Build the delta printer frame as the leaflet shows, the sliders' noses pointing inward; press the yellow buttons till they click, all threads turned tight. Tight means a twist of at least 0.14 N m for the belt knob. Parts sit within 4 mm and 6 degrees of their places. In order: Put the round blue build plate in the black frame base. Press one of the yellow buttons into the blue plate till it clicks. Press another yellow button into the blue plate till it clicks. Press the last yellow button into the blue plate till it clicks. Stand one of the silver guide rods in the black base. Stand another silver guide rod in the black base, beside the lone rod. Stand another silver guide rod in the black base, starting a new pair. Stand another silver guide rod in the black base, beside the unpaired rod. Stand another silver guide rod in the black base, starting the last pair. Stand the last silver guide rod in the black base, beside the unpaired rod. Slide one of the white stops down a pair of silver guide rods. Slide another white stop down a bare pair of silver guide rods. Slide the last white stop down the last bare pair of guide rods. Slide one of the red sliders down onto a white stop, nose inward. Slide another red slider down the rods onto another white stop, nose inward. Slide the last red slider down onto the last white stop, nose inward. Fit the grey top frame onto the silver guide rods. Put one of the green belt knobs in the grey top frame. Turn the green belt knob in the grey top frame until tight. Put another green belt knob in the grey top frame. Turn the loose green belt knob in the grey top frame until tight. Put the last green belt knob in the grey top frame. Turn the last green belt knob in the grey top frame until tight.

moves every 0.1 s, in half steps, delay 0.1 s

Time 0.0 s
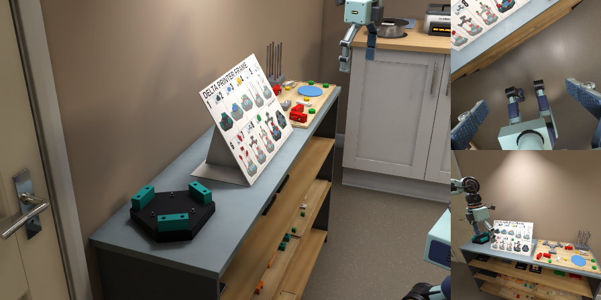C526 R587599589500600500564500577138e640543521

hold
R500496500
R500484500e500484500
R500468500e500466500
R500456500e500456500
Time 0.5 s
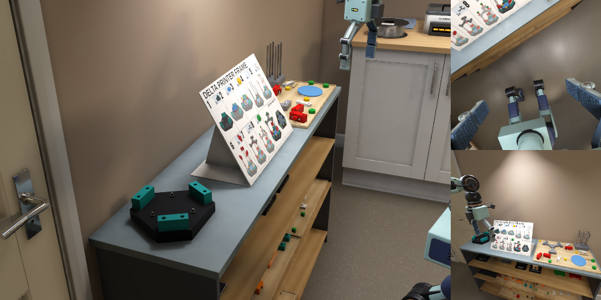C526 R587595589500600500564500577138e640539521

R500448500e498458501
R500450500e498460501
R500456500e500460500
R500464500e500460500
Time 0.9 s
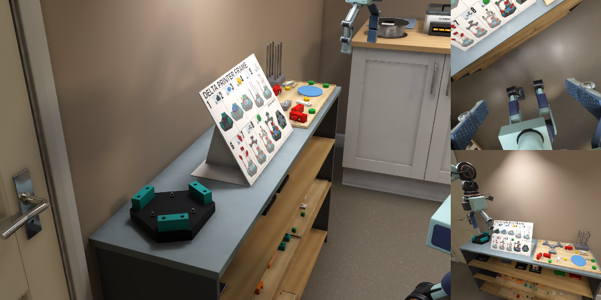C526 R587584589500600500564500577138e640530521

R500462500e500460500
R500460500e500460500
R500460500e500460500
R500466500e502460499
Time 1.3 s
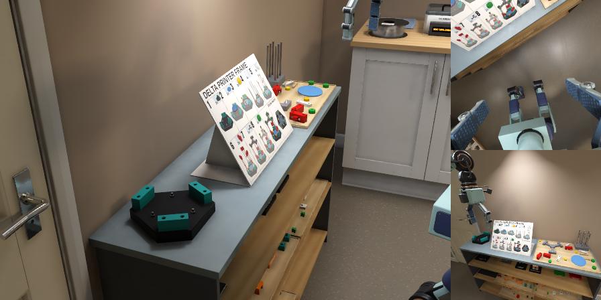C526 R587575589500600500564500577138e640521521

R500476500e502460499
R500488500
hold
hold
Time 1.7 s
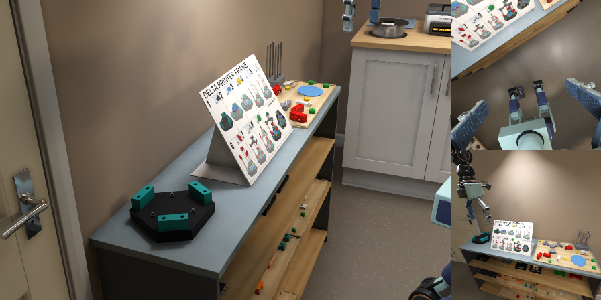C526 R587572589500600500564500577138e640516521

hold
hold
R500500500
B504497503
B510492507
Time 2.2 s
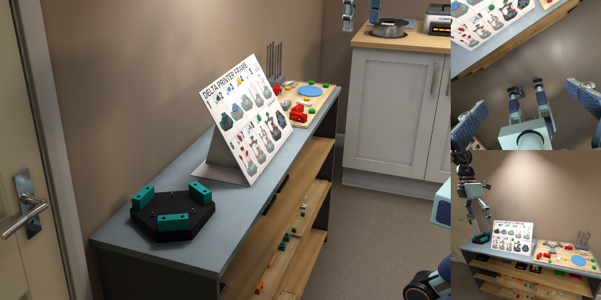C526 R586572589500600500564500577138e640516522

B517486512
B524481517
B531477521
B536473525
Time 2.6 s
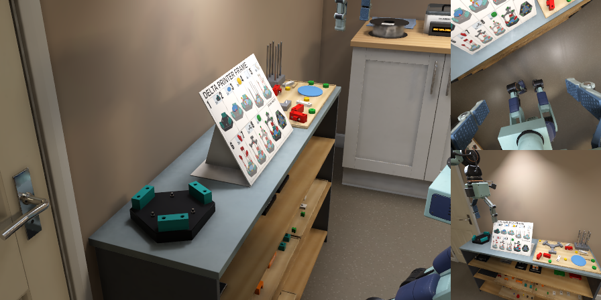C526 R580572598500600500560500580138e636516533

B540470528
B543468530
B546466531
B546465532
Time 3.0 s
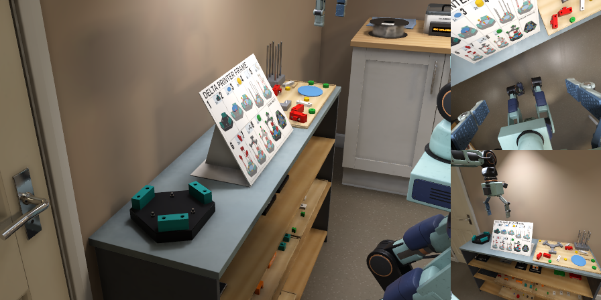C526 R566572613500600500553500585138e628516554

B545466532
B544467531
B541470528
B537472525
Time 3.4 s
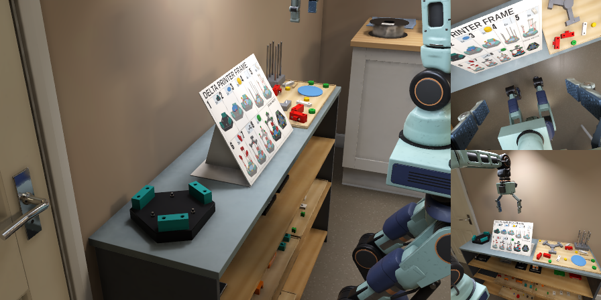C526 R550572628500600500544500590138e617516575

B531476522
B526480519
B520485514
B513490509
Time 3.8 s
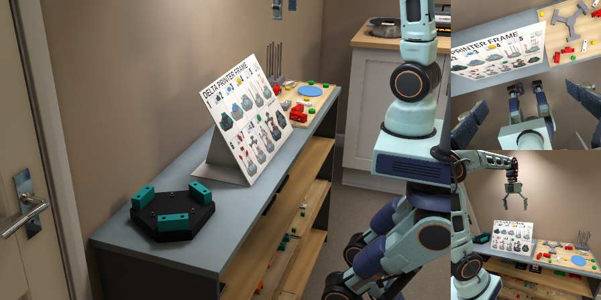C526 R539572637500600500539500592138e610516587

B505496504
hold
hold
hold
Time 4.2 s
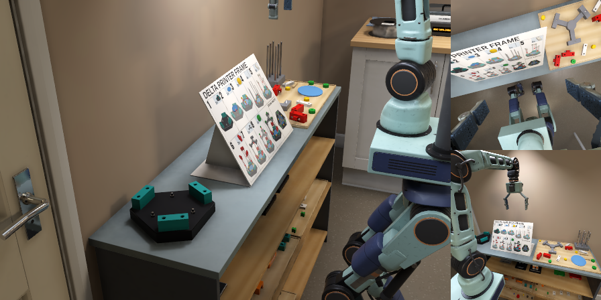C526 R538572637500600500538500592138e609516589

hold
R510518523
R520538548501500502497
R526554566
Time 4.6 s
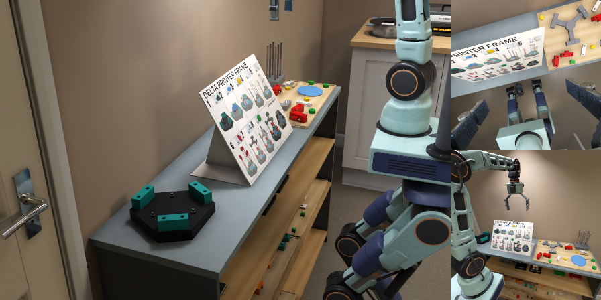C526 R540576642500600500539500592138e609516589

R530560571503500500496
R531562575
R531562575503500500500
R532562577
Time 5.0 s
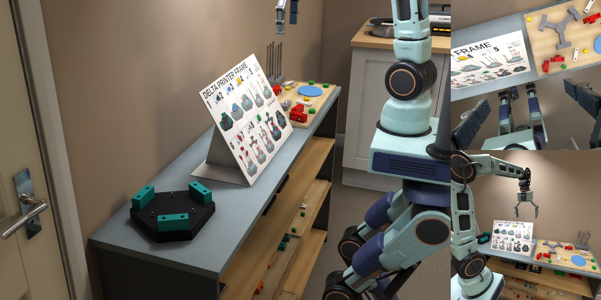C526 R547590659500600501538499592134e607517594

R532562577503500500497
R532562577504500502500
R531562575
R533562575
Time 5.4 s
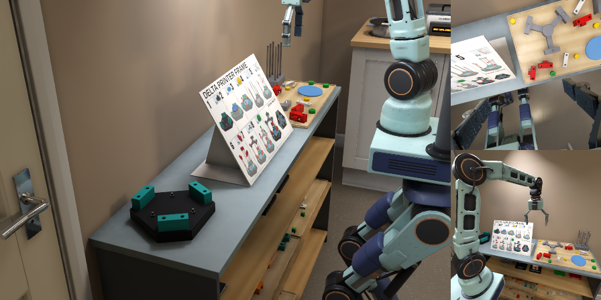C526 R553604675499600502538498592131e602520603

R531562575506502501497
R531562575
R531562575
R532564577503500500500
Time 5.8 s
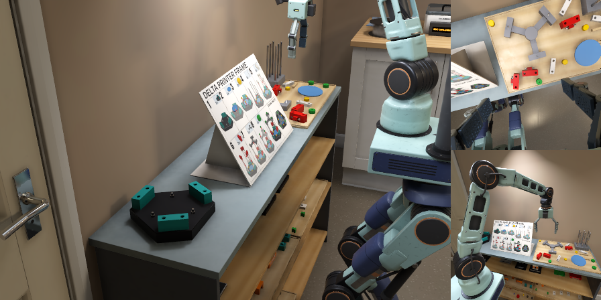C526 R560617692499600504539497592128e598525614

R532564577504500502497
R531560575
R531562575504500502500
R531562575
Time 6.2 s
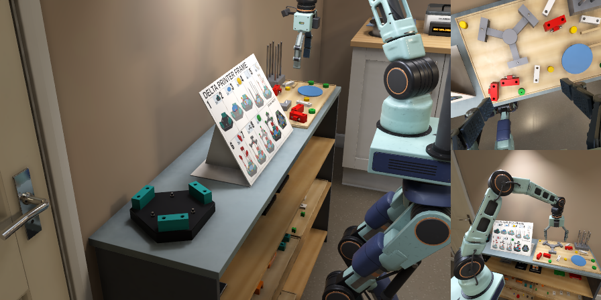C526 R567631709498600505539496592125e596533628

R529562576504500502497
R529564576
R529562573504500502500
R531562575506502501500
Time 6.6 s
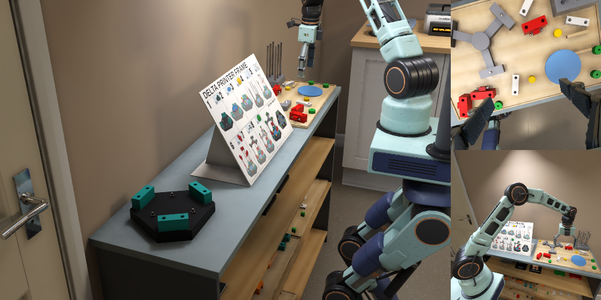C526 R574645726497600506538495592122e596544642

R531562575506502501497
R529560573
R528558572
R524548560504500502500
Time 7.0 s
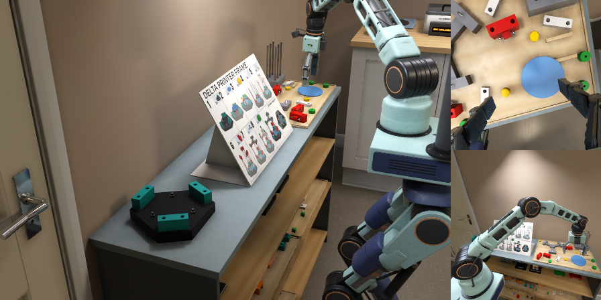C526 R580659742497600508539494592119e598560656

R516536543
R507516522
hold
hold
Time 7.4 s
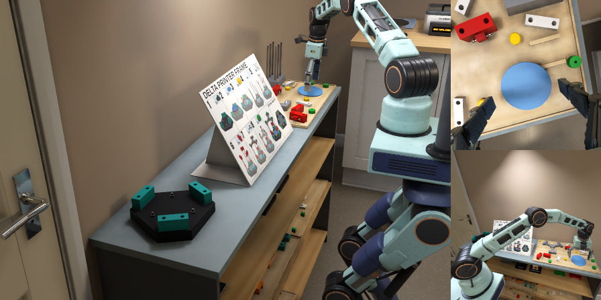C526 R583664748496600509539493592119e599567660

hold
hold
hold
R498514504
R498528507
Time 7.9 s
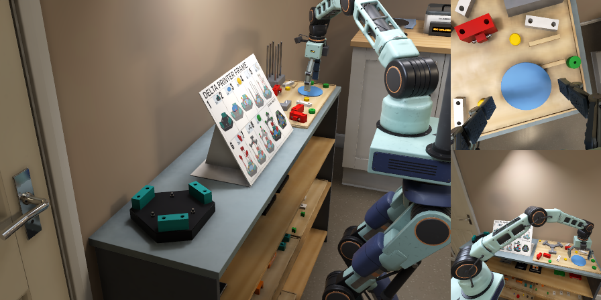C526 R582664748496599509539493592119e599568660

R496532505500502500500
R498522501
R500510500
hold
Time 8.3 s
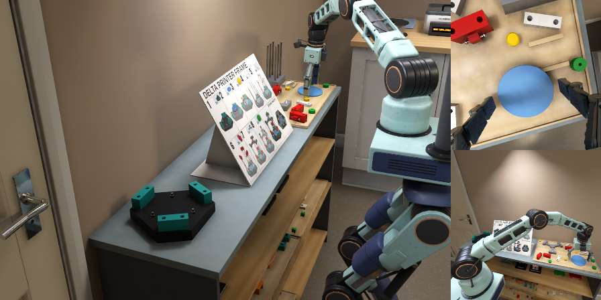C526 R582669749497599509540493592119e599571661

hold
R500500500500500500475
hold
hold
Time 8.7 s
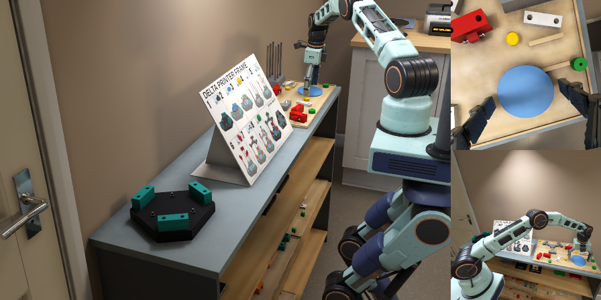C526 R582669749496599509540493592112e599571661

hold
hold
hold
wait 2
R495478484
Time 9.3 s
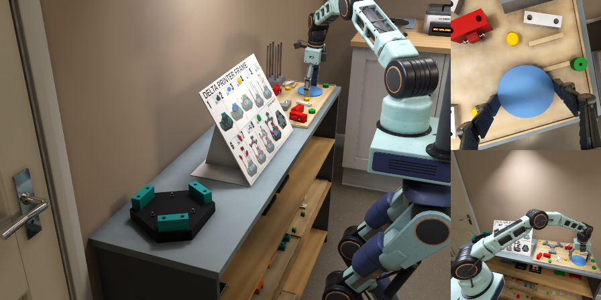C526 R582669749497599509540493592102e599571661

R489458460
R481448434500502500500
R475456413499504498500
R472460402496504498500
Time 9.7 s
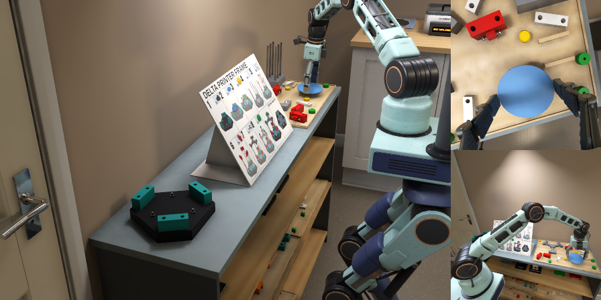C526 R579661738496599510541492591103e597554651

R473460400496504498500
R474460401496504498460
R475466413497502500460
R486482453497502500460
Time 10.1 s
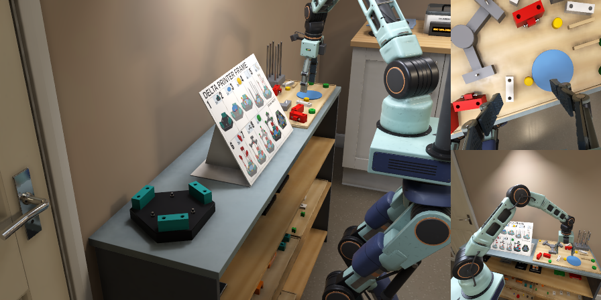C526 R573653717497599510544492590090e595538635

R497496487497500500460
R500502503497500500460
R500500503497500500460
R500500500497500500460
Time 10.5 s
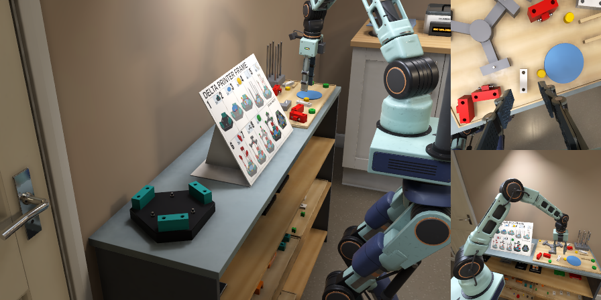C526 R572651713497600509544493590037e595538635

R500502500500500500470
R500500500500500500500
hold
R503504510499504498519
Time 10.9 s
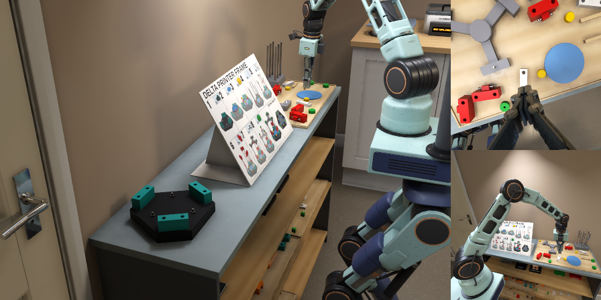C526 R572651713497600508544494590000e595538635

R508512527497512500500
R509518538497518500540
R513520543497522500500
R513518543497522500539
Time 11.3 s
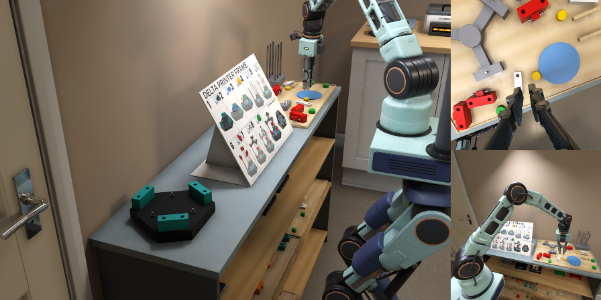C526 R574654719499600507553495585028e593544641

R513518543497522500500
R512520541497520500531
R512520541497520500500
R512518544497520500534
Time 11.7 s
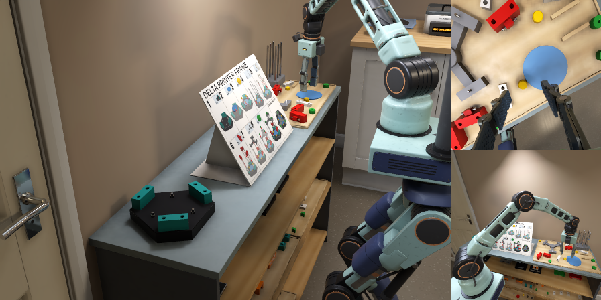C526 R577658729500600504566497575071e592553649

R510518543497520500500
R512518541497520500527
R511518540497520500500
R509514531498516501500
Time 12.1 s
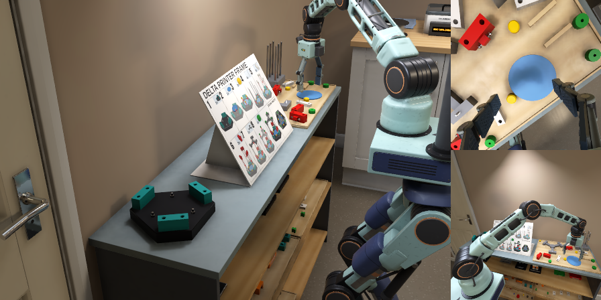C526 R579662738501600501577499564111e593565657

hold
hold
hold
hold
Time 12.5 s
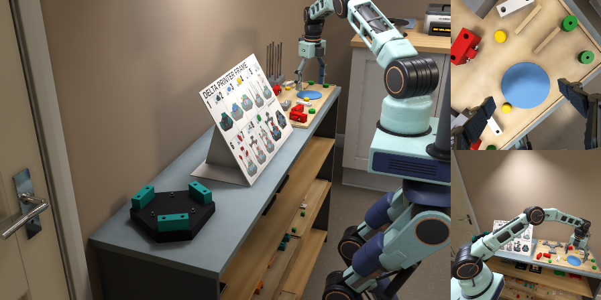C526 R580663741501600500580499560118e593568658

R498518501
R498534501
R500538500
R500528500
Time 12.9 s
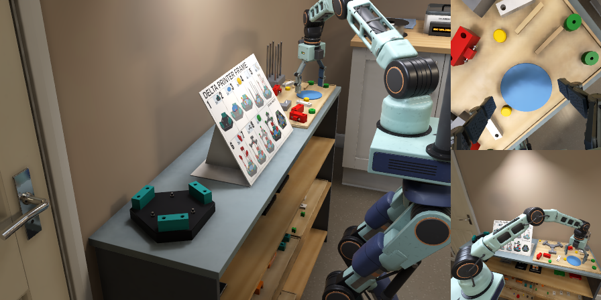C526 R580668741501600500580499560118e593570659

R500514500
hold
hold
R500500500500500500476
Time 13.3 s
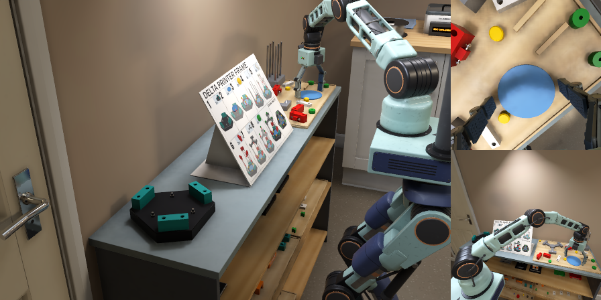C526 R580671741501600500580499560118e593571660

hold
hold
hold
R500500500
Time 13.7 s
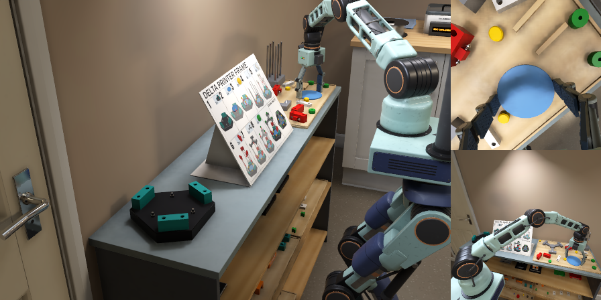C526 R580671741501600500580499560103e593571660

hold
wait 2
R500468500
R498436494
R491424466
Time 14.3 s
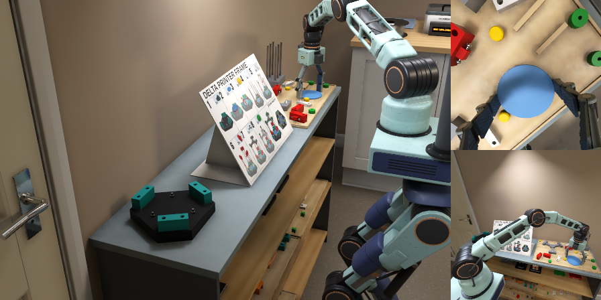C526 R580666741501600500580499560103e593567658

R482434435500498500500
R475446413
R473458404499498498500
R473464400
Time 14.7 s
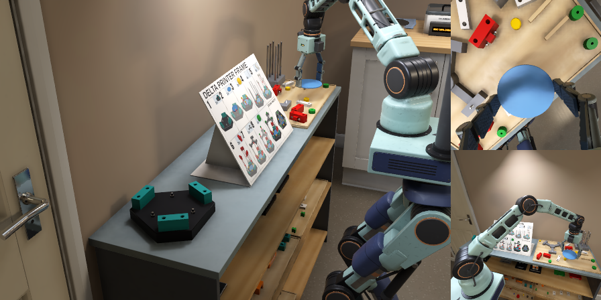C526 R576653726500600501579499561103e591548644

R474464401497498500500
R473464400497496500500
R474464401
R474466401
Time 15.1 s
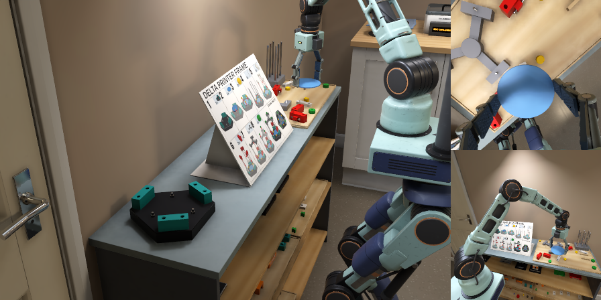C526 R570646704500600502578499563103e592533627

R474464401497498500500
R472466402
R471468401497498500500
R471470401
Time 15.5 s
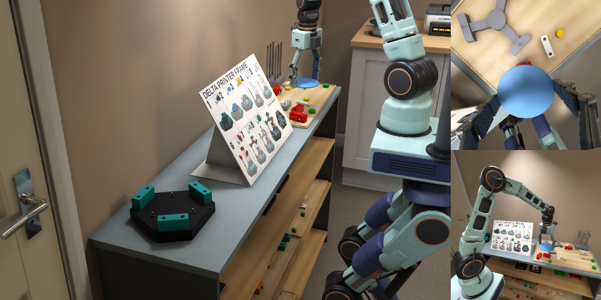C526 R564638682500600501577499564103e596524610

R470472399497498500500
R468476401497496500500
R465478400497496500500
R464482401499490498500
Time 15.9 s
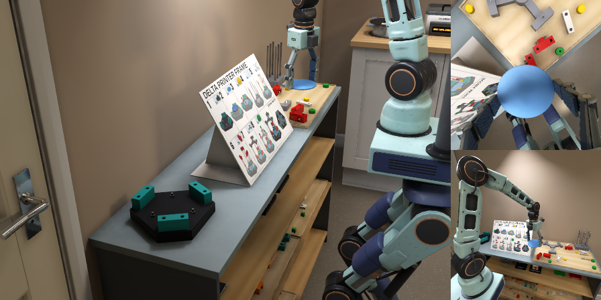C526 R558633660500600501576499565103e603518597

R461484398499484498500
R463486400497482500500
R461490401498482501500
R459494402498482501500
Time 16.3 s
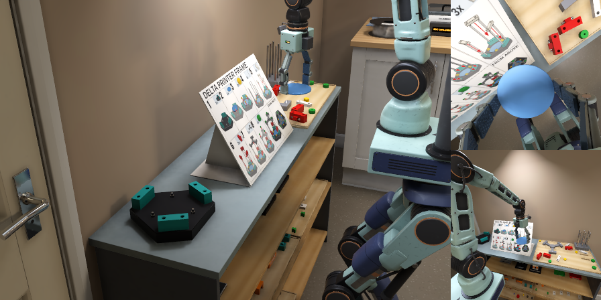C526 R550630637501600501568499574103e609516588

R458496401497482500500
R458498401497482500500
R455498400498482501500
R455498400498482501500
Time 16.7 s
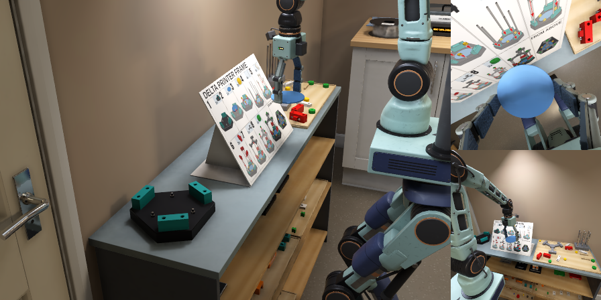C526 R541629616501600501557499582103e610516585

R455500400498482501500
R457500402498482501500
R458500401498482501500
R455502400497482500500
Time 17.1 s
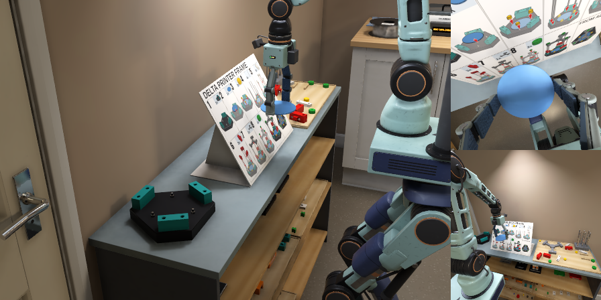C526 R531629594500600501545499589103e606516583

R452504403497482500500
R446506405498482501500
R443510407498482501500
R440514413498482501500
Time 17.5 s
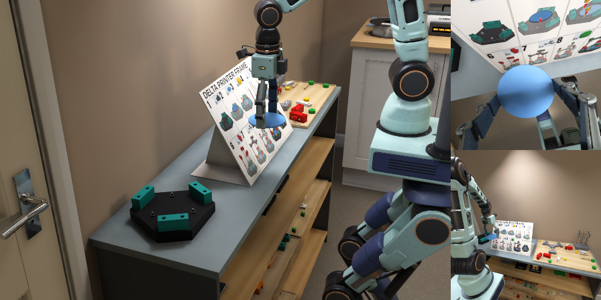C526 R520630573501600501532498595103e594519582

R435518416498486501500
R431520422
R429524426498504501500
R425528429497508502500
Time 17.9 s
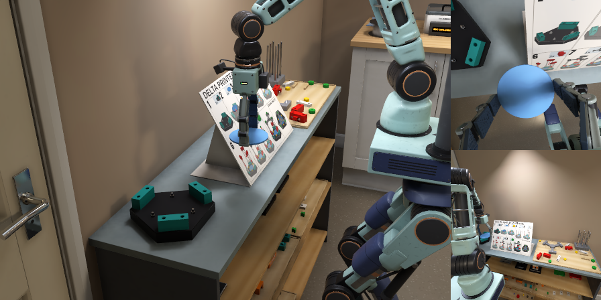C526 R506634555501600501525498597103e577526577

R420532433498508504500
R418534440500508503500
R415536442500508503500
R414540448500508503500
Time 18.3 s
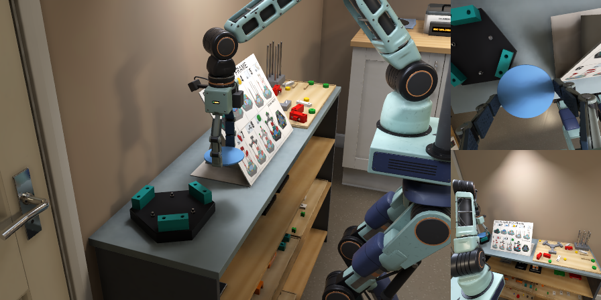C526 R488641540501600501531499595103e559540570

R416540451500508503500
R414540451500508503500
R415538452500506503500
R431530460498506501500
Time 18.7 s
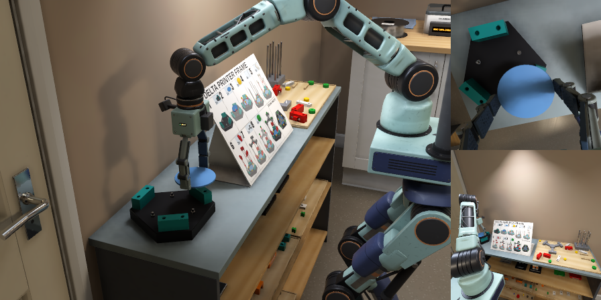C526 R470650528501600501536498593103e545560560

R451522472
R473510488500502503500
hold
R498498501
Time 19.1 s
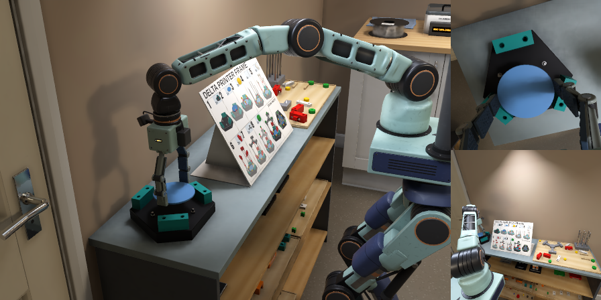C526 R461654523501600501538499592103e540571556

hold
hold
hold
R496500505
R492502509499502498500
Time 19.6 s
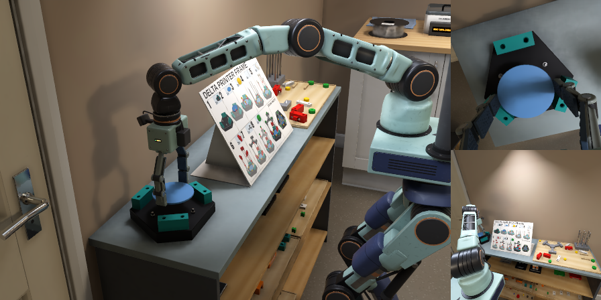C526 R461654523500600501538499592103e540571556

R492516506
R497528500
R500534497
R500534500
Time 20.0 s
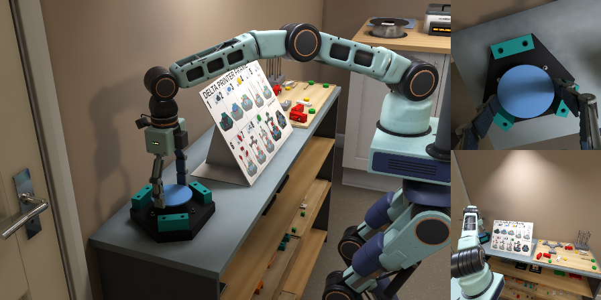C526 R460658524501600500539499592103e539575557

R501530502
R500524500
R500518500
R500514500
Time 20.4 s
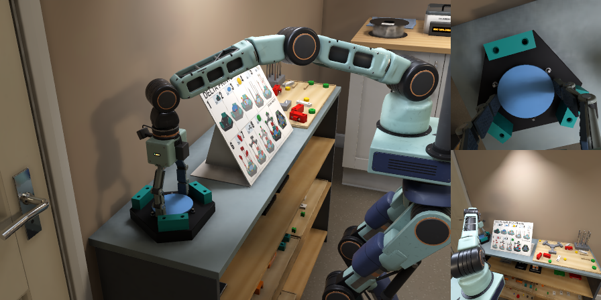C526 R460664524501600501539499592103e538577556

hold
R500504500
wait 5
R500502500
hold
hold
hold
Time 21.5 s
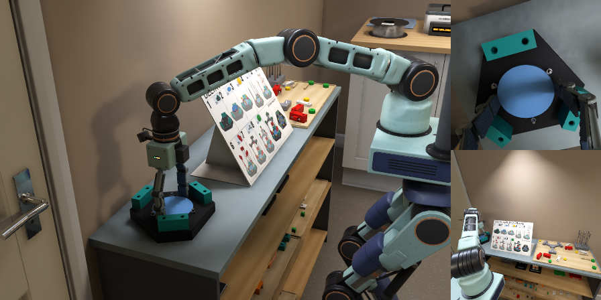C526 R460665524501600501539499592103e538577556

hold
R500500500
hold
R500500500498500501510
R500500500498500501508
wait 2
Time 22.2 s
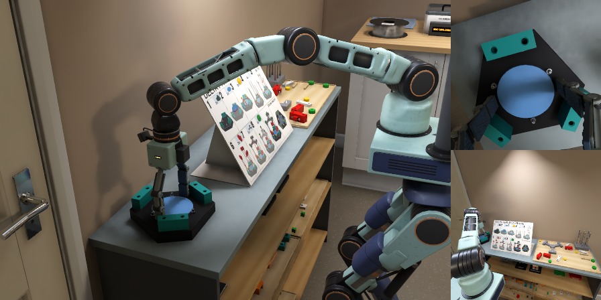C526 R460665524500600500539500592111e538576557

R499484498
R500458500
R508434507500498500500
R521416517500496500500
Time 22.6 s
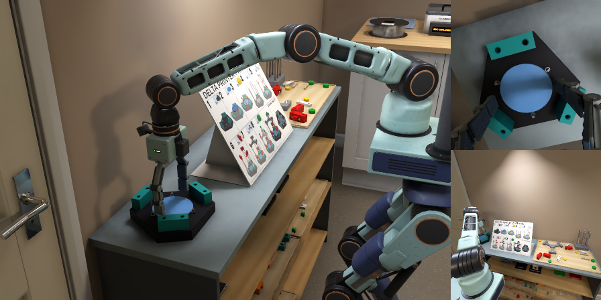C526 R460657524500600500538500592111e540572557

R542414531502494499495
R560426545502492499500
R569438553500492500493
R573440555499492498500
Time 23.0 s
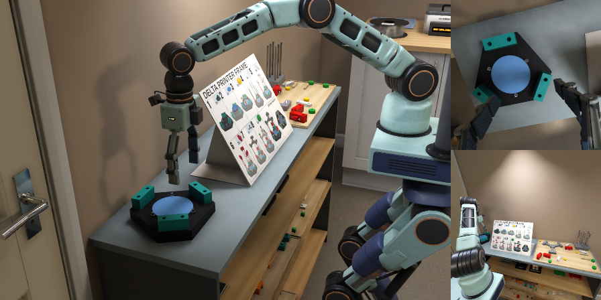C526 R472641533499600500534500594103e551550566

R574442556500490497496
R571444562500490497500
R570450570500490497496
R568456574502490499500
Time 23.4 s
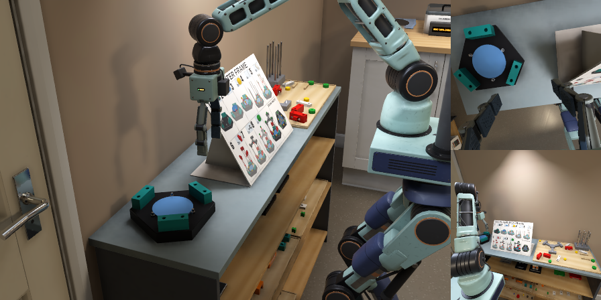C526 R488629547500600500527500596095e567533575

R564464579502496499496
R559472586500502497500
R554480592502506496496
R551488595502508496500
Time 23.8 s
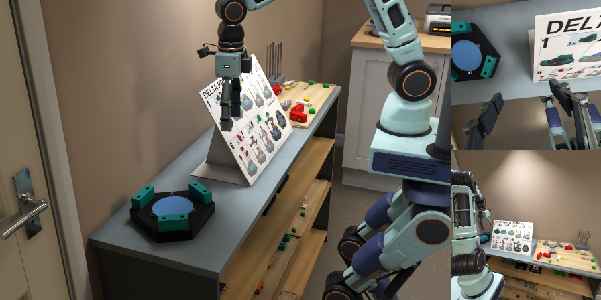C526 R501622566500600500527500596087e583523581

R548494597500510497497
R544498602502510499500
R543500601502508499496
R544500602502508499500
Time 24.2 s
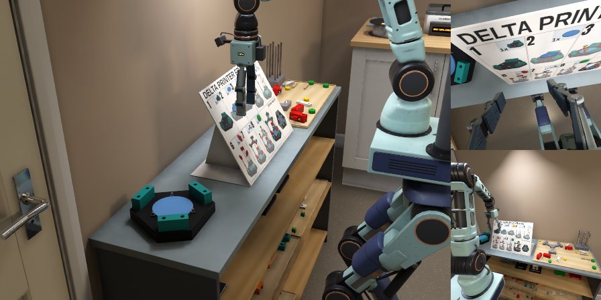C526 R512622588500600500533500594080e593520585

R543500601502508499497
R542500599502508499500
R543500601502508499496
R544500602502508499500
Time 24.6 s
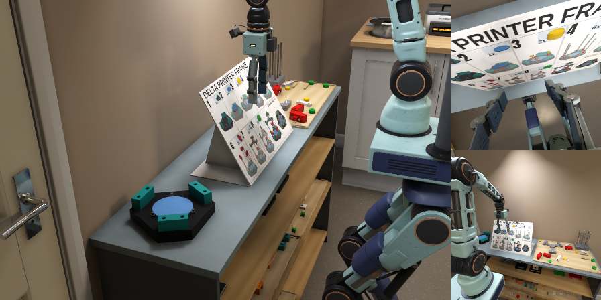C526 R521622610500600500539500592073e599518588

R543500601502508499496
R545500600502508499500
R545500600500508500497
R543500601500508500500
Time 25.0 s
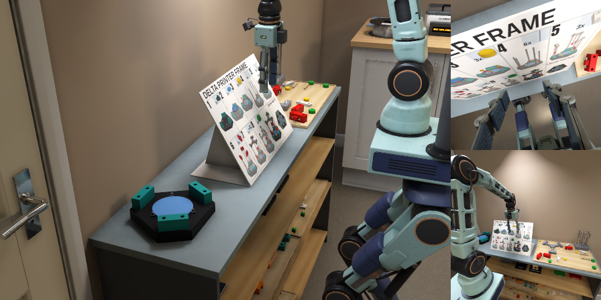C526 R531622632500600499544501590066e600518592

R544502602502508499496
R545506600502508499500
R545510600503508500496
R545514600503510500500
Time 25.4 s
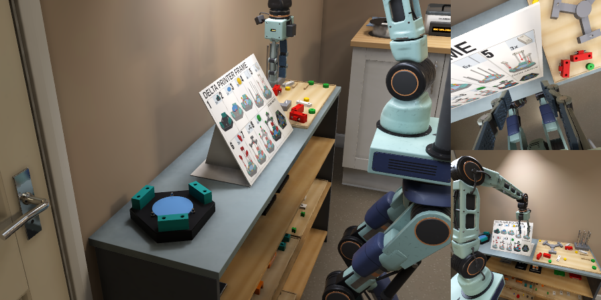C526 R540623654500600499550501587058e599520598

R543520598502508499497
R544526595502506499500
R542532594503506500496
R544536592
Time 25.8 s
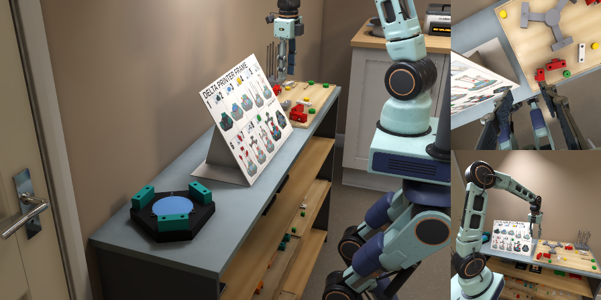C526 R550628675500600500554500584050e594524609

R543542591502500499496
R544548590
R543552588503500500497
R542556584
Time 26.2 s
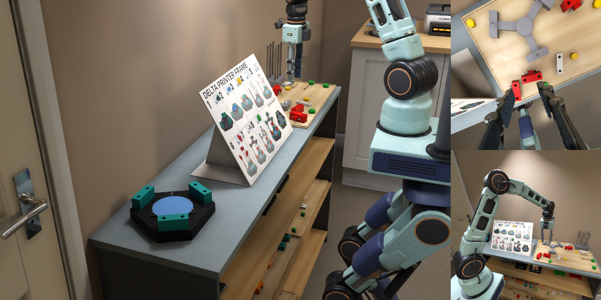C526 R559638695501600500554500584043e591531623

R541558582501500502496
R541560582
R540560581503500500497
R537560577
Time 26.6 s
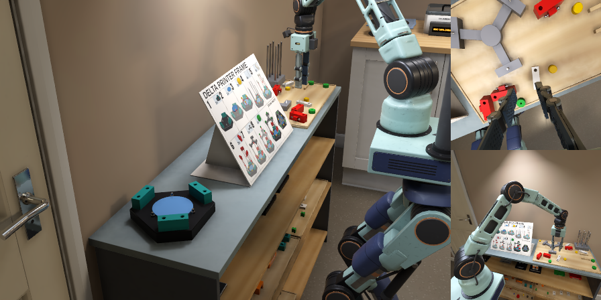C526 R569651713501600499554500584036e591543639

R533552568
R527542555
R518526536
hold
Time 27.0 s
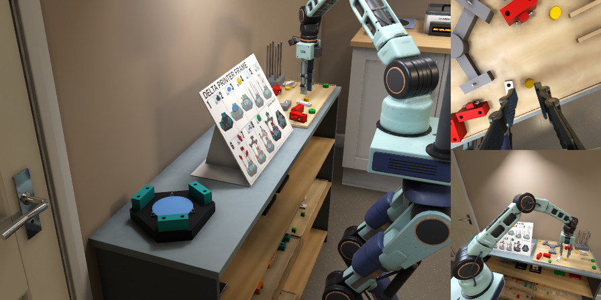C526 R575661725501600500554500584036e592553649

R500500503502500499497
hold
hold
hold
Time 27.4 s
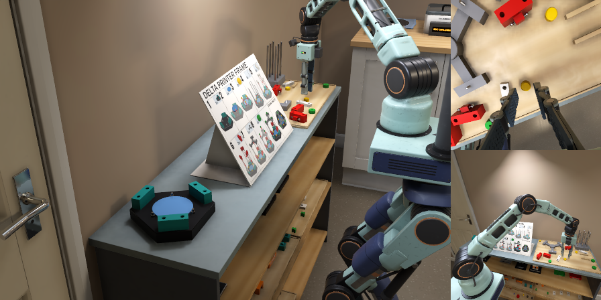C526 R575661726501600500554499584033e592553649

hold
R500520500
R500538500
R500540500498502501500
R500528500
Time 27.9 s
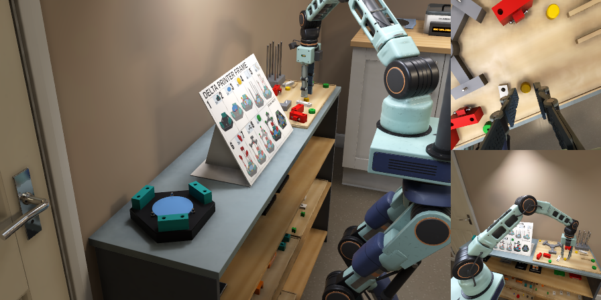C526 R575666726501600500554499584033e592556651

R500516500501500502500
hold
hold
R500498500500500500479
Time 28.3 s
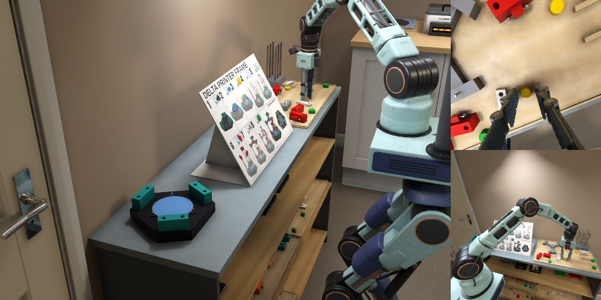C526 R575669726500600500555500584033e592557651

R500500500
hold
hold
hold
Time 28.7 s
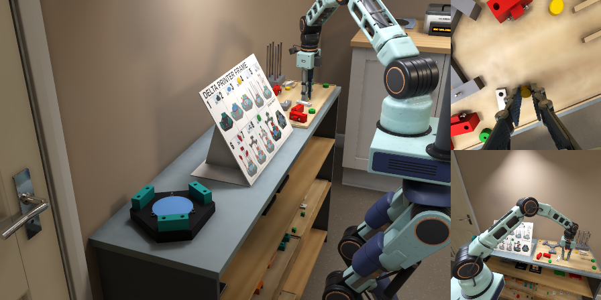C526 R575669726500600500555500584021e592557651

hold
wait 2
R498468494
R492438483
R478432456
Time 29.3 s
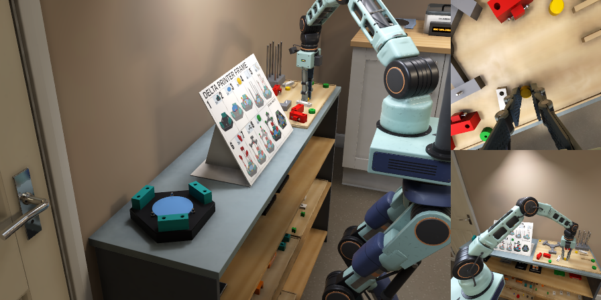C526 R574664725500600501555499584021e592552648

R463444430
R456446418
R456446415
R458448414497498500500
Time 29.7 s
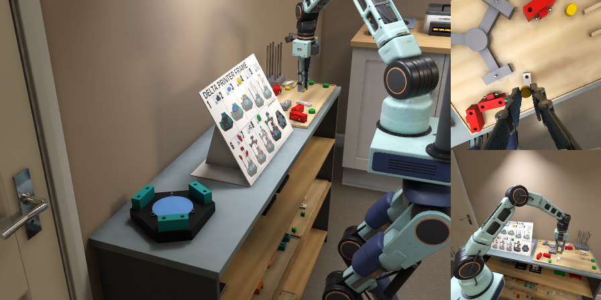C526 R567651710500600501555499584021e591539634

R458450414
R456450415
R455454413
R454458409
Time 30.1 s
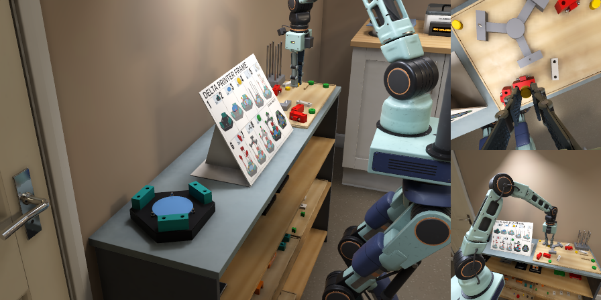C526 R557640691500600501554499584021e592529619

R456462408
R456468408500496500500
R456474408498494501500
R455478403497492500500
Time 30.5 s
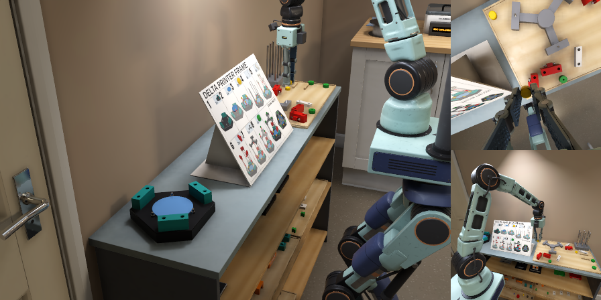C526 R548633670500600501553499585021e595522605

R455482403497492500500
R457488402499492498500
R455492400500490500500
R457496402498490501500
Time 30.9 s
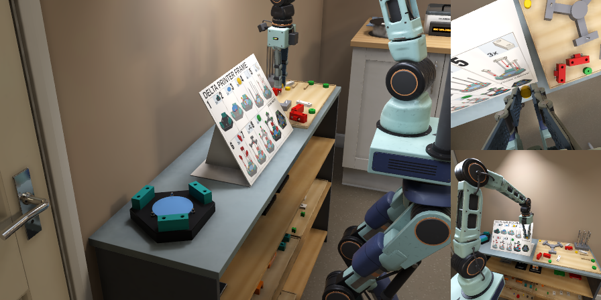C526 R538629648500600501547499588021e598519596

R457500402498492501500
R455500400497492500500
R457500402497492500500
R457500402498492501500
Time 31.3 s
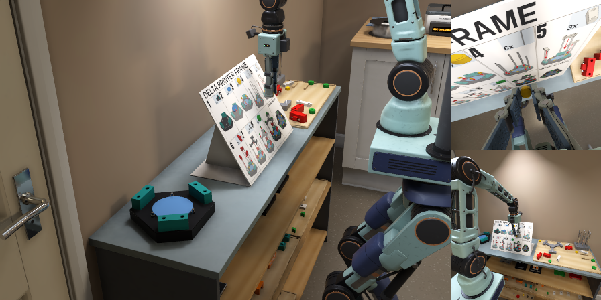C526 R529629627500600501541499591021e598519591

R457500399498490501500
R457500399498490501500
R455500400498492501500
R455500400498492501500
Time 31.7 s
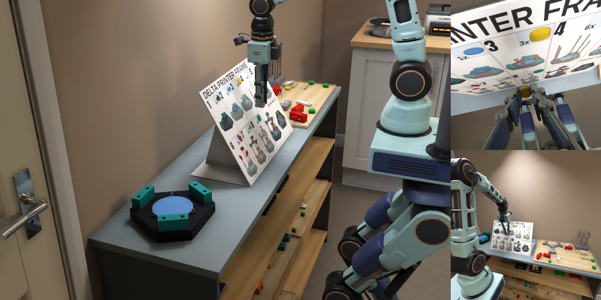C526 R519629605500600501535499594021e595519587

R458500401498490501500
R457500399498490501500
R455500400500492500500
R457502402500492500500
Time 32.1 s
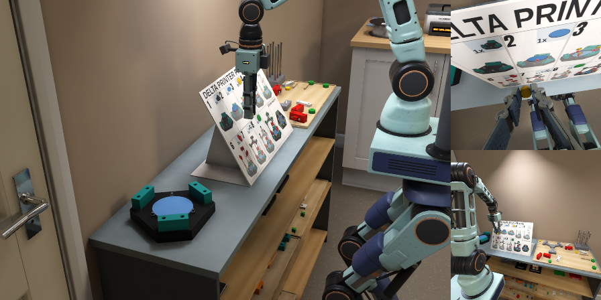C526 R510629583500600501528499596021e587521584

R454504402498490501500
R449508405498490501500
R442514413498492501500
R433524420498498501500
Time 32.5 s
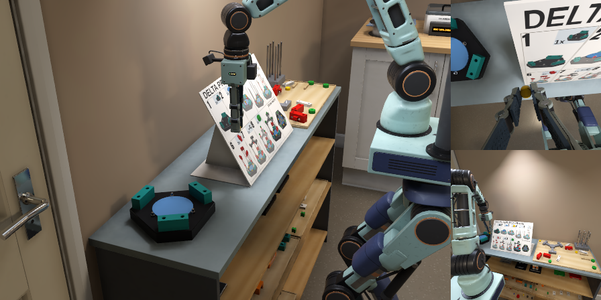C526 R499630562500600501522499598021e575527579

R425532429498504501500
R419540441498510501500
R416546454500514503500
R413552464500516503500
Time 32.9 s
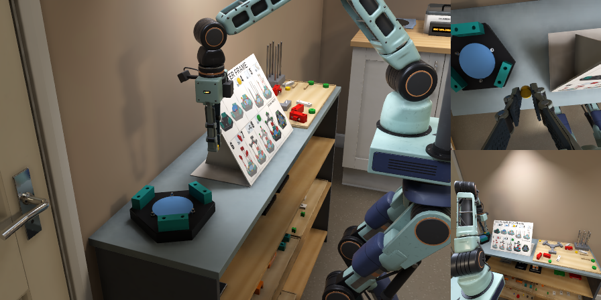C526 R482637547501600501526499597021e558541571

R411554470498516504500
R414558474498514504500
R419560477500514503500
R445558485
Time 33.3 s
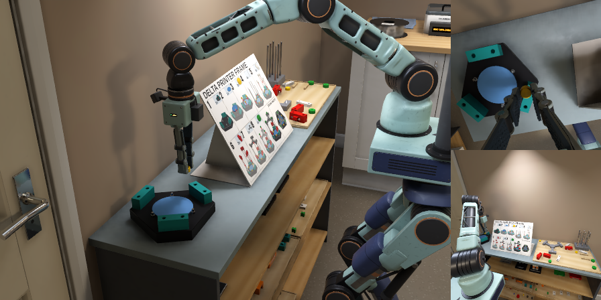C526 R464649540500600501536499593021e543562565

R474552495
R490528500
hold
hold
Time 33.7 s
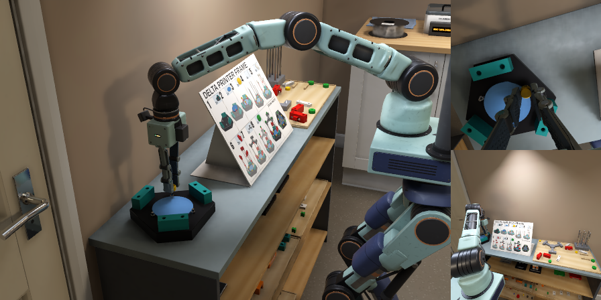C526 R458658538499600501539499592021e540568563

R501500502
hold
R500502500
R500506500
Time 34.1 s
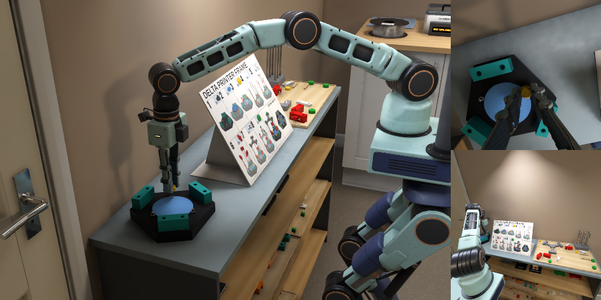C526 R458658538499600501539500592021e540568563

R500512500
R500514500
R500514500
R500512500
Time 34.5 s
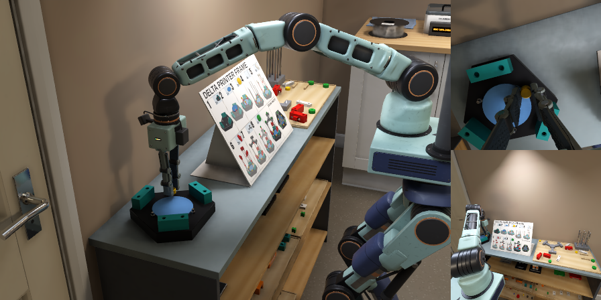C526 R458661538499600501538499592021e539569563

R498512501
R500512500
R500514500
R500514500
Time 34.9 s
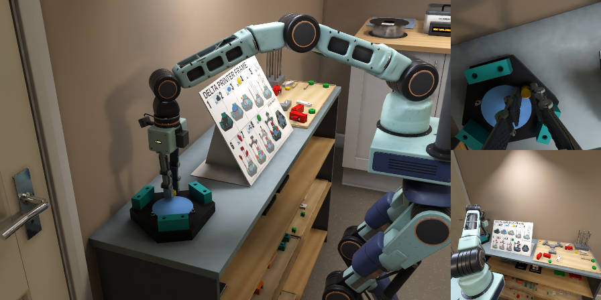C526 R458662538499600501539500592021e539570563

hold
R500504500
R500498500
R500496500
hold
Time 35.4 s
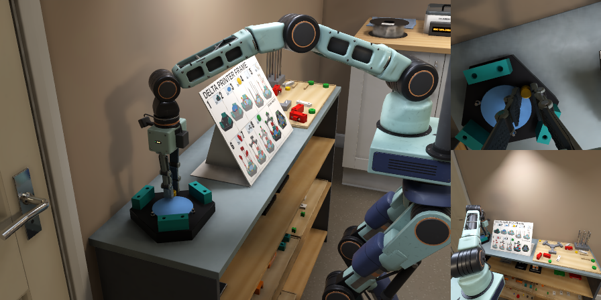C526 R458662538499600501539499592021e539570563

hold
R500496500500502500510
R500496500500502500509
R500498500500500500500
hold
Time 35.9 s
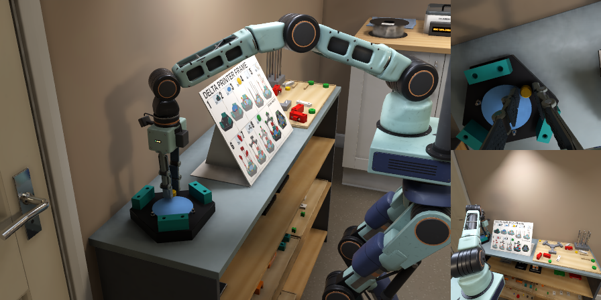C526 R458661538499600501539499592030e539569563

R503484500
R508452504
R526430510e528442519
R555428518501502502500
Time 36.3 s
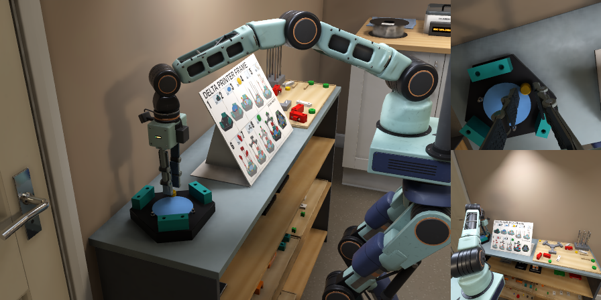C526 R459655539499600501539499592030e542562565

R575430525
R581428526501502502500
R579430530501502502500
R580434534501502502500
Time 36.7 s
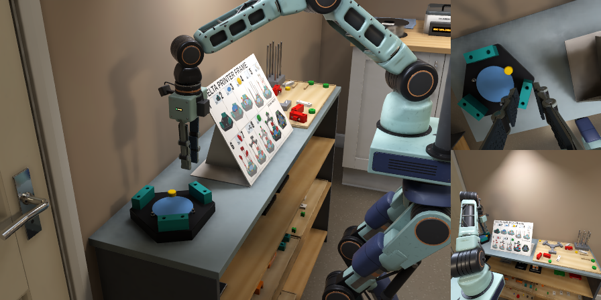C526 R475639544496600502540500591030e559540571

R579440543501502502500
R576446552503504500500
R570454564503510500500
R566464575503520500500
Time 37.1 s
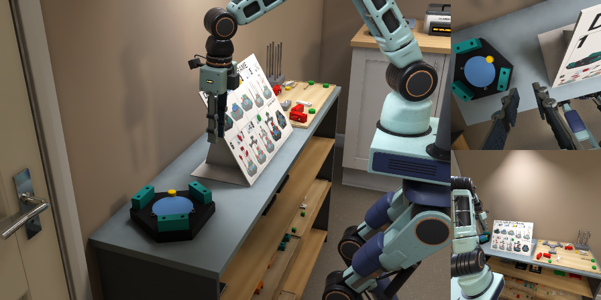C526 R493627555493600503543500590030e578526576

R561474585503528500500
R554484595503532500500
R549494599503530500500
R546498601503530500500
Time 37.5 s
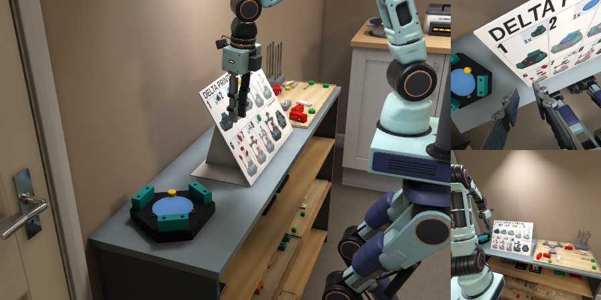C526 R505622574492600506561500579030e593520580

R544500602504530502500
R543500601504528502500
R542500599504526502500
R542500599503528500500
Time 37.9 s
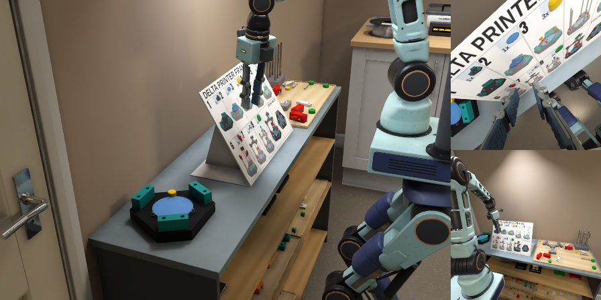C526 R515622596492599509576501565030e602517583

R543500601504528499500
R543500601506528501500
R542498599504528502500
R546498601506528501500
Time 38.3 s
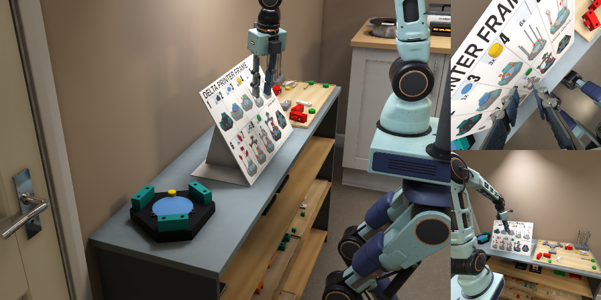C526 R525622618493599513588500547030e606517585

R545500600506528501503
R542500599506528501500
R541502602506528501500
R541504602506528501500
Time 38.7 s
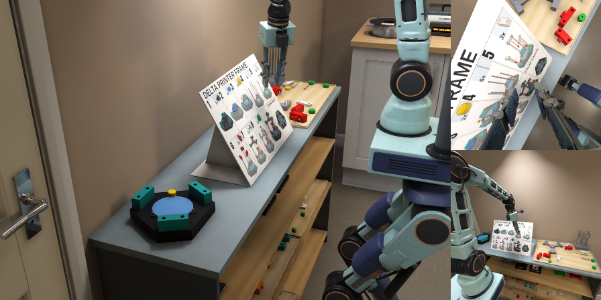C526 R534622640495598517596500527033e605517588

R541508602506528501500
R539510602506528501500
R534514603504528499500
R531518602504528499500
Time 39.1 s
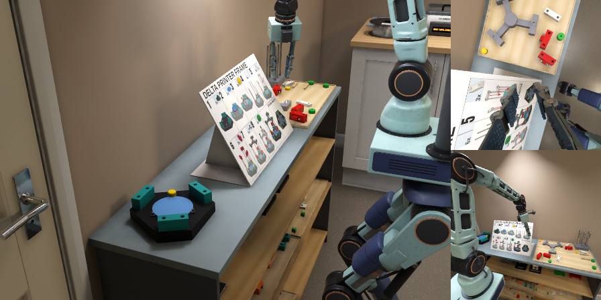C526 R543623662499598520600500506033e599519594

R530524603507522499500
R527526603507516499500
R524530603506514501500
R521534602506512501500
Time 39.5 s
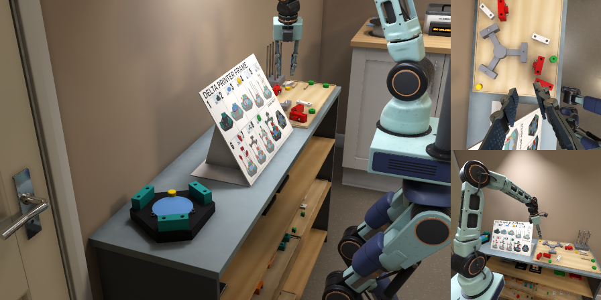C526 R549629685503597523599500490033e590524605

R519536599504512499500
R515540597504512499500
R513544599506510501500
R512544597506510501500
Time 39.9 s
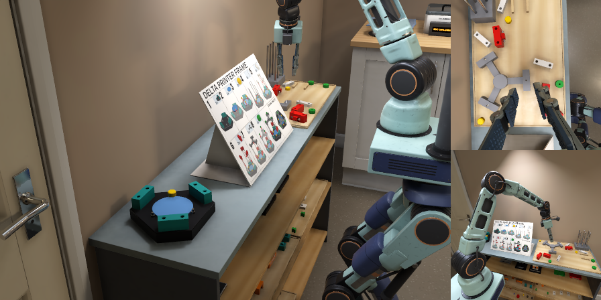C526 R553637708506597525598499480033e582534620

R512544597507510499500
R511546598507512499500
R511546598506512501500
R511546598504510499500
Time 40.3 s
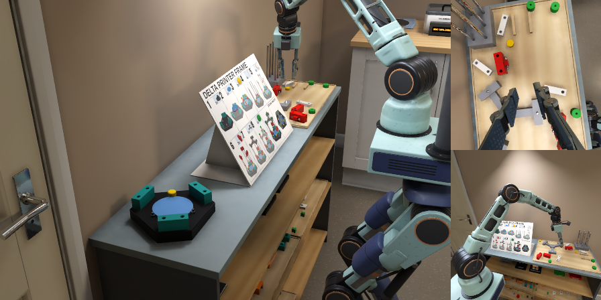C526 R556647729509596527596499471033e577549636

R511546598504510499500
R509546597506512501500
R508538585506510501500
R506530566506506501500
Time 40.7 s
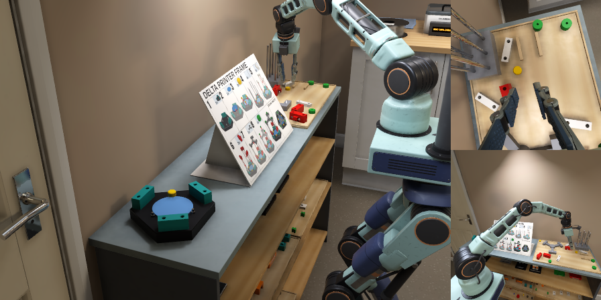C526 R559656750512595528593499463033e577571652

R502520542506504501500
R499508518
hold
R500498500
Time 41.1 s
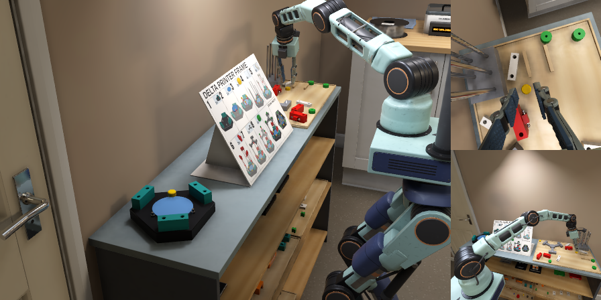C526 R559660758513594530592500461033e578578655

hold
R498510501
R498528501
R500540503499500498500
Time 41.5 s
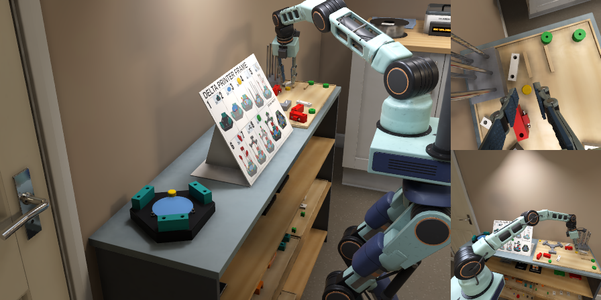C526 R559661758513594531592500461033e577579656

R501536502
R500522500
R499510498
hold
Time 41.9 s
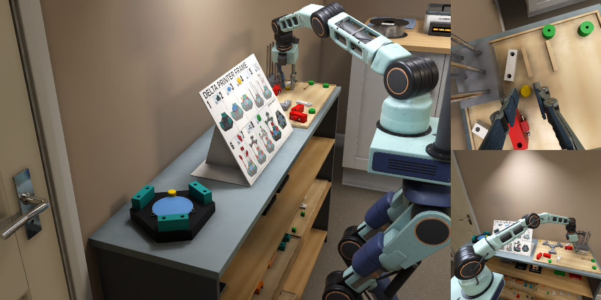C526 R559668758514594530592499461033e577582657

hold
R500500500500500500479
hold
hold
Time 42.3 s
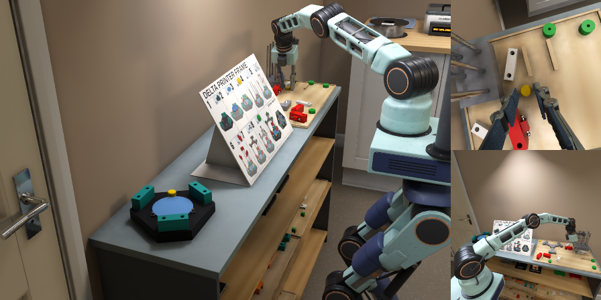C526 R559668758514594530592499461025e577582657

hold
hold
hold
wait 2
R500466500
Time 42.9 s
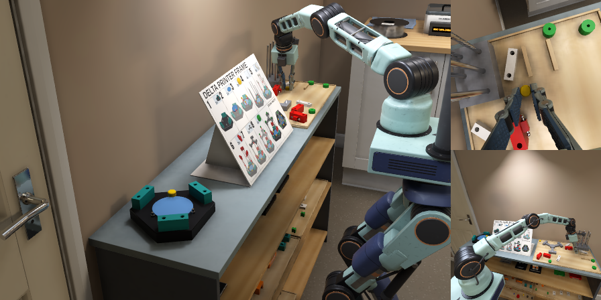C526 R559668758514594530592499461021e577582657

R499434493
R496430460
R493448427500498500500
R490460406
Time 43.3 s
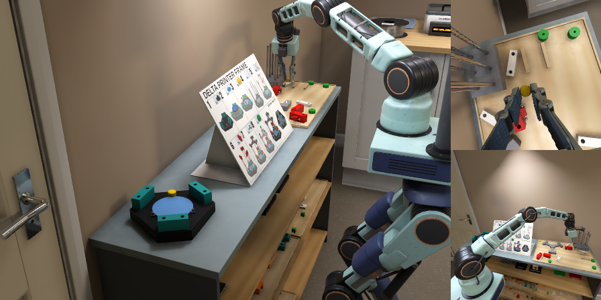C526 R558655750513594531592500462021e575566648

R490472396
R491480391497498500500
R492480392
R493480394
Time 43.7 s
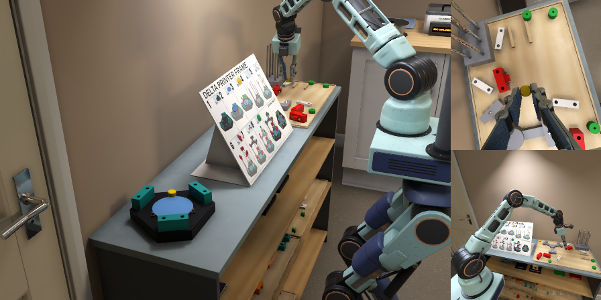C526 R557649727512594532593501463021e574546630

R491480393498498497500
R491480393
R489480392
R489480395497500500500
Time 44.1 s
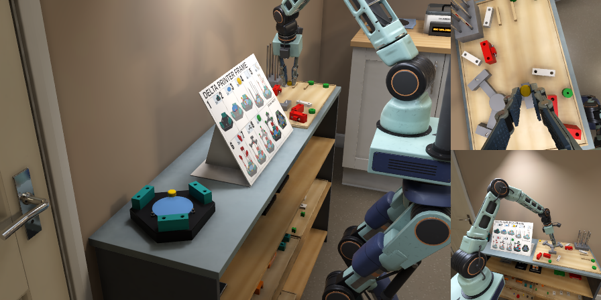C526 R555645703512594532593501464021e576534612

R489480395497498500500
R486480391
R483482394498498497500
R481484394
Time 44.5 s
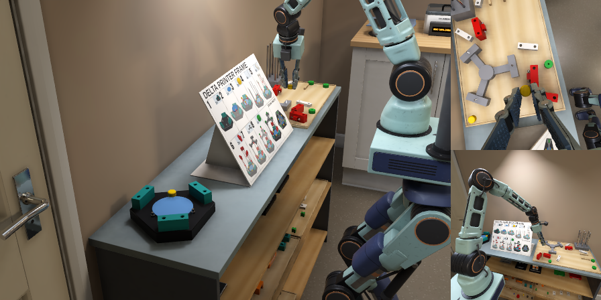C526 R552641679511594531594501466021e583525597

R479486395499498498500
R477488396499496498500
R473488397499492498500
R469490395499486498500
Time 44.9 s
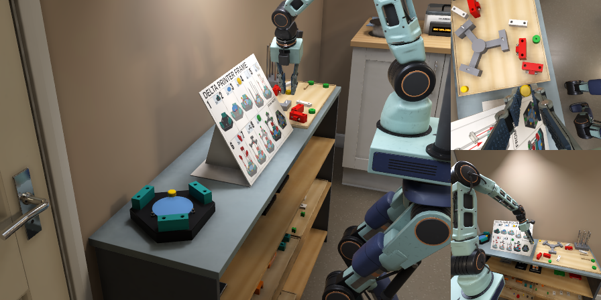C526 R547638656510594532595500470021e592520586

R467492396499482498500
R463496397497480500500
R460496397497480500500
R457498396497480500500
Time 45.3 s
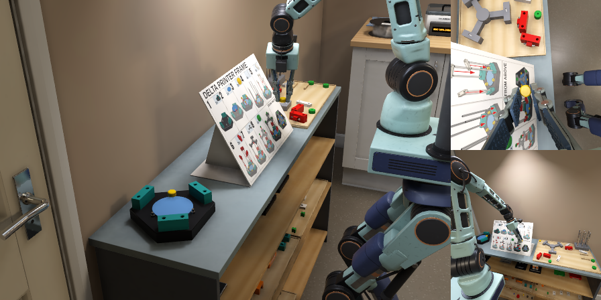C526 R539637633506594533599499484021e598518581

R457500399500480500500
R457500402500482500500
R454500399497482500500
R455500400497480500500
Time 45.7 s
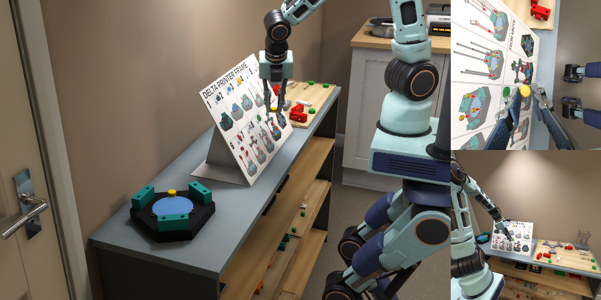C526 R530637611501594534600499498021e598518577

R455502400498480501500
R456500398498480501500
R455500400500480500500
R457502402500480500500
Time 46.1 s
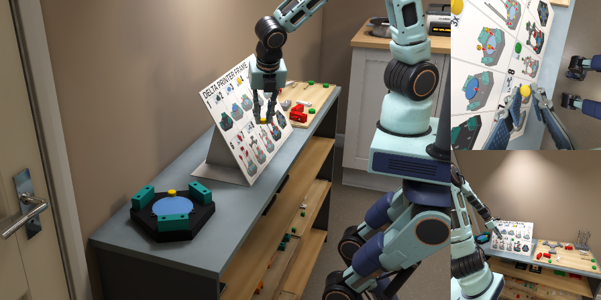C526 R520636589496594534599499514021e593520571

R453504400498480501500
R452506403497480500500
R451510404497482500500
R445512403498484501500
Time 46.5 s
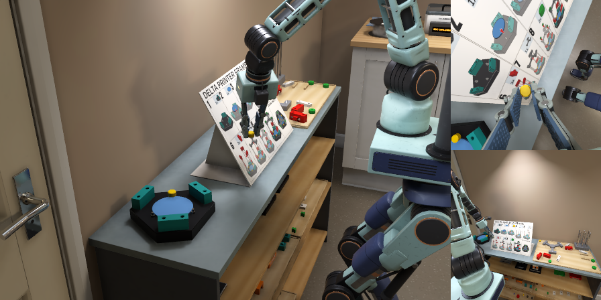C526 R509638567492594532596499528021e586524564

R444514409500488500500
R443518410
R440524410498496501500
R440526413500496503500
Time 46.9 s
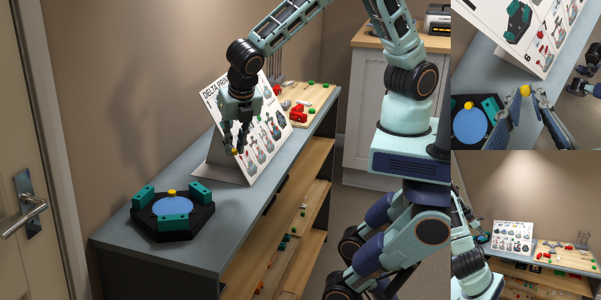C526 R496641547490594532594498534021e574533553

R438526417
R436528418498496501500
R436530418498496501500
R436532418
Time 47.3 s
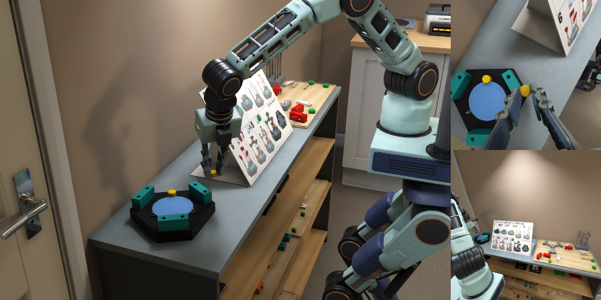C526 R483647528490594532593498536021e562548543

R442536426500496503500
R459544451
R480546478
R492530493
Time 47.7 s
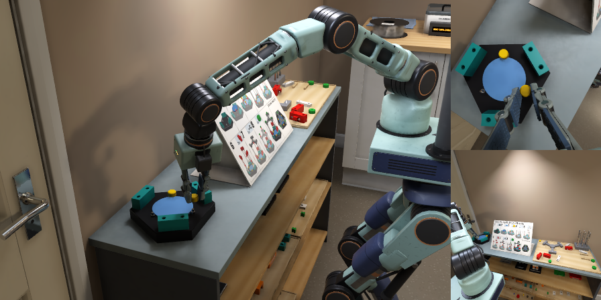C526 R474656517489594532593498537021e554564536

R499510498
hold
hold
R500504500
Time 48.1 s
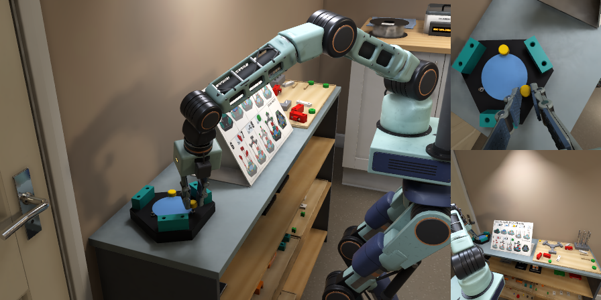C526 R474658516488594532593499538021e554564535

R500510500
R500514500
R498514501
R498512501
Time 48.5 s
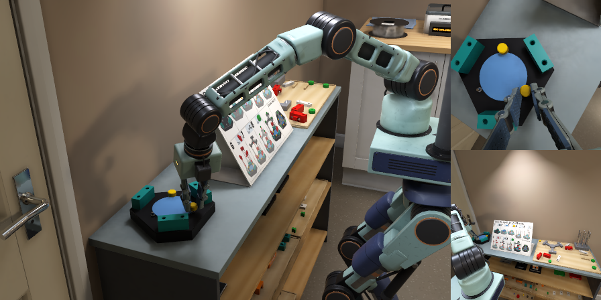C526 R474660516488594532593499538021e554565535

R500512500
R500512500
R500514500
hold
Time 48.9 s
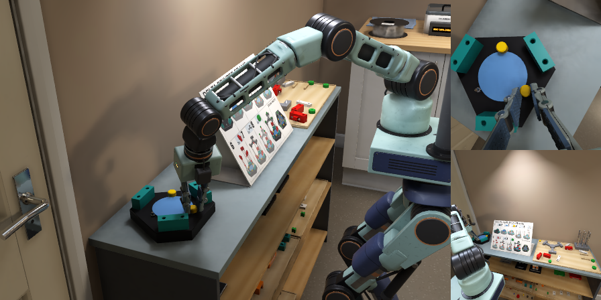C526 R474661516488594532593500537021e553566535

hold
R500504500
R500496500
R500494500
hold
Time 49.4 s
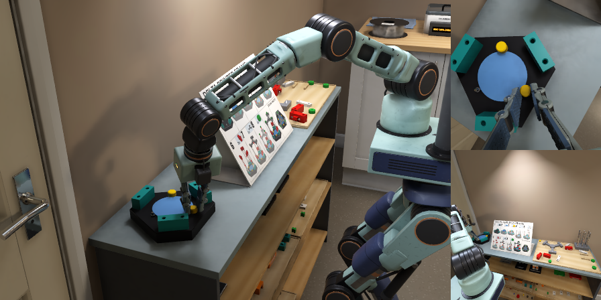C526 R473661516488594532593499537021e553566535

hold
R500494500498500501510
R500494500498500501509
hold
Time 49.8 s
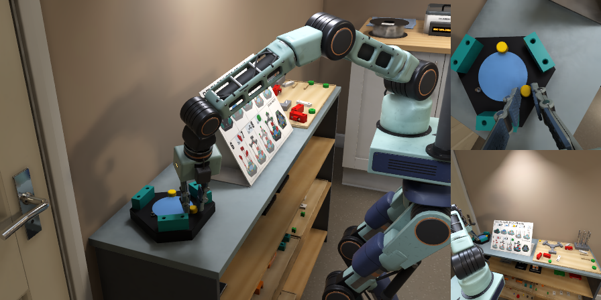C526 R473660517487594531593500537030e554565535

hold
R505486506e500488510
R511458517500496500500e512460521
R519432534500490500500
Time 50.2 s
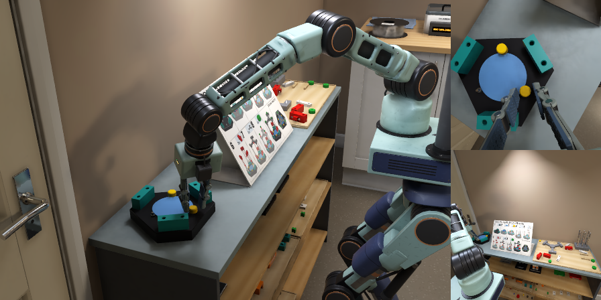C526 R474657518487594531592500539030e555561537

R532422551500486500500
R539422563502482499500
R540420565502482499500
R540422565502482499500
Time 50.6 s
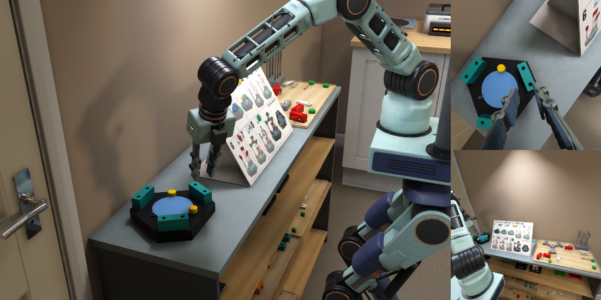C526 R482639531483594529587500550030e566541548

R541424569500482497500
R541428572500482497500
R543434578502482499500
R544444582502482499500
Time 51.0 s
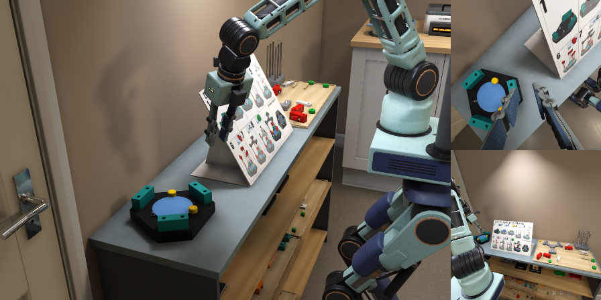C526 R492624547479594526578500562030e581526561

R545452587500482497500
R544462592500484497500
R547472596502486499500
R546482598502486499500
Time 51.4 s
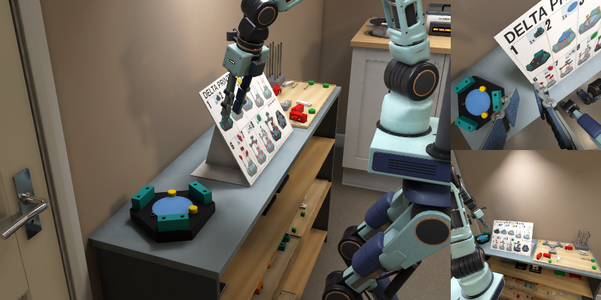C526 R502615567476594523570500572030e597519573

R546488601502488499500
R543494601502488499500
R543498601502488499500
R543500601500488500500
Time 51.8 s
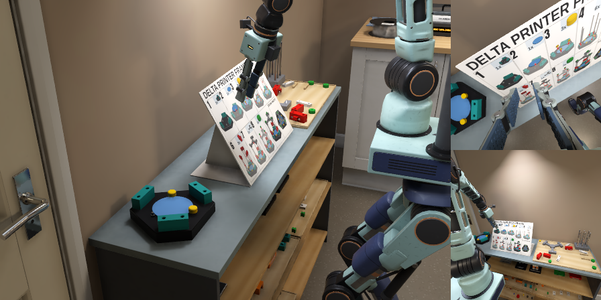C526 R512614589474594521562500578030e611516580

R544500602500486500500
R546500601502486499503
R545500600502488499500
R543500601502488499500
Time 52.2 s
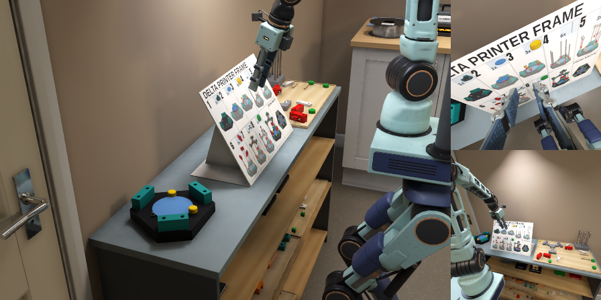C526 R521614611472594517554501584033e620515583

R544500602502486499500
R543500601502486499500
R544500602502488499500
R544500602502488499500
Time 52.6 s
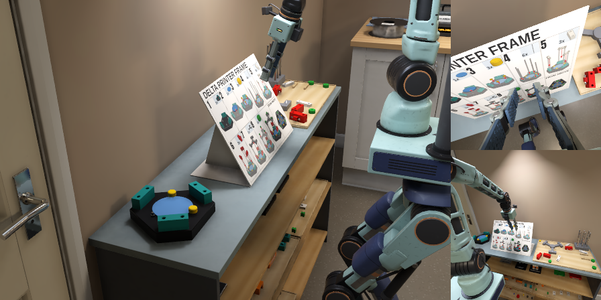C526 R531614633471595514545501589033e623515585

R544500602502486499500
R540502601502486499500
R535504604502486499500
R520510604502482499500
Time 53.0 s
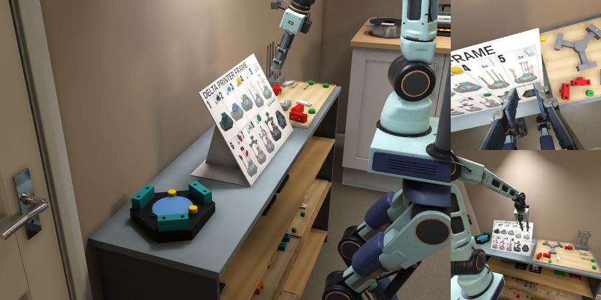C526 R540615656469595510535501594033e614516587

R501516606502476499500e385520534
R474524596502466499500
R448532586503452500500
R428538571501446502500
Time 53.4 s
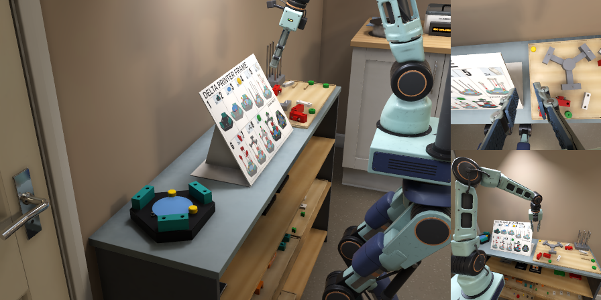C526 R535619677468595502510501600033e588523599

R415542556501446502500
R410544544501450502500
R409550540501450502500
R419562535502456503500
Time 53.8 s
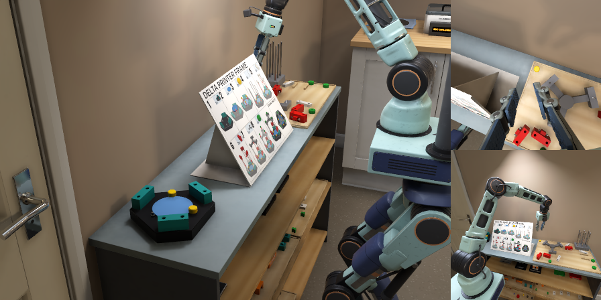C526 R516628688470595489470501595033e571540619

R432580527502468503500e452580555
R452592517502480503500
R473600508
R488594504
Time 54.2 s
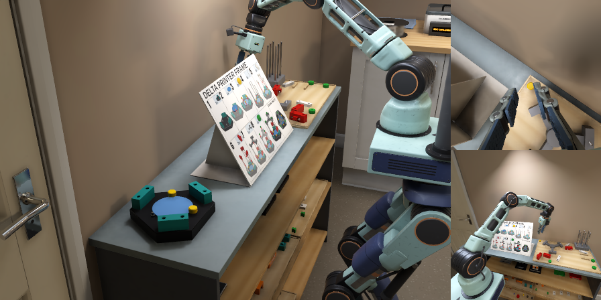C526 R505648693472595485454501589033e562556629

R496574501
R499548498
R502520499
hold
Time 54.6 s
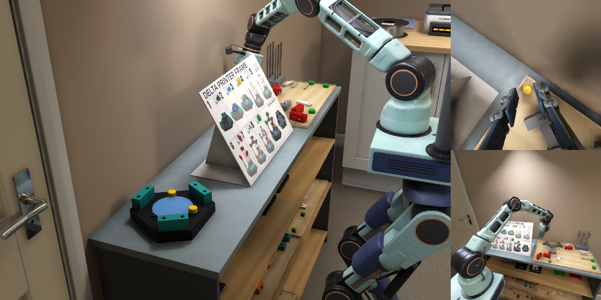C526 R505660693471595485455500589033e561560631

R499498498
hold
hold
R498520501
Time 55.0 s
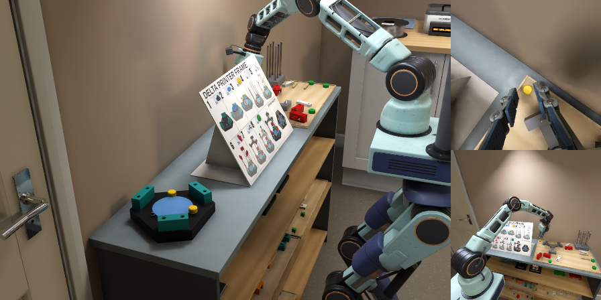C526 R505659693471595486455500589033e561560631

R497538502
R497542502
R498528501
R500514500502500499500
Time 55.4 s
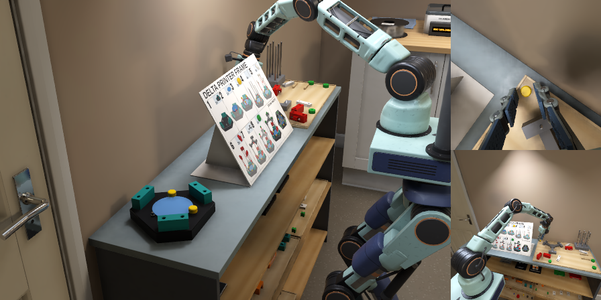C526 R504667693471595485455500589033e560564633

hold
R500500500500500500500
R503500500500500500479
hold
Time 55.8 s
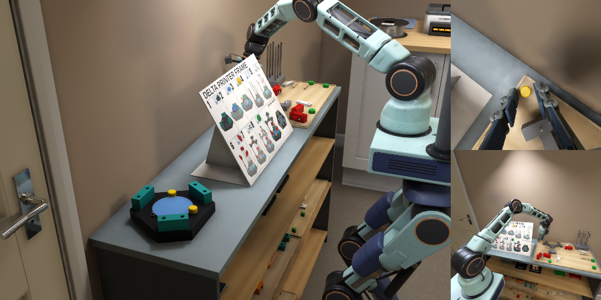C526 R504668693471595486454500589032e560564633

hold
hold
hold
hold
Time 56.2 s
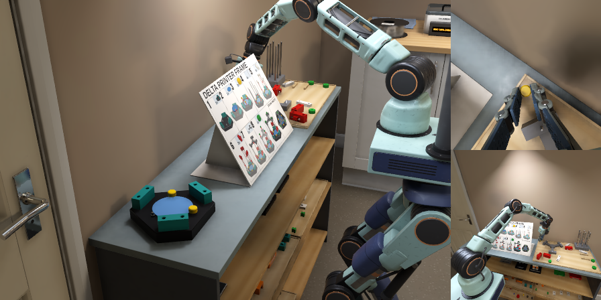C526 R504668693471595486454500589021e560564633

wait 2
R498466501e500488490
R498432501e505474484
R499406498e512464483
R500398497e516460482
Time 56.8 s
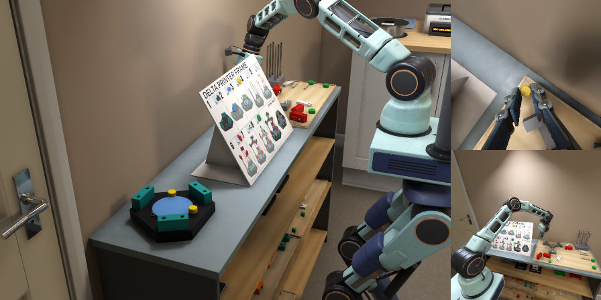C526 R504655693471595486455499589021e561558630

R501392494e518460481
R500392490e518464481
R501394479e518460474
R500398464497502500500
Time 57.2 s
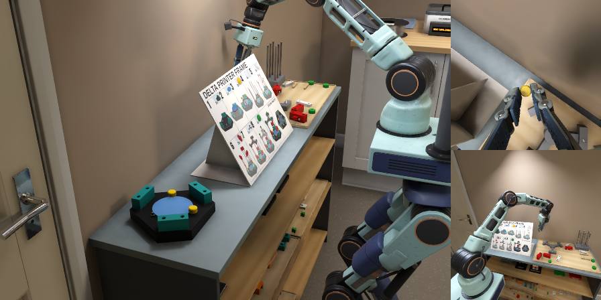C526 R505631691471595486455499589021e565549624

R502404453
R503410445500502500500
R501414436500502500500
R499416430499502498500
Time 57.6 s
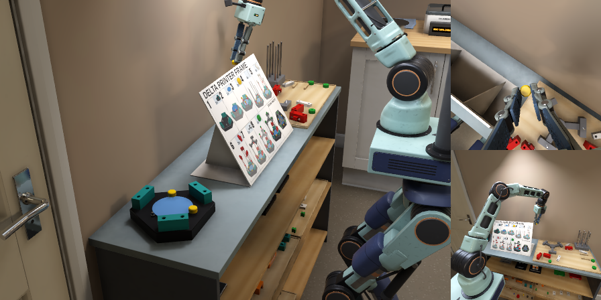C526 R505611678470595487457499590021e571537613

R495426425499504498500
R489434417
R482444408e523468442
R475456406
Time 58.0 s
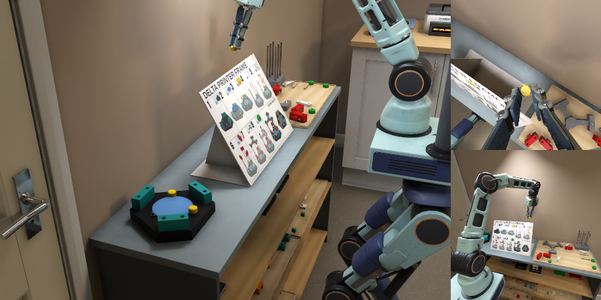C526 R503596660470595488459499591021e578528601

R468472403
R463482400
R458492401500498500500
R455498400
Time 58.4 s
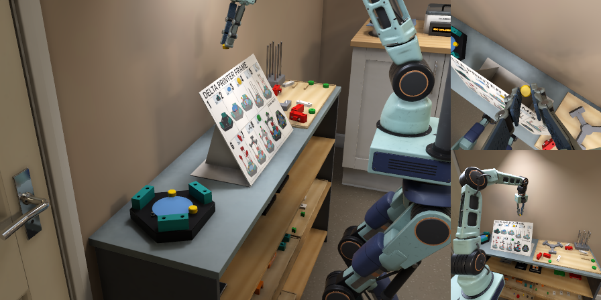C526 R495591639471595487458499591021e582524591

R455500400498498501500
R457502402497498500500
R458502401
R457506399500498500500e491502466
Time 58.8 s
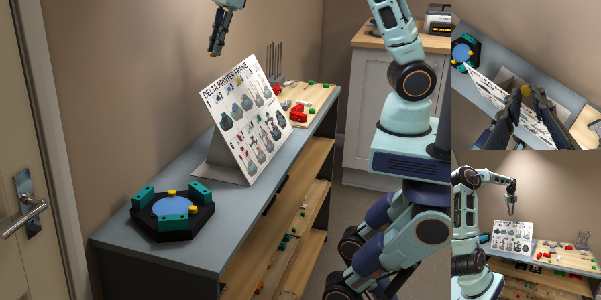C526 R486592617471595486457500591021e583524585

R457510399e490504465
R457514399498498501500e488506469
R459520402498498501500
R462526403
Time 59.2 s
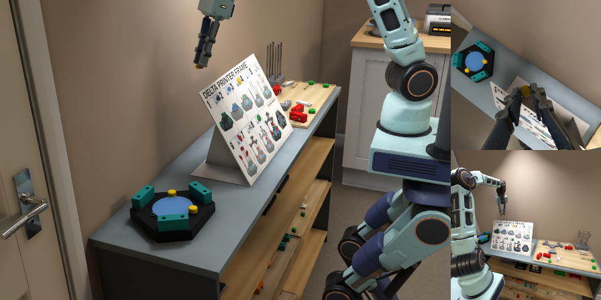C526 R477595595471595486456500590021e580525577

R463532400
R464536401
R465538406500502500500
R466544407
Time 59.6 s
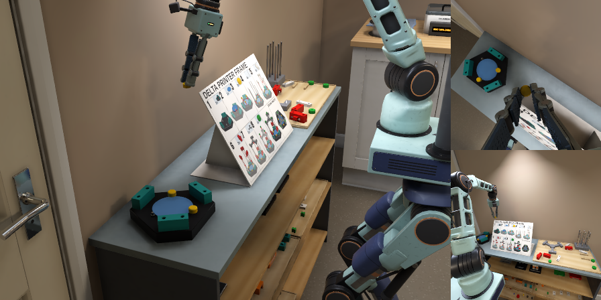C526 R469602574472595487457500590021e575528570

R469550408498502501500
R470552409500504503500e476524456
R472552412e476528453
R472556412498502501500
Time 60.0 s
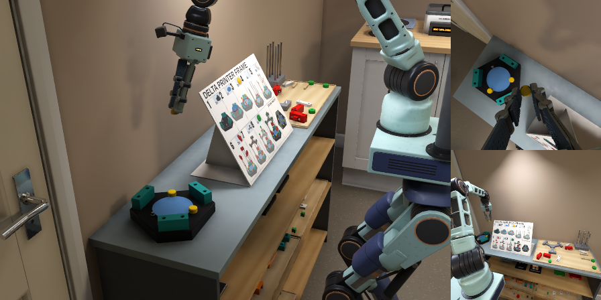C526 R462614553471595487459499591021e569534561

R472558412498502501500
R471558411500502500500
R472556412500504500500
R471560414
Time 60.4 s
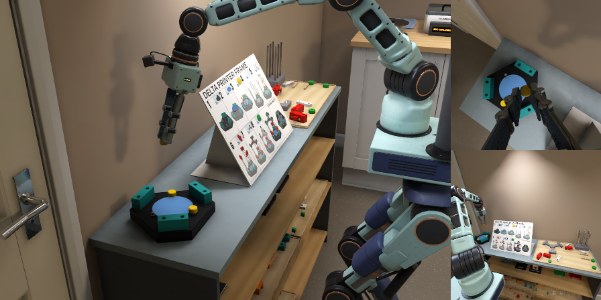C526 R456626534471595488461500592021e561544552

R473568420500502503500
R478578429500502503500
R484588447
R489592463
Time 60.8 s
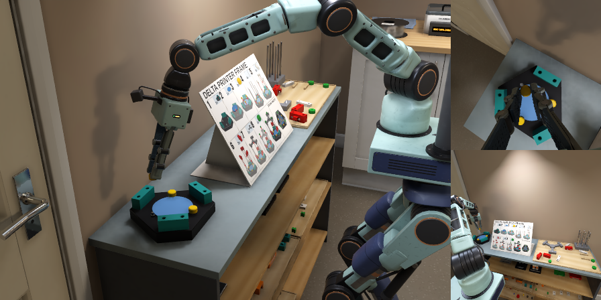C526 R451643518471595489462499593021e555556543

R492582481e484540479
R498562494
R500532500
hold
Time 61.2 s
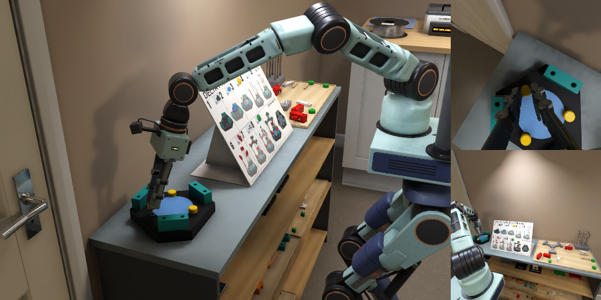C526 R450657516470595489462499593021e552562540

hold
R501506502
R500512500
R500514500
R500512500
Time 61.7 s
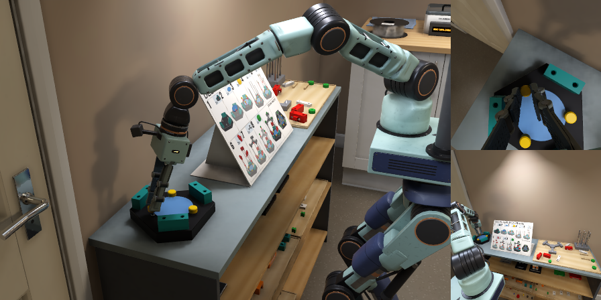C526 R450658516470595489462499592021e551563540

R500512500
R500514500
R500512500
R503514500
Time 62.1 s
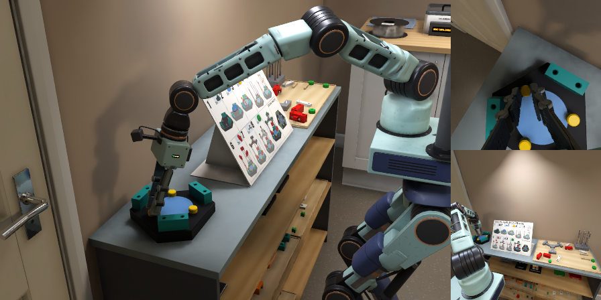C526 R450661516470595488462499592021e551564540

hold
hold
R500504500
R500496500
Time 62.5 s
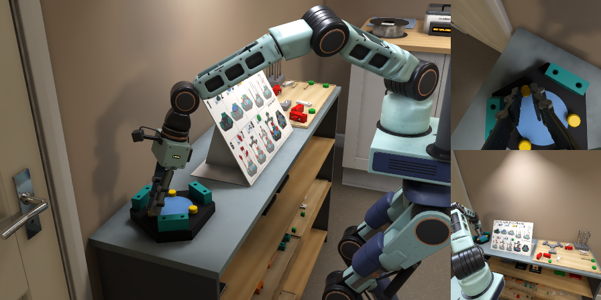C526 R450661516469594488462499592021e551564540

R501494502
hold
hold
R501494502500500500510
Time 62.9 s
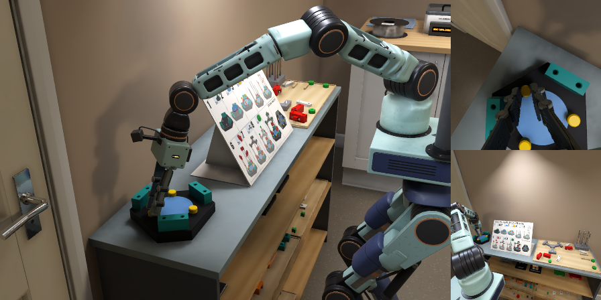C526 R450661516470595488462499593021e551564540

hold
hold
hold
R505486504500502500500
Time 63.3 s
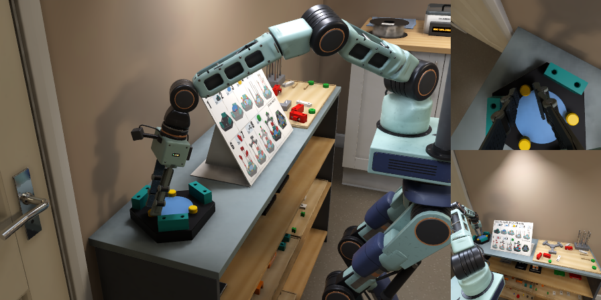C526 R450660516470595488462500593031e551563541

R514458515
R528434529500504500500
R542426548500506500500
R551424556501506502500
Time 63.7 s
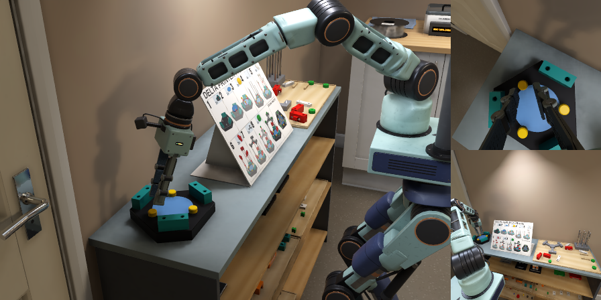C526 R454650521469594489465500593031e558551544

R555422561501506502500
R555424561500508500500
R555426561500508500500
R555428561500508500500e565442531
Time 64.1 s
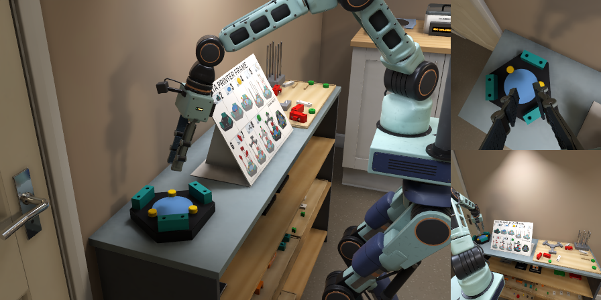C526 R466633534467594490470500595031e573535551

R554430567500508500500e564450534
R554434572500506500500e565454541
R555442577500508500500
R555448581500510500497
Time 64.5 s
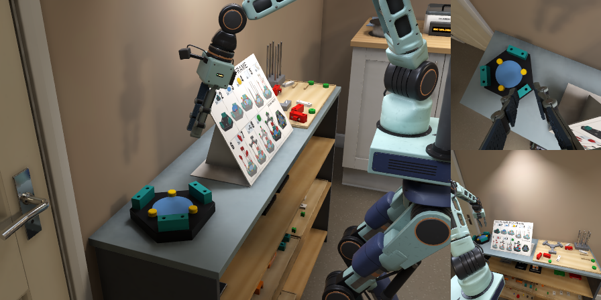C526 R479619549465593491475500597031e587524561

R555454587500514500500
R552462593500520500500
R551470595500524500500
R551478598503526500500
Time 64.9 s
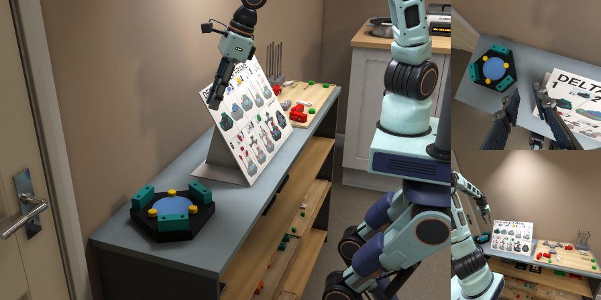C526 R490610568463593494487501599028e601518572

R549484602503528500500
R546492601501528502500
R544496605501526502500
R544498602501524502500
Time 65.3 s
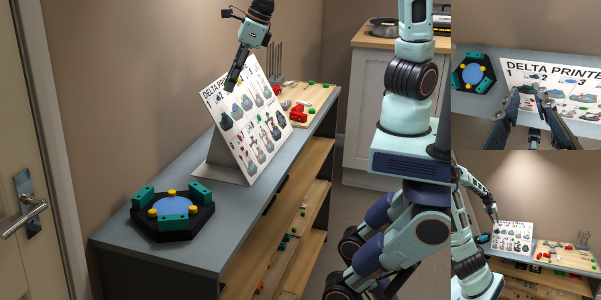C526 R501607590461592502507501600028e613516582

R543500601501524502500
R543500601501526502500
R544500602501526502500
R544502602503524500500e525500519
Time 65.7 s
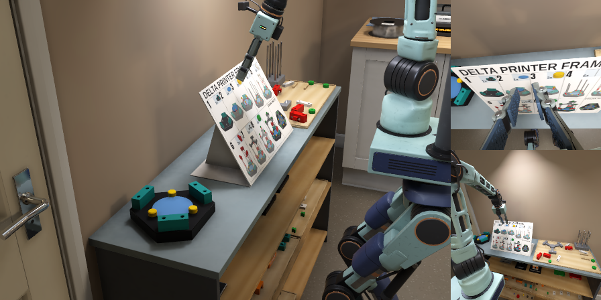C526 R511607613460591509525501597028e620516588

R543500601503524500500e519502515
R543500601501524502500e515502509
R545500604501526502500e508500504
R544500602503526500500e500498500
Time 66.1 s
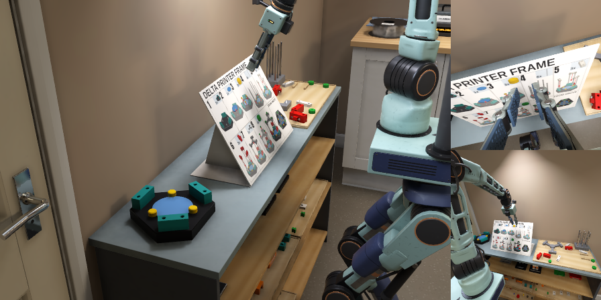C526 R521607635461591517543501590028e624516591

R541502602504524502500
R540502603504524502500
R539502606503526500500
R535504604503526500500
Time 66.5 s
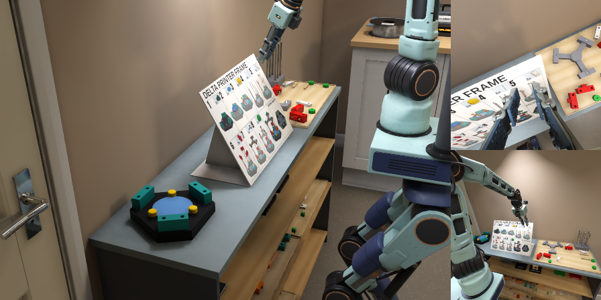C526 R530607658464590525559501581028e618516588

R532506607504526502500
R529506606504522502500
R526508609504516502500
R526512612504514502497
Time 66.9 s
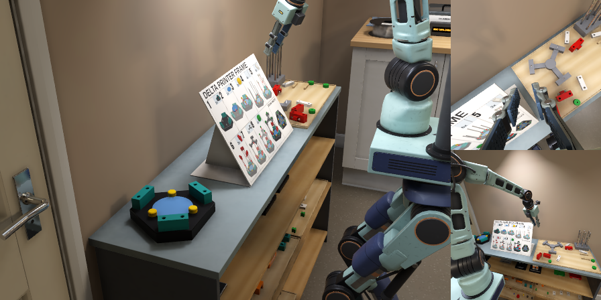C526 R537608681468589532572501570028e596519586

R524512608504512502500e426530548
R519512606504510502500e434534559
R517514606504510502500e446538567
R515516607504512502500e454542571
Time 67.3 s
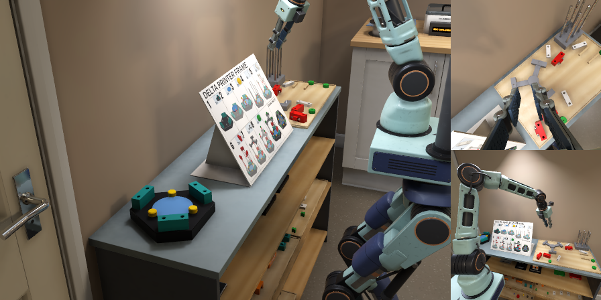C526 R541611705470588537578500563025e581527600

R512516607504512502500e461546576
R509514607505510504500e469548577
R509514607505510504500
R511514605504510502500
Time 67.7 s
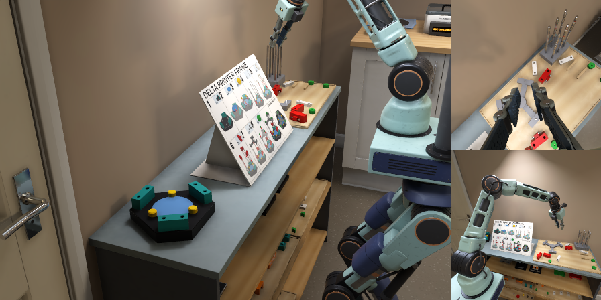C526 R544614729472587541582500557025e573538618

R511516608504510502500
R509516607504512502500
R509514607505512504500
R507512593505508504500
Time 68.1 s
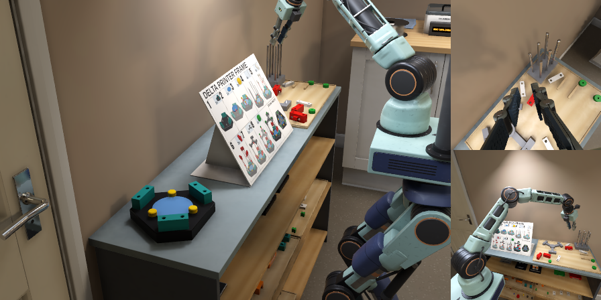C526 R547618753475586544587499549025e573554638

R505508575504508502500
R501504547
R498500520
hold
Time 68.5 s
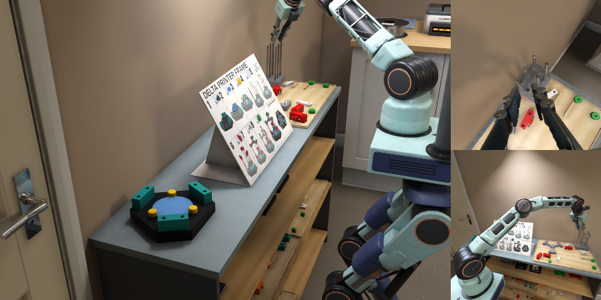C526 R548620767477586546589499546025e577564648

hold
hold
hold
R500522500
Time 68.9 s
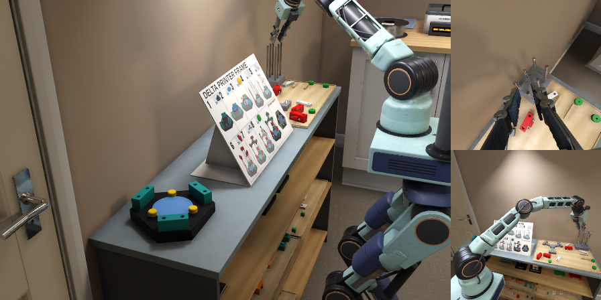C526 R548620767477585547589499546025e577563647

R501544502e487512500
R501550502
R500538500
R500518500
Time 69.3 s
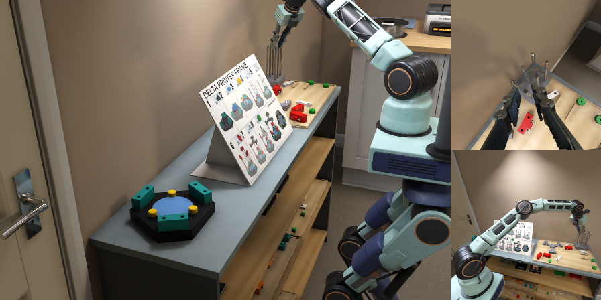C526 R548628767477585547589499546025e575565648

hold
hold
R500500500500500500475
hold
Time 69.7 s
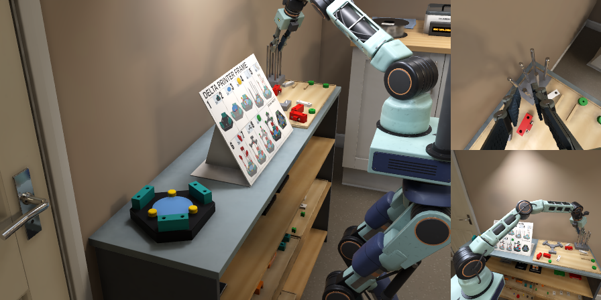C526 R548629767476585547589499546025e575565648

hold
hold
hold
hold
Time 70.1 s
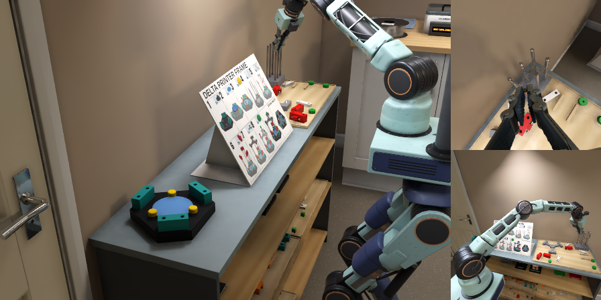C526 R548629767476585547589499546007e575565648

hold
hold
R499478498
R499454498
R500436500
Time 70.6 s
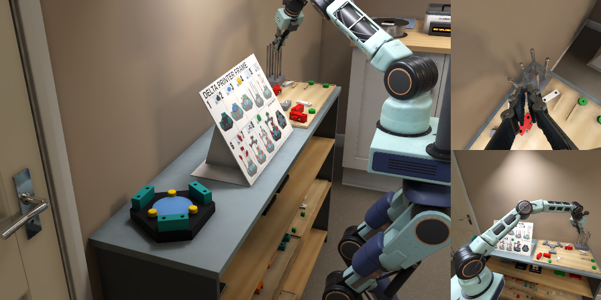C526 R548626767477585547589499546007e575564647

R499432496
R490430475
R478430449501498502500
R465446423500496500500e471438427
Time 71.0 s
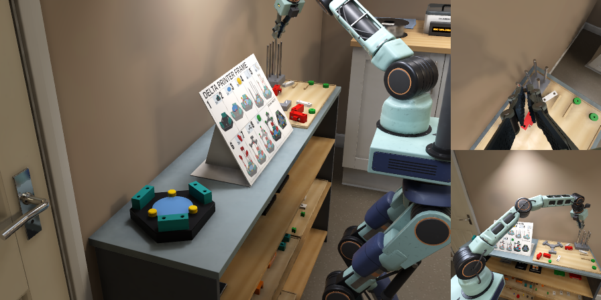C526 R547612763476585547589500546007e575556642

R463466410499494498500e466440415
R459476405
R458474401499496498500
R458474401499494498500
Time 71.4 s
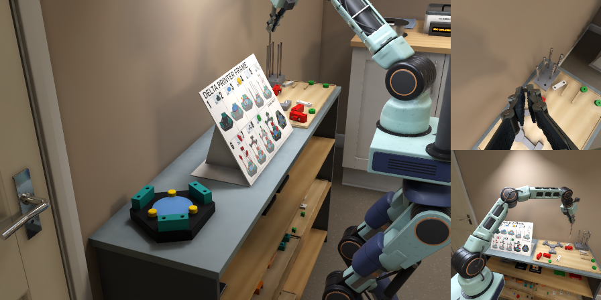C526 R539604744474584547587500549007e570543622

R459474402497494500500
R459474402497494500500e501462420
R461474404499494498500
R458476404
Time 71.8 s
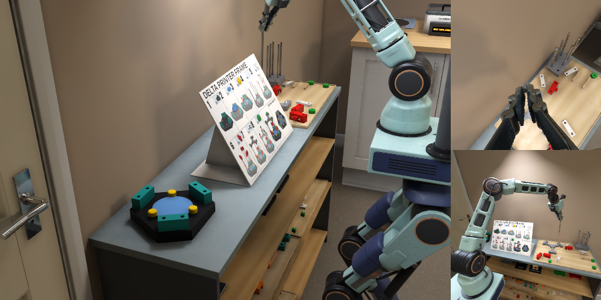C526 R530598722472584545585500553007e571533603

R458474404497496500500
R457474402497494500500
R458474404500494500500e520478431
R458476404500494500500
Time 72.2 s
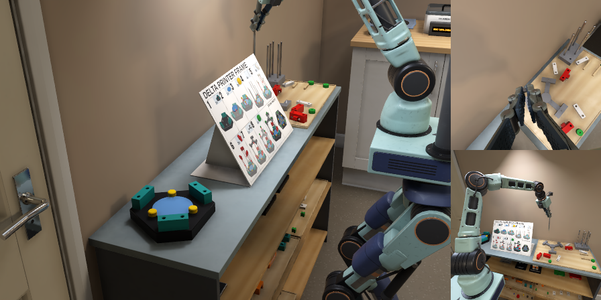C526 R521593701470585544583500556007e576527587

R457476402499494498500
R458478404499496498500
R457480402499496498500
R457482402500494500500e518496448
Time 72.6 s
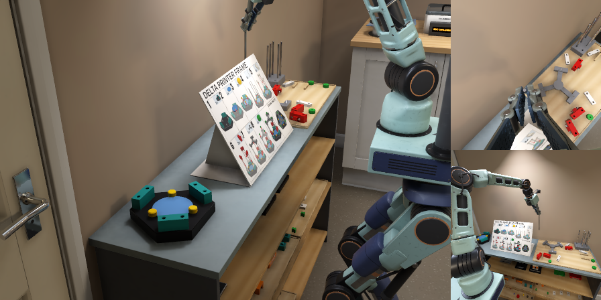C526 R512589679469585543581500559007e582524575

R455484400498494501500e518500448
R457486402500492500500e516500455
R455488400499490498500e517500456
R455490400499488498500e515502461
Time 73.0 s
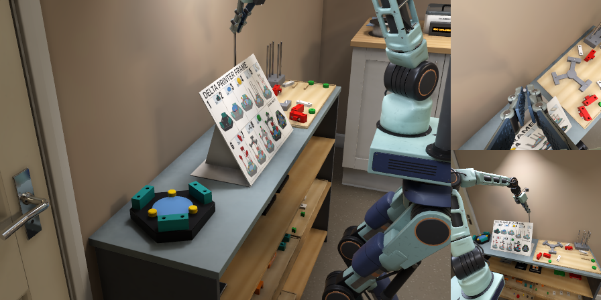C526 R503585658467585541578500563007e586524564

R455494400498488501500e513504462
R457496399498488501500
R455498400500488500500
R455498400500488500500
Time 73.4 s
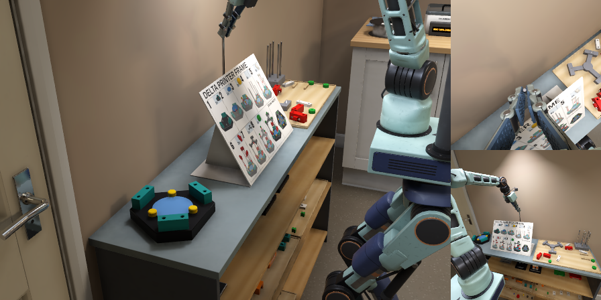C526 R493584636463585538572500570007e589525555

R457500402500488500500
R458502401500488500500
R459504398500488500500
R461506398500488500500e495518464
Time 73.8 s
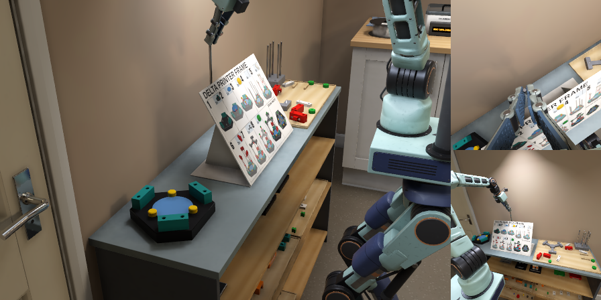C526 R484584614460585535565500576007e589527548

R464508399498488501500e495518464
R465512396497488500500
R467514399500490500500
R470516399500492500500
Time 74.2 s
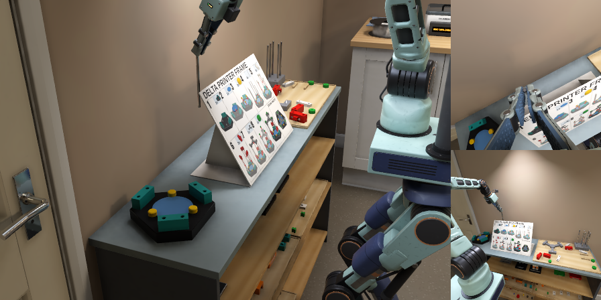C526 R476586591458585531559500581007e588532540

R473518394498492501500
R476522397498492501500
R477524399500492500500e493528462
R479526398500492500500e492532461
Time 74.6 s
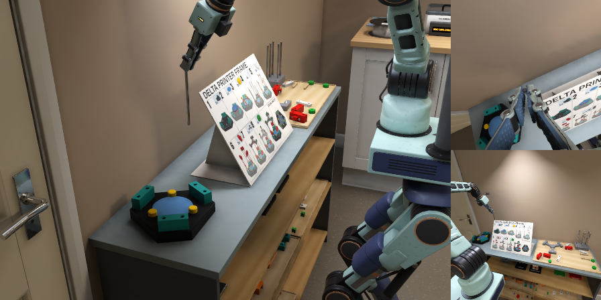C526 R470590568456585529554500584007e587537532

R482530395500492500500e493532465
R483530397498492501500e493530468
R483530399498492501500e491532469
R484532398500492500500e488534469
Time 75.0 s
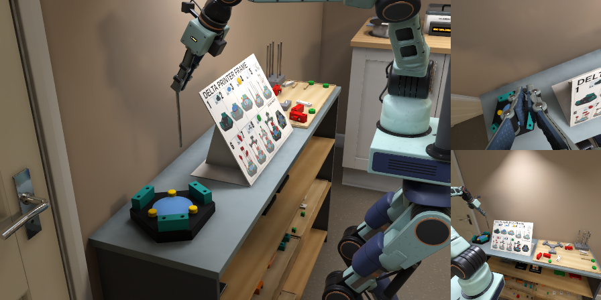C526 R466597546454585526549500587007e585545524

R485532395500492500500e485538471
R483530397498492501500e482540474
R484532398498492501500
R484530401500492500500
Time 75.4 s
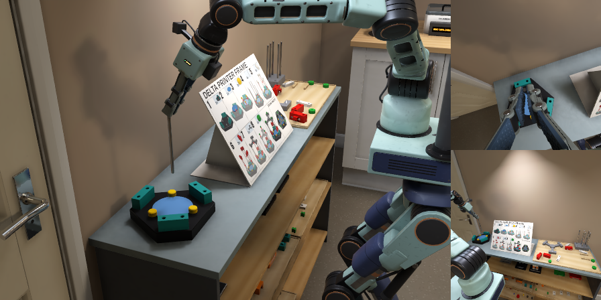C526 R463603523453585524544499590007e581554518

R485530403500494500500
R486526420498494501500
R489518440
R495508468497496500500
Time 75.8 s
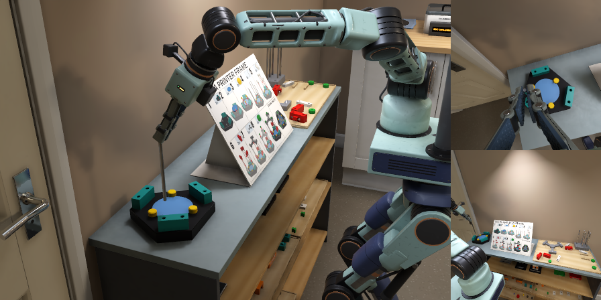C526 R460609503452585523540499591007e575563515

hold
hold
hold
R498520501
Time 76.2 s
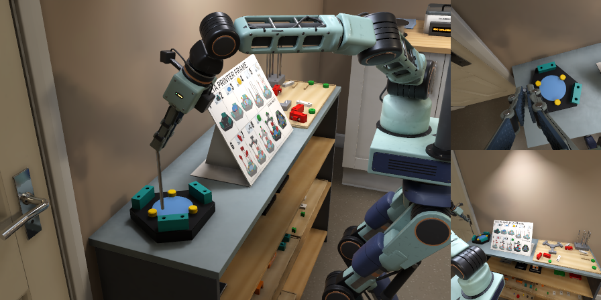C526 R459610501452585521539500592007e575563515

R500538503
R500536500
R502526499
R500532500
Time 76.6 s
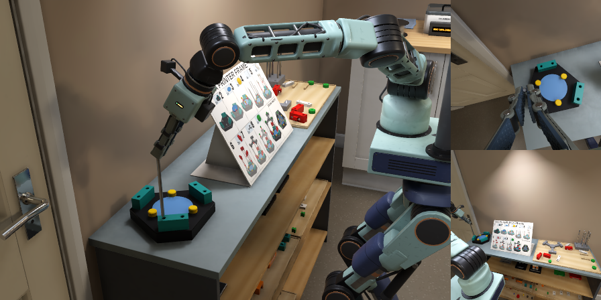C526 R459616501452585521539500592007e576564514

R500540500
R500532500e505516486
R500518500e503512490
R500508500
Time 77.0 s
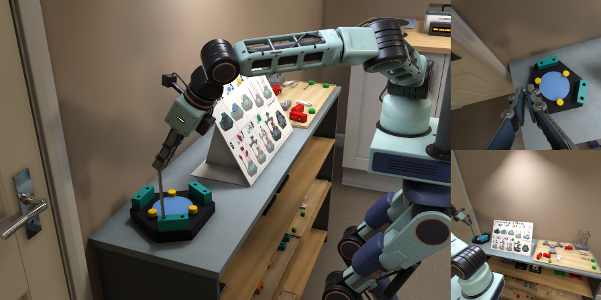C526 R459624501452585521539499592007e577567512

hold
hold
hold
R500502500500500500513
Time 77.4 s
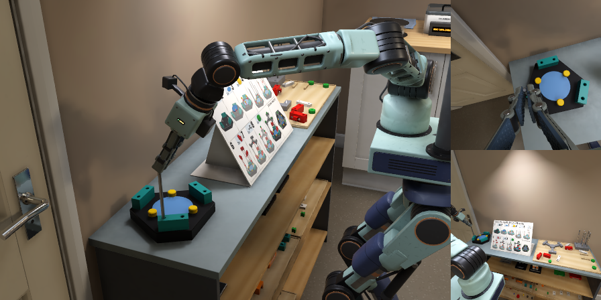C526 R459624501451585521539500592007e577567511

R500496500
R500476500
R501456502
R503442510
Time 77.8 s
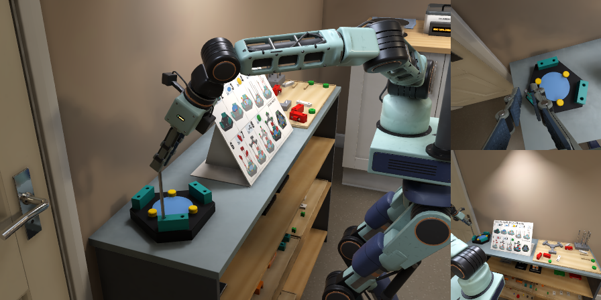C526 R459619501451585521539500592020e577565513

R502438526500502500500
R508454559
R513474589
R516482602500502500500e534452517
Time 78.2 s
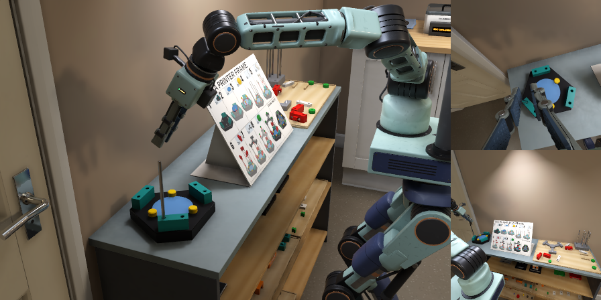C526 R461609513452585521540500592020e580556517

R517484603e528456519
R517486603e522456526
R517484603502502499500e518458529
R517484603e512462531
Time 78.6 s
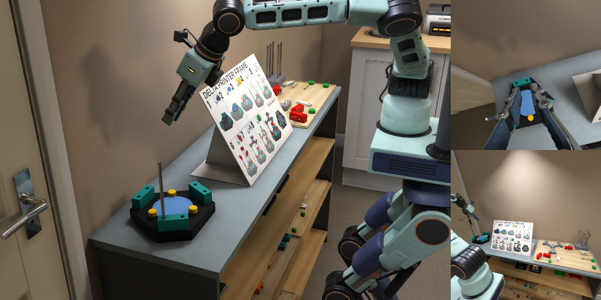C526 R465606536452585521541500591020e586546522

R516484602502502499503e511464534
R516484602500504500500e508466537
R517484603e507466538
R517484603
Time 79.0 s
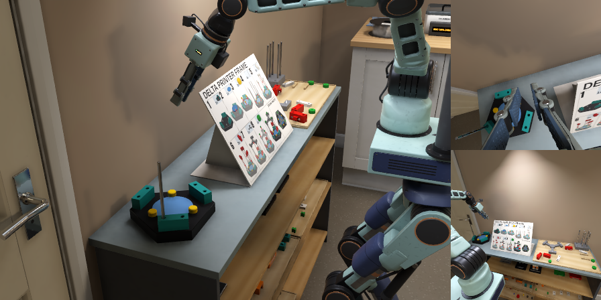C526 R468603559452585522542501591023e588538531

R516484602502502499500
R516486602
R515486595
R514488580500502500500
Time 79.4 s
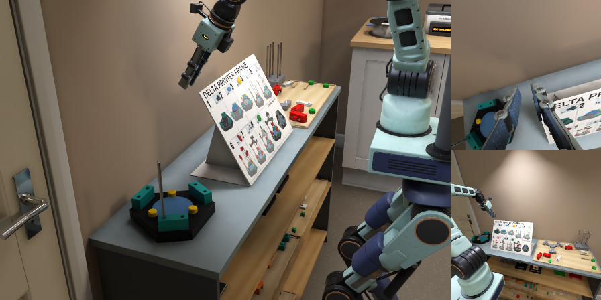C526 R472600581453585522543500590023e588531541

R509490557
R505496529
R502498509
hold
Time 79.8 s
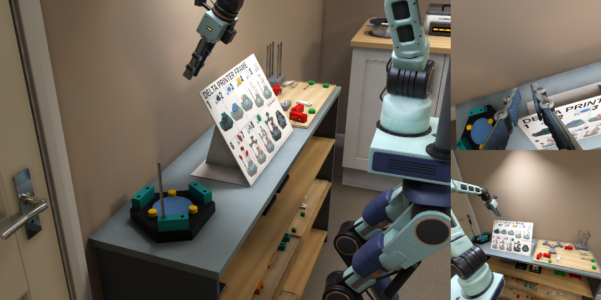C526 R473599589453585522543501590023e588529545

hold
hold
B500495500
B501488499
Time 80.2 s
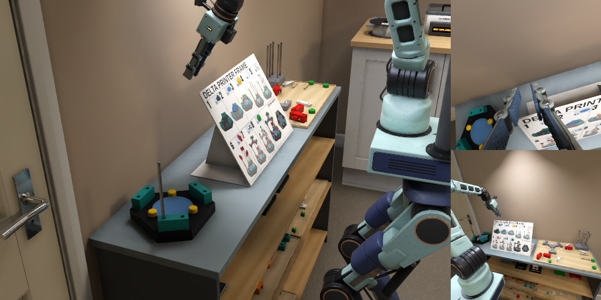C526 R473599589453585523543500590023e588529546

B501479499
B501474499
B501471499
B502472499
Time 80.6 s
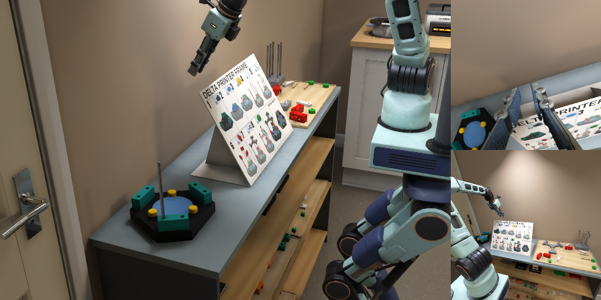C526 R477599600453585523544500590023e592529555

B502475499
B501482499
B500490499
hold
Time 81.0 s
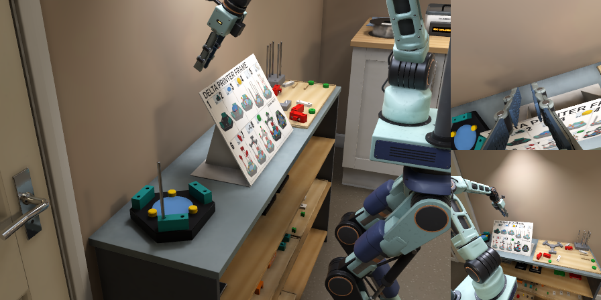C526 R480599608453585523544501590023e595529564

hold
hold
hold
hold
R512500529500502500500
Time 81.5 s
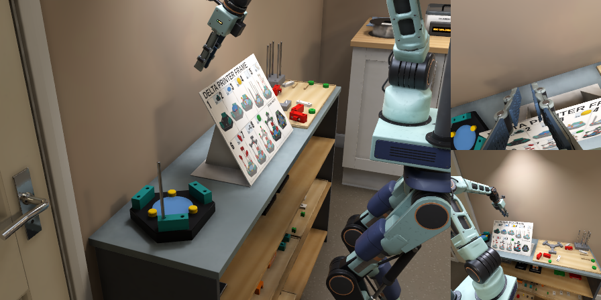C526 R480599608453585523544500590023e595529563

R527500560
R539500583500504500500
R543500591500506500500
R545500597500506500500
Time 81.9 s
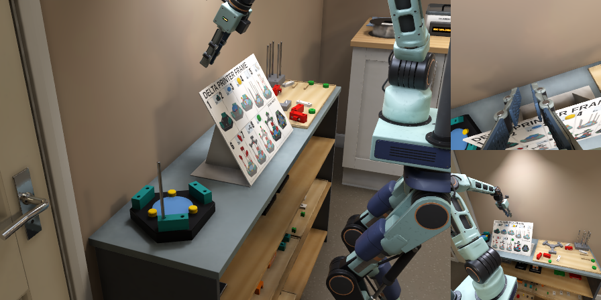C526 R486599621454585524546500589023e598525571

R545500600500504500500e512484541
R543502598500504500500
R542504596500506500500
R542506596500506500500
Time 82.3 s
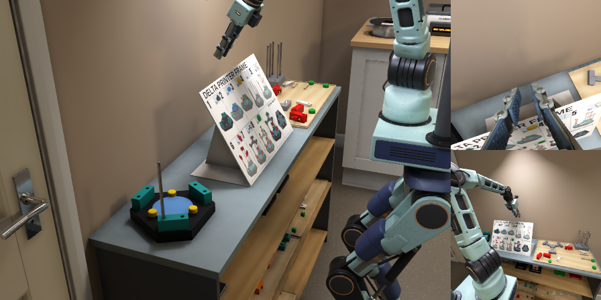C526 R495600643454585525549501587023e600521581

R543506598502506499500
R539506596502506499500
R539508599e484500535
R538512597500502500500e480502536
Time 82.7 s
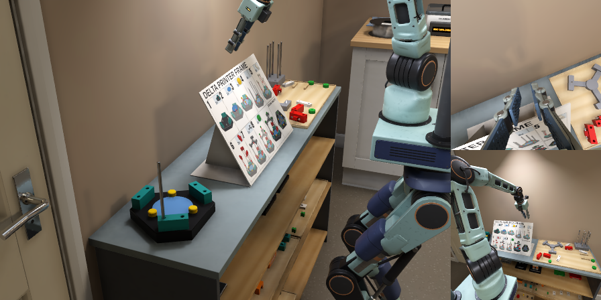C526 R504601664455585527553501585023e599520590

R537512596e477506538
R537514600e472508542
R536516599e469512545
R535516597e466516547
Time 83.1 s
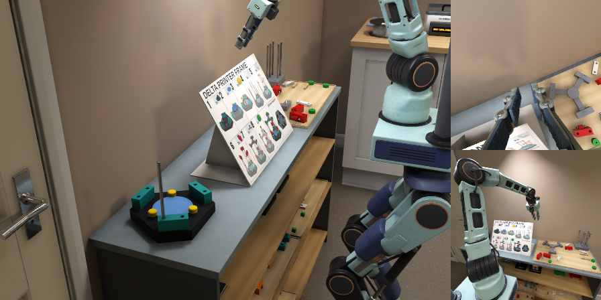C526 R512604686455585527553501585023e592522600

R535518600
R533520598501502502500
R533520598
R533518598
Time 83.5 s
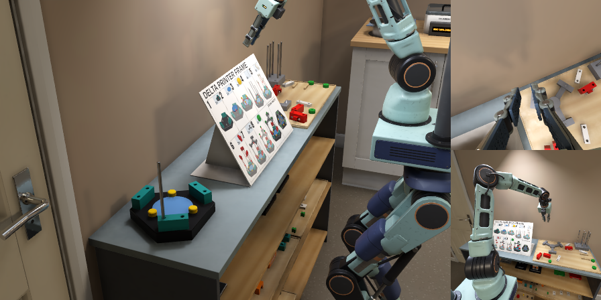C526 R520608708455585527553501585023e584527613

R532520597
R533520598e473538569
R535520600
R533520598
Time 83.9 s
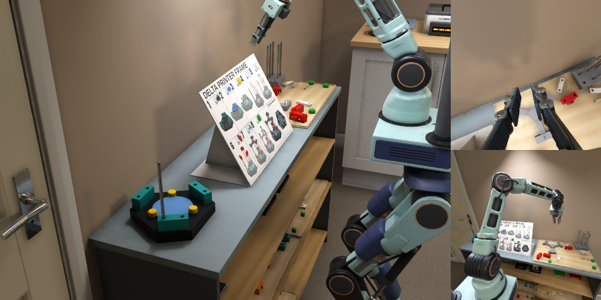C526 R527612729455585527553501585023e579536630

R535520597503502500500
R535520600
R529518596
R532518597
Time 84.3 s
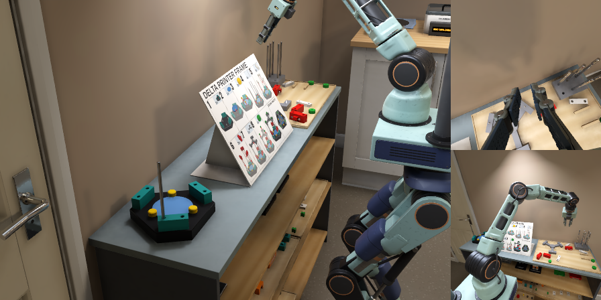C526 R534616751456585528554500584023e579547648

R531518592501502502500e518566582
R526516576e518562569
R517512555
R509504531
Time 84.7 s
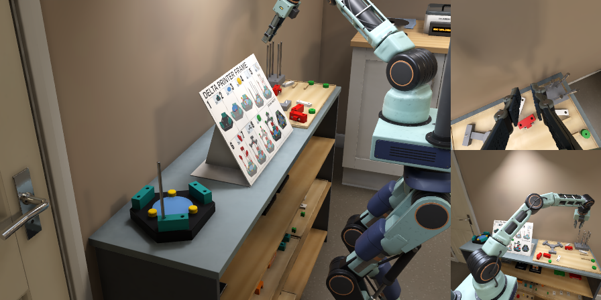C526 R540620769456585528554500584023e584561664

R502500509
hold
hold
R501524502
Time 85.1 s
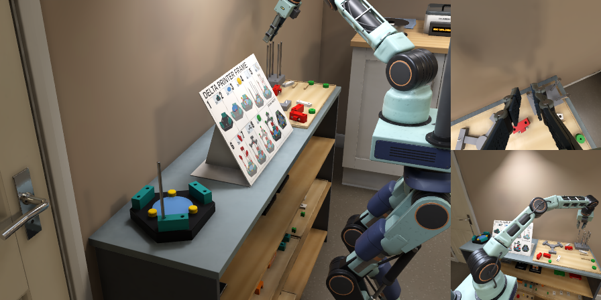C526 R540620772456585529554500584023e584561665

R503544500
R503548500
R502534499
R500518500
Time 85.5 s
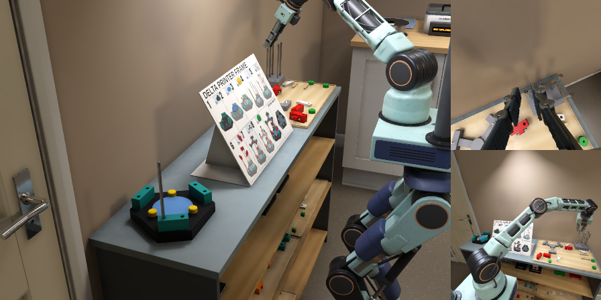C526 R541628772456585529554500584023e583563665

hold
R500500500
R500500500500500500477
R500500500
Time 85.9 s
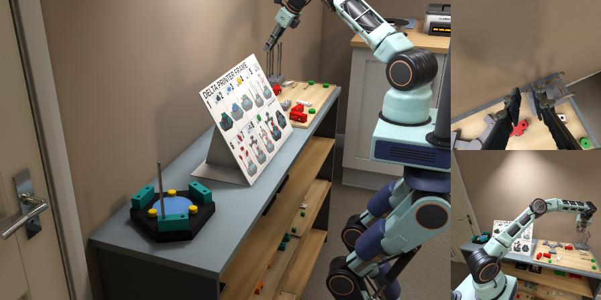C526 R541630772456585529554500584023e583563665

hold
hold
hold
hold
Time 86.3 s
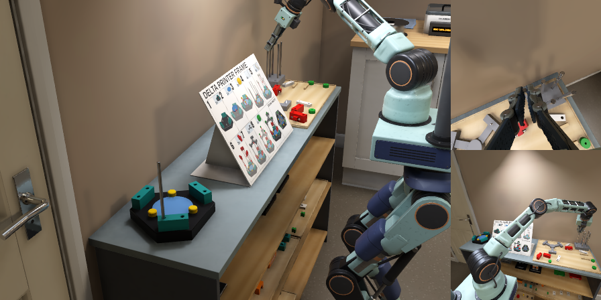C526 R541630772456585529554500584007e583563665

hold
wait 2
Re519486505
Re535478509
Re539480511
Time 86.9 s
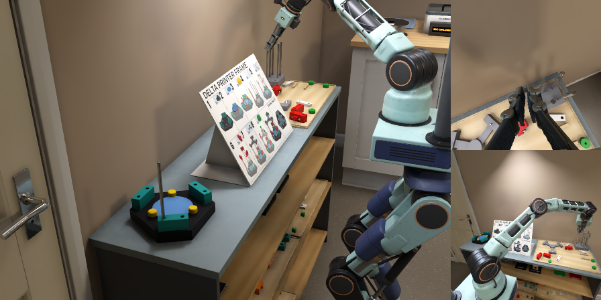C526 R541630772456585529554499584007e586560666

R500498500e537484509
Re536488510
Re536490510
R500498500e537492512
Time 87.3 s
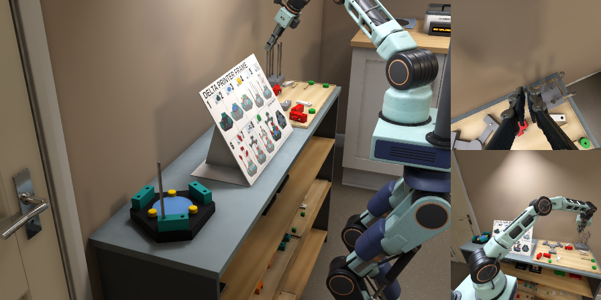C526 R541630772456585529554499584007e594557668

Re537494512
R500496500500500503500e537496512
Re534498511
Re534502511
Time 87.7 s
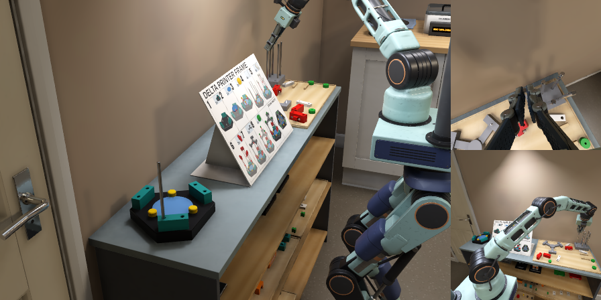C526 R541630772456585529554500584007e602557671

Re535504513
Re535506513
R500498500e534508514
Re534510514
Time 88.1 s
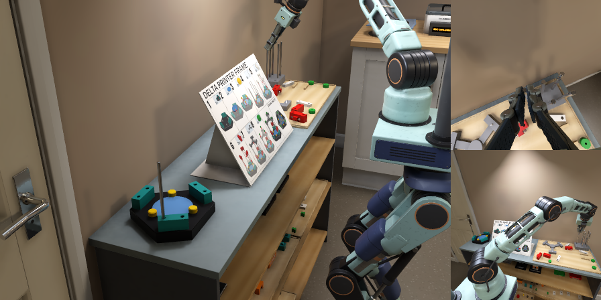C526 R541630772456585529554499584007e609558673

R500498500e532512515
Re531514514
Re531516514
Re531518514
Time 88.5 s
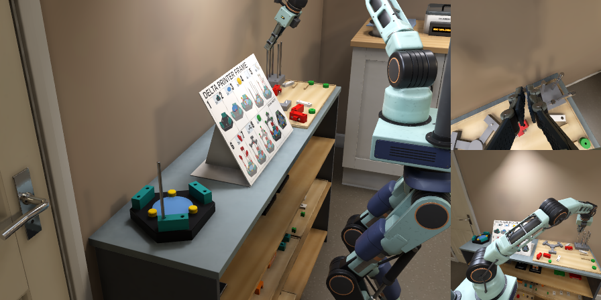C526 R541630772456585529554499584007e616561677

R500486500e523512510
R500466500e508502501
R502448499
R499438496
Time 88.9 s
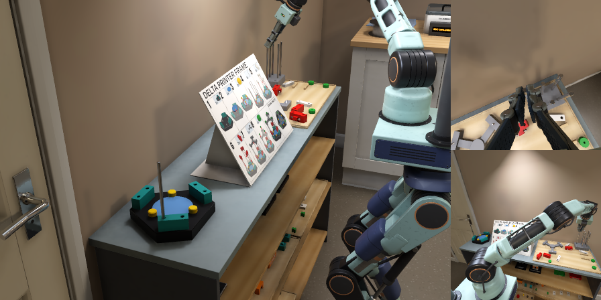C526 R541625772456585529554500584007e618561677

R499440473
R499452437
R503464406
R505474395498498501500
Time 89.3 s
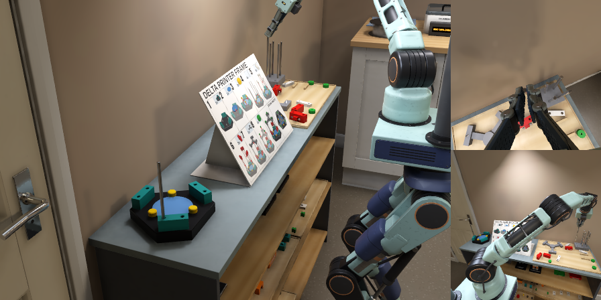C526 R541613763456585530554499584007e623547668

R503480394
R502480395
R501478393497498500500
R502478395
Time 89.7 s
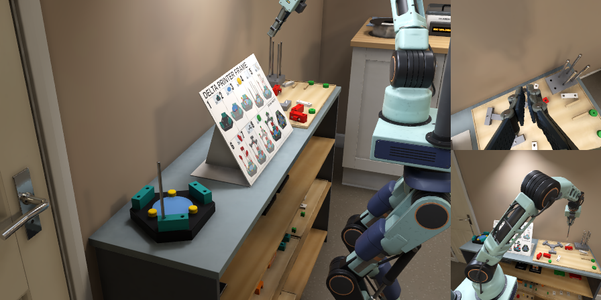C526 R542609739455584529554500584007e629532651

R502478395497498500500
R502478395497496500500e512458417
R502480395e507462411
R503480396
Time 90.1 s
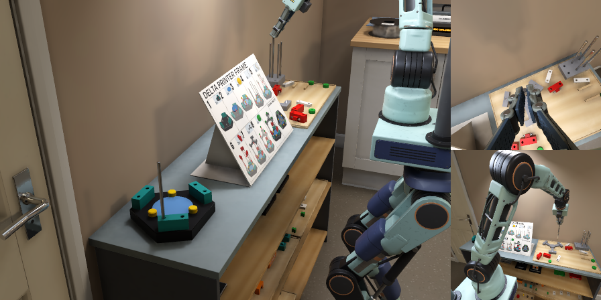C526 R543605716455584528553500585007e631521631

R502480402
R502484412
R503488422496498498500
R501490420e400502365
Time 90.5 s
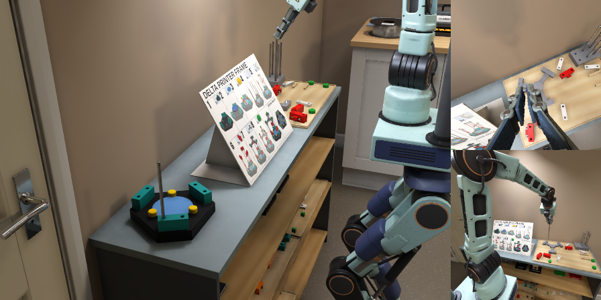C526 R544602696455585528553501585007e621516604

R498484410499496498500e411516359
R495476400e441528366
R496476397e466534375
R492478395e482540382
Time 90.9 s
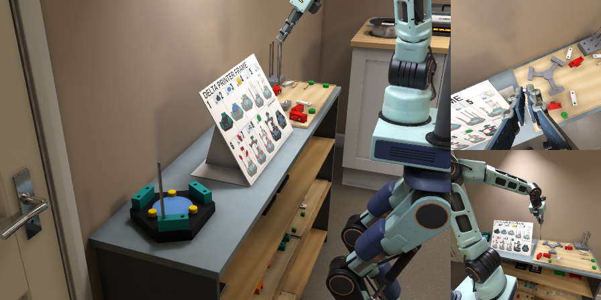C526 R544598676455585527552501585007e606521574

R488482393499496498500e495544392
R483484394e504546401
R481484394499494498500e514546411
R476486394500490500500e522544424
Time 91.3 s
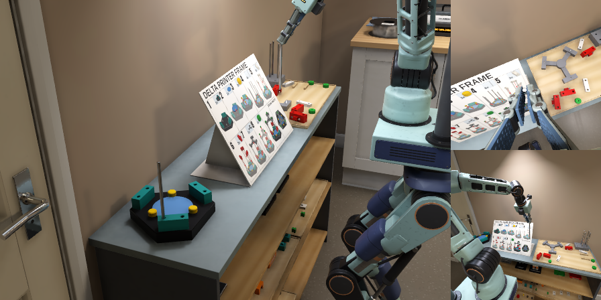C526 R542594653455585527551500586007e607532551

R473488394498486501500e529540437
R468488393497482500500e532536447
R466490397497482500500e532532457
R460492397498482501500e522536457
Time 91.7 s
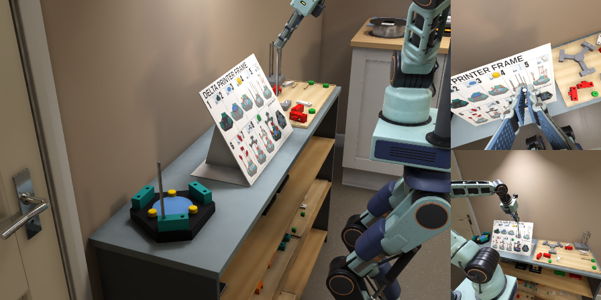C526 R536592630452585522542500591007e613541537

R459494398500482500500e503548452
R457496399500484500500e489558453
R454498399497482500500e488556459
R454498402497482500500e489552466
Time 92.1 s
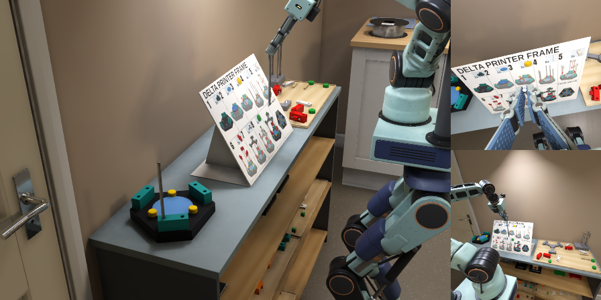C526 R528592608450585517532499595007e613554526

R454500402498482501500e495546471
R453502400498482501500e496544472
R451504398498482501500e494542476
R449506402500484500500e492540481
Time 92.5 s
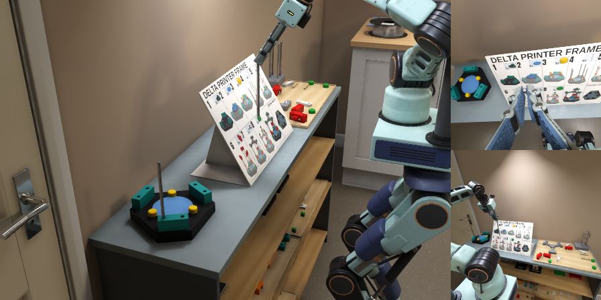C526 R518592586448585510520500598007e611565520

R449508402498488501500e496532485
R448510404498492501500e499528488
R448512404e497528490
R446514405e499518493
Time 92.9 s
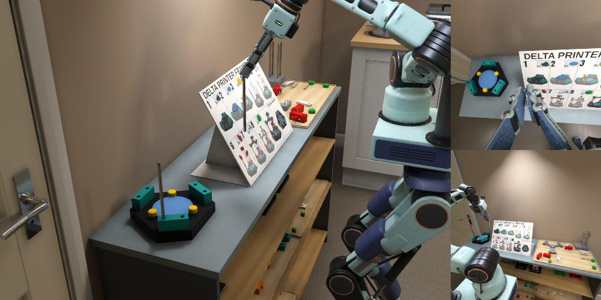C526 R507595565448585507513499599007e610572517

R448516407e502500499
R448518407498500501500e505488504
R445518406e502478509
R445518406e488492507
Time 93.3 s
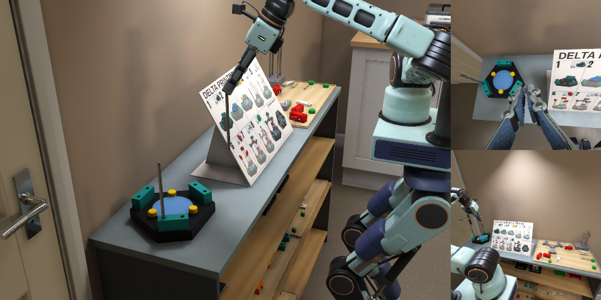C526 R495599545449585508513499599007e609571517

R446520408e474510502
R444522409498500504500e469504506
R443520407e462504509
R446516408e449516509
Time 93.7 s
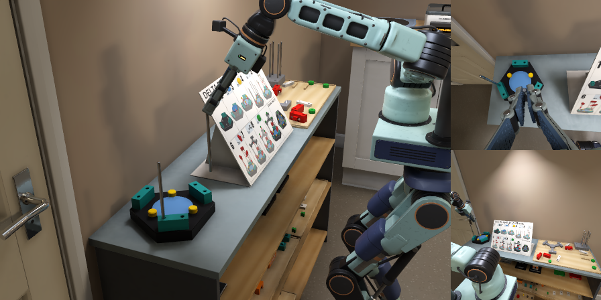C526 R483605525448585508514499599007e602573519

R447518409
R452518418
R461512437
R476504460
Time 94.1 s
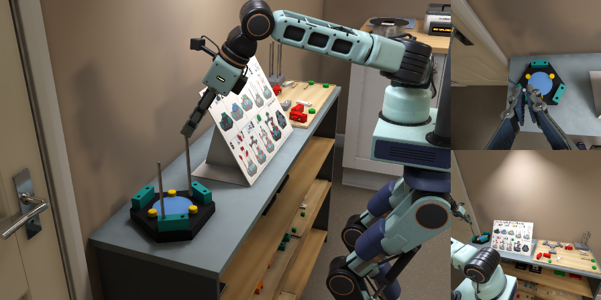C526 R473610507448585509515498599007e589578522

R489498483
R496496495498500501500
R500496500
hold
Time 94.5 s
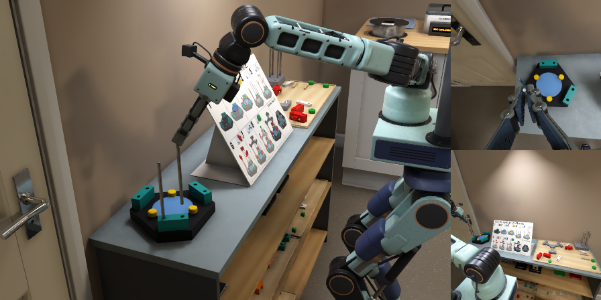C526 R471610503448585508514500599007e587578523

R500506500
R499520498
R499530496e508506494
R501530494501500502500e512502493
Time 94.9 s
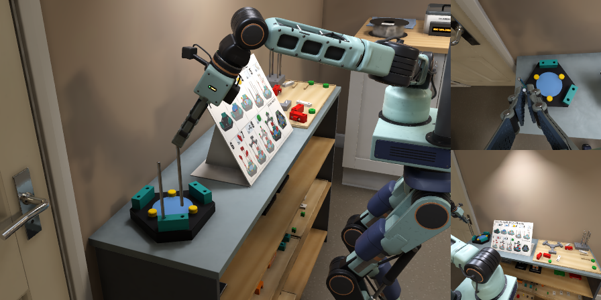C526 R470613503447585508514500599007e588579522

R502526496e512502493
R500524500e508502497
R500528500e508500497
R500536500e510496497
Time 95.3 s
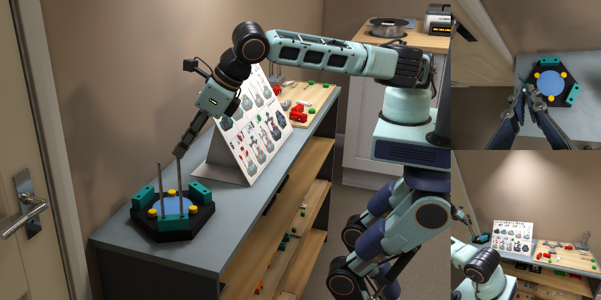C526 R470619503447584509514499599007e590579521

R502536499e510496497
R502526499e506496498
R502512499
hold
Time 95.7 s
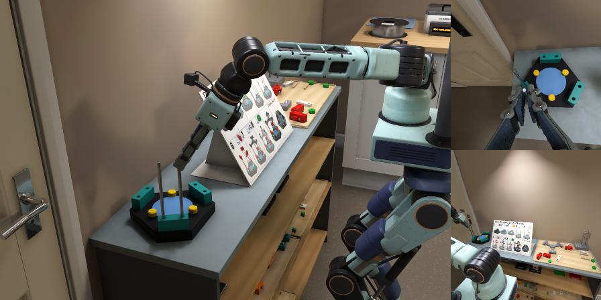C526 R471626503447584509515499599007e592579520

hold
hold
R499490498497498500513
R499478498496498501500
R499462498
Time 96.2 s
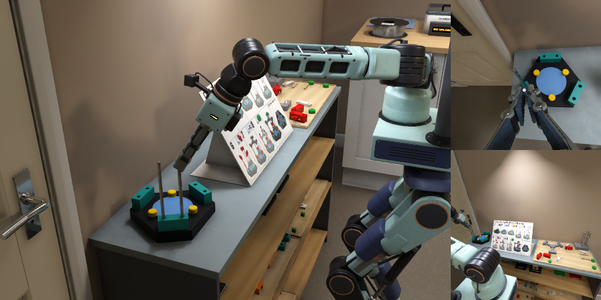C526 R470625503447584508514499599007e592577521

R501450502
R504442515
R509440534
R519458564
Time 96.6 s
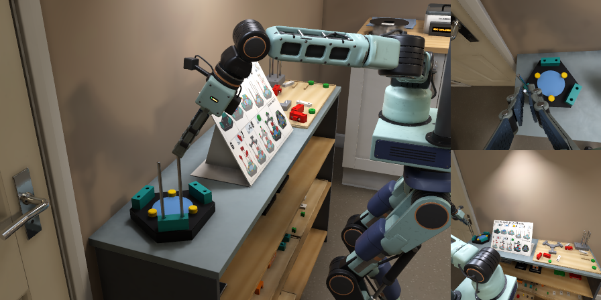C526 R471614505446584507514500599020e592571523

R528480592
R531490602
R532492607502502499500
R532492607
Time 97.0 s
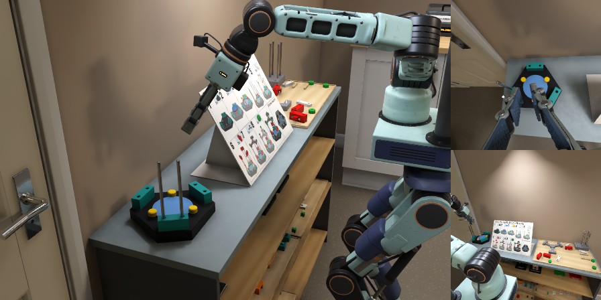C526 R477609524446584506513502599020e602561524

R533492604e525466513
R533492604e522468516
R534494605502502499500e520464520
R537496603500506497500e516466521
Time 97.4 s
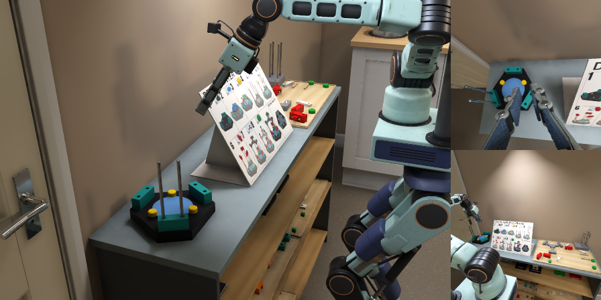C526 R484607548446584506514502599020e608553528

R539498602502508499500e515470519
R540498603502510499500e514474517
R540498601502510499500e509478518
R540500601502512499500e508478519
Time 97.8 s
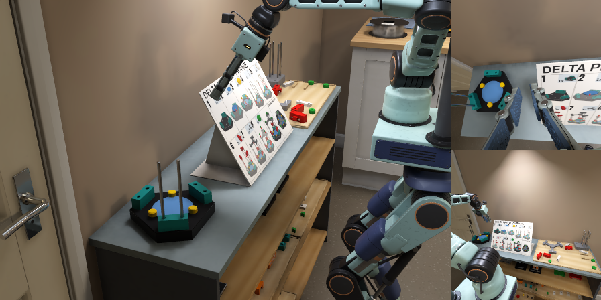C526 R493606570447584509519502598020e611546533

R543502601502512499500e505478519
R543502601502512499500e500478520
R542500599502510499500e497478522
R543500601502510499500e495478526
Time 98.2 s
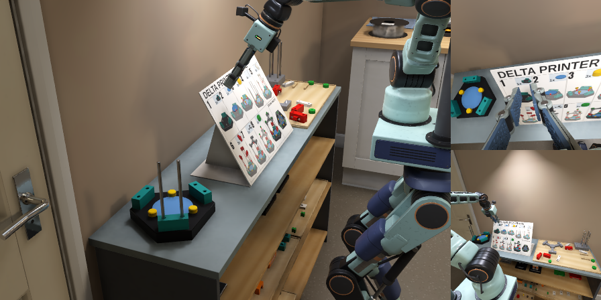C526 R502606593448584513527502596020e612540538

R544502602502512499500e492478529
R544502602502512499500e489478531
R543502598502512499500e486476534
R543502598500512500500e484476538
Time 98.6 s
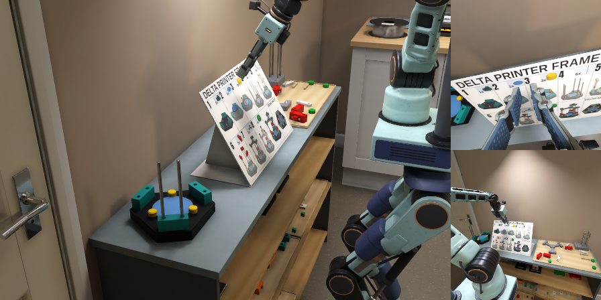C526 R511606615449585517534502594020e610534546

R544500602500510500503e482476542
R544500602502510499500
R543500601502512499500
R543502601502512499500e483474554
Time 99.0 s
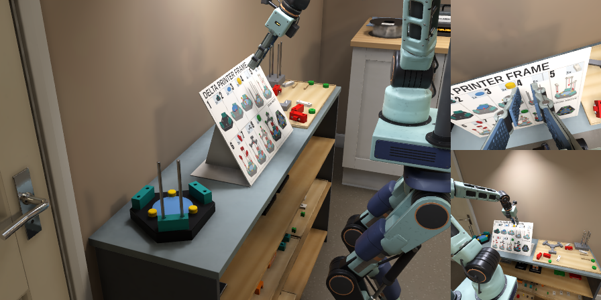C526 R521607637451585521541502591023e607528557

R543502601502512499500e481476558
R540502601502510499500e488476565
R539502602500510500500e491476573
R537504606500512500500e494476581
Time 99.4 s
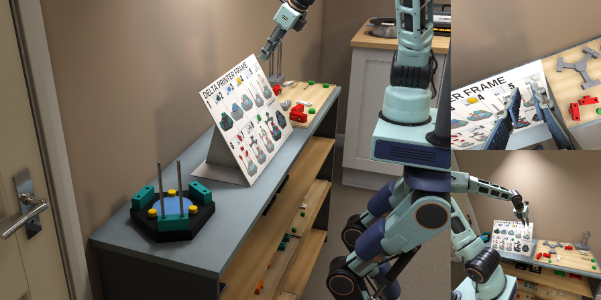C526 R530607659453585524548502588023e604522572

R531504598503512500500
R518502559e519484556
Re530488532
R499498498e532490521
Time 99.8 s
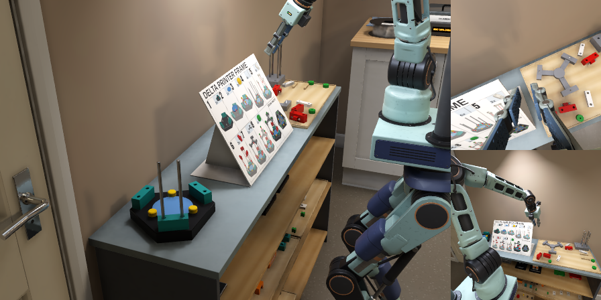C526 R536608676455585527554502584023e608518586

Re529492518
R503502513e533492535
R513506553500502500500e547488583
R524506590e572492632
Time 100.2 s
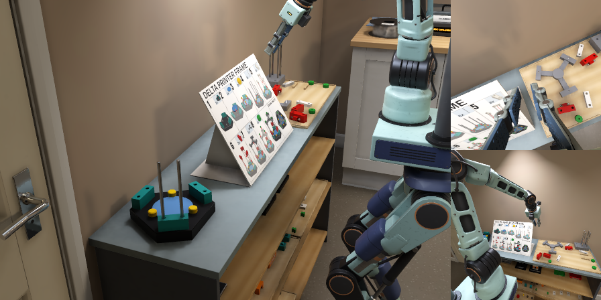C526 R536608678455585528554501584023e616516596

R528504608e581506647
R522504607501500502500e562520629
R518510605e539528609
R519512606e524532596
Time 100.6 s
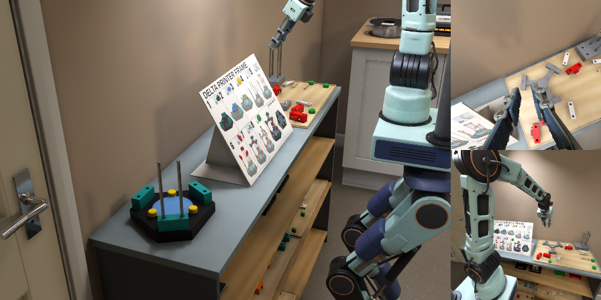C526 R541610701455585528554501584023e630520626

R519512609e516534589
R518514608e509538584
R517514606e506542579
R517514606503502500500e503548576
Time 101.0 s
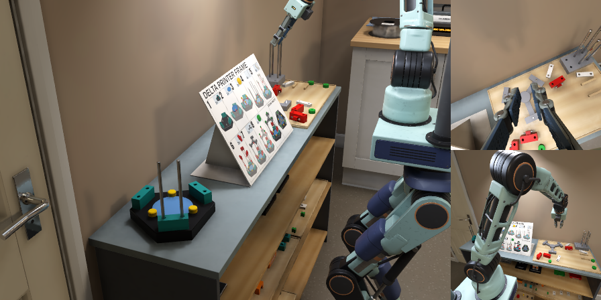C526 R545613725455585527554501584023e632529646

R517514606
R517514606
R515512607
R517512606
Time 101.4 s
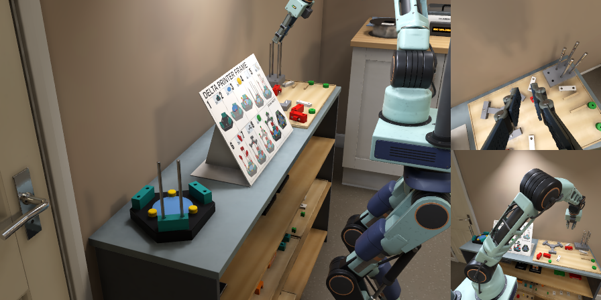C526 R549616749455585528554501584023e631542663

R515514605
R515514600503500500500
R513512581
R509508557
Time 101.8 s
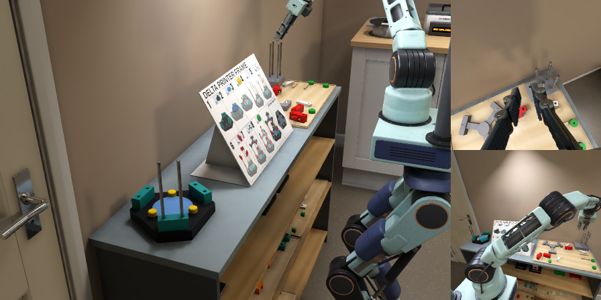C526 R552619771455585528554501584023e625558676

R505502529502502499500
R501500507502502499500
hold
hold
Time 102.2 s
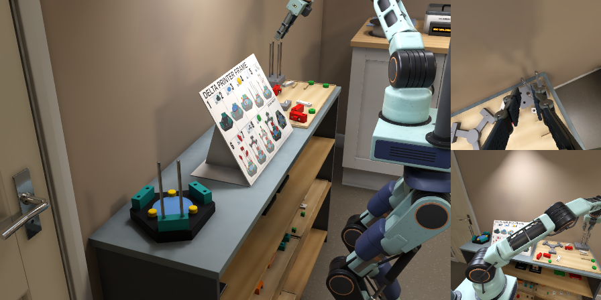C526 R552620776456585528554500584023e622562678

hold
R501516502
R501534502
R501542502
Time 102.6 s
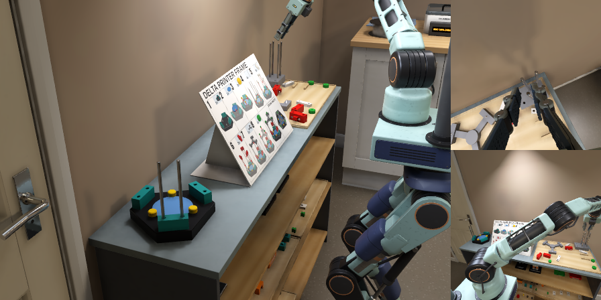C526 R553622776456585529554500584023e623562678

R500536500
R500528500
R502522499
R500514500
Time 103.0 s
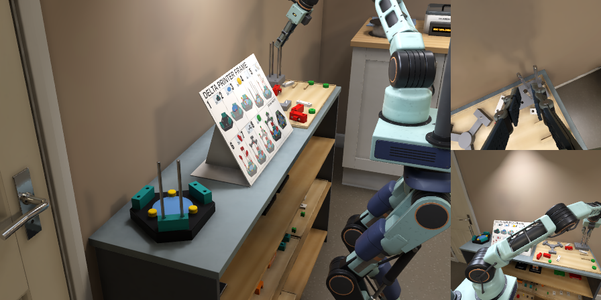C526 R553630776456585529554500584023e624563679

hold
R500500500
R502500499499500498477
hold
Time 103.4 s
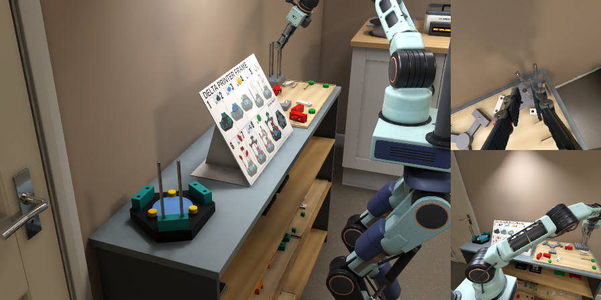C526 R553631776456585529554500584023e624564679

hold
hold
hold
hold
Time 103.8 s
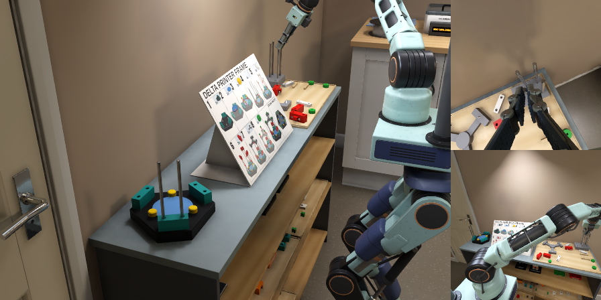C526 R553631776457585528554500584007e624564679

hold
hold
R498478501
R498454501
R499438498
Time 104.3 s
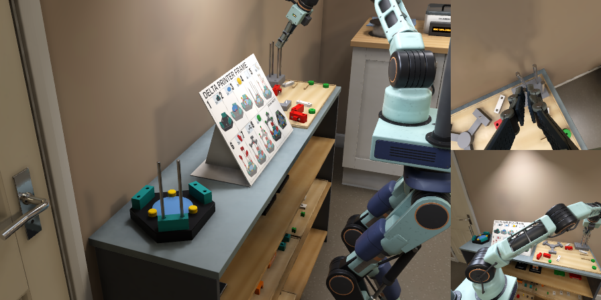C526 R553626777457586528554500584007e623563678

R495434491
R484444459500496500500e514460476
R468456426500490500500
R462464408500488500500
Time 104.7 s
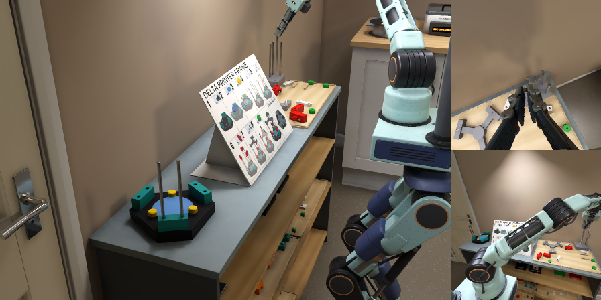C526 R549614768456585527552499586007e625554673

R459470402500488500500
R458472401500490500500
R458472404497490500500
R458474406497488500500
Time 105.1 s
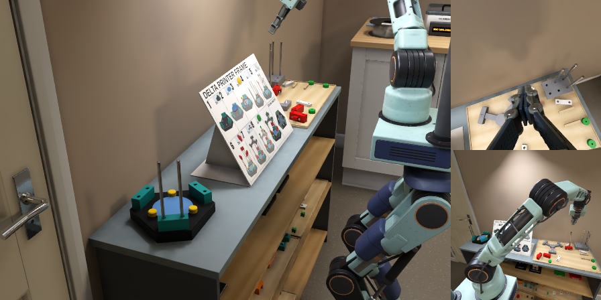C526 R540608746454585525545499589000e627540661

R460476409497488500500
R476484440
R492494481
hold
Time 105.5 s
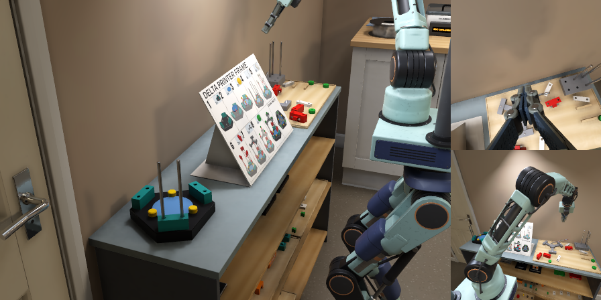C526 R535604733453586522541499591000e627534654

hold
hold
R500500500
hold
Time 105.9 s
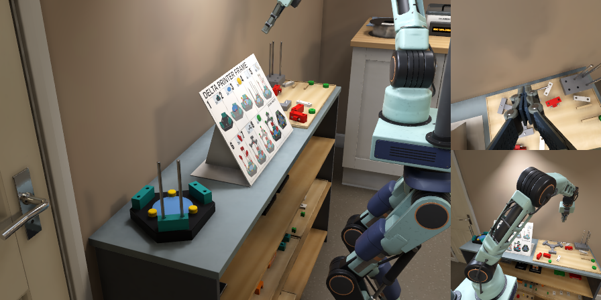C526 R535604734453586521541500591000e627535655

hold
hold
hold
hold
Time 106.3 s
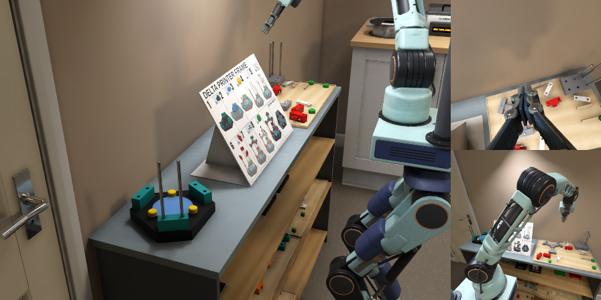C526 R535604734453586521541500591000e627535655

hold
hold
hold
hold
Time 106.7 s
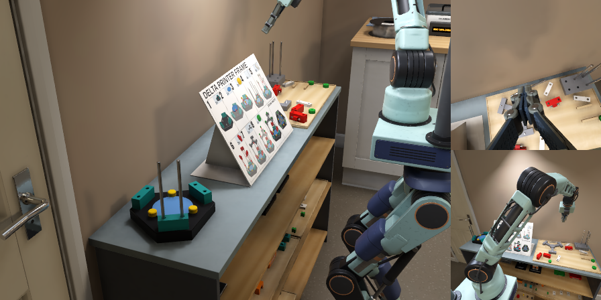C526 R535604734453586521541500591000e627535655

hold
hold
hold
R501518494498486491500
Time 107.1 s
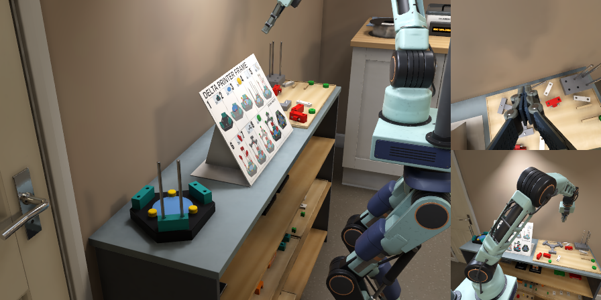C526 R535604734453586521541500591000e627535655

R501536489496472485500
R499544488495468484500
R499540488496468482510
R499540488498468481507
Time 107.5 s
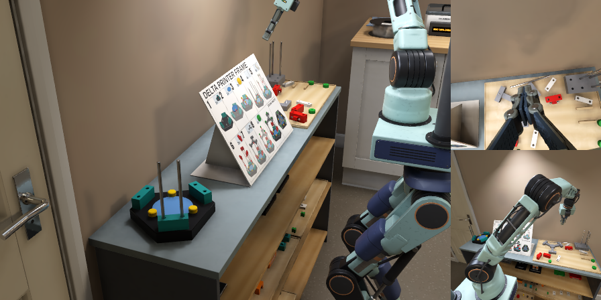C526 R535612731460591509519499598000e623541662

R499540488498468481500
R497540490501468482500
R494540489501468482500
R493540491502468480500
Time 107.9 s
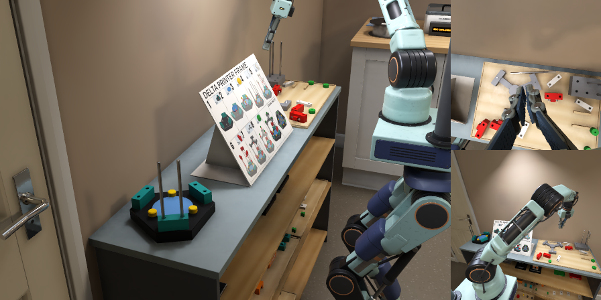C526 R534621729472596500494498600004e616548668

R494540492504468482504
R494538492505468484500
R492536493506468482504
R489538493506468482500
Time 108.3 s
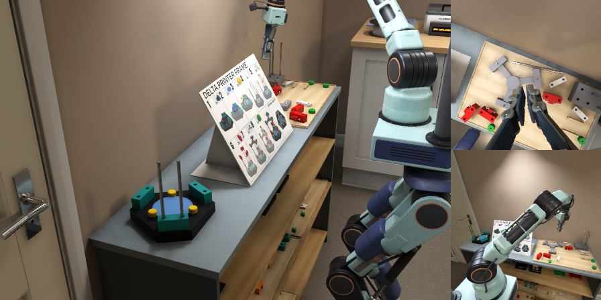C526 R533629727486599498470498595007e608554670

R489538493508468484500
R489538496511468484500
R488536494511468484503
R486538495512468486500
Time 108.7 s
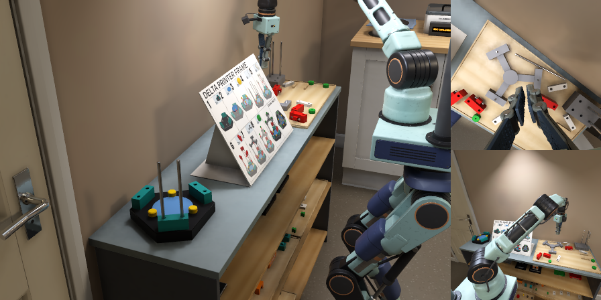C526 R531638726499600503447497584010e600558671

R488536497512468486500e478514502
R485536497513468487500
R483536498514468489500
R482534496514468489500
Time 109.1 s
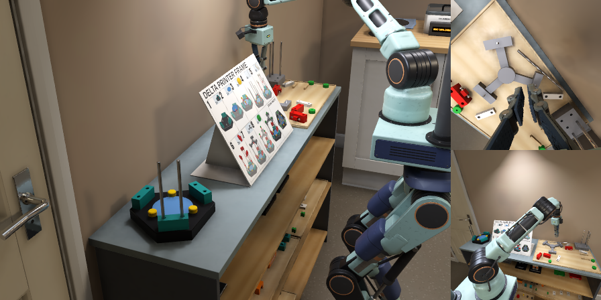C526 R527646726507599513427496568010e595560670

R480534498514468489503
R480536500515468491500
R480536500517468492504
R480534500515468493500
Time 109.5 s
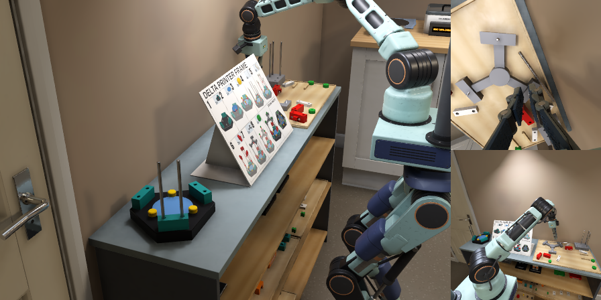C526 R523653726510596526412496548015e591561669

R480534500516468495500
R477534500518468496500
R480528500516470495500
R487516500510482497500
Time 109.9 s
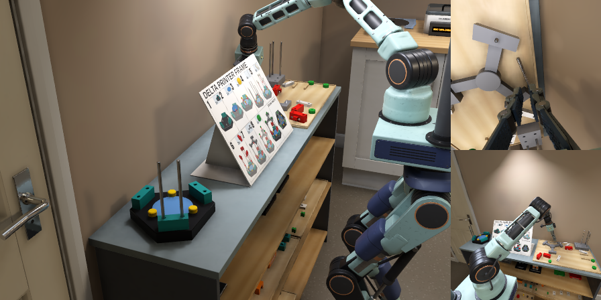C526 R518661726506592539403496525015e588561667

hold
hold
hold
hold
R499518498498500501500
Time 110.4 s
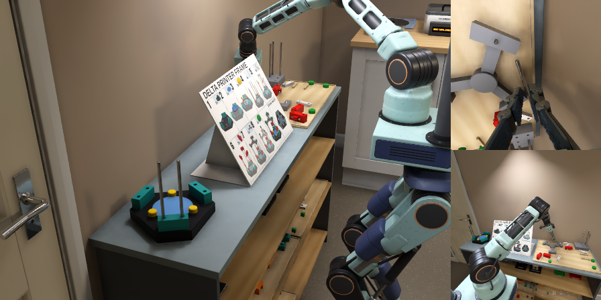C526 R518661726505591541403495522015e587560667

R498534497
R499538498e496522511
R499528498
R502514499
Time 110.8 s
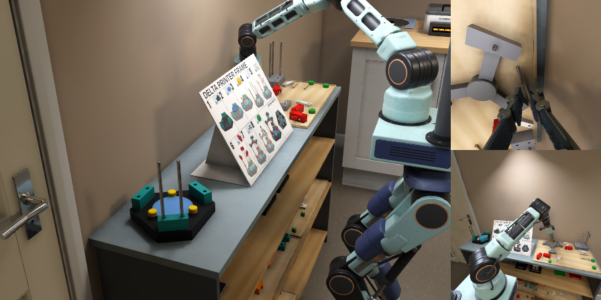C526 R517668726505591540403495522015e587564668

hold
R500500500
R501500502500502500486
hold
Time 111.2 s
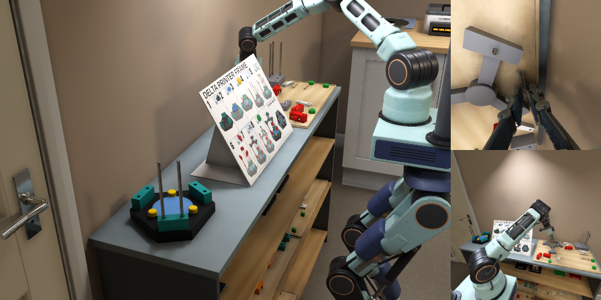C526 R518669726505591541403495522015e586564668

hold
hold
hold
hold
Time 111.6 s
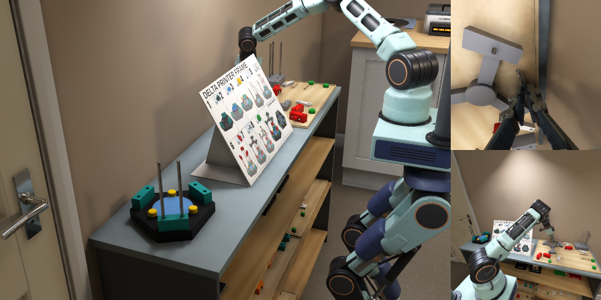C526 R518669726505591541403495523007e586564668

R500486500
R500468500
R500444500
R504430502
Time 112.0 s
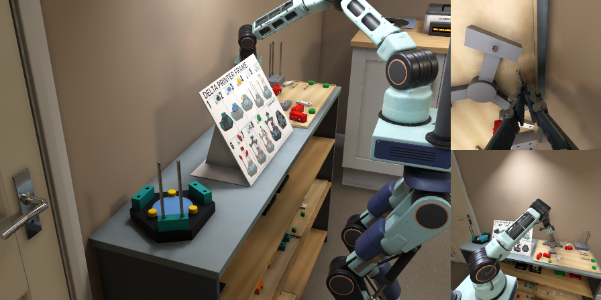C526 R518664725505591540403495523007e588561667

R529438508499510498500
R555454513499522498500
R575476518498530497500
R584492521498532497500e531488507
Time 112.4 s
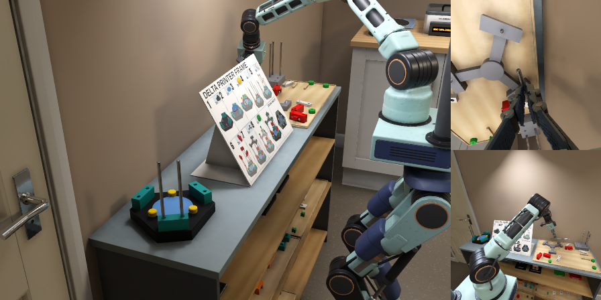C526 R526652727509592539406495534007e593554665

R588502522498532497500e533492510
R588500522498534497500
R587500521498534497500
R587500521498534497500
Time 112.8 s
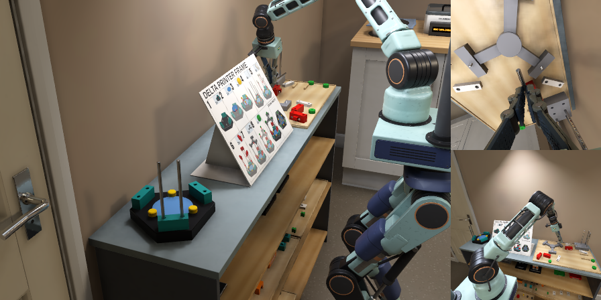C526 R545652732520592534417498556007e600552667

R589504520498534497500
R583510519498532497500
R564530516499524498500
R541552511499516498500e512526521
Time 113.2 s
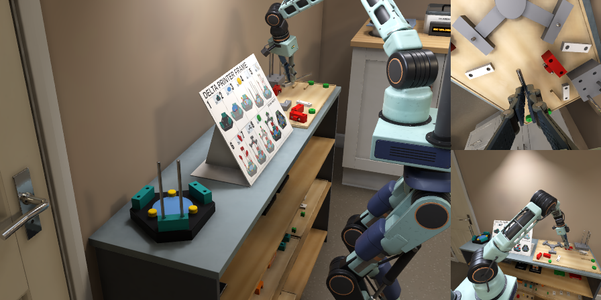C526 R564654737529592526434500575007e605553669

R521558504
R506550501
R499526498
R499508498
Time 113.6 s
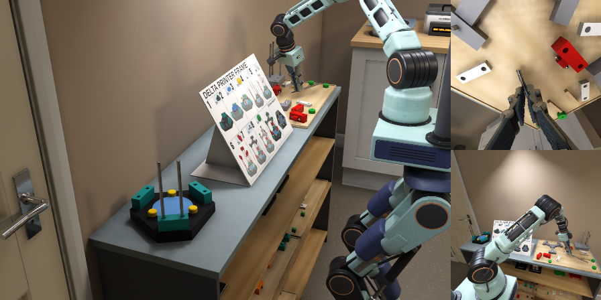C526 R568665738531592524437501578007e605557672

hold
hold
R498514501
R498524501500500500510
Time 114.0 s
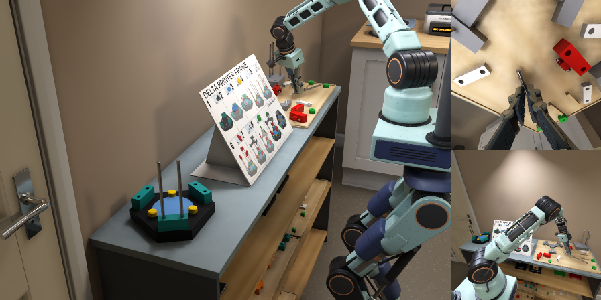C526 R568666738531592524437501578007e605558673

R500520500
R500504500
hold
R500500500502500499500
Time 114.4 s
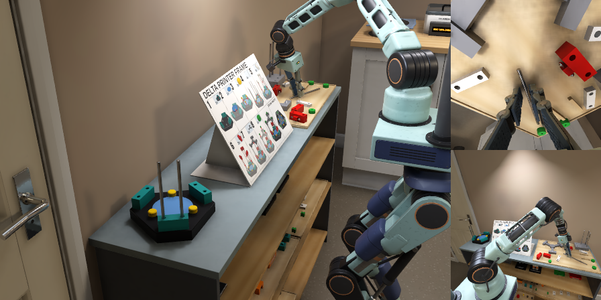C526 R567669738531592524437501578017e604559673

R499500498512500486500
R496498495522500470500
R489498493527500464500
R492498493530500464500
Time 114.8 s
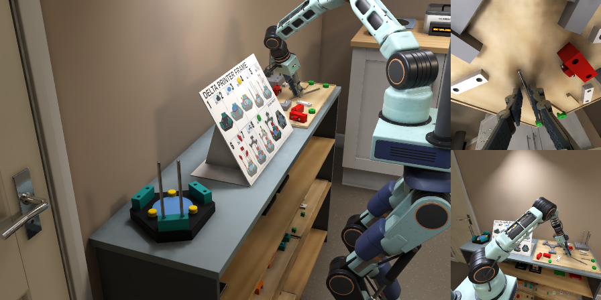C526 R567668737546581536437501578017e592561670

R494500495530500464500
R494502495527500466500e432546484
R495502496517500479500
hold
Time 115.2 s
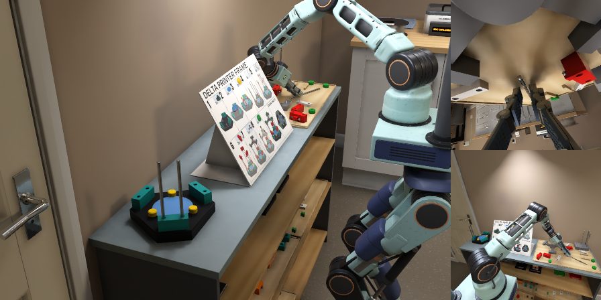C526 R565668736562561550437500578017e579569666

hold
hold
R498502501
R500504500500498500483
R500504500
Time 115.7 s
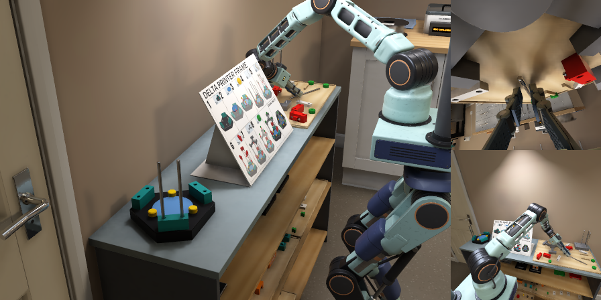C526 R565668736562561550437500578017e578569666

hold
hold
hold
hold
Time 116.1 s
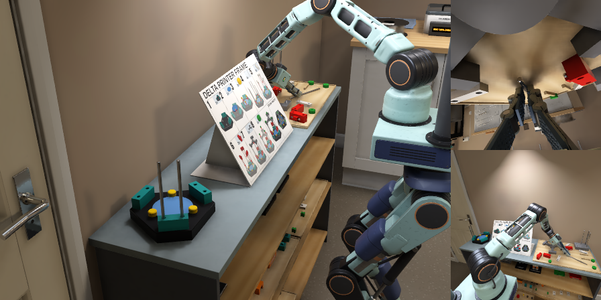C526 R565669736562561550437500577007e578569666

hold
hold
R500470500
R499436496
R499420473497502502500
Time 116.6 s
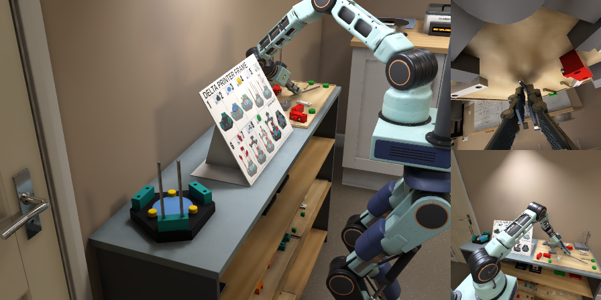C526 R565662736561561551436500577007e580564664

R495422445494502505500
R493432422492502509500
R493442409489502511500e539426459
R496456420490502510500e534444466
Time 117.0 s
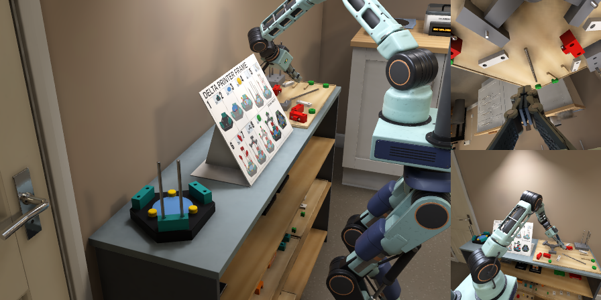C526 R564647720557568547437499577000e587548656

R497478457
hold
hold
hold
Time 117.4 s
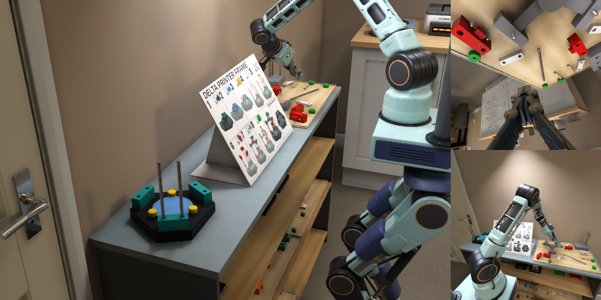C526 R564644715556570545437500578000e589544653

R502502503500500500510
R506516521502498499507
R515534542502498496510
R520548558504496495500
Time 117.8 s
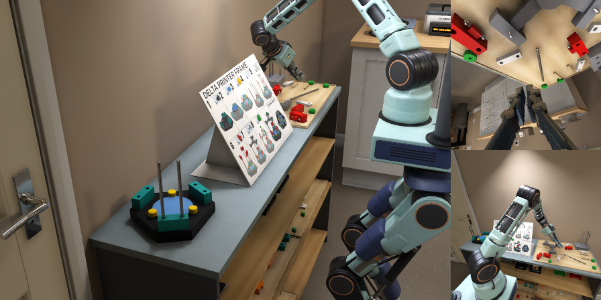C526 R565648719556569546437500577004e588547656

R523554568505496494511
R524554570505496494500
R522552567505494496503
R519542554505494496500e499538528
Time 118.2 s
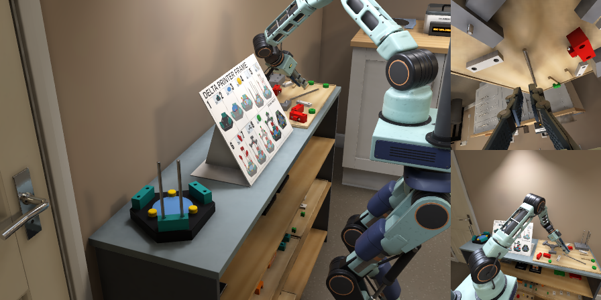C526 R570659734558565549435501576018e585557663

R514532540
R506516521
R502504506
hold
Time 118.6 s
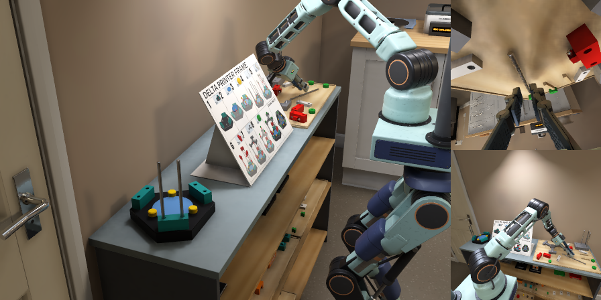C526 R572664740558563551434501575018e585562666

hold
R501512502
R502524503503498500500
R501524502
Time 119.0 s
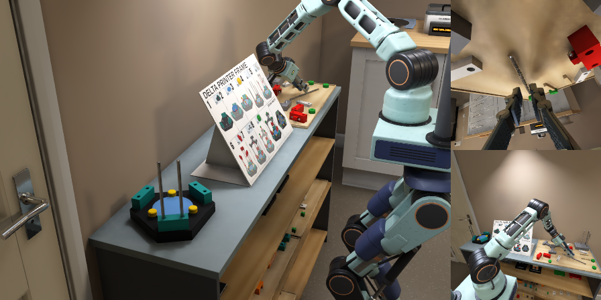C526 R572666740558563552433500574018e584563666

R500518500
R500510500
hold
hold
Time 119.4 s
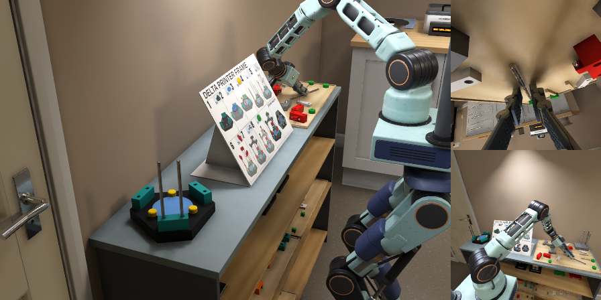C526 R572669740557563553433500574018e584564667

R500500500500500500482
hold
hold
hold
hold
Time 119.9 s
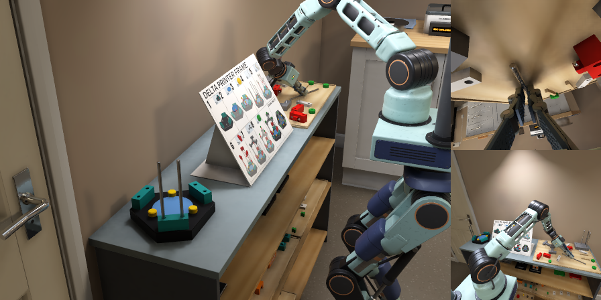C526 R572669740557563553433500574007e584565667

hold
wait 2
R500484500
R500470500
R500464500
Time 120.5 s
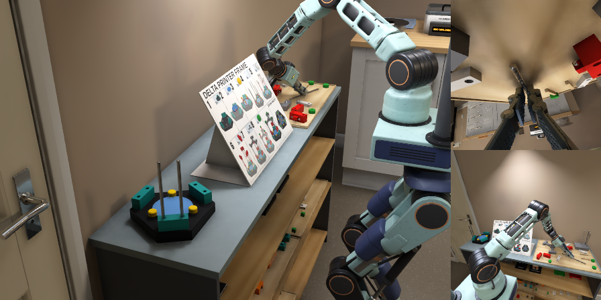C526 R572666740557563553433500574007e584562666

R500468500
R500480500
R500494500
hold
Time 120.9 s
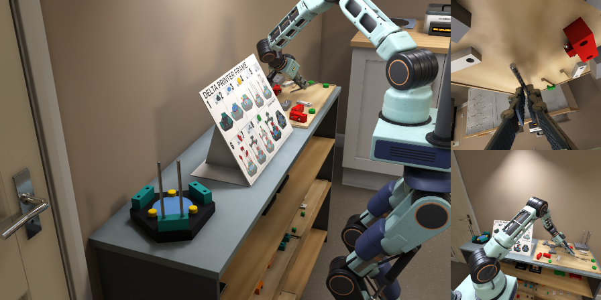C526 R572661740557563552433500574007e585560665

hold
R493474478497500502500
R486450453494500505500e523450474
R482440428492500509500e530438467
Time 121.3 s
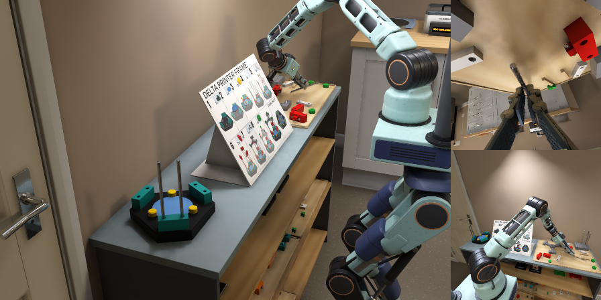C526 R571657737556564552433500574007e588554662

R480446412489500511500
R475448406487500513500
R473448404486502511500
R476448404486502511500
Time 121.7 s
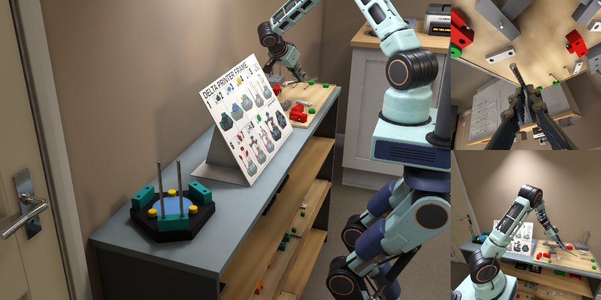C526 R566646718550573547432499573007e594540652

R476446404489502511500
R476448404489502511500
R475448406486502511500
R473448404486500511500e530464451
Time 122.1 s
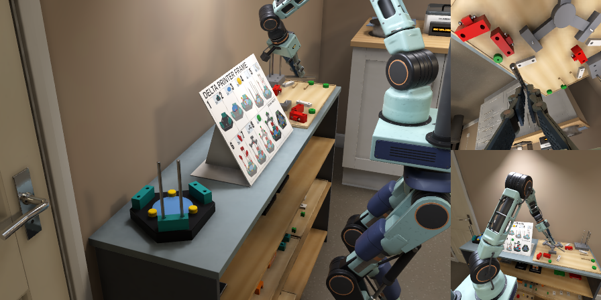C526 R561634697543581540432499573007e600529639

R472450402487500513500e530468451
R471454401487500513500
R468458401486502511500
R468464401486502511500
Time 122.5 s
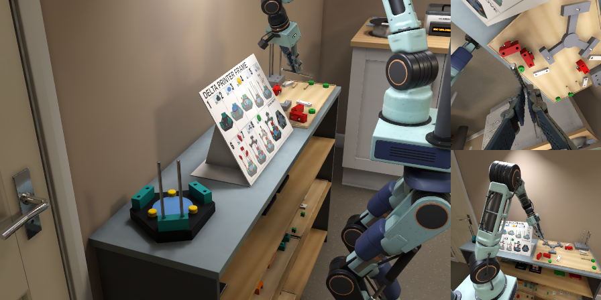C526 R555624676534588533432499573007e606523627

R466466397487500513500
R465470396487496513500
R462476395485494514500
R457482396483492514500
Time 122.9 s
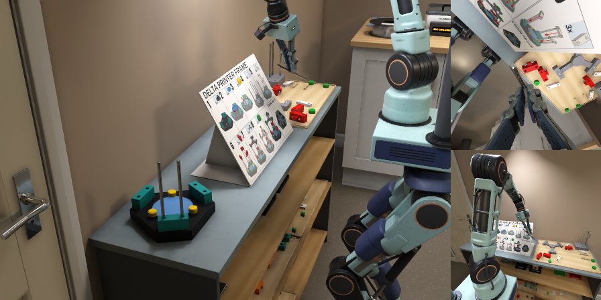C526 R548617653525593525431499572007e610519616

R457486396483490514500
R456490395484490515500
R456494395485492514500
R453496394484492512500
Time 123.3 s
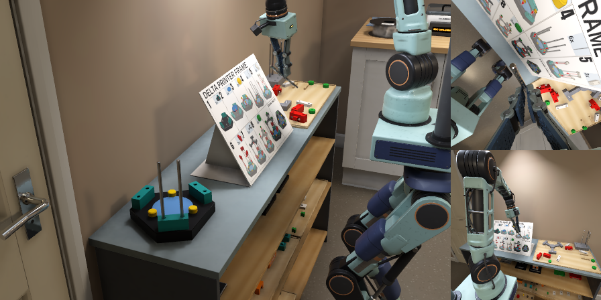C526 R539614631514598516426499567007e612517610

R453500397483490514500
R454500399483490514500e491502507
R455500396483492514500
R454500399484492512500
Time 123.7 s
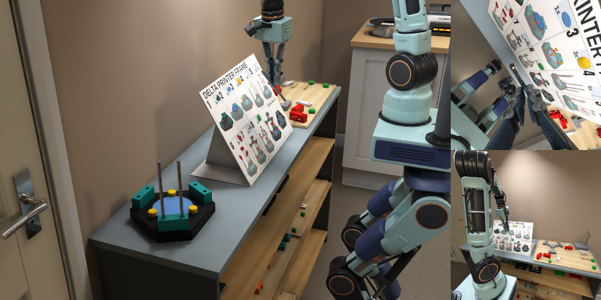C526 R529614608504600505421500562007e609518611

R453500397483490511500
R449500398481490512500
R447504402481492512500
R442504406481492512500
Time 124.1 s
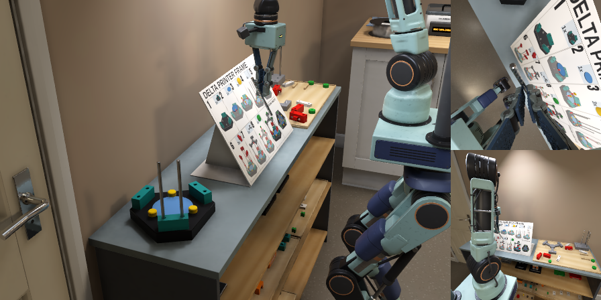C526 R519615586496600493417500556007e601520614

R436506408481490512500
R430510413481494512500
R423512418481500515500
R417514423481508515500
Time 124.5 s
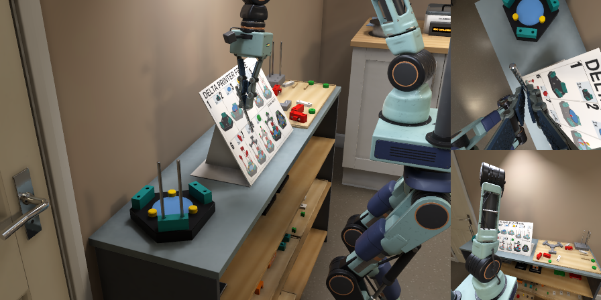C526 R505617566489597480414501551007e587527617

R415514430483516514500e438536498
R410516436483518514500
R405518442483520514500
R401520448484520515500
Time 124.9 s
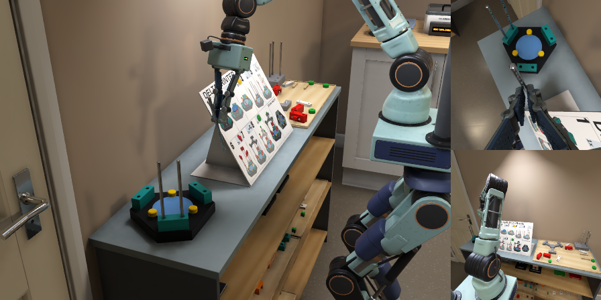C526 R486620550477593470420500560007e573535615

R398522453485520517500
R397522456487520515500
R398522457487520515500
R400524459487518515500
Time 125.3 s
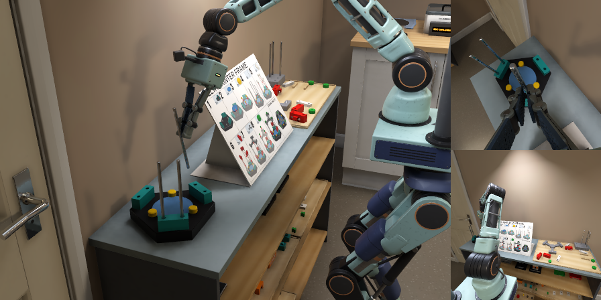C526 R464625539464586464429500571007e560545607

R402522462488518517500
R417518468489516516500
R440512475493512513500
R467506490
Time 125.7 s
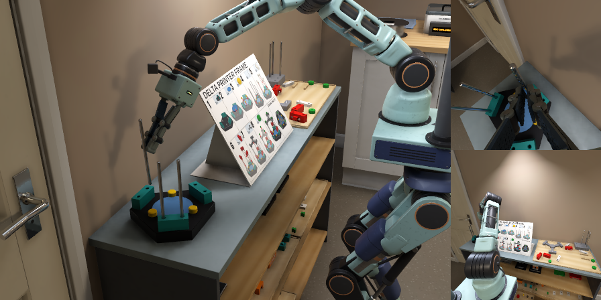C526 R445629530452579462438500579007e552554599

hold
hold
hold
R500500500
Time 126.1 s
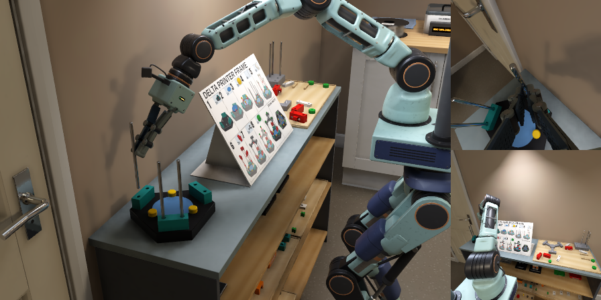C526 R443629530449577462439499580007e552555599

hold
R498510501
R496530501500502500500
R496538501
R497530500
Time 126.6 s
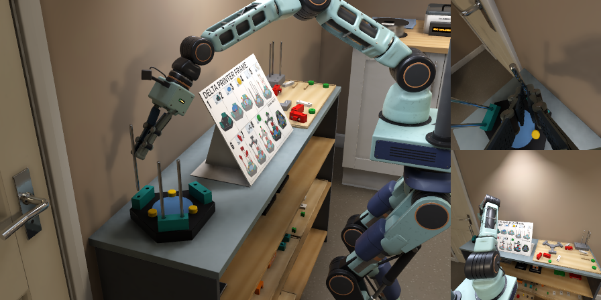C526 R442634530449578463440499580007e551557598

R501528502
R500536500
R500538500
R500524500
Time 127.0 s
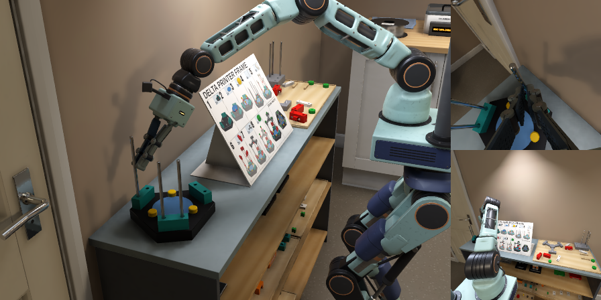C526 R442641530449578463440499580007e549560598

R500512500
hold
R501504502502500499500
hold
hold
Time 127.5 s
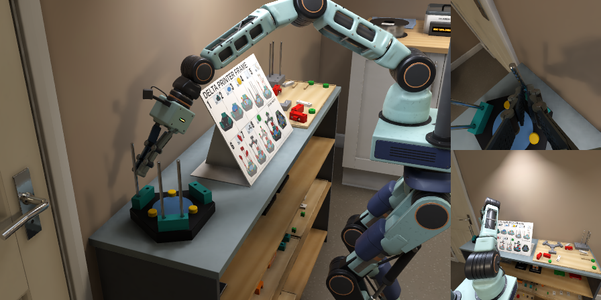C526 R442643530449578463440498580007e549560597

R500502500502500499513
R500498500
R500478500
R500452500
R500430500
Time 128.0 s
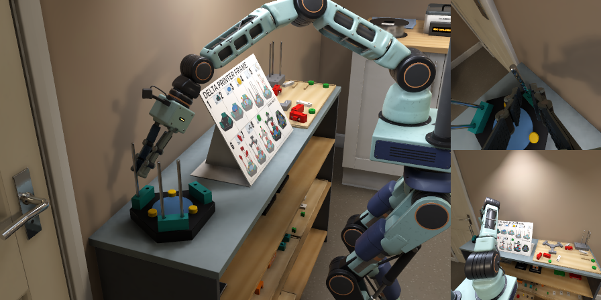C526 R442640530449578464440498580020e550558597

R498418501
R501406504
R505400514
R516412541499506498500e532458528
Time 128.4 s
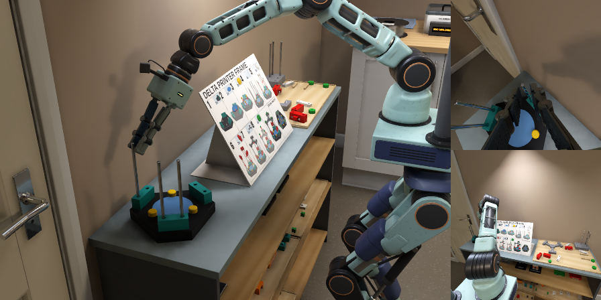C526 R442621530449578464440498580020e554552598

R528436569499514498500e545446541
R536470589500516500500
R539492596502518499500
R540506601500518497500
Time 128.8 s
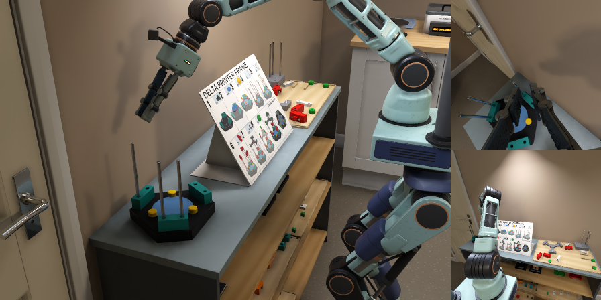C526 R449610546446578469448498586020e566539607

R540506601500518497500
R541506602502518496500
R542504599502518496500
R541506602500518497500
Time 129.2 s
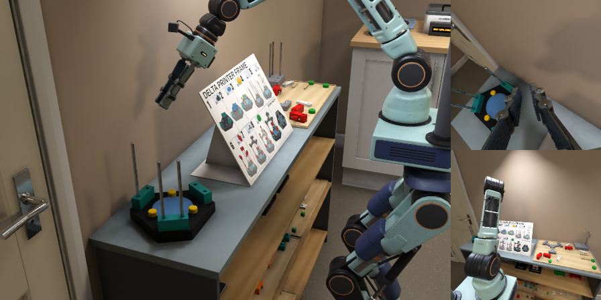C526 R457611569443579477461499592020e578531614

R541504602500518497500
R541504602502518496500
R542504599502518496500
R540506601500518497500
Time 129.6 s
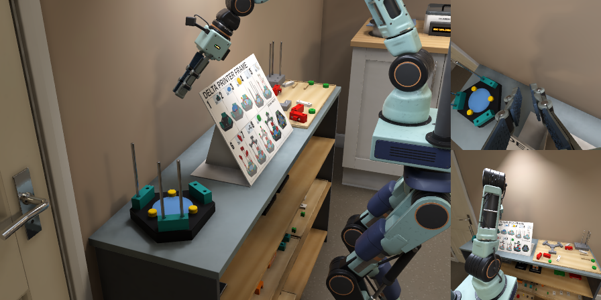C526 R467612591441580485474499597020e590525618

R541506602502518499500
R541506602502520499500
R543504601500520497500
R542504599500518497500
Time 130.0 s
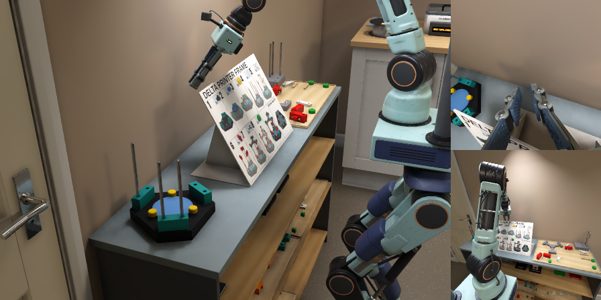C526 R476613614440580494488499599020e599522620

R541504602500518497500
R540504601500518497500
R541506602500518497500
R542506599500518497500
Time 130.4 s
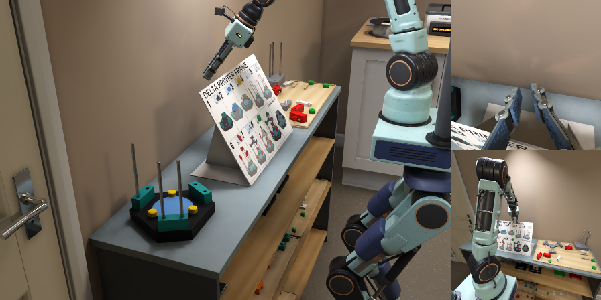C526 R485614636441581501502500600020e605521622

R541504602502520499503
R542504599502518499500
R543504601500518497500
R543504604500520497500e513506523
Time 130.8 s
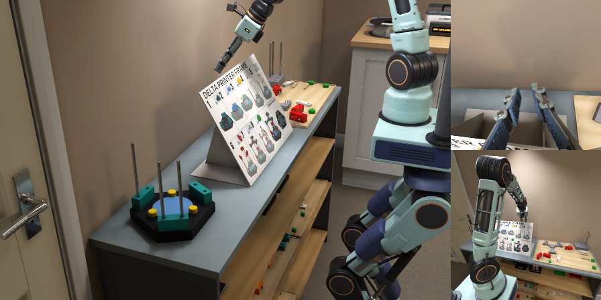C526 R494615658443582509516499599023e609521625

R541506602500520497500
R543506601500518497500
R542504599502518499500
R542504599502518499500
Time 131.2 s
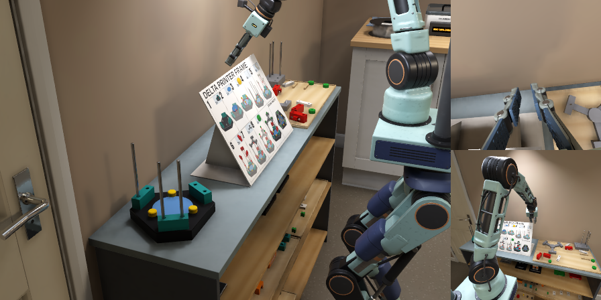C526 R503616680446583517529499596023e611523631

R542506599499518498500
R543506604499520498500
R541504602502520499500
R543504601502518499500
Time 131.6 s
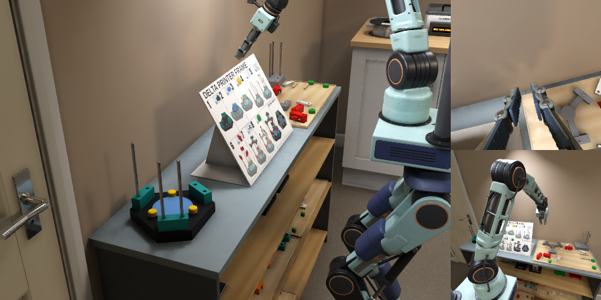C526 R512617703450583524543500590023e611526637

R542504599500518497500
R541504602500520497500
R540504601500520500500
R543506601500518500500
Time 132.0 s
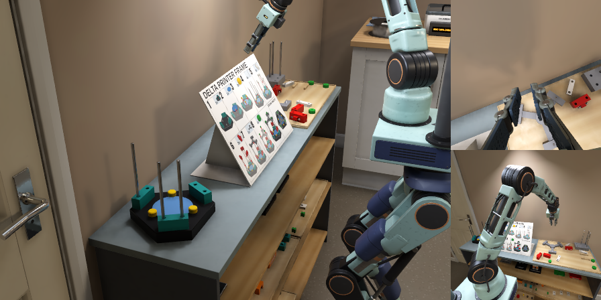C526 R521618725455584530555499584023e610530646

R544506602502518499500
R542504599502518499500
R542504599500520500500
R542504599499520498500e494542548
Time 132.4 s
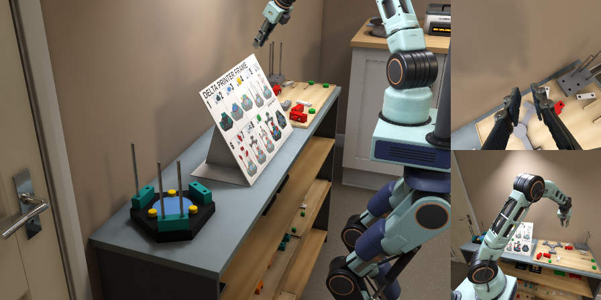C526 R531619747460584536566499575023e609538656

R542504599500518497500
R543506601502518499500
R538506595500518500500
R531504579500516500500
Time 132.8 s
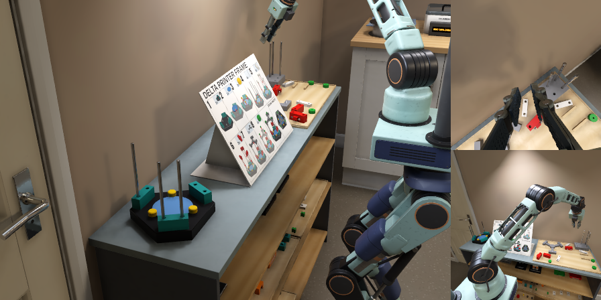C526 R540620769466585540575499566023e606550667

R523502558503512500500
R513498530503506500500
R505498509
hold
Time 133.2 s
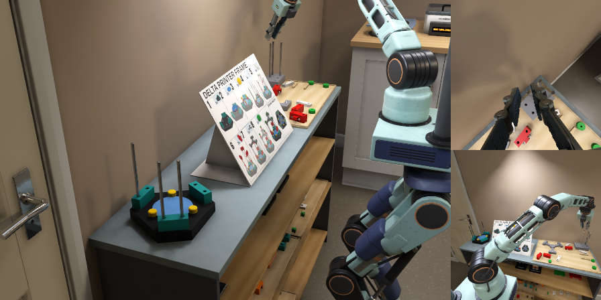C526 R544620779469585542580499560023e605557672

hold
hold
hold
R500524500
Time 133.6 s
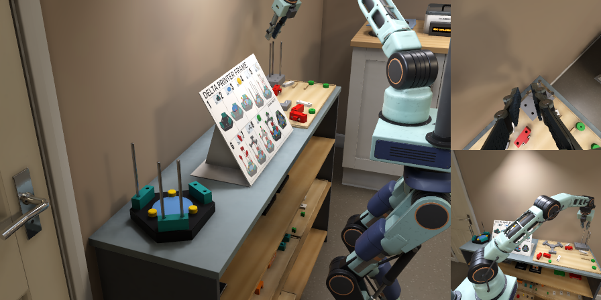C526 R544620779469585542580499560023e605556671

R501546502
R501550502
R500536500
R499520498
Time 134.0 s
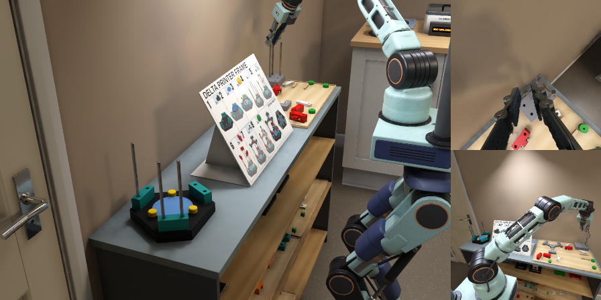C526 R544629779469585542580499560023e605558672

hold
R500500500
R500498500500500500477
R500500500
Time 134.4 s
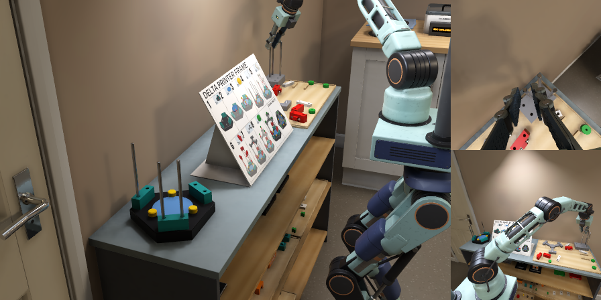C526 R544630779469585542580499560023e605558672

hold
hold
hold
hold
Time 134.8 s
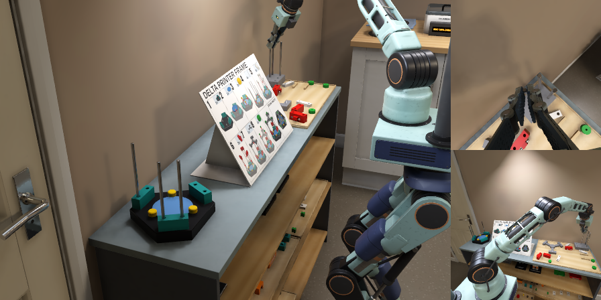C526 R544630779469585542580499560007e605558672

hold
hold
R500478500
R500454500
R499434496
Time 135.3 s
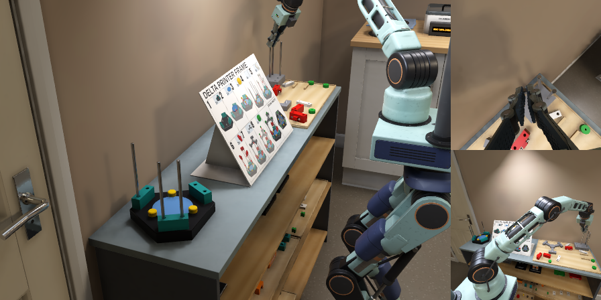C526 R544625779469585542580499560007e605557672

R496434488
R482456454500496500500
R467480419500492500500
R458490401500490500500
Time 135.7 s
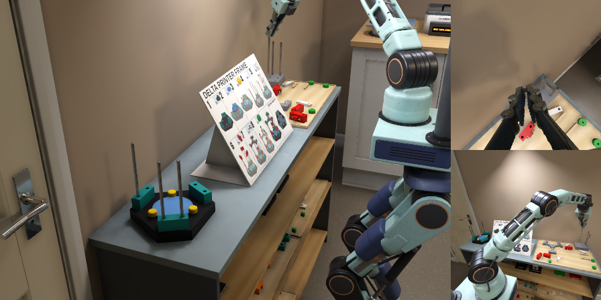C526 R540616770468585542578499562007e606547664

R457494396499490498500
R457498399497490500500
R456500398497490500500
R459498398499490498500e506462449
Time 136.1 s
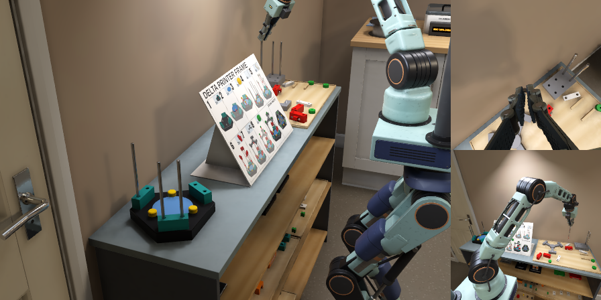C526 R531615747465585539573499568007e606535651

R459498398500490500500e505466451
R459498398498490501500
R457498396497490500500
R457496399497490500500
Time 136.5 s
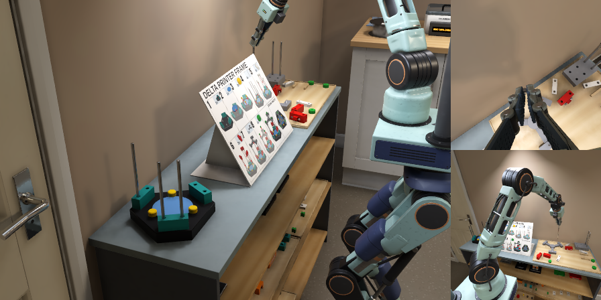C526 R522615725462585537568499573007e607528639

R456496398499490498500
R459498398499490498500
R457498396498490501500
R459498398498490501500
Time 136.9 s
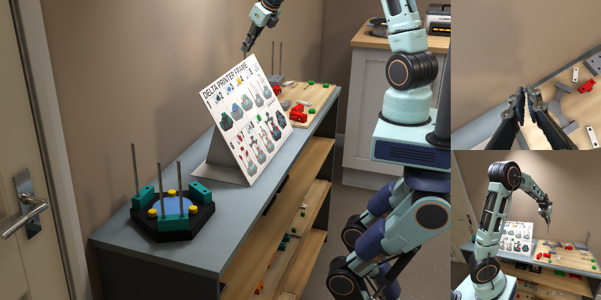C526 R513614702459585534563499578007e606523629

R459498398499490498500
R457498399499490498500
R456498398500490500500
R459498398498490501500
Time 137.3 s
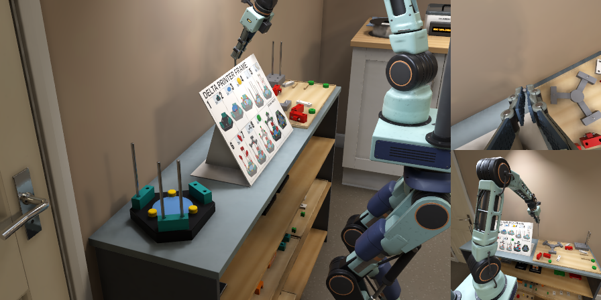C526 R504614680457585531557499582007e605521620

R459498398498490501500
R457496399500490500500
R456498398499490498500
R457498396497490500500
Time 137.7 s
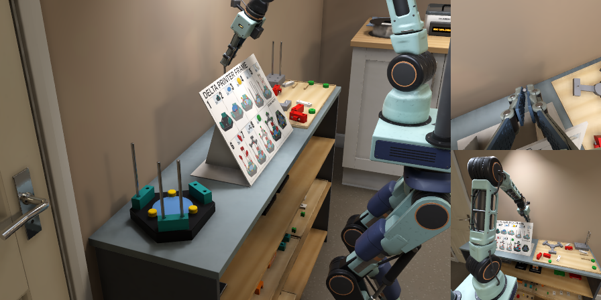C526 R494613658455585528551499586007e603520614

R457498396498490501500e486502488
R459498398500490500500
R458498401500490500500
R457498399498490501500
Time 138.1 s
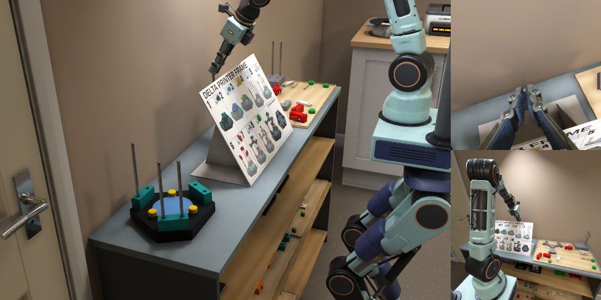C526 R485613635453585524545499589007e598521611

R459498398498490501500
R457498396498490501500
R457498399498490501500
R459498398498488501500
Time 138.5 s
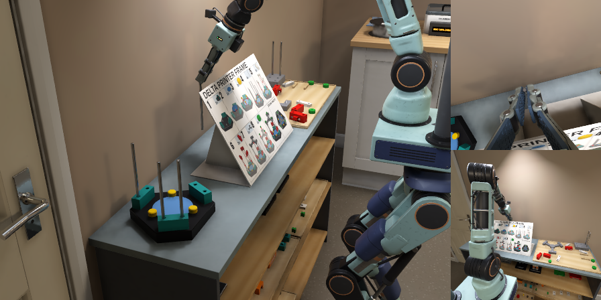C526 R476612612452585521538499592007e591523607

R459498398501490502500
R457496396501490502500
R459498398498490501500e452524481
R458498401498490501500e451528482
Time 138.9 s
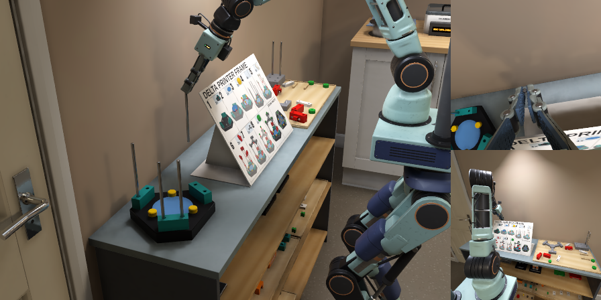C526 R467612590450585517531499595007e582528603

R457498399498490501500
R456498395498490501500
R459498398500490503500
R459498398500490503500
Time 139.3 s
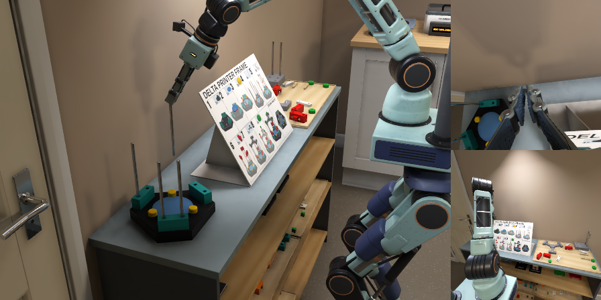C526 R457611568449585514524499597007e570535595

R457496396498490501500
R458498401500490500500
R459498405500490503500
R467498419500492503500
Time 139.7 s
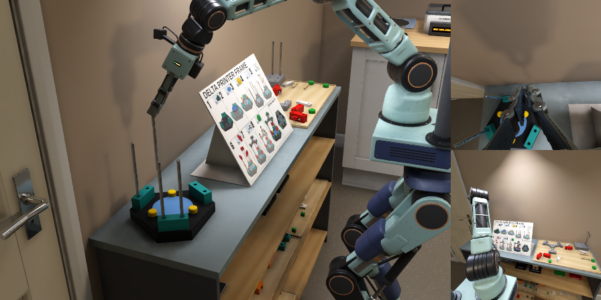C526 R448611545448585510517499599007e560548583

R475498441500494503500
R487498470
R495498491498498501500
hold
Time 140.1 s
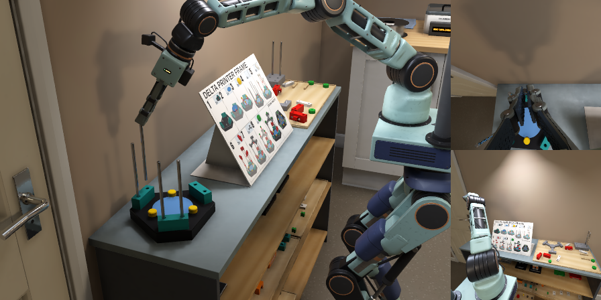C526 R445611537447585508514499599007e556554577

hold
R502522499
R502542499502500499500
R500540500
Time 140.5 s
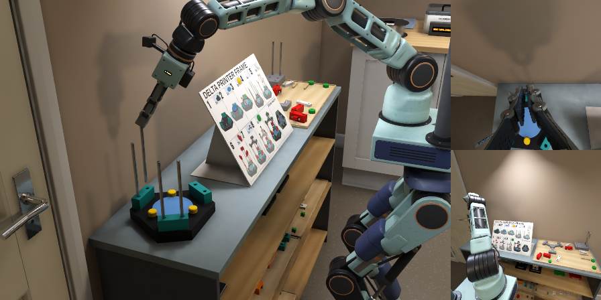C526 R445615537448585508514499599007e556554577

R502526499
R503530500
R500540500
R500534500
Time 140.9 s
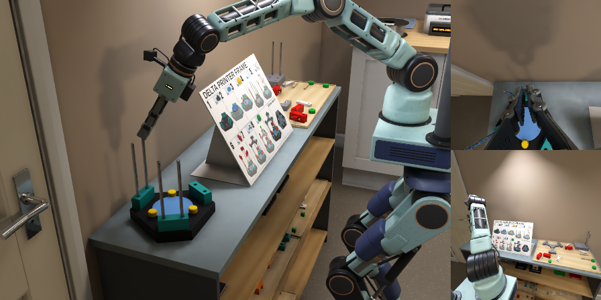C526 R445623537448585508514499599007e555555577

R500518500e495504506
R500506500
hold
hold
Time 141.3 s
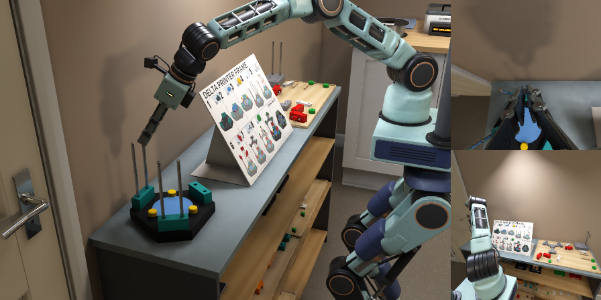C526 R445624537447585508514499599007e555555578

hold
R500504500500500500513
R500498500
R500478500
R501454502
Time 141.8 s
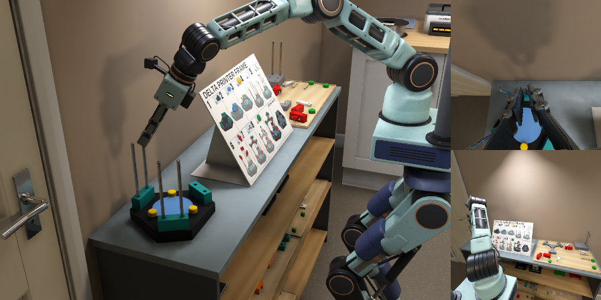C526 R445624537447585508514499599020e555555578

R507438509
R517438525
R532452554500502500500
R548470582500504500500
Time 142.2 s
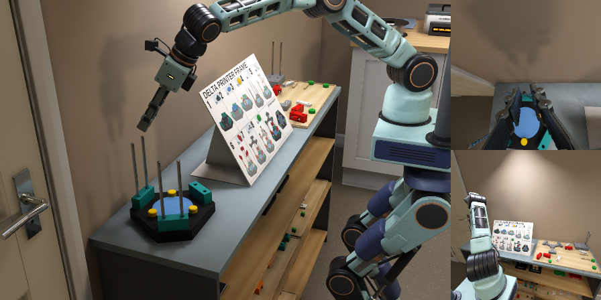C526 R448612541447584508514499599020e560547583

R557480593
R556484591500504497500
R552488593500506497500
R549490596502508499500e558458546
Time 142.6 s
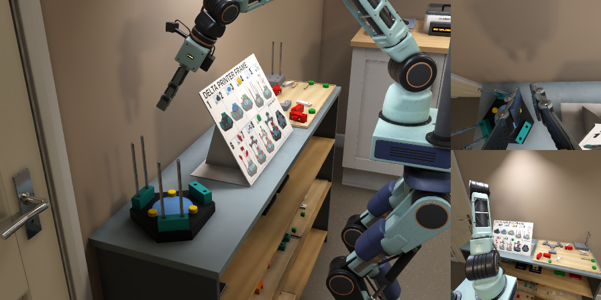C526 R459607561447584510517499598020e575532595

R549494599502510499500
R547496596500510497500
R543498598500512497500
R545500600500514497500
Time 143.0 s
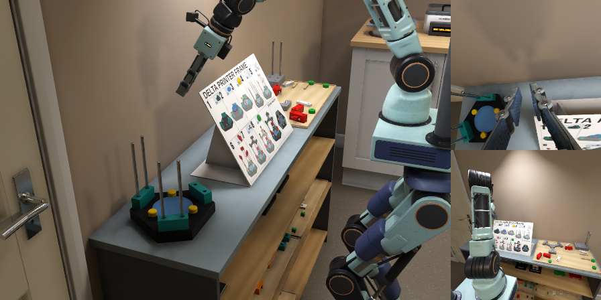C526 R470606583448584514524499597020e587525602

R543502601500512497500
R543500601500512500500
R542498599500512500500
R543498598502512499500
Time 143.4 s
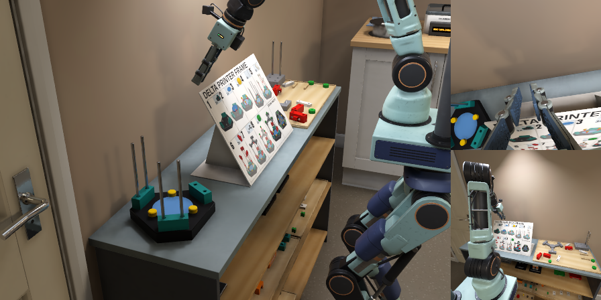C526 R480606605450585518533500594020e598520605

R543500601502512499500
R545500600500512500500
R545500600499514498500
R542500599502514499500
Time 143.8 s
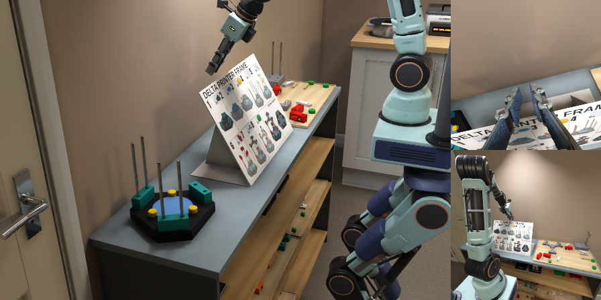C526 R489606627451585522541500591020e606518607

R543502601502512499500
R543500598502512499500
R545500600502512499500
R542500599500512500503
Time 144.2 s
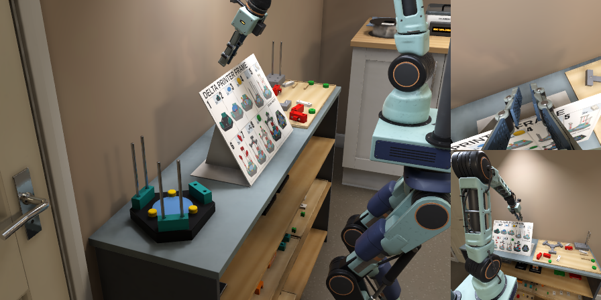C526 R499606648454585527550499587020e610517608

R543500601500512500500
R544500602500512500500
R543502598502512499500
R542504596502512499500
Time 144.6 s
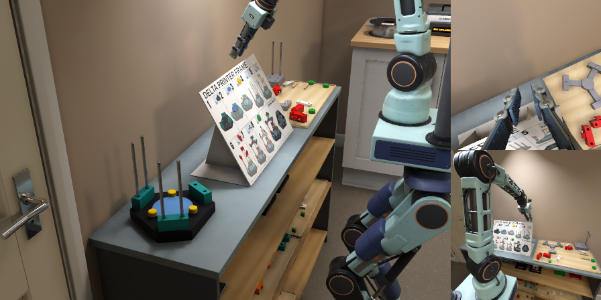C526 R508607670457585530557500582023e611518611

R543506601500512500500
R544508602500512500500
R542508599502510499500
R542508596502508499500
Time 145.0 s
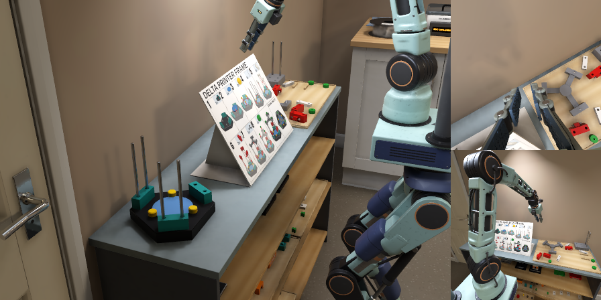C526 R518608692460585534564500577023e609519618

R545510600501508502500
R543512601501508502500e501514550
R542512599502508499500
R543512601502508499500
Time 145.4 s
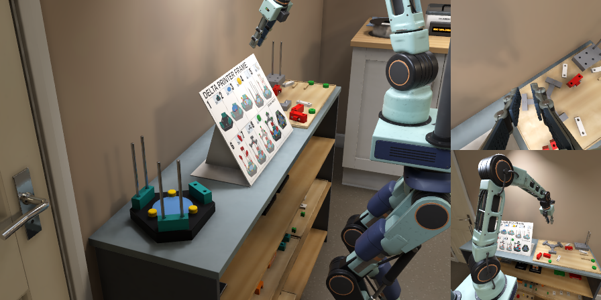C526 R527610714462585536568499573023e609523630

R542514596501508502500
R543514598501508502500
R541514598500508500500
R542514599500508500500
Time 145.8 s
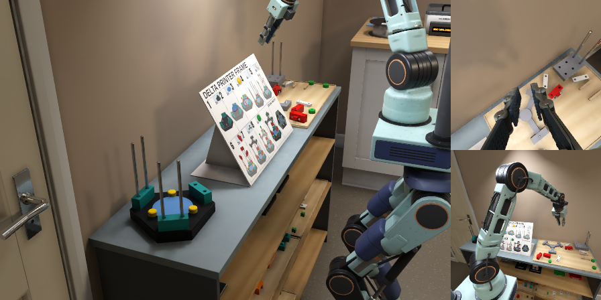C526 R536613736464585538572499569023e608529642

R542516599503508500500
R545514600503508500500
R541512598503506500500
R541514598501506502500
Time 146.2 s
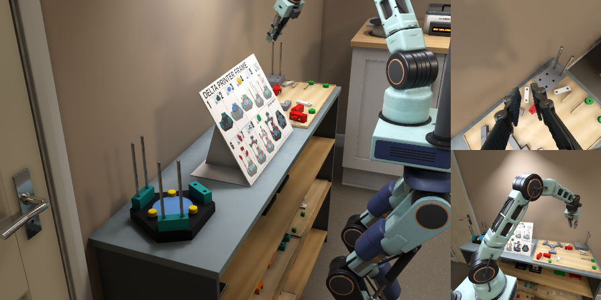C526 R545616758467585540576499565023e608538656

R542516599501508502500
R538514592502508499500
R533510575502506499500
R523508556503504500500
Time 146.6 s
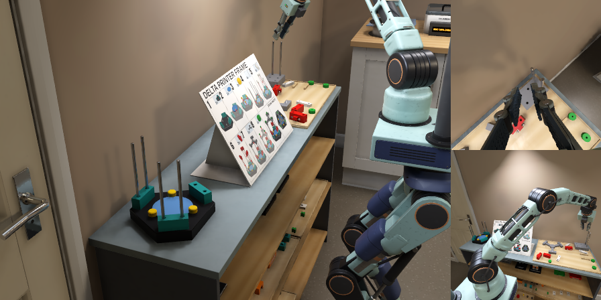C526 R553619778469586541579499562023e607553670

R512504531
R503500510501502502500
hold
hold
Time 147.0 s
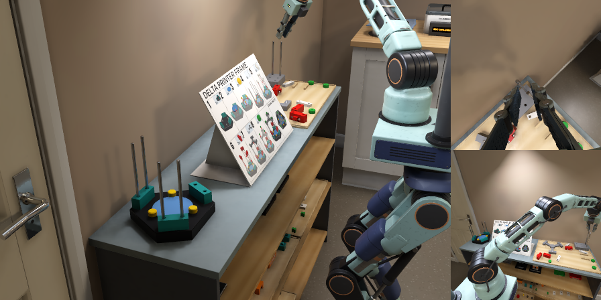C526 R556620784469585542580499560023e607557672

R501524502
R501546502
R501550502
R500536500
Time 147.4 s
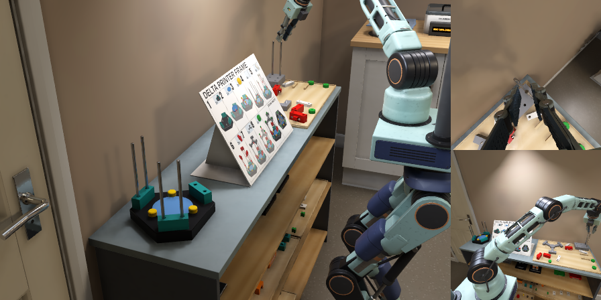C526 R556626784469585542580499560023e608558673

R502518499
R500506500
hold
R499500498500500500477
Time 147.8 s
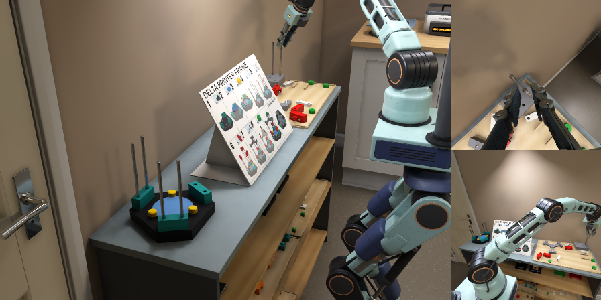C526 R556630784469585542580499560023e608558673

hold
hold
hold
hold
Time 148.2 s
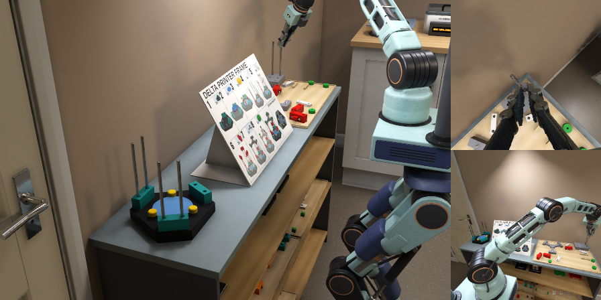C526 R556630784469585542580499560008e608558673

hold
hold
hold
Re514502505
Re525504509
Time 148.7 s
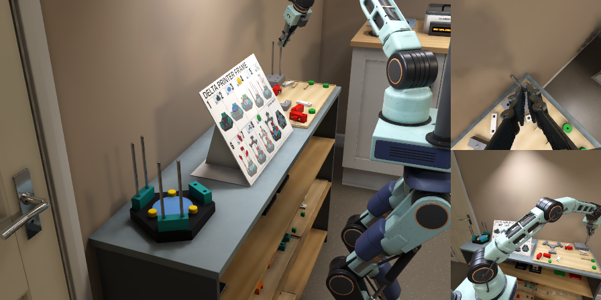C526 R556630784469585542580499560007e609558673

Re531508511
Re531510511
Re533512513
Re533514513
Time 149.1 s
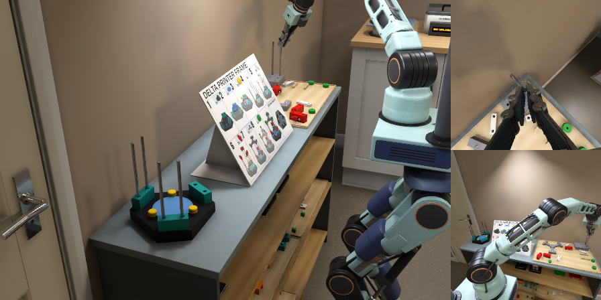C526 R556630784470585542580499560007e615560676

Re533516513
R500498500e530518512
Re530520512
Re528524513
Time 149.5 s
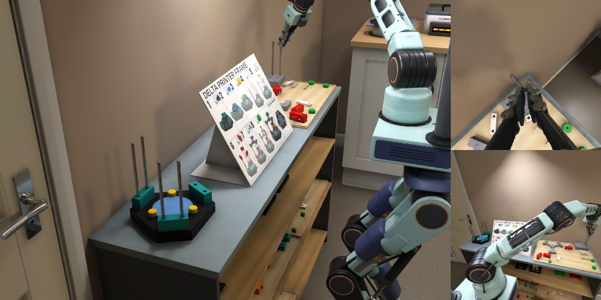C526 R556630784469585542580499560007e621564679

R500498500e527524512
R501482502e516514505
R501462502
R500442497
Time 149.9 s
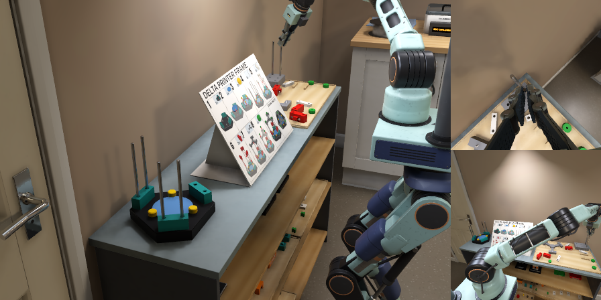C526 R556628784469585542580499560007e625567680

R499434493
R497444464501502502500
R497464424501506502500
R499478394500508500500
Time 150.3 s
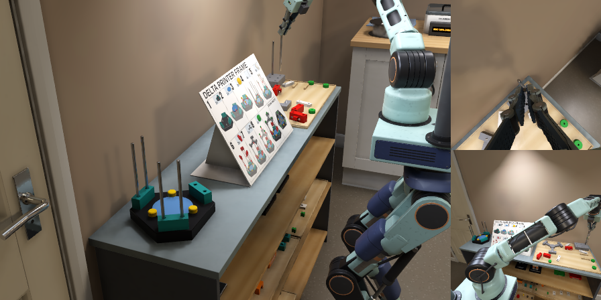C526 R556616779469585543581499559007e628555674

R500486386497506500500e540416431
R498492390496506501500e528430432
R498494390496506501500e516432426
R497490388497506500500e507434421
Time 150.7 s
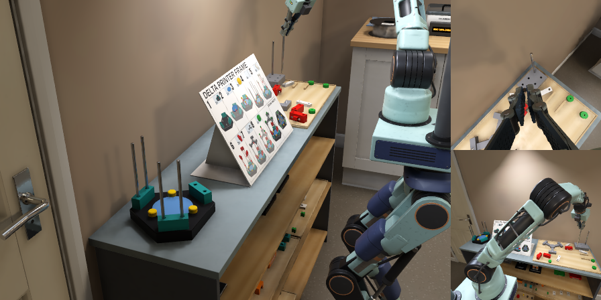C526 R556613755471584546584499554007e635537657

R497490388497506500500e498438416
R497490388497506500500e492444412
R496492391497506500500e487450409
R497490388497508500500e481454401
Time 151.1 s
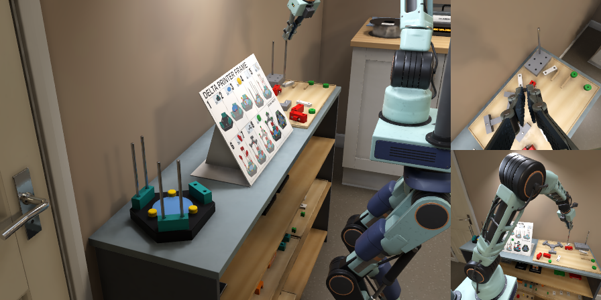C526 R556611730474584547587500550007e634524636

R495488390497508500500
R496490407499506498500
R497494431
R497494444497502500500
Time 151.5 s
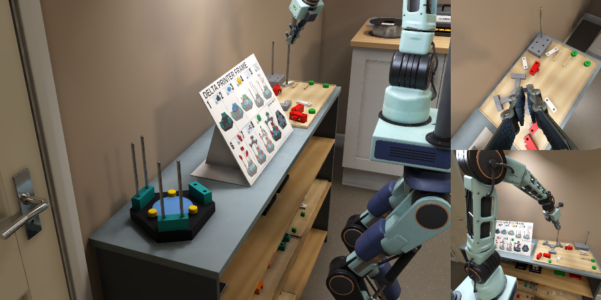C526 R556609709476584548589499545007e627517614

R498496446497504500500
R495498428499504498500
R489494407500506497500
R486490394500508500500e460526367
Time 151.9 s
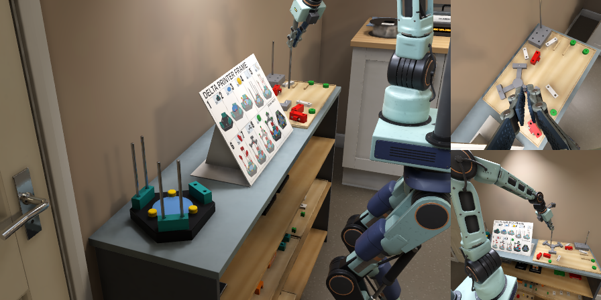C526 R555609694478585548591500542007e611518587

R484492391500508500500e475534373
R481494394e489540385
R478496393499500498500e501542398
R473498394497494500500e516540414
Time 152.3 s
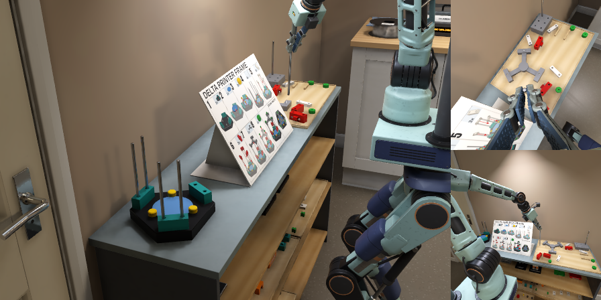C526 R551607671480584550592500538007e608526560

R469498392497492500500
R466500395499492498500
R461500398499490498500
R459500398497490500500e515546438
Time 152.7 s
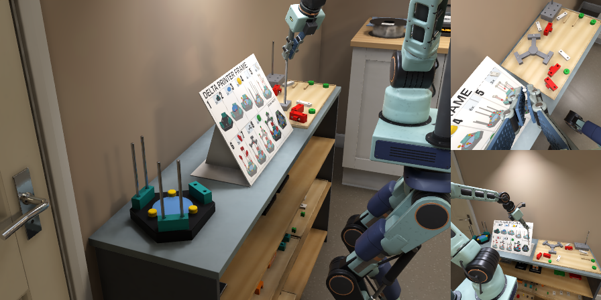C526 R545607647477584549590500544007e615535544

R457498399497492500500e493568427
R453500397499492498500e483584422
R454502399499490498500e481592426
R457502402499490498500e479594438
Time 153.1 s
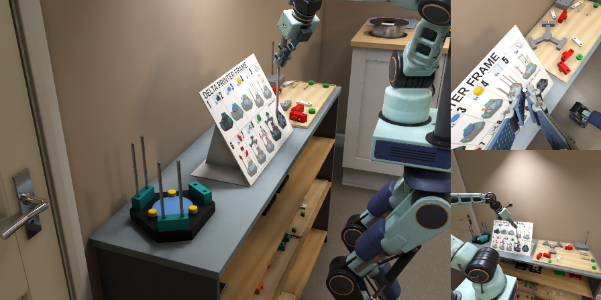C526 R535606625474584547587500549007e613553527

R453500400499490498500e482592448
R453502400499492498500e484584459
R454502402497492500500e488574469
R455502400497492500500e492564476
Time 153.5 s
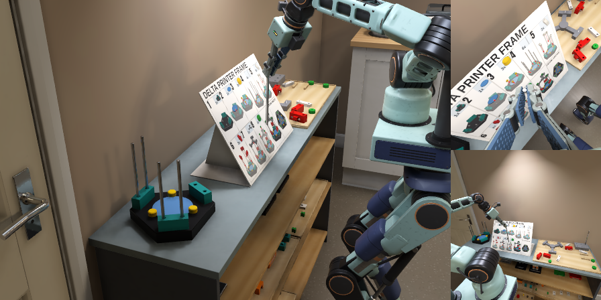C526 R525606603471584546583499555007e610573516

R454500399499490498500e495548484
R454500402499490498500e496538488
R454500399497492500500e494530492
R453502400498492501500e500510497
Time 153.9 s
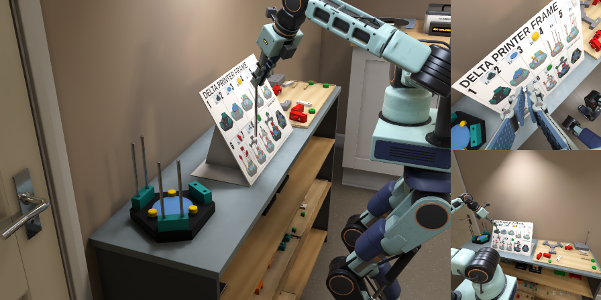C526 R516606581468584543579499561007e609583513

R451502398498490501500e501494502
R448502401497490500500e501474507
R444504402497490500500e497450515
R440504407498496501500e484444522
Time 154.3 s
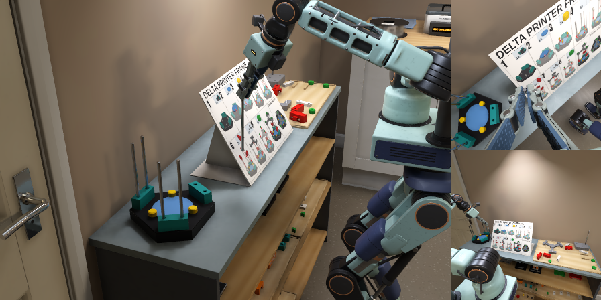C526 R505607559465584541575499566007e609579515

R436504408497502502500e460470521
R430506413497506502500e433496522
R427508420497510502500
R436508434497510502500
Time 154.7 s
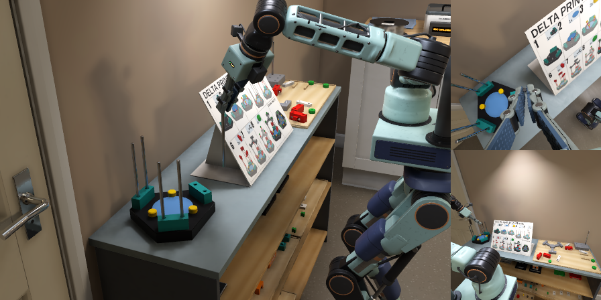C526 R491609539466584542577499564007e595577520

R449506451498506501500
R468502472
R485498491497502502500
R497496500
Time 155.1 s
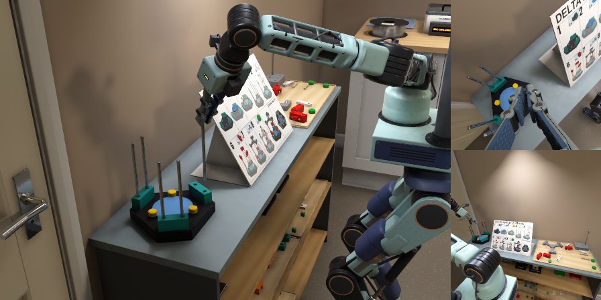C526 R482611530468584544580499560007e584578524

hold
hold
hold
hold
R498498501
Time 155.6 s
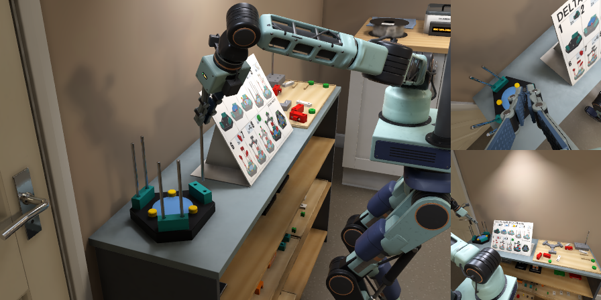C526 R482610530468584543580500560007e584578524

hold
R501498502
hold
hold
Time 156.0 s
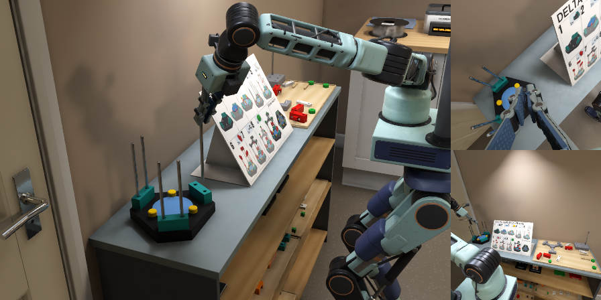C526 R482610530468584543580500560007e584578524

R500514500
R500528497500500497500
R502532496e506502495
R502528499e509498495
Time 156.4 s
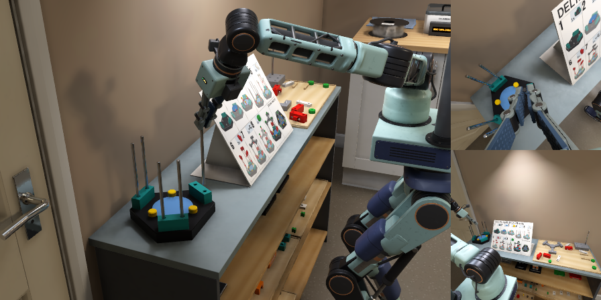C526 R482615530469584543580499560007e585579523

R502524499e508502494
R502522499
R502532499e508504494
R500540500e509502495
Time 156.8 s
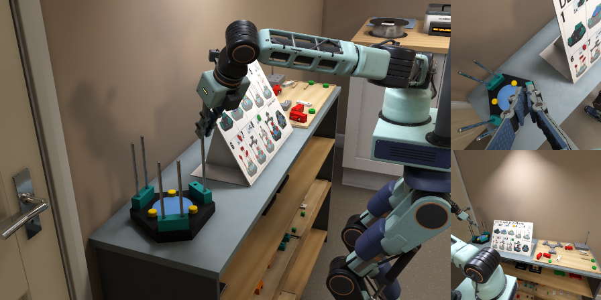C526 R482621530469585543580499560007e587580522

R499530498
R502518499
hold
hold
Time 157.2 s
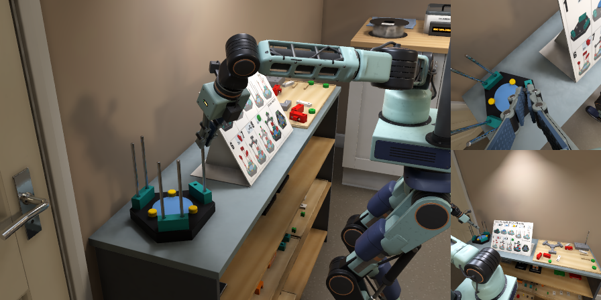C526 R482625530468584543580499560007e588581521

hold
R500502500499500498513
R500496500
R500480500
R500462503
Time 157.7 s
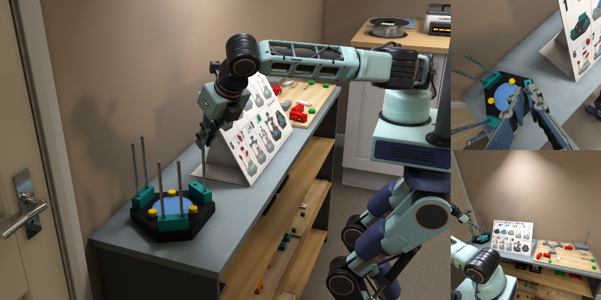C526 R482625530469585543580499560020e587580522

R501452512
R504452525
R508460549500498500500
R512466574500498500503
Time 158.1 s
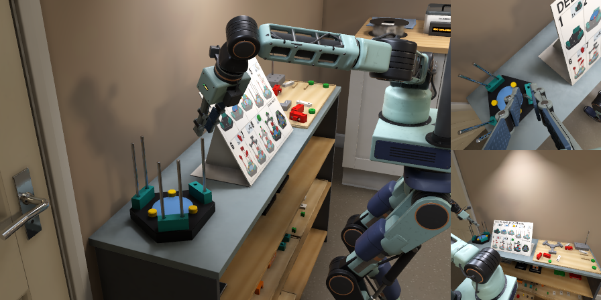C526 R483615534469585543580499560020e589574523

R515470585499498498500
R514472580
R510478565
R507484545
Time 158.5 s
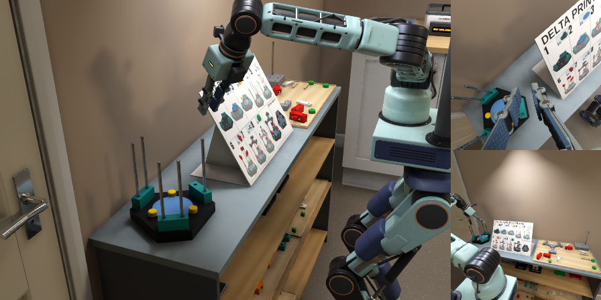C526 R486608551469586541579499561023e593567524

R504492525
hold
hold
R499500498500500500500
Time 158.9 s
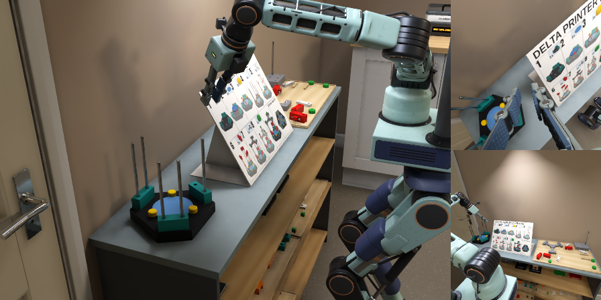C526 R486607556469585541579499561023e594566525

R500500500
B500496500
B500488500
B500480500
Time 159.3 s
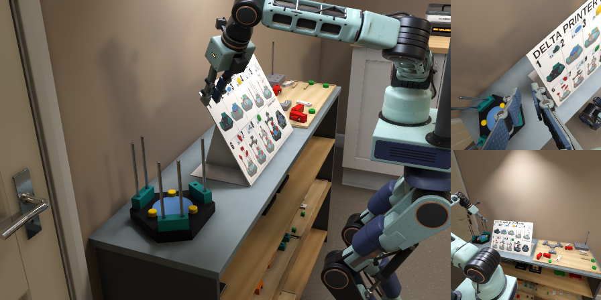C526 R487607557469585541579499561023e595566527

B500475500
B500471500
B500469499
B500470499
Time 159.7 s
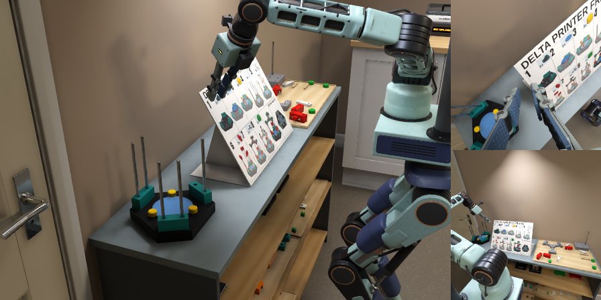C526 R491607568469585541579499561023e599566538

B500474500
B500479500
B500487500
B500495500
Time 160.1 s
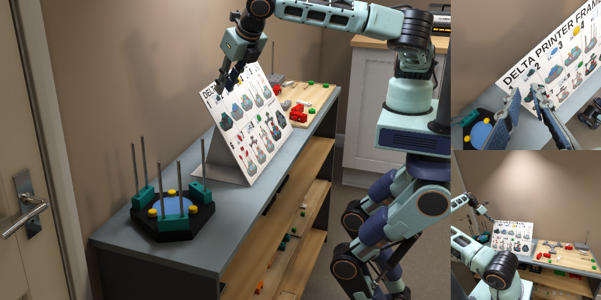C526 R496607578469586541579499561023e603566547

hold
hold
hold
hold
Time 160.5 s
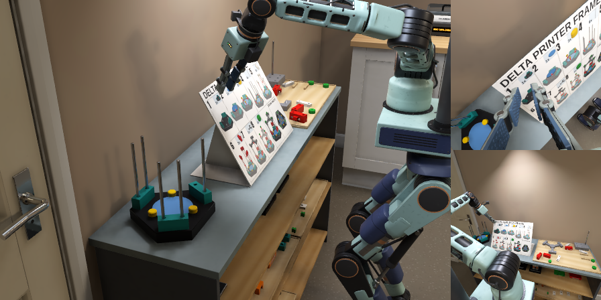C526 R496607578469586541579499561023e603566547

hold
Re506478511
Re511452524
R502498499e509444531
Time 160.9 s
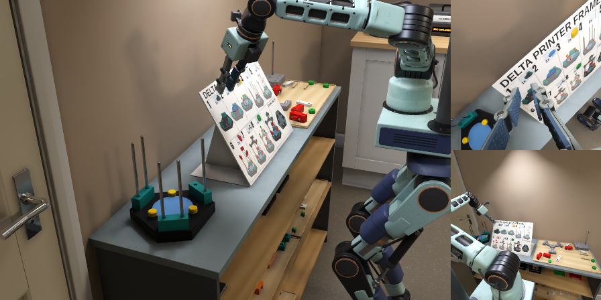C526 R496607578469585542579499561023e604561549

Re509446534
Re505450536
Re502452539
R500498500e499454541
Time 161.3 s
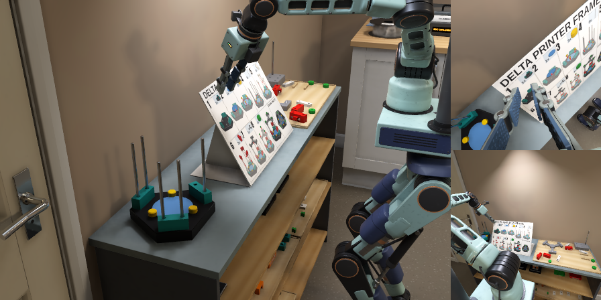C526 R496607578469585542579499561023e605550557

Re496458541
R500498497e495462542
Re493466543
Re493470543
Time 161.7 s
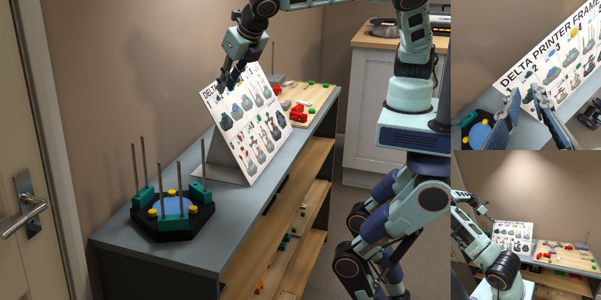C526 R496607578469585542579499561023e603542566

R509500521e505466542
R524500550497502500500
R534498580
R541500592497504500500
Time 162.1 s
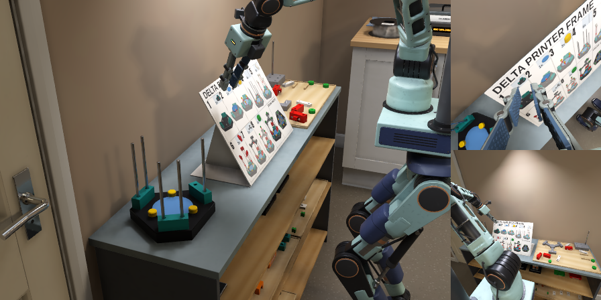C526 R500607589469586541580500560023e607534575

R543500598499504498500e535460551
R546498601499504498500e533460558
R546498601499506498500e531464557
R543500598499506498500e529470556
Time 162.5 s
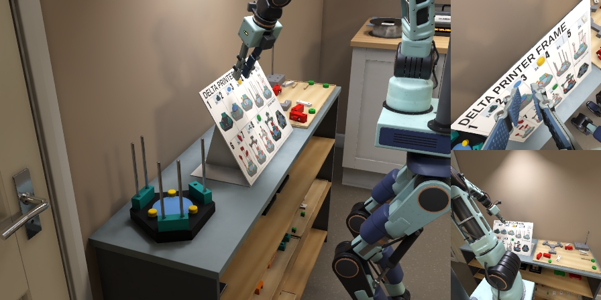C526 R510607610471587541582500558023e615525587

R542500599500504497500e528472559
R543500601500504497500e528474562
R545500600499506498500e529476566
R545500600499506498500e529480573
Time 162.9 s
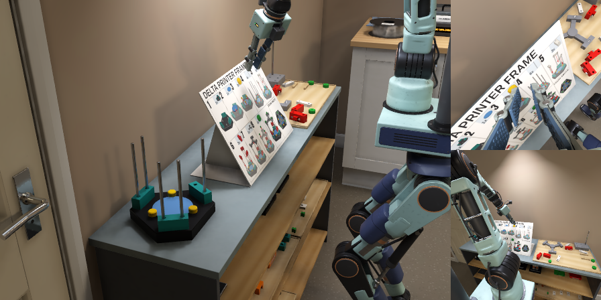C526 R519607632473587541584500555023e622519602

R545500600499506498500e529484583
R543500601
R541502602499504498500e531494621
R540504603499506498500e529504609
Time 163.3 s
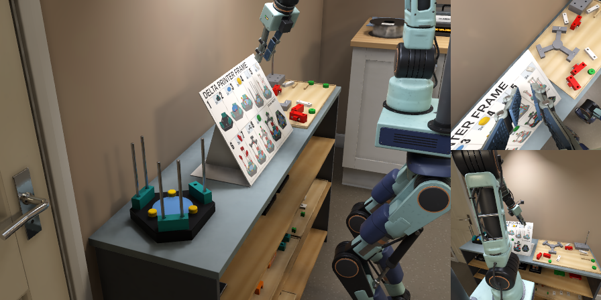C526 R528607655475588540585500553023e629516626

R535502604500506497500e528508582
R533504601500504497500e524508557
R531506605
R527506606500502500500
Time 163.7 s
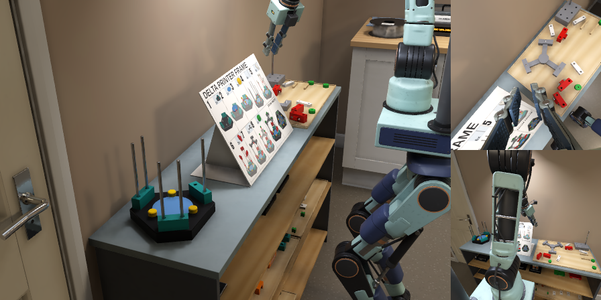C526 R536608678478589540587499550023e635518642

R521508605500500500500
R519510606499498498500e514518560
R519510606499496498500e516524569
R515508607498496501500e517528568
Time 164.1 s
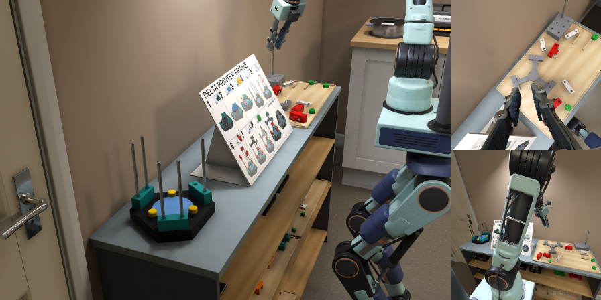C526 R540610701478590538586499551023e638522655

R511508608e516534569
R511512608501498502500
R509512609500496500500
R509510607500496500500
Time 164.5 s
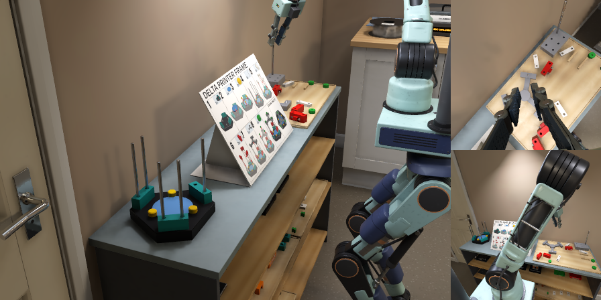C526 R543612725477590536584501554023e640530670

R509512609500496500500e500546566
R508512608e498550562
R508512608502498499500e491552557
R508512608502496499500e486554554
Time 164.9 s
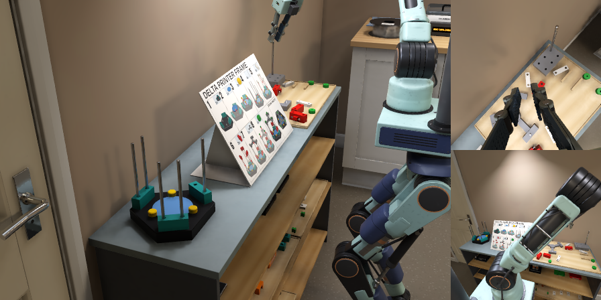C526 R544615748476591534583500556023e638542685

R509512609e482556552
R509512609503496500500e476558547
R508512608502496499500e466562544
R508512605502498499500e456564542
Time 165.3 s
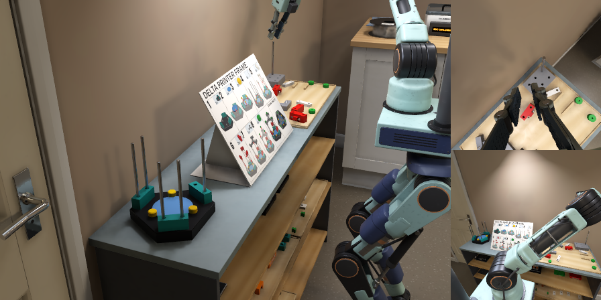C526 R546618772476592533581500559023e632556696

R506512589502498499500
R506510569
R502504542
R501498517503500500500
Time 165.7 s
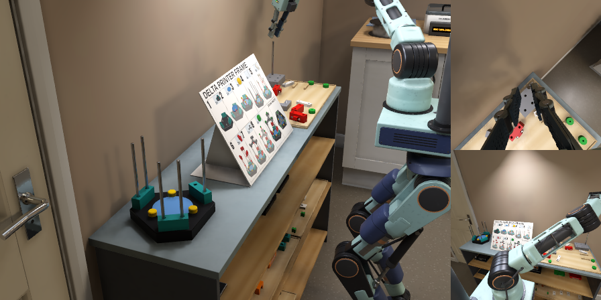C526 R547620788476592532580500560023e623566701

R500496503
hold
hold
hold
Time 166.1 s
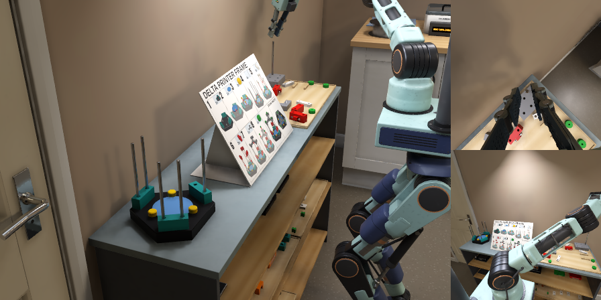C526 R547620788476592533580499560023e623566701

hold
R499500498
hold
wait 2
Re498492494
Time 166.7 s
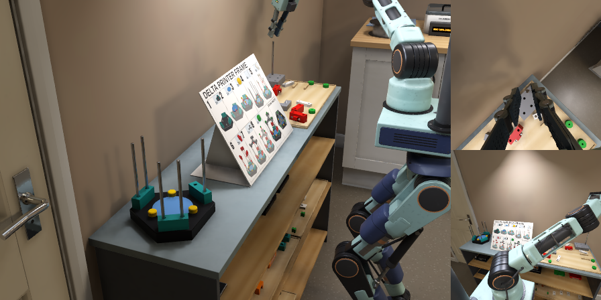C526 R547620788476591533580499560023e623566701

Re491482489
Re486476485
R499500498e484474482
Re481476482
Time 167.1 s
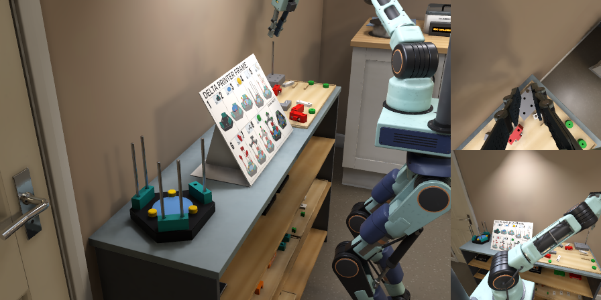C526 R547620788476591533580499560023e620561698

R500500500e479480483
Re479482483
R500500500e478482482
Re476484483
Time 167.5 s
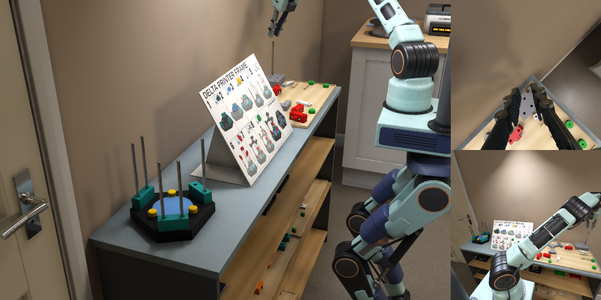C526 R547620788476591533580500560023e616557694

Re475486484
Re475488484
hold
hold
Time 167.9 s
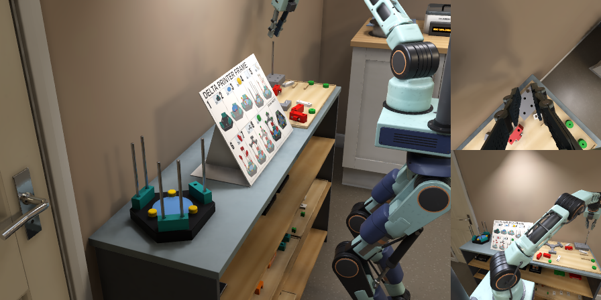C526 R547620788476591533580500560023e611555691

hold
R501518502
R501534502500498497500
R501540502
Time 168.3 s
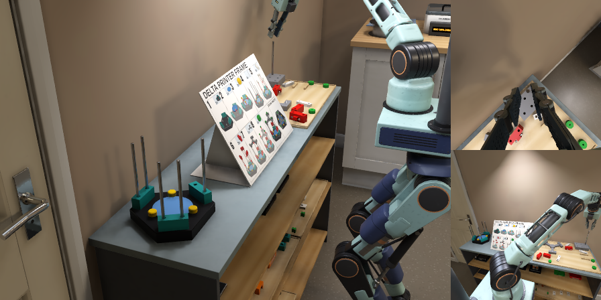C526 R547622788476592533580499560023e611556692

R500534500
R503530500
R501522502
R500512500
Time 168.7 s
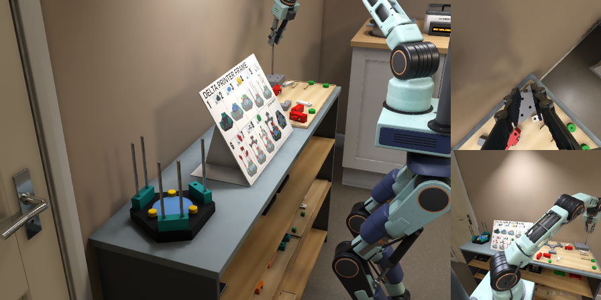C526 R547629788477592533580499561023e611557693

hold
hold
R500500500500500500477
hold
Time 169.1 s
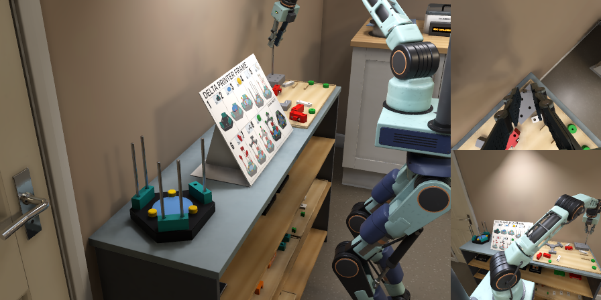C526 R547630788477592533580499561022e612557693

R500500500
hold
hold
hold
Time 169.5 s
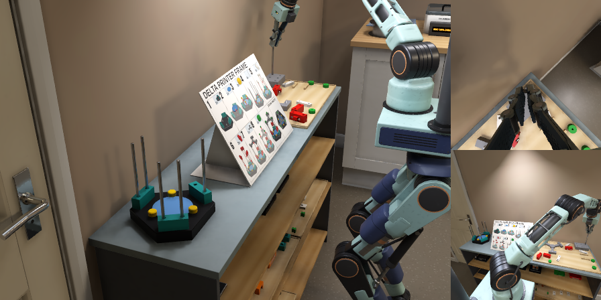C526 R547630788477592533580499561007e612557693

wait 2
R500476500
R500454500
R499436496
R496434488
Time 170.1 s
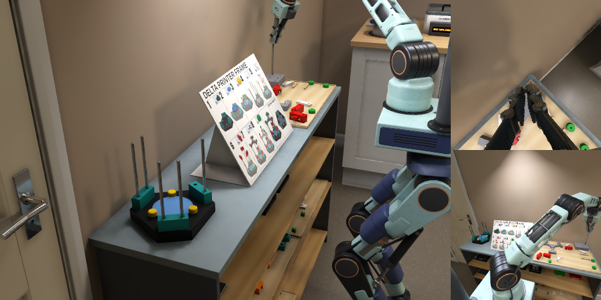C526 R547624788477592533580499560007e611555692

R484442457500496500500
R473456420500494500500
R468464401500492500500
R466468395500490500500
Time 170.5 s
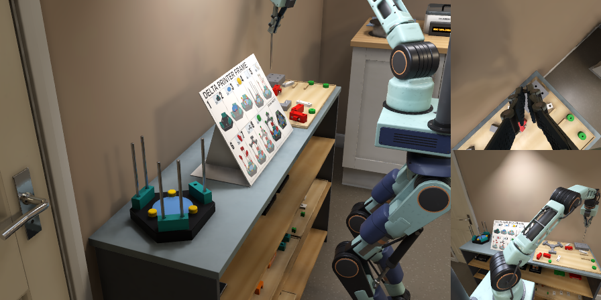C526 R543612776476591532578498563007e613542681

R466472397497490500500
R467472399497492500500
R466470397497492500500
R466470397499490498500
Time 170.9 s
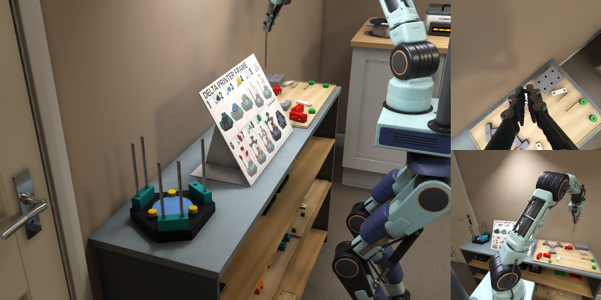C526 R536606754473591531574499568007e615531667

R466472397499490498500
R467472399497492500500
R467470399498492501500
R466470397500490500500
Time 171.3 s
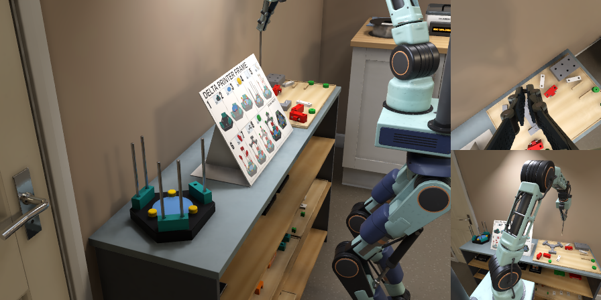C526 R529600731471591529569499572007e617524654

R465472400499492498500
R465472400499492498500
R467472399499490498500
R467472399498490501500
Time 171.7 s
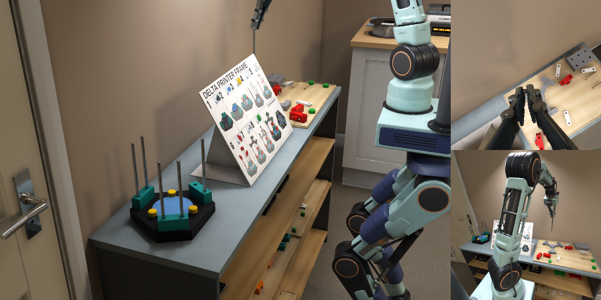C526 R522594708470591527564498577007e618520644

R464476399498492501500
R463478397500492500500
R462480395500490500500
R461484398499490498500
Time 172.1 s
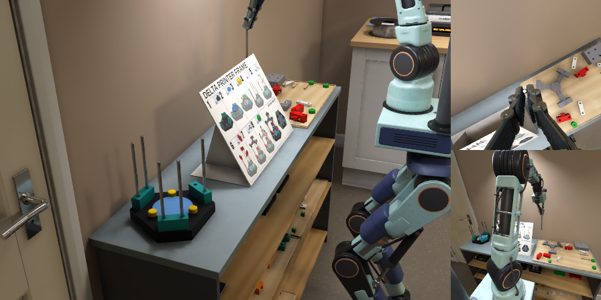C526 R514588686468591525559498581007e618519636

R460486399497490500500e491502495
R459488398498490501500e489502496
R459488398500490500500
R459492395500488500500
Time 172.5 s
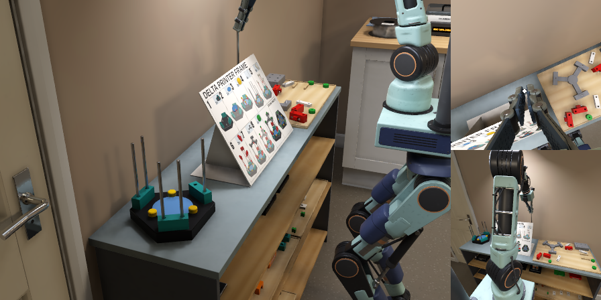C526 R505585663467592523553498585007e614519635

R457496399498488501500
R457498399498490501500
R456498398498490501500
R456500398498488501500
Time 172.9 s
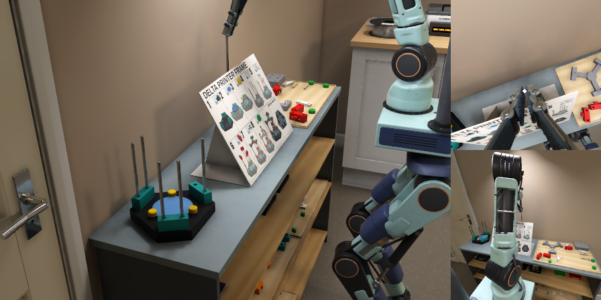C526 R496584641465592520546498589007e606521634

R456500398498488501500
R456500398500490500500
R456500398500490500500e441528485
R456500398500488503500e440530481
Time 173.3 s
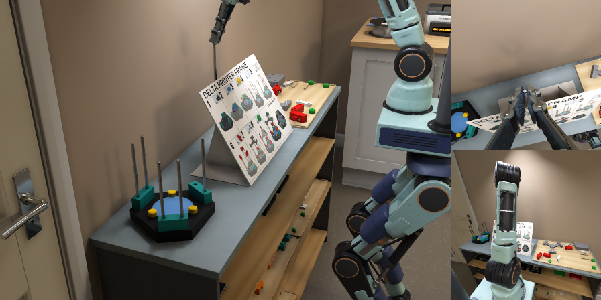C526 R486584618464592517539498592007e594527631

R457500402500488503500
R456500398498488501500
R457504396498490501500
R463508397500490503500
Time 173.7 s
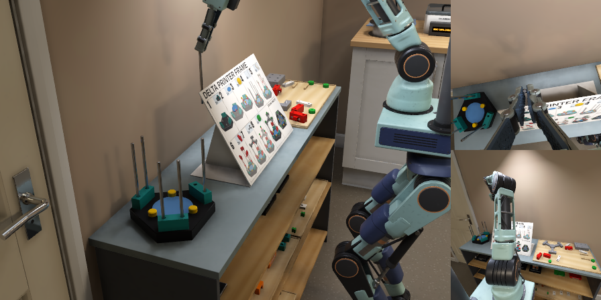C526 R477584596463592514531498595007e580535621

R472516395501488502500
R482524395501488502500
R492532395498490501500
R501538398498492501500
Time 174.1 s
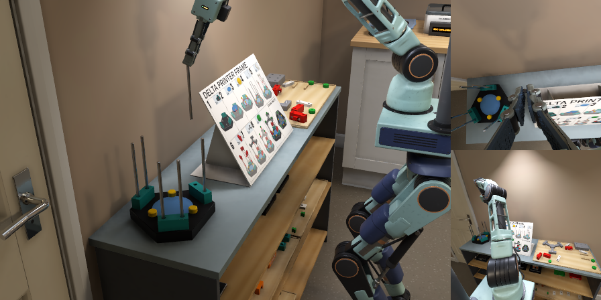C526 R472589572461592511523498597007e571544608

R511546403498492501500
R516552404498492501500e492520463
R520554408500492500500e491522466
R519556417500492500500
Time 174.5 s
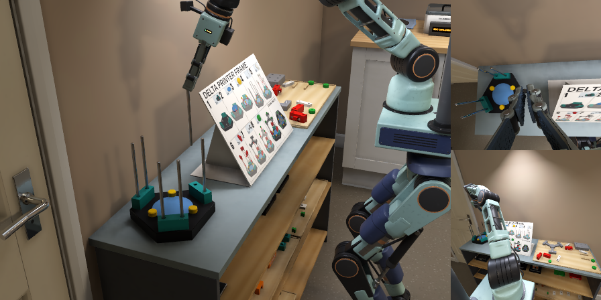C526 R474599551460591508517498599007e569550598

R513558445
R506554472
R502530493
hold
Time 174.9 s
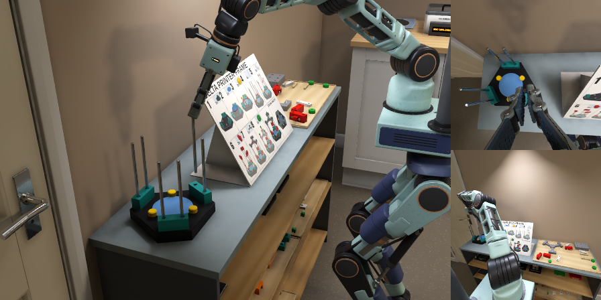C526 R476611540460591508514498599007e568552595

hold
hold
R496500501
R493504501
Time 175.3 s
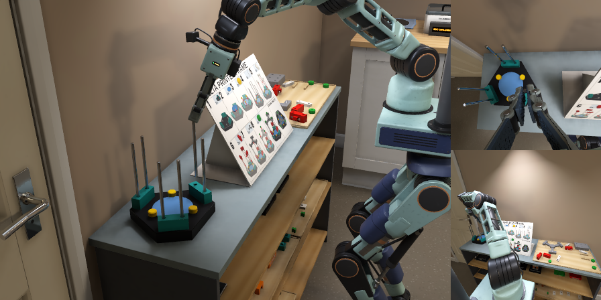C526 R476611541460591507514498599007e568552595

R496520501
R498534501
R500532500
R500526500
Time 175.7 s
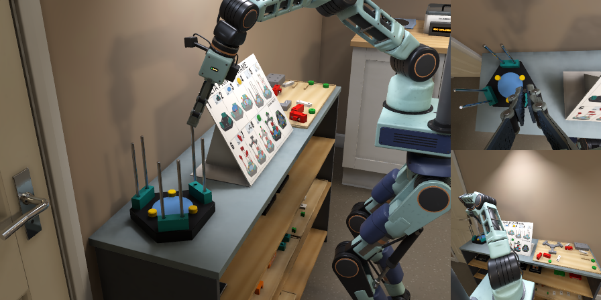C526 R475616541460591507514498599007e567553596

R500532500
R500540500
R500532500
R500516500
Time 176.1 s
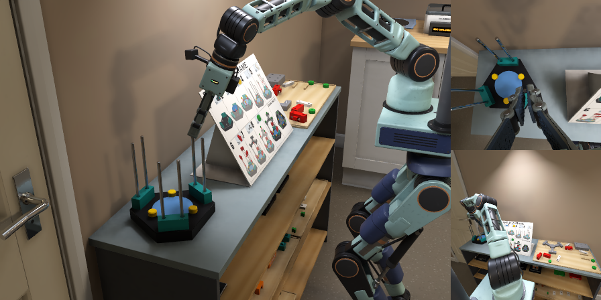C526 R475624541460591507514498599007e567554596

R501506502
hold
hold
hold
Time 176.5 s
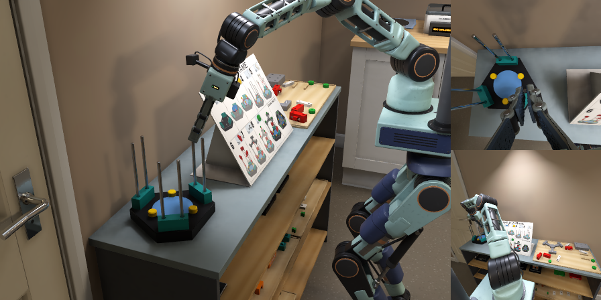C526 R476625541460591507514499599007e567554596

R500502500500500500513
R500496500
R500478500
R501458502500500500508
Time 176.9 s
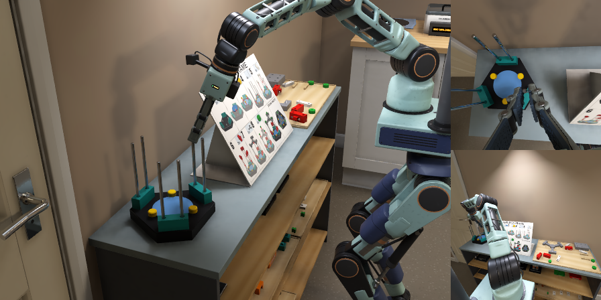C526 R475623541460591507514498599020e567553596

R512446509500496500500
R525454519500490500503
R544484540500482500500e532444567
R563516555500476500503
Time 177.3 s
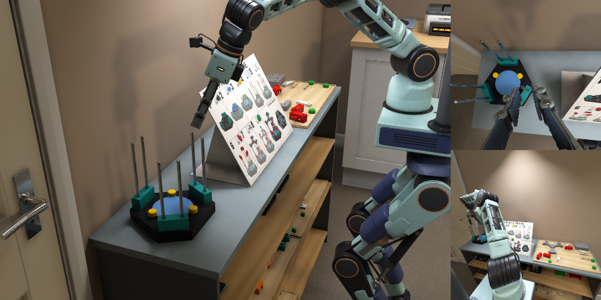C526 R481615545459591504507498600024e572545604

R575532563500472500500
R579534563500470500503
R578534568499470498500
R575532571500470497503
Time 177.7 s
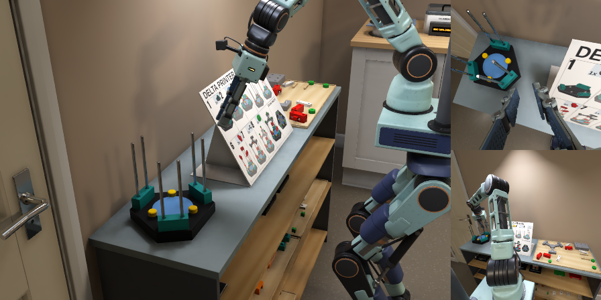C526 R498622560458590495484499599030e587530621

R572528576500472497500
R568524581502472499503e570470557
R562518586500478500500
R559516589499484498503
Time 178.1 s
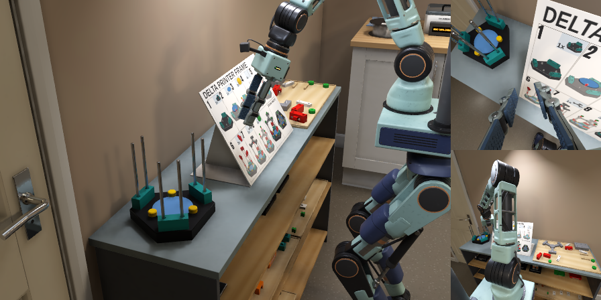C526 R512628578459590487465498594036e603523632

R554510592500486497500e576476522
R548506594500488497503e574478503
R542502589500490497500e566482494
R534500580502490499500e553488487
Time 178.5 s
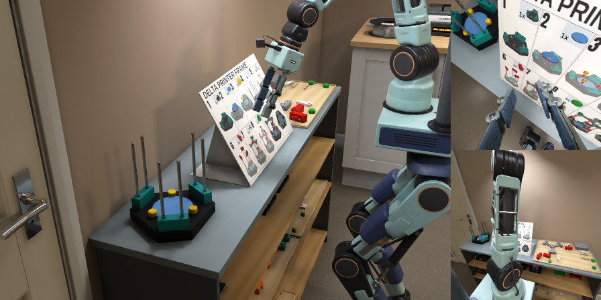C526 R524630598462591482457499590042e620518634

R529500573500490500503e544490481
R529500566500492500500e535494483
R527500560500494500500e528498506
R525500559502492499503e526504533
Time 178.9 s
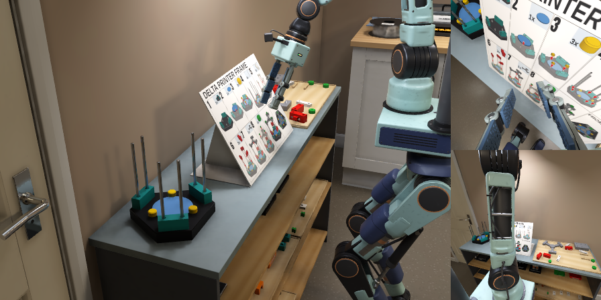C526 R530630612463591479451500587045e628517633

R531500572500490500500e531508557
R539504589500490500503e540514571
R543508598500490500500e543518575
R541512598500488500503e541522572
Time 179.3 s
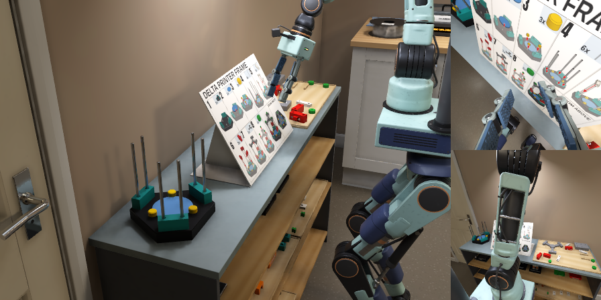C526 R538631630464590476444500583051e636520648

R541516598500488500500
R542520599500490500503
R541524598502492499500
R541526598502492499503
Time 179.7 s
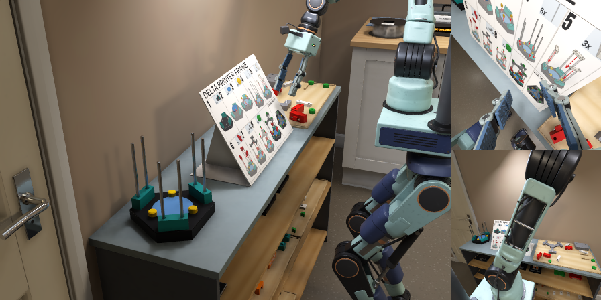C526 R547635652466590472437501578057e645526663

R539530596500492500500
R539534596500494500503
R538536595502494499500
R537538593502494499503
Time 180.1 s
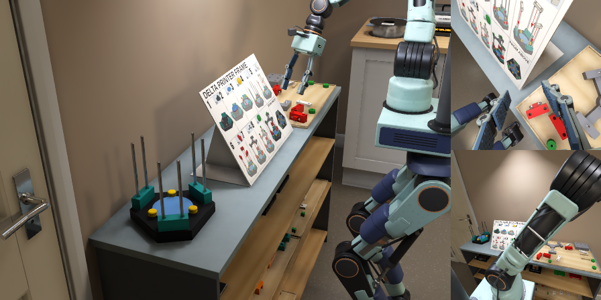C526 R556642672467589469433501574064e652535675

R537542593500494500500
R536542591500494500503
R536542591502494499500
R537542593502494499503
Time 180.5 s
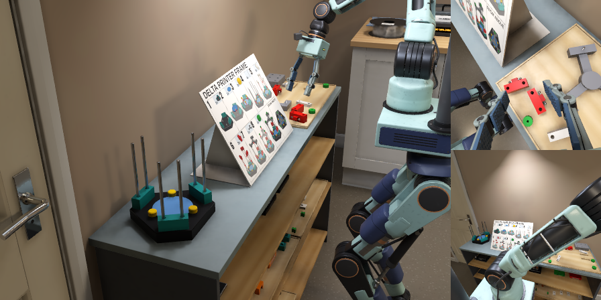C526 R564651692469589466429502570070e656546686

R536542591502494499500
R535540587501494502500
R529534573501494502500
R523526558502496499500
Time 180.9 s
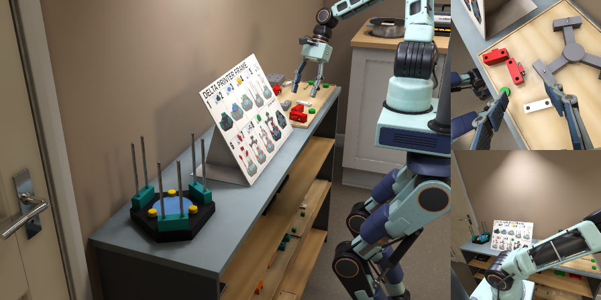C526 R571660711470588464425501566073e659558694

R511514534
R503504510
R500500500
hold
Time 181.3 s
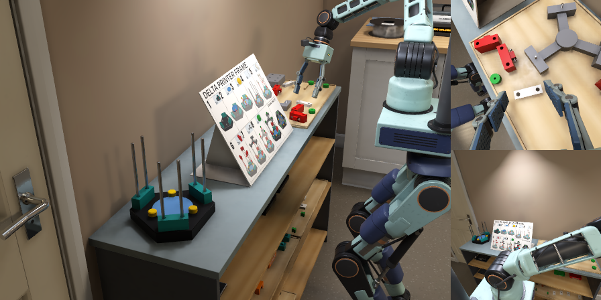C526 R573662715471589465425502566073e658560696

hold
R498514501
R498532501
R500536503500500503500
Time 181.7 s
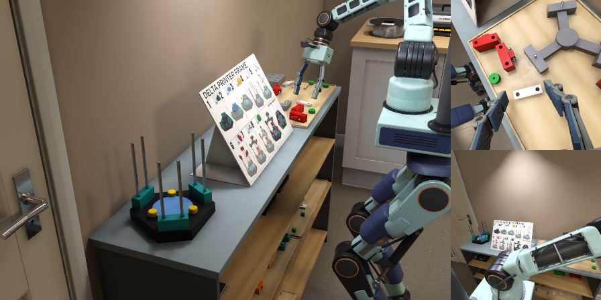C526 R573665716471589465425502566073e657562697

R501528502
R503516500
hold
hold
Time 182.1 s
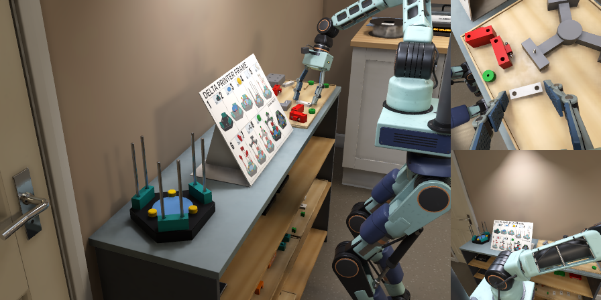C526 R573669716470589465425501566073e658564698

R500500500500500500479
hold
hold
hold
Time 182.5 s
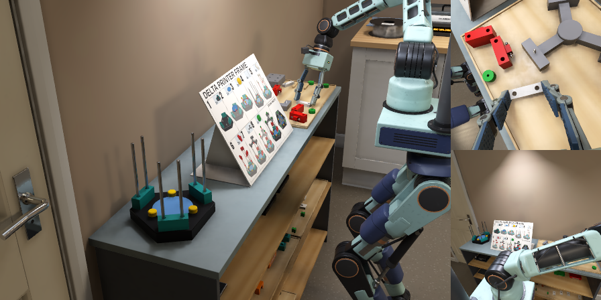C526 R573669716470589465425501566061e658564698

hold
hold
R492472486500500500490
R484444469
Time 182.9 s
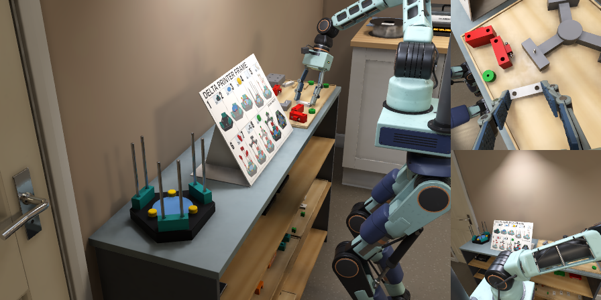C526 R572667715470588464425501566061e658563697

R474432447502498499500e495452471
R463432430
R460434422497496500500
R460434422497496500500
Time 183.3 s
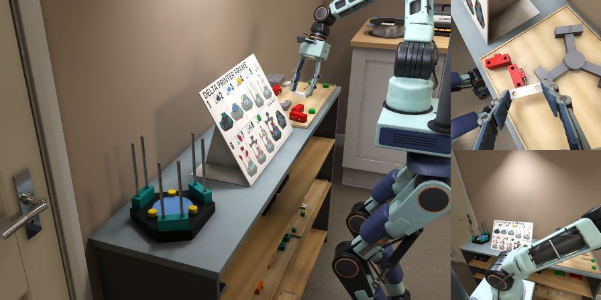C526 R565652701471589465424501565061e656551690

R460432422
R459432421498496501500
R458432424
R459432425
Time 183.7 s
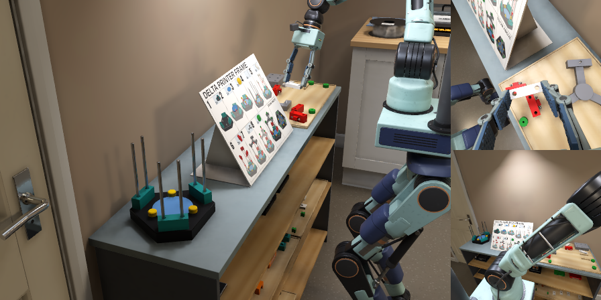C526 R556637684472589465423500563061e652540681

R460434422498498501500
R459436421498496501500
R458440416497496500500
R459446415497496500500
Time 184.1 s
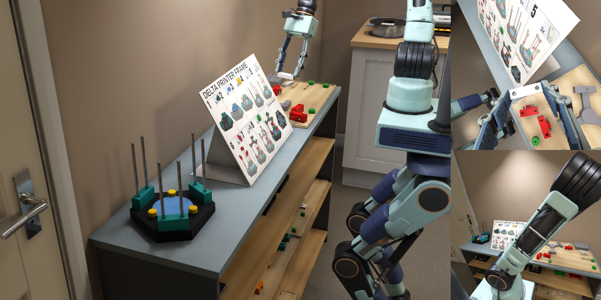C526 R547623666472589464422501562061e647532671

R457448412
R456454410498498501500
R455460406
R453468404
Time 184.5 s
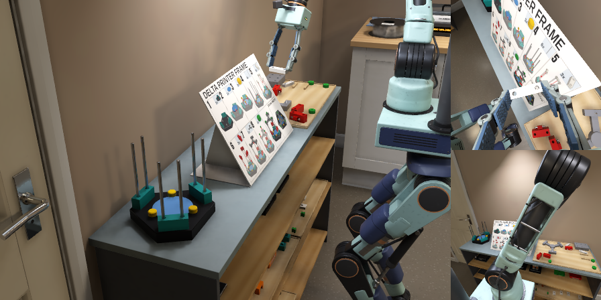C526 R537613646473589464421501561061e640526663

R454474402
R454478402498502501500
R454484402
R455492400498502501500
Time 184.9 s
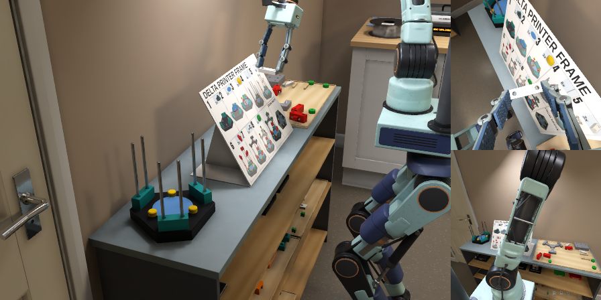C526 R527608624473589464421501562061e631522654

R455496400500502503500
R455498400500502503500
R455500400
R453502400498502501500
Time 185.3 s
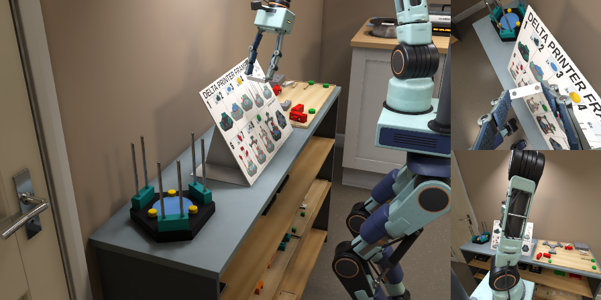C526 R518607602471589464422500562061e620521646

R451504401498504501500
R448506404
R446508405500504503500
R443512405500506503500
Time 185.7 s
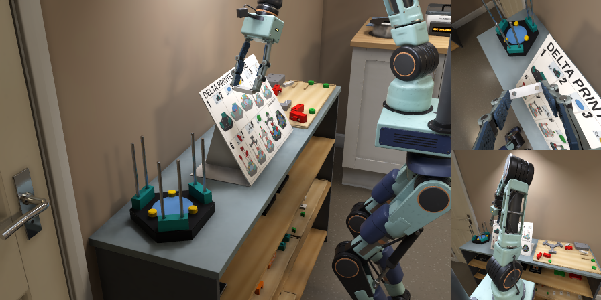C526 R507608580470589465423500564061e604524641

R443512407500510503500
R442514409500514503500e427528455
R439516408498516501500
R437520410498518501500
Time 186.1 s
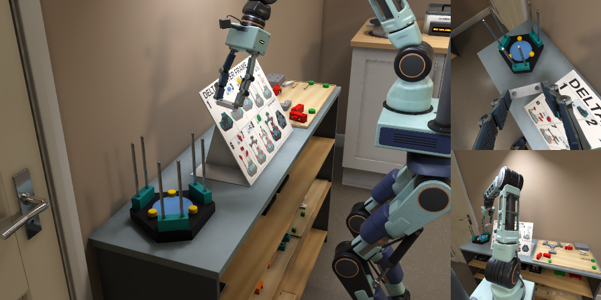C526 R494611559467589467430500571061e588530631

R437520412500518503500
R438520417500516503500
R446520433500512503500
R459516454500510503500
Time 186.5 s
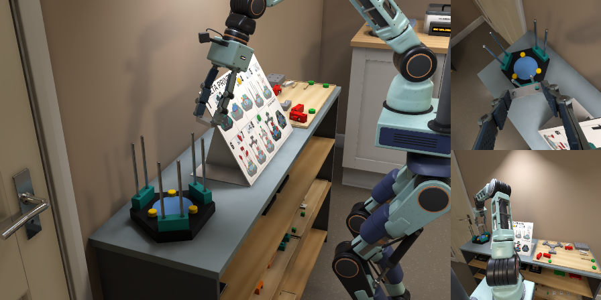C526 R482614541463588471438500578061e575539616

R477508477
R492504496501502502500
R496502505
hold
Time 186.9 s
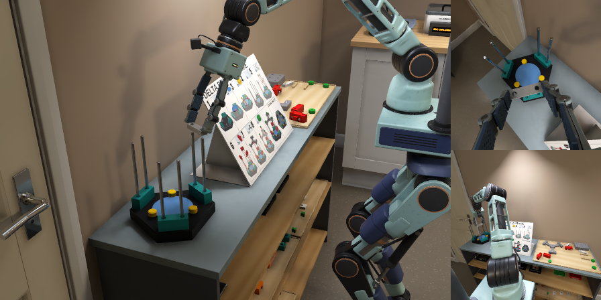C526 R479615538461588472440499580061e573542612

hold
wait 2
R498502501
hold
hold
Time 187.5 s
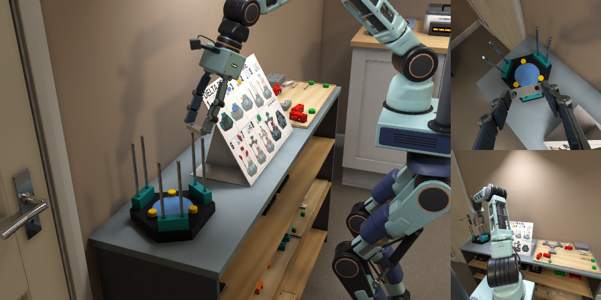C526 R479616538462588472440499580061e573542612

hold
R503506500
R503514500
R500518500
R500524500
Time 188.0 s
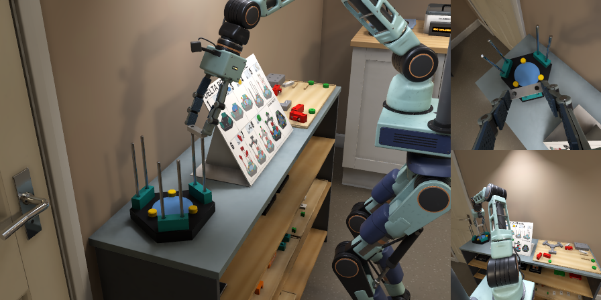C526 R479618538462588472440499580061e573542612

R500542500
R500562500
R499582498
R500592500
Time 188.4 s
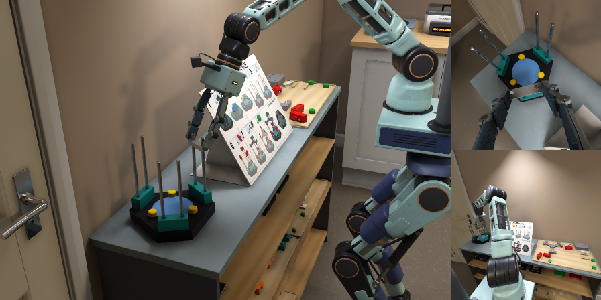C526 R479631538462588473440499580061e570545612

R500598500e475530497
R502592499
R501576502
R501554502
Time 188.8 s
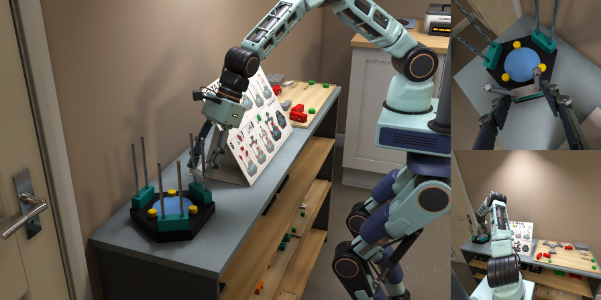C526 R479651538462588472440499580061e565551610

R501534502
R502520499
R500510500
R500504500
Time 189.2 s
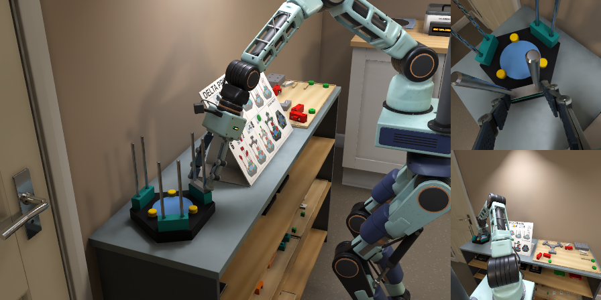C526 R479655538461588472440498580061e564553609

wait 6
R500502500
hold
R500502500500500500510
R500502500500500500509
hold
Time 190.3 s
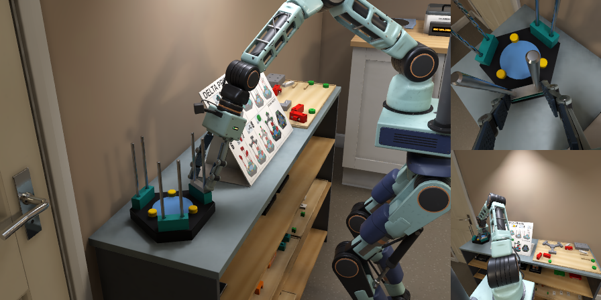C526 R479656538461588472440498580068e564553609

R500498500
R504482505
R512456509500502500500
R524430517500502500497
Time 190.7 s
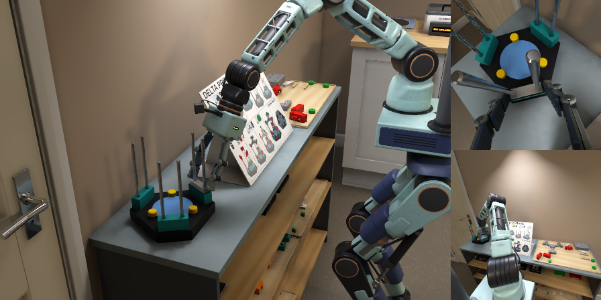C526 R479653539461588473440499580070e566550610

R536418527500504500500
R545416538500506500500
R549418543500504500500
R552424553499506498496
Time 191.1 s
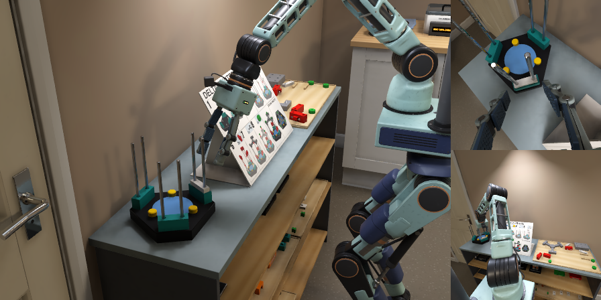C526 R488636546460588474443498582067e579536617

R552436566499512498500
R550454578500520500500
R548470587500526500500
R545484594500528500496
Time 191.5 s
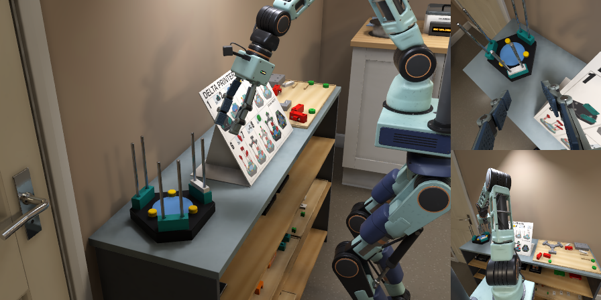C526 R499623561456587477453499588063e597524622

R543496601500528500500
R543500601500528500500
R541500598500528500500
R541500598500528500496
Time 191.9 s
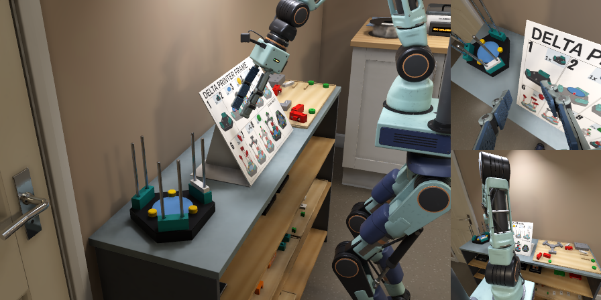C526 R508622583451586486472499596059e614518623

R542500599500528500500
R531500575503522500500
R517502538
R503502508502504499500
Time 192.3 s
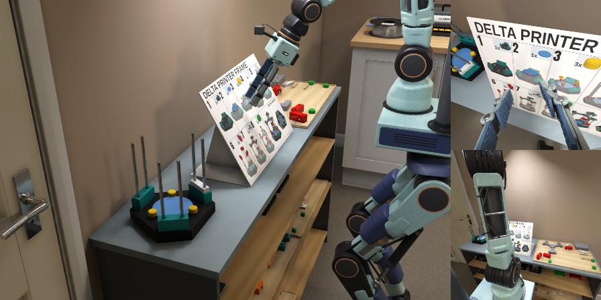C526 R516622601449586495490499599055e625516620

hold
hold
Re499500493
hold
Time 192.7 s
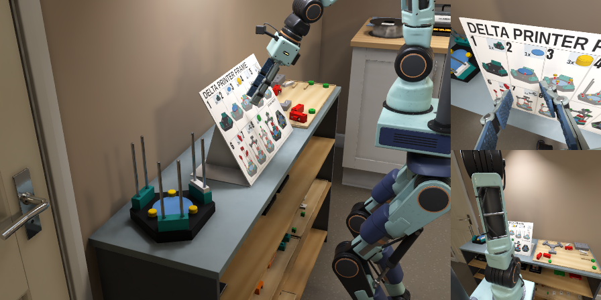C526 R516622601449586496491499600055e624516620

hold
hold
hold
Re501500492
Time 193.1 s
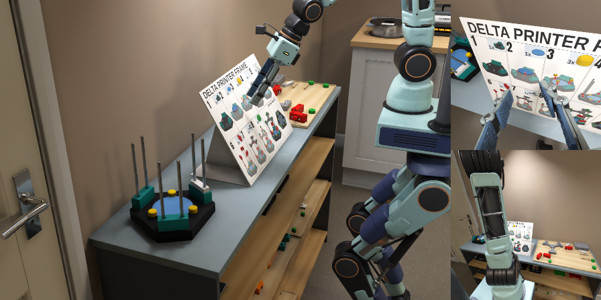C526 R516622601449586496491499600055e625516620

hold
hold
hold
hold
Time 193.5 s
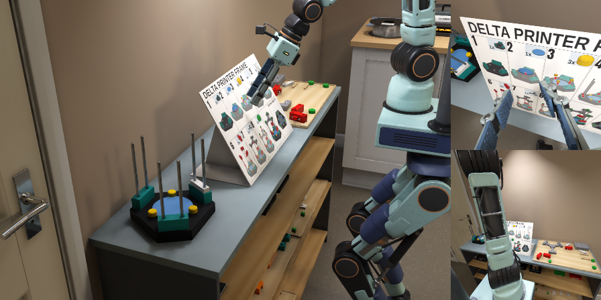C526 R516622601449586496491499600055e625516619

Re501500492
R510500523501506502497
R527500560501516502500
R540498593500526500496
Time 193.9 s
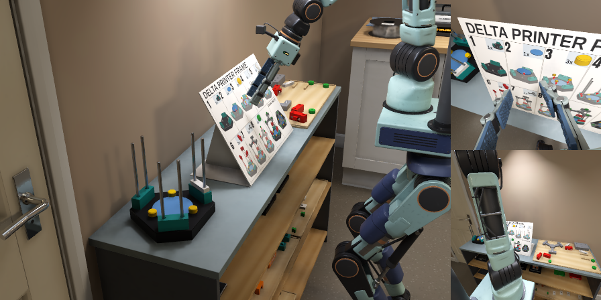C526 R518622604448586498494499600052e628516620

R543498601500528500500
R542500596501528502500
R542500599501528502500
R542500599501528502496
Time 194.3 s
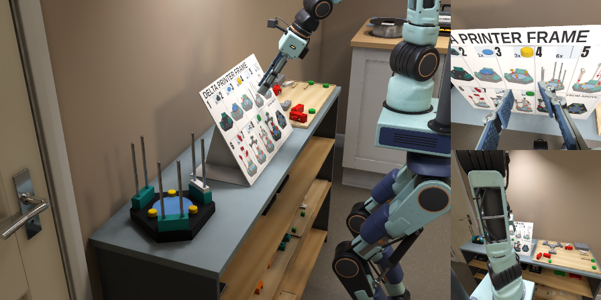C526 R527622626448585508515500599050e638516626

R542500599501528502500
R540502601501530502500
R537504600503530500500e518502506
R533506601503530500495
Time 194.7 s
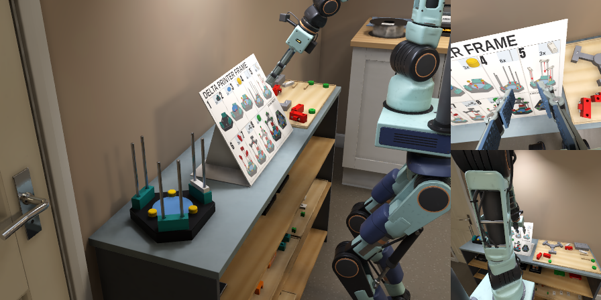C526 R536622648450584519536500593046e645516628

R529510602503530500500
R523514604503530500500
R517518606503528500500
R513520604503524500496
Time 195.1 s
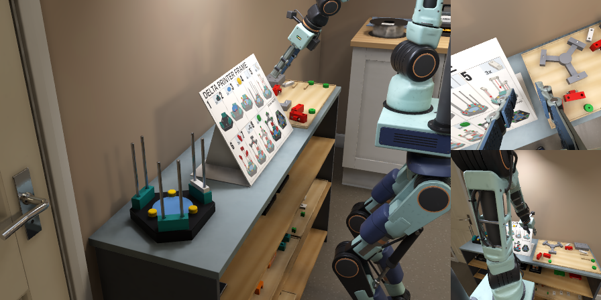C526 R542625670454584530555500583041e640516626

R509524607503522500500
R504528606503520500500
R497530606503520500500
R491532606504520502496
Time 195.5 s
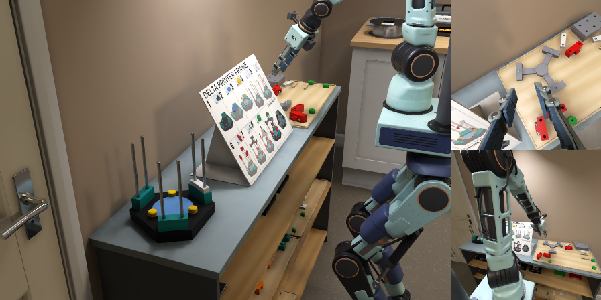C526 R544630693460583538568500573037e623517626

R488538605504518502500
R487540604503518500500
R483542599501518502500
R481540596502518503496
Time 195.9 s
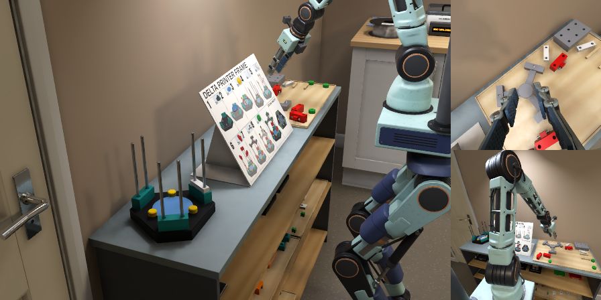C526 R541638715466583545578499563033e605522637

R481540599504518502500
R479540597504516502500
R480542594501516502500
R481544596501518502496
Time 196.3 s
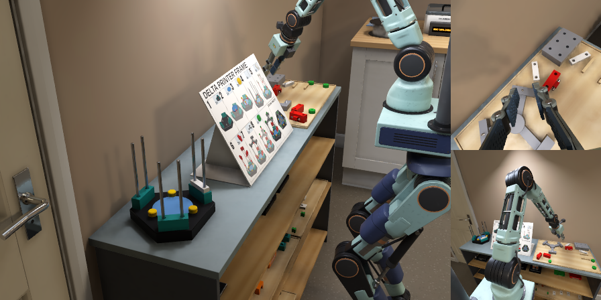C526 R537647737471582550586499552029e591533649

R480546592502518503500
R486546569504514502500
R491550540
R493540513
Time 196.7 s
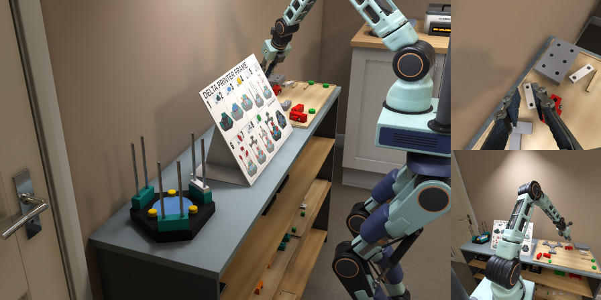C526 R534657754477581554591498541025e581545659

R495518504
R497504500
hold
hold
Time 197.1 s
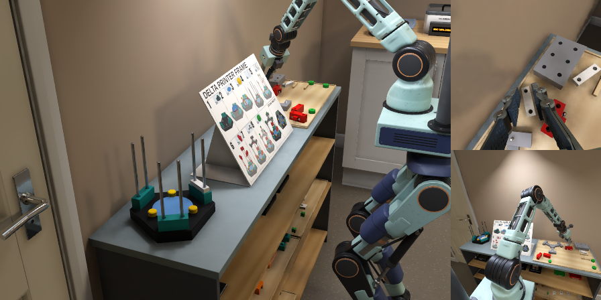C526 R534660755477581554591499541025e580546660

hold
hold
R499498498
hold
hold
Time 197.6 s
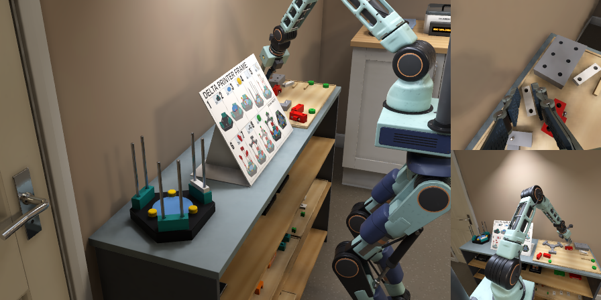C526 R533660755476581554591499541025e580546660

hold
R499518498498500501500
R498536497
R499538498
R502526499
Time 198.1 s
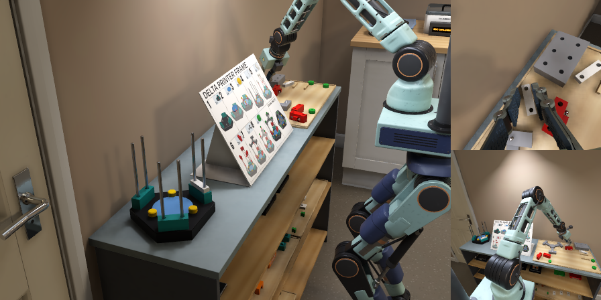C526 R533665755476581554591499542025e579549662

R502512499
hold
hold
R500500500500500500484
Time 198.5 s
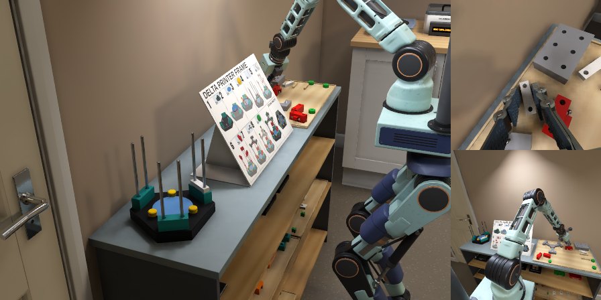C526 R533668755476581554591499541025e579550662

hold
hold
hold
hold
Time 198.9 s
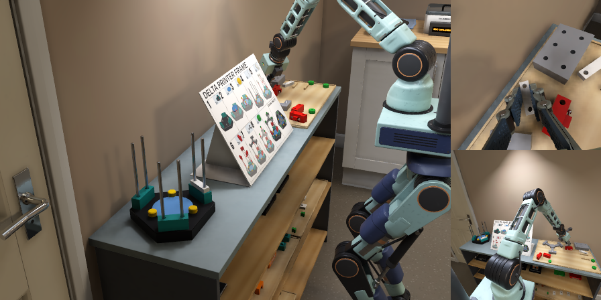C526 R533668755476581554591499541017e579550662

hold
hold
R497474490500496500500
R492446476500490500500
R488430456500482500500
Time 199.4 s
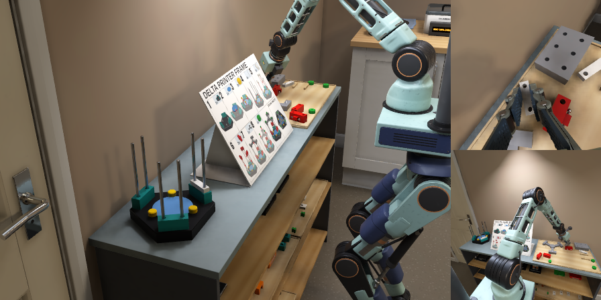C526 R532662752474581553589499545017e582545660

R485428441499474498500
R481426434499472498500
R480426432498472501500
R482426431498470501500
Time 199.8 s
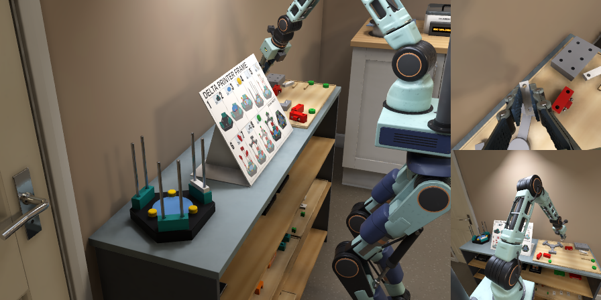C526 R529646738464581547579499561017e595532654

R482424431499470498500
R479424430499470498500e557464466
R479426430499470498500
R480428432498472501500
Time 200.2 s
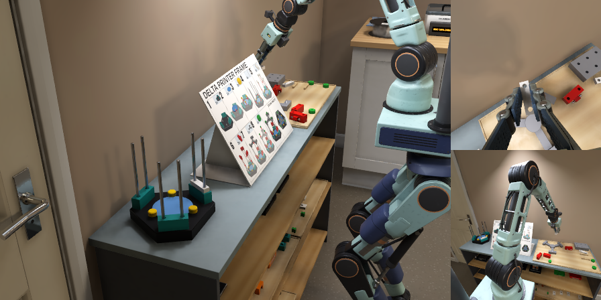C526 R525630723455581538563499578017e608524646

R480426432498472501500
R480426432500470500500
R479424430499470498500
R479424430497472500500
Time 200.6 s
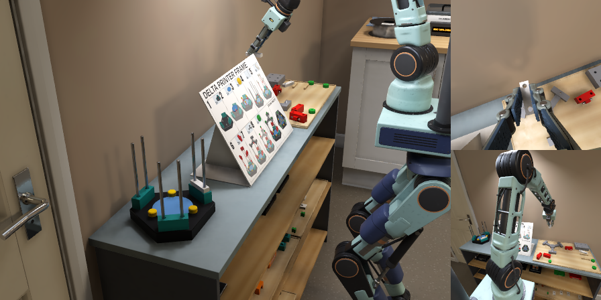C526 R521613707448581527545499589017e619519639

R480426432498472501500
R481428434500470500500
R481432436500472500500
R483442445497478500500
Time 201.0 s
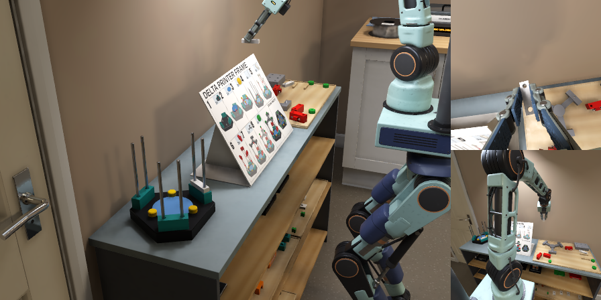C526 R517597693444581516525499597017e624517632

R489456460498484501500
R494478479498490501500
R498494494
hold
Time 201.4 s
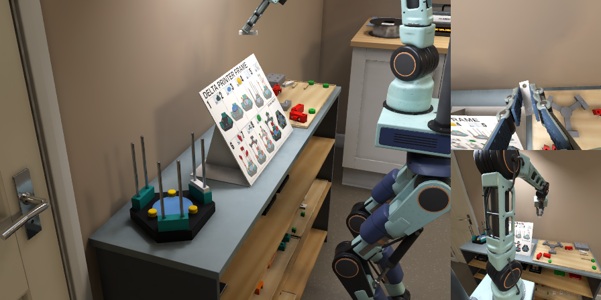C526 R515592687442581510517500598017e625517630

hold
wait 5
B500501500
B500504500
R500500500 B500508500
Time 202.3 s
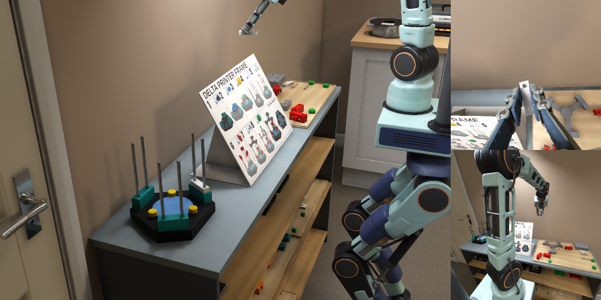C526 R515592687442581510518500598017e625517630

B500512500
B500515500
B500519500
B500522500
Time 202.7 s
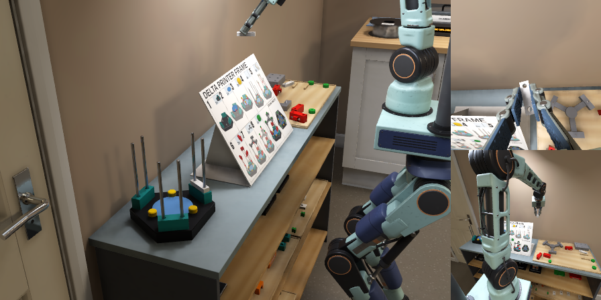C526 R513592681442581510518500598017e623517624

B500526500
B500528500
B500531500
B500533500
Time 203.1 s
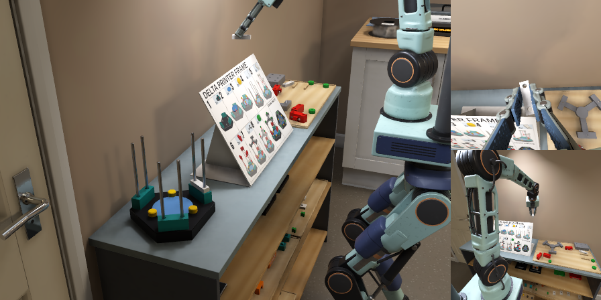C526 R508592670442581510518500598017e618517613

B500535500
B500536500
B500538500
B500538500
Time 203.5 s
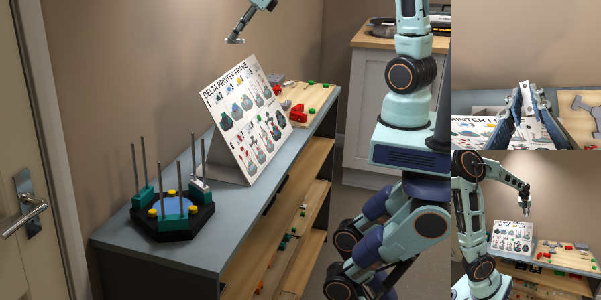C526 R502592655442581510518500598017e612517598

B500538499
B500538499
B500537500
B499535500
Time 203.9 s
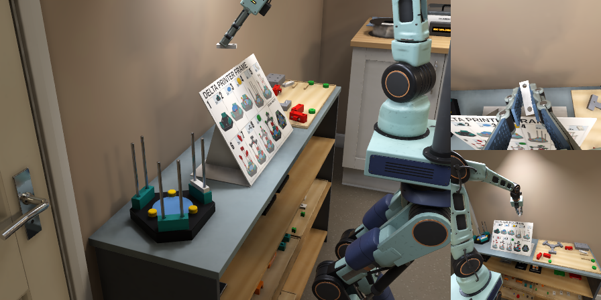C526 R495592640442581511518500598017e605517583

B499535500
B500533500
B500530500
B500528500
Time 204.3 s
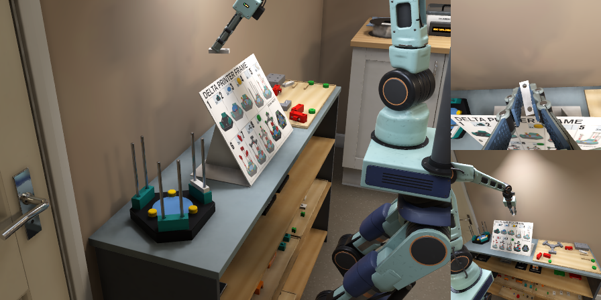C526 R490592626442581511518500598017e600517569

B500525500
B500523500
B500519500
B500515500
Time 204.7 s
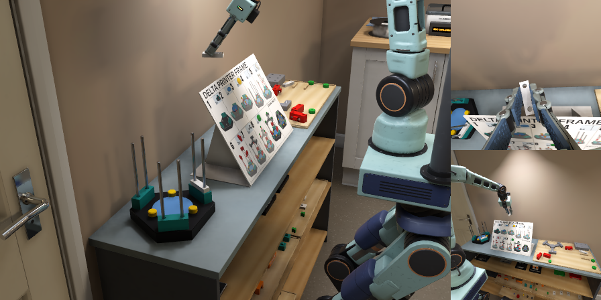C526 R486592617442581511518500598017e596517560

B500511500
B500508500
hold
hold
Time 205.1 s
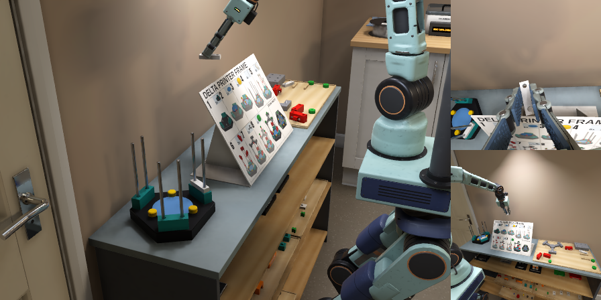C526 R484592614442581511518500598017e594517557

hold
hold
hold
R487500470500486500500
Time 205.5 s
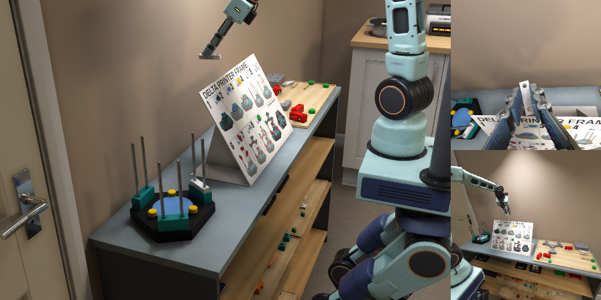C526 R484592614442581511518500598017e594517557

R472500438500470500500
R462500415500460500500
R458500406500456500500
R455504400500454500500
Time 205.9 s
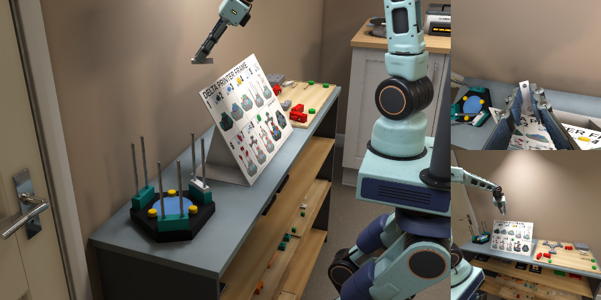C526 R477592597442581495490500600017e592517558

R455506400498452501500
R455512403498452501500
R452516403498450501500
R449522405498452501500
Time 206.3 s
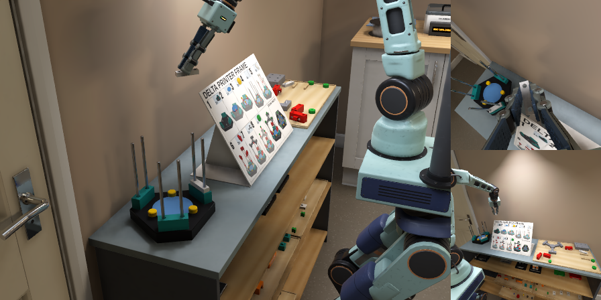C526 R467594575448581474455500589017e583520564

R449526408498454501500
R451530411500458503500
R450534412500462503500
R448540414500464500500
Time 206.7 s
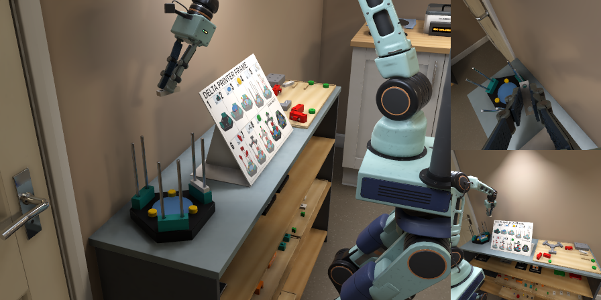C526 R456601555459581458428500569017e569526570

R449544418500466500500
R450546422500466503500
R451548427500466503500
R458542439498474501500
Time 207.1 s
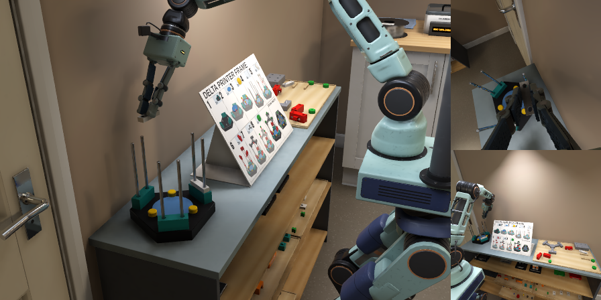C526 R445611538472581449412500548017e550538572

R468532456498482501500
R486516478501490502500
hold
hold
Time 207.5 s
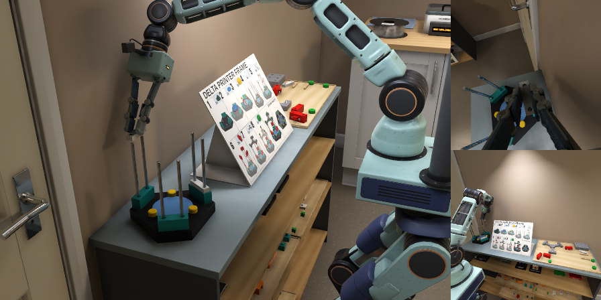C526 R441615532477582447408499539017e543544571

hold
hold
hold
R500506500
R500514500
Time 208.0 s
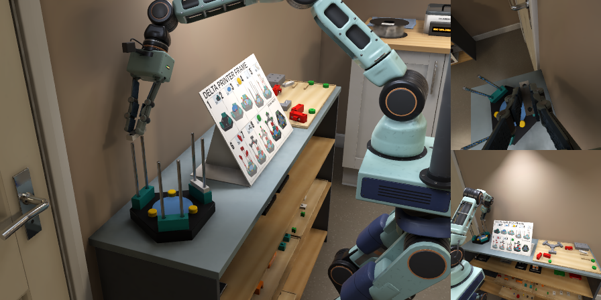C526 R441615532477581447408499539017e543544571

R500518500
R500522500
R500540500
R500562500
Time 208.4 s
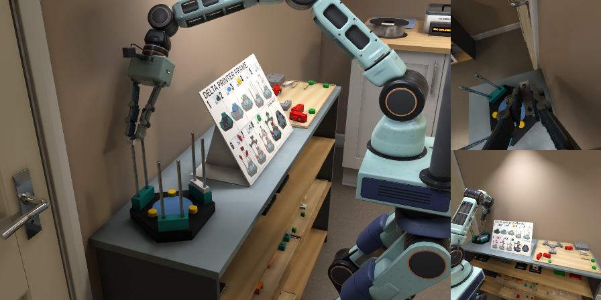C526 R441620532477581447408499539017e542546572

R500582500
R501594502
R500596503
R498590501
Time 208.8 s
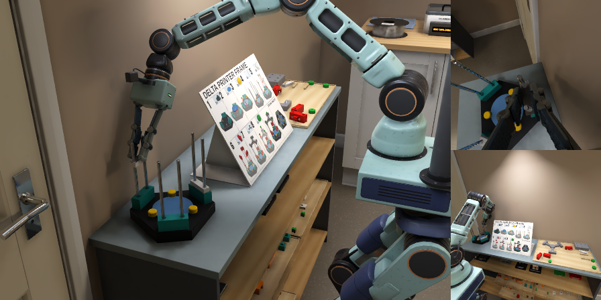C526 R441639532477581447408500539017e538552576

R500574500
R500558500
R500536500
R500522500
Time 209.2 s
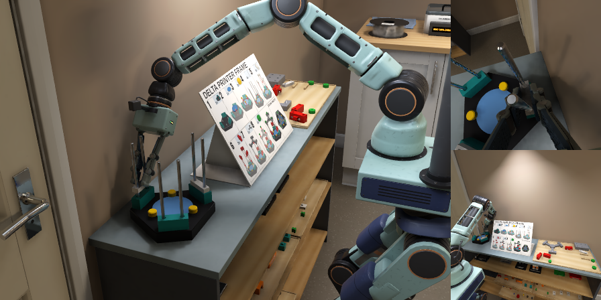C526 R441654532477581447408500539017e534558577

hold
R501502502
hold
hold
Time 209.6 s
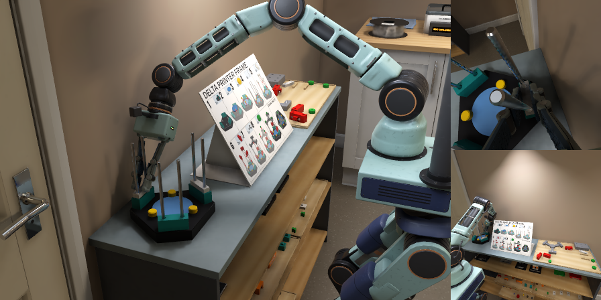C526 R441656532477581447408499539017e534558578

hold
R500500500500500500504
hold
R500500500500500500510
R500500500500500500509
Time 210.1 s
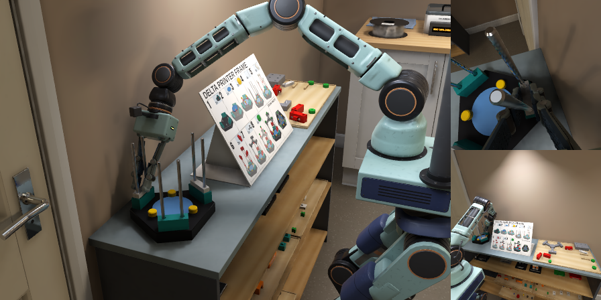C526 R441656532477581447408499539019e534558578

R500498500
hold
R500482500
R500452500
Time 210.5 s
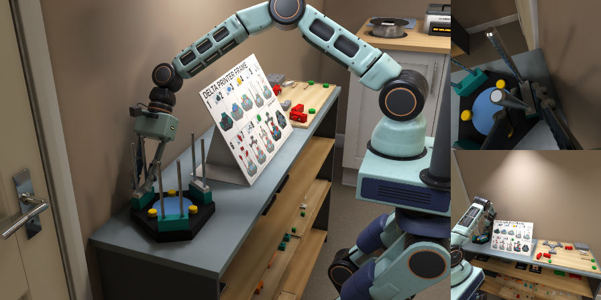C526 R441655532477581447408499539026e535558577

R500420500
R500402500
R502398503
R506396508
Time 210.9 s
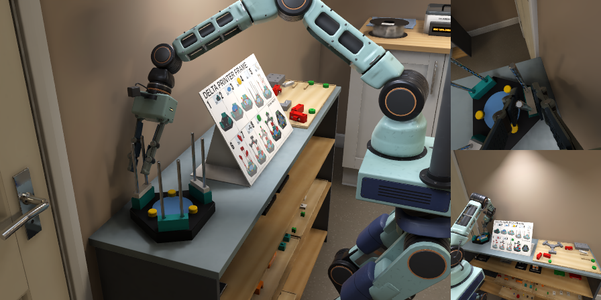C526 R441637532476581447408499540026e540549575

R512400519500508500504
R520414532503520498500
R528426546506536495511
R535438559508550494500
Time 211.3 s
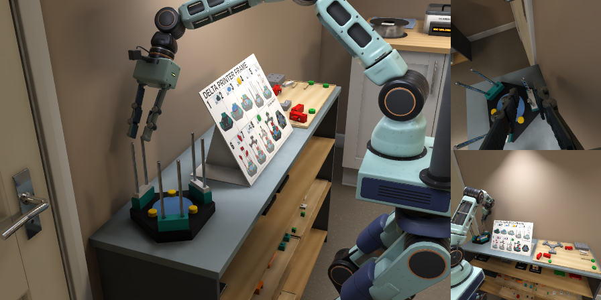C526 R444616538471583452413499550032e552537572

R542448566508556491510
R546454576507558489500
R547456577507558489510
R549456579507558489500
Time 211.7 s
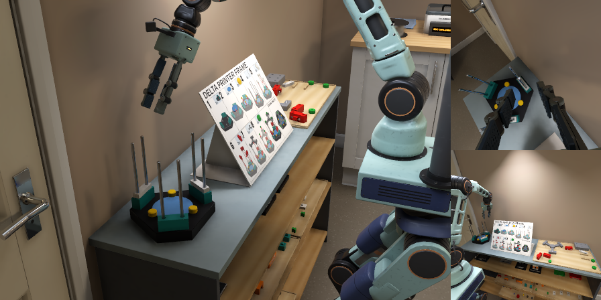C526 R454605553459587471442500581048e569525563

R550456578506558488510
R549458576505558486500
R543462568503552488506
R532470554501540489500
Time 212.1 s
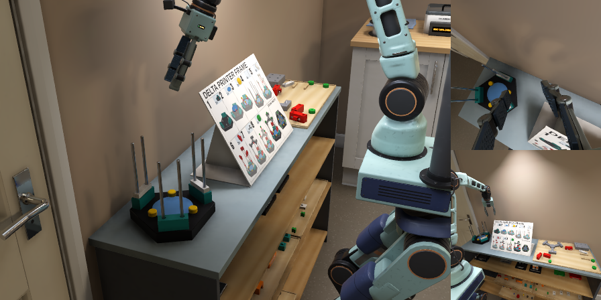C526 R465595570458591493483500599064e579520557

R521482537501528492500
R509492515
R501498502
hold
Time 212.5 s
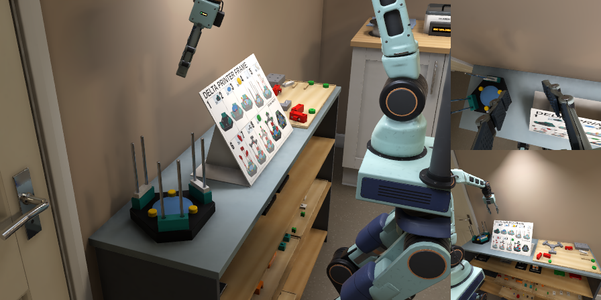C526 R469591577462592500500500600066e580520557

hold
R500500500
hold
B500497500
B500492500
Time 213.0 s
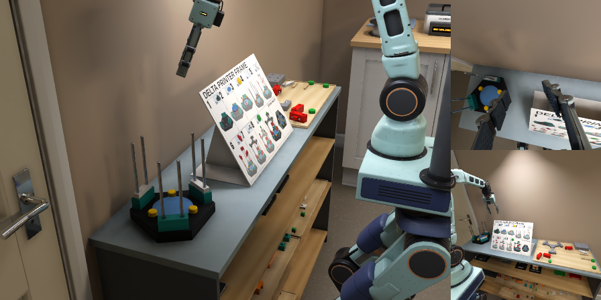C526 R468591577462592500499499600066e580520557

B500486500
B500480500
B500475500
B500471500
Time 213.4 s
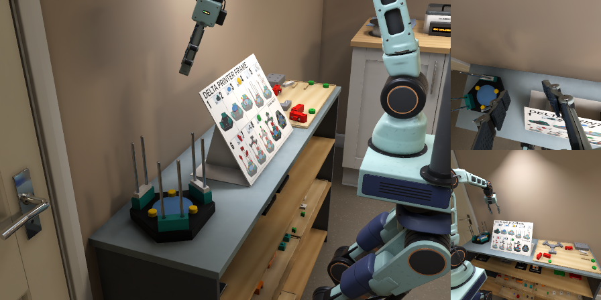C526 R471591583462592500499499600066e583520564

B500468500
B500466500
B500465500
B500465500
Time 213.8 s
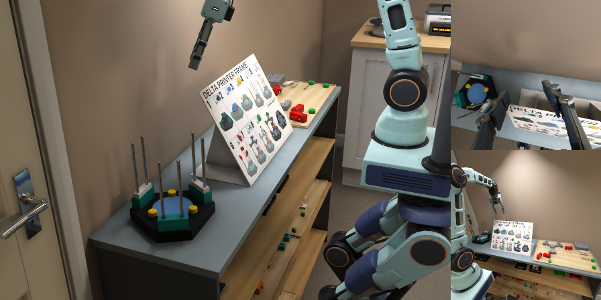C526 R477591596462592500499499600066e589520578

B500465500
B500467500
B500470500
B500474500
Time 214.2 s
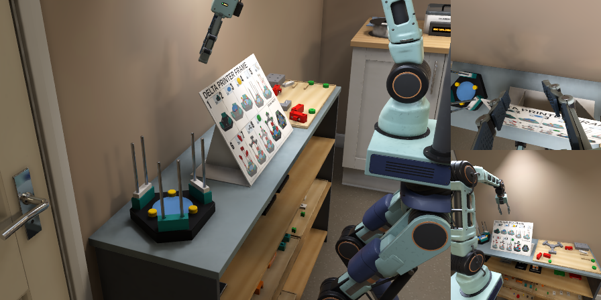C526 R483591610462592500499500600066e595520592

B500478500
B500482500
B500488500
B500494500
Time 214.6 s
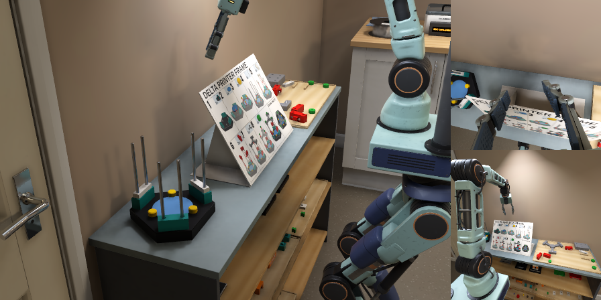C526 R486591619462592500499500600066e598520599

hold
hold
hold
hold
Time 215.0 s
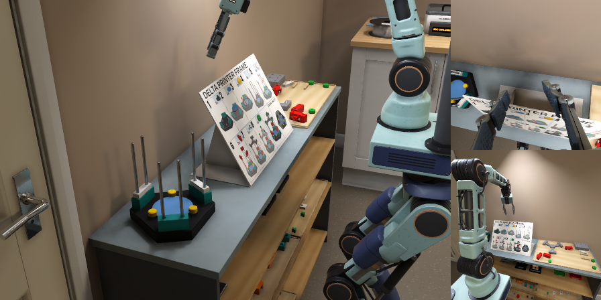C526 R486591619462592500499499600066e598520599

hold
R512500529499520496500
R525500559498542491500
R532500574497554490500
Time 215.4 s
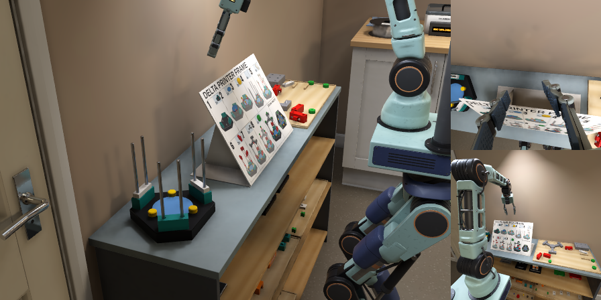C526 R489591625465594505515500599066e598520599

R535502577497558490500
R534502580497560490500
R535502581496560488500
R535504581494560489500
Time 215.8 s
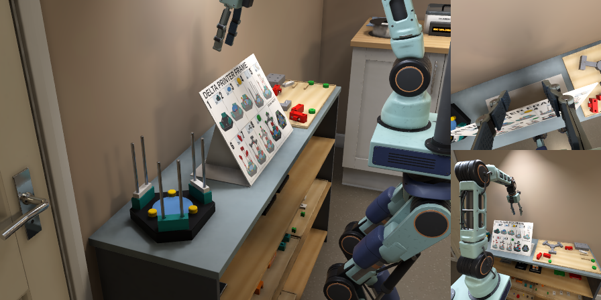C526 R497592643478596515557500582066e594521602

R536506579493560491500
R536508576491558492500
R535510577491560492500
R535514577491560495500
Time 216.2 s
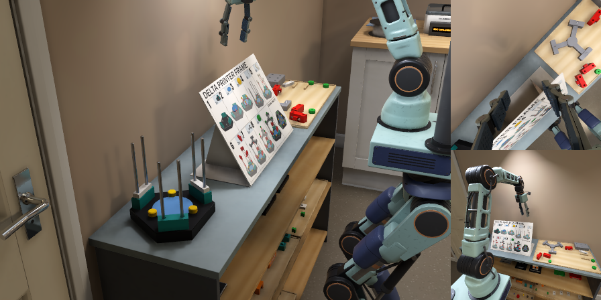C526 R505593660492598516588500548066e587525607

R535516574489558496500
R538520575489558496500
R539526576490558497500
R541532582490560500500
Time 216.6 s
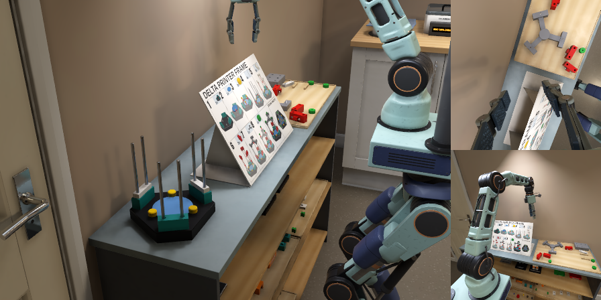C526 R513598676500600509600499505066e581530616

R542534584488558501500
R544542585487558503500
R544548585488560504500
R544550582491560505500
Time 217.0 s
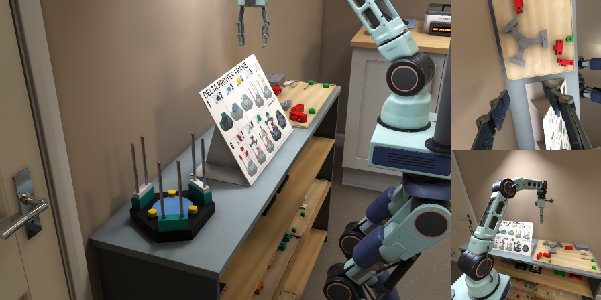C526 R522606695500600499592499460066e578538629

R544554582492558506500
R543556581492556509500
R541558579492558509500
R543558581493560508500
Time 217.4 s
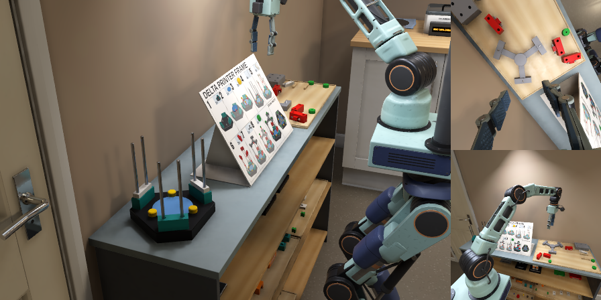C526 R531619713493600493565499424066e579546642

R543558581495558509500
R545558581497558512500
R544556580497558512500
R541556579499558511500
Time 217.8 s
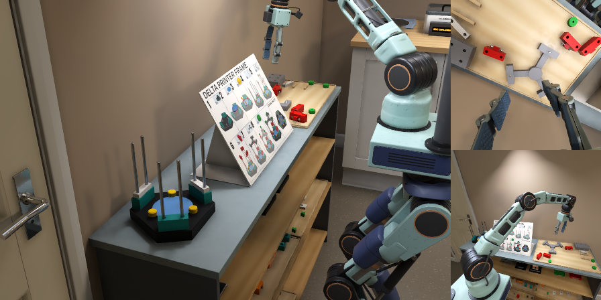C526 R541631731483598494526499403066e583555653

R540558581501558512500
R543558581503560513500
R544556580503558513500
R544558582504558512500
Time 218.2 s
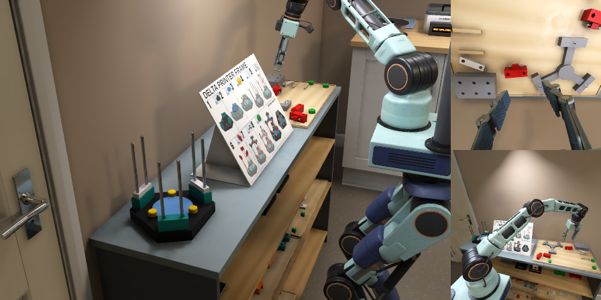C526 R550644748473596504481499402066e588563662

R541556582506558511500
R541556579507558509500
R540552578509556508500
R532544564509544508500
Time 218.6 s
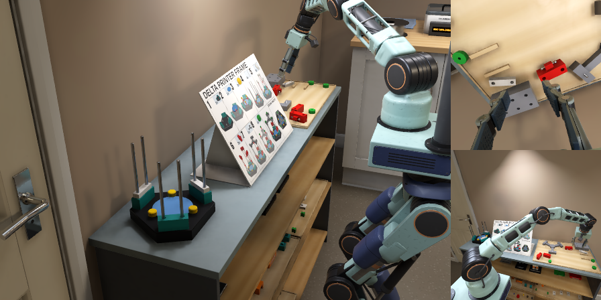C526 R559657766471594520441499419066e591573668

R524532547506532505500
R512516526504518502500
hold
hold
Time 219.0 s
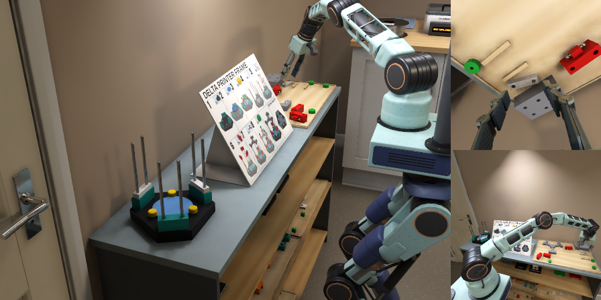C526 R563661773472592527429499429066e592577670

hold
R503516500502500499500
R506530501503500498500
R503532500
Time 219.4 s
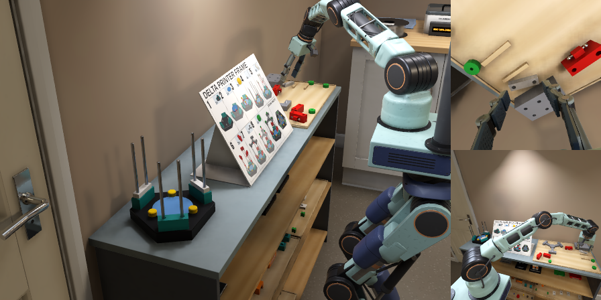C526 R563664773473592528429501429066e591577669

R500522500
R500512500
hold
hold
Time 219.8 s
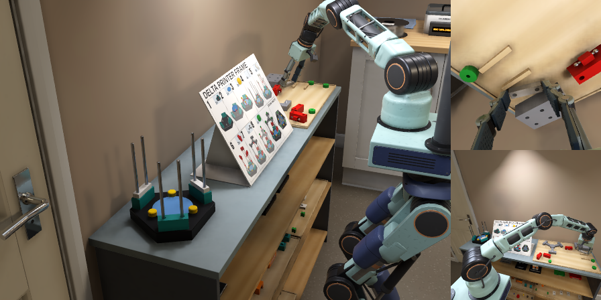C526 R563667773473592528429501429066e591578670

R500500500500500500486
hold
hold
R500500500
hold
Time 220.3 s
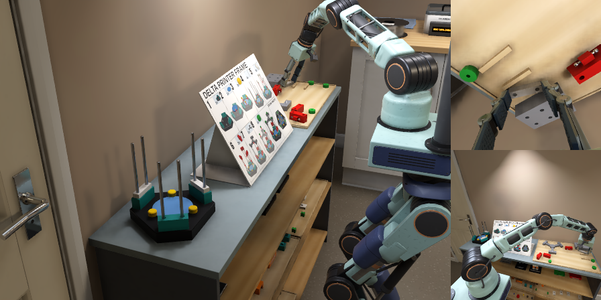C526 R563667773473592528429501429061e591578670

hold
R496476485500496500500
R491452466500492500500
R482438441500486500500
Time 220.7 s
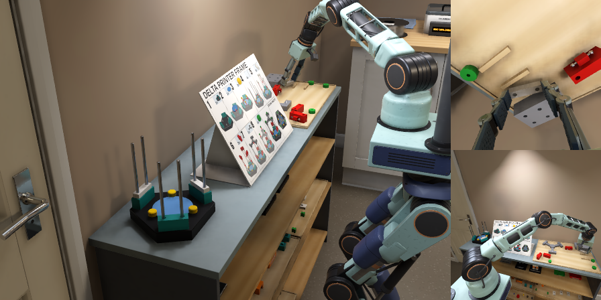C526 R562662770472592528431502427061e591572667

R476444420500478500500
R474446408499476498500
R473446407497476500500
R474446411497476500500
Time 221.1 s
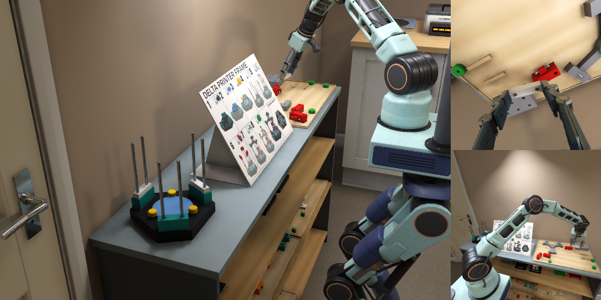C526 R557650751468592524444502417061e590552655

R476446410497474500500
R474446408496474498500
R474446408498476497500
R474448411499476498500
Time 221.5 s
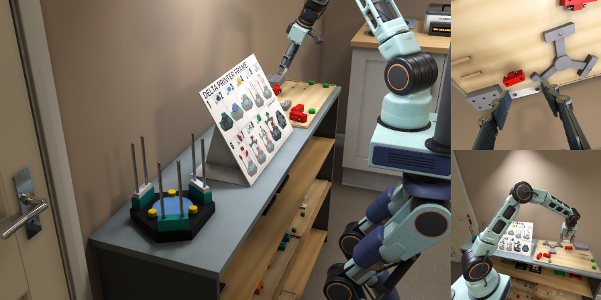C526 R552639731465592517460502408061e592538641

R474446411497476500500
R476446410497476500500
R476446410497476500500
R476446410497476500500
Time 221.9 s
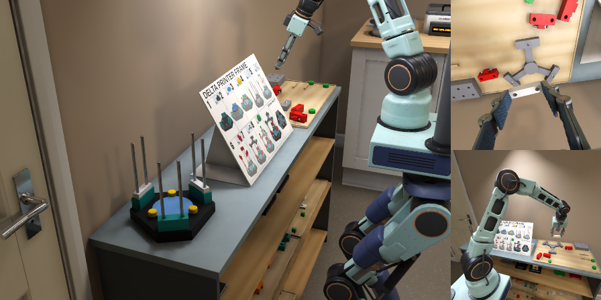C526 R546627711462592511477502403061e597528627

R474446411499476498500
R474446411499476498500
R473446410497474500500
R476446410497474500500
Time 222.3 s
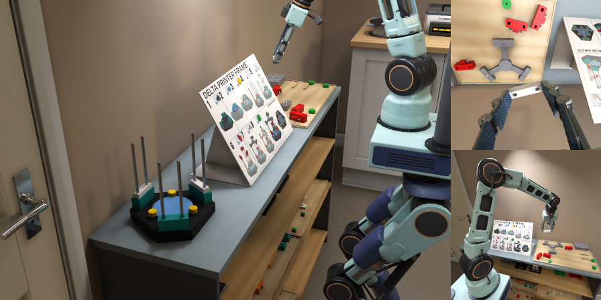C526 R541615691461592503495502400061e603521614

R476446410499476498500
R474446411499476498500
R475450416497478500500
R480460432497482500500
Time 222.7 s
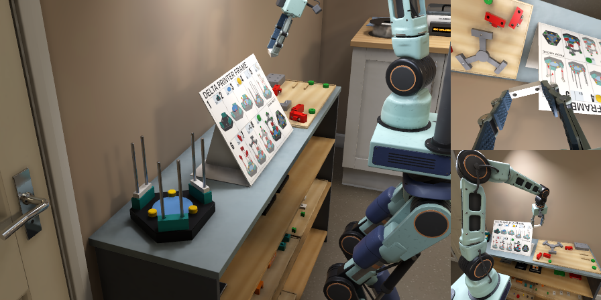C526 R536604672462592496513501401061e610518604

R486470450498486501500
R492484473
hold
hold
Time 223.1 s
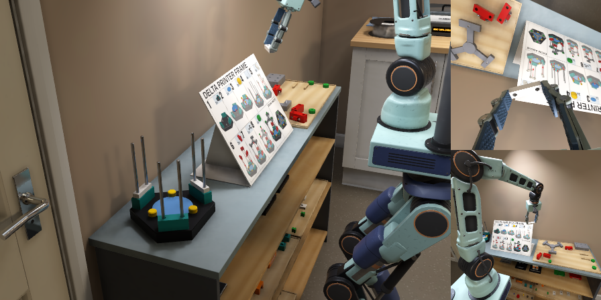C526 R534600665461592494519501402061e612517601

hold
hold
B500503500
B500509500
B500515500
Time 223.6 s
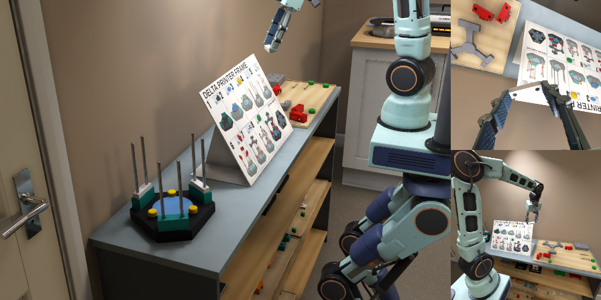C526 R534600664461592493519501402061e611517600

B500520500
B500524500
B500528500
B500531500
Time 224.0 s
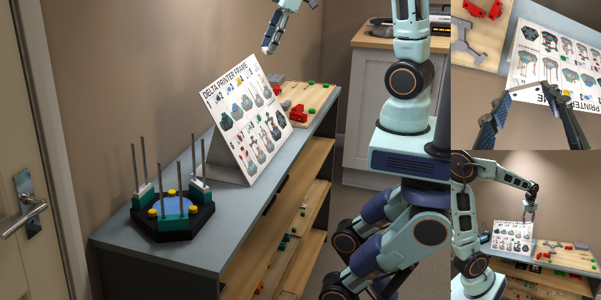C526 R530600656461592493519501402061e607517591

B500534500
B500535500
B500535500
B500535500
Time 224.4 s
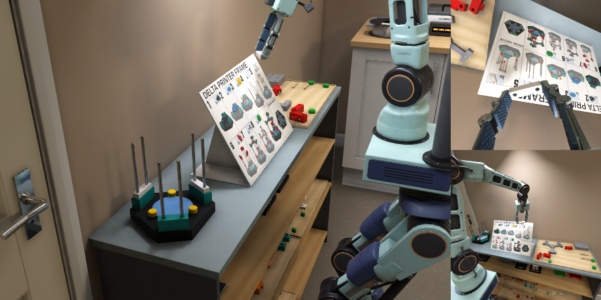C526 R524600642462592493519501402061e602517577

B500533500
B500530500
R501500502 B500527500
B500523500
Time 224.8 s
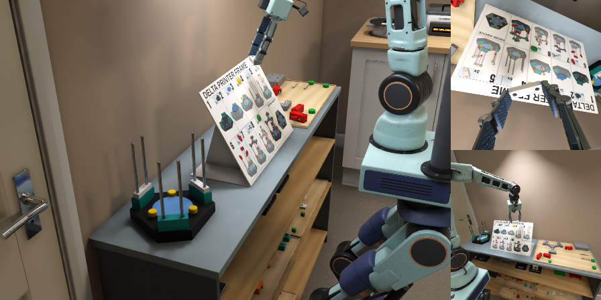C526 R519600629461592493519501402061e596517564

B500517500
B500512500
R501500502500498500500 B500506500
hold
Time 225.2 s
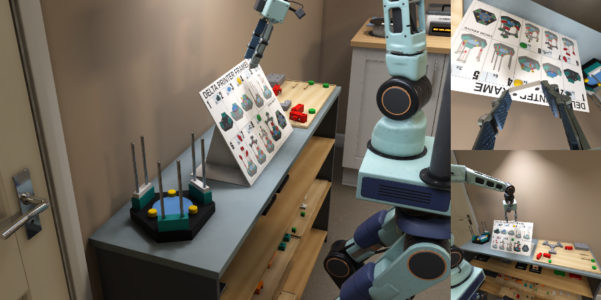C526 R516600622462592493519501402061e594517559

hold
hold
hold
R487500470500488500500
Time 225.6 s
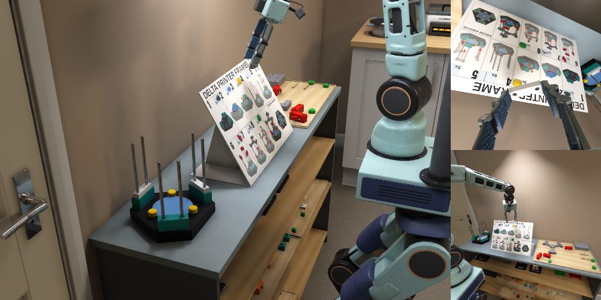C526 R516600622462592493520501402061e594517559

R475500438500476500500
R465500416502468499500
R460500407500464500500
R457502402498462501500
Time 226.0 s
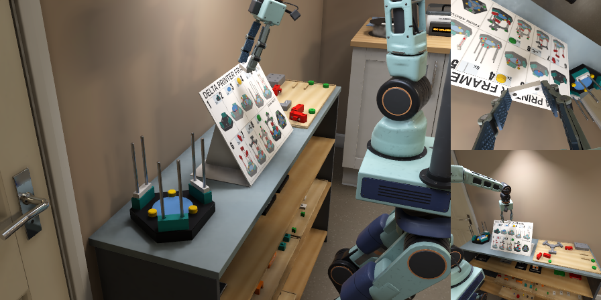C526 R510600608464592487538502407061e595517556

R458502401497460500500
R458502401499460498500
R458504404500462500500
R458506401498462501500
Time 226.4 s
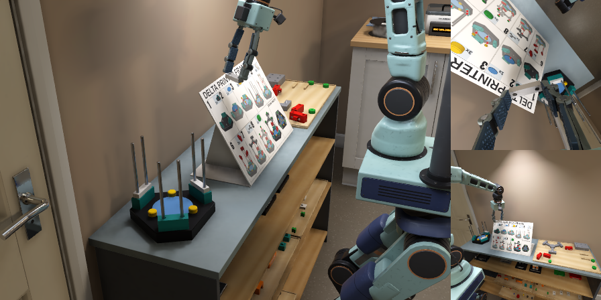C526 R501600587470593477563501423061e592517555

R457508402498462501500
R456510405498462501500
R458512404498464501500
R456514405498468501500
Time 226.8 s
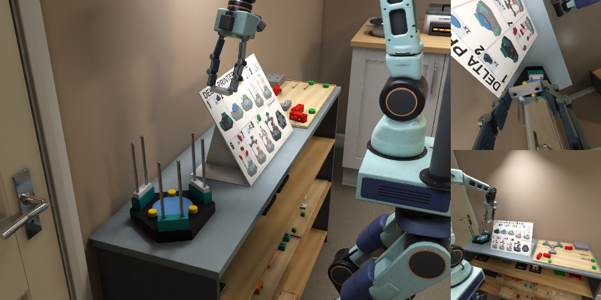C526 R492602565478593469583501444061e585518555

R455518403500468500500
R456520405500468500500
R458520406498470501500
R458520406498470501500
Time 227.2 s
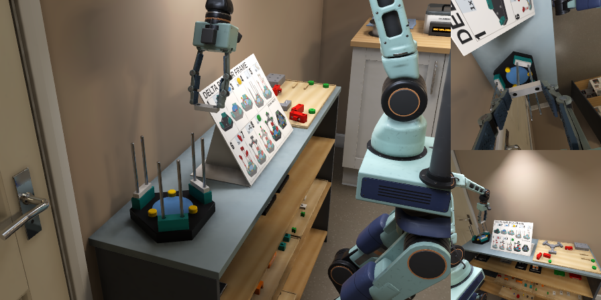C526 R482606544487593465594500466061e573522555

R455522406498468501500
R456524408498468501500
R456524408498470501500
R456526408498470501500
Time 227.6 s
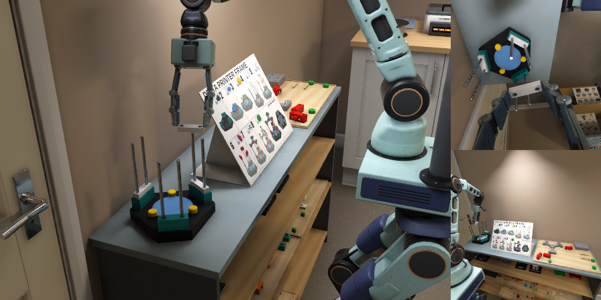C526 R472611524496593462600500490061e558529552

R458524411498472501500
R466520427500476503500
R475514448500482503500
R488506471
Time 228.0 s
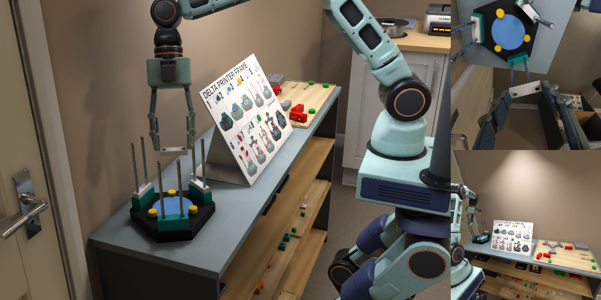C526 R464616506504593463599500511061e545538547

hold
hold
hold
hold
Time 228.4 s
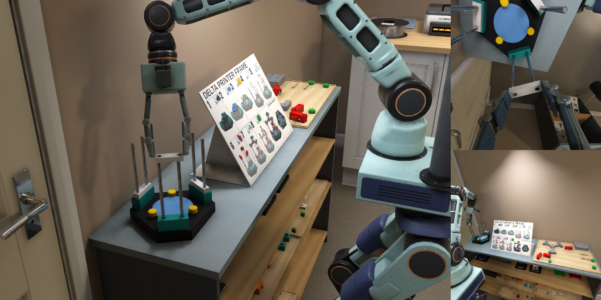C526 R463616504504593462599501512061e545538547

hold
R495494504
R494488505499500498500
R496490505
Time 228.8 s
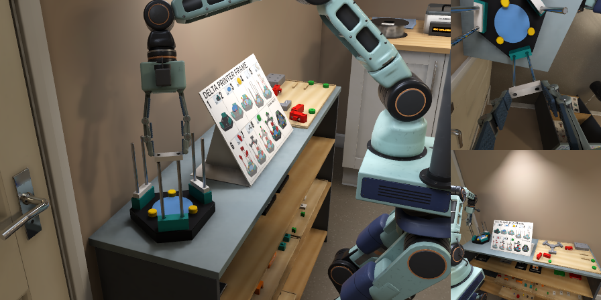C526 R462615504504592462599500512061e544539547

R498498501
hold
hold
R500506500500498500500
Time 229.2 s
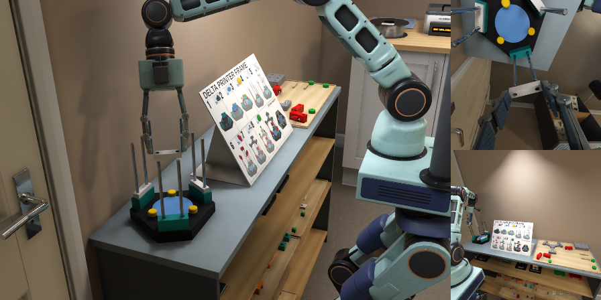C526 R462615505505592462599500512061e544539547

R501512502
R500518500
R500524500
R500542500
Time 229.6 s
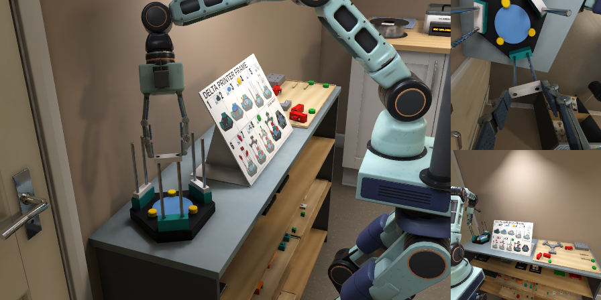C526 R462619505505592462599500513061e543540547

R500562500
R500580500
R500592500
R498594501
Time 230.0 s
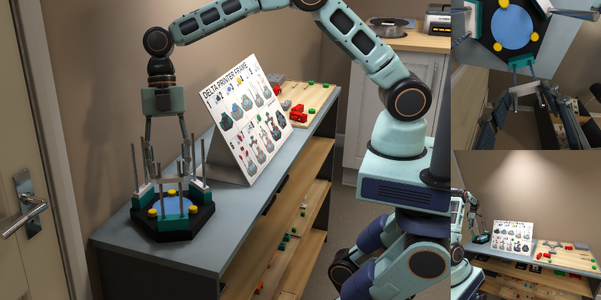C526 R462635505505592462599500514061e540543548

R501592502501502502500
R500574500
R500554500
R500536500
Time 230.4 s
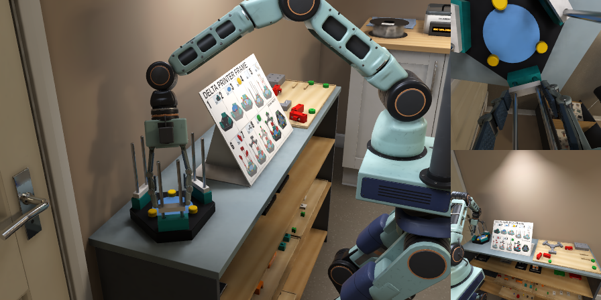C526 R462652505505592462599500513061e535549548

R500520500
R500508500
hold
hold
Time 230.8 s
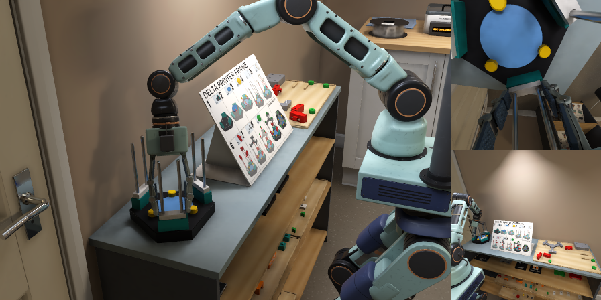C526 R462655505505592462599500513061e534550548

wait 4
R500502500
hold
R500502500500500500510
R500500500500500500509
hold
hold
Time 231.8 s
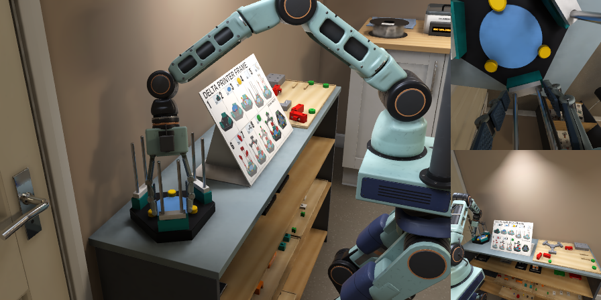C526 R462655505505592462599500513070e534550548

R500482500
R500452500
R502420499
R500402500
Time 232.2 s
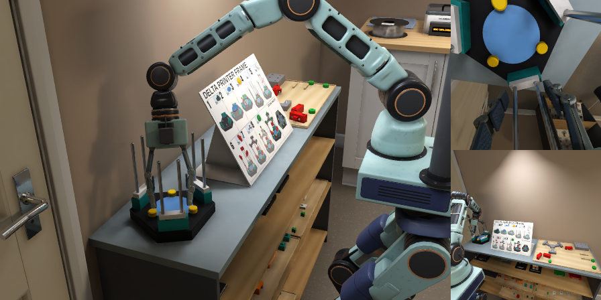C526 R462645505504592462599501513070e538546548

R500396500
R500394500
R504394502
R510396510
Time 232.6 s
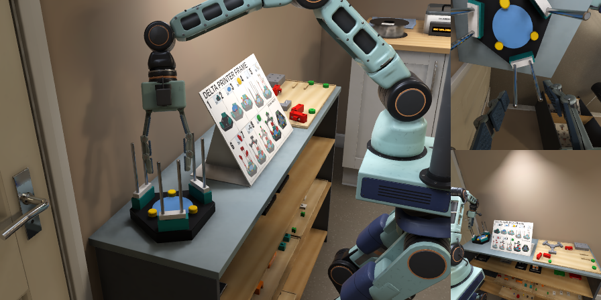C526 R463621505504592462599501512070e544539547

R525414529502502499500
R546446553504506499500
R561480569507508499500
R570508577508508501500
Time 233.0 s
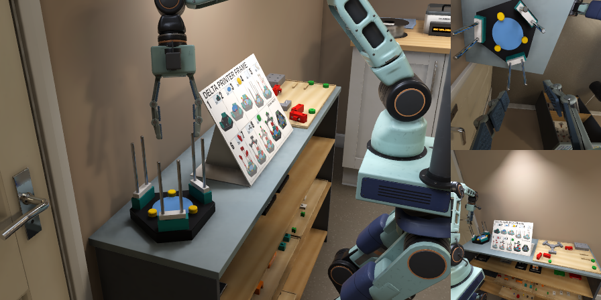C526 R472609515502594465600501508070e556530550

R571526579509508498500
R570530577509508498500
R570532577509508498500
R570530577509508498500
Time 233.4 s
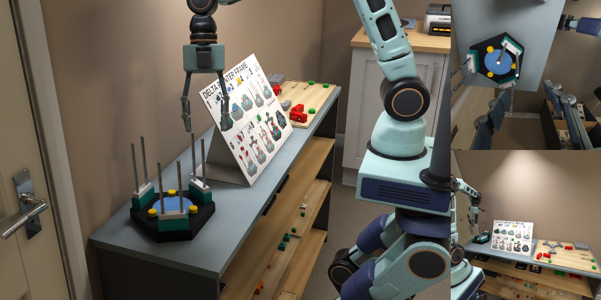C526 R487615532500595470600501502070e571522552

R569530578509508498500
R567530577509506498500
R567528577510506497500
R567526582510508497500
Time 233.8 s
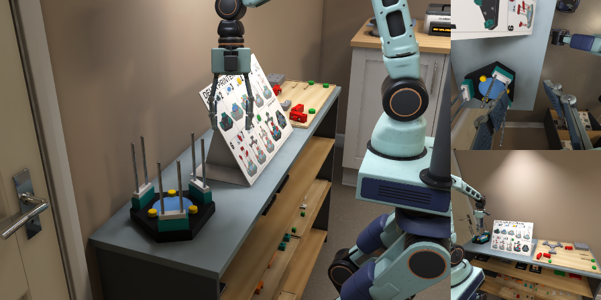C526 R502621549499597476600500496070e582519553

R564522585509508498500
R561520585509508498500
R559518586510510497500
R559516589510514497500
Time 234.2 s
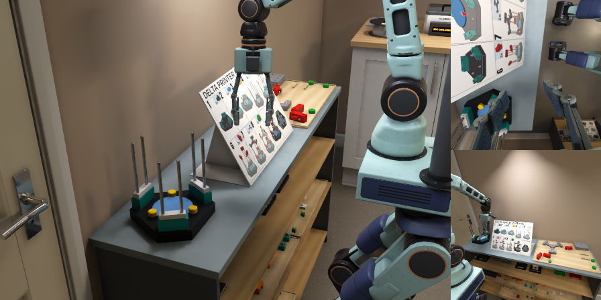C526 R516626568498598482599500489070e590517553

R556514591510518497503
R555512594510520497500
R551508598510520497500
R547506596510520497500
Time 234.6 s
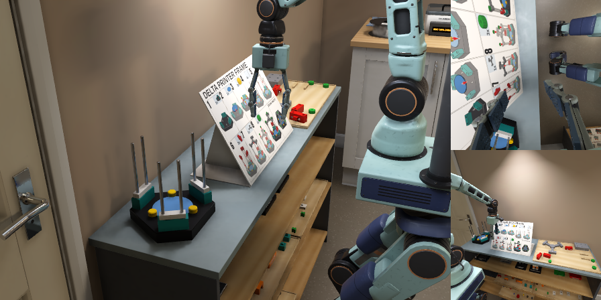C526 R528629589497599489597500475073e593517554

R545504597509522495500
R543502598509522495500
R543502601509520495500
R542504599509520495500
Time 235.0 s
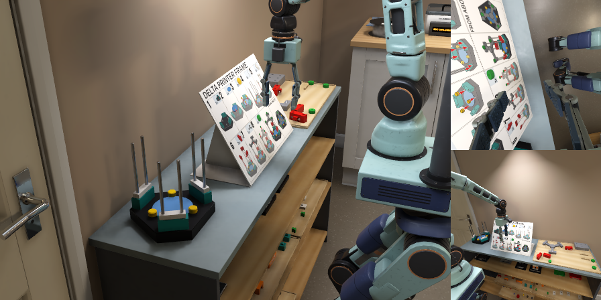C526 R538629610498600495591500459073e591517558

R541508598509520495500
R540512601509522495500
R537520600509522495500
R536526599509522495500
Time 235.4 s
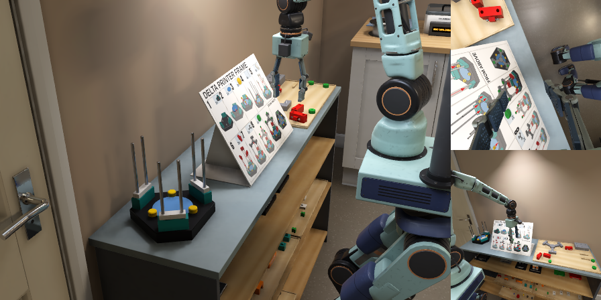C526 R546632632501600501584499445073e585520567

R534532595509518495500e471522553
R531540595509512495500e471528561
R530546593508506494500
R524552590506502495500
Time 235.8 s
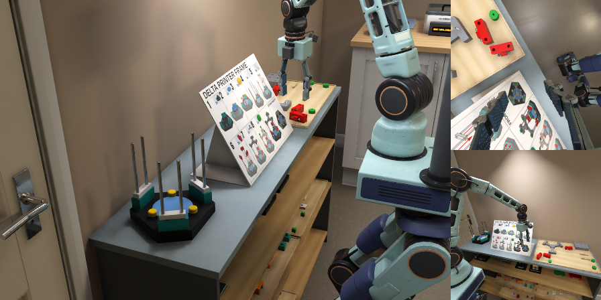C526 R554640653506600505578499437073e578526580

R522556587508502497500
R521562585508504497500
R517556571508502497500
R512548554506502498500
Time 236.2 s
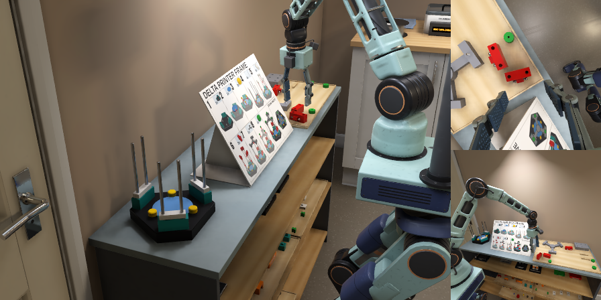C526 R558653671509599509576499435073e572536594

R506532534
R501514514
R500502503
hold
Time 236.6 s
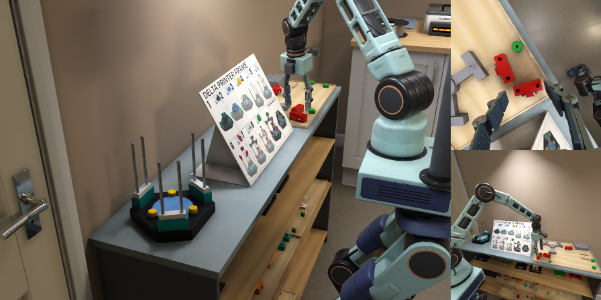C526 R559657676509599510576500435073e571540598

hold
R500520497502502499500
R502536496
R500538497
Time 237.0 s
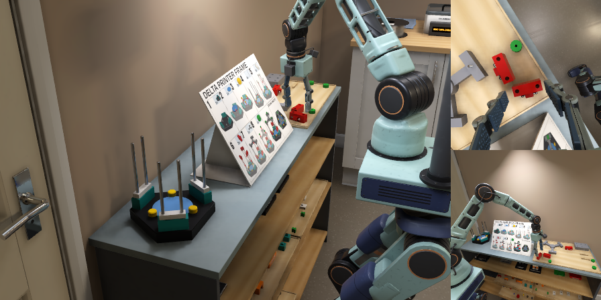C526 R559661675510599511575500434073e569541599

R502528499
R500516500
hold
hold
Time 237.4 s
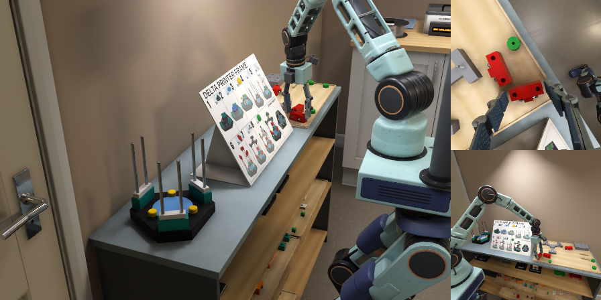C526 R559665675510599511575500434073e568543600

R500500500500500500479
hold
hold
hold
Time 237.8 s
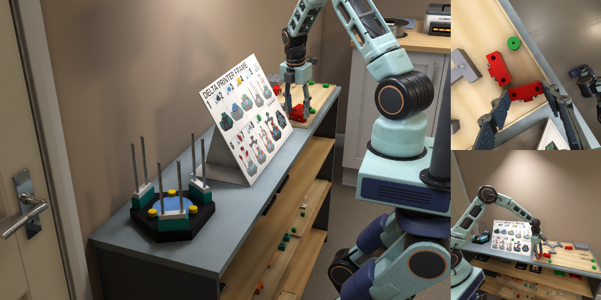C526 R559665675510599511575500434061e568543600

hold
hold
R499468496
R495434486500498500500
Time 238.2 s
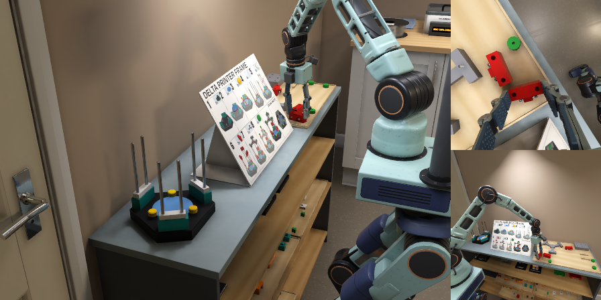C526 R559662675510599511575500434061e569541599

R483414465500490500500
R473414445499484498500
R469416438499482498500
R467416435497482500500
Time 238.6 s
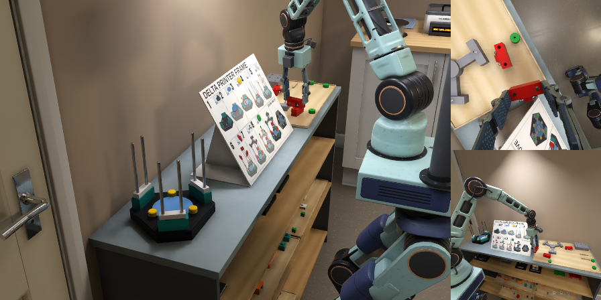C526 R554644665508599513582500442061e574530585

R466420430497480500500
R464426424497480500500
R459438418499476498500
R458450414499472498500
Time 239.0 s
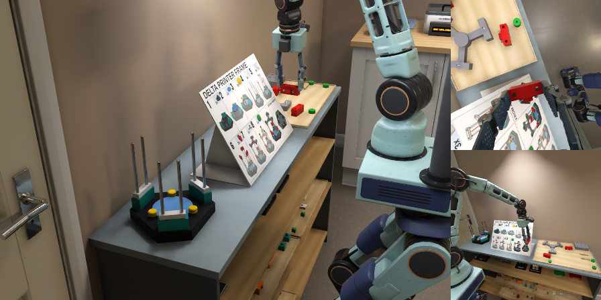C526 R547628648506599513590500456061e582522570

R458462406497466500500
R458474404498462501500
R457486402500460500500
R454494399497460500500
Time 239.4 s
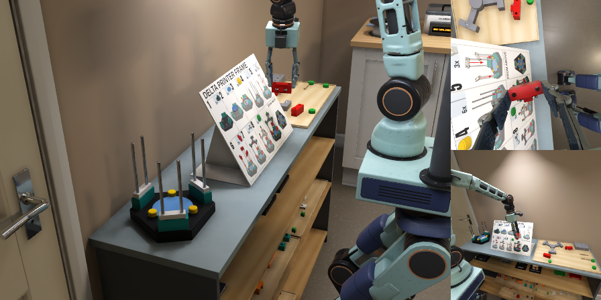C526 R537622627502599515599500483061e591518559

R454498399497460500500
R453500397497460500500
R455500400498462501500
R453500400498460501500
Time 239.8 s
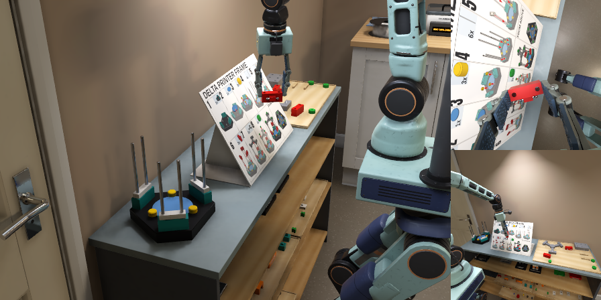C526 R527622605498599515599500513061e596516553

R448496404497460500500
R443494405499460498500
R437492410498460501500
R434490412498460501500
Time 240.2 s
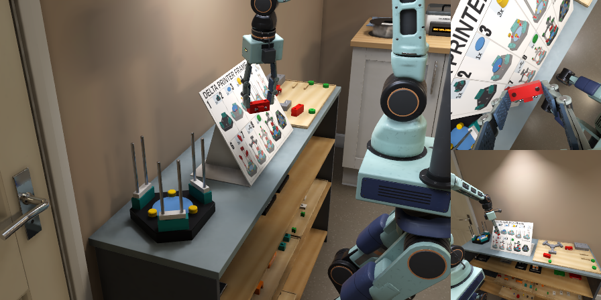C526 R515620584494599513590499543061e595516550

R429488416498466501500
R425486419498470501500
R419482426498474501500
R417480433498476501500
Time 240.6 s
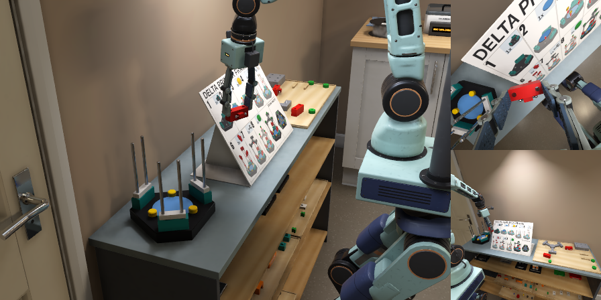C526 R499617566492599512578499563061e586518550

R412478436498476501500
R409476439498478501500
R409476444498478501500
R405474447500478503500
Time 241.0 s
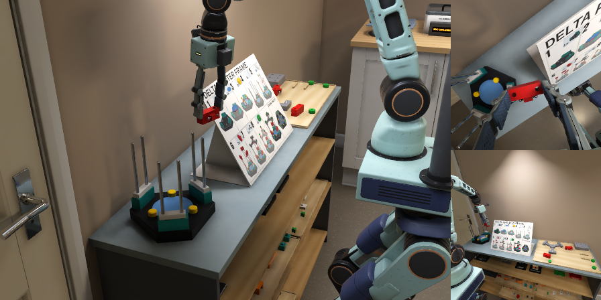C526 R479612553490599509565499576061e571522550

R405474450500478503500
R405474447500478503500
R407474448501478502500
R407476448501478502500
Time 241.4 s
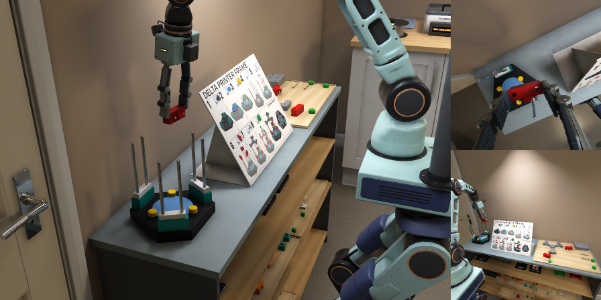C526 R458605541489599508552499586061e553532548

R409494452500478503500
R418514457500480503500
R448536472500488503500
R477546487
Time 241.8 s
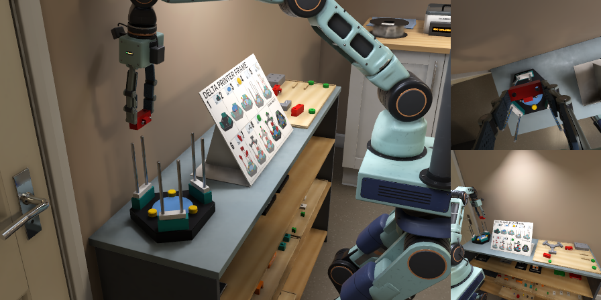C526 R442608532488599506539499592061e537547544

R494528499
hold
R501502502
hold
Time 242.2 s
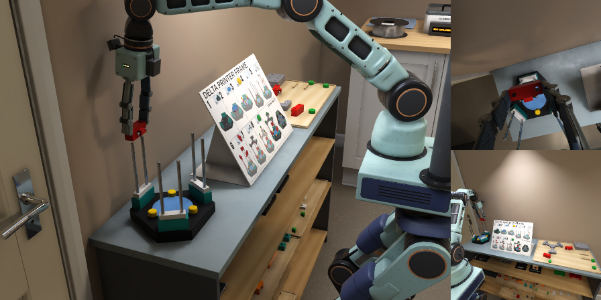C526 R441612532487599506539500592061e537547544

hold
R500506500
R500512500
R500518500
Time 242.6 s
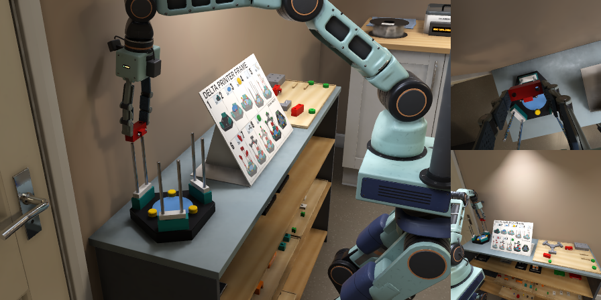C526 R441613532486599506539500592061e537547544

R501522502
R501538502e494502512
R500556500e494506512
R500574500e492506506
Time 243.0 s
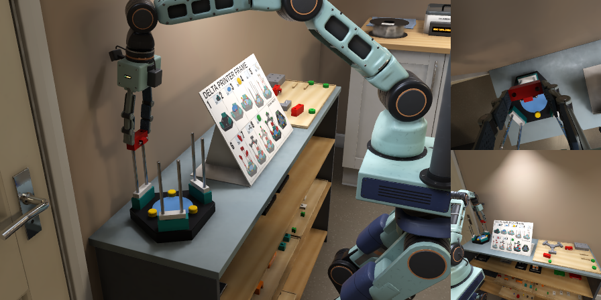C526 R441622532487599506539499592061e536548546

R500584500e490510503
R500588500
R500584500
R502568499
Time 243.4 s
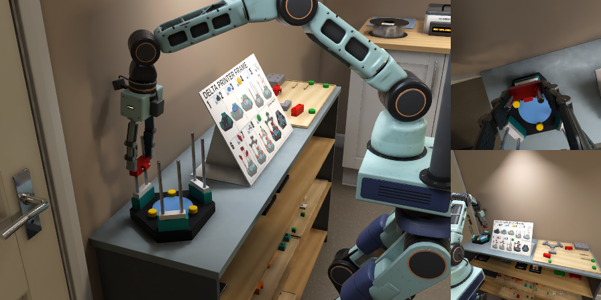C526 R441641532487599506539499592061e533551546

R500550500
R500532500
R501520502
R500508500
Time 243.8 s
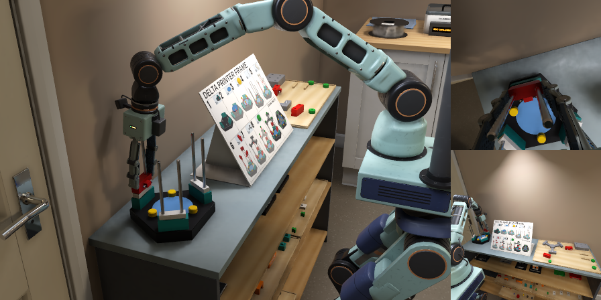C526 R441649532487599506539500592061e532553546

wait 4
R500502500
hold
hold
hold
R500500500499500498510
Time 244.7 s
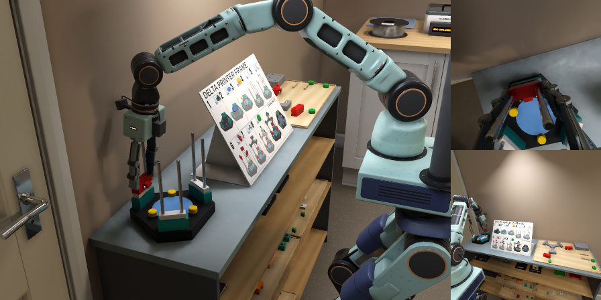C526 R441649532486599506539499592061e532553546

R500500500499500498509
hold
hold
R500482500
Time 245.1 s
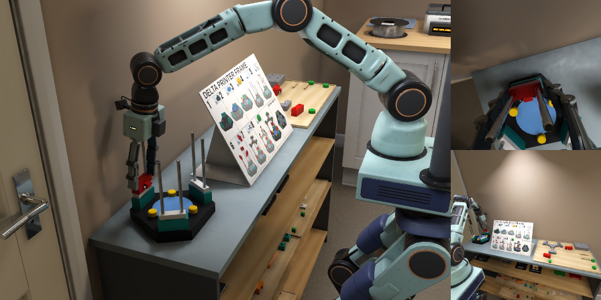C526 R441649532487599506539500592070e532553546

R500450500
R500420500
R500404500
R500396500
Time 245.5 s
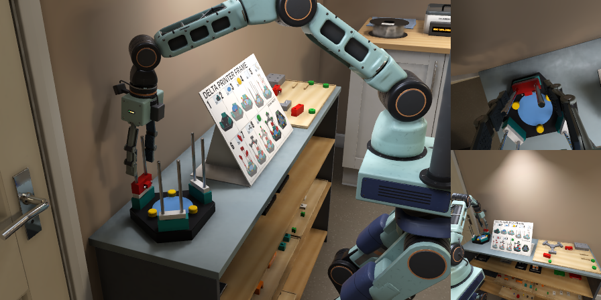C526 R441633532487599506539500592070e535549546

R500392500
R504396502
R511396507
R530410519500498497500
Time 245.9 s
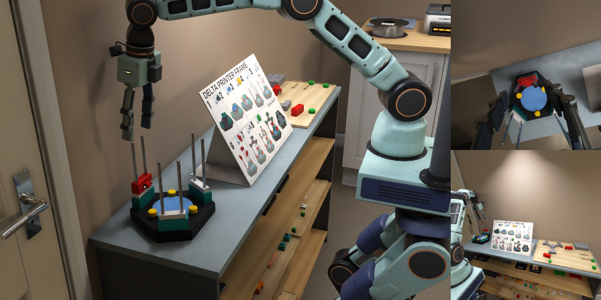C526 R443610533487599506539500592070e538546545

R557440537499496496500
R576472549498496494500
R588496558498498494500
R588514558498498494500
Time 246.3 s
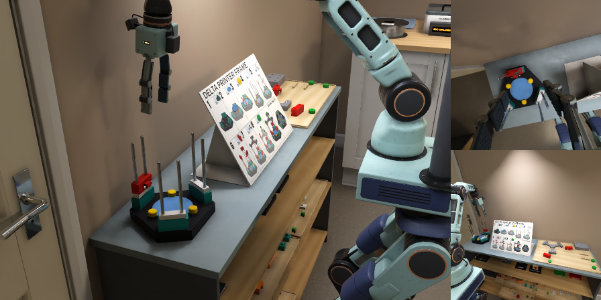C526 R458602543490599504537500593070e552533551

R588522558498496494500
R589522560499496493500
R589520560498498491500
R587520559497498492500
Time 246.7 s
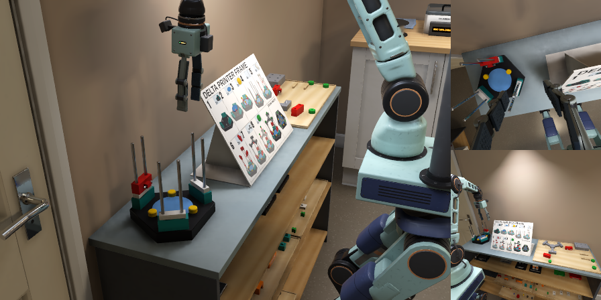C526 R477607556494600502535500594070e568524555

R585520563498496494500
R580516567499496493500
R576516572498496491500
R573514575498498491500
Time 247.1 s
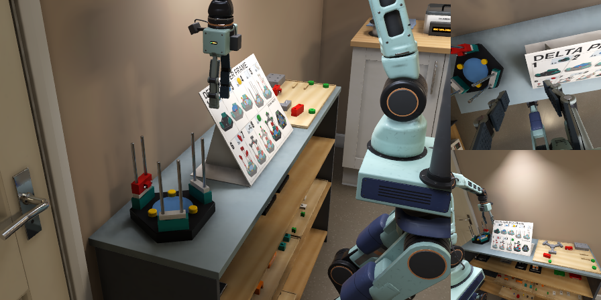C526 R495611570498600500532501595070e580520556

R571512582499502493500
R567510582499506493500
R562508586499508493500
R559506589499510493500
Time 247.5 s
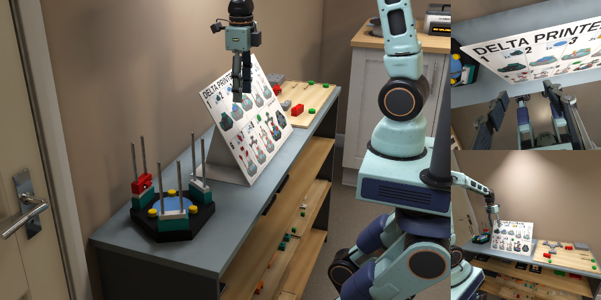C526 R510613588502600499535500594070e586518558

R554504592498510494500
R551504595498510494503
R547502596499510493500
R545502597499510493500
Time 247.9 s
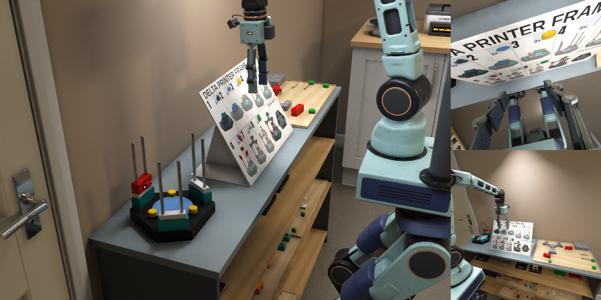C526 R522614609506600496543501591073e585519563

R543504598498510494500
R542508599498510494500
R543512598499510493500
R542518596499510493500
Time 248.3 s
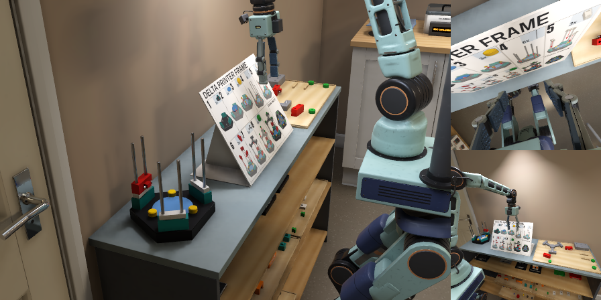C526 R531615631511599493549500587073e580523573

R542524594499510496500
R542532594499508496500
R542538589499504496500e489534567
R542544586499502496500
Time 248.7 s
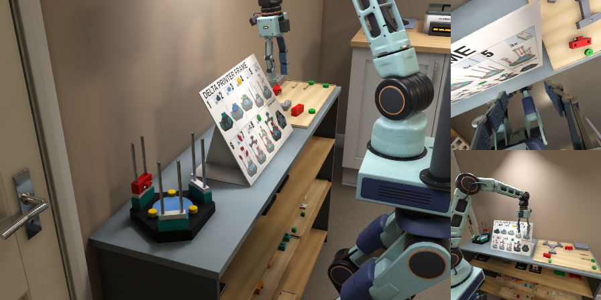C526 R540622651514599491554500584073e576530587

R541550585499500496500
R538556582500500497500
R537560577500500497500
R538564575500500497500
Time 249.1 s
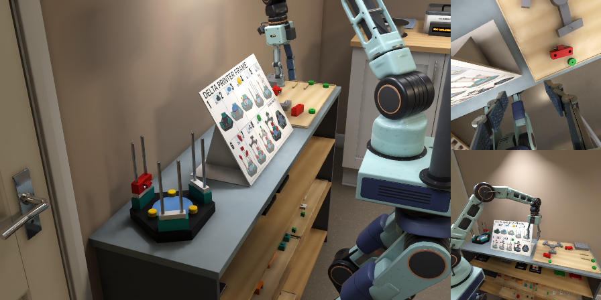C526 R549634669517598489555500584073e574541602

R536570576499500496500
R534572573
R533570568500500497500
R531562559500500497500
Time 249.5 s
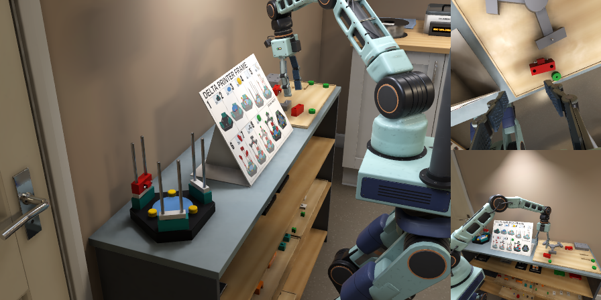C526 R557649686520597487555500584073e573557616

R524550547
R513530530502498499500
R505512514
hold
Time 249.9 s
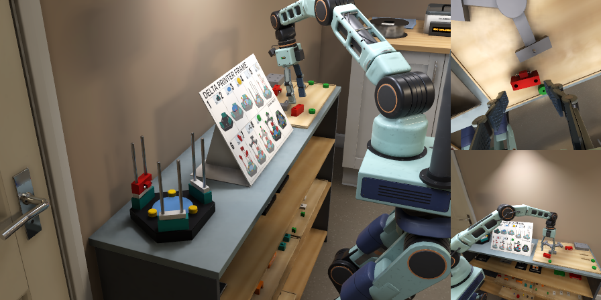C526 R560656693521597487554500584073e573566622

hold
hold
R498520501
R498538501500502500500
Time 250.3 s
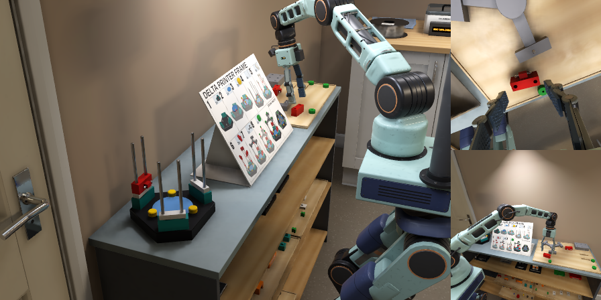C526 R560658693521597487554499584073e573567622

R500540500
R500526500
R500514500
hold
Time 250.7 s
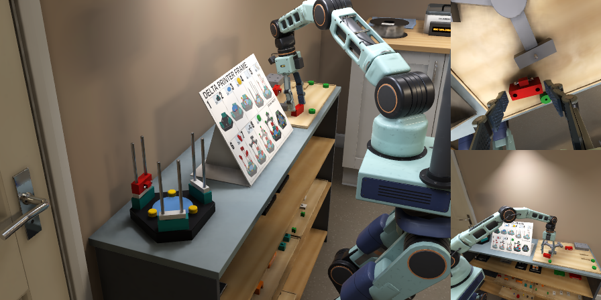C526 R560664693521597487555499584073e573570624

hold
R500498500500500500479
R500500500
hold
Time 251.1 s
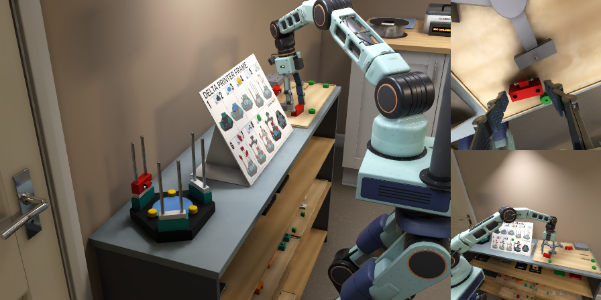C526 R560664693521597487555499584065e573570624

hold
hold
hold
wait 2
R493474488500498500500
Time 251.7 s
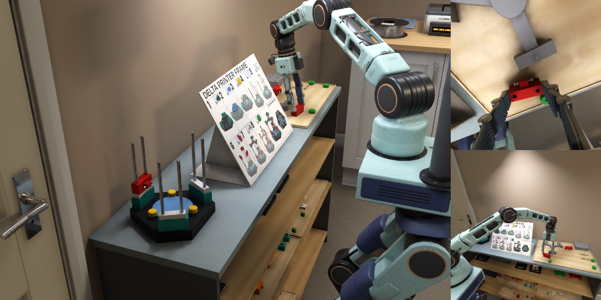C526 R560664693521597487555499584061e573570624

R486446473500496500500
R476432453500492500500
R470434435500490500500
R463432427499488498500
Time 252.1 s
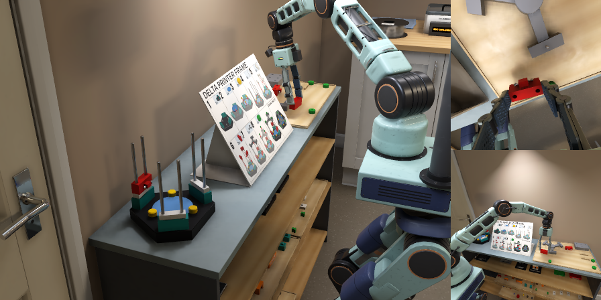C526 R555652683521597489550499587061e572555614

R462430425497488500500
R462434425497488500500
R462434425497490500500
R463438423499490498500
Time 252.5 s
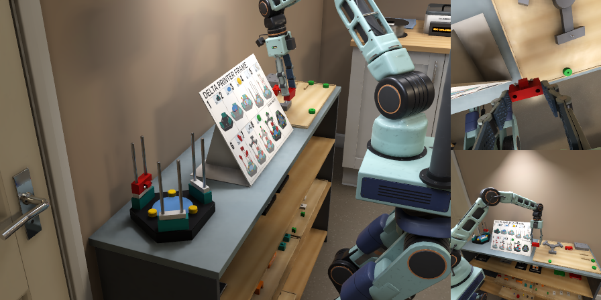C526 R547637667522597491542499591061e571541601

R460446419499488498500
R459454415497486500500
R460458412497486500500
R458466411498482501500
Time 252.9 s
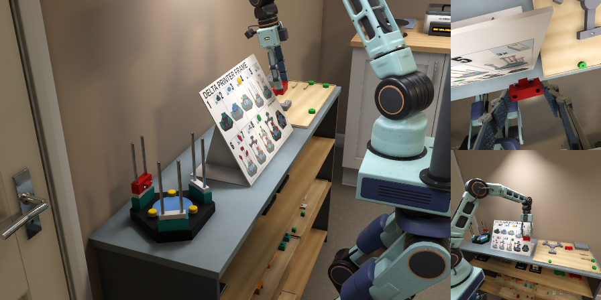C526 R539626648524597493533499595061e573531587

R456472408500476500500
R458480406499474498500
R458486404497474500500
R458494404497476500500
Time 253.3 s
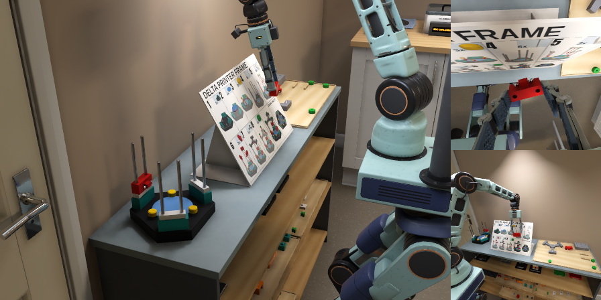C526 R530622627524597498514499599061e575525575

R458498404499476498500
R456500405500476500500
R455498403498476501500
R458500404497476500500
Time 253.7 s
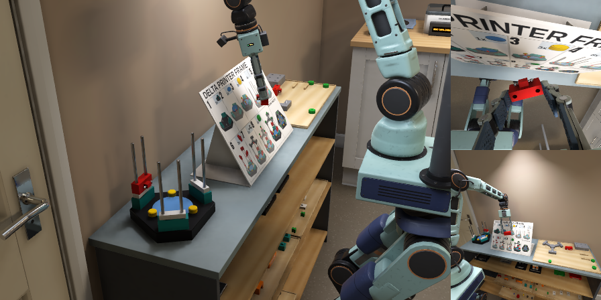C526 R520621606525597502496499600061e575523567

R458498404497476500500
R455496403498476501500
R453494404498476501500
R452492408500476500500
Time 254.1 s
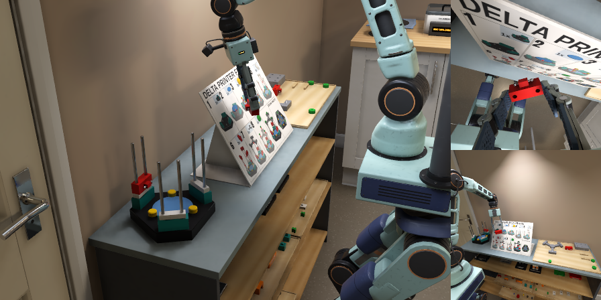C526 R511620585524597506477499597061e573522561

R448488411500478500500
R447482412498478501500
R444478415498480501500
R441476417500482500500
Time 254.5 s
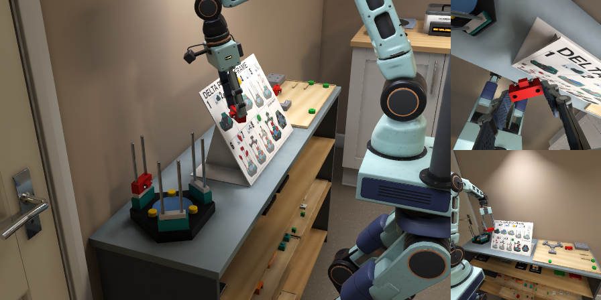C526 R499617565522597511461499592061e567525557

R439474418499482498500
R440470420498482501500
R440470423498482501500
R439470421498480501500
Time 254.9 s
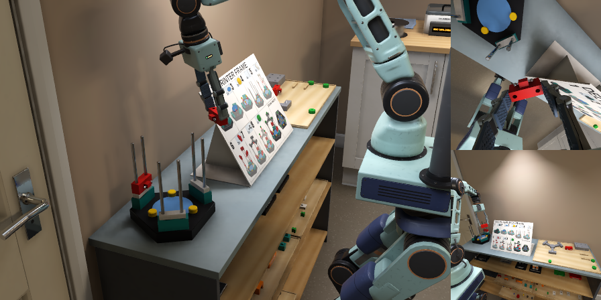C526 R485610548521597513448499586061e556530553

R441480427500482500500
R459506448500488500500
R479530473
R492524493500498503500
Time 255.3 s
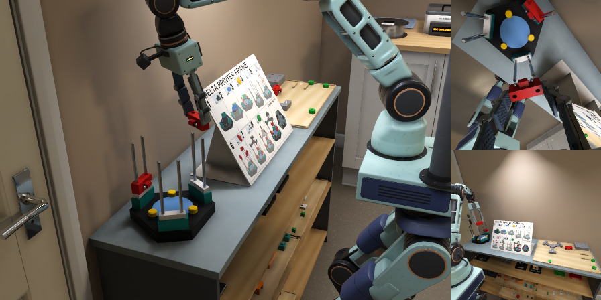C526 R476610536520597516441500580061e546537548

hold
R500500500
R500500500
R500502500
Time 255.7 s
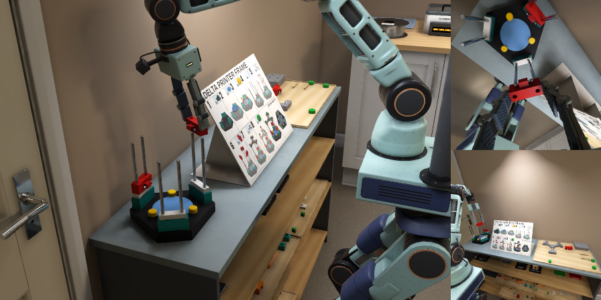C526 R476612536519597516440499580061e547537548

R500506500
R500514500
R500518500
R500522500
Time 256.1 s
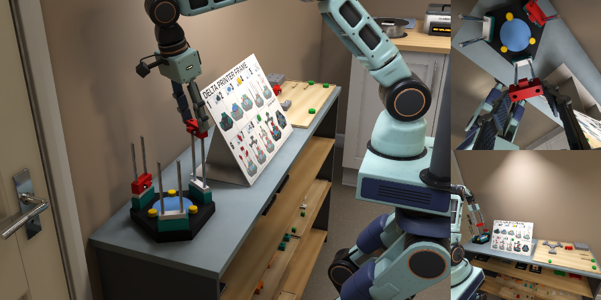C526 R476614536519597516440499580061e546537548

R500538500
R500556500
R500574500e486514511
R500584500
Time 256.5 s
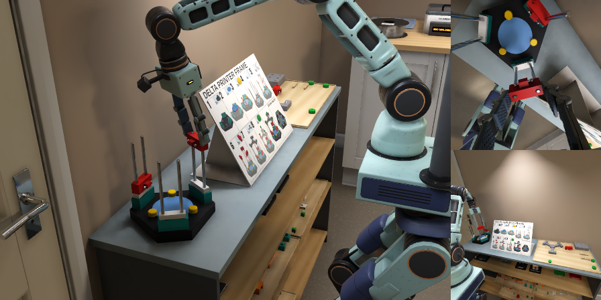C526 R476626536519597516440499580061e544539549

R500590503
R500584500
R502566499
R500550500
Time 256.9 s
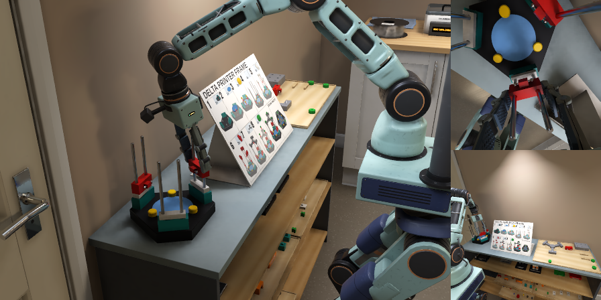C526 R476644536520597516440499580061e539544550

R498532501
R500520500
hold
R500502500
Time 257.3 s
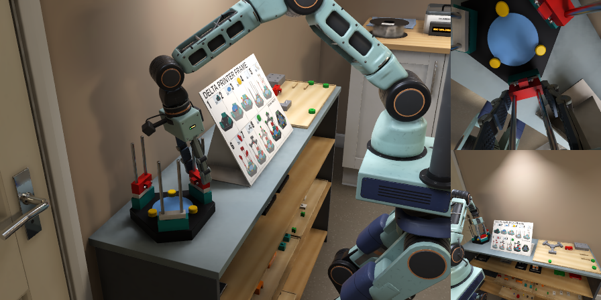C526 R476649536519597516440499580061e538545550

hold
hold
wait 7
R500500500500500500510
R500500500500500500509
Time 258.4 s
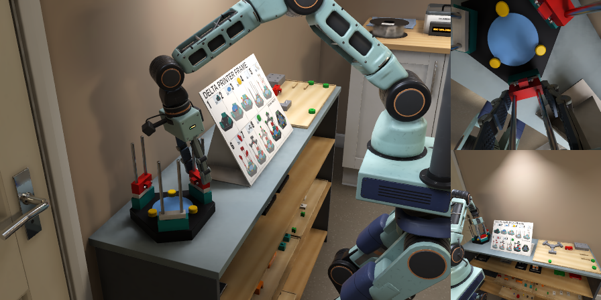C526 R476649536519597516440499580061e538545550

hold
hold
R500484500
R500456500
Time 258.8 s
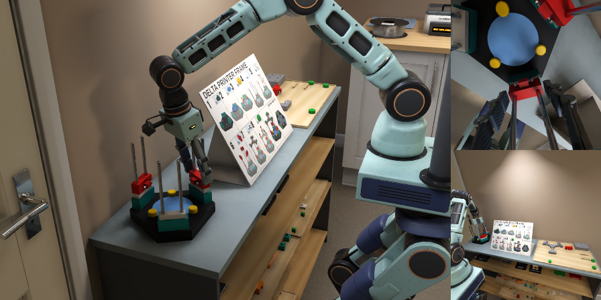C526 R476648536519597516440499580070e538545550

R505430504
R513416510
R531426524498504501500
R558454541497510502500
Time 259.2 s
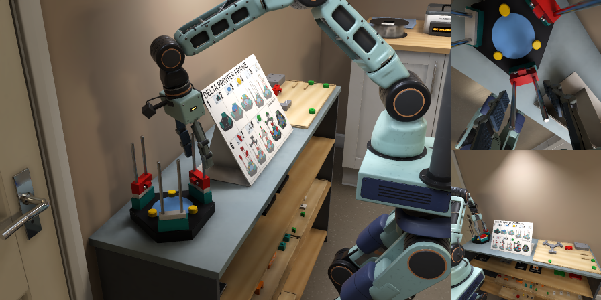C526 R478633537519597515440499580070e547537551

R574480556495512504503
R579494560495512506500
R578498558496510505500
R578498558498510504500
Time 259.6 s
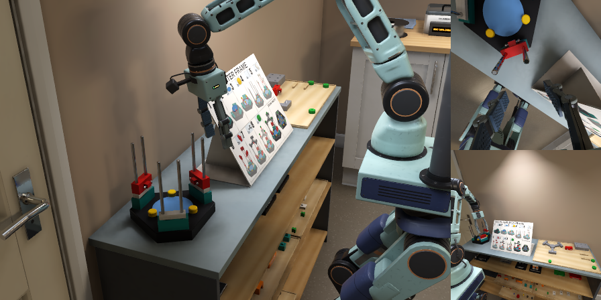C526 R494629549515598511447499585073e565525555

R569500553497510502500
R554500539497508502500
R531500524
R513500510500502500500
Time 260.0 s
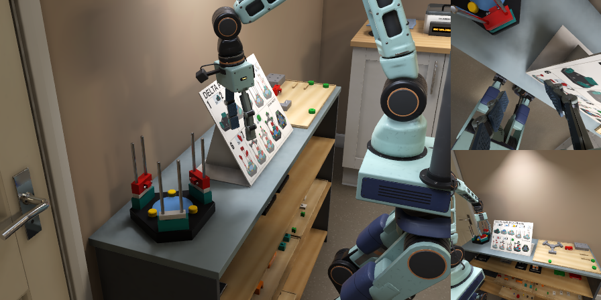C526 R508629559513599507453500588073e577520555

hold
hold
hold
B500498500
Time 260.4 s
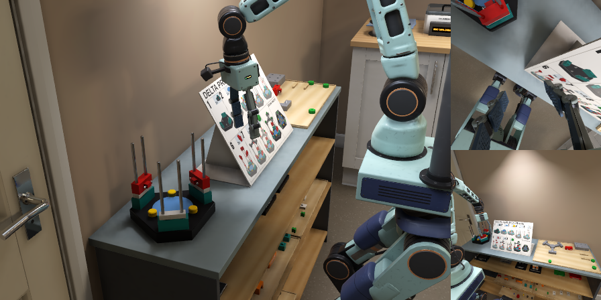C526 R508629560513599507454500589073e577520555

B500494500
B500488500
B500483500
B500477500
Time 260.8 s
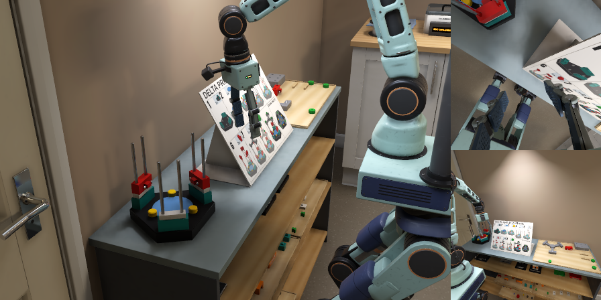C526 R510629563513599507453500589073e579520560

B500472500
B500469500
B500467499
B500466499
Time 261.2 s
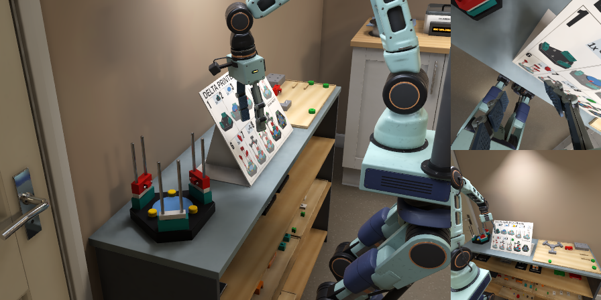C526 R515629575513599507453500589073e584520572

B500465500
B500466500
B500468500
B500472500
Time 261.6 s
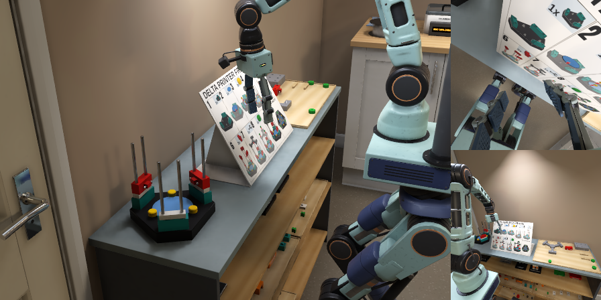C526 R521629589513599507454500589073e590520586

B500476500
B500481500
B500486500
B500492500
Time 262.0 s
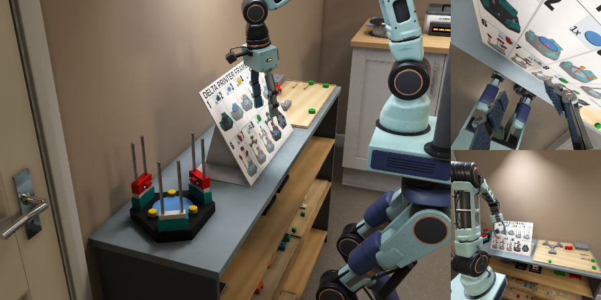C526 R524629598513599507454500589073e594520594

hold
hold
hold
hold
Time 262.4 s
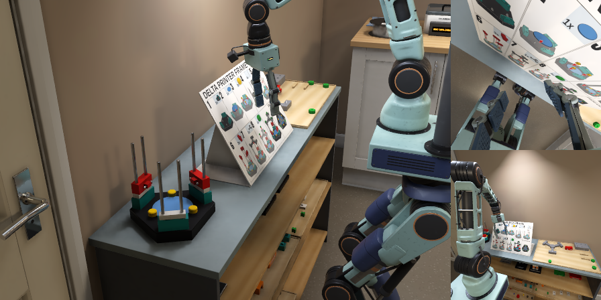C526 R525629599513599507454500589073e594520594

R513500530500508503500
R526500563498516504500
R538500585496522505500
R541500595498526507500
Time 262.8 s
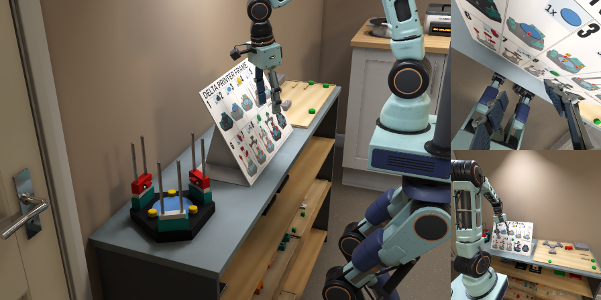C526 R529629608511599505461500592073e599519595

R542500599498528507500
R543500601498528507500
R540502601499526508500
R539504602501526507500
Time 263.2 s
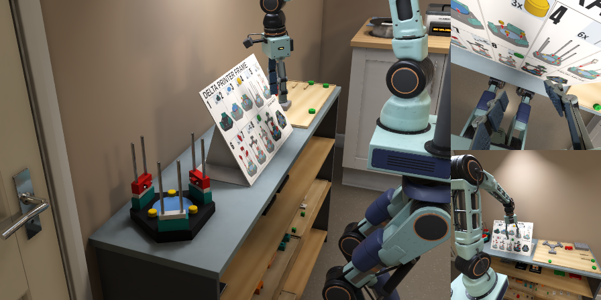C526 R538629630506600501481501598073e604518598

R533506601501528507500
R530510603501528507500
R528512605501524507500
R523516604503520508500
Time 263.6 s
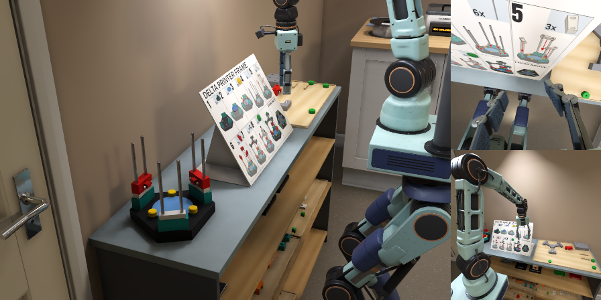C526 R545631652500600499501501600073e603519605

R518518605503516508500
R515520605503510508500
R511524605503508508500
R507526603503508508500
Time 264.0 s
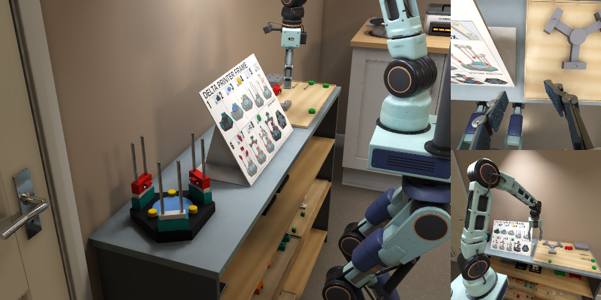C526 R549635675495600500512500599073e599524616

R504528606502508509500
R501530606502506509500
R498532605503506508500
R496532602503508508500
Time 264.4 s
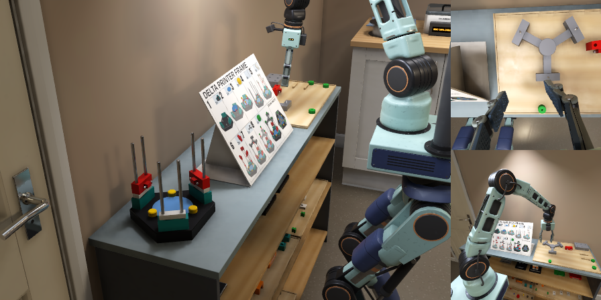C526 R550641698489599501517501599073e595533632

R496532602503508508500
R497534604505506509500
R495534605505506509500
R495532605503508508500
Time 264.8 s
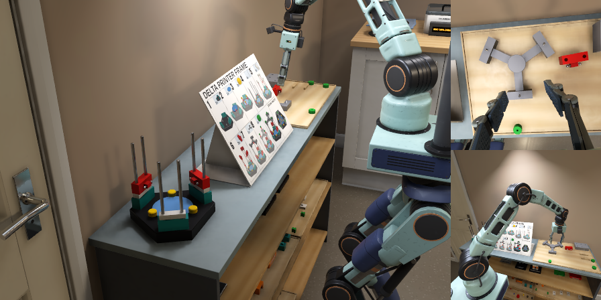C526 R549649721484599503522501598073e593547648

R496532602503508508500
R495530598506508508500
R495524582505506506500
R497518561504504505500
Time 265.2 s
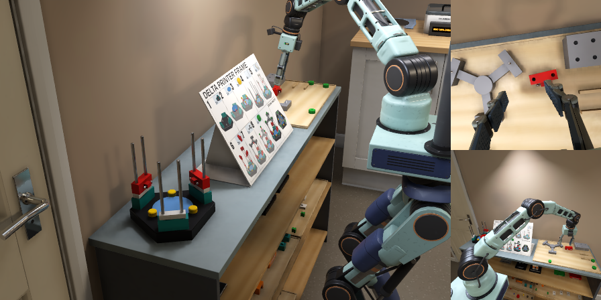C526 R548655743479598505527500596073e593566662

R496510531
R497502510
hold
hold
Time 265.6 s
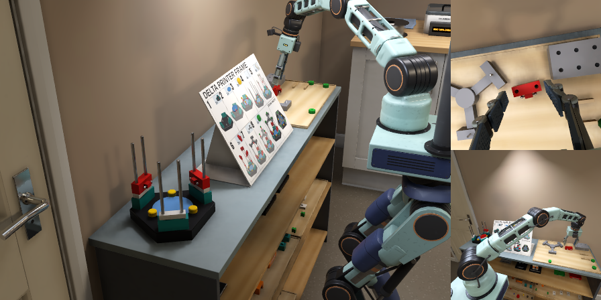C526 R548657749478597506528500596073e593570664

R498518501
R498536501501500502500
R499538498
R500526500
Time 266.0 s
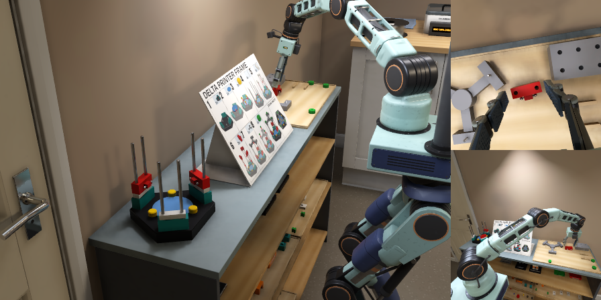C526 R548662749477597507528500596073e593572665

R500514500
hold
hold
R499500498500500500479
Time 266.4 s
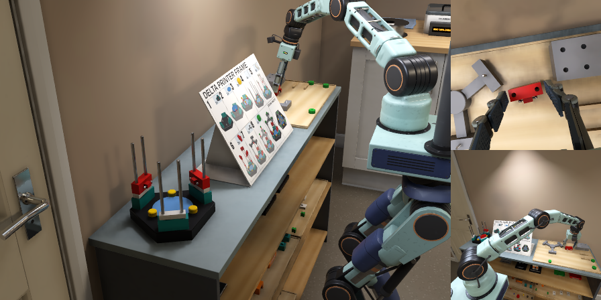C526 R548665749477597507528500596073e593573665

hold
hold
R500498500
hold
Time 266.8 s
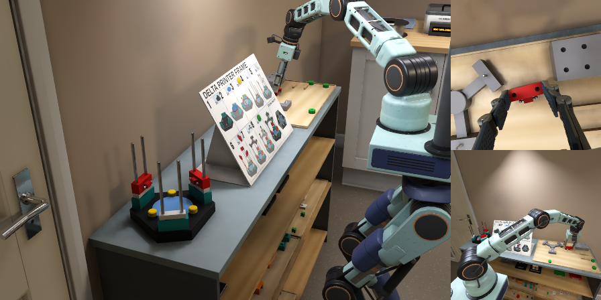C526 R548665749477597507528500596061e593573665

hold
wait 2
R497474487500498500500
R494448469500494500500
R490434445500488500500
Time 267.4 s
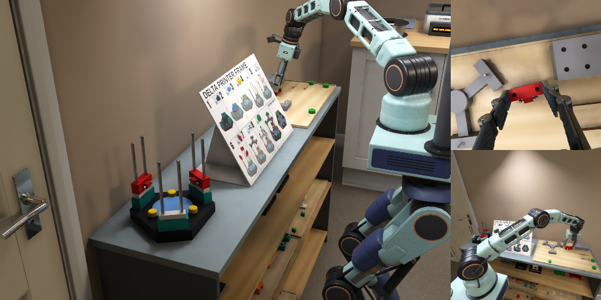C526 R547661747477597507527499596061e593566662

R488438423499484498500
R488438416499482498500
R485436413497482500500
R485436415497482500500
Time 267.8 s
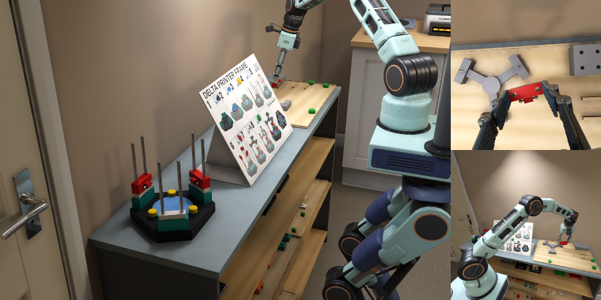C526 R545647730476597505516499599061e595548650

R485436415497480500500
R486436414499480498500
R486436414499482498500
R485438415497482500500
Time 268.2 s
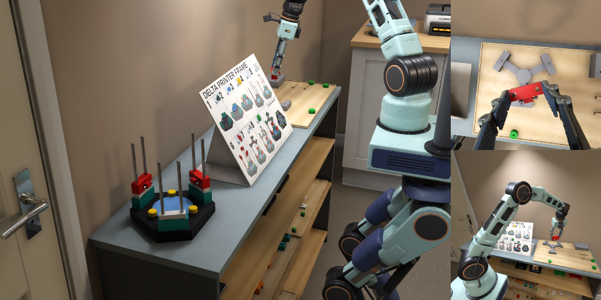C526 R542633712476597502502499600061e599534636

R485438415497482500500
R485436415497482500500
R486436414497480500500
R484436414497480500500
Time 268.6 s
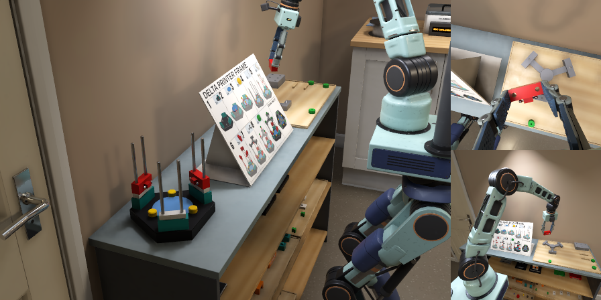C526 R539619693476597498488499599061e603526623

R483438417499482498500
R485438418499482498500
R487442421497484500500
R490450435497486500500
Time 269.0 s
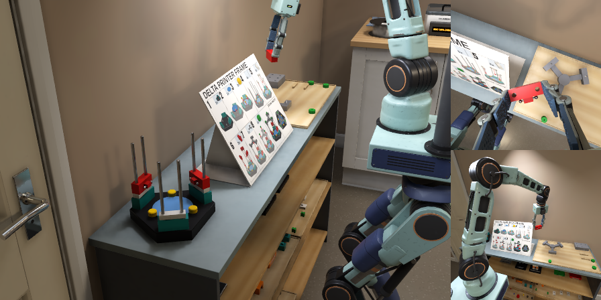C526 R536606674477597495474499597061e607520611

R490462452498488501500
R493480475
hold
R500500500
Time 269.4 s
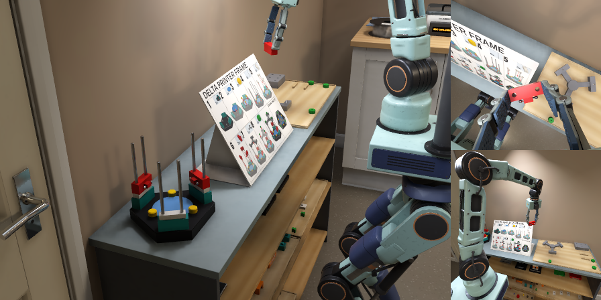C526 R534599665477597493468500595061e608519606

hold
hold
B500503500
B500509500
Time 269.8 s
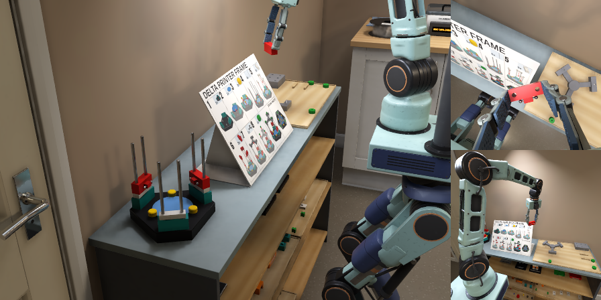C526 R534599665477597492468500595061e608519606

B500515500
R499500498 B500521500
B500525500
B500529500
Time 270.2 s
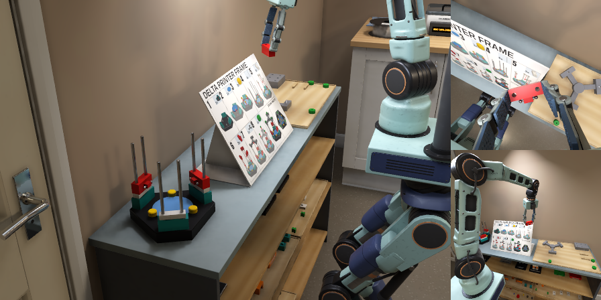C526 R531599658477597492468500595061e605519598

B500532501
B500534501
B500535500
B500534500
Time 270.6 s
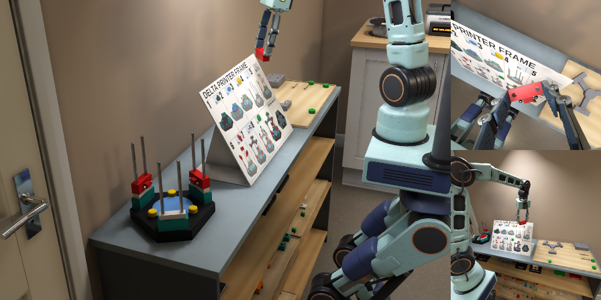C526 R525599644477597492468500595061e599519585

B500532500
B500529500
B500526500
B500522501
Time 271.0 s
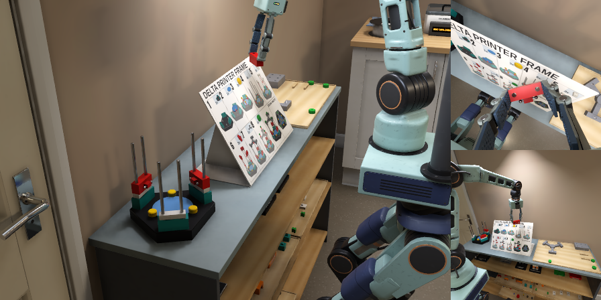C526 R519599631477597492468500595061e593519572

B500517501
B500511500
hold
hold
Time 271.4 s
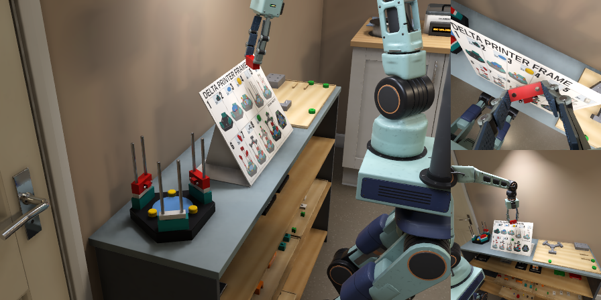C526 R517599626477597493468500595061e591519568

hold
hold
hold
R487500470500490500500
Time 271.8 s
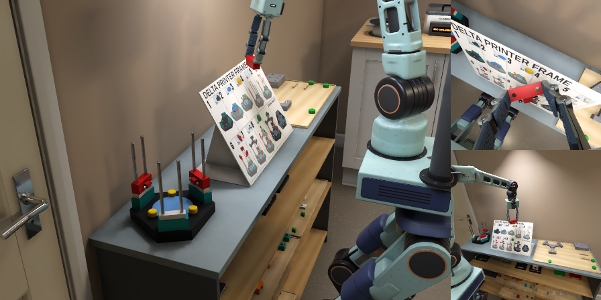C526 R517599627477597492468500595061e591519568

R472500435500478500500
R462498413502470499500
R458498404500466500500
R457500399498464501500
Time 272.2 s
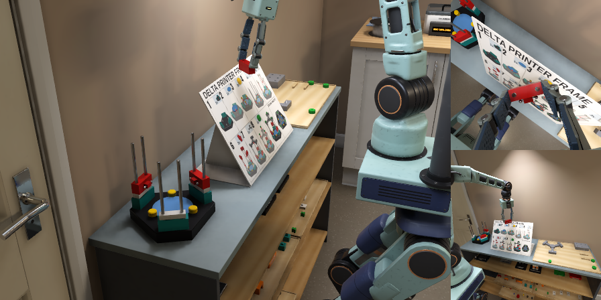C526 R510599609479597488449499586061e592518563

R456500398498464501500
R456500398500466500500
R457502399500466500500
R457504399498464501500
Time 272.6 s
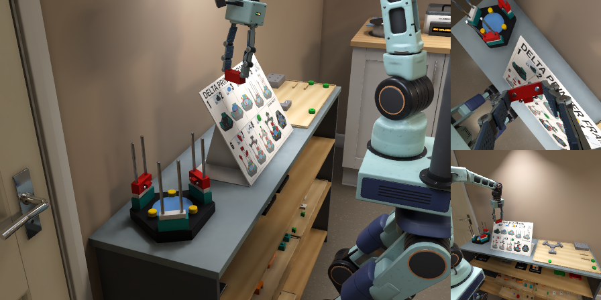C526 R501599587483597484428499570061e590518560

R454506399498464501500
R455508400498466501500
R455508400498468501500
R455510400500470500500
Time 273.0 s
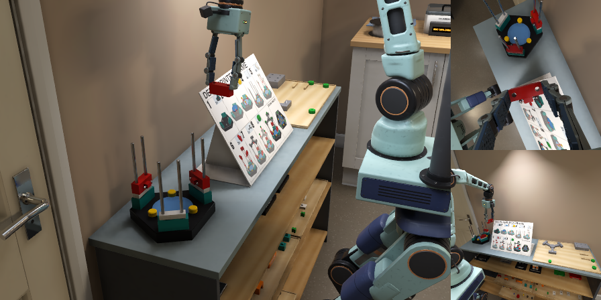C526 R491601565488597479412500548061e583519561

R454512402500470500500
R454514402498472501500
R455514403498472501500
R454516402498472501500
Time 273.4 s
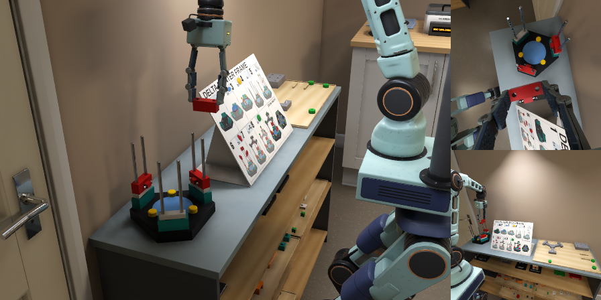C526 R481604543494597477404500527061e572523562

R452518403498472501500
R454520402498472501500
R455520403500474503500
R455520406500474503500
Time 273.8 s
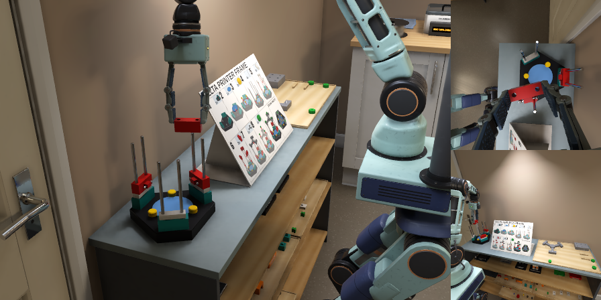C526 R471608522499597477400501506061e556531559

R456518408498474501500
R464516424498478501500
R474512444500484503500
R485504471500492503500
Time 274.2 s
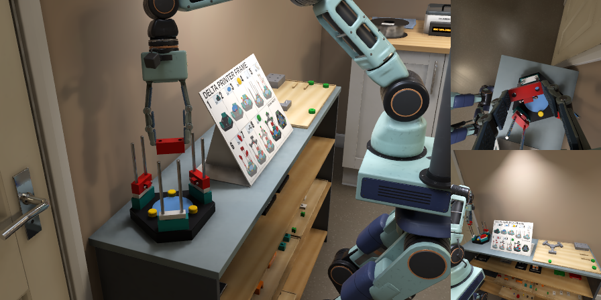C526 R463612505503597477401500489061e543541552

hold
hold
R501500502
hold
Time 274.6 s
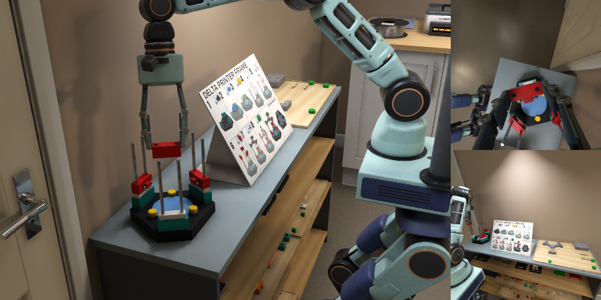C526 R462612504502597477401499488061e542541552

hold
R503508500500498500500
R503516500
R500520500500498500500
R500524500
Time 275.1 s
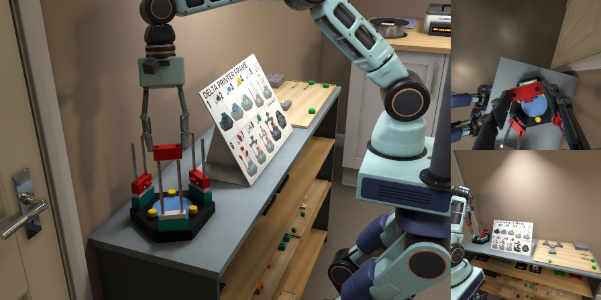C526 R462614504502597477401499487061e542542552

R500540500
R500556500
R500574500
R500584500500502500500
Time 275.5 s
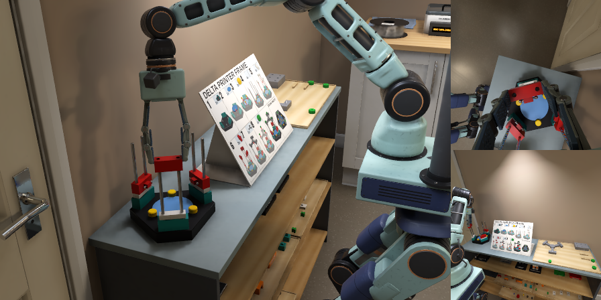C526 R462624504503597477401500487061e540544553

R500588500
R500584500
R500566500
R500550500
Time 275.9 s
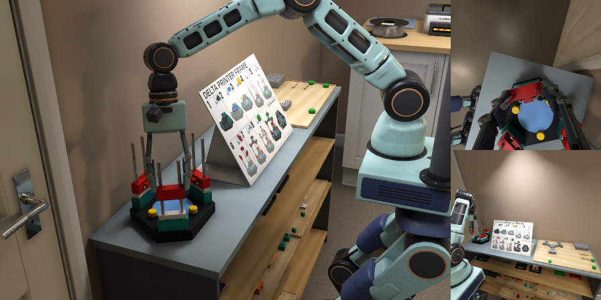C526 R462643504503597477401500487061e536548554

R500532500
R500520500
R500508500
hold
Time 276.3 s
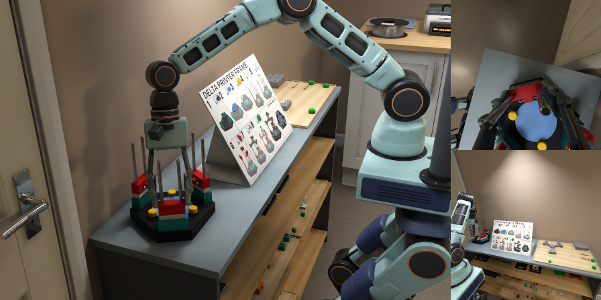C526 R462649504503597477401500487061e535550554

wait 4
R500500500
hold
hold
R500500500500500500510
R500498500500500500509
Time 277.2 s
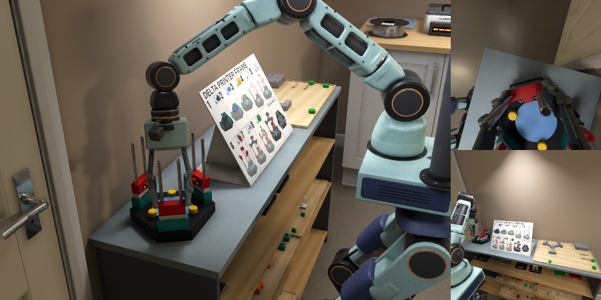C526 R462649504503597477401500487061e535550554

hold
hold
R500484500
R500456500
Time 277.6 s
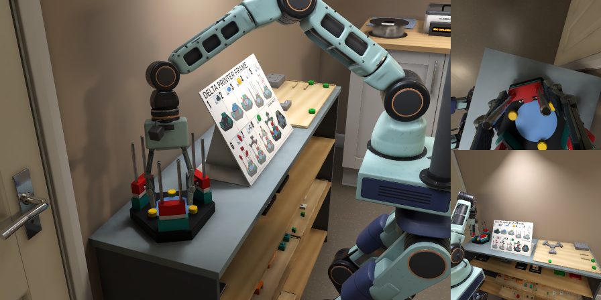C526 R462648504503597477401500487070e535549554

R500426500
R500408500
R501402504
R502400509
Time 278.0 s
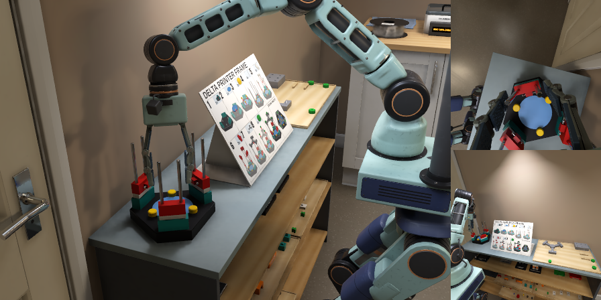C526 R462629504502597477401499488070e540544554

R506406524500502500500
R512416544502508499500
R516432566502512499496
R518454582502516499500
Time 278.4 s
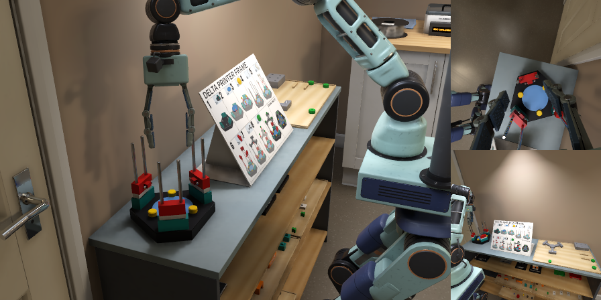C526 R465610513501597477400499493069e547537556

R522470594504518499494
R523476598504518499500
R524478596504516499500
R522482597504516499500
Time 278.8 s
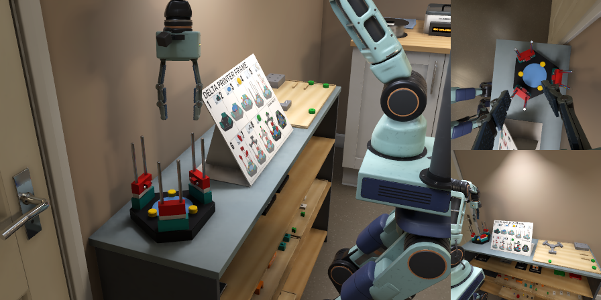C526 R470604534498598480400499507064e558530562

R522482594503516498496
R524480596503516498500
R519482584504516499500
R516488566503512498500
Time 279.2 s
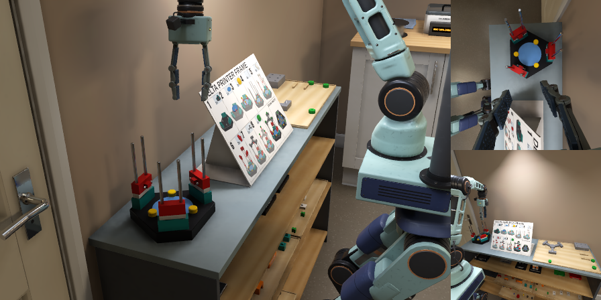C526 R474600555496598482402499519060e565527566

R509492541503506498500
R502498519
hold
hold
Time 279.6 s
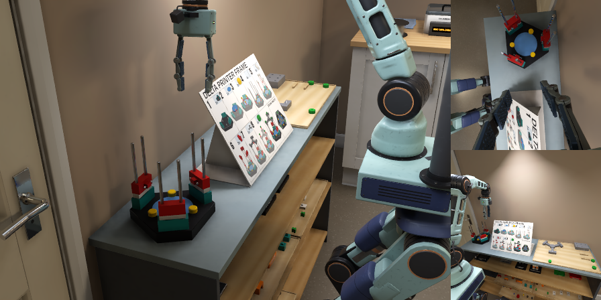C526 R476599560496599484402500522060e566527567

B500499500
B500495500
B500488500
B500481500
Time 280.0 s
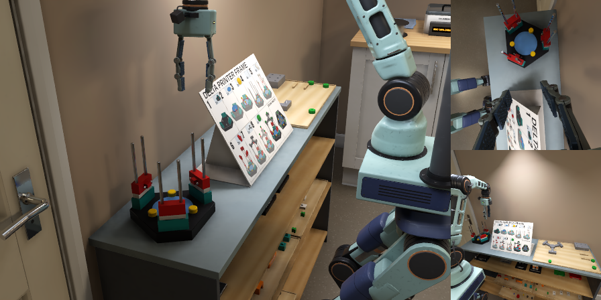C526 R476599562496599484402500522060e566527569

B500474500
B500471500
B500469500
B500471500
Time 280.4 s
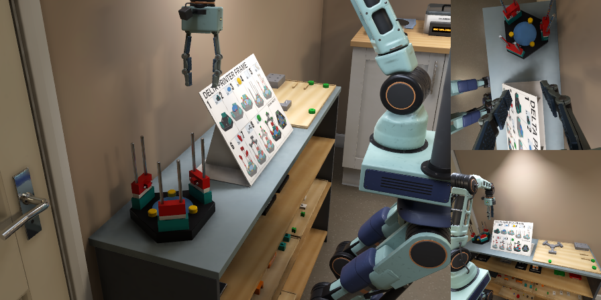C526 R481599573496599484402500522060e571527580

B500476499
B500481499
B500489500
hold
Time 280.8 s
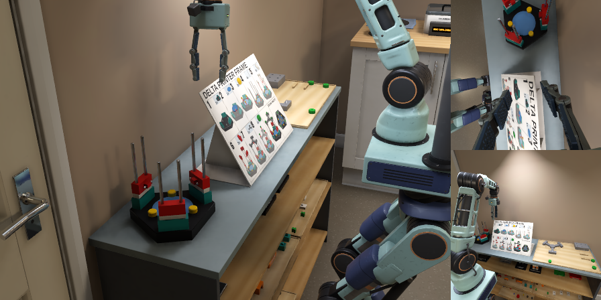C526 R485599582496599483402500522060e575527588

hold
hold
hold
hold
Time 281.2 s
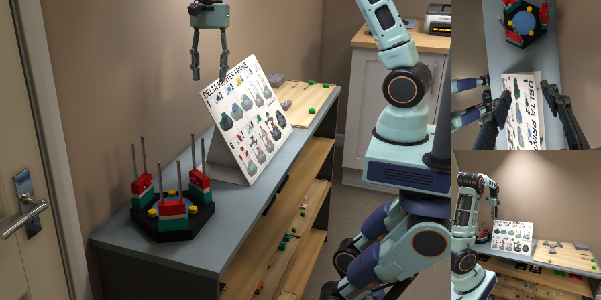C526 R485599581496599484402500522060e575527588

hold
R513500530502506499500
R528500565502514499500
R539500589503518500500
R542500596504520499500
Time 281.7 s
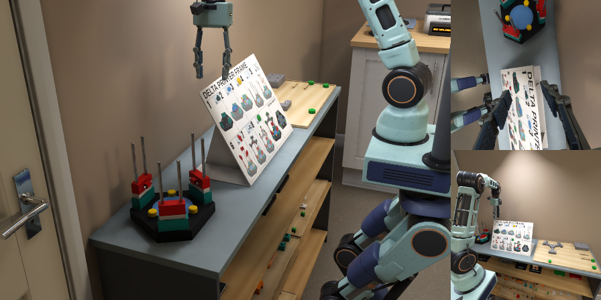C526 R489599590496599485404500529060e579525589

R543500601503522498500
R544500602503522498500
R544500602503520498500
R544498602506520498500
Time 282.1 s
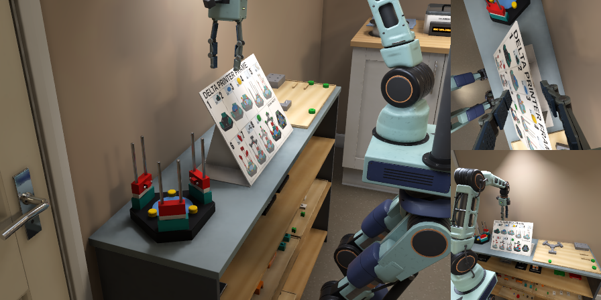C526 R498599613494599488410500544060e585524592

R543500601505522496500
R543500601503522498500
R543502601503520498500
R543500601505520496500
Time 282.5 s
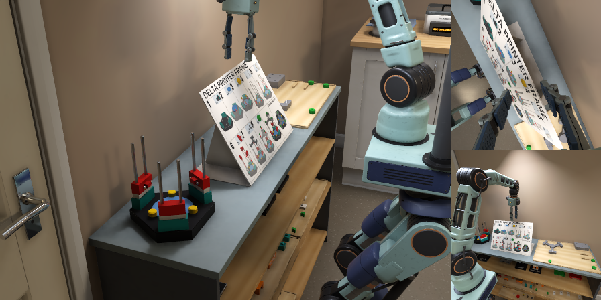C526 R508599635494599491418500558060e587525597

R544502602505522496500
R543502604505522496500
R541508602503522498500
R540514601503522498500
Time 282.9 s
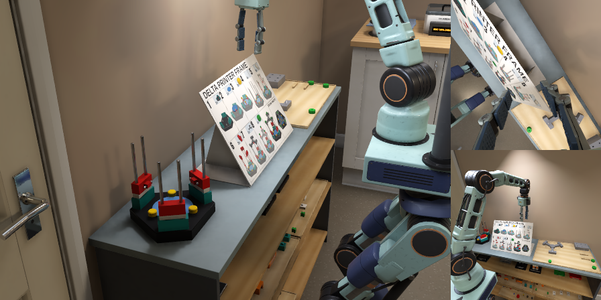C526 R517599657495600495429500570060e586528605

R539526599505524496500
R535538597505522496500
R531550592503516498500
R528560588503512498500
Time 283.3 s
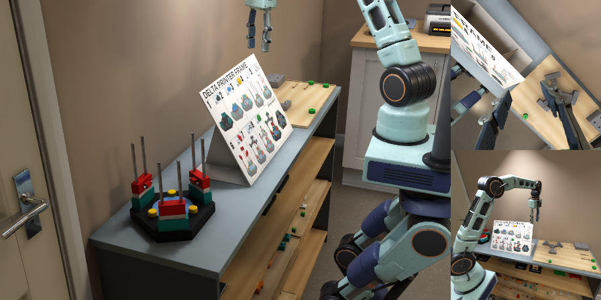C526 R525606679497600497441501581060e584536616

R523570581503508498500
R517580573503506498500
R513586566504506499500
R509590561504506499500
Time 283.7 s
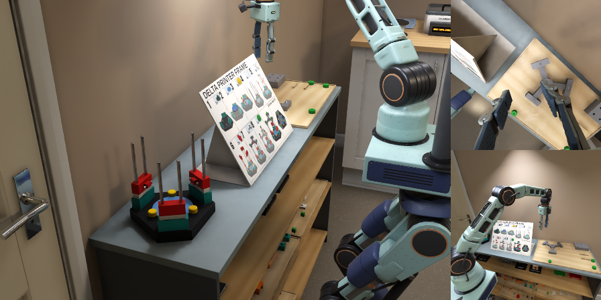C526 R530622696499600498447501585060e581546628

R508592559502506499500
R508594559502506499500
R509592557503506498500
R507588548504506499500
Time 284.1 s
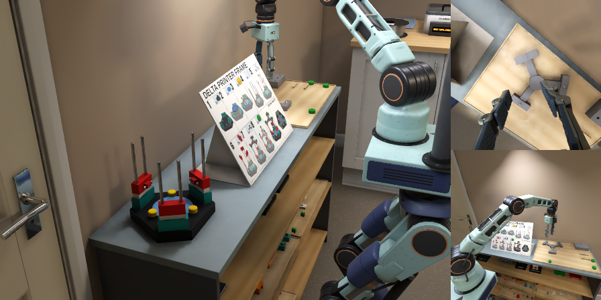C526 R532642710500600499450501587060e577562638

R503580533503504500500
R502560516
R499532506
hold
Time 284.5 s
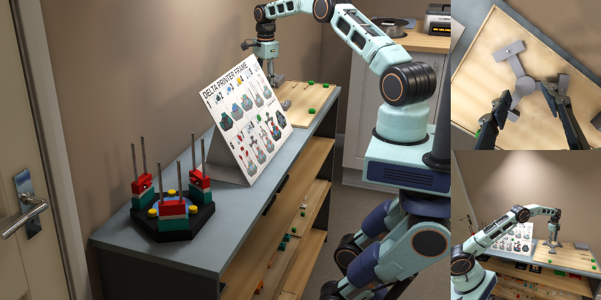C526 R532658716501600500452501588060e576570642

R499498498
hold
R500502500
R503518498
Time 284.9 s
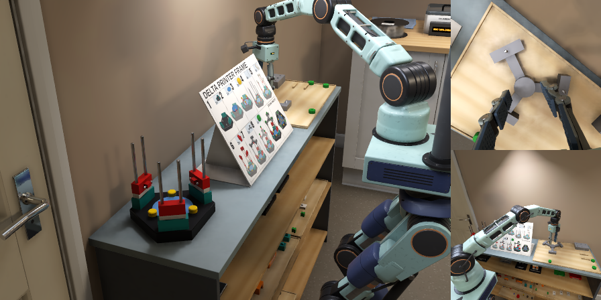C526 R532658716501600500452500588060e576570642

R505534496
R503534498
R502526499
R500514500
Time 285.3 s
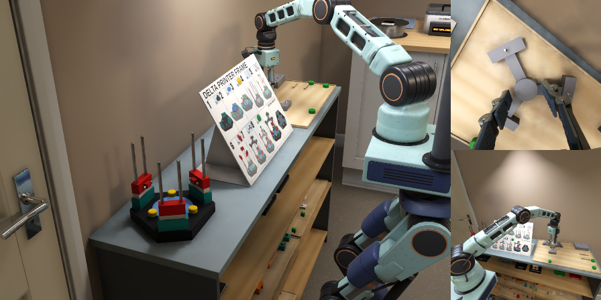C526 R533664715501600500452500588060e576571643

hold
R500500500
R500500500500500500477
hold
hold
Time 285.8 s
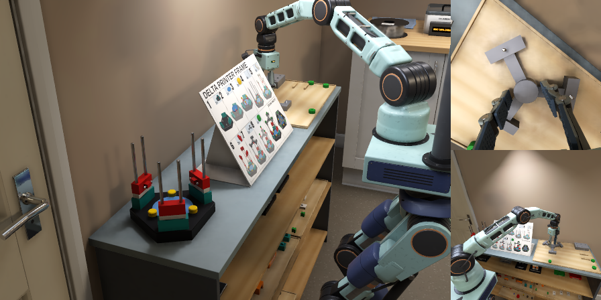C526 R533665715501600500452500588057e576572643

hold
hold
hold
hold
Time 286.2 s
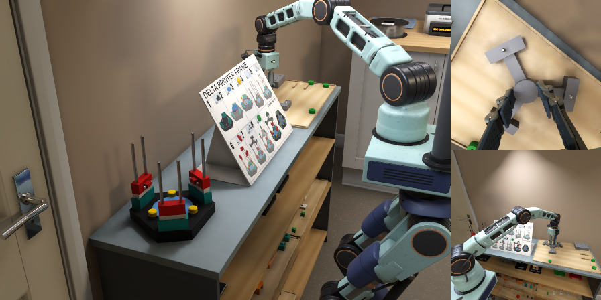C526 R533665715501600501452500588045e576572643

hold
R500466500
R500430500
R500404500
R500394500
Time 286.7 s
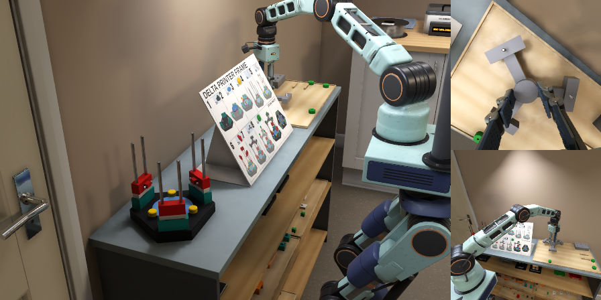C526 R533653715500600501452500588045e577567641

R500392500
R499390498
R498390494
R498394484
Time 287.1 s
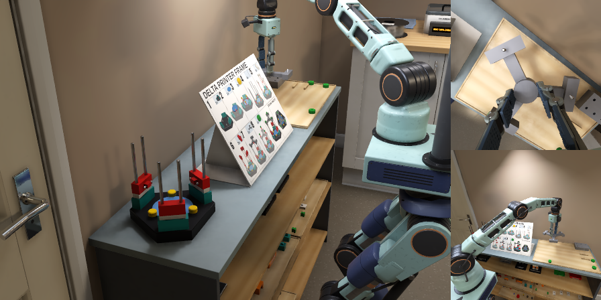C526 R533628715500600501452500588045e577563639

R495400468499506498500
R493406452500512500500
R491418433500516500500
R489424420500518500500
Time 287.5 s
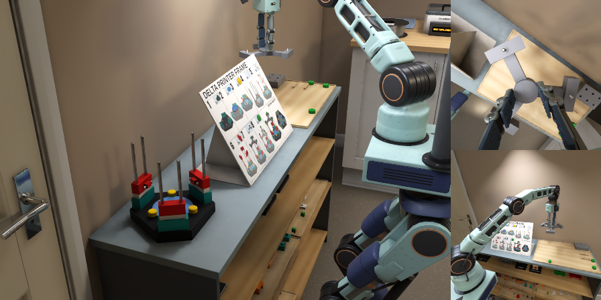C526 R531608704500600501460499592045e578551631

R485436413499518498500
R483446409497520500500
R478454406497520500500
R472462402498518501500
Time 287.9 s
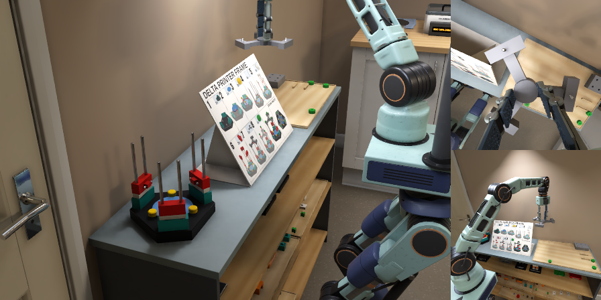C526 R528596685500600501474499597045e581536616

R467472399500516500500
R465482400499514498500
R461490401497512500500
R458496401497512500500
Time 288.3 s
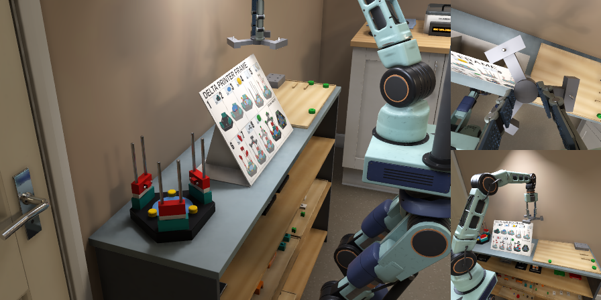C526 R520591662500600501485499599045e583528602

R458498401498512501500
R454500399498514501500
R455498400500514500500
R455498400499512498500
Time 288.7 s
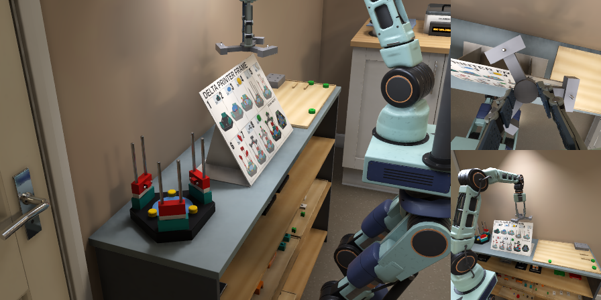C526 R510591640500600501496499600045e584524592

R458500401497512500500
R457500399498514501500
R457498399500514500500
R457498399500512500500
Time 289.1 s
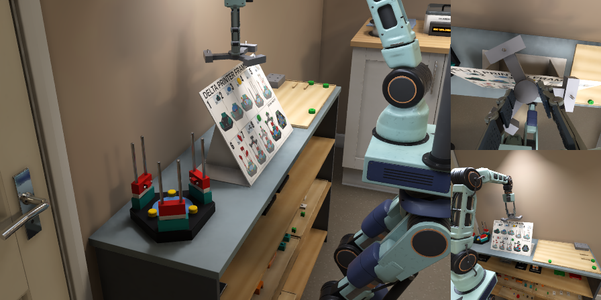C526 R501591618501600501506499600045e582523586

R455500400498512501500
R457500402498514501500
R458498401498514501500
R457500399498512501500
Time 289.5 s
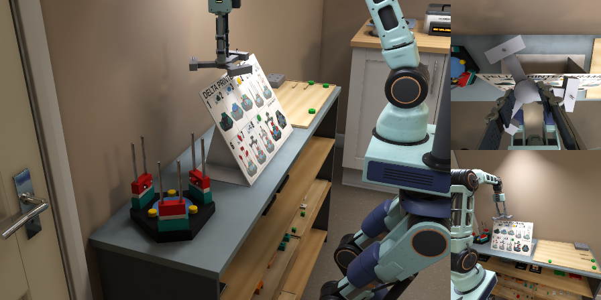C526 R492591596500600501517499599045e578524580

R457498399498512501500
R457500399500514500500
R457504402500514500500
R457508402498512501500
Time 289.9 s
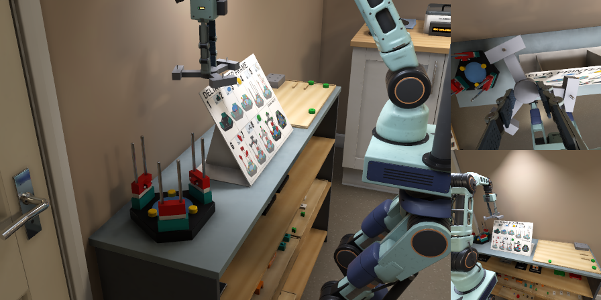C526 R482592574500600502527498596045e569528575

R457512399498514501500
R457516399498516501500
R458524404498516501500
R459528405498516501500
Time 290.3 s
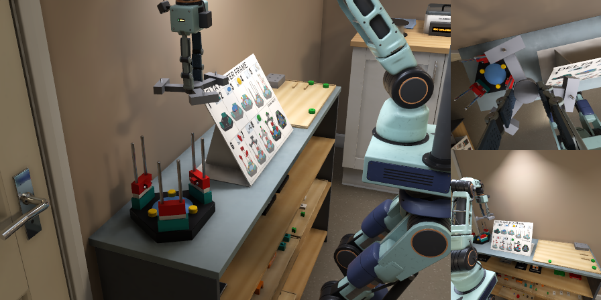C526 R473595552500600501538499593045e558535567

R458532406500516500500
R459536408500518500500
R461542411500518503500
R466544417500516503500
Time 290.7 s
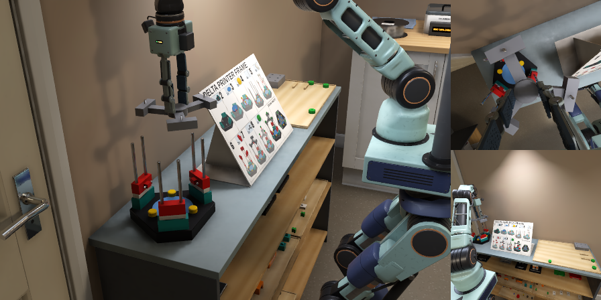C526 R464603532500600502550498587045e546548555

R476548443498510501500
R488548474
R495528494
hold
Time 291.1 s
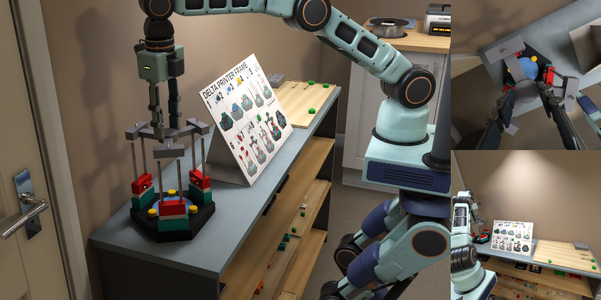C526 R460613523500600501554499584045e542554551

hold
hold
R500504503
R500512503
R500518503
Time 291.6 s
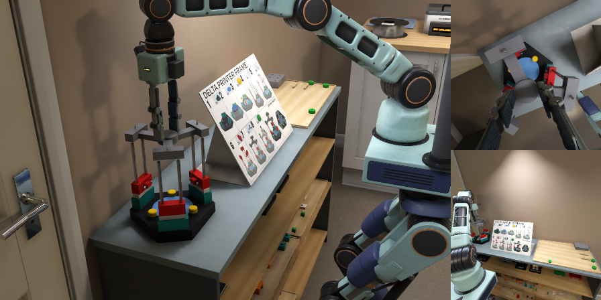C526 R460614524500600501554499584045e543554551

R498518501500502500500
R500518500
R500516500
R500510500
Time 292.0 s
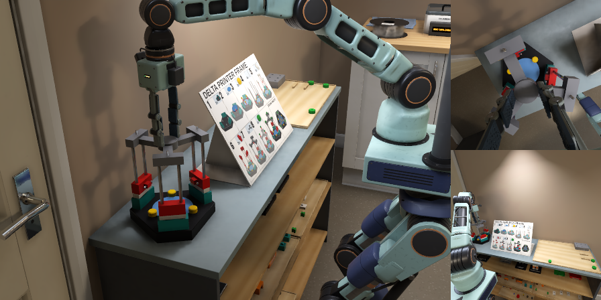C526 R460618524500600501554499584045e543553551

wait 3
R500502500
hold
R500500500
R500500500500500500510
R500500500500500500509
hold
hold
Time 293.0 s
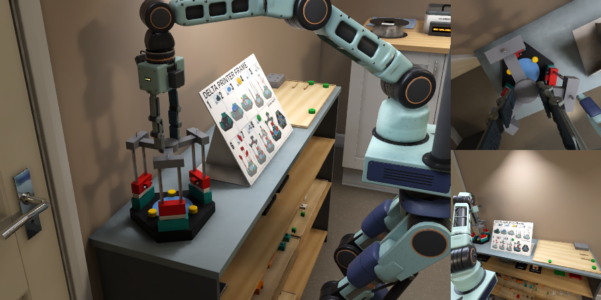C526 R460618524500600501554499584045e543553551

hold
hold
hold
hold
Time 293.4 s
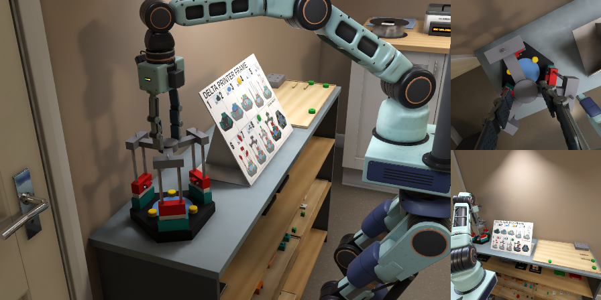C526 R460618524500600501554499584054e543553551

R500482500
R500450500
R513438520500498500500
R535458551500494500500e539440543
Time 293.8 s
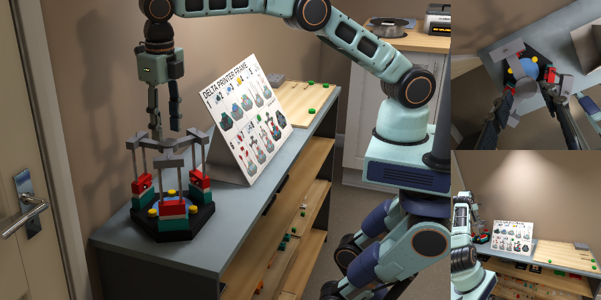C526 R461610525500600501554499584054e544552552

R553480578500492500497
R562498589500492500500
R562510586499492498500
R562514586500492497500
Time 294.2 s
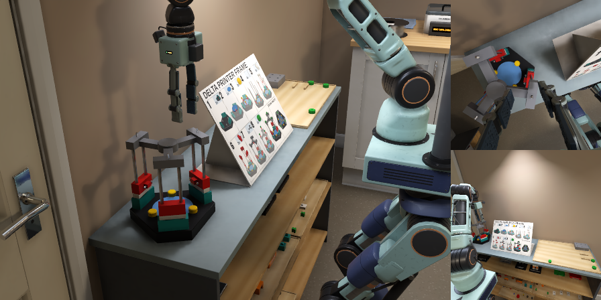C526 R473609544499600501549500587051e558535565

R561512592502492499500
R560510590502492499500
R560510593502492499500
R557510593500492497500
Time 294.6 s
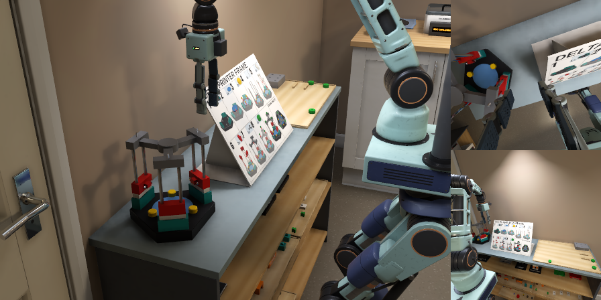C526 R487612564499600501543499590051e572526572

R557508593499492498497
R555508594500494500500
R554506595502496499500
R549504596
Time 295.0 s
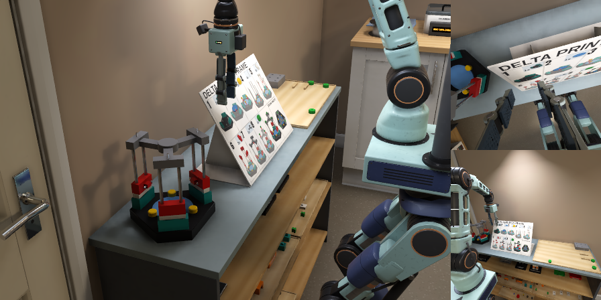C526 R499613584500600500539500592048e583521576

R547504600
R547502600502502499500
R546500598
R545500600500502500497
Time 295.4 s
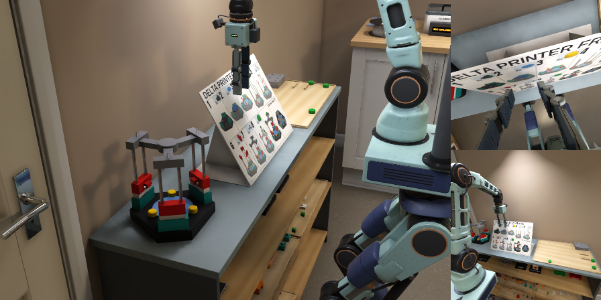C526 R509614606500600500539500592048e589520580

R545502600
R545502600
R546504598502502499500
R549510599
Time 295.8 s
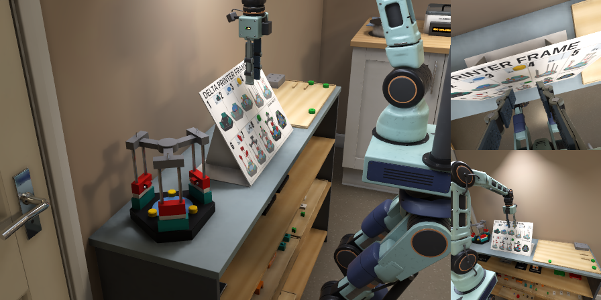C526 R519614628500600500540500592045e590520584

R552516596
R551522592
R553528588502502499497
R558534587
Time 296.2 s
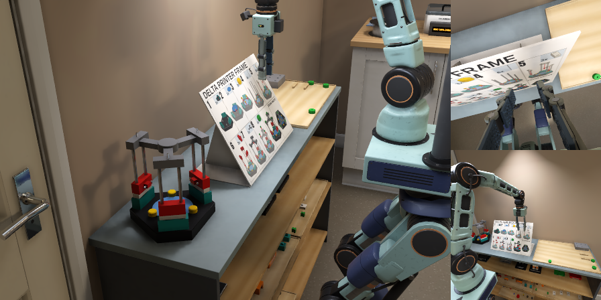C526 R531619649500600499541500591043e590522591

R560540580
R562548576503498500500
R562554571
R563556565
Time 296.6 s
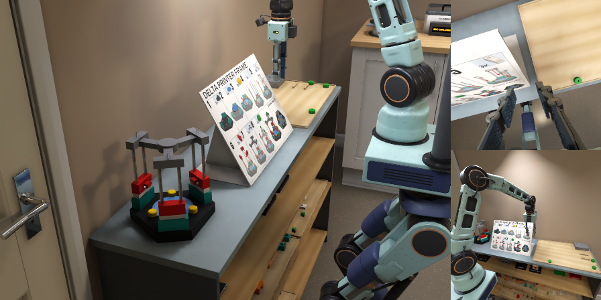C526 R544629666500600500540500592042e589525600

R565560561500500500497
R565564558
R564568556
R563566555
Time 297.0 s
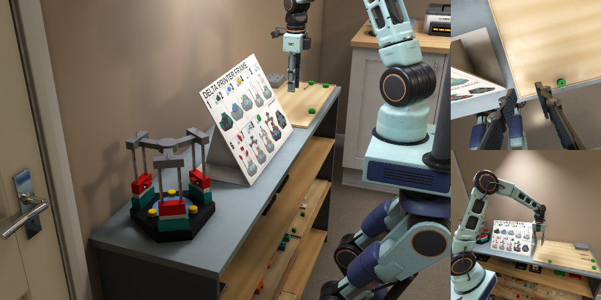C526 R558644679500600499540501592039e589530611

R566566555
R563566555503498500500
R555558548
R544546537
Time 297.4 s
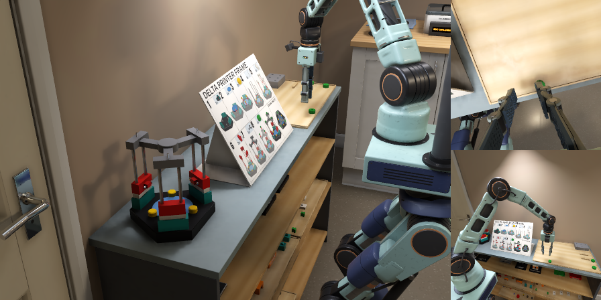C526 R571658690500600499539501592039e591537622

R530530525
R511512511
hold
hold
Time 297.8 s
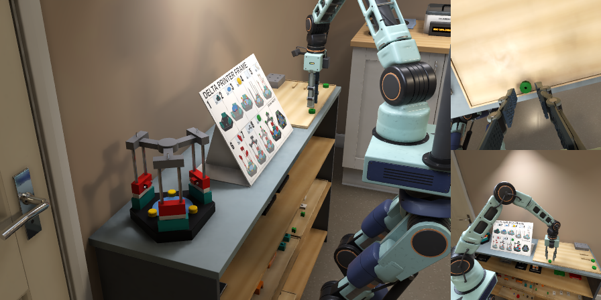C526 R575662694500600500539500592039e592540626

hold
R502518499
R502536499
R499536498
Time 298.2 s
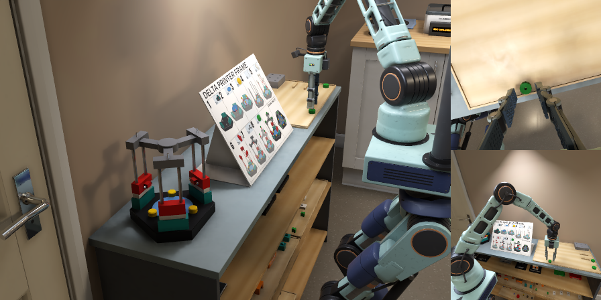C526 R575665694500600500539500592039e592541627

R500526500
R500514500
hold
hold
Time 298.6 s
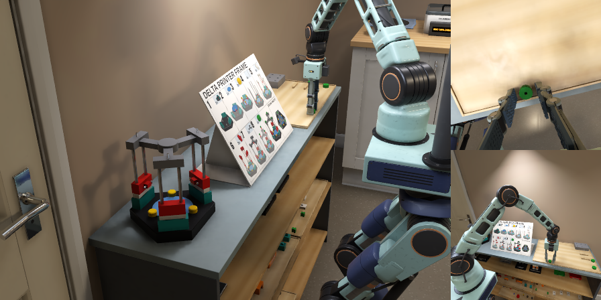C526 R575669694500600500539500592039e591543629

R500500500500500500476
hold
hold
hold
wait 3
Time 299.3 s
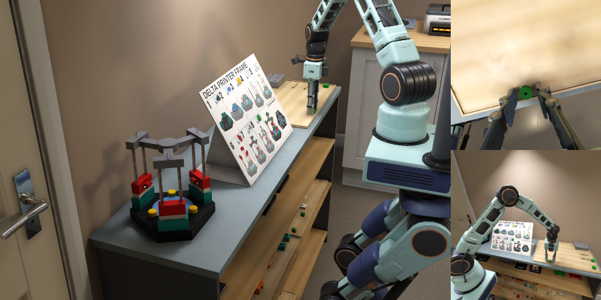C526 R575669694500600500539500592027e591543629

hold
hold
hold
R495470494500496500500
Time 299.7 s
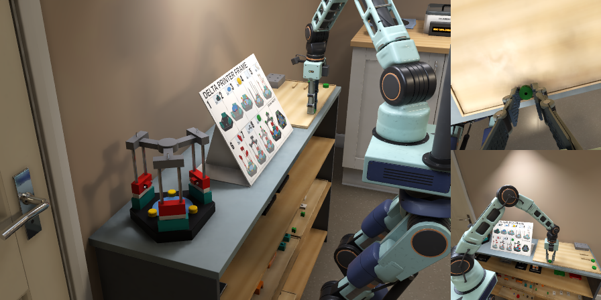C526 R575669694500600500539500592025e591543629

R489442483500490500500
R472442454500474500500
R455462426499458498500
R445468413499452498500
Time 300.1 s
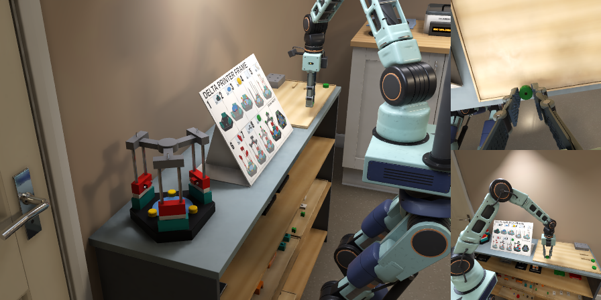C526 R569658684500600501521499598025e592534619

R444468412499450498500
R444470412497450500500
R445470413497450500500
R445470413498450501500
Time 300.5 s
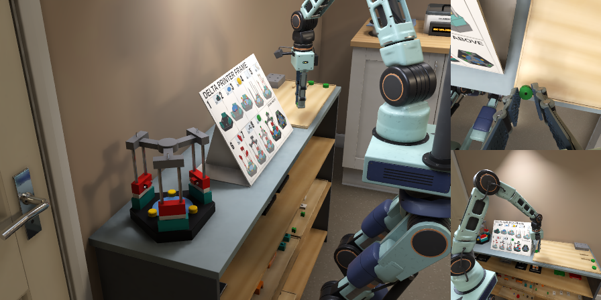C526 R557652665501600500483500599025e593527607

R445470413498450501500
R445470413498450501500
R444468412499450498500
R446468411499450498500
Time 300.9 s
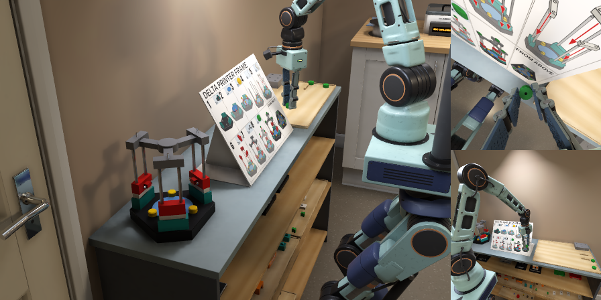C526 R545645646500600501447499585025e594522596

R445470413498450501500
R448470417498452501500
R446470415497452500500
R444470412497450500500
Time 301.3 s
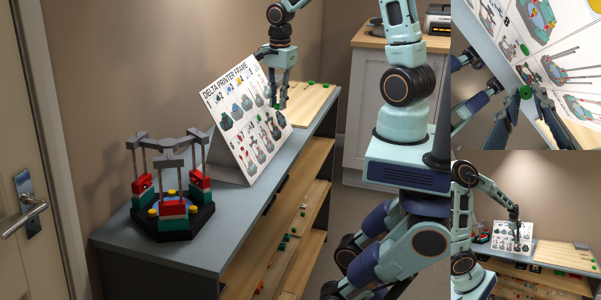C526 R534638626500600501419500559025e595520588

R444470415498450501500
R445468413498450501500
R445468413498450501500
R445470413498450501500
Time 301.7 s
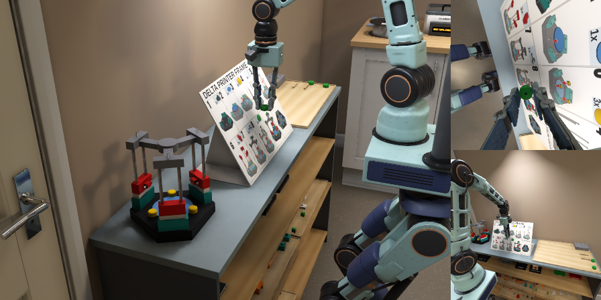C526 R522631607500600500403500524025e594519583

R445470413499450498500
R445470413499450498500
R444470412498450501500
R444470412498450501500
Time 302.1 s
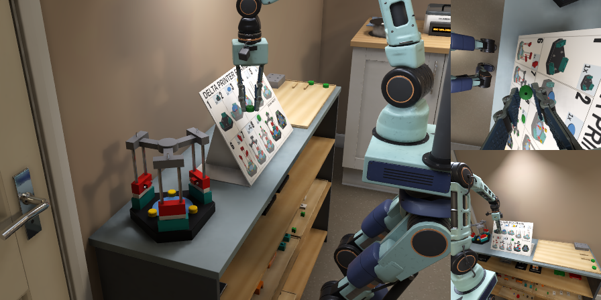C526 R509624588501600500401501486025e589520582

R446470415498452501500
R446470415498452501500
R445470413498450501500
R445470413498450501500
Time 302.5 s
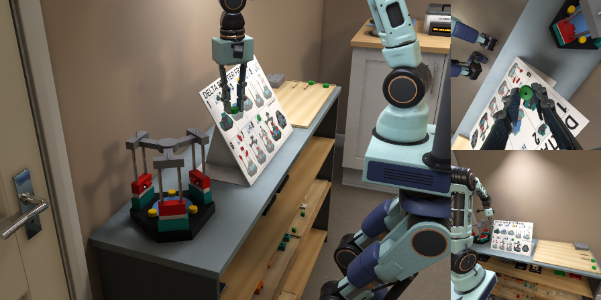C526 R497617569501600500414501450025e580523582

R445470413500450500500
R445470413500450500500
R445472413498452501500
R446472415498450501500
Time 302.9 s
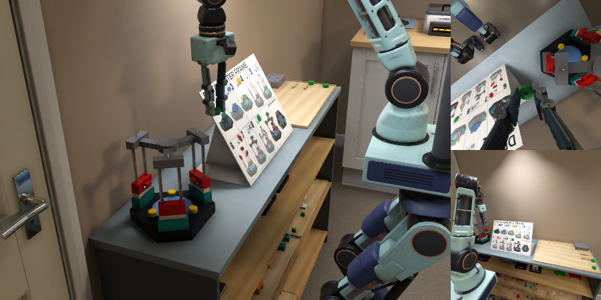C526 R485611550501600501439501421025e566530579

R451480421498454501500
R463506443498468501500
R480530468500482500500
R491524489
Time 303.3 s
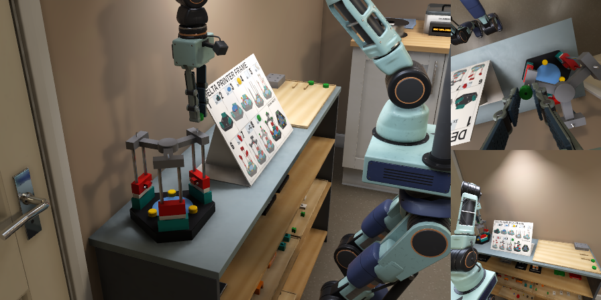C526 R478611537502600501461502408025e555538575

R499508498
hold
hold
R500508500
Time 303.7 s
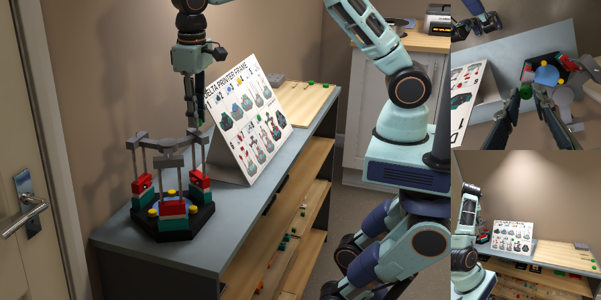C526 R477612537501600501461501408025e555538575

R501514502
R501514502
R500512500
R500512500
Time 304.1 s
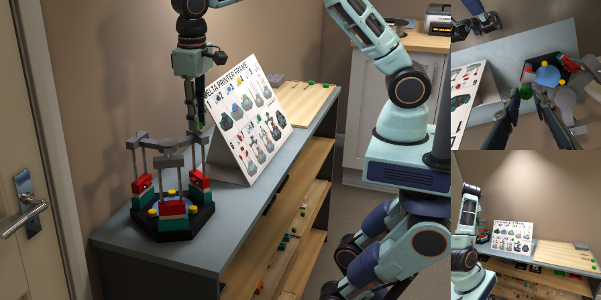C526 R477615537501600501461501408025e555538575

R500512500
R498506501500500503500
hold
R500502500500500500500
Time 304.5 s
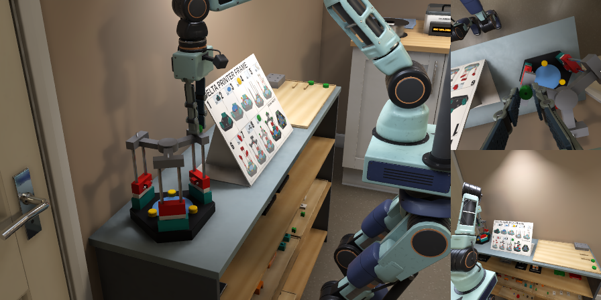C526 R477616537500600501461501408025e555538575

hold
R500502500500508500500
R500502500500548500500
R500502500500590500500
R500502500500610500500
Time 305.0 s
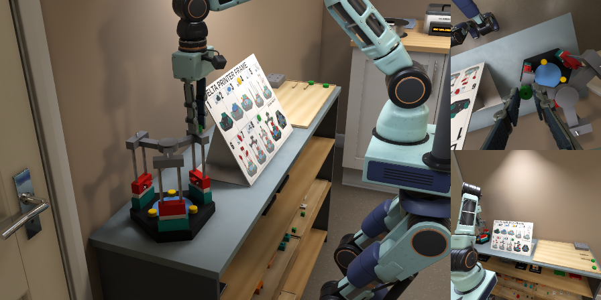C526 R477616537500600500440501420025e556537573

R499502498500612500500
R499502498502610499500
R500502500502612499500
R500502500500612500500
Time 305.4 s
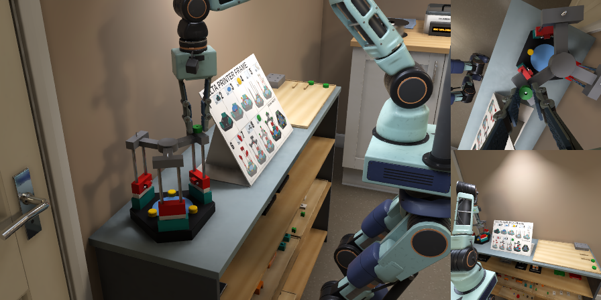C526 R477616537500600501400500493025e558535569

R500502500500612500500
R499502498500614500500
R497502500500614500500
R498502501499610498500
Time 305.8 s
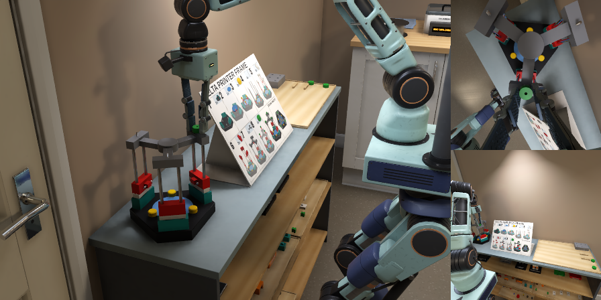C526 R477616537500600501429499571025e559534564

R498502501499612498500
R500502500500612500500
R500502500500612500500
R500502500499612498500
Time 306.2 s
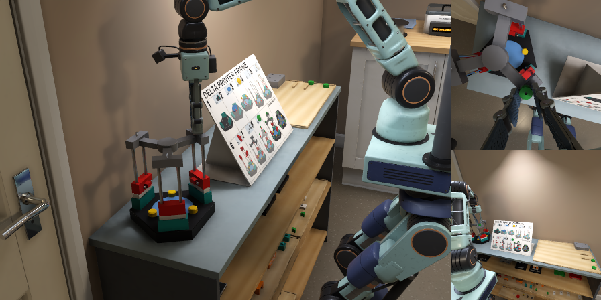C526 R477616537500600501507499600025e560534560

R500500500499612498500
R500500500500612500500
R500500500500612500500
R500502500500614500500
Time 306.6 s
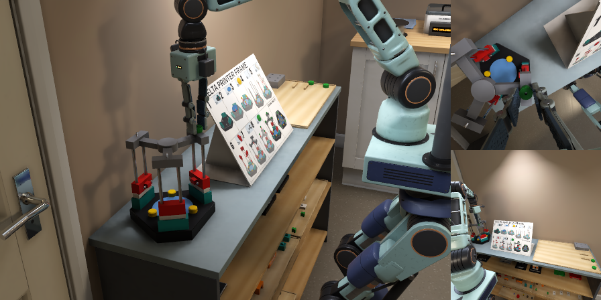C526 R477616537500600500580500560025e561534556

R500502500500610500500
R500502500500612500500
R500500500500612500500
R500500500500612500500
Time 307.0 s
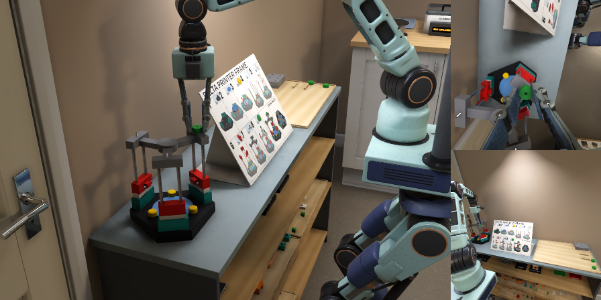C526 R477616537500600500598500479025e562534551

R500500500500612500500
R500500500500612500500
R500500500500604500510
R499500498500566500508
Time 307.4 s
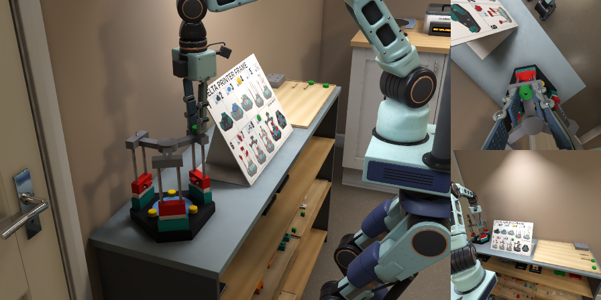C526 R477616537500600500549500413025e563534547

R499500498500522500500
hold
R500500500500492500500
R500500500500454500500
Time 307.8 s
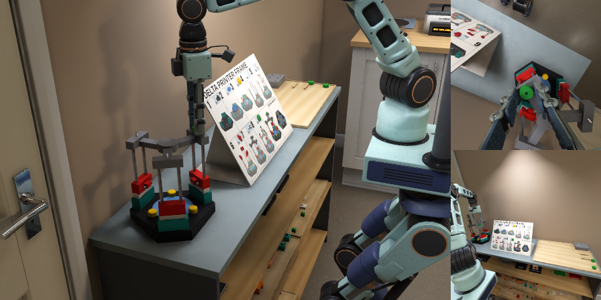C526 R477616537500600500532500405033e563534547

R500500500500414500500
R500500503500396500500
R500500500500392500500
R500498500500394500500
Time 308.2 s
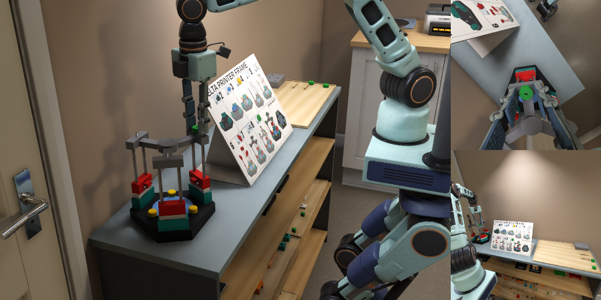C526 R477616537500600500582500443033e562534550

R500498500500392500500
R500500500500392500500
R500500500500392500500
R500500500500394500500
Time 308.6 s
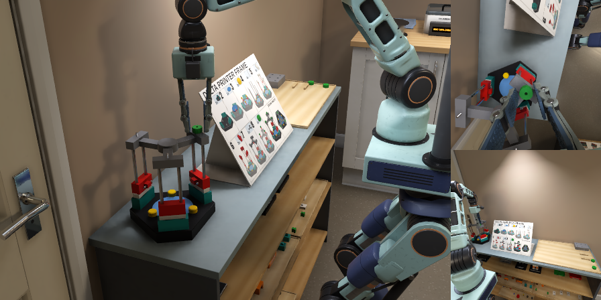C526 R477616537500600500598500521033e562534555

R500500500500392500500
R500500500500392500500
R500500500500394500500
R500500500500394500500
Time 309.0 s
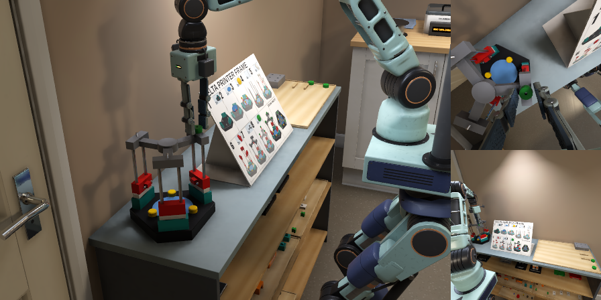C526 R477616537500600501551500586033e561534559

R500500500500394500500
R500500500500392500500
R500500500500394500500
R500500500500392500500
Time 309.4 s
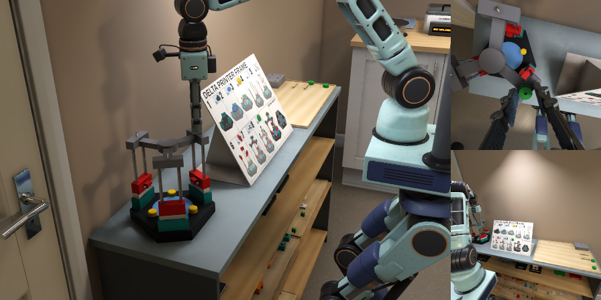C526 R477616537500600501473499596033e560534563

R500500500500392500500
R500500500500394500500
R500500500500394500500
R500500500500392500500
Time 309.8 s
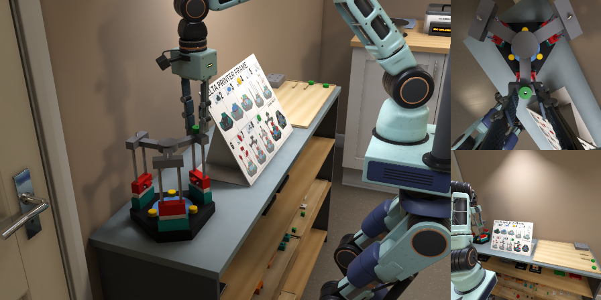C526 R477616537500600501411500546033e558535567

R500500500500394500500
R500500500500394500500
R500500500500392500500e490508526
R500498500500392500500
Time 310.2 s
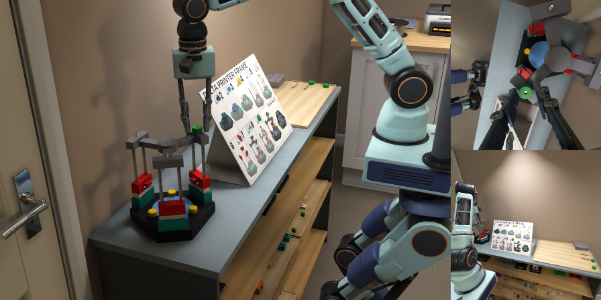C526 R477616537500600501406501467033e556536571

R500500500500400500483
R500500500500438500500
R500500500500478500500
hold
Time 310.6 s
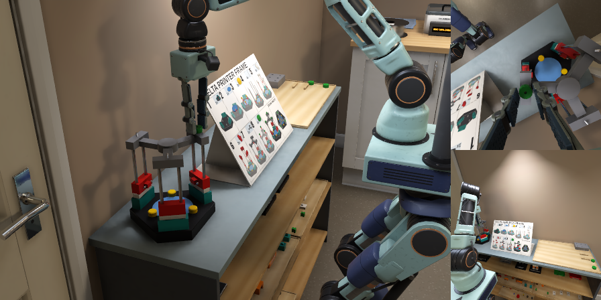C526 R477616537500600501440501420026e555537574

hold
hold
hold
hold
R500500500500546500500
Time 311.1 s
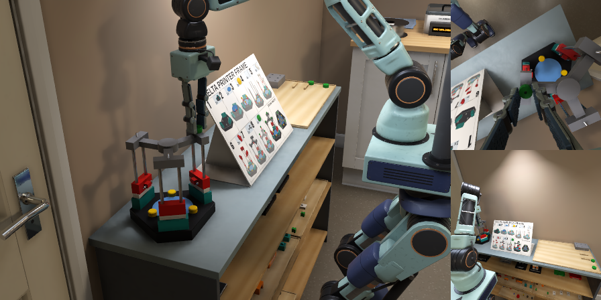C526 R477616537500600501440501420025e555537574

R500502500500590500500
R500502500500606500500
R500502500500608500500
R500502500500610500500
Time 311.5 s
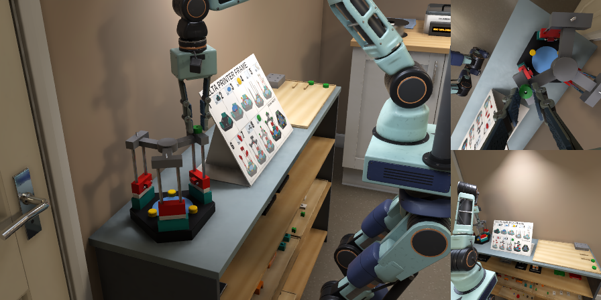C526 R477616537500600501402500482025e557536570

R500502500500608500500
R500502500500608500500
R500502500500608500500
R498502501500606500500
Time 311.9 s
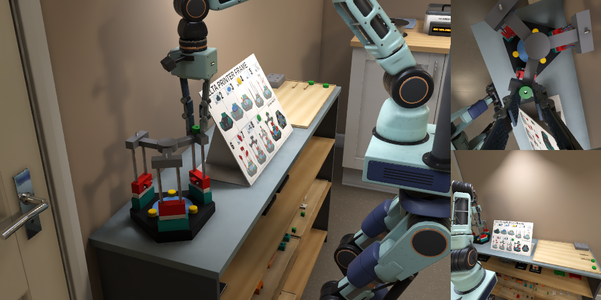C526 R477616537500600500420500559025e559534566

R498502501500608500500
R500502500500608500500
R500502500500606500500
R500502500500608500500
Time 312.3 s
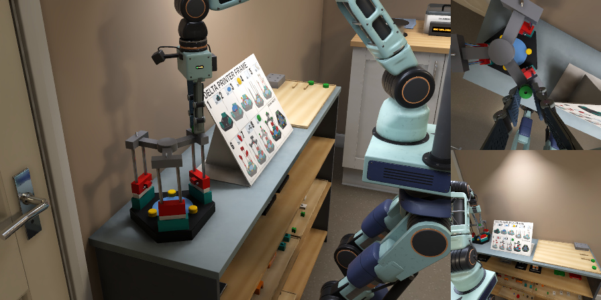C526 R477616537500600501488499599025e560534562

R499502498499608498500
R500502500499606498500
R498502501500608500500
R500502500500608500500
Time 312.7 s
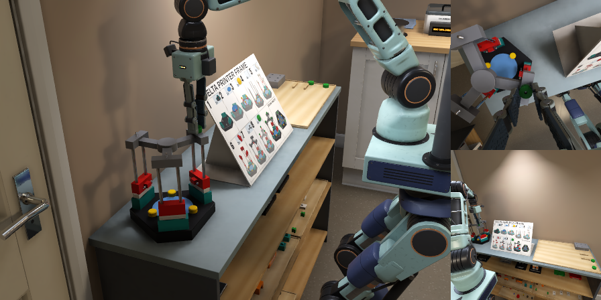C526 R477616537500600500564500576025e561533557

R500502500500608500500
R500502500500608500500
R500502500500606500500
R500502500500606500500
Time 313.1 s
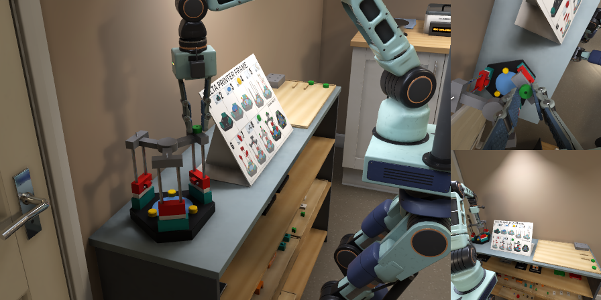C526 R477616537500600500600500505025e562533553

R500502500500608500500
R500502500500608500500
R500502500500608500500
R500502500500606500500
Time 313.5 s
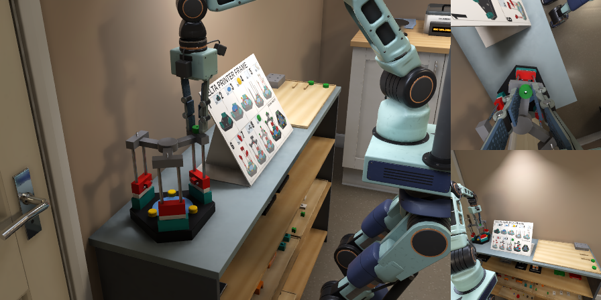C526 R477616537500600500572500431025e563534549

R500502500500600500510
R500502500500564500508
hold
hold
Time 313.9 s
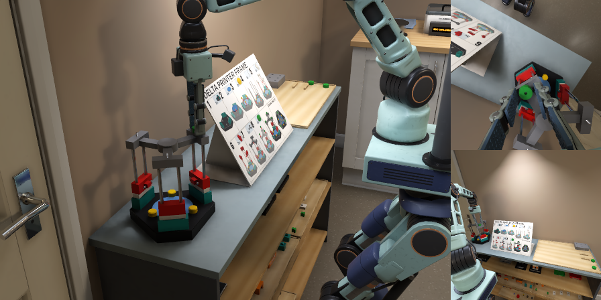C526 R477616537500600500531500405035e563534547

R498498501500492500500
R497498500500452500500
R500500500500408500500
R500500500500388500500
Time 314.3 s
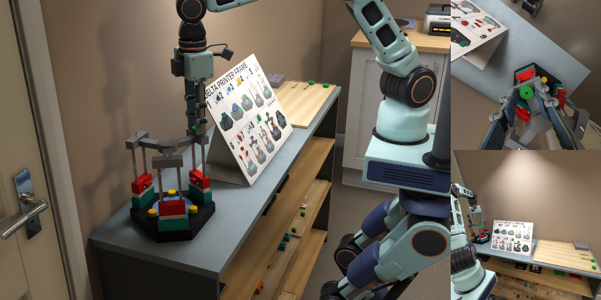C526 R477616537500600500562500422033e563534549

R500500500500384500500
R500500500500386500500
R500500500500384500500
R500500500500384500500
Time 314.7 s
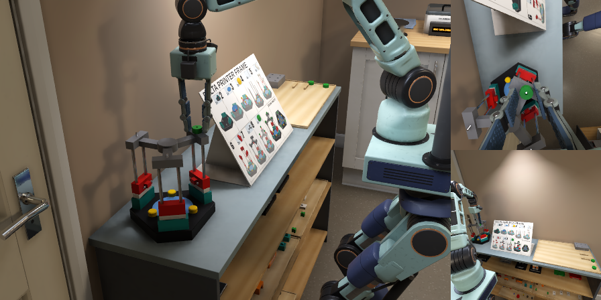C526 R477616537500600501600500498033e562534553

R500500500500384500500
R500500500500386500500
R500500500500386500500
R500500500500384500500
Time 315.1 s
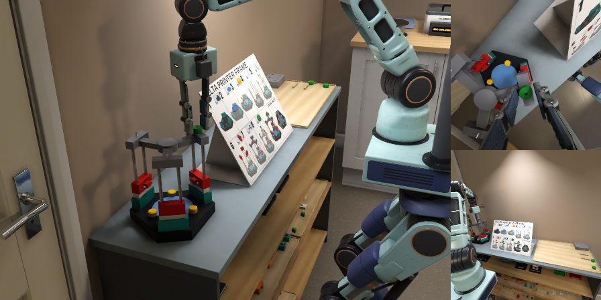C526 R477616537500600501564500576033e561533557

R500500500500386500500
R500500500500384500500
R500500500500384500500
R500500500500384500500
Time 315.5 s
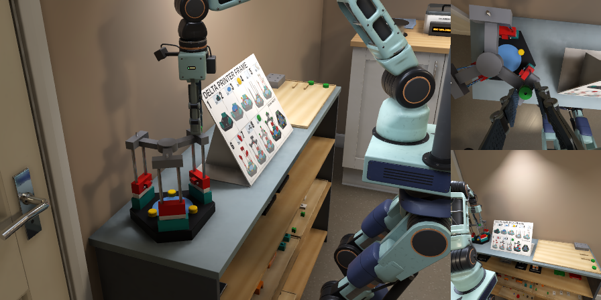C526 R477616537500600500483500599033e560534562

R500500500500384500500
R500500500500386500500
R500500500500386500500
R500500500500384500500
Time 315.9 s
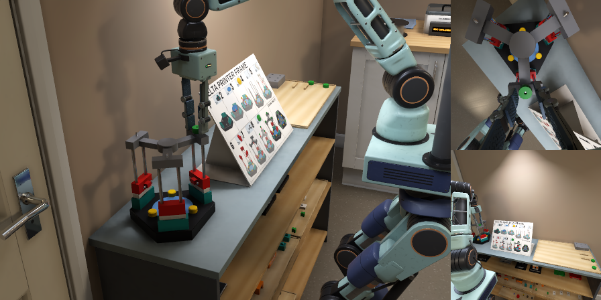C526 R477616537500600500413500550033e558535566

R500500500500384500500
R500500500500386500500
R500500500500386500500
R500500500500386500500
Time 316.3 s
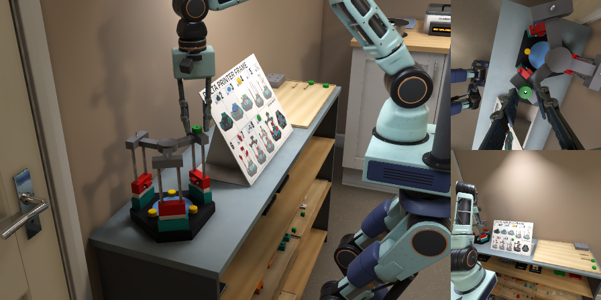C526 R477616537500600501407501464033e557536571

R500500500500394500483
R500500500500434500500
hold
hold
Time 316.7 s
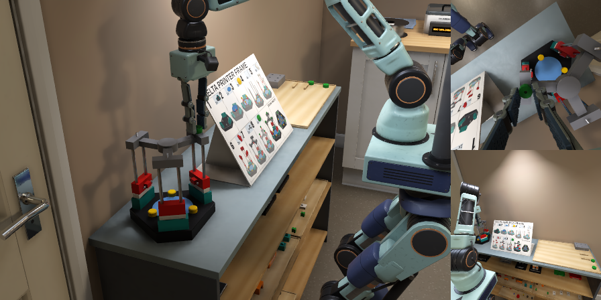C526 R477616537501600501436501423025e555537573

R502500499500500500500
hold
R500500500
hold
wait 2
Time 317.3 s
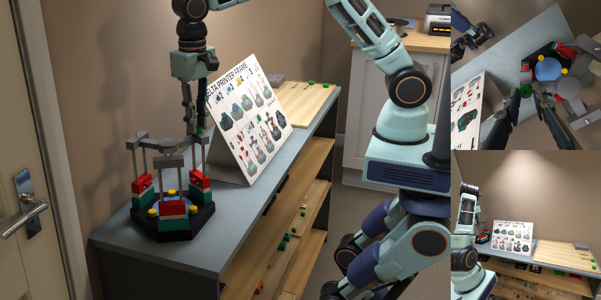C526 R477616537501600501436501423025e555537573

R500502500500548500500
R500502500500598500500
R500502500500616500500
R500502500500614500500
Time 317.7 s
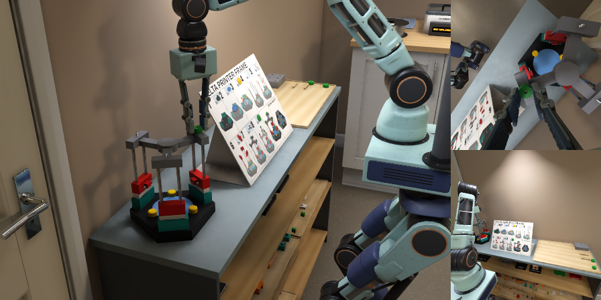C526 R477616537500600501405501470025e557536570

R500502500500616500500
R500502500500616500500
R500502500500614500500
R500502500500614500500
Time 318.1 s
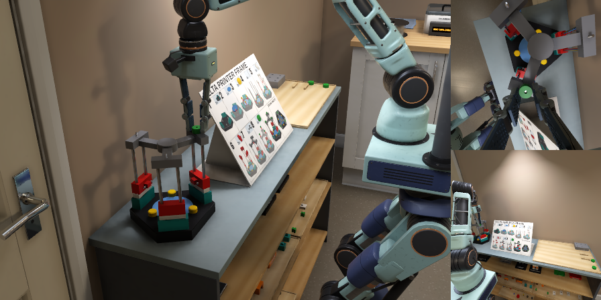C526 R477616537500600500416500555025e559534566

R499502498500614500500
R497502500502616499500
R498502501500614500500
R500502500500616500500
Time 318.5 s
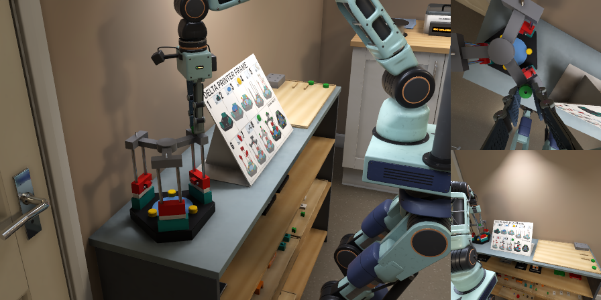C526 R477616537500600500488499599025e560534561

R500502500500616500500
R499502498500614500500
R500502500500616500500
R500502500500618500500
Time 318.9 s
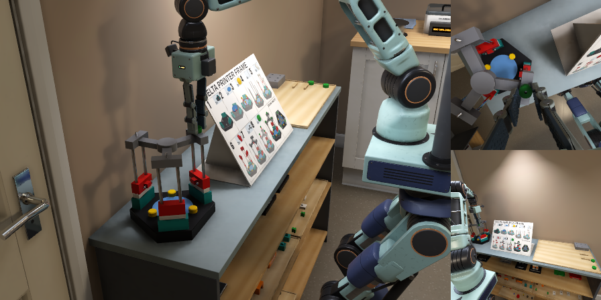C526 R477616537500600501569500572025e561533557

R500502500500616500500
R498502501500616500500
R500502500500614500500
R500502500500614500500
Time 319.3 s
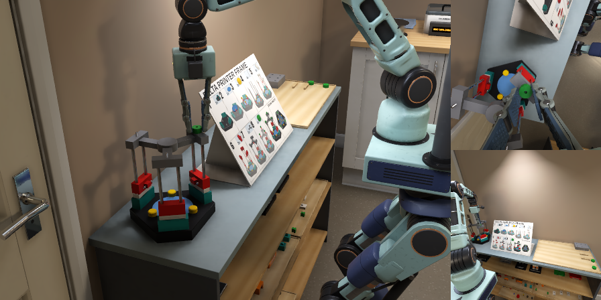C526 R477616537500600501600500492025e562534552

R500502500500614500500
R500502500500614500500
R500502500500614500500
R500502500500608500510
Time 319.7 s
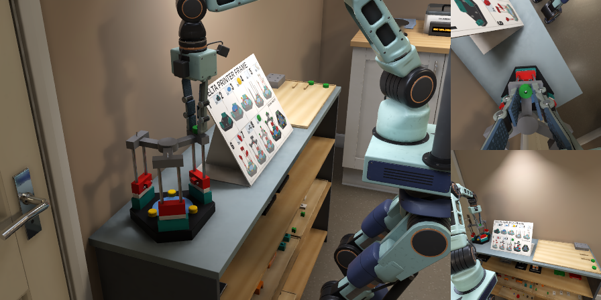C526 R477616537500600500558500419025e563534548

R500502500500568500508
hold
R498500501500504500500
R500500500500492500500
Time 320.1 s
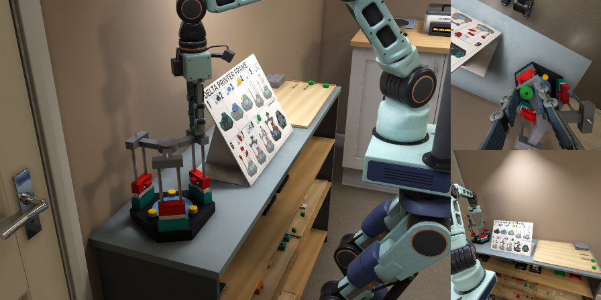C526 R477616537500600500531500405033e563535546

R500500500500450500500
R500498500500408500500
R498498501500392500500
R500500500500386500500
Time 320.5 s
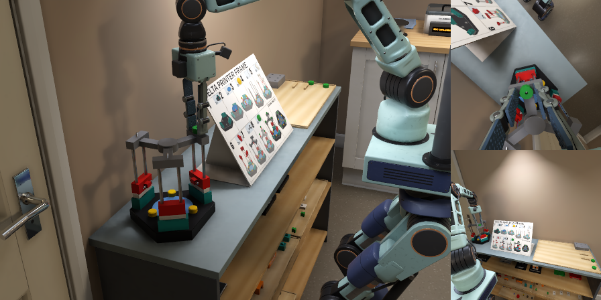C526 R477616537500600501578500437033e562534549

R500500500498386501500
R500500500498386501500
R500500500500386500500
R500500500502386499500
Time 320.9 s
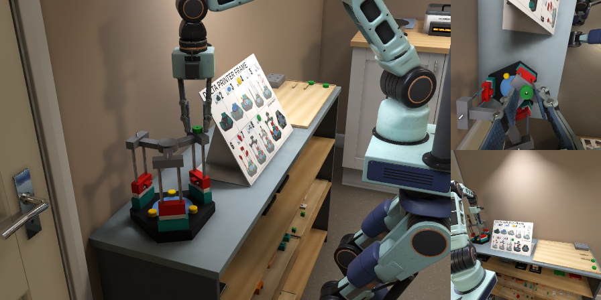C526 R477616537500600500598500519033e562533554

R500500500500386500500
R500500500500388500500
R500500500500386500500
R500500500500386500500
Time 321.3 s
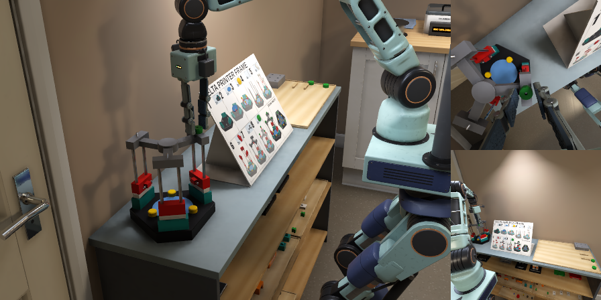C526 R477616537500600501549500587033e561533558

R500500500500386500500
R500500500500388500500
R500500500500386500500
R500500500500386500500
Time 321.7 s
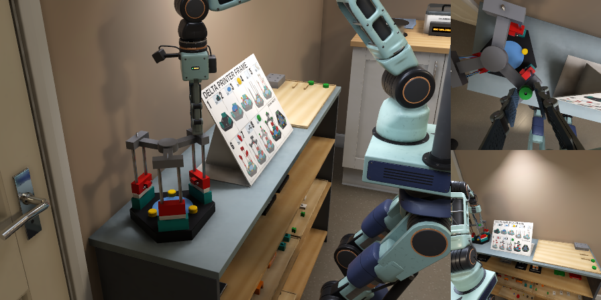C526 R477616537500600501465499594033e560534562

R500500500500386500500
R500500500500386500500
R500500500500388500500
R500500500500386500500
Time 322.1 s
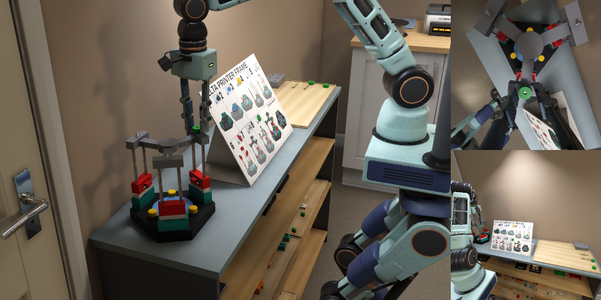C526 R477616537500600501406500534033e558535567

R500500500500388500500
R500500500500388500500e491510527
R500500500500388500500
R500500500500394500483
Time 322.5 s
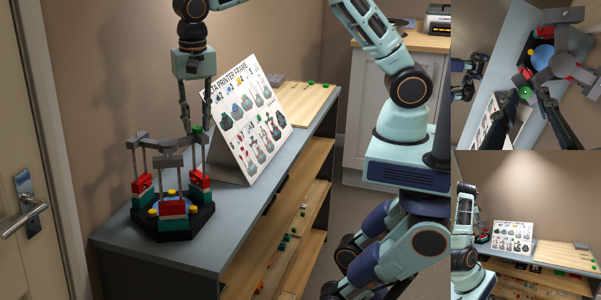C526 R477616537500600501413501451033e556537572

R500500500500434500500
R500500500500478500500
hold
hold
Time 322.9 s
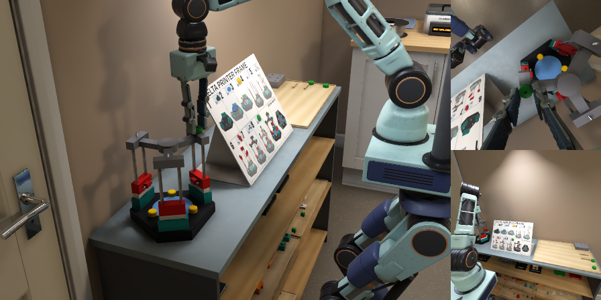C526 R477616537500600501431501427025e555537574

hold
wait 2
R500502500500548500500
R500502500500596500500
R502502499500614500500
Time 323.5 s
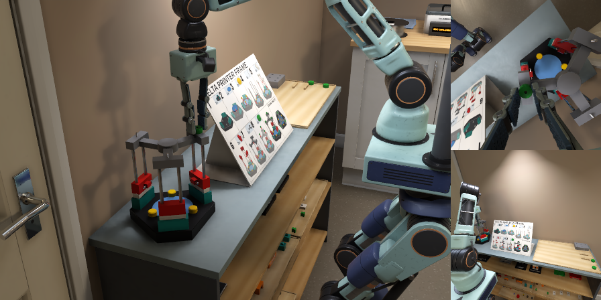C526 R477616537500600501415501447025e556537572

R500502500500614500500
R500502500500614500500
R500502500500612500500
R500502500500614500500
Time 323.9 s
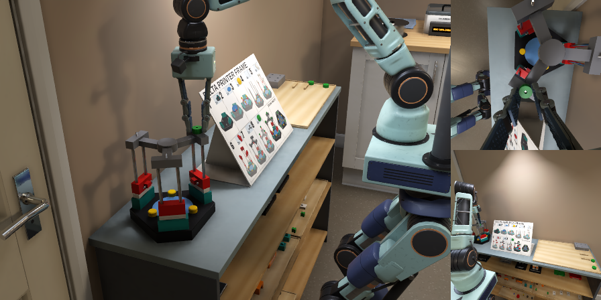C526 R477616537500600501405500530025e558535567

R499502498500614500500
R499502498500612500500
R497502500500616500500
R498502501500614500500
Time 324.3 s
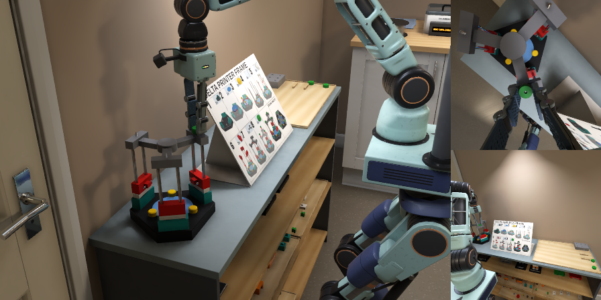C526 R477616537500600501462499592025e560534562

R500502500500612500500
R500502500500614500500
R500502500500614500500
R500502500500612500500
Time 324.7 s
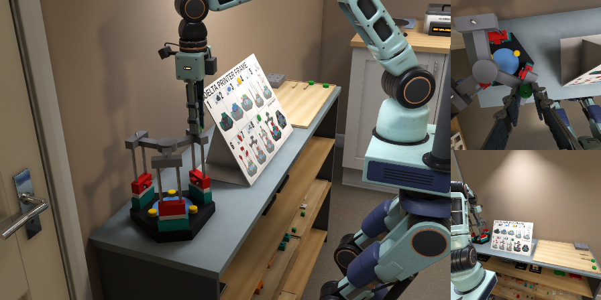C526 R477616537500600501545499589025e561534558

R500502500500614500500
R498502501500614500500
R500502500500614500500
R500502500500612500500
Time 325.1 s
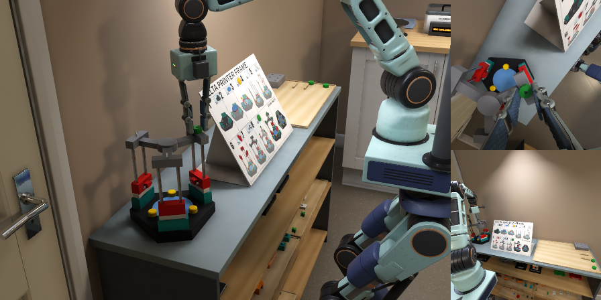C526 R477616537500600501597500523025e562534554

R500502500500612500500
R500502500500612500500
R500502500500614500500
R500502500500612500500
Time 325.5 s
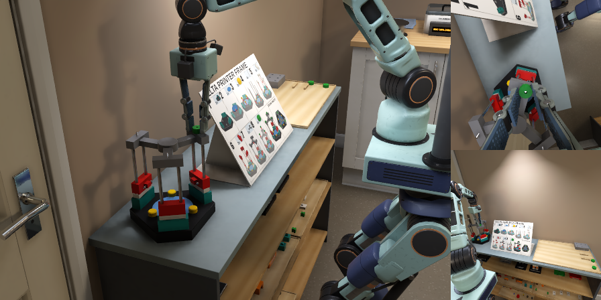C526 R477616537500600501581500441025e563534549

R500502500500606500510
R500502500500566500508
hold
hold
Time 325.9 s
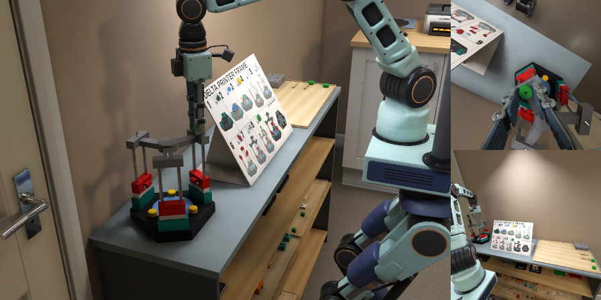C526 R477616537500600500531500405033e563535547

R500500500500492500500
R500500500500452500500
R498500501500410500500
R500498500498390501500
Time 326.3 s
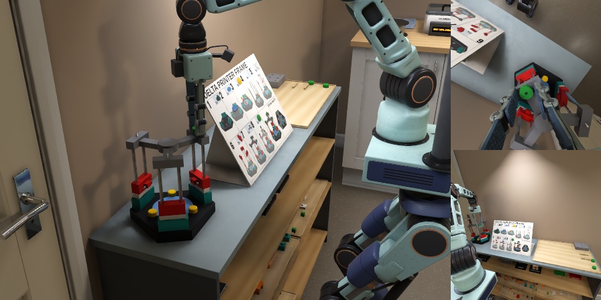C526 R477616537500600500554500416033e562534549

R499498498498388501500
R500500500500388500500
R500500500500388500500
R500500500500386500500
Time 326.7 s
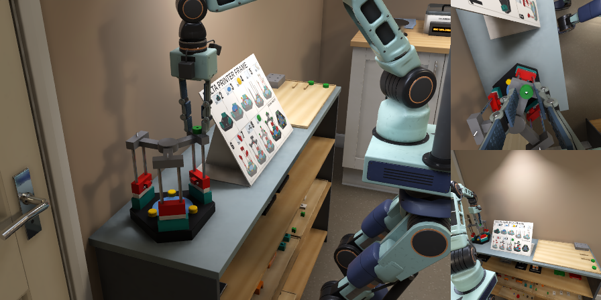C526 R477616537500600500599500485033e562534553

R500500500500386500500
R500500500500388500500
R500500500500388500500
R500500500500388500500
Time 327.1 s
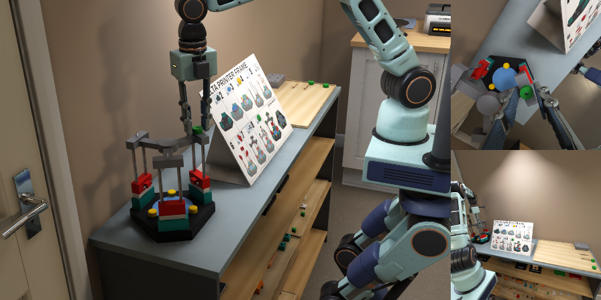C526 R477616537500600500576500565033e561534557

R500500500500386500500
R500500500500388500500
R500500500500388500500
R500500500500386500500
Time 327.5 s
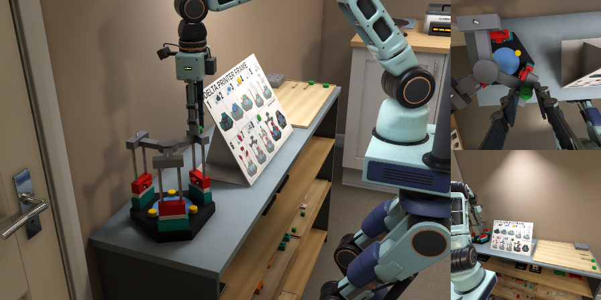C526 R477616537500600501500499600033e560534562

R500500500500388500500
R500500500500388500500
R500500500500386500500
R500500500500388500500
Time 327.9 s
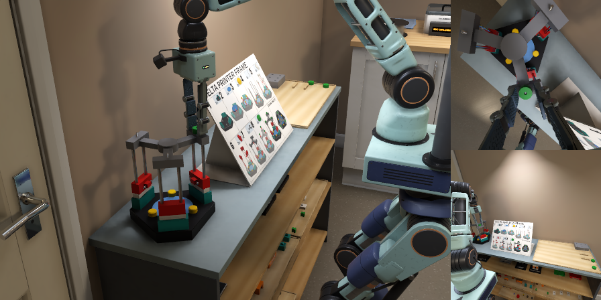C526 R477616537500600501424500565033e558535566

R500500500500386500500
R500500500500388500500
R500500500500388500500
R500500500500388500500
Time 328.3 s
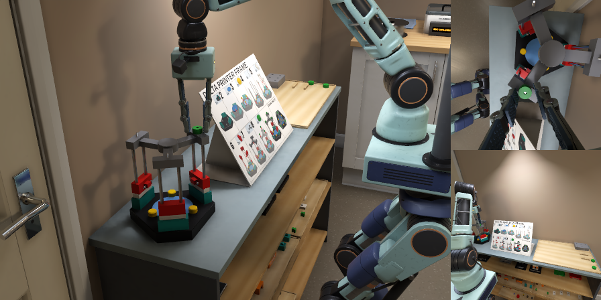C526 R477616537500600501401500484033e557536570

R500500500500396500483
R500500500500436500500
R500500500500480500500
hold
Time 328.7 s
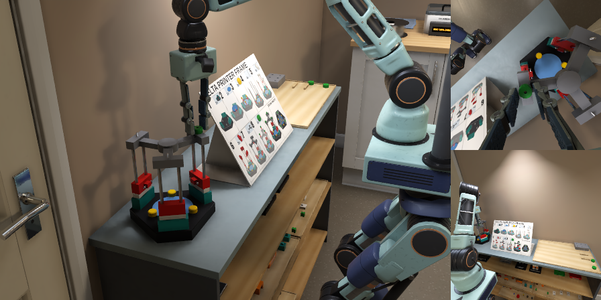C526 R477616537500600501428501431025e556537573

hold
hold
hold
hold
R500502500500546500500
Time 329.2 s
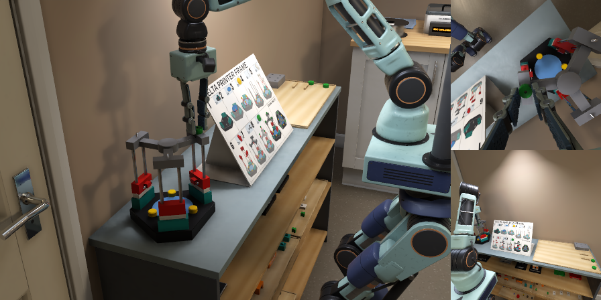C526 R477617537500600501428501431025e556537573

R500502500500594500500
R500502500500612500500
R500502500500612500500
R500502500500610500500
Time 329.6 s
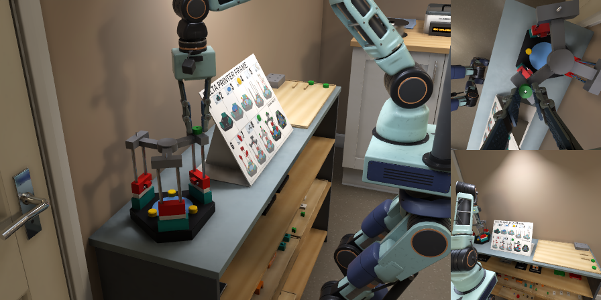C526 R477616537500600501400500501025e557535569

R500502500500610500500
R500502500500612500500
R500502500500612500500
R498502501500612500500
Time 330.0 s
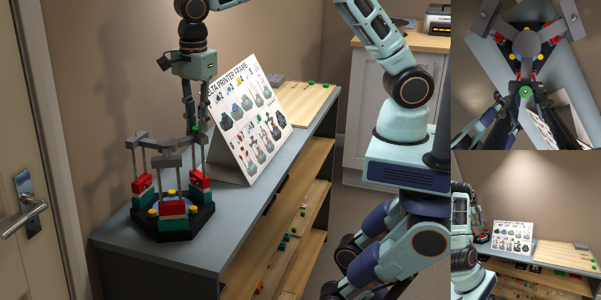C526 R477616537500600501435500576025e559534564

R497502500500612500500
R499502498500612500500
R500502500500610500500
R500502500500612500500
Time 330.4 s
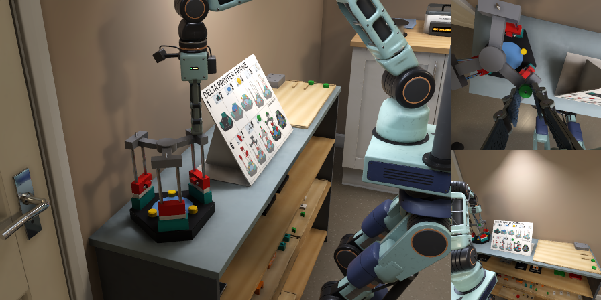C526 R477616537500600501514499599025e560534560

R500502500500612500500
R500502500500612500500
R500502500499610498500
R498502501500610500500
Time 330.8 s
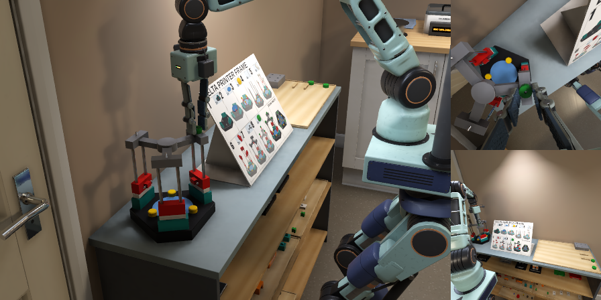C526 R477616537500600500584500554025e561534556

R498502501500610500500
R500502500500612500500
R500502500500608500500
R500502500500588500500
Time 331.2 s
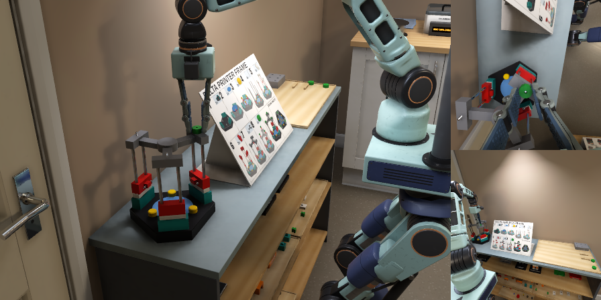C526 R477616537500600500597500474025e562534552

R500502500500564500500
R500502503500554500500
R498502501500550500500
R500502500502532499500
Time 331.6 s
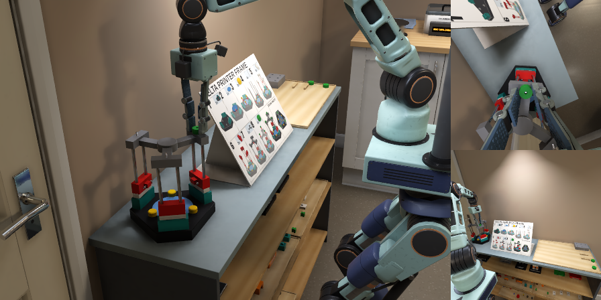C526 R477616537500600500577500436025e563534549

hold
R498502501
hold
R498502501500502500510
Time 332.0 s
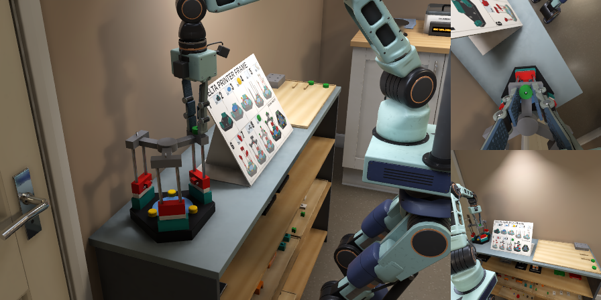C526 R477616536500600500574500432025e562534549

hold
R500500500
hold
R500494500
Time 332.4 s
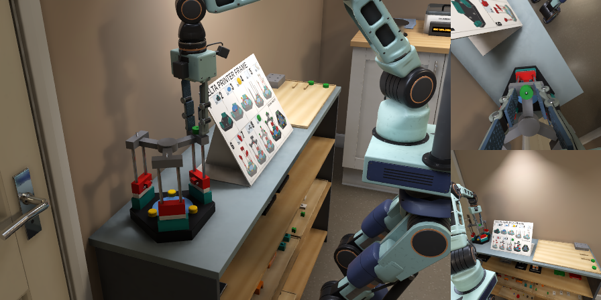C526 R477616537500600500573500432035e562534549

R501476502
R507462509500498500500
R527480535500496500500
R546506563500494500500
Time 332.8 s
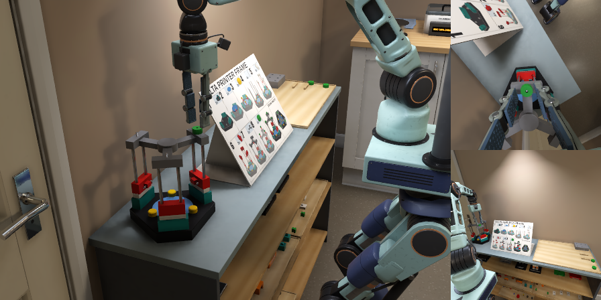C526 R480612540500600500574500433035e566532551

R556520575500492500500
R559520576500492500500
R560522577500492500500
R559522576500492500497
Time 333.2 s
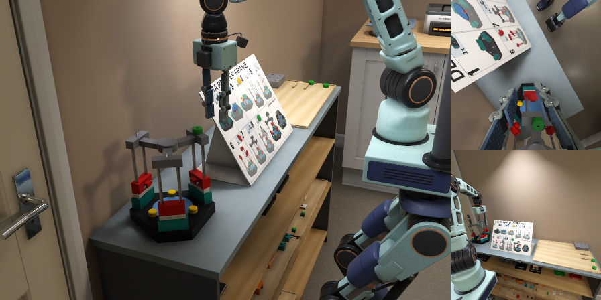C526 R492616557500600500578500437035e577524558

R558522574502492499500
R554518569502494499500
R544516557502494499500
R532512541
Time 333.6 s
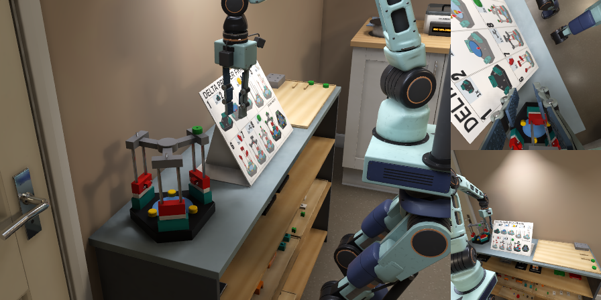C526 R504621571499600500581500442032e586520564

R517506522
hold
R500500500
hold
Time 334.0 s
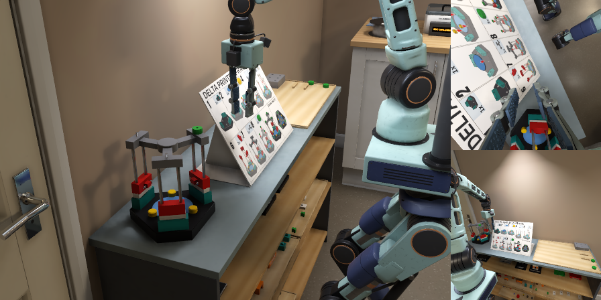C526 R506622574500600500581500442032e587520565

hold
B500497500
B500490500
B500483500
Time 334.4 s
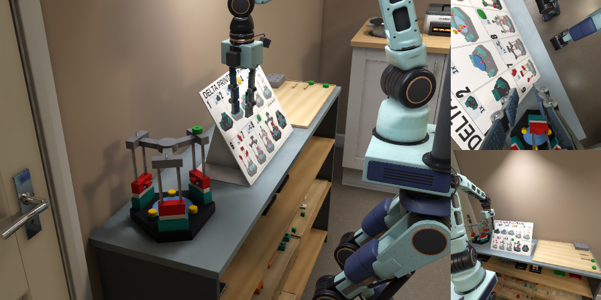C526 R507622576500600501581500442032e588520566

B500477500
B500472500
B500469500
B500467500
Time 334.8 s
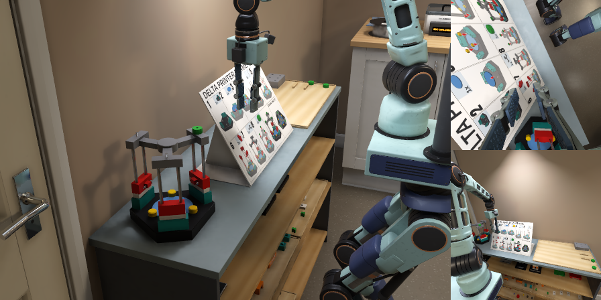C526 R511622587500600500581500442032e592520577

B500467500
B500468500
B500471500
B500475500
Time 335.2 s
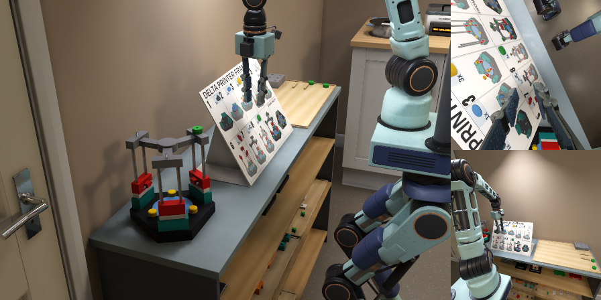C526 R517622600500600500581500442032e598520590

B500481500
B500487500
B500494500
hold
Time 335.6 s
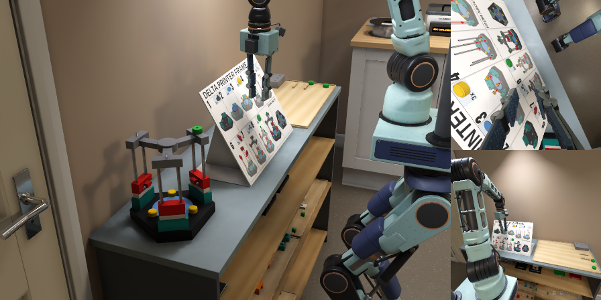C526 R520622606500600500581500442032e600520596

hold
hold
hold
R515500532
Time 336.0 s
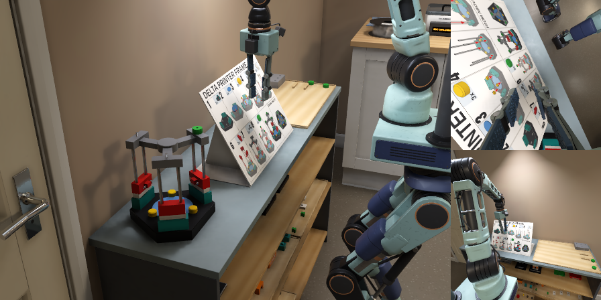C526 R519622605500600500581500442032e600520595

R528500565500502500500
R539500589
R543502598500502500500
R546502601500502500500
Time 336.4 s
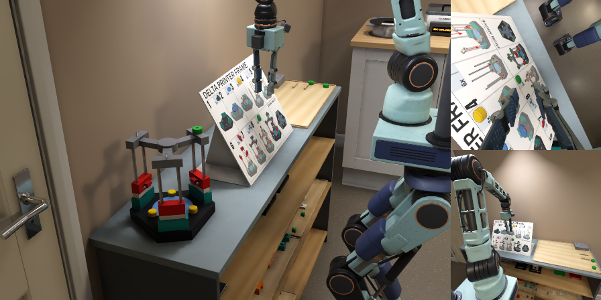C526 R527622622500600500581500441032e604518600

R547504600500504500500
R547508600
R546512598502502499500
R549514599502500499500
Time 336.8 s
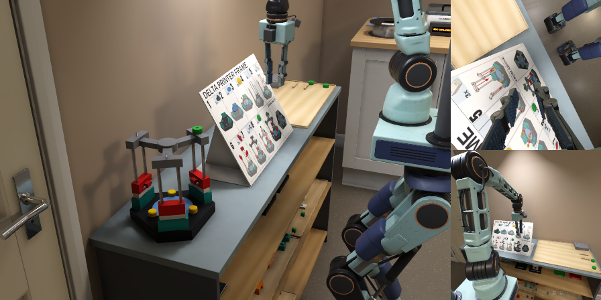C526 R537623644500600499580500439032e606518604

R549516599502498499500
R549518596502496499500
R549522596502494499500
R551524598503494500500
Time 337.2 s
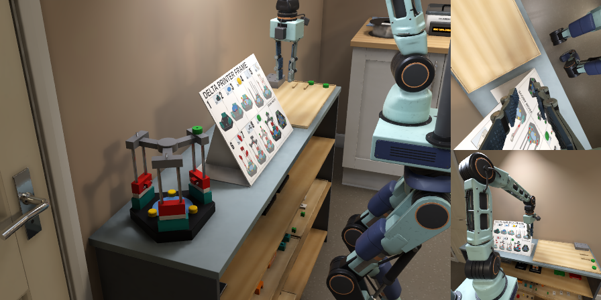C526 R548627666500600499581499442032e602520609

R551528598503494500500
R551530595
R551530592502496499500
R551530592502494499500
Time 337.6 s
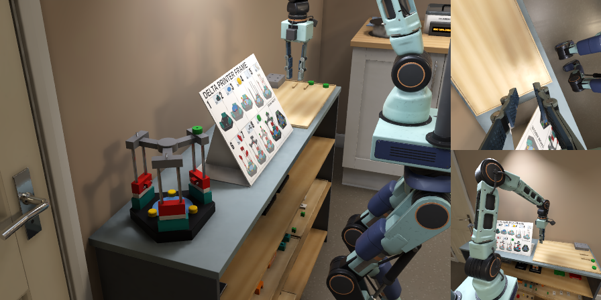C526 R559634687500600500583500445032e596523619

R551532592501494502500
R552532593501494502500
R552530593502494499500
R550532593502494499500
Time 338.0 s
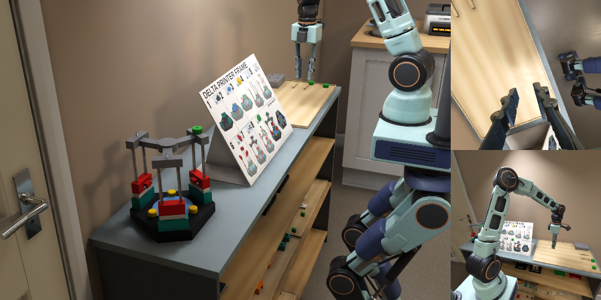C526 R570640707500600499586500449032e591530633

R550532593503494500500
R551532592503494500500
R551530592503494500500
R550532593503494500500
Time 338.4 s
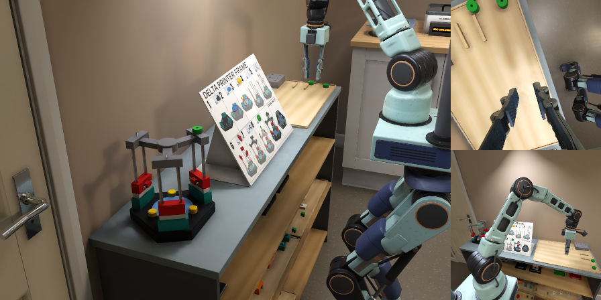C526 R581647728500600500588500453032e591540650

R551532592503496500500
R551530592503496500500
R548530592501494502500
R550532593501494502500
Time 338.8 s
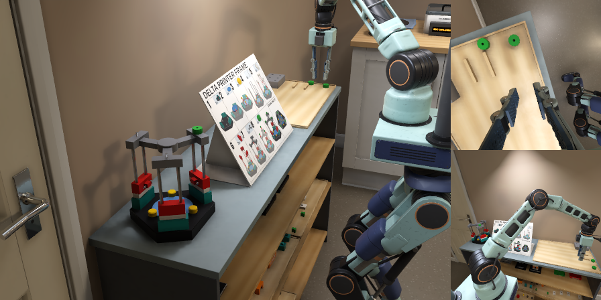C526 R593654748500600500590500457032e595555667

R549530589503494500500
R539524573
R528518552503496500500
R515510529
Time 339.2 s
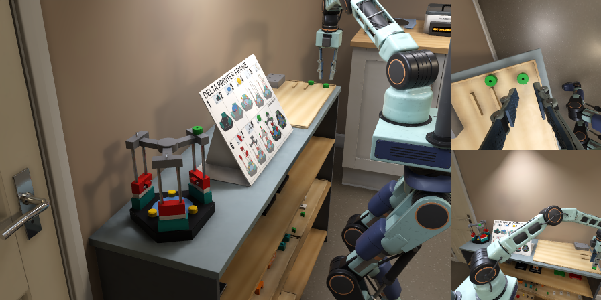C526 R601660764500600500592500460032e603571679

hold
hold
hold
hold
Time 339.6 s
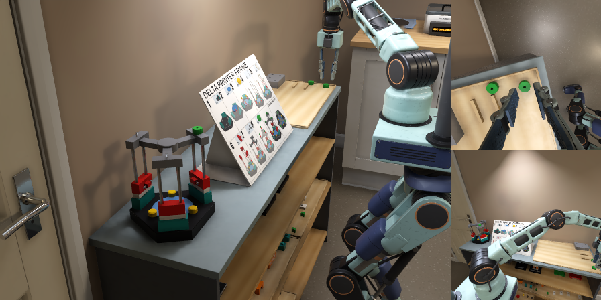C526 R602660766500600501592500461032e604572680

R498518501
R495536504
R497538502
R500528500
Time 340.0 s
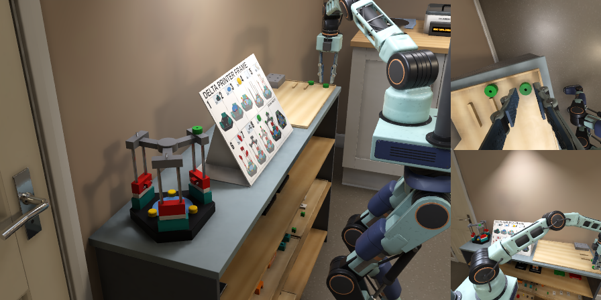C526 R601666766500600501592500461032e603575681

R500516500
hold
hold
R500498500500500500484
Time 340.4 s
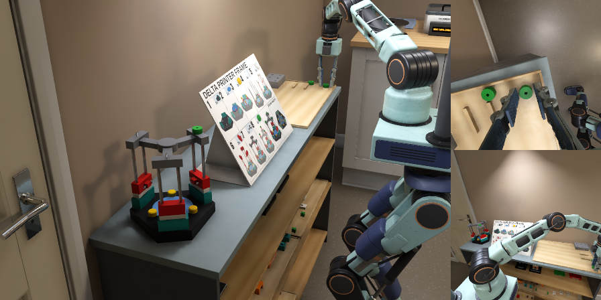C526 R601668766500600501592500461032e603575681

R500500500
hold
hold
hold
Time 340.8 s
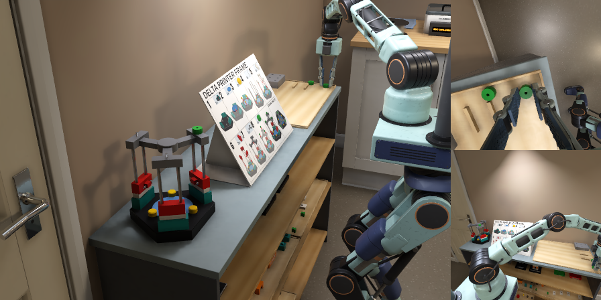C526 R601668766500600501592500461025e603575681

hold
R492478483500490500500
R481458466499478498500
R467450442500462500500e469426453
R456458420499448498500e468414439
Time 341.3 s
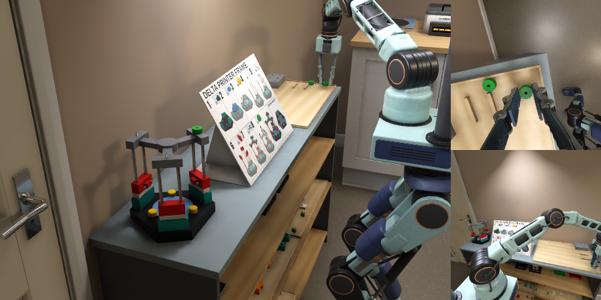C526 R599662761500600501596500472025e600565675

R451460411499442498500e477412434
R451460411499442498500
R452462413497442500500
R451462414497442500500
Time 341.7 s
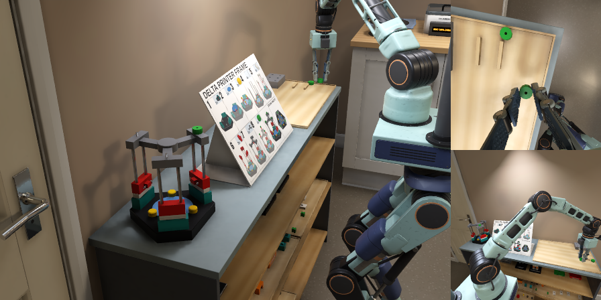C526 R588654742500600502599500515025e596546660

R451460411497442500500
R451460411499442498500
R451462414499442498500
R450462412497442500500
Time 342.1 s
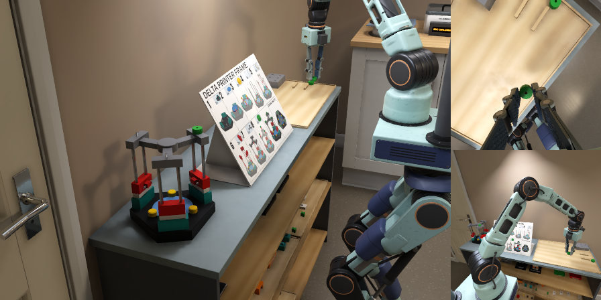C526 R578645722500600502583499556025e598533645

R451460411497442500500
R452460413497442500500
R451462414497442500500
R451462414499442498500
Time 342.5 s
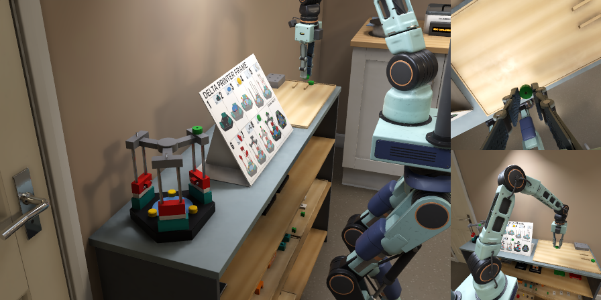C526 R567637703500600501550499587025e602525632

R451462411500442500500
R451462411498442501500
R452462413497442500500
R451462414497442500500
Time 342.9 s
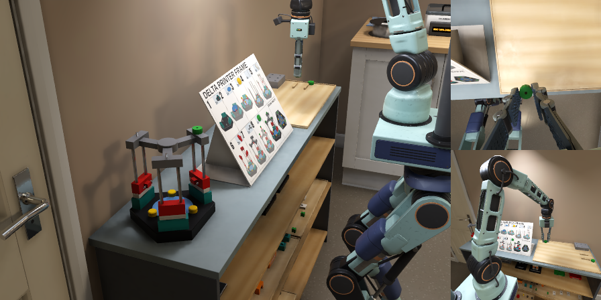C526 R557628683499600501507499600025e607520620

R451462414500442500500
R451462411499442498500
R452462413497444500500
R455464419497446500500
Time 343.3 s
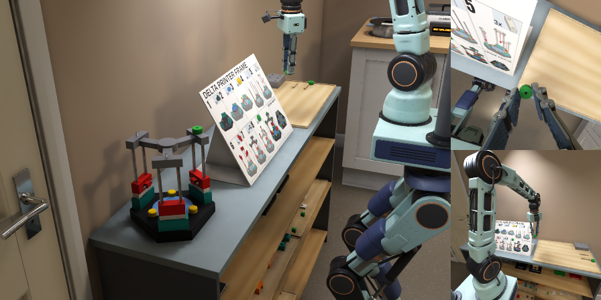C526 R546620664500600501463499593025e610518613

R463470433498456501500
R472480451498466501500
R485488474498482501500
hold
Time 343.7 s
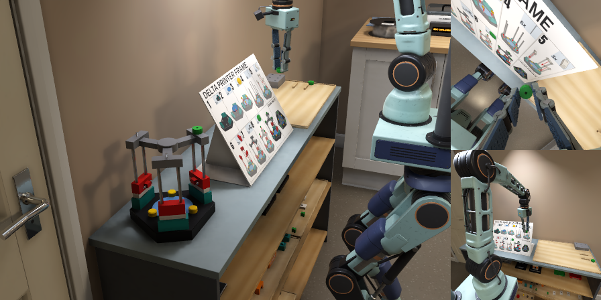C526 R539614651500600500437500578025e612517610

R500500500
hold
hold
B500503500
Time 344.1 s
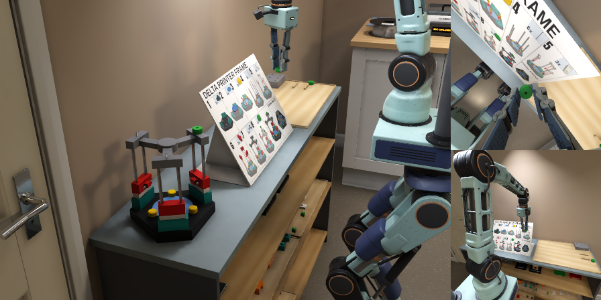C526 R539614651500600500437500577025e612517610

B500507500
B500512500
B500517500
B500522500
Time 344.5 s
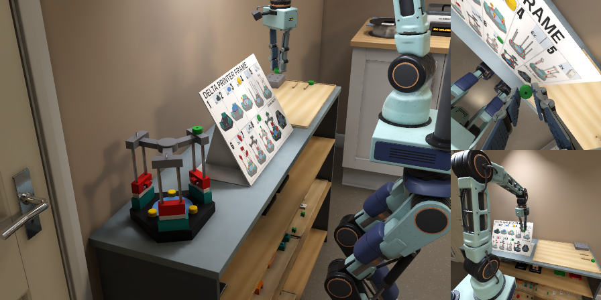C526 R537614646500600500437500577025e610517605

B500526500
B500529500
B500532500
B500534500
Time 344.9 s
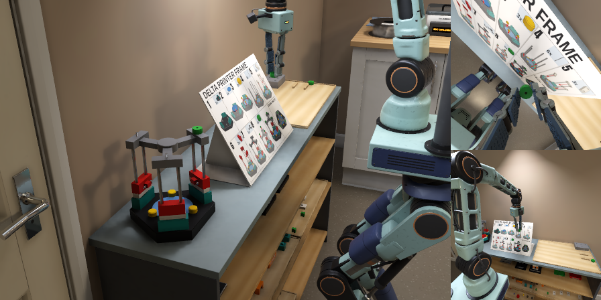C526 R532614635500600500437500577025e605517594

B500536500
B500536500
B500536500
B500535501
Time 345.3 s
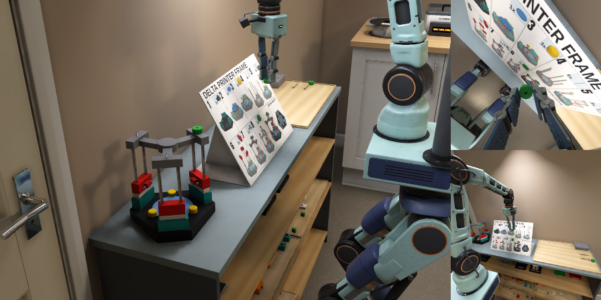C526 R526614620500600500437500577025e598517579

B500534501
B500533500
B500530500
B500526500
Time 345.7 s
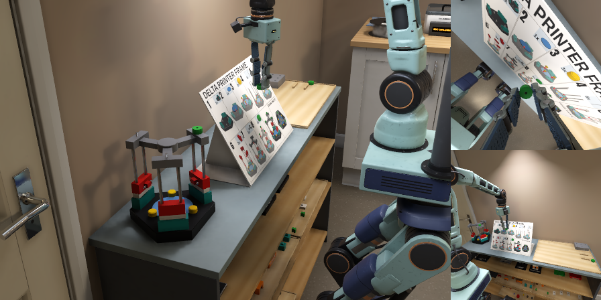C526 R520614606500600500437500577025e593517566

B500522500
B500518500
B500514500
B500509500
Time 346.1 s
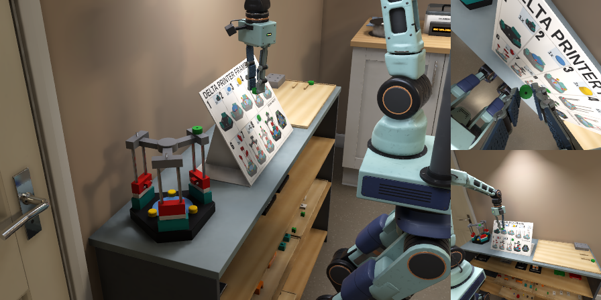C526 R517614599500600500437500577025e590517558

hold
hold
hold
hold
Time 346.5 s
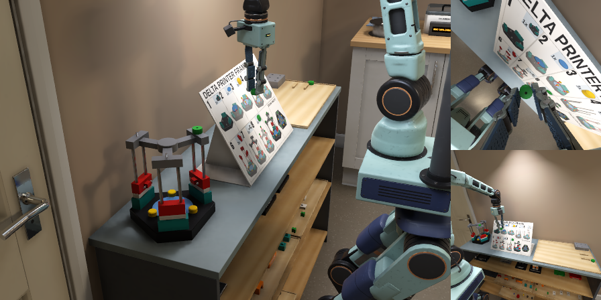C526 R517614598500600500437500577025e589517557

hold
R488500471500480500500
R474500444500458500500
R463498423502444499500
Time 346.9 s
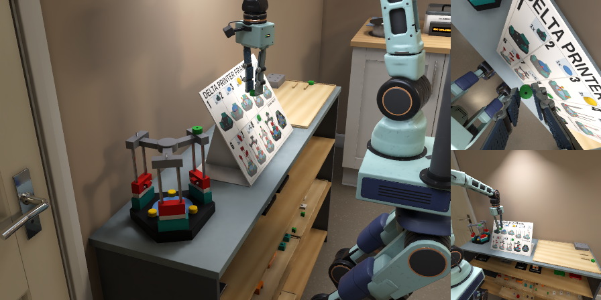C526 R514614592500600500425500567025e589517556

R458498414500436500500
R456496408498432501500
R454494409498434501500
R451494411498438501500
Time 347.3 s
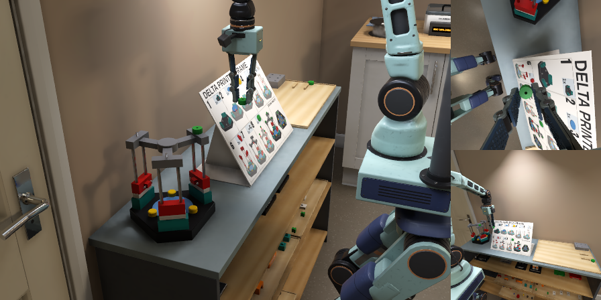C526 R504613573500600500403500522025e586518555

R450494412498440501500
R450492412500442500500
R448490411500442500500
R446490415498442501500
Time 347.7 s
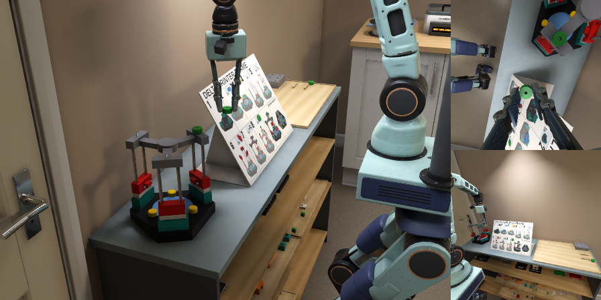C526 R493611553501600501403501477025e577520555

R448490417498442501500
R448490414500442500500
R447490412500442500500
R445490413498442501500
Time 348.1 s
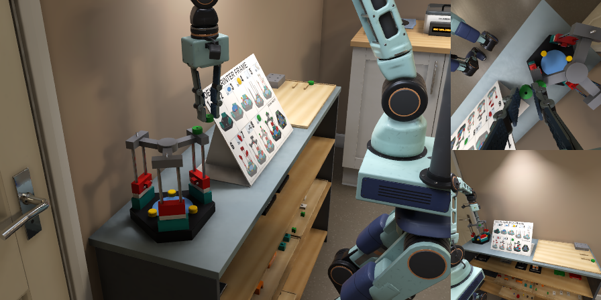C526 R482609534501600501422502437025e564525554

R446490415498442501500
R448490414498440501500
R448490414498440501500
R449494418500442500500
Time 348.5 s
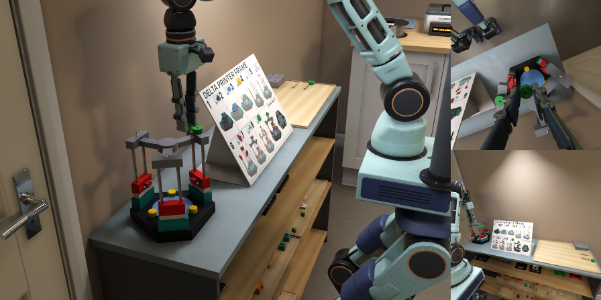C526 R470606515501600501459501409025e549535549

R452502426501446502500
R467520447500464503500
R484534472498484501500
R494526492
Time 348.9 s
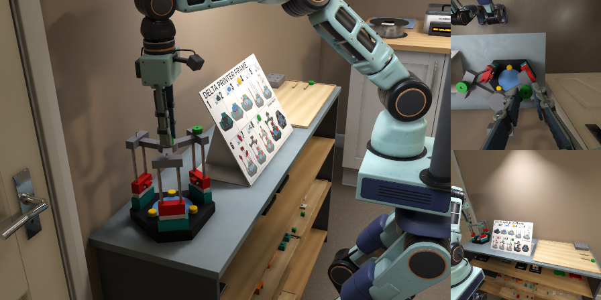C526 R463610503501600502486502401025e540544542

hold
hold
hold
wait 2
R498506501
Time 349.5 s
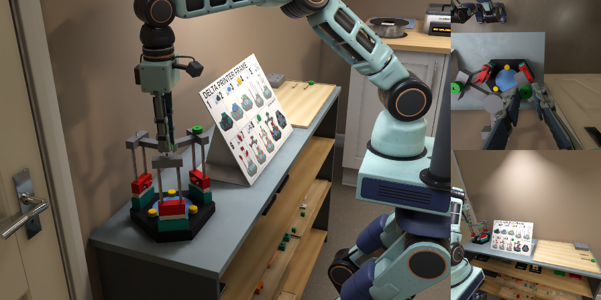C526 R462611503501600501486501401025e540544542

R497512502
R497514502
R498512501
R500512500
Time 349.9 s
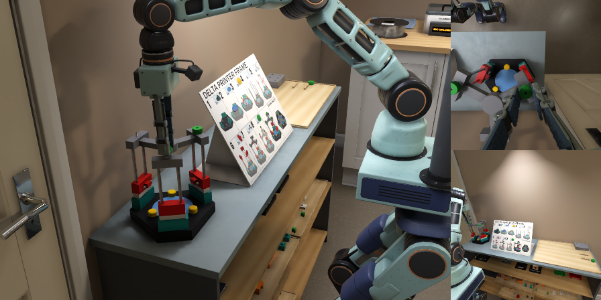C526 R462614503501600501486501401025e539544543

R500512500
R500508500
hold
hold
R500502500500546500500
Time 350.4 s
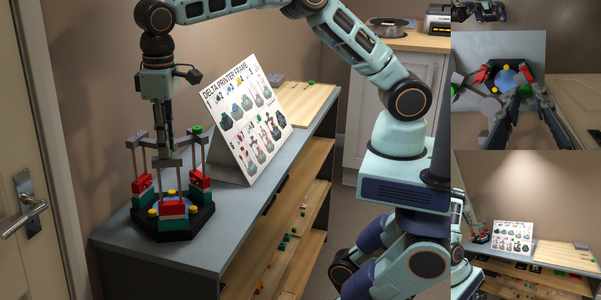C526 R462615503501600501486501401025e539544543

R502502499500592503500
R500502497500608503500
R499502498498608501500
R499502498500608500500
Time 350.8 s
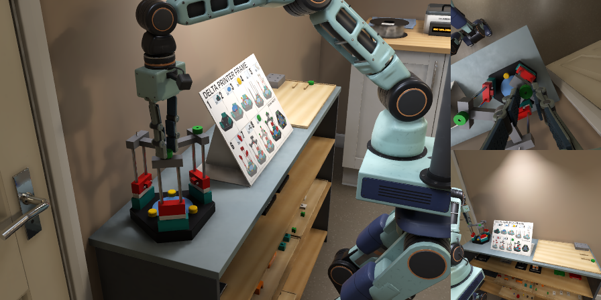C526 R462615503500600501429501430025e541542540

R500502500500608500500
R499502498500610500500
R499502498500608500500
R499502498500608500500
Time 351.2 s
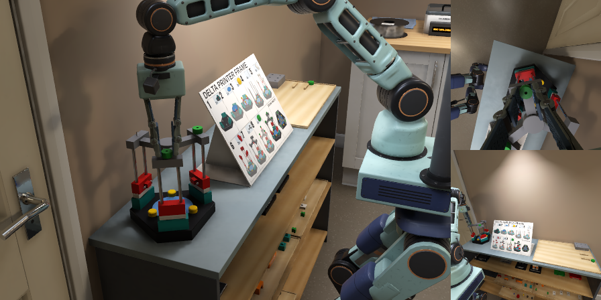C526 R462615503500600501400500505025e543541536

R500502500500610500500
R500502500500610500500
R500502500500608500500
R500502500500608500500
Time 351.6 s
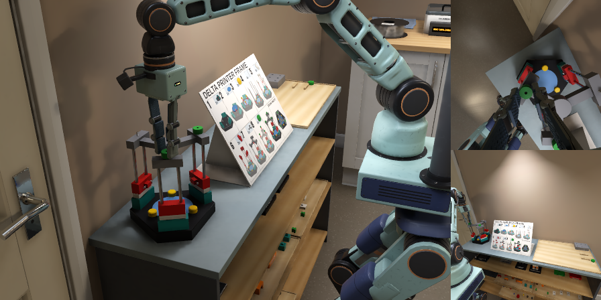C526 R462615503500600501437499577025e544541532

R498502501500608500500
R500502500500610500500
R500502500500608500500
R500502500500608500500
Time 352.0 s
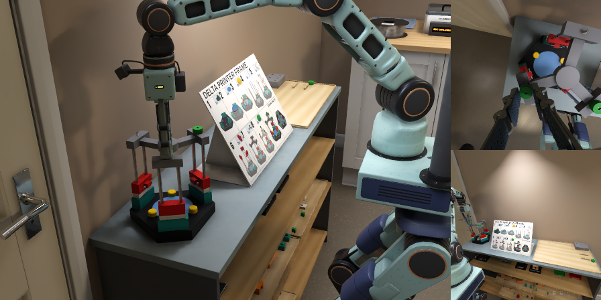C526 R462615503500600501514499599025e545541528

R500502500500608500500
R500502500500610500500
R501502502500608500500
R503502500500608500500
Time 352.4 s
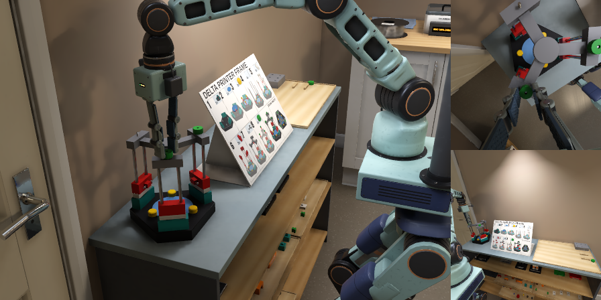C526 R462615503500600501582500557025e546541525

R502502499500610500500
R500502500501608502500
R500502500501608502500
R502502499500608500500
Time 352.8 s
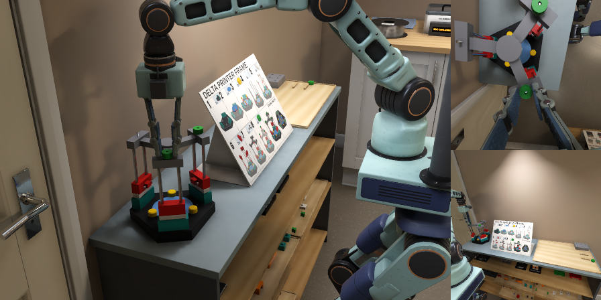C526 R462615503500600501598500478025e548541521

R502502499500610500500
R500502500500608500500
R500502500500602500510
R500502500501562502508
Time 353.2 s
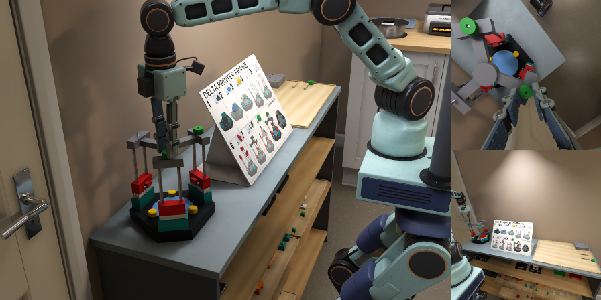C526 R463615503500600500550500413025e549542517

hold
R500498500500502500500
R500498500500492500500
R500500500500452500500
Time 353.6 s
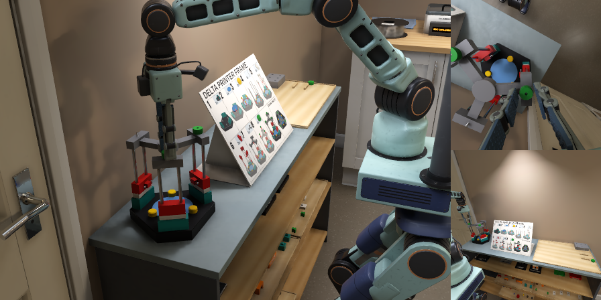C526 R463615503500600501534501406033e549542517

R500500500500408500500
R498498501500388500500
R500498500500386500500
R500500500500384500500
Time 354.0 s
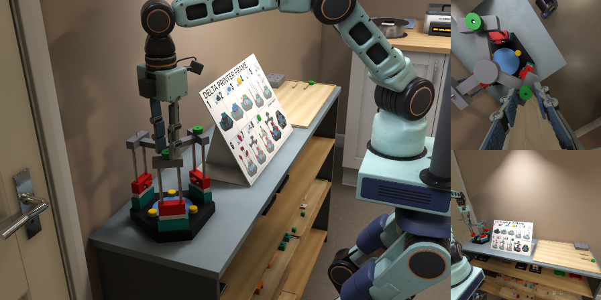C526 R463615503499600501585501448033e548540521

R500502500500384500500
R500500500500386500500
R500498500500384500500
R500500500500386500500
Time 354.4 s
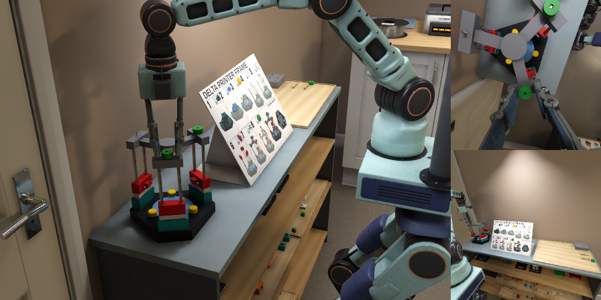C526 R463615503500600501594500533033e547540525

R499500498500386500500
R499500498500384500500
R500500500502386499500
R500500500502386499500
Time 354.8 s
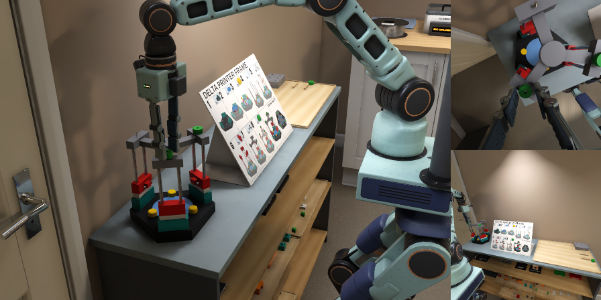C526 R462615503500600501535500594033e546540529

R500500500500386500500
R501500502500386500500
R500500500500386500500
R500500500500386500500
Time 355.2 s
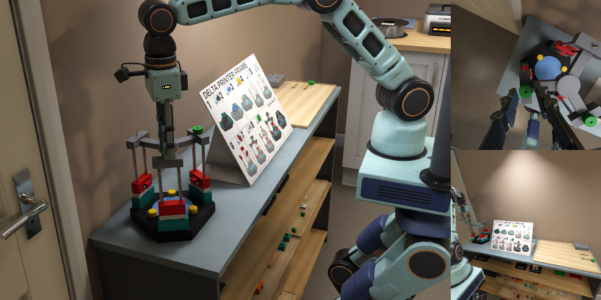C526 R463615503500600501451499587033e544540533

R500500500500386500500
R500500500500386500500
R500500500500384500500
R498500501502384499500e495504509
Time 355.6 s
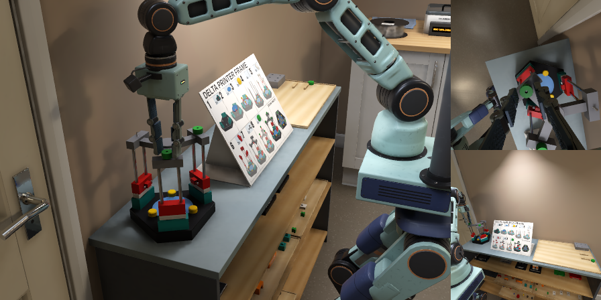C526 R462615503500600501402499518033e543541538

R500500500502384499500
R500500497500384500500
R500500500500392500483
R500500500500434500500
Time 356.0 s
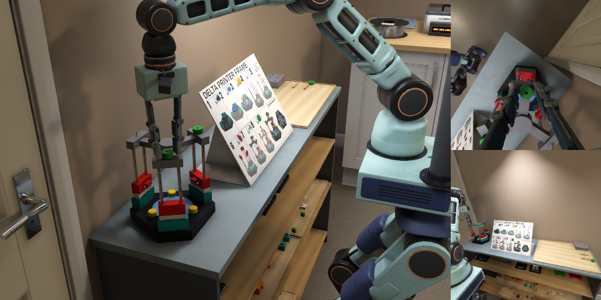C526 R462615503500600501423501437033e541542540

R500502500500476500500
hold
hold
hold
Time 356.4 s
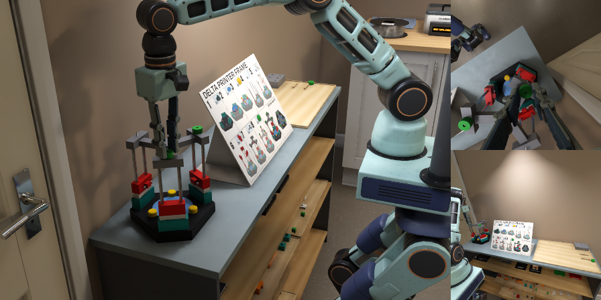C526 R462615503500600501437501422025e541542541

hold
hold
R500502500500548500500
R500502500500598500500
R499502498498614501500
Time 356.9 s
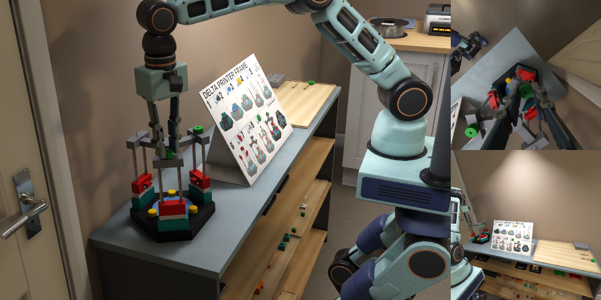C526 R463615503500600501413501450025e542541539

R499502498498614501500
R498502501500614500500
R500502500500614500500
R500502500500616500500
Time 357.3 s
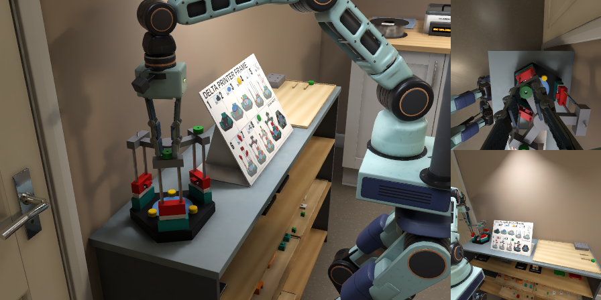C526 R462615503500600501406500535025e543540535

R500502500500614500500
R500502500500616500500
R500502500500614500500
R500502500500614500500
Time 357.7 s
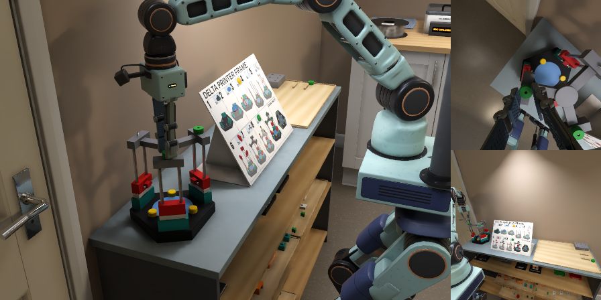C526 R463615503500600501467499594025e545540531

R500502500500614500500
R500502500500614500500
R500502500500616500500
R500502500500616500500
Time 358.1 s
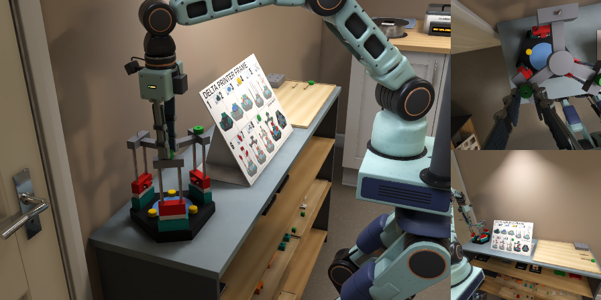C526 R463615503500600501551499586025e546540527

R499502498500614500500
R499502498500614500500
R500502500500616500500
R500502500498616501500
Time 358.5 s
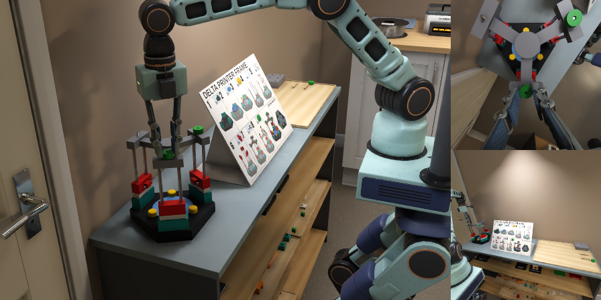C526 R462615503500600501599500516025e547540523

R500502500498614501500
R500502500500614500500
R500502500500614500500
R500502500500616500500
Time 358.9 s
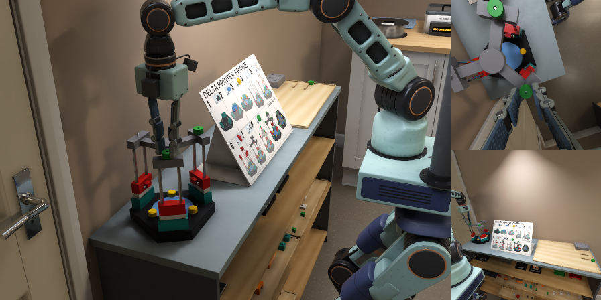C526 R462615503500600500575500434025e548541519

R500502500500606500510
R497502500500566500508
R499502498500522500500
hold
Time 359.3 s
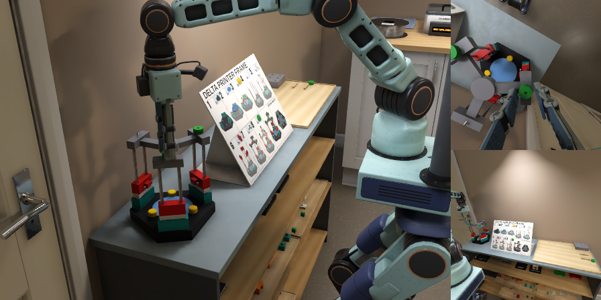C526 R462615503500600500533500406033e549542517

R500500500500492500500
R500500500500452500500
R500500503500408500500
R500498503500390500500
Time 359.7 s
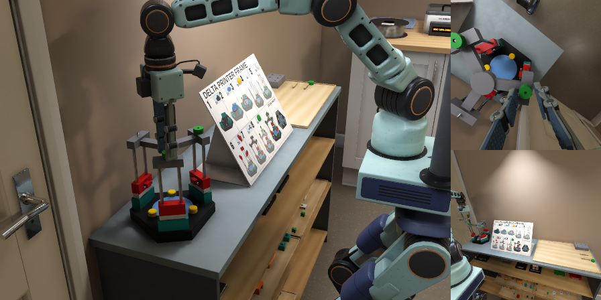C526 R462616503500600500565500424033e548541518

R500498500500386500500
R500500497501384502500
R500500500501386502500
R500500500500384500500
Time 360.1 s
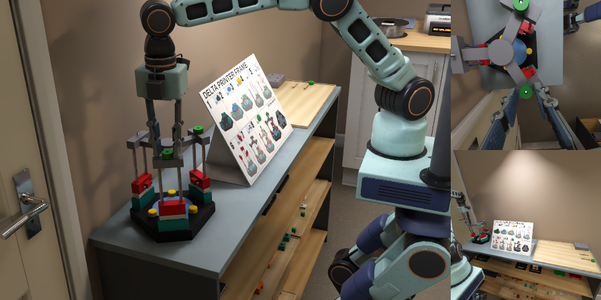C526 R462615503499600501600501500033e548540523

R498500501500386500500
R500500500500388500500
R500498500502386499500
R500500500502384499500
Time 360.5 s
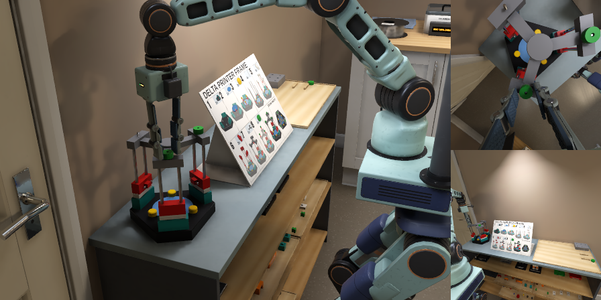C526 R462615503499600501564500577033e546540527

R500500500500386500500
R500500500500386500500
R500500500500386500500
R500500500500386500500
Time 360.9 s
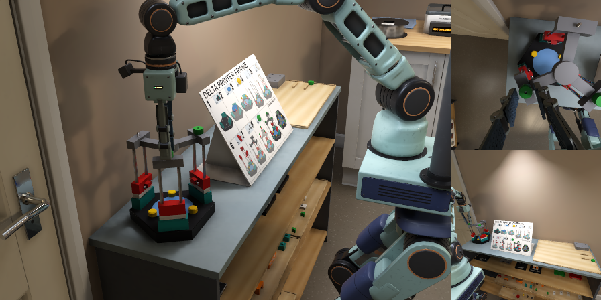C526 R462615503499600501482499598033e545540531

R500500500500386500500
R500500500502386499500
R500500500502386499500
R500500500500386500500
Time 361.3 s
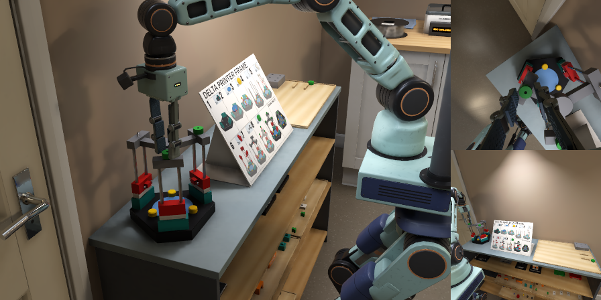C526 R462615503500600501413499550033e543540535

R501500502500386500500
R500502500500384500500
R500502500500384500500
R500500500500384500500
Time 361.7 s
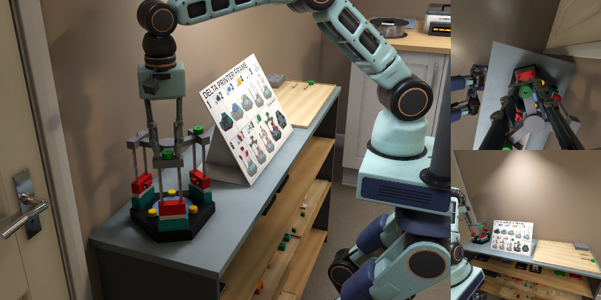C526 R462616503500600501406500465033e542541539

R500498500500394500483
R500500500500434500500
R500500500500478500500
hold
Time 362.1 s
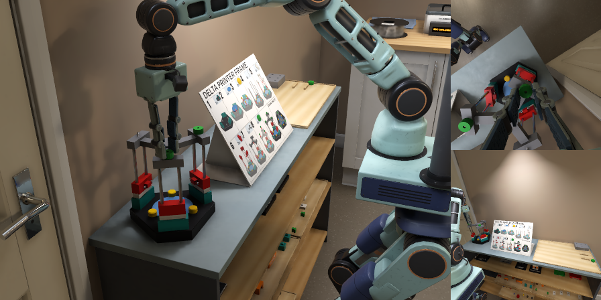C526 R462616503500600501436501424025e541542542

hold
R500500500
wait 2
R500500500500548500500
R500502500500596500500
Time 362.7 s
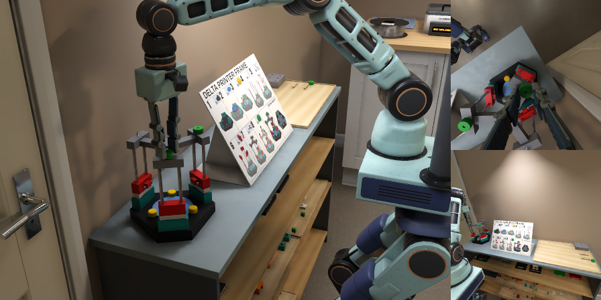C526 R462616503500600501432501427025e541542541

R502502499500614500500
R500502500500614500500
R500502500500616500500
R500502500500614500500
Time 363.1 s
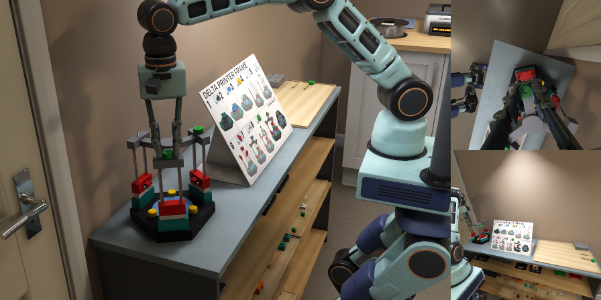C526 R462616503500600501400500504025e543541537

R500502500500614500500
R500502500500614500500
R499502498500614500500
R500502500500614500500
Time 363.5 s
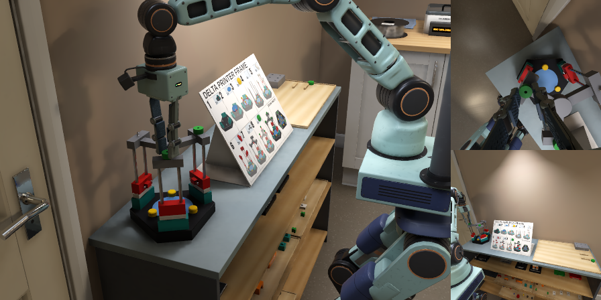C526 R462615503500600501439499579025e544540533

R500502500500614500500
R500502500498614501500
R500502500500614500500
R500502500500614500500
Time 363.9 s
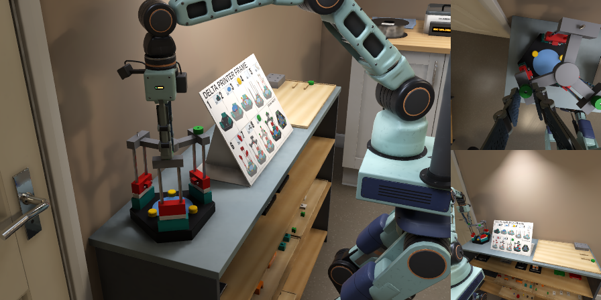C526 R463615503500600501521499598025e546540529

R497502500500614500500
R498502501498616501500e508502474
R500502500498616501500
R502502499500614500500
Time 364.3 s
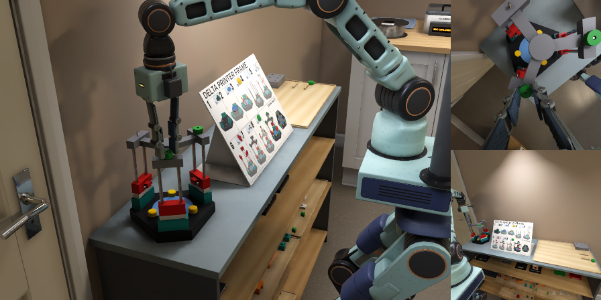C526 R462615503500600500588500547025e547540524

R500502500500614500500
R498502501500614500500
R500502500500614500500
R500502500500616500500
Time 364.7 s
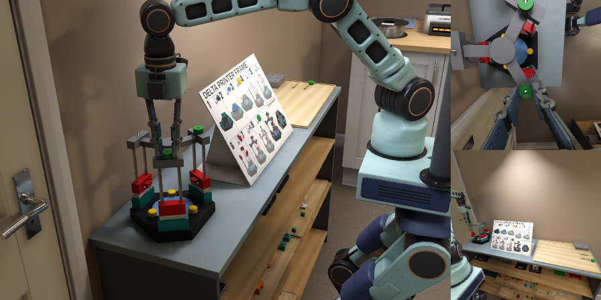C526 R462615503500600500593500462025e548541520

R500502500500614500500
R500502500500606500510
R500502500500568500508
hold
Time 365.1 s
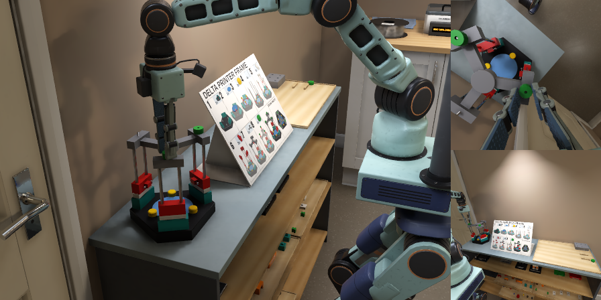C526 R463616503500600500537500407032e549542516

hold
R500500500500492500500
R500500500500452500500
R500500500500410500500
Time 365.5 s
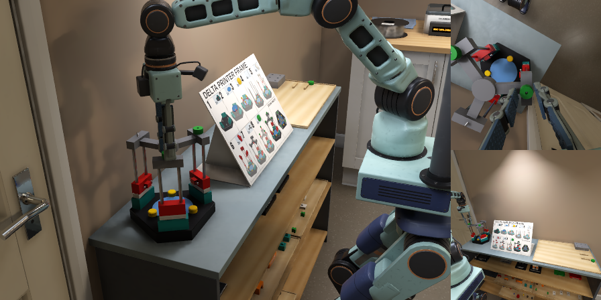C526 R462616503500600500540500408033e549542517

R498498501501392502500
R500498500500388500500
R500500500500386500500
R500500500500388500500
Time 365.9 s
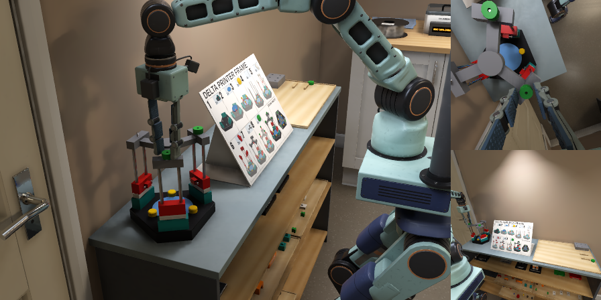C526 R462616503500600500594500467033e548541521

R502500499500390500500
R500500500500386500500
R498500501500386500500
R500498500500386500500
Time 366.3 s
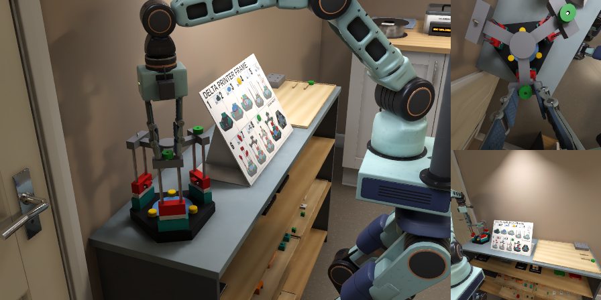C526 R462616503500600500587500550033e547540526

R500498500500388500500
R500500500500388500500
R500502500500388500500
R500500500501390502500
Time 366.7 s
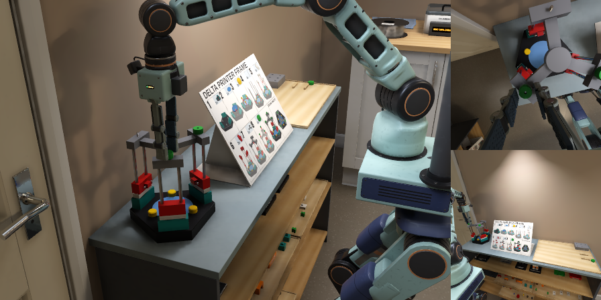C526 R462616503500600500519500598033e546540530

R500500500501388502500
R500500500502388499500
R500500500502386499500
R500500500500386500500
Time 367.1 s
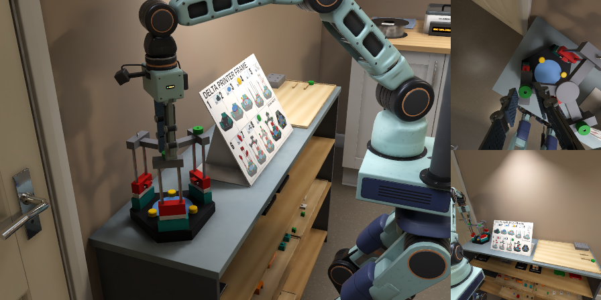C526 R462616503500600501438499579033e544540534

R501500502500388500500
R500500500500388500500
R499500498500388500500
R500500500502386499500
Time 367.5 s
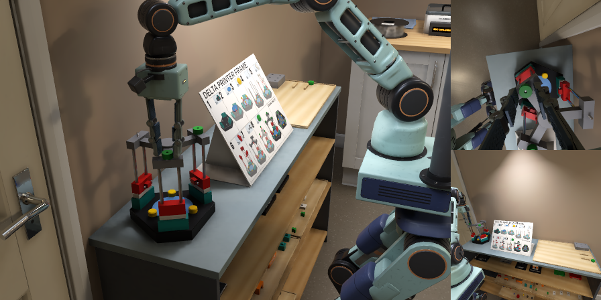C526 R462616503499600501400499504033e543541538

R500500500502388499500
R500500500500396500483
R500500500500434500500
R500502500500478500500
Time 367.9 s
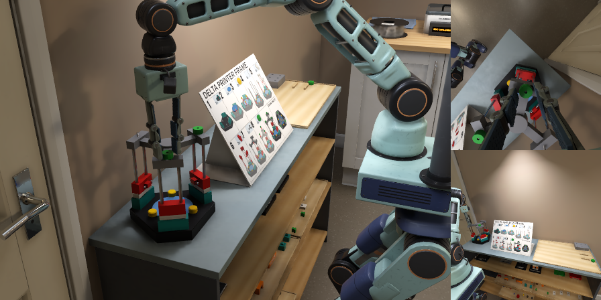C526 R462616503500600501426501432029e541542541

hold
hold
hold
hold
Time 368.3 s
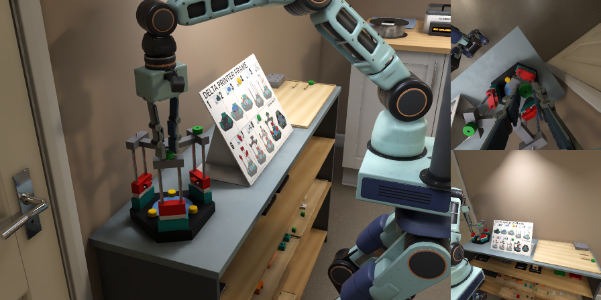C526 R462616503500600501429501430025e541542541

hold
R500502500500548500500
R500502500500596500500
R500502500500612500500
R500502500500612500500
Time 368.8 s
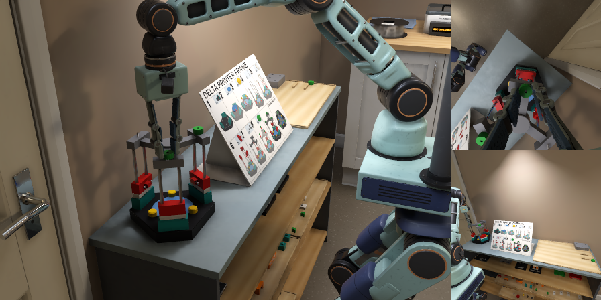C526 R462616503500600501405500469025e542542538

R500502500500612500500
R500502500500612500500
R500502500500612500500
R499502498500612500500
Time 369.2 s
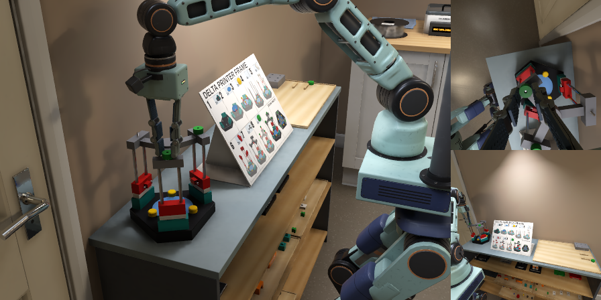C526 R463616503500600501414500552025e544541534

R499502498500612500500
R500502500500614500500
R500502500500612500500
R500502500500610500500
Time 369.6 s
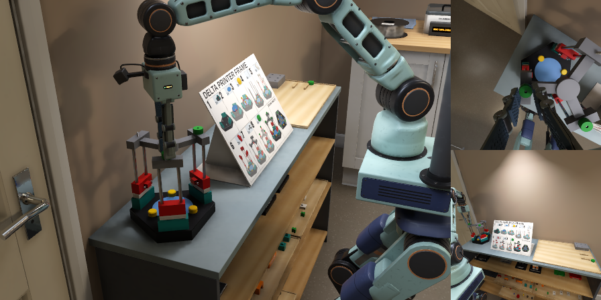C526 R463615503500600501483499599025e545540530

R498502501500612500500
R498502501500614500500
R500502500501614502500
R500502500501612502500
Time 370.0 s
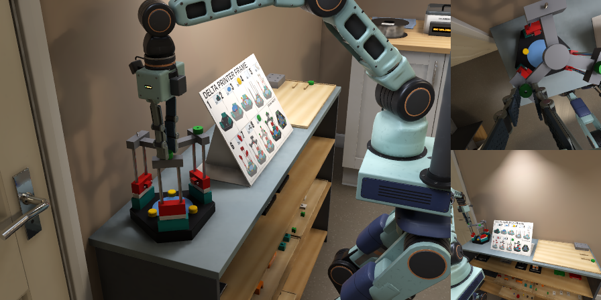C526 R462615503500600501563500577025e546540526

R500502500500612500500
R500502500500612500500
R500502500500612500500
R500502500500612500500
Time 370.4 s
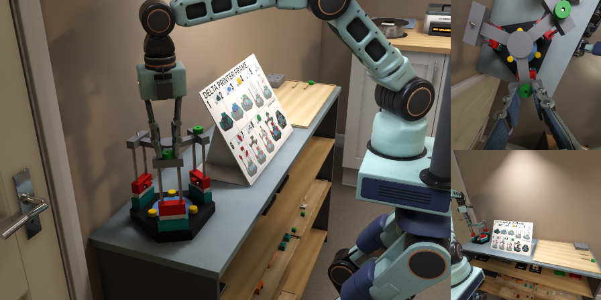C526 R462615503500600501600500502025e547541522

R498504501500612500500
R500504500500612500500
R500504500500612500500
R500504500500604500510e508506474
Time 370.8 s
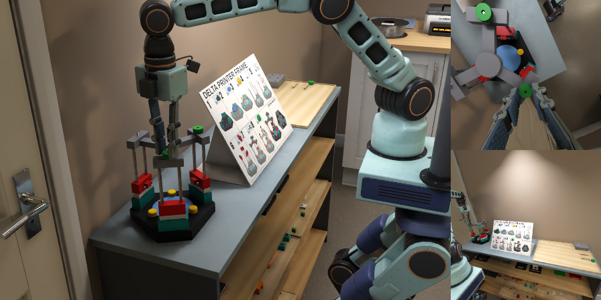C526 R462615503500600500567500426025e548542519

R500502500500566500508
hold
R500500500
R500500500501492502500
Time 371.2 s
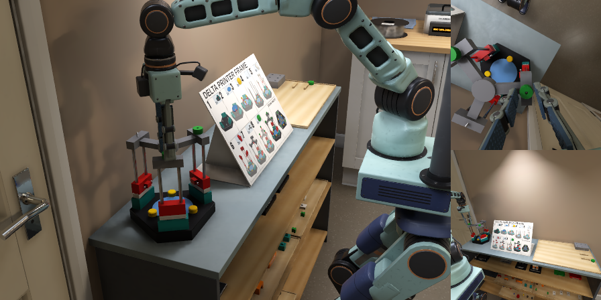C526 R462616503500600500533500406033e549542516

R499500498501452502500
R500500500500412500500
R498500501500392500500
R500498500500390500500
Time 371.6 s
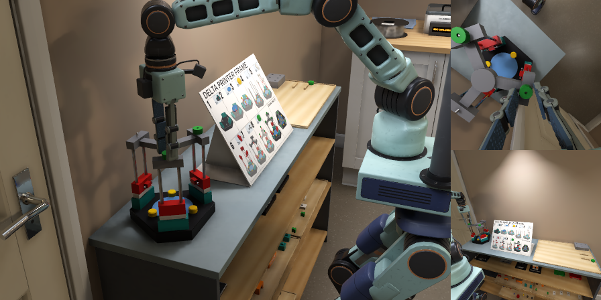C526 R462616503499600501571501429033e548541519

R502498499500390500500
R500500500500390500500
R498500501502390499500
R500500500502390499500
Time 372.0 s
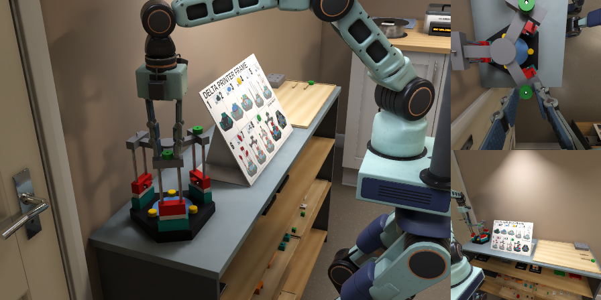C526 R462616503499600501600501506033e547540523

R500500500500392500500
R500500500500390500500
R500500500500390500500
R500500500500388500500
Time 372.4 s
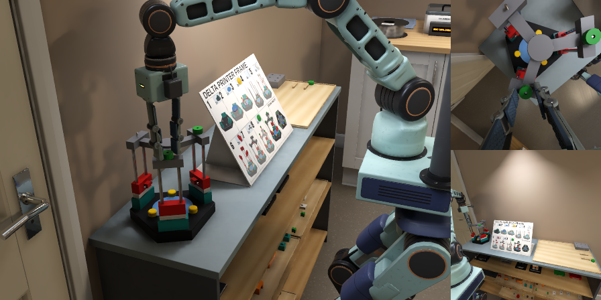C526 R462616503499600501562500578033e546540527

R500500500500390500500
R500500500500388500500
R500500500502390499500
R500500500502390499500
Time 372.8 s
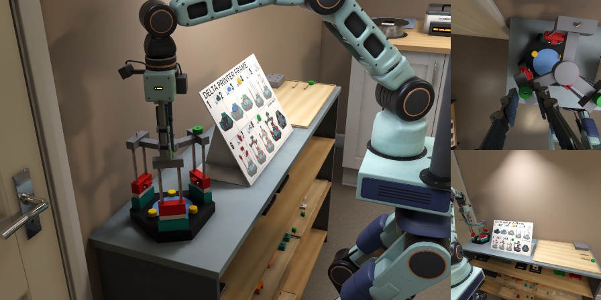C526 R462616503499600501482499598033e545540531

R500500500500392500500
R500500500500390500500
R500500500500390500500
R500500500500390500500
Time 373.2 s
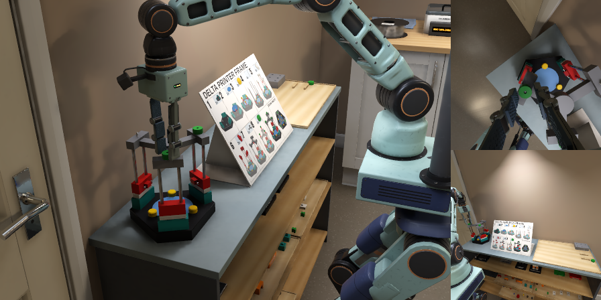C526 R462616503499600501415499553033e544540535

R500500500502390499500
R500500500502390499500
R500500500500390500500
R501500502500398500483
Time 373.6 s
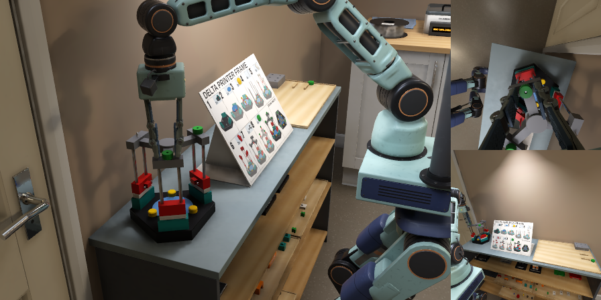C526 R462616503500600501404500472033e542542539

R500500500500438500500
R499500498500478500500
R500500500
hold
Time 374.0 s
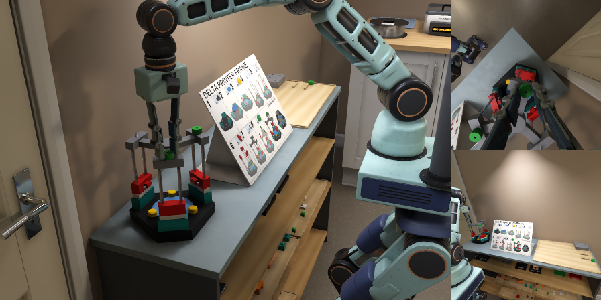C526 R462616503500600501422501438025e541542540

hold
hold
R500500500500548500500
R500502500500594500500
R500502500500610500500
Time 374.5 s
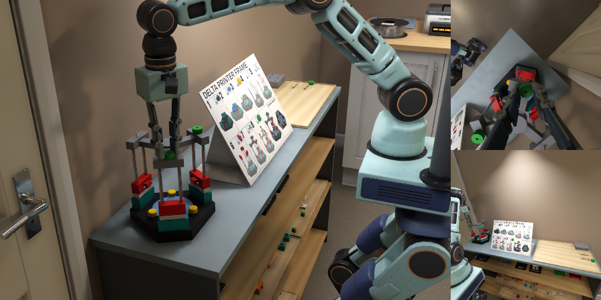C526 R462616503500600501409500460025e542542539

R500502500500610500500
R500502500498612501500
R500502500498612501500
R500502500500614500500
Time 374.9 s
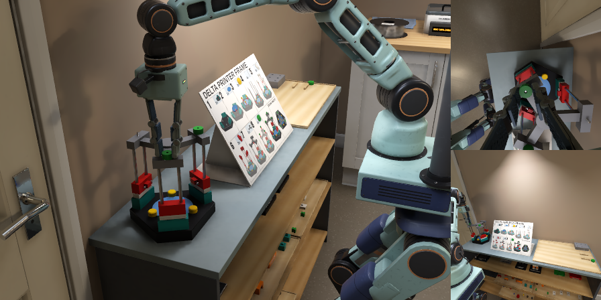C526 R462616503500600501409499541025e544540535

R499502498500612500500
R499502498500610500500
R500502500500612500500
R500502500500612500500
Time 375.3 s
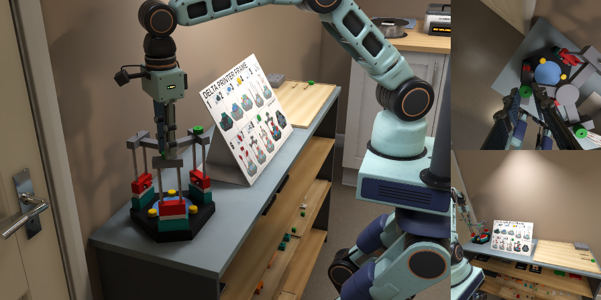C526 R462616503500600501471499596025e545540531

R500502500500612500500
R500502500500612500500
R500502500500612500500
R500502500500612500500
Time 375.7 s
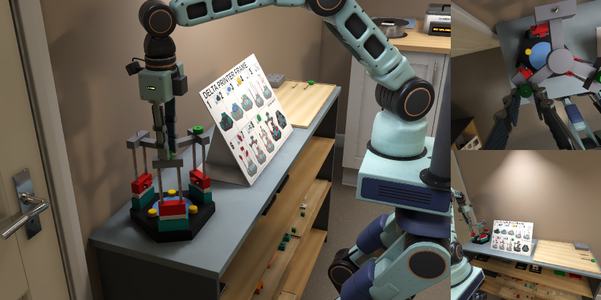C526 R463616503500600501553499584025e546540527

R500502500498612501500
R500502500498612501500
R498502501500612500500
R497502500500612500500
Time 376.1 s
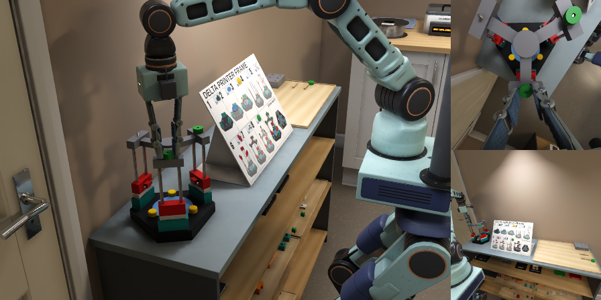C526 R463616503500600501599500515025e547541523

R500502500500608500500
R500502500500588500500
R501502502500564500500
R501502502500556500500
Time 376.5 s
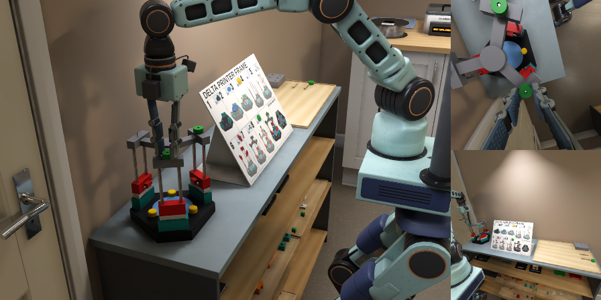C526 R462616503500600500585500447025e548541520

R500502500500550500500
R499502498500530500500
hold
hold
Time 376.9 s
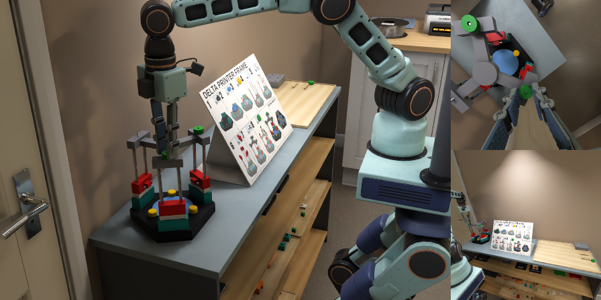C526 R462616503500600500566500425025e548541519

R500502500500502500510
hold
R500500500
hold
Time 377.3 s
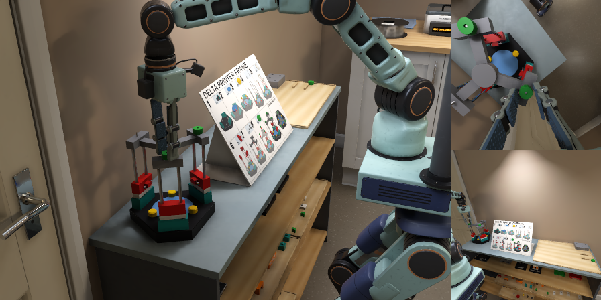C526 R462616503500600500566500424035e548541519

R500494500
R501476502
R506460511
R520466542500496500500
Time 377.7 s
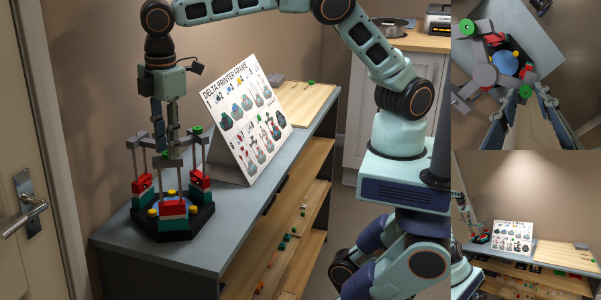C526 R463612503500600500566500425035e549540520

R535486574500494500500
R540494591500494500500
R540494591502494499500
R541494592502494499500
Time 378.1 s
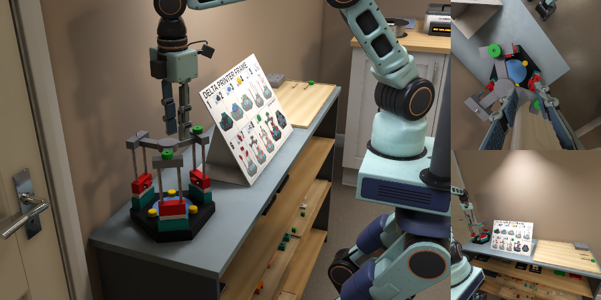C526 R470609519499600500569500427035e558531528

R544496592e541470529
R543496591500496500500
R540496588502494499500
R543494591502494499500
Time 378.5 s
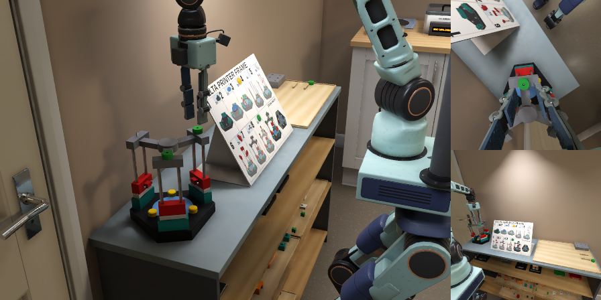C526 R479608539499600500571500430035e567525535

R543494591502494499503
R542494589502494499500
R540496591502494499500
R540496588500494500500
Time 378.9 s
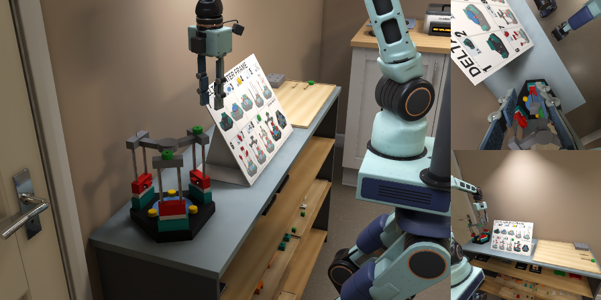C526 R489607559499600500574500433038e573521542

R539496583500496500500
R531496569502496499500
R522498551
R512500526
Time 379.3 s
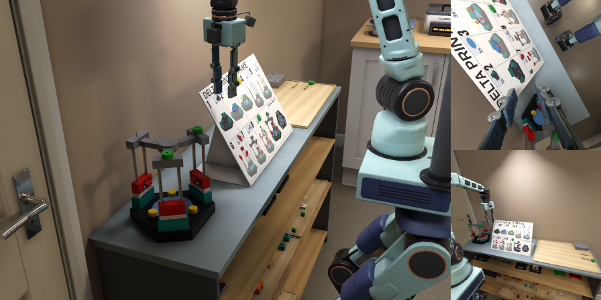C526 R496606576499600500577500436038e577520546

hold
R500500500
hold
hold
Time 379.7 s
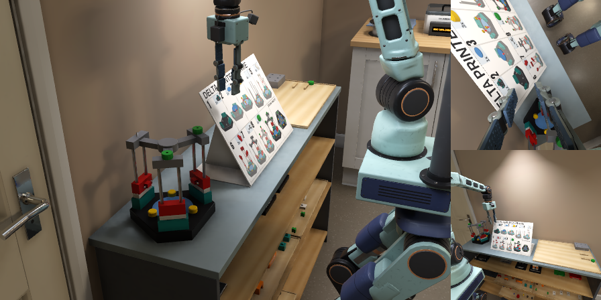C526 R497607578500600500577500436038e577520546

B500498500
B500494500
B500489500
B500485500
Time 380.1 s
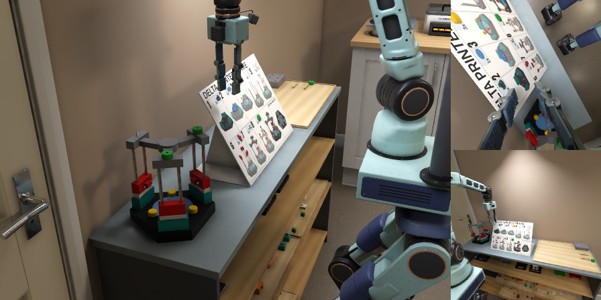C526 R498607580500600500577500436038e578520548

B500482500
B500479500
B500475500
B500472500
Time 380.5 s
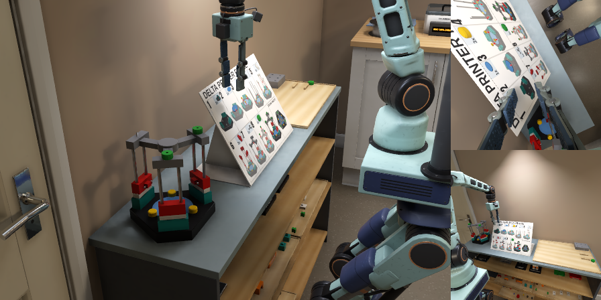C526 R502607589500600500577500436038e582520557

B500469499
B500467499
B500466500
B500464500
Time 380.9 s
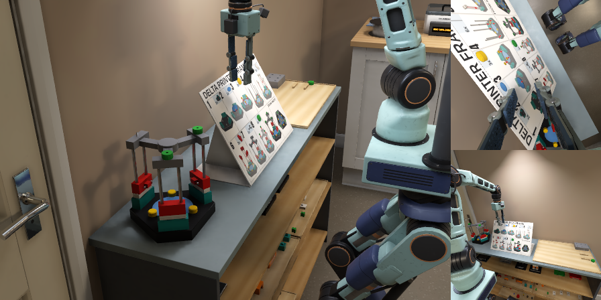C526 R507607602500600500577500436038e587520570

B500463500
B500463500
B500462500
B500463500
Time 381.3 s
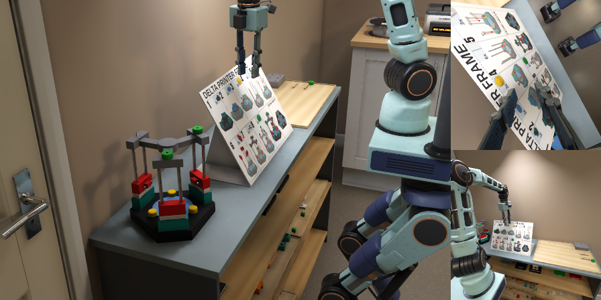C526 R514607618500600500577500436038e594520585

B500464500
B500465499
B500467499
B500469500
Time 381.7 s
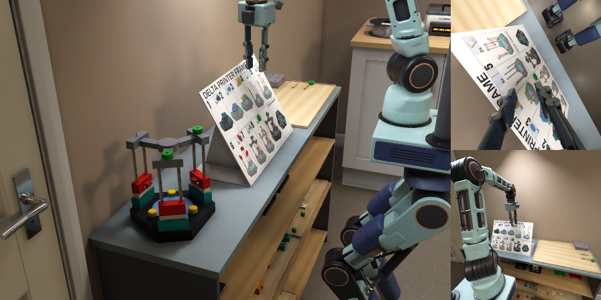C526 R520607632500600500577500436038e600520600

B500473500
B500475500
B500479500
B500482500
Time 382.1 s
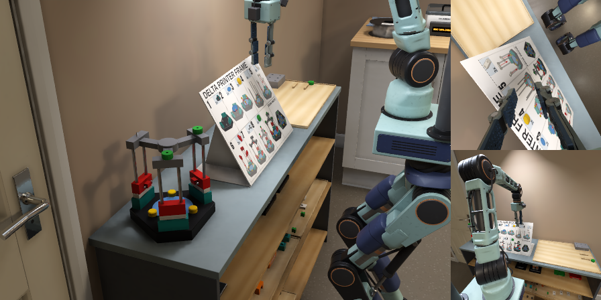C526 R525607642500600500577500436038e604520610

B500486500
B500490500
B500495500
hold
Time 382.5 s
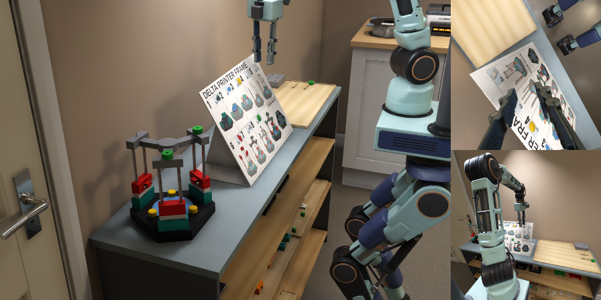C526 R526607647500600500577500436038e606520614

hold
hold
hold
R513502530
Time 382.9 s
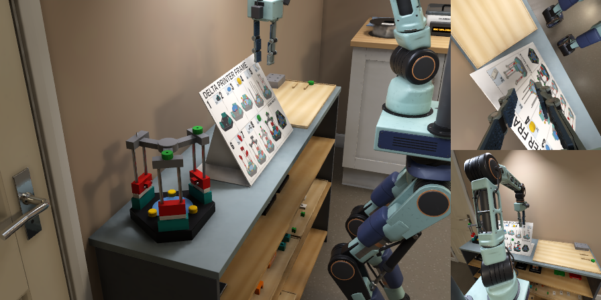C526 R526607646500600500577500436038e606520614

R527506560
R538516582500496500500
R542528586500494500500
R542536586500494500500
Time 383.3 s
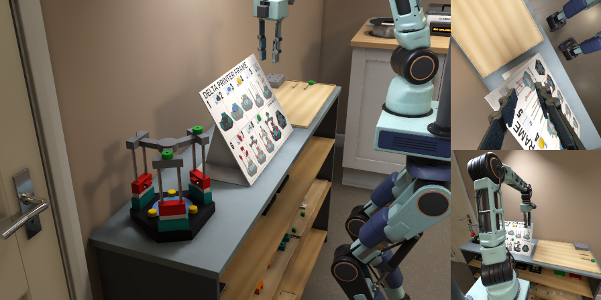C526 R534610662500600500578500438038e606520618

R542538589500494500500
R544540592502494499500
R543538588503494500500
R543538588501494502500
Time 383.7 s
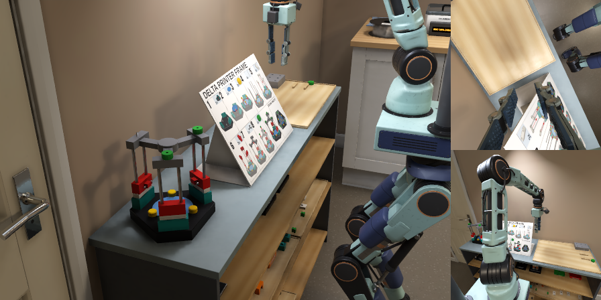C526 R543619682500600500581500441038e602522623

R543538588500496500500
R542540589502496499500
R542540586503494500500
R543538588503494500500
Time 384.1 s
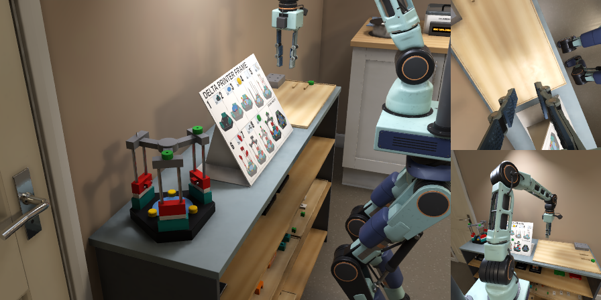C526 R552627701499600500583500445038e596526632

R544538590502494499500
R542540589500494500500
R543540588501494502500
R543540588503494500500
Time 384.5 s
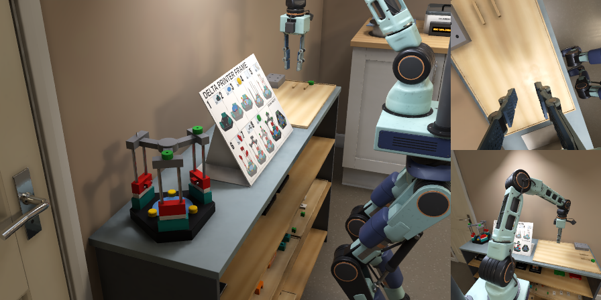C526 R561636721500600499586500449038e591533646

R543538588503494500500
R542540589503494500500
R543540588501494502500
R542538586501494502500
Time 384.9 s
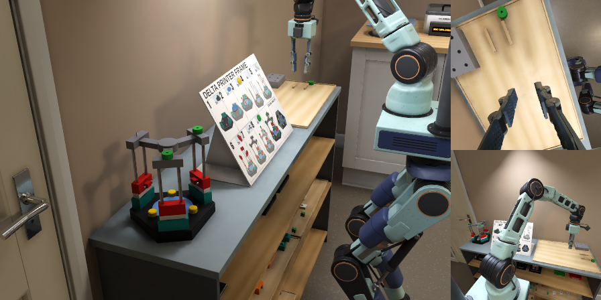C526 R571645740500600500588500453038e590542662

R543538588503494500500
R542540586503496500500
R542540589502496499500
R542538586500494500500
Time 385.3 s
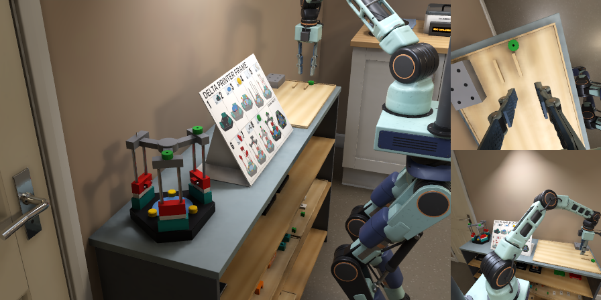C526 R580653760500600500590499456038e593556678

R539538583501494502500
R533532568504496502500
R524522550503496500500
R511510527
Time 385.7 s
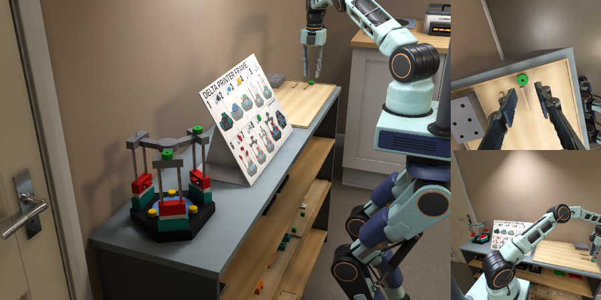C526 R587660775500600500592500460038e599571690

R503504510
hold
hold
R497518500
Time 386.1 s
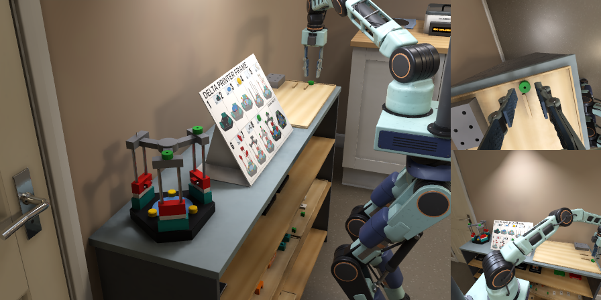C526 R587660776500600500592500460038e599572691

R496534501
R496536501
R498526501
R500514500
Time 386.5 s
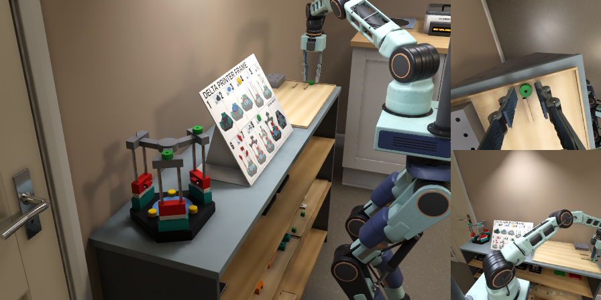C526 R587667776500600500592500460038e599575692

hold
hold
R500500500500500500478
hold
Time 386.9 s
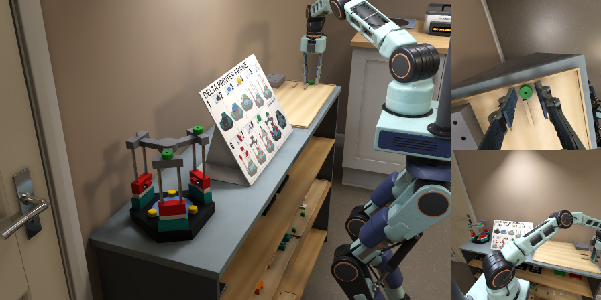C526 R587668776500600500592500460035e599575692

hold
hold
hold
hold
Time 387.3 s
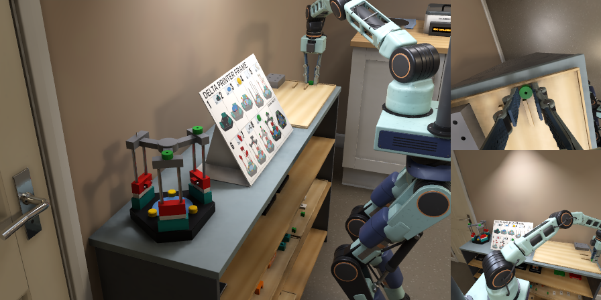C526 R587668776500600500592500460025e599575692

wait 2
R495468494500496500500
R488438484500490500500
R468430459500472500500e478438459
R450442435500456500500
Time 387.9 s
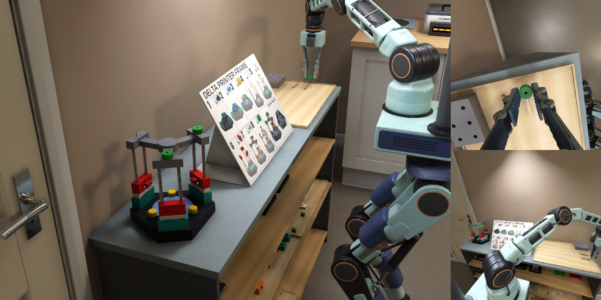C526 R584658772500600501596501470025e597567688

R438446424499448498500
R439446425499448498500
R441448427499448498500
R438446424499446498500
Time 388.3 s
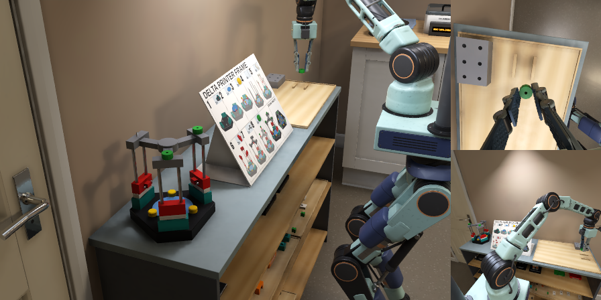C526 R571646756500600501600500509025e592551674

R440446423499446498500
R441448424497448500500
R439448425497448500500
R438446424499448498500
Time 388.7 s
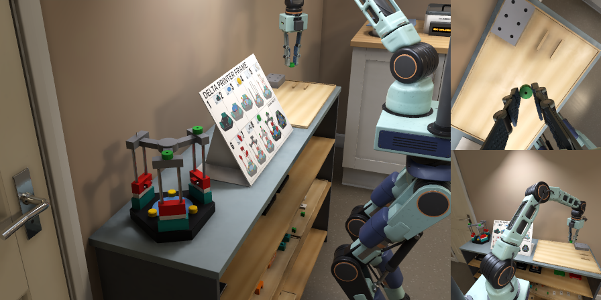C526 R557634739500600501587500548025e592540661

R438446424500448500500
R441448427498448501500
R441448427497448500500
R438448424499448498500
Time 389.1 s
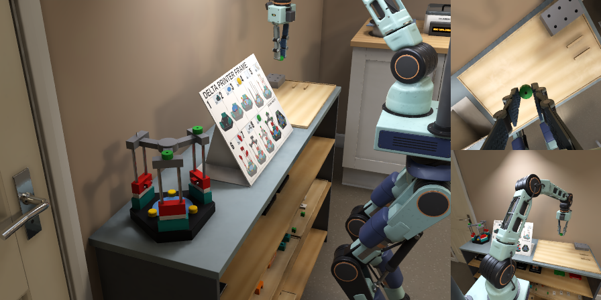C526 R544623722500600501562500579025e593534652

R438448424500448500500
R441448424500448500500
R439448425500448500500
R438446424498448501500
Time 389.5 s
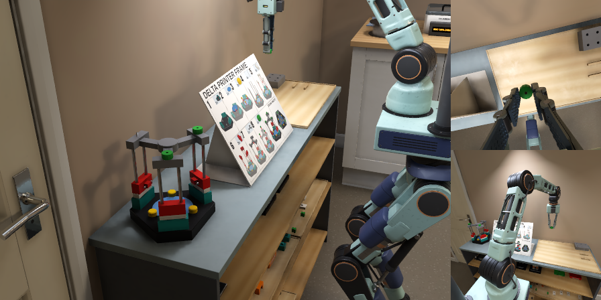C526 R531611705499600501526499597025e594530644

R439448425497448500500
R443450430499450498500
R453462443500460500500
R464470457500470500500
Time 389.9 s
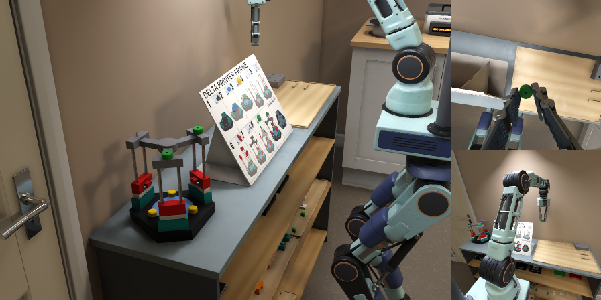C526 R519601690500600501489499599025e591530640

R482484476498484501500
hold
hold
R500500500500500500500
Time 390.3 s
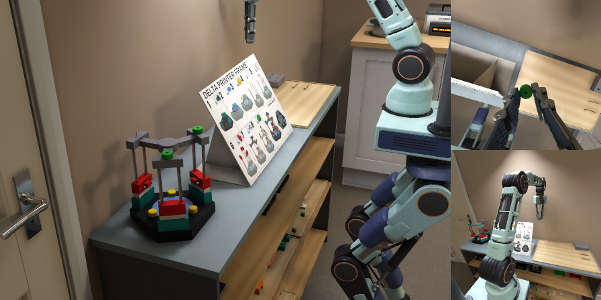C526 R517599687499600500482499598025e591530640

hold
B500502500
B500505500
B500508500
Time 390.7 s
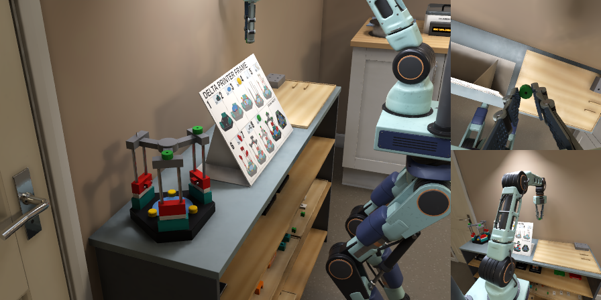C526 R516599686499600501482499598025e590530639

B500512500
B500515500
B500518500
B500521500
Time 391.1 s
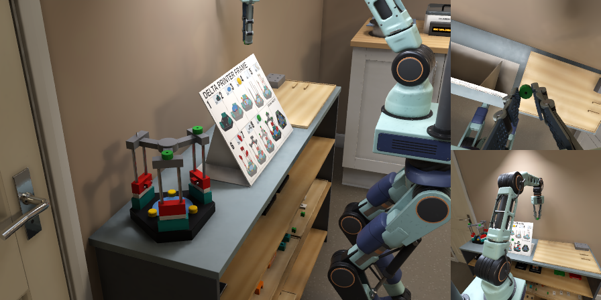C526 R514599681499600501482499598025e588530633

R500500500 B500524500
B500527500
B500529500
B500530500
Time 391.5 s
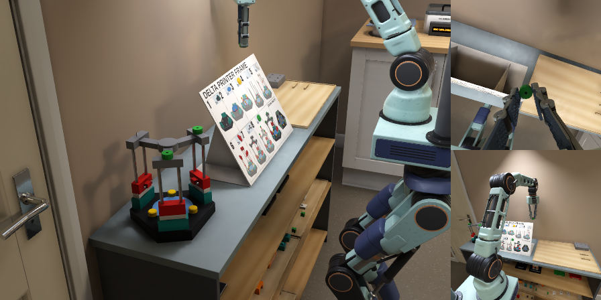C526 R509599670499600501482499598025e583530623

B500532500
B500535500
B500536500
B500537500
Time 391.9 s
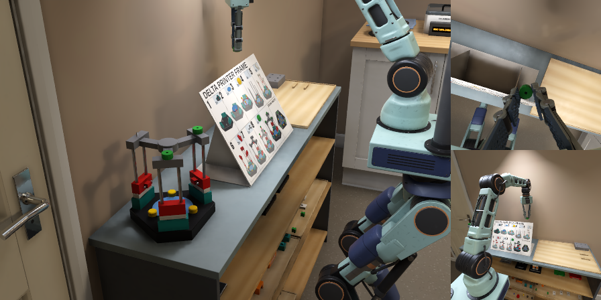C526 R503599656499600501482499598025e577530609

B500538500
B500538500
B500538500
B500539500
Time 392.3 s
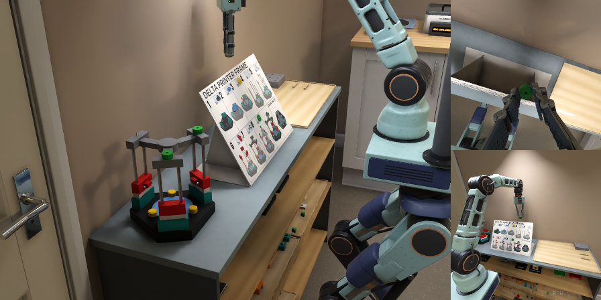C526 R497599641499600501482499598025e571530593

B500538500
B500537500
B500536500
B500535500
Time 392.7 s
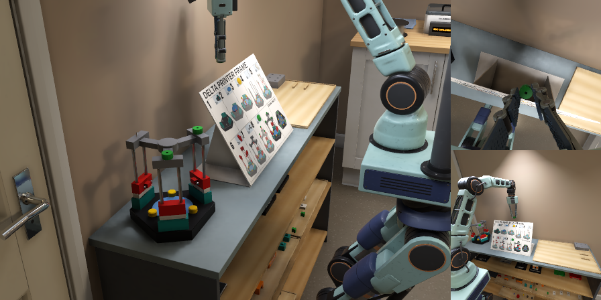C526 R490599626499600501482499598025e564530578

B500534500
B500533500
B500530500
B500527500
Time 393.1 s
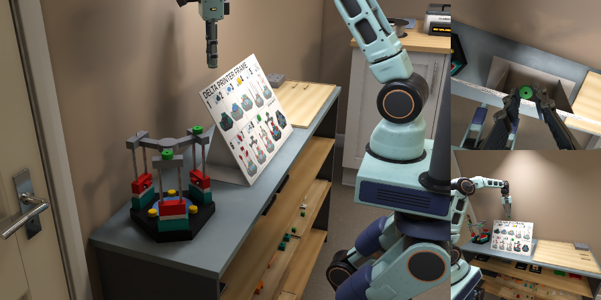C526 R484599612499600501482499598025e559530565

B500525500
B500523500
B500519500
B500516500
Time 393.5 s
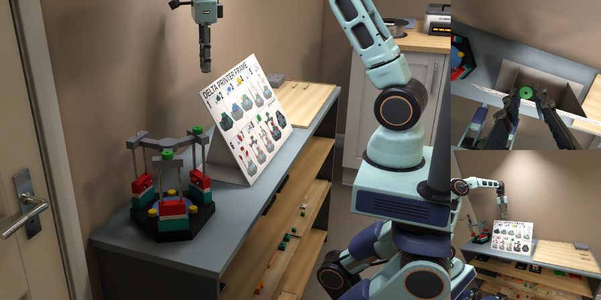C526 R480599603499600501482499598025e555530556

B500513500
B500510500
B500507500
hold
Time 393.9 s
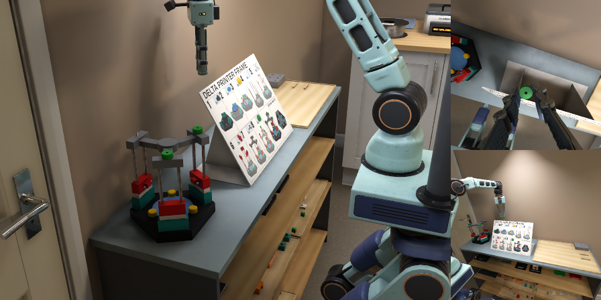C526 R479599599499600501482499598025e553530551

hold
hold
hold
hold
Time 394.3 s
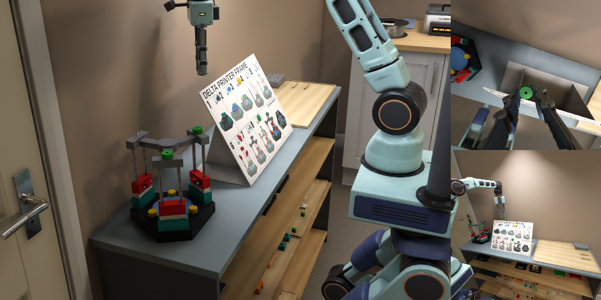C526 R479599599499600501482499598025e553530551

R489500473500484500500
R475500446500464500500
R465502423502452499500
R459504415500446500500
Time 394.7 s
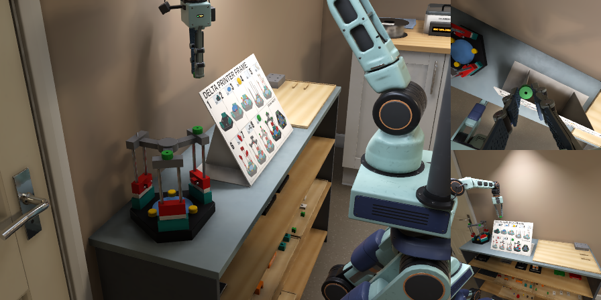C526 R474599588500600501460499592025e552530548

R457506412500442500500
R455508413500440500500
R452512413498442501500
R451514414498444501500
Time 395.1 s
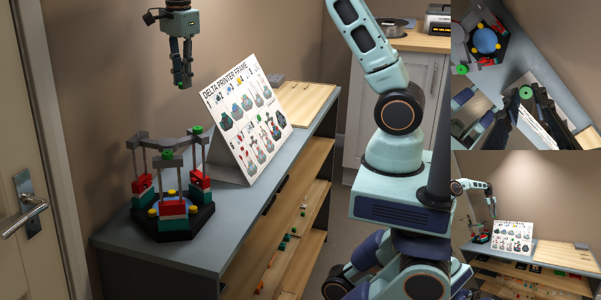C526 R464601569500600500424500565025e548531544

R449516415500446500500
R449520415500448500500
R448522417500448500500
R447524419498448501500
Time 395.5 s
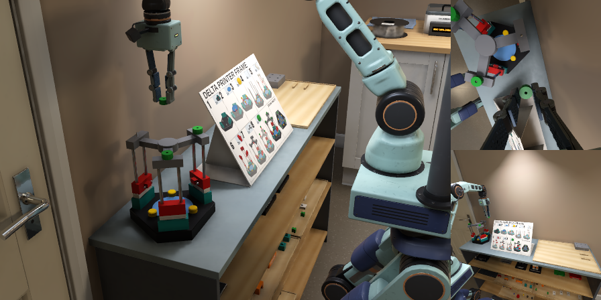C526 R453605551500600501405500530025e540536541

R447526422498450501500
R449526428500454503500
R457522442500462503500
R470516458500472500500
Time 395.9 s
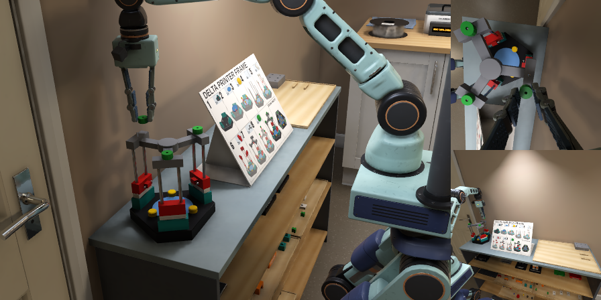C526 R442610535500600501400500495025e530545536

R484508479500486500500
hold
hold
hold
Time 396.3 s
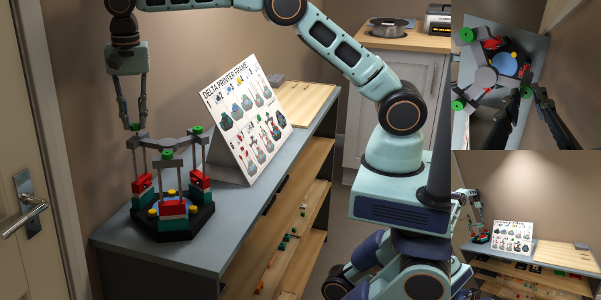C526 R440611532500600501401500489025e528547535

R503506500
R504512502
R502514503
R501512502
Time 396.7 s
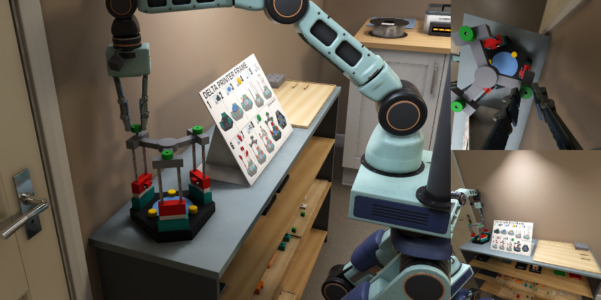C526 R441613533500600501401500489025e528546536

R500512500
R500510500500498500500
R500508500
hold
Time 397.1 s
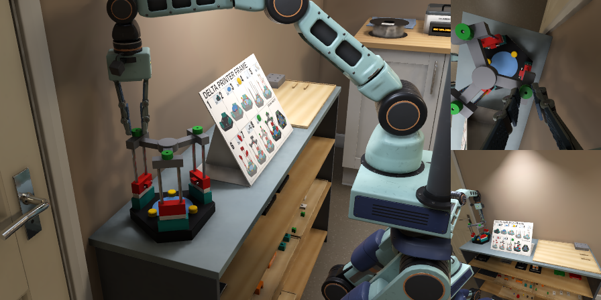C526 R441615533500600501401500488025e528547536

hold
hold
R500502500500548500500
R500502500501596502500
R499502498501612502500
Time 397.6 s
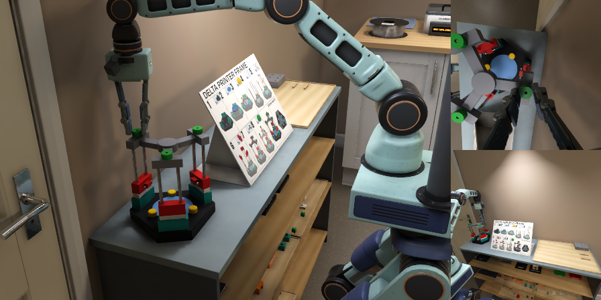C526 R441615533500600501403500523025e528546534

R497502500500614500500
R497502500500614500500
R499502498500614500500
R499502498500614500500
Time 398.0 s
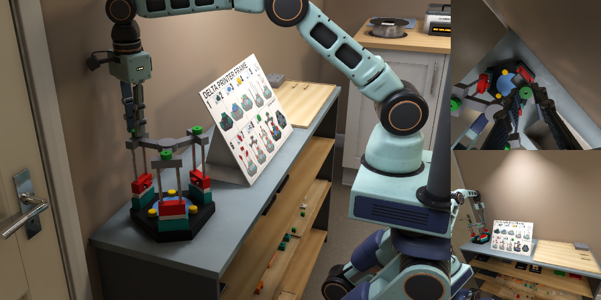C526 R441615532500600501454499589025e528546530

R498502501500614500500
R500502500500612500500
R500502500500612500500
R500502500501614502500
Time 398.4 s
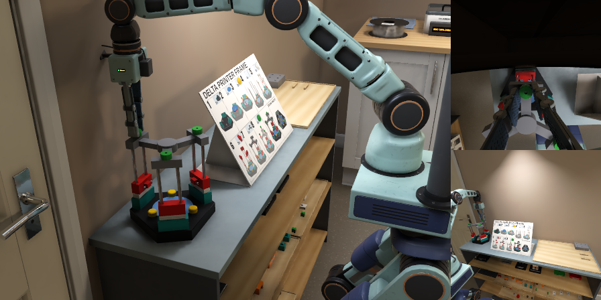C526 R441615532500600501538499593025e528546527

R499502498501614502500
R500502500500614500500
R500500500498614501500
R500500500498614501500
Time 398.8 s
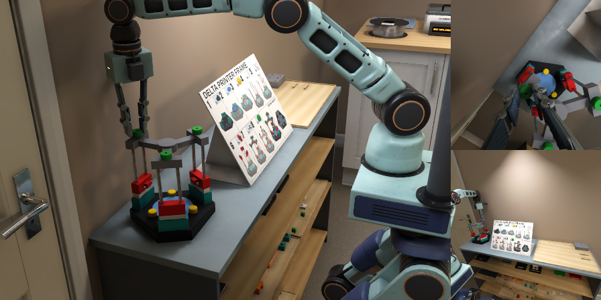C526 R441615532500600501595500531025e528546523

R499500498500614500500
R497502500500612500500
R499500498501604502510
R500500500501566502508
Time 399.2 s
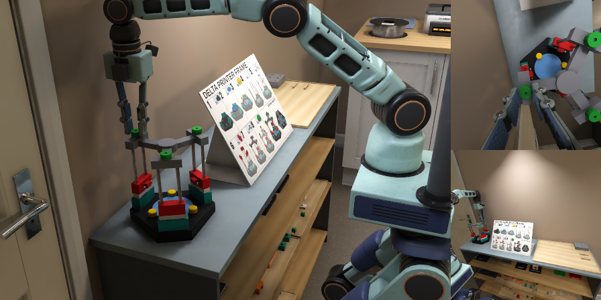C526 R441615532500600501587500450025e527547520

R500500500500522500500
hold
R500500500500492500500
R499500498500452500500
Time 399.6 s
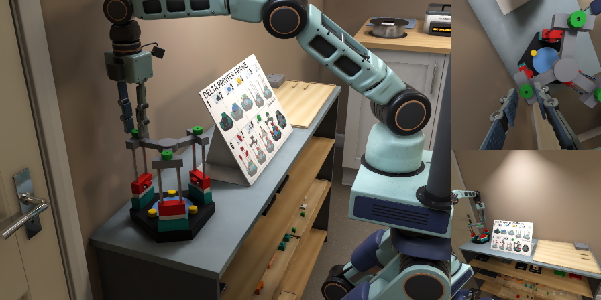C526 R441615532500600501583500444033e527548520

R500500500500408500500
R500500503500388500500
R500500500500386500500
R500500500500386500500
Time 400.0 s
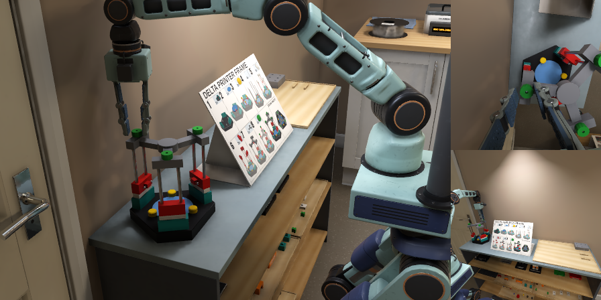C526 R440615532500600501599500517033e527547523

R500500500500386500500
R500500500500386500500
R500500500500384500500
R500500500500386500500
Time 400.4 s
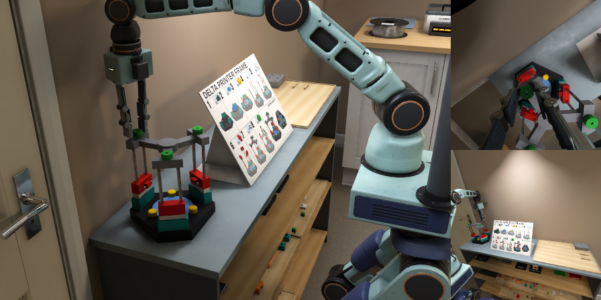C526 R440615532500600501550499587033e528546527

R500500500502386499500
R500500500502388499500
R500500500500386500500
R500500500500386500500e500500510
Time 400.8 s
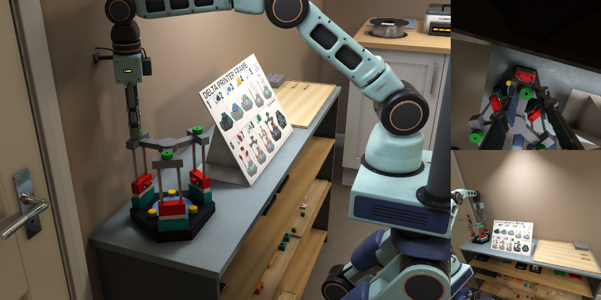C526 R440615532500600501466499594033e528546530

R500498500500386500500
R499500498502386499500
R501500502502388499500
R500500500500386500500
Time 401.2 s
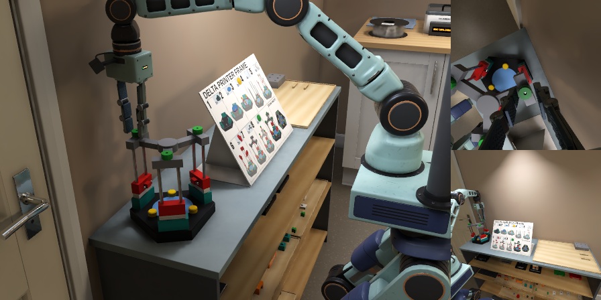C526 R440615532500600501406499535033e528546533

R500500500500392500483
R500500500500434500500
R500500500500478500500
R500500500
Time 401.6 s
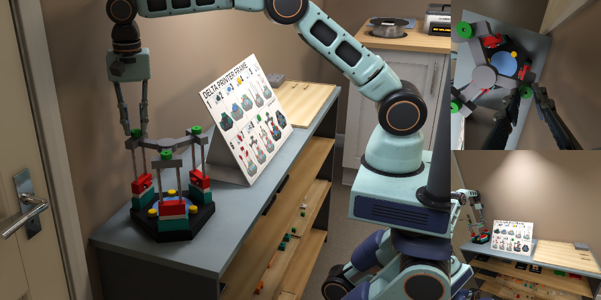C526 R440615532500600501401500483025e528547535

hold
hold
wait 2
R500502500500548500500
R500502500500596500500
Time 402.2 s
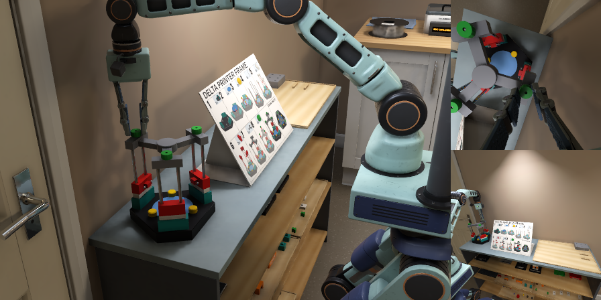C526 R440615532500600501401500489025e528547535

R500502500500612500500
R500502500500614500500
R500502500500614500500
R500502500500616500500
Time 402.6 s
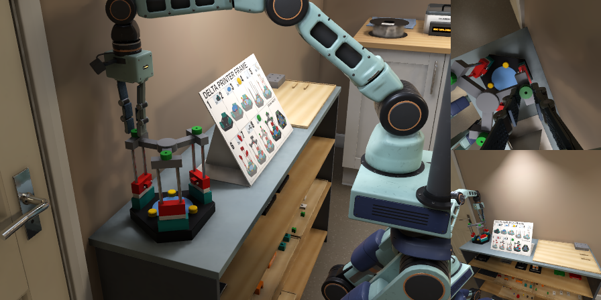C526 R441615532500600501426499567025e528546531

R499502498498614501500
R500502500498616501500
R500502500500616500500
R500502500500616500500
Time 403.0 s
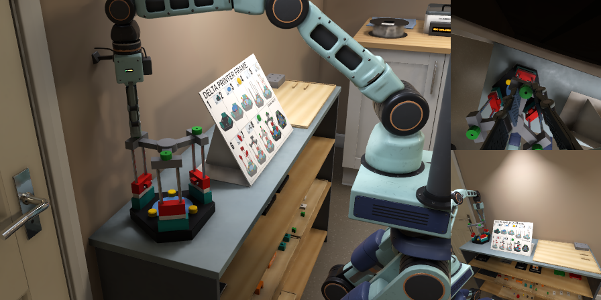C526 R441615532500600501505499600025e528546527

R500502500500612500500
R500502500498612501500
R499502498498614501500
R499502498498616501500
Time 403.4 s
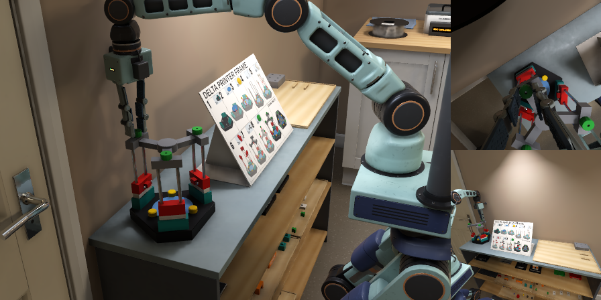C526 R441615532500600501579499561025e528547524

R498502501500614500500
R498502501501612502500
R500502500501614502500
R499502498501608502510
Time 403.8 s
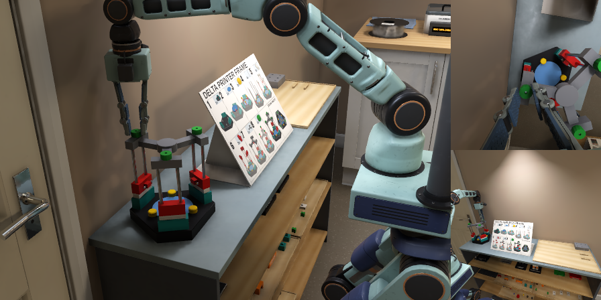C526 R441615532500600501598500479025e527547521

R497502500501566502508
R498502501500522500500
hold
R500498500498492501500
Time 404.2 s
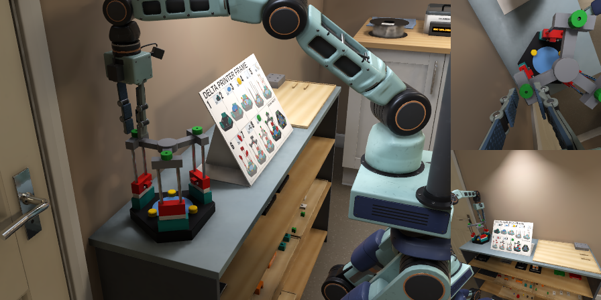C526 R440615532501600501581500442033e527548519

R500498500501452502500
R500500500501408502500
R500500500500390500500
R501500502502386499500
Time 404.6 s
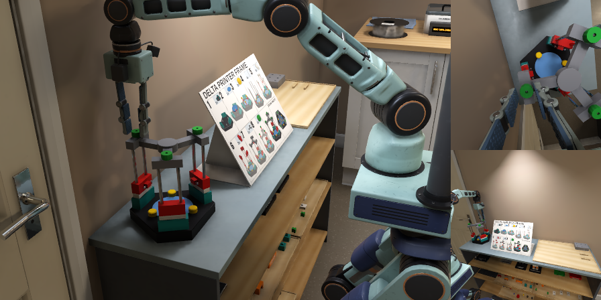C526 R440615532499600501599501484033e528547522

R500500500502386499500
R500500500499388498500
R501500502499386498500
R500500500500386500500
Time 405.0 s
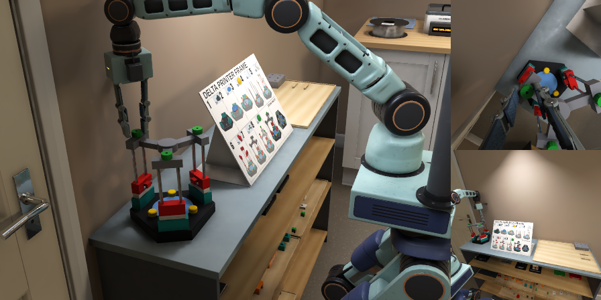C526 R440615532500600501576499565033e528546526

R499500498500388500500
R500500500500386500500
R500500500500388500500
R500498500500388500500
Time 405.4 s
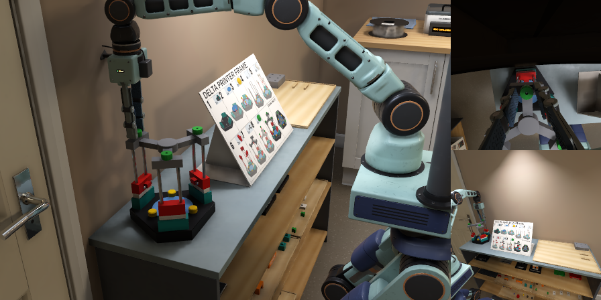C526 R440615532500600501500499600033e528546529

R500500500502386499500
R500500500502386499500e501500507
R500500500500386500500
R500500500500388500500
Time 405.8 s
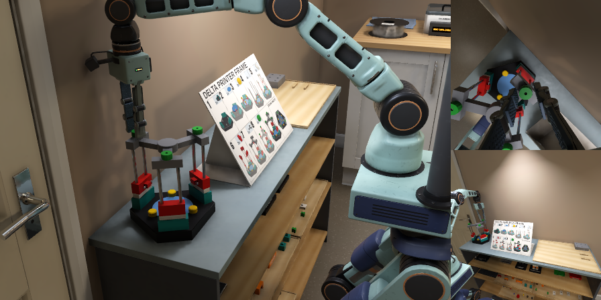C526 R440615532500600501424499565033e528546532

R501500502500386500500
R500500500500396500483
R500500500500434500500
hold
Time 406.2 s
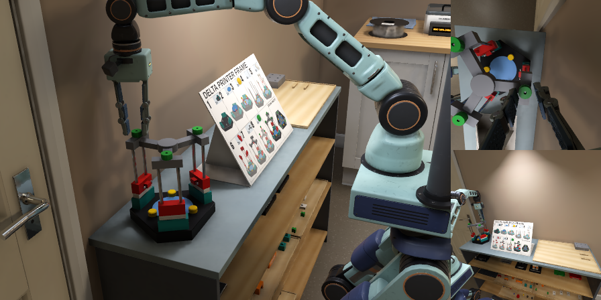C526 R440615532500600501400500491031e528547535

hold
hold
hold
hold
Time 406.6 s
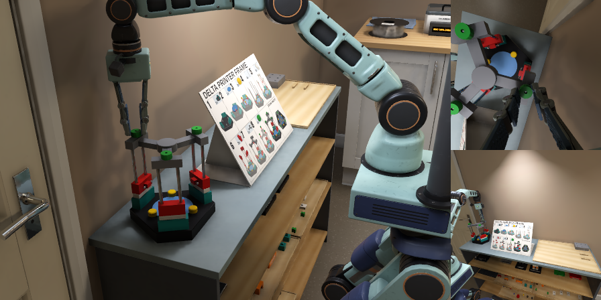C526 R440615532500600501401500488025e528547535

hold
R500502500500548500500
R500502500500596500500
R499502498500612500500
R500502500500612500500
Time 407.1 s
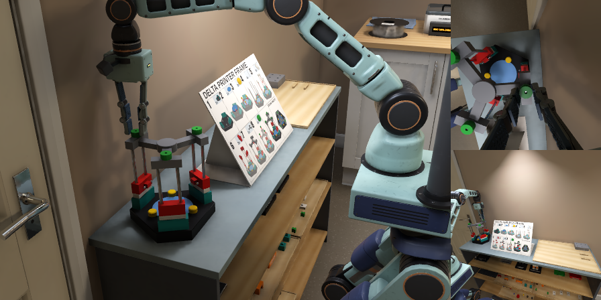C526 R440615532500600501410499543025e528546533

R500502500500612500500
R500502500500612500500
R500502500500614500500
R500502500500614500500
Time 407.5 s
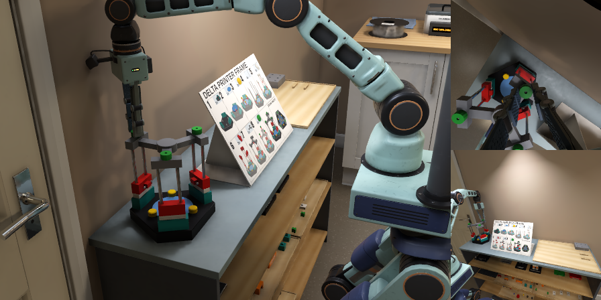C526 R441615532500600501474499597025e528546529

R499502498500614500500
R499502498498614501500
R500502500501614502500
R500502500500614500500
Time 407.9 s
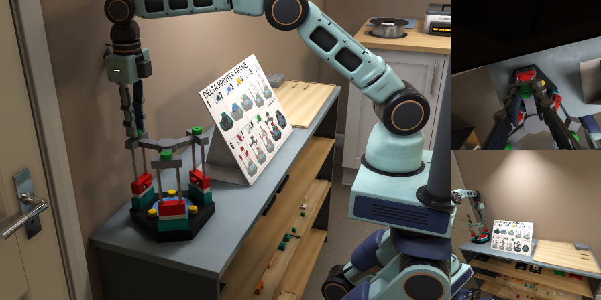C526 R441615532500600501557499582025e528546526

R498502501498612501500
R498502501500612500500
R500502500500614500500
R499502498501614502500
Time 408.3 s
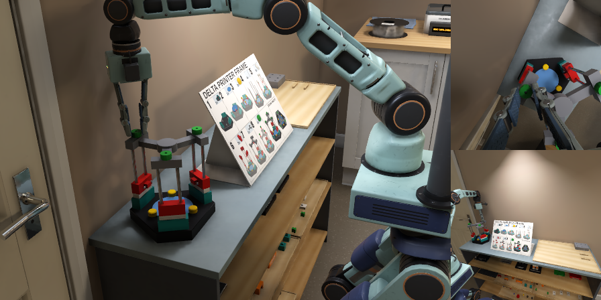C526 R441615532500600501599500511025e527547522

R500502500501614502500
R498502501500604500510
R498502501500566500508
R500502500501522502500
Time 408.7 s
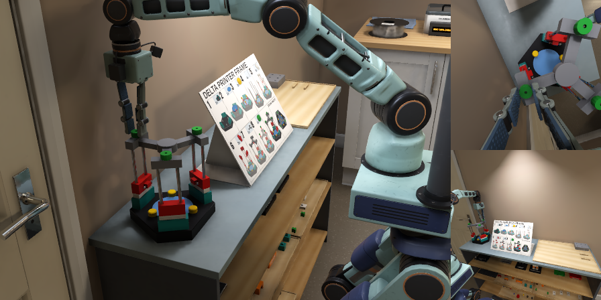C526 R440615532501600501582500443031e527548520

hold
R500498500500492500500
R497500500500452500500
R498500501500410500500
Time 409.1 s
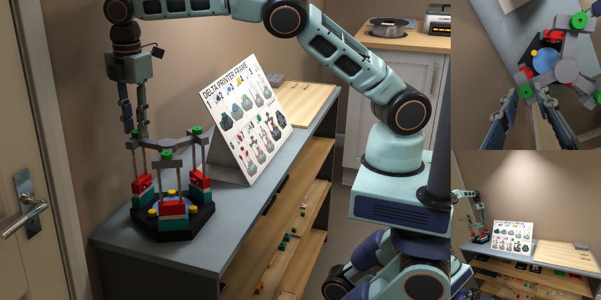C526 R440616532500600501589500455033e527547520

R501498502500392500500
R500500500500388500500
R500500500500388500500
R500500500500388500500
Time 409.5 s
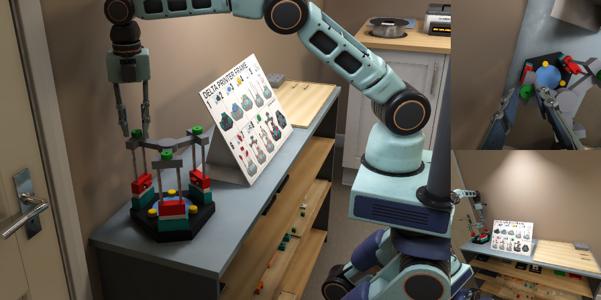C526 R440615532500600501593500537033e528546524

R501500502500388500500
R500500500500386500500
R499500498500388500500
R500500500502390499500
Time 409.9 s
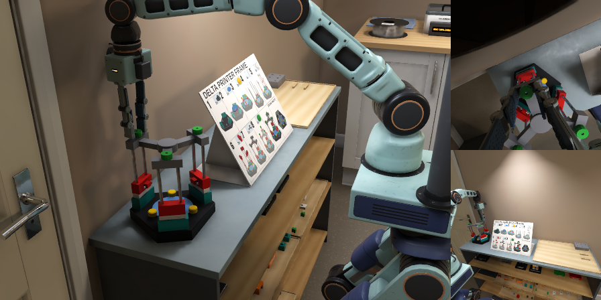C526 R440616532500600501533499594033e528546527

R500500500502390499500
R500500500500386500500
R500500500500388500500
R500498500500388500500
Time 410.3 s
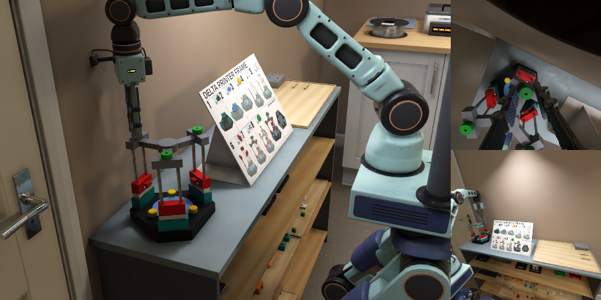C526 R440616532500600501451499587033e528546531

R500500500502388499500
R500500500502388499500e499504508
R500500500500386500500
R500500500500396500483
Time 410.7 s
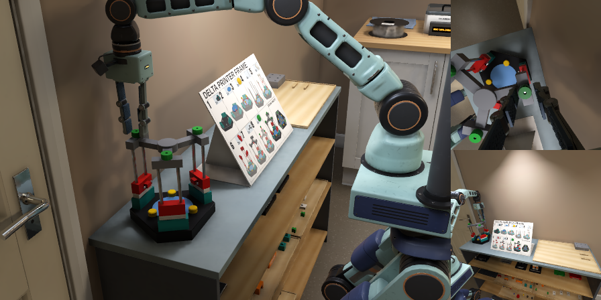C526 R440615532500600501402499520033e528546534

R501500502500434500500
hold
hold
R500500500500500500500
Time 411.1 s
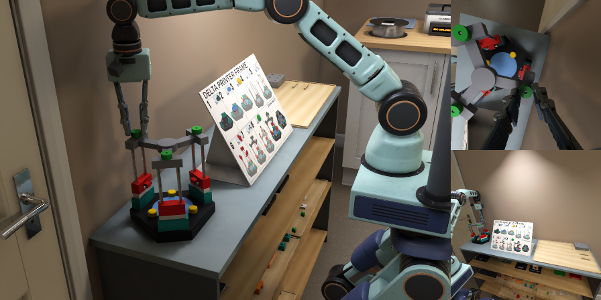C526 R440615532500600501400500491025e528546535

hold
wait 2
R500502500500548500500
R500502500500596500500
R499502498500610500500
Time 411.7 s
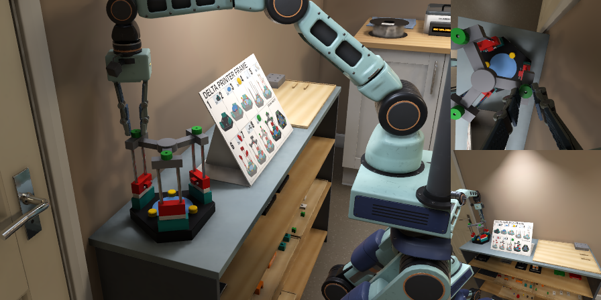C526 R441615532500600501401500515025e528546534

R499502498500612500500
R500502500500612500500
R500502500500612500500
R500502500498612501500
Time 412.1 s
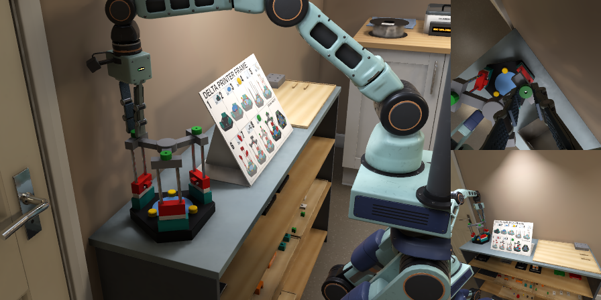C526 R441615532500600501446499584025e528546530

R500502500498614501500
R500502500500614500500
R499502498500612500500
R500502500500612500500
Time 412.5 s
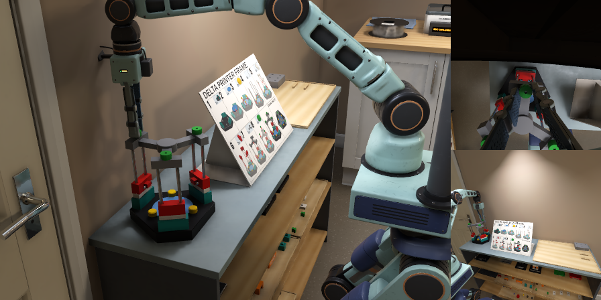C526 R441615532500600501529499596025e528546526

R500502500500612500500
R498502501498612501500
R497502500498612501500
R500502500500614500500
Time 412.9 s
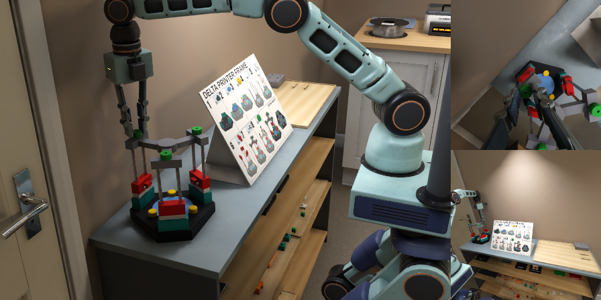C526 R441615532500600501591499541025e527547523

R499502498501614502500
R500502500501614502500
R498502501500604500510
R498502501500564500508
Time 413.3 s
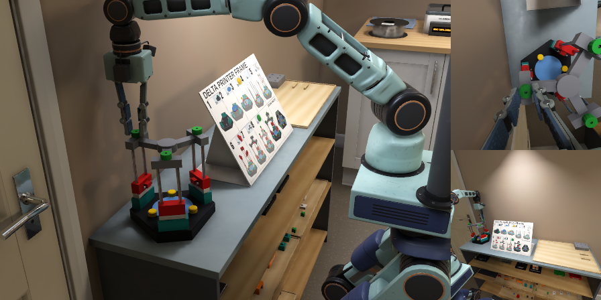C526 R441615532500600501591500458025e527548520

R498500501501522502500
R500498500
R500498500500492500500
R500500500500454500500
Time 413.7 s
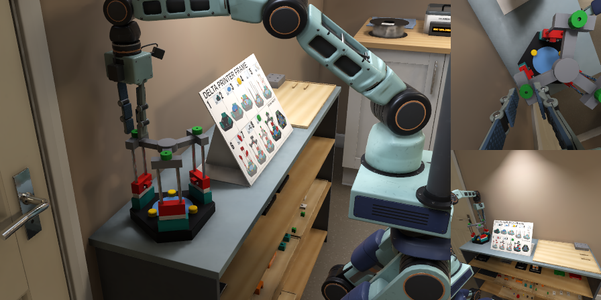C526 R440615532500600501582501442033e527548519

R500500500500412500500
R500500500500392500500
R500500500500388500500
R500500500500390500500
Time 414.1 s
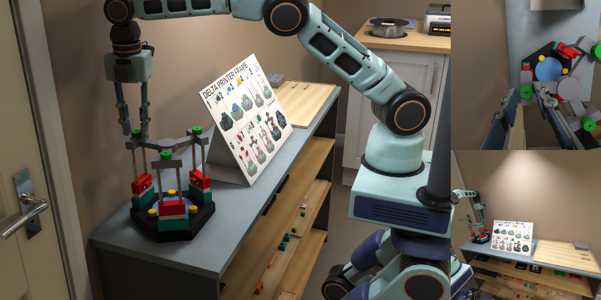C526 R440616532500600501600500504033e528547523

R500500500500388500500
R500500500500390500500
R500500500500390500500
R500500500502388499500
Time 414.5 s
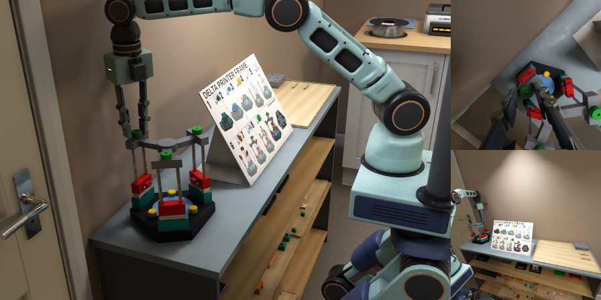C526 R440616532500600501564500577033e528546526

R500500500502388499500
R500500500500392500500
R501500502500390500500e500500510
R500498500500388500500
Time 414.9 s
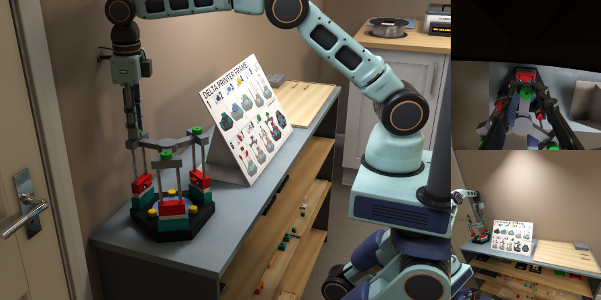C526 R440616532500600501485499599033e528546529

R499500498502388499500
R500500500502390499500
R500500500500392500500
R500500500500390500500
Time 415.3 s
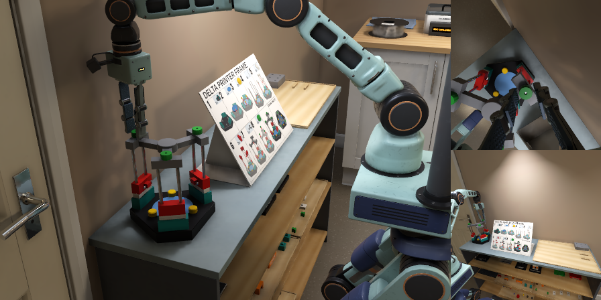C526 R440616532500600501416499554033e528546533

R500500500500398500483
R500500500500438500500
R501500502502478499500
hold
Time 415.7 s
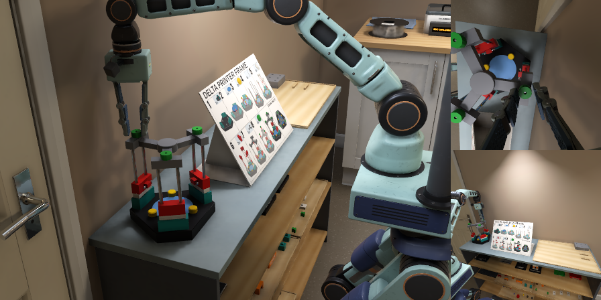C526 R440616532500600501400500497025e528547535

hold
hold
hold
hold
R500502500500546500500
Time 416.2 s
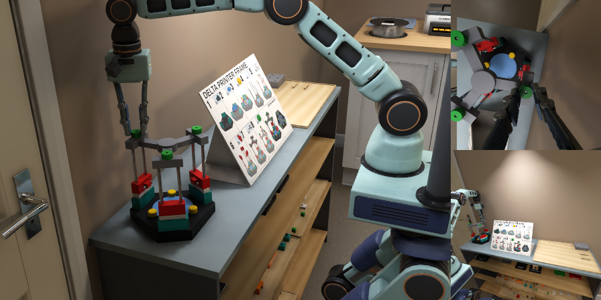C526 R440616532500600502400500497025e528547535

R500502500498594501500
R499502498498610501500
R500502500500612500500
R500502500500610500500
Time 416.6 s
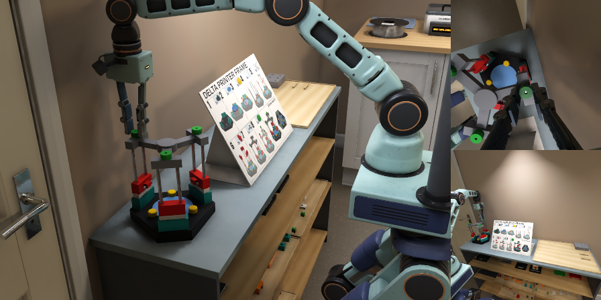C526 R440616532500600501419499559025e528546532

R500502500500610500500
R500502500500610500500
R500502500498610501500
R500502500498608501500
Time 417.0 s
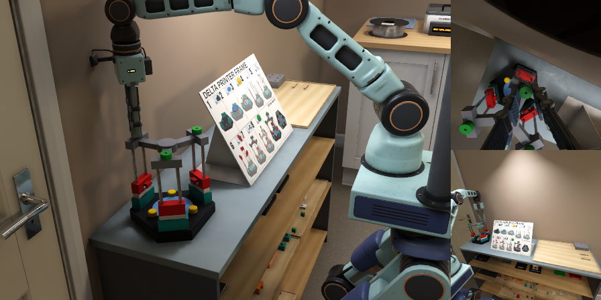C526 R441616532500600501491499600025e528546528

R500502500500610500500
R499502498500610500500
R499502498498610501500
R500502500498610501500
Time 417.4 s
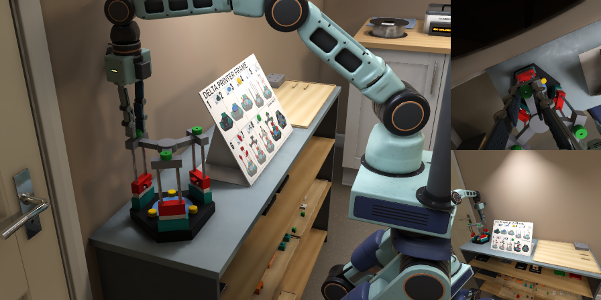C526 R441615532500600501568499573025e528547525

R498502501498610501500
R498502501500610500500
R500502500501610502500
R500502500501612502500
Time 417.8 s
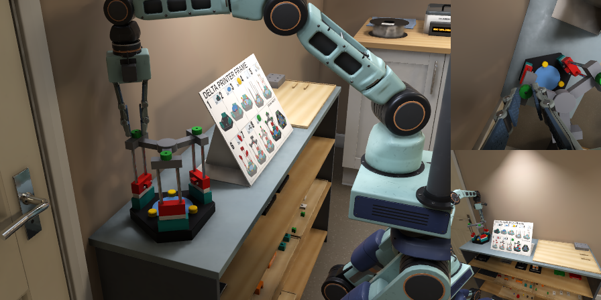C526 R441615532500600501600500499025e527547521

R498502501501604502510
R497502500501564502508
R499500498500522500500
R500498500
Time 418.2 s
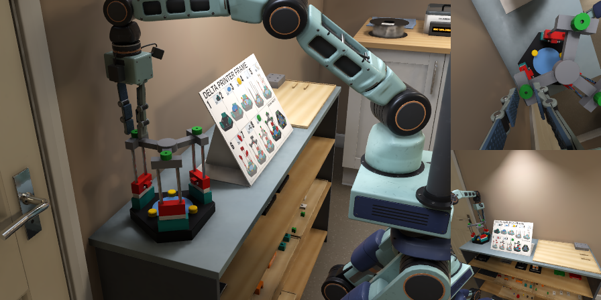C526 R440616532500600501581500442033e527548519

R498500501500492500500
R500500500500454500500
R500500500500412500500
R501498502500394500500
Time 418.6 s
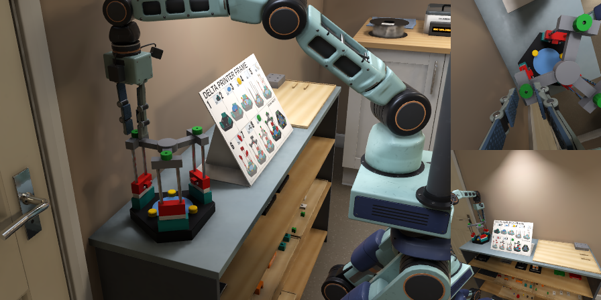C526 R440616532500600501593500463033e527548521

R500500500500390500500
R500500500500392500500
R500500500500392500500
R500500500500392500500
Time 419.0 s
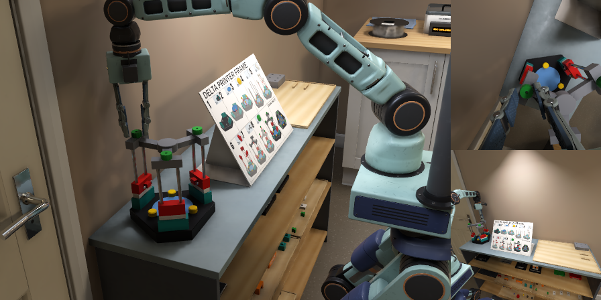C526 R440616532500600501590500543033e528547524

R500500500500390500500
R500500500500390500500
R500500500500390500500
R500500500502390499500
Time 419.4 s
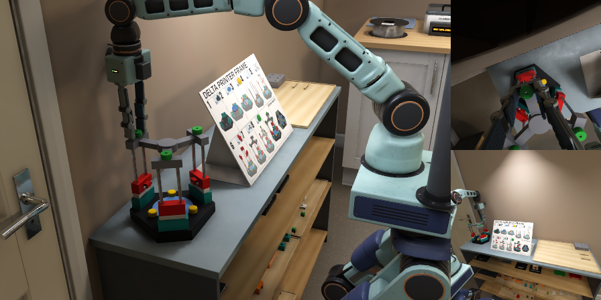C526 R440616532500600501528499596033e528546528

R500500500502392499500
R500500500500390500500
R501500502500392500500e499498511
R500498500500392500500
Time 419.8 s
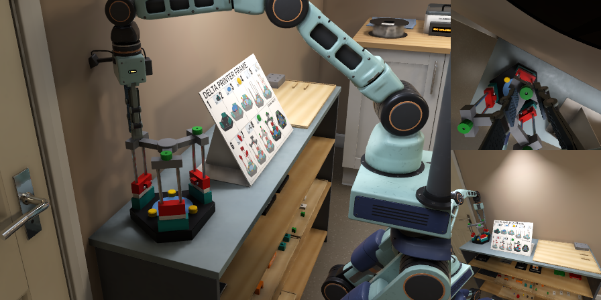C526 R440616532500600501448499585033e528546531

R499500498502392499500
R500500500502392499500
R500500500500398500483
R500500500500438500500
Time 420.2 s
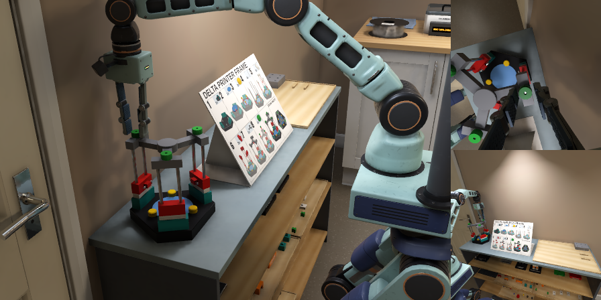C526 R440616532500600502402500520033e528547534

R501500502500480500500
hold
hold
R499500498500500500500
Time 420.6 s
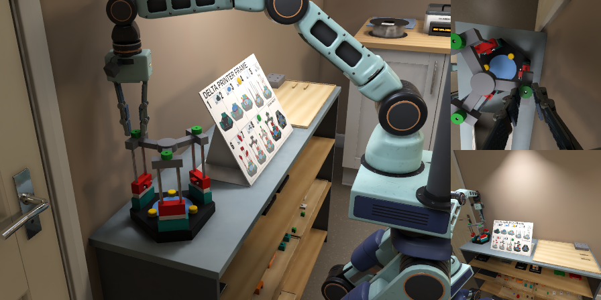C526 R441616532500600501400500502025e528546535

hold
R500500500
hold
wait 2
R500502500500546500500
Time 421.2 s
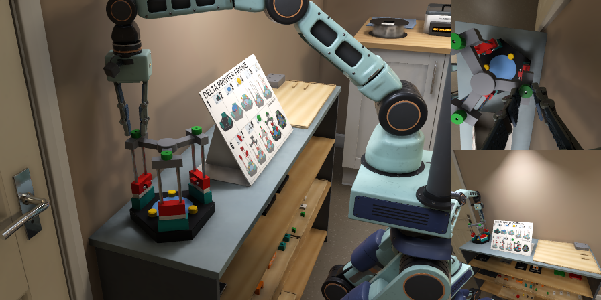C526 R440616532500600501400500502025e528546535

R500502500500592500500
R500502500500608500500
R500502500500610500500
R500502500498610501500
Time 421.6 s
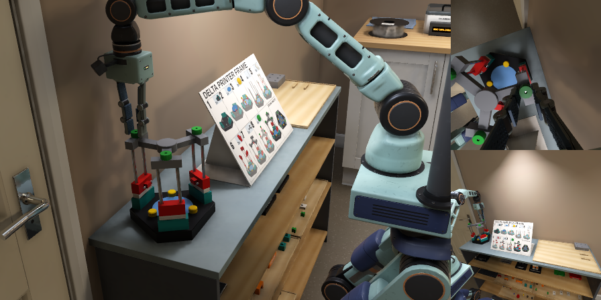C526 R441616532500600501422499562025e528546531

R500502500498610501500
R500502500500610500500
R499502498500608500500
R498502501500608500500
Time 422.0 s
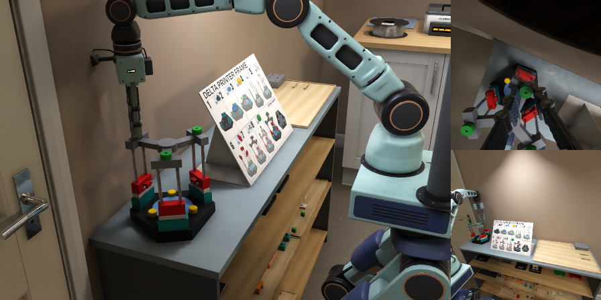C526 R441616532500600501493499600025e528546528

R498502501498610501500
R500502500498608501500
R499502498498610501500
R499502498500608500500
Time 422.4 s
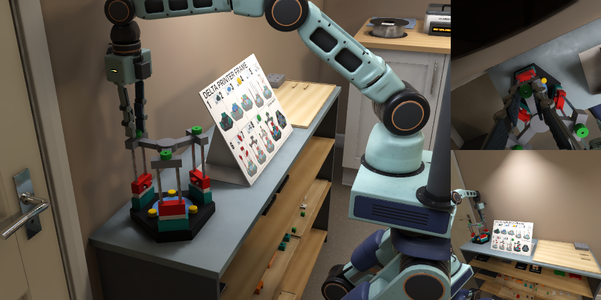C526 R441616532500600501569499572025e528547525

R500502500500610500500
R500502500500608503500
R498502501500610503500
R498502501500610500500
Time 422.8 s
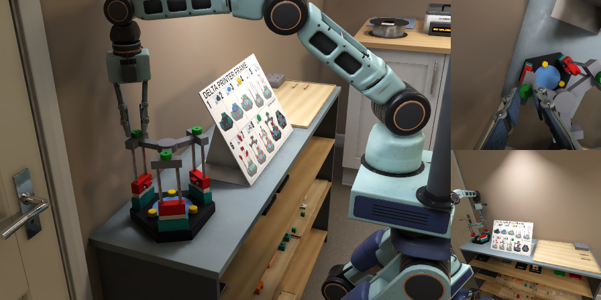C526 R441616532500600501600500497025e527547521

R498502501500600500510
R500502500501564502508
hold
R500498500500502500500
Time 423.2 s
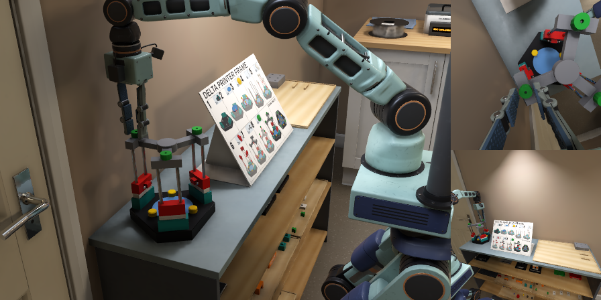C526 R440616532500600501581501442033e527547519

R500500500500492500500
R499500498500456500500
R500498500500416500500
R501498502500396500500
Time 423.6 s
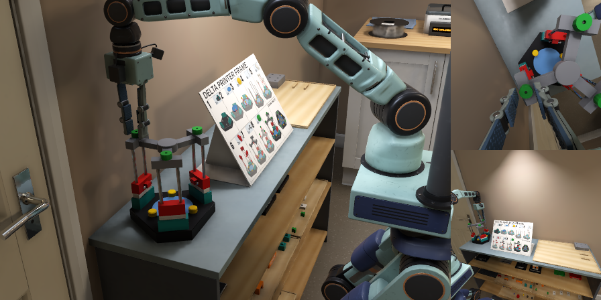C526 R440616532500600501592501462033e527547521

R501500502500394500500
R500500500500396500500
R499500498502396499500
R500500500502396499500
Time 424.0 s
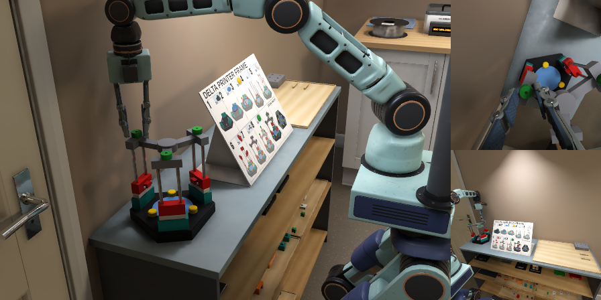C526 R441616532500600501592500540033e528546524

R500500500500394500500
R498500501499396498500
R500500500500396500500
R500502500500396500500
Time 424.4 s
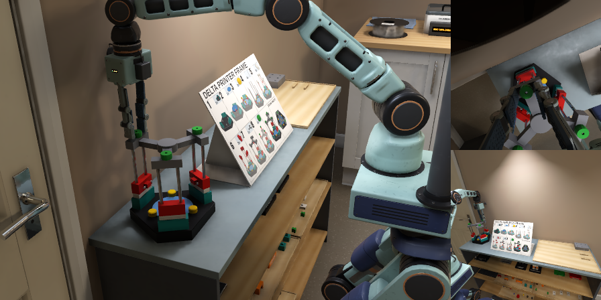C526 R440616532500600501535499594033e528546528

R502498499500394500500e501500507
R500498500502394499500
R499500498502396499500
R498500501500396500500
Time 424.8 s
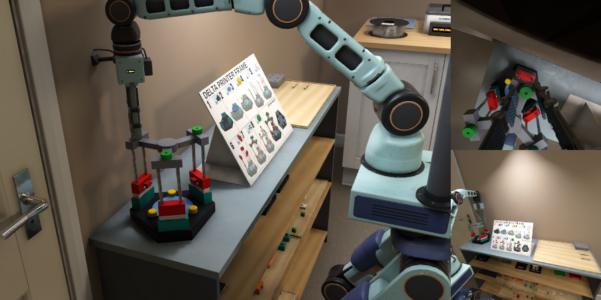C526 R440616532500600501457499590033e528546530

R501500502500396500500
R503500500500396500500
R500500500500402500483
R498500501500438500500
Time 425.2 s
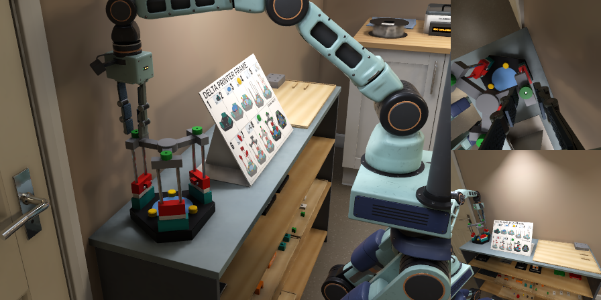C526 R441616532500600501406499533033e528546534

hold
hold
R500500500500500500500
hold
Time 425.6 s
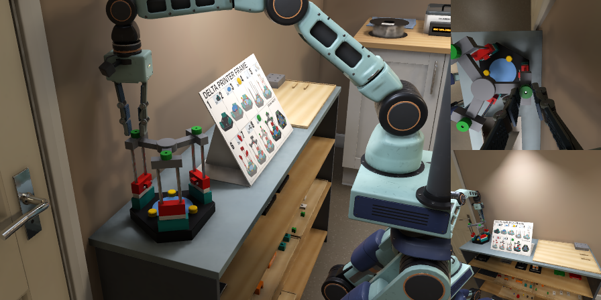C526 R440616532500600501401500515025e528547534

hold
hold
R500502500500546500500
R500502500500590500500
R502502499500606500500
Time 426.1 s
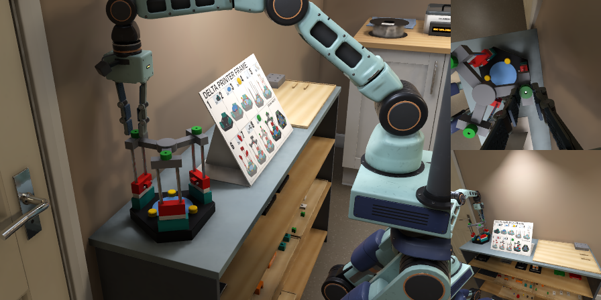C526 R440616532500600501412499547025e528546533

R500502500500606500500
R500502500500606500500
R499502498500606500500
R499502498500606500500
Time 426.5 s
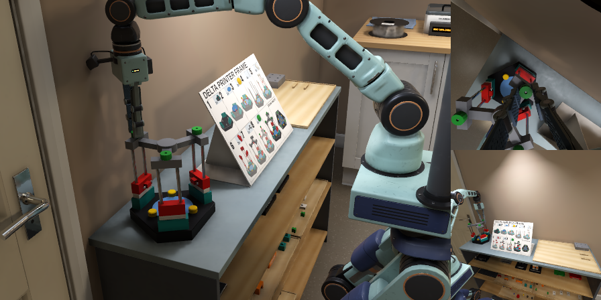C526 R441616532500600501473499596025e528546529

R500502500500606500500
R500502500498608501500
R500502500498608501500
R500502500500606500500
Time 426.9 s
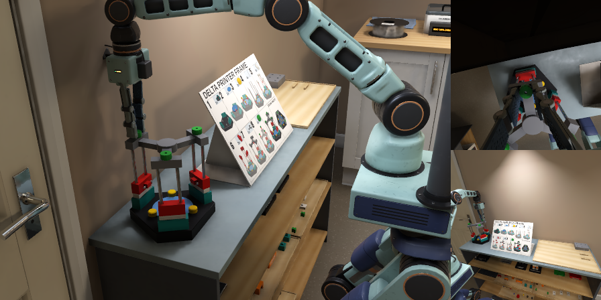C526 R441616532500600501552499585025e528546526

R498502501500606500500
R500502500498606501500
R500502500498604501500
R499502498500584500500
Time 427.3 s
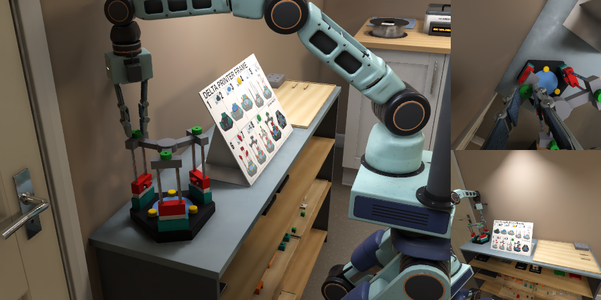C526 R441616532500600501598500522025e528547523

R498502501500562500500
R500502500500554500500
R500502500500550500500
R499502498500532500500
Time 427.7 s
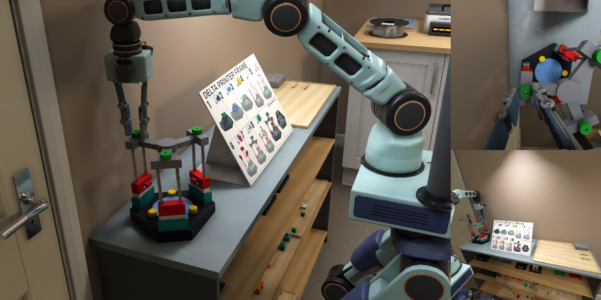C526 R441616532500600501598500480025e527547521

hold
hold
R499502498501498502500
R499502498501494502500
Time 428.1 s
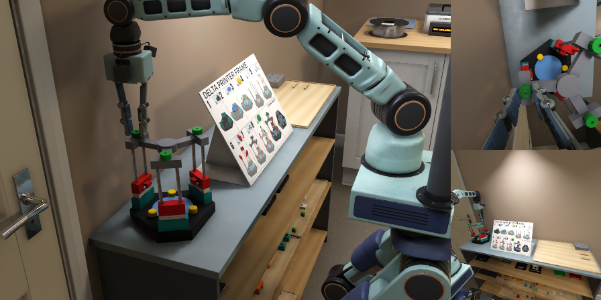C526 R441616532500600501597500476025e527547521

R499502498500494500500
hold
hold
hold
R500502500500500500510
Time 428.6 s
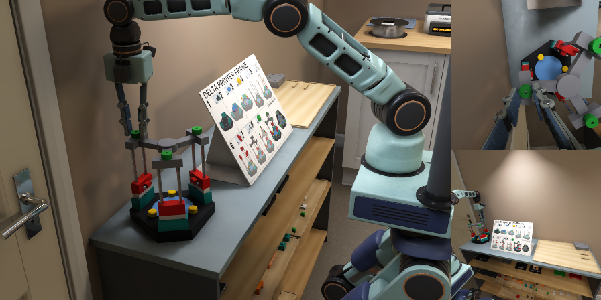C526 R441616532500600501598500478025e527547521

R500500500
hold
hold
R500486500
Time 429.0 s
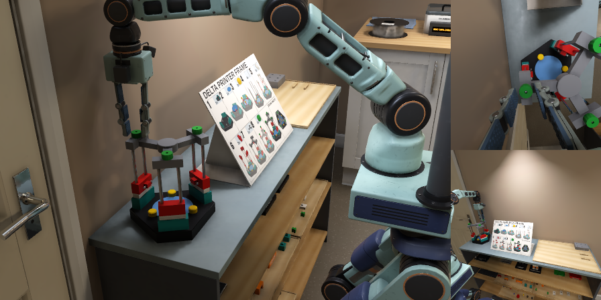C526 R441616532500600501598500478035e527547521

R500466500
R503440500
R510418500
R529420498
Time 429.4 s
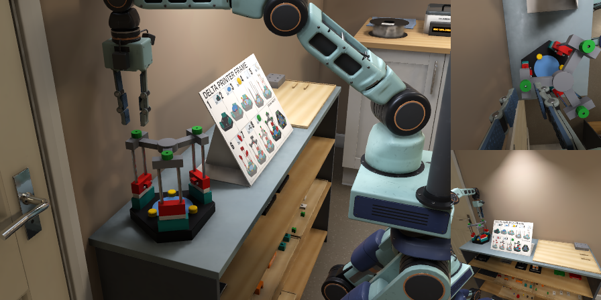C526 R441603532500600501598500478035e528547522

R556434497
R578448495
R586458496
R577468498
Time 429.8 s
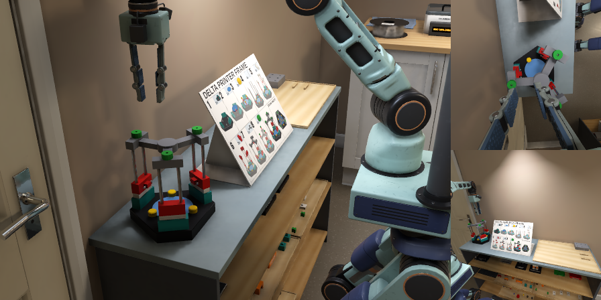C526 R457592531499600501598501478035e543533520

R560476499
R539486498
R516494498
hold
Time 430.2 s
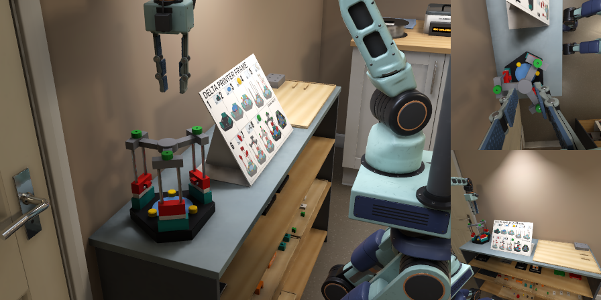C526 R466588531499600500598501478035e553527520

hold
hold
hold
hold
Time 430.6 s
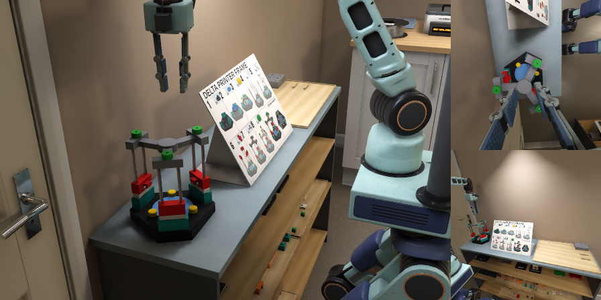C526 R466588531500600501598500478035e552527520

hold
hold
hold
hold
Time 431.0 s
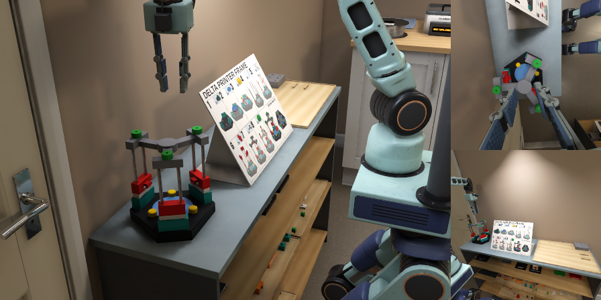C526 R466588531500600501598500478035e552527520

hold
hold
hold
hold
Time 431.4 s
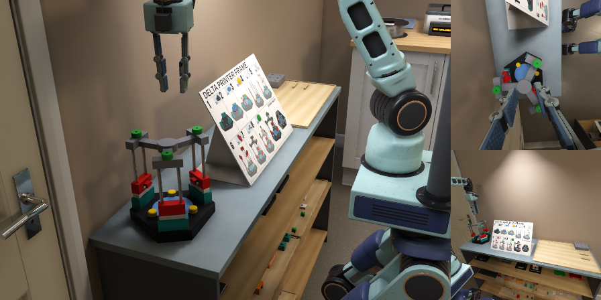C526 R466588531500600501598500478035e552527520

done
